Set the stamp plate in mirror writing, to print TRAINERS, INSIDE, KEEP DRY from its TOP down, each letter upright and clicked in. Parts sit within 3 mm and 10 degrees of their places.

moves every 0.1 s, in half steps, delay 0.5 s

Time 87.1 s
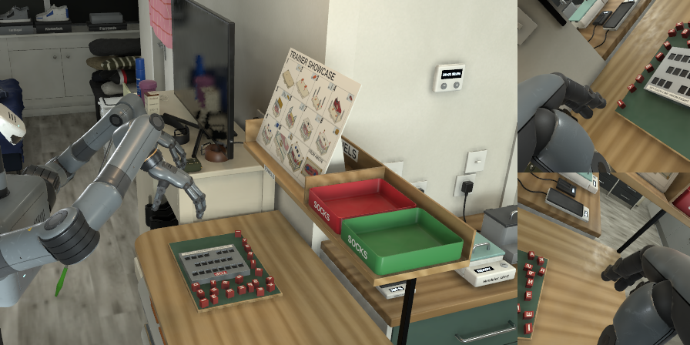C524 R452676585499600499600501495096t517487622i529606624m506607625r482607621e410648501 L427692692501600500400501505096t517513622i529394623m506393625r482393621e336704701

hold
R500496500 L500496500
R500488500e500488500 L500488500e500488500
R500476500e500476500 L500476500e498476499
R498466499e500466500 L498466499e498466499
R498458499e500460500 L498456499e502460501
R498448499e499454502 L498446499e505452502
R500452500e499456502 L500452500e502454501
R500458500e500458500 L500460500e500460500
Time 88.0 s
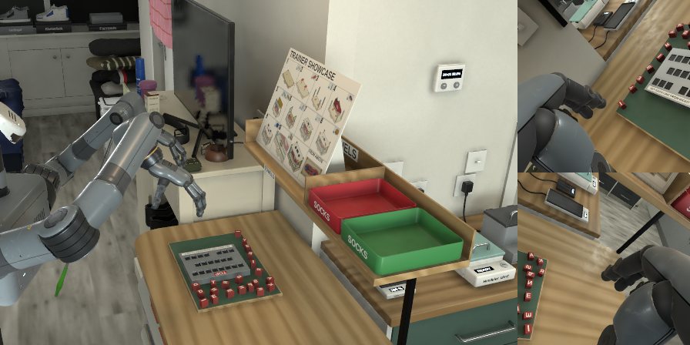C524 R452673585499600499600501495096t517487622i529606624m506607625r482607621e410646501 L427689692501600500400501505096t517513622i529394623m506393625r482393621e336702701

R500458500e500458500 L500458500e500460500
R500456500e500458500 L501456498e500456500
R500458500e500458500 L501458498e500456500
R501458498e500458500 L500458500e500458500
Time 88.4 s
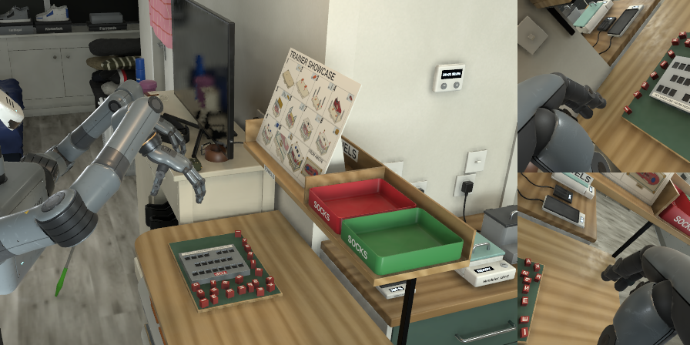C524 R452663585499600499600501495096t517487622i529606624m506607625r482607621e410636502 L426678692501600500400501505096t517513622i529394623m506393625r482393621e337692702

R500458500e500458500 L500458500e500460500
R500458500e500458500 L500458500e500460500
R498460499e500460500 L500460500e498460499
R498462499e501460498 L500462500e498460499
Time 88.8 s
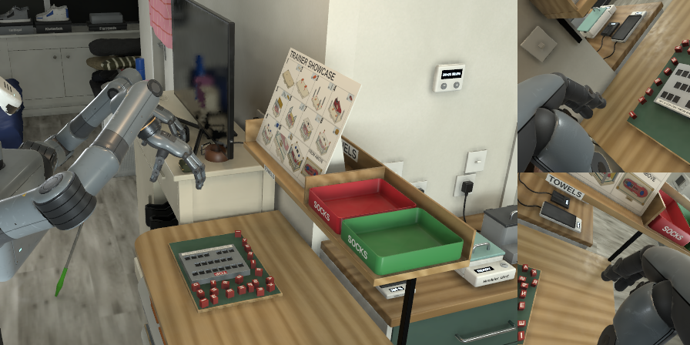C524 R452653585499600499600501495096t517487622i529606624m506607625r482607621e410627502 L427669692501600500400501505096t517513622i529394623m506393625r482393621e337683702

R500460500e500458500 L498458499e498458499
R501458498e500458500 L498458499e500458500
R500458500e500458500 L500460500e500460500
R500462500e500460500 L500462500e498462499
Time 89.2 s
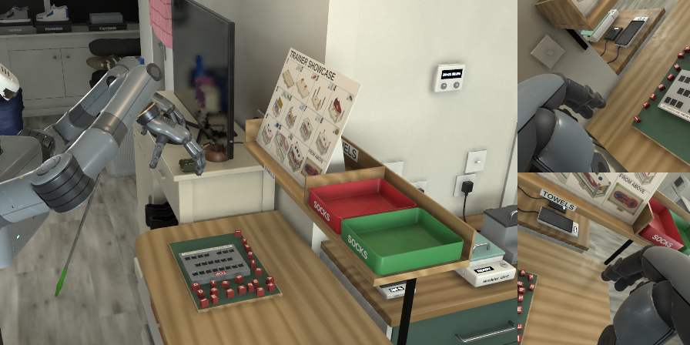C524 R452644585499600499600501495096t517487622i529606624m506607625r482607621e410618502 L427660692501600500400501505096t517513622i529394623m506393625r482393621e337673702

R500470500e501464498 L500470500e495466498
R500482500e502476496 L500482500e495476498
hold
hold
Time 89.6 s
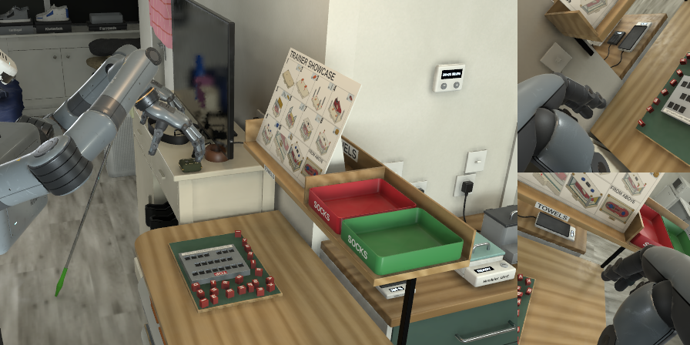C524 R452635585499600499600501495096t517487622i529606624m506607625r482607621e410608502 L426651692500600500400500505096t517513622i529394623m506393625r482393621e337664701

hold
R500498500
hold
B501500498
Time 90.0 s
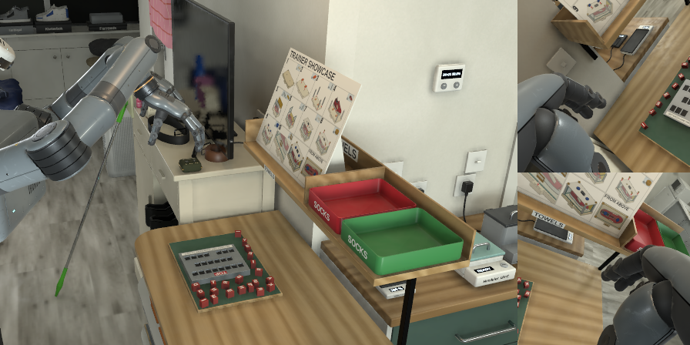C524 R452631585499600499600501495096t517487622i529606624m506607625r482607621e410603501 L426647692501600500400501505096t517513622i529394623m506393625r482393621e336659701

B504500488
B509500471
R504500495 L506500496 B515499453
L510500491 B519499441
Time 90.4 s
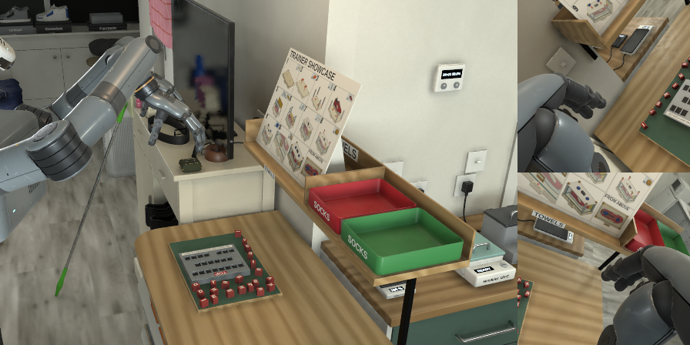C524 R452631585499600499600501495096t517487622i529606624m506607625r482607621e410603501 L427647692500600500400501505096t517513622i529394623m506393625r482393621e336659701

B521499439
R504502493 L504498493 B519499445
B515499456
B509500473
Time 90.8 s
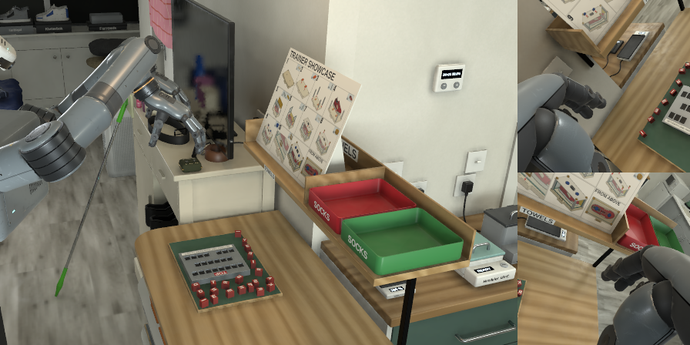C524 R455630576500600499599500487096t517487622i529606624m506607625r482607621e408603495 L438647685501600499401501512096t517513622i529394623m506393625r482393621e349659700

L488498508
R492496511 L490498511
hold
hold
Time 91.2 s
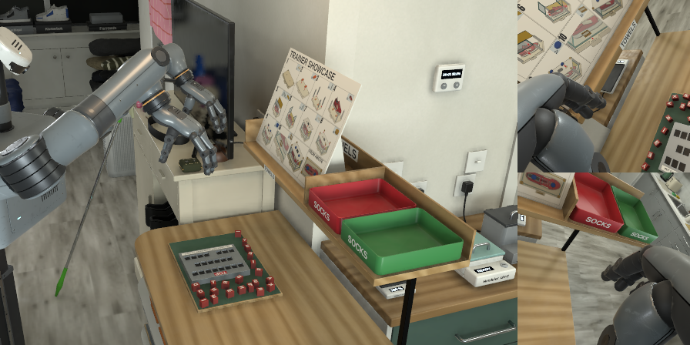C524 R463631551499600500595501470096t517487622i529606623m506607625r482607621e401603481 L465647661500600500404500529096t517513622i529394623m506393625r482393621e378659693

hold
L503500494
hold
hold
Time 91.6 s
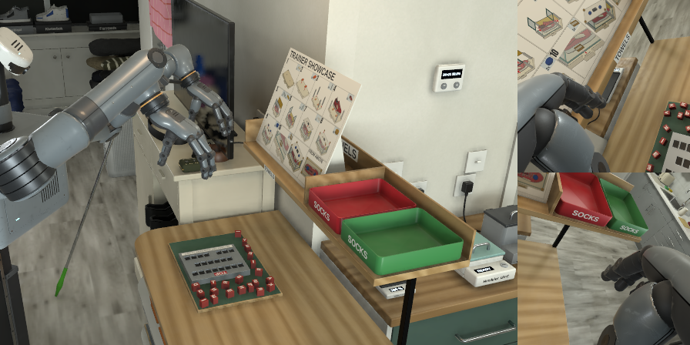C524 R462631551499600499595501469096t517487622i529606623m506607625r482607621e400603480 L465646661501600500405501530096t517513622i529394623m506393625r482393621e380659693

hold
hold
hold
Lm500510501r500504501
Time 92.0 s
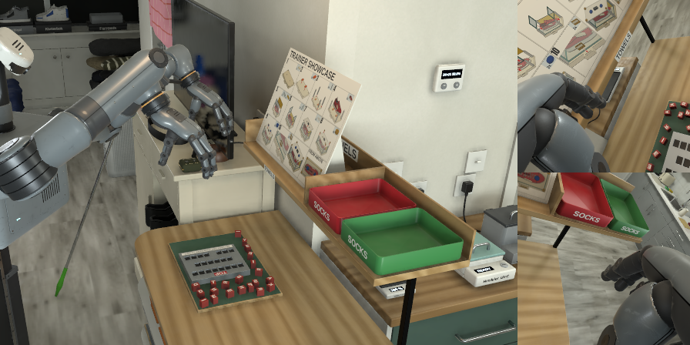C524 R462631551499600500595501469096t517487622i529606623m506607625r482607621e400603480 L465647660500600500405500530096t517513622i529394623m506393625r482393621e380659693

Lm500534493r502523499
Li500501500m500555472r505557482
Lm500549458r504559457
Lm500527463r502538452
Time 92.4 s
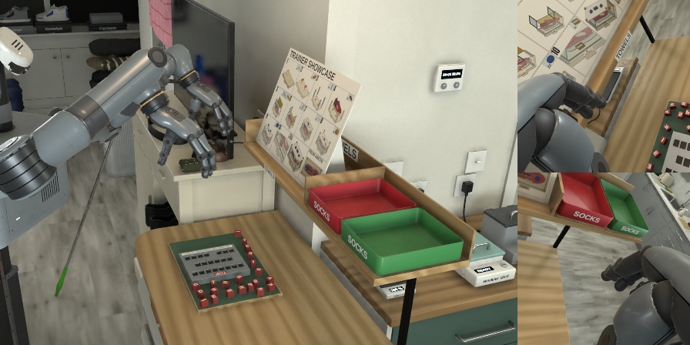C524 R462631551499600499595501469096t517487622i529606623m506607625r482607621e400603480 L465647661501600500405501530096t517513622i529394623m506393625r482393621e380659693

Lm500508480
Lm500502492r500502488
Lm500500495r500501494
L500502500502502502500t500496501i499509501m500500496r500499495
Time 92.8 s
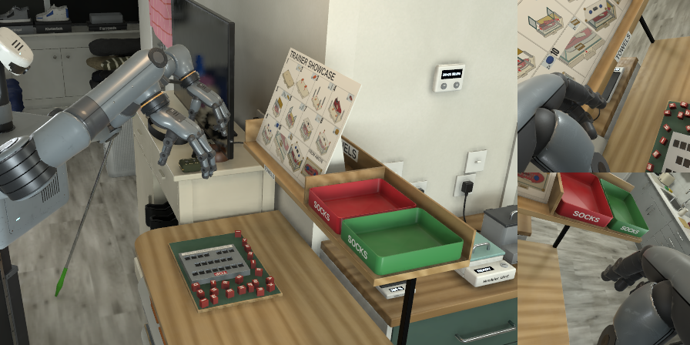C524 R462631551499600499595501469096t517487622i529606623m506607625r482607621e400603480 L465647661500600500405501531075t517513622i529395624m506448599r487449603e380659693

L504510501503506505500t500491502i499514502
L506520499507510507500t500490501i499515501
L510530498509516509500t500488500i499513500
L512538498509520509500t500488500i499511500
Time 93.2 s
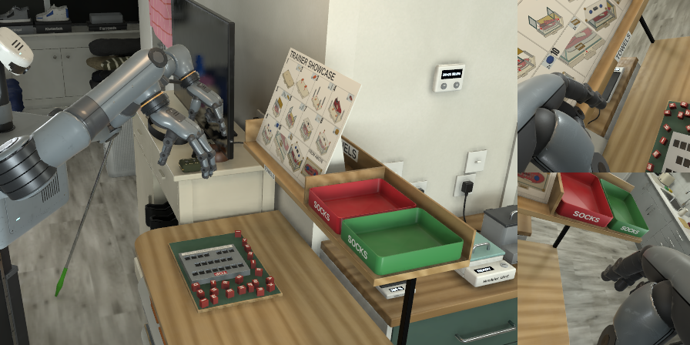C524 R462631551499600500595501469096t517487622i529606623m506607625r482607621e400603480 L465647661500600500405501531071t517513622i529395623m506456577r487461570e380659693

L514546498507524507500t500488500i499512500
L516552500507526507500t500486500i499512500
L518556501509530505500t500488500i499512500
L518560499511532506500t500490500i500505500
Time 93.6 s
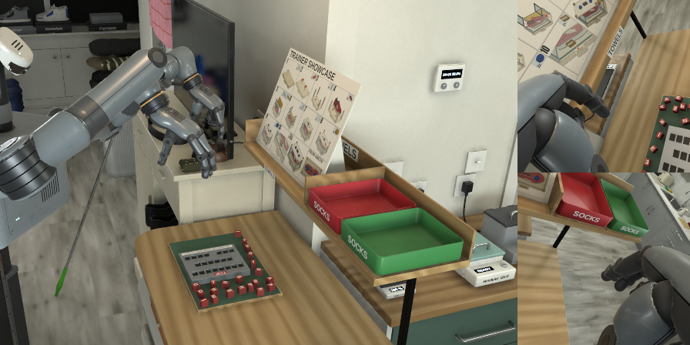C524 R462631551499600499595501469096t517487622i529606623m506607625r482607621e400603480 L466651661495600505408494538051t517501624i527412625m506456575r487459567e381657693

L518560499509534505500t500492500i500504500
L518560499510532504500t500502500i500504499
L516556498512530504500t501486497i499519495m500500498r500500498e510486502
L514550498512528504500t500498500i500499500m500501500r500501500e512482502
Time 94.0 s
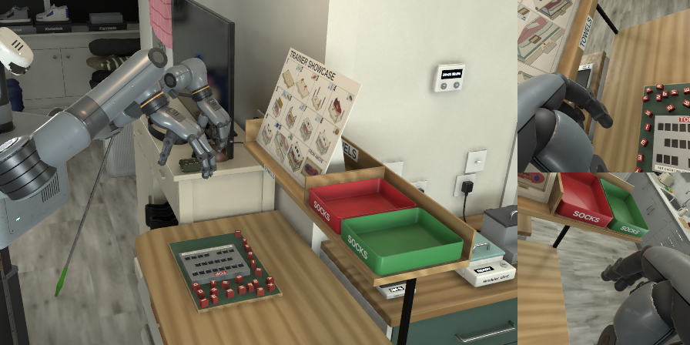C524 R462631551499600499595501469096t517487622i529606623m506607625r482607621e400603480 L470662661491599512418486555027t517486624i526427625m506456575r487459567e382657693

L512544500510524504500t500493499i500503499m500500499e510486502
L510538498510520502500t499503501i501490502m500500501r500500501
L509530497510514502500
L506520499510510502500
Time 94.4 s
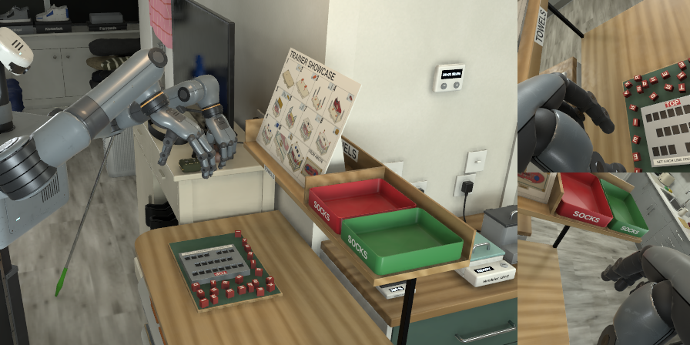C524 R462631551499600499595501469096t517487622i529606623m506607625r482607621e400603480 L474675661492597523434478572017t517479623i525436624m506456575r487459566e385655693

L502508498506506499500
hold
L498500500500500500500
hold
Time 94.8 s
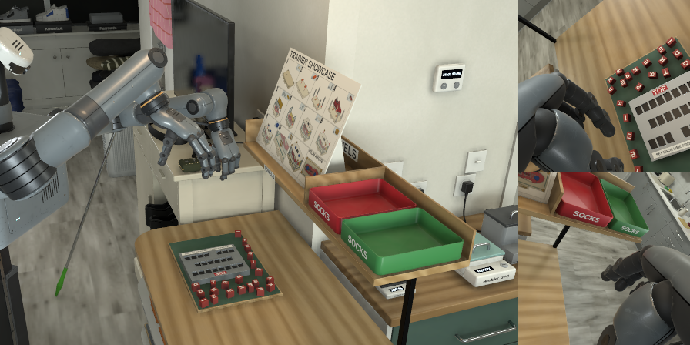C524 R462631551499600499595501469096t517487622i529606623m506607625r482607621e400603480 L477684661493595531446470579015t517476623i525432624m506456575r487460567e387652693

L501504496498496500500
L503518482492488499500
L505538464488478496500
L509560445488464496500
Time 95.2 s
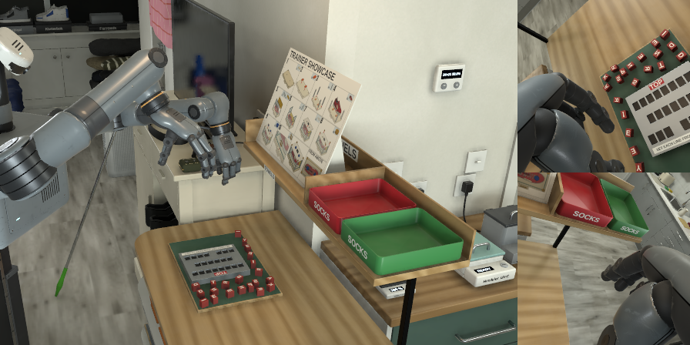C524 R462631551499600499595501469096t517487622i529606623m506607625r482607621e400603480 L477685661494594534448468579017t517477623i526431625m506456575r487460567e388651693

L509576429488454496500
L510582423489452494500
L510584421487452490500
L509584418487450490500
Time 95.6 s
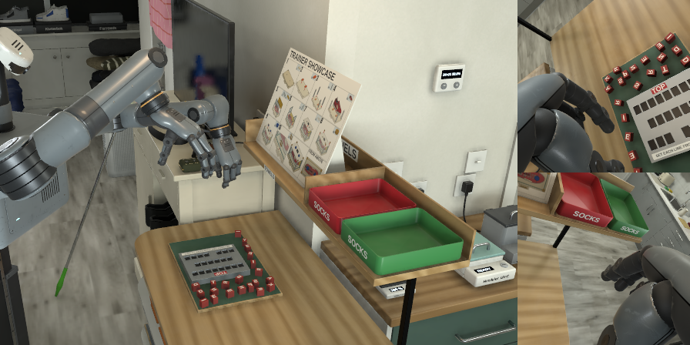C524 R462631551499600499595501469096t517487622i529606623m506607625r482607621e400603480 L478689657492595529441472576017t517477623i526431625m506456575r487460567e387653693

L508584420489450490500
L508586420492450489500
L508588422492452487500
L507592430492458487500
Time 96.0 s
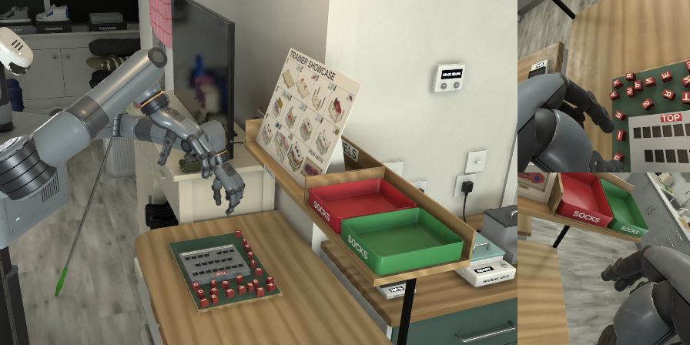C524 R462631551499600499595501469096t517487622i529606623m506607625r482607621e400603480 L480707641488598517417480552017t517477623i526431625m506456575r487460567e389659691

L505590444492468487500
L501576468494482487500
L498554488496492487500
L498526498
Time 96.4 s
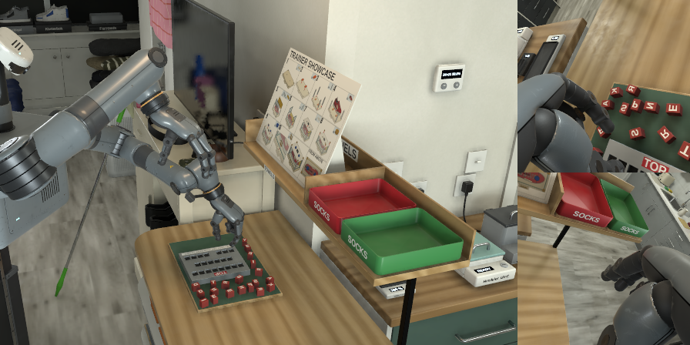C524 R462631551499600499595501469096t517487622i529606623m506607625r482607621e400603480 L482726624490599506402489518017t517477623i526431625m506456575r487460567e392675683

L498508500498500498500
hold
hold
L499502506500498500500
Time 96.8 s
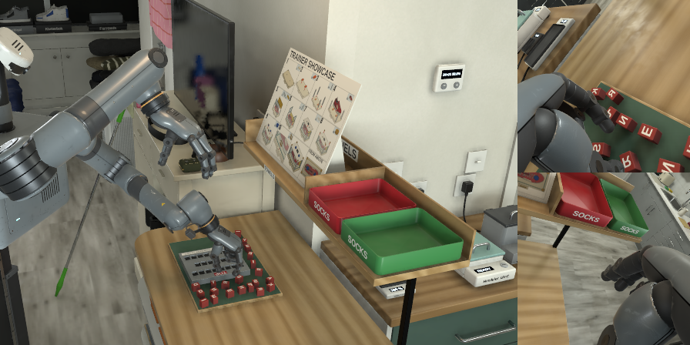C524 R462631551499600500595501469096t517487622i529606623m506607625r482607621e400603480 L483742617499600501400499503017t517477623i526431625m506456575r487460567e389688674

L498508510500496500500
L497518510500496500500
L497526508
L499526504
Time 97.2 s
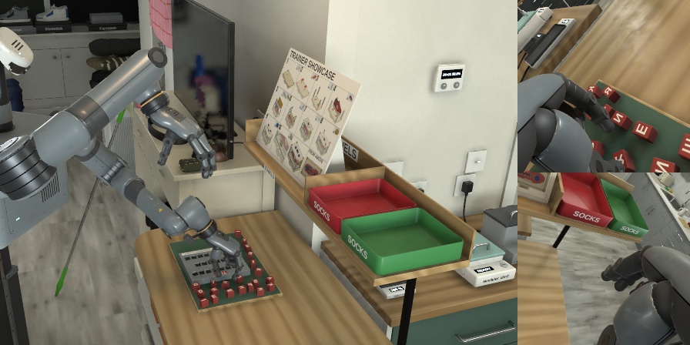C524 R462631551499600499595501469096t517487622i529606623m506607625r482607621e400603480 L483743617500600500400500503017t517477623i526431625m506456575r487460567e388689674

L500522502
L500516500
L500512500
hold
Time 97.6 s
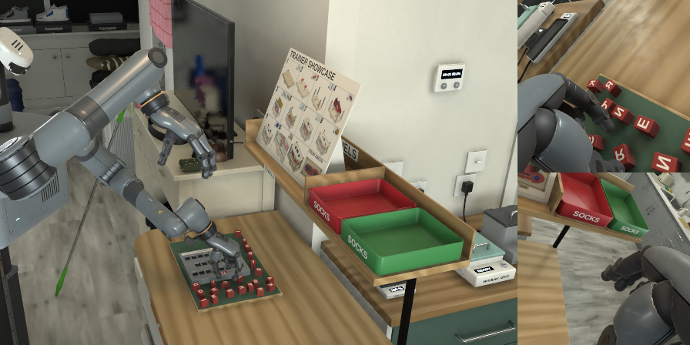C524 R462631551499600499595501469096t517487622i529606623m506607625r482607621e400603480 L483747619500600500400500500017t517477623i526431625m506456575r487460567e387690673

hold
hold
Lt500495500i499504500
hold
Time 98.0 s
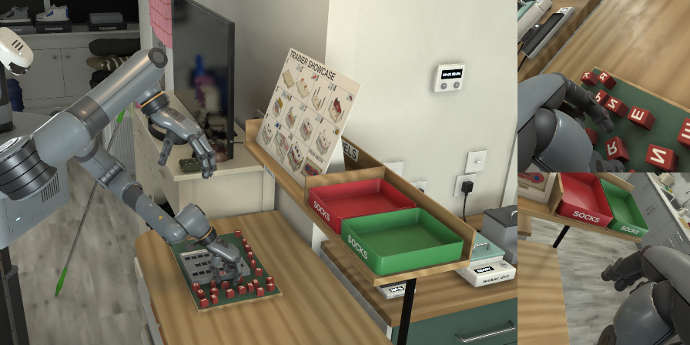C524 R462631551499600500595501469096t517487622i529606623m506607625r482607621e400603480 L483751619500600500400500500017t517477623i526431625m506456575r487460567e386691672

Lt500495500i499504500
Lt500496500i499504500
Lt500497500i499504500
Lt500499500i500502500
Lt501495499i500505499m500500499r500500499
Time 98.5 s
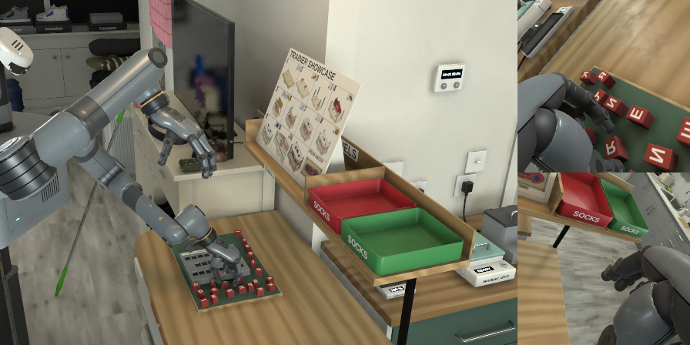C524 R462631551499600499595501469096t517487622i529606623m506607625r482607621e400603480 L483751619500600500400500500012t517473623i525433625m506456575r487460567e386691672

Lt501489497i499510497m500500497r500500497
Lt502485495i499514494
Li499514495m500500497r500500497
L500488500t503485496i499515495m500500497r500500497
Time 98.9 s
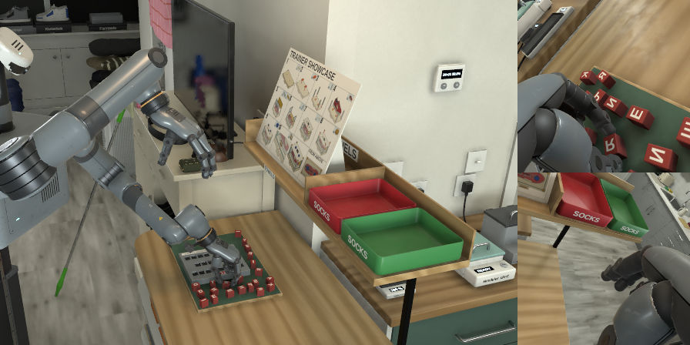C524 R462631551499600499595501469096t517487622i529606623m506607625r482607621e400603480 L483751619500600500400500500009t516471624i525436625m506456575r487460567e386691672

L500468500m500500497r500500497
L497452504500514500500m500500497r500500497
L491442507500542500500m500500497r500500497e512432556
L485452508500568500500
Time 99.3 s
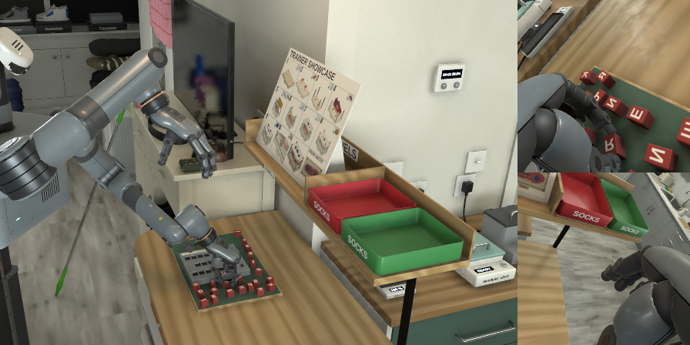C524 R462631551499600499595501469096t517487622i529606623m506607625r482607621e400603480 L483751619500600500400500500006t515469623i525438624m506456572r487460564e386691672

L482476509500586502500m500500497r500499498
L482496509500588502500
L488500510498576500500
L490500511498568502500t504485496m500499498r500499499
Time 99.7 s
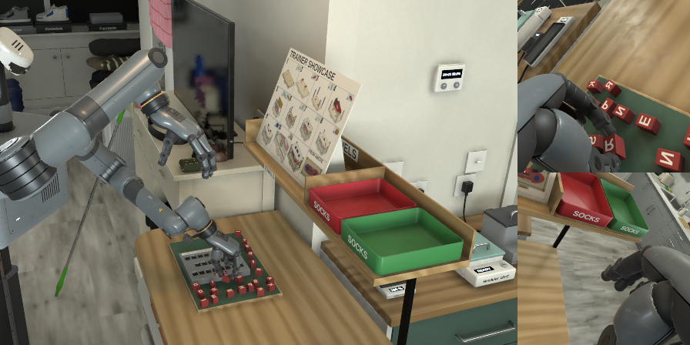C524 R462631551499600500595501469096t517487622i529606623m506607625r482607621e400603480 L482742619500600500401500515006t515469623i525437625m506456568r487460560e387683679

L490500511500566502500e547436497
L490498511500564500500e528484492
L489500506498566500500e520514489
L487498506498576502500
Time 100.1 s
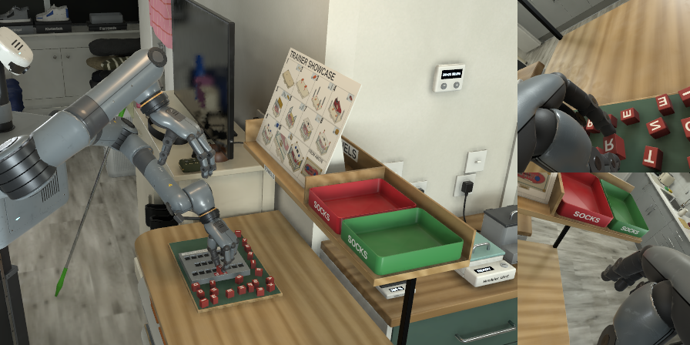C524 R462631551499600499595501469096t517487622i529606623m506607625r482607621e400603480 L478739621500600501428500569006t515469623i525437625m506456565r487459558e396658689

L487498506500588502500
L485500506500596502500
L485500506500598502500
L485500508500596502500
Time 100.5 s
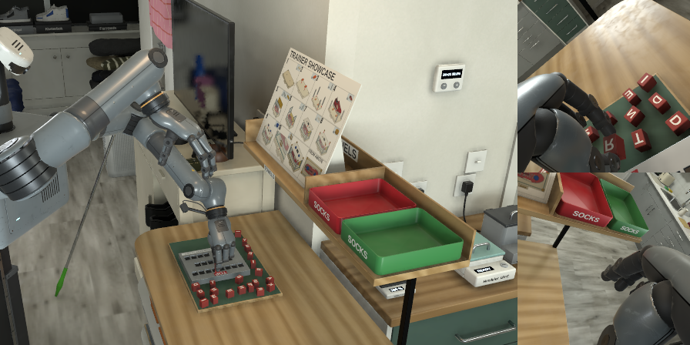C524 R462631551499600500595501469096t517487622i529606623m506607625r482607621e400603480 L476739622500600501470499595006t516469623i525437625m506455564r487458557e404652688

L484500510500596500500
L482500509502598500500
L482498509502596500500e542506464
L485498508502596500500
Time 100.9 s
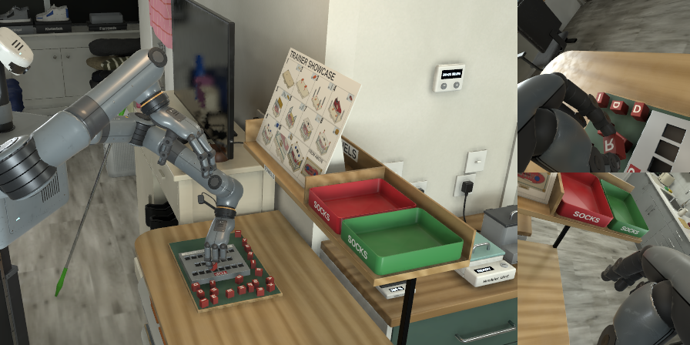C524 R462631551499600499595501469096t517487622i529606623m506607625r482607621e400603480 L473739624500600500538500593006t516469623i525437625m506455564r487458557e411660682

L485500508502596500500
L485500508502596500500e527490480
L484498510502596500500e526472490
L484500510502596500500e521464495
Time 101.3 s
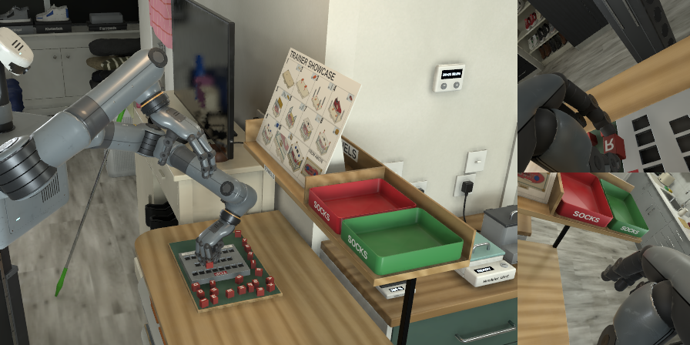C524 R462631551499600499595501469096t517487622i529606623m506607625r482607621e400603480 L469738626501600499590500544006t516469623i525437625m506455564r487458557e420664674

L482502509502592500500e516462498
L487508508500574500500e510472502
L489518504500552500500e504490501
L494514501500528500500t505485495i499516494r500499499e500502500
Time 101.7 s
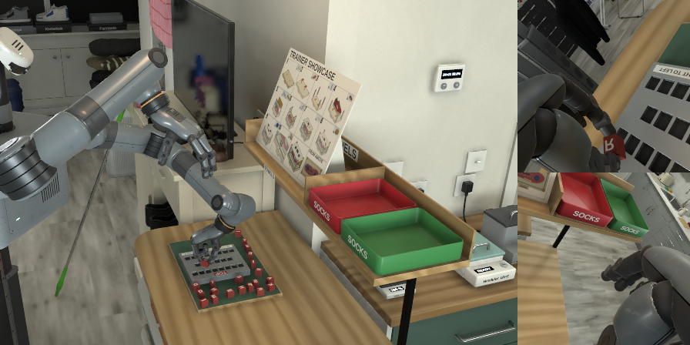C524 R462631551499600499595501469096t517487622i529606623m506607625r482607621e400603480 L465738628500600499596500473006t516469623i525437625m506455564r487458557e426661670

L498506500500510500500
hold
hold
hold
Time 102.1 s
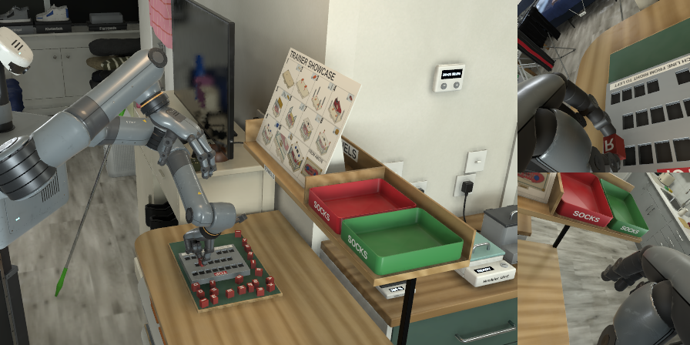C524 R462631551499600499595501469096t517487622i529606623m506607625r482607621e400603480 L462741629500600500567500426006t516469623i525437625m506455564r487458557e428656670

Le494514501
L500500498e483532503
Le477540505
Le473546502
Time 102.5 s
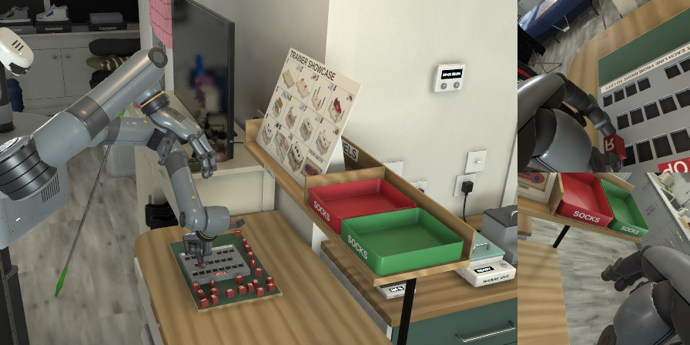C524 R462631551499600499595501469096t517487622i529606623m506607625r482607621e400603480 L462741629500600500563500423006t516469623i525437625m506455564r486457556e428656670

Le472548500
Le474544498
hold
L500500498500500498500
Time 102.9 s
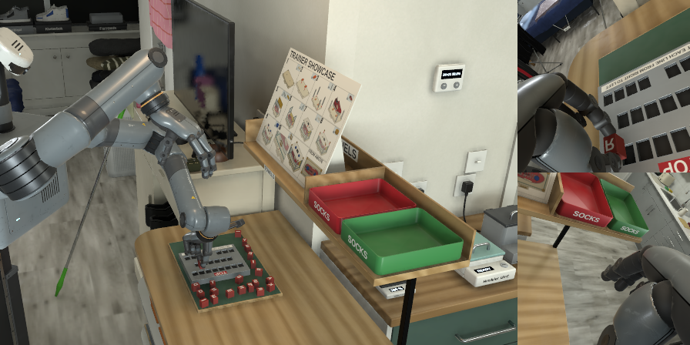C524 R462631551499600500595501469096t517487622i529606623m506607625r482607621e400603480 L462741629499600500564500423006t516469623i525437625m506455564r486457556e425662670

hold
hold
L500502500
L500512502500504500500
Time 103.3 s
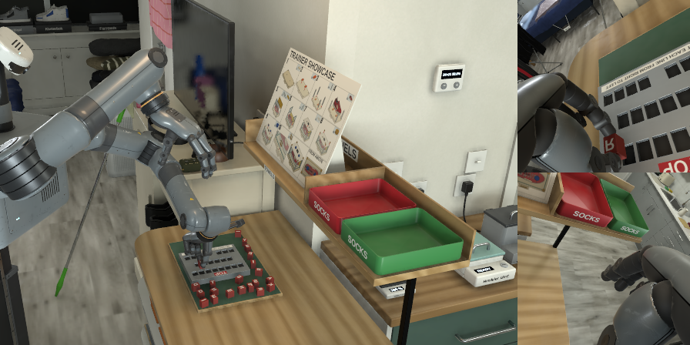C524 R462631551499600499595501469096t517487622i529606623m506607625r482607621e400603480 L462742629499600500564500423006t516469623i525437625m506455564r486457556e420670670

L502524502500508500500e509492497
L502520500e515486496
L500510500e510486500
L498508502e506490501
L496508501e506490501
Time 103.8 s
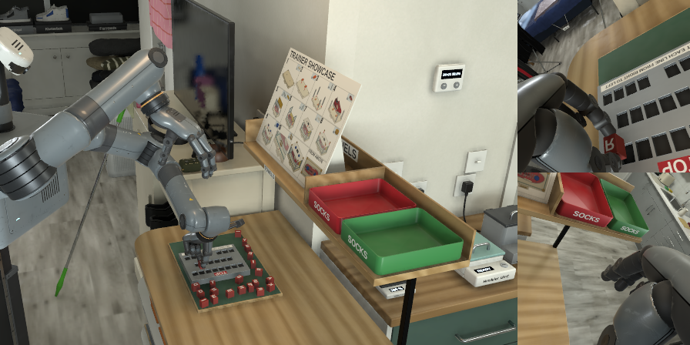C524 R462631551499600499595501469096t517487622i529606623m506607625r482607621e400603480 L462742629500600500563500423006t516469623i525437625m506455564r486457556e420670670

L498508500e506492499
L500508500e507494497
L502506500e505496497
hold
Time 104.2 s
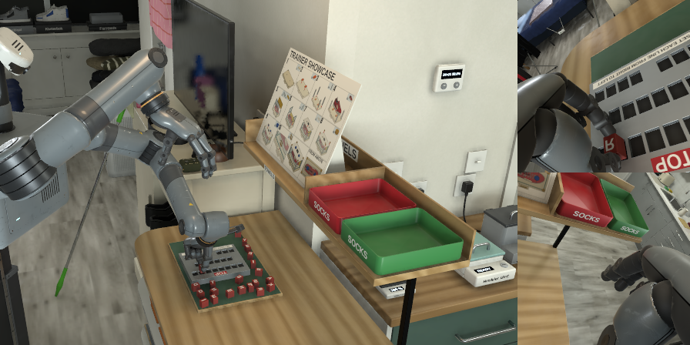C524 R462631551499600499595501469096t517487622i529606623m506607625r482607621e400603480 L462746629500600500561500421006t516469623i525437625m506455564r486457556e423667670

L500504500
hold
Lt504482495i498519493r500500501
L500508500502490502500t506471488i498529486m500500501e507498495
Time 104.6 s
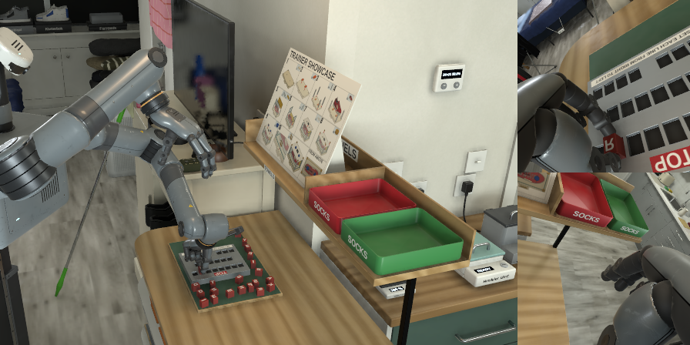C524 R462631551499600499595501469096t517487622i529606623m506607625r482607621e400603480 L462747629500600500561500421006t516469623i525438625m506455564r486457556e424666669

L502514500502480502500t506467486i497532483e516494488
L502518498502478502500t507467485m500499500e518492487
L502520500504476503500m500500499e517494484
L500522500504478503500t510468486r500500499e512502486
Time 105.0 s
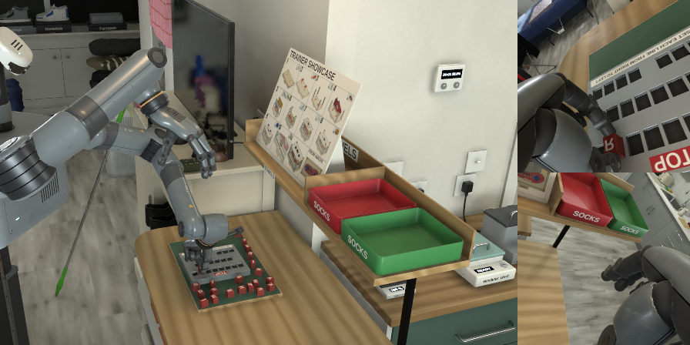C524 R462631551499600499595501469096t517487622i529606623m506607625r482607621e400603480 L462747629500600500561500421006t516469623i525438625m506455564r486457556e424666669

L500522500501480504500t508469487
L498520500499488504500
hold
hold
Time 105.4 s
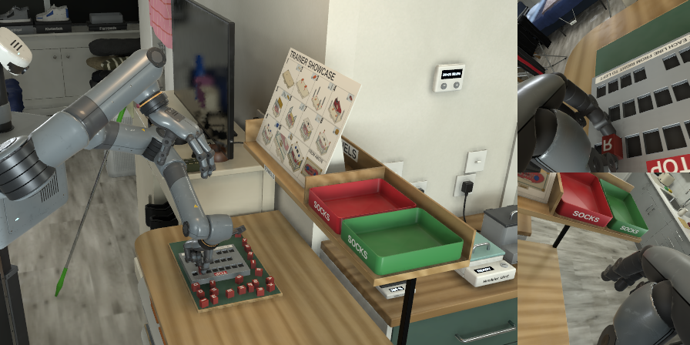C524 R461631551499600500595500469096t517487622i529606623m506607625r482607621e400603480 L463748629500600502571502430004t513468622i525438624m506455564r486457557e428663667

L498520498
hold
L496518499t508476491i498524489
L496508499494510499500t502492498i499509497
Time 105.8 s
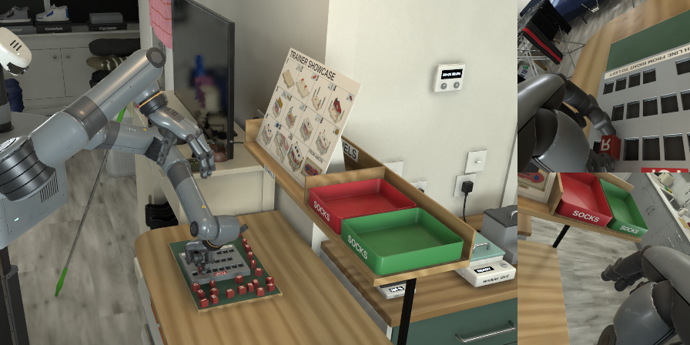C524 R462631551499600500595501469096t517487622i529606623m506607625r482607621e400603480 L463748629498600504579504438003t510467622i525439624m506455563r486457556e428663666

L494496501492520497500t500501500i500499500
L494494501494516497500t500501500i500499500
Lt500501500i500499500
L496492499t500501500i500498500
L498486500t501505500i500495500m500500502r500501502
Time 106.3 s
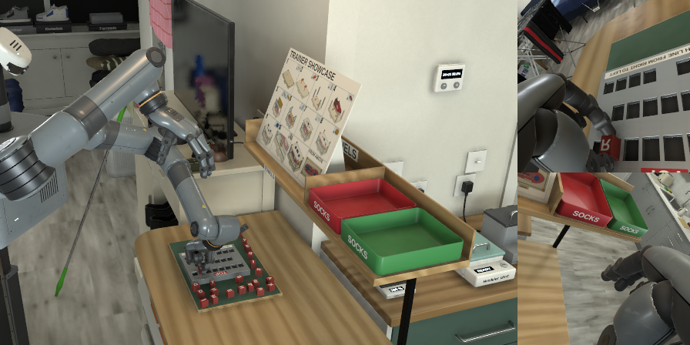C524 R462631551499600500595501469096t517487622i529606623m506607625r482607621e400603480 L463748629498600503578503438003t510467622i525438624m506455563r486457556e428663667

L500472500t504507500i500494500m500501506r500501505
L502460500t505505501i500497500m500502507r500501505e505470507
L502458502t505503501m500501507r500501505e509460505
L500464500m500500506r500501505e505468507
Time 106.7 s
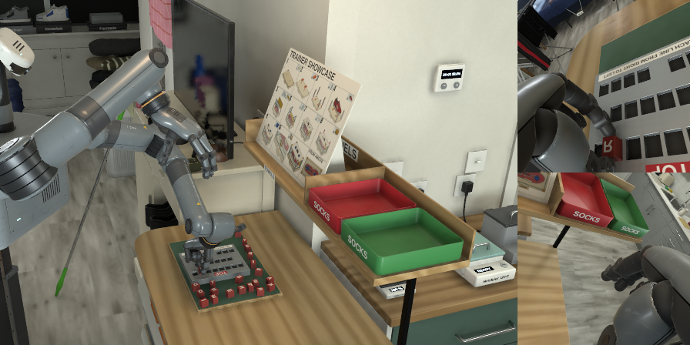C524 R462631551499600499595501469096t517487622i529606623m506607625r482607621e400603480 L462747630500600500572500431008t510470622i525436624m506455563r486457556e427661669

L498478498r500501504
Li500499500r500501503
hold
hold
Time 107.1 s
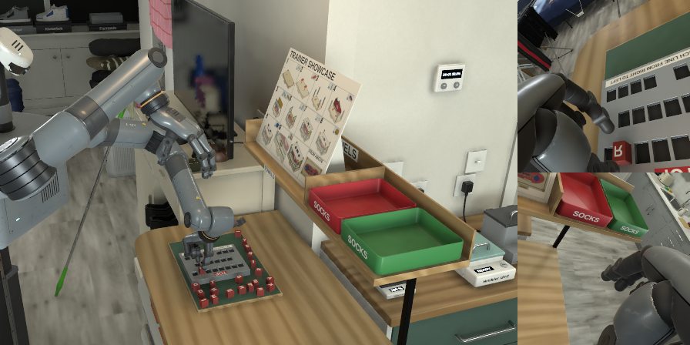C524 R462631551499600499595501469096t517487622i529606623m506607625r482607621e400603480 L463740630500600500572499431016t514476623i526431624m506457570r487458561e428655671

Lr500500501e496508501
Le488528502
Le481540503
L500500500e477548503
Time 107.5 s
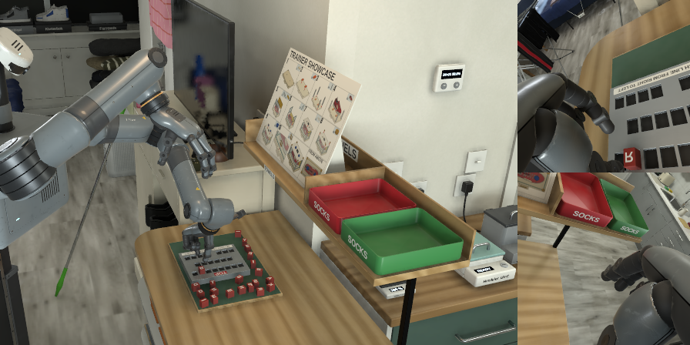C524 R462631551499600500595501469096t517487622i529606623m506607625r482607621e400603480 L462736629500600500572500431017t516477623i526431624m506456574r487460566e428653671

Le476550498
Le476548496
hold
hold
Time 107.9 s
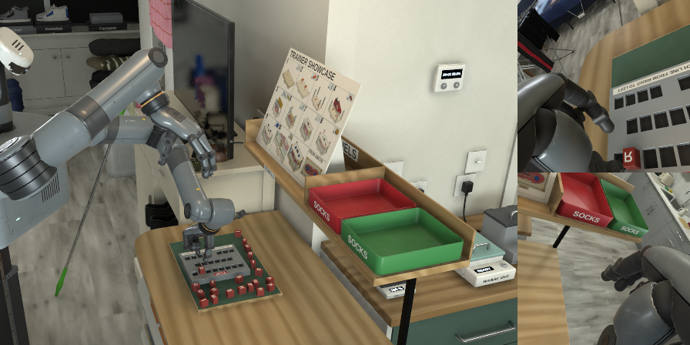C524 R462631551499600500595501469096t517487622i529606623m506607625r482607621e400603480 L462737629500600500572500431017t516477623i526431624m506456574r487460567e425658672

hold
hold
L506502499500482500500e509494495
L514502498500458500500e517484493
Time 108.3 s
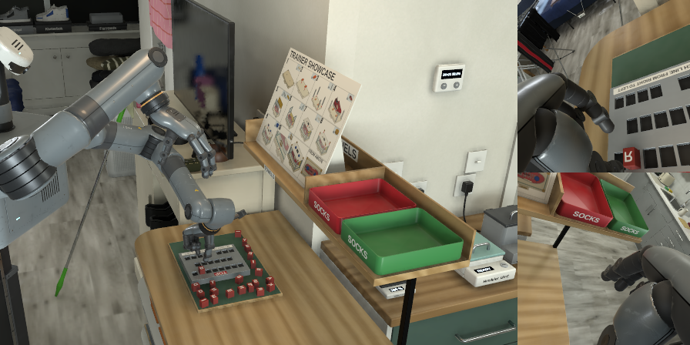C524 R462631551499600499595501469096t517487622i529606623m506607625r482607621e400603480 L462737630500600500572500431017t516477623i526431624m506456574r487460567e421667671

L527504498500434500500e518492489
L533506499500414500500
L535506497500404500500
L537506498500402500500
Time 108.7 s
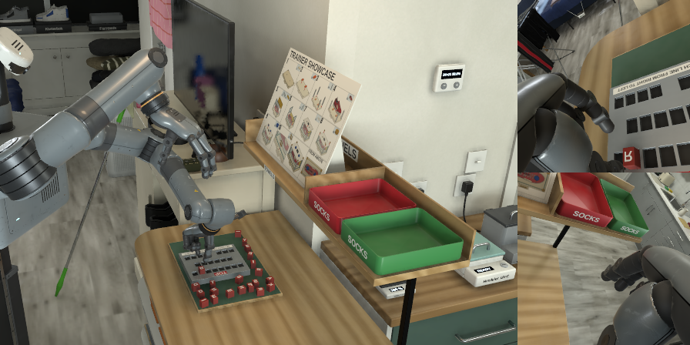C524 R462631551499600500595501469096t517487622i529606623m506607625r482607621e400603480 L463737629500600500576500435017t516477623i526431624m506456574r487460567e422666671

L535506497500402500500
L535506497500402498500
L535506497500402498500
L535506497500402500500e474498524
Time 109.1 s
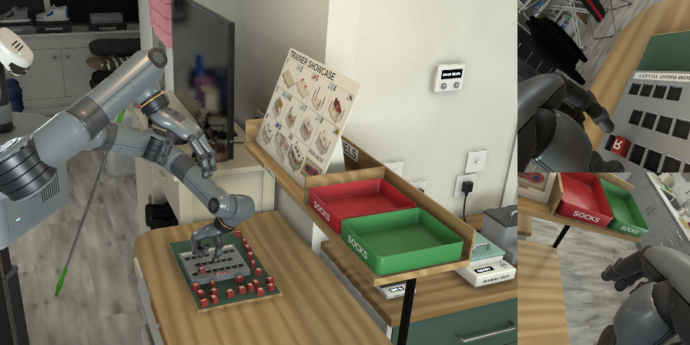C524 R462631551499600500595501469096t517487622i529606623m506607625r482607621e400603480 L470738629500600500599500490017t516477623i526431624m506456574r487460567e424667669

L535506497500402500500e465494531
L535506499500402498500e460494534
L535506497500402498500
L535504497500402498500
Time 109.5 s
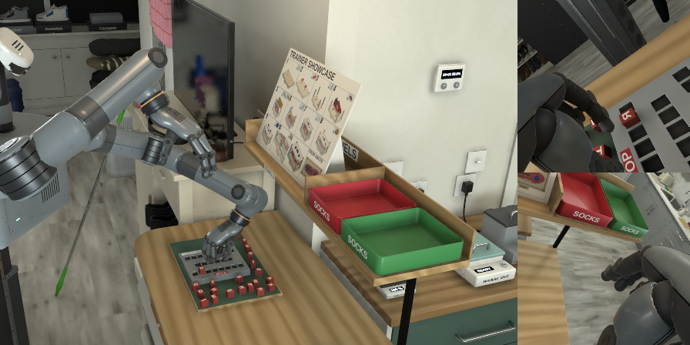C524 R462631551499600500595501469096t517487622i529606623m506607625r482607621e400603480 L478739628500600500579500561017t516477623i526431624m506456574r487460567e421669670

L535506497500402498500
L535506497501402496500
L531506495503408496500
L530504492500416498500e469520507
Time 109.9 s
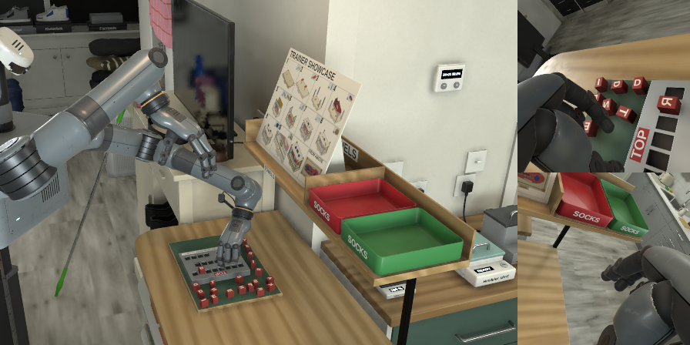C524 R462631551499600500595501469096t517487622i529606623m506607625r482607621e400603480 L486740628499600500516500599017t516477623i526431624m506456574r487460567e414668677

L530502490501418496500e467550491
L530504490501416496500e467570475
L532502489501414496500e474584456
L534504491502408498500
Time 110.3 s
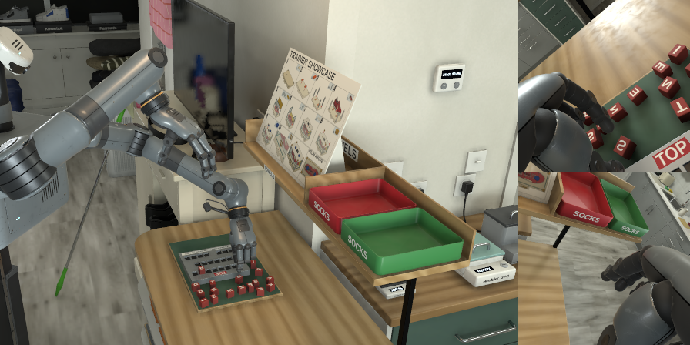C524 R462631551499600500595501469096t517487622i529606623m506607625r482607621e400603480 L494742628499600501446499584017t516477623i526431624m506456574r487460567e406666682

L538502492504402499500
L540500492504400499500
L540500492505402497500
L538500492505404497500e556530401
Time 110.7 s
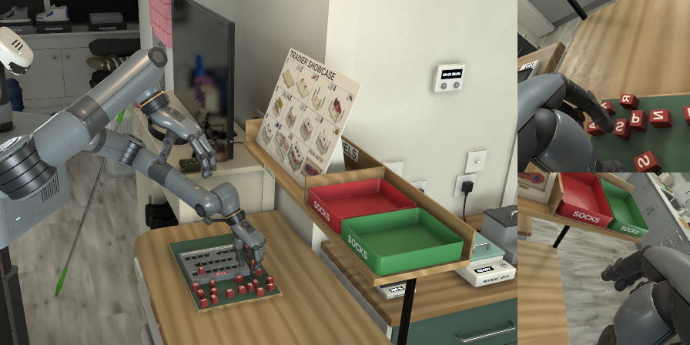C524 R462631551499600499595501469096t517487622i529606623m506607625r482607621e400603480 L500743627499600499406499535017t516477623i526431624m506456574r487460567e400679677

L533500493504412499500e561512408
L525498494504432499500
L517498495502456498500
L507496497502480498500
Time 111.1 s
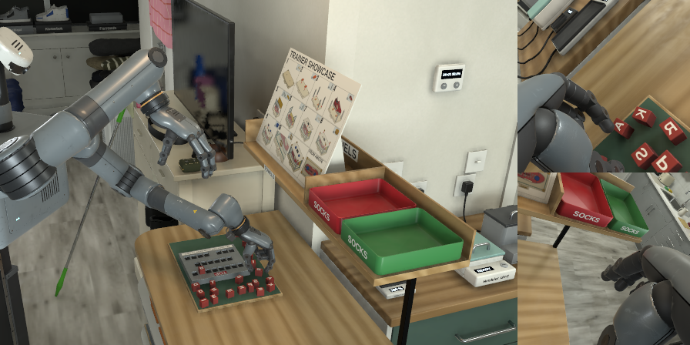C524 R462631551499600499595501469096t517487622i529606623m506607625r482607621e400603480 L509744626499600499408499462017t516477623i526431624m506456574r487460567e404695657

hold
hold
hold
hold
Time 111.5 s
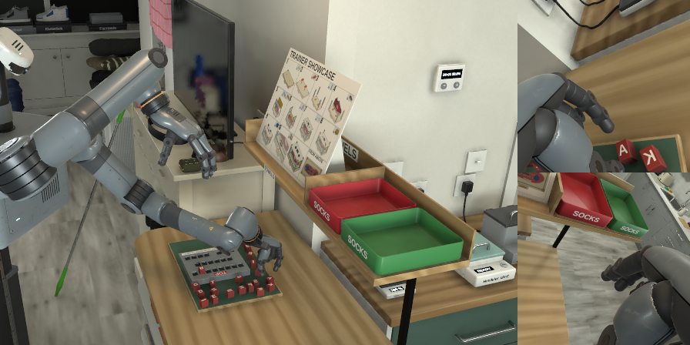C524 R462631551499600499595501469096t517487622i529606623m506607625r482607621e400603480 L514745625500600499439499421017t516477623i526430624m506456574r487460567e415696641

L500512498500498500500
L498522500
L498524500500498500500
L498522500
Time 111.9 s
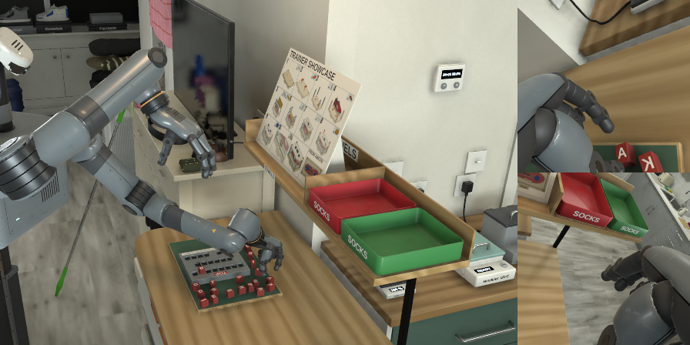C524 R462631551499600499595501469096t517487622i529606623m506607625r482607621e400603480 L514745625500600500441500419017t516477623i526430624m506456574r487460567e415696641

L498516498
L498512500
L500506500
hold
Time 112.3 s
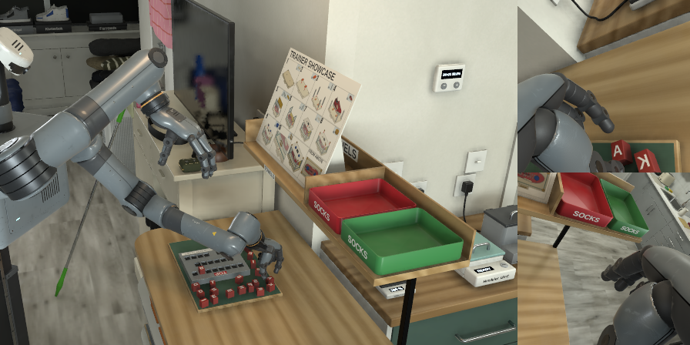C524 R462631551499600500595501469096t517487622i529606623m506607625r482607621e400603480 L514748625500600500442500418017t516477623i526430624m506456574r487460567e415697640

hold
hold
Lt501495500i500503500
hold
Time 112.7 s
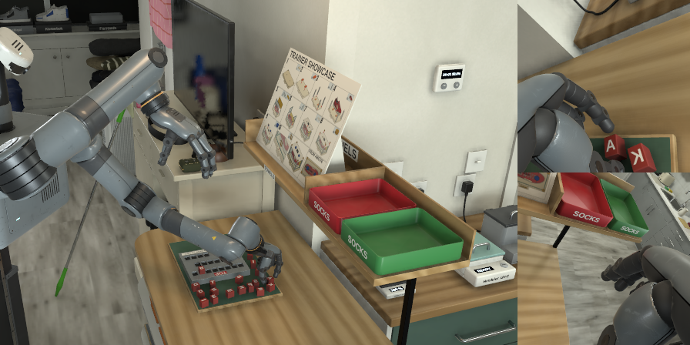C524 R462631551499600500595501469096t517487622i529606623m506607625r482607621e400603480 L514751625500600500442500418017t516477623i526430624m506456574r487460567e415697639

Li500503500
Lt500497500i500503500
Lt500497500i500503500
Lt500497500i500503500
Lt500501500i500499500
Lt500496499i499504499r500500499
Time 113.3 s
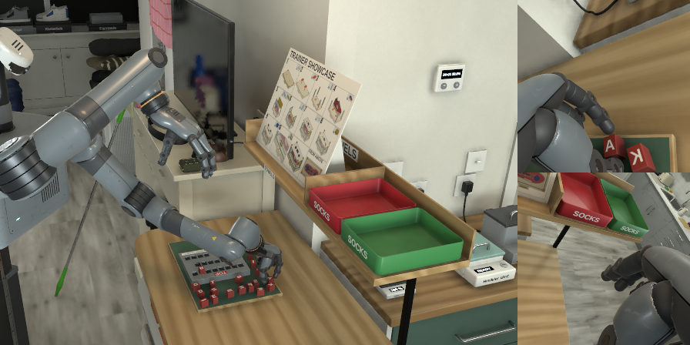C524 R462631551499600499595501469096t517487622i529606623m506607625r482607621e400603480 L514751625500600500442500418012t517473623i525433624m506456574r487460567e415697639

Lt501490497i499510497m500500497r500500497
Lt501485496i499514496
L500488500m500500497r500500497
L500468500t502486496i499513495m500500497r500500497
L486452502500516500500i499514495m500500497r500500497
L462444508500542502500t504487496m500500497r500500497
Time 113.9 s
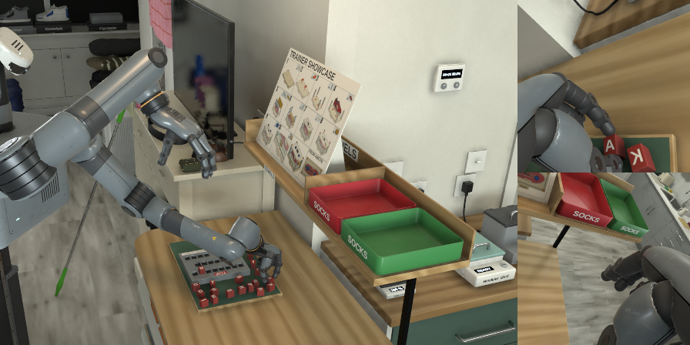C524 R462631551499600499595501469096t517487622i529606623m506607625r482607621e400603480 L514751625500600500442500418008t517470623i525436624m506456574r487460566e415697639

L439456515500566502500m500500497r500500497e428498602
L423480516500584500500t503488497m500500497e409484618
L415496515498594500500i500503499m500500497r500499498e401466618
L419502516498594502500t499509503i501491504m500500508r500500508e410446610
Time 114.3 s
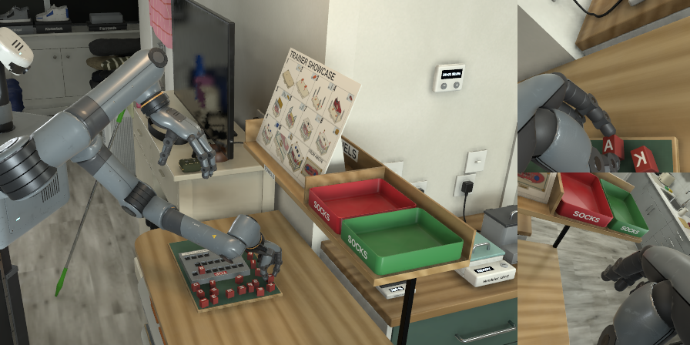C524 R462631551499600500595501469096t517487622i529606623m506607625r482607621e400603480 L514747625500600500441500419005t515469623i525437624m506456570r487460562e414697642

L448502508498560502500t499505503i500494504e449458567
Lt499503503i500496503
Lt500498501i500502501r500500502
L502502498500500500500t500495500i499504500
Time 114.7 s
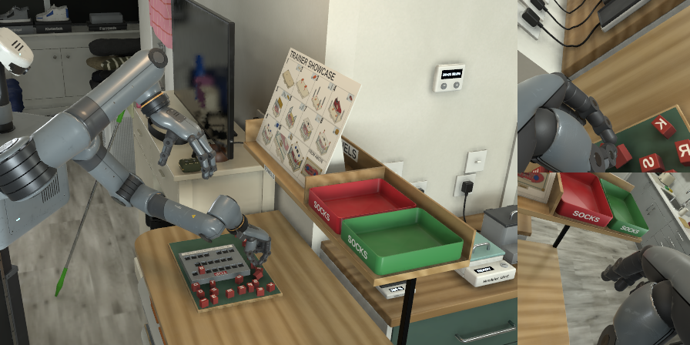C524 R462631551499600500595501469096t517487622i529606623m506607625r482607621e400603480 L500739628500600501408500461000t518459620i524448621m506456566r487460559e395694665

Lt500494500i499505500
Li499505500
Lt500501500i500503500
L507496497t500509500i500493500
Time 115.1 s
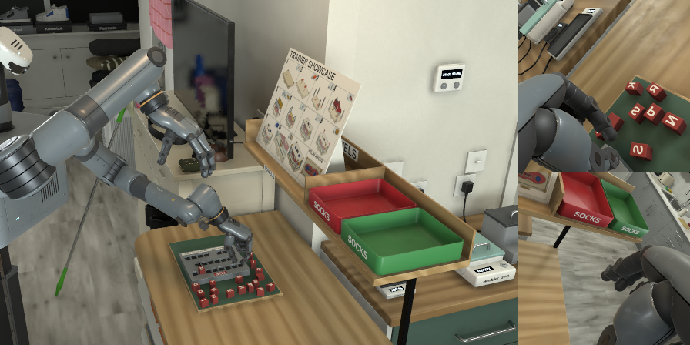C524 R462631551499600499595501469096t517487622i529606623m506607625r482607621e400603480 L491739629500600500400500495000t517464624i525441625m506456574r487460567e389689674

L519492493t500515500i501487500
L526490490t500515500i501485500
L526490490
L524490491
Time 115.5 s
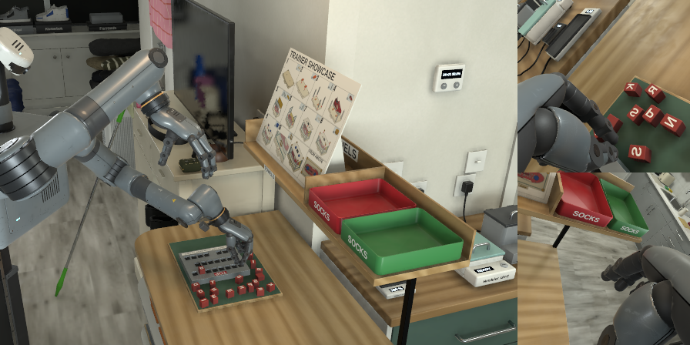C524 R462631551499600499595501469096t517487622i529606623m506607625r482607621e400603480 L491739629500600500400500496000t517459624i524446625m506456575r487460567e389689674

L522490491
L520490491
L519492493
L515494494
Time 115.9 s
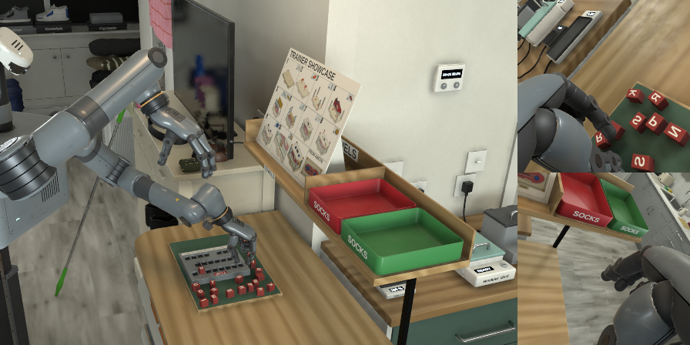C524 R462631551499600499595501469096t517487622i529606623m506607625r482607621e400603480 L496737627500600500400500495012t517473624i525433625m506456575r487460567e393689672

hold
hold
hold
hold
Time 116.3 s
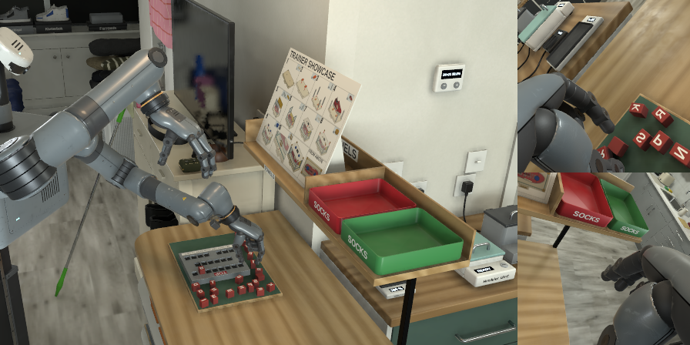C524 R462631551499600499595501469096t517487622i529606623m506607625r482607621e400603480 L500735626500600500400500495016t516476624i526431625m506456575r487460567e398689670

Le492518485
Le487534468
L500500498e484538459
Le489528466
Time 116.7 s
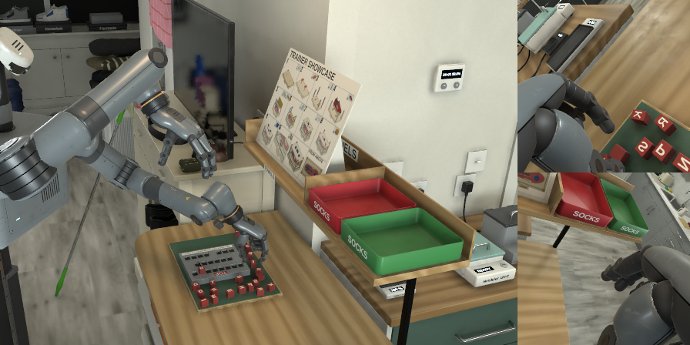C524 R462631551499600499595501469096t517487622i529606623m506607625r482607621e400603480 L502735625500600500400500495016t516476624i526431625m506456575r487460567e399689669

L500498500
hold
hold
hold
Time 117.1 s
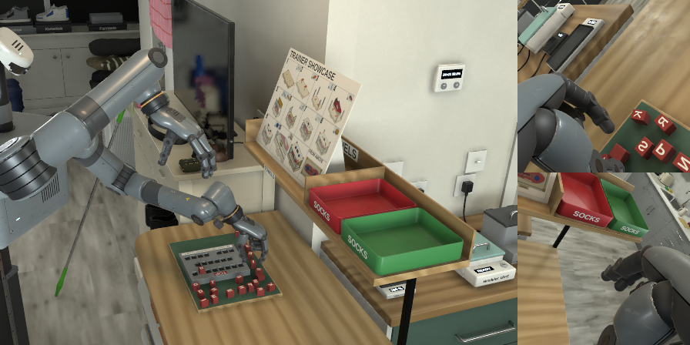C524 R462631551499600499595501469096t517487622i529606623m506607625r482607621e400603480 L502735625500600499400500495016t516476624i526431625m506456575r487460567e396695664

hold
L501502496500482500500
L501506496500460500500
L501508492500436500500
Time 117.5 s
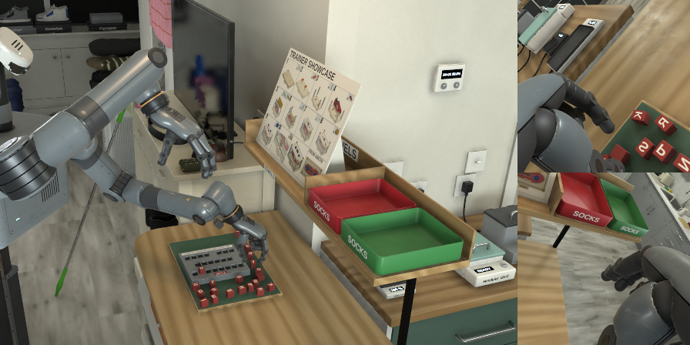C524 R462631551499600499595501469096t517487622i529606623m506607625r482607621e400603480 L502735625500600500400500495016t516476624i526431625m506456575r487460567e396696662

L501512492502418500500
L504512490502408500500
L504512488502404500500
L504512488502404500500e554500409
L502514490502404498500e560486412
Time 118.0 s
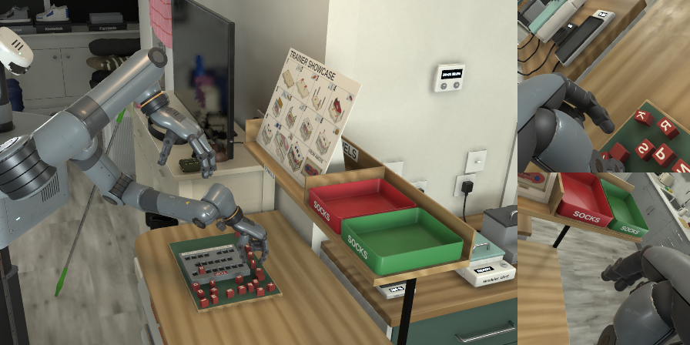C524 R462631551499600499595501469096t517487622i529606623m506607625r482607621e400603480 L502736625500600499403499475016t516476624i526431625m506456575r487460567e397700654

L503514492502402498500e562476412
L503512492500402500500
L501512492500406500500
L501512494502410500500
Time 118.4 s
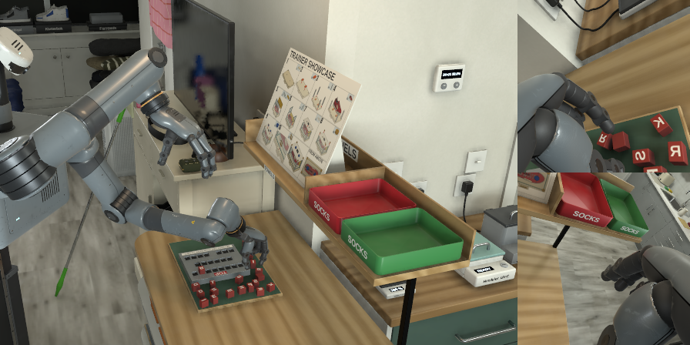C524 R462631551499600499595501469096t517487622i529606623m506607625r482607621e400603480 L502739623500600499442499419016t516476624i526431625m506456575r487460567e406703634

L501510496502428500500
L501506496500450500500
L500504500500474500500
hold
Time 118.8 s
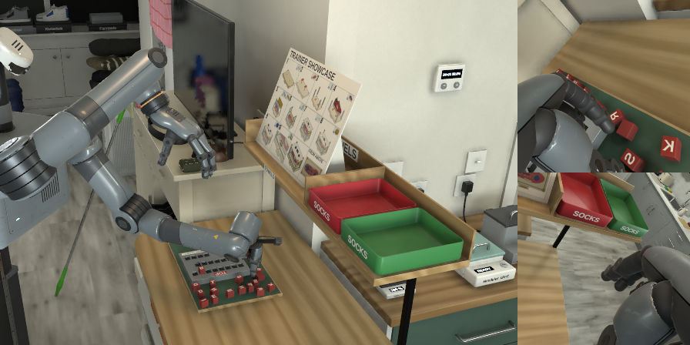C524 R462631551499600499595501469096t517487622i529606623m506607625r482607621e400603480 L503742621501600499512499401016t516476624i526431625m506456575r487460567e420696616

hold
hold
L498514500500498500500
L498528498
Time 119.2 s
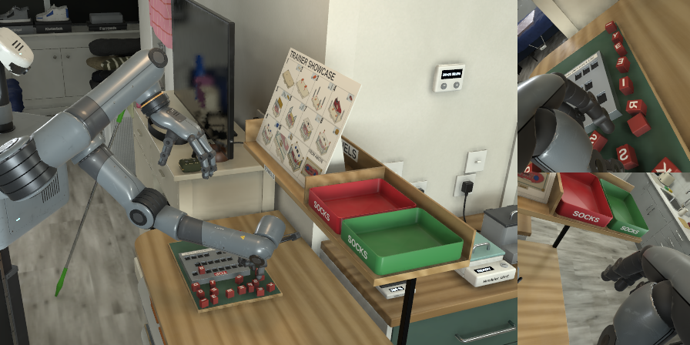C524 R462631551499600499595501469096t517487622i529606623m506607625r482607621e400603480 L503744620500600500557500418016t516476624i526431625m506456575r487460567e429687609

L498530498
L500522498
L500516500
L500510500
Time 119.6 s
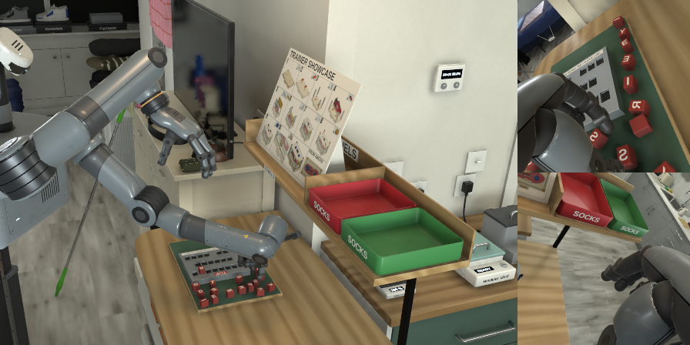C524 R462631551499600499595501469096t517487622i529606623m506607625r482607621e400603480 L502745620500600500558500418016t516476624i526431625m506456575r487460567e429686608

hold
hold
hold
Lt500493500i499506500
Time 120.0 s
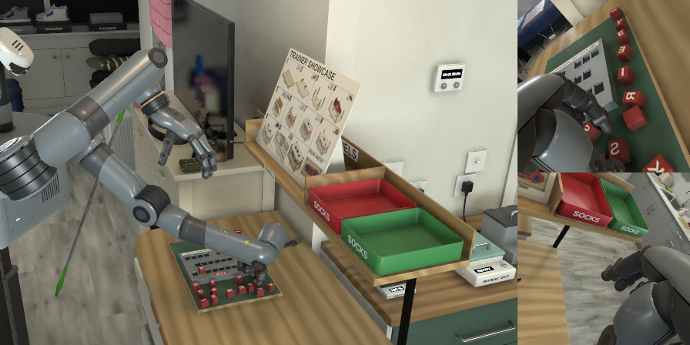C524 R462631551499600499595501469096t517487622i529606623m506607625r482607621e400603480 L502751619500600500559500419016t516476624i526431625m506456575r487460567e430685608

hold
Lt500493500i499507500
Lt500494500i499507500
Lt501494498i500507498r500500499
Lt502488496i499512495m500500497r500500497
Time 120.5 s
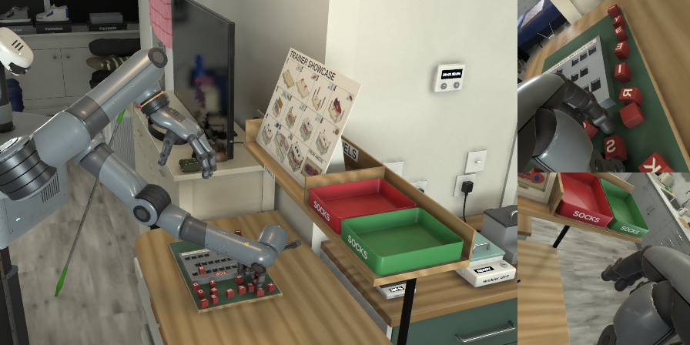C524 R462631551499600500595501469096t517487622i529606623m506607625r482607621e400603480 L502752619500600500559500419014t517475624i525432625m506456575r487460567e430685607

Lt503483494i499516493
Lm500500497r500500497
L500488500i499516494m500500497r500500497
L500466500m500500497r500500497
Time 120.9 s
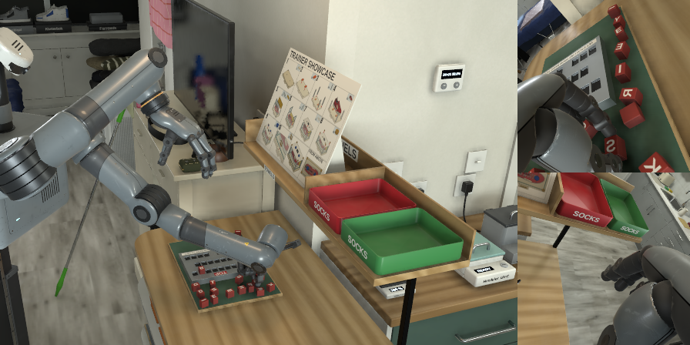C524 R462631551499600500595501469096t517487622i529606623m506607625r482607621e400603480 L502752619500600500559500419007t516470624i525437626m506456575r487460567e430685607

L493448503498516500500m500500497r500500497
L482440511498546500500e439558513
L470452522500572500500m500500497r500500497e413574523
L461476528502588500500e401576552
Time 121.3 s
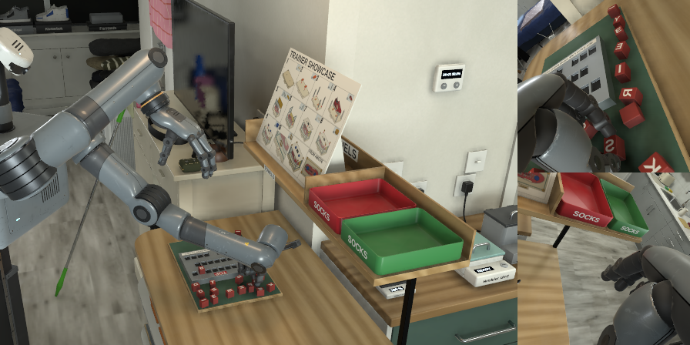C524 R462631551499600500595501469096t517487622i529606623m506607625r482607621e400603480 L502751619500600500559500419006t515469623i525438625m506456571r487460563e430685608

L459494528502598500500e393568577
L461502528502600500500m500500497r500499499e393552593
L461504530500600502500e396532609
L461504530500600502500e399512616
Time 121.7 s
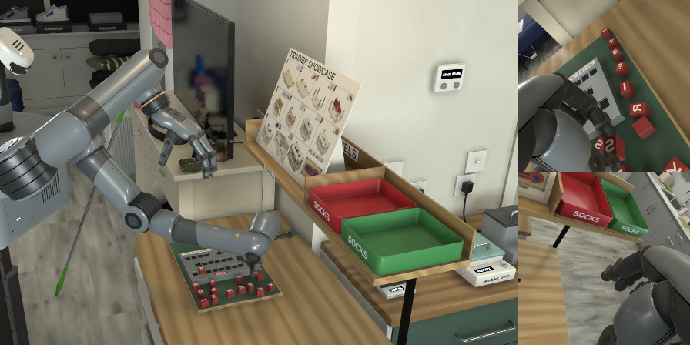C524 R462631551499600500595501469096t517487622i529606623m506607625r482607621e400603480 L499739622501600499531499405006t515469623i525438625m506456567r487460560e418696611

L461502528500600500500m500499499r500499499e401494614
L461502528500600500500e406478613
L461500530498600500500e416462612
L461500532498598500500e430444613
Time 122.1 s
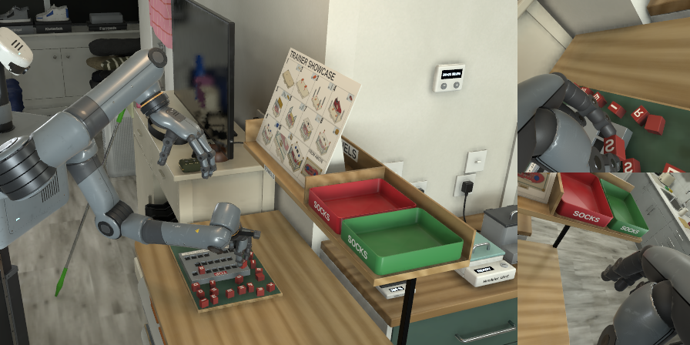C524 R462631551499600500595501469096t517487622i529606623m506607625r482607621e400603480 L491739629500600500458500409006t515469623i525438625m506456564r487459558e395708631

L462502535498598500500
L464502535498600500500
L465502533498596500500
L467502533498592502500e515386589
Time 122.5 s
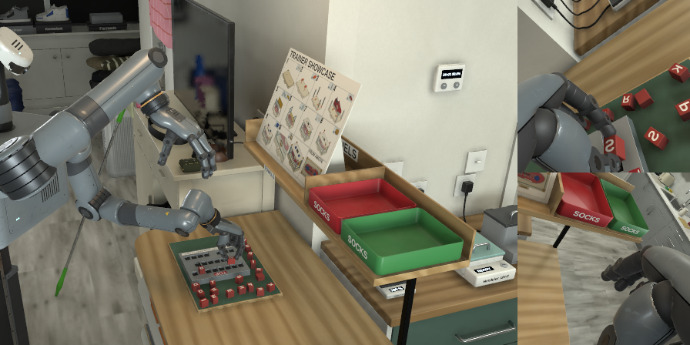C524 R462631551499600500595501469096t517487622i529606623m506607625r482607621e400603480 L482739635500600501407500464006t515469623i525438625m506455563r487458557e375703656

L473504530498580502500
L482512524498560500500
L490516515498538500500
L497508508498518500500t505484495r500499500
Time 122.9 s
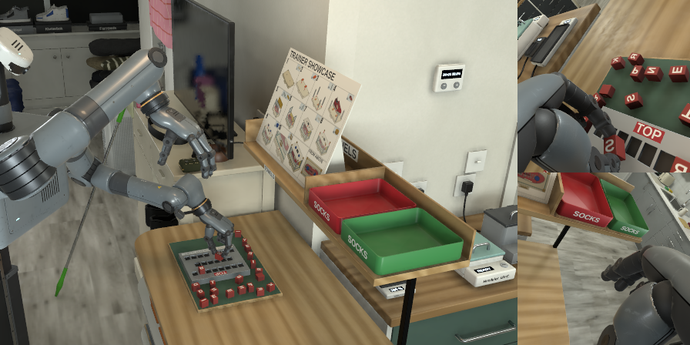C524 R462631551499600500595501469096t517487622i529606623m506607625r482607621e400603480 L474739641500600501407500537006t515469623i525438625m506455563r487458557e368684680

hold
hold
hold
L502510498500498500500
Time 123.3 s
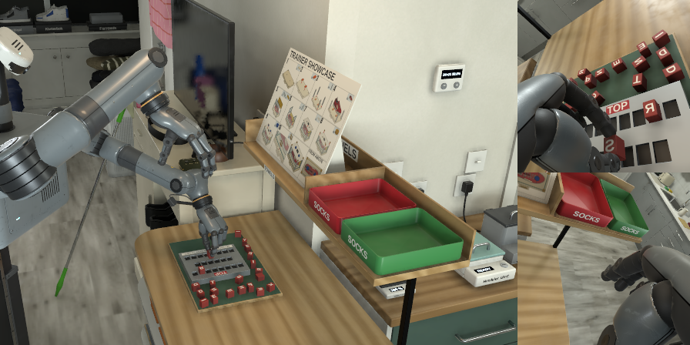C524 R462631551499600500595501469096t517487622i529606623m506607625r482607621e400603480 L469742645500600500435500576006t515469623i525438625m506455563r487458557e373670689

L503518496500496500500
L500516498
L500510500
L500506500
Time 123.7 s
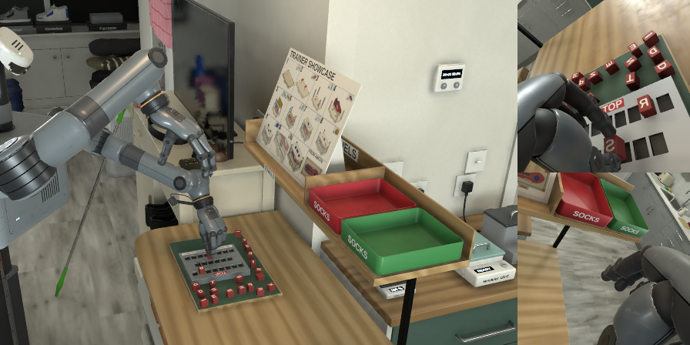C524 R462631551499600499595501469096t517487622i529606623m506607625r482607621e400603480 L469742646500600500436500577006t516469623i525438625m506455563r486457557e373669689

L502506498
L502508498
L500508500
L498506500
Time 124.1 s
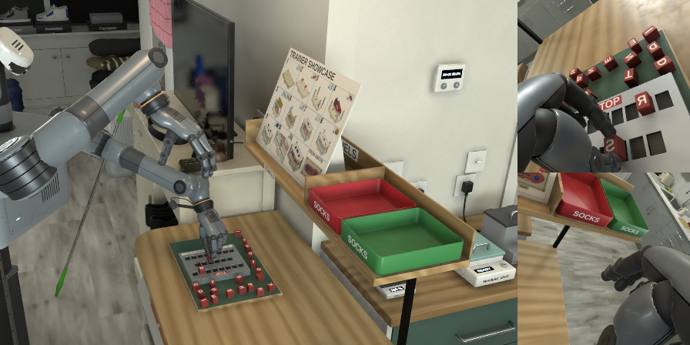C524 R462631551499600499595501469096t517487622i529606623m506607625r482607621e400603480 L469745645500600500435500576006t516469623i525438625m506455563r486457557e374671688

hold
hold
hold
L498508502498490500500t505480494i499520493m500500501
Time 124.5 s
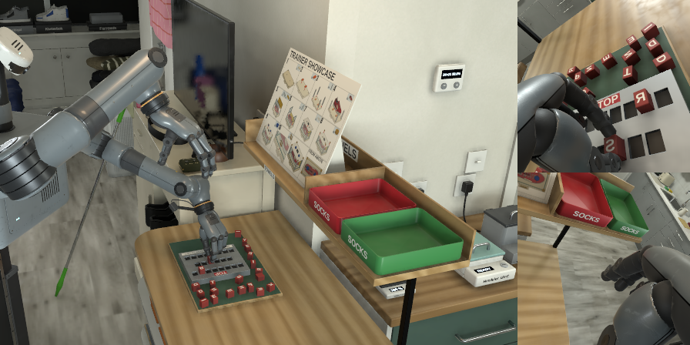C524 R462631551499600499595501469096t517487622i529606623m506607625r482607621e400603480 L470747645500600500435500576006t516469623i525438625m506455563r486457557e374672688

L496514501498480500500t506470488i498529486
L496518501498476500500t507466485i498533483
L496522501496476499500
L496522501496478499500
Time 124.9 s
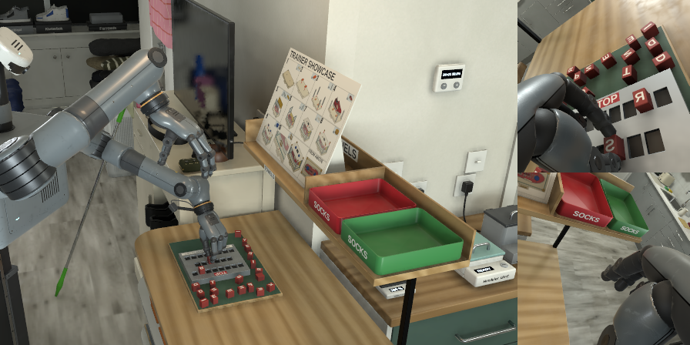C524 R462631551499600500595501469096t517487622i529606623m506607625r482607621e400603480 L470747645501600500435501576006t516469623i525438625m506455563r486457557e374672688

L498522502498480500500t508467486
L498520502498488500500
hold
hold
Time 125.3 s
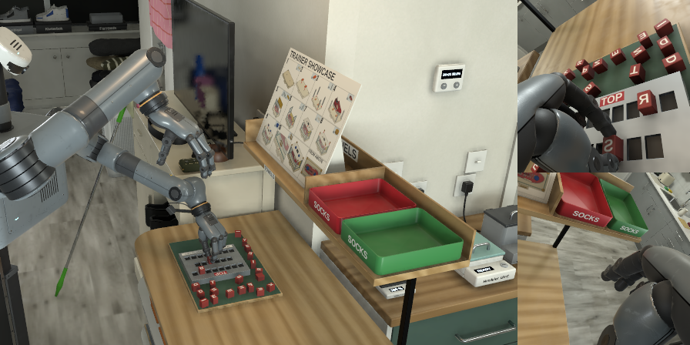C524 R461630550499600500595500469096t517487622i529606623m506607625r482607621e400603480 L469747645502600498424503565005t513468623i525439625m506455564r486457557e369675686

hold
L502508502505510507500t508475491i498525489
L504496501507520509500t502491498i499509497
L506494501505516505500t500501500i500500499
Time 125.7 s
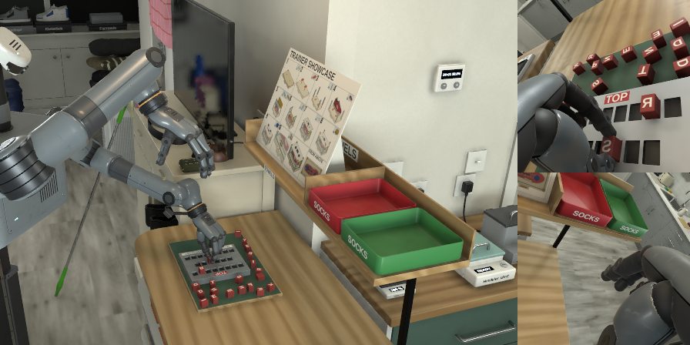C524 R461631550499600500595500469096t517487622i529606623m506607625r482607621e400603480 L469747645504600496418506557004t510467622i525439624m506455564r486457557e366678684

L504494501t499501500i500499500
L500490502t499501499i500498500
L500484500t500501499i500498500
L505470497500494500500t501505500i500495500m500500502r500501501
L518456491500482500500t504506501m500501505r500501505
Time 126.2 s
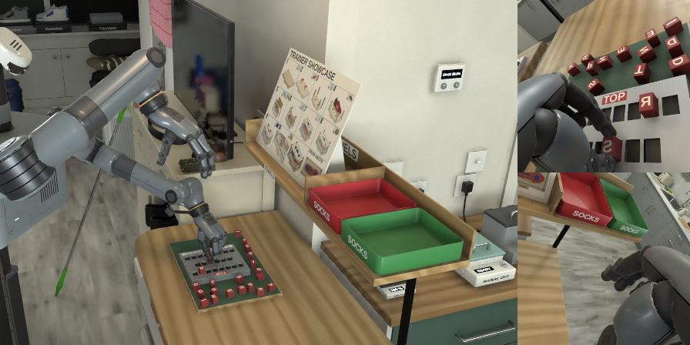C524 R462631551499600499595501469096t517487622i529606623m506607625r482607621e400603480 L469747645500600499423500564006t511469623i525439625m506455564r486457557e370674686

L540466474500454502500t505505501m500500506r500503507
L563482457500426502500i500498500m500500506r500502507
L577492449502412500500t503501500m500500505r500501505
L581496446502406498500m500501504
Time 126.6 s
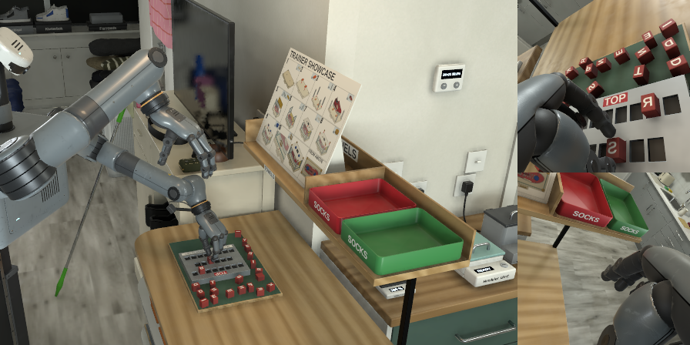C524 R462631551499600500595501469096t517487622i529606623m506607625r482607621e400603480 L470744645500600500424500565009t510471622i525436625m506455564r486457557e370673687

L582498444502406498500
L582498444502406498500m500500502r500500501
L581496446502406498500
L581498446502406498500
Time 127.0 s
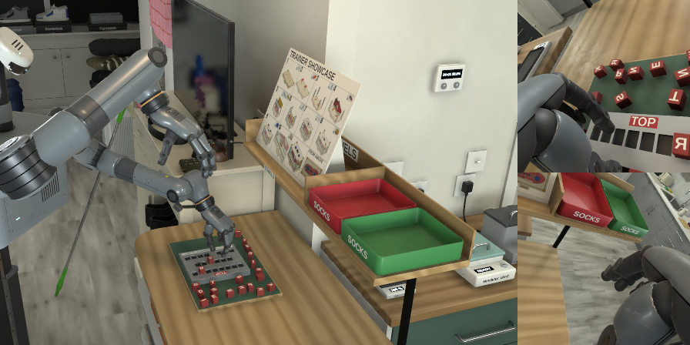C524 R462631551499600499595501469096t517487622i529606623m506607625r482607621e400603480 L480738639499600499404499529016t515476623i525431625m506456571r487460564e375689676

L579504447502408498500
L575510449502414498500
L550524463502442500500
L521534483502474500500
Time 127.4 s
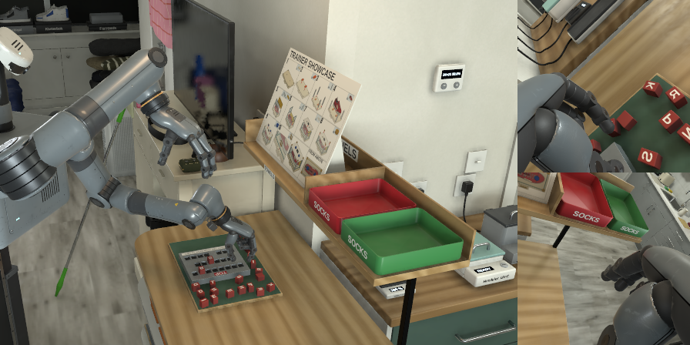C524 R462631551499600499595501469096t517487622i529606623m506607625r482607621e400603480 L497738629499600499409499459016t516476623i526431625m506456574r487460566e395703649

L502528498500490498500
L498510502500498498500
hold
hold
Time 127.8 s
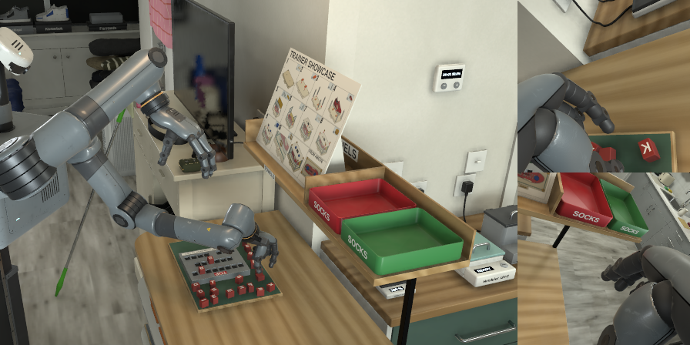C524 R462631551499600499595501469096t517487622i529606623m506607625r482607621e400603480 L513740618500600499453499412016t516476623i526431625m506456575r487460567e417698624

hold
hold
L500500498
L500498498
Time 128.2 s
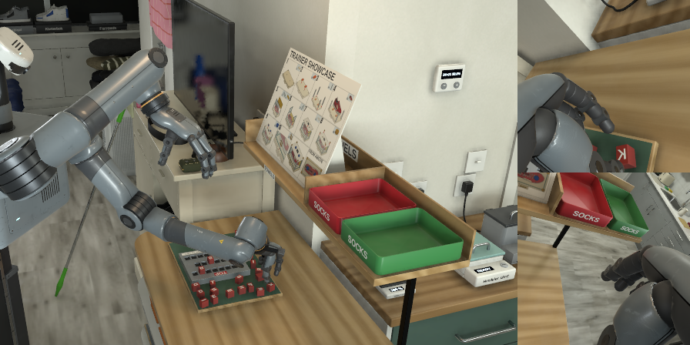C524 R462631551499600499595501469096t517487622i529606623m506607625r482607621e400603480 L514745617500600500459500409016t516476623i526431625m506456575r487460567e418697622

hold
L500500500
hold
hold
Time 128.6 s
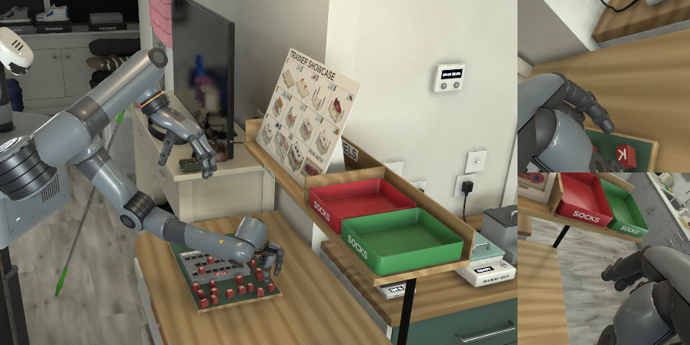C524 R462631551499600500595501469096t517487622i529606623m506607625r482607621e400603480 L515745617500600500459500409016t516476623i526431625m506456575r487460567e418697622

L500512500
L498526500500498500500
L498528498
L500522498e504498503
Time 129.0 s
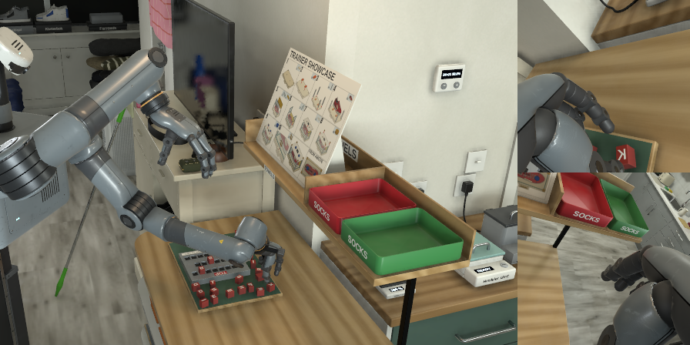C524 R462631551499600499595501469096t517487622i529606623m506607625r482607621e400603480 L515745617500600500459500409016t516476623i526431625m506456575r487460567e418697622

L500516498
L500510502
L500504500
hold
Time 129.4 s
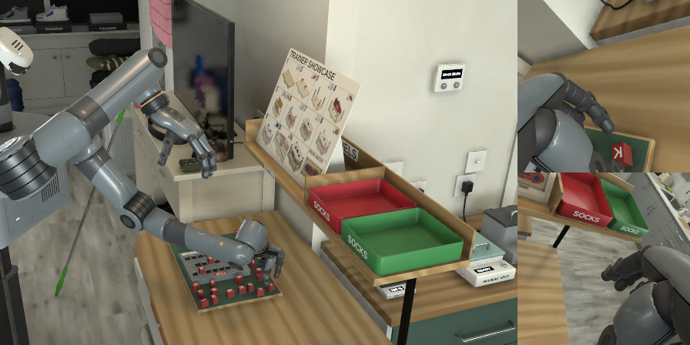C524 R462631551499600499595501469096t517487622i529606623m506607625r482607621e400603480 L514748617500600500460500408016t516476623i526431625m506456575r487460567e418697621

hold
hold
hold
hold
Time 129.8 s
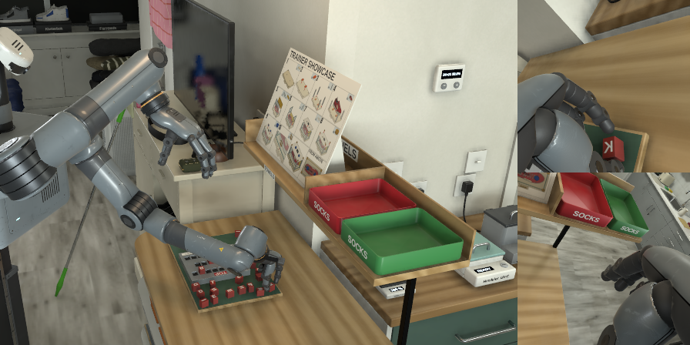C524 R462631551499600499595501469096t517487622i529606623m506607625r482607621e400603480 L515752617500600500460500408016t516476623i526431625m506456575r487460567e418697621

L498500502
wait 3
Lt500496500i499504500
hold
Li499504500
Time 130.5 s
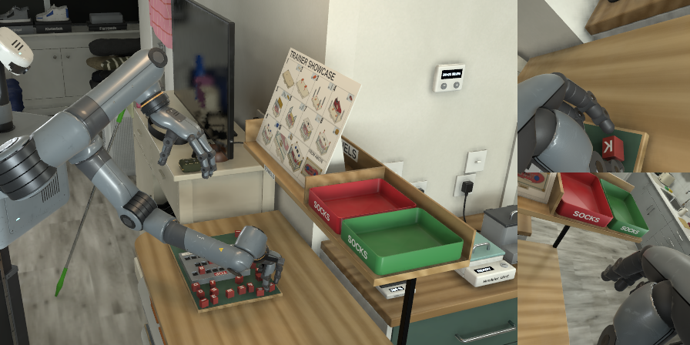C524 R462631551499600500595501469096t517487622i529606623m506607625r482607621e400603480 L514752617500600500460500408016t516476623i526431625m506456575r487460567e418697621

Lt500497500i499505500
hold
Lt501497501
Lt501497499i500505498m500500499
Lt501491497i499510496m500500497r500500497
Lt502486495i499515494
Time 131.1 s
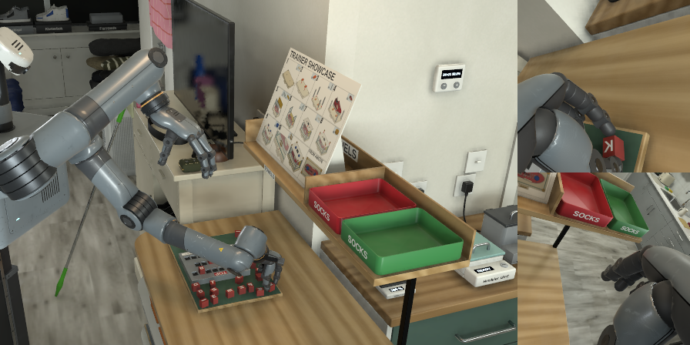C524 R462631551499600499595501469096t517487622i529606623m506607625r482607621e400603480 L514752617500600500460500408010t516472623i525436625m506456575r487460567e418697622

Li499513495m500500497r500500497
L500488500m500500497r500500497
L500466500t502486497m500500497r500500497
L487448506500510500500m500500497r500500497
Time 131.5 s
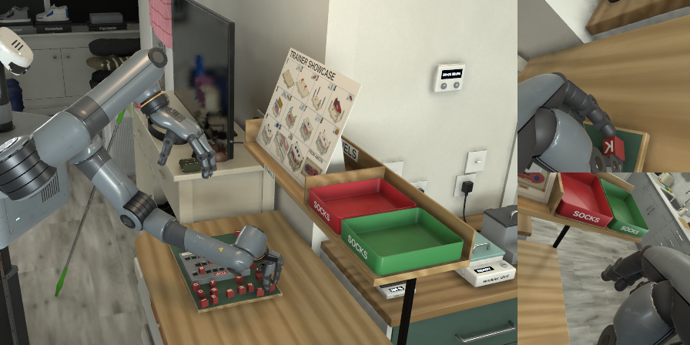C524 R462631551499600499595501469096t517487622i529606623m506607625r482607621e400603480 L514752617500600500460500408008t517472623i525438624m506456574r487460566e418697622

L465436517500530500500
L438448533500554502500m500500497r500499497
L414476547500576502500e385534614
L400498556498588502500t504487496m500500497r500499498e365516631
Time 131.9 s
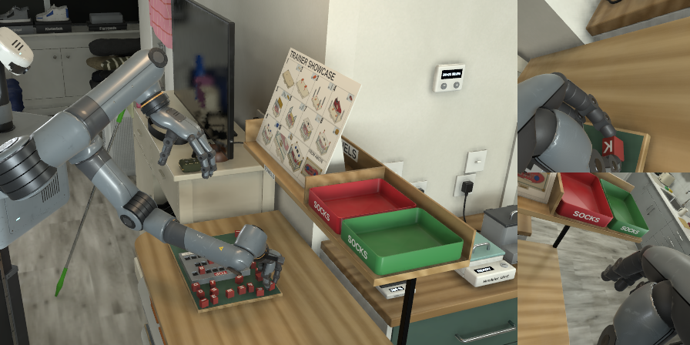C524 R462631551499600499595501469096t517487622i529606623m506607625r482607621e400603480 L515748617500600500460500408007t516471623i525439624m506456570r487460562e418697622

L396502555498592502500e360490632
L396502555500592500500m500499498r500499499e367460629
L397504553500592500500
L397504553498592502500
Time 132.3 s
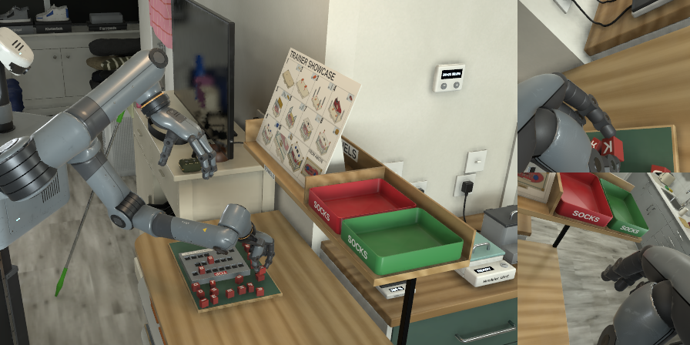C524 R462631550499600500595501469096t517487622i529606623m506607625r482607621e400603480 L503738623500600500429500430007t515470623i525439624m506456566r487459558e401704639

L396502555498592502500
L403502554498588500500
L411502549498580502500e472346587
L422504545498570502500e497362560
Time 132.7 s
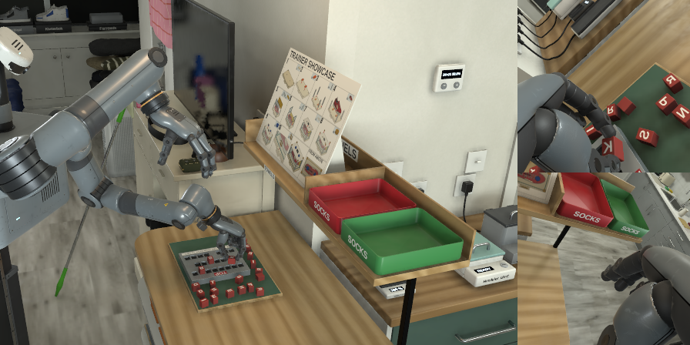C524 R462631551499600500595501469096t517487622i529606623m506607625r482607621e400603480 L480738635500600501400500492007t515470623i525439624m506455564r487458557e372697667

L442512532498552502500e507408533
L464520521500534500500e510452516
L482514511500518500500
hold
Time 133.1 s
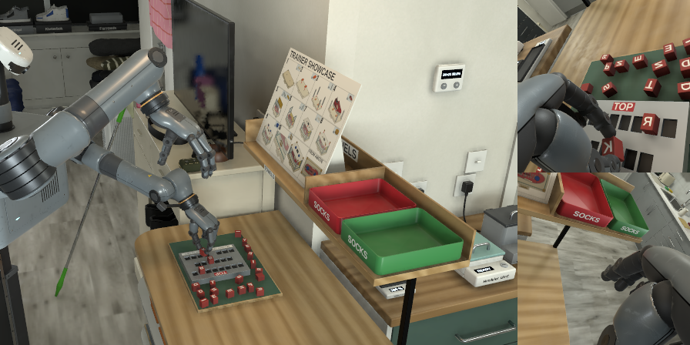C524 R462631551499600500595501469096t517487622i529606623m506607625r482607621e400603480 L459738645500600501417500555007t515470623i525439624m506455564r487458557e359667689

hold
Lt505486496i499513496r500499499
L500502500
L500514498500498502500
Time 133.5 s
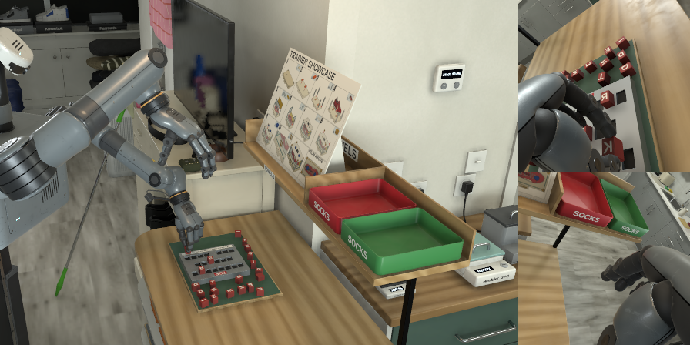C524 R462631551499600500595501469096t517487622i529606623m506607625r482607621e400603480 L450741650501600500436500577007t515470623i525439624m506455564r487458557e360654694

L500524498500496500500
L500520500
L500510500500498500500
L502506498
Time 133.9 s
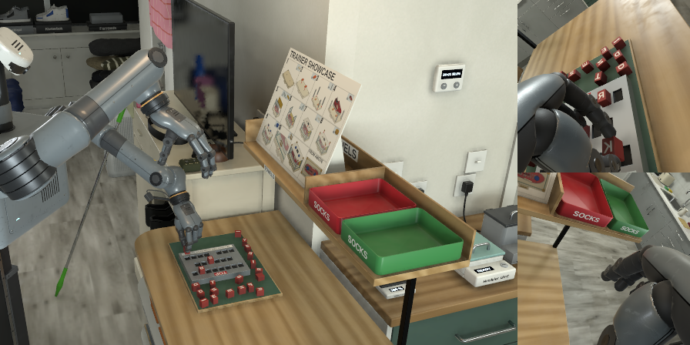C524 R462631551499600499595501469096t517487622i529606623m506607625r482607621e400603480 L450741650500600500436500577007t516470623i525438625m506455564r486457556e360654694

L502508498
L500508498
L498508500
hold
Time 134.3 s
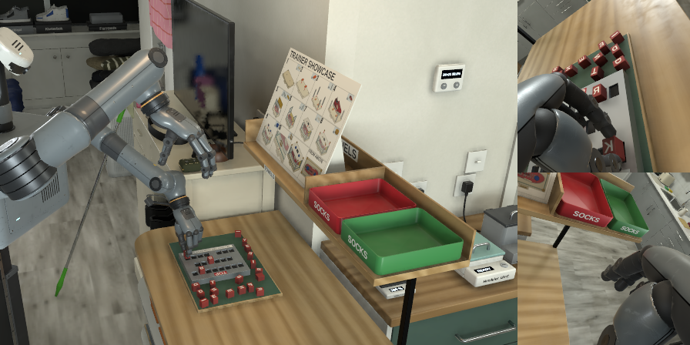C524 R462631551499600499595501469096t517487622i529606623m506607625r482607621e400603480 L450745650500600500435500576007t517470623i525438625m506455564r486457556e361656693

hold
L500508500498492500500t504483495i499517493r500500501
L500514502498482500500t505473489i498527487
L498516502496478497500t506469487i498529485
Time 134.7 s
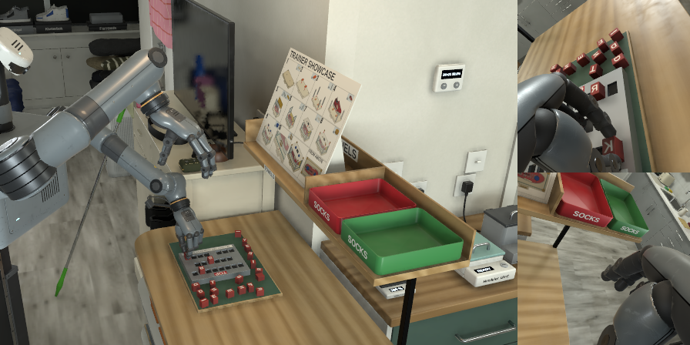C524 R462631551499600499595501469096t517487622i529606623m506607625r482607621e400603480 L450747650500600500434500576007t516470623i525438625m506455564r486457556e361657693

L498520502496478497500
L498520502498478500500i498529485
L499520504498480500500t507470488r500500499
hold
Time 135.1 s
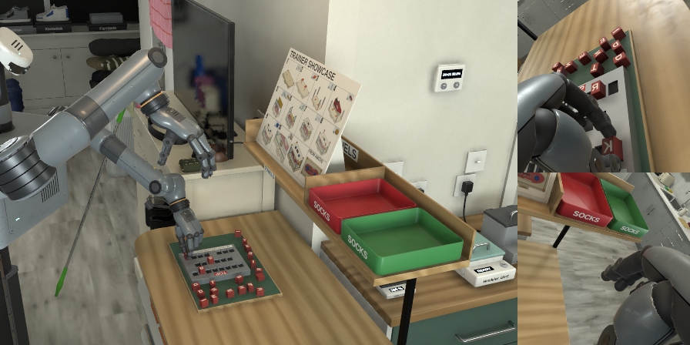C524 R462631551499600500595501469096t517487622i529606623m506607625r482607621e400603480 L451747650500600499430501571006t515470623i525440624m506455564r486457557e360659692

hold
L501520504
hold
L499520504500498502500t511468487i498530484
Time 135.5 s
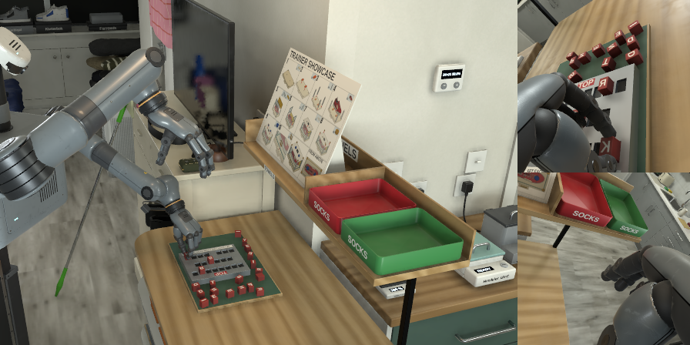C524 R461631551499600500595500469096t517487622i529606623m506607625r482607621e400603480 L450748650503600497420504560005t511469622i525440624m506455564r486457557e353664689

L499522506498496502500t511467485i497531482
L499526506498494500500t511466485i497532482
hold
L499524506500498502500
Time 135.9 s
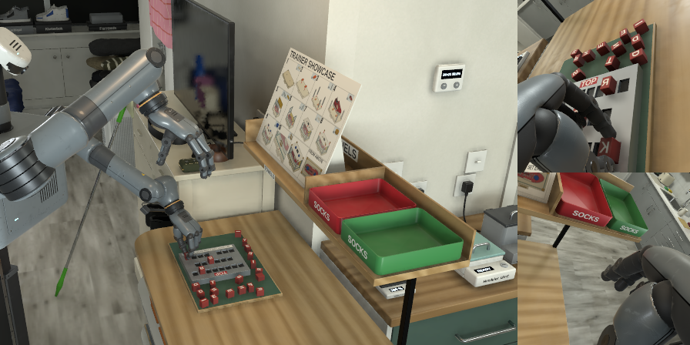C524 R461631550499600500595501469096t517487622i529606623m506607625r482607621e400603480 L450748650503600497419505559004t509469622i525441623m506455564r486457556e352665688

hold
hold
L502508502510512500500t510474491i498524488
L502494500519520495500t503491498i499509497
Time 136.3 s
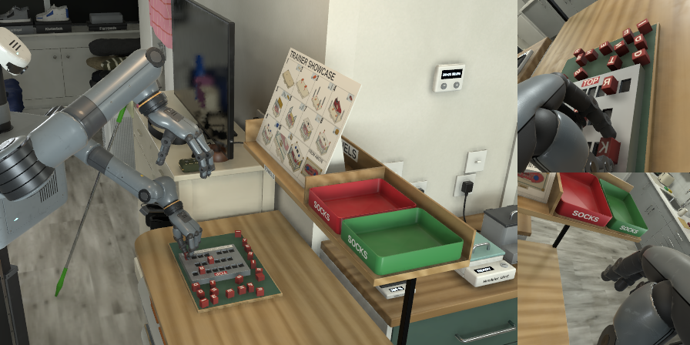C524 R461630550499600500595500469096t517487622i529606623m506607625r482607621e400603480 L450748649505600496417506556003t508468621i525442623m506455564r486457556e351666687

L502492498520516489500t499500500i500500499
L500490498515506484500t499500499i500499500
L498488498513502482500t499500499i500498500
L499486496513500482500t500501499i500498500
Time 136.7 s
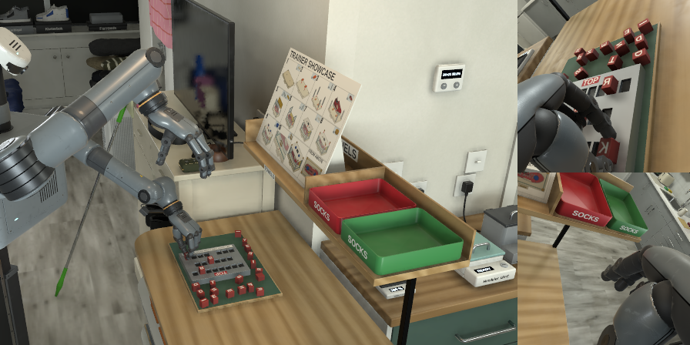C524 R461631550499600500595500469096t517487622i529606623m506607625r482607621e400603480 L450748649505600499419505559004t508469622i525442623m506455564r486457556e351666688

L503474494513496482500t501506500i500494500m500500502r500501502
L515462492513488482500t505507501i501493501m500501505r500501505
L547472483513468484500t507506502i501493501m500502507r500501505
L575486471512446486500t506503502m500501507r500501505
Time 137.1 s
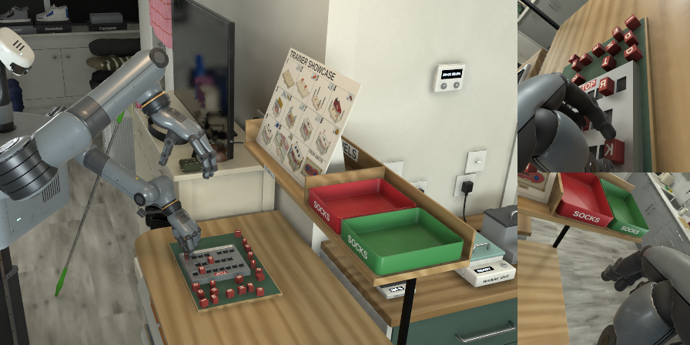C524 R462631551499600499595501469096t517487622i529606623m506607625r482607621e400603480 L450746649515598510424505565007t508470621i525440623m506455564r486457556e346668685

L593494462516434486500t504501501i500497501m500500506r500501505
L600500455518430489500r500501505e598618349
L603502449519428493500t502500500e635574410
L604502453521428493500e662544446
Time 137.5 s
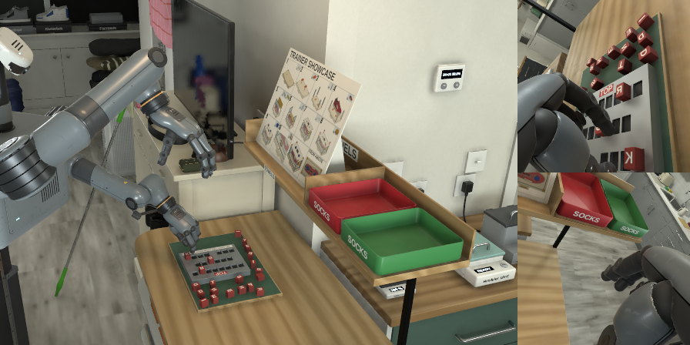C524 R462631551499600499595501469096t517487622i529606623m506607625r482607621e400603480 L455740648525594522417509556016t512477622i525433624m506456569r487458560e339681672

L605500462523428495500e682520449
L605500463523428497500e692498434
L596496466520436499500e676474432
L581498472518446503500e654454435
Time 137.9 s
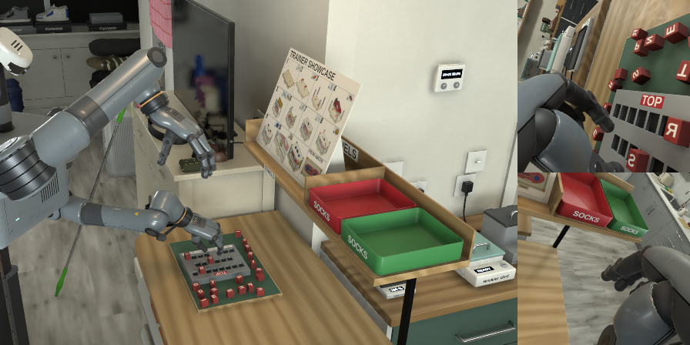C524 R462631550499600500595501469096t517487622i529606623m506607625r482607621e400603480 L475740641514588544401512508019t516478623i526430625m506456574r487459566e358707643

L570502476516452504500e638438434
L551516484516466504500
L531532493517480507500
L512528498511490506500
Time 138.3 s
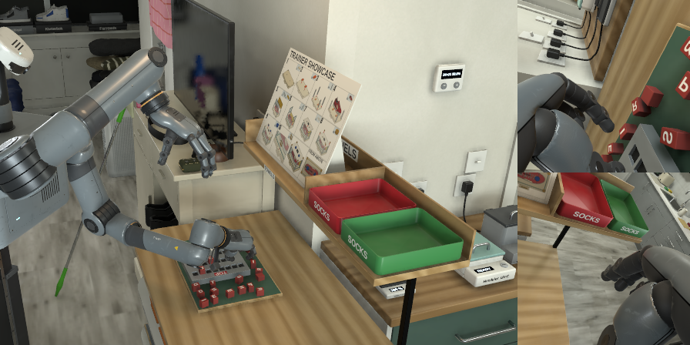C524 R462631551499600499595501469096t517487622i529606623m506607625r482607621e400603480 L496740633488580559410516459019t517478623i526430625m506456574r487459566e398707630

hold
hold
L500500502
hold
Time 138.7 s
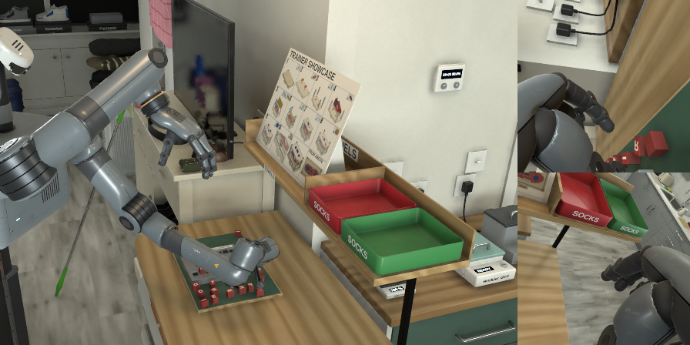C524 R462631551499600499595501469096t517487622i529606623m506607625r482607621e400603480 L507743629467571562424519438019t517478623i526430625m506456574r487459566e422694615

L500502500500502500500
L497512491500512500500
L495522483500522500500
L494526487500516500500
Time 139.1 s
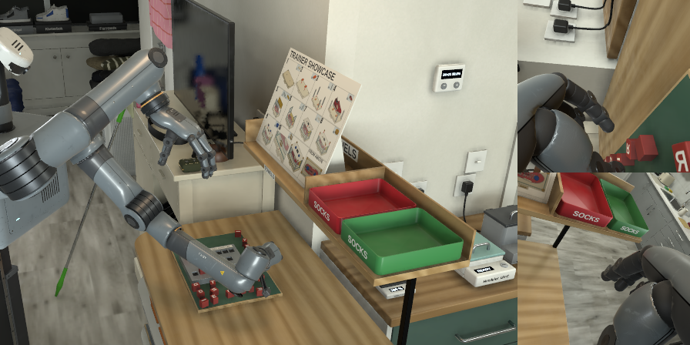C524 R462631551499600499595501469096t517487622i529606623m506607625r482607621e400603480 L507744630466570563425520437019t517478623i526430625m506456574r487459566e423693613

L497526495500506500500
L498522500
L500516500
L502508500
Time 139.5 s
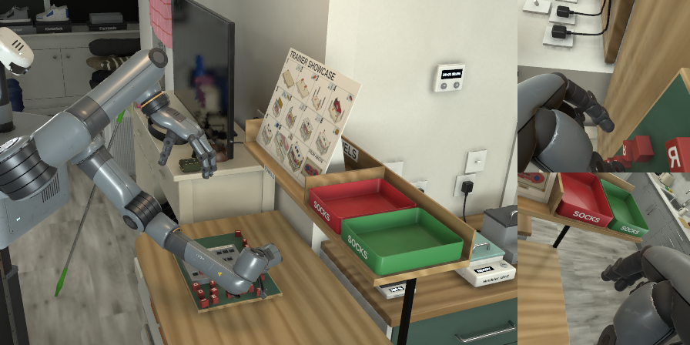C524 R462631551499600500595501469096t517487622i529606623m506607625r482607621e400603480 L507747628471570566420520444019t517478623i526430625m506456574r487459566e420695615

hold
hold
L498500500t500498501i500503500
Lt500496500i500506500
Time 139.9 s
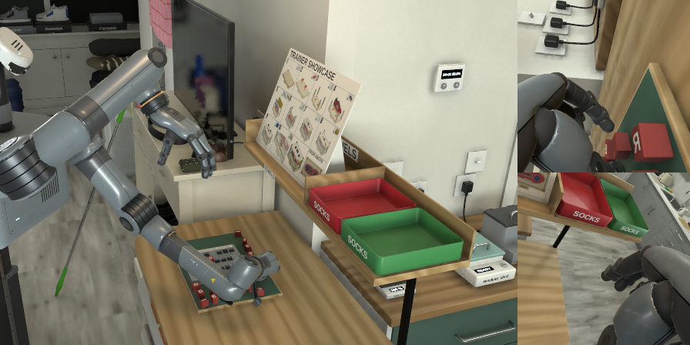C524 R462631551499600499595501469096t517487622i529606623m506607625r482607621e400603480 L507752627473570566418520446019t517478623i526430625m506456574r487459566e420696614

Lt500495500
Lt500495500i500506500
Lt500496500i500506500
Lt500496500i500506500
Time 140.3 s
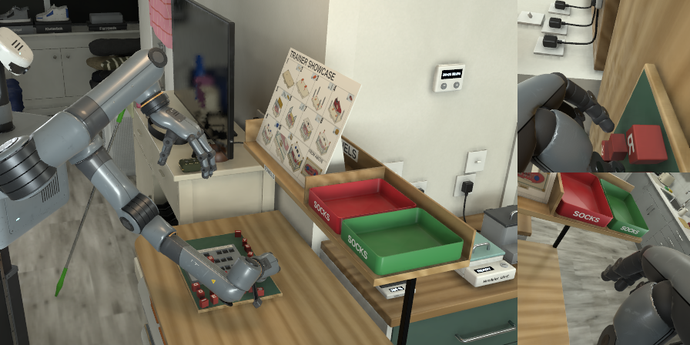C524 R462631551499600499595501469096t517487622i529606623m506607625r482607621e400603480 L507752627473570566418520446018t517478623i526430625m506456574r487459566e420695614

Lt500499500i500502500
Lt501494498i500507497m500500499r500500499
Lt501488496i499512495m500500497r500500497
Lt502483495i499515494
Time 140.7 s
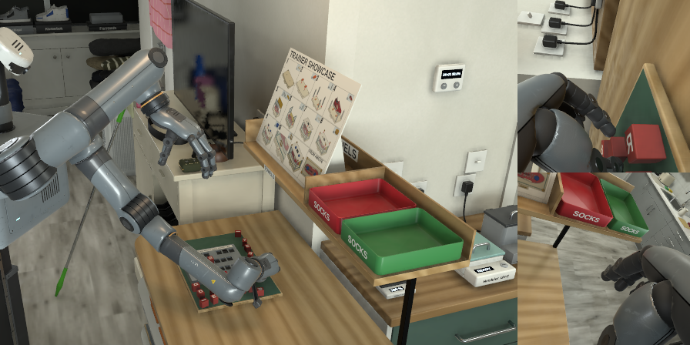C524 R462631551499600500595501469096t517487622i529606623m506607625r482607621e400603480 L507752627473570566418520446009t517473624i525437625m506456574r487459566e420696614

L500498500m500500497r500500497
L500482500t501493498m500500497r500500497
L498464502498500500500t499509503i501491504m500500504r500500503
L497472504t499504503i500495504
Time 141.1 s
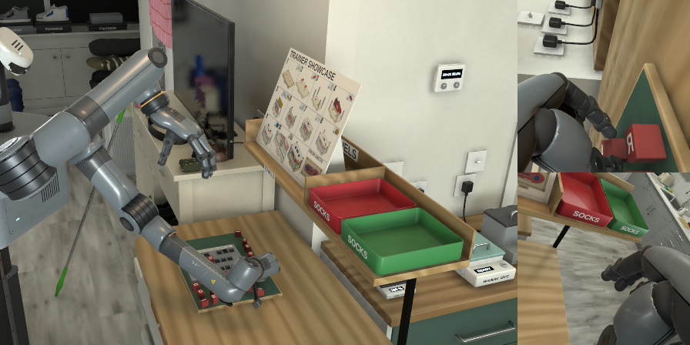C524 R462631551499600500595501469096t517487622i529606623m506607625r482607621e400603480 L507752627473570566418520446007t516472623i525440624m506456573r487459565e420696614

L497490504498500500500m500500504
Lt500497501i500503501
Lt500495500i499506500
L500500500t500497500i499504500
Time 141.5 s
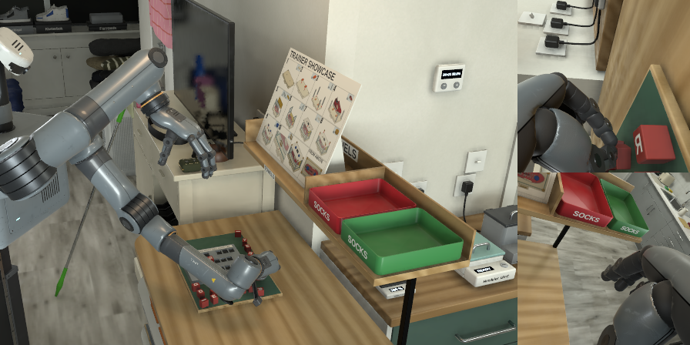C524 R462631551499600500595501469096t517487622i529606623m506607625r482607621e400603480 L507748627473570566418520446000t517462621i524448622m506456571r487459563e419696616

L500494500490502496500t500506500i501492499
L497484504473504490500t500513500i501485499
L495478507464506486500t500515500i502482500
L495478509462508486500i501488500
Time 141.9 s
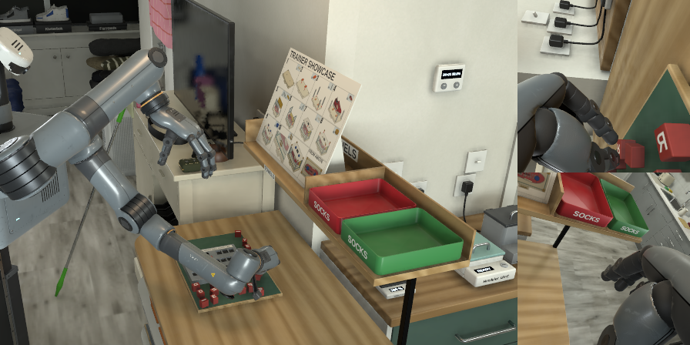C524 R462631551499600499595501469096t517487622i529606623m506607625r482607621e400603480 L507747628473571565418519446000t517463624i524446626m506456575r487459566e418697617

L495484509461514488500
L497490510461524490500
L496494510461528492500
L496496512460528494500
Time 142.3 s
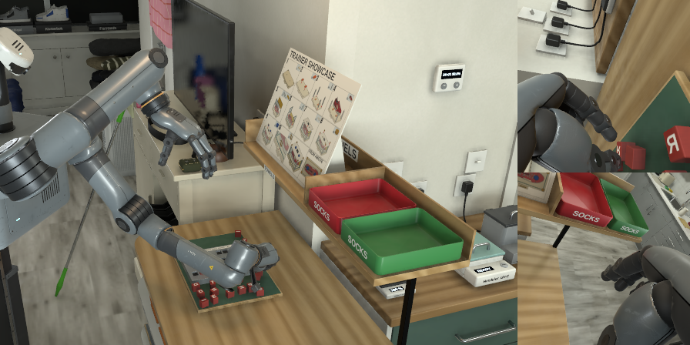C524 R462631551499600500595501469096t517487622i529606623m506607625r482607621e400603480 L507745628480582553418516445011t517473624i525435625m506456575r487459566e413701622

L498500514460530496500
L498502514458530498500
L498504512458526500500
L500506512459520502500
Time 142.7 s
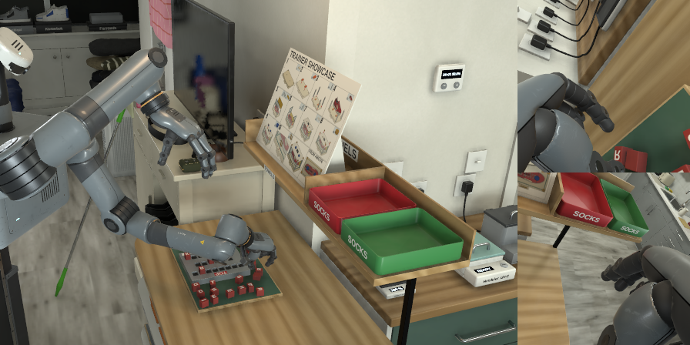C524 R462631551499600500595501469096t517487622i529606623m506607625r482607621e400603480 L506742629494596528411508456019t517478624i526429625m506456575r487459566e401706630

L500510510459514502500
L501512508459510504500
L501508504471508504500
L500502502488504502500
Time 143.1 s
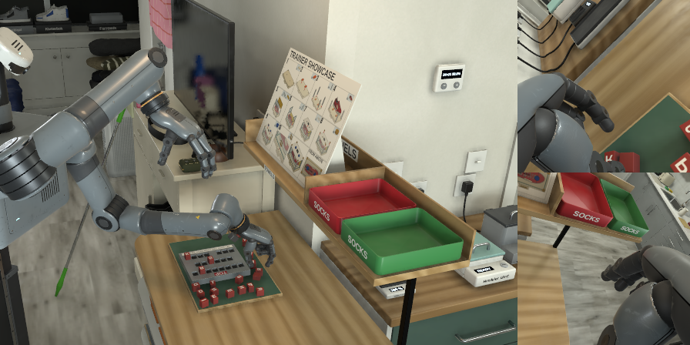C524 R462631551499600500595501469096t517487622i529606623m506607625r482607621e400603480 L506743631499600498403499475019t517478624i526429625m506456575r487459566e395707637

L498502500
hold
Lt500499500
L496510499500502500500t501497500i500502500
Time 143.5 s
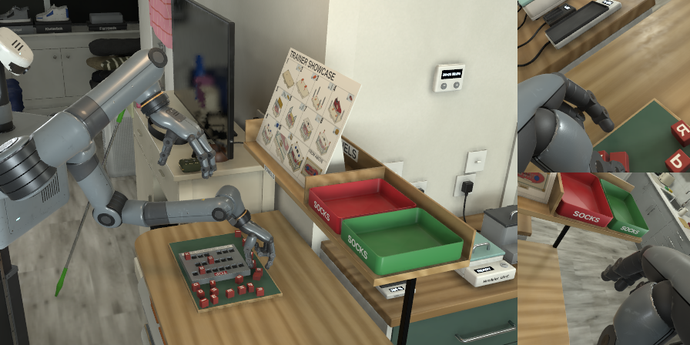C524 R462631551499600500595501469096t517487622i529606623m506607625r482607621e400603480 L506744632497596471401492485019t517478624i526429625m506456575r487459566e395706641

L491524503500506500500t501492499i500507499m500500498r500500499
L491532503500506498500t500497500i500502500m500500499r500501500
L496528501502502498500t500502500i500499500m500500501r500500501
L498524500m500500501r500500501
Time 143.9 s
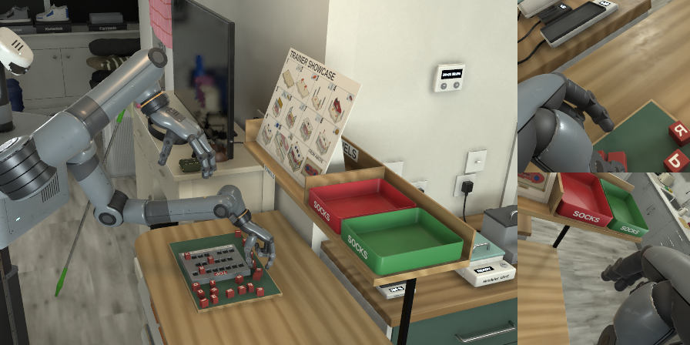C524 R462631551499600500595501469096t517487622i529606623m506607625r482607621e400603480 L506744632496595470401491486019t517478624i526429625m506456575r487459566e395706641

L500518500502500500500
L500510498
L500504500
hold
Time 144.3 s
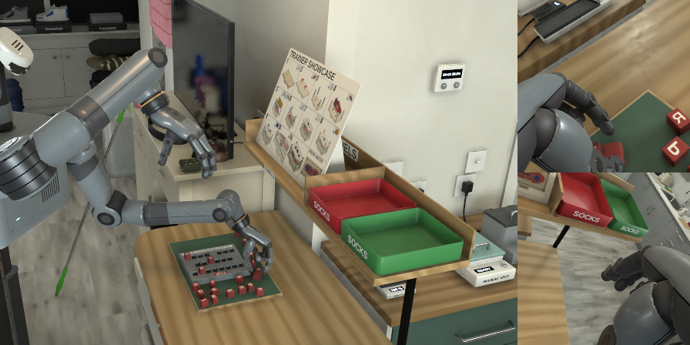C524 R462631551499600499595501469096t517487622i529606623m506607625r482607621e400603480 L505750632496596471401492489013t517474623i525432625m506456574r487460566e393706641

hold
hold
hold
Lt500497500i500502500
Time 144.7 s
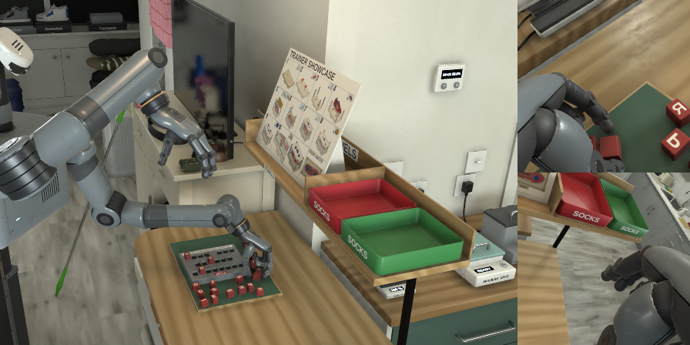C524 R462631551499600500595501469096t517487622i529606623m506607625r482607621e400603480 L505753632496596472401492489017t517477623i526431625m506456575r487460567e393706641

Lt500495500i500504500
hold
Lt500496500i500504500
Lt500496500i500504500
Li500504500
Lt500498499i500502499
Lt501492498i500508498m500500498r500500498
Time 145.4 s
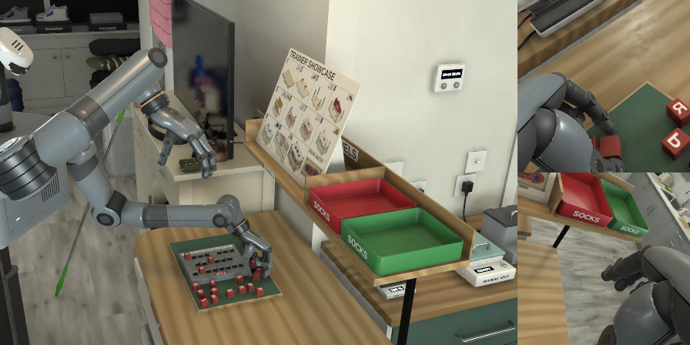C524 R462631551499600499595501469096t517487622i529606623m506607625r482607621e400603480 L505753632496596472401492489012t517473623i525433625m506456575r487460567e393706641

Lt501486496i499513495m500500497r500500497
Lt502486496i499514495m500500497
L500496500t502485496i499515495m500500497r500500497
L500488500m500500497r500500497
L500478498504500499500m500500497r500500497
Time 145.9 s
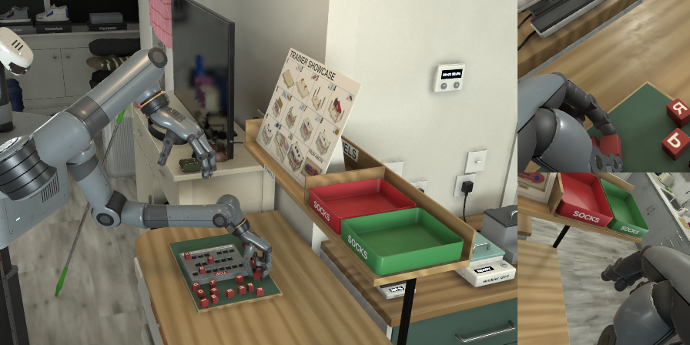C524 R462631551499600499595501469096t517487622i529606623m506607625r482607621e400603480 L505753632496596472401492489008t517471623i525436625m506456575r487460567e393706641

L499472496519498497500i499514495m500500497r500500497
L499468494533496495500
L502464490539490494500t504485496m500500497r500499497
L504462486541484496500
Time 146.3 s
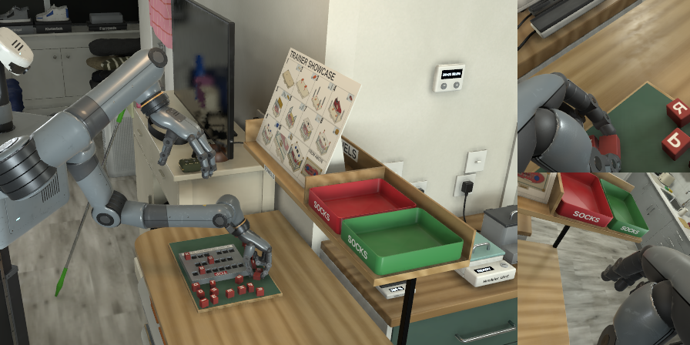C524 R462631551499600499595501469096t517487622i529606623m506607625r482607621e400603480 L505752632496596472401492489006t516470623i525438624m506456571r487459563e393706641

L506466485541480498500m500500497r500499498
L509474483541476498500
L511486483542470500500
L513498482542468502500m500499499r500499499
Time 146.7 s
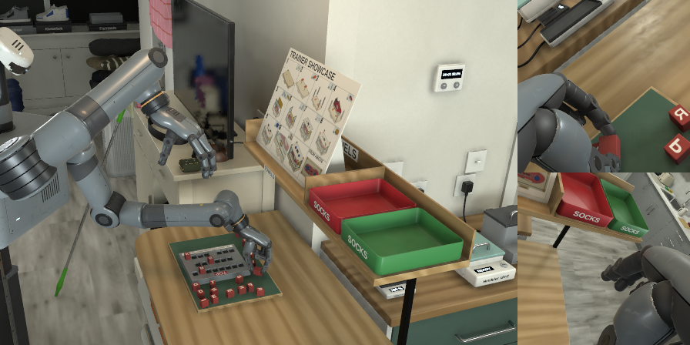C524 R462631551499600499595501469096t517487622i529606623m506607625r482607621e400603480 L505746632499599488401497485006t515469623i525438624m506456567r487459559e393707639

L513510482542468504500
L512520486542472506500
L510528485539476510500
L510532487539480512500
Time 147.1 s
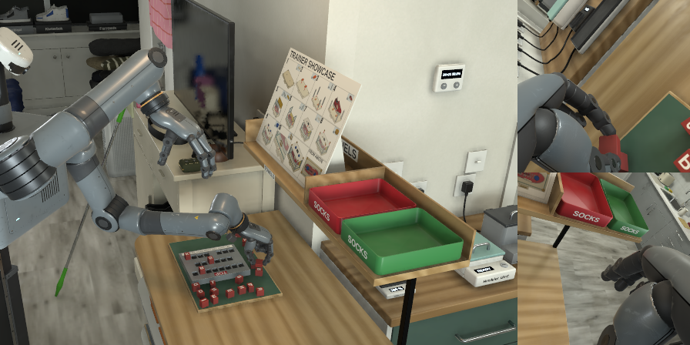C524 R462631551499600499595501469096t517487622i529606623m506607625r482607621e400603480 L506740630499598519405505469006t516469623i525437624m506456564r487458557e399707632

L507532491539486512500
L505530497535492511500
L500528500521498507500
L498524502
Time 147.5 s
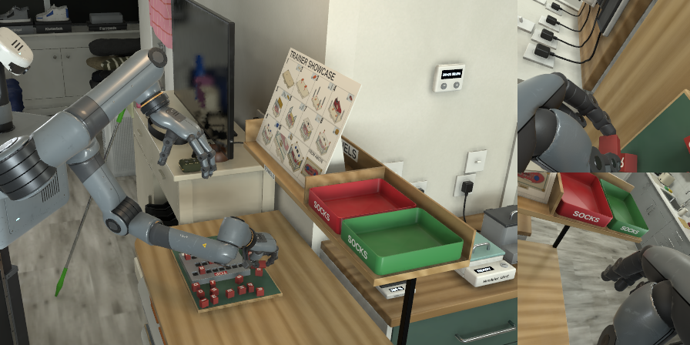C524 R462631551499600499595501469096t517487622i529606623m506607625r482607621e400603480 L509743627487587547414513451007t516469623i525437624m506455563r486457556e411702622

L498520502
L500514502
L500508500
hold
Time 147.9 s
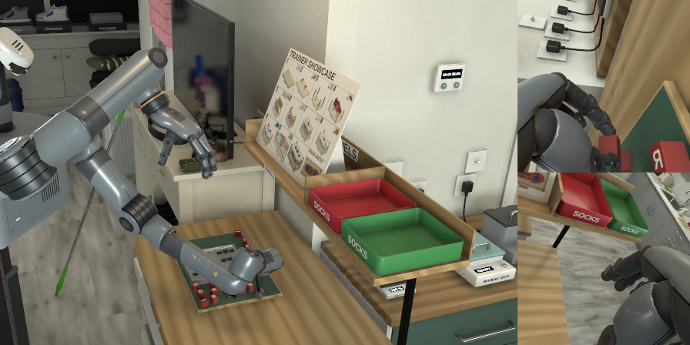C524 R462631551499600499595501469096t517487622i529606623m506607625r482607621e400603480 L510749626474570566418520447007t516469623i525437624m506455563r486457556e421694612

hold
Lt505485496
hold
hold
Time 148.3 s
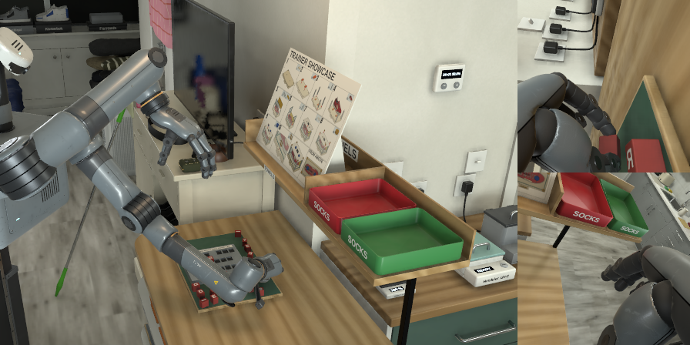C524 R462631551499600499595501469096t517487622i529606623m506607625r482607621e400603480 L509752626474570567417520448007t516469623i525437624m506455563r486457556e422693611

L500500502
hold
hold
hold
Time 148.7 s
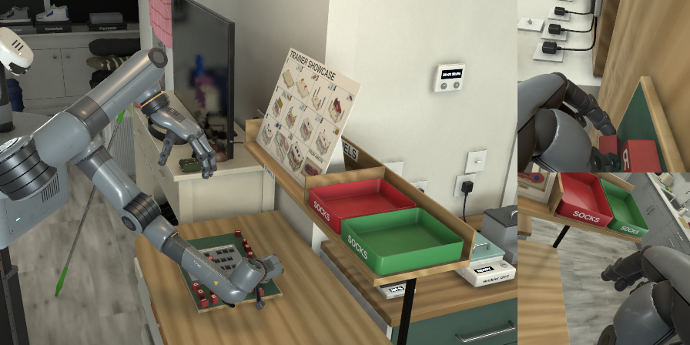C524 R462631551499600500595501469096t517487622i529606623m506607625r482607621e400603480 L509753626474570567417520448007t517469623i525437625m506455563r486457556e422694611

L498502500
hold
L500502500
hold
L500500500
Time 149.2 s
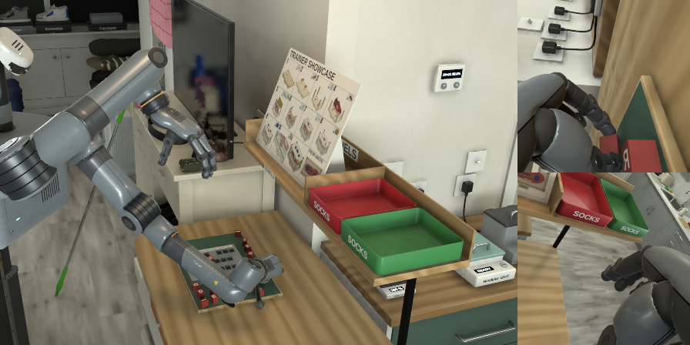C524 R462631551499600500595501469096t517487622i529606623m506607625r482607621e400603480 L509753626474570567417520448007t518470624i525437625m506455563r486457556e422694611

hold
hold
hold
L500502500
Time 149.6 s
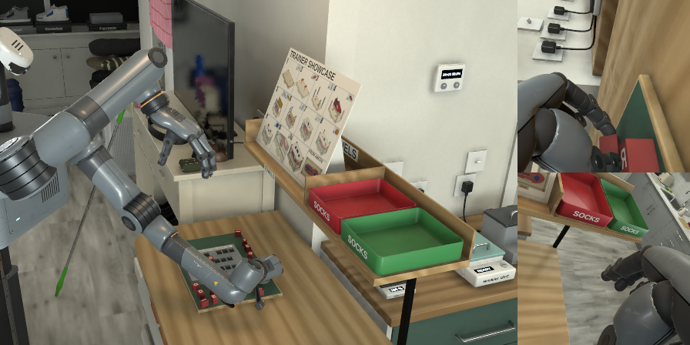C524 R462631551499600500595501469096t517487622i529606623m506607625r482607621e400603480 L509753627474570567417520448007t518470624i525437625m506455563r486457556e422693611

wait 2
Lt502485495
hold
Lt502489497i499511497
Lt502496499i500504499
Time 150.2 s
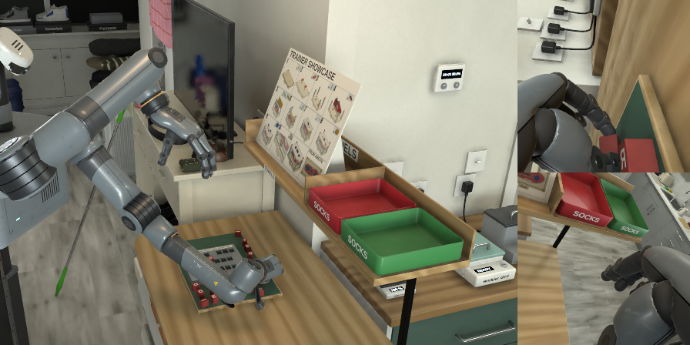C524 R462631551499600500595501469096t517487622i529606623m506607625r482607621e400603480 L509753626474570567417520448007t517470624i525437624m506455563r486457556e422693611

Lt501501500i500499500
Lt501502500i500499500
Lt500502500i500499500
Lt500502500i500498500
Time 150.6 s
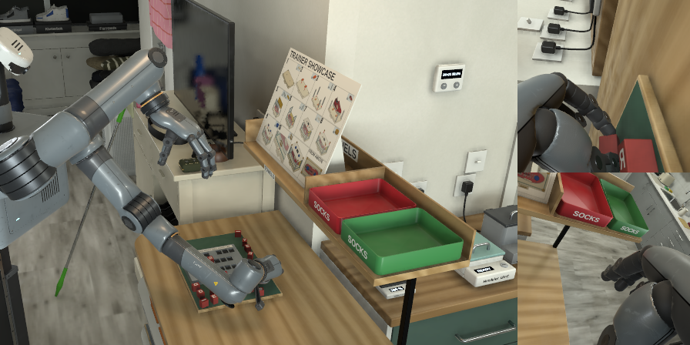C524 R462631551499600500595501469096t517487622i529606623m506607625r482607621e400603480 L509753626474570567417520448007t517469623i525437625m506455563r486457556e422693611

Lt500506500i500494500m500500502r500501502
Lm500501506r500501505
Lm500502507r500502506
Lt500503500m500501507r500502506
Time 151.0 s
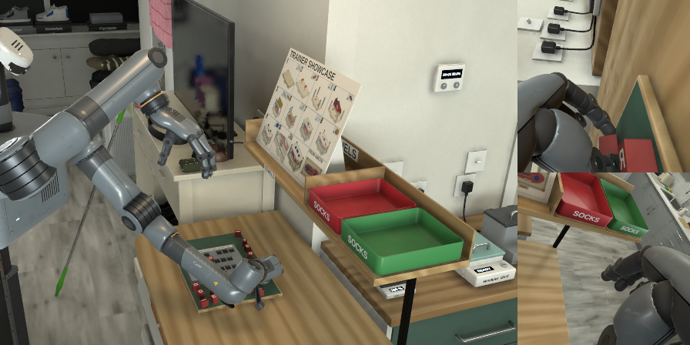C524 R462631551499600500595501469096t517487622i529606623m506607625r482607621e400603480 L509753626474570567417520448010t517472623i525435625m506455563r486457556e422693611

Lm500500505r500501505
Lm500499504r500500504
L500498500
L498492500t500502501
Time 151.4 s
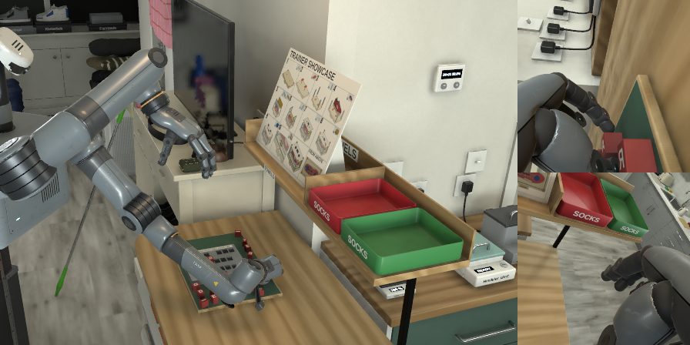C524 R462631551499600499595501469096t517487622i529606623m506607625r482607621e400603480 L509754627474570567417520448017t517476623i526430625m506456567r487458560e422693611

L498488500498500500500t500501500
L498484502483500493500t500499500
L497476504467500489500
L495470503462498486500e465528557
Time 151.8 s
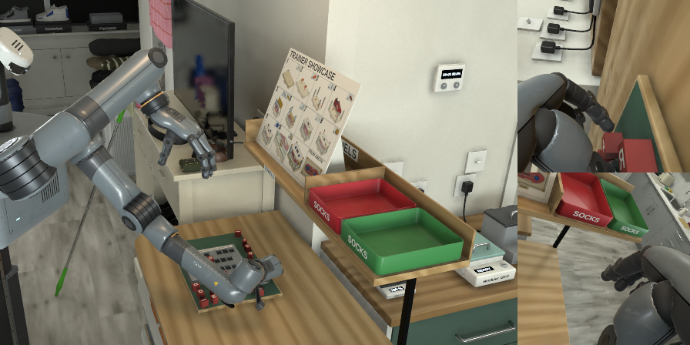C524 R462631551499600499595501469096t517487622i529606623m506607625r482607621e400603480 L509753627474570567417520448018t517478623i526430625m506456574r487460566e422693611

L494466501462498486500e467522554
L491462493462500486500e464520535
L492458485460500486500
L492462485460500486500
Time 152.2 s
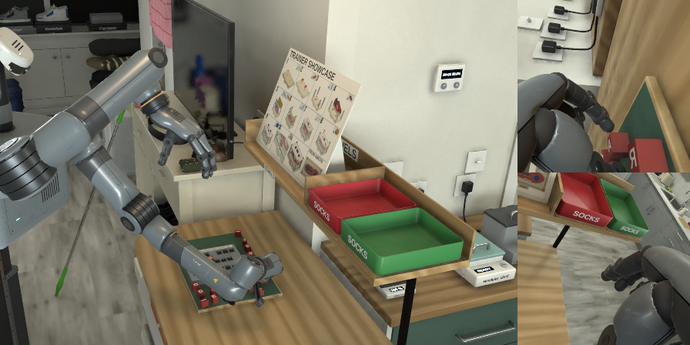C524 R462631551499600500595501469096t517487622i529606623m506607625r482607621e400603480 L509751626477576560418518446019t517479624i526430625m506456575r487460566e417698617

L492468489462500486500
L493474491462500486500e467514515
L493480493464500486500e473510528
L497490495479500491500e484504524
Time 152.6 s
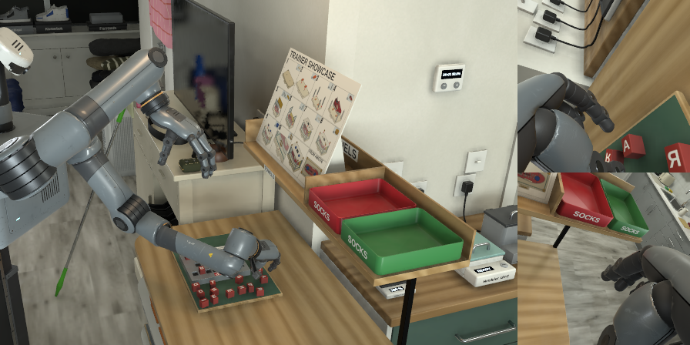C524 R462631551499600499595501469096t517487622i529606623m506607625r482607621e400603480 L508743625486593535420510441019t517478624i526430625m506456575r487460566e410702625

L498498498492500497500
hold
hold
L500500500
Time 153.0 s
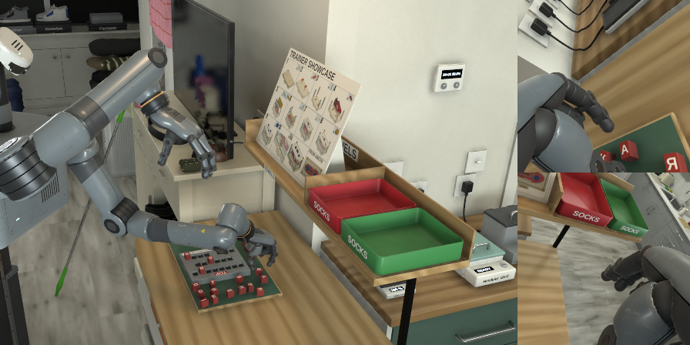C524 R462631551499600500595501469096t517487622i529606623m506607625r482607621e400603480 L507737621498600506420502440019t517478624i526430625m506456575r487460566e403706629

L501502504
L504516515t500495499i500505499
L508532526t500498500i500501500
L509540532500502502500t500495499i499505499
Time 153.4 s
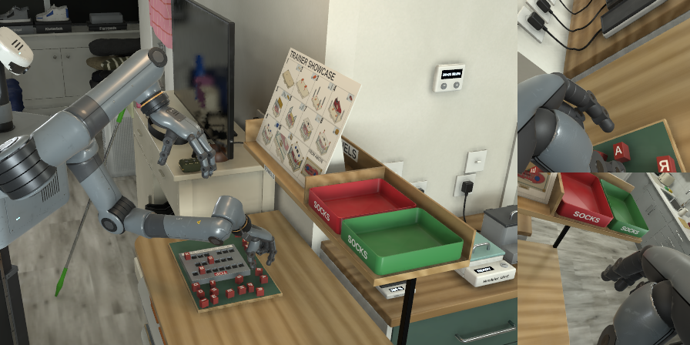C524 R462631551499600499595501469096t517487622i529606623m506607625r482607621e400603480 L507736620501600500420500440019t517478624i526430625m506456575r487460566e402706630

L510536530t500501501i500499501
L505522519
hold
Lt500501500i500499500
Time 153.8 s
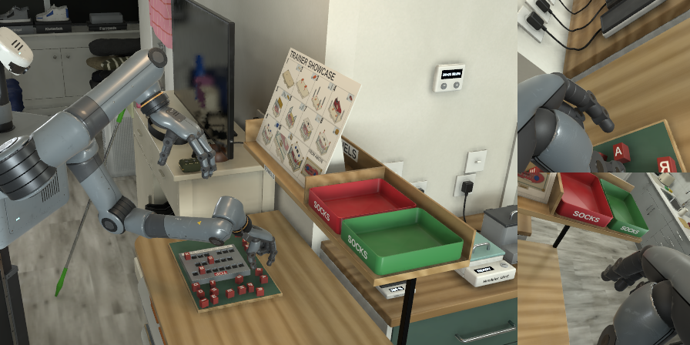C524 R462631551499600500595501469096t517487622i529606623m506607625r482607621e400603480 L508739622500600500420500440015t517476623i525432624m506456575r487460566e402706631

hold
hold
hold
L500516500
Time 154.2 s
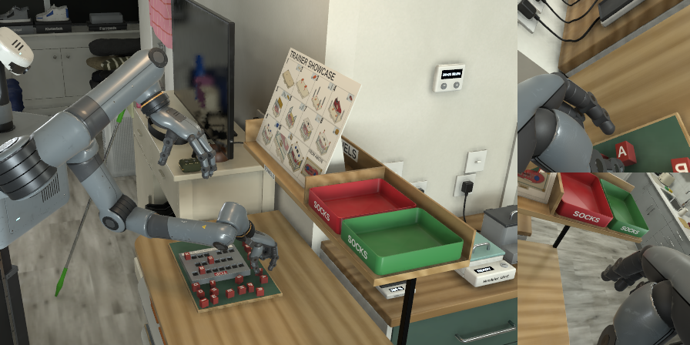C524 R462631551499600499595501469096t517487622i529606623m506607625r482607621e400603480 L509745628500600500420499441016t517476624i525431625m506456575r487460566e402705633

L500530500
L498532500
L498524500
L500514500
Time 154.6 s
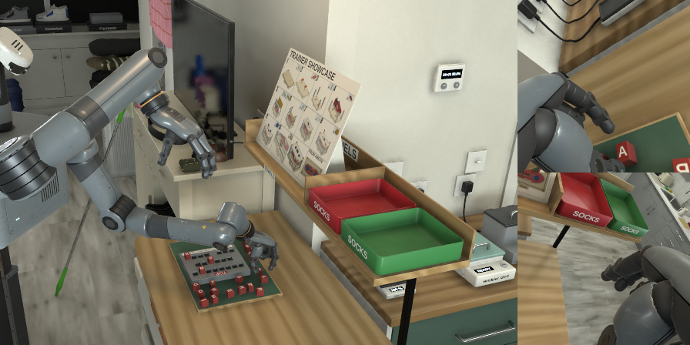C524 R462631551499600500595501469096t517487622i529606623m506607625r482607621e400603480 L509745628500600500420500441017t517477624i526431625m506456575r487460566e401705633

L500504500
hold
hold
Lt500494500i499506500
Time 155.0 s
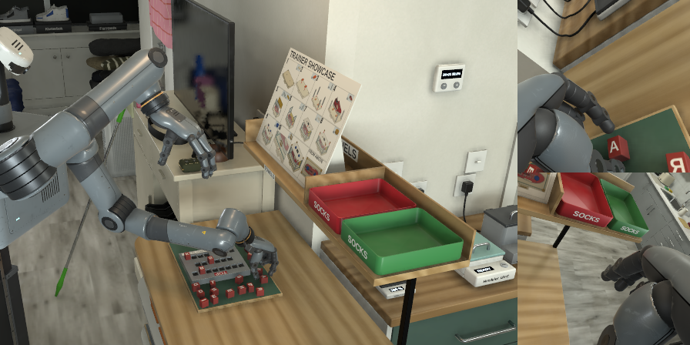C524 R462631551499600499595501469096t517487622i529606623m506607625r482607621e400603480 L509751628500600500420500441017t517477624i526431625m506456575r487460566e401706632

hold
Li499506500
Lt500495500i499507500
Lt500497499i499505499
Lt501491497i499510496m500500498r500500498
Lt502485495i499514494m500500497r500500497
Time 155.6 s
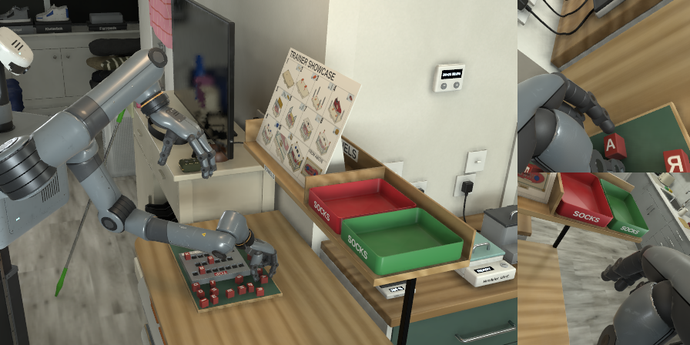C524 R462631551499600499595501469096t517487622i529606623m506607625r482607621e400603480 L509751628500600500420500440013t517474624i525434625m506456575r487460566e401706632

Lt502484495i499515494m500500497
L500488500t503484496m500500497r500500497
L500466500m500500497r500500497
L486448502500514500500m500500497
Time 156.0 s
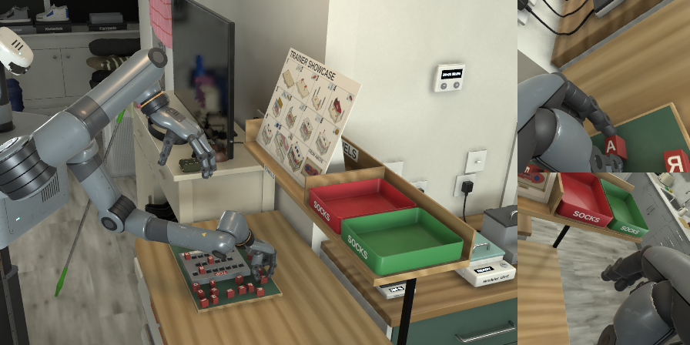C524 R462631551499600499595501469096t517487622i529606623m506607625r482607621e400603480 L509751628500600500420500440008t516472624i525438626m506456574r487460566e401706632

L461438506500540500500m500500497r500500497
L435450512500566500500e429504578
L417476514500586500500m500500497r500499497e412492602
L409496514500596500500
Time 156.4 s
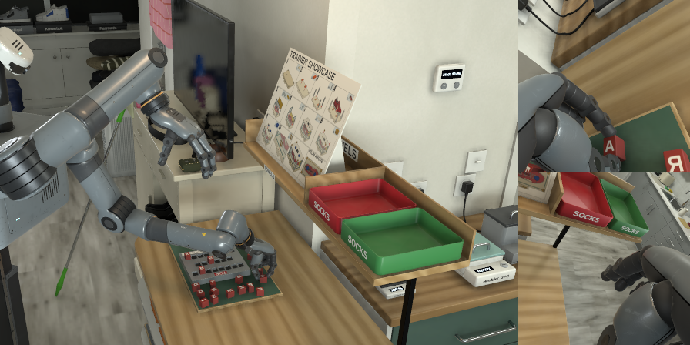C524 R462631551499600499595501469096t517487622i529606623m506607625r482607621e400603480 L509750628500600500420500441006t515470623i525438625m506456571r487460563e401706632

L407502514498600502500m500500497r500499498
L409504512498600502500
L411504513498598502500
L424508510498584502500t505485495m500499499r500499499
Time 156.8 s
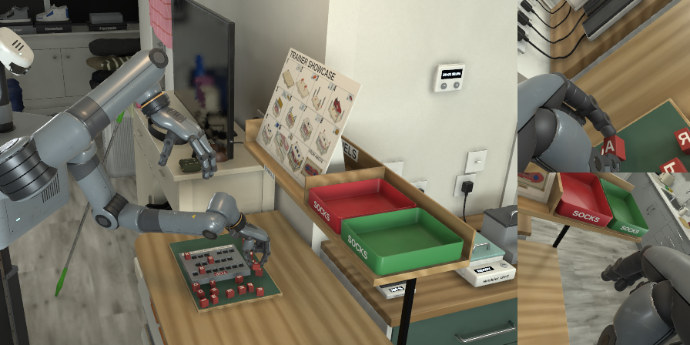C524 R462631550499600500595501469096t517487622i529606623m506607625r482607621e400603480 L499739629500600500404500473006t515470623i525438625m506456567r487459559e387706647

L444516508498560500500e485456544
L469518505498536500500e493480517
L487510504
L498502502
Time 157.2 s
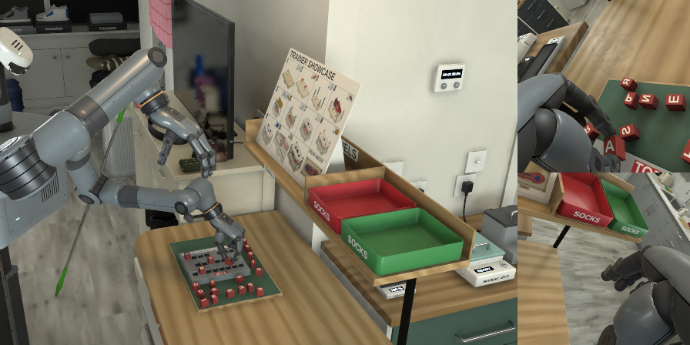C524 R462631551499600500595501469096t517487622i529606623m506607625r482607621e400603480 L479739632500600501411500546006t515470623i525438625m506456564r487458557e372693671

L500500500500500502500
L500500500
hold
L498508500
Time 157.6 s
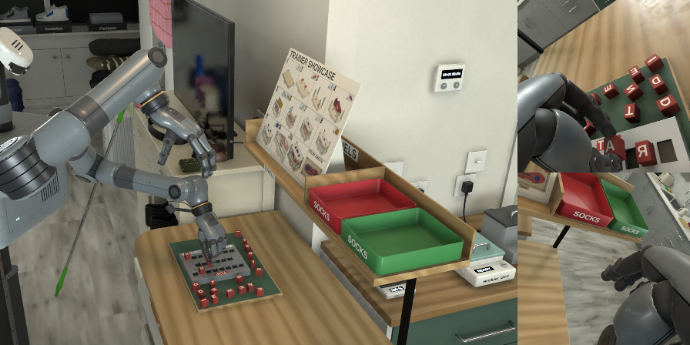C524 R462631551499600499595501469096t517487622i529606623m506607625r482607621e400603480 L469741633501600500436501577007t516470623i525438625m506455563r486457556e370687677

L496520499500504500500
L496524501
L498516502
L500508500
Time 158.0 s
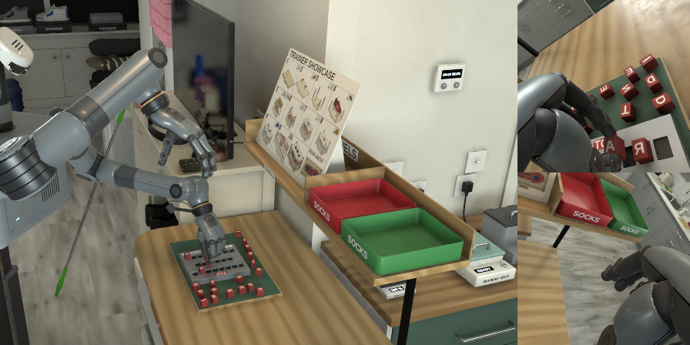C524 R462631551499600499595501469096t517487622i529606623m506607625r482607621e400603480 L469741633500600500436500577007t516470623i525438625m506455563r486457556e371687677

L502506498
L502508498
L500510500
L498508500
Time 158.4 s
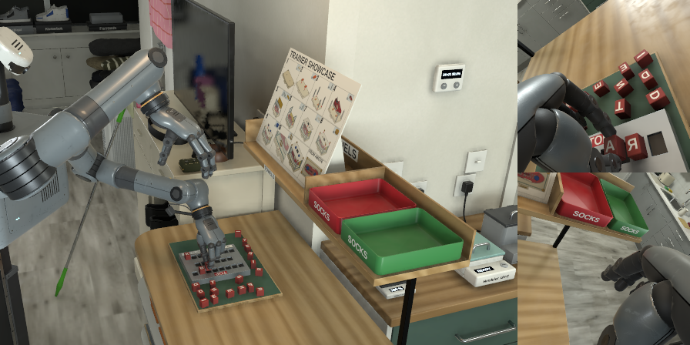C524 R462631551499600500595501469096t517487622i529606623m506607625r482607621e400603480 L469745633500600500437500578007t516470623i525438625m506455563r486457556e370687677

hold
hold
hold
L498510502498492500500t505476491i498524489m500500501r500500501
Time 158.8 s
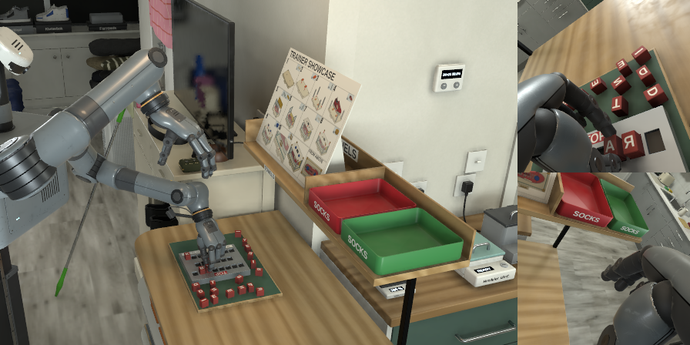C524 R462631551499600499595501469096t517487622i529606623m506607625r482607621e400603480 L469747633500600500437500578007t516470623i525438625m506455563r486457556e371688676

L496516501498484500500t506465485i497534482
L494520501496480499500t506464484i497534481
L493524503496480499500t508465484
L493526503496482499500m500500499r500500499
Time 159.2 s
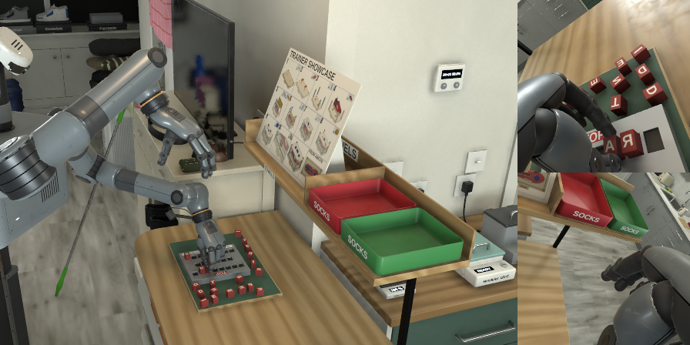C524 R462631551499600500595501469096t517487622i529606623m506607625r482607621e400603480 L469747633500600500437500578007t516470623i525438625m506455563r486457556e371688676

L495526503496484499500t508466485
L495526503498488502500
hold
hold
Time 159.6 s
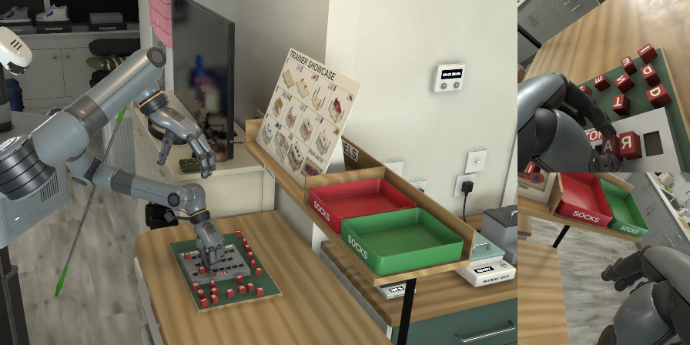C524 R461631551499600500595500469096t517487622i529606623m506607625r482607621e400603480 L468748633502600497429503570005t513468622i525439624m506455564r486457557e366690674

hold
L502508502505510507500t509475491i498526488
L506496501511520510500t503491498i499509497
L506494501t499500500i500499500
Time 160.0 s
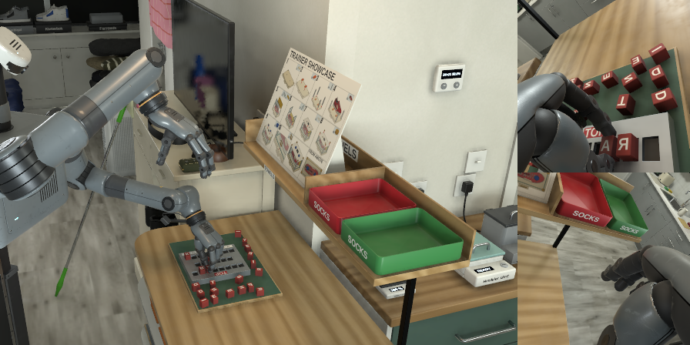C524 R461631550499600500595500469096t517487622i529606623m506607625r482607621e400603480 L468748633504600495422506562003t510467621i525440624m506455563r486457556e363692672

L504494501t498500499
L502490500t499500499i500498500
L502484500500502498500t500501500i500498500
L506470503500504500500t502505500i501495500m500501502r500501502
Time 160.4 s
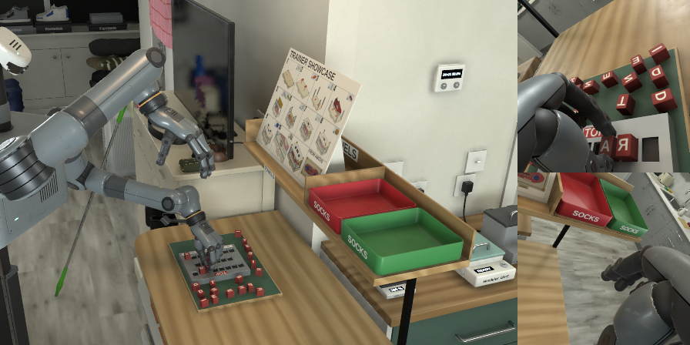C524 R462631551499600500595501469096t517487622i529606623m506607625r482607621e400603480 L468748633502600498425503566004t510468622i525439624m506455563r486457556e367690674

L517460509500508500500t504506501m500501505r500501505
L549470522500518500500t505505501i500496500m500500506r500502507
L577486536502530502500t505503501m500500506r500502506
L595494541502536502500m500500506r500501505e613484499
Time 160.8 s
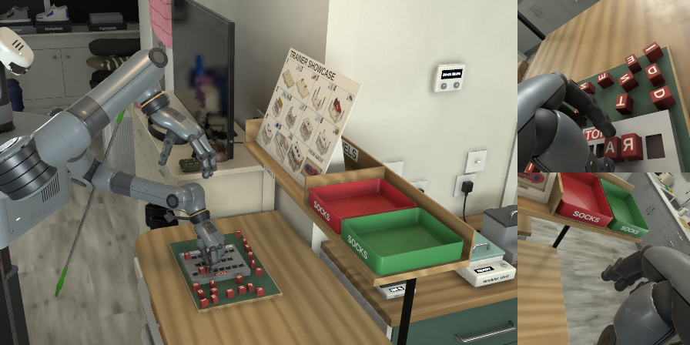C524 R462631551499600500595501469096t517487622i529606623m506607625r482607621e400603480 L469746633500600500428500569007t509470622i525437625m506455563r486457556e368690675

L599500542500538500500t502501501m500501505e616488482
L595506541500536500500r500500502
L585512537500534500500m500500502
L555522525500522498500r500500501
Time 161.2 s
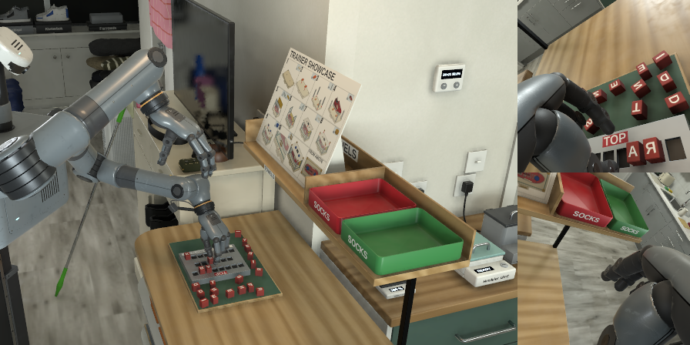C524 R462631551499600500595501469096t517487622i529606623m506607625r482607621e400603480 L476740636500600500435500576015t514475623i525432625m506456568r487459562e380686678

L524530512502510498500
L505522505
L500508502
hold
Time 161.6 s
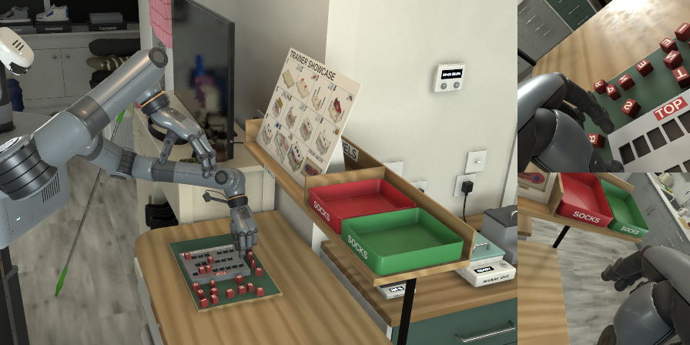C524 R462631551499600499595501469096t517487622i529606623m506607625r482607621e400603480 L497740645499600500459500591016t516477624i525431625m506457574r487460566e406682672

hold
L502508498500492500500
L504518501500486500500
L502522500500490500500
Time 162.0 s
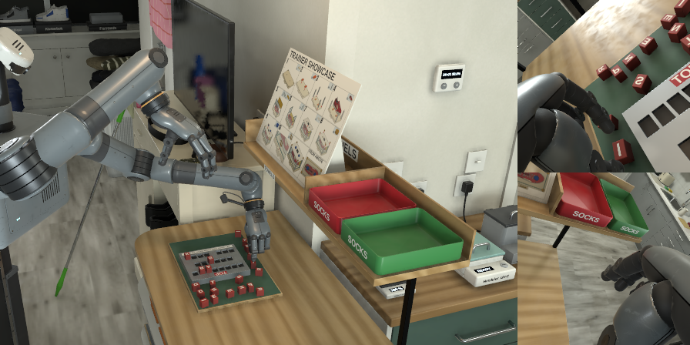C524 R462631551499600499595501469096t517487622i529606623m506607625r482607621e400603480 L503745648500600500466500594017t516477624i525431625m506456575r487460567e411682668

L500520500
L500516500
L500512500
hold
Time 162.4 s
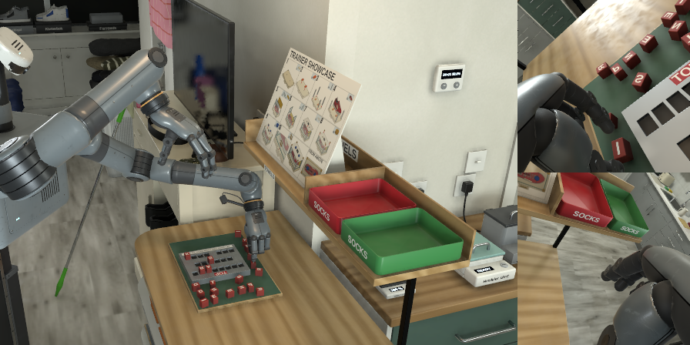C524 R462631551499600499595501469096t517487622i529606623m506607625r482607621e400603480 L503746648500600500462500593017t516477624i525431625m506456575r487460567e410683668

hold
hold
hold
Lt501496500i500502500
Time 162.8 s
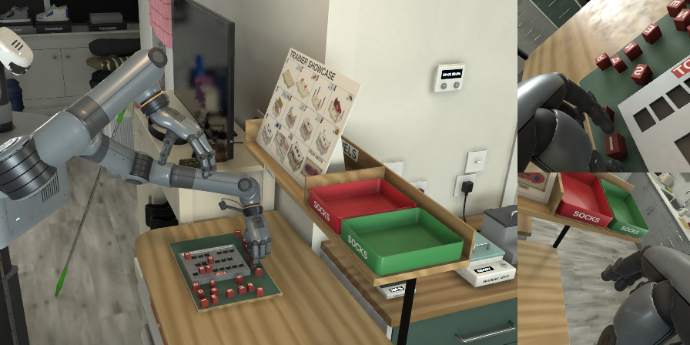C524 R462631551499600499595501469096t517487622i529606623m506607625r482607621e400603480 L503750648500600500459500591017t516477624i525431625m506456575r487460567e410684667

Lt501494500i500504500
hold
Lt500495500i500504500
Lt500496500i500504500
Lt500499500i500501500
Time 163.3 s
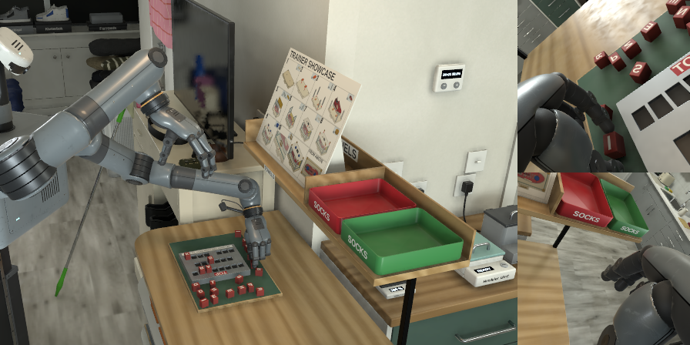C524 R462631551499600499595501469096t517487622i529606623m506607625r482607621e400603480 L503750648500600500459500591016t516476624i525432625m506456575r487460567e410684667

Lt501494498i500505498m500500499r500500499
Lt501488496i499511496m500500497r500500497
L500498500t502485495i499514495
L500482500m500500497r500500497
L496464497i499514495m500500497r500500497
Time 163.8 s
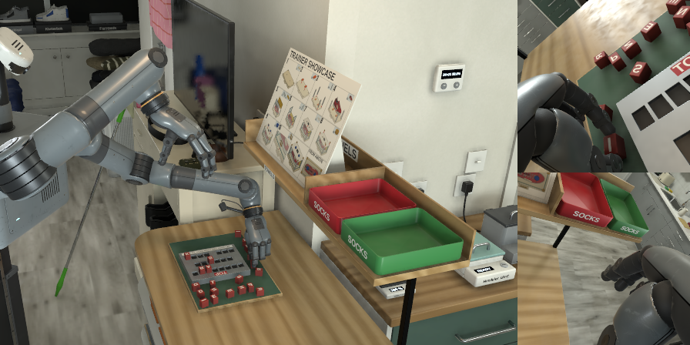C524 R462631551499600499595501469096t517487622i529606623m506607625r482607621e400603480 L503750648500600500459500591008t517471624i525436625m506456575r487460567e410684667

L475450490500494500500m500500497r500500497
L450446482500486500500m500500497r500500497
L426462470498480500500
L410484464498476500500m500500497r500499497
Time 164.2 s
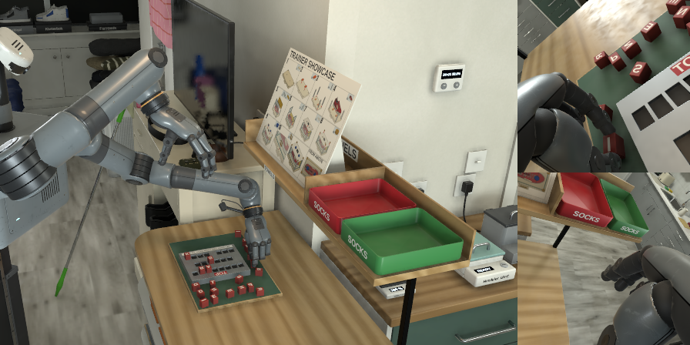C524 R462631551499600499595501469096t517487622i529606623m506607625r482607621e400603480 L503750648500600500459500591006t516468623i525436624m506456572r487460564e410684667

L407498461498476500500
L415504463498478500500m500500497
L438512470500482500500m500500497r500499499
L462518482500488502500
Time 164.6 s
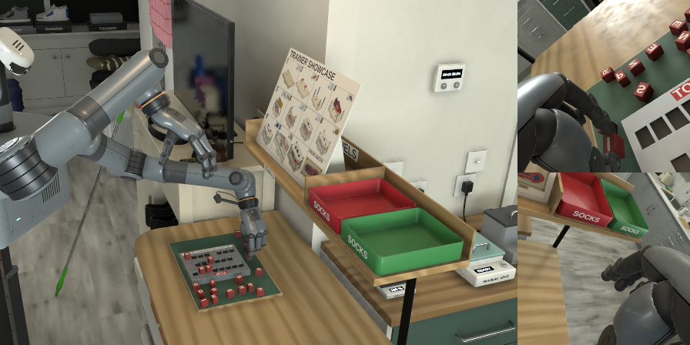C524 R462631551499600500595501469096t517487622i529606623m506607625r482607621e400603480 L496740645500600501453499588006t516468623i525437624m506456568r487460560e397683675

L483514491
L496506497i499514495m500499499r500499499
hold
hold
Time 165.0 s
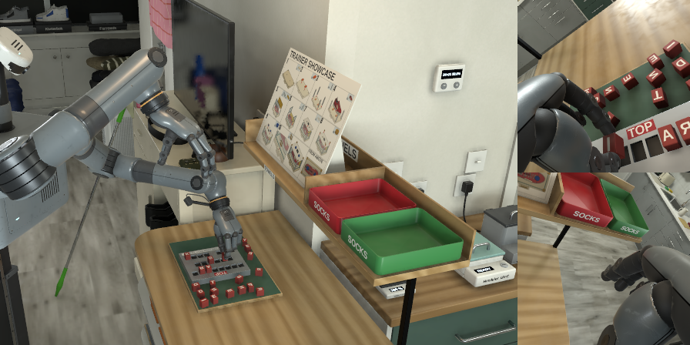C524 R462631551499600500595501469096t517487622i529606623m506607625r482607621e400603480 L477739637501600500439500579006t516468623i525437624m506456565r487459558e377685679

L498512502500498500500
L496524501
L496522499500498500500
L500512500
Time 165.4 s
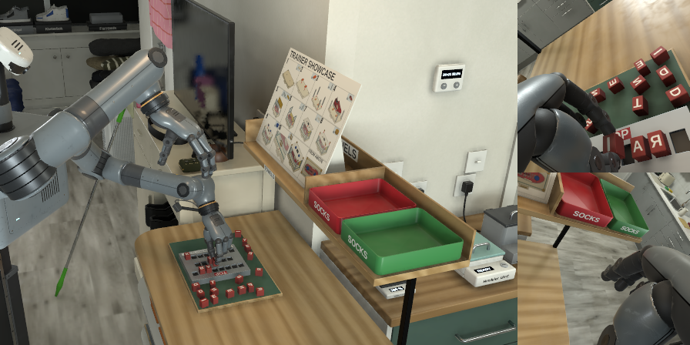C524 R462631551499600499595501469096t517487622i529606623m506607625r482607621e400603480 L474742635500600500436500577006t516468623i525437624m506455563r486458557e375686678

L502506500
L502506498
L500508498
L498510500
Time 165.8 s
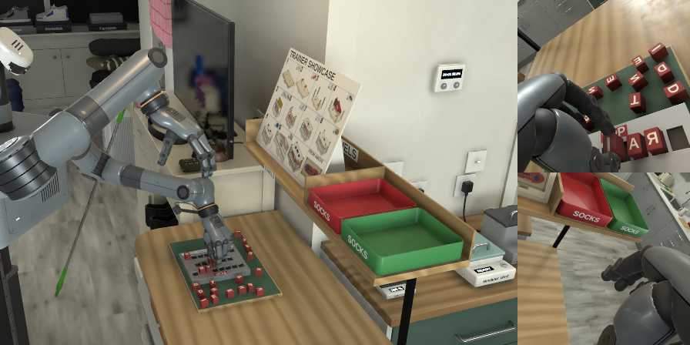C524 R462631551499600500595501469096t517487622i529606623m506607625r482607621e400603480 L473745635500600500435500576006t516468623i525437624m506455563r486457556e374687677

hold
hold
Lt505486496
hold
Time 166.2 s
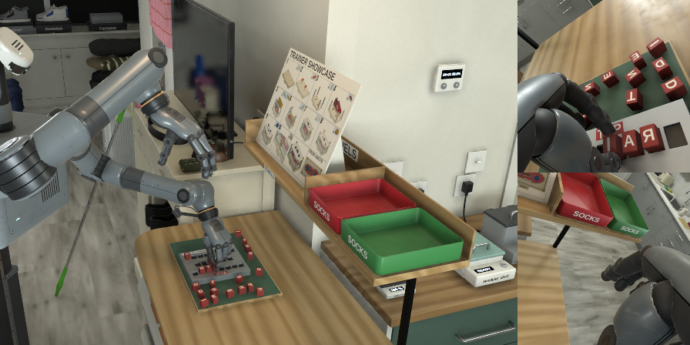C524 R462631551499600499595501469096t517487622i529606623m506607625r482607621e400603480 L474747635500600500435500576006t516468623i525437624m506455563r486457556e375687677

L498504500500498500500t505483495i499518494m500500501
L496510501498490500500t505472488i498528487r500500501
L496516501496482499500t506466485i497533483
L494520501496480497500
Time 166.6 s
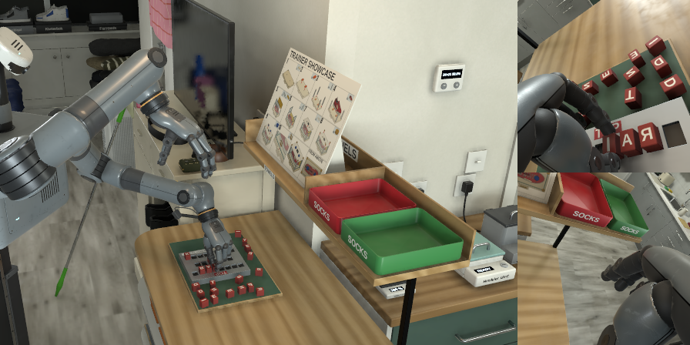C524 R462631551499600500595501469096t517487622i529606623m506607625r482607621e400603480 L473747635500600500435500576006t516469623i525437624m506455563r486457556e375688677

L493524503498480498500t508467485r500500499
L495526503498480500500t507467485
L495526503496482501500
L497526504498488502500
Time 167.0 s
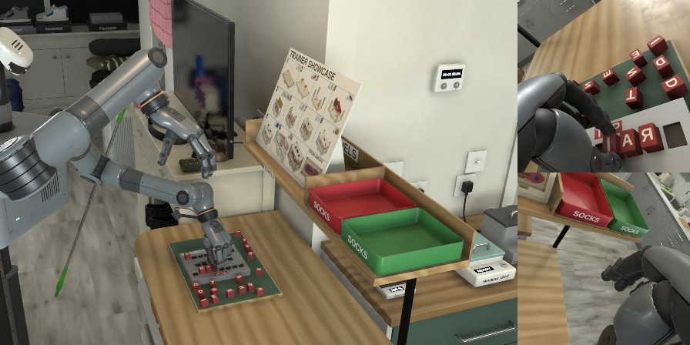C524 R462631551499600500595501469096t517487622i529606623m506607625r482607621e400603480 L473748635501600499431501572005t516468623i525437624m506455564r486457557e372689676

hold
hold
L497528506500494502500t511466484i497534482m500500499
L495532505498490502500t512465482i497535480
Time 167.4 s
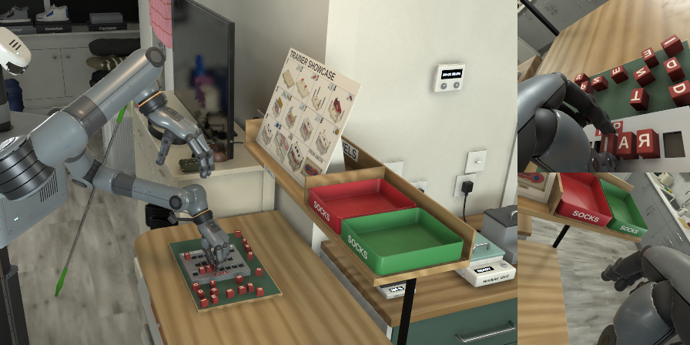C524 R461631550499600500595500469096t517487622i529606623m506607625r482607621e400603480 L473748635504600497421505562003t511466622i525438624m506455564r486457556e367692673

L495530505500492502500t512464482i497536479
hold
hold
L504510503507512509500t510473488i498528486
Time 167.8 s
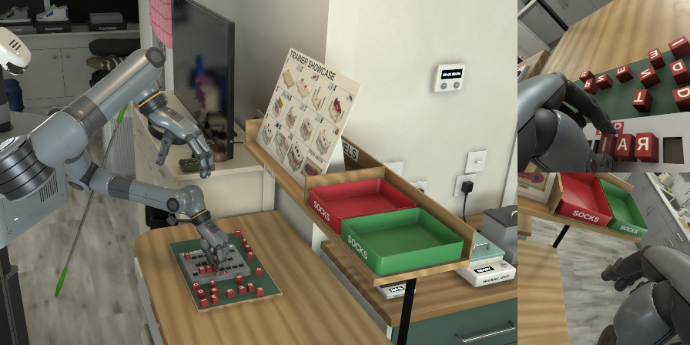C524 R461631550499600500595500469096t517487622i529606623m506607625r482607621e400603480 L473748635505600496419506558003t510466621i525438624m506455564r486457556e366693671

L508494501510524512500t503490498i499510497
L508492501509518509500t500500499i500499500
L506492501t499500499
L502490502t499500499i500498500
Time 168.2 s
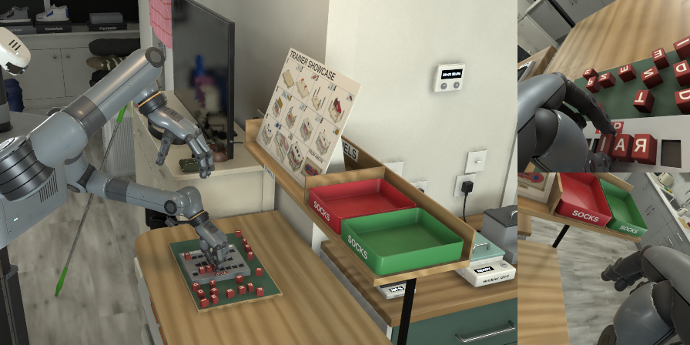C524 R461631550499600500595500469096t517487622i529606623m506607625r482607621e400603480 L472749635506600495416508554001t508464621i525438624m506455563r486457556e365693670

L500484500500502498500t500501500i500498500
L499470496500508500500t501506500i500496500m500500502r500501502
L500460490500518500500t505508502i501495501m500501506r500501505
L502468472500544500500t506507502i500497501m500500506r500503506
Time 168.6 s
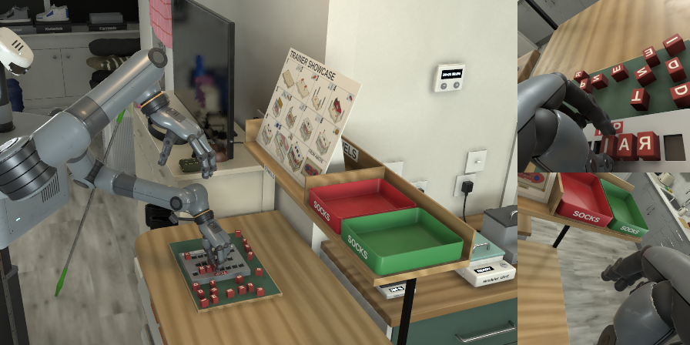C524 R463631551499600499595501469096t517487622i529606623m506607625r482607621e400603480 L473748635500600500423500563005t508467621i525437624m506455563r486457556e370691674

L503484454500570502500t506504502m500500506r500502506e570476517
L505494444500584502500t504502501m500500506r500501505e587484503
L503498440500590500500r500500504e593490490
L503498442500590500500t502500500m500501503
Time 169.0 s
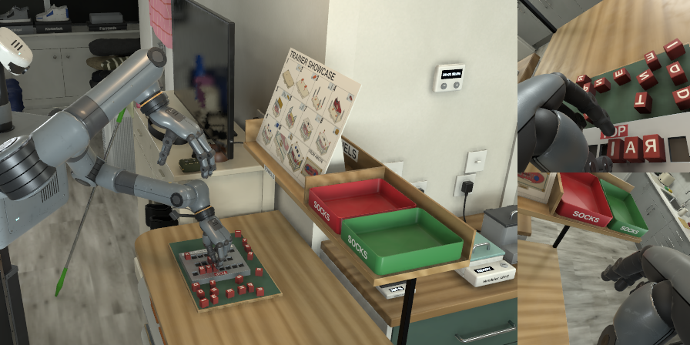C524 R462631551499600500595501469096t517487622i529606623m506607625r482607621e400603480 L473743634500600500426500567010t508471621i525433624m506455564r487458557e372688676

L503500444500588502500
L503504444500586502500m500500501
L504510448498578500500
L502520462498554500500
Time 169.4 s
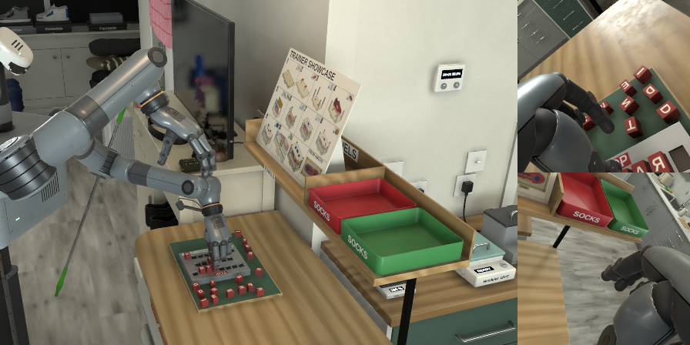C524 R462631551499600499595501469096t517487622i529606623m506607625r482607621e400603480 L474739624500600501469499595016t515476623i526431625m506456572r487460565e389684678

L501528480500528500500
L499522494500512500500
hold
hold
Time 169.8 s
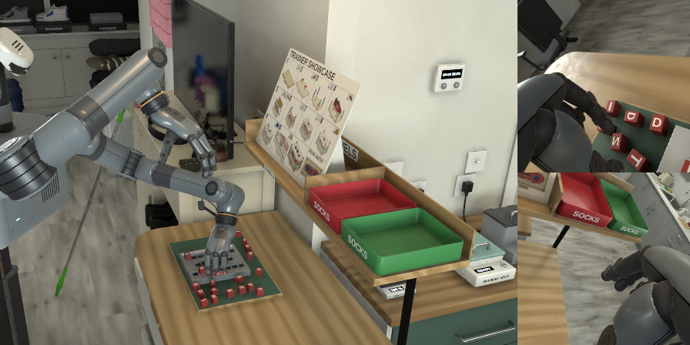C524 R462631551499600499595501469096t517487622i529606623m506607625r482607621e400603480 L475740612500600500534500594016t517476623i526431625m506456575r487460566e409683668

hold
L502510498
L504520499
L502524498
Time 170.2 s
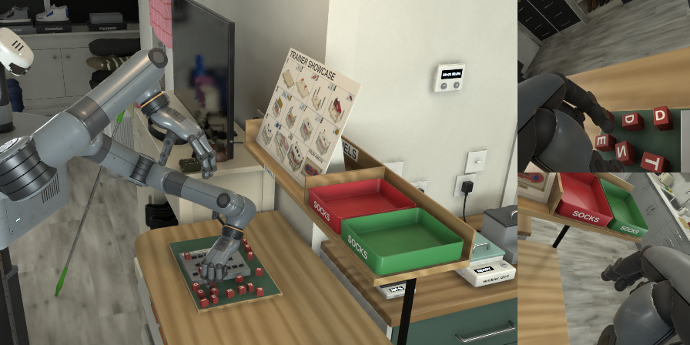C524 R462631551499600499595501469096t517487622i529606623m506607625r482607621e400603480 L475745608500600500553500585016t517476623i526431625m506456575r487460566e413684664

L500522500
L500516500
L500510500
hold
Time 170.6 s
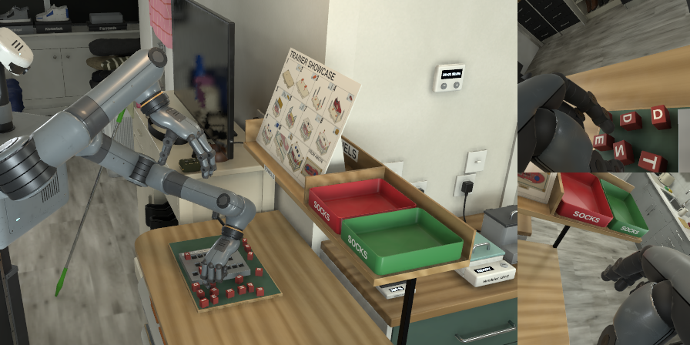C524 R462631551499600499595501469096t517487622i529606623m506607625r482607621e400603480 L475746608500600500552500585016t517476623i526431625m506456575r487460566e413685664

hold
hold
Lt500496500i500505500
hold
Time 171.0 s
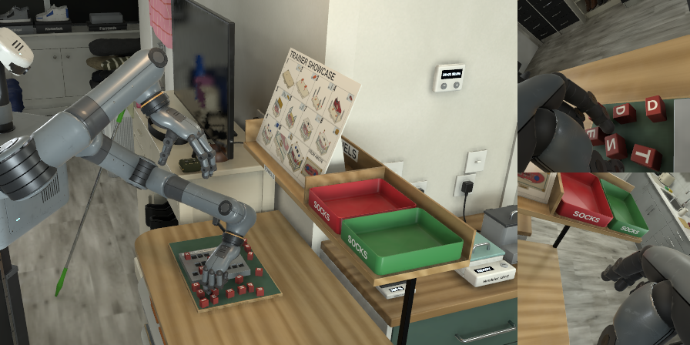C524 R462631551499600499595501469096t517487622i529606623m506607625r482607621e400603480 L475750608500600500552500585016t517476623i526431625m506456575r487460566e413686662

Lt500496500i500506500
Lt500497500i500506500
Lt500497500i500506500
Lt500498500i500504499
L500502500t501492498i499509497m500500498r500499498
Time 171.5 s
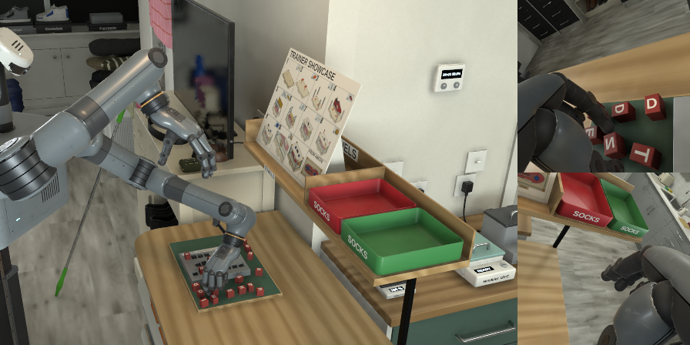C524 R462631551499600499595501469096t517487622i529606623m506607625r482607621e400603480 L475751608500600500552500585013t517474623i525433625m506456575r487460566e413686662

Lt502486496i499514494m500500497r500500497
L500492500t502485495i499514494m500500497r500500497
L500474500t502483495i499516494m500500497r500500497
L500456510500490500500m500500497r500500497
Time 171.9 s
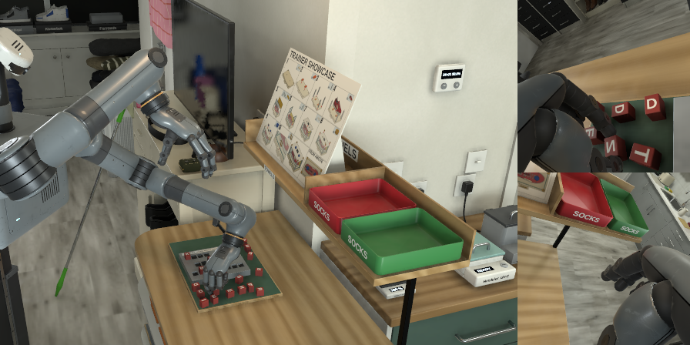C524 R462631551499600500595501469096t517487622i529606623m506607625r482607621e400603480 L475750608500600500552500585009t517472624i525438626m506456575r487460566e413686662

L502442525500468500500m500500497r500500497
L503450543500446500500m500500497r500500497
L505476559500428500500
L505496570500418500500t505485496m500500497r500499498
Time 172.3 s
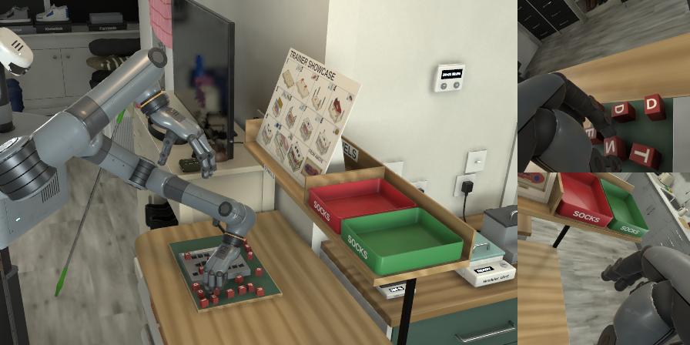C524 R462631551499600499595501469096t517487622i529606623m506607625r482607621e400603480 L475749608500600500552500585007t516471623i525439625m506456572r487460563e413685663

L507500570500414500500
L508500568500416500500m500500497r500499498
L506502564500418500500
L506510554500432500500e435512504
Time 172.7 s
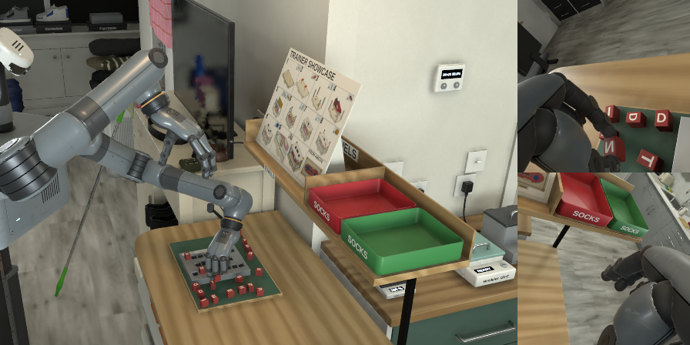C524 R462631551499600500595501469096t517487622i529606623m506607625r482607621e400603480 L476739614500600500525500597007t515471623i525439625m506456568r487460559e403683673

L504518537500454500500t504484496m500499499r500499499
L501518518500474500500
L501510506
L500502500500498500500
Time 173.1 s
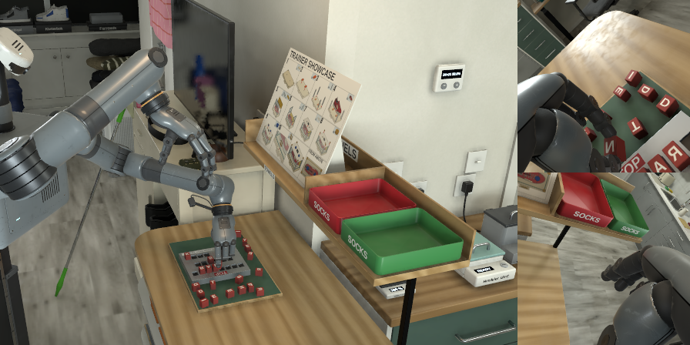C524 R462631551499600500595501469096t517487622i529606623m506607625r482607621e400603480 L478739630500600500462500593007t516471623i525439625m506456565r487459557e386682680

hold
hold
L500512498500498498500
L503522496
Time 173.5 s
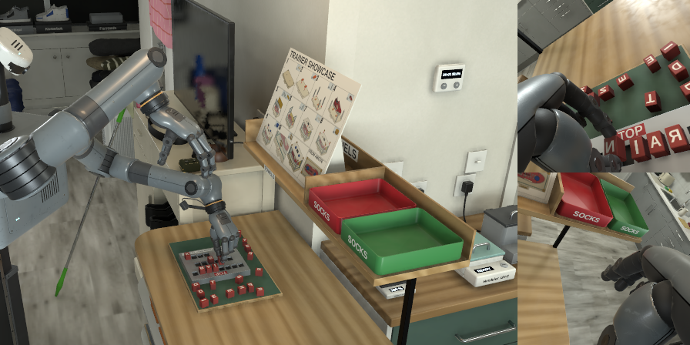C524 R462631551499600499595501469096t517487622i529606623m506607625r482607621e400603480 L478742637500600500436500577007t516471623i525439625m506455563r486458556e380685679

L501518496500498500500
L500510498
L502508500
L502508498
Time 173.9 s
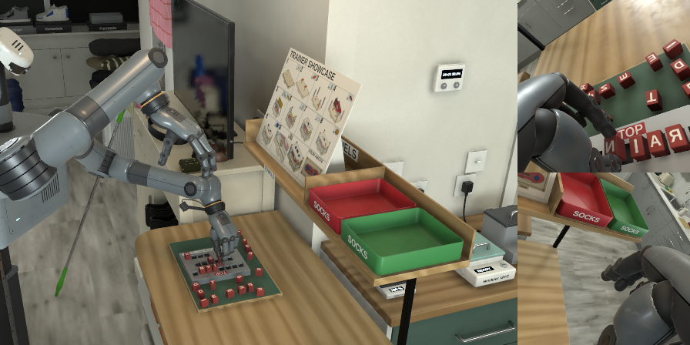C524 R462631551499600499595501469096t517487622i529606623m506607625r482607621e400603480 L478742637500600500435500576007t516471623i525439625m506455563r486458556e379685679

L500508498
L498510500
hold
hold
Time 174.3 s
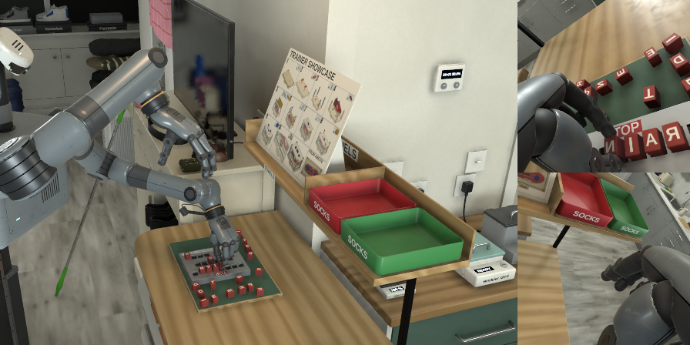C524 R462631551499600499595501469096t517487622i529606623m506607625r482607621e400603480 L479746637500600500434500575007t516471623i525439625m506455563r486458556e380686678

hold
hold
L498510502498492500500t505480493i499519492r500500501
L496516501498482500500t506468487i497530485m500500501
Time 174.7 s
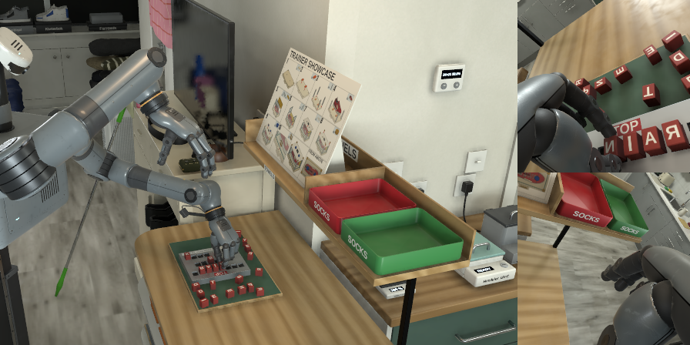C524 R462631551499600499595501469096t517487622i529606623m506607625r482607621e400603480 L479747636500600500434500575007t516471623i525439625m506455563r486458556e380687677

L494522501496480499500t507462482i497536479
L493526503496480499500
L495526503496480499500t510463483m500500499
L496526501496482499500t508465484r500500499
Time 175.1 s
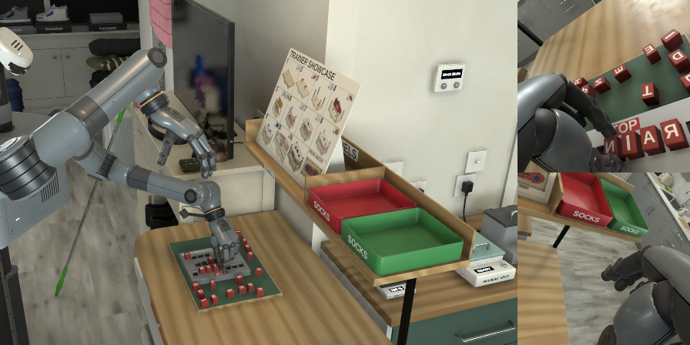C524 R462631551499600500595501469096t517487622i529606623m506607625r482607621e400603480 L479747636501600500434501575007t516471623i525439625m506455563r486458556e379687677

hold
hold
hold
L502510502505508507500t506482494i499519492
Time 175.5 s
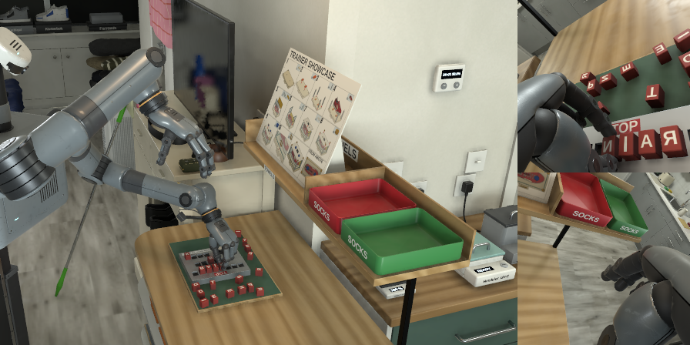C524 R461630551499600500595500469096t517487622i529606623m506607625r482607621e400603480 L478748637503600497423504564005t512468622i525440625m506455564r486458557e374690675

L506496501509518509500t501500500i500500501
L506494501507514505500t500501500i500499500
L504494501t499500500i500498500
L500492500t499500499i500498499
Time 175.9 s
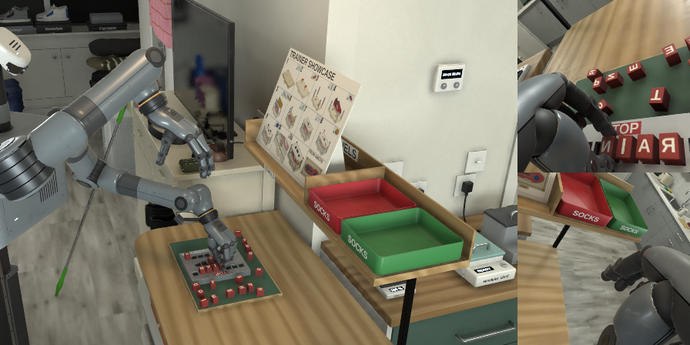C524 R461631551499600500595500469096t517487622i529606623m506607625r482607621e400603480 L478748636504600496420506559004t510468622i525440624m506455563r486458556e372691674

L498486498t500501499i500498499
L499470494t503505500i501494500m500501504r500501504
L498460484t505505501m500502507r500502506
L496466449t505504502m500501508r500502507
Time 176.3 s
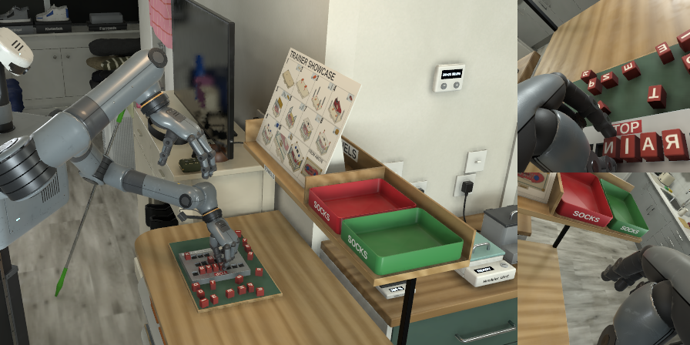C524 R463631551499600499595501469096t517487622i529606623m506607625r482607621e400603480 L479747636500600500425500566008t510471622i525438625m506455563r486458556e376689676

L491480416t504502501m500500506r500501506
L489490399m500499505r500500504
L490496395r500500503
L490504397m500500502
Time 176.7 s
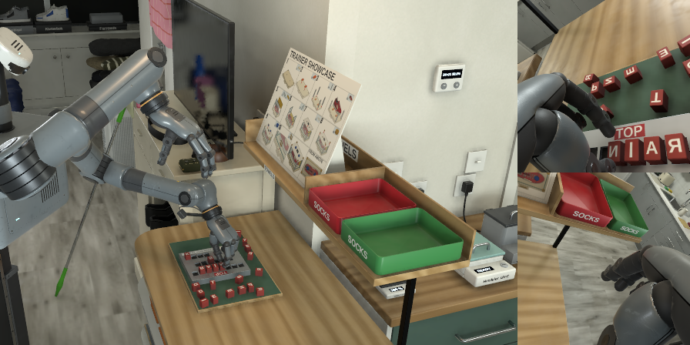C524 R462631551499600499595501469096t517487622i529606623m506607625r482607621e400603480 L479742635501600500425500566013t511474622i525434624m506456565r487458558e377688677

L490512407
L493524440
L496530473
L500522490
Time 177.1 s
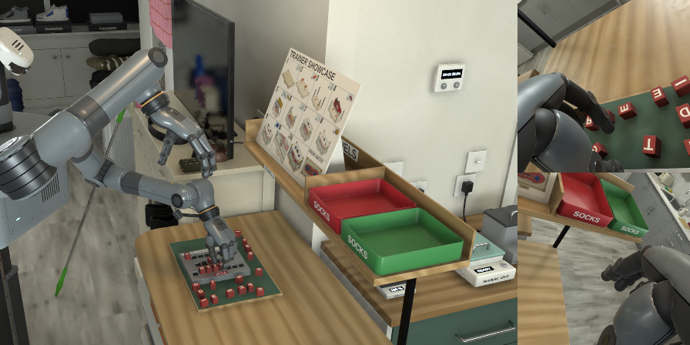C524 R462631551499600499595501469096t517487622i529606623m506607625r482607621e400603480 L477739618500600500425500566016t516476623i525431625m506456574r487460565e380693671

hold
hold
hold
L498512502
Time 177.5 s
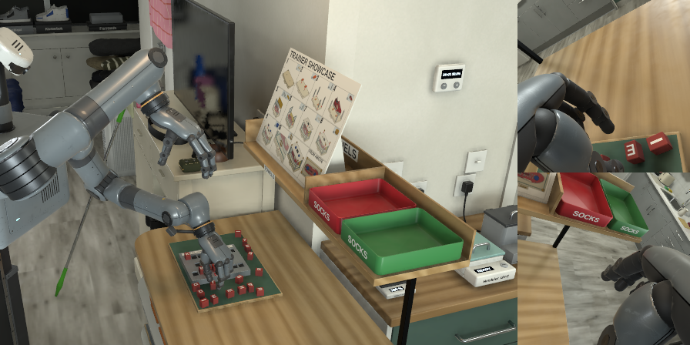C524 R462631551499600499595501469096t517487622i529606623m506607625r482607621e400603480 L475743601500600501425500566016t516476623i525431625m506456575r487460567e383698664

L495522503
L498526502
L500522500
L500516500
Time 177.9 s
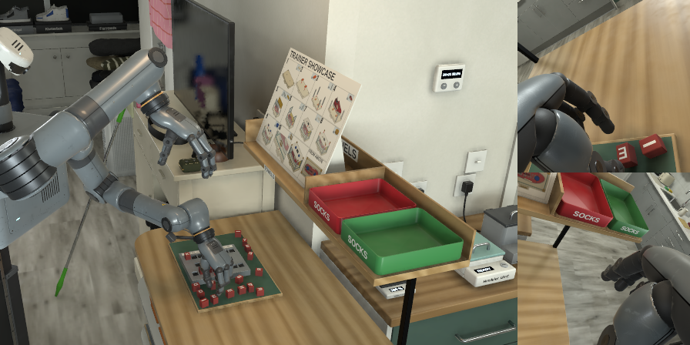C524 R462631551499600499595501469096t517487622i529606623m506607625r482607621e400603480 L475745600500600500425500566016t516476623i525431625m506456575r487460567e383698664

L500510500
L500504500
hold
L500500500
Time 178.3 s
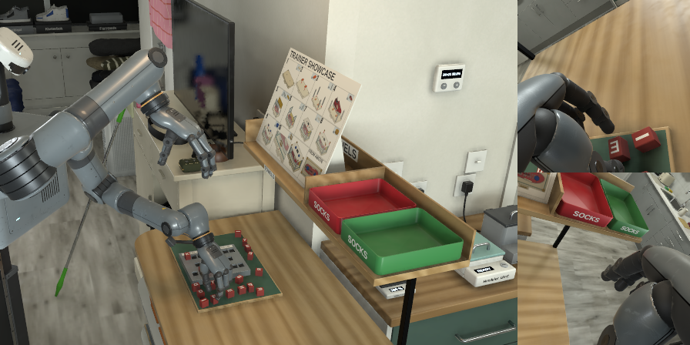C524 R462631551499600499595501469096t517487622i529606623m506607625r482607621e400603480 L475750601500600500425500566016t516476623i525431625m506456575r487460567e382699663

hold
Lt501498500i500502500
Lt501496500i500504500
Lt500496500
Lt500497500i500504500
Lt500497500i500504500
Li500504500
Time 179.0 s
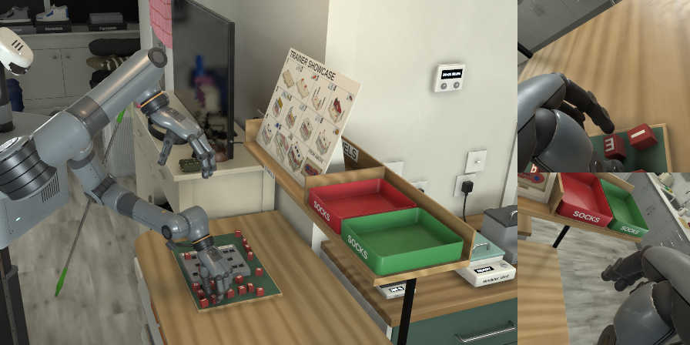C524 R462631551499600499595501469096t517487622i529606623m506607625r482607621e400603480 L475751601500600500425500566016t517476623i525432625m506456575r487460567e381699663

Lt500499500i500502500
Lt500494499i499507498m500500498r500500498
Lt501488497i499512496m500500497r500500497
Lt502486496i499514495m500500497
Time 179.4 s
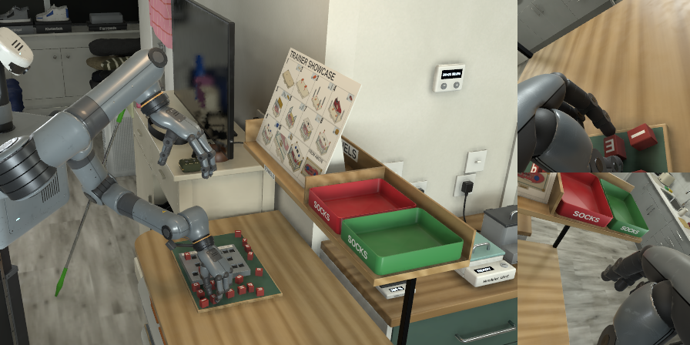C524 R462631551499600499595501469096t517487622i529606623m506607625r482607621e400603480 L475751601500600500425500566009t517472623i525437625m506456575r487460567e381699663

L500496502t502484496i499515495m500500497r500500497
L500478502m500500497r500500497
L501456506t503485496m500500497r500500497
L507446533500504500500m500500497r500500497
L514448565500508502500e504468541
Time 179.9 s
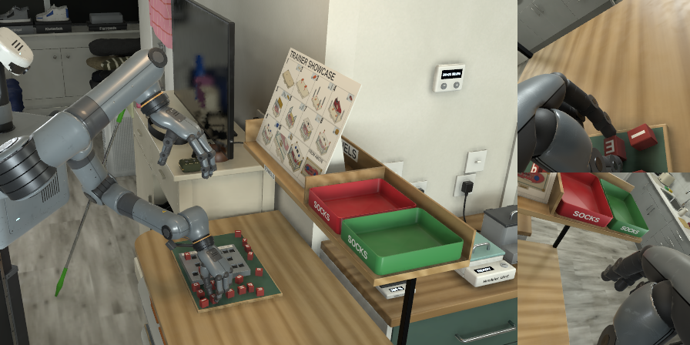C524 R462631551499600499595501469096t517487622i529606623m506607625r482607621e400603480 L475751601500600500425500566007t516471623i525438625m506456573r487460564e381699663

L520468592500510502500i499515494m500500497r500499497
L524490609500510502500
L527502613500512500500t504486496m500500497
L524506607500512500500m500499498r500499499
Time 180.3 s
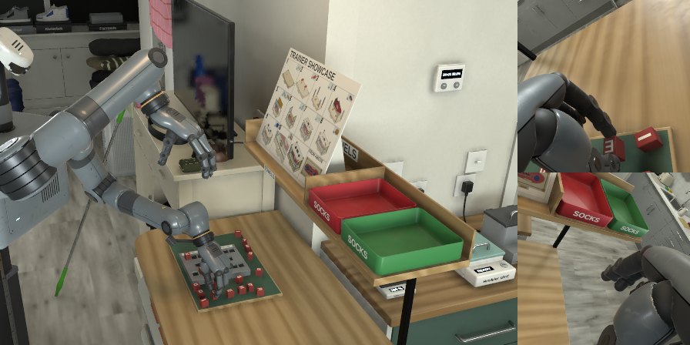C524 R462631551499600500595501469096t517487622i529606623m506607625r482607621e400603480 L475745602500600500425500566006t515470623i525438625m506456569r487460561e382696666

L518512580500508500500
L510518550500506500500
L507514523
hold
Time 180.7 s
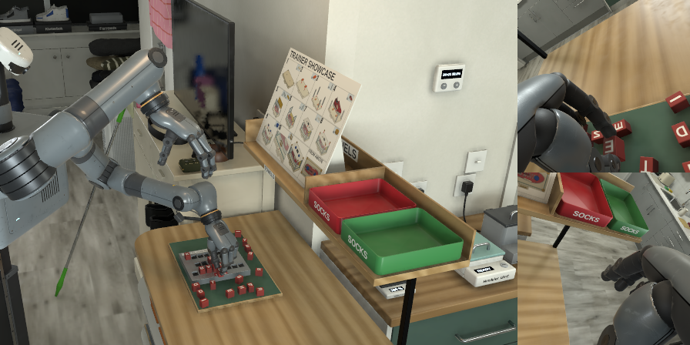C524 R462631551499600500595501469096t517487622i529606623m506607625r482607621e400603480 L480739623500600500430500572006t515470623i525439625m506456566r487459558e383687676

hold
hold
hold
hold
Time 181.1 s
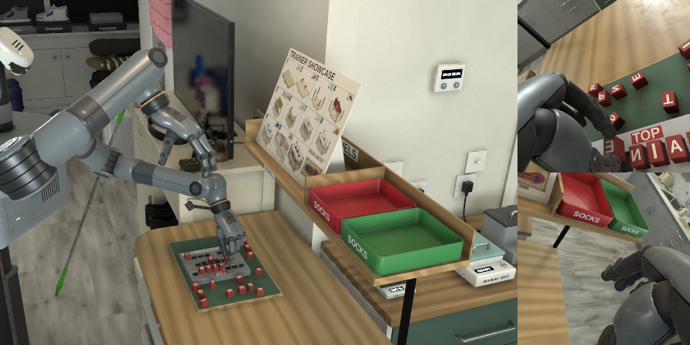C524 R462631551499600499595501469096t517487622i529606623m506607625r482607621e400603480 L483741638500600500435500576007t516470623i525439625m506455564r487458557e384684679

L498510500500498500500
L496520497500496500500
L496518497500496500500t505485496m500500499r500499499
L500510500
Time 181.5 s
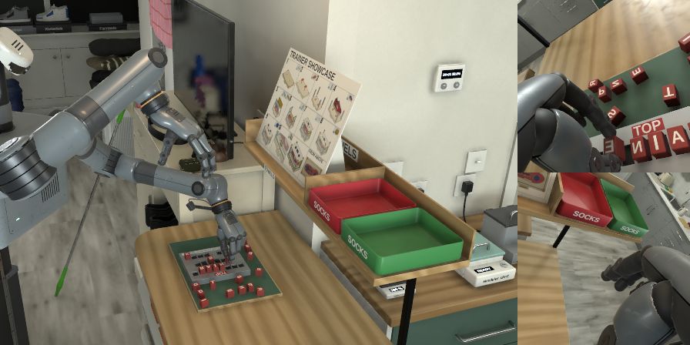C524 R462631551499600499595501469096t517487622i529606623m506607625r482607621e400603480 L484742639500600500435500576007t516470623i525439625m506455564r487458557e384684679

L502508500
L502508498
L500508498
L498510500
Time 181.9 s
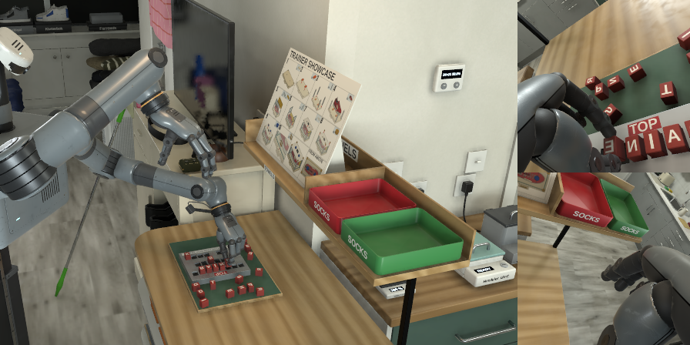C524 R462631551499600499595501469096t517487622i529606623m506607625r482607621e400603480 L483745638500600500433500574007t516470623i525439625m506455564r487458557e383685678

L498510500
hold
hold
hold
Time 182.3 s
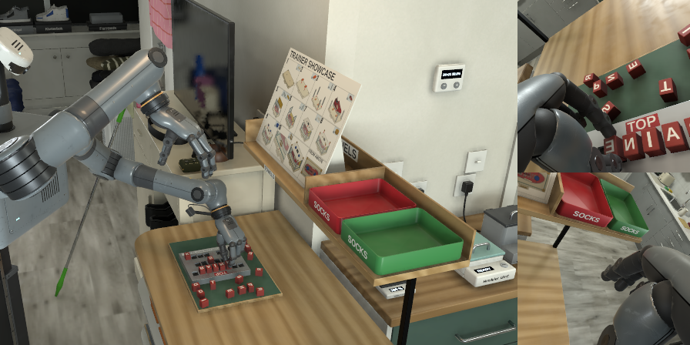C524 R462631551499600499595501469096t517487622i529606623m506607625r482607621e400603480 L484746638500600500433500574007t517471623i525439624m506455563r486457556e384686677

L500488500
L500474500
L502470500
L500476500
L500486500
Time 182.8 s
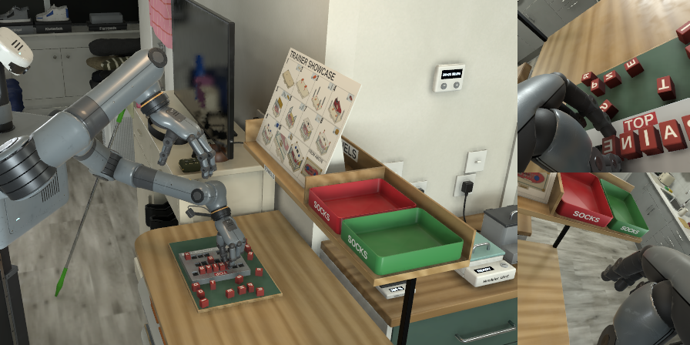C524 R462631551499600499595501469096t517487622i529606623m506607625r482607621e400603480 L483747638500600500433500574007t517471623i525439624m506455563r486457556e384686677

hold
hold
L498512500500506500500
L494524501500512500500
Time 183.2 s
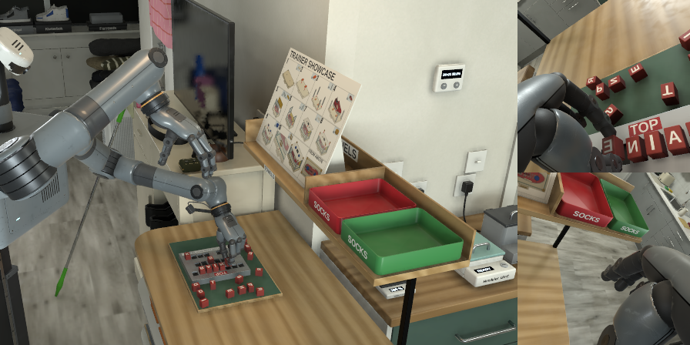C524 R462631551499600499595501469096t517487622i529606623m506607625r482607621e400603480 L484742638500600500433500574007t517471623i525439624m506455563r486457556e383684679

L496520501
L500510500
L502508498
L502508498
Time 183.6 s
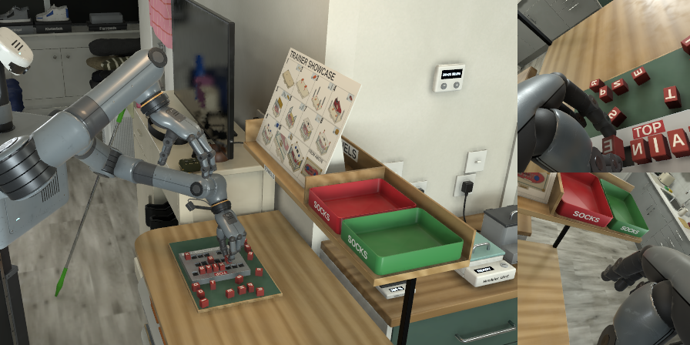C524 R462631551499600499595501469096t517487622i529606623m506607625r482607621e400603480 L484742638500600500434500575007t517471623i525439624m506455563r486457556e384684679

L500508498
L498510500
hold
hold
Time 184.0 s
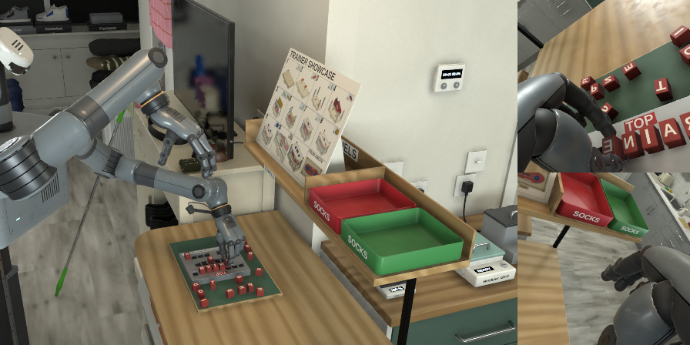C524 R462631551499600499595501469096t517487622i529606623m506607625r482607621e400603480 L483745638500600500437500578007t517471623i525439624m506455563r486457556e384685678

L498510502498492500500t504480493i499518493m500500501r500500501
L495516503496482499500t505469487i498528486
L495520505496478497500t506463482i497534481
L495526505496478497500t507463483
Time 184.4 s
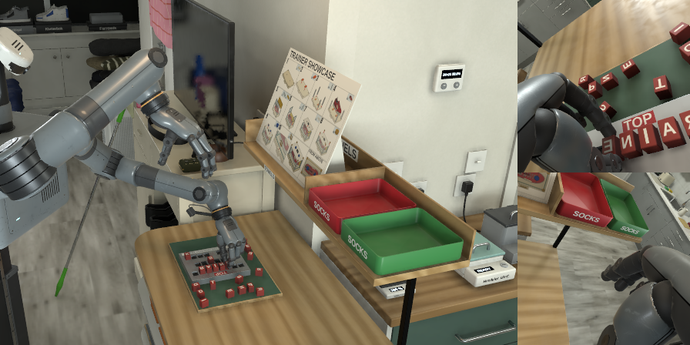C524 R462631551499600499595501469096t517487622i529606623m506607625r482607621e400603480 L483747638500600500437500578007t517471623i525439624m506455563r486457556e385685678

L495526505496480499500i497535480
L497528506496482499500t508465484
hold
hold
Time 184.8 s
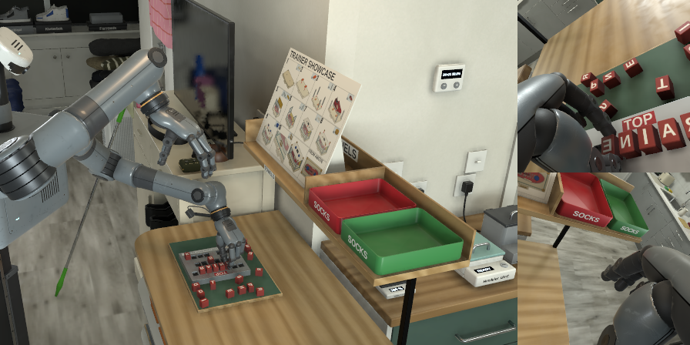C524 R462631551499600500595501469096t517487622i529606623m506607625r482607621e400603480 L483748638502600498431503572006t515469623i525439624m506455564r486457557e381687677

hold
L502510502507510507500t508474490i498527487
L504494499511518510500t502491498i499510497
L506492499507514507500t500501500i500499500
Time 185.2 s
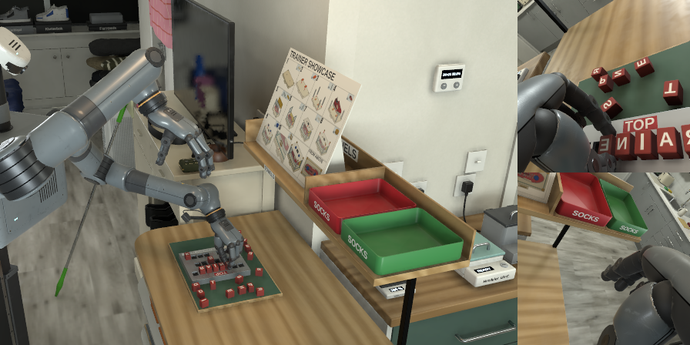C524 R461631550499600500595500469096t517487622i529606623m506607625r482607621e400603480 L483748639505600495422507562004t511467622i525439624m506455564r486457557e377689675

L502492500
L500488500t499500499i500498500
L500482498t500501500i500498500
L507466493500492500500t501506500i501495500m500500502r500501501
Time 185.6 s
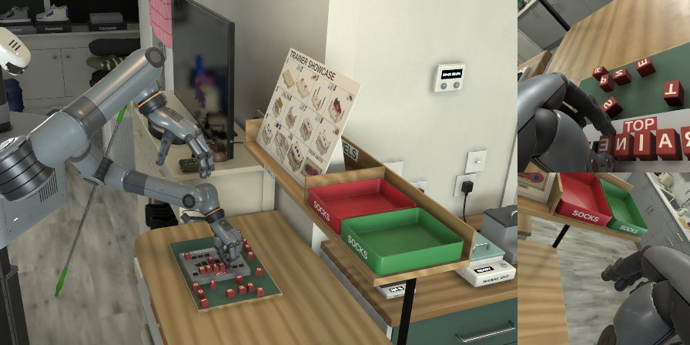C524 R462631550499600500595500469096t517487622i529606623m506607625r482607621e400603480 L483748638502600498424503565005t512468622i525439624m506455564r486457557e380688676

L517456484500476500500t503506501m500501505r500501505e500512490
L537468459502446500500t504505501m500500506r500502506e507544457
L554484436502418500500t504502501m500500506r500502506e523572415
L565490423500404500500m500500505r500501505
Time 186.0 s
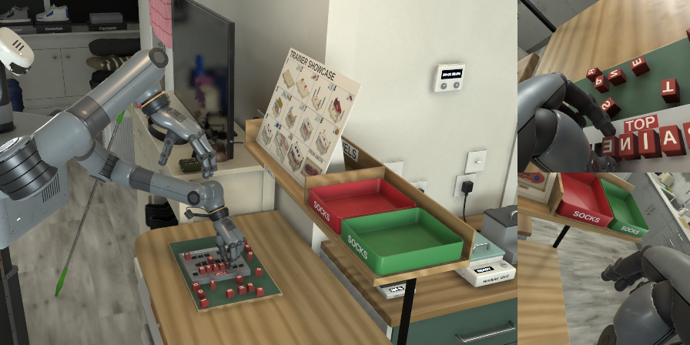C524 R462631551499600499595501469096t517487622i529606623m506607625r482607621e400603480 L483746638500600500427500568008t511470622i525436625m506455564r486457557e381687677

L565494419500402498500m500501504
L565500421502402498500t501500500r500500502
L562508427502408498500m500500502
L542524448502438498500
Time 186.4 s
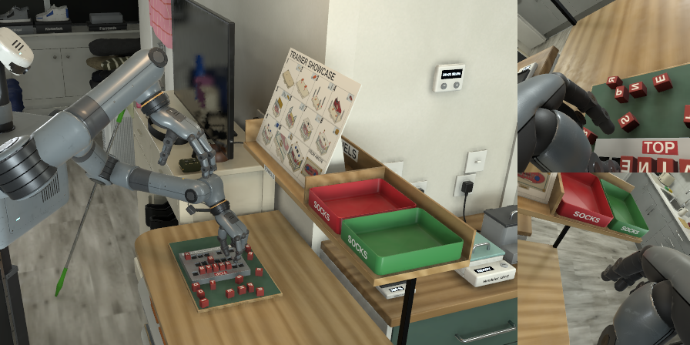C524 R462631551499600499595501469096t517487622i529606623m506607625r482607621e400603481 L489739633499600500410499544016t514476623i525432625m506456569r487459562e384695668

L518536472502470498500
L503526490500488498500
hold
hold
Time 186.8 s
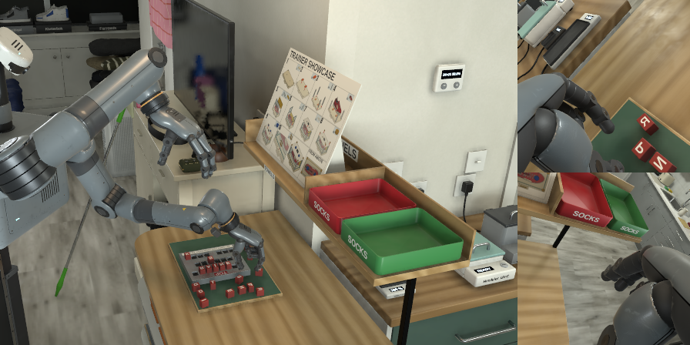C524 R462631551499600499595501469096t517487622i529606623m506607625r482607621e400603480 L502739617499600499404499473016t516476623i525431625m506457574r487460566e398705639

hold
hold
hold
L502502500
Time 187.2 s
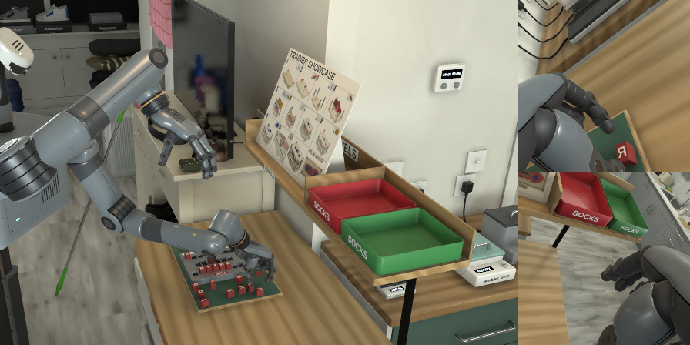C524 R462631551499600499595501469096t517487622i529606623m506607625r482607621e400603480 L507745611500600500412500452016t517476623i525431625m506456575r487460566e401706632

hold
hold
hold
hold
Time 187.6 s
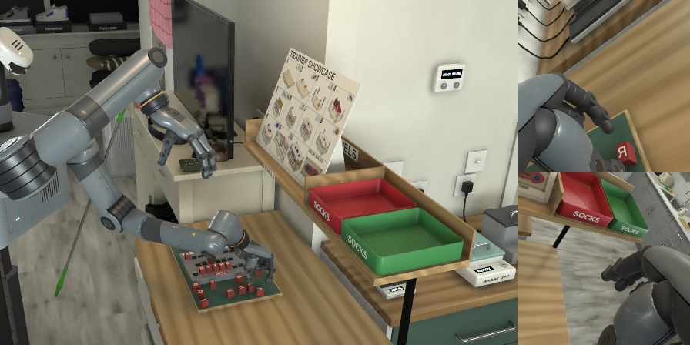C524 R462631551499600500595501469096t517487622i529606623m506607625r482607621e400603480 L507745611500600500412500452016t517476623i525431625m506456575r487460566e401706633

L498514500
L498530502500498500500
L498532502
L500526500
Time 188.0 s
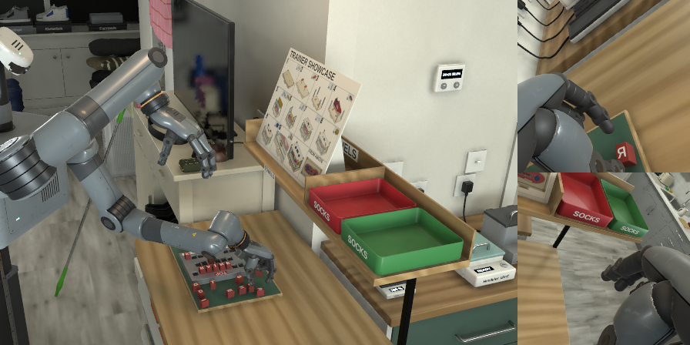C524 R462631551499600499595501469096t517487622i529606623m506607625r482607621e400603480 L507745611500600500412500452016t517476623i525431625m506456575r487460566e401705632

L500514500
L500504500
hold
hold
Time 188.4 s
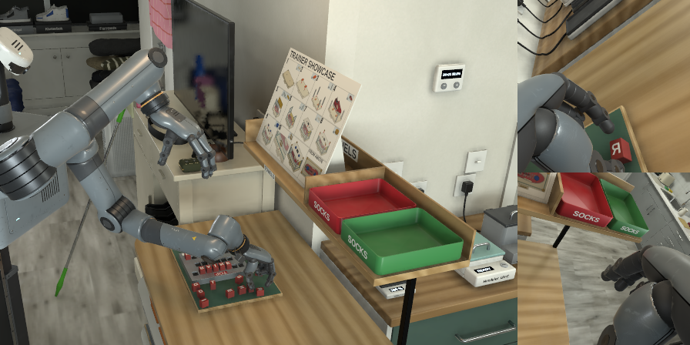C524 R462631551499600499595501469096t517487622i529606623m506607625r482607621e400603480 L507750612500600500413500451016t517476623i525431625m506456575r487460566e401706632

hold
Lt500497500i500502500
Lt500495500i499504500
hold
Lt500496500i499504500
Lt500496500i499504500
Lt500496500i499505500
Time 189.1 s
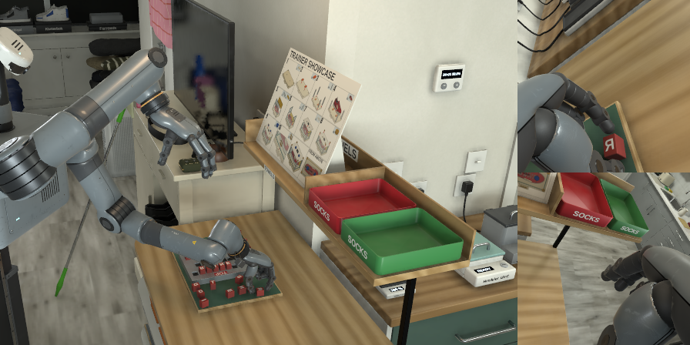C524 R462631551499600499595501469096t517487622i529606623m506607625r482607621e400603480 L507752612500600500413500451016t517476623i525432625m506456575r487460566e401706632

Lt501496499i500505499m500500499
Lt501490497i499510496m500500497r500500497
L500498500t502485495i499514494
L500480500m500500497r500500497
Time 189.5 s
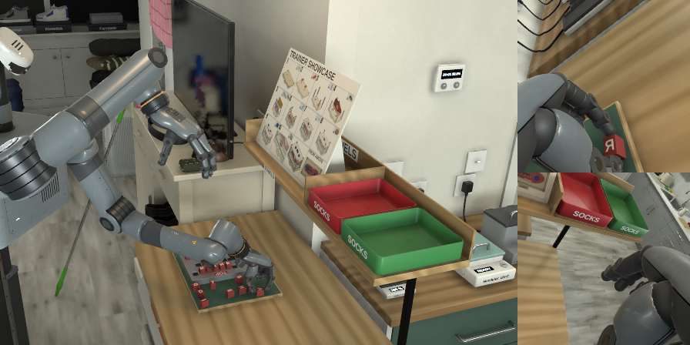C524 R462631551499600500595501469096t517487622i529606623m506607625r482607621e400603480 L507752612500600500413500451009t517471624i525436625m506456575r487460566e401706632

L497460504500502500500t503485496i499515495m500500497r500500497e504498513
L489444517500522500500m500500497r500500497
L478440535500546500500m500500497r500500497
L467460554500568500500
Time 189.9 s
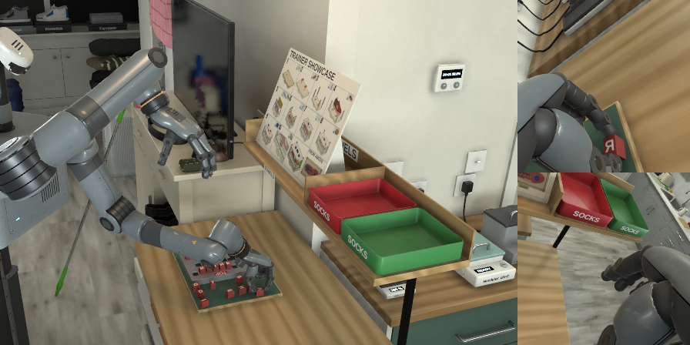C524 R462631551499600499595501469096t517487622i529606623m506607625r482607621e400603480 L507752612500600500413500451006t516470623i525438624m506456573r487460564e401706632

L458488564500586502500m500500497r500499497
L455502570500592502500
L457504570500592500500m500500497r500499498
L459504569498592502500
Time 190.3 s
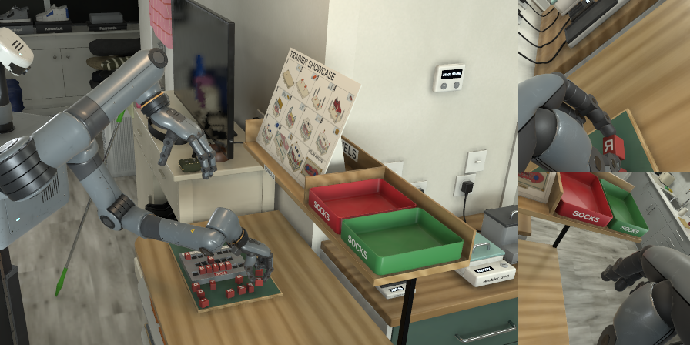C524 R462631550499600500595501469096t517487622i529606623m506607625r482607621e400603480 L505741615500600500406500467006t515469623i525438625m506456569r487460561e398705640

L462504565498586502500m500499498r500499499
L470512550498564500500
L481518531498542500500
L491514517500520502500
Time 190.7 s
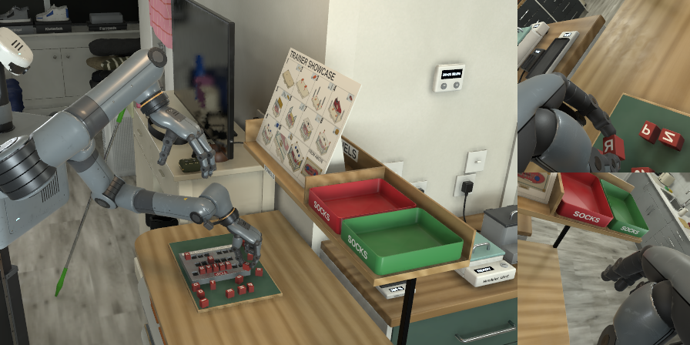C524 R462631551499600500595501469096t517487622i529606623m506607625r482607621e400603480 L495739629500600501405500532006t515469623i525438625m506456566r487459558e388697665

L499504506500506502500
L500500500
hold
hold
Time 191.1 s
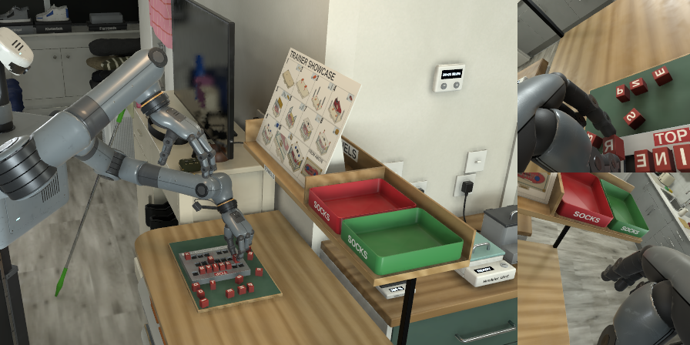C524 R462631551499600499595501469096t517487622i529606623m506607625r482607621e400603480 L489741640501600500433500574007t515469623i525438625m506455564r487458557e388685678

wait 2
L498500502t505485496m500500499
hold
L500498500
hold
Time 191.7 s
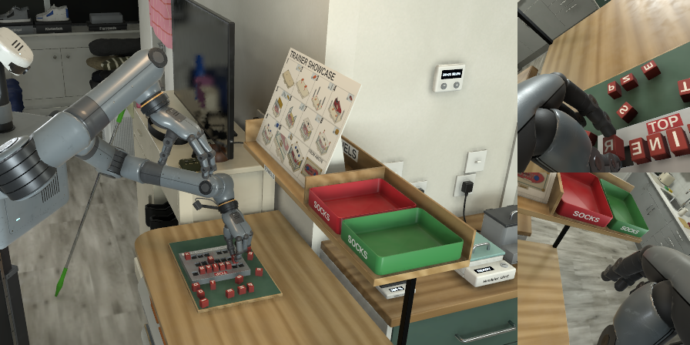C524 R462631551499600499595501469096t517487622i529606623m506607625r482607621e400603480 L488742640500600500435500576007t515469623i525438625m506455564r487458557e388684678

hold
L500512500500502500500
L500520500500506500500
L498518500
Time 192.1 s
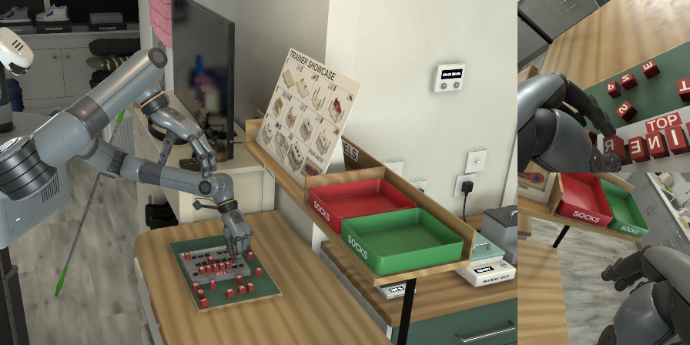C524 R462631551499600499595501469096t517487622i529606623m506607625r482607621e400603480 L488742640500600500435500576007t517470623i525438625m506455563r487458557e388684678

L498510500
L500508500
L502508498
L502508498
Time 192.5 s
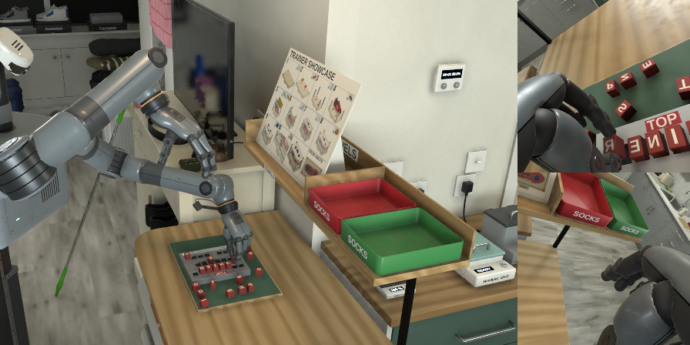C524 R462631551499600499595501469096t517487622i529606623m506607625r482607621e400603480 L488744640500600500436500577007t517470623i525438625m506455563r487458557e389684677

L500508500
L498506500
hold
hold
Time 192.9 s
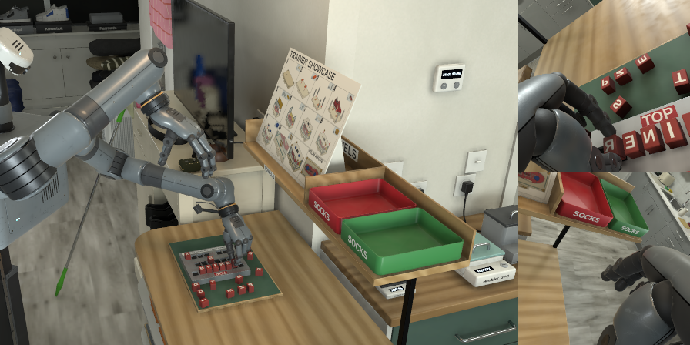C524 R462631551499600499595501469096t517487622i529606623m506607625r482607621e400603480 L488746640500600500437500577007t517470623i525438625m506455563r487458557e389685677

hold
L498510502498490500500t504475491i498524490m500500501
L496518501496482497500t506464483i497534481
L493522503496478497500t506463483i497534481
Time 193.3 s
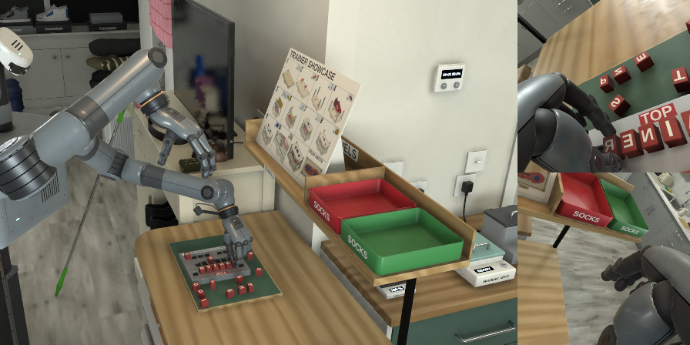C524 R462631551499600500595501469096t517487622i529606623m506607625r482607621e400603480 L488747640500600500437500577007t517470623i525438625m506455563r487458557e389685677

L495528503496478499500t508463482i497535480
L495528503496478499500t510464483r500499500
L497528506496480499500t509465484m500500499
hold
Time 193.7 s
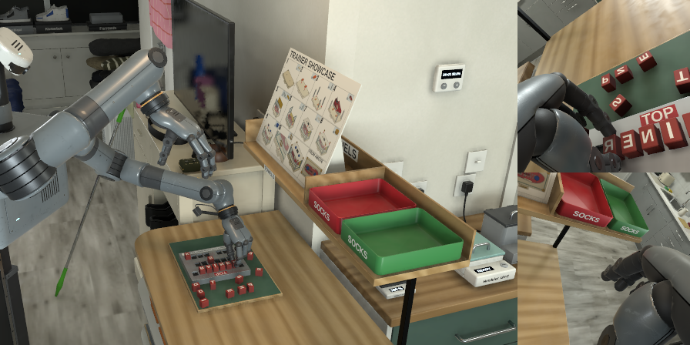C524 R462631551499600500595501469096t517487622i529606623m506607625r482607621e400603480 L488747640501600499432502573005t515469623i525439624m506455564r487458557e387686676

L499528504
hold
hold
L504510503505510507500t506482494i499519493
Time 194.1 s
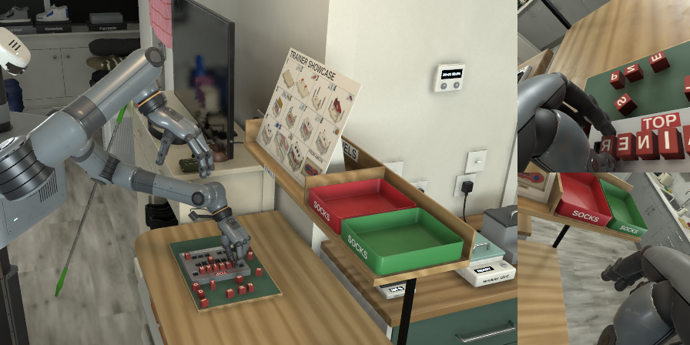C524 R461630550499600500595500469096t517487622i529606623m506607625r482607621e400603480 L488748640504600496421506561003t511467622i525439624m506455564r486457557e382689675

L506494501511520510500t501500500i500500501
L506492501t500501500i500499500
L504492501504506503500t499500499i500499499
L500490500t499500499i500498499
L498484500500498500500t500501500i500498500
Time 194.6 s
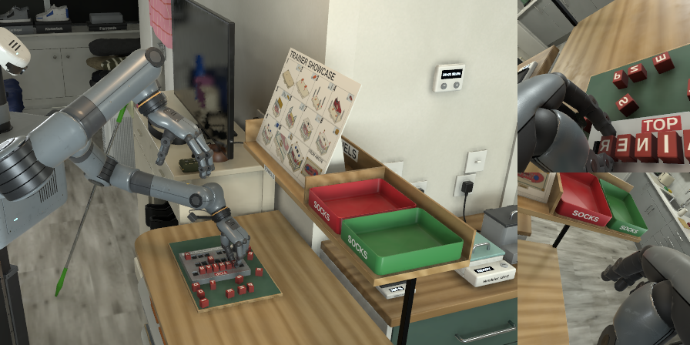C524 R461631550499600500595500469096t517487622i529606623m506607625r482607621e400603480 L488748640504600496421506561003t509467622i525439624m506455563r486457557e383689675

L500470498500490500500t503507501i501494501m500501504r500502504
L501458494500476500500t505507501i500495500m500502507r500502506
L502466484500448500500t505505501i500497500m500502508r500502507e471530475
L502482476500420500500t504502501m500500506r500501505e466560444
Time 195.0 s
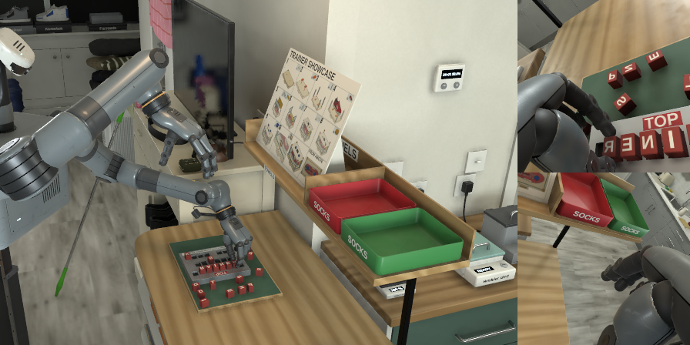C524 R463631551499600499595501469096t517487622i529606623m506607625r482607621e400603480 L489746640500600500426500567007t509470622i525437624m506455563r486457557e386687676

L502492472500406500500m500499505r500501504e474572419
L505494470500404498500t502500500
L505496470502404498500t501500500
L506498473502404500500
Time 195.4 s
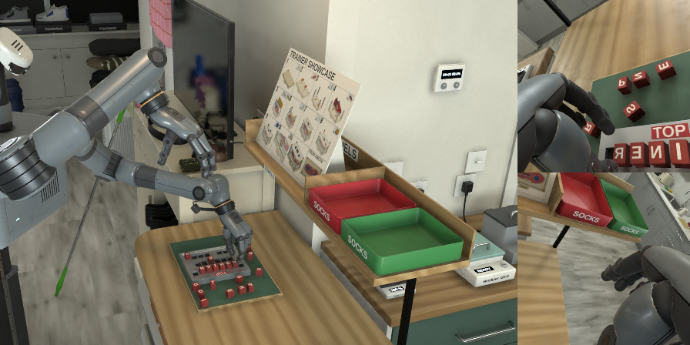C524 R462631551499600499595501469096t517487622i529606623m506607625r482607621e400603480 L489740640500600500417500556015t513475623i525432624m506457568r487459561e383689675

L506500473502404500500
L504500472502404500500e550522400
L502504472502404500500e560508414
L502512472502412500500e564498437
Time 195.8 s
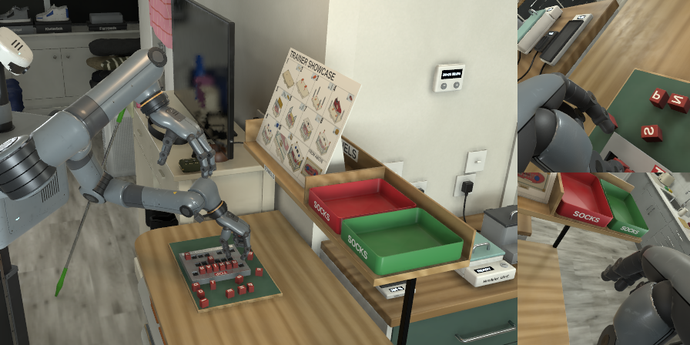C524 R462631551499600499595501469096t517487622i529606623m506607625r482607621e400603480 L489738634500600499400500490016t516476623i526431625m506456574r487460566e380703655

L501528480502440500500e544494462
L501538492502470500500e522496487
L498526498e508498501
L498508502
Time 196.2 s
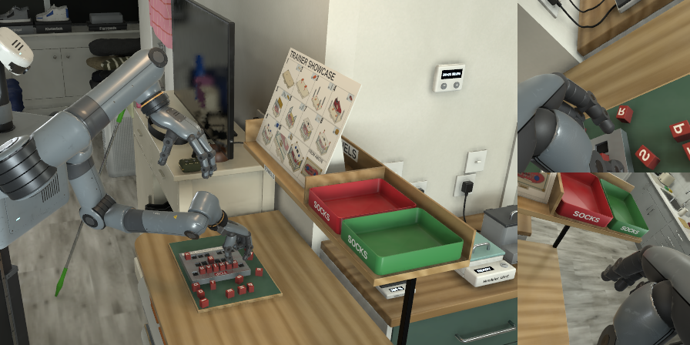C524 R462631551499600499595501469096t517487622i529606623m506607625r482607621e400603480 L490738629500600499432500426016t516477623i526431625m506456574r487460566e390709634

hold
hold
L500500498
hold
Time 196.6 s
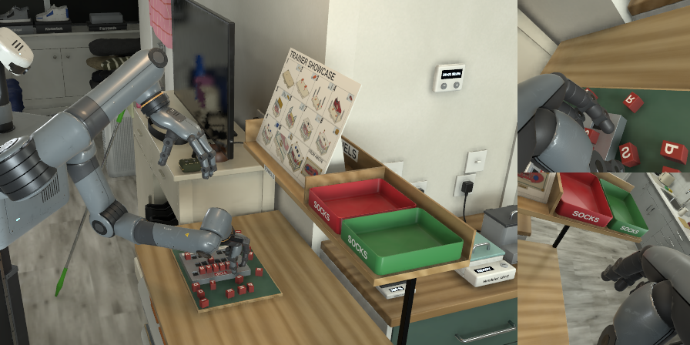C524 R462631551499600500595501469096t517487622i529606623m506607625r482607621e400603480 L490745626500600500465501406016t516477623i525431625m506456574r487460566e396708630

L502500498
hold
L500500498
hold
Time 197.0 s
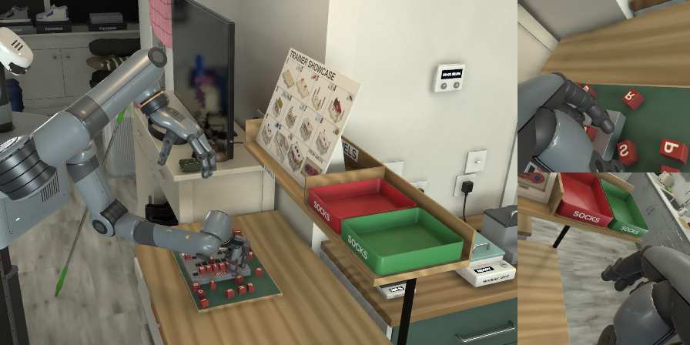C524 R462631551499600500595501469096t517487622i529606623m506607625r482607621e400603480 L490745626500600500465501406016t516477623i525431625m506456574r487460566e396708630

hold
hold
L500512502500502500500
L502524502500506500500
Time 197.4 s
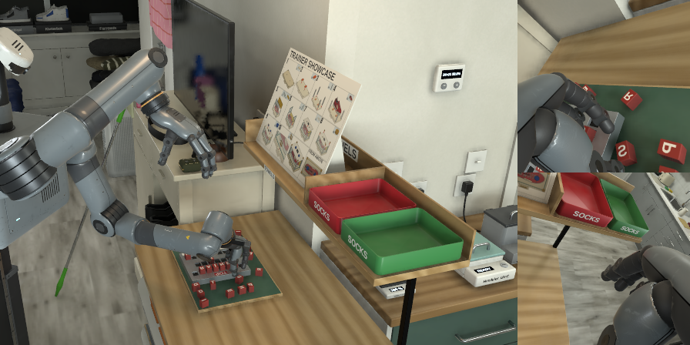C524 R462631551499600499595501469096t517487622i529606623m506607625r482607621e400603480 L490745626500600500465500406016t516477623i525431625m506456574r487460566e396708630

L502528502
L500524500
L498518500
L500510500
L500504500
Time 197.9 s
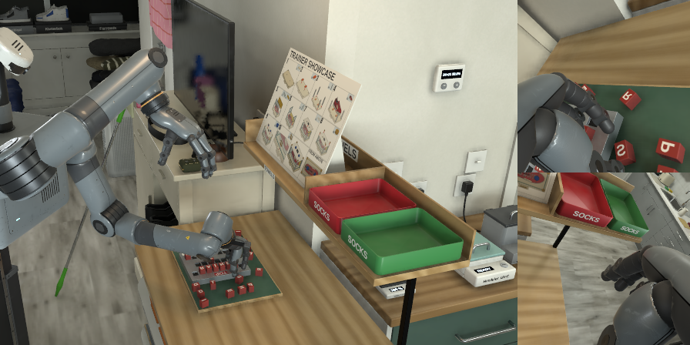C524 R462631551499600500595501469096t517487622i529606623m506607625r482607621e400603480 L490747626500600500464500407016t516477623i525431625m506456574r487460566e395708630

hold
hold
hold
hold
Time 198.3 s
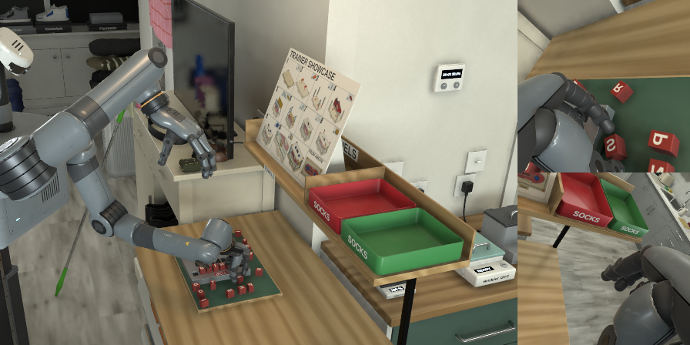C524 R462631551499600499595501469096t517487622i529606623m506607625r482607621e400603480 L490752626500600500463500407016t516477623i525431625m506456574r487460566e395708630

hold
hold
L498498502
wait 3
Lt501495500i500504500
hold
Lt500495500
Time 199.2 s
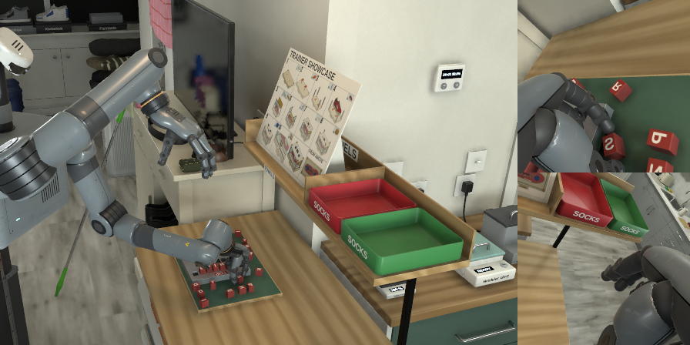C524 R462631551499600500595501469096t517487622i529606623m506607625r482607621e400603480 L490752626500600500463500407016t516477623i525431625m506456574r487460566e395708630

L500500500t500496500i500504500
Lt500497500
Lt500501500i500499500
Lt501495498i500505498m500500499r500500499
Lt501489497i499511497m500500497r500500497
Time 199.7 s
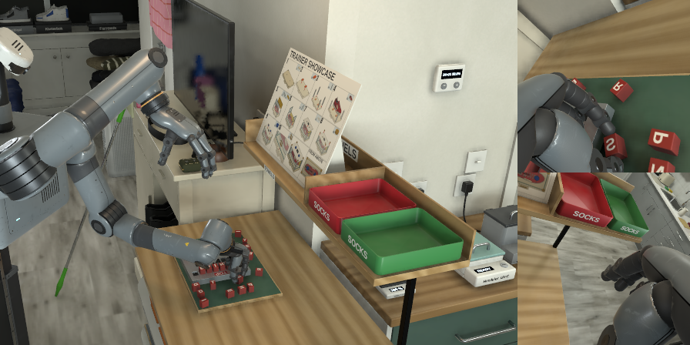C524 R462631551499600500595501469096t517487622i529606623m506607625r482607621e400603480 L490752626500600500463500407010t517472623i525435625m506456574r487460566e395708630

Lt501485496i499514496
Lm500500497r500500497
L500490500t503486496i499514495m500500497r500500497
L500470500m500500497r500500497
L501450504500512500500m500500497r500500497
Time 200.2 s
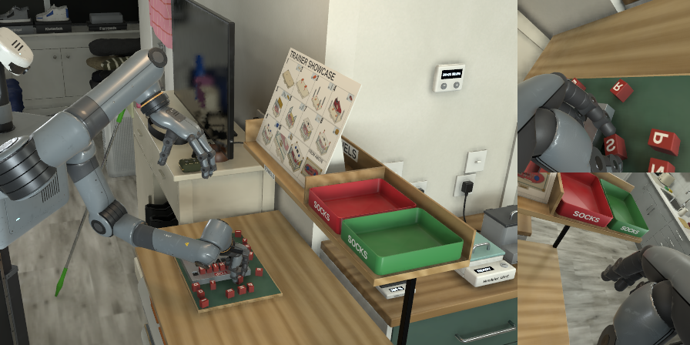C524 R462631551499600499595501469096t517487622i529606623m506607625r482607621e400603480 L490752626500600500463500407008t517470623i525436624m506456574r487460566e395708630

L500436510500532502500m500500497r500500497
L502446516500556502500e476494561
L503472523500576500500m500500497r500499498e463488585
L502494525500588500500e455482594
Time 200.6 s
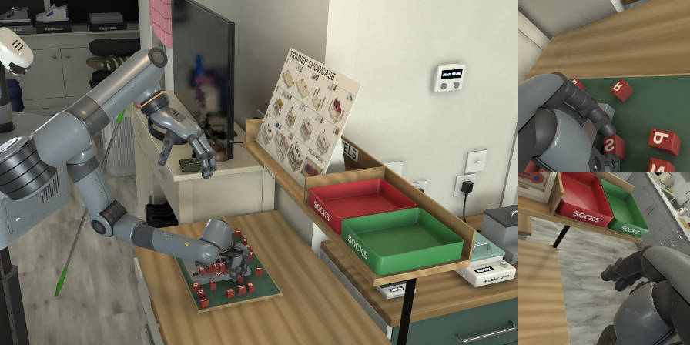C524 R462631551499600499595501469096t517487622i529606623m506607625r482607621e400603480 L490750626500600500463500407006t515469623i525437625m506456570r487460562e395708630

L504500527498592500500e459472595
L504502527498592500500t504486496m500499498r500499499
L504502527498592500500
L504504525498592500500
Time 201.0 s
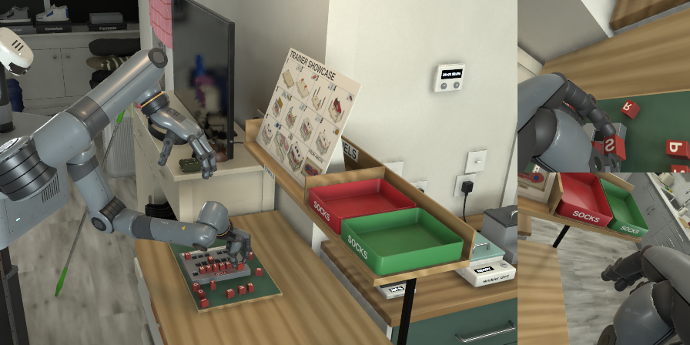C524 R462631550499600500595501469096t517487622i529606623m506607625r482607621e400603480 L491738628500600500436500423006t516469623i525437624m506456566r487460558e390707643

L506504527498592500500
L506504529500590502500
L506504529500588502500
L504508525498574500500e542448531
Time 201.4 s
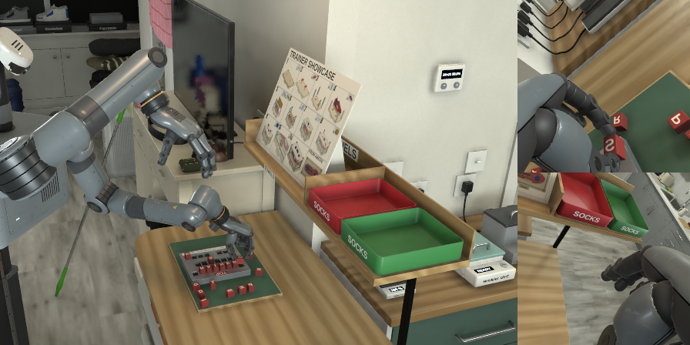C524 R462631551499600500595501469096t517487622i529606623m506607625r482607621e400603480 L492738634500600500402500482006t516469623i525437624m506455564r487459557e383699663

L505514517496552499500
L503514509498530500500
L501506504500514500500
L500502502
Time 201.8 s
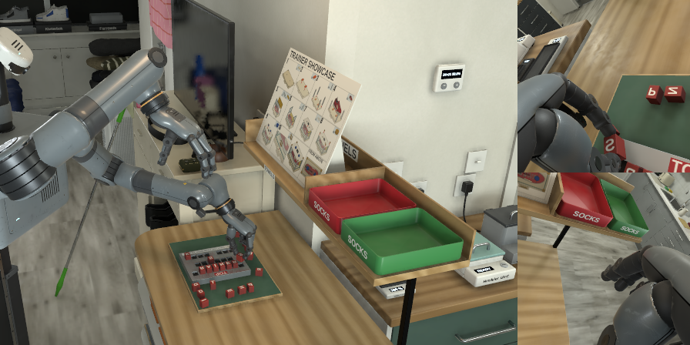C524 R462631551499600500595501469096t517487622i529606623m506607625r482607621e400603480 L493738639499600502413499549006t516469623i525437624m506455563r487458557e389682679

hold
hold
L498512500500502500500
L496524499
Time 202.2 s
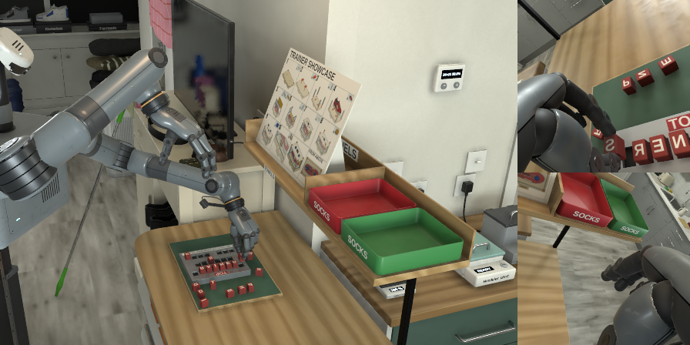C524 R462631551499600500595501469096t517487622i529606623m506607625r482607621e400603480 L494741642500600500435500576006t516469623i525437624m506455563r487458557e394679680

L496520499500502500500
L498512500
L502508500
L502506500
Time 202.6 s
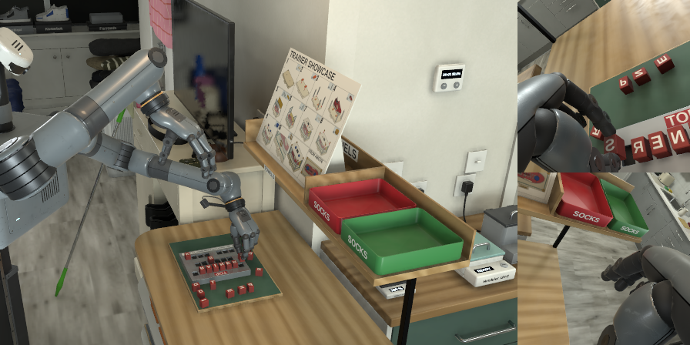C524 R462631551499600499595501469096t517487622i529606623m506607625r482607621e400603480 L494742642500600500436500577006t516469623i525437624m506455563r487458557e394680679

L502508500
L500508500
L498506500
hold
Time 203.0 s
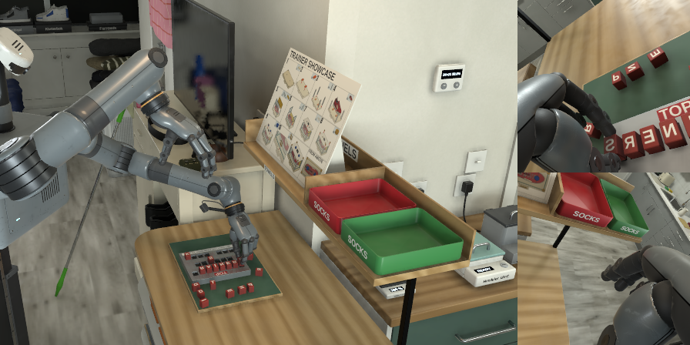C524 R462631551499600499595501469096t517487622i529606623m506607625r482607621e400603480 L493746642500600500437500577006t516469623i525437624m506455563r487458557e395681679

hold
hold
L498510500498490500500t505476492i498523490m500500501r500499500
L494516501496480499500t507465484i497533482
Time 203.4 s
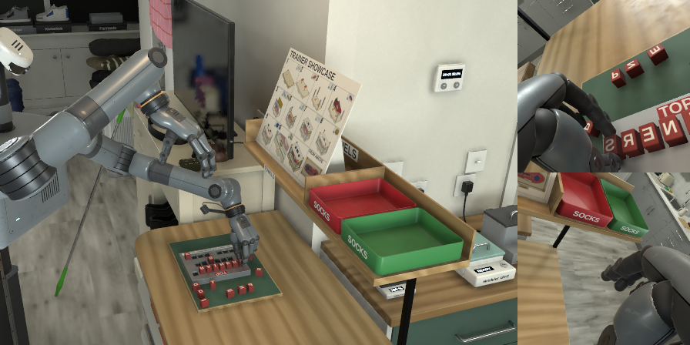C524 R462631551499600500595501469096t517487622i529606623m506607625r482607621e400603480 L494747642500600500437500577006t516469623i525437624m506455563r487458557e395681678

L491522503494476499500i497534481
L491526503496476499500t509465483
L493528503496476499500
L493528503496480499500t508466484i497533482m500500499
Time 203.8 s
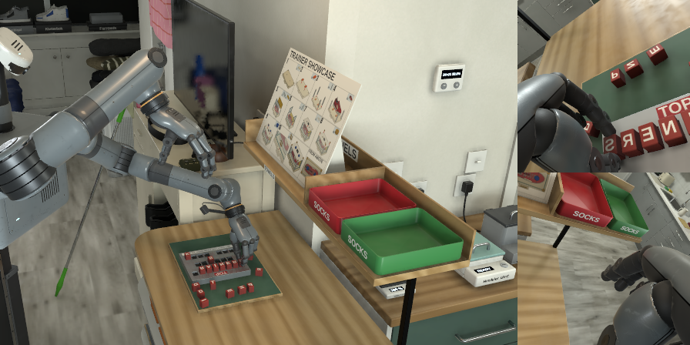C524 R462631551499600500595501469096t517487622i529606623m506607625r482607621e400603480 L494747642501600500435501576006t516469623i525438624m506455563r487458557e394682678

L493526503498488502500
hold
L497526504
hold
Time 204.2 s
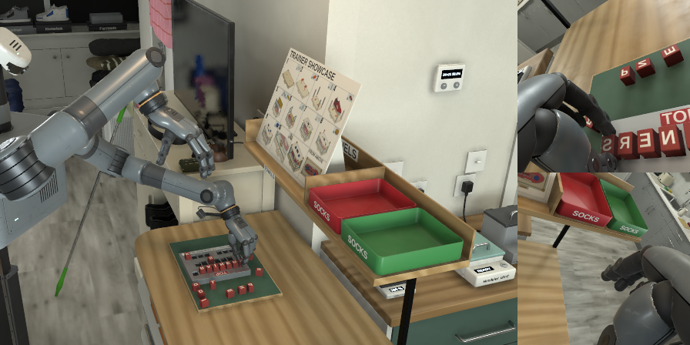C524 R461631550499600500595500469096t517487622i529606623m506607625r482607621e400603480 L493747642504600496422505563004t512467622i525438624m506455564r486457557e389684678

L497524504502502502500t509475490i498526488
L502510500505512507500t503491498i499509497
L506496499511520510500t500501500i500499500
L506494499507516507500t500501500i500499500
L504494501t499500499i500499500
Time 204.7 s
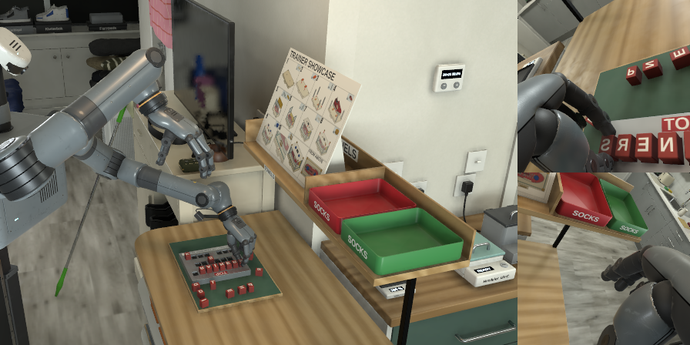C524 R461631550499600500595500469096t517487622i529606623m506607625r482607621e400603480 L493748642505600495419506558003t510466621i525438624m506455563r486457557e387685677

L500490500t499501499i500498500
L498484500t501505500i501495500m500500502r500501501
L497470510500494500500t505507501i501494500m500501506r500501505
L498458526500486500500t505506502i500497501m500500506r500501505
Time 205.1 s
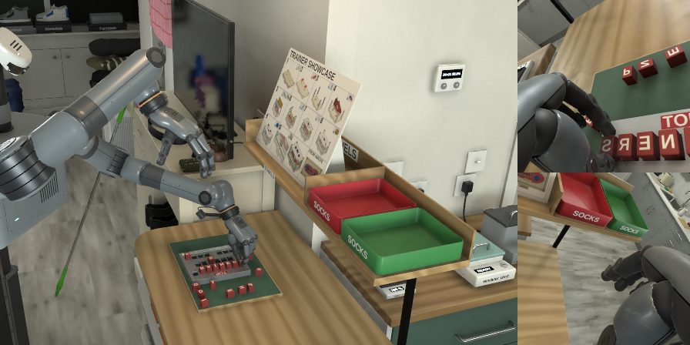C524 R462631551499600499595501469096t517487622i529606623m506607625r482607621e400603480 L493747642500600500425500566006t510469622i525437624m506455563r486457557e391683678

L495466560500466500500t505503502m500500506r500501505
L489484595500446500500m500500506r500501505
L487496611500438500500t502500500r500501504
L487498613502436500500
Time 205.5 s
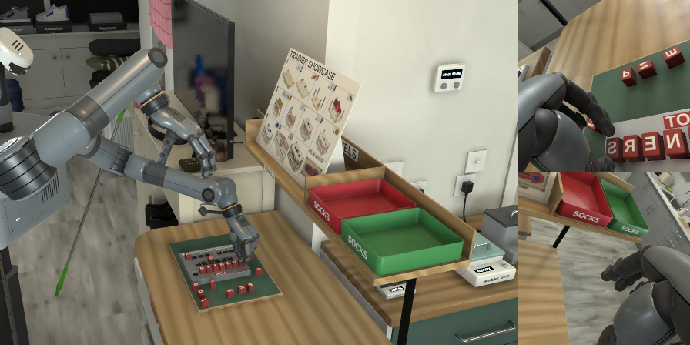C524 R462631551499600500595501469096t517487622i529606623m506607625r482607621e400603480 L493744642500600500425500566011t510472622i525433624m506455564r487458557e391681679

L489500612502436500500m500500501r500500502
L489504612502436500500m500500501r500500501
L489510612502436500500
L490514602500442500500
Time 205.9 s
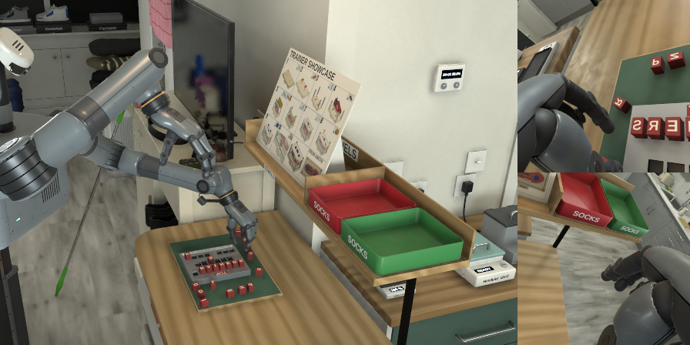C524 R462631551499600500595501469096t517487622i529606623m506607625r482607621e400603480 L492738658500600499409500541016t516476624i525431625m506456573r487459564e381680682

L494528568500460500500
L497538532502480500500
L499528508
hold
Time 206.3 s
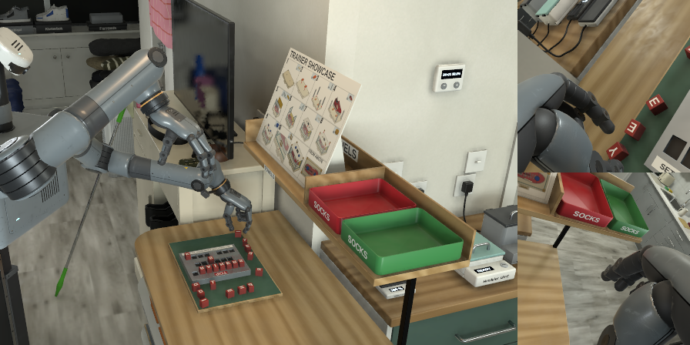C524 R462631551499600500595501469096t517487622i529606623m506607625r482607621e400603480 L489738683500600500400500494016t516476623i525431625m506456574r487460567e375684680

L500500498
hold
L500500500
L502508498500498500500
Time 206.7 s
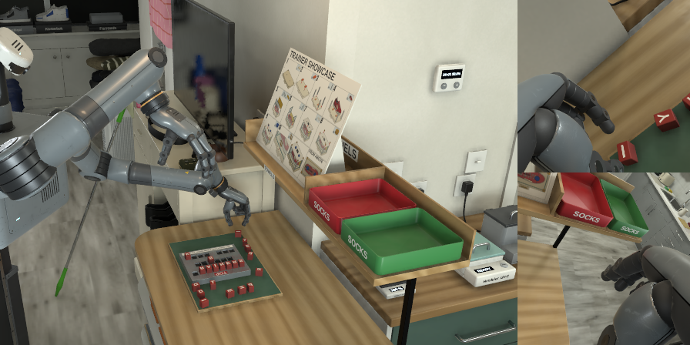C524 R462631551499600499595501469096t517487622i529606623m506607625r482607621e400603480 L487744696500600499405500469016t516476623i525431625m506456575r487460567e375688677

L505518497500496500500
L504522499500496500500
L502520500
L500516500
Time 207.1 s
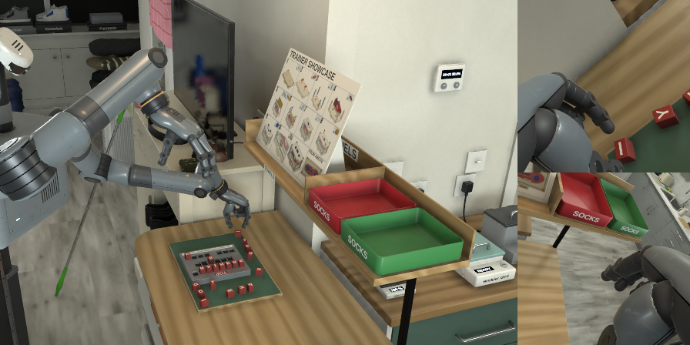C524 R462631551499600500595501469096t517487622i529606623m506607625r482607621e400603480 L487745695500600500405500469016t516476623i525431625m506456575r487460567e375688677

L498510500
L498506500
hold
hold
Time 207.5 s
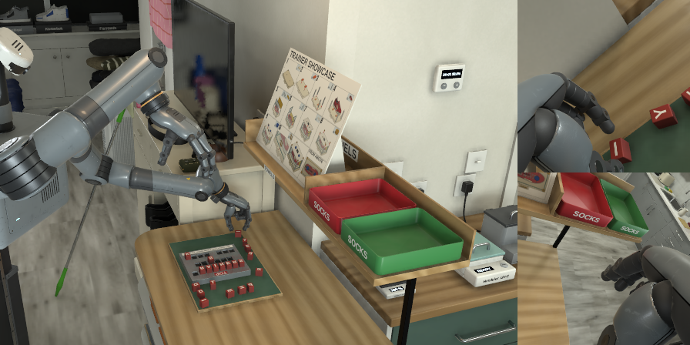C524 R462631551499600499595501469096t517487622i529606623m506607625r482607621e400603480 L488748695500600500406500467016t516476623i525431625m506456575r487460567e377690675

hold
Lt501496501i500506500
hold
Lt500496500i499506500
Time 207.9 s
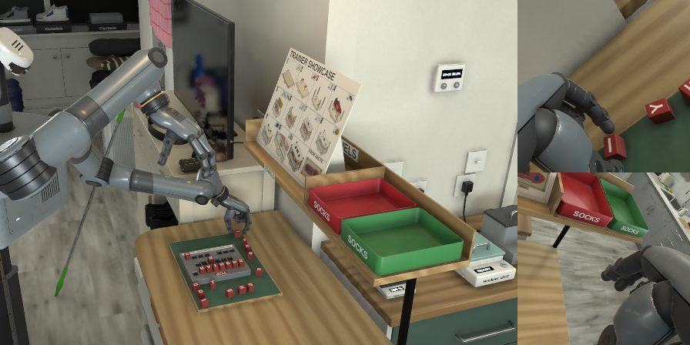C524 R462631551499600499595501469096t517487622i529606623m506607625r482607621e400603480 L488751695500600500406500466016t516476623i525431625m506456575r487460567e377690674

Lt500494500i499506500
Lt500498499i500502499
Lt501493498i499507497m500500499r500500499
Lt502487496i499512495m500500497r500500497
Lt502484495i499516494
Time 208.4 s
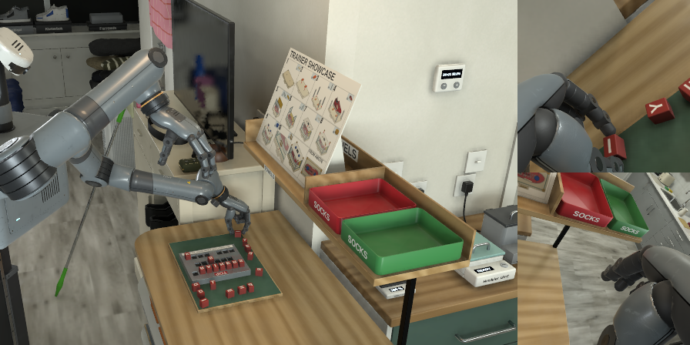C524 R462631551499600499595501469096t517487622i529606623m506607625r482607621e400603480 L488750695500600500406500466010t517473624i525437625m506456575r487460567e377690674

L500488500i499515495m500500497r500500497
L500468500m500500497r500500497
L492450487500510500500m500500497r500500497
L476442460500526500500t504486496m500500497r500500497
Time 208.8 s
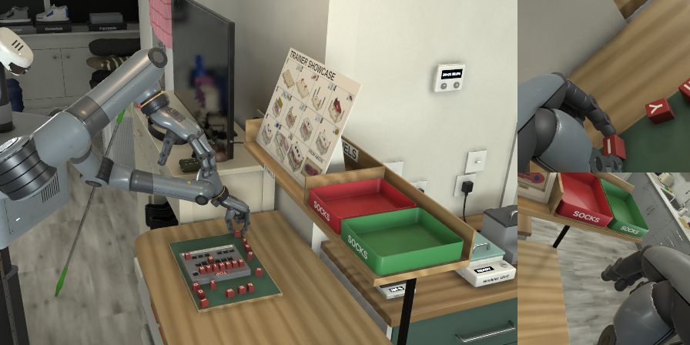C524 R462631551499600499595501469096t517487622i529606623m506607625r482607621e400603480 L488750695500600500406500466008t516471623i525438625m506456574r487460565e377690674

L462452433500542500500
L453478414500556500500m500500497r500499497
L448494403498564500500
L447500399498564502500m500500497r500499498
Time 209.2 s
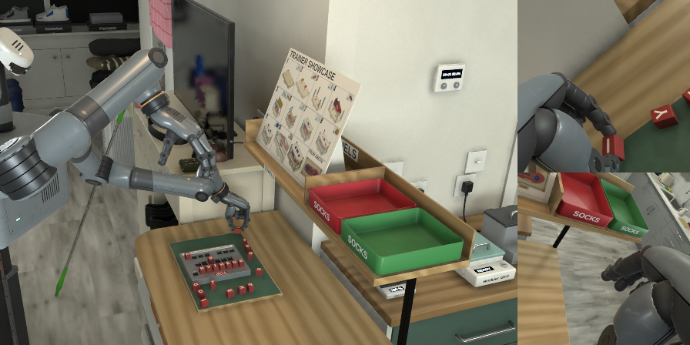C524 R462631551499600499595501469096t517487622i529606623m506607625r482607621e400603480 L488744694500600500405500469006t515470623i525438625m506456570r487460562e375688677

L447502399498564502500
L447502401498566500500m500499498r500499499
L446502403498566500500
L448502403498564502500
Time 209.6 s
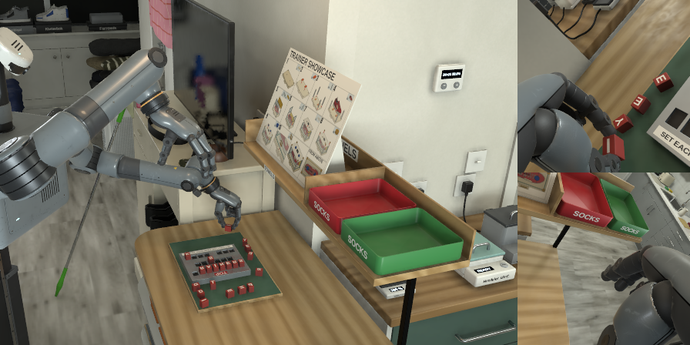C524 R462631551499600500595501469096t517487622i529606623m506607625r482607621e400603480 L478738677501600501400501508007t516470623i525438625m506456566r487459558e365680682

L456506416498554502500
L468516443500538500500
L483518469500520500500
L494510487498508502500
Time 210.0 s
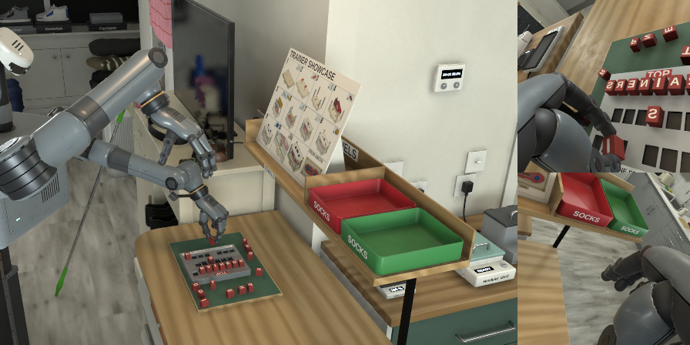C524 R462631551499600499595501469096t517487622i529606623m506607625r482607621e400603480 L467738655501600501416500554007t516470623i525438625m506455564r487458557e362671688

hold
hold
hold
L498514500500502500500
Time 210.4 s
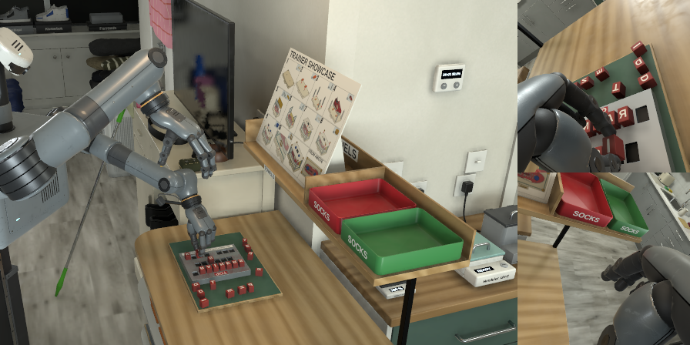C524 R462631551499600499595501469096t517487622i529606623m506607625r482607621e400603480 L460741641501600501435500576007t516470623i525438625m506455564r486458557e365668689

L498526500
L498522502500502500500
L500512500t505486496i499516494
L502508498
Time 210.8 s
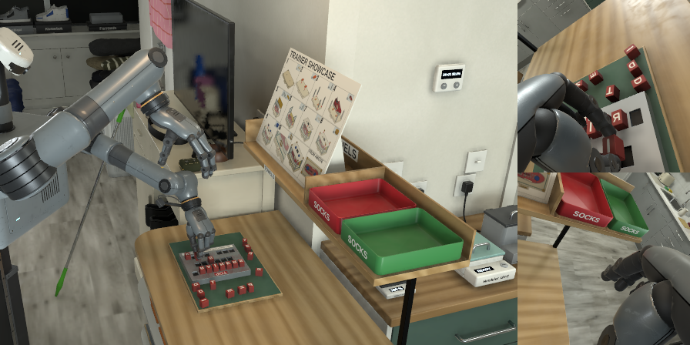C524 R462631551499600499595501469096t517487622i529606623m506607625r482607621e400603480 L460741641500600500436500577007t516470623i525438625m506455564r486458557e366668689

L502506498
L500508500
L498510500
hold
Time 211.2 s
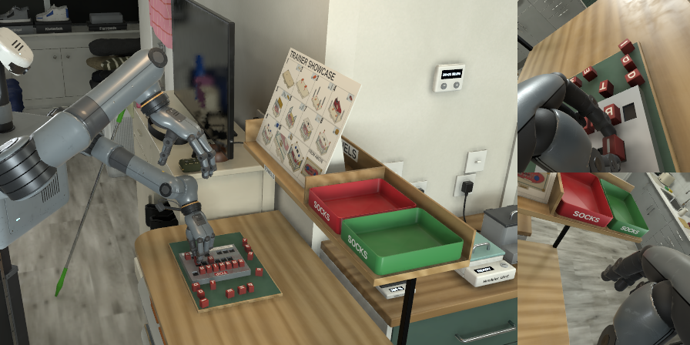C524 R462631551499600499595501469096t517487622i529606623m506607625r482607621e400603480 L460746641500600500437500578007t516470623i525438625m506455564r486458557e367670689

hold
hold
L498494502
L498480502
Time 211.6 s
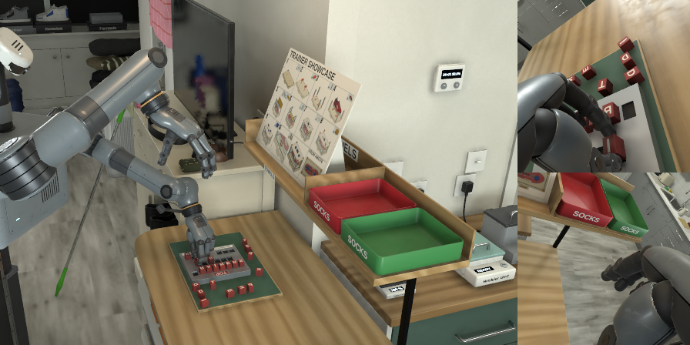C524 R462631551499600500595501469096t517487622i529606623m506607625r482607621e400603480 L460747641500600500437500578007t517470623i525439625m506455564r486458557e367671688

L500474500
L500476500
L500484500
hold
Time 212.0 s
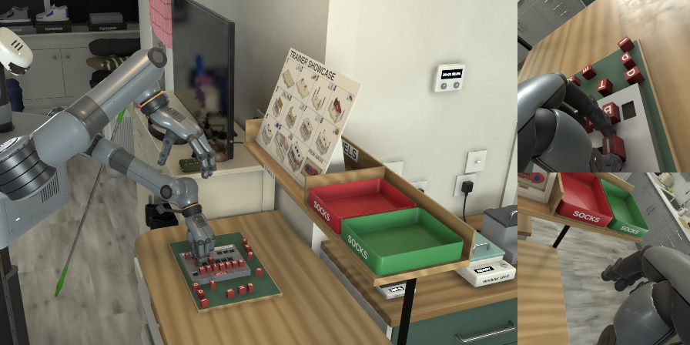C524 R462631551499600499595501469096t517487622i529606623m506607625r482607621e400603480 L460746641500600500437500578007t517471623i525439625m506455564r486458557e367670689

hold
hold
hold
L500512500500506500500
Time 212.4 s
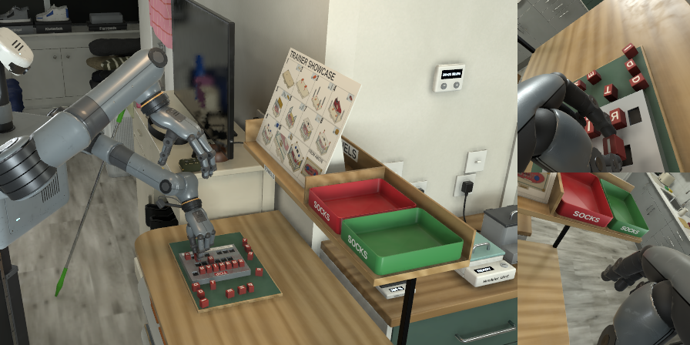C524 R462631551499600499595501469096t517487622i529606623m506607625r482607621e400603480 L460742641500600500437500578007t517471623i525439625m506455564r486458557e366668689

L500524502500514500500
L500520500
L500512500
L500508500
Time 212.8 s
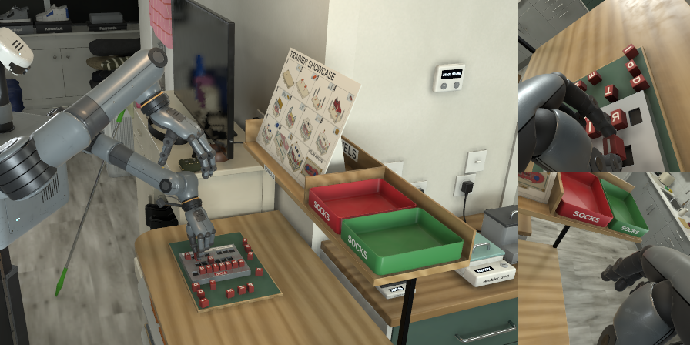C524 R462631551499600499595501469096t517487622i529606623m506607625r482607621e400603480 L460742641500600500437500578007t517471623i525439625m506455564r486458557e366668690

L502506498
L500508498
L500510500
L500506500
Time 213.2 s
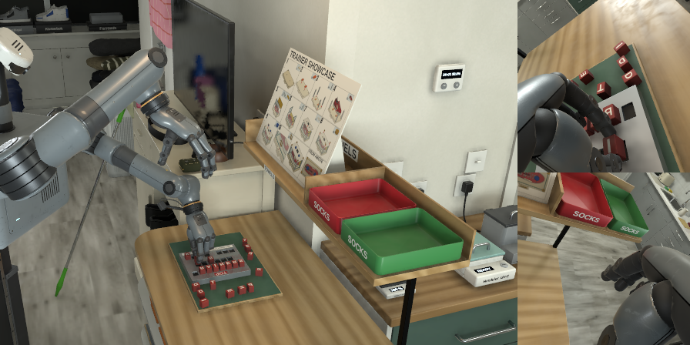C524 R462631551499600499595501469096t517487622i529606623m506607625r482607621e400603480 L460746641500600500442500581007t517471623i525439625m506455564r486458557e369669689

hold
hold
L498510502498490500500t503482494i498519492
L495516503496480497500t505470488i498529485m500501501
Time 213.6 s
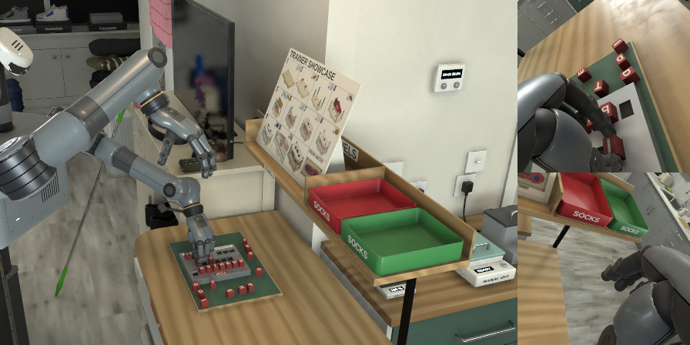C524 R462631551499600500595501469096t517487622i529606623m506607625r482607621e400603480 L460747641500600500442500581007t517471623i525439625m506455564r486458557e369670689

L491520503496474497500t506464484i497534480
L491526505496474499500m500501500
L493526505496476499500m500500499
L495526505496478499500t508465485i497533482
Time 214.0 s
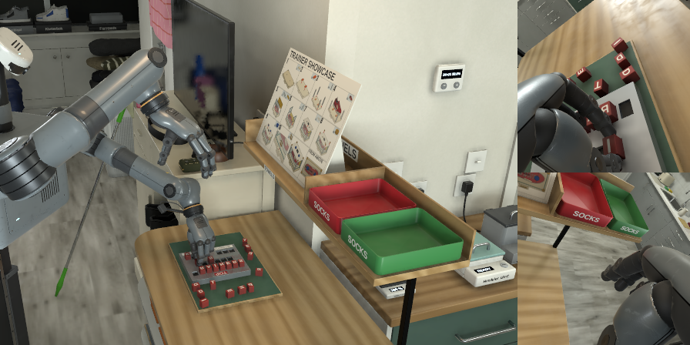C524 R462631551499600500595501469096t517487622i529606623m506607625r482607621e400603480 L460748641500600499440501580007t517471623i525439624m506455564r486458557e368670689

L495526505498486502500
hold
hold
L502510502505512505500t508474490i498526487
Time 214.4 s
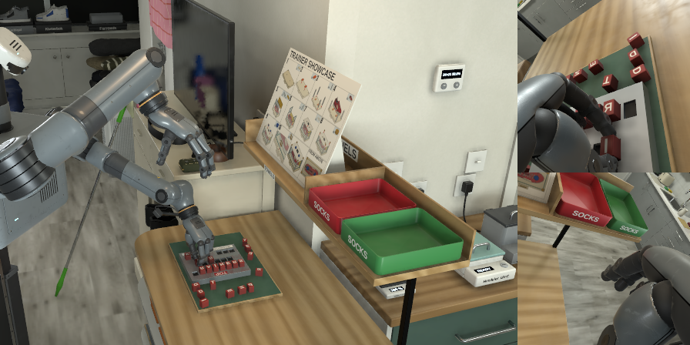C524 R461631550499600500595500469096t517487622i529606623m506607625r482607621e400603480 L460748641504600496426505567004t512468622i525440624m506456564r486458557e361674686

L506496499509522507500t502491498i499509497
L508492499507518507500t500501500i500499500
L504492501
L502490500t499500499i500498500
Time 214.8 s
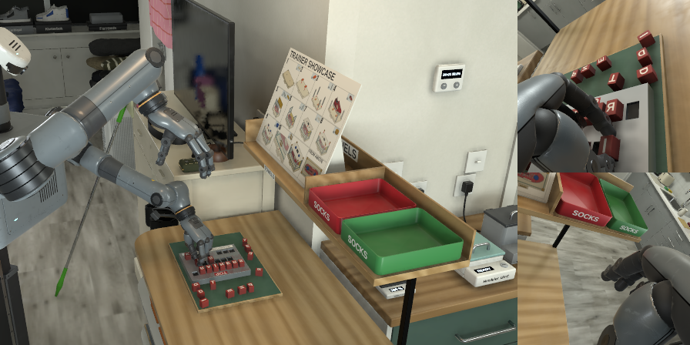C524 R461631550499600500595500469096t517487622i529606623m506607625r482607621e400603480 L459748641504600496422506563004t510468622i525440624m506456563r486458557e359676684

L500484498t499501500i500499500
L501468494500494500500t501505500i501495500m500500502r500501501
L502460488500484500500t504506501m500500506r500501505
L503470466500462500500t505504501r500502506
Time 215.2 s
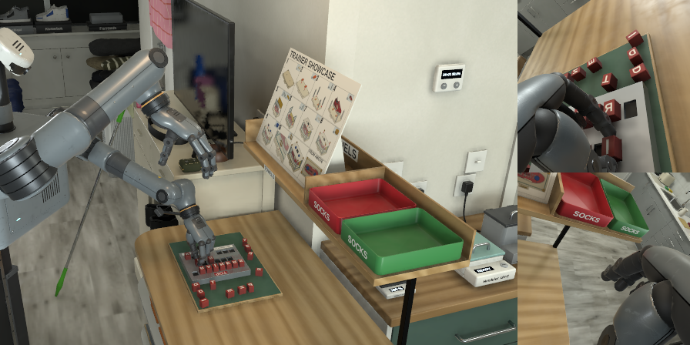C524 R463631551499600499595501469096t517487622i529606623m506607625r482607621e400603480 L460747641499600500429499571008t511471622i525438624m506456563r486458557e364673687

L507482440500440500500t504502501i500498500m500500506r500502506
L512488425500424500500t503501501m500500505r500501505
L513492419500416498500m500501505
L513494415500412498500
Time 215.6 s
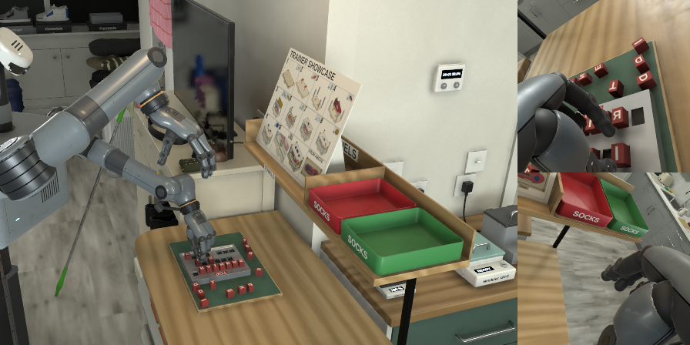C524 R462631551499600499595501469096t517487622i529606623m506607625r482607621e400603480 L460741640500600500426500567013t512474622i525433624m506456566r487459558e363672687

L513496415500412500500m500500502r500500501
L513498417500412500500
L511500415502412500500e567544391
L509504414502414502500e597524432
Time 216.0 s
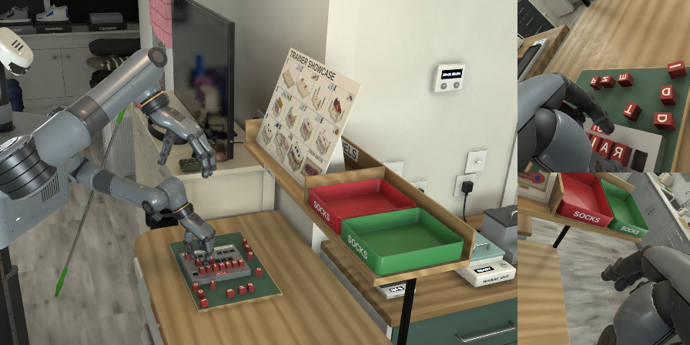C524 R462631551499600499595501469096t517487622i529606623m506607625r482607621e400603481 L462739626500600500402500519017t516477624i525431624m506456573r487460565e357694668

L510510423502418500500e608512444
L509522445502440500500e576506455
L504532472500470500500e533502473
L500526490498490500500
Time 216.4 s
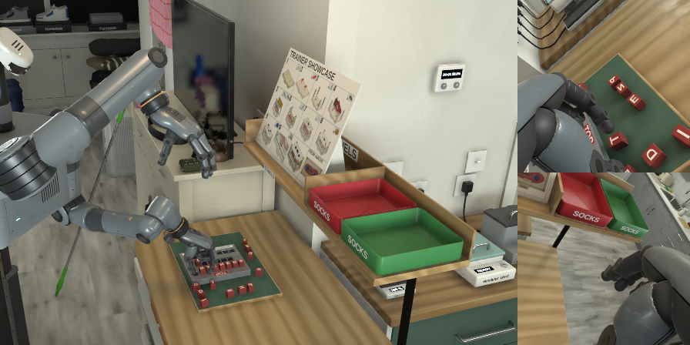C524 R462631551499600499595501469096t517487622i529606623m506607625r482607621e400603480 L465739608500600499411500454017t517477624i525431624m506456575r487460566e365709640

L498510498500498500500
hold
hold
hold
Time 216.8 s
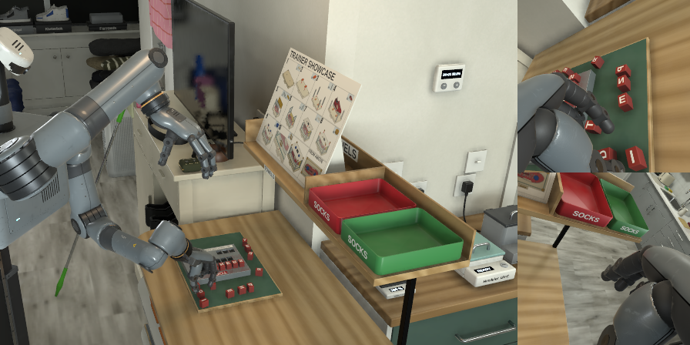C524 R463631550499600500595501469096t517487622i529606623m506607625r482607621e400603480 L467743596500600500440500420017t517477624i525431624m506456575r487460566e381711630

hold
L500518502500498500500
L500534502
L500536500500498500500e501500506
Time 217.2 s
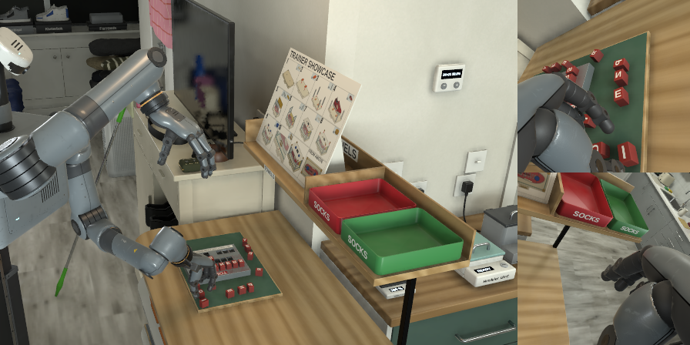C524 R462631551499600499595501469096t517487622i529606623m506607625r482607621e400603480 L466745596500600500441501419017t517477624i525431624m506456575r487460566e381711630

L500526498e506498511
L500514500e505498509
hold
hold
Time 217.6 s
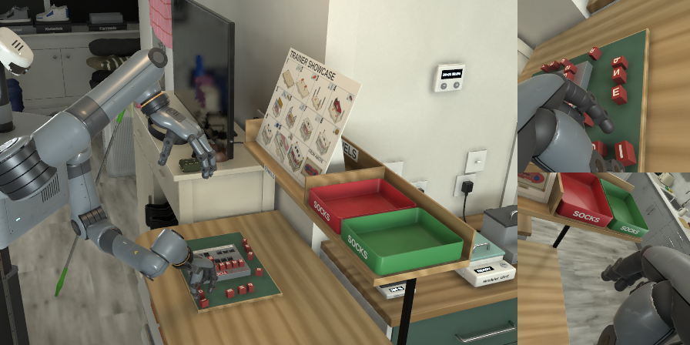C524 R462631551499600500595501469096t517487622i529606623m506607625r482607621e400603480 L467749596500600500442501419017t517477624i525431624m506456575r487460566e380711630

hold
Lt500494500i499503501
hold
Lt500494500i499504500
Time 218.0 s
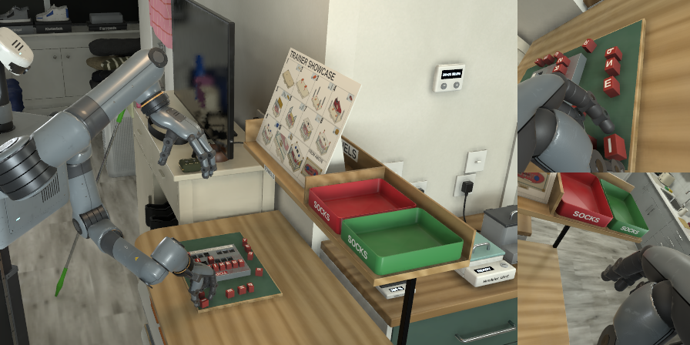C524 R462631551499600499595501469096t517487622i529606623m506607625r482607621e400603480 L467752596500600501442501418017t517477624i525431624m506456575r487460566e381711631

Lt500495500i499507500
Lt500495500
Lt501497499i500504499
Lt501491497i499509496m500500498r500499498
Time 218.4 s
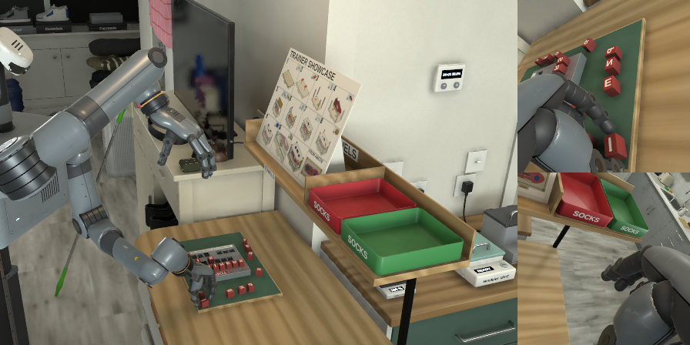C524 R462631551499600500595501469096t517487622i529606623m506607625r482607621e400603480 L466752596500600500442501418012t517473624i525433625m506456575r487460566e381711631

Lt502485495i499514494m500500497r500500497
L500488500t502484495i499515494m500500497r500500497
L500468500t503484495i499515495m500500497r500500497
L502448512500514500500m500500497r500500497
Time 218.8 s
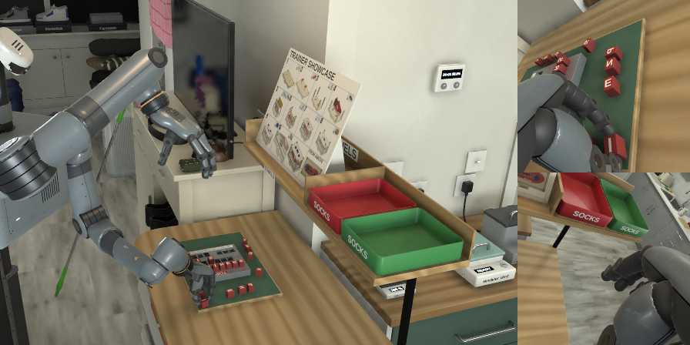C524 R462631551499600500595501469096t517487622i529606623m506607625r482607621e400603480 L466752596500600500442501418008t516470624i525436626m506456575r487460566e381711631

L506436537500536502500m500500497r500500497
L510448564500562502500m500500497r500500497
L513478585500582500500e464456640
L514498595500594500500m500500497r500499498e456432657
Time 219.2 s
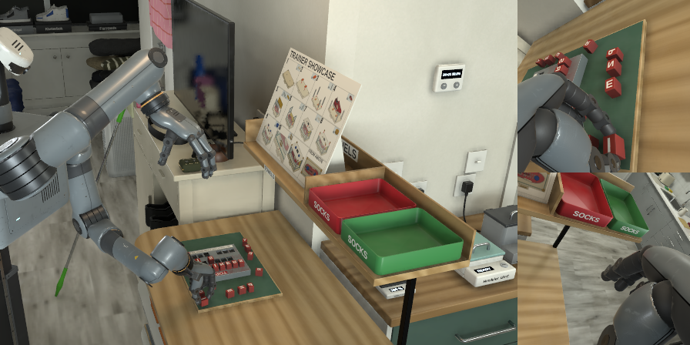C524 R462631551499600499595501469096t517487622i529606623m506607625r482607621e400603480 L466749596500600500442500418006t515469623i525437625m506456572r487460563e382711631

L514502595498598500500e458408651
L512502593498598500500t504485496m500500497r500499498
L512504593498596500500
L513502583498584500500
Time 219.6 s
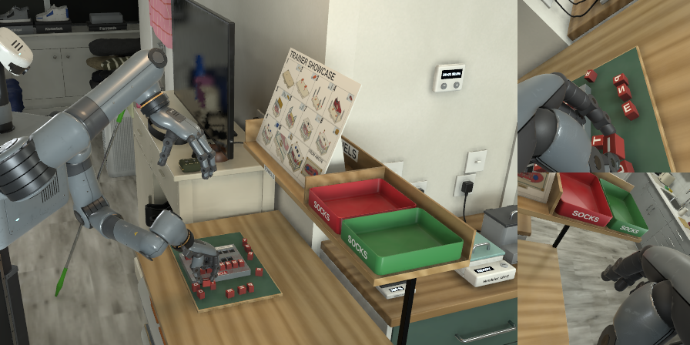C524 R462631550499600500595501469096t517487622i529606623m506607625r482607621e400603480 L469739608499600501413500450005t515468623i525437625m506456568r487460559e377706651

L512500569498566500500i499516494m500499499r500498499
L509502558498554500500
L508504556500550500500e558390529
L508508550500546500500e545436511
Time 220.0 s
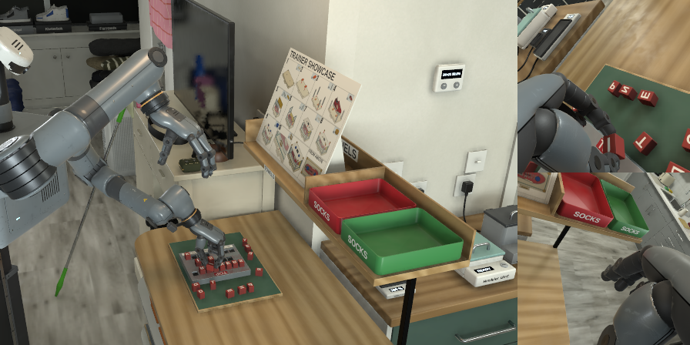C524 R462631551499600500595501469096t517487622i529606623m506607625r482607621e400603480 L471739629499600501403499522006t515468623i525437625m506456565r487459557e372682682

L508516540500538500500e531484499
L505514523500526500500e517502497
L500506510e510502498
L498502502
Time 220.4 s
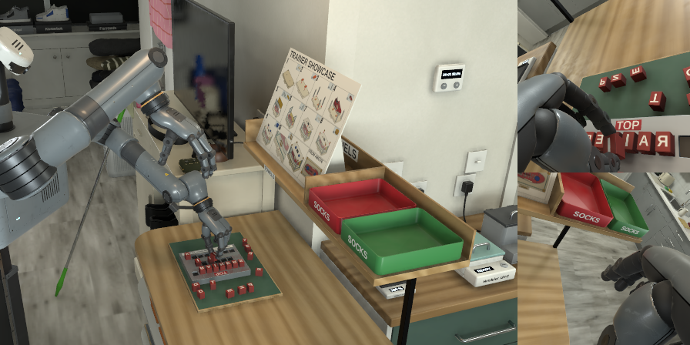C524 R462631551499600499595501469096t517487622i529606623m506607625r482607621e400603480 L474739641500600500423500563006t515469623i525437625m506455564r486457556e382655693

hold
Lt505485495
hold
hold
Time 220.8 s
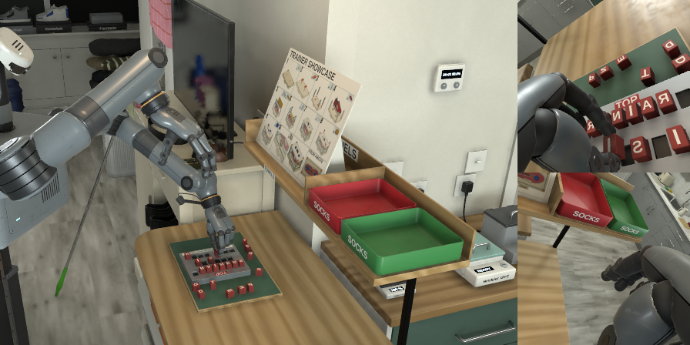C524 R462631551499600499595501469096t517487622i529606623m506607625r482607621e400603480 L475742647500600500437500577006t515469623i525437625m506455564r486457556e387653693

Le484530496
L500500498e473552492
Le472562486
Le472558484
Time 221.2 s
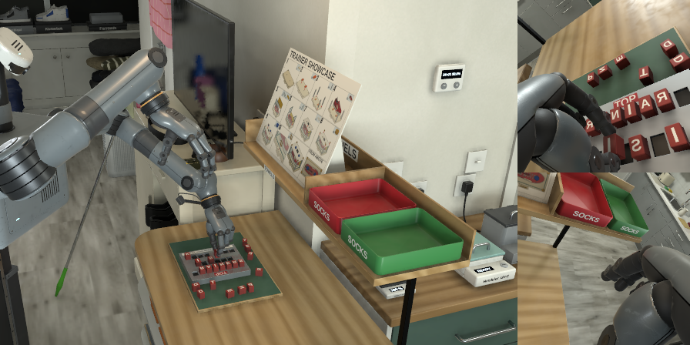C524 R462631551499600500595501469096t517487622i529606623m506607625r482607621e400603480 L475742647500600500437500577006t516469623i525437625m506455564r486457556e387653693

Le477556480
hold
L502498498
hold
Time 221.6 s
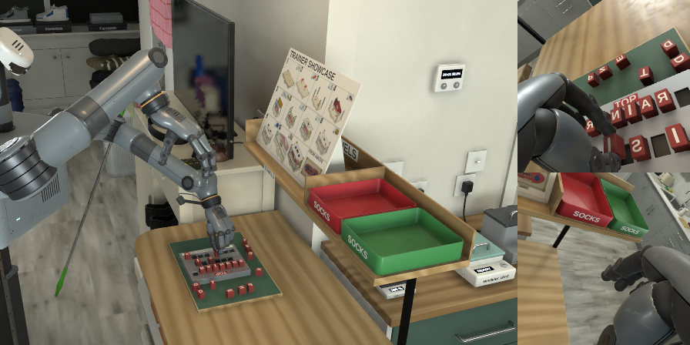C524 R462631551499600499595501469096t517487622i529606623m506607625r482607621e400603480 L475742647500600500437500577006t516469623i525437625m506455564r486457556e382662691

L500500500
hold
hold
L498508500
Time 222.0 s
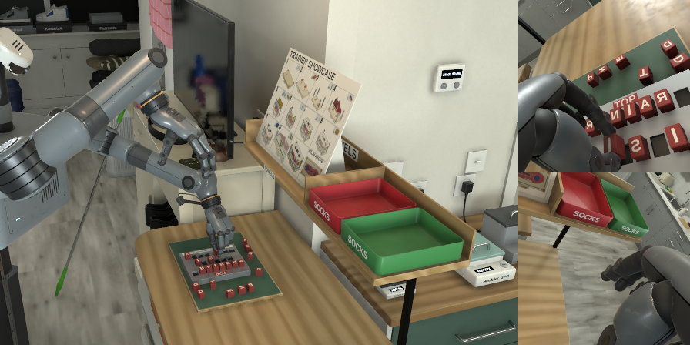C524 R462631551499600499595501469096t517487622i529606623m506607625r482607621e400603480 L475742647500600500436500577006t516469623i525437625m506455564r486457556e379669689

L496520501
L498520502
L500512500
L502506498
L502506498
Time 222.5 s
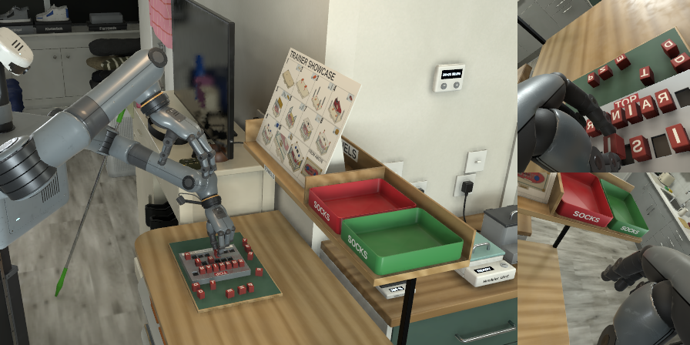C524 R462631551499600499595501469096t517487622i529606623m506607625r482607621e400603480 L475742647500600500436500577006t516469623i525437625m506455564r486457556e379669689

L500508500
L498510500
hold
hold
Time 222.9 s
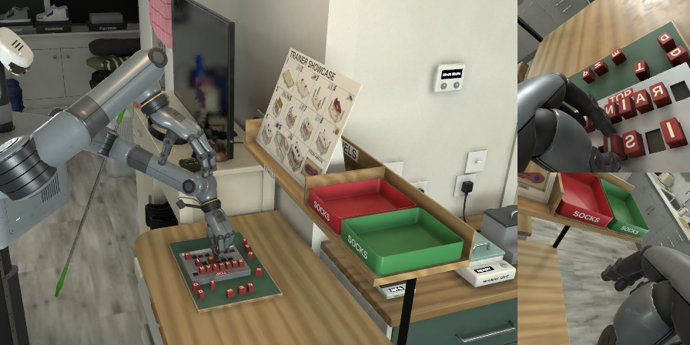C524 R462631551499600499595501469096t517487622i529606623m506607625r482607621e400603480 L475746647500600500436500577006t516469623i525437625m506455564r486457556e379671688

L496510501498490500500
L494516501494478497500t505475491i498524490r500501501
L491520503494472497500t507464484i497534482
L491526503496472499500t508464483i497534481
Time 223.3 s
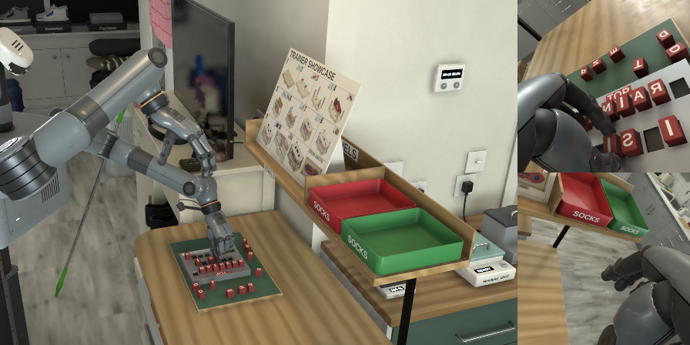C524 R462631551499600499595501469096t517487622i529606623m506607625r482607621e400603480 L475747647500600500436500577006t516469623i525438625m506455564r486457556e379672688

L491528503496472499500
L493528503496476499500t509466484
L495526503498486502500
hold
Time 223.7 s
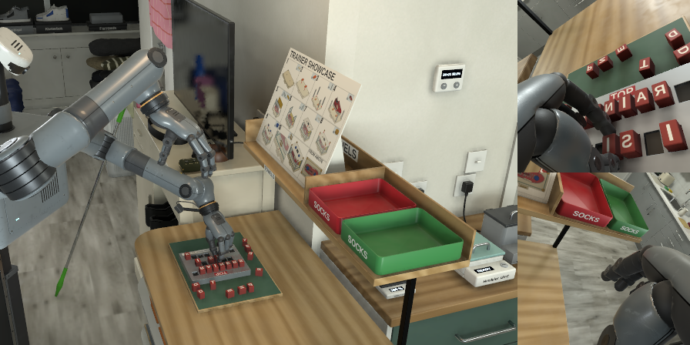C524 R462631551499600500595501469096t517487622i529606623m506607625r482607621e400603480 L474747647503600498427504568005t514468623i525438624m506455564r486457557e375673687

hold
L495530505500492502500t512465483i497536480r500499499
L493532505498486502500t513463482i497537478
L493530505500490502500
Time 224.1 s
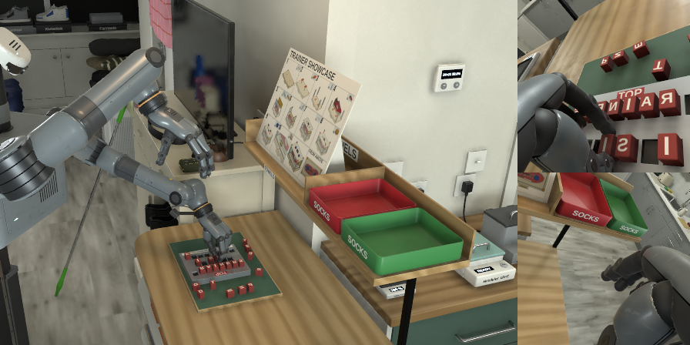C524 R461631550499600500595500469096t517487622i529606623m506607625r482607621e400603480 L474748647505600496417507556002t509465621i525438624m506455564r486458557e370677685

L495530505499496504500t515464482
hold
hold
L504510503507516509500t512472488i498529485
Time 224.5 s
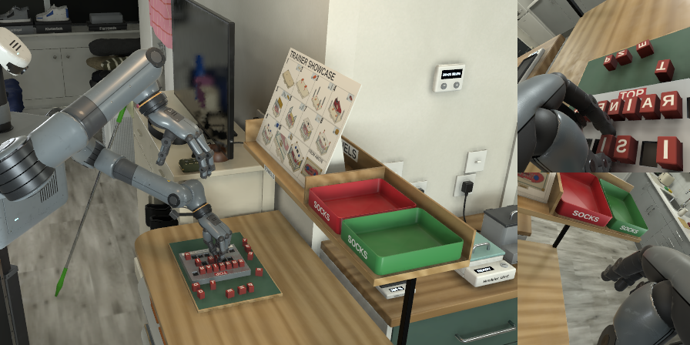C524 R461631550499600500595500469096t517487622i529606623m506607625r482607621e400603480 L474748647506600495414508551001t507464621i525439624m506455564r486457556e368679683

L508492501512530514500t504490497i499511496
L510490502509524509500t499500500i500499500
L506490501t498500499
L502486500t499500499i500498500
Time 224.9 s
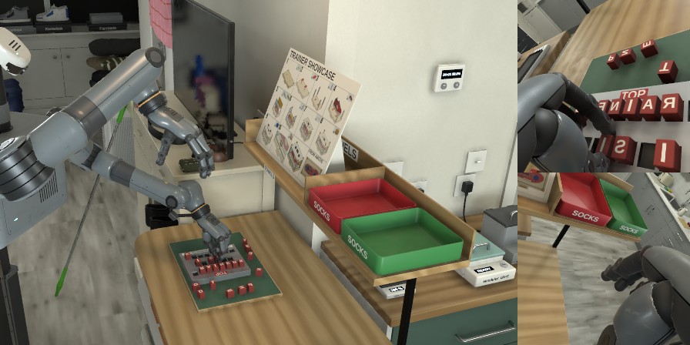C524 R461631550499600500595500469096t517487622i529606623m506607625r482607621e400603480 L474748647507600495413508549000t506464620i525439624m506455564r486457556e367680683

L498482498t500501499i500498500
L498468490t502507500i501495500m500500502r500501502
L496458475t506508502m500501505r500502505
L487468441500502500500t508507503m500502507r500503506
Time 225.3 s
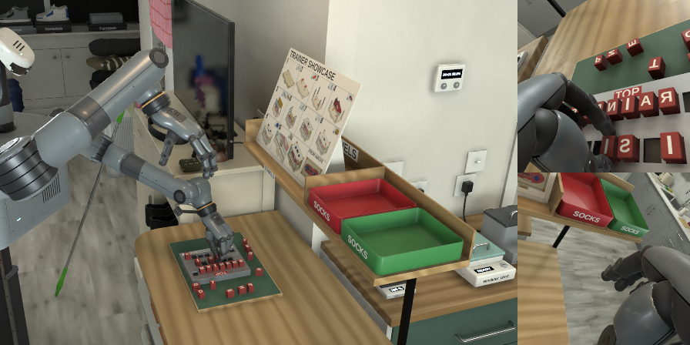C524 R463631551499600499595501469096t517487622i529606623m506607625r482607621e400603480 L475747647500600500421500562005t506467621i525437624m506455564r486457556e374674687

L478482406500506500500t507504502m500501507r500502507
L475492387500506500500t505502501i500499501m500500506r500501505
L475496385500506500500r500500504
L475502389500506500500
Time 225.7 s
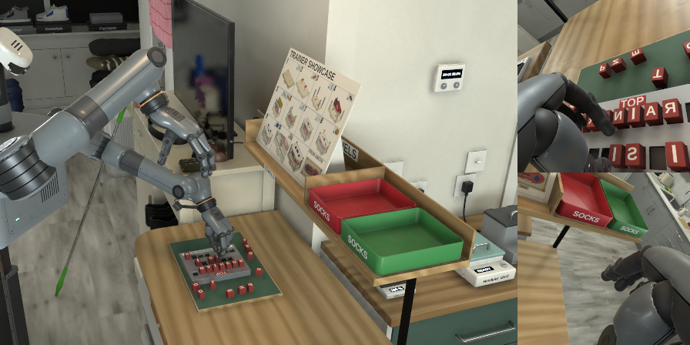C524 R462631551499600499595501469096t517487622i529606623m506607625r482607621e400603480 L474741644500600500421500562012t508472621i525432624m506455566r487458558e374672688

L477512397500506500500t501500500
L483526429
L491534464
L496524487
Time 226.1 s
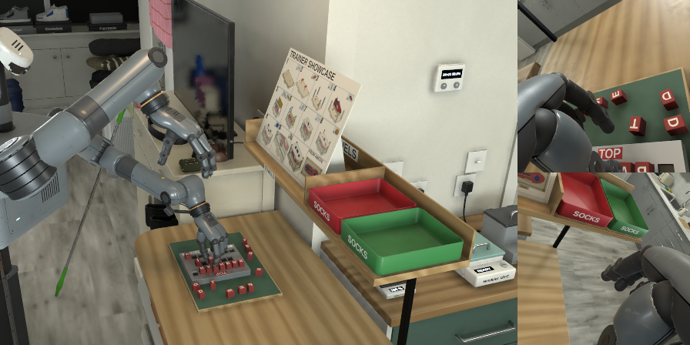C524 R462631551499600499595501469096t517487622i529606623m506607625r482607621e400603480 L469738622500600500424500565016t516476623i526431625m506456574r487460565e375679683

L498508498m500500501
hold
hold
hold
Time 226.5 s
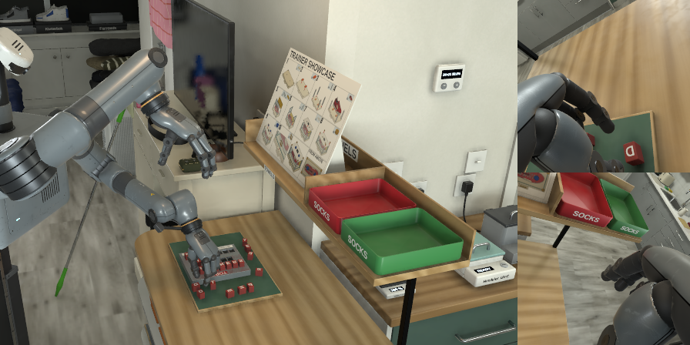C524 R462631551499600499595501469096t517487622i529606623m506607625r482607621e400603480 L466744606500600501426499567016t517476623i526431625m506456574r487460566e378688677

hold
L500512500
L502524500
L502526500
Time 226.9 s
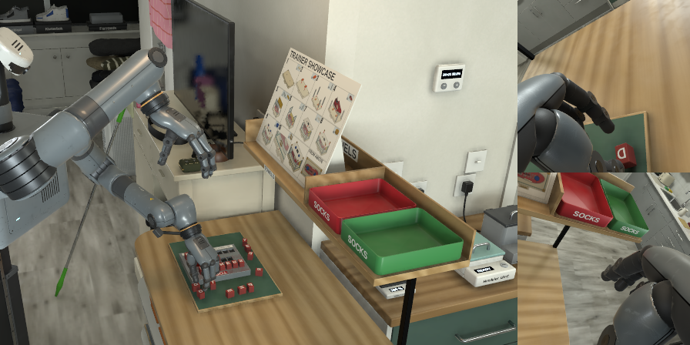C524 R462631551499600499595501469096t517487622i529606623m506607625r482607621e400603480 L465745606500600500426500567016t517476623i526431625m506456575r487460566e378688676

L500522500
L500516500
L500510498
hold
L498502500500498500500
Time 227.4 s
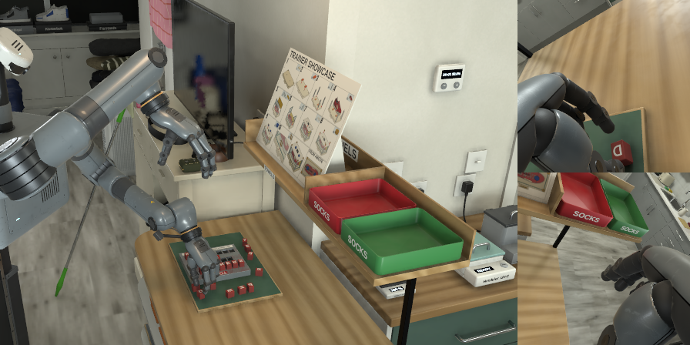C524 R462631551499600499595501469096t517487622i529606623m506607625r482607621e400603480 L466749606500600500426499567016t517476623i526431625m506456575r487460566e378689675

hold
hold
hold
Lt500496500i499506499
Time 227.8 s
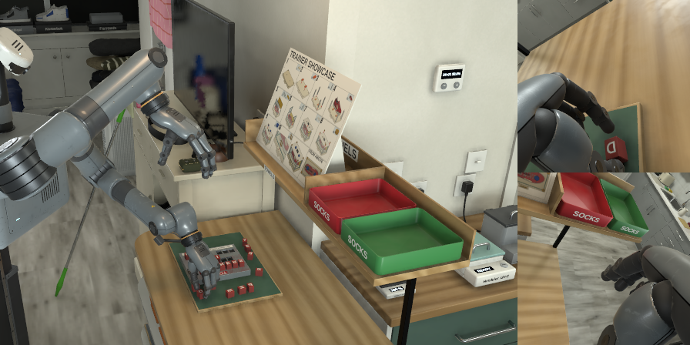C524 R462631551499600499595501469096t517487622i529606623m506607625r482607621e400603480 L466751606500600500426500567016t517476623i526431625m506456575r487460566e377690674

hold
Lt500496500i499506500
Lt500497500i500504500
Lt500497500i499504500
Li500504499m500500499
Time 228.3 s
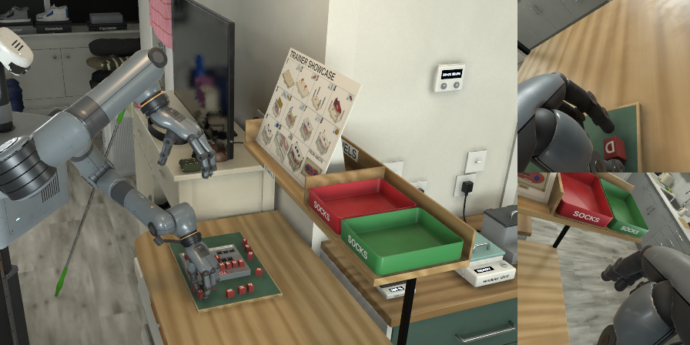C524 R462631551499600499595501469096t517487622i529606623m506607625r482607621e400603480 L466751606500600500425500566016t517476623i526431625m506456575r487460566e377690674

Lt501491498i499509497m500500497r500500498
Lt502485496i499514495r500500497
L500494500i499513495m500500497
L500476500t503484496i499515495m500500497r500500497
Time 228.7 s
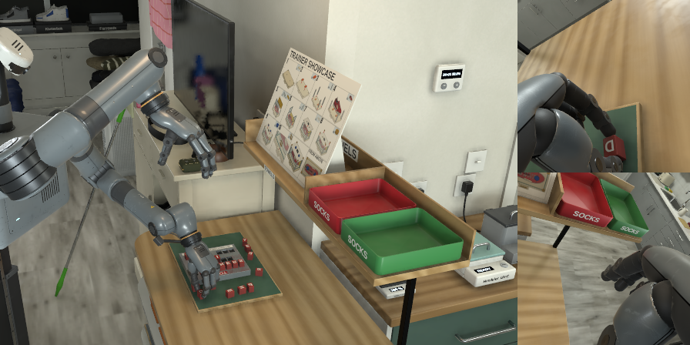C524 R462631551499600499595501469096t517487622i529606623m506607625r482607621e400603480 L466751606500600500425500566009t517472623i525437625m506456575r487460566e377690674

L502456510500502500500m500500497r500500497
L509440532500504500500m500500497e504468529
L519444558500506500500m500500497r500500497
L526470581500508500500
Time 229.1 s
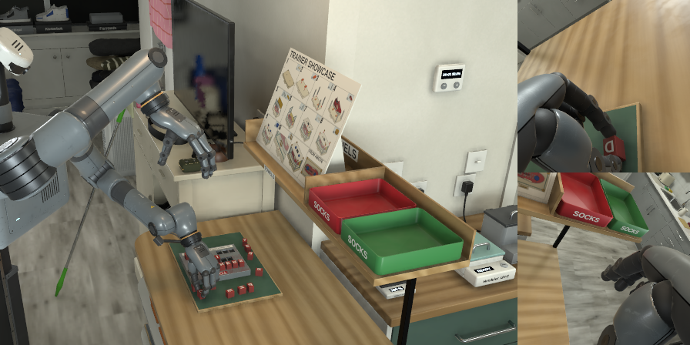C524 R462631551499600499595501469096t517487622i529606623m506607625r482607621e400603480 L466751606500600500425500566007t516471623i525439625m506456572r487460564e377690674

L531492598500510500500m500500497r500499497
L533500604500510502500
L535502602500510502500e512456524
L531504598500510500500m500499498r500499499
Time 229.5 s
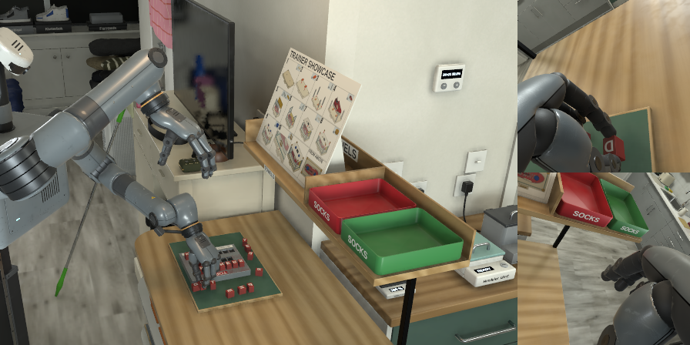C524 R462631551499600500595501469096t517487622i529606623m506607625r482607621e400603480 L467741610500600500426500568006t516470623i525438625m506456569r487460561e378683680

L527508585500510500500
L519516560
L511516534502504500500
L504510515
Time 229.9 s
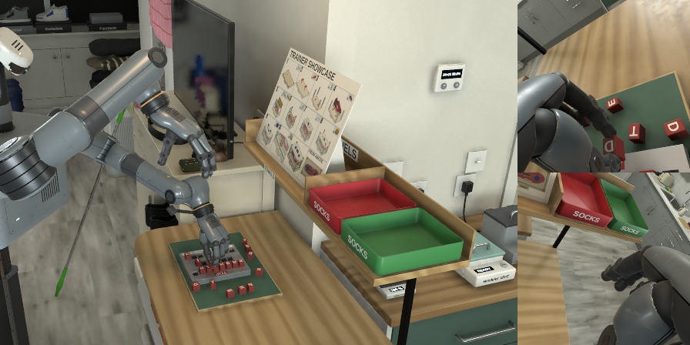C524 R462631551499600499595501469096t517487622i529606623m506607625r482607621e400603480 L474738632500600500432500573006t516470623i525438625m506456565r487459558e380671688

hold
hold
hold
L498512498500496500500
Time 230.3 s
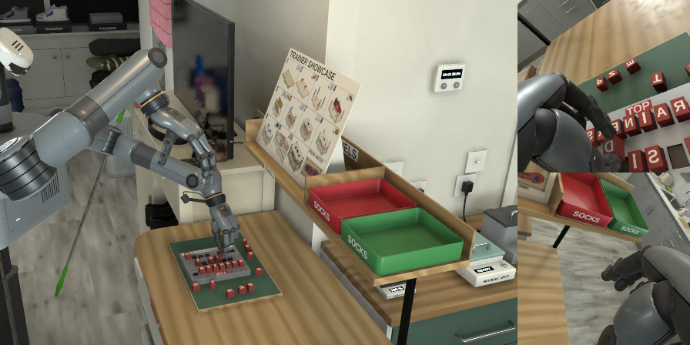C524 R462631551499600500595501469096t517487622i529606623m506607625r482607621e400603480 L479741648500600500436500577007t516470623i525439625m506455564r487458557e383669688

L498522498500494500500
L498520500
L500512500500498500500
L502508498
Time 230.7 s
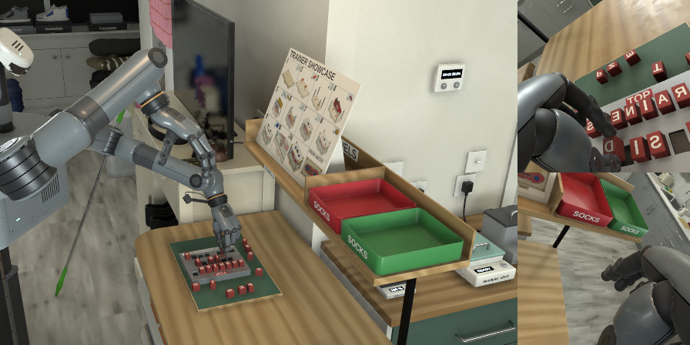C524 R462631551499600500595501469096t517487622i529606623m506607625r482607621e400603480 L480741649500600500437500577007t516470623i525439625m506455564r487458557e383670688

L502506498
L500508500
L498510500
hold
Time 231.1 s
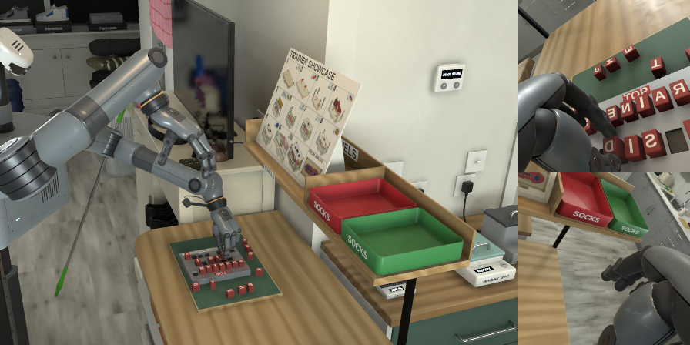C524 R462631551499600499595501469096t517487622i529606623m506607625r482607621e400603480 L479745649500600500435500576007t516470623i525439625m506455564r487458557e383671687

Lt505485495i499515494r500499499
hold
hold
L498512500498488500500t505480494i499518493
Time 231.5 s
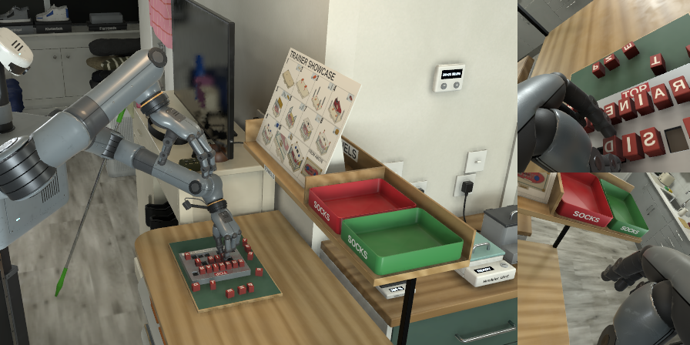C524 R462631551499600499595501469096t517487622i529606623m506607625r482607621e400603480 L480746649500600500434500575007t515471623i525439625m506455564r487458557e383672687

L496518501496476497500t506468487i497529485m500500501r500501501
L491522503494470497500t508460481i497535479
L491528503494470497500m500500499
L493530503496472499500t509462482i497535479m500500499r500499500
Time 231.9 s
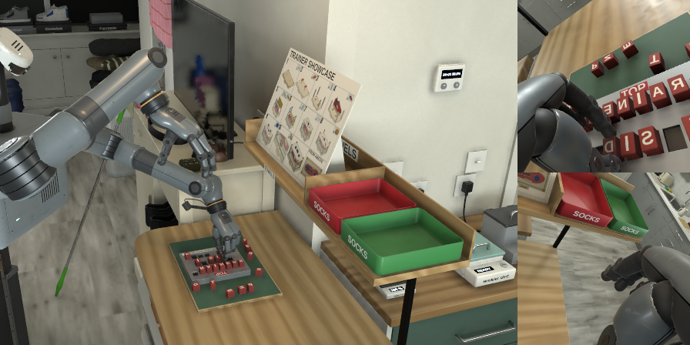C524 R462631551499600499595501469096t517487622i529606623m506607625r482607621e400603480 L480747648500600500434500575007t516471623i525439624m506455564r486457556e383672687

L495530503496476499500
L497530506498484502500
hold
hold
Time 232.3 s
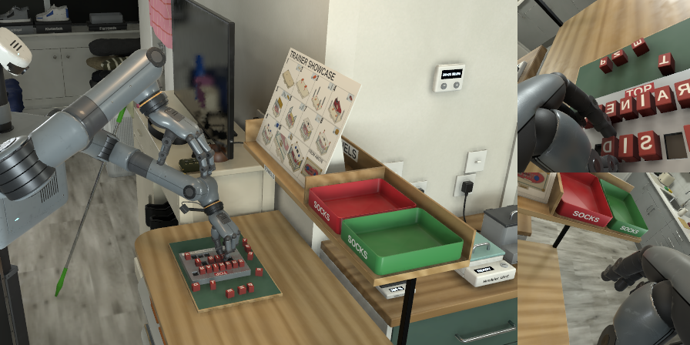C524 R461630551499600500595500469096t517487622i529606623m506607625r482607621e400603480 L479747649503600497422504563005t512469622i525440624m506455565r487458557e377675686

L502510502505514507500t510472489i498527486
L506496499510526512500t503490498i499510497
L508492499507520507500t500501500i500499500
L504492501t499500499
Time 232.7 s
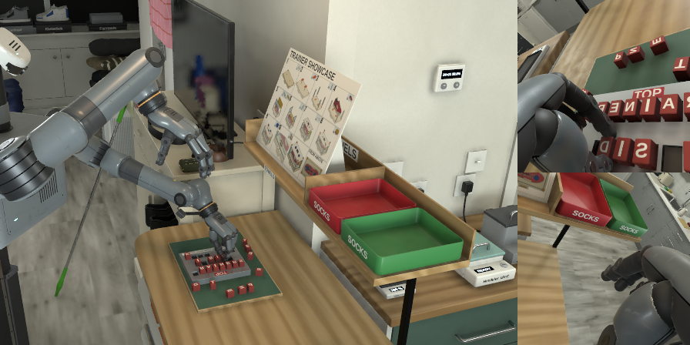C524 R461631550499600500595500469096t517487622i529606623m506607625r482607621e400603480 L479748649505600496414507551003t508467621i525441624m506455564r486457557e373679684

L500488500t499500499i500498500
L500484500t500500499i500498500
L507470507t502505500i501494500m500500502r500501501
L517458521502502502500t505506501m500501505r500501505
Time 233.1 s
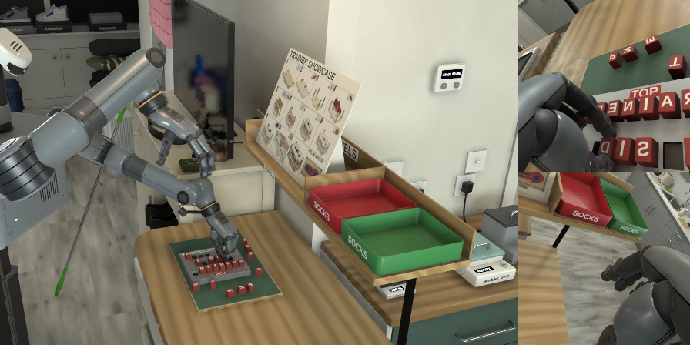C524 R462631551499600499595501469096t517487622i529606623m506607625r482607621e400603480 L479747648500600500420500560006t509470622i525441624m506455564r486457557e379674686

L539468549502508502500t506505502i500495501m500502507r500503507
L561486574500510500500t506502502m500501507r500502507
L570500584500510500500t504501501m500500506
L567510579500510500500i500499500r500500503
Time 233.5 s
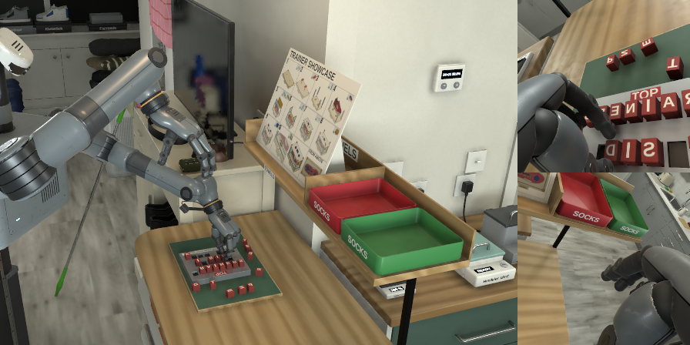C524 R462631551499600500595501469096t517487622i529606623m506607625r482607621e400603480 L480744648500600500421501561008t508470621i525438624m506455564r486457557e379673687

L547524552500508500500
L522534526t501500500
L507524509m500500501
hold
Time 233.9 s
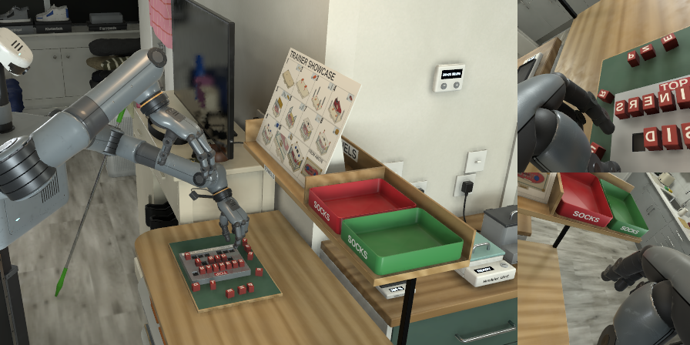C524 R462631551499600500595501469096t517487622i529606623m506607625r482607621e400603480 L490738661500600500424500565016t515476623i525432625m506457572r487460564e389670687

hold
hold
L500512500
L502524498
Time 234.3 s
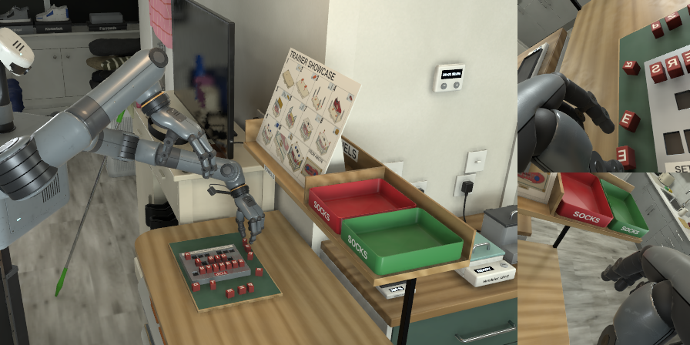C524 R463631551499600499595501469096t517487622i529606623m506607625r482607621e400603480 L498744671500600499427500569016t516476623i526431625m506456574r487460567e397673682

L500526498
L500522498
L500512500
hold
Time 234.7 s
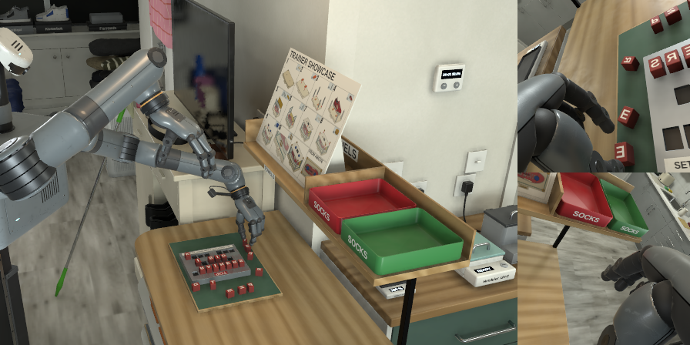C524 R462631551499600499595501469096t517487622i529606623m506607625r482607621e400603480 L498744671500600500427500569016t517476623i526431625m506457575r487460567e397674682

hold
hold
Lt500496500i499505500
hold
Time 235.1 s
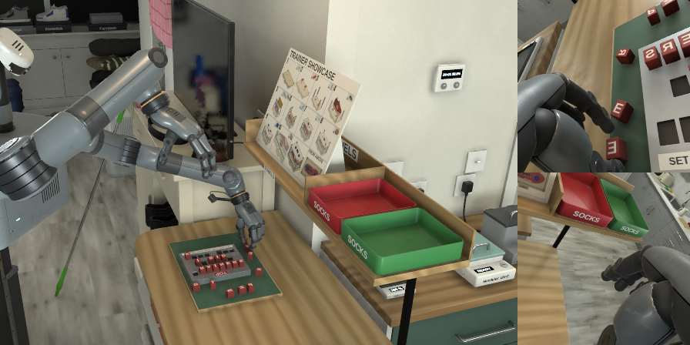C524 R462631551499600499595501469096t517487622i529606623m506607625r482607621e400603480 L499750670500600500427500569016t517476623i526431625m506457575r487460567e399676680

Lt500496500i499505500
Lt500497501i499506500
Lt500497500i499506500
Lt501499500i500503499
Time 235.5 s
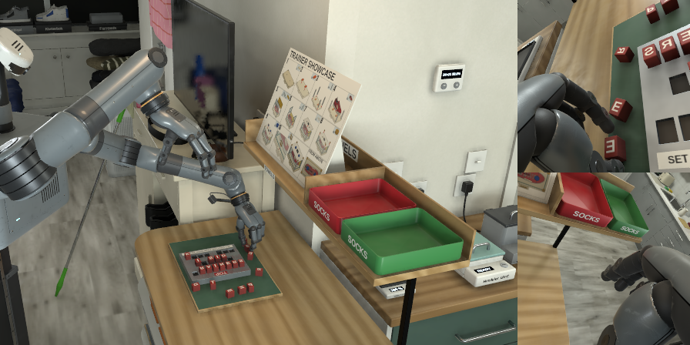C524 R462631551499600499595501469096t517487622i529606623m506607625r482607621e400603480 L498750671500600500427500568015t517476623i525432625m506457575r487460567e398676680

L500502500t501493498i499508497m500500498r500500498
Lt502486496i499513495m500500497r500500497
L500490500t501485495i499514494m500500497
L500468500t502484495i499516494m500500497r500500497
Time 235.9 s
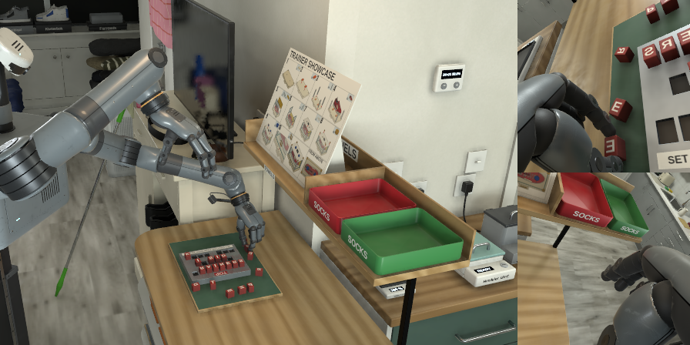C524 R462631551499600499595501469096t517487622i529606623m506607625r482607621e400603480 L498750671500600500427500568009t517472624i525437626m506457575r487460567e398676680

L490452486500504500500m500500497r500500497
L472444461500508500500i499515495m500500497r500500497
L453456436500510500500m500500497r500500497
L443478420500512500500
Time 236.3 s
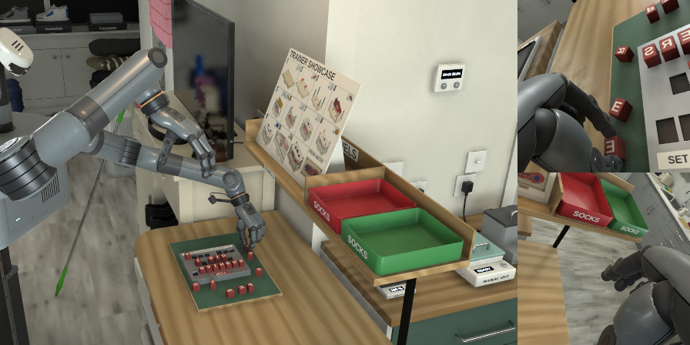C524 R462631551499600499595501469096t517487622i529606623m506607625r482607621e400603480 L498749671500600500427500568007t516471623i525439625m506456572r487460564e398676681

L448500427498512500500m500500497r500499497
L464516448498508500500e483500503
L480518471t504485496m500500497
L494510489500502502500m500499498r500499499
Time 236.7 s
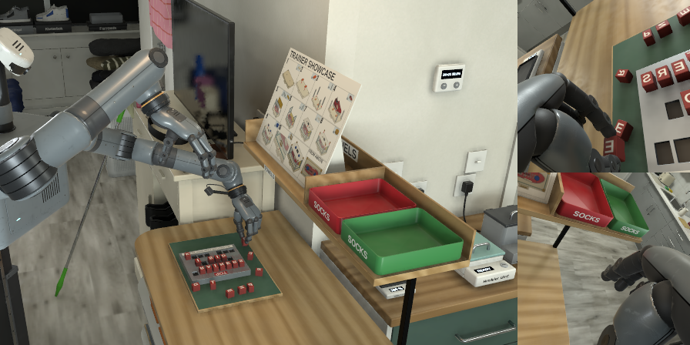C524 R462631551499600499595501469096t517487622i529606623m506607625r482607621e400603480 L493739663500600500431500572007t515471623i525439625m506456569r487460560e392671686

hold
hold
hold
L500510500500490498500
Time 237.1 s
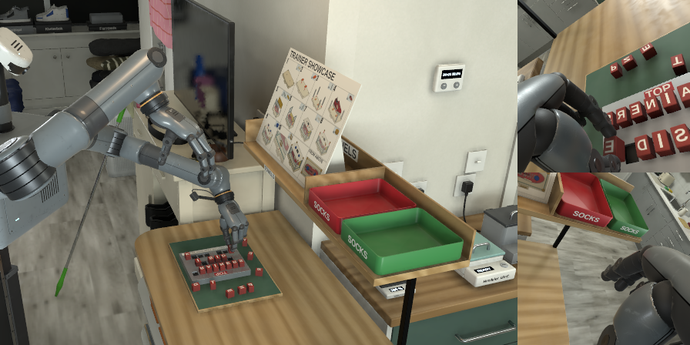C524 R462631551499600500595501469096t517487622i529606623m506607625r482607621e400603480 L485740651501600500435500576007t515471623i525439625m506456565r487459558e387670687

L500522500500480498500
L500520502500486500500
L500512500
L502508498
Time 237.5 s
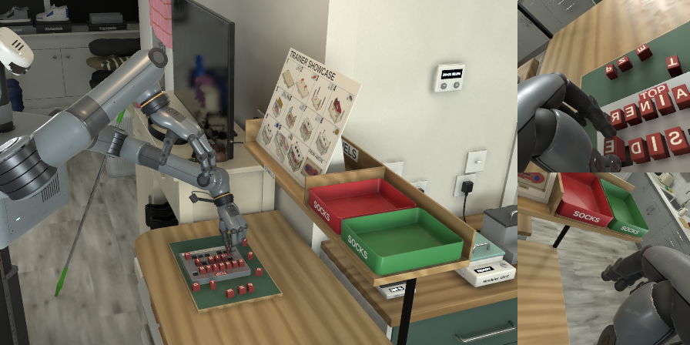C524 R462631551499600499595501469096t517487622i529606623m506607625r482607621e400603480 L484741650500600500436500577007t516471623i525439625m506455564r487458557e387670687

L502508498
L500508500
L498510500
hold
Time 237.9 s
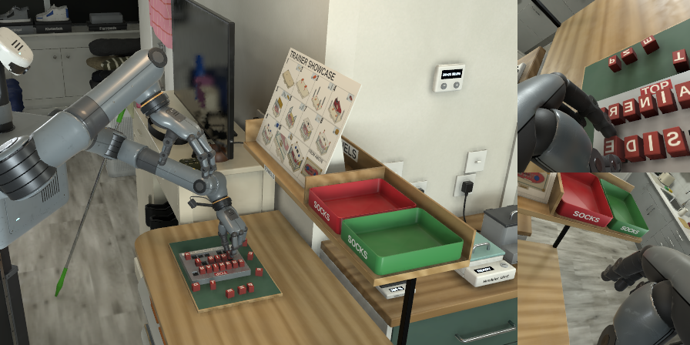C524 R462631551499600499595501469096t517487622i529606623m506607625r482607621e400603480 L485745651500600500429500570007t516471623i525439625m506455564r487458557e386672686

hold
L498512500498488500500t504480494i498519492
L496518501496476497500t506468487i498530484
L491524503496472497500t507461482i497536479
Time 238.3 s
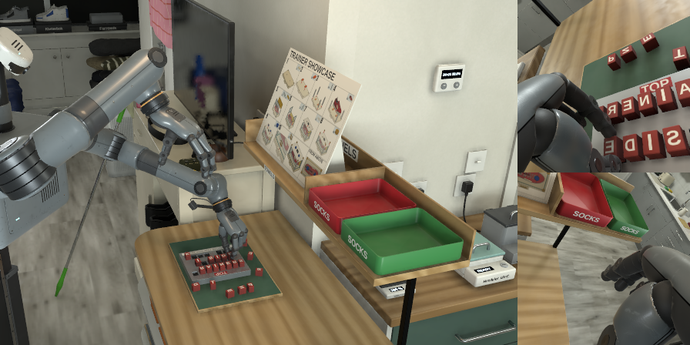C524 R462631551499600500595501469096t517487622i529606623m506607625r482607621e400603480 L485746651500600500429500570007t516471623i525439625m506455564r487458557e386673686

L491528503496472497500t509461482r500499500
L493530503496474499500t509463483i497536479
L495530505496476499500
L495530505498484502500
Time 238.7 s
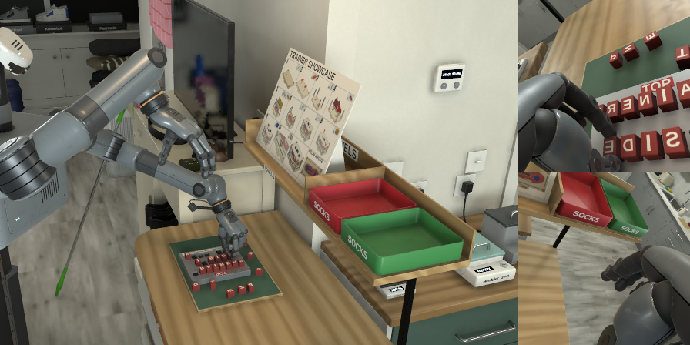C524 R462631551499600500595501469096t517487622i529606623m506607625r482607621e400603480 L485747651502600499423502564006t514471623i525440624m506455564r487458557e384674686

hold
L499522506
hold
Lt515467485i497533479m500500499
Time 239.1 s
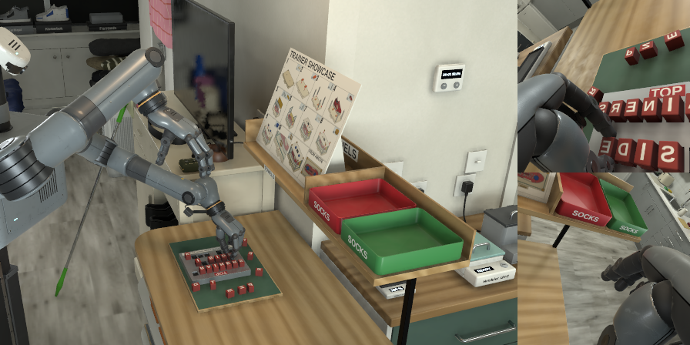C524 R461631550499600500595500469096t517487622i529606623m506607625r482607621e400603480 L484748650505600496412506548002t507467621i525441624m506455564r486457557e378679684

L497526506498490500500
L497528506496482497500t515468486i497532481
L497528506498488500500
Lt516470488
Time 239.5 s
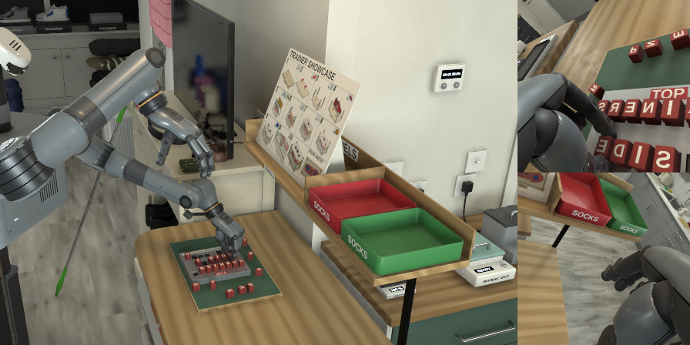C524 R461631550499600500595500469096t517487622i529606623m506607625r482607621e400603480 L484748650505600497411506545001t505466621i525442624m506455564r486457557e377680683

hold
hold
L497532508498492502500t517467485i497533479
L495536507496486499500t518465484i497535477
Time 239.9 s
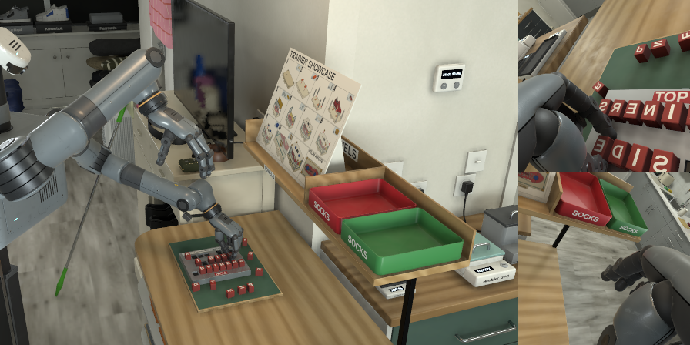C524 R461630550499600500595500469096t517487622i529606623m506607625r482607621e400603480 L483749650507600496408508538000t503465620i524442624m506455563r486457557e374683681

Lt518465483i497536476
hold
hold
L505516505504520511500t518468486i497534479r500500499
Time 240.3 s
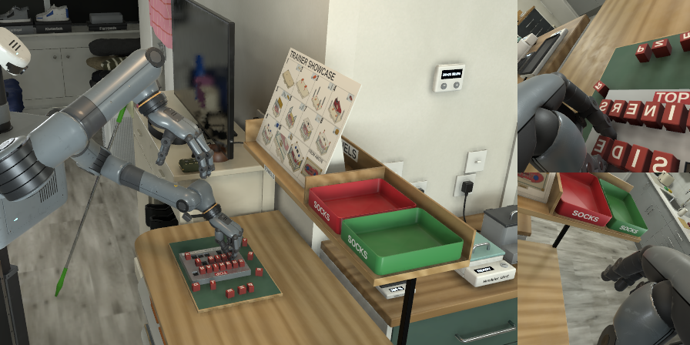C524 R461630550499600500595500469096t517487622i529606623m506607625r482607621e400603480 L483749650507600496407508536000t503465620i524443623m506455563r486457557e374684680

L512498504511536518500t518474490i498528484
L511488506508528513500t516479494i498523489
L505480505t514484496i499517493m500499498r500499499
L502480502t511489498i499511496
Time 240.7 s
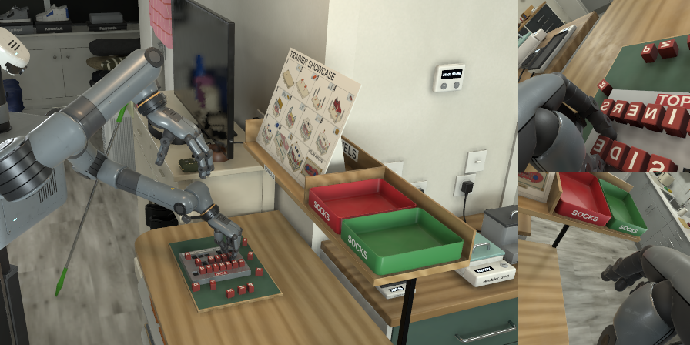C524 R461630550500600500595500469096t517487622i529606623m506607625r482607621e400603480 L483749650509600496406510532000t502464619i524443623m506455563r486457557e372686678

Lm500499500
Lt507487497m500500501r500501500
hold
Lt503485496i499512495
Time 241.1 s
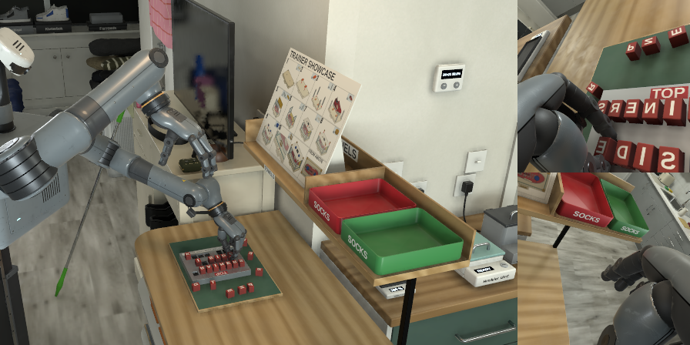C524 R463631551499600499595501469096t517487622i529606623m506607625r482607621e400603480 L485747651500600500412500548003t506468621i524442624m506455563r486457556e380677685

hold
L500500500
L500500500
hold
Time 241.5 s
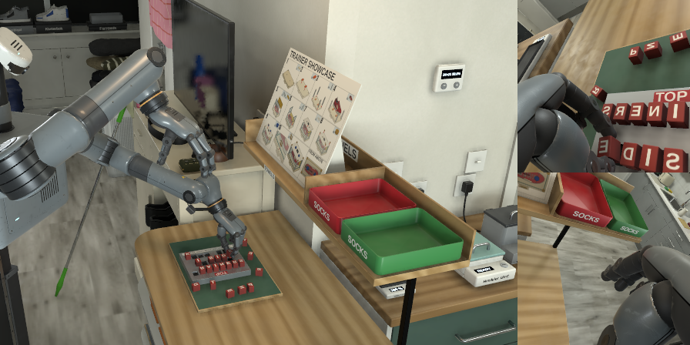C524 R462631551499600500595501469096t517487622i529606623m506607625r482607621e400603480 L485745651500600500413500549006t509470622i525441625m506455562r486457556e380677685

Lt504487497m500500501r500500501
hold
hold
L498480500
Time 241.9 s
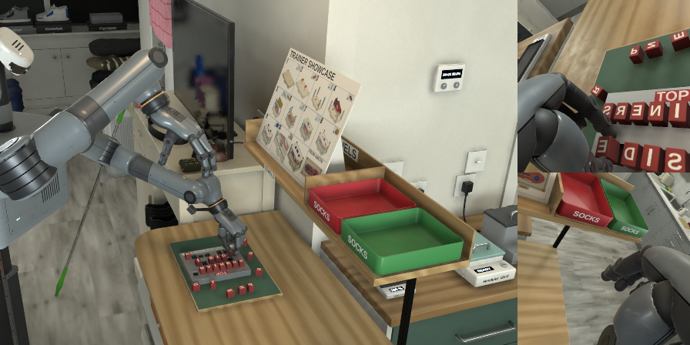C524 R462631551499600499595501469096t517487622i529606623m506607625r482607621e400603480 L485745651500600500413500549005t507469622i525441624m506455563r486457556e380677685

L496460510
L485462544
L474474579
L466488600500500502500
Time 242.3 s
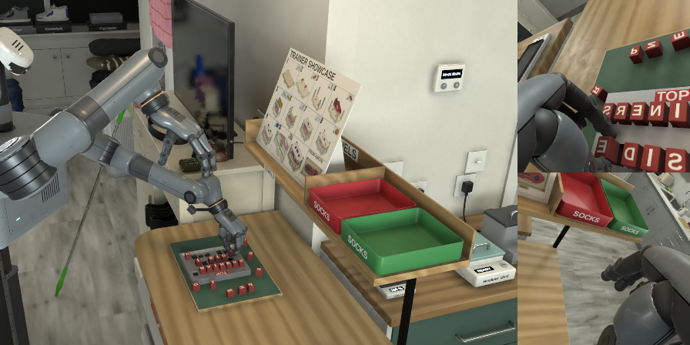C524 R462631551499600499595501469096t517487622i529606623m506607625r482607621e400603480 L485746651500600500413500549004t506468622i525441624m506455563r486457556e381677685

L468502604
L472524591
L477544569
L488552537
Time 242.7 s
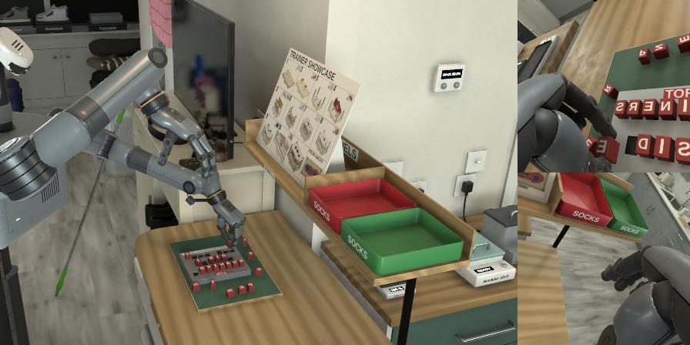C524 R462631550499600500595501469096t517487622i529606623m506607625r482607621e400603480 L482738659500600500413500549004t506468622i525441624m506455563r486457556e376670689

L496548510
L500534500
L498520500
hold
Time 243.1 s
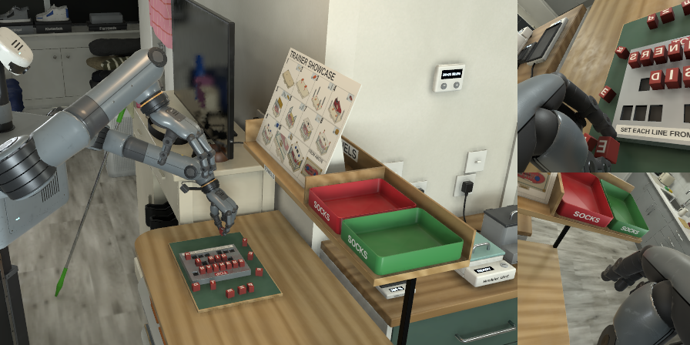C524 R462631551499600499595501469096t517487622i529606623m506607625r482607621e400603480 L475743679500600499413500549004t506468622i525441624m506455563r486457556e371667690

hold
L500500498
hold
hold
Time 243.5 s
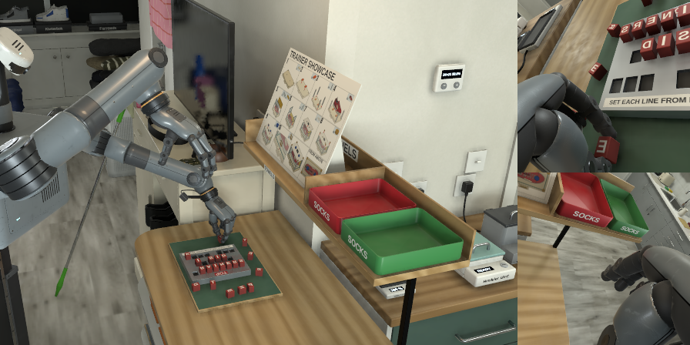C524 R462631551499600499595501469096t517487622i529606623m506607625r482607621e400603480 L475751681499600500413500549004t506468622i525441624m506455563r486457556e373671689

hold
L500502500
hold
hold
Lt505488497i500511496
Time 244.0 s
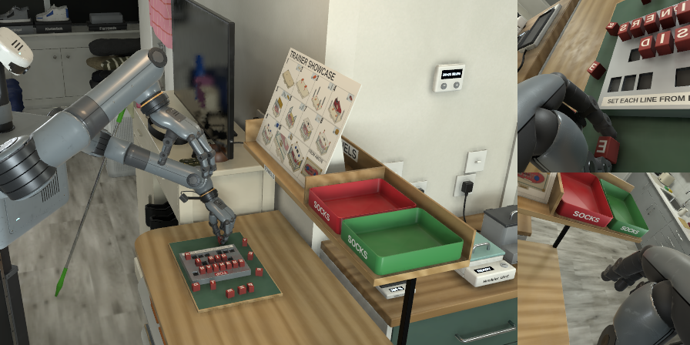C524 R462631551499600499595501469096t517487622i529606623m506607625r482607621e400603480 L475751680499600500413500549004t506468622i525441624m506455563r486457556e373671688

hold
hold
hold
L498498500
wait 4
L500502500
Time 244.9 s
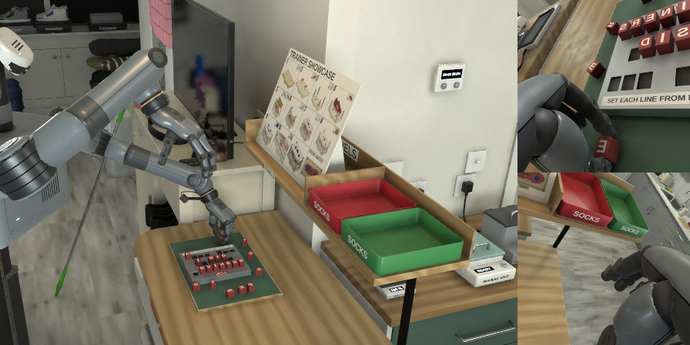C524 R462631551499600499595501469096t517487622i529606623m506607625r482607621e400603480 L475751680499600500413500549004t506468622i525441624m506455563r486457556e373671688

hold
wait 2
L498502500
hold
L500502500
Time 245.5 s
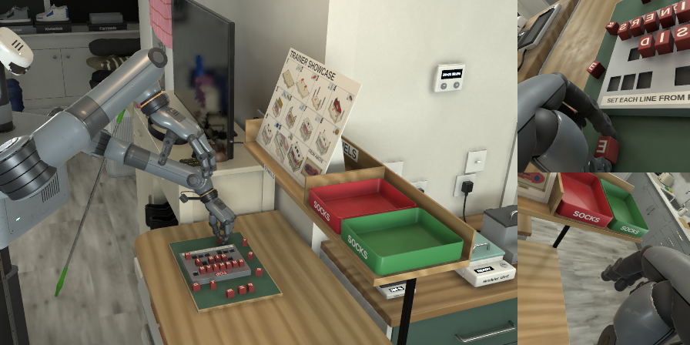C524 R462631551499600499595501469096t517487622i529606623m506607625r482607621e400603480 L475751681499600500413500549004t506468622i525441624m506455563r486457556e373671688

hold
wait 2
Lt503494499i500506499
Lt501500500i500501500
Lt500501500i500499500
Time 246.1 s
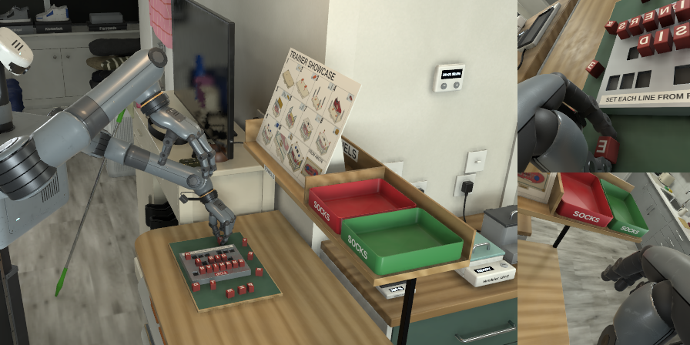C524 R462631551499600499595501469096t517487622i529606623m506607625r482607621e400603480 L475752680499600500413500549004t506468622i525441624m506455563r486457556e373671688

Lt500502500i500499499
Lt500502500i500498500
Lt500502500i500497500
Lt505506501i501493500m500501504r500501504
Lt508505501m500502507r500501505
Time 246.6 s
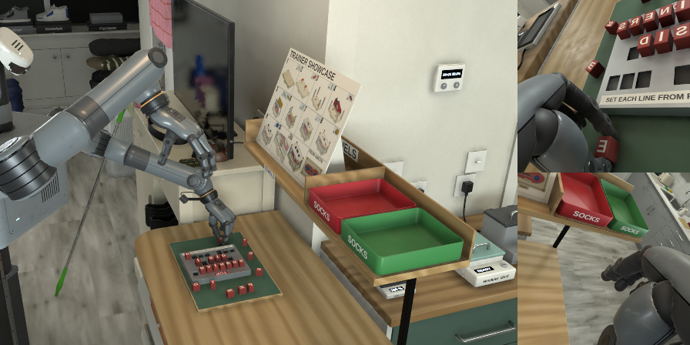C524 R462631551499600499595501469096t517487622i529606623m506607625r482607621e400603480 L475752680499600500413500549006t506469622i525440625m506455563r486457556e373671688

Lt508504501m500502507r500501505
Lt506501501m500500506r500501505
Li500499501m500500505r500501505
L498498500t502500501r500501504
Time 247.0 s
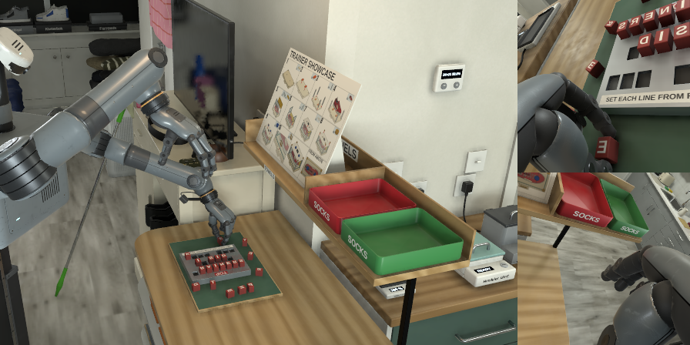C524 R462631551499600499595501469096t517487622i529606623m506607625r482607621e400603480 L475752681499600500413500549010t506472622i525437625m506455564r486457557e373671688

L498494500m500500502
L500492500t501500500
L500482500
L500468500
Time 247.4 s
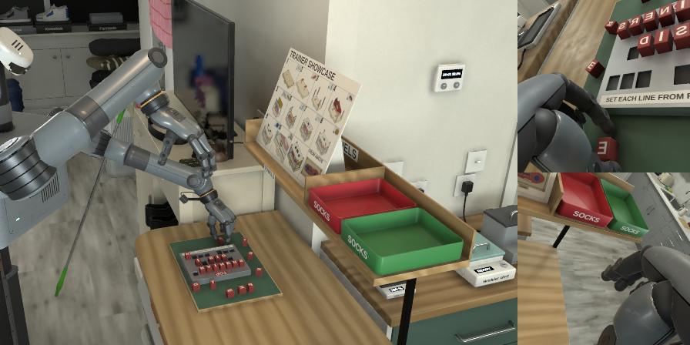C524 R462631551499600499595501469096t517487622i529606623m506607625r482607621e400603480 L475752680499600500413500549016t515477623i525432624m506456572r487459563e373671688

L500458502500506500500
L497454504500516500500
L499470504500520500500
L500504502500516500500
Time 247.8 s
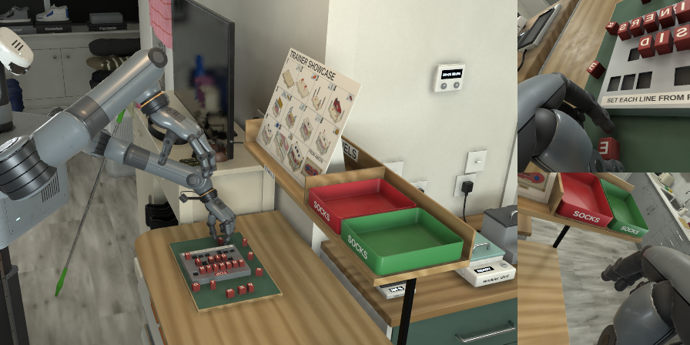C524 R462631551499600499595501469096t517487622i529606623m506607625r482607621e400603480 L475750681499600500413500549016t516477624i526431625m506456575r487460566e372670689

L502518500500508498500
L500512498500504500500
hold
L498500500500500500500
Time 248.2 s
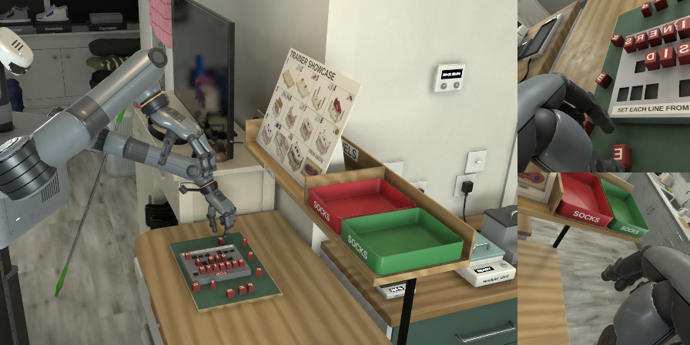C524 R462631551499600500595501469096t517487622i529606623m506607625r482607621e400603480 L475741681500600500417500555016t516476624i526431625m506456575r487460566e372666691

L500498500
hold
hold
L502500500
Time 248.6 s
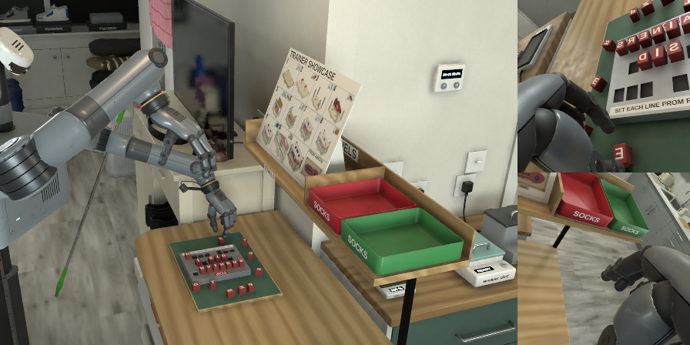C524 R462631551499600499595501469096t517487622i529606623m506607625r482607621e400603480 L475744681500600500420500560016t516476624i526431625m506456575r487460566e373668690

hold
hold
hold
L502502502500506500500
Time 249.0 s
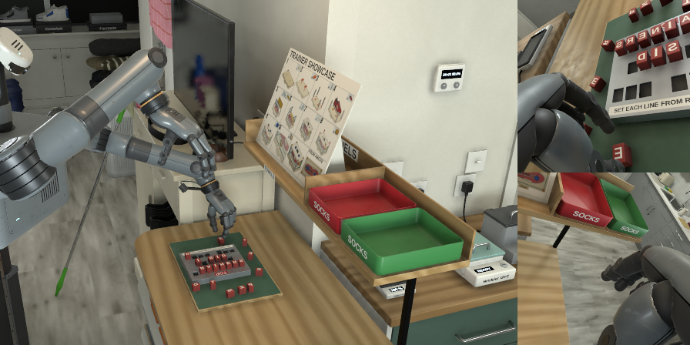C524 R462631551499600499595501469096t517487622i529606623m506607625r482607621e400603480 L475744681500600500420500560016t516476624i526431625m506456575r487460566e373668690

L503504505500512500500
L506510503500512500500
L504518503500510500500
L502520500500506500500
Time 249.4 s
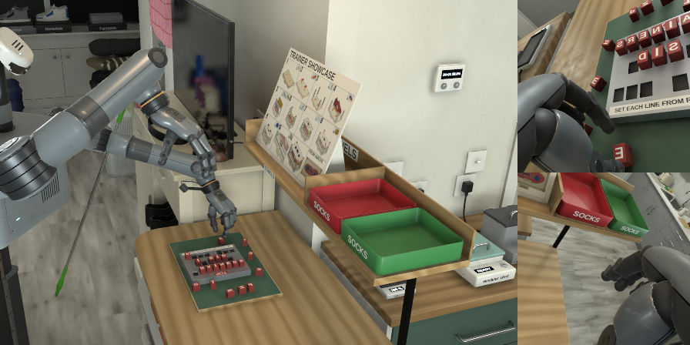C524 R462631551499600499595501469096t517487622i529606623m506607625r482607621e400603480 L475744681500600500420500560016t516476624i526431625m506456575r487460566e373668690

L498520500
L498516500
L500512500
hold
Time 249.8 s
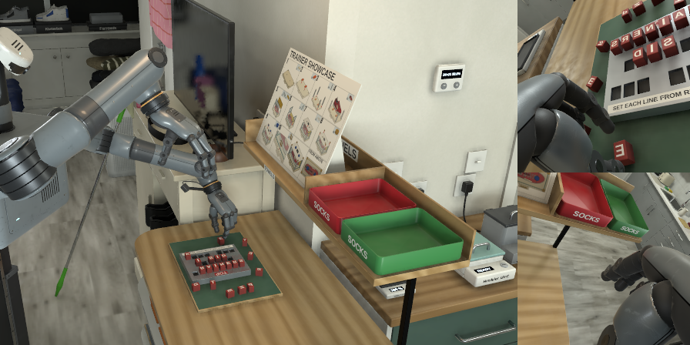C524 R462631551499600499595501469096t517487622i529606623m506607625r482607621e400603480 L476746682500600500425500566016t516477624i526431625m506456575r487460566e377670689

hold
hold
hold
hold
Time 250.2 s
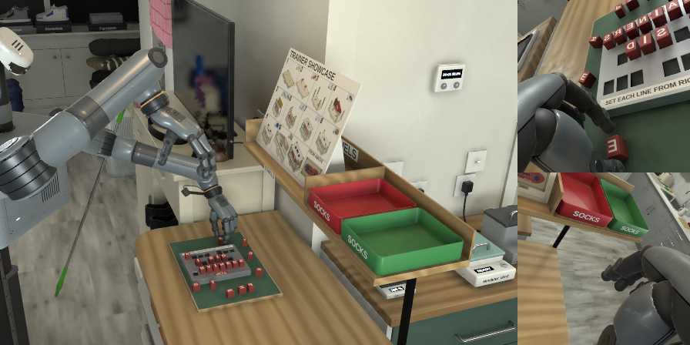C524 R462631551499600499595501469096t517487622i529606623m506607625r482607621e400603480 L476750682500600500426500567016t516477624i526431625m506456575r487460566e378672688

hold
L498500500
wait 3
Lt500495500i499507500
hold
Lt500495500i499507499
Lt500496500i499507499
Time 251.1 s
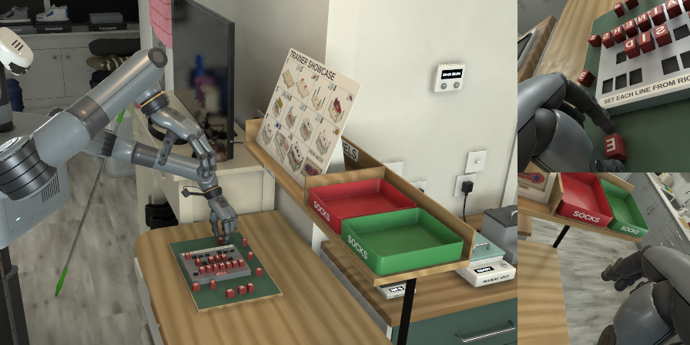C524 R462631551499600499595501469096t517487622i529606623m506607625r482607621e400603480 L476750682500600500426500567016t516477624i526431625m506456575r487460566e377672688

Lt501497499
Lt501491498i499510497m500500498r500500498
Lt502485495i499515494m500500497r500500497
Lt502484495i499515494m500500497
L498490500t503483495i499516494m500500497r500500497
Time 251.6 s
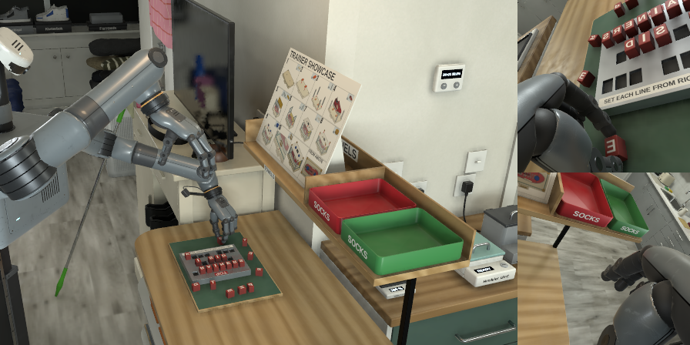C524 R462631551499600499595501469096t517487622i529606623m506607625r482607621e400603480 L476750682500600500426500567009t516472624i525438625m506456575r487460566e377672688

L498472500m500500497r500500497
L504456486500502500500m500500497
L512444463500504500500m500500497r500500497
L518452436500506500500e511476510
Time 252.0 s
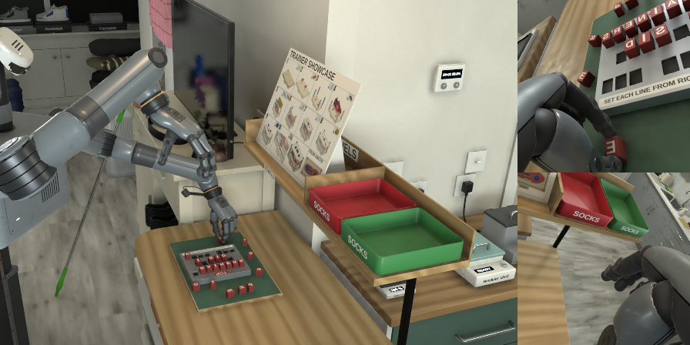C524 R462631551499600499595501469096t517487622i529606623m506607625r482607621e400603480 L476750682500600500426500567007t515471623i525440625m506456572r487460564e377672688

L525474415500508500500t504484496m500500497r500499497e524488504
L529494405500508500500e533504495
L529502403498508500500m500500497r500499498e536512489
L525508419498508500500
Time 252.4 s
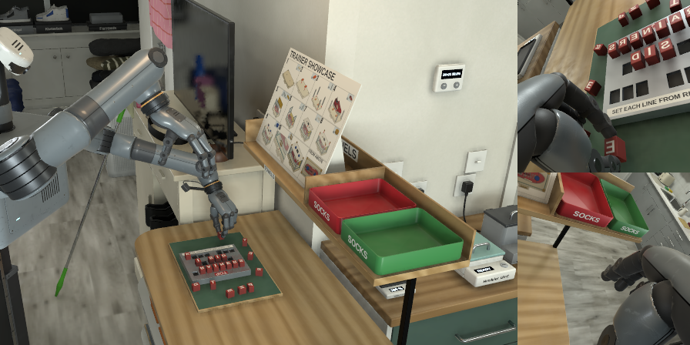C524 R462631551499600499595501469096t517487622i529606623m506607625r482607621e400603480 L477741678500600500427500568007t515471623i525440625m506456568r487460561e376668690

L514516446500506500500
L507514471m500499499r500499499
L502506488
hold
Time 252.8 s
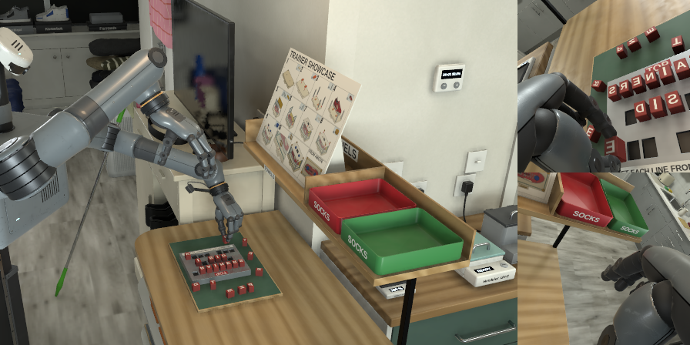C524 R462631551499600499595501469096t517487622i529606623m506607625r482607621e400603480 L483738658500600500431500572007t515471623i525440625m506456565r487459558e383667689

hold
hold
L500512500500502498500
L498522500
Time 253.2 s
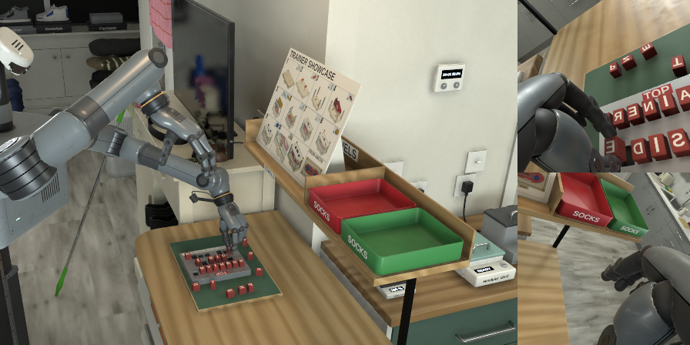C524 R462631551499600499595501469096t517487622i529606623m506607625r482607621e400603480 L485741650499600500433499574007t515471623i525440625m506455564r486458556e387670687

L498518500500502500500
L500510500t505484496
L502508498
L502508498
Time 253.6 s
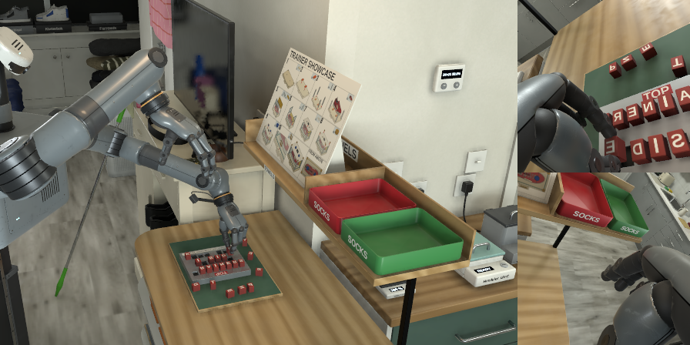C524 R462631551499600499595501469096t517487622i529606623m506607625r482607621e400603480 L485742651500600500433500575007t515471623i525440625m506455563r486457556e387671687

L500508500
L498508500
L498506500
hold
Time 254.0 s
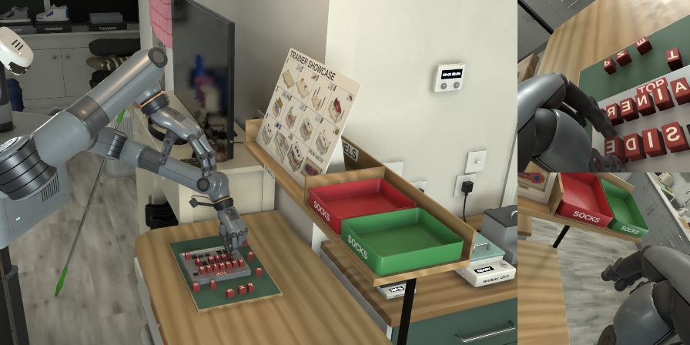C524 R462631551499600499595501469096t517487622i529606623m506607625r482607621e400603480 L485745651500600500434500575007t516471623i525440625m506455563r486457556e387672686

hold
L500504500
L500506500
hold
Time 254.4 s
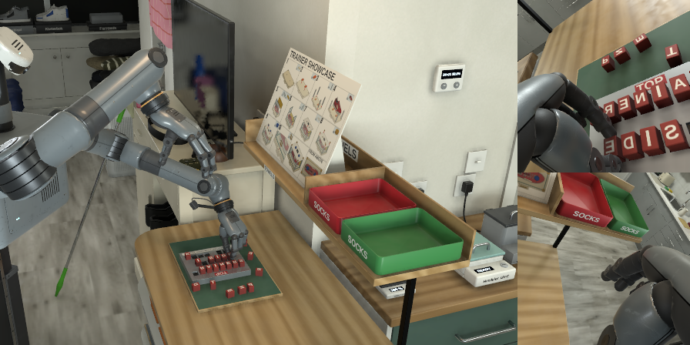C524 R462631551499600499595501469096t517487622i529606623m506607625r482607621e400603480 L485747651500600500434500575007t516471623i525440625m506455563r486457556e387673686

hold
L498488500
L500474500
L500470500
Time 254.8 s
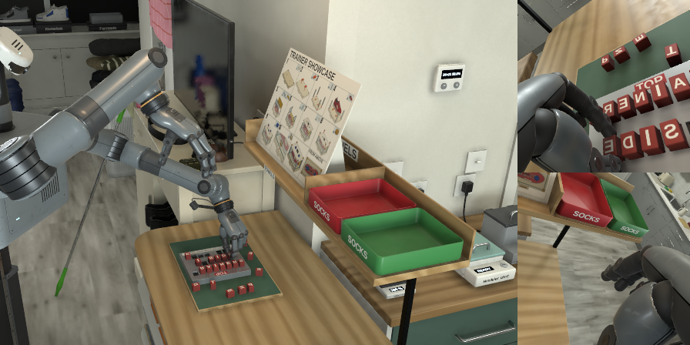C524 R462631551499600500595501469096t517487622i529606623m506607625r482607621e400603480 L485747651500600500434500575007t516471623i525440625m506455563r486457556e388673685

L500474500
L500484500
hold
hold
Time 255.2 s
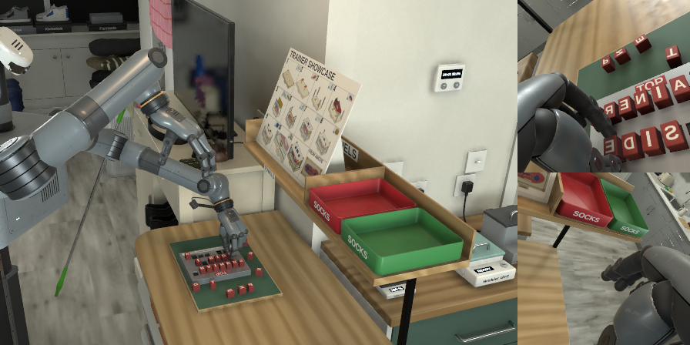C524 R462631551499600499595501469096t517487622i529606623m506607625r482607621e400603480 L485744651500600500434500575007t516471623i525440625m506455563r486457556e387672686

hold
hold
L498512500500504500500
L496524499500508500500
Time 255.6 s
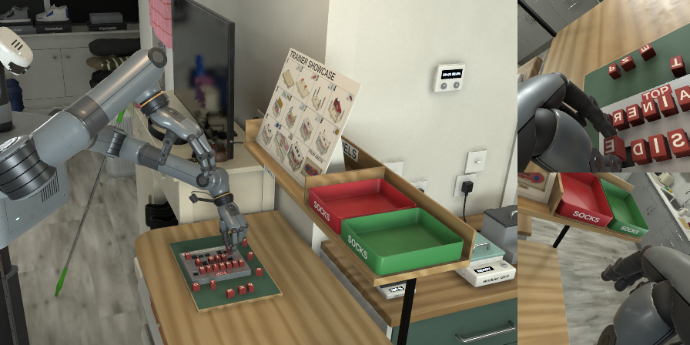C524 R462631551499600500595501469096t517487622i529606623m506607625r482607621e400603480 L485741650500600500434500575007t516471623i525440625m506455563r486457556e387670687

L498520500
L500512500
L502508500
L502508498
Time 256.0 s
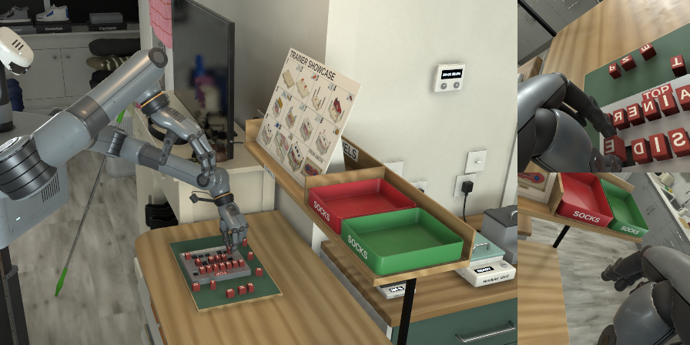C524 R462631551499600499595501469096t517487622i529606623m506607625r482607621e400603480 L485742651500600500435500576007t516471623i525440625m506455563r486457556e387671687

L500508498
L498508500
hold
hold
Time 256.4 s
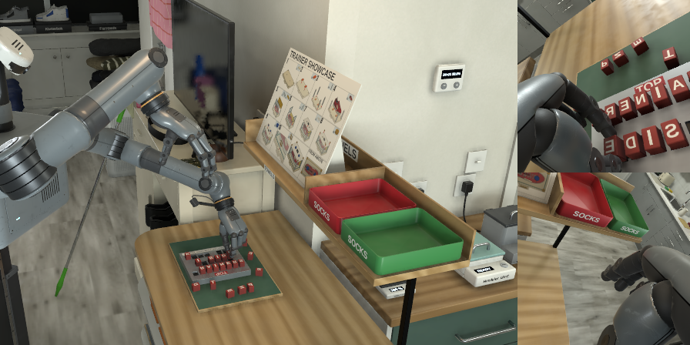C524 R462631551499600499595501469096t517487622i529606623m506607625r482607621e400603480 L485745651500600500437500577007t516471623i525440625m506455563r486457556e388672686

L498504500
L498506500
L498506500
hold
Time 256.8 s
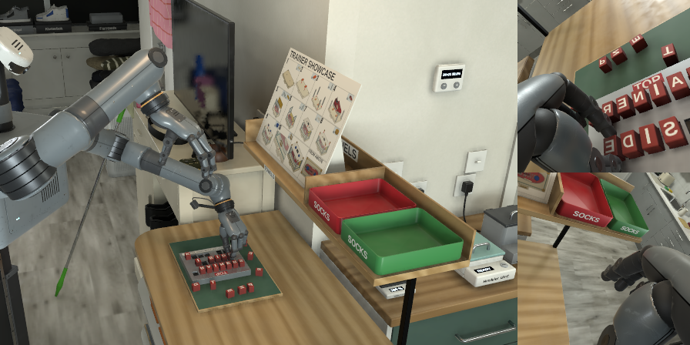C524 R462631551499600500595501469096t517487622i529606623m506607625r482607621e400603480 L485747651500600500437500577007t516471623i525440625m506455563r486457556e388673685

hold
L498514502498488500500t506473490i498525488m500500501r500500501
L493520503496476499500t507461482i497536479
L491526503494472497500t508460481i497537478
L491532503494472497500m500500499
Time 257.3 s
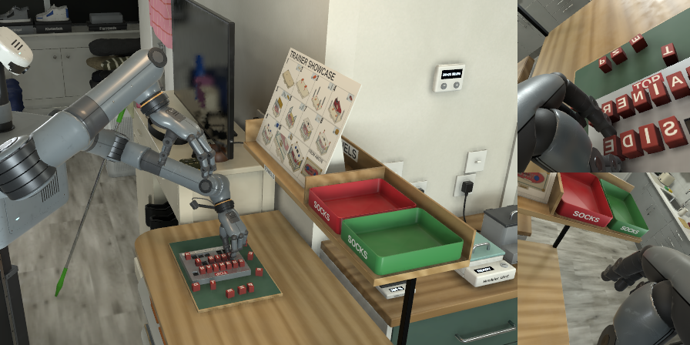C524 R462631551499600500595501469096t517487622i529606623m506607625r482607621e400603480 L485747651500600500437500577007t516471623i525440625m506455563r486457556e388673685

L493532505496474499500t509463482i497537477r500500499
L493534503496476501500
L495532503498484502500
hold
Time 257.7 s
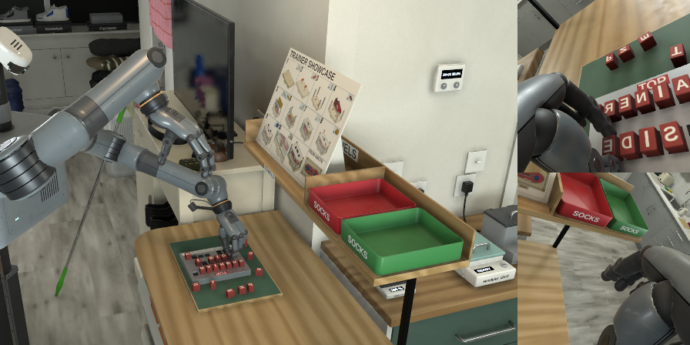C524 R461631550499600500595501469096t517487622i529606623m506607625r482607621e400603480 L485747651503600498427504568005t513469623i525440625m506455564r486457557e384674685

hold
hold
L502514502505514507500t510473490i498529485
L506498501510526512500t503490498i499511497
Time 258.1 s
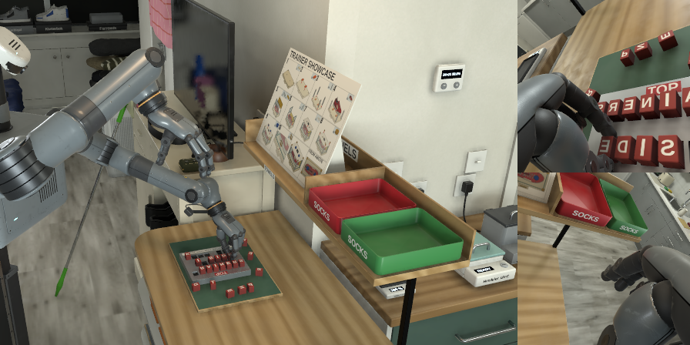C524 R461631550499600500595500469096t517487622i529606623m506607625r482607621e400603480 L484748651505600495417507555003t508467621i525441624m506455563r486457556e380677684

L506496501507520509500t499500500i500499500
L504496503t499500499
L502492502t499500499i500498500
L500484500t500501499i500498500
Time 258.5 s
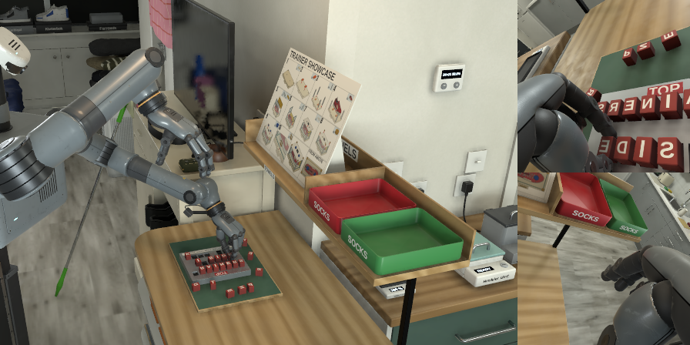C524 R461631550499600500595500469096t517487622i529606623m506607625r482607621e400603480 L484748651504600497418505558003t509468621i525441624m506455563r486457556e381676685

L499468494500506500500t501505500i500495500m500500502r500501502
L500458484500516500500t505506501i501493500m500500506r500501505
L503468452500546500500t506505502m500502507r500502507
L502484421500574500500t506502502i500497500m500501507r500502506
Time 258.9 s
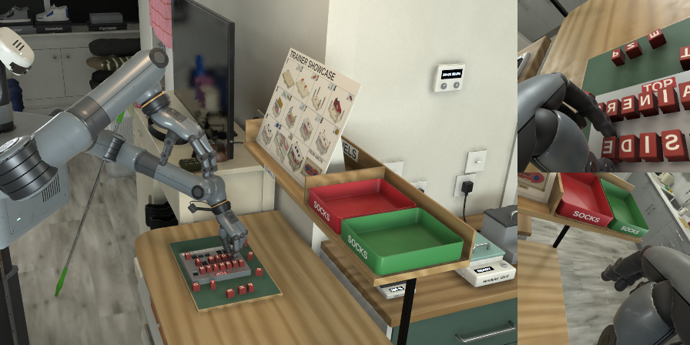C524 R462631551499600500595501469096t517487622i529606623m506607625r482607621e400603480 L485747651500600500424500565007t508471622i525438625m506455563r486457556e385674686

L504492408500588500500m500500506r500501505
L503496403500592500500t502500500
L503498403500592500500r500500502
L501500403500592500500t501500500
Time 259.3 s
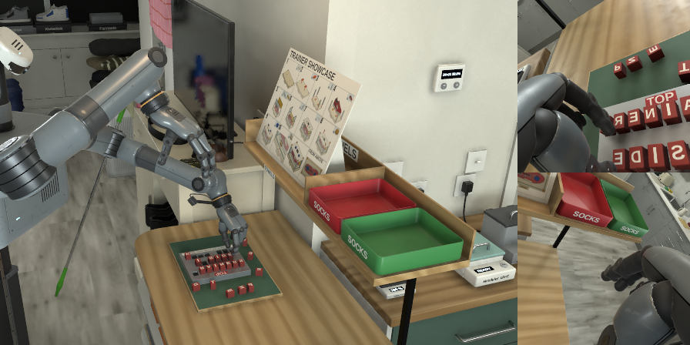C524 R462631551499600499595501469096t517487622i529606623m506607625r482607621e400603480 L485740646500600500436500577016t512476622i525432625m506456569r487459561e388670687

L500502405500590500500r500500501
L501508413500582500500
L503520442500556500500
L501528470500528500500
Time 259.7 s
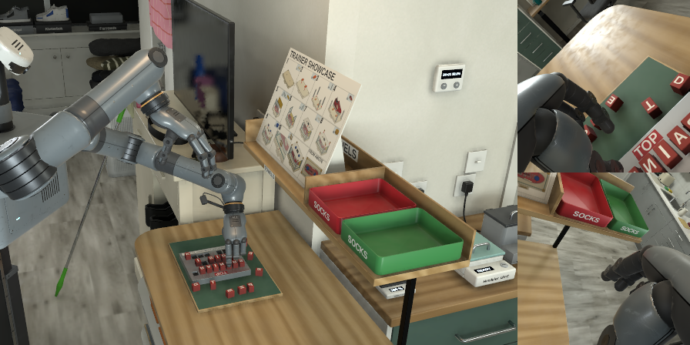C524 R462631551499600499595501469096t517487622i529606623m506607625r482607621e400603480 L485739625500600500498500600016t516476623i526431625m506456574r487460566e406674677

L498520490500510500500
L498506500
hold
hold
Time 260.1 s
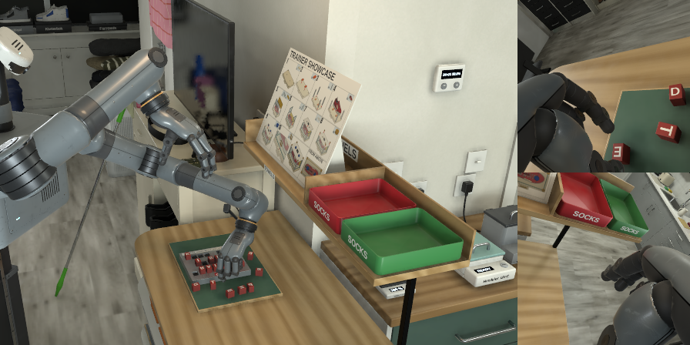C524 R462631550499600499595501469096t517487622i529606623m506607625r482607621e400603480 L486741607500600500553500585017t516476623i526431625m506456574r487460567e423677661

L502512498500502500500
L502522498
L500524498
L500522500
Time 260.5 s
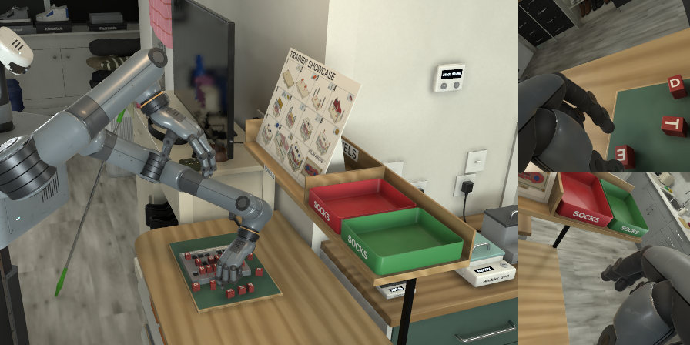C524 R462631551499600499595501469096t517487622i529606623m506607625r482607621e400603480 L486744606500600500557500582017t516476623i526431625m506456574r487460567e424678658

L500516500
L500510500
hold
hold
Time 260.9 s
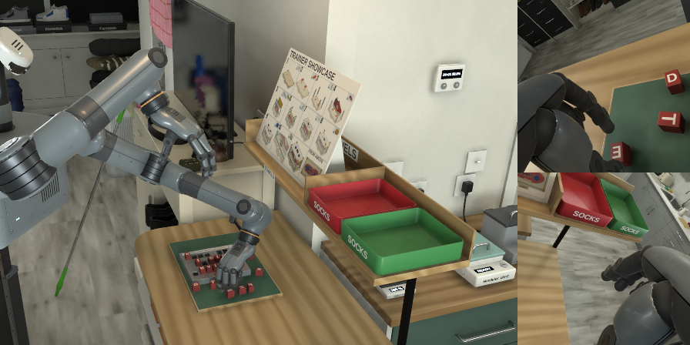C524 R462631551499600500595501469096t517487622i529606623m506607625r482607621e400603480 L486748606500600500558500582017t516476623i526431625m506456574r487460567e425679656

hold
hold
Lt500498500i500503500
Lt500495500i499505500
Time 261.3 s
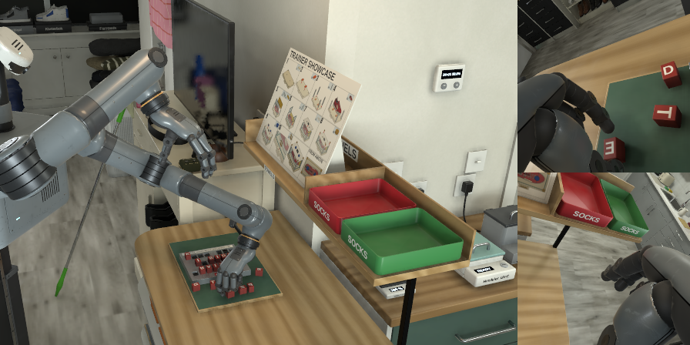C524 R462631551499600499595501469096t517487622i529606623m506607625r482607621e400603480 L486750606500600500558500582016t517476623i526431625m506456574r487460567e425680655

hold
Lt500496500i499505500
Lt500496500i499505500
Lt501500500i500501500
Lt501494499i500506498m500500499r500500499
Lt501488497i499511496m500500497r500500497
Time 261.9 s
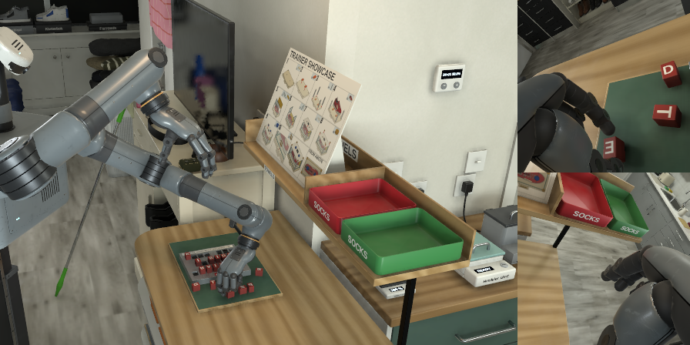C524 R462631551499600499595501469096t517487622i529606623m506607625r482607621e400603480 L486750606500600500558500582011t517473623i525435625m506456574r487460567e425680655

L500498500t501484495i499515494
L500482500i499514495m500500497r500500497
L498464502500498500500t503485496i499515495m500500497r500500497
L485448518500484500500t504485496m500500497r500500497
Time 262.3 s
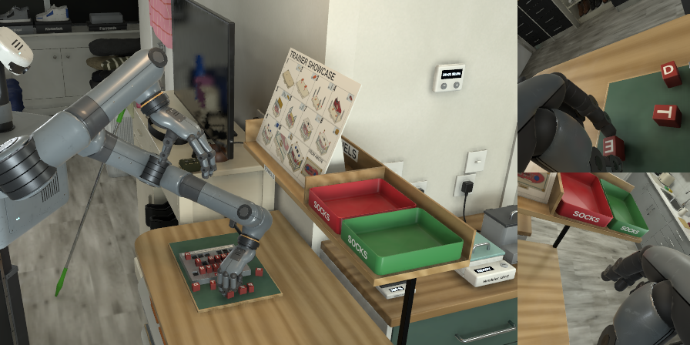C524 R462631551499600499595501469096t517487622i529606623m506607625r482607621e400603480 L486750606500600500558500582009t517472624i525437625m506456574r487460566e425680655

L472442540500466500500m500500497r500500497
L458460564500448500500m500500497r500500497
L447486581498432502500
L442498588498426502500m500500497r500499498e382460595
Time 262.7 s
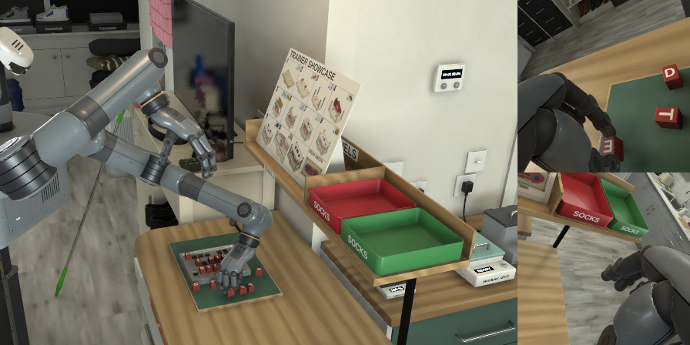C524 R462631551499600500595501469096t517487622i529606623m506607625r482607621e400603480 L486747606500600500557500582006t515470623i525438625m506456570r487460563e425679657

L442500588500426500500e378448582
L442500586500426500500
L442502586500426502500m500499498r500499499
L442504586500426502500
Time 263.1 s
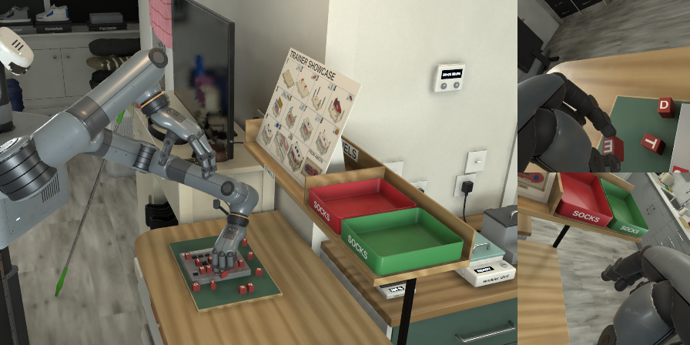C524 R462631551499600500595501469096t517487622i529606623m506607625r482607621e400603480 L478738619500600500524500597006t515470623i525438625m506456567r487460559e408675676

L445506581500432500500
L460514561500450500500
L476520537500470500500
L490516515502486500500
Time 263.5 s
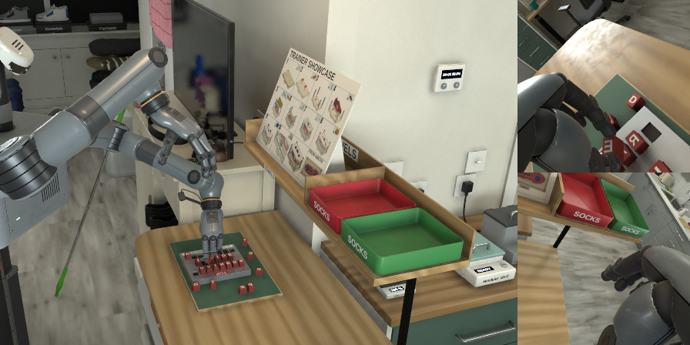C524 R462631551499600500595501469096t517487622i529606623m506607625r482607621e400603480 L465738638500600500468500595007t515470623i525438625m506456564r487459558e381663691

L497508504
hold
hold
hold
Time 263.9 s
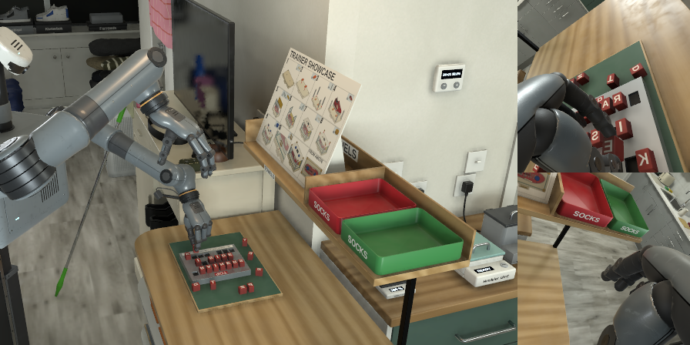C524 R462631551499600500595501469096t517487622i529606623m506607625r482607621e400603480 L456740651501600499435501576007t515470623i525438625m506455563r487458557e363659693

hold
hold
L500502500
hold
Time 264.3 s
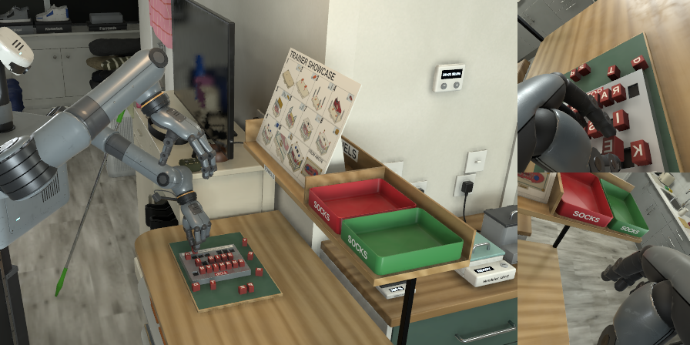C524 R462631551499600500595501469096t517487622i529606623m506607625r482607621e400603480 L456741651500600500433500574007t515470623i525438625m506455563r487458557e362659693

Lt505485496r500499499
hold
hold
L498512502500494500500
L495522503500488500500
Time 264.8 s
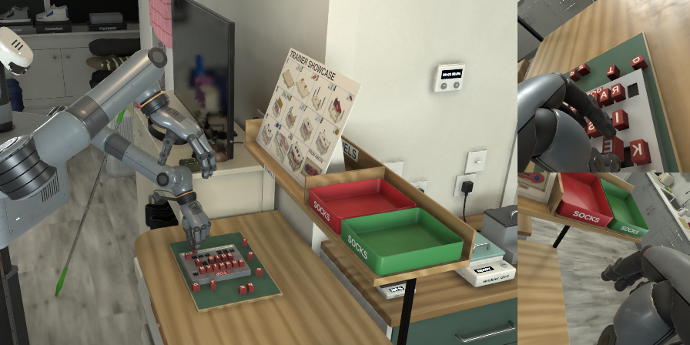C524 R462631551499600499595501469096t517487622i529606623m506607625r482607621e400603480 L456741651500600500433500575007t515470623i525438625m506455563r487458557e363659693

L496520501500490500500
L498510500
L500508498
L502508498
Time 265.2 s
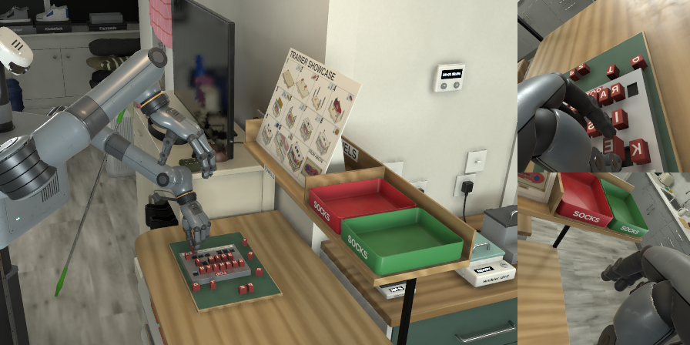C524 R462631551499600499595501469096t517487622i529606623m506607625r482607621e400603480 L456742652500600500433500574007t517470623i525438625m506455563r486457556e362659692

L502508500
L498510500
L498510500
hold
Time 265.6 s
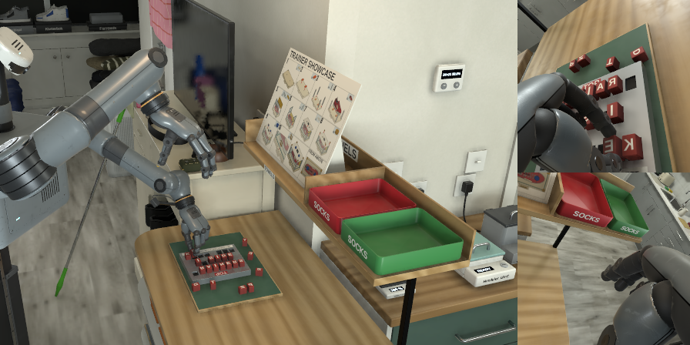C524 R462631551499600499595501469096t517487622i529606623m506607625r482607621e400603480 L455745652500600500429500570007t517470623i525438625m506455563r486457556e361661692

hold
L498496502
L498482502
L500474500
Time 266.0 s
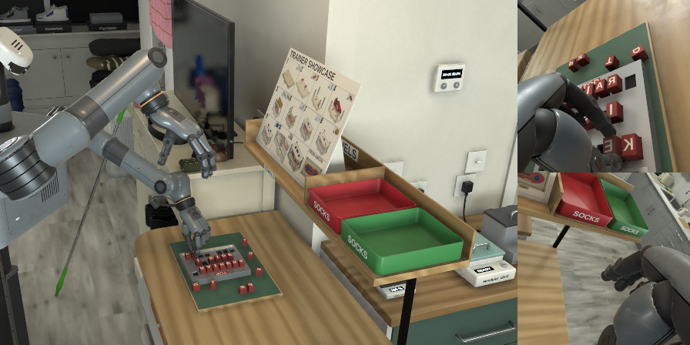C524 R462631551499600500595501469096t517487622i529606623m506607625r482607621e400603480 L456746652501600500429500570007t517470623i525438625m506455563r486457556e362662691

L500476500
L498486500
hold
L500498500
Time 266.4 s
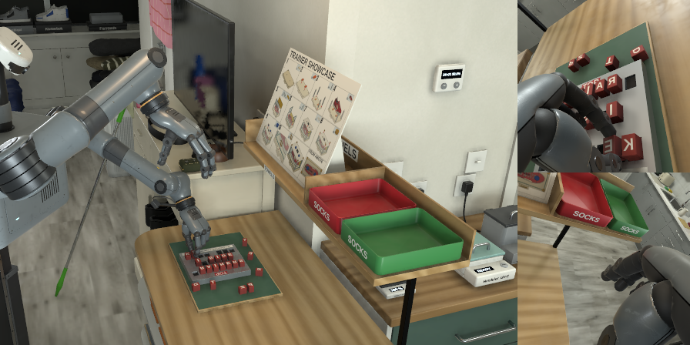C524 R462631551499600499595501469096t517487622i529606623m506607625r482607621e400603480 L456745652500600500429500570007t517470623i525438625m506455563r486457556e361661692

hold
L500502500
L500512500500508500500
L500522502500514500500
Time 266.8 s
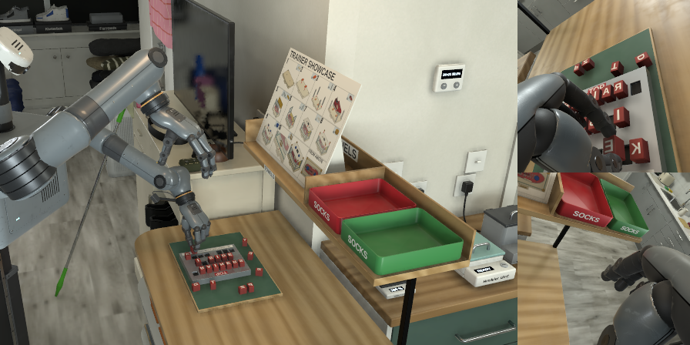C524 R462631551499600500595501469096t517487622i529606623m506607625r482607621e400603480 L455741652500600500429500570007t517470623i525438625m506455563r486457556e361659692

L500518502500510500500
L500510500
L502508500
L502508498t502484495
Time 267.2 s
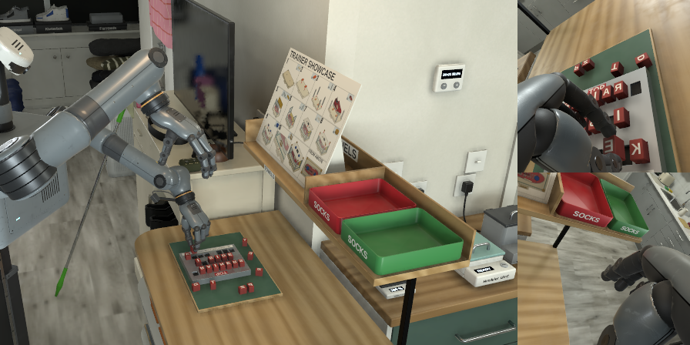C524 R462631551499600499595501469096t517487622i529606623m506607625r482607621e400603480 L456742652500600500429500571007t517470623i525438625m506455563r486457556e361659692

L500508498
L498508500
L498508502
L500504502
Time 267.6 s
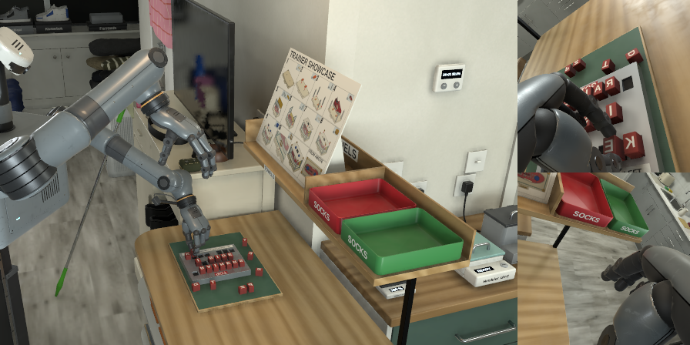C524 R462631551499600499595501469096t517487622i529606623m506607625r482607621e400603480 L456745652500600500434500575007t517470623i525438625m506455563r486457556e363660692

hold
hold
L497510504498488500500t504481494i498520492m500500501r500500501
L495518503496476499500t506469487i498531484
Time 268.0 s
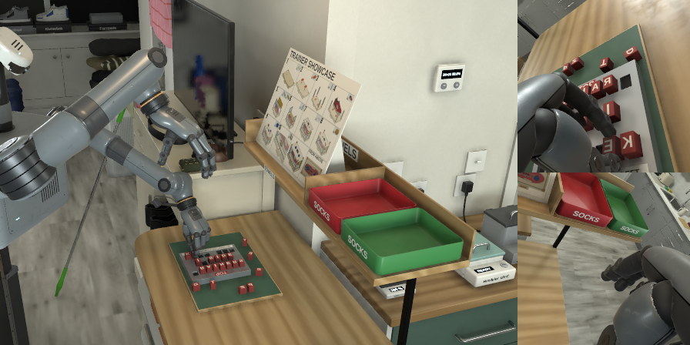C524 R462631551499600500595501469096t517487622i529606623m506607625r482607621e400603480 L456747652500600500434500575007t516470623i525438625m506455563r486457556e364661692

L493524503494472497500t507463482i497537479
L491528505494472497500t508462482i497536479
L493528505496472499500t508463482i497536479
L495530505496474499500
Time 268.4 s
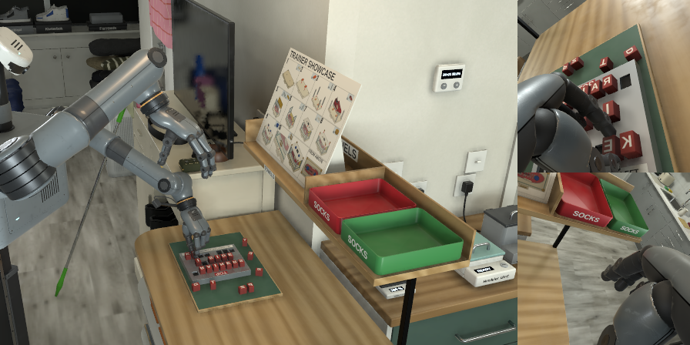C524 R462631551499600500595501469096t517487622i529606623m506607625r482607621e400603480 L456747652500600500433500574007t516470623i525438625m506455563r486457556e363662692

L497528506498484502500
hold
hold
L503510505507514507500t510473489i498528486
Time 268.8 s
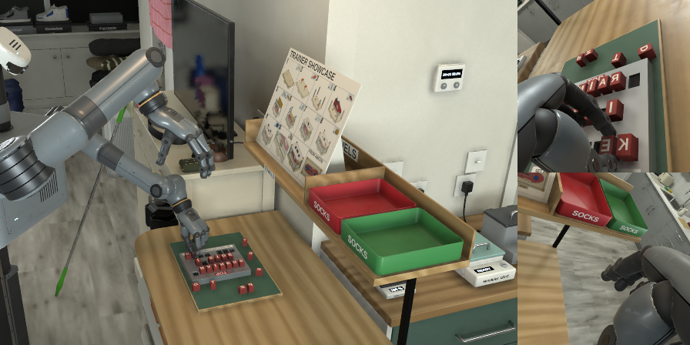C524 R461630550499600500595500469096t517487622i529606623m506607625r482607621e400603480 L455748652504600496419506559004t511467622i525439624m506455564r486457557e355667688

L508494503510526512500t503491498i499510497
L508492503507520507500t499500500i500499500
L506492503t499500499
L502488502t499500499i500498500
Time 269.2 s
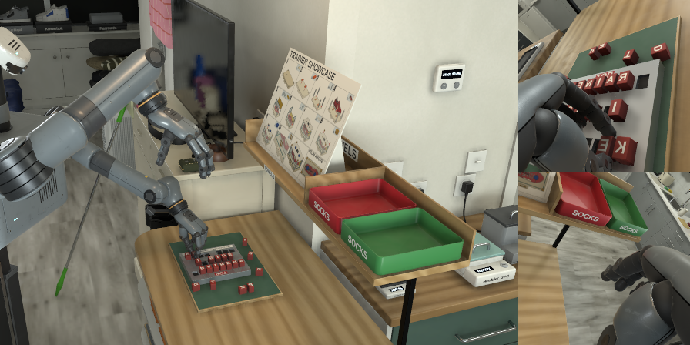C524 R461631550499600500595500469096t517487622i529606623m506607625r482607621e400603480 L455748652506600495414507551003t508466621i525440624m506455564r486457557e352670686

L500482500500498500500t500501499i500499499
L504468501500490502500t501507500i500495500m500500502r500501501
L516456502502476500500t504507501m500501505r500501505
L536466504502446500500t506506502m500502507r500501505
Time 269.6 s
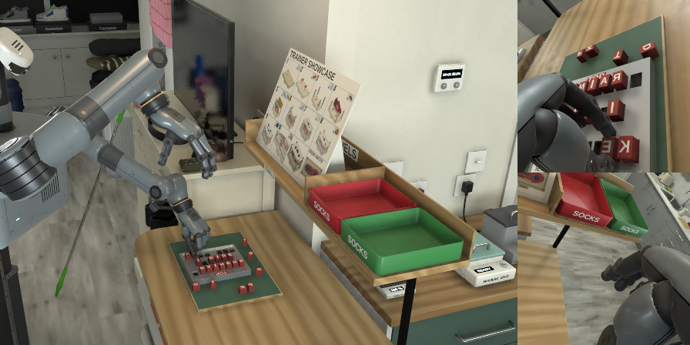C524 R463631551499600499595501469096t517487622i529606623m506607625r482607621e400603480 L456747652500600500421500561006t509469622i525438625m506455564r486457557e358665690

L554484506500418500500t506503502m500501507r500501505
L560494505500406500500m500500505r500501505
L562498506500402500500m500499503r500501504
L564500506502402500500t501500500i500499500m500500502
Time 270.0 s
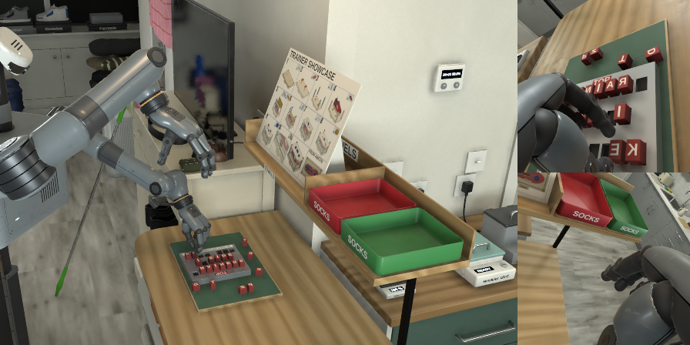C524 R462631551499600499595501469096t517487622i529606623m506607625r482607621e400603480 L457742652500600500418500557011t509472621i525434624m506455565r487458558e356665689

L564500506502402500500t501500500
L564500506502402498500m500500501r500500501
L564500506502402500500e614546416
L564500506502402500500e626526420
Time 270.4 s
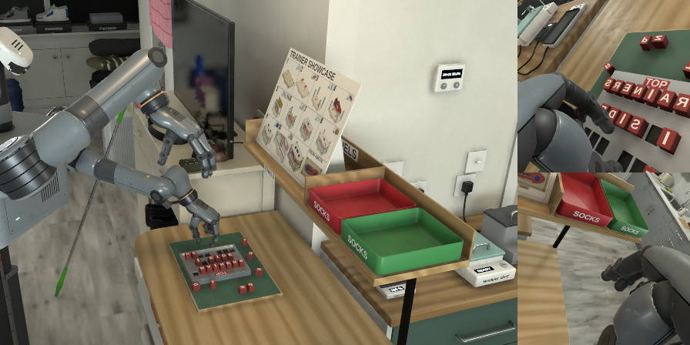C524 R462631551499600499595501469096t517487622i529606623m506607625r482607621e400603480 L467738655500600499400500500016t515477623i525432625m506456573r487459565e357689673

L564500508504402501500e632508421
L562504507502404500500e633490423
L558510507502412500500e626472430
L540526504502440500500
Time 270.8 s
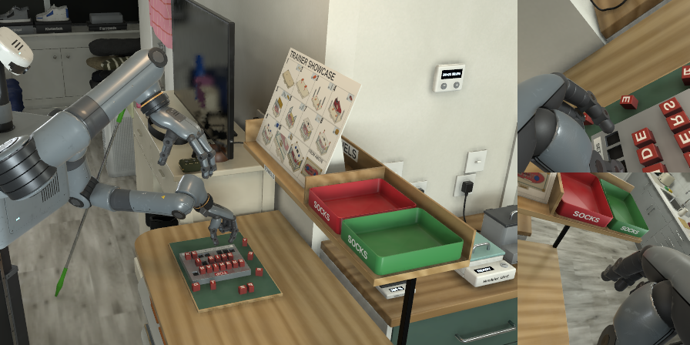C524 R462631551499600499595501469096t517487622i529606623m506607625r482607621e400603480 L481738657500600499427499432017t516477624i526431625m506456575r487460567e377705653

L518536501502470500500
L504526501
hold
hold
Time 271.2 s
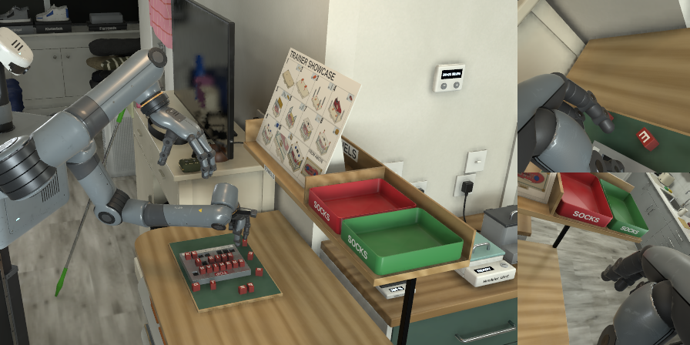C524 R462631551499600499595501469096t517487622i529606623m506607625r482607621e400603480 L494739659501600499492499400017t516477624i526431625m506456575r487460567e405703637

hold
hold
hold
L500500500
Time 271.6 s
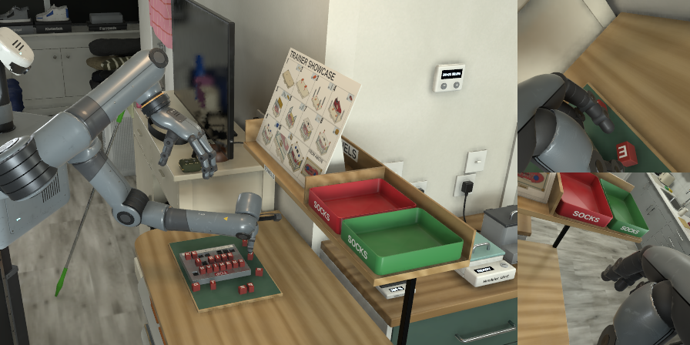C524 R462631551499600499595501469096t517487622i529606623m506607625r482607621e400603480 L498745659500600500513500401017t516477624i526431625m506456575r487460567e411701634

L500500500
hold
hold
L502514500500498500500
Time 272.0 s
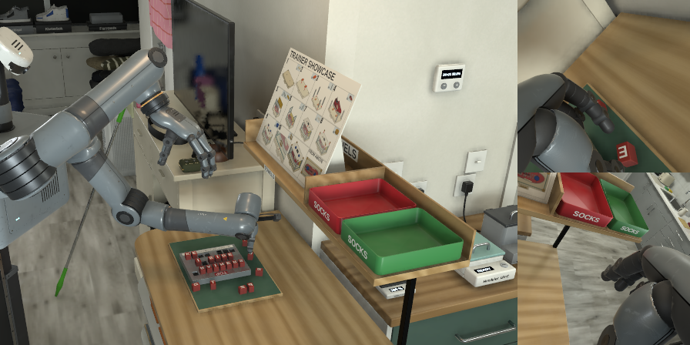C524 R462631551499600500595501469096t517487622i529606623m506607625r482607621e400603480 L498745659500600500513500401017t516477624i526431625m506456575r487460567e411701634

L502528500
L500530498
L500524498
L500514500
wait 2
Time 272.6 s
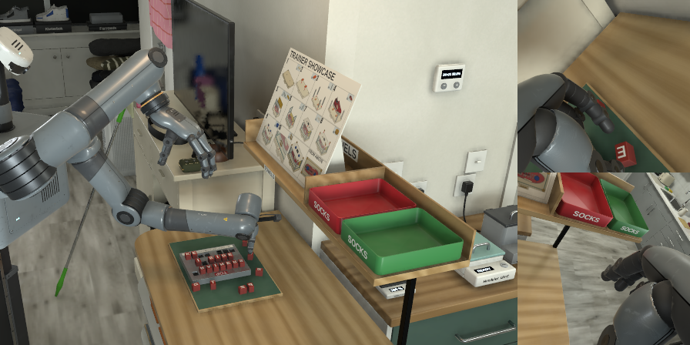C524 R462631551499600500595501469096t517487622i529606623m506607625r482607621e400603480 L498747659500600500514500401017t516477624i526431625m506456575r487460567e411701633

hold
hold
Lt500495500i499504500
hold
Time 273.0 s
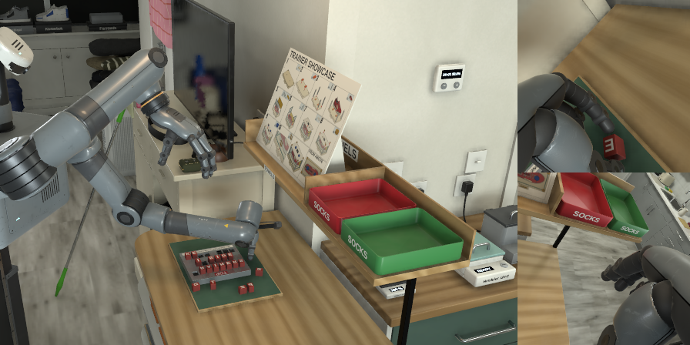C524 R462631551499600499595501469096t517487622i529606623m506607625r482607621e400603480 L498752659500600500513500401017t516477624i526431625m506456575r487460567e411701633

Lt500495500
Lt500496500i499504500
Lt500496500
Lt500499500i500502500
Lt501495499i500504499m500500499r500500499
Lt501490497i499510497m500500497r500500497
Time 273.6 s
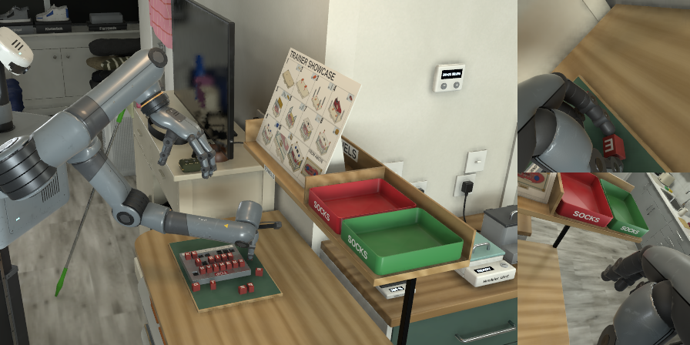C524 R462631551499600499595501469096t517487622i529606623m506607625r482607621e400603480 L498751659500600500514500401010t517472624i525434625m506456575r487460567e411701633

Lt502485495i499514495
Li499514495m500500497r500500497
L498488500t503486496i499515495m500500497r500500497
L498468500t503486496m500500497r500500497
L492450499500514500500m500500497r500500497
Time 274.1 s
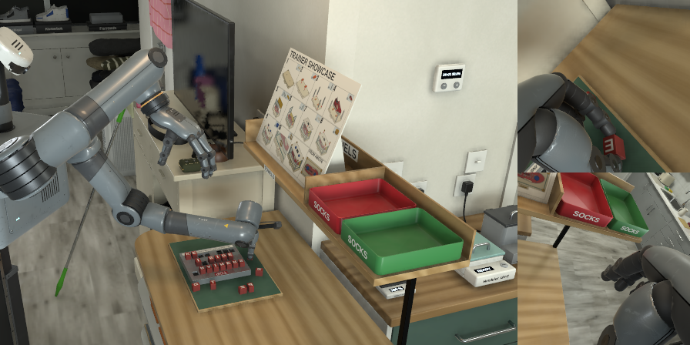C524 R462631551499600499595501469096t517487622i529606623m506607625r482607621e400603480 L498751659500600500514500401008t517470624i525436625m506456574r487460566e411701633

L478440497500540500500m500500497r500500497
L464450496500564500500
L454476495500582502500m500500497r500499497e399520567
L450496494500592502500e387508578
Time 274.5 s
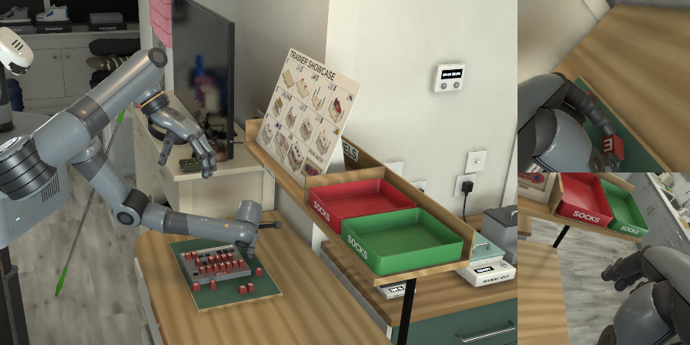C524 R462631551499600499595501469096t517487622i529606623m506607625r482607621e400603480 L498750659500600500514500401006t516469623i525437625m506456570r487460562e411701633

L450502494498594500500e385494579
L451502492498594500500m500499498r500499499e391478580
L451502492498594500500
L450502494498594500500
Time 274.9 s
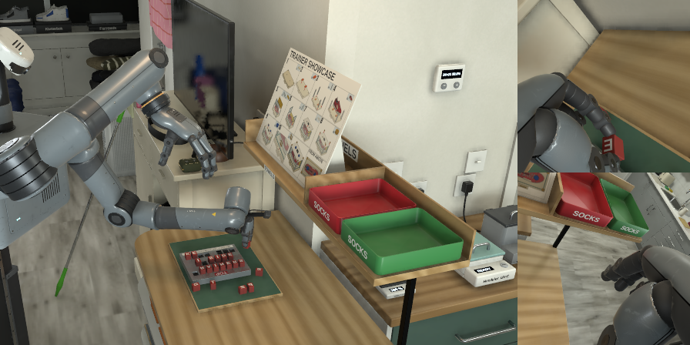C524 R462631551499600500595501469096t517487622i529606623m506607625r482607621e400603480 L493739658500600500478500403006t515469623i525437625m506456567r487459559e395705643

L450502496498594500500
L450502496498596502500
L450502496498596502500
L452504497498594500500
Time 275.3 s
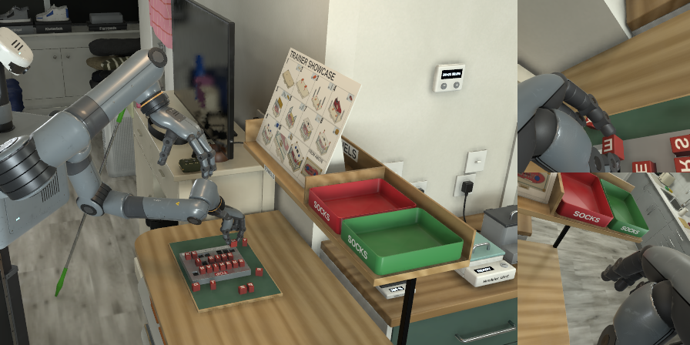C524 R462631551499600500595501469096t517487622i529606623m506607625r482607621e400603480 L482738657500600501419500441006t515469623i525437625m506455564r487458557e371701660

L454504499498590500500
L462508498498576502500e524408552
L474514498496556501500t505486496i499515495r500499500
L486516500498532500500
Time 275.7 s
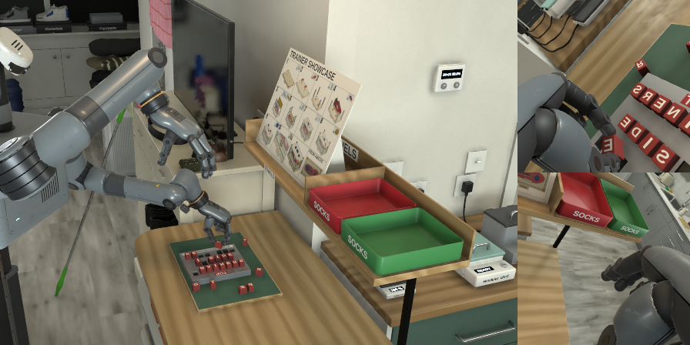C524 R462631551499600500595501469096t517487622i529606623m506607625r482607621e400603480 L471738655500600501401500510006t515469623i525437625m506455563r486458556e360683679

L495508503500512500500
hold
hold
hold
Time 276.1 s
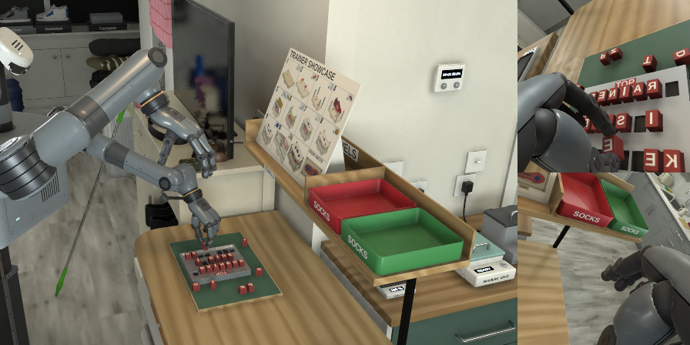C524 R462631551499600499595501469096t517487622i529606623m506607625r482607621e400603480 L462740653500600501425499566006t515469623i525437625m506455563r486458556e363664691

hold
L500510502500512500500
L498520502498520500500
L498518502498514500500
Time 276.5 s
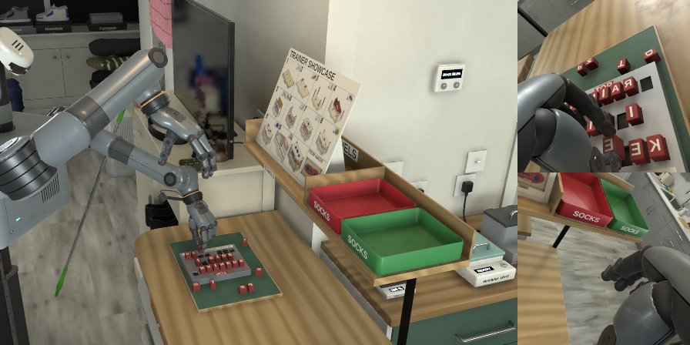C524 R462631551499600499595501469096t517487622i529606623m506607625r482607621e400603480 L461742654500600500432500573006t517469623i525437625m506455563r486457556e364664691

L500512500
L500508500
L502506498
L502508498
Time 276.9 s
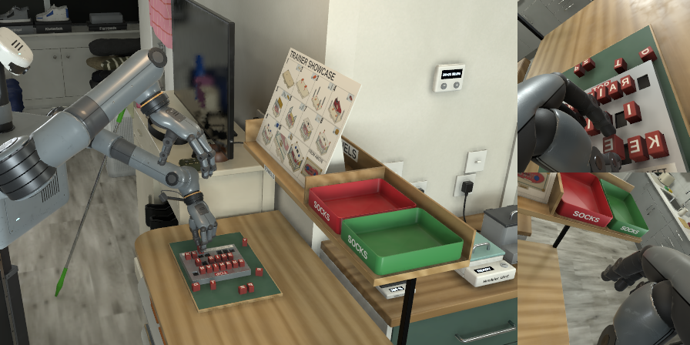C524 R462631551499600500595501469096t517487622i529606623m506607625r482607621e400603480 L461744654500600500438500578006t517469623i525437625m506455563r486457556e366664691

L500510500
hold
hold
hold
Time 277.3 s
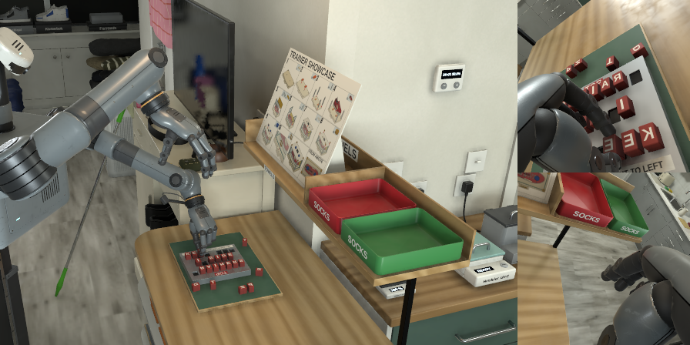C524 R462631551499600499595501469096t517487622i529606623m506607625r482607621e400603480 L461746654500600500439501579006t517469623i525437625m506455563r486457556e367666691

L498512502498488500500t503481494i499519492
L495518503496476499500t504469487i497530485m500500501r500501501
L491524503496470499500t506462482i497535480
L491528503496470499500i497535480
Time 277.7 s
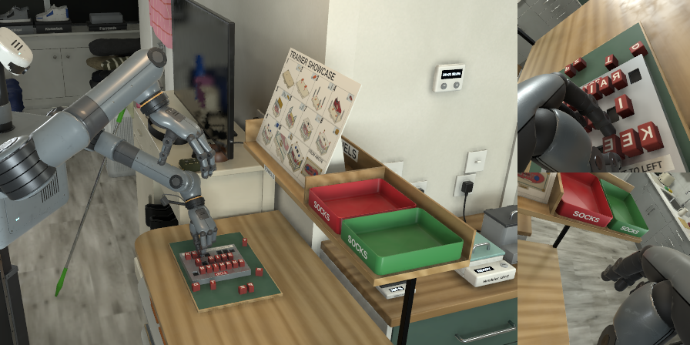C524 R462631551499600500595501469096t517487622i529606623m506607625r482607621e400603480 L461747654501600500439501579007t517469623i525437625m506455563r486457556e367666690

L495528505496472499500t508463482m500500499r500500499
L497528506496474499500
L497528506498484500500
hold
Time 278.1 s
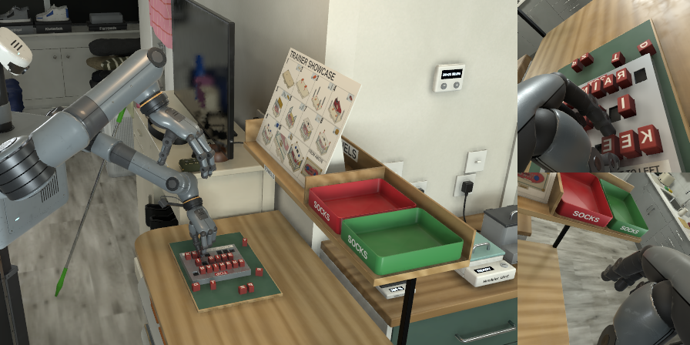C524 R461631550499600500595501469096t517487622i529606623m506607625r482607621e400603480 L460748654502600497429503570005t513468622i525439624m506455564r486458557e363668689

hold
L503510505505514507500t510473489i498527487
L508494501510526512500t503490498i499510497
L508492501509520509500t499500500i500499500
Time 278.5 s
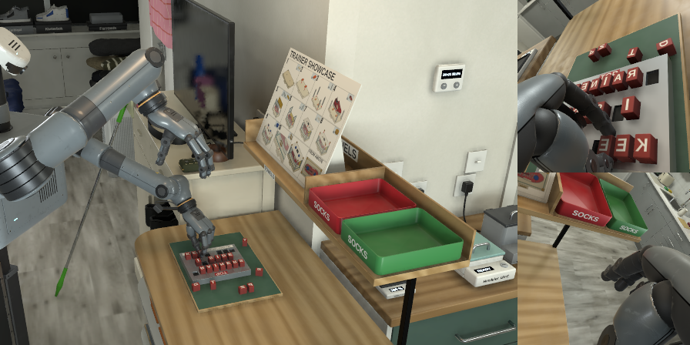C524 R461631550499600500595500469096t517487622i529606623m506607625r482607621e400603480 L460748654505600495418507557002t509466621i525439624m506455563r486458556e358671687

Lt499500499
L502490502t499500499i500498500
L500484500t500501499i500498500
L507468493t501506500i500495500m500500502r500501502
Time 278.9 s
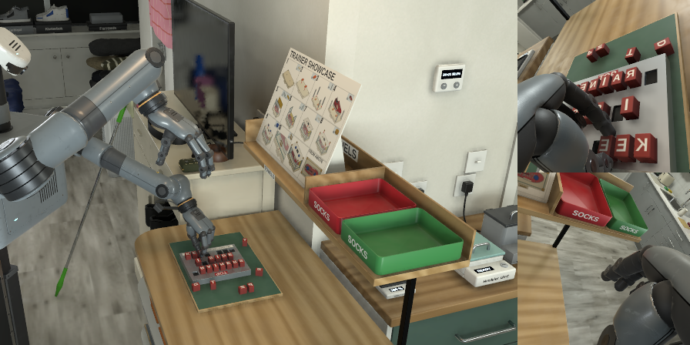C524 R462631551499600500595501469096t517487622i529606623m506607625r482607621e400603480 L460747654501600498423502564004t510468622i525439624m506455563r486458556e362668689

L521458483500502500500t504507501m500501506r500501505
L547468457500508500500t506506502i500497501m500500506r500501505
L571484430500512500500t506503502m500500506r500501506
L583494420500512500500i500499501m500500505r500501505
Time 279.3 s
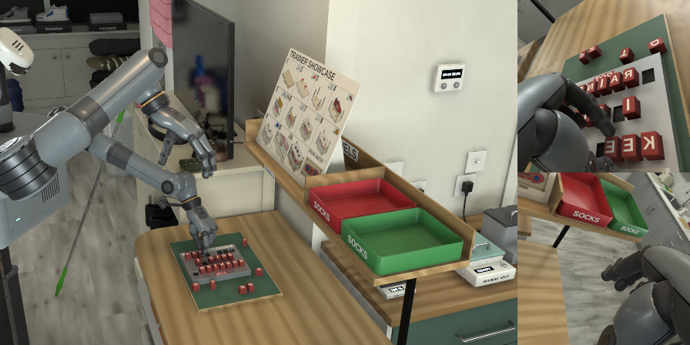C524 R462631551499600500595501469096t517487622i529606623m506607625r482607621e400603480 L461745654500600500425500566007t508469621i525436624m506455563r486458556e363666690

L586498418500512500500t502500500m500501505r500501504
L585498418500512500500t501500500r500500503
L584498418500512498500t501500500
L581502419500512498500
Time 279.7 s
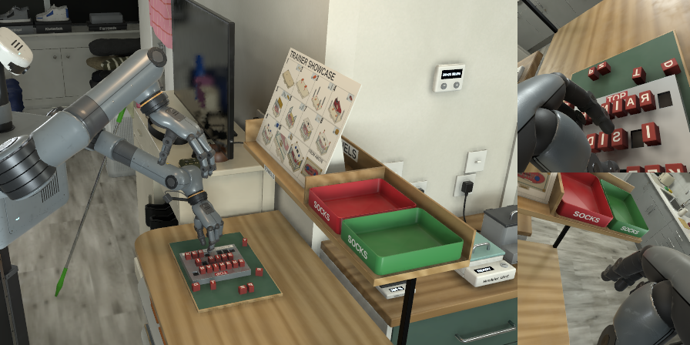C524 R462631551499600499595501469096t517487622i529606623m506607625r482607621e400603480 L470739645500600500429500570016t514476623i525432625m506455570r487459562e373668690

L576510425500512498500
L553524447500508498500
L527532472498504498500
L507522491
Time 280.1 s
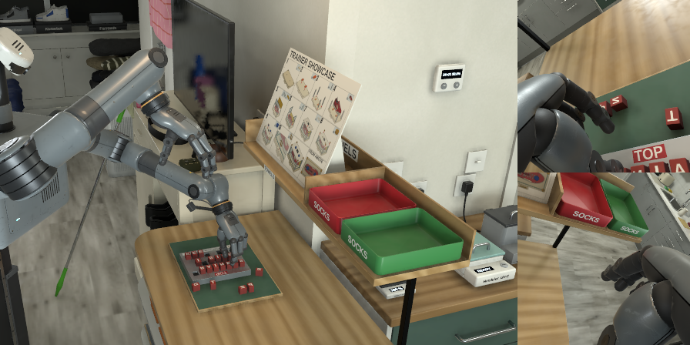C524 R462631551499600499595501469096t517487622i529606623m506607625r482607621e400603480 L489739627499600500435499576016t516476624i526431625m506456574r487460566e395675682

L500508500
hold
hold
L502510500
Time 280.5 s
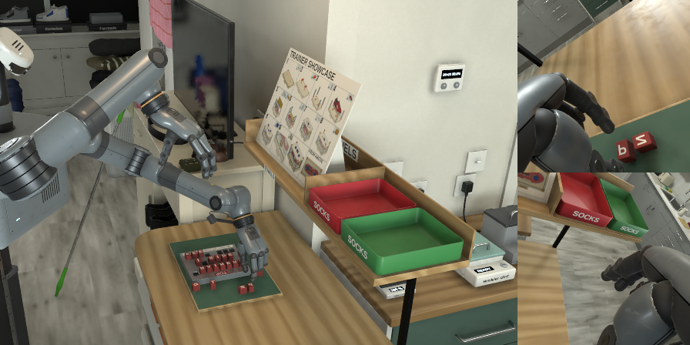C524 R463631550499600500595501469096t517487622i529606623m506607625r482607621e400603480 L501744616499600500440499580016t516476624i526431625m506456575r487460567e408681671

L504522501500498500500
L502524500
L500522500
L500516500
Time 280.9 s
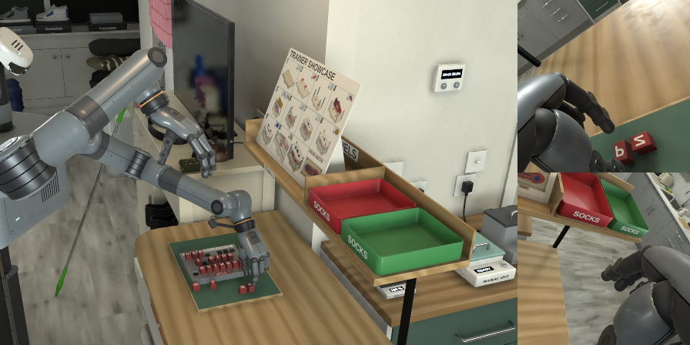C524 R462631551499600499595501469096t517487622i529606623m506607625r482607621e400603480 L501745616500600500440500580016t516476624i526431625m506456575r487460567e408682671

L500510500
hold
hold
hold
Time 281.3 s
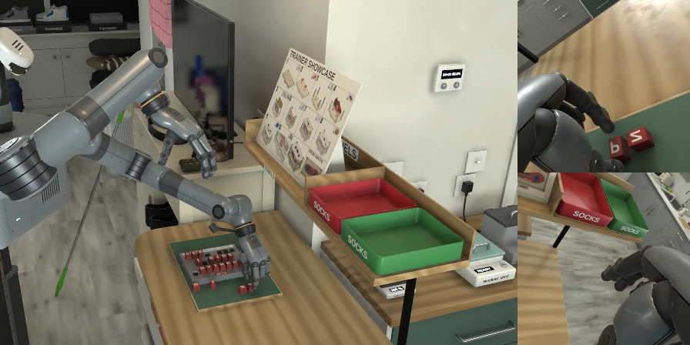C524 R462631551499600499595501469096t517487622i529606623m506607625r482607621e400603480 L502750616500600500439500579016t516476624i526431625m506456575r487460567e409683669

hold
hold
L498500500
hold
hold
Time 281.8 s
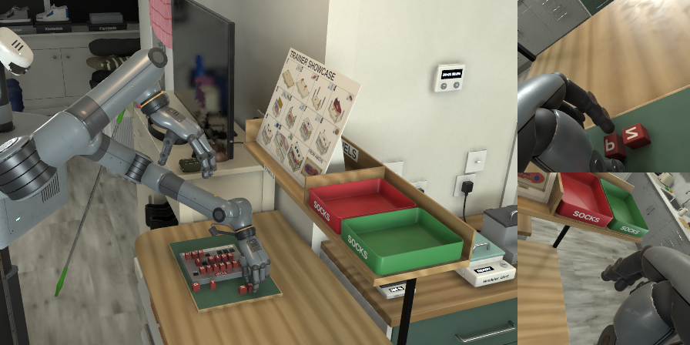C524 R462631551499600499595501469096t517487622i529606623m506607625r482607621e400603480 L502751616500600500439500579016t516476624i526431625m506456575r487460567e409684668

hold
Lt500495500i499507500
hold
Lt500495500i499507499
Lt500496500i499507499
Lt501497499i500505498
Lt501491498i499510497m500500498r500500498
L500500502t502485495i499514494m500500497r500500497
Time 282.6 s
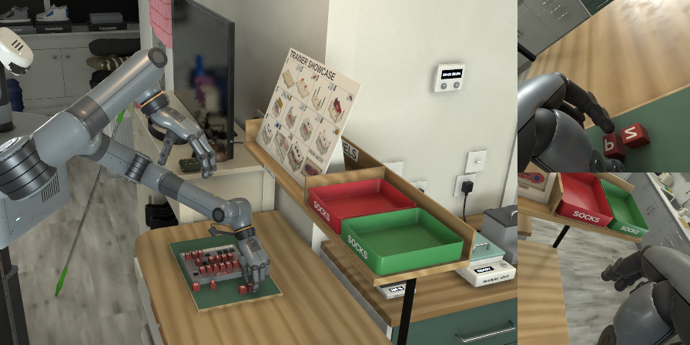C524 R462631551499600499595501469096t517487622i529606623m506607625r482607621e400603480 L502751616500600500439500579012t516474624i525434626m506456575r487460567e408684669

Lt502484495i499515495m500500497
L500488500t503484496m500500497r500500497
L500468500i499515495m500500497r500500497
L493454507502484500500t504485496m500500497r500500497
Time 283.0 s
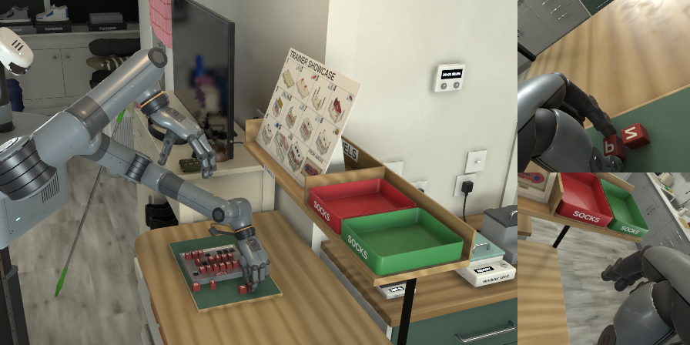C524 R462631551499600499595501469096t517487622i529606623m506607625r482607621e400603480 L502751616500600500439500579008t516472624i525439625m506456575r487460567e408684669

L481446519500456500500m500500497r500500497
L469454530500432500500
L463476533500416500500m500500497r500499497
L462494537500410500500e419560475
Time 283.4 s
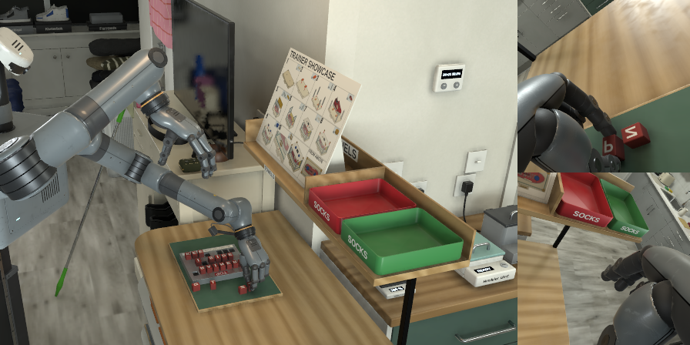C524 R462631551499600499595501469096t517487622i529606623m506607625r482607621e400603480 L502749616500600500439500579006t515471623i525439625m506456571r487460563e408683670

L464500539500406500500e426566456
L464500537500406500500m500499498r500499499e441560448
L464500537502406500500e458552445
L462500539502406500500e473546441
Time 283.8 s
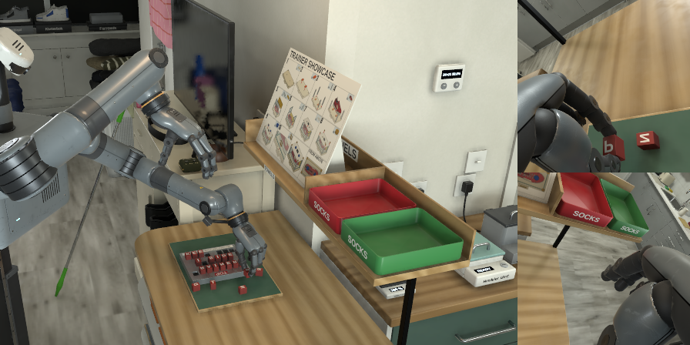C524 R462631551499600500595501469096t517487622i529606623m506607625r482607621e400603480 L497739621500600500414499552006t515471623i525439625m506456567r487460559e396685675

L461502541502406500500e485540437
L461502541502406500500e498536435
L462500539502406502500e508530434
L462502537502406502500e516526434
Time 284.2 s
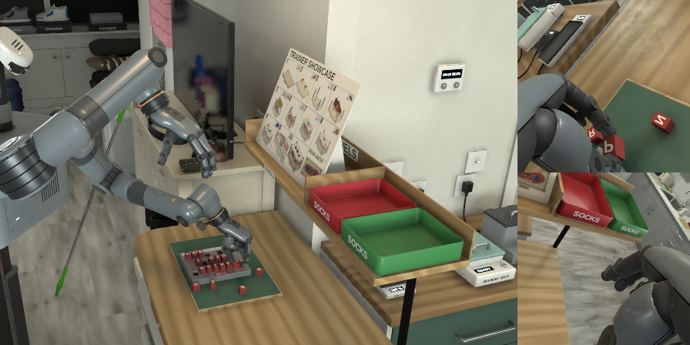C524 R462631551499600499595501469096t517487622i529606623m506607625r482607621e400603480 L489739629500600499401500484007t515471623i525439625m506456564r487458557e383698664

L462502537502406502500e523520433
L464502535500412502500e526514439
L469502532500420502500e527510441
L473500532502424502500e528514397
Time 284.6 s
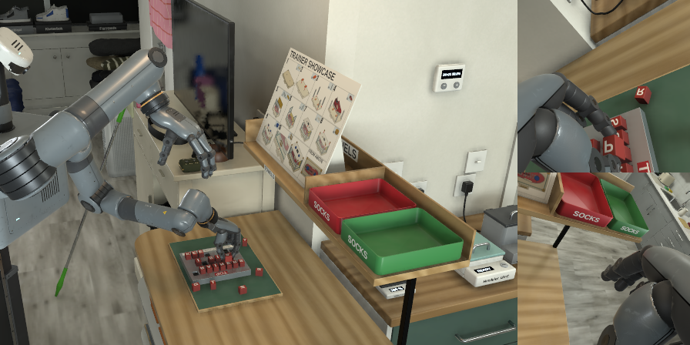C524 R462631551499600499595501469096t517487622i529606623m506607625r482607621e400603480 L480739639501600499436500424007t515471623i525439625m506455564r487458557e381705651

L470498534500422502500e537506350
L465504531499418504500e549488350
L471516520501434504500e546480400
L480524511501456504500e530484450
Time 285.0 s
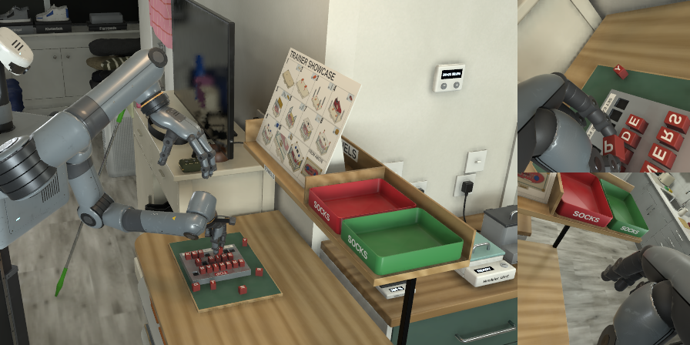C524 R462631551499600499595501469096t517487622i529606623m506607625r482607621e400603480 L472739647502600499498499400007t515471623i525439625m506455564r487458557e385709638

L489518508500478502500e515492480
hold
Lt505485496r500499499
L501500496
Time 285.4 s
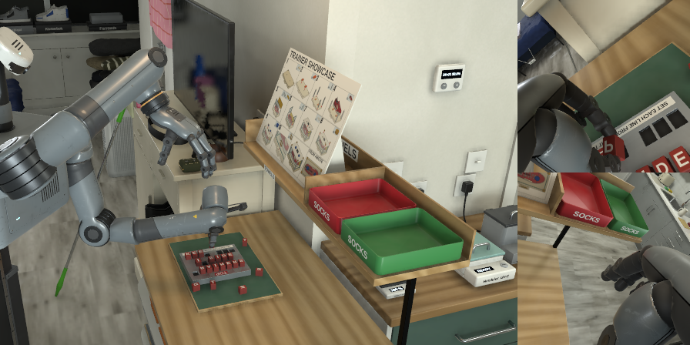C524 R462631551499600499595501469096t517487622i529606623m506607625r482607621e400603480 L465739655501600500554499416007t515471623i525439625m506455564r487458557e394708611

hold
hold
hold
L500500500
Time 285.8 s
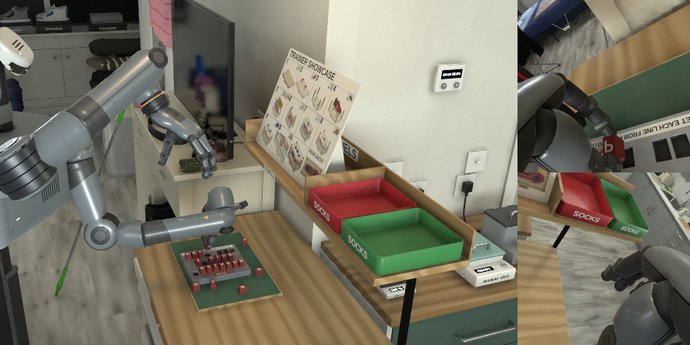C524 R462631551499600499595501469096t517487622i529606623m506607625r482607621e400603480 L463742656500600500566500425007t515471623i525439625m506455564r487458557e396707608

L500500498
hold
hold
L500500500
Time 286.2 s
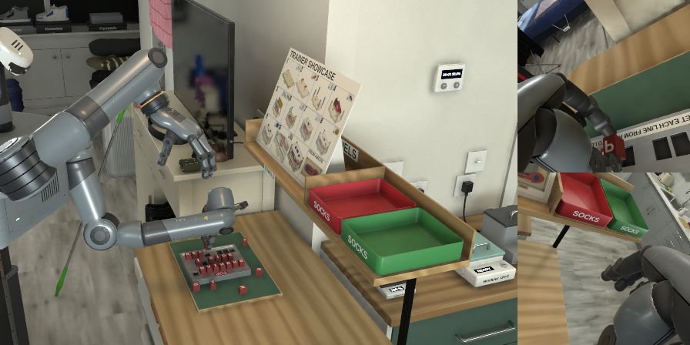C524 R462631551499600500595501469096t517487622i529606623m506607625r482607621e400603480 L463742656500600500566500425007t516471623i525439625m506455564r486457556e396707608

L500508500500502500500
L500522500500506500500e488508514
L500526500500508500500e482510524
L498518500e487506520
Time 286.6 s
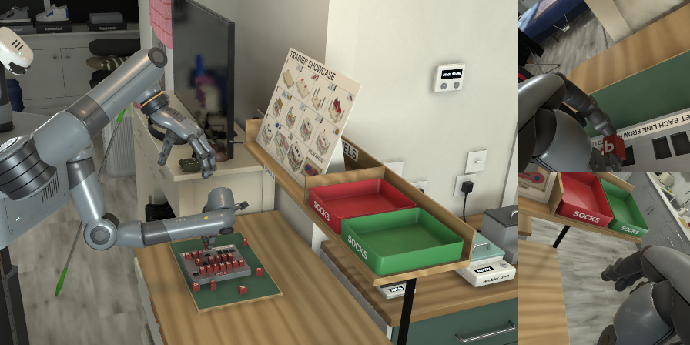C524 R462631551499600499595501469096t517487622i529606623m506607625r482607621e400603480 L463742655500600500566500425007t516471623i525439625m506455564r486457556e396707608

L498510500e492504515
L498508502e494504513
L498508502e494504513
L498508500e496502514
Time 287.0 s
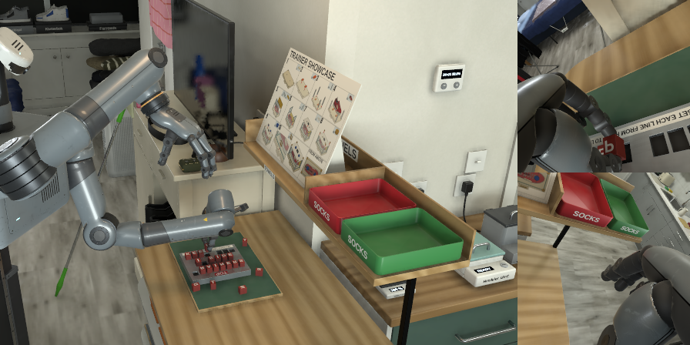C524 R462631551499600500595501469096t517487622i529606623m506607625r482607621e400603480 L463745655500600500563500423007t516471623i525439625m506455564r486457556e394708611

L500508498e496502510
hold
hold
hold
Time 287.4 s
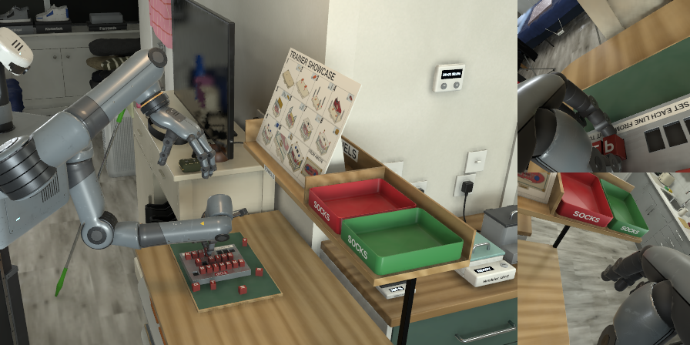C524 R462631551499600500595501469096t517487622i529606623m506607625r482607621e400603480 L463748656500600500563500422007t516471623i525439625m506455564r486457556e392709614

L502510498502488500500t503481494i498520492r500500501
L504518499504476503500t505469487i498531484m500500501r500501501e530488478
L505522497504470503500t507463482i497537478e537484469
L505526497504470503500t508463482m500500499e539484470
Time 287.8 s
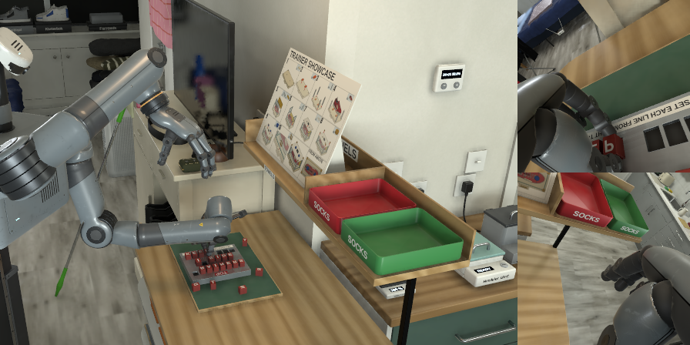C524 R462631551499600499595501469096t517487622i529606623m506607625r482607621e400603480 L463749656500600500563500422007t517471623i525439625m506455564r486457556e392709615

L504528499503472505500t508465483m500500499r500500499e538484474
L503528496501474506500e534484477
L501528496499484504500e521490485
hold
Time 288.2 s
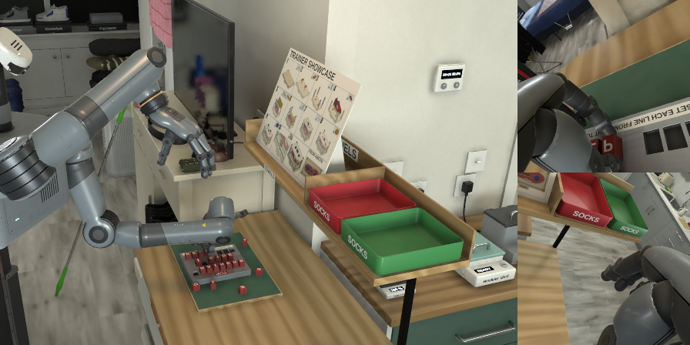C524 R462630551499600500595500469096t517487622i529606623m506607625r482607621e400603480 L463749656499600502571502430005t514469623i525439625m506455564r486457557e397707612

hold
hold
L496510499492516499500t506483494i498521491
L492494501486528496500t499500500i500501500e461516504
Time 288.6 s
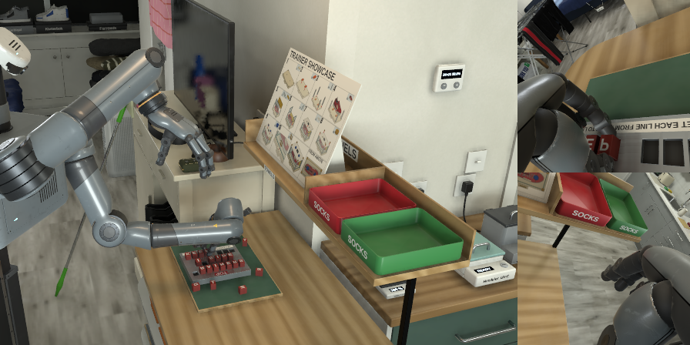C524 R461631550499600500595500469096t517487622i529606623m506607625r482607621e400603480 L464750656497600506584505446002t509466621i525439625m506455564r486458556e404704607

L494492499490520496500t499500500i500499500
L496492497496508499500t499500499i500498500
L498490498t500500499i500498499
L498484498t500501500i500498500e503496490
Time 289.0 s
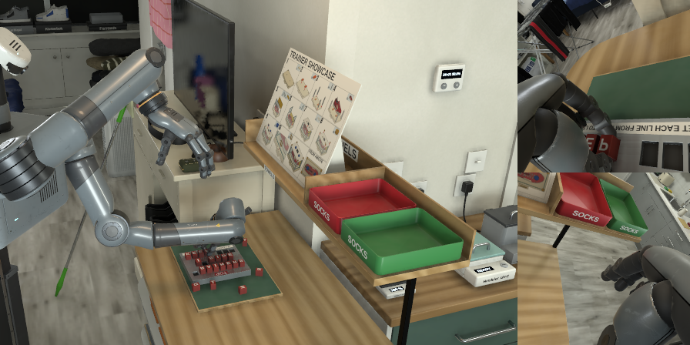C524 R461631550499600500595500469096t517487622i529606623m506607625r482607621e400603480 L464750656498600505584505446002t509466621i525439625m506455564r486458556e402704607

L503470496500504500500t504507501i501494500m500501504r500501504e505492479
L510460489500514500500t506507502m500501507r500502506e504492476
L526466465500542500500t506506502i500497500m500501507r500502508e482506501
L542480440502570500500t504503501m500500506e460522536
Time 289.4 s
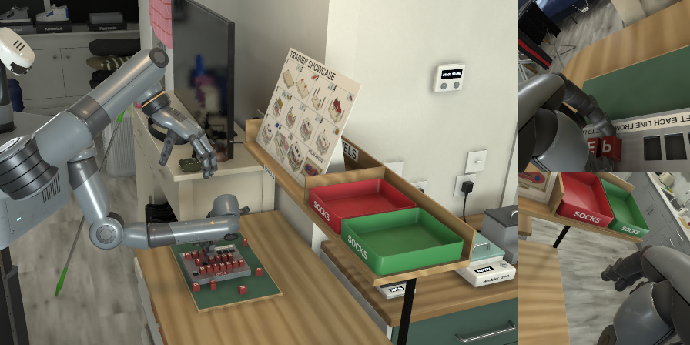C524 R462631551499600499595501469096t517487622i529606623m506607625r482607621e400603480 L463749655500600500577500436007t508469621i525436625m506455564r486458556e399706608

L547492428502584500500t503501501m500500505r500500504e456524562
L548500424500588500500e464518563
L548504424498588500500e473512544
L550502425498588500500r500500501e479508529
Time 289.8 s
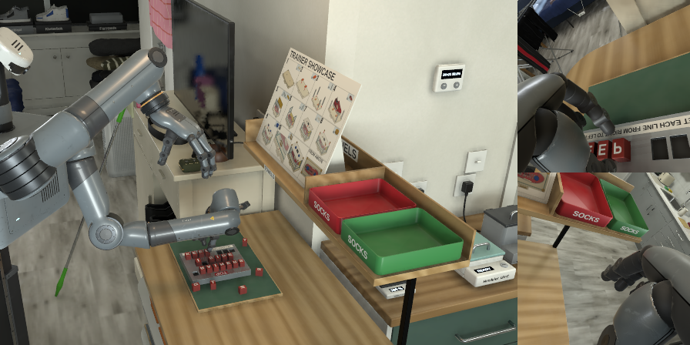C524 R462631551499600499595501469096t517487622i529606623m506607625r482607621e400603480 L465742653500600499571499429015t513475622i526431625m506456569r487459561e398705605

L552500423498588500500e488504537
L550500425498586500500e503500571
L548504426498586498500e516492592
L542512436498580500500e515490571
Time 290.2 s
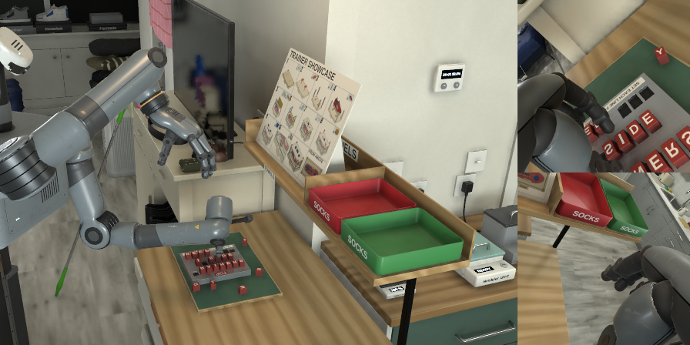C524 R462631551499600500595501469096t517487622i529606623m506607625r482607621e400603480 L476740638500600501515501401016t516477624i526431625m506457574r487460566e391709617

L531524456498556500500e509492536
L518528474498530500500e502498516
L508520487498512500500
hold
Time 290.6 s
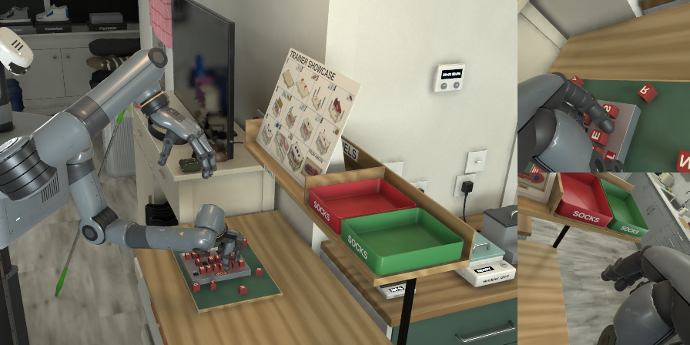C524 R462631550499600500595501469096t517487622i529606623m506607625r482607621e400603480 L487740622500600501452500412016t517477624i526431625m506457575r487460567e391709630

hold
hold
hold
hold
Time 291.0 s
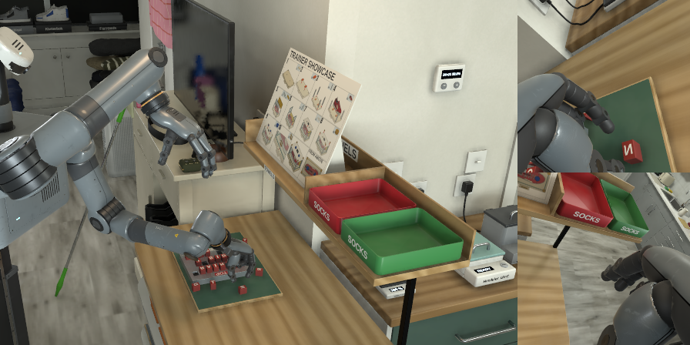C524 R462631551499600499595501469096t517487622i529606623m506607625r482607621e400603480 L493745613499600500424500435016t517477624i526431625m506457575r487460567e393708635

hold
L500498502
hold
hold
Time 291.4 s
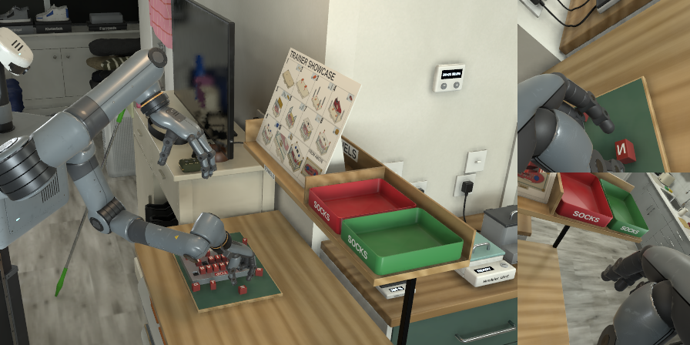C524 R462631551499600499595501469096t517487622i529606623m506607625r482607621e400603480 L493745613500600500424500435016t517477624i526431625m506457575r487460567e393708635

hold
hold
L502512500
L504524501
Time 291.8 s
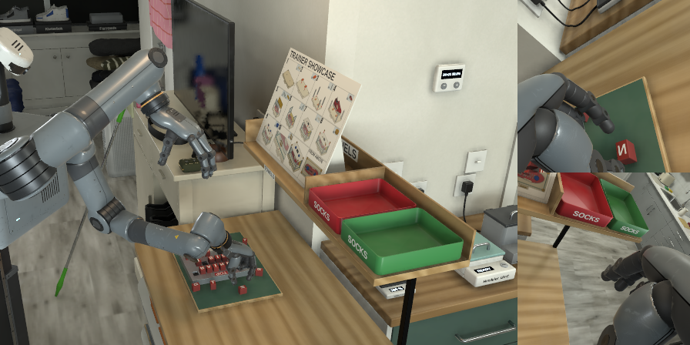C524 R462631551499600500595501469096t517487622i529606623m506607625r482607621e400603480 L493745613500600500424500435016t517477624i526431625m506457575r487460567e393708635

L502526500
L500522500
L498516500
L500512500
hold
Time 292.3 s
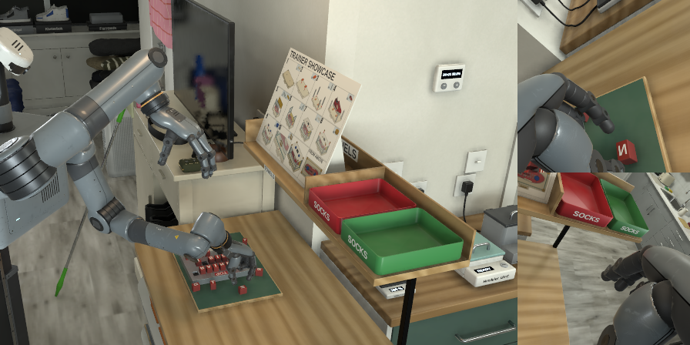C524 R462631551499600500595501469096t517487622i529606623m506607625r482607621e400603480 L493747613500600500424500435016t517477624i526431625m506457575r487460567e393708635

hold
hold
Lt500497500i500503500
Lt500494500i499505500
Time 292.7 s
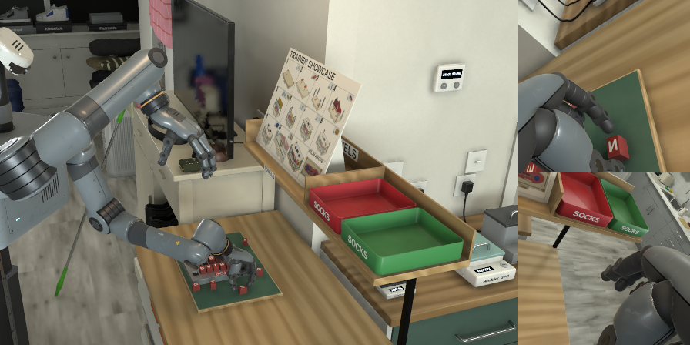C524 R462631551499600499595501469096t517487622i529606623m506607625r482607621e400603480 L493751613500600500424500435016t517477624i526431625m506457575r487460567e392708635

Li499505500
Lt500495500i499506500
Lt500495500i499506500
Lt501497499i500504499
Lt501491497i499509496m500500498r500500498
Lt502485495i499514494m500500497r500500497
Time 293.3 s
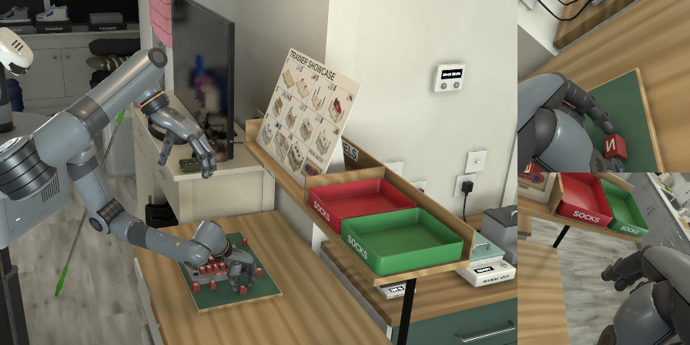C524 R462631551499600499595501469096t517487622i529606623m506607625r482607621e400603480 L494752613500600500424500435011t517473624i525434625m506457575r487460567e392708634

L498496500t502484495i499514494m500500497
L498476500i499515495m500500497r500500497
L497456504500504500500m500500497r500500497
L483444522500528500500m500500497r500500497
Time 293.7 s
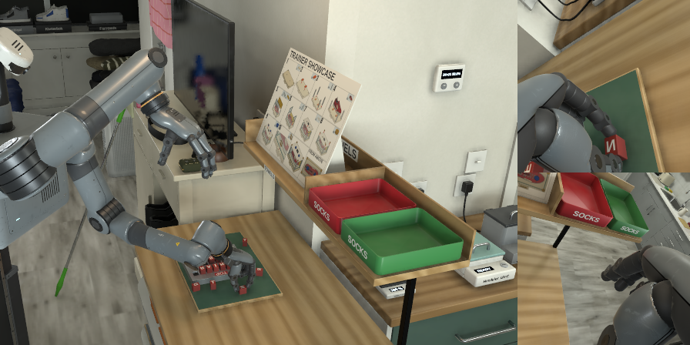C524 R462631551499600500595501469096t517487622i529606623m506607625r482607621e400603480 L494751613500600500424500435007t516471624i525437625m506457574r487460566e392708634

L461446543500558500500m500500497r500500497e446488587
L445466558500582500500e423472622
L437490569500594500500t504486496m500500497r500499497e412448636
L434502573498600500500
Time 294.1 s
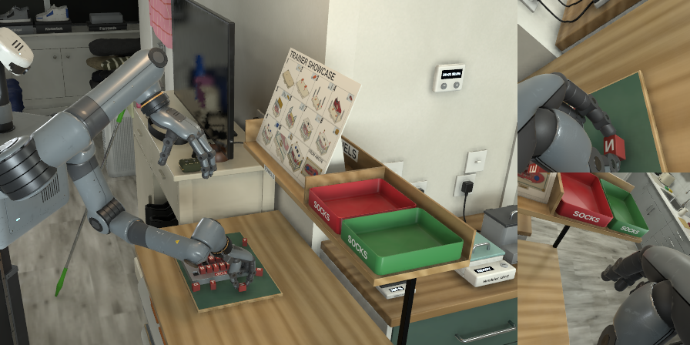C524 R462631551499600500595501469096t517487622i529606623m506607625r482607621e400603480 L493747614500600500423500436006t515469623i525438625m506456570r487460562e392708635

L435502569498600502500
L440502564500594502500m500499498r500499499
L444502558498586500500
L454508550498570500500e500398567
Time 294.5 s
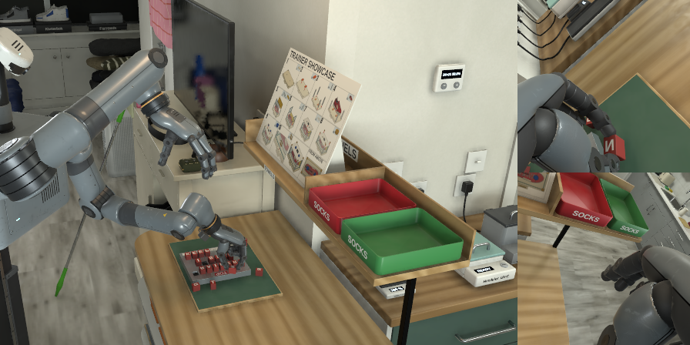C524 R462631551499600500595501469096t517487622i529606623m506607625r482607621e400603480 L483739625500600501401500487006t515469623i525438625m506456567r487459559e377702659

L468518538498552500500
L482518524498532500500
hold
L498500502
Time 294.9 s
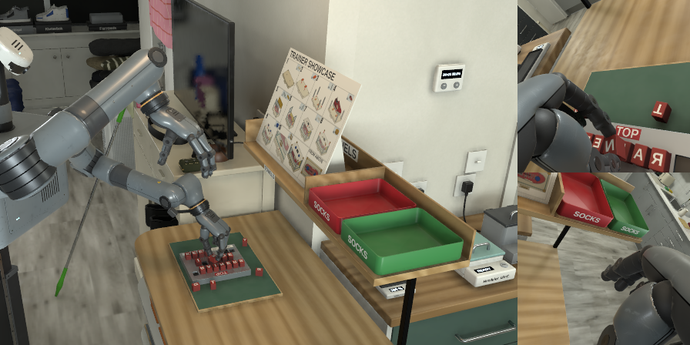C524 R462631551499600500595501469096t517487622i529606623m506607625r482607621e400603480 L470739638500600501417500555006t515469623i525438625m506456564r487458557e368677685

hold
hold
hold
hold
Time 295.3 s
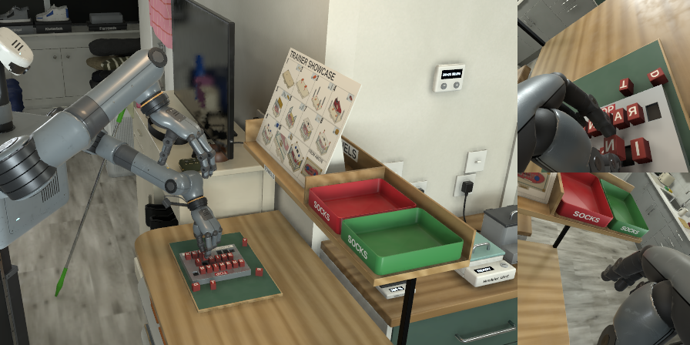C524 R462631551499600499595501469096t517487622i529606623m506607625r482607621e400603480 L465742643501600500434501575006t515469623i525438625m506455564r487458557e370668690

L500502502
Lt505485496r500499499
L498500500
hold
hold
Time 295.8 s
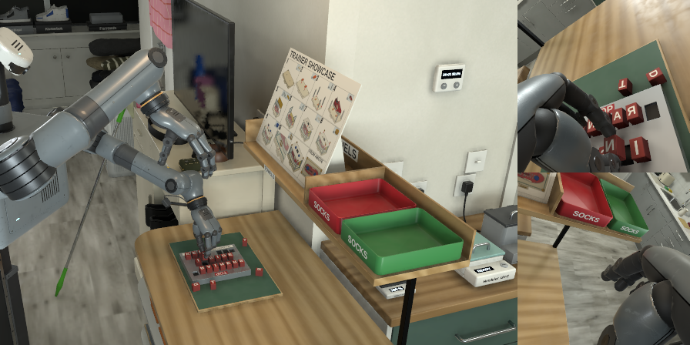C524 R462631551499600499595501469096t517487622i529606623m506607625r482607621e400603480 L465741643501600500434501575006t515469623i525438625m506455564r487458557e370668690

L500510500500506502500
L498520500500510500500
L500518500500508500500
L500512498
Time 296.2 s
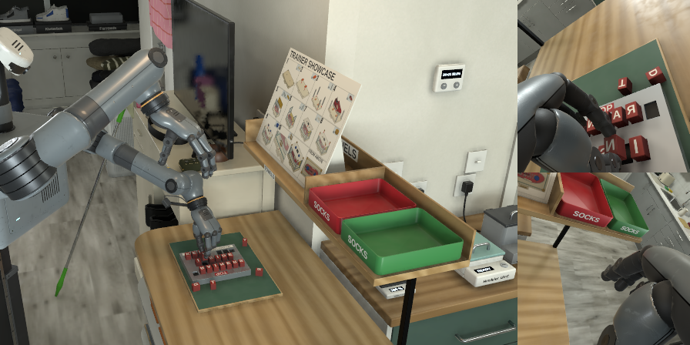C524 R462631551499600499595501469096t517487622i529606623m506607625r482607621e400603480 L465742644501600500434501575007t517470623i525438625m506455564r486457556e369668690

L502508498
L502506498
L500508500
L498510500
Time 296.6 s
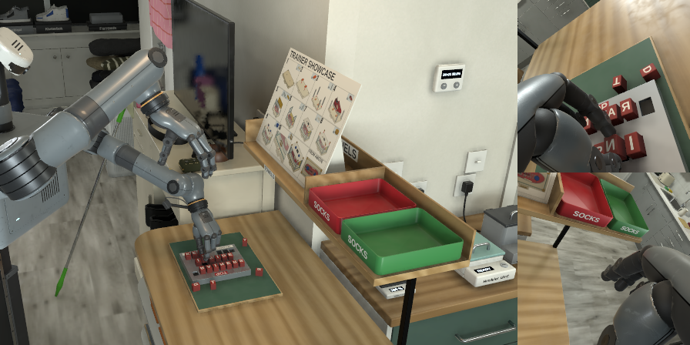C524 R462631551499600499595501469096t517487622i529606623m506607625r482607621e400603480 L465745644500600500438500578007t517470623i525438625m506455564r486457556e371669689

hold
hold
L498496502502498500500
L498482500502496500500
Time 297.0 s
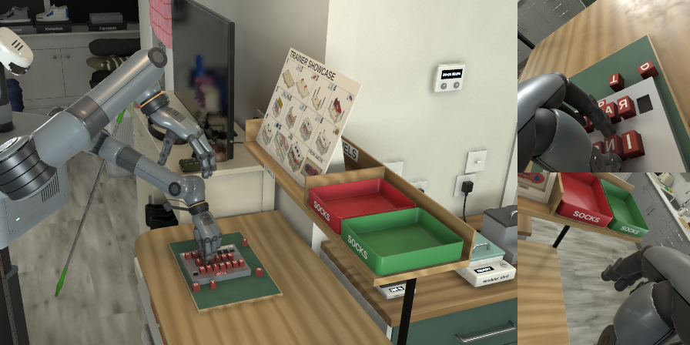C524 R462631551499600499595501469096t517487622i529606623m506607625r482607621e400603480 L465746643500600499438501578006t517470623i525438625m506455564r486457556e372670689

L500474500
L500476500
L498486500
hold
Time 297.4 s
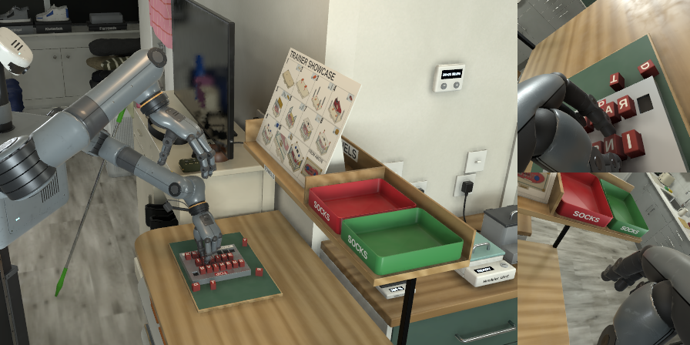C524 R462631551499600499595501469096t517487622i529606623m506607625r482607621e400603480 L465746643500600500437500578007t517470623i525438625m506455564r486457556e372670689

hold
hold
L500512502500504500500
L500522502500508500500
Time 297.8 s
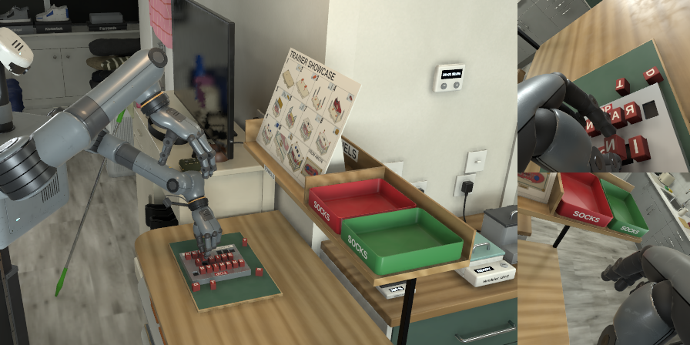C524 R462631551499600500595501469096t517487622i529606623m506607625r482607621e400603480 L465741643500600500436500577007t517470623i525438625m506455564r486457556e371668690

L500520502500506500500
L500510500
L502508498
L502508498
L500508498
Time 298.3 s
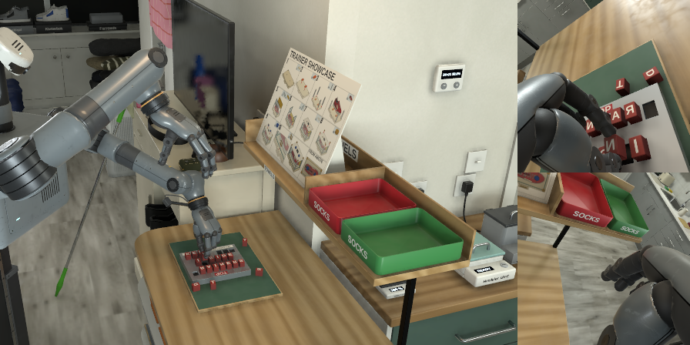C524 R462631551499600499595501469096t517487622i529606623m506607625r482607621e400603480 L465743644500600500438500578007t517470623i525438625m506455564r486457556e372668690

L498510500
hold
hold
L496510501498488500500t503481494i498519492r500500501
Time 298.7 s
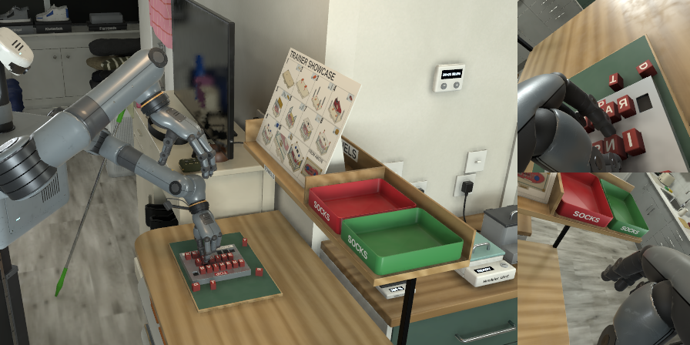C524 R462631551499600499595501469096t517487622i529606623m506607625r482607621e400603480 L465746644500600500439500580007t517470623i525438625m506455564r486457556e372669689

L494516501496476499500t505470487i498530485
L491520503496470499500t506463483i497536480
L491526503496470499500t508463482
L493526503496472499500i497536480
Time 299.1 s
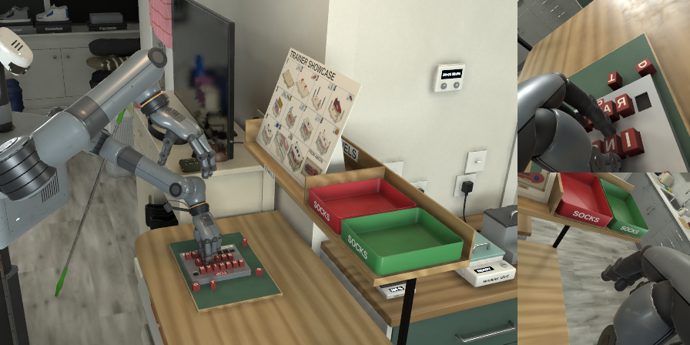C524 R462631551499600500595501469096t517487622i529606623m506607625r482607621e400603480 L465747643500600500439500580006t517469623i525438625m506455564r486457556e372670689

L493526503496476499500t509465483i497535480
L495526503498484500500
hold
hold
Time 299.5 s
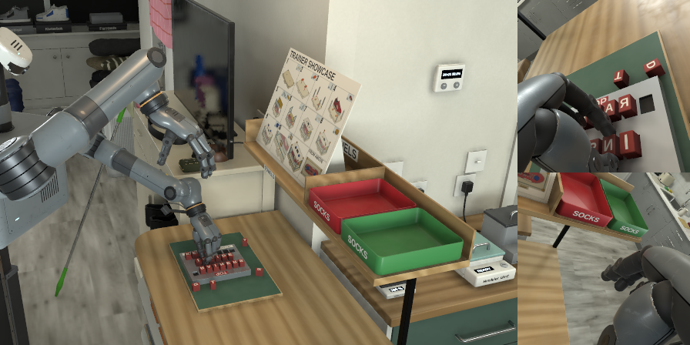C524 R461631550499600500595501469096t517487622i529606623m506607625r482607621e400603480 L465747643502600498427503568004t512467622i525439624m506455564r486457557e366673687

L497528506499490504500t513466483i497537478r500500499
L495530505498482502500t513465482i497538477
L495528505500488502500
hold
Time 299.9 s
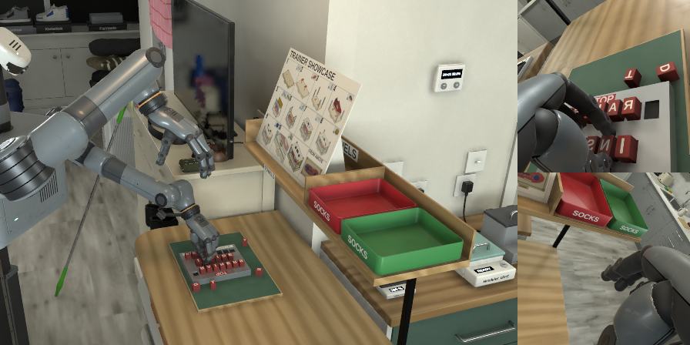C524 R461631550499600500595500469096t517487622i529606623m506607625r482607621e400603480 L464748643505600496418507556001t508465621i525439624m506455564r486457557e361677684

hold
hold
L503508505507518509500t508482494i498521491
L510492503512532512500t501500500i500501500
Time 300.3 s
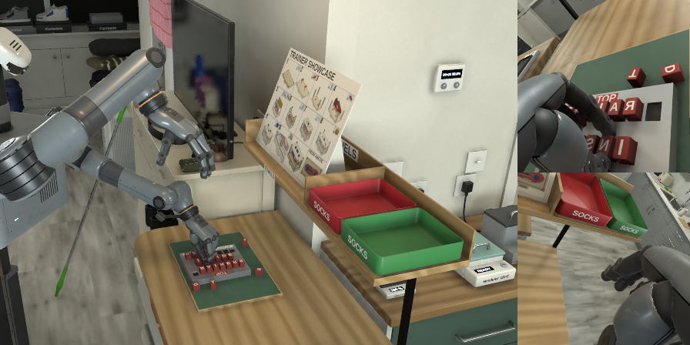C524 R461631550499600500595500469096t517487622i529606623m506607625r482607621e400603480 L464748643506600495414508550000t506464620i525439624m506455564r486457556e358681681

L512490504509526509500t500501500i500499500
L508490503t499499499i500499500
L502488502t499500499i500499500
L498484500500498498500t499501499i500498499
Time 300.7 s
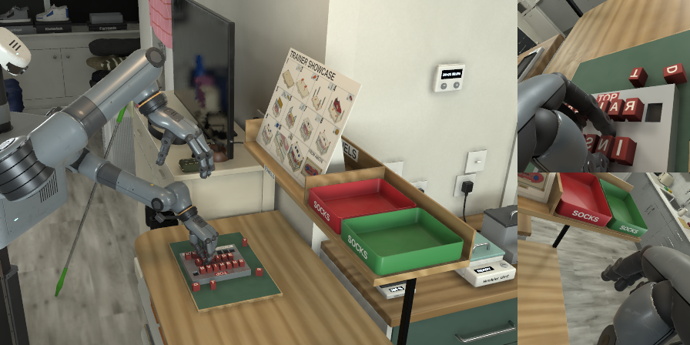C524 R461631550499600500595500469096t517487622i529606623m506607625r482607621e400603480 L464748643506600495414507550000t506464620i525439624m506455564r486457556e360679683

L497470495500492500500t504508502i501494500m500501504r500502504
L498458488500482500500t507509502m500500506r500503506
L494468471500458500500t508507503i500497501m500500506r500502507
L491482452500434500500t506504502m500500506r500501506
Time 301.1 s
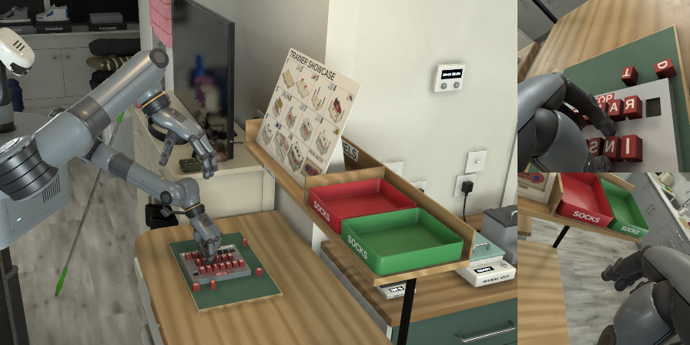C524 R463631551499600499595501469096t517487622i529606623m506607625r482607621e400603480 L465747644500600500422500563004t506467621i525436625m506455564r486457556e366674687

L489488442500418500500t504502501m500500505r500500504
L487492437500410500500t503501500r500500503
L490496434500408500500t502500500m500500502
L490498434502408500500
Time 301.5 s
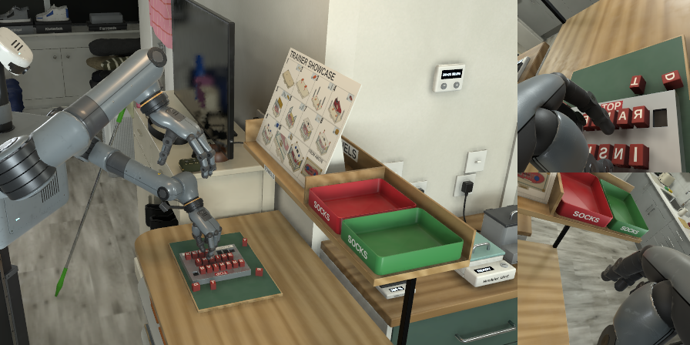C524 R462631551499600499595501469096t517487622i529606623m506607625r482607621e400603480 L465740642500600500416500554014t511474622i526431624m506456568r487460561e361678684

L490504436502408500500e524560372
L488512435500412500500e546538412
L489526452502436500500e550518465
L495538479502470500500e529506496
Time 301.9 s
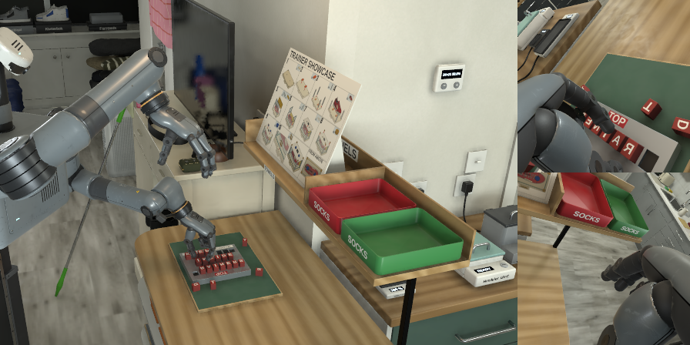C524 R462631551499600499595501469096t517487622i529606623m506607625r482607621e400603481 L462738630500600499400500494017t516477623i525431625m506456574r487460566e354700658

L499532496500492502500e510502502
Le502500500
L498502498500500500500
hold
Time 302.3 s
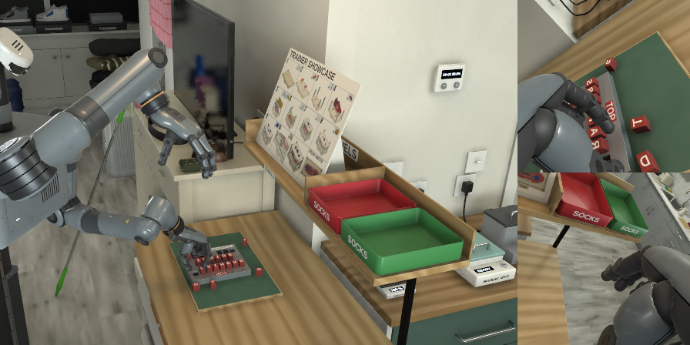C524 R462631550499600499595501469096t517487622i529606623m506607625r482607621e400603480 L459740616501600499425500434016t517476623i525431625m506456575r487460566e362708640

hold
L500510500
L498524500500504500500
L498530500
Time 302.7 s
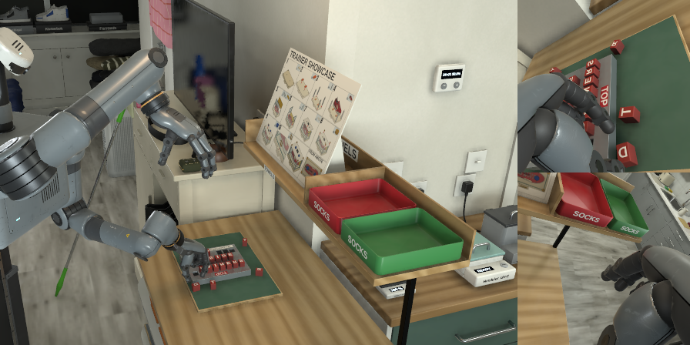C524 R462631551499600499595501469096t517487622i529606623m506607625r482607621e400603480 L459745616500600500431500428016t517476623i525431625m506456575r487460567e363709640

L500526500
L500518500
hold
hold
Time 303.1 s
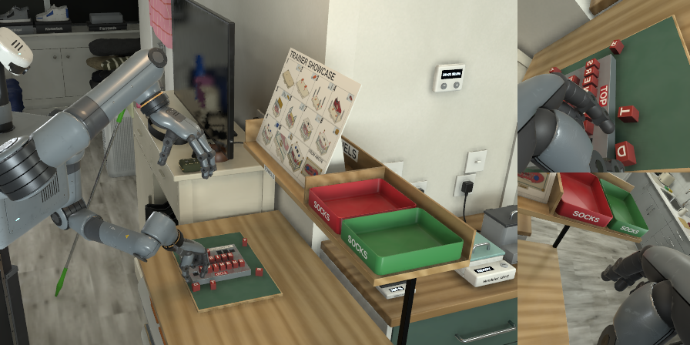C524 R462631551499600500595501469096t517487622i529606623m506607625r482607621e400603480 L459747615500600500431500428016t517476623i525431625m506456575r487460567e362708640

hold
Lt500499500i500501500
Lt500495500i499505500
hold
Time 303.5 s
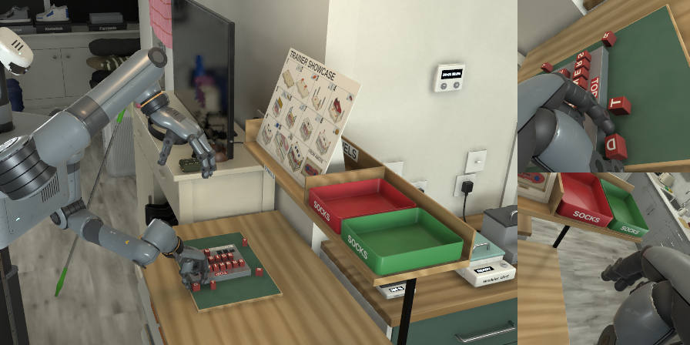C524 R462631551499600499595501469096t517487622i529606623m506607625r482607621e400603480 L459752615500600500430500429016t517476623i525431625m506456575r487460567e362708640

Lt500496500i499505500
Lt500496500i499506500
Lt500501500i500502500
Lt501495499i500506498m500500499r500500499
Lt501489497i499512496m500500497r500500497
Lt502484495i499514494
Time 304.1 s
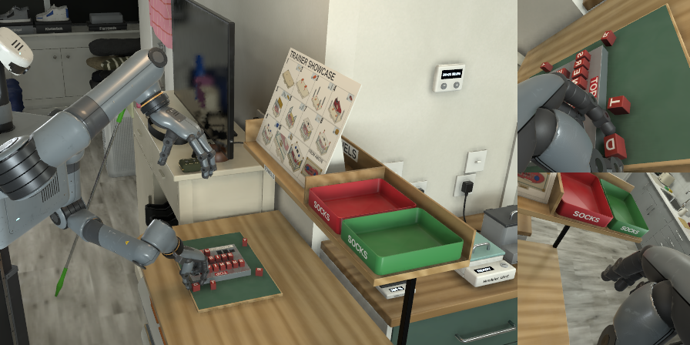C524 R462631551499600499595501469096t517487622i529606623m506607625r482607621e400603480 L459752615500600500430500429010t517472623i525435625m506456575r487460567e362708640

L500486500m500500497r500500497
L500468502t503484496i499515495m500500497r500500497
L504448515500514500500t503485496m500500497r500500497
L511438532500534500500m500500497r500500497e500484553
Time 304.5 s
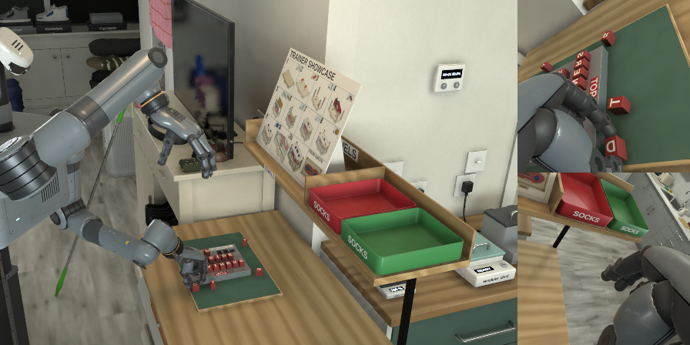C524 R462631551499600499595501469096t517487622i529606623m506607625r482607621e400603480 L459752615500600500430500429008t517472624i525438625m506456574r487460566e362708640

L520454556500556502500i499515494m500500497r500500497e492466590
L527482577500578502500e484444615
L529500585500588500500t505485496m500500497r500499498e485424625
L531502586498590500500
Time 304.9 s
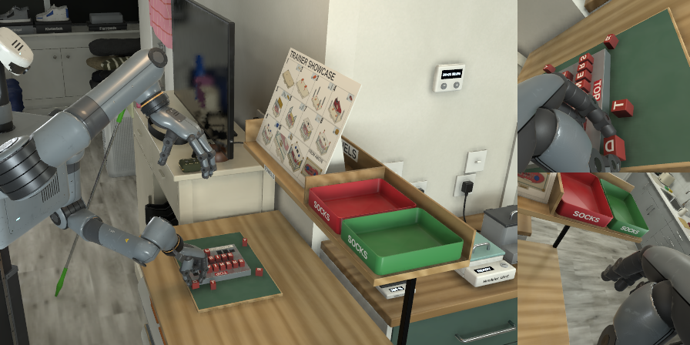C524 R462631551499600500595501469096t517487622i529606623m506607625r482607621e400603480 L459747616500600500429500430006t515470623i525438625m506456570r487460562e362708642

L530502582498586500500
L527502577498580498500m500499498r500499499
L525502573498572498500
L524502568500564500500e563386564
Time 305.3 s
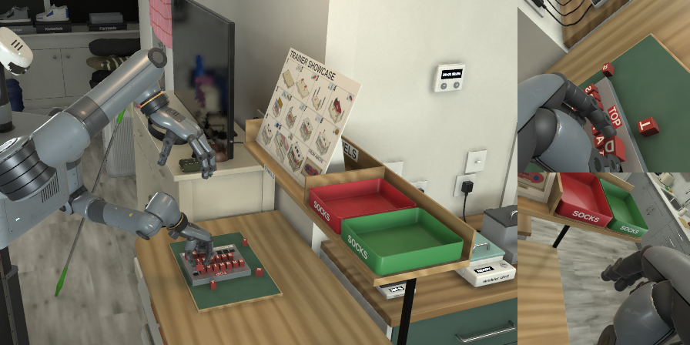C524 R462631551499600500595501469096t517487622i529606623m506607625r482607621e400603480 L464739629499600501404499471006t515470623i525439625m506456567r487460559e360697665

L524502566500560500500e560426533
L522506556500552500500e549468512
L516514539498542500500
L509516522498526500500
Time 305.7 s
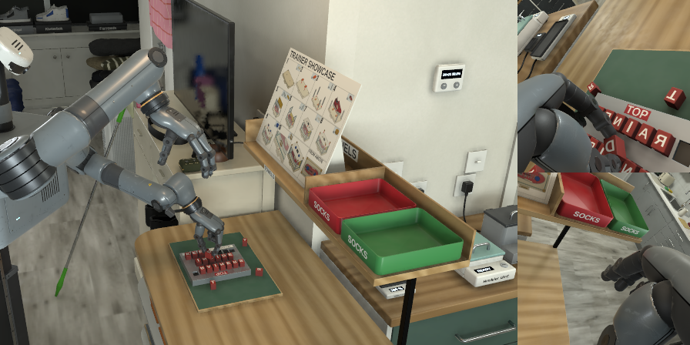C524 R462631551499600500595501469096t517487622i529606623m506607625r482607621e400603480 L470739645500600500406500534007t516470623i525439625m506455564r487458557e367672688

L503508509500512500500
hold
hold
hold
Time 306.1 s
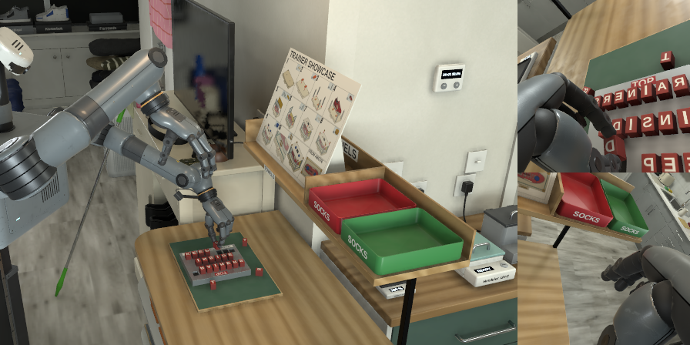C524 R462631551499600499595501469096t517487622i529606623m506607625r482607621e400603480 L475740658500600501428500569007t516470623i525439625m506455563r487458557e378663692

L498510498500508500500
L499520496500516500500
L500518498500512500500
L502510498
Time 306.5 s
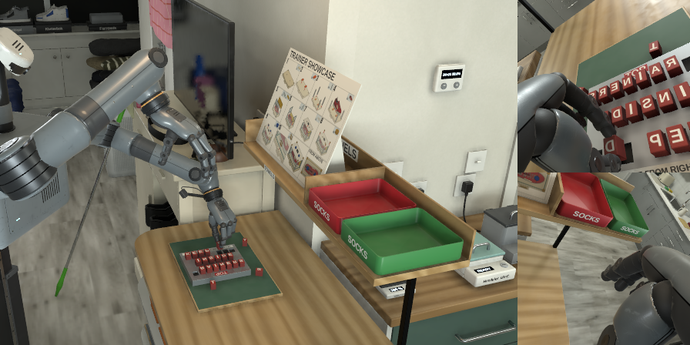C524 R462631551499600499595501469096t517487622i529606623m506607625r482607621e400603480 L476742660500600500434500575007t516470623i525439625m506455563r487458557e379663691

L502506498
L502506498
L500508500
L498508500
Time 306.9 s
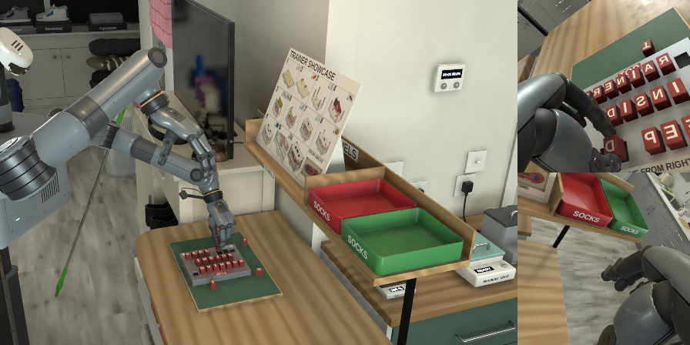C524 R462631551499600499595501469096t517487622i529606623m506607625r482607621e400603480 L476744659500600500440500580007t516470623i525439625m506455563r487458557e381666690

L498506500
hold
hold
L496510499498488500500t506475491i498524489m500500501
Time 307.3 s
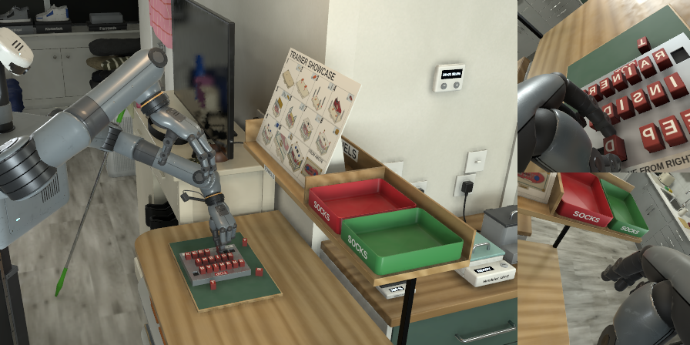C524 R462631551499600499595501469096t517487622i529606623m506607625r482607621e400603480 L476746659500600500440500580007t516470623i525439625m506455563r487458557e382667690

L494518501496474499500t507463483i497535480
L491522503496470499500t508462482i497536479r500499500
L490526502496470497500t509462482
L491528503494470497500t509464483m500500499
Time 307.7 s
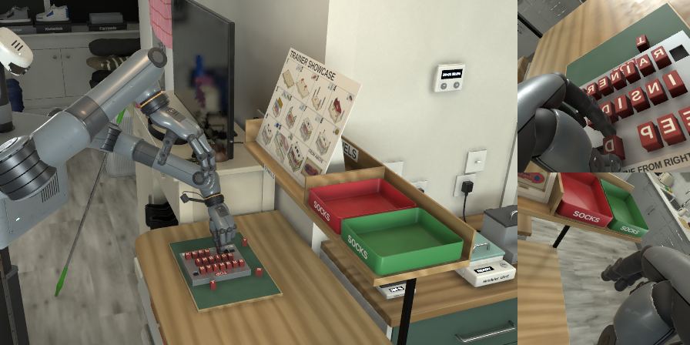C524 R462631551499600500595501469096t517487622i529606623m506607625r482607621e400603480 L476746659500600500440500580007t516470623i525439625m506455563r487458557e381667690

L493528503494472499500t510464483e478508497
L493526503498484502500
hold
hold
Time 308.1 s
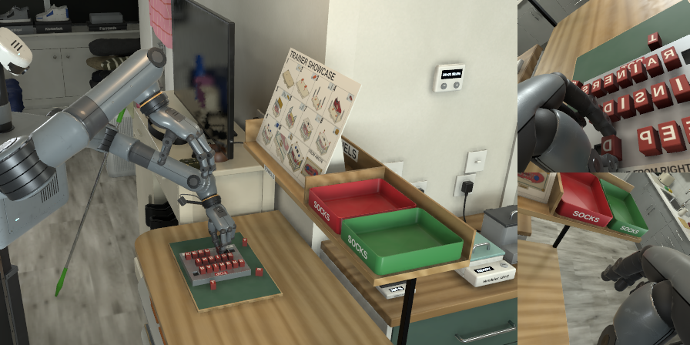C524 R461631550499600500595501469096t517487622i529606623m506607625r482607621e400603480 L475747659502600498427503568004t512468622i525439624m506455564r486457557e377667690

L495526503
L495524503499502504500t510474490i498528486
L502508502505514507500t503491498i499510497
L506494501509526509500t500501500i500499500
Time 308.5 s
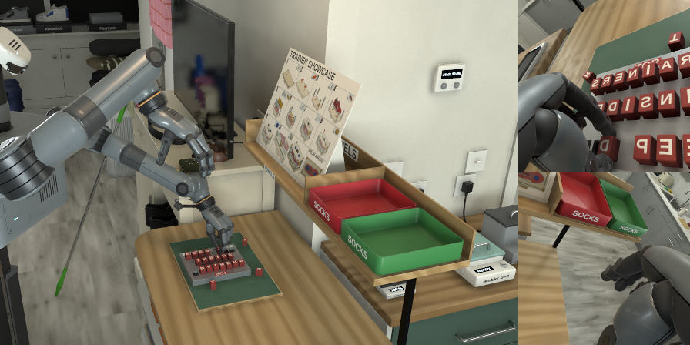C524 R461631550499600500595500469096t517487622i529606623m506607625r482607621e400603480 L475748659505600496418507556002t508466621i525440624m506455563r486457557e374667690

L506492501507520507500t500501500i500499500
L504492501t499500499i500499499
L500490500t500501500i500499500
L500484500t501506500i500495500m500500502r500501501
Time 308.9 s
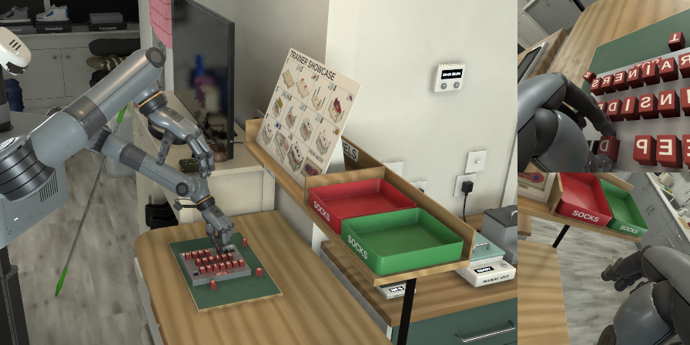C524 R461631550499600500595500469096t517487622i529606623m506607625r482607621e400603480 L475748659503600497420505560003t508467621i525439624m506455563r486457557e375666690

L502470502500492500500t505507501i500493500m500501506r500501505
L505458507500478500500t506505501i500495500m500502507r500502506
L510466514500454500500t506502502m500501507r500502507
L516484517500432502500t504501501m500500505e464540486
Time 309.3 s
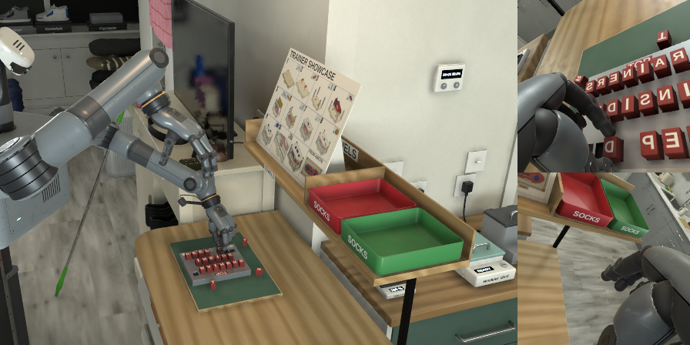C524 R462631551499600499595501469096t517487622i529606623m506607625r482607621e400603480 L476746659500600500425500567007t508470621i525437624m506455563r486457557e378664691

L520494517500416500500m500499504r500500503e459586465
L523496522502408498500r500500502e470606447
L523498522502406498500t501500500
L525500522500406500500
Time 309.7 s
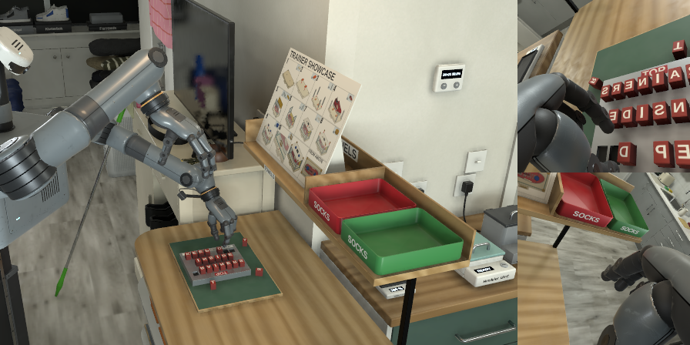C524 R462631551499600499595501469096t517487622i529606623m506607625r482607621e400603480 L477739661500600500414500552016t514476623i526431624m506457571r487459563e375661692

L525502522500404500500
L523502522502404500500e553564435
L523500522504406501500e568550440
L523500522502406500500e582538438
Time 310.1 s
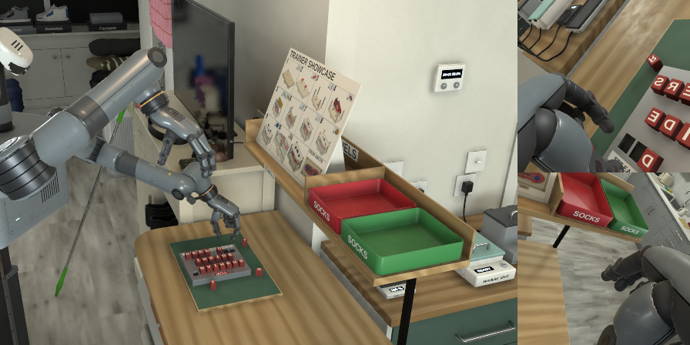C524 R462631551499600499595501469096t517487622i529606623m506607625r482607621e400603480 L481738666500600500401500488016t516476623i526431624m506456574r487460567e369681682

L523500522502404502500e591528435
L525500524502404502500e599516434
L525504524502406502500e601504435
L523510522502410502500e601490437
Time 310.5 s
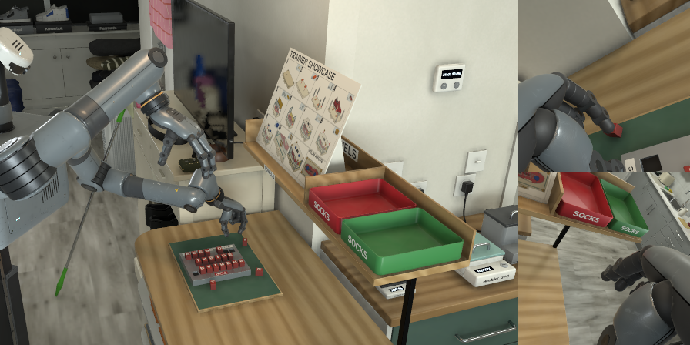C524 R462631551499600499595501469096t517487622i529606623m506607625r482607621e400603480 L486738672501600499433500426016t517476623i526431624m506456574r487460567e379695668

L516522515502432502500e576484451
L507534505502464500500
L502528502502486500500
L498512500500496500500
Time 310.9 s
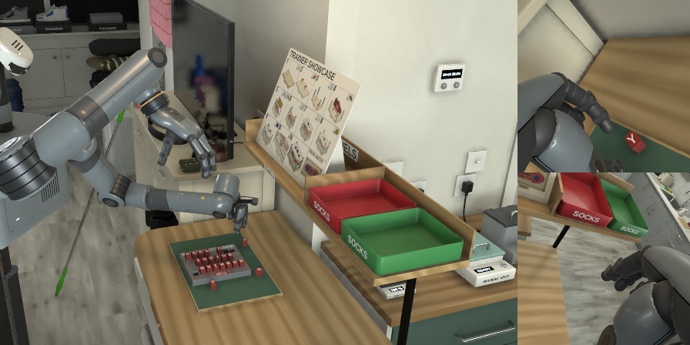C524 R462631551499600499595501469096t517487622i529606623m506607625r482607621e400603480 L491738678501600499499499400016t517476623i526431624m506456574r487460567e400699655

hold
L500500498
hold
L502510500500504500500
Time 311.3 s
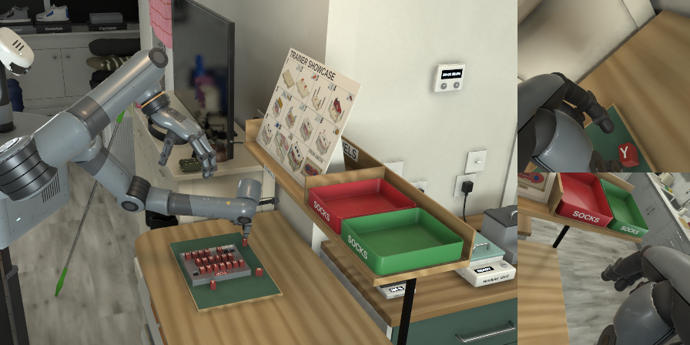C524 R462631551499600499595501469096t517487622i529606623m506607625r482607621e400603480 L493744680500600500533500405016t517476623i526431624m506456574r487460567e411697647

L500524500500508500500
L498530500500508500500
L498528500
L500518500
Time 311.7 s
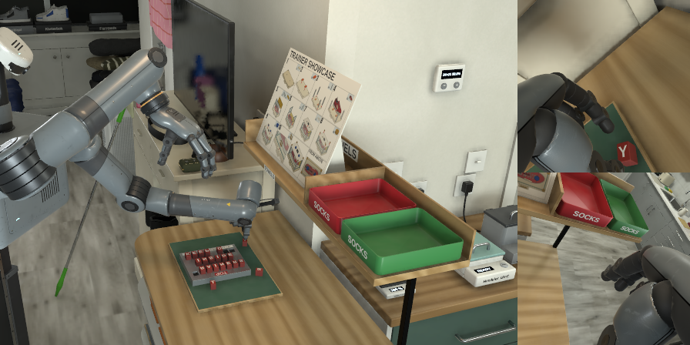C524 R462631551499600499595501469096t517487622i529606623m506607625r482607621e400603480 L493745680500600500533500406016t517476623i526431624m506456574r487460567e411697647

L500506498
hold
hold
Li500499500
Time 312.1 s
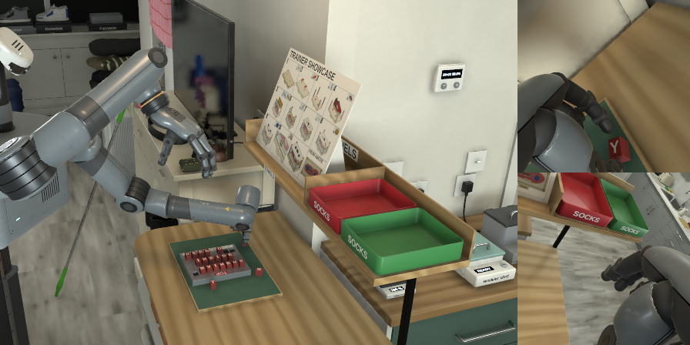C524 R462631551499600499595501469096t517487622i529606623m506607625r482607621e400603480 L493750680500600500528500404016t517476623i526431624m506456574r487460567e410698647

Lt500496500i500503500
hold
Lt500496500
Lt500497500i500503500
Lt500497500i500503500
Lt500497500
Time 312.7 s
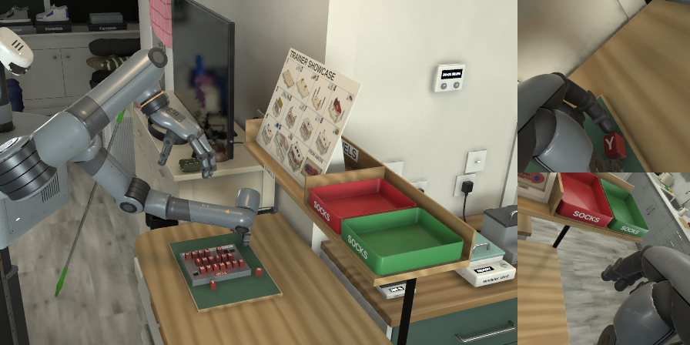C524 R462631551499600499595501469096t517487622i529606623m506607625r482607621e400603480 L493751680500600500528500404017t517476623i526431624m506456574r487460567e410698647

Lt500501500i500499500
Lt501495499i500505499m500500499r500500499
Lt501489497i499511497m500500497r500500497
Lt502485496i499514496
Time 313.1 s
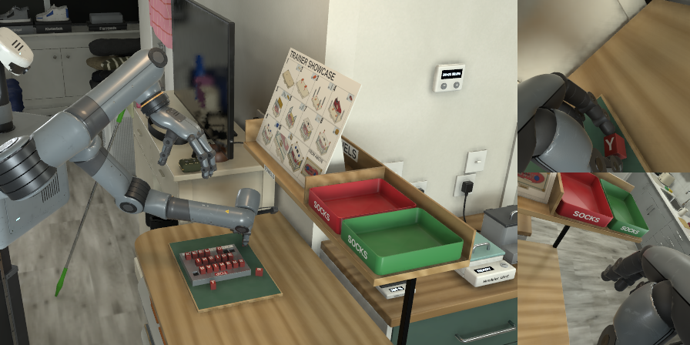C524 R462631551499600499595501469096t517487622i529606623m506607625r482607621e400603480 L493751680500600500528500404010t517471623i525435624m506456574r487460567e410698647

L500484500m500500497r500500497
L500462500t502486496i499513496m500500497r500500497
L497446495500522500500i499514495m500500497r500500497
L492440489500554502500t503486496m500500497r500500497
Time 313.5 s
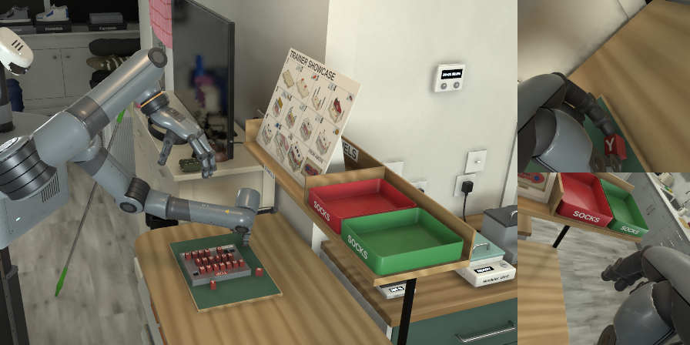C524 R462631551499600499595501469096t517487622i529606623m506607625r482607621e400603480 L493751680500600500528500404008t517470623i525436624m506456574r487460566e410698647

L488456484500578500500m500500497r500500497e424504559
L489482482498592500500e413496568
L489498480498600500500m500500497r500499498e413488568
L489502478498602500500e417478568
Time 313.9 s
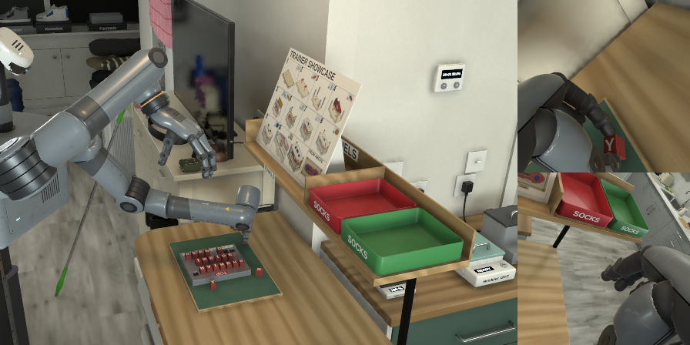C524 R462631551499600499595501469096t517487622i529606623m506607625r482607621e400603480 L493746680501600500526500404006t515469623i525437624m506456570r487460562e408698649

L489504478498600500500e425466565
L489502480498600500500t504486496m500499498r500499499e439452565
L489500480498602500500
L489502480498602500500
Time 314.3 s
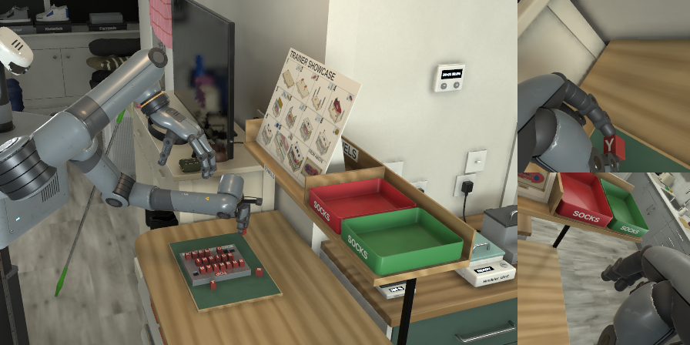C524 R462631551499600500595501469096t517487622i529606623m506607625r482607621e400603480 L491738676500600500466500406006t515469623i525437624m506456566r487460559e390697662

L491502482498598500500
L492502485496596499500
L492502487496592499500
L494502489498588500500e545436525
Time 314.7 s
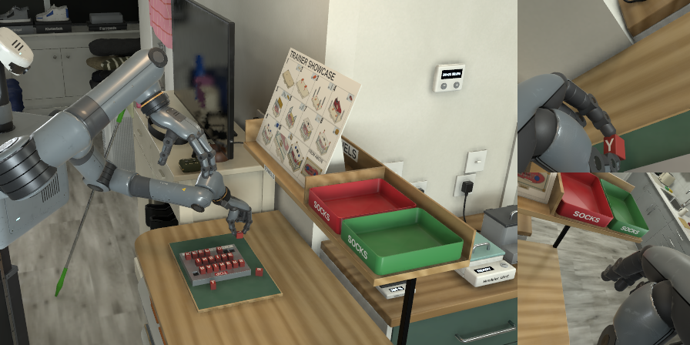C524 R462631551499600500595501469096t517487622i529606623m506607625r482607621e400603480 L489738671499600501410499456006t516469623i525437624m506455564r487458557e377688677

L496504487498578500500
L498510488496560499500
L499514492498540500500
L499508496498520500500
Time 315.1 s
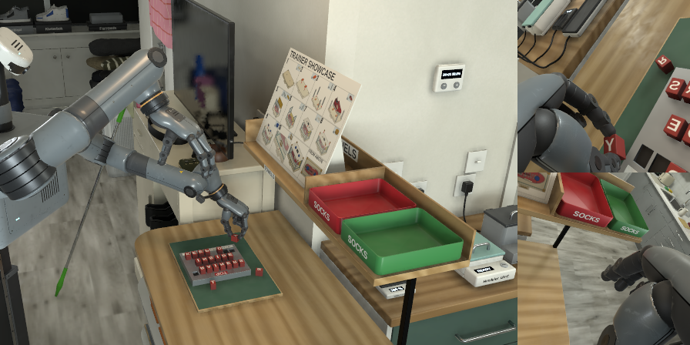C524 R462631551499600500595501469096t517487622i529606623m506607625r482607621e400603480 L487739666499600501404499529007t516469623i525437624m506455563r487458557e380668689

hold
hold
hold
L498512502
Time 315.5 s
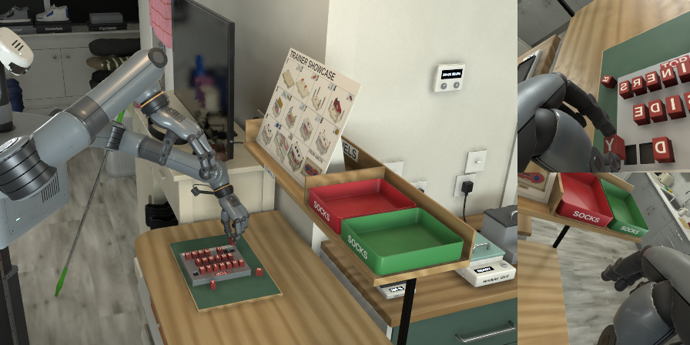C524 R462631551499600500595501469096t517487622i529606623m506607625r482607621e400603480 L486740663500600500432500573007t516469623i525437624m506455563r487458557e387667689

L497522504502500500500
L497520504
L500510502
L502506500
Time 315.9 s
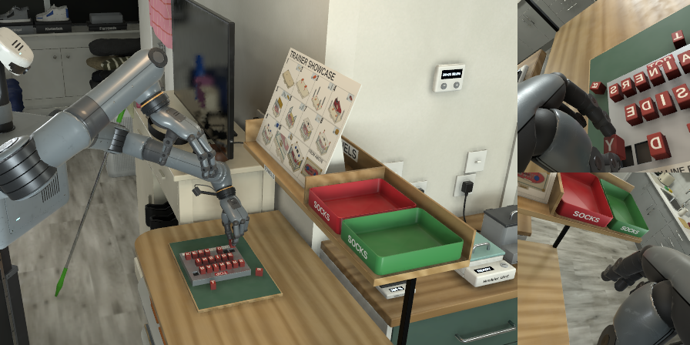C524 R462631551499600499595501469096t517487622i529606623m506607625r482607621e400603480 L486741663500600499436501577007t516469623i525437624m506455563r487458557e388668688

L502506498
L500508498
L498510500
L498508500
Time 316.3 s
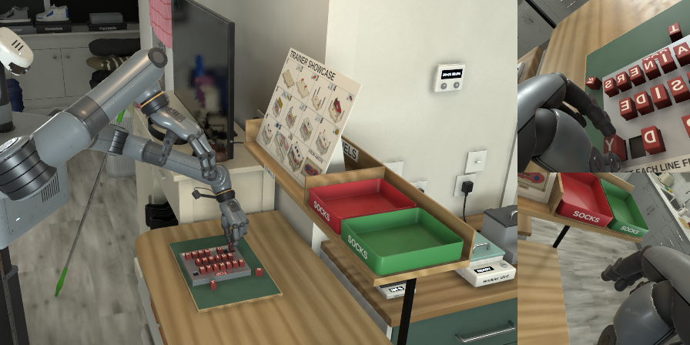C524 R462631551499600499595501469096t517487622i529606623m506607625r482607621e400603480 L485745664500600500436500577007t516469623i525437624m506455563r487458557e388669687

hold
hold
hold
L498512502498488500500t505476491i498523490m500501501
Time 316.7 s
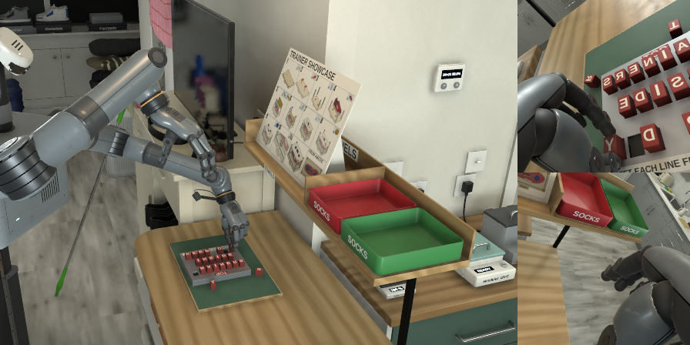C524 R462631551499600500595501469096t517487622i529606623m506607625r482607621e400603480 L486746664500600500436500577007t516469623i525437624m506455563r487458557e388670687

L493520503496474499500t507464483i497534482
L490524502496468499500t508463482i497534481r500499500
L489530504496468499500
L491532503494470499500t508465483i497535481
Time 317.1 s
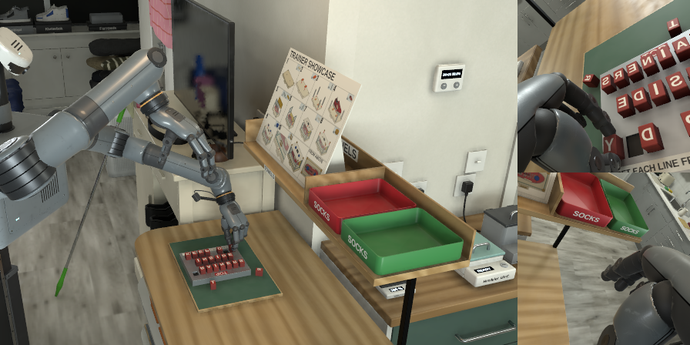C524 R462631551499600500595501469096t517487622i529606623m506607625r482607621e400603480 L486746663501600500436500577007t516469623i525437624m506455563r487458557e388670687

L493532503496474499500m500499499r500500499
L493532505498484500500
L495530505500494502500
hold
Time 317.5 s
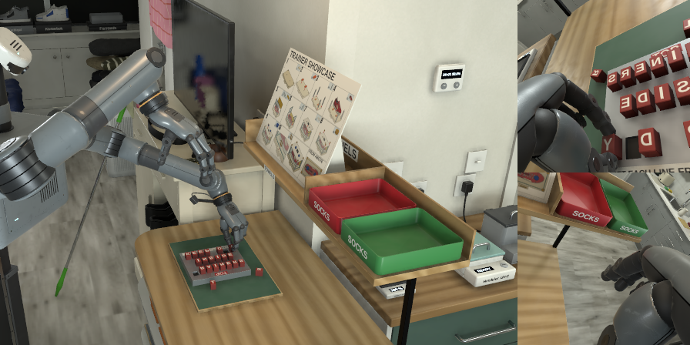C524 R461630550499600500595500469096t517487622i529606623m506607625r482607621e400603480 L485747663503600498423503564003t512466622i525438624m506456564r486458557e383671688

hold
L495534507499492504500t514465482i497536478
L493536507498486502500t515463480i497538476e490510497
L493536507498490502500t515463480
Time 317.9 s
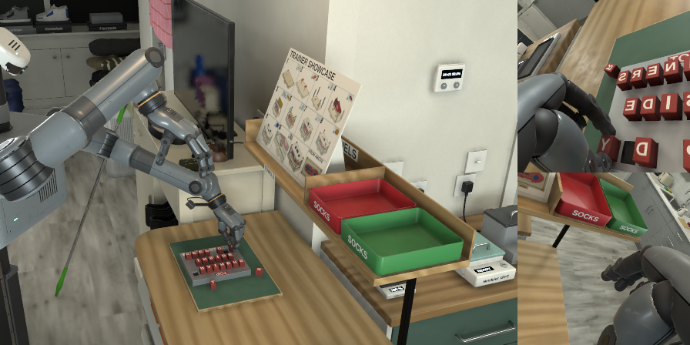C524 R461631550499600500595500469096t517487622i529606623m506607625r482607621e400603480 L484747663506600496414507551001t507464621i525438624m506455563r486457556e380672688

hold
L495534507
hold
L497528508503502507500t513472488i497530485
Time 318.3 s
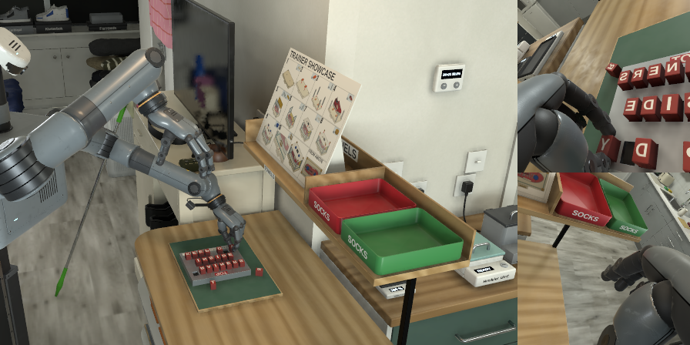C524 R461631550499600500595500469096t517487622i529606623m506607625r482607621e400603480 L484748663506600495412508548001t506464620i525439623m506455563r486457556e378672688

L503512507508518511500t505490497i499511496
L510494503512532514500t500501500i500499500
L510490503509524509500t500501500i500499500
L508490503t499500499i500499500
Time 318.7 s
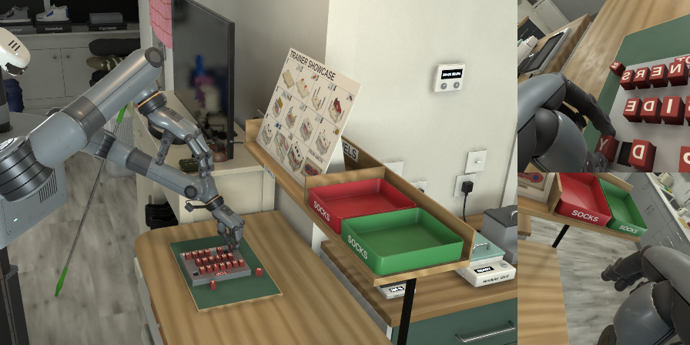C524 R461630550499600500595500469096t517487622i529606623m506607625r482607621e400603480 L484748663508600495411509545000t505463620i525439623m506455563r486457556e378672688

L500488502500502500500t500501500i500499500
L498484500t500502500i500498500
L501472496500498500500t500502500
L512460490500490500500t502503501m500501502r500501502
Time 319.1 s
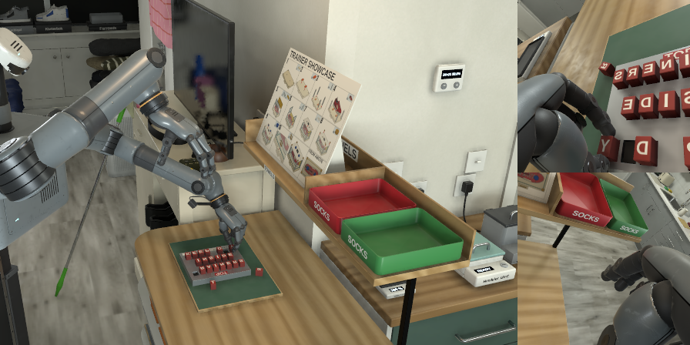C524 R463631551499600499595501469096t517487622i529606623m506607625r482607621e400603480 L485747663500600500419500558004t505466620i525437624m506455563r486457556e384668689

L532468464502472502500t506506502i500498501m500501505r500501505
L553482435502454502500t509506503i500499501m500500506r500502507
L563490419500444500500t508505502i500499501m500500506r500502506
L566496415500442498500t506503501m500500506r500501505
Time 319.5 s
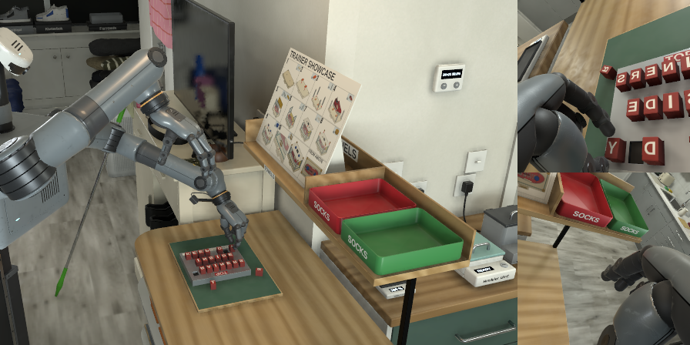C524 R462631551499600500595501469096t517487622i529606623m506607625r482607621e400603481 L486743663501600500419501558006t504468620i525435624m506455563r486457556e384666690

L565506419501444496500i500499500m500501505
L558516426501450496500r500500502
L536528453500468498500m500500502
L513534480500486500500r500500501
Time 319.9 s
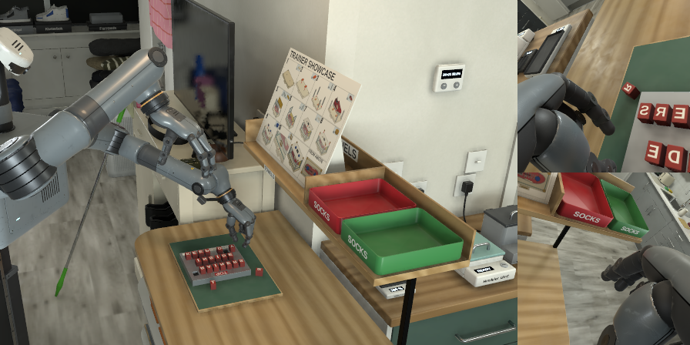C524 R462631551499600499595501469096t517487622i529606623m506607625r482607621e400603481 L495738652499600500405499531013t513474623i525433625m506455569r487460563e389673686

L501524494
L498508500500500498500
hold
hold
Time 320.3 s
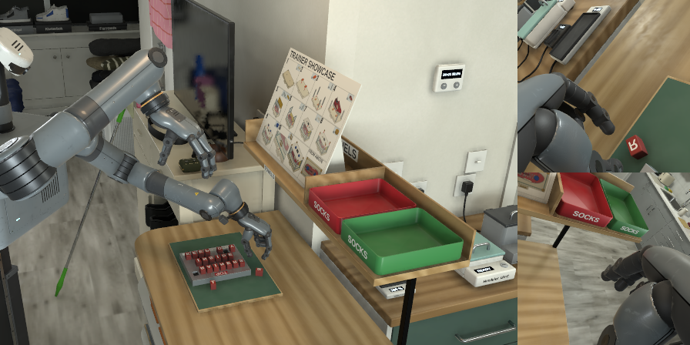C524 R462631550499600499595501469096t517487622i529606623m506607625r482607621e400603480 L507742638500600500400500497014t516475623i525432625m506456574r487460566e398688670

hold
hold
L500500498
hold
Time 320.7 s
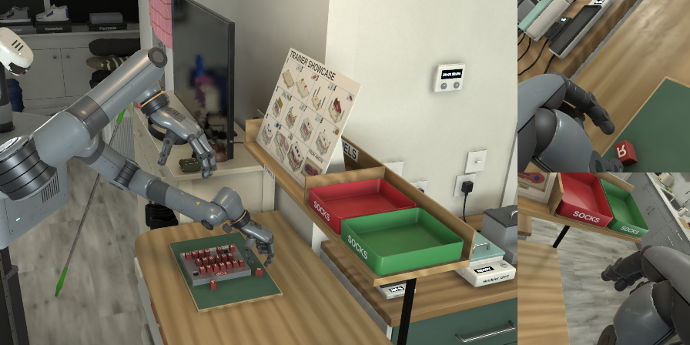C524 R462631551499600499595501469096t517487622i529606623m506607625r482607621e400603480 L507745638500600500400500495014t516475623i525432625m506456575r487460567e398690669

L500500500
hold
hold
L504510501
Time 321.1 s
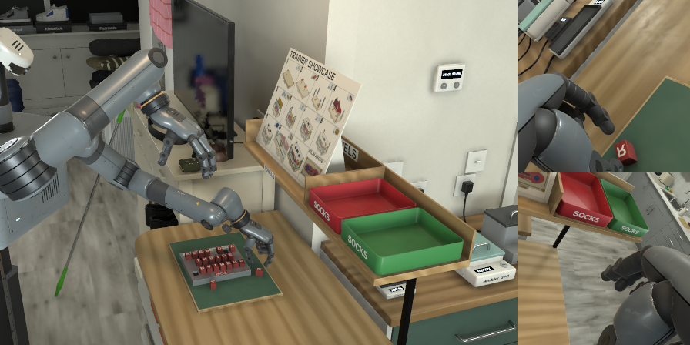C524 R462631551499600500595501469096t517487622i529606623m506607625r482607621e400603480 L507745637500600500400500495014t516475623i525432625m506456575r487460567e398690669

L504520501500498500500
L502524500
L500522500
L500516500
L500510500
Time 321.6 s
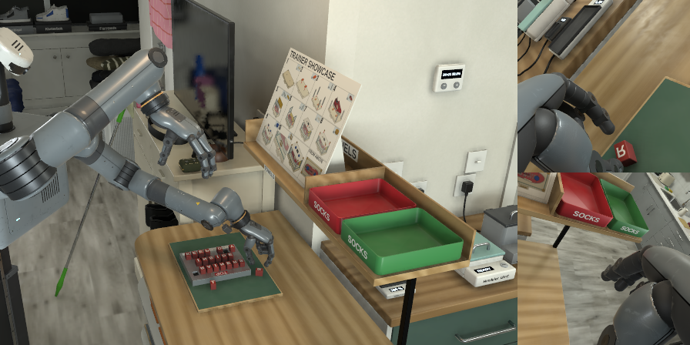C524 R462631551499600500595501469096t517487622i529606623m506607625r482607621e400603480 L507746637500600500400500495014t516475623i525432625m506456575r487460567e399690668

L500506500t501501501
hold
hold
hold
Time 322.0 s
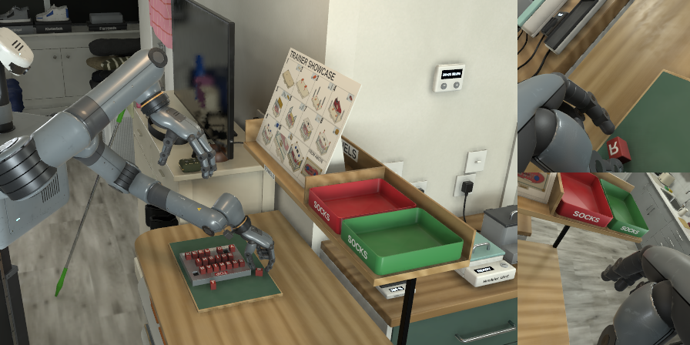C524 R462631551499600499595501469096t517487622i529606623m506607625r482607621e400603480 L508750638500600500400500494014t516474623i525432625m506456575r487460567e399691667

Lt501497500i500502500
Lt500495500i499504500
Lt500495500
Lt500495500i500504500
Lt500499500i500501500
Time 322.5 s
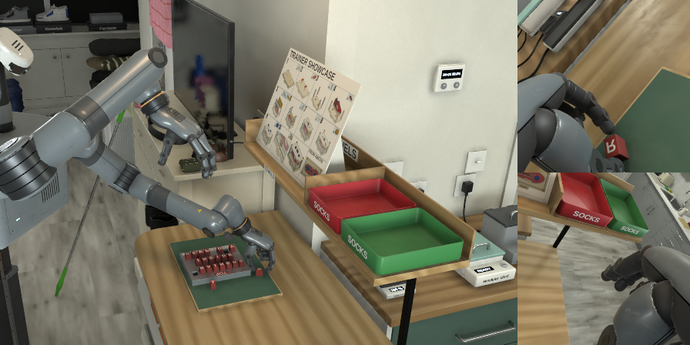C524 R462631551499600499595501469096t517487622i529606623m506607625r482607621e400603480 L508751638500600500400500494014t517475624i525432625m506456575r487460567e399692666

Lt501494498i500506498m500500499r500500499
Lt501488496i499512496m500500497r500500497
Lt502484495i499515495
L500496500m500500497r500500497
L500480500m500500497r500500497
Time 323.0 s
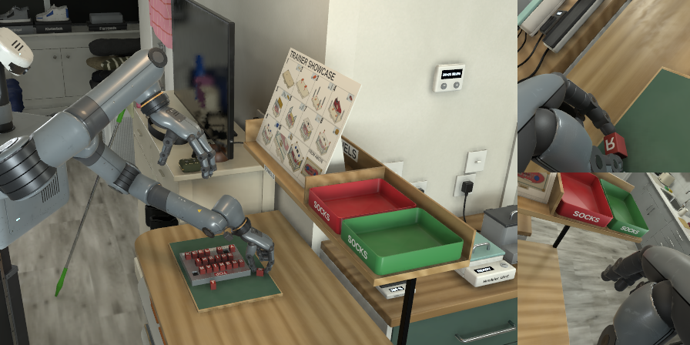C524 R462631551499600499595501469096t517487622i529606623m506607625r482607621e400603480 L508751638500600500400500494008t517471624i525436625m506456575r487460567e399692666

L496460501500496500500m500500497r500500497
L484446512500470500500m500500497r500500497
L472446522500440500500
L463466529500420500500m500500497r500499497
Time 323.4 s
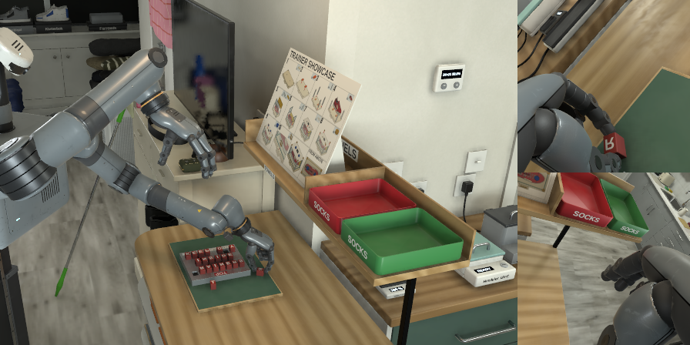C524 R462631551499600499595501469096t517487622i529606623m506607625r482607621e400603480 L508751638500600500400500494006t516469623i525437624m506456572r487460564e399692666

L459488532500408500500e492532458
L456498534502404502500m500500497
L456500536502404502500t504486496m500500497r500499499
L456500536502404500500
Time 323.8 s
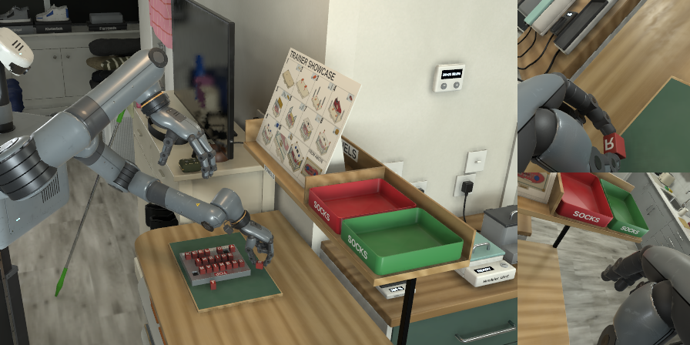C524 R462631551499600499595501469096t517487622i529606623m506607625r482607621e400603480 L506742639500600500402500479006t516469623i525437625m506456568r487460560e396693666

L456500536502404500500e523520443
L456500534502402502500e529514446
L458500534500404502500e530512436
L465496533500412500500e530518385
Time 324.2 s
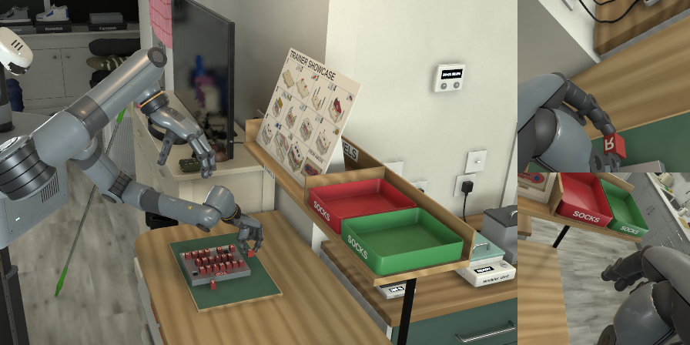C524 R462631551499600499595501469096t517487622i529606623m506607625r482607621e400603480 L496739647500600499438500422006t516469623i525437625m506456565r487459558e395700656

L467498529502420500500e535512352
L467512519501434504500e537496378
L474522512501452504500e529488430
L483520507502470502500e517490468
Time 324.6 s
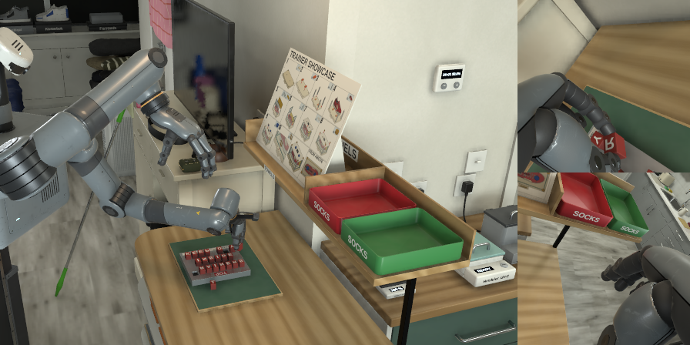C524 R462631551499600499595501469096t517487622i529606623m506607625r482607621e400603480 L486739655501600499506499400006t516469623i525437625m506456564r487458557e400703644

L493510505502486500500e508496489
hold
hold
hold
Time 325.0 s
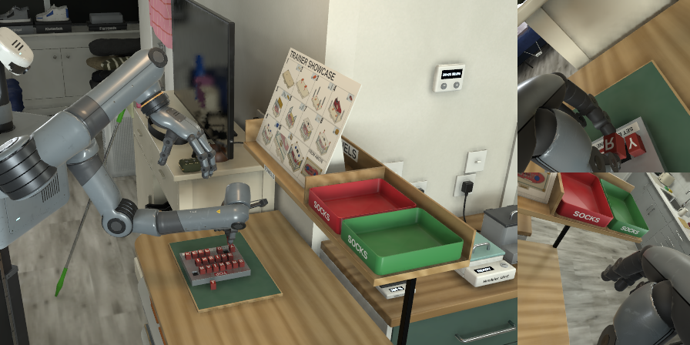C524 R462631550499600500595501469096t517487622i529606623m506607625r482607621e400603480 L479740660501600499557499418006t516469623i525437625m506456564r487458557e407704620

L500500498
L500502498500502500500
L501514496500508500500
L501526494500514500500
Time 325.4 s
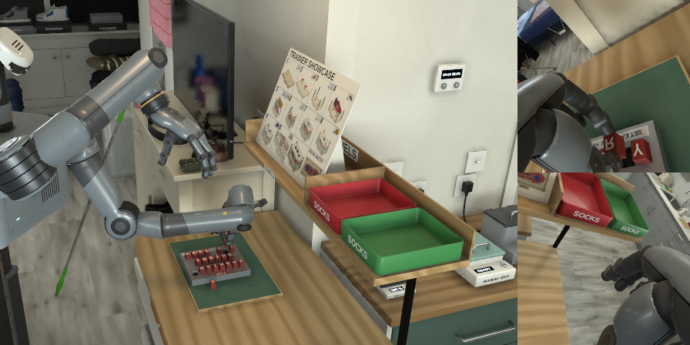C524 R462631551499600499595501469096t517487622i529606623m506607625r482607621e400603480 L478742661500600500565500424006t516469623i525437625m506456564r487458557e408703618

L501522496
L500512498500504500500
L498508500
L496508501
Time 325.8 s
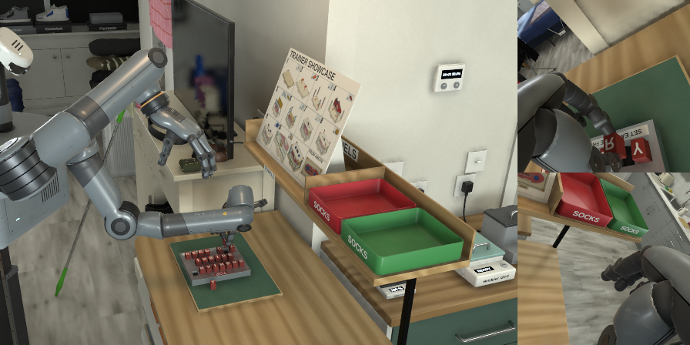C524 R462631551499600500595501469096t517487622i529606623m506607625r482607621e400603480 L478743661500600500564500423006t516469623i525437625m506456564r487458557e407704618

L498508502
L502508500
hold
hold
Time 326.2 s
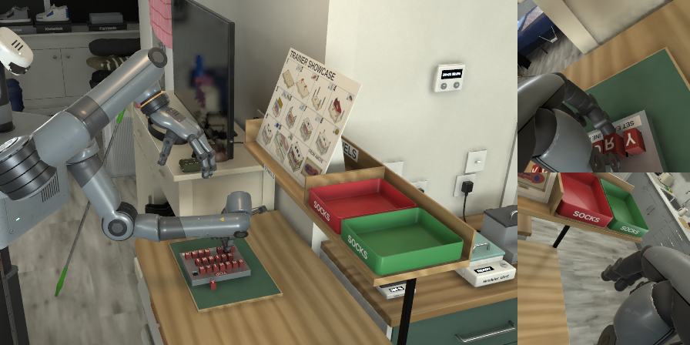C524 R462631551499600500595501469096t517487622i529606623m506607625r482607621e400603480 L478747660500600500559500419006t516469623i525437625m506456564r487458557e406704618

Lt505486496i499515495m500499500r500499499
hold
L500508500500498502500t505482494i498519492
L502514500502486502500t506470487i497530485m500500501r500500501
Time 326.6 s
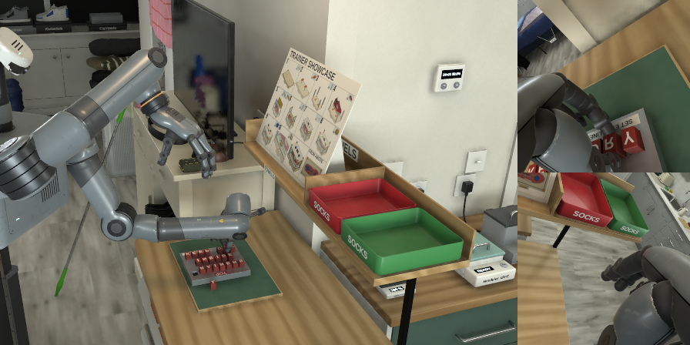C524 R462631551499600500595501469096t517487622i529606623m506607625r482607621e400603480 L478748661501600500559500419006t516468623i525437625m506456564r487458557e406704618

L504520499504474503500t507462481i497537478
L504526499504470503500t509462481i497537478
L504530501504468503500t510464482i497538478m500500499
L504530501501470504500t509465483i497537479r500500499
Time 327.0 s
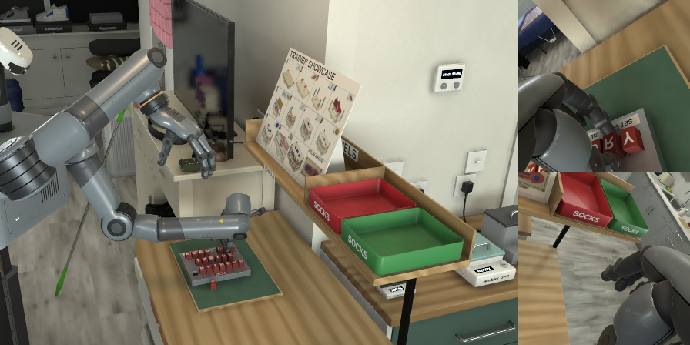C524 R462631551499600500595501469096t517487622i529606623m506607625r482607621e400603480 L478748660500600500559500419006t516468623i525437625m506455563r486457556e406704618

L502530500501474506500
L500530498501484504500
hold
hold
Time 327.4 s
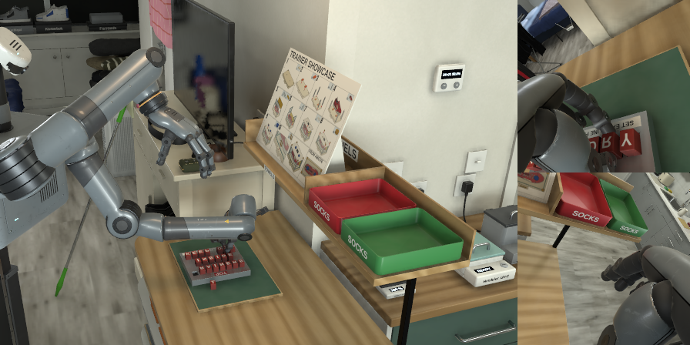C524 R461631550499600500595500469096t517487622i529606623m506607625r482607621e400603480 L478749660500600504573503432002t512465621i525436624m506455564r486457557e413701617

L498530498499488504500t514468483i497540476
L500534500499478506500t514466482i497542475
L498534500499486504500
L496532497i496542474
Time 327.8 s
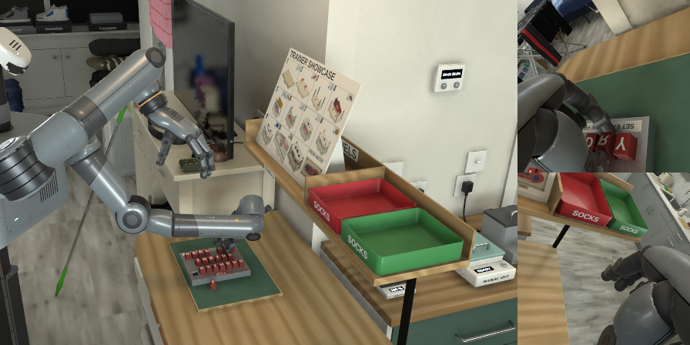C524 R461631550499600500595500469096t517487622i529606623m506607625r482607621e400603480 L479750661498600506583505445000t508461619i525436625m506455563r486457556e417698617

hold
hold
L498536498497490504500t516466481i496544472
L498540500499482504500t516465480i496545471
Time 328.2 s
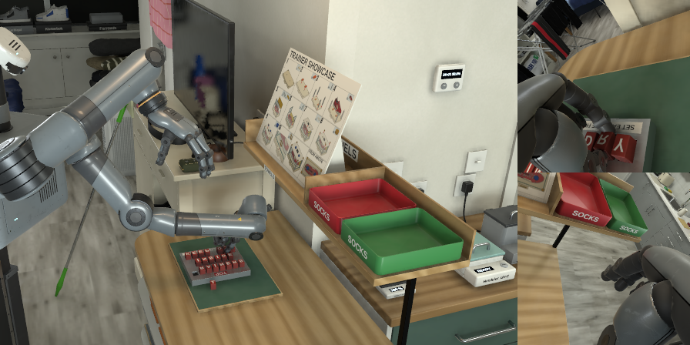C524 R461631550499600500595500469096t517487622i529606623m506607625r482607621e400603480 L479750661496600506588506453000t506460618i525436625m506455563r486457556e421695618

L496540497497488504500
hold
hold
hold
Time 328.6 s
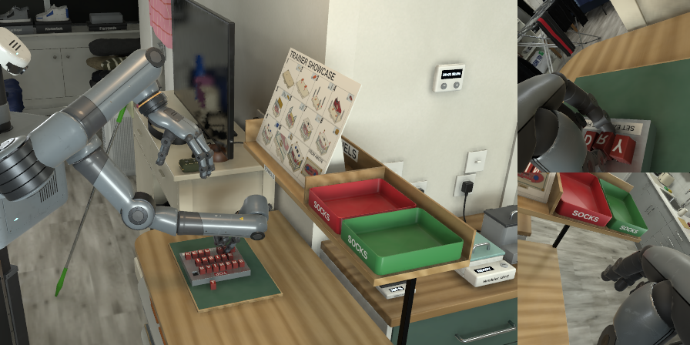C524 R461631550499600500595500469096t517487622i529606623m506607625r482607621e400603480 L479750661496600507589507454000t505459618i525436624m506455563r486457556e422694618

L492518497489524494500t518469484i497542474
L486498496483544489500t517474489i497537480
L488488496489534492500t515479493i497531485e449534476
L492482497496514497500t512482494i498525489e483508477
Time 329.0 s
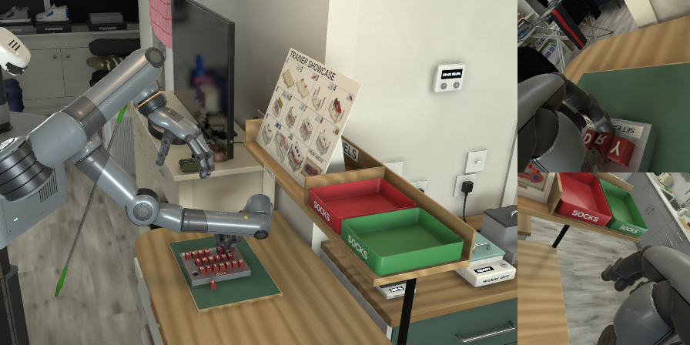C524 R461631550499600500595500469096t517487622i529606623m506607625r482607621e400603480 L480750661494600507592508462000t503458617i525436624m506455563r486457556e424693619

Lt510482494i498520492e498498488
Lt510483495i499516494
L500500500t509484496i499515495
Lt508485495i499513495
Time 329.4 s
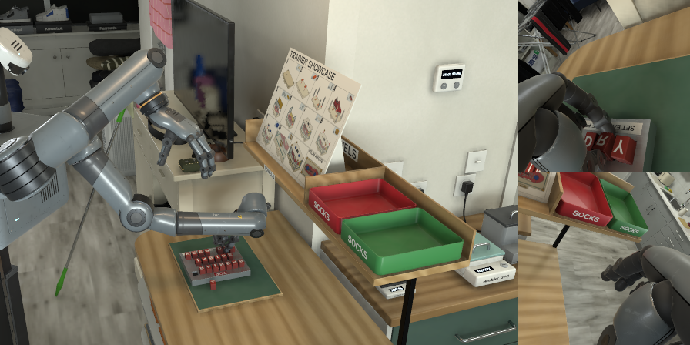C524 R463631551499600499595501469096t517487622i529606623m506607625r482607621e400603480 L479749661500600501583501445000t506462620i525437624m506455563r486457556e415699616

Lt507486496i499513496
Lt506486496i499512496
hold
L498498500
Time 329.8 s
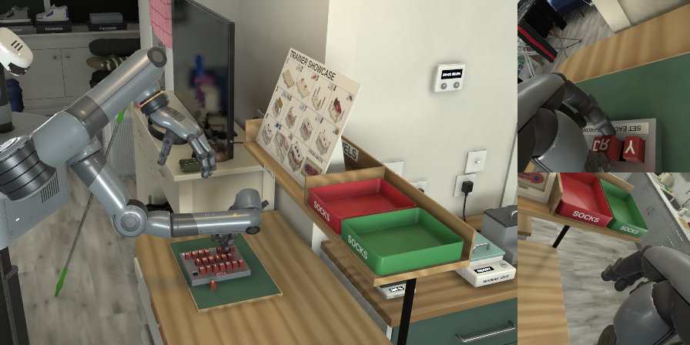C524 R462631550499600500595501469096t517487622i529606623m506607625r482607621e400603480 L478747660500600500582500442003t508466622i525438624m506455563r486457556e415699614

Lt504485495i499512496
hold
Lt504486495i499511496
hold
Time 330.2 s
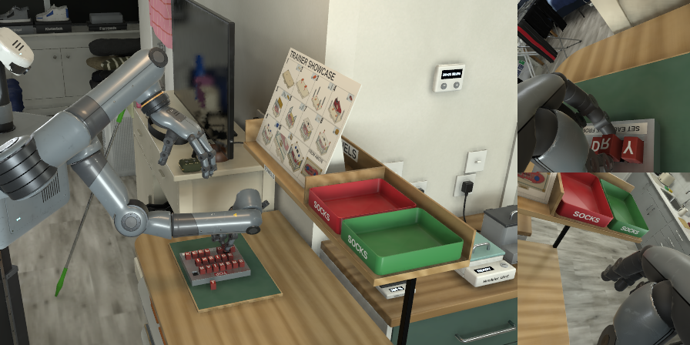C524 R462631551499600499595501469096t517487622i529606623m506607625r482607621e400603480 L478747661500600500582500442003t509466622i525437625m506455563r486457556e415699614

L500488500t505487496e504496490
L500468502e510490475
L488460522e507492483
L473468559
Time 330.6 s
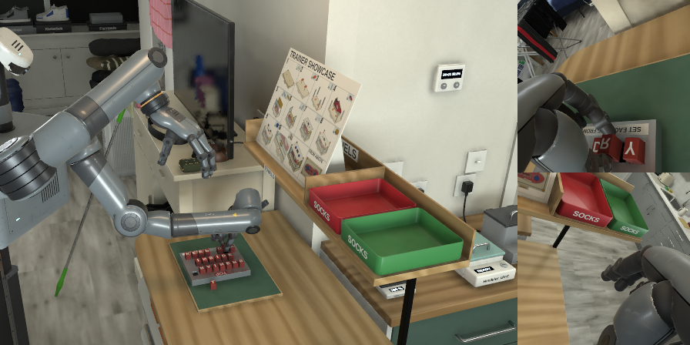C524 R462631551499600499595501469096t517487622i529606623m506607625r482607621e400603480 L478747661500600500582500442003t508465621i525437625m506455563r486457556e415699614

L463494581502500502500
L465528580
L475548557
L488552524
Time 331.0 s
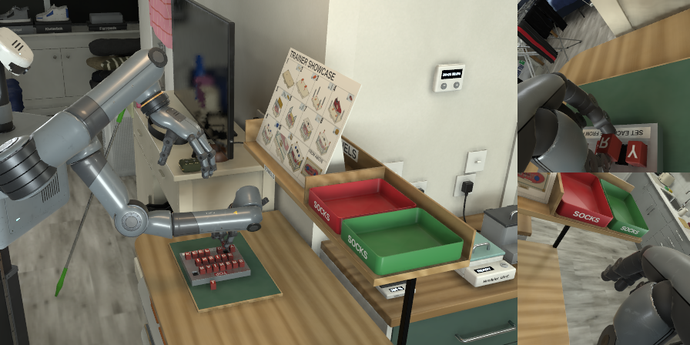C524 R462631551499600499595501469096t517487622i529606623m506607625r482607621e400603480 L478743661500600500582500442002t507464621i525436625m506455563r486457556e416698611

L498542502
L501526496
L500512498
hold
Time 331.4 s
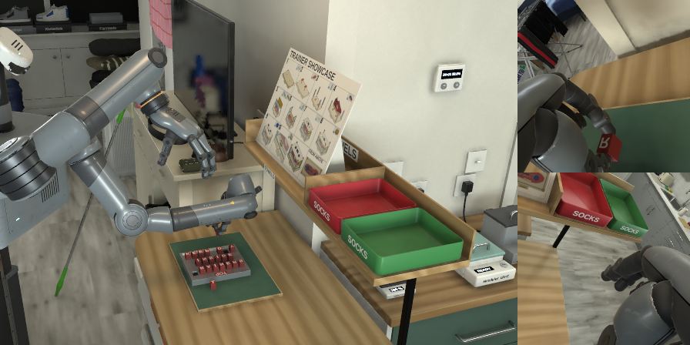C524 R462631551499600499595501469096t517487622i529606623m506607625r482607621e400603480 L470744677499600500582501442002t507464621i525437625m506455563r486457556e413700618

L500500502
hold
hold
hold
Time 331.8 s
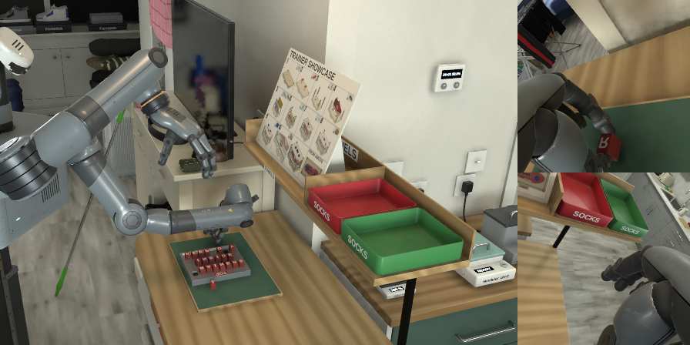C524 R462631550499600500595501469096t517487622i529606623m506607625r482607621e400603480 L470752678499600501582501442002t507464621i525437625m506455563r486457556e413701619

hold
L500498498
hold
hold
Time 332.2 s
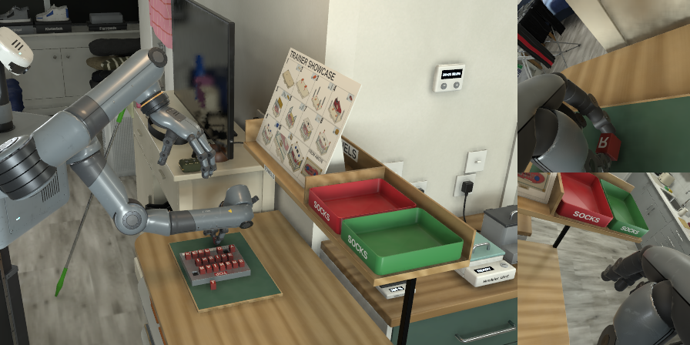C524 R462631551499600499595501469096t517487622i529606623m506607625r482607621e400603480 L470752679499600501582501442002t507464621i525437625m506455563r486457556e413701619

hold
L500502500
hold
hold
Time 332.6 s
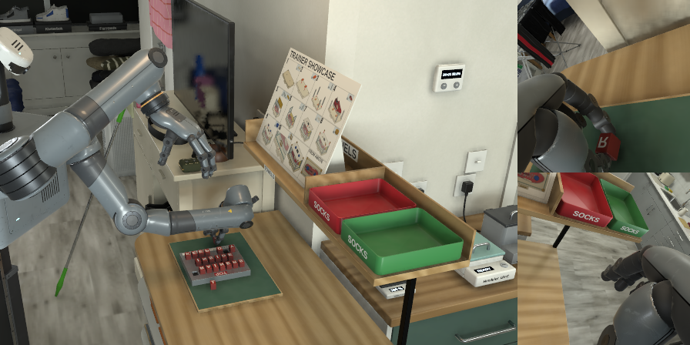C524 R462631551499600499595501469096t517487622i529606623m506607625r482607621e400603480 L470752678500600501582501442002t507464621i525437625m506455563r486457556e413701619

hold
L500502500
hold
L500502500
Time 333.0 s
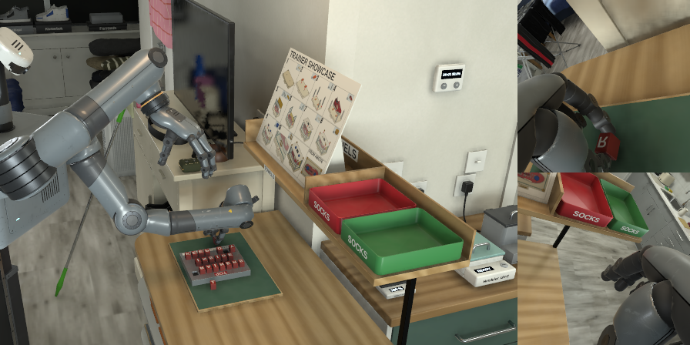C524 R462631551499600500595501469096t517487622i529606623m506607625r482607621e400603480 L470752678499600501582501442002t507464621i525437625m506455563r486457556e413701619

hold
hold
hold
hold
L498502500
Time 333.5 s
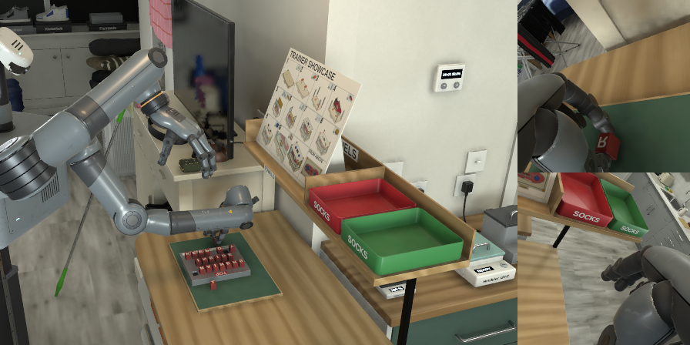C524 R462631551499600499595501469096t517487622i529606623m506607625r482607621e400603480 L470752678500600501582501442002t507464621i525437625m506455563r486457556e413701619

hold
hold
hold
L500502500
L500506500
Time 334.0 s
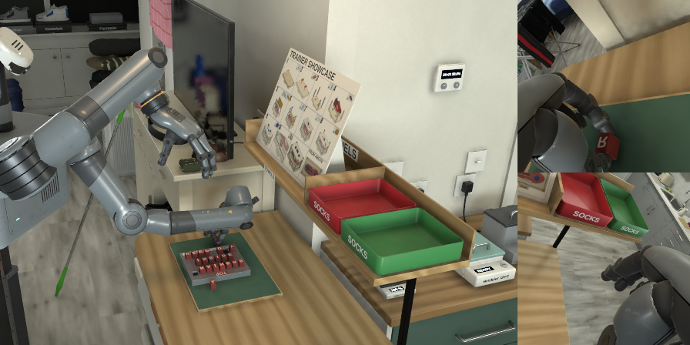C524 R462631551499600499595501469096t517487622i529606623m506607625r482607621e400603480 L470753678500600501582501442002t507464621i525437625m506455563r486457556e413701619

hold
hold
Lt504491498i500508498
Lt501497499i500503499
Lt500501500i500499500
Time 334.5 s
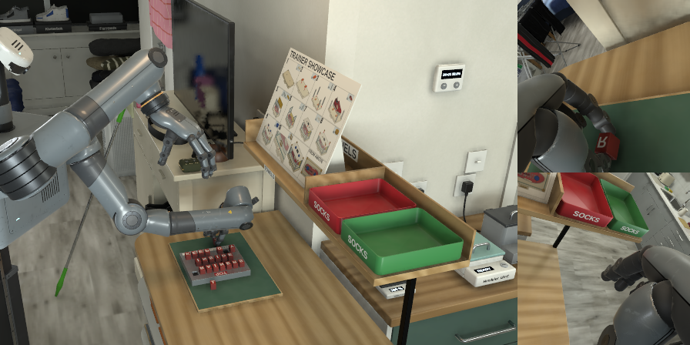C524 R462631551499600499595501469096t517487622i529606623m506607625r482607621e400603480 L470753678500600501582501442002t507464621i525437625m506455563r486457556e413701619

Lt500501500i500499500
Lt500502500i500498500
hold
hold
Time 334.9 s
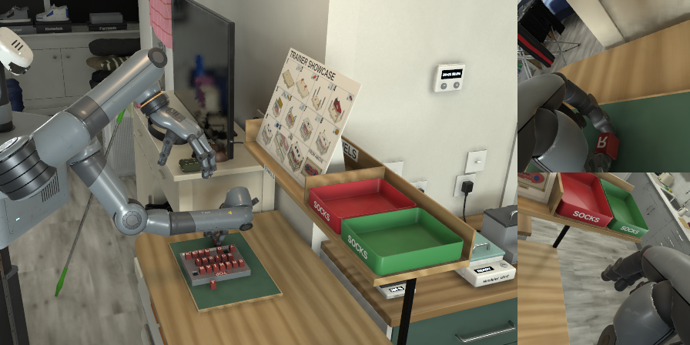C524 R462631551499600500595501469096t517487622i529606623m506607625r482607621e400603480 L470754678500600501582501442002t507464621i525436625m506455563r486457556e413701619

hold
Lt505504501i500501500m500501505r500501504
L500498500t507505502m500502507r500502506
L500496500t507505502m500501508r500502508
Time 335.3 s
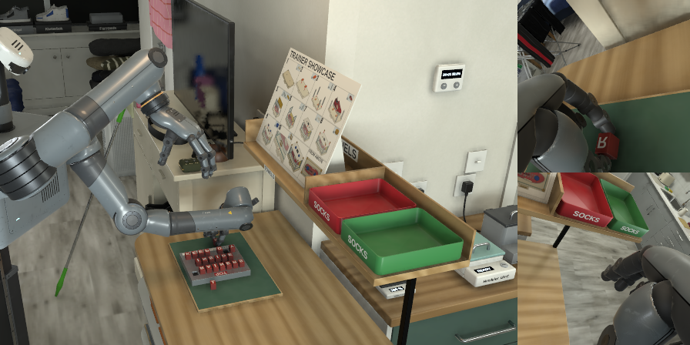C524 R462631551499600499595501469096t517487622i529606623m506607625r482607621e400603480 L470754678500600501582501442006t507467621i525434625m506455563r486457556e413701619

L500492500t505503501m500500506
L500488500t503502501i500499500m500499504r500500504
L500470500m500499503r500500502
L499452494500504500500t501501500
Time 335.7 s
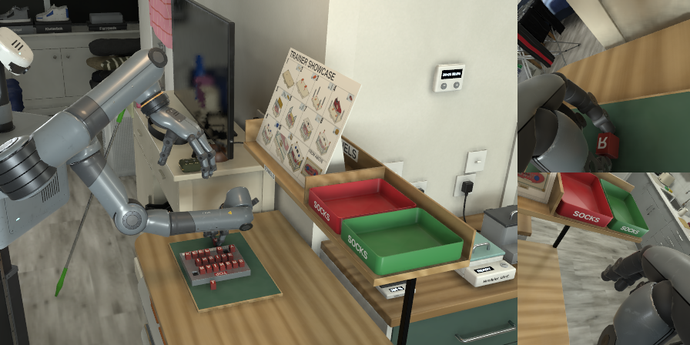C524 R462631551499600499595501469096t517487622i529606623m506607625r482607621e400603480 L470754678499600501582501442008t509469622i525434625m506456566r487458558e413701619

L501450470500528500500t501500500m500500501
L501456441500556500500
L500474421500574500500e409538486
L500490411500584500500e391542524
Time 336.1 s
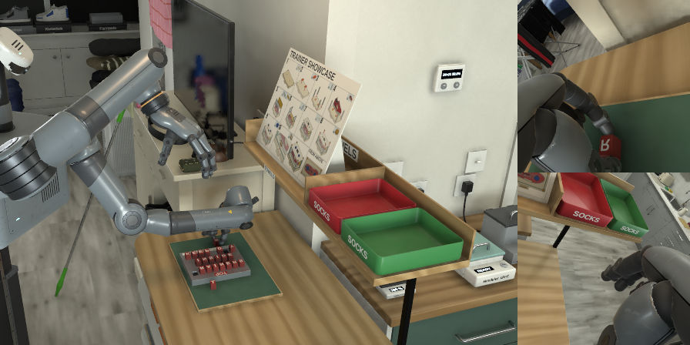C524 R462631551499600499595501469096t517487622i529606623m506607625r482607621e400603480 L470751678499600501582501442012t516473623i525434625m506456573r487460566e413701619

L498502407498588500500e392534542
L498504407498590502500e404522544
L500504407498590502500e416512546
L502502407498588500500e432502574
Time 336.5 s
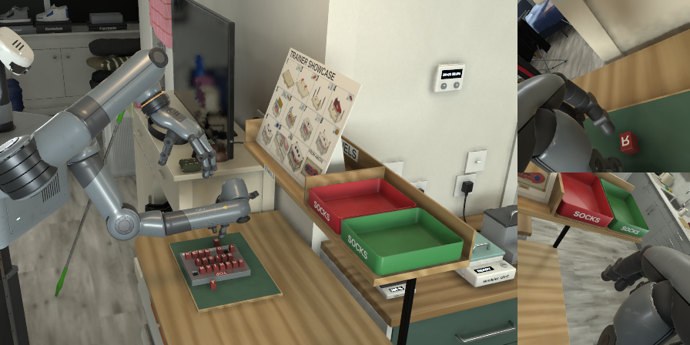C524 R462631551499600499595501469096t517487622i529606623m506607625r482607621e400603480 L471741670500600501562501422012t517473623i525433625m506456575r487460566e401706614

L500502407498588500500e448492599
L498506409498590502500e459488585
L500506411498588502500e469488560
L501508417498580500500e479488547
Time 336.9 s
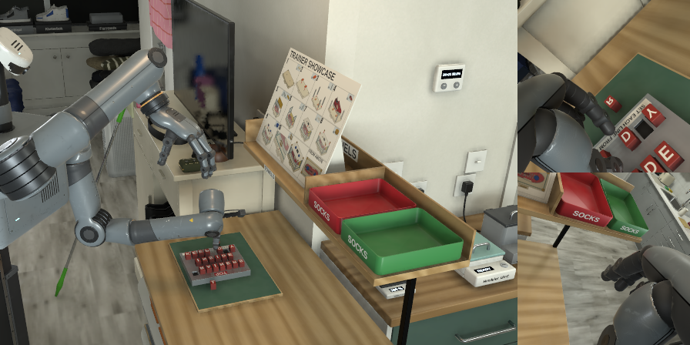C524 R462631551499600499595501469096t517487622i529606623m506607625r482607621e400603480 L471741650500600501500501400012t517473623i525433625m506456575r487460566e380711623

L499518439498558500500
L499526465498536500500
L502518484
L502508498500504500500
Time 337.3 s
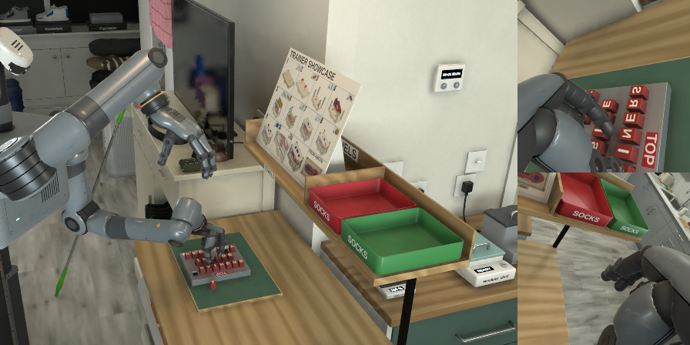C524 R462631551499600500595501469096t517487622i529606623m506607625r482607621e400603480 L471741630500600501438501422012t517473623i525433625m506456575r487460566e371709640

L500502502
hold
L500502500
L500514500498502500500
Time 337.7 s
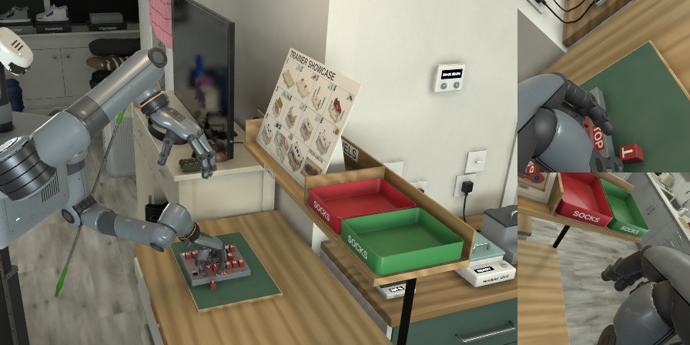C524 R462631551499600500595501469096t517487622i529606623m506607625r482607621e400603480 L471745619500600500413500451012t517473623i525433625m506456575r487460566e369708645

L500526500498504500500
L500530502500504500500
L500526500
L500514500
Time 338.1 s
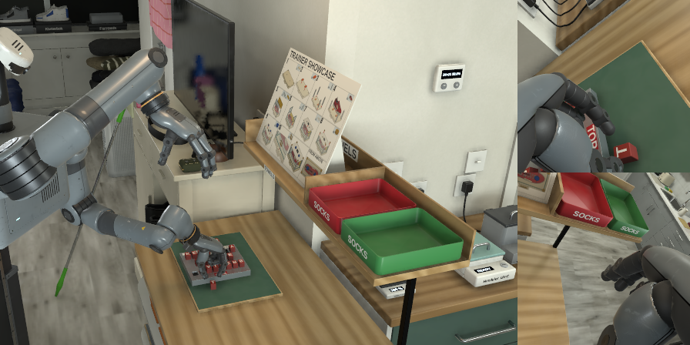C524 R462631551499600499595501469096t517487622i529606623m506607625r482607621e400603480 L471745619500600500413500451012t517473623i525433625m506456575r487460566e369708645

hold
hold
Lt500498500i500502500
Lt500495500i499504500
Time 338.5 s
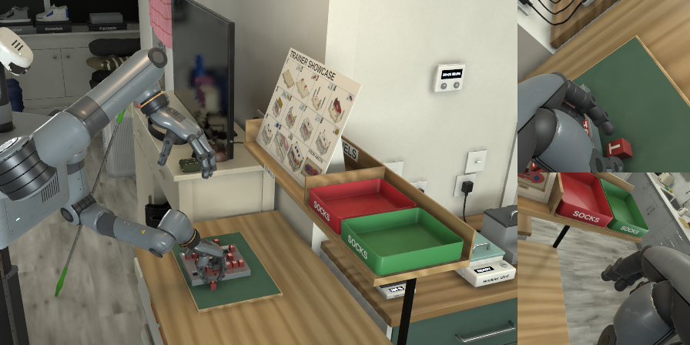C524 R462631551499600499595501469096t517487622i529606623m506607625r482607621e400603480 L471751619500600500412500453012t517473623i525433625m506456575r487460566e368708646

L500500500i499504500
Lt500496500i499505500
Lt500496500i499505500
Lt500496500i499505500
Lt501498499i500503499
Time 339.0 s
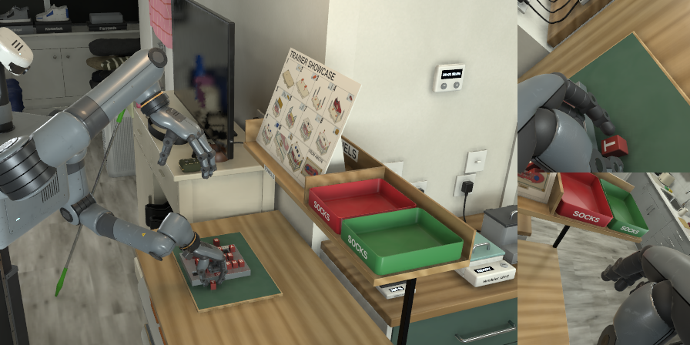C524 R462631551499600500595501469096t517487622i529606623m506607625r482607621e400603480 L471752619500600500412500453011t517472623i525434625m506456575r487460566e368708646

Lt501493498i499508497m500500498r500500499
Lt502487495i499513494m500500497r500500497
Lt502485495i499514494m500500497
L500496500t503485495i499514494m500500497r500500497
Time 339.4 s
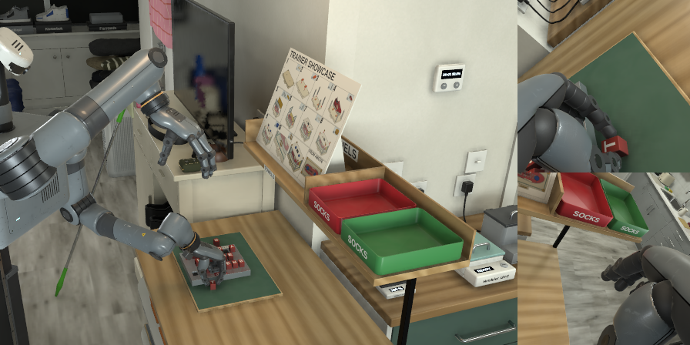C524 R462631551499600499595501469096t517487622i529606623m506607625r482607621e400603480 L472752619500600500412500453004t517468624i525439625m506456575r487460566e368708646

L500480500i499514495m500500497r500500497
L500460500500502500500m500500497
L502442500500514500500m500500497r500500497
L506438501500528500500e511486536
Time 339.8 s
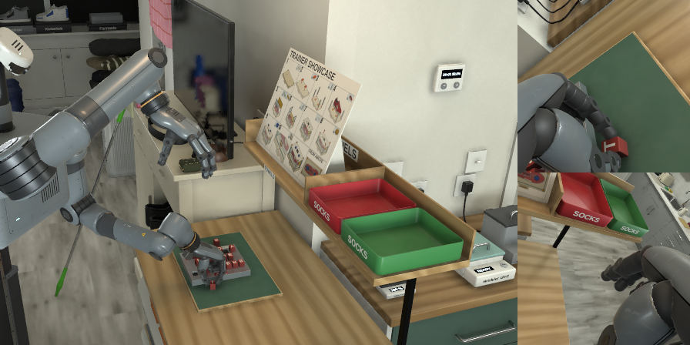C524 R462631551499600499595501469096t517487622i529606623m506607625r482607621e400603480 L472752619500600500412500453002t516467623i525441624m506456573r487460564e368708646

L508460501500546500500m500500497r500499497e510478554
L512486500500560500500e508472564
L512500500500566500500m500500497r500499498
L514502500500568500500
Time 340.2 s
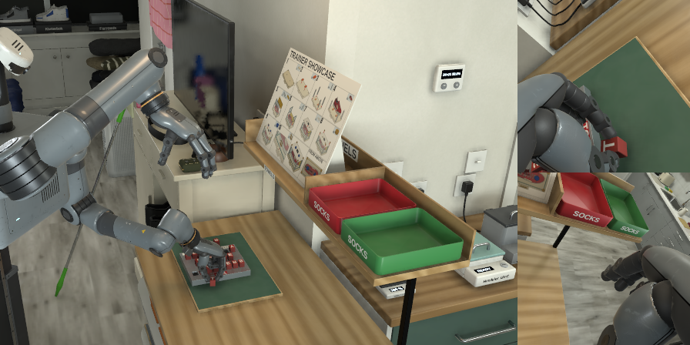C524 R462631551499600500595501469096t517487622i529606623m506607625r482607621e400603480 L472746619500600500411500455001t515466623i525441625m506456569r487460561e369707647

L512502500500568500500
L512502500500566500500m500499499r500499499
L514502500498566500500
L514502500498568500500
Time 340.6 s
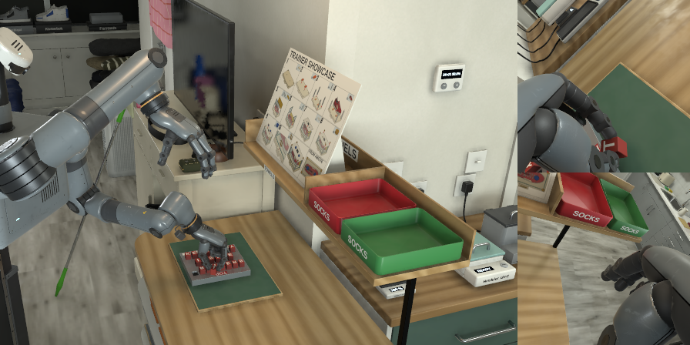C524 R462631551499600500595501469096t517487622i529606623m506607625r482607621e400603480 L474738618500600500400500491001t515466623i525441625m506456566r487459558e371701660

L514502502500568500500
L514502502500566502500e564444530
L514502500500566502500e565458514
L514500500500566502500e563470500
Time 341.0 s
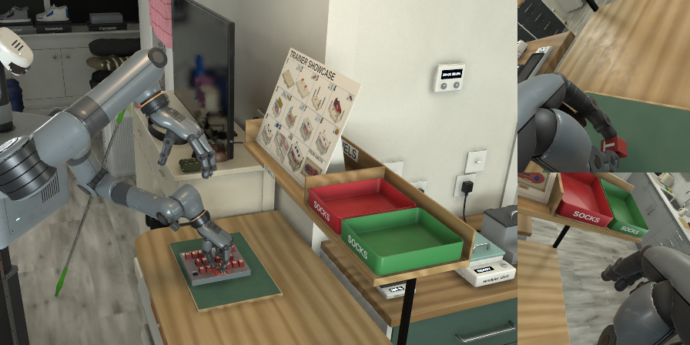C524 R462631551499600500595501469096t517487622i529606623m506607625r482607621e400603480 L477739618500600501409500541002t515466623i525441625m506455564r486458557e379690674

L516500500500566500500
L514504498498566500500
L512524498498558502500
L510544498500546500500
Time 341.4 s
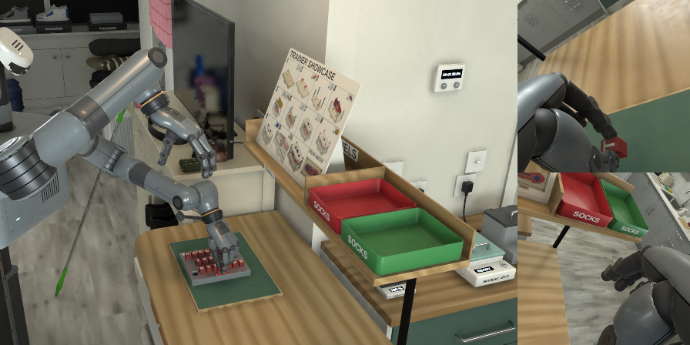C524 R462631551499600499595501469096t517487622i529606623m506607625r482607621e400603480 L480739618500600501441499580002t515466623i525441625m506455563r486457556e392678681

L504550499500526500500
L500546500
L498532500
L498516500t505486496i499515494
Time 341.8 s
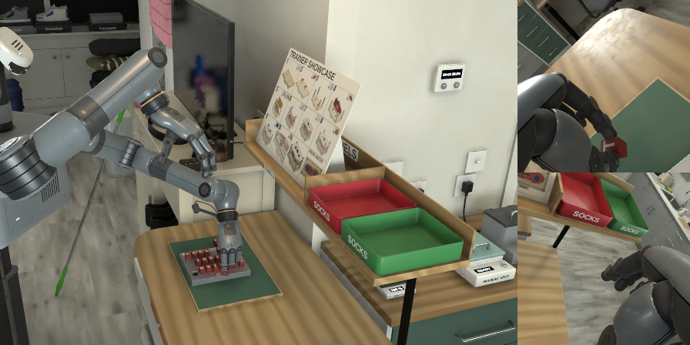C524 R462631551499600499595501469096t517487622i529606623m506607625r482607621e400603480 L483740618500600500486500599002t515466623i525441625m506455563r486457556e405677676

L500506502
hold
L500504500
hold
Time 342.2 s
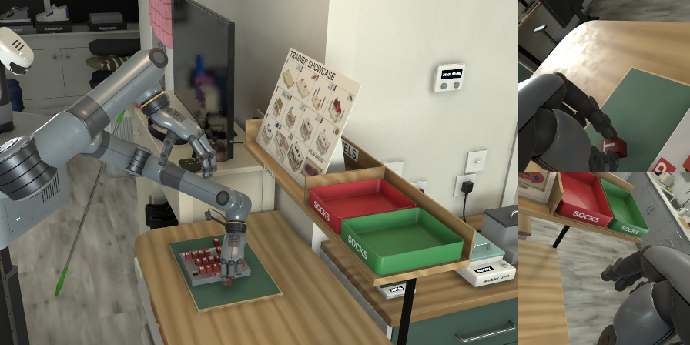C524 R462631551499600499595501469096t517487622i529606623m506607625r482607621e400603480 L484750617500600500502500600002t515466623i525441625m506455563r486457556e408681671

L500500500
hold
hold
hold
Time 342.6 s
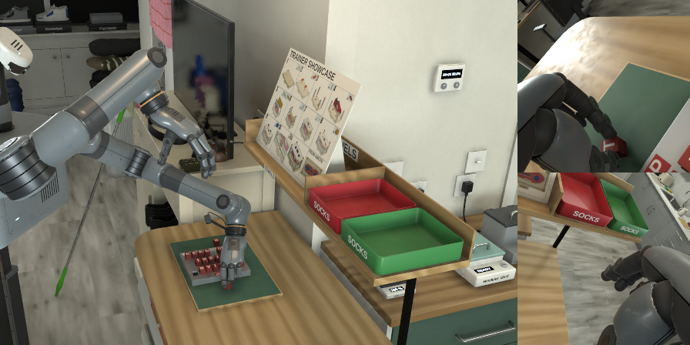C524 R462631551499600500595501469096t517487622i529606623m506607625r482607621e400603480 L484751617500600500502500600002t516467623i525441624m506455563r486457556e408681671

L500500500
hold
hold
hold
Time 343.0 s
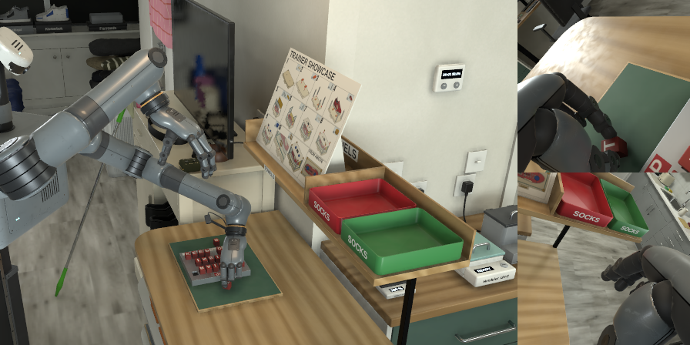C524 R462631551499600499595501469096t517487622i529606623m506607625r482607621e400603480 L484751617500600500502500600002t516467623i525441624m506455563r486457556e408681671

Li499514495
Lt502493498i499507498
Lt500501500i500500499
Li500499500
Lt500502500i500499500
Lt500502500i500498500
Lt500503500i500497500
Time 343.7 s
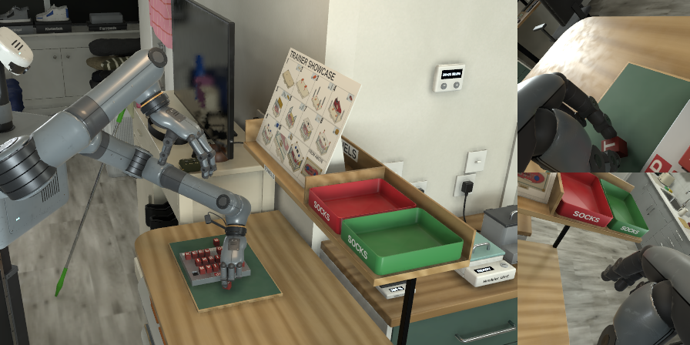C524 R462631551499600499595501469096t517487622i529606623m506607625r482607621e400603480 L484751617500600500502500600003t516467623i525441625m506455563r486457556e408681671

Lt501507500i501493500m500501505r500501504
Lm500502507r500502506
Li500495500m500502507r500503507
Lm500500506r500501506
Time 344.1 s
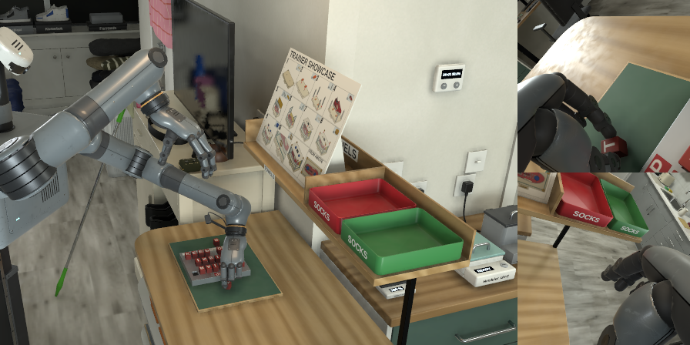C524 R462631551499600499595501469096t517487622i529606623m506607625r482607621e400603480 L484751617500600500502500600006t516469623i525439625m506455563r486457556e408681671

Lm500499504r500500504
L498502500m500499503
L498500502r500500501
L500494502r500500501
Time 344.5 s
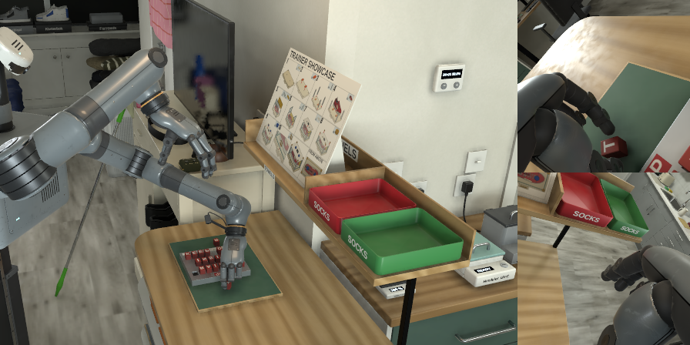C524 R462631551499600499595501469096t517487622i529606623m506607625r482607621e400603480 L484751617500600500502500600015t517476623i525432625m506457570r487460562e408681671

L500476500500498500500
L500454500500494500500
L498452502500470500500
L498466502500434500500
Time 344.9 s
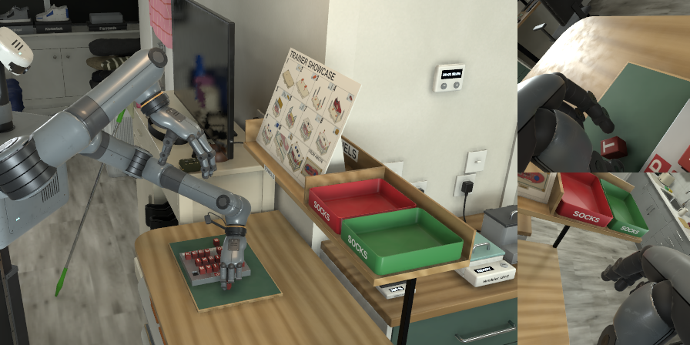C524 R462631551499600499595501469096t517487622i529606623m506607625r482607621e400603480 L484751617500600500502500600016t517476623i526431625m506456574r487460566e408681671

L495484503500412500500
L495492503500406500500e430514520
L496496499500406500500e428542495
L498498498498404498500
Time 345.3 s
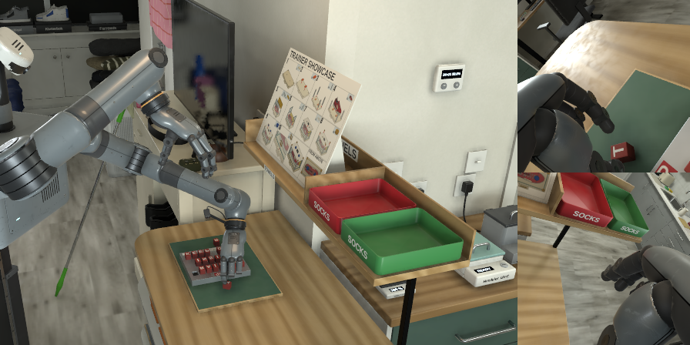C524 R462631551499600500595501469096t517487622i529606623m506607625r482607621e400603480 L484743617500600500492500600016t517476623i526431625m506456574r487460567e405678675

L500500498500404498500
L500502500500408498500
L500510500500424498500
L498522500502446498500
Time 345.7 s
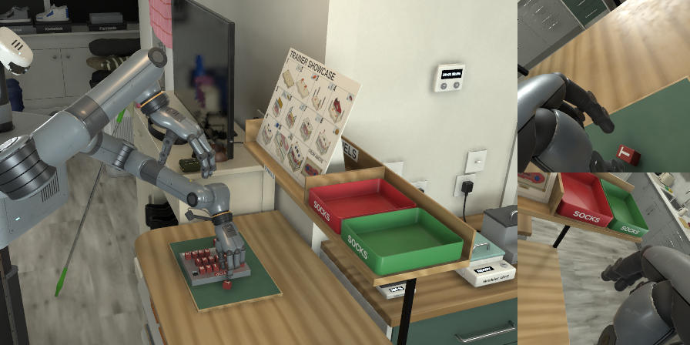C524 R462631551499600499595501469096t517487622i529606623m506607625r482607621e400603480 L483741618499600500431499572016t517476623i526431625m506456575r487460567e391681679

L498524498502470500500
hold
hold
hold
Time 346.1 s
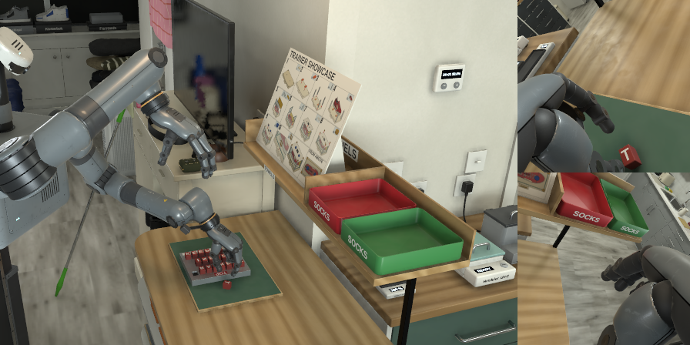C524 R462631551499600500595501469096t517487622i529606623m506607625r482607621e400603480 L483742619500600499401500514016t517476623i526431625m506456575r487460567e380697666

hold
hold
L500512502500504500500
L501524504500508500500
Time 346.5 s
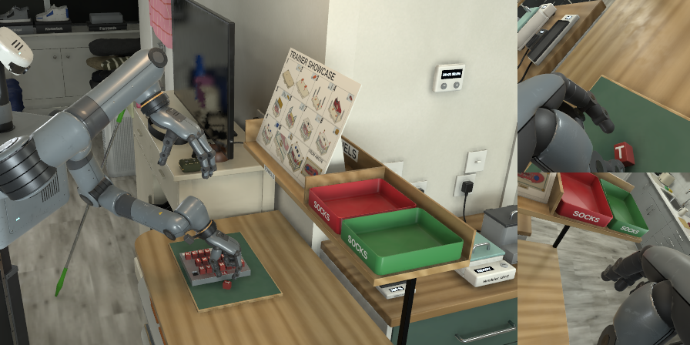C524 R462631551499600499595501469096t517487622i529606623m506607625r482607621e400603480 L483745619500600500400500501016t517476623i526431625m506456575r487460567e379700661

L499526504
L500522500
L500518498
L500510498
hold
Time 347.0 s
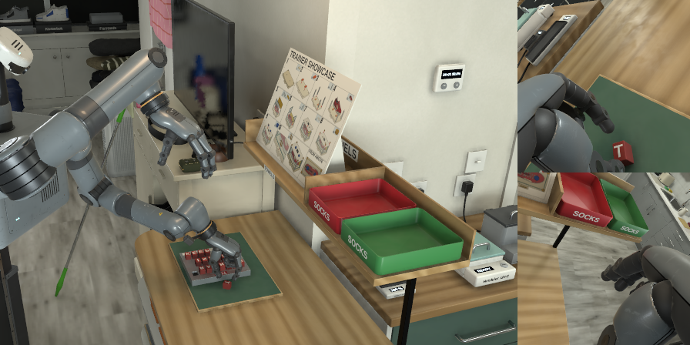C524 R462631551499600500595501469096t517487622i529606623m506607625r482607621e400603480 L483747619500600500400500504016t517476623i526431625m506456575r487460567e378700662

hold
hold
Lt500496500i500504500
hold
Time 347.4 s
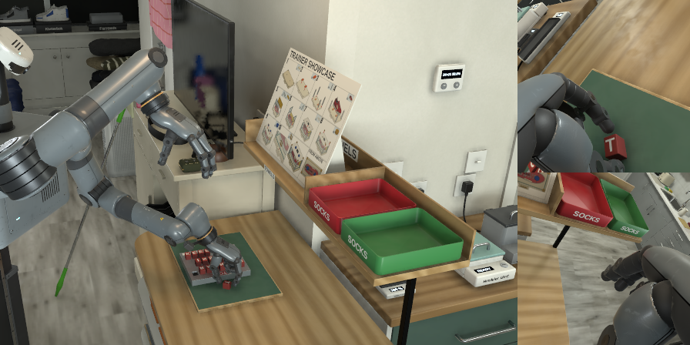C524 R462631551499600499595501469096t517487622i529606623m506607625r482607621e400603480 L483751619500600500400500504016t517476623i526431625m506456575r487460567e378700661

Li500504500
Lt500497500i500504500
Li500504500
Lt500497500i500504500
Lt500498500i500503499
Lt501492498i500508497m500500498r500500498
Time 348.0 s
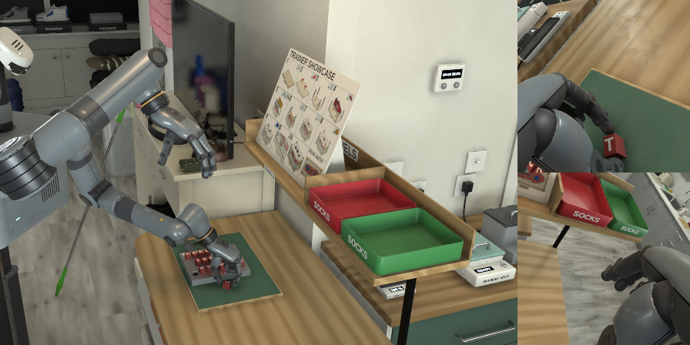C524 R462631551499600499595501469096t517487622i529606623m506607625r482607621e400603480 L483751619500600500400500504012t517473623i525434625m506456575r487460567e378700661

Lt501487496i499513495m500500497r500500497
Lt502486495i499513495m500500497
L500492500t502485496i499514495m500500497r500500497
L500476500t503486496m500500497r500500497
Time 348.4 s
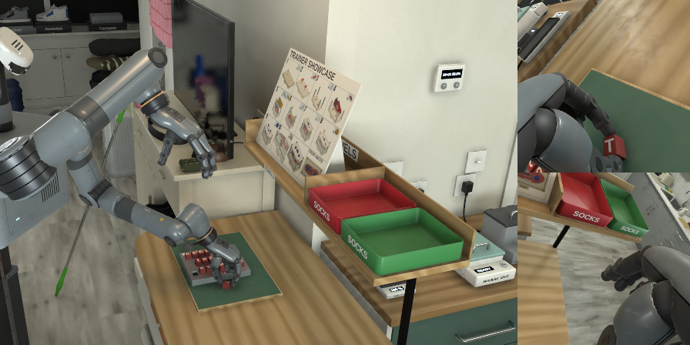C524 R462631551499600499595501469096t517487622i529606623m506607625r482607621e400603480 L483751619500600500400500504009t517472623i525437625m506456575r487460567e378700661

L491456505500508500500m500500497r500500497
L476440510500522500500m500500497r500500497
L454448521500544500500
L433474530500566500500m500500497r500499497
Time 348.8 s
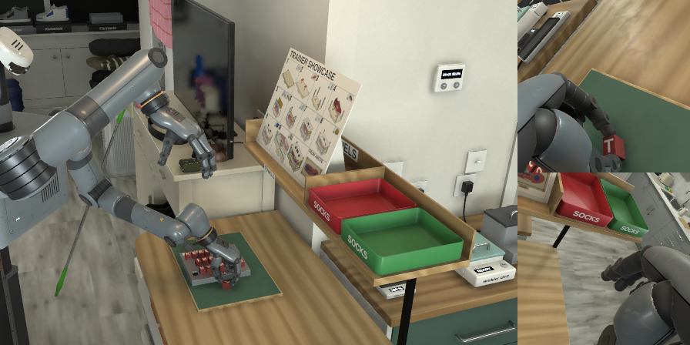C524 R462631551499600499595501469096t517487622i529606623m506607625r482607621e400603480 L483751619500600500400500504007t516470623i525438624m506456571r487460564e378700661

L420494534500578500500
L420502534500578502500m500500497
L435508528500564502500m500499498r500499499
L457516518498544502500
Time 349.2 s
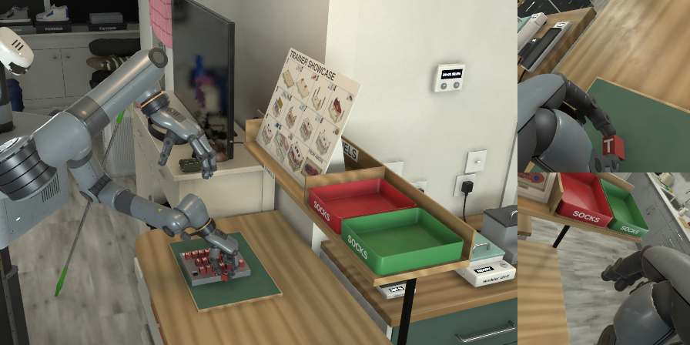C524 R462631551499600500595501469096t517487622i529606623m506607625r482607621e400603480 L480741620500600500401501516007t515470623i525438624m506456568r487460560e375694670

L476518508498524500500
L491510505
L498502502500502502500
hold
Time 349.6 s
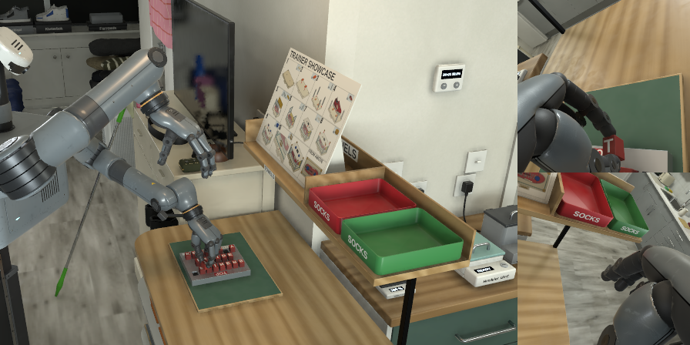C524 R462631551499600499595501469096t517487622i529606623m506607625r482607621e400603480 L463739627500600501425500566007t515470623i525438624m506456564r487459557e371670689

hold
L500510500
L498518500t505486496r500499499
L498516500
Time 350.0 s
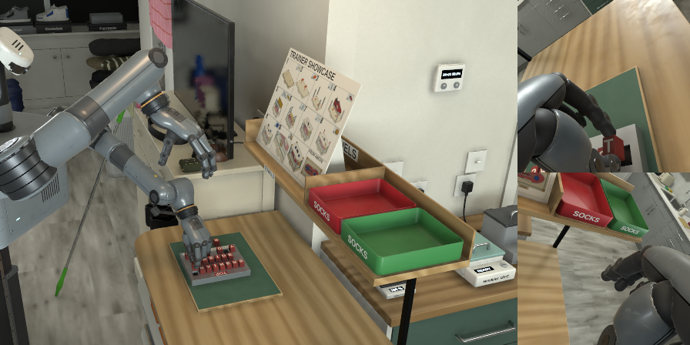C524 R462631551499600500595501469096t517487622i529606623m506607625r482607621e400603480 L459742629501600500436501577007t515470623i525438624m506455564r487458557e372665691

L500512502
L502508500
L502506498
L502508498
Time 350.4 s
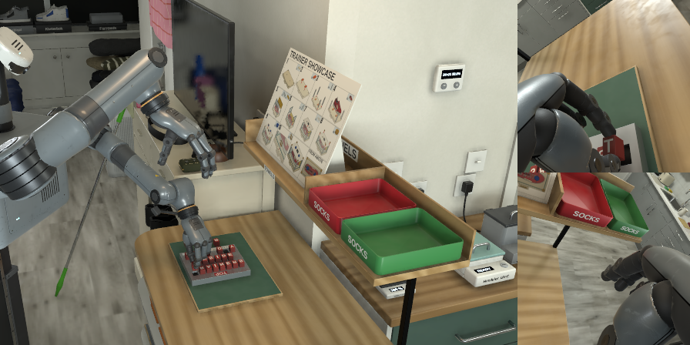C524 R462631551499600499595501469096t517487622i529606623m506607625r482607621e400603480 L459743629500600500436500577007t516470623i525438624m506455564r487458557e372666691

L500510500
hold
hold
hold
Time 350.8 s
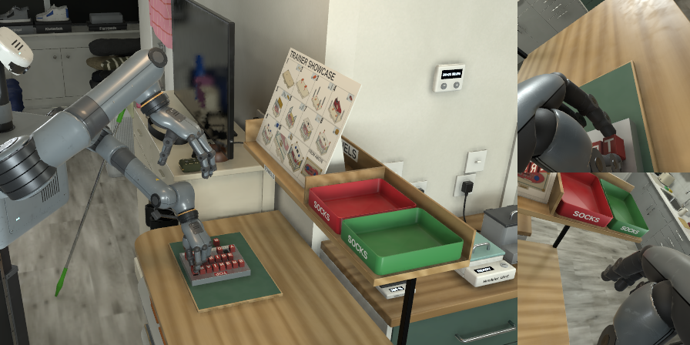C524 R462631551499600499595501469096t517487622i529606623m506607625r482607621e400603480 L459746629500600500436500577007t517470623i525438624m506455564r486457556e373667690

hold
L494512501498486500500t504476492i498523490m500500501r500501501
L492520501496472497500t506464483i497535481
L492522501496466497500t507462482i497536479r500500501
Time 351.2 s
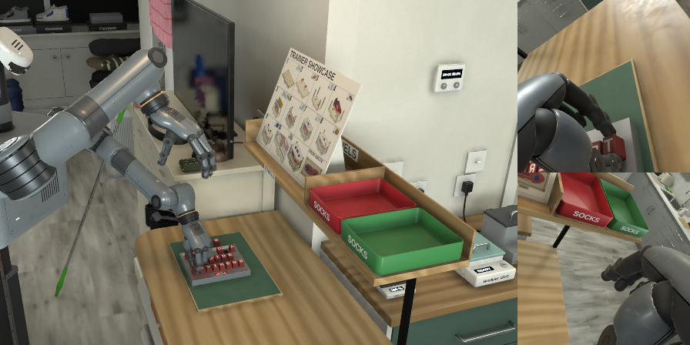C524 R462631551499600500595501469096t517487622i529606623m506607625r482607621e400603480 L459747629500600500436500577007t517470623i525438624m506455564r486457556e373667690

L490522502496466497500i497536479m500500499
L491524503496466497500t511463482
L493526503496470499500t510464483r500500499
L493524503498482502500
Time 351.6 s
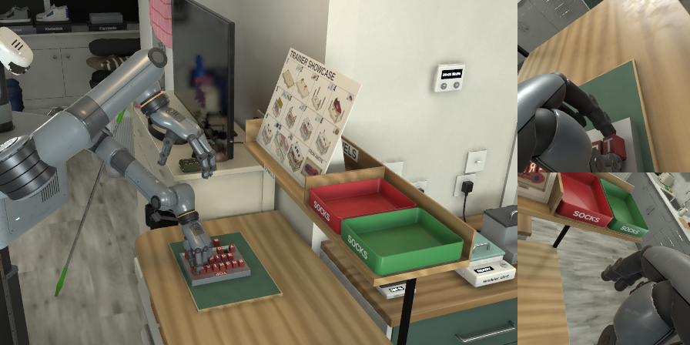C524 R462631551499600499595501469096t517487622i529606623m506607625r482607621e400603480 L459748629501600499431501573006t515469623i525439624m506455564r486457556e368672688

L495524503
hold
hold
L495528503500490502500
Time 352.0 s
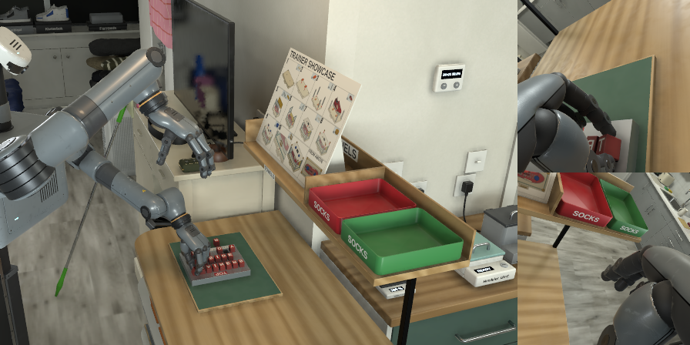C524 R461631551499600500595500469096t517487622i529606623m506607625r482607621e400603480 L458749629505600496416507553003t510466621i525439624m506455564r486457557e357682679

L493530505498484502500
L493530505500488502500
hold
L495530505
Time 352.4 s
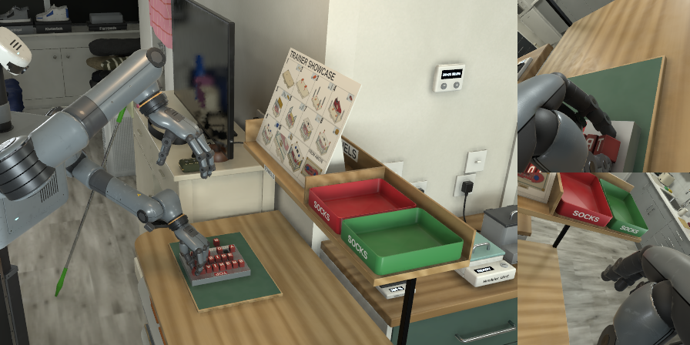C524 R461631551499600500595501469096t517487622i529606623m506607625r482607621e400603480 L458749629506600495413507549002t507466621i525440624m506455563r486457556e355683678

hold
L495530505499498504500t516464481i497537476
L493534505499490504500t517462480i497539474
L493536507498484502500t517461479i497539473
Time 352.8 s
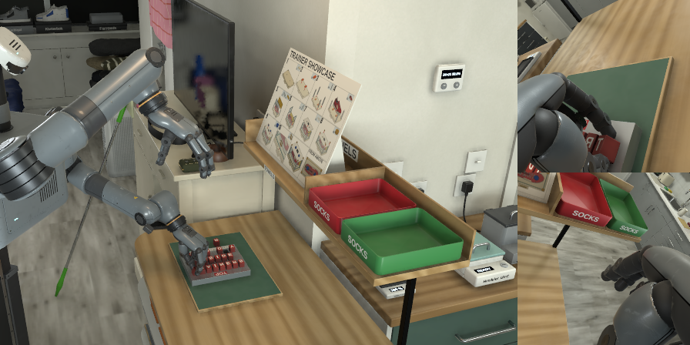C524 R461631550499600500595500469096t517487622i529606623m506607625r482607621e400603480 L458749629508600495410509542001t505465620i525441623m506455563r486457556e352687674

L493536507500488502500
L495536507
hold
hold
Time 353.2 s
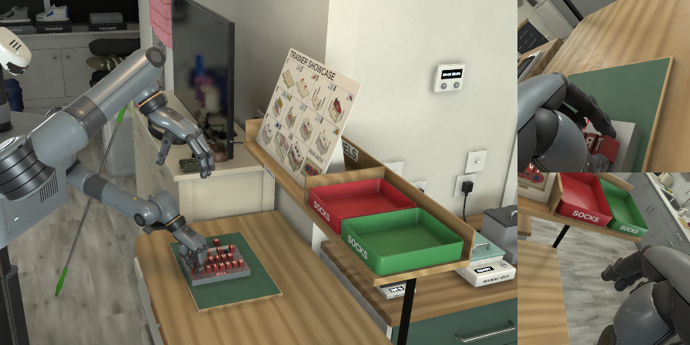C524 R461631550499600500595500469096t517487622i529606623m506607625r482607621e400603480 L458749629508600495409510540000t505465620i525441623m506455563r486457556e350688672

L505516505506524513500t518469486i497535479
L512500504513544520500t517476491i498529485
L512488504510532514500t516481495i498523490
L506482503503512505500t513482495i498519492
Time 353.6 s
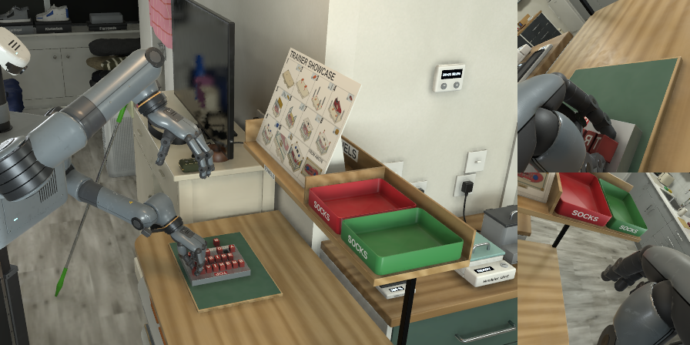C524 R461630550499600500595500469096t517487622i529606623m506607625r482607621e400603480 L457750629510599495407511534000t502462618i525441623m506455563r486457556e348690669

L502484502t510483495i499517493
Lt509483495i499514494
Lt508485496i499513495
Lt507486496i499513495
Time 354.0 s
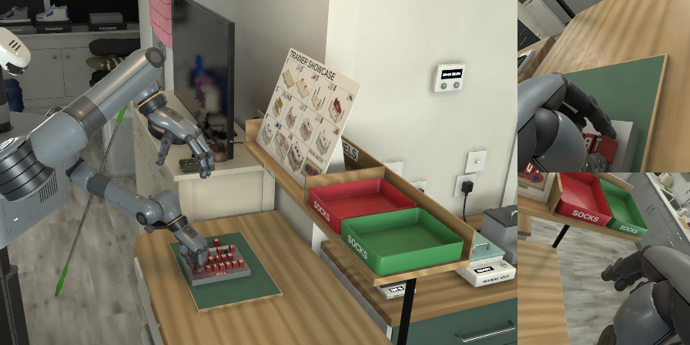C524 R462631551499600500595501469096t517487622i529606623m506607625r482607621e400603480 L458749629501600499414501551002t506466621i525441623m506455563r486457556e359682680

Lt505487496i499513495
hold
L500500500t504487497i499512496
Li499511496
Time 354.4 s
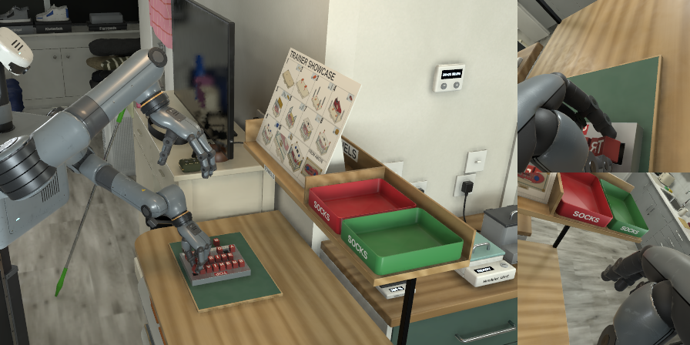C524 R462630551499600500595501469096t517487622i529606623m506607625r482607621e400603480 L458746629500600500415500553004t508468622i525440624m506455563r486457556e360681681

hold
Lt504487497
hold
hold
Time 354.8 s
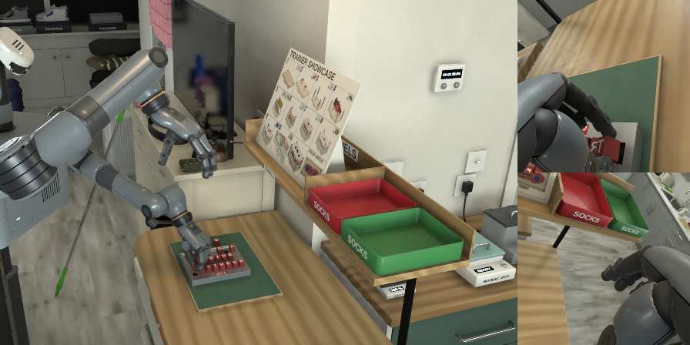C524 R462631551499600499595501469096t517487622i529606623m506607625r482607621e400603480 L459746629500600500415500553004t508468621i525440624m506455563r486457556e360681681

L502482498
L505462491
L519464458
L532480426
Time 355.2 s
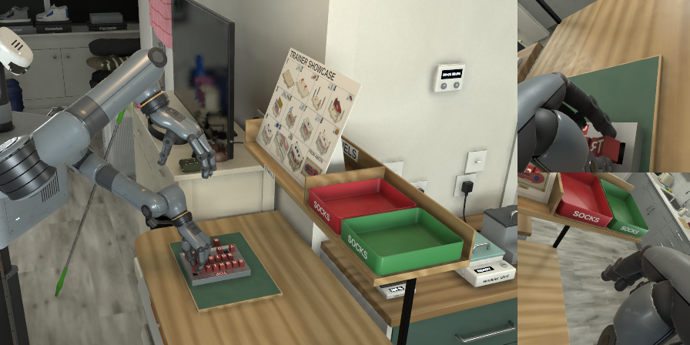C524 R462631551499600499595501469096t517487622i529606623m506607625r482607621e400603480 L459746629500600500415500553004t507468622i525440624m506455563r486457556e360681681

L536512423
L530540434t504489497i499510497
L516550462
L502546488
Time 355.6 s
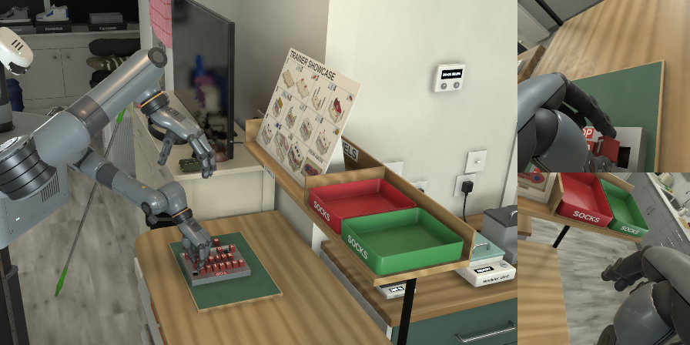C524 R462631551499600499595501469096t517487622i529606623m506607625r482607621e400603480 L460741627500600500415500553004t506467622i525440624m506455563r486457556e363682681

L496534499t505487497i499513496
L498518502
L500508500500500498500
hold
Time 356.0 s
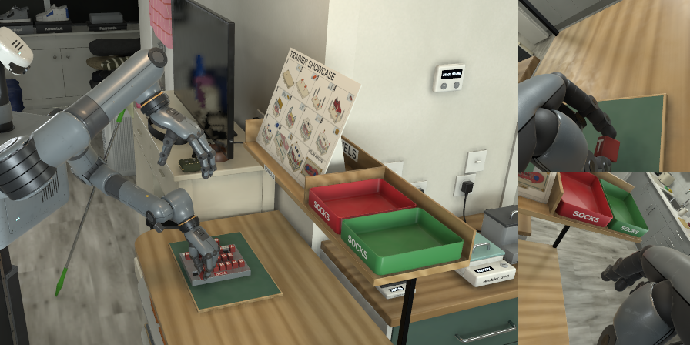C524 R462631550499600500595501469096t517487622i529606623m506607625r482607621e400603480 L467746612500600500415500553003t506467621i525439625m506455563r486457556e372691673

hold
hold
Lt504490498i499509497
Lt502497499i500503499
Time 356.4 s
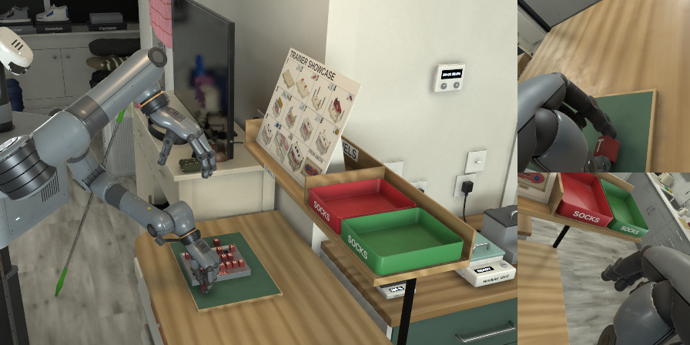C524 R462631551499600499595501469096t517487622i529606623m506607625r482607621e400603480 L467752612500600500415500553003t506467621i525440625m506455563r486457556e371693671

Lt500501500i500499500
Lt500501500i500499500
Lt500501500i500498500
Lt500502500i500498500
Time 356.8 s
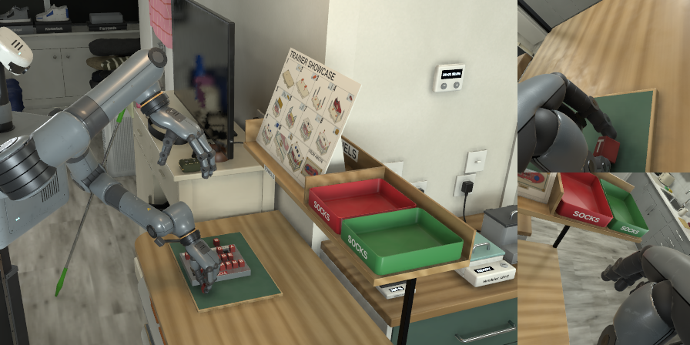C524 R462631551499600499595501469096t517487622i529606623m506607625r482607621e400603480 L467752612501600500415501553003t505467621i525440625m506455563r486457556e371693671

Lt503506500i501494500m500500502r500501502
Lt508508501i501493500m500501505r500501505
Lt509505502m500502507r500502507
Lt507502502m500501507r500502506
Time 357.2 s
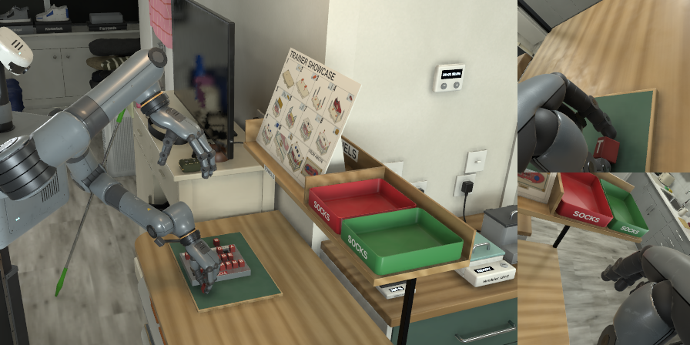C524 R462631551499600500595501469096t517487622i529606623m506607625r482607621e400603480 L467752612501600500415501553006t504469622i525439625m506455563r486457556e371693671

Lt505500501m500500506r500501505
L500498500
Lr500500502
L500494502t501500500m500500501
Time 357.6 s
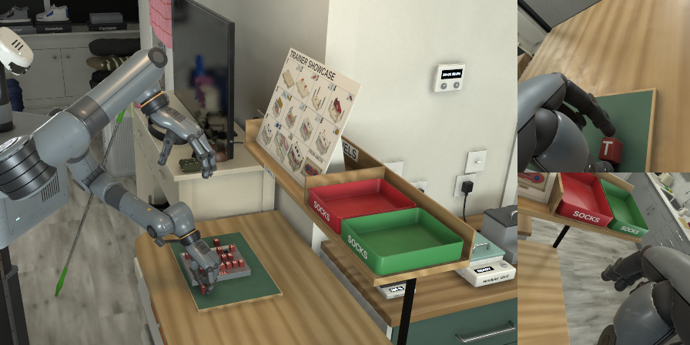C524 R462631551499600499595501469096t517487622i529606623m506607625r482607621e400603480 L467752612501600500415501553015t510476622i525432625m506456567r487459560e371693671

L500486502m500500501r500500501
L500468500500502500500
L500452500500508500500
L501456504500536502500e538452544
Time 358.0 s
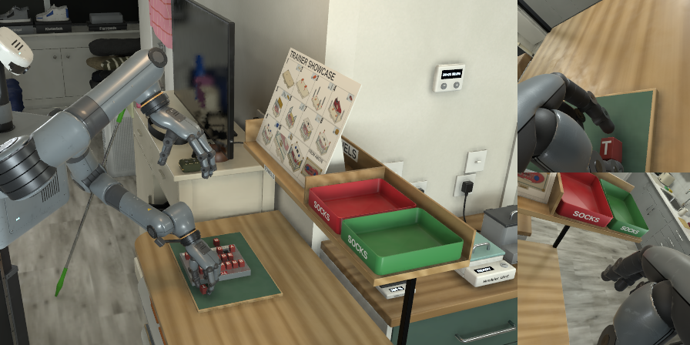C524 R462631551499600499595501469096t517487622i529606623m506607625r482607621e400603480 L467752612501600500415501553016t516476624i526431625m506456574r487460566e371693671

L505474509500564502500e566426561
L507502509500560500500
L507522507500540500500
L504518503500520502500
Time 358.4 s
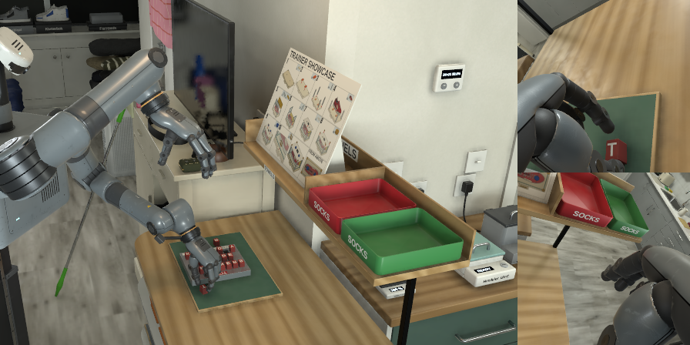C524 R462631551499600500595501469096t517487622i529606623m506607625r482607621e400603480 L467747612501600500416501554016t517476624i526431625m506456575r487460567e372690674

hold
L498498500500500500500
hold
L500500500500498500500
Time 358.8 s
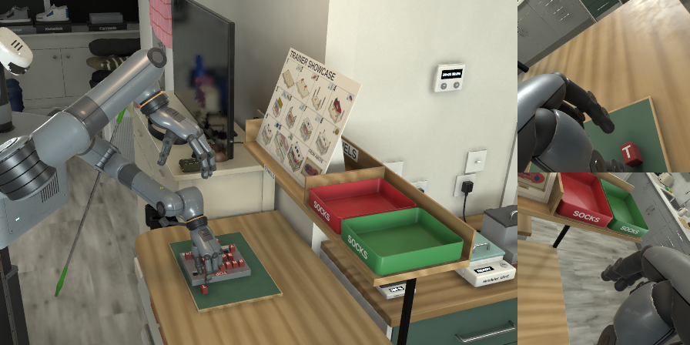C524 R462631551499600499595501469096t517487622i529606623m506607625r482607621e400603480 L468744613500600500442500581016t517476624i526431625m506456575r487460567e384679683

L498502498500484500500
L497502495500470500500
L497498495500464500500
L495496495500466500500
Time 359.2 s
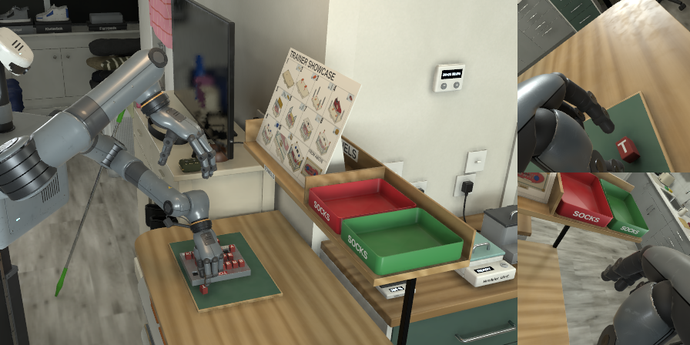C524 R462631551499600500595501469096t517487622i529606623m506607625r482607621e400603480 L468745613500600500446500584016t517476624i526431625m506456575r487460567e385678683

L496498497500478498500
hold
hold
hold
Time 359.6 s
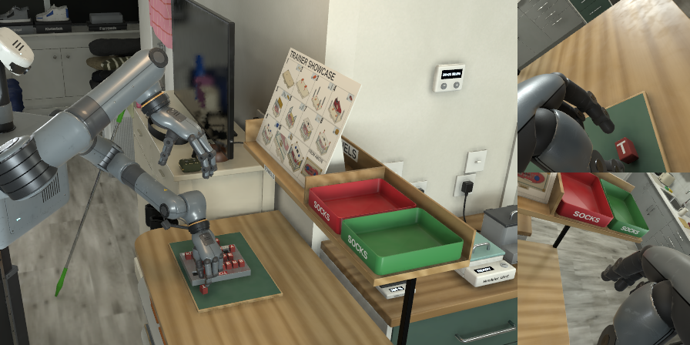C524 R462631551499600499595501469096t517487622i529606623m506607625r482607621e400603480 L468745613500600500434500575016t517476624i526431625m506456575r487460567e380683680

L500514500
L500528500
L500530500
L500524500
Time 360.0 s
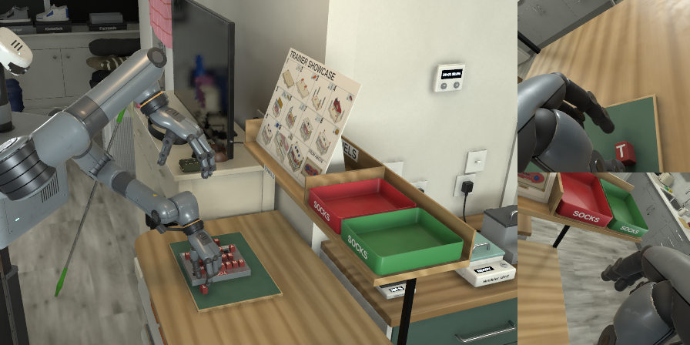C524 R462631551499600500595501469096t517487622i529606623m506607625r482607621e400603480 L467745612500600500425500566016t517476624i526431625m506456575r487460567e376686678

L500514500
hold
hold
hold
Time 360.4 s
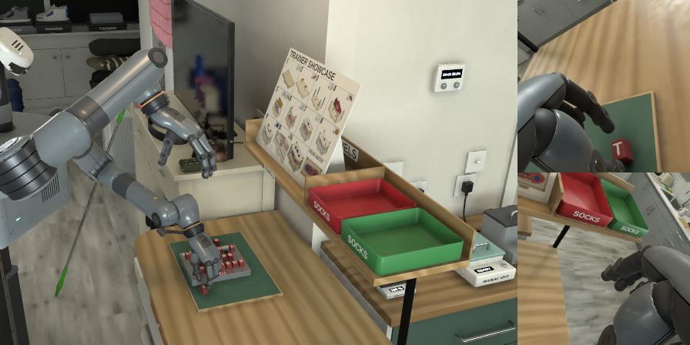C524 R462631551499600499595501469096t517487622i529606623m506607625r482607621e400603480 L467749613500600500425500566016t517476624i526431625m506456575r487460567e376687677

hold
Lt500497500i500503500
Lt500495500i499505500
Lt500495500
Lt500496500i499505500
Lt500496500i499505500
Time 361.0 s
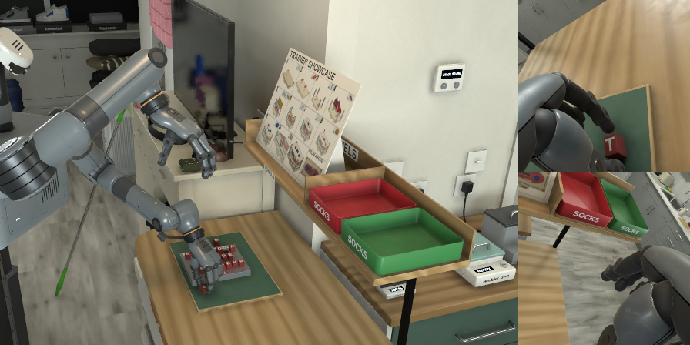C524 R462631551499600500595501469096t517487622i529606623m506607625r482607621e400603480 L467751612500600500425500566016t517476624i526431625m506456575r487460567e376688677

Lt500499500i500502500
Lt501494498i500506497m500500499r500500499
Lt501488496i499512495m500500497r500500497
L500498500t502484495i499515494
L500482500t502485496m500500497r500500497
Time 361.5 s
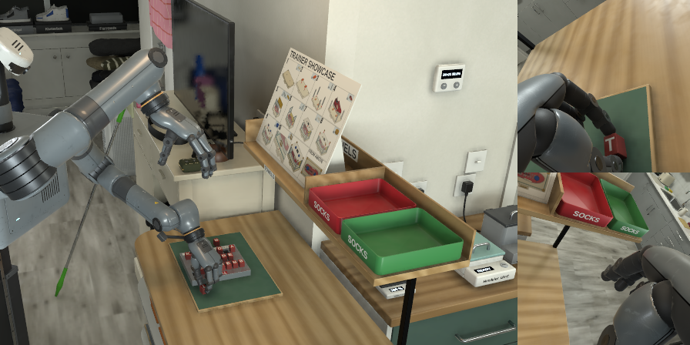C524 R462631551499600499595501469096t517487622i529606623m506607625r482607621e400603480 L467751613500600500425500566009t517471624i525436625m506456575r487460567e376688677

L497464504m500500497r500500497
L491448519500504500500m500500497r500500497
L484440536500510500500t504486496m500500497r500500497
L473460559500516502500
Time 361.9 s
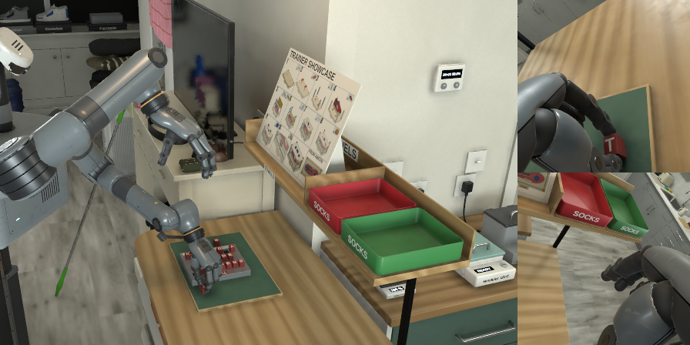C524 R462631551499600499595501469096t517487622i529606623m506607625r482607621e400603480 L467751613500600500425500566007t516470623i525438624m506456573r487460565e376688677

L464488573500520502500m500500497r500499497
L470510560500516500500e478448527
L484518536500510500500m500500497e486478510
L494514515r500499499
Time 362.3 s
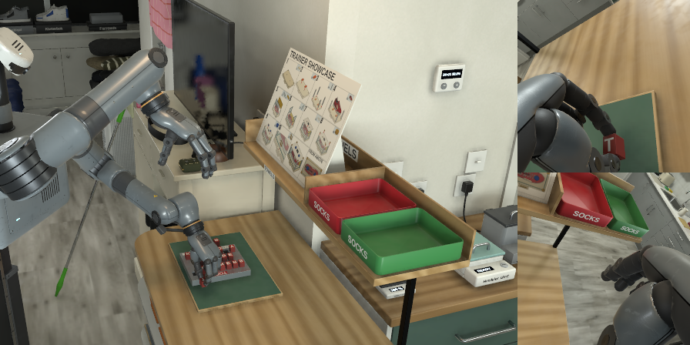C524 R462631551499600500595501469096t517487622i529606623m506607625r482607621e400603480 L466742615501600500427500568006t515469623i525438624m506456569r487460561e375680683

hold
Lm500499498r500499499
hold
hold
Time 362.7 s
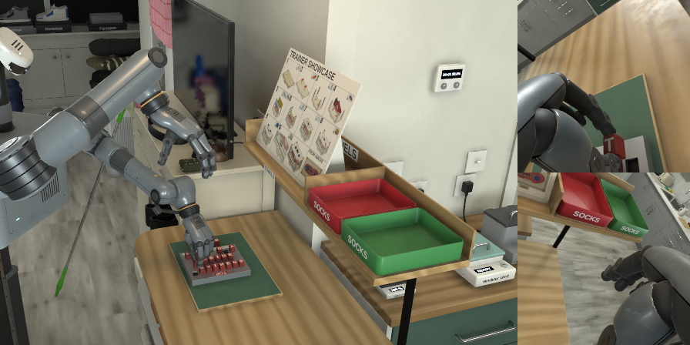C524 R462631551499600499595501469096t517487622i529606623m506607625r482607621e400603480 L460741628500600500436500576006t516470623i525438624m506456566r487459558e370669689

L500500502
L500504502500502500500
L500514502
L498518502500502500500
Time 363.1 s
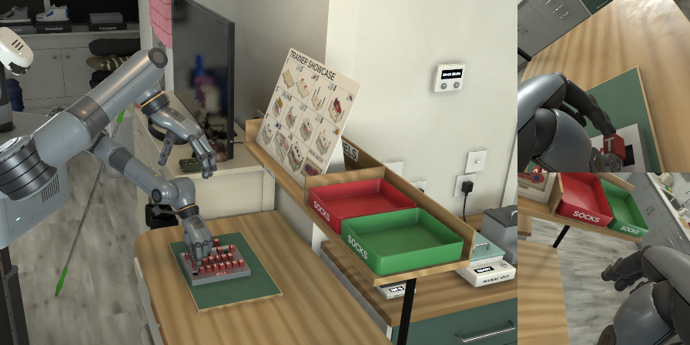C524 R462631551499600500595501469096t517487622i529606623m506607625r482607621e400603480 L459742629500600500436500577006t516470623i525438624m506456564r487458557e370669689

L498514500
L500510498
hold
L500502500
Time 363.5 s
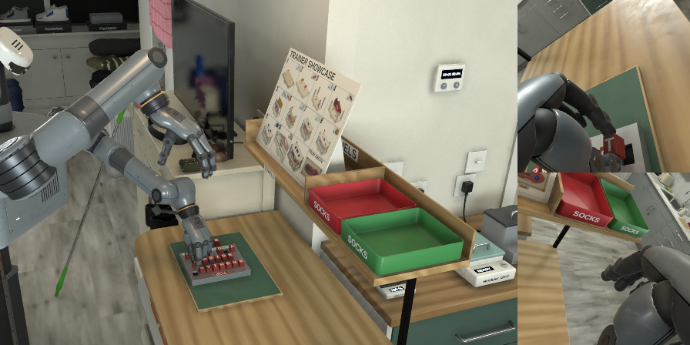C524 R462631551499600499595501469096t517487622i529606623m506607625r482607621e400603480 L459742629500600500437500578007t516470623i525438624m506455563r487458557e371669689

hold
hold
hold
hold
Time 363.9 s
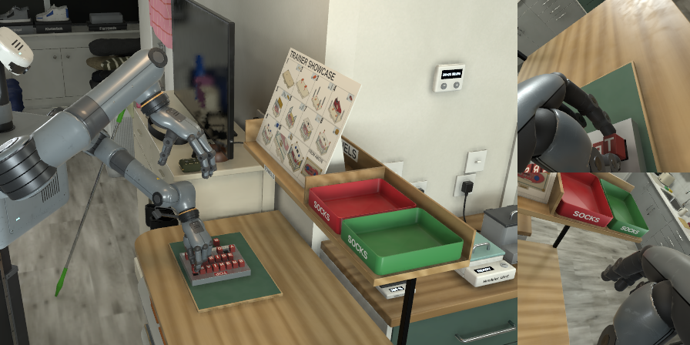C524 R462631551499600499595501469096t517487622i529606623m506607625r482607621e400603480 L459745629500600500438500578007t516470623i525438624m506455563r487458557e371670689

hold
L500498500
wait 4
L498502498
L498504498
L500504500t505486496r500499500
L500502500
hold
hold
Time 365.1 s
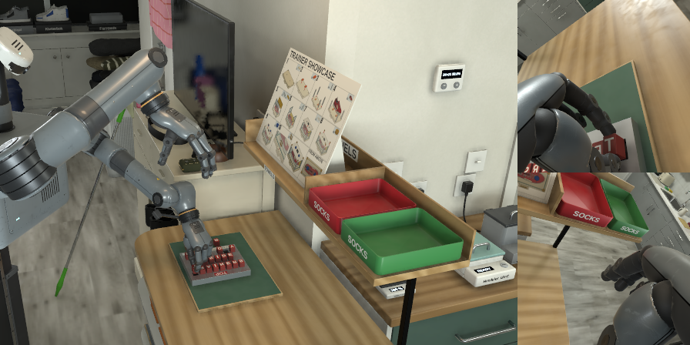C524 R462631551499600499595501469096t517487622i529606623m506607625r482607621e400603480 L459745629500600500437500578007t516470623i525438624m506455563r487458557e371670689

L500502500
L500506500
L500508500
hold
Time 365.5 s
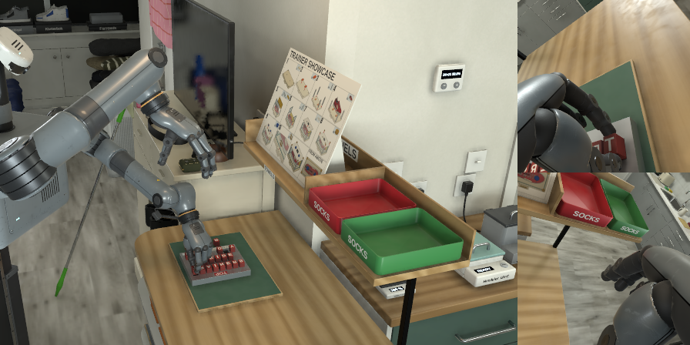C524 R462631551499600499595501469096t517487622i529606623m506607625r482607621e400603480 L459746629500600500437500578007t517470623i525438624m506455563r486457557e371670689

L498506500
hold
hold
L498492500
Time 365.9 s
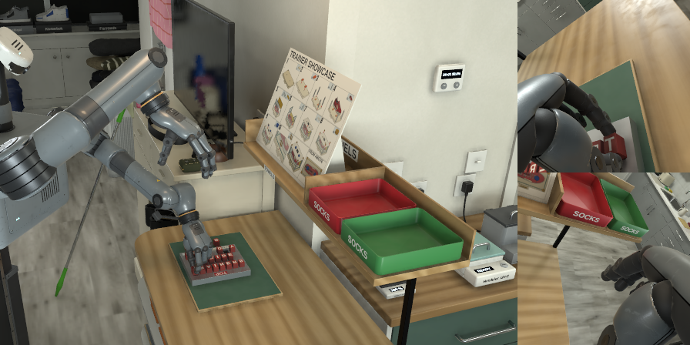C524 R462631551499600499595501469096t517487622i529606623m506607625r482607621e400603480 L459747629500600500437500578007t517470623i525438624m506455563r486457557e371671688

L498478500500498500500
L500472500500498500500
L500476500
L498486500
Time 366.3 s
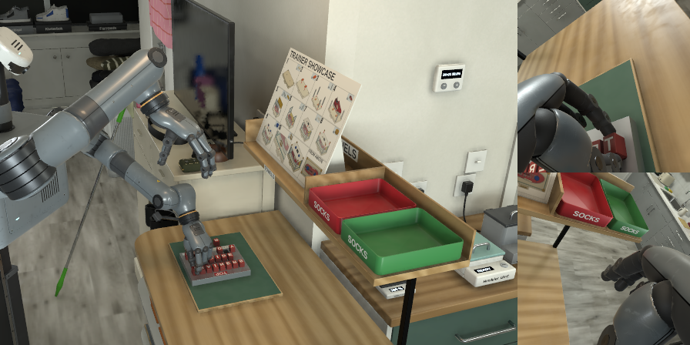C524 R462631551499600499595501469096t517487622i529606623m506607625r482607621e400603480 L459747629501600500437500578007t517470623i525438624m506455563r486457557e371671688

hold
Lt502486496
hold
L500502500
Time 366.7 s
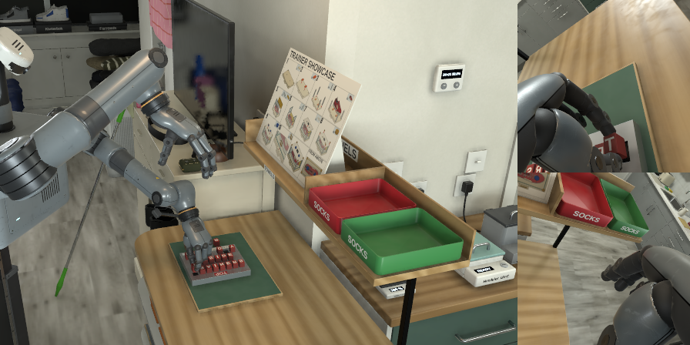C524 R462631551499600499595501469096t517487622i529606623m506607625r482607621e400603480 L459743629500600500437500578007t517470623i525438624m506455563r486457557e371668689

L500512502500506500500
L500522502500510500500
L502518502500508500500
L500510500
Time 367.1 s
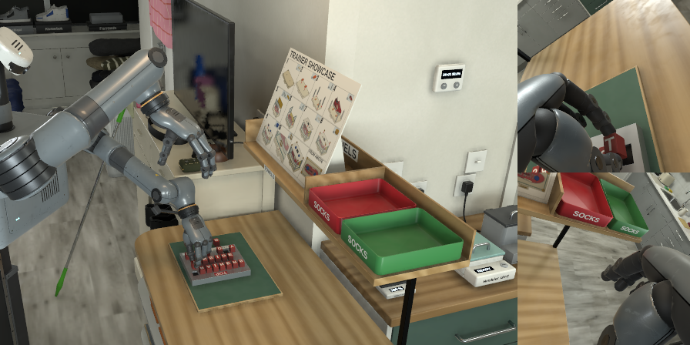C524 R462631551499600499595501469096t517487622i529606623m506607625r482607621e400603480 L459742629500600500437500578007t517470623i525438624m506455563r486457557e370668690

L502508498
L502508498
L500508498
L498508500
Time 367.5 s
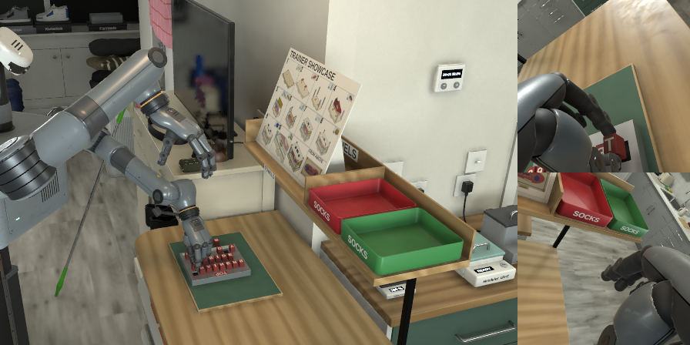C524 R462631551499600499595501469096t517487622i529606623m506607625r482607621e400603480 L459745629500600500440500580007t516470623i525438624m506455563r486457557e372668690

L498506500
hold
hold
L494510501498486500500t504481494i499517494m500500501
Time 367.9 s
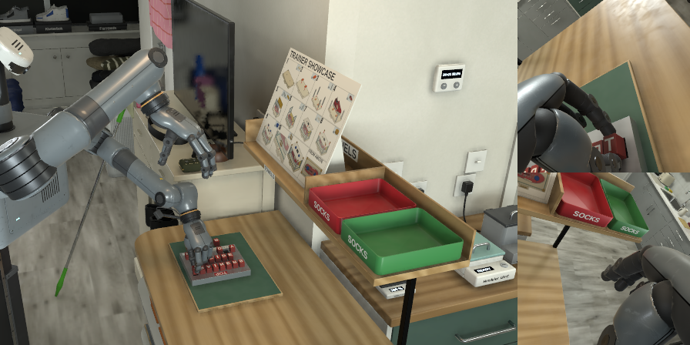C524 R462631551499600499595501469096t517487622i529606623m506607625r482607621e400603480 L460747629500600500441500581007t516470623i525438624m506455563r486457557e373669689

L490520500494472499500t506469487i498529486m500500502r500501501
L488522500494466497500t507462481i497536480m500500501
L486528502496466497500i497536479
L488530502496466499500t509464482i497537478m500500499r500500499
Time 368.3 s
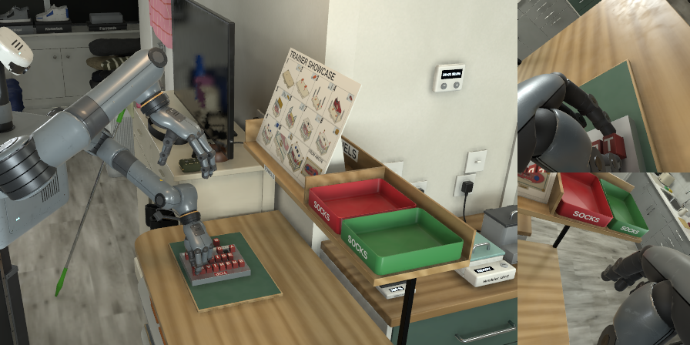C524 R462631551499600499595501469096t517487622i529606623m506607625r482607621e400603480 L460747629500600500441500581007t516470623i525438624m506455563r486457557e373669689

L490530502496470501500t510465483i497537479
L491528503498482502500r500499499
L493528503
hold
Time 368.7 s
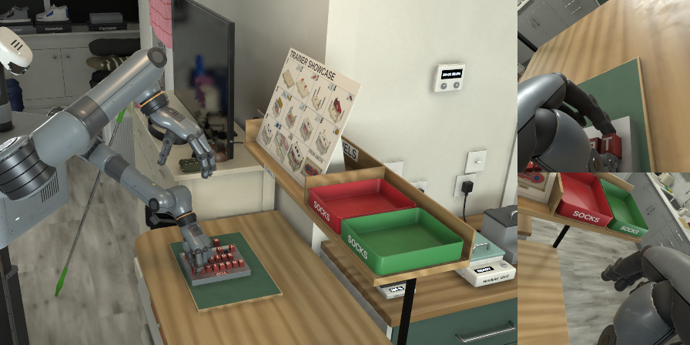C524 R462631551499600500595501469096t517487622i529606623m506607625r482607621e400603480 L458748629503600497426505567003t512466622i525438624m506455564r487458557e362677684

hold
L504508503507518509500t507483494i498520492
L512490502512532512500t500501500i500501500
L512488502509524507500i500499500
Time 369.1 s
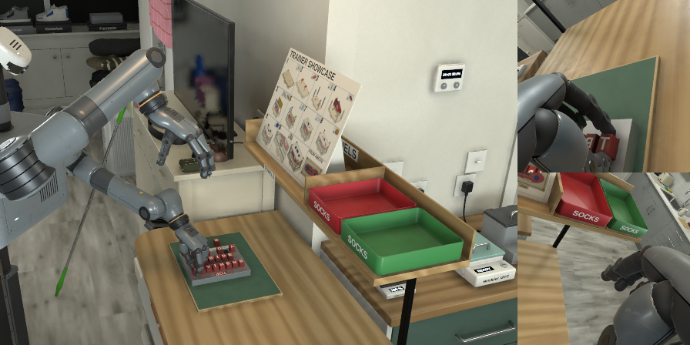C524 R461631550499600500595501469096t517487622i529606623m506607625r482607621e400603480 L458749629506600495416508553001t508464620i525438624m506455563r486457556e355683678

L508488501t499500499i500498500
L502486500i500498500
L498484500t500501500i500498500
L501472508t503507501i500495500m500501504r500502504
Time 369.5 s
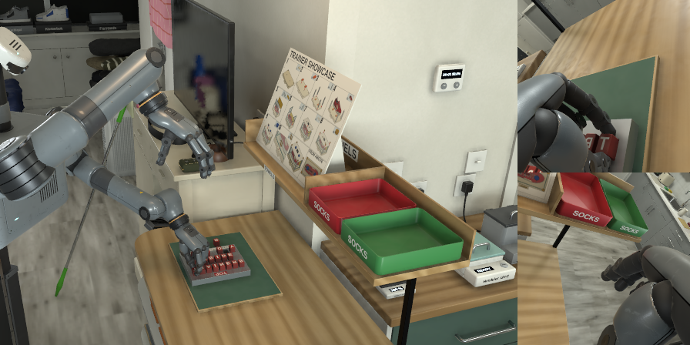C524 R462631551499600500595500469096t517487622i529606623m506607625r482607621e400603480 L458749629502600497420503560003t509466621i525438624m506455563r486457556e363678683

L507460523500502500500t506508502i500496500m500500506r500503506
L514470557500508502500t507507502m500500506r500502507e510450528
L521486588502512502500t505504502m500500506r500501506e518442529
L527494603500514500500t503502501m500500505r500500504e521448523
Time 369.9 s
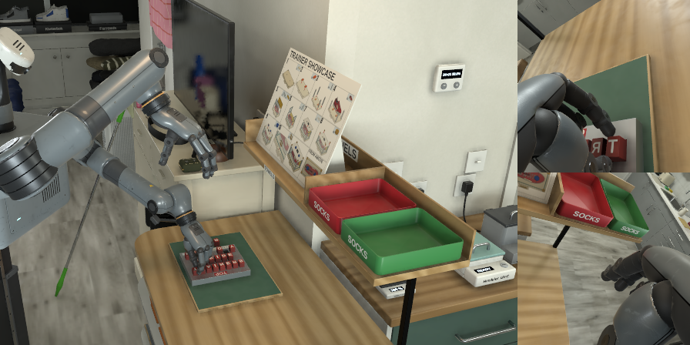C524 R462631551499600499595501469096t517487622i529606623m506607625r482607621e400603480 L459746629500600500425500566005t508467620i525435625m506455563r486457556e365676685

L526498607500516500500m500500504e520466513
L526502605500516502500t501500500r500500501
L527502603500514500500r500500501
L527504599500514500500
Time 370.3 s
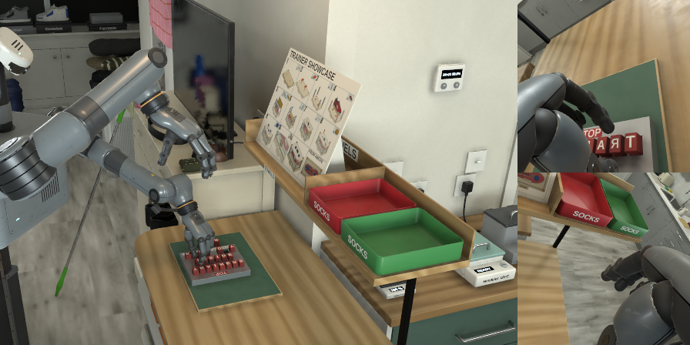C524 R462631551499600500595501469096t517487622i529606623m506607625r482607621e400603480 L461739638500600500427500569015t514475623i526431625m506456570r487460563e367666690

L524512593502514500500
L516522565502510500500
L509528536500506500500
L502520512
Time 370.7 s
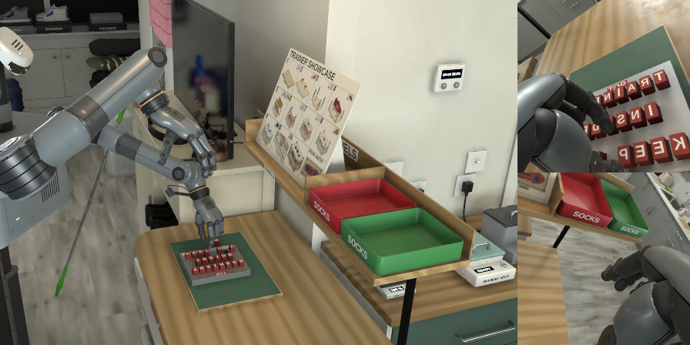C524 R462631551499600500595501469096t517487622i529606623m506607625r482607621e400603480 L467739661500600500436500577016t516476623i526431625m506456574r487460566e371662692

L500506502502500500500
hold
hold
L500512500500486500500
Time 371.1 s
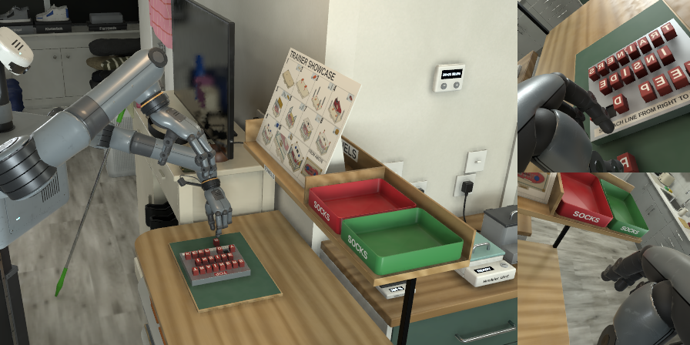C524 R462631551499600499595501469096t517487622i529606623m506607625r482607621e400603480 L472742678500600499442501582016t516476623i526431625m506456574r487460567e378667690

L502522500500472500500
L500526500500480500500
L498522498
L500516498
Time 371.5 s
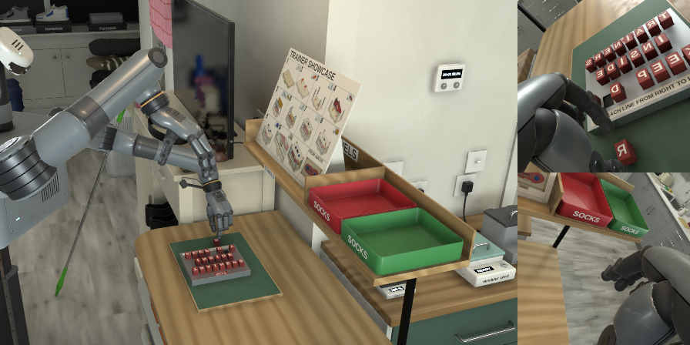C524 R462631551499600500595501469096t517487622i529606623m506607625r482607621e400603480 L472744679500600500443500582016t516476623i526431625m506456574r487460567e378667690

L500512500
hold
hold
hold
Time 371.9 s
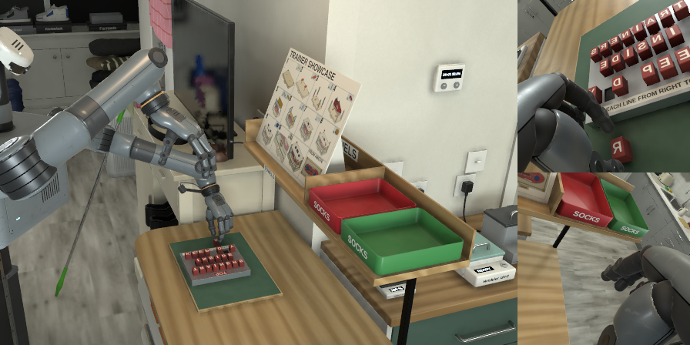C524 R462631551499600499595501469096t517487622i529606623m506607625r482607621e400603480 L472748679500600500433500574016t516476623i526431625m506456574r487460567e376669689

Lt501498500i500501500
L500500500t501496500i500504500
hold
Lt500497500i500504500
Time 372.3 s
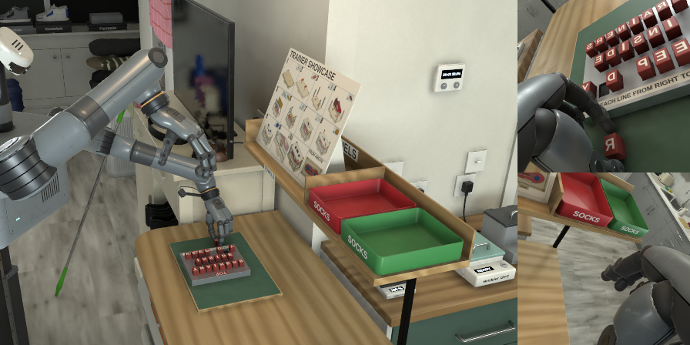C524 R462631551499600499595501469096t517487622i529606623m506607625r482607621e400603480 L472750679500600500433500574016t516476623i526431625m506456574r487460567e377670689

Lt500497500i500504500
Li500504500
Lt500501500i500499500
Lt500496499i499505499r500500499
Lt501489497i499510496m500500497r500500497
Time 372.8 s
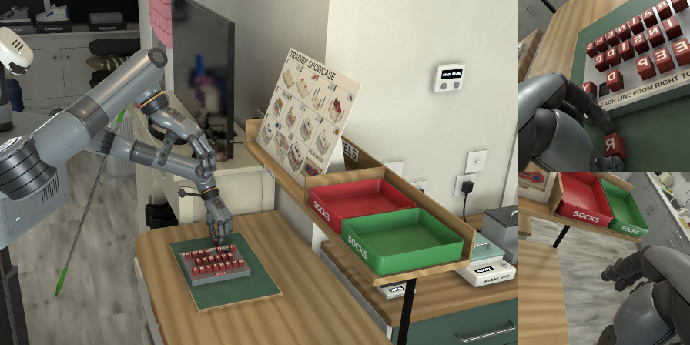C524 R462631551499600499595501469096t517487622i529606623m506607625r482607621e400603480 L472750679500600500433500574011t517472623i525435625m506456574r487460567e377670689

Lt501485496i499514495
L500496500t502486496m500500497r500500497
L500482500t503486496i499513496m500500497r500500497
L501466496m500500497r500500497
L509452479m500500497r500500497e500468514
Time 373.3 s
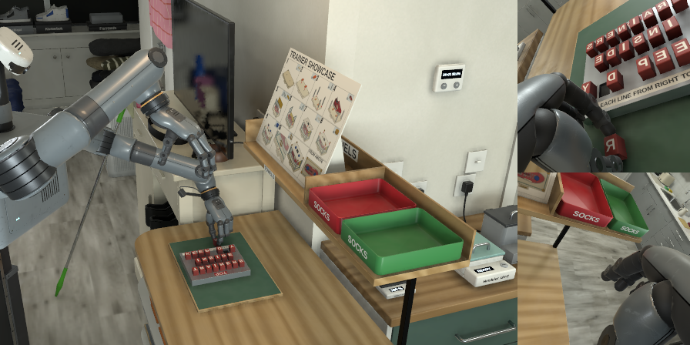C524 R462631551499600499595501469096t517487622i529606623m506607625r482607621e400603480 L472750679500600500433500574009t517471623i525437625m506456574r487460566e377670689

L519446458500502500500m500500497r500500497e510466514
L528464436500506500500e524486504
L534490426500508500500m500500497r500499498
L530510440
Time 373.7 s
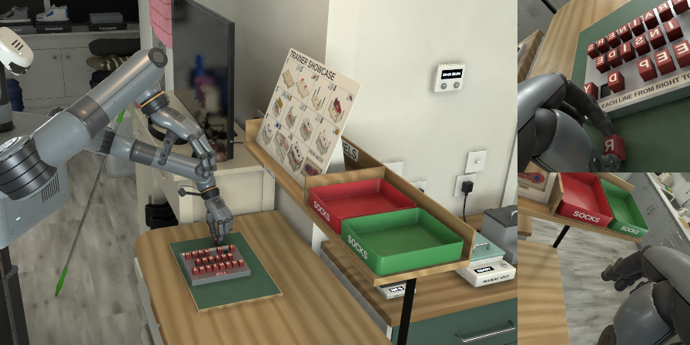C524 R462631551499600499595501469096t517487622i529606623m506607625r482607621e400603480 L473748679500600500433500574007t516470623i525438624m506456570r487460562e376668690

L518518462500502500500
L506512485m500499498r500499499
L501504496
hold
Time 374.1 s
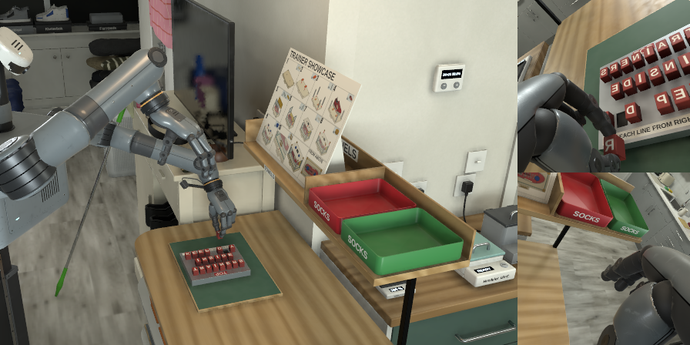C524 R462631551499600499595501469096t517487622i529606623m506607625r482607621e400603480 L477739668500600500435500576007t516470623i525438624m506456567r487460559e380664691

hold
L500508500500502500500
L500518500
L500516500500502500500
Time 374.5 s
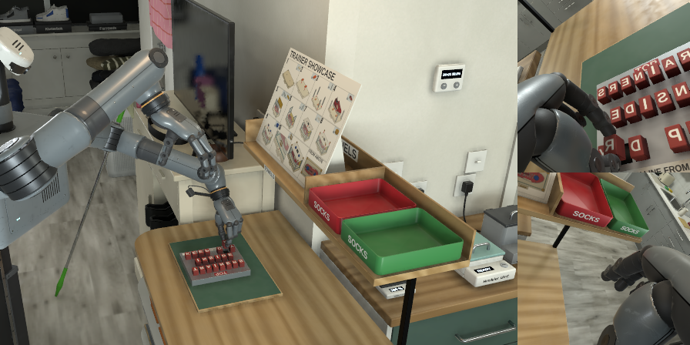C524 R462631551499600499595501469096t517487622i529606623m506607625r482607621e400603480 L481742662500600500436500577007t516470623i525438624m506455564r487458557e383667689

L500508500
L500506498
L502508498
L502508500
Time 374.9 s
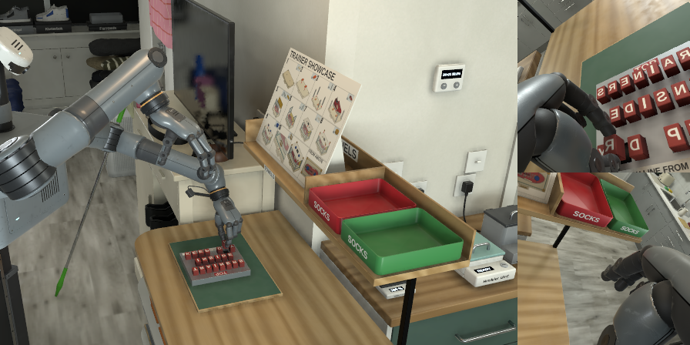C524 R462631551499600500595501469096t517487622i529606623m506607625r482607621e400603480 L480743662500600500437500577007t516470623i525438624m506455563r487458557e384668689

L500508500
L498508500t505487497i499514495r500499499
hold
hold
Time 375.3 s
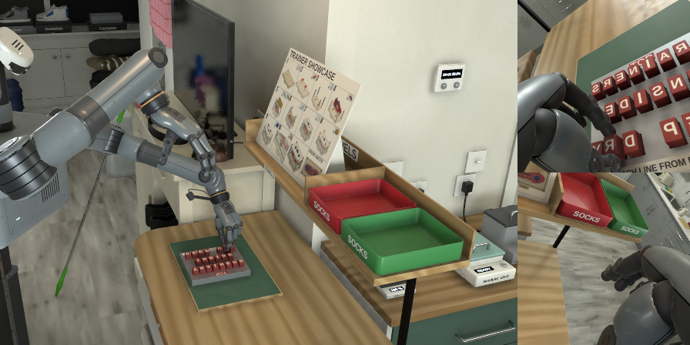C524 R462631551499600499595501469096t517487622i529606623m506607625r482607621e400603480 L481745661500600500437500578007t516470623i525438624m506455563r487458557e384669688

hold
L496510501498484500500t504482494i499518493r500500501
L492520501494468497500t505470488i497529486m500501501r500501501
L488526502494462497500t507462482i497535479
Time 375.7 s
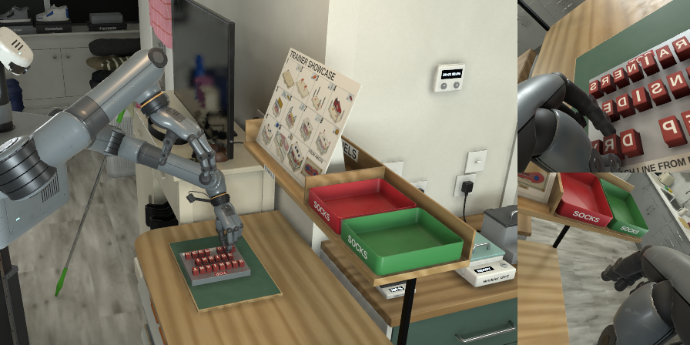C524 R462631551499600500595501469096t517487622i529606623m506607625r482607621e400603480 L481747661500600500437500578007t516470623i525438624m506455563r486457557e384670688

L488532502494462499500i497536479
L490534502496464499500t509464482r500500499
L491534503496468499500t510464483m500499499r500499499
L491532505496480501500
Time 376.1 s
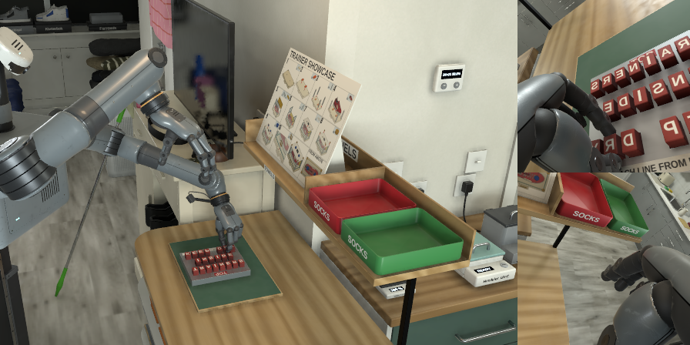C524 R462631551499600500595501469096t517487622i529606623m506607625r482607621e400603480 L481747662501600499431501572007t516470623i525438624m506455563r486457557e382670688

hold
hold
L501510504507518509500t511474489i498528486
L508492501512534512500t504491498i499510497
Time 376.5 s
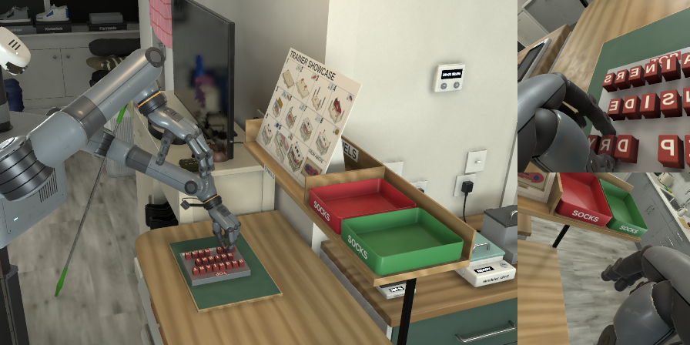C524 R461631550499600500595500469096t517487622i529606623m506607625r482607621e400603480 L480748661505600496414507551002t509466621i525439624m506456564r486458557e375672688

L508490501509526509500t499500500i500501500
L504490503t498500499i500499500
L502488502i500498500
L500482500t500501499i500498499
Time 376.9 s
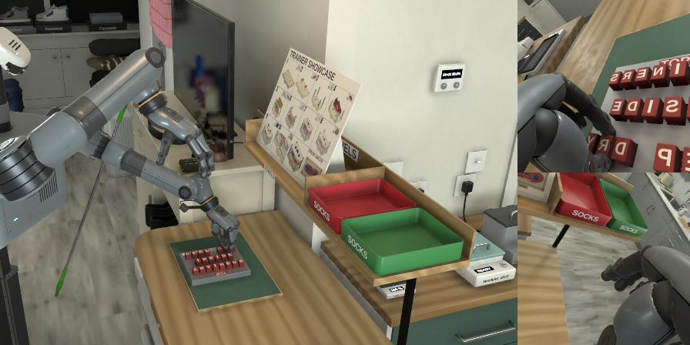C524 R461631550499600500595500469096t517487622i529606623m506607625r482607621e400603480 L480748661506600495412507547002t507465621i525439624m506455563r486457556e376671688

L498466500t501507501i500495500m500501502r500501502e497476510
L496448501t505514502i501488501m500501506r500501505
L486426500501498504500t507514502i501489501m500502507r500501505
L470408497503496509500t507510502m500501507r500501505
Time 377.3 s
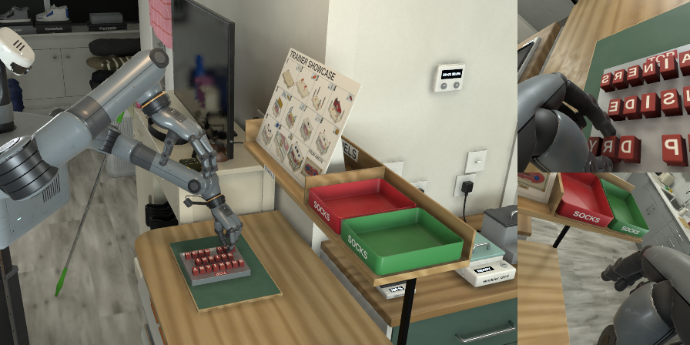C524 R463631551499600499595501469096t517487622i529606623m506607625r482607621e400603480 L481747661500600500420500560006t507468621i525437624m506455563r486457556e380668689

L456402495505496509500t505505501m500500506r500501505
L451404492505496509500i500499500r500501504
L451408492504496511500r500501503
L454414495504496513500t501500500
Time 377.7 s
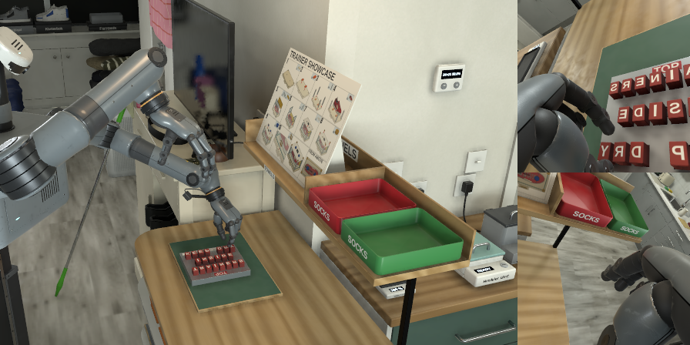C524 R462631551499600499595501469096t517487622i529606623m506607625r482607621e400603480 L480737662500600500420500560018t510477622i526428625m506456567r487458559e378660692

L464432496504498511500
L474454496504498511500r500500501e490504498
L486478498
hold
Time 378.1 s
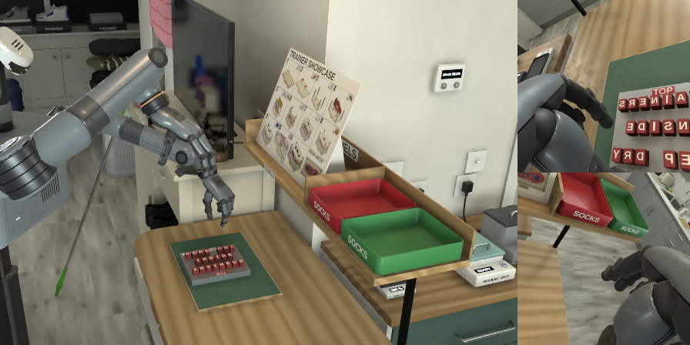C524 R462631551499600500595501469096t517487622i529606623m506607625r482607621e400603480 L470716660494600503418493557028t516484623i526424625m506456574r487459565e368650695

L500500500
hold
hold
hold
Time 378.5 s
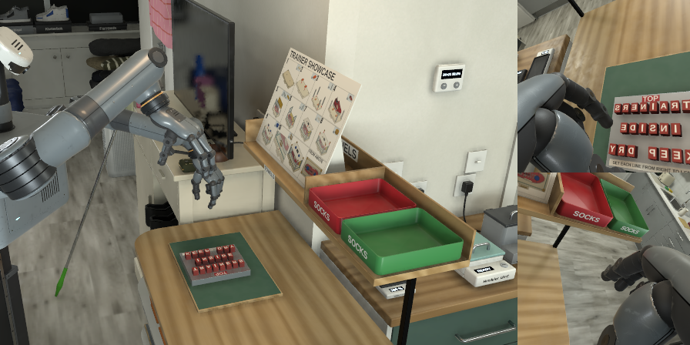C524 R462631551499600499595501469096t517487622i529606623m506607625r482607621e400603480 L463703659486599507418485555028t517484623i526424625m506456574r487460567e365650695

hold
hold
hold
hold
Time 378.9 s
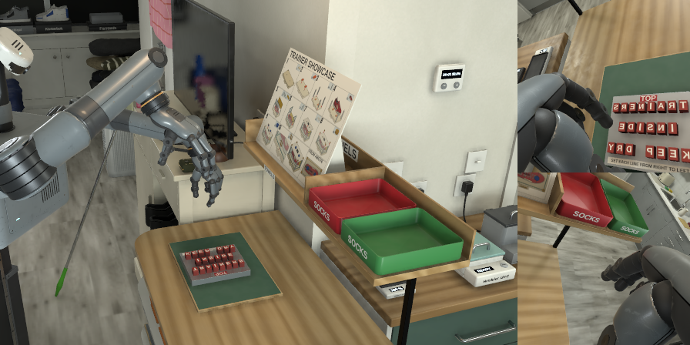C524 R462631551499600499595501469096t517487622i529606623m506607625r482607621e400603480 L463703659486599506418484555028t517484623i526424625m506456574r487460567e365650695

hold
hold
hold
hold
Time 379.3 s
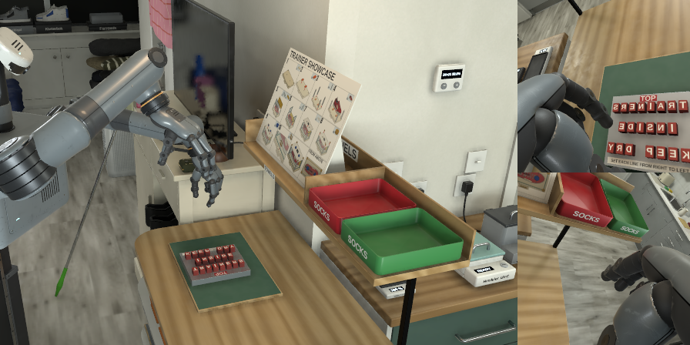C524 R462631551499600499595501469096t517487622i529606623m506607625r482607621e400603480 L463703659486599506418484555028t517484623i526424625m506456574r487460567e365650695

hold
hold
hold
hold
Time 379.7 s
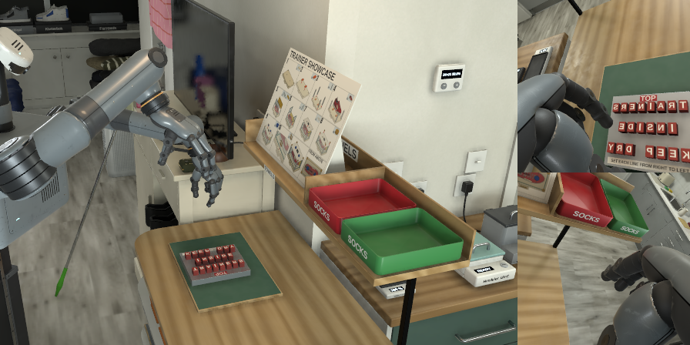C524 R462631551499600499595501469096t517487622i529606623m506607625r482607621e400603480 L463703659486599506418484555028t517484623i526424625m506456574r487460567e365650695

done
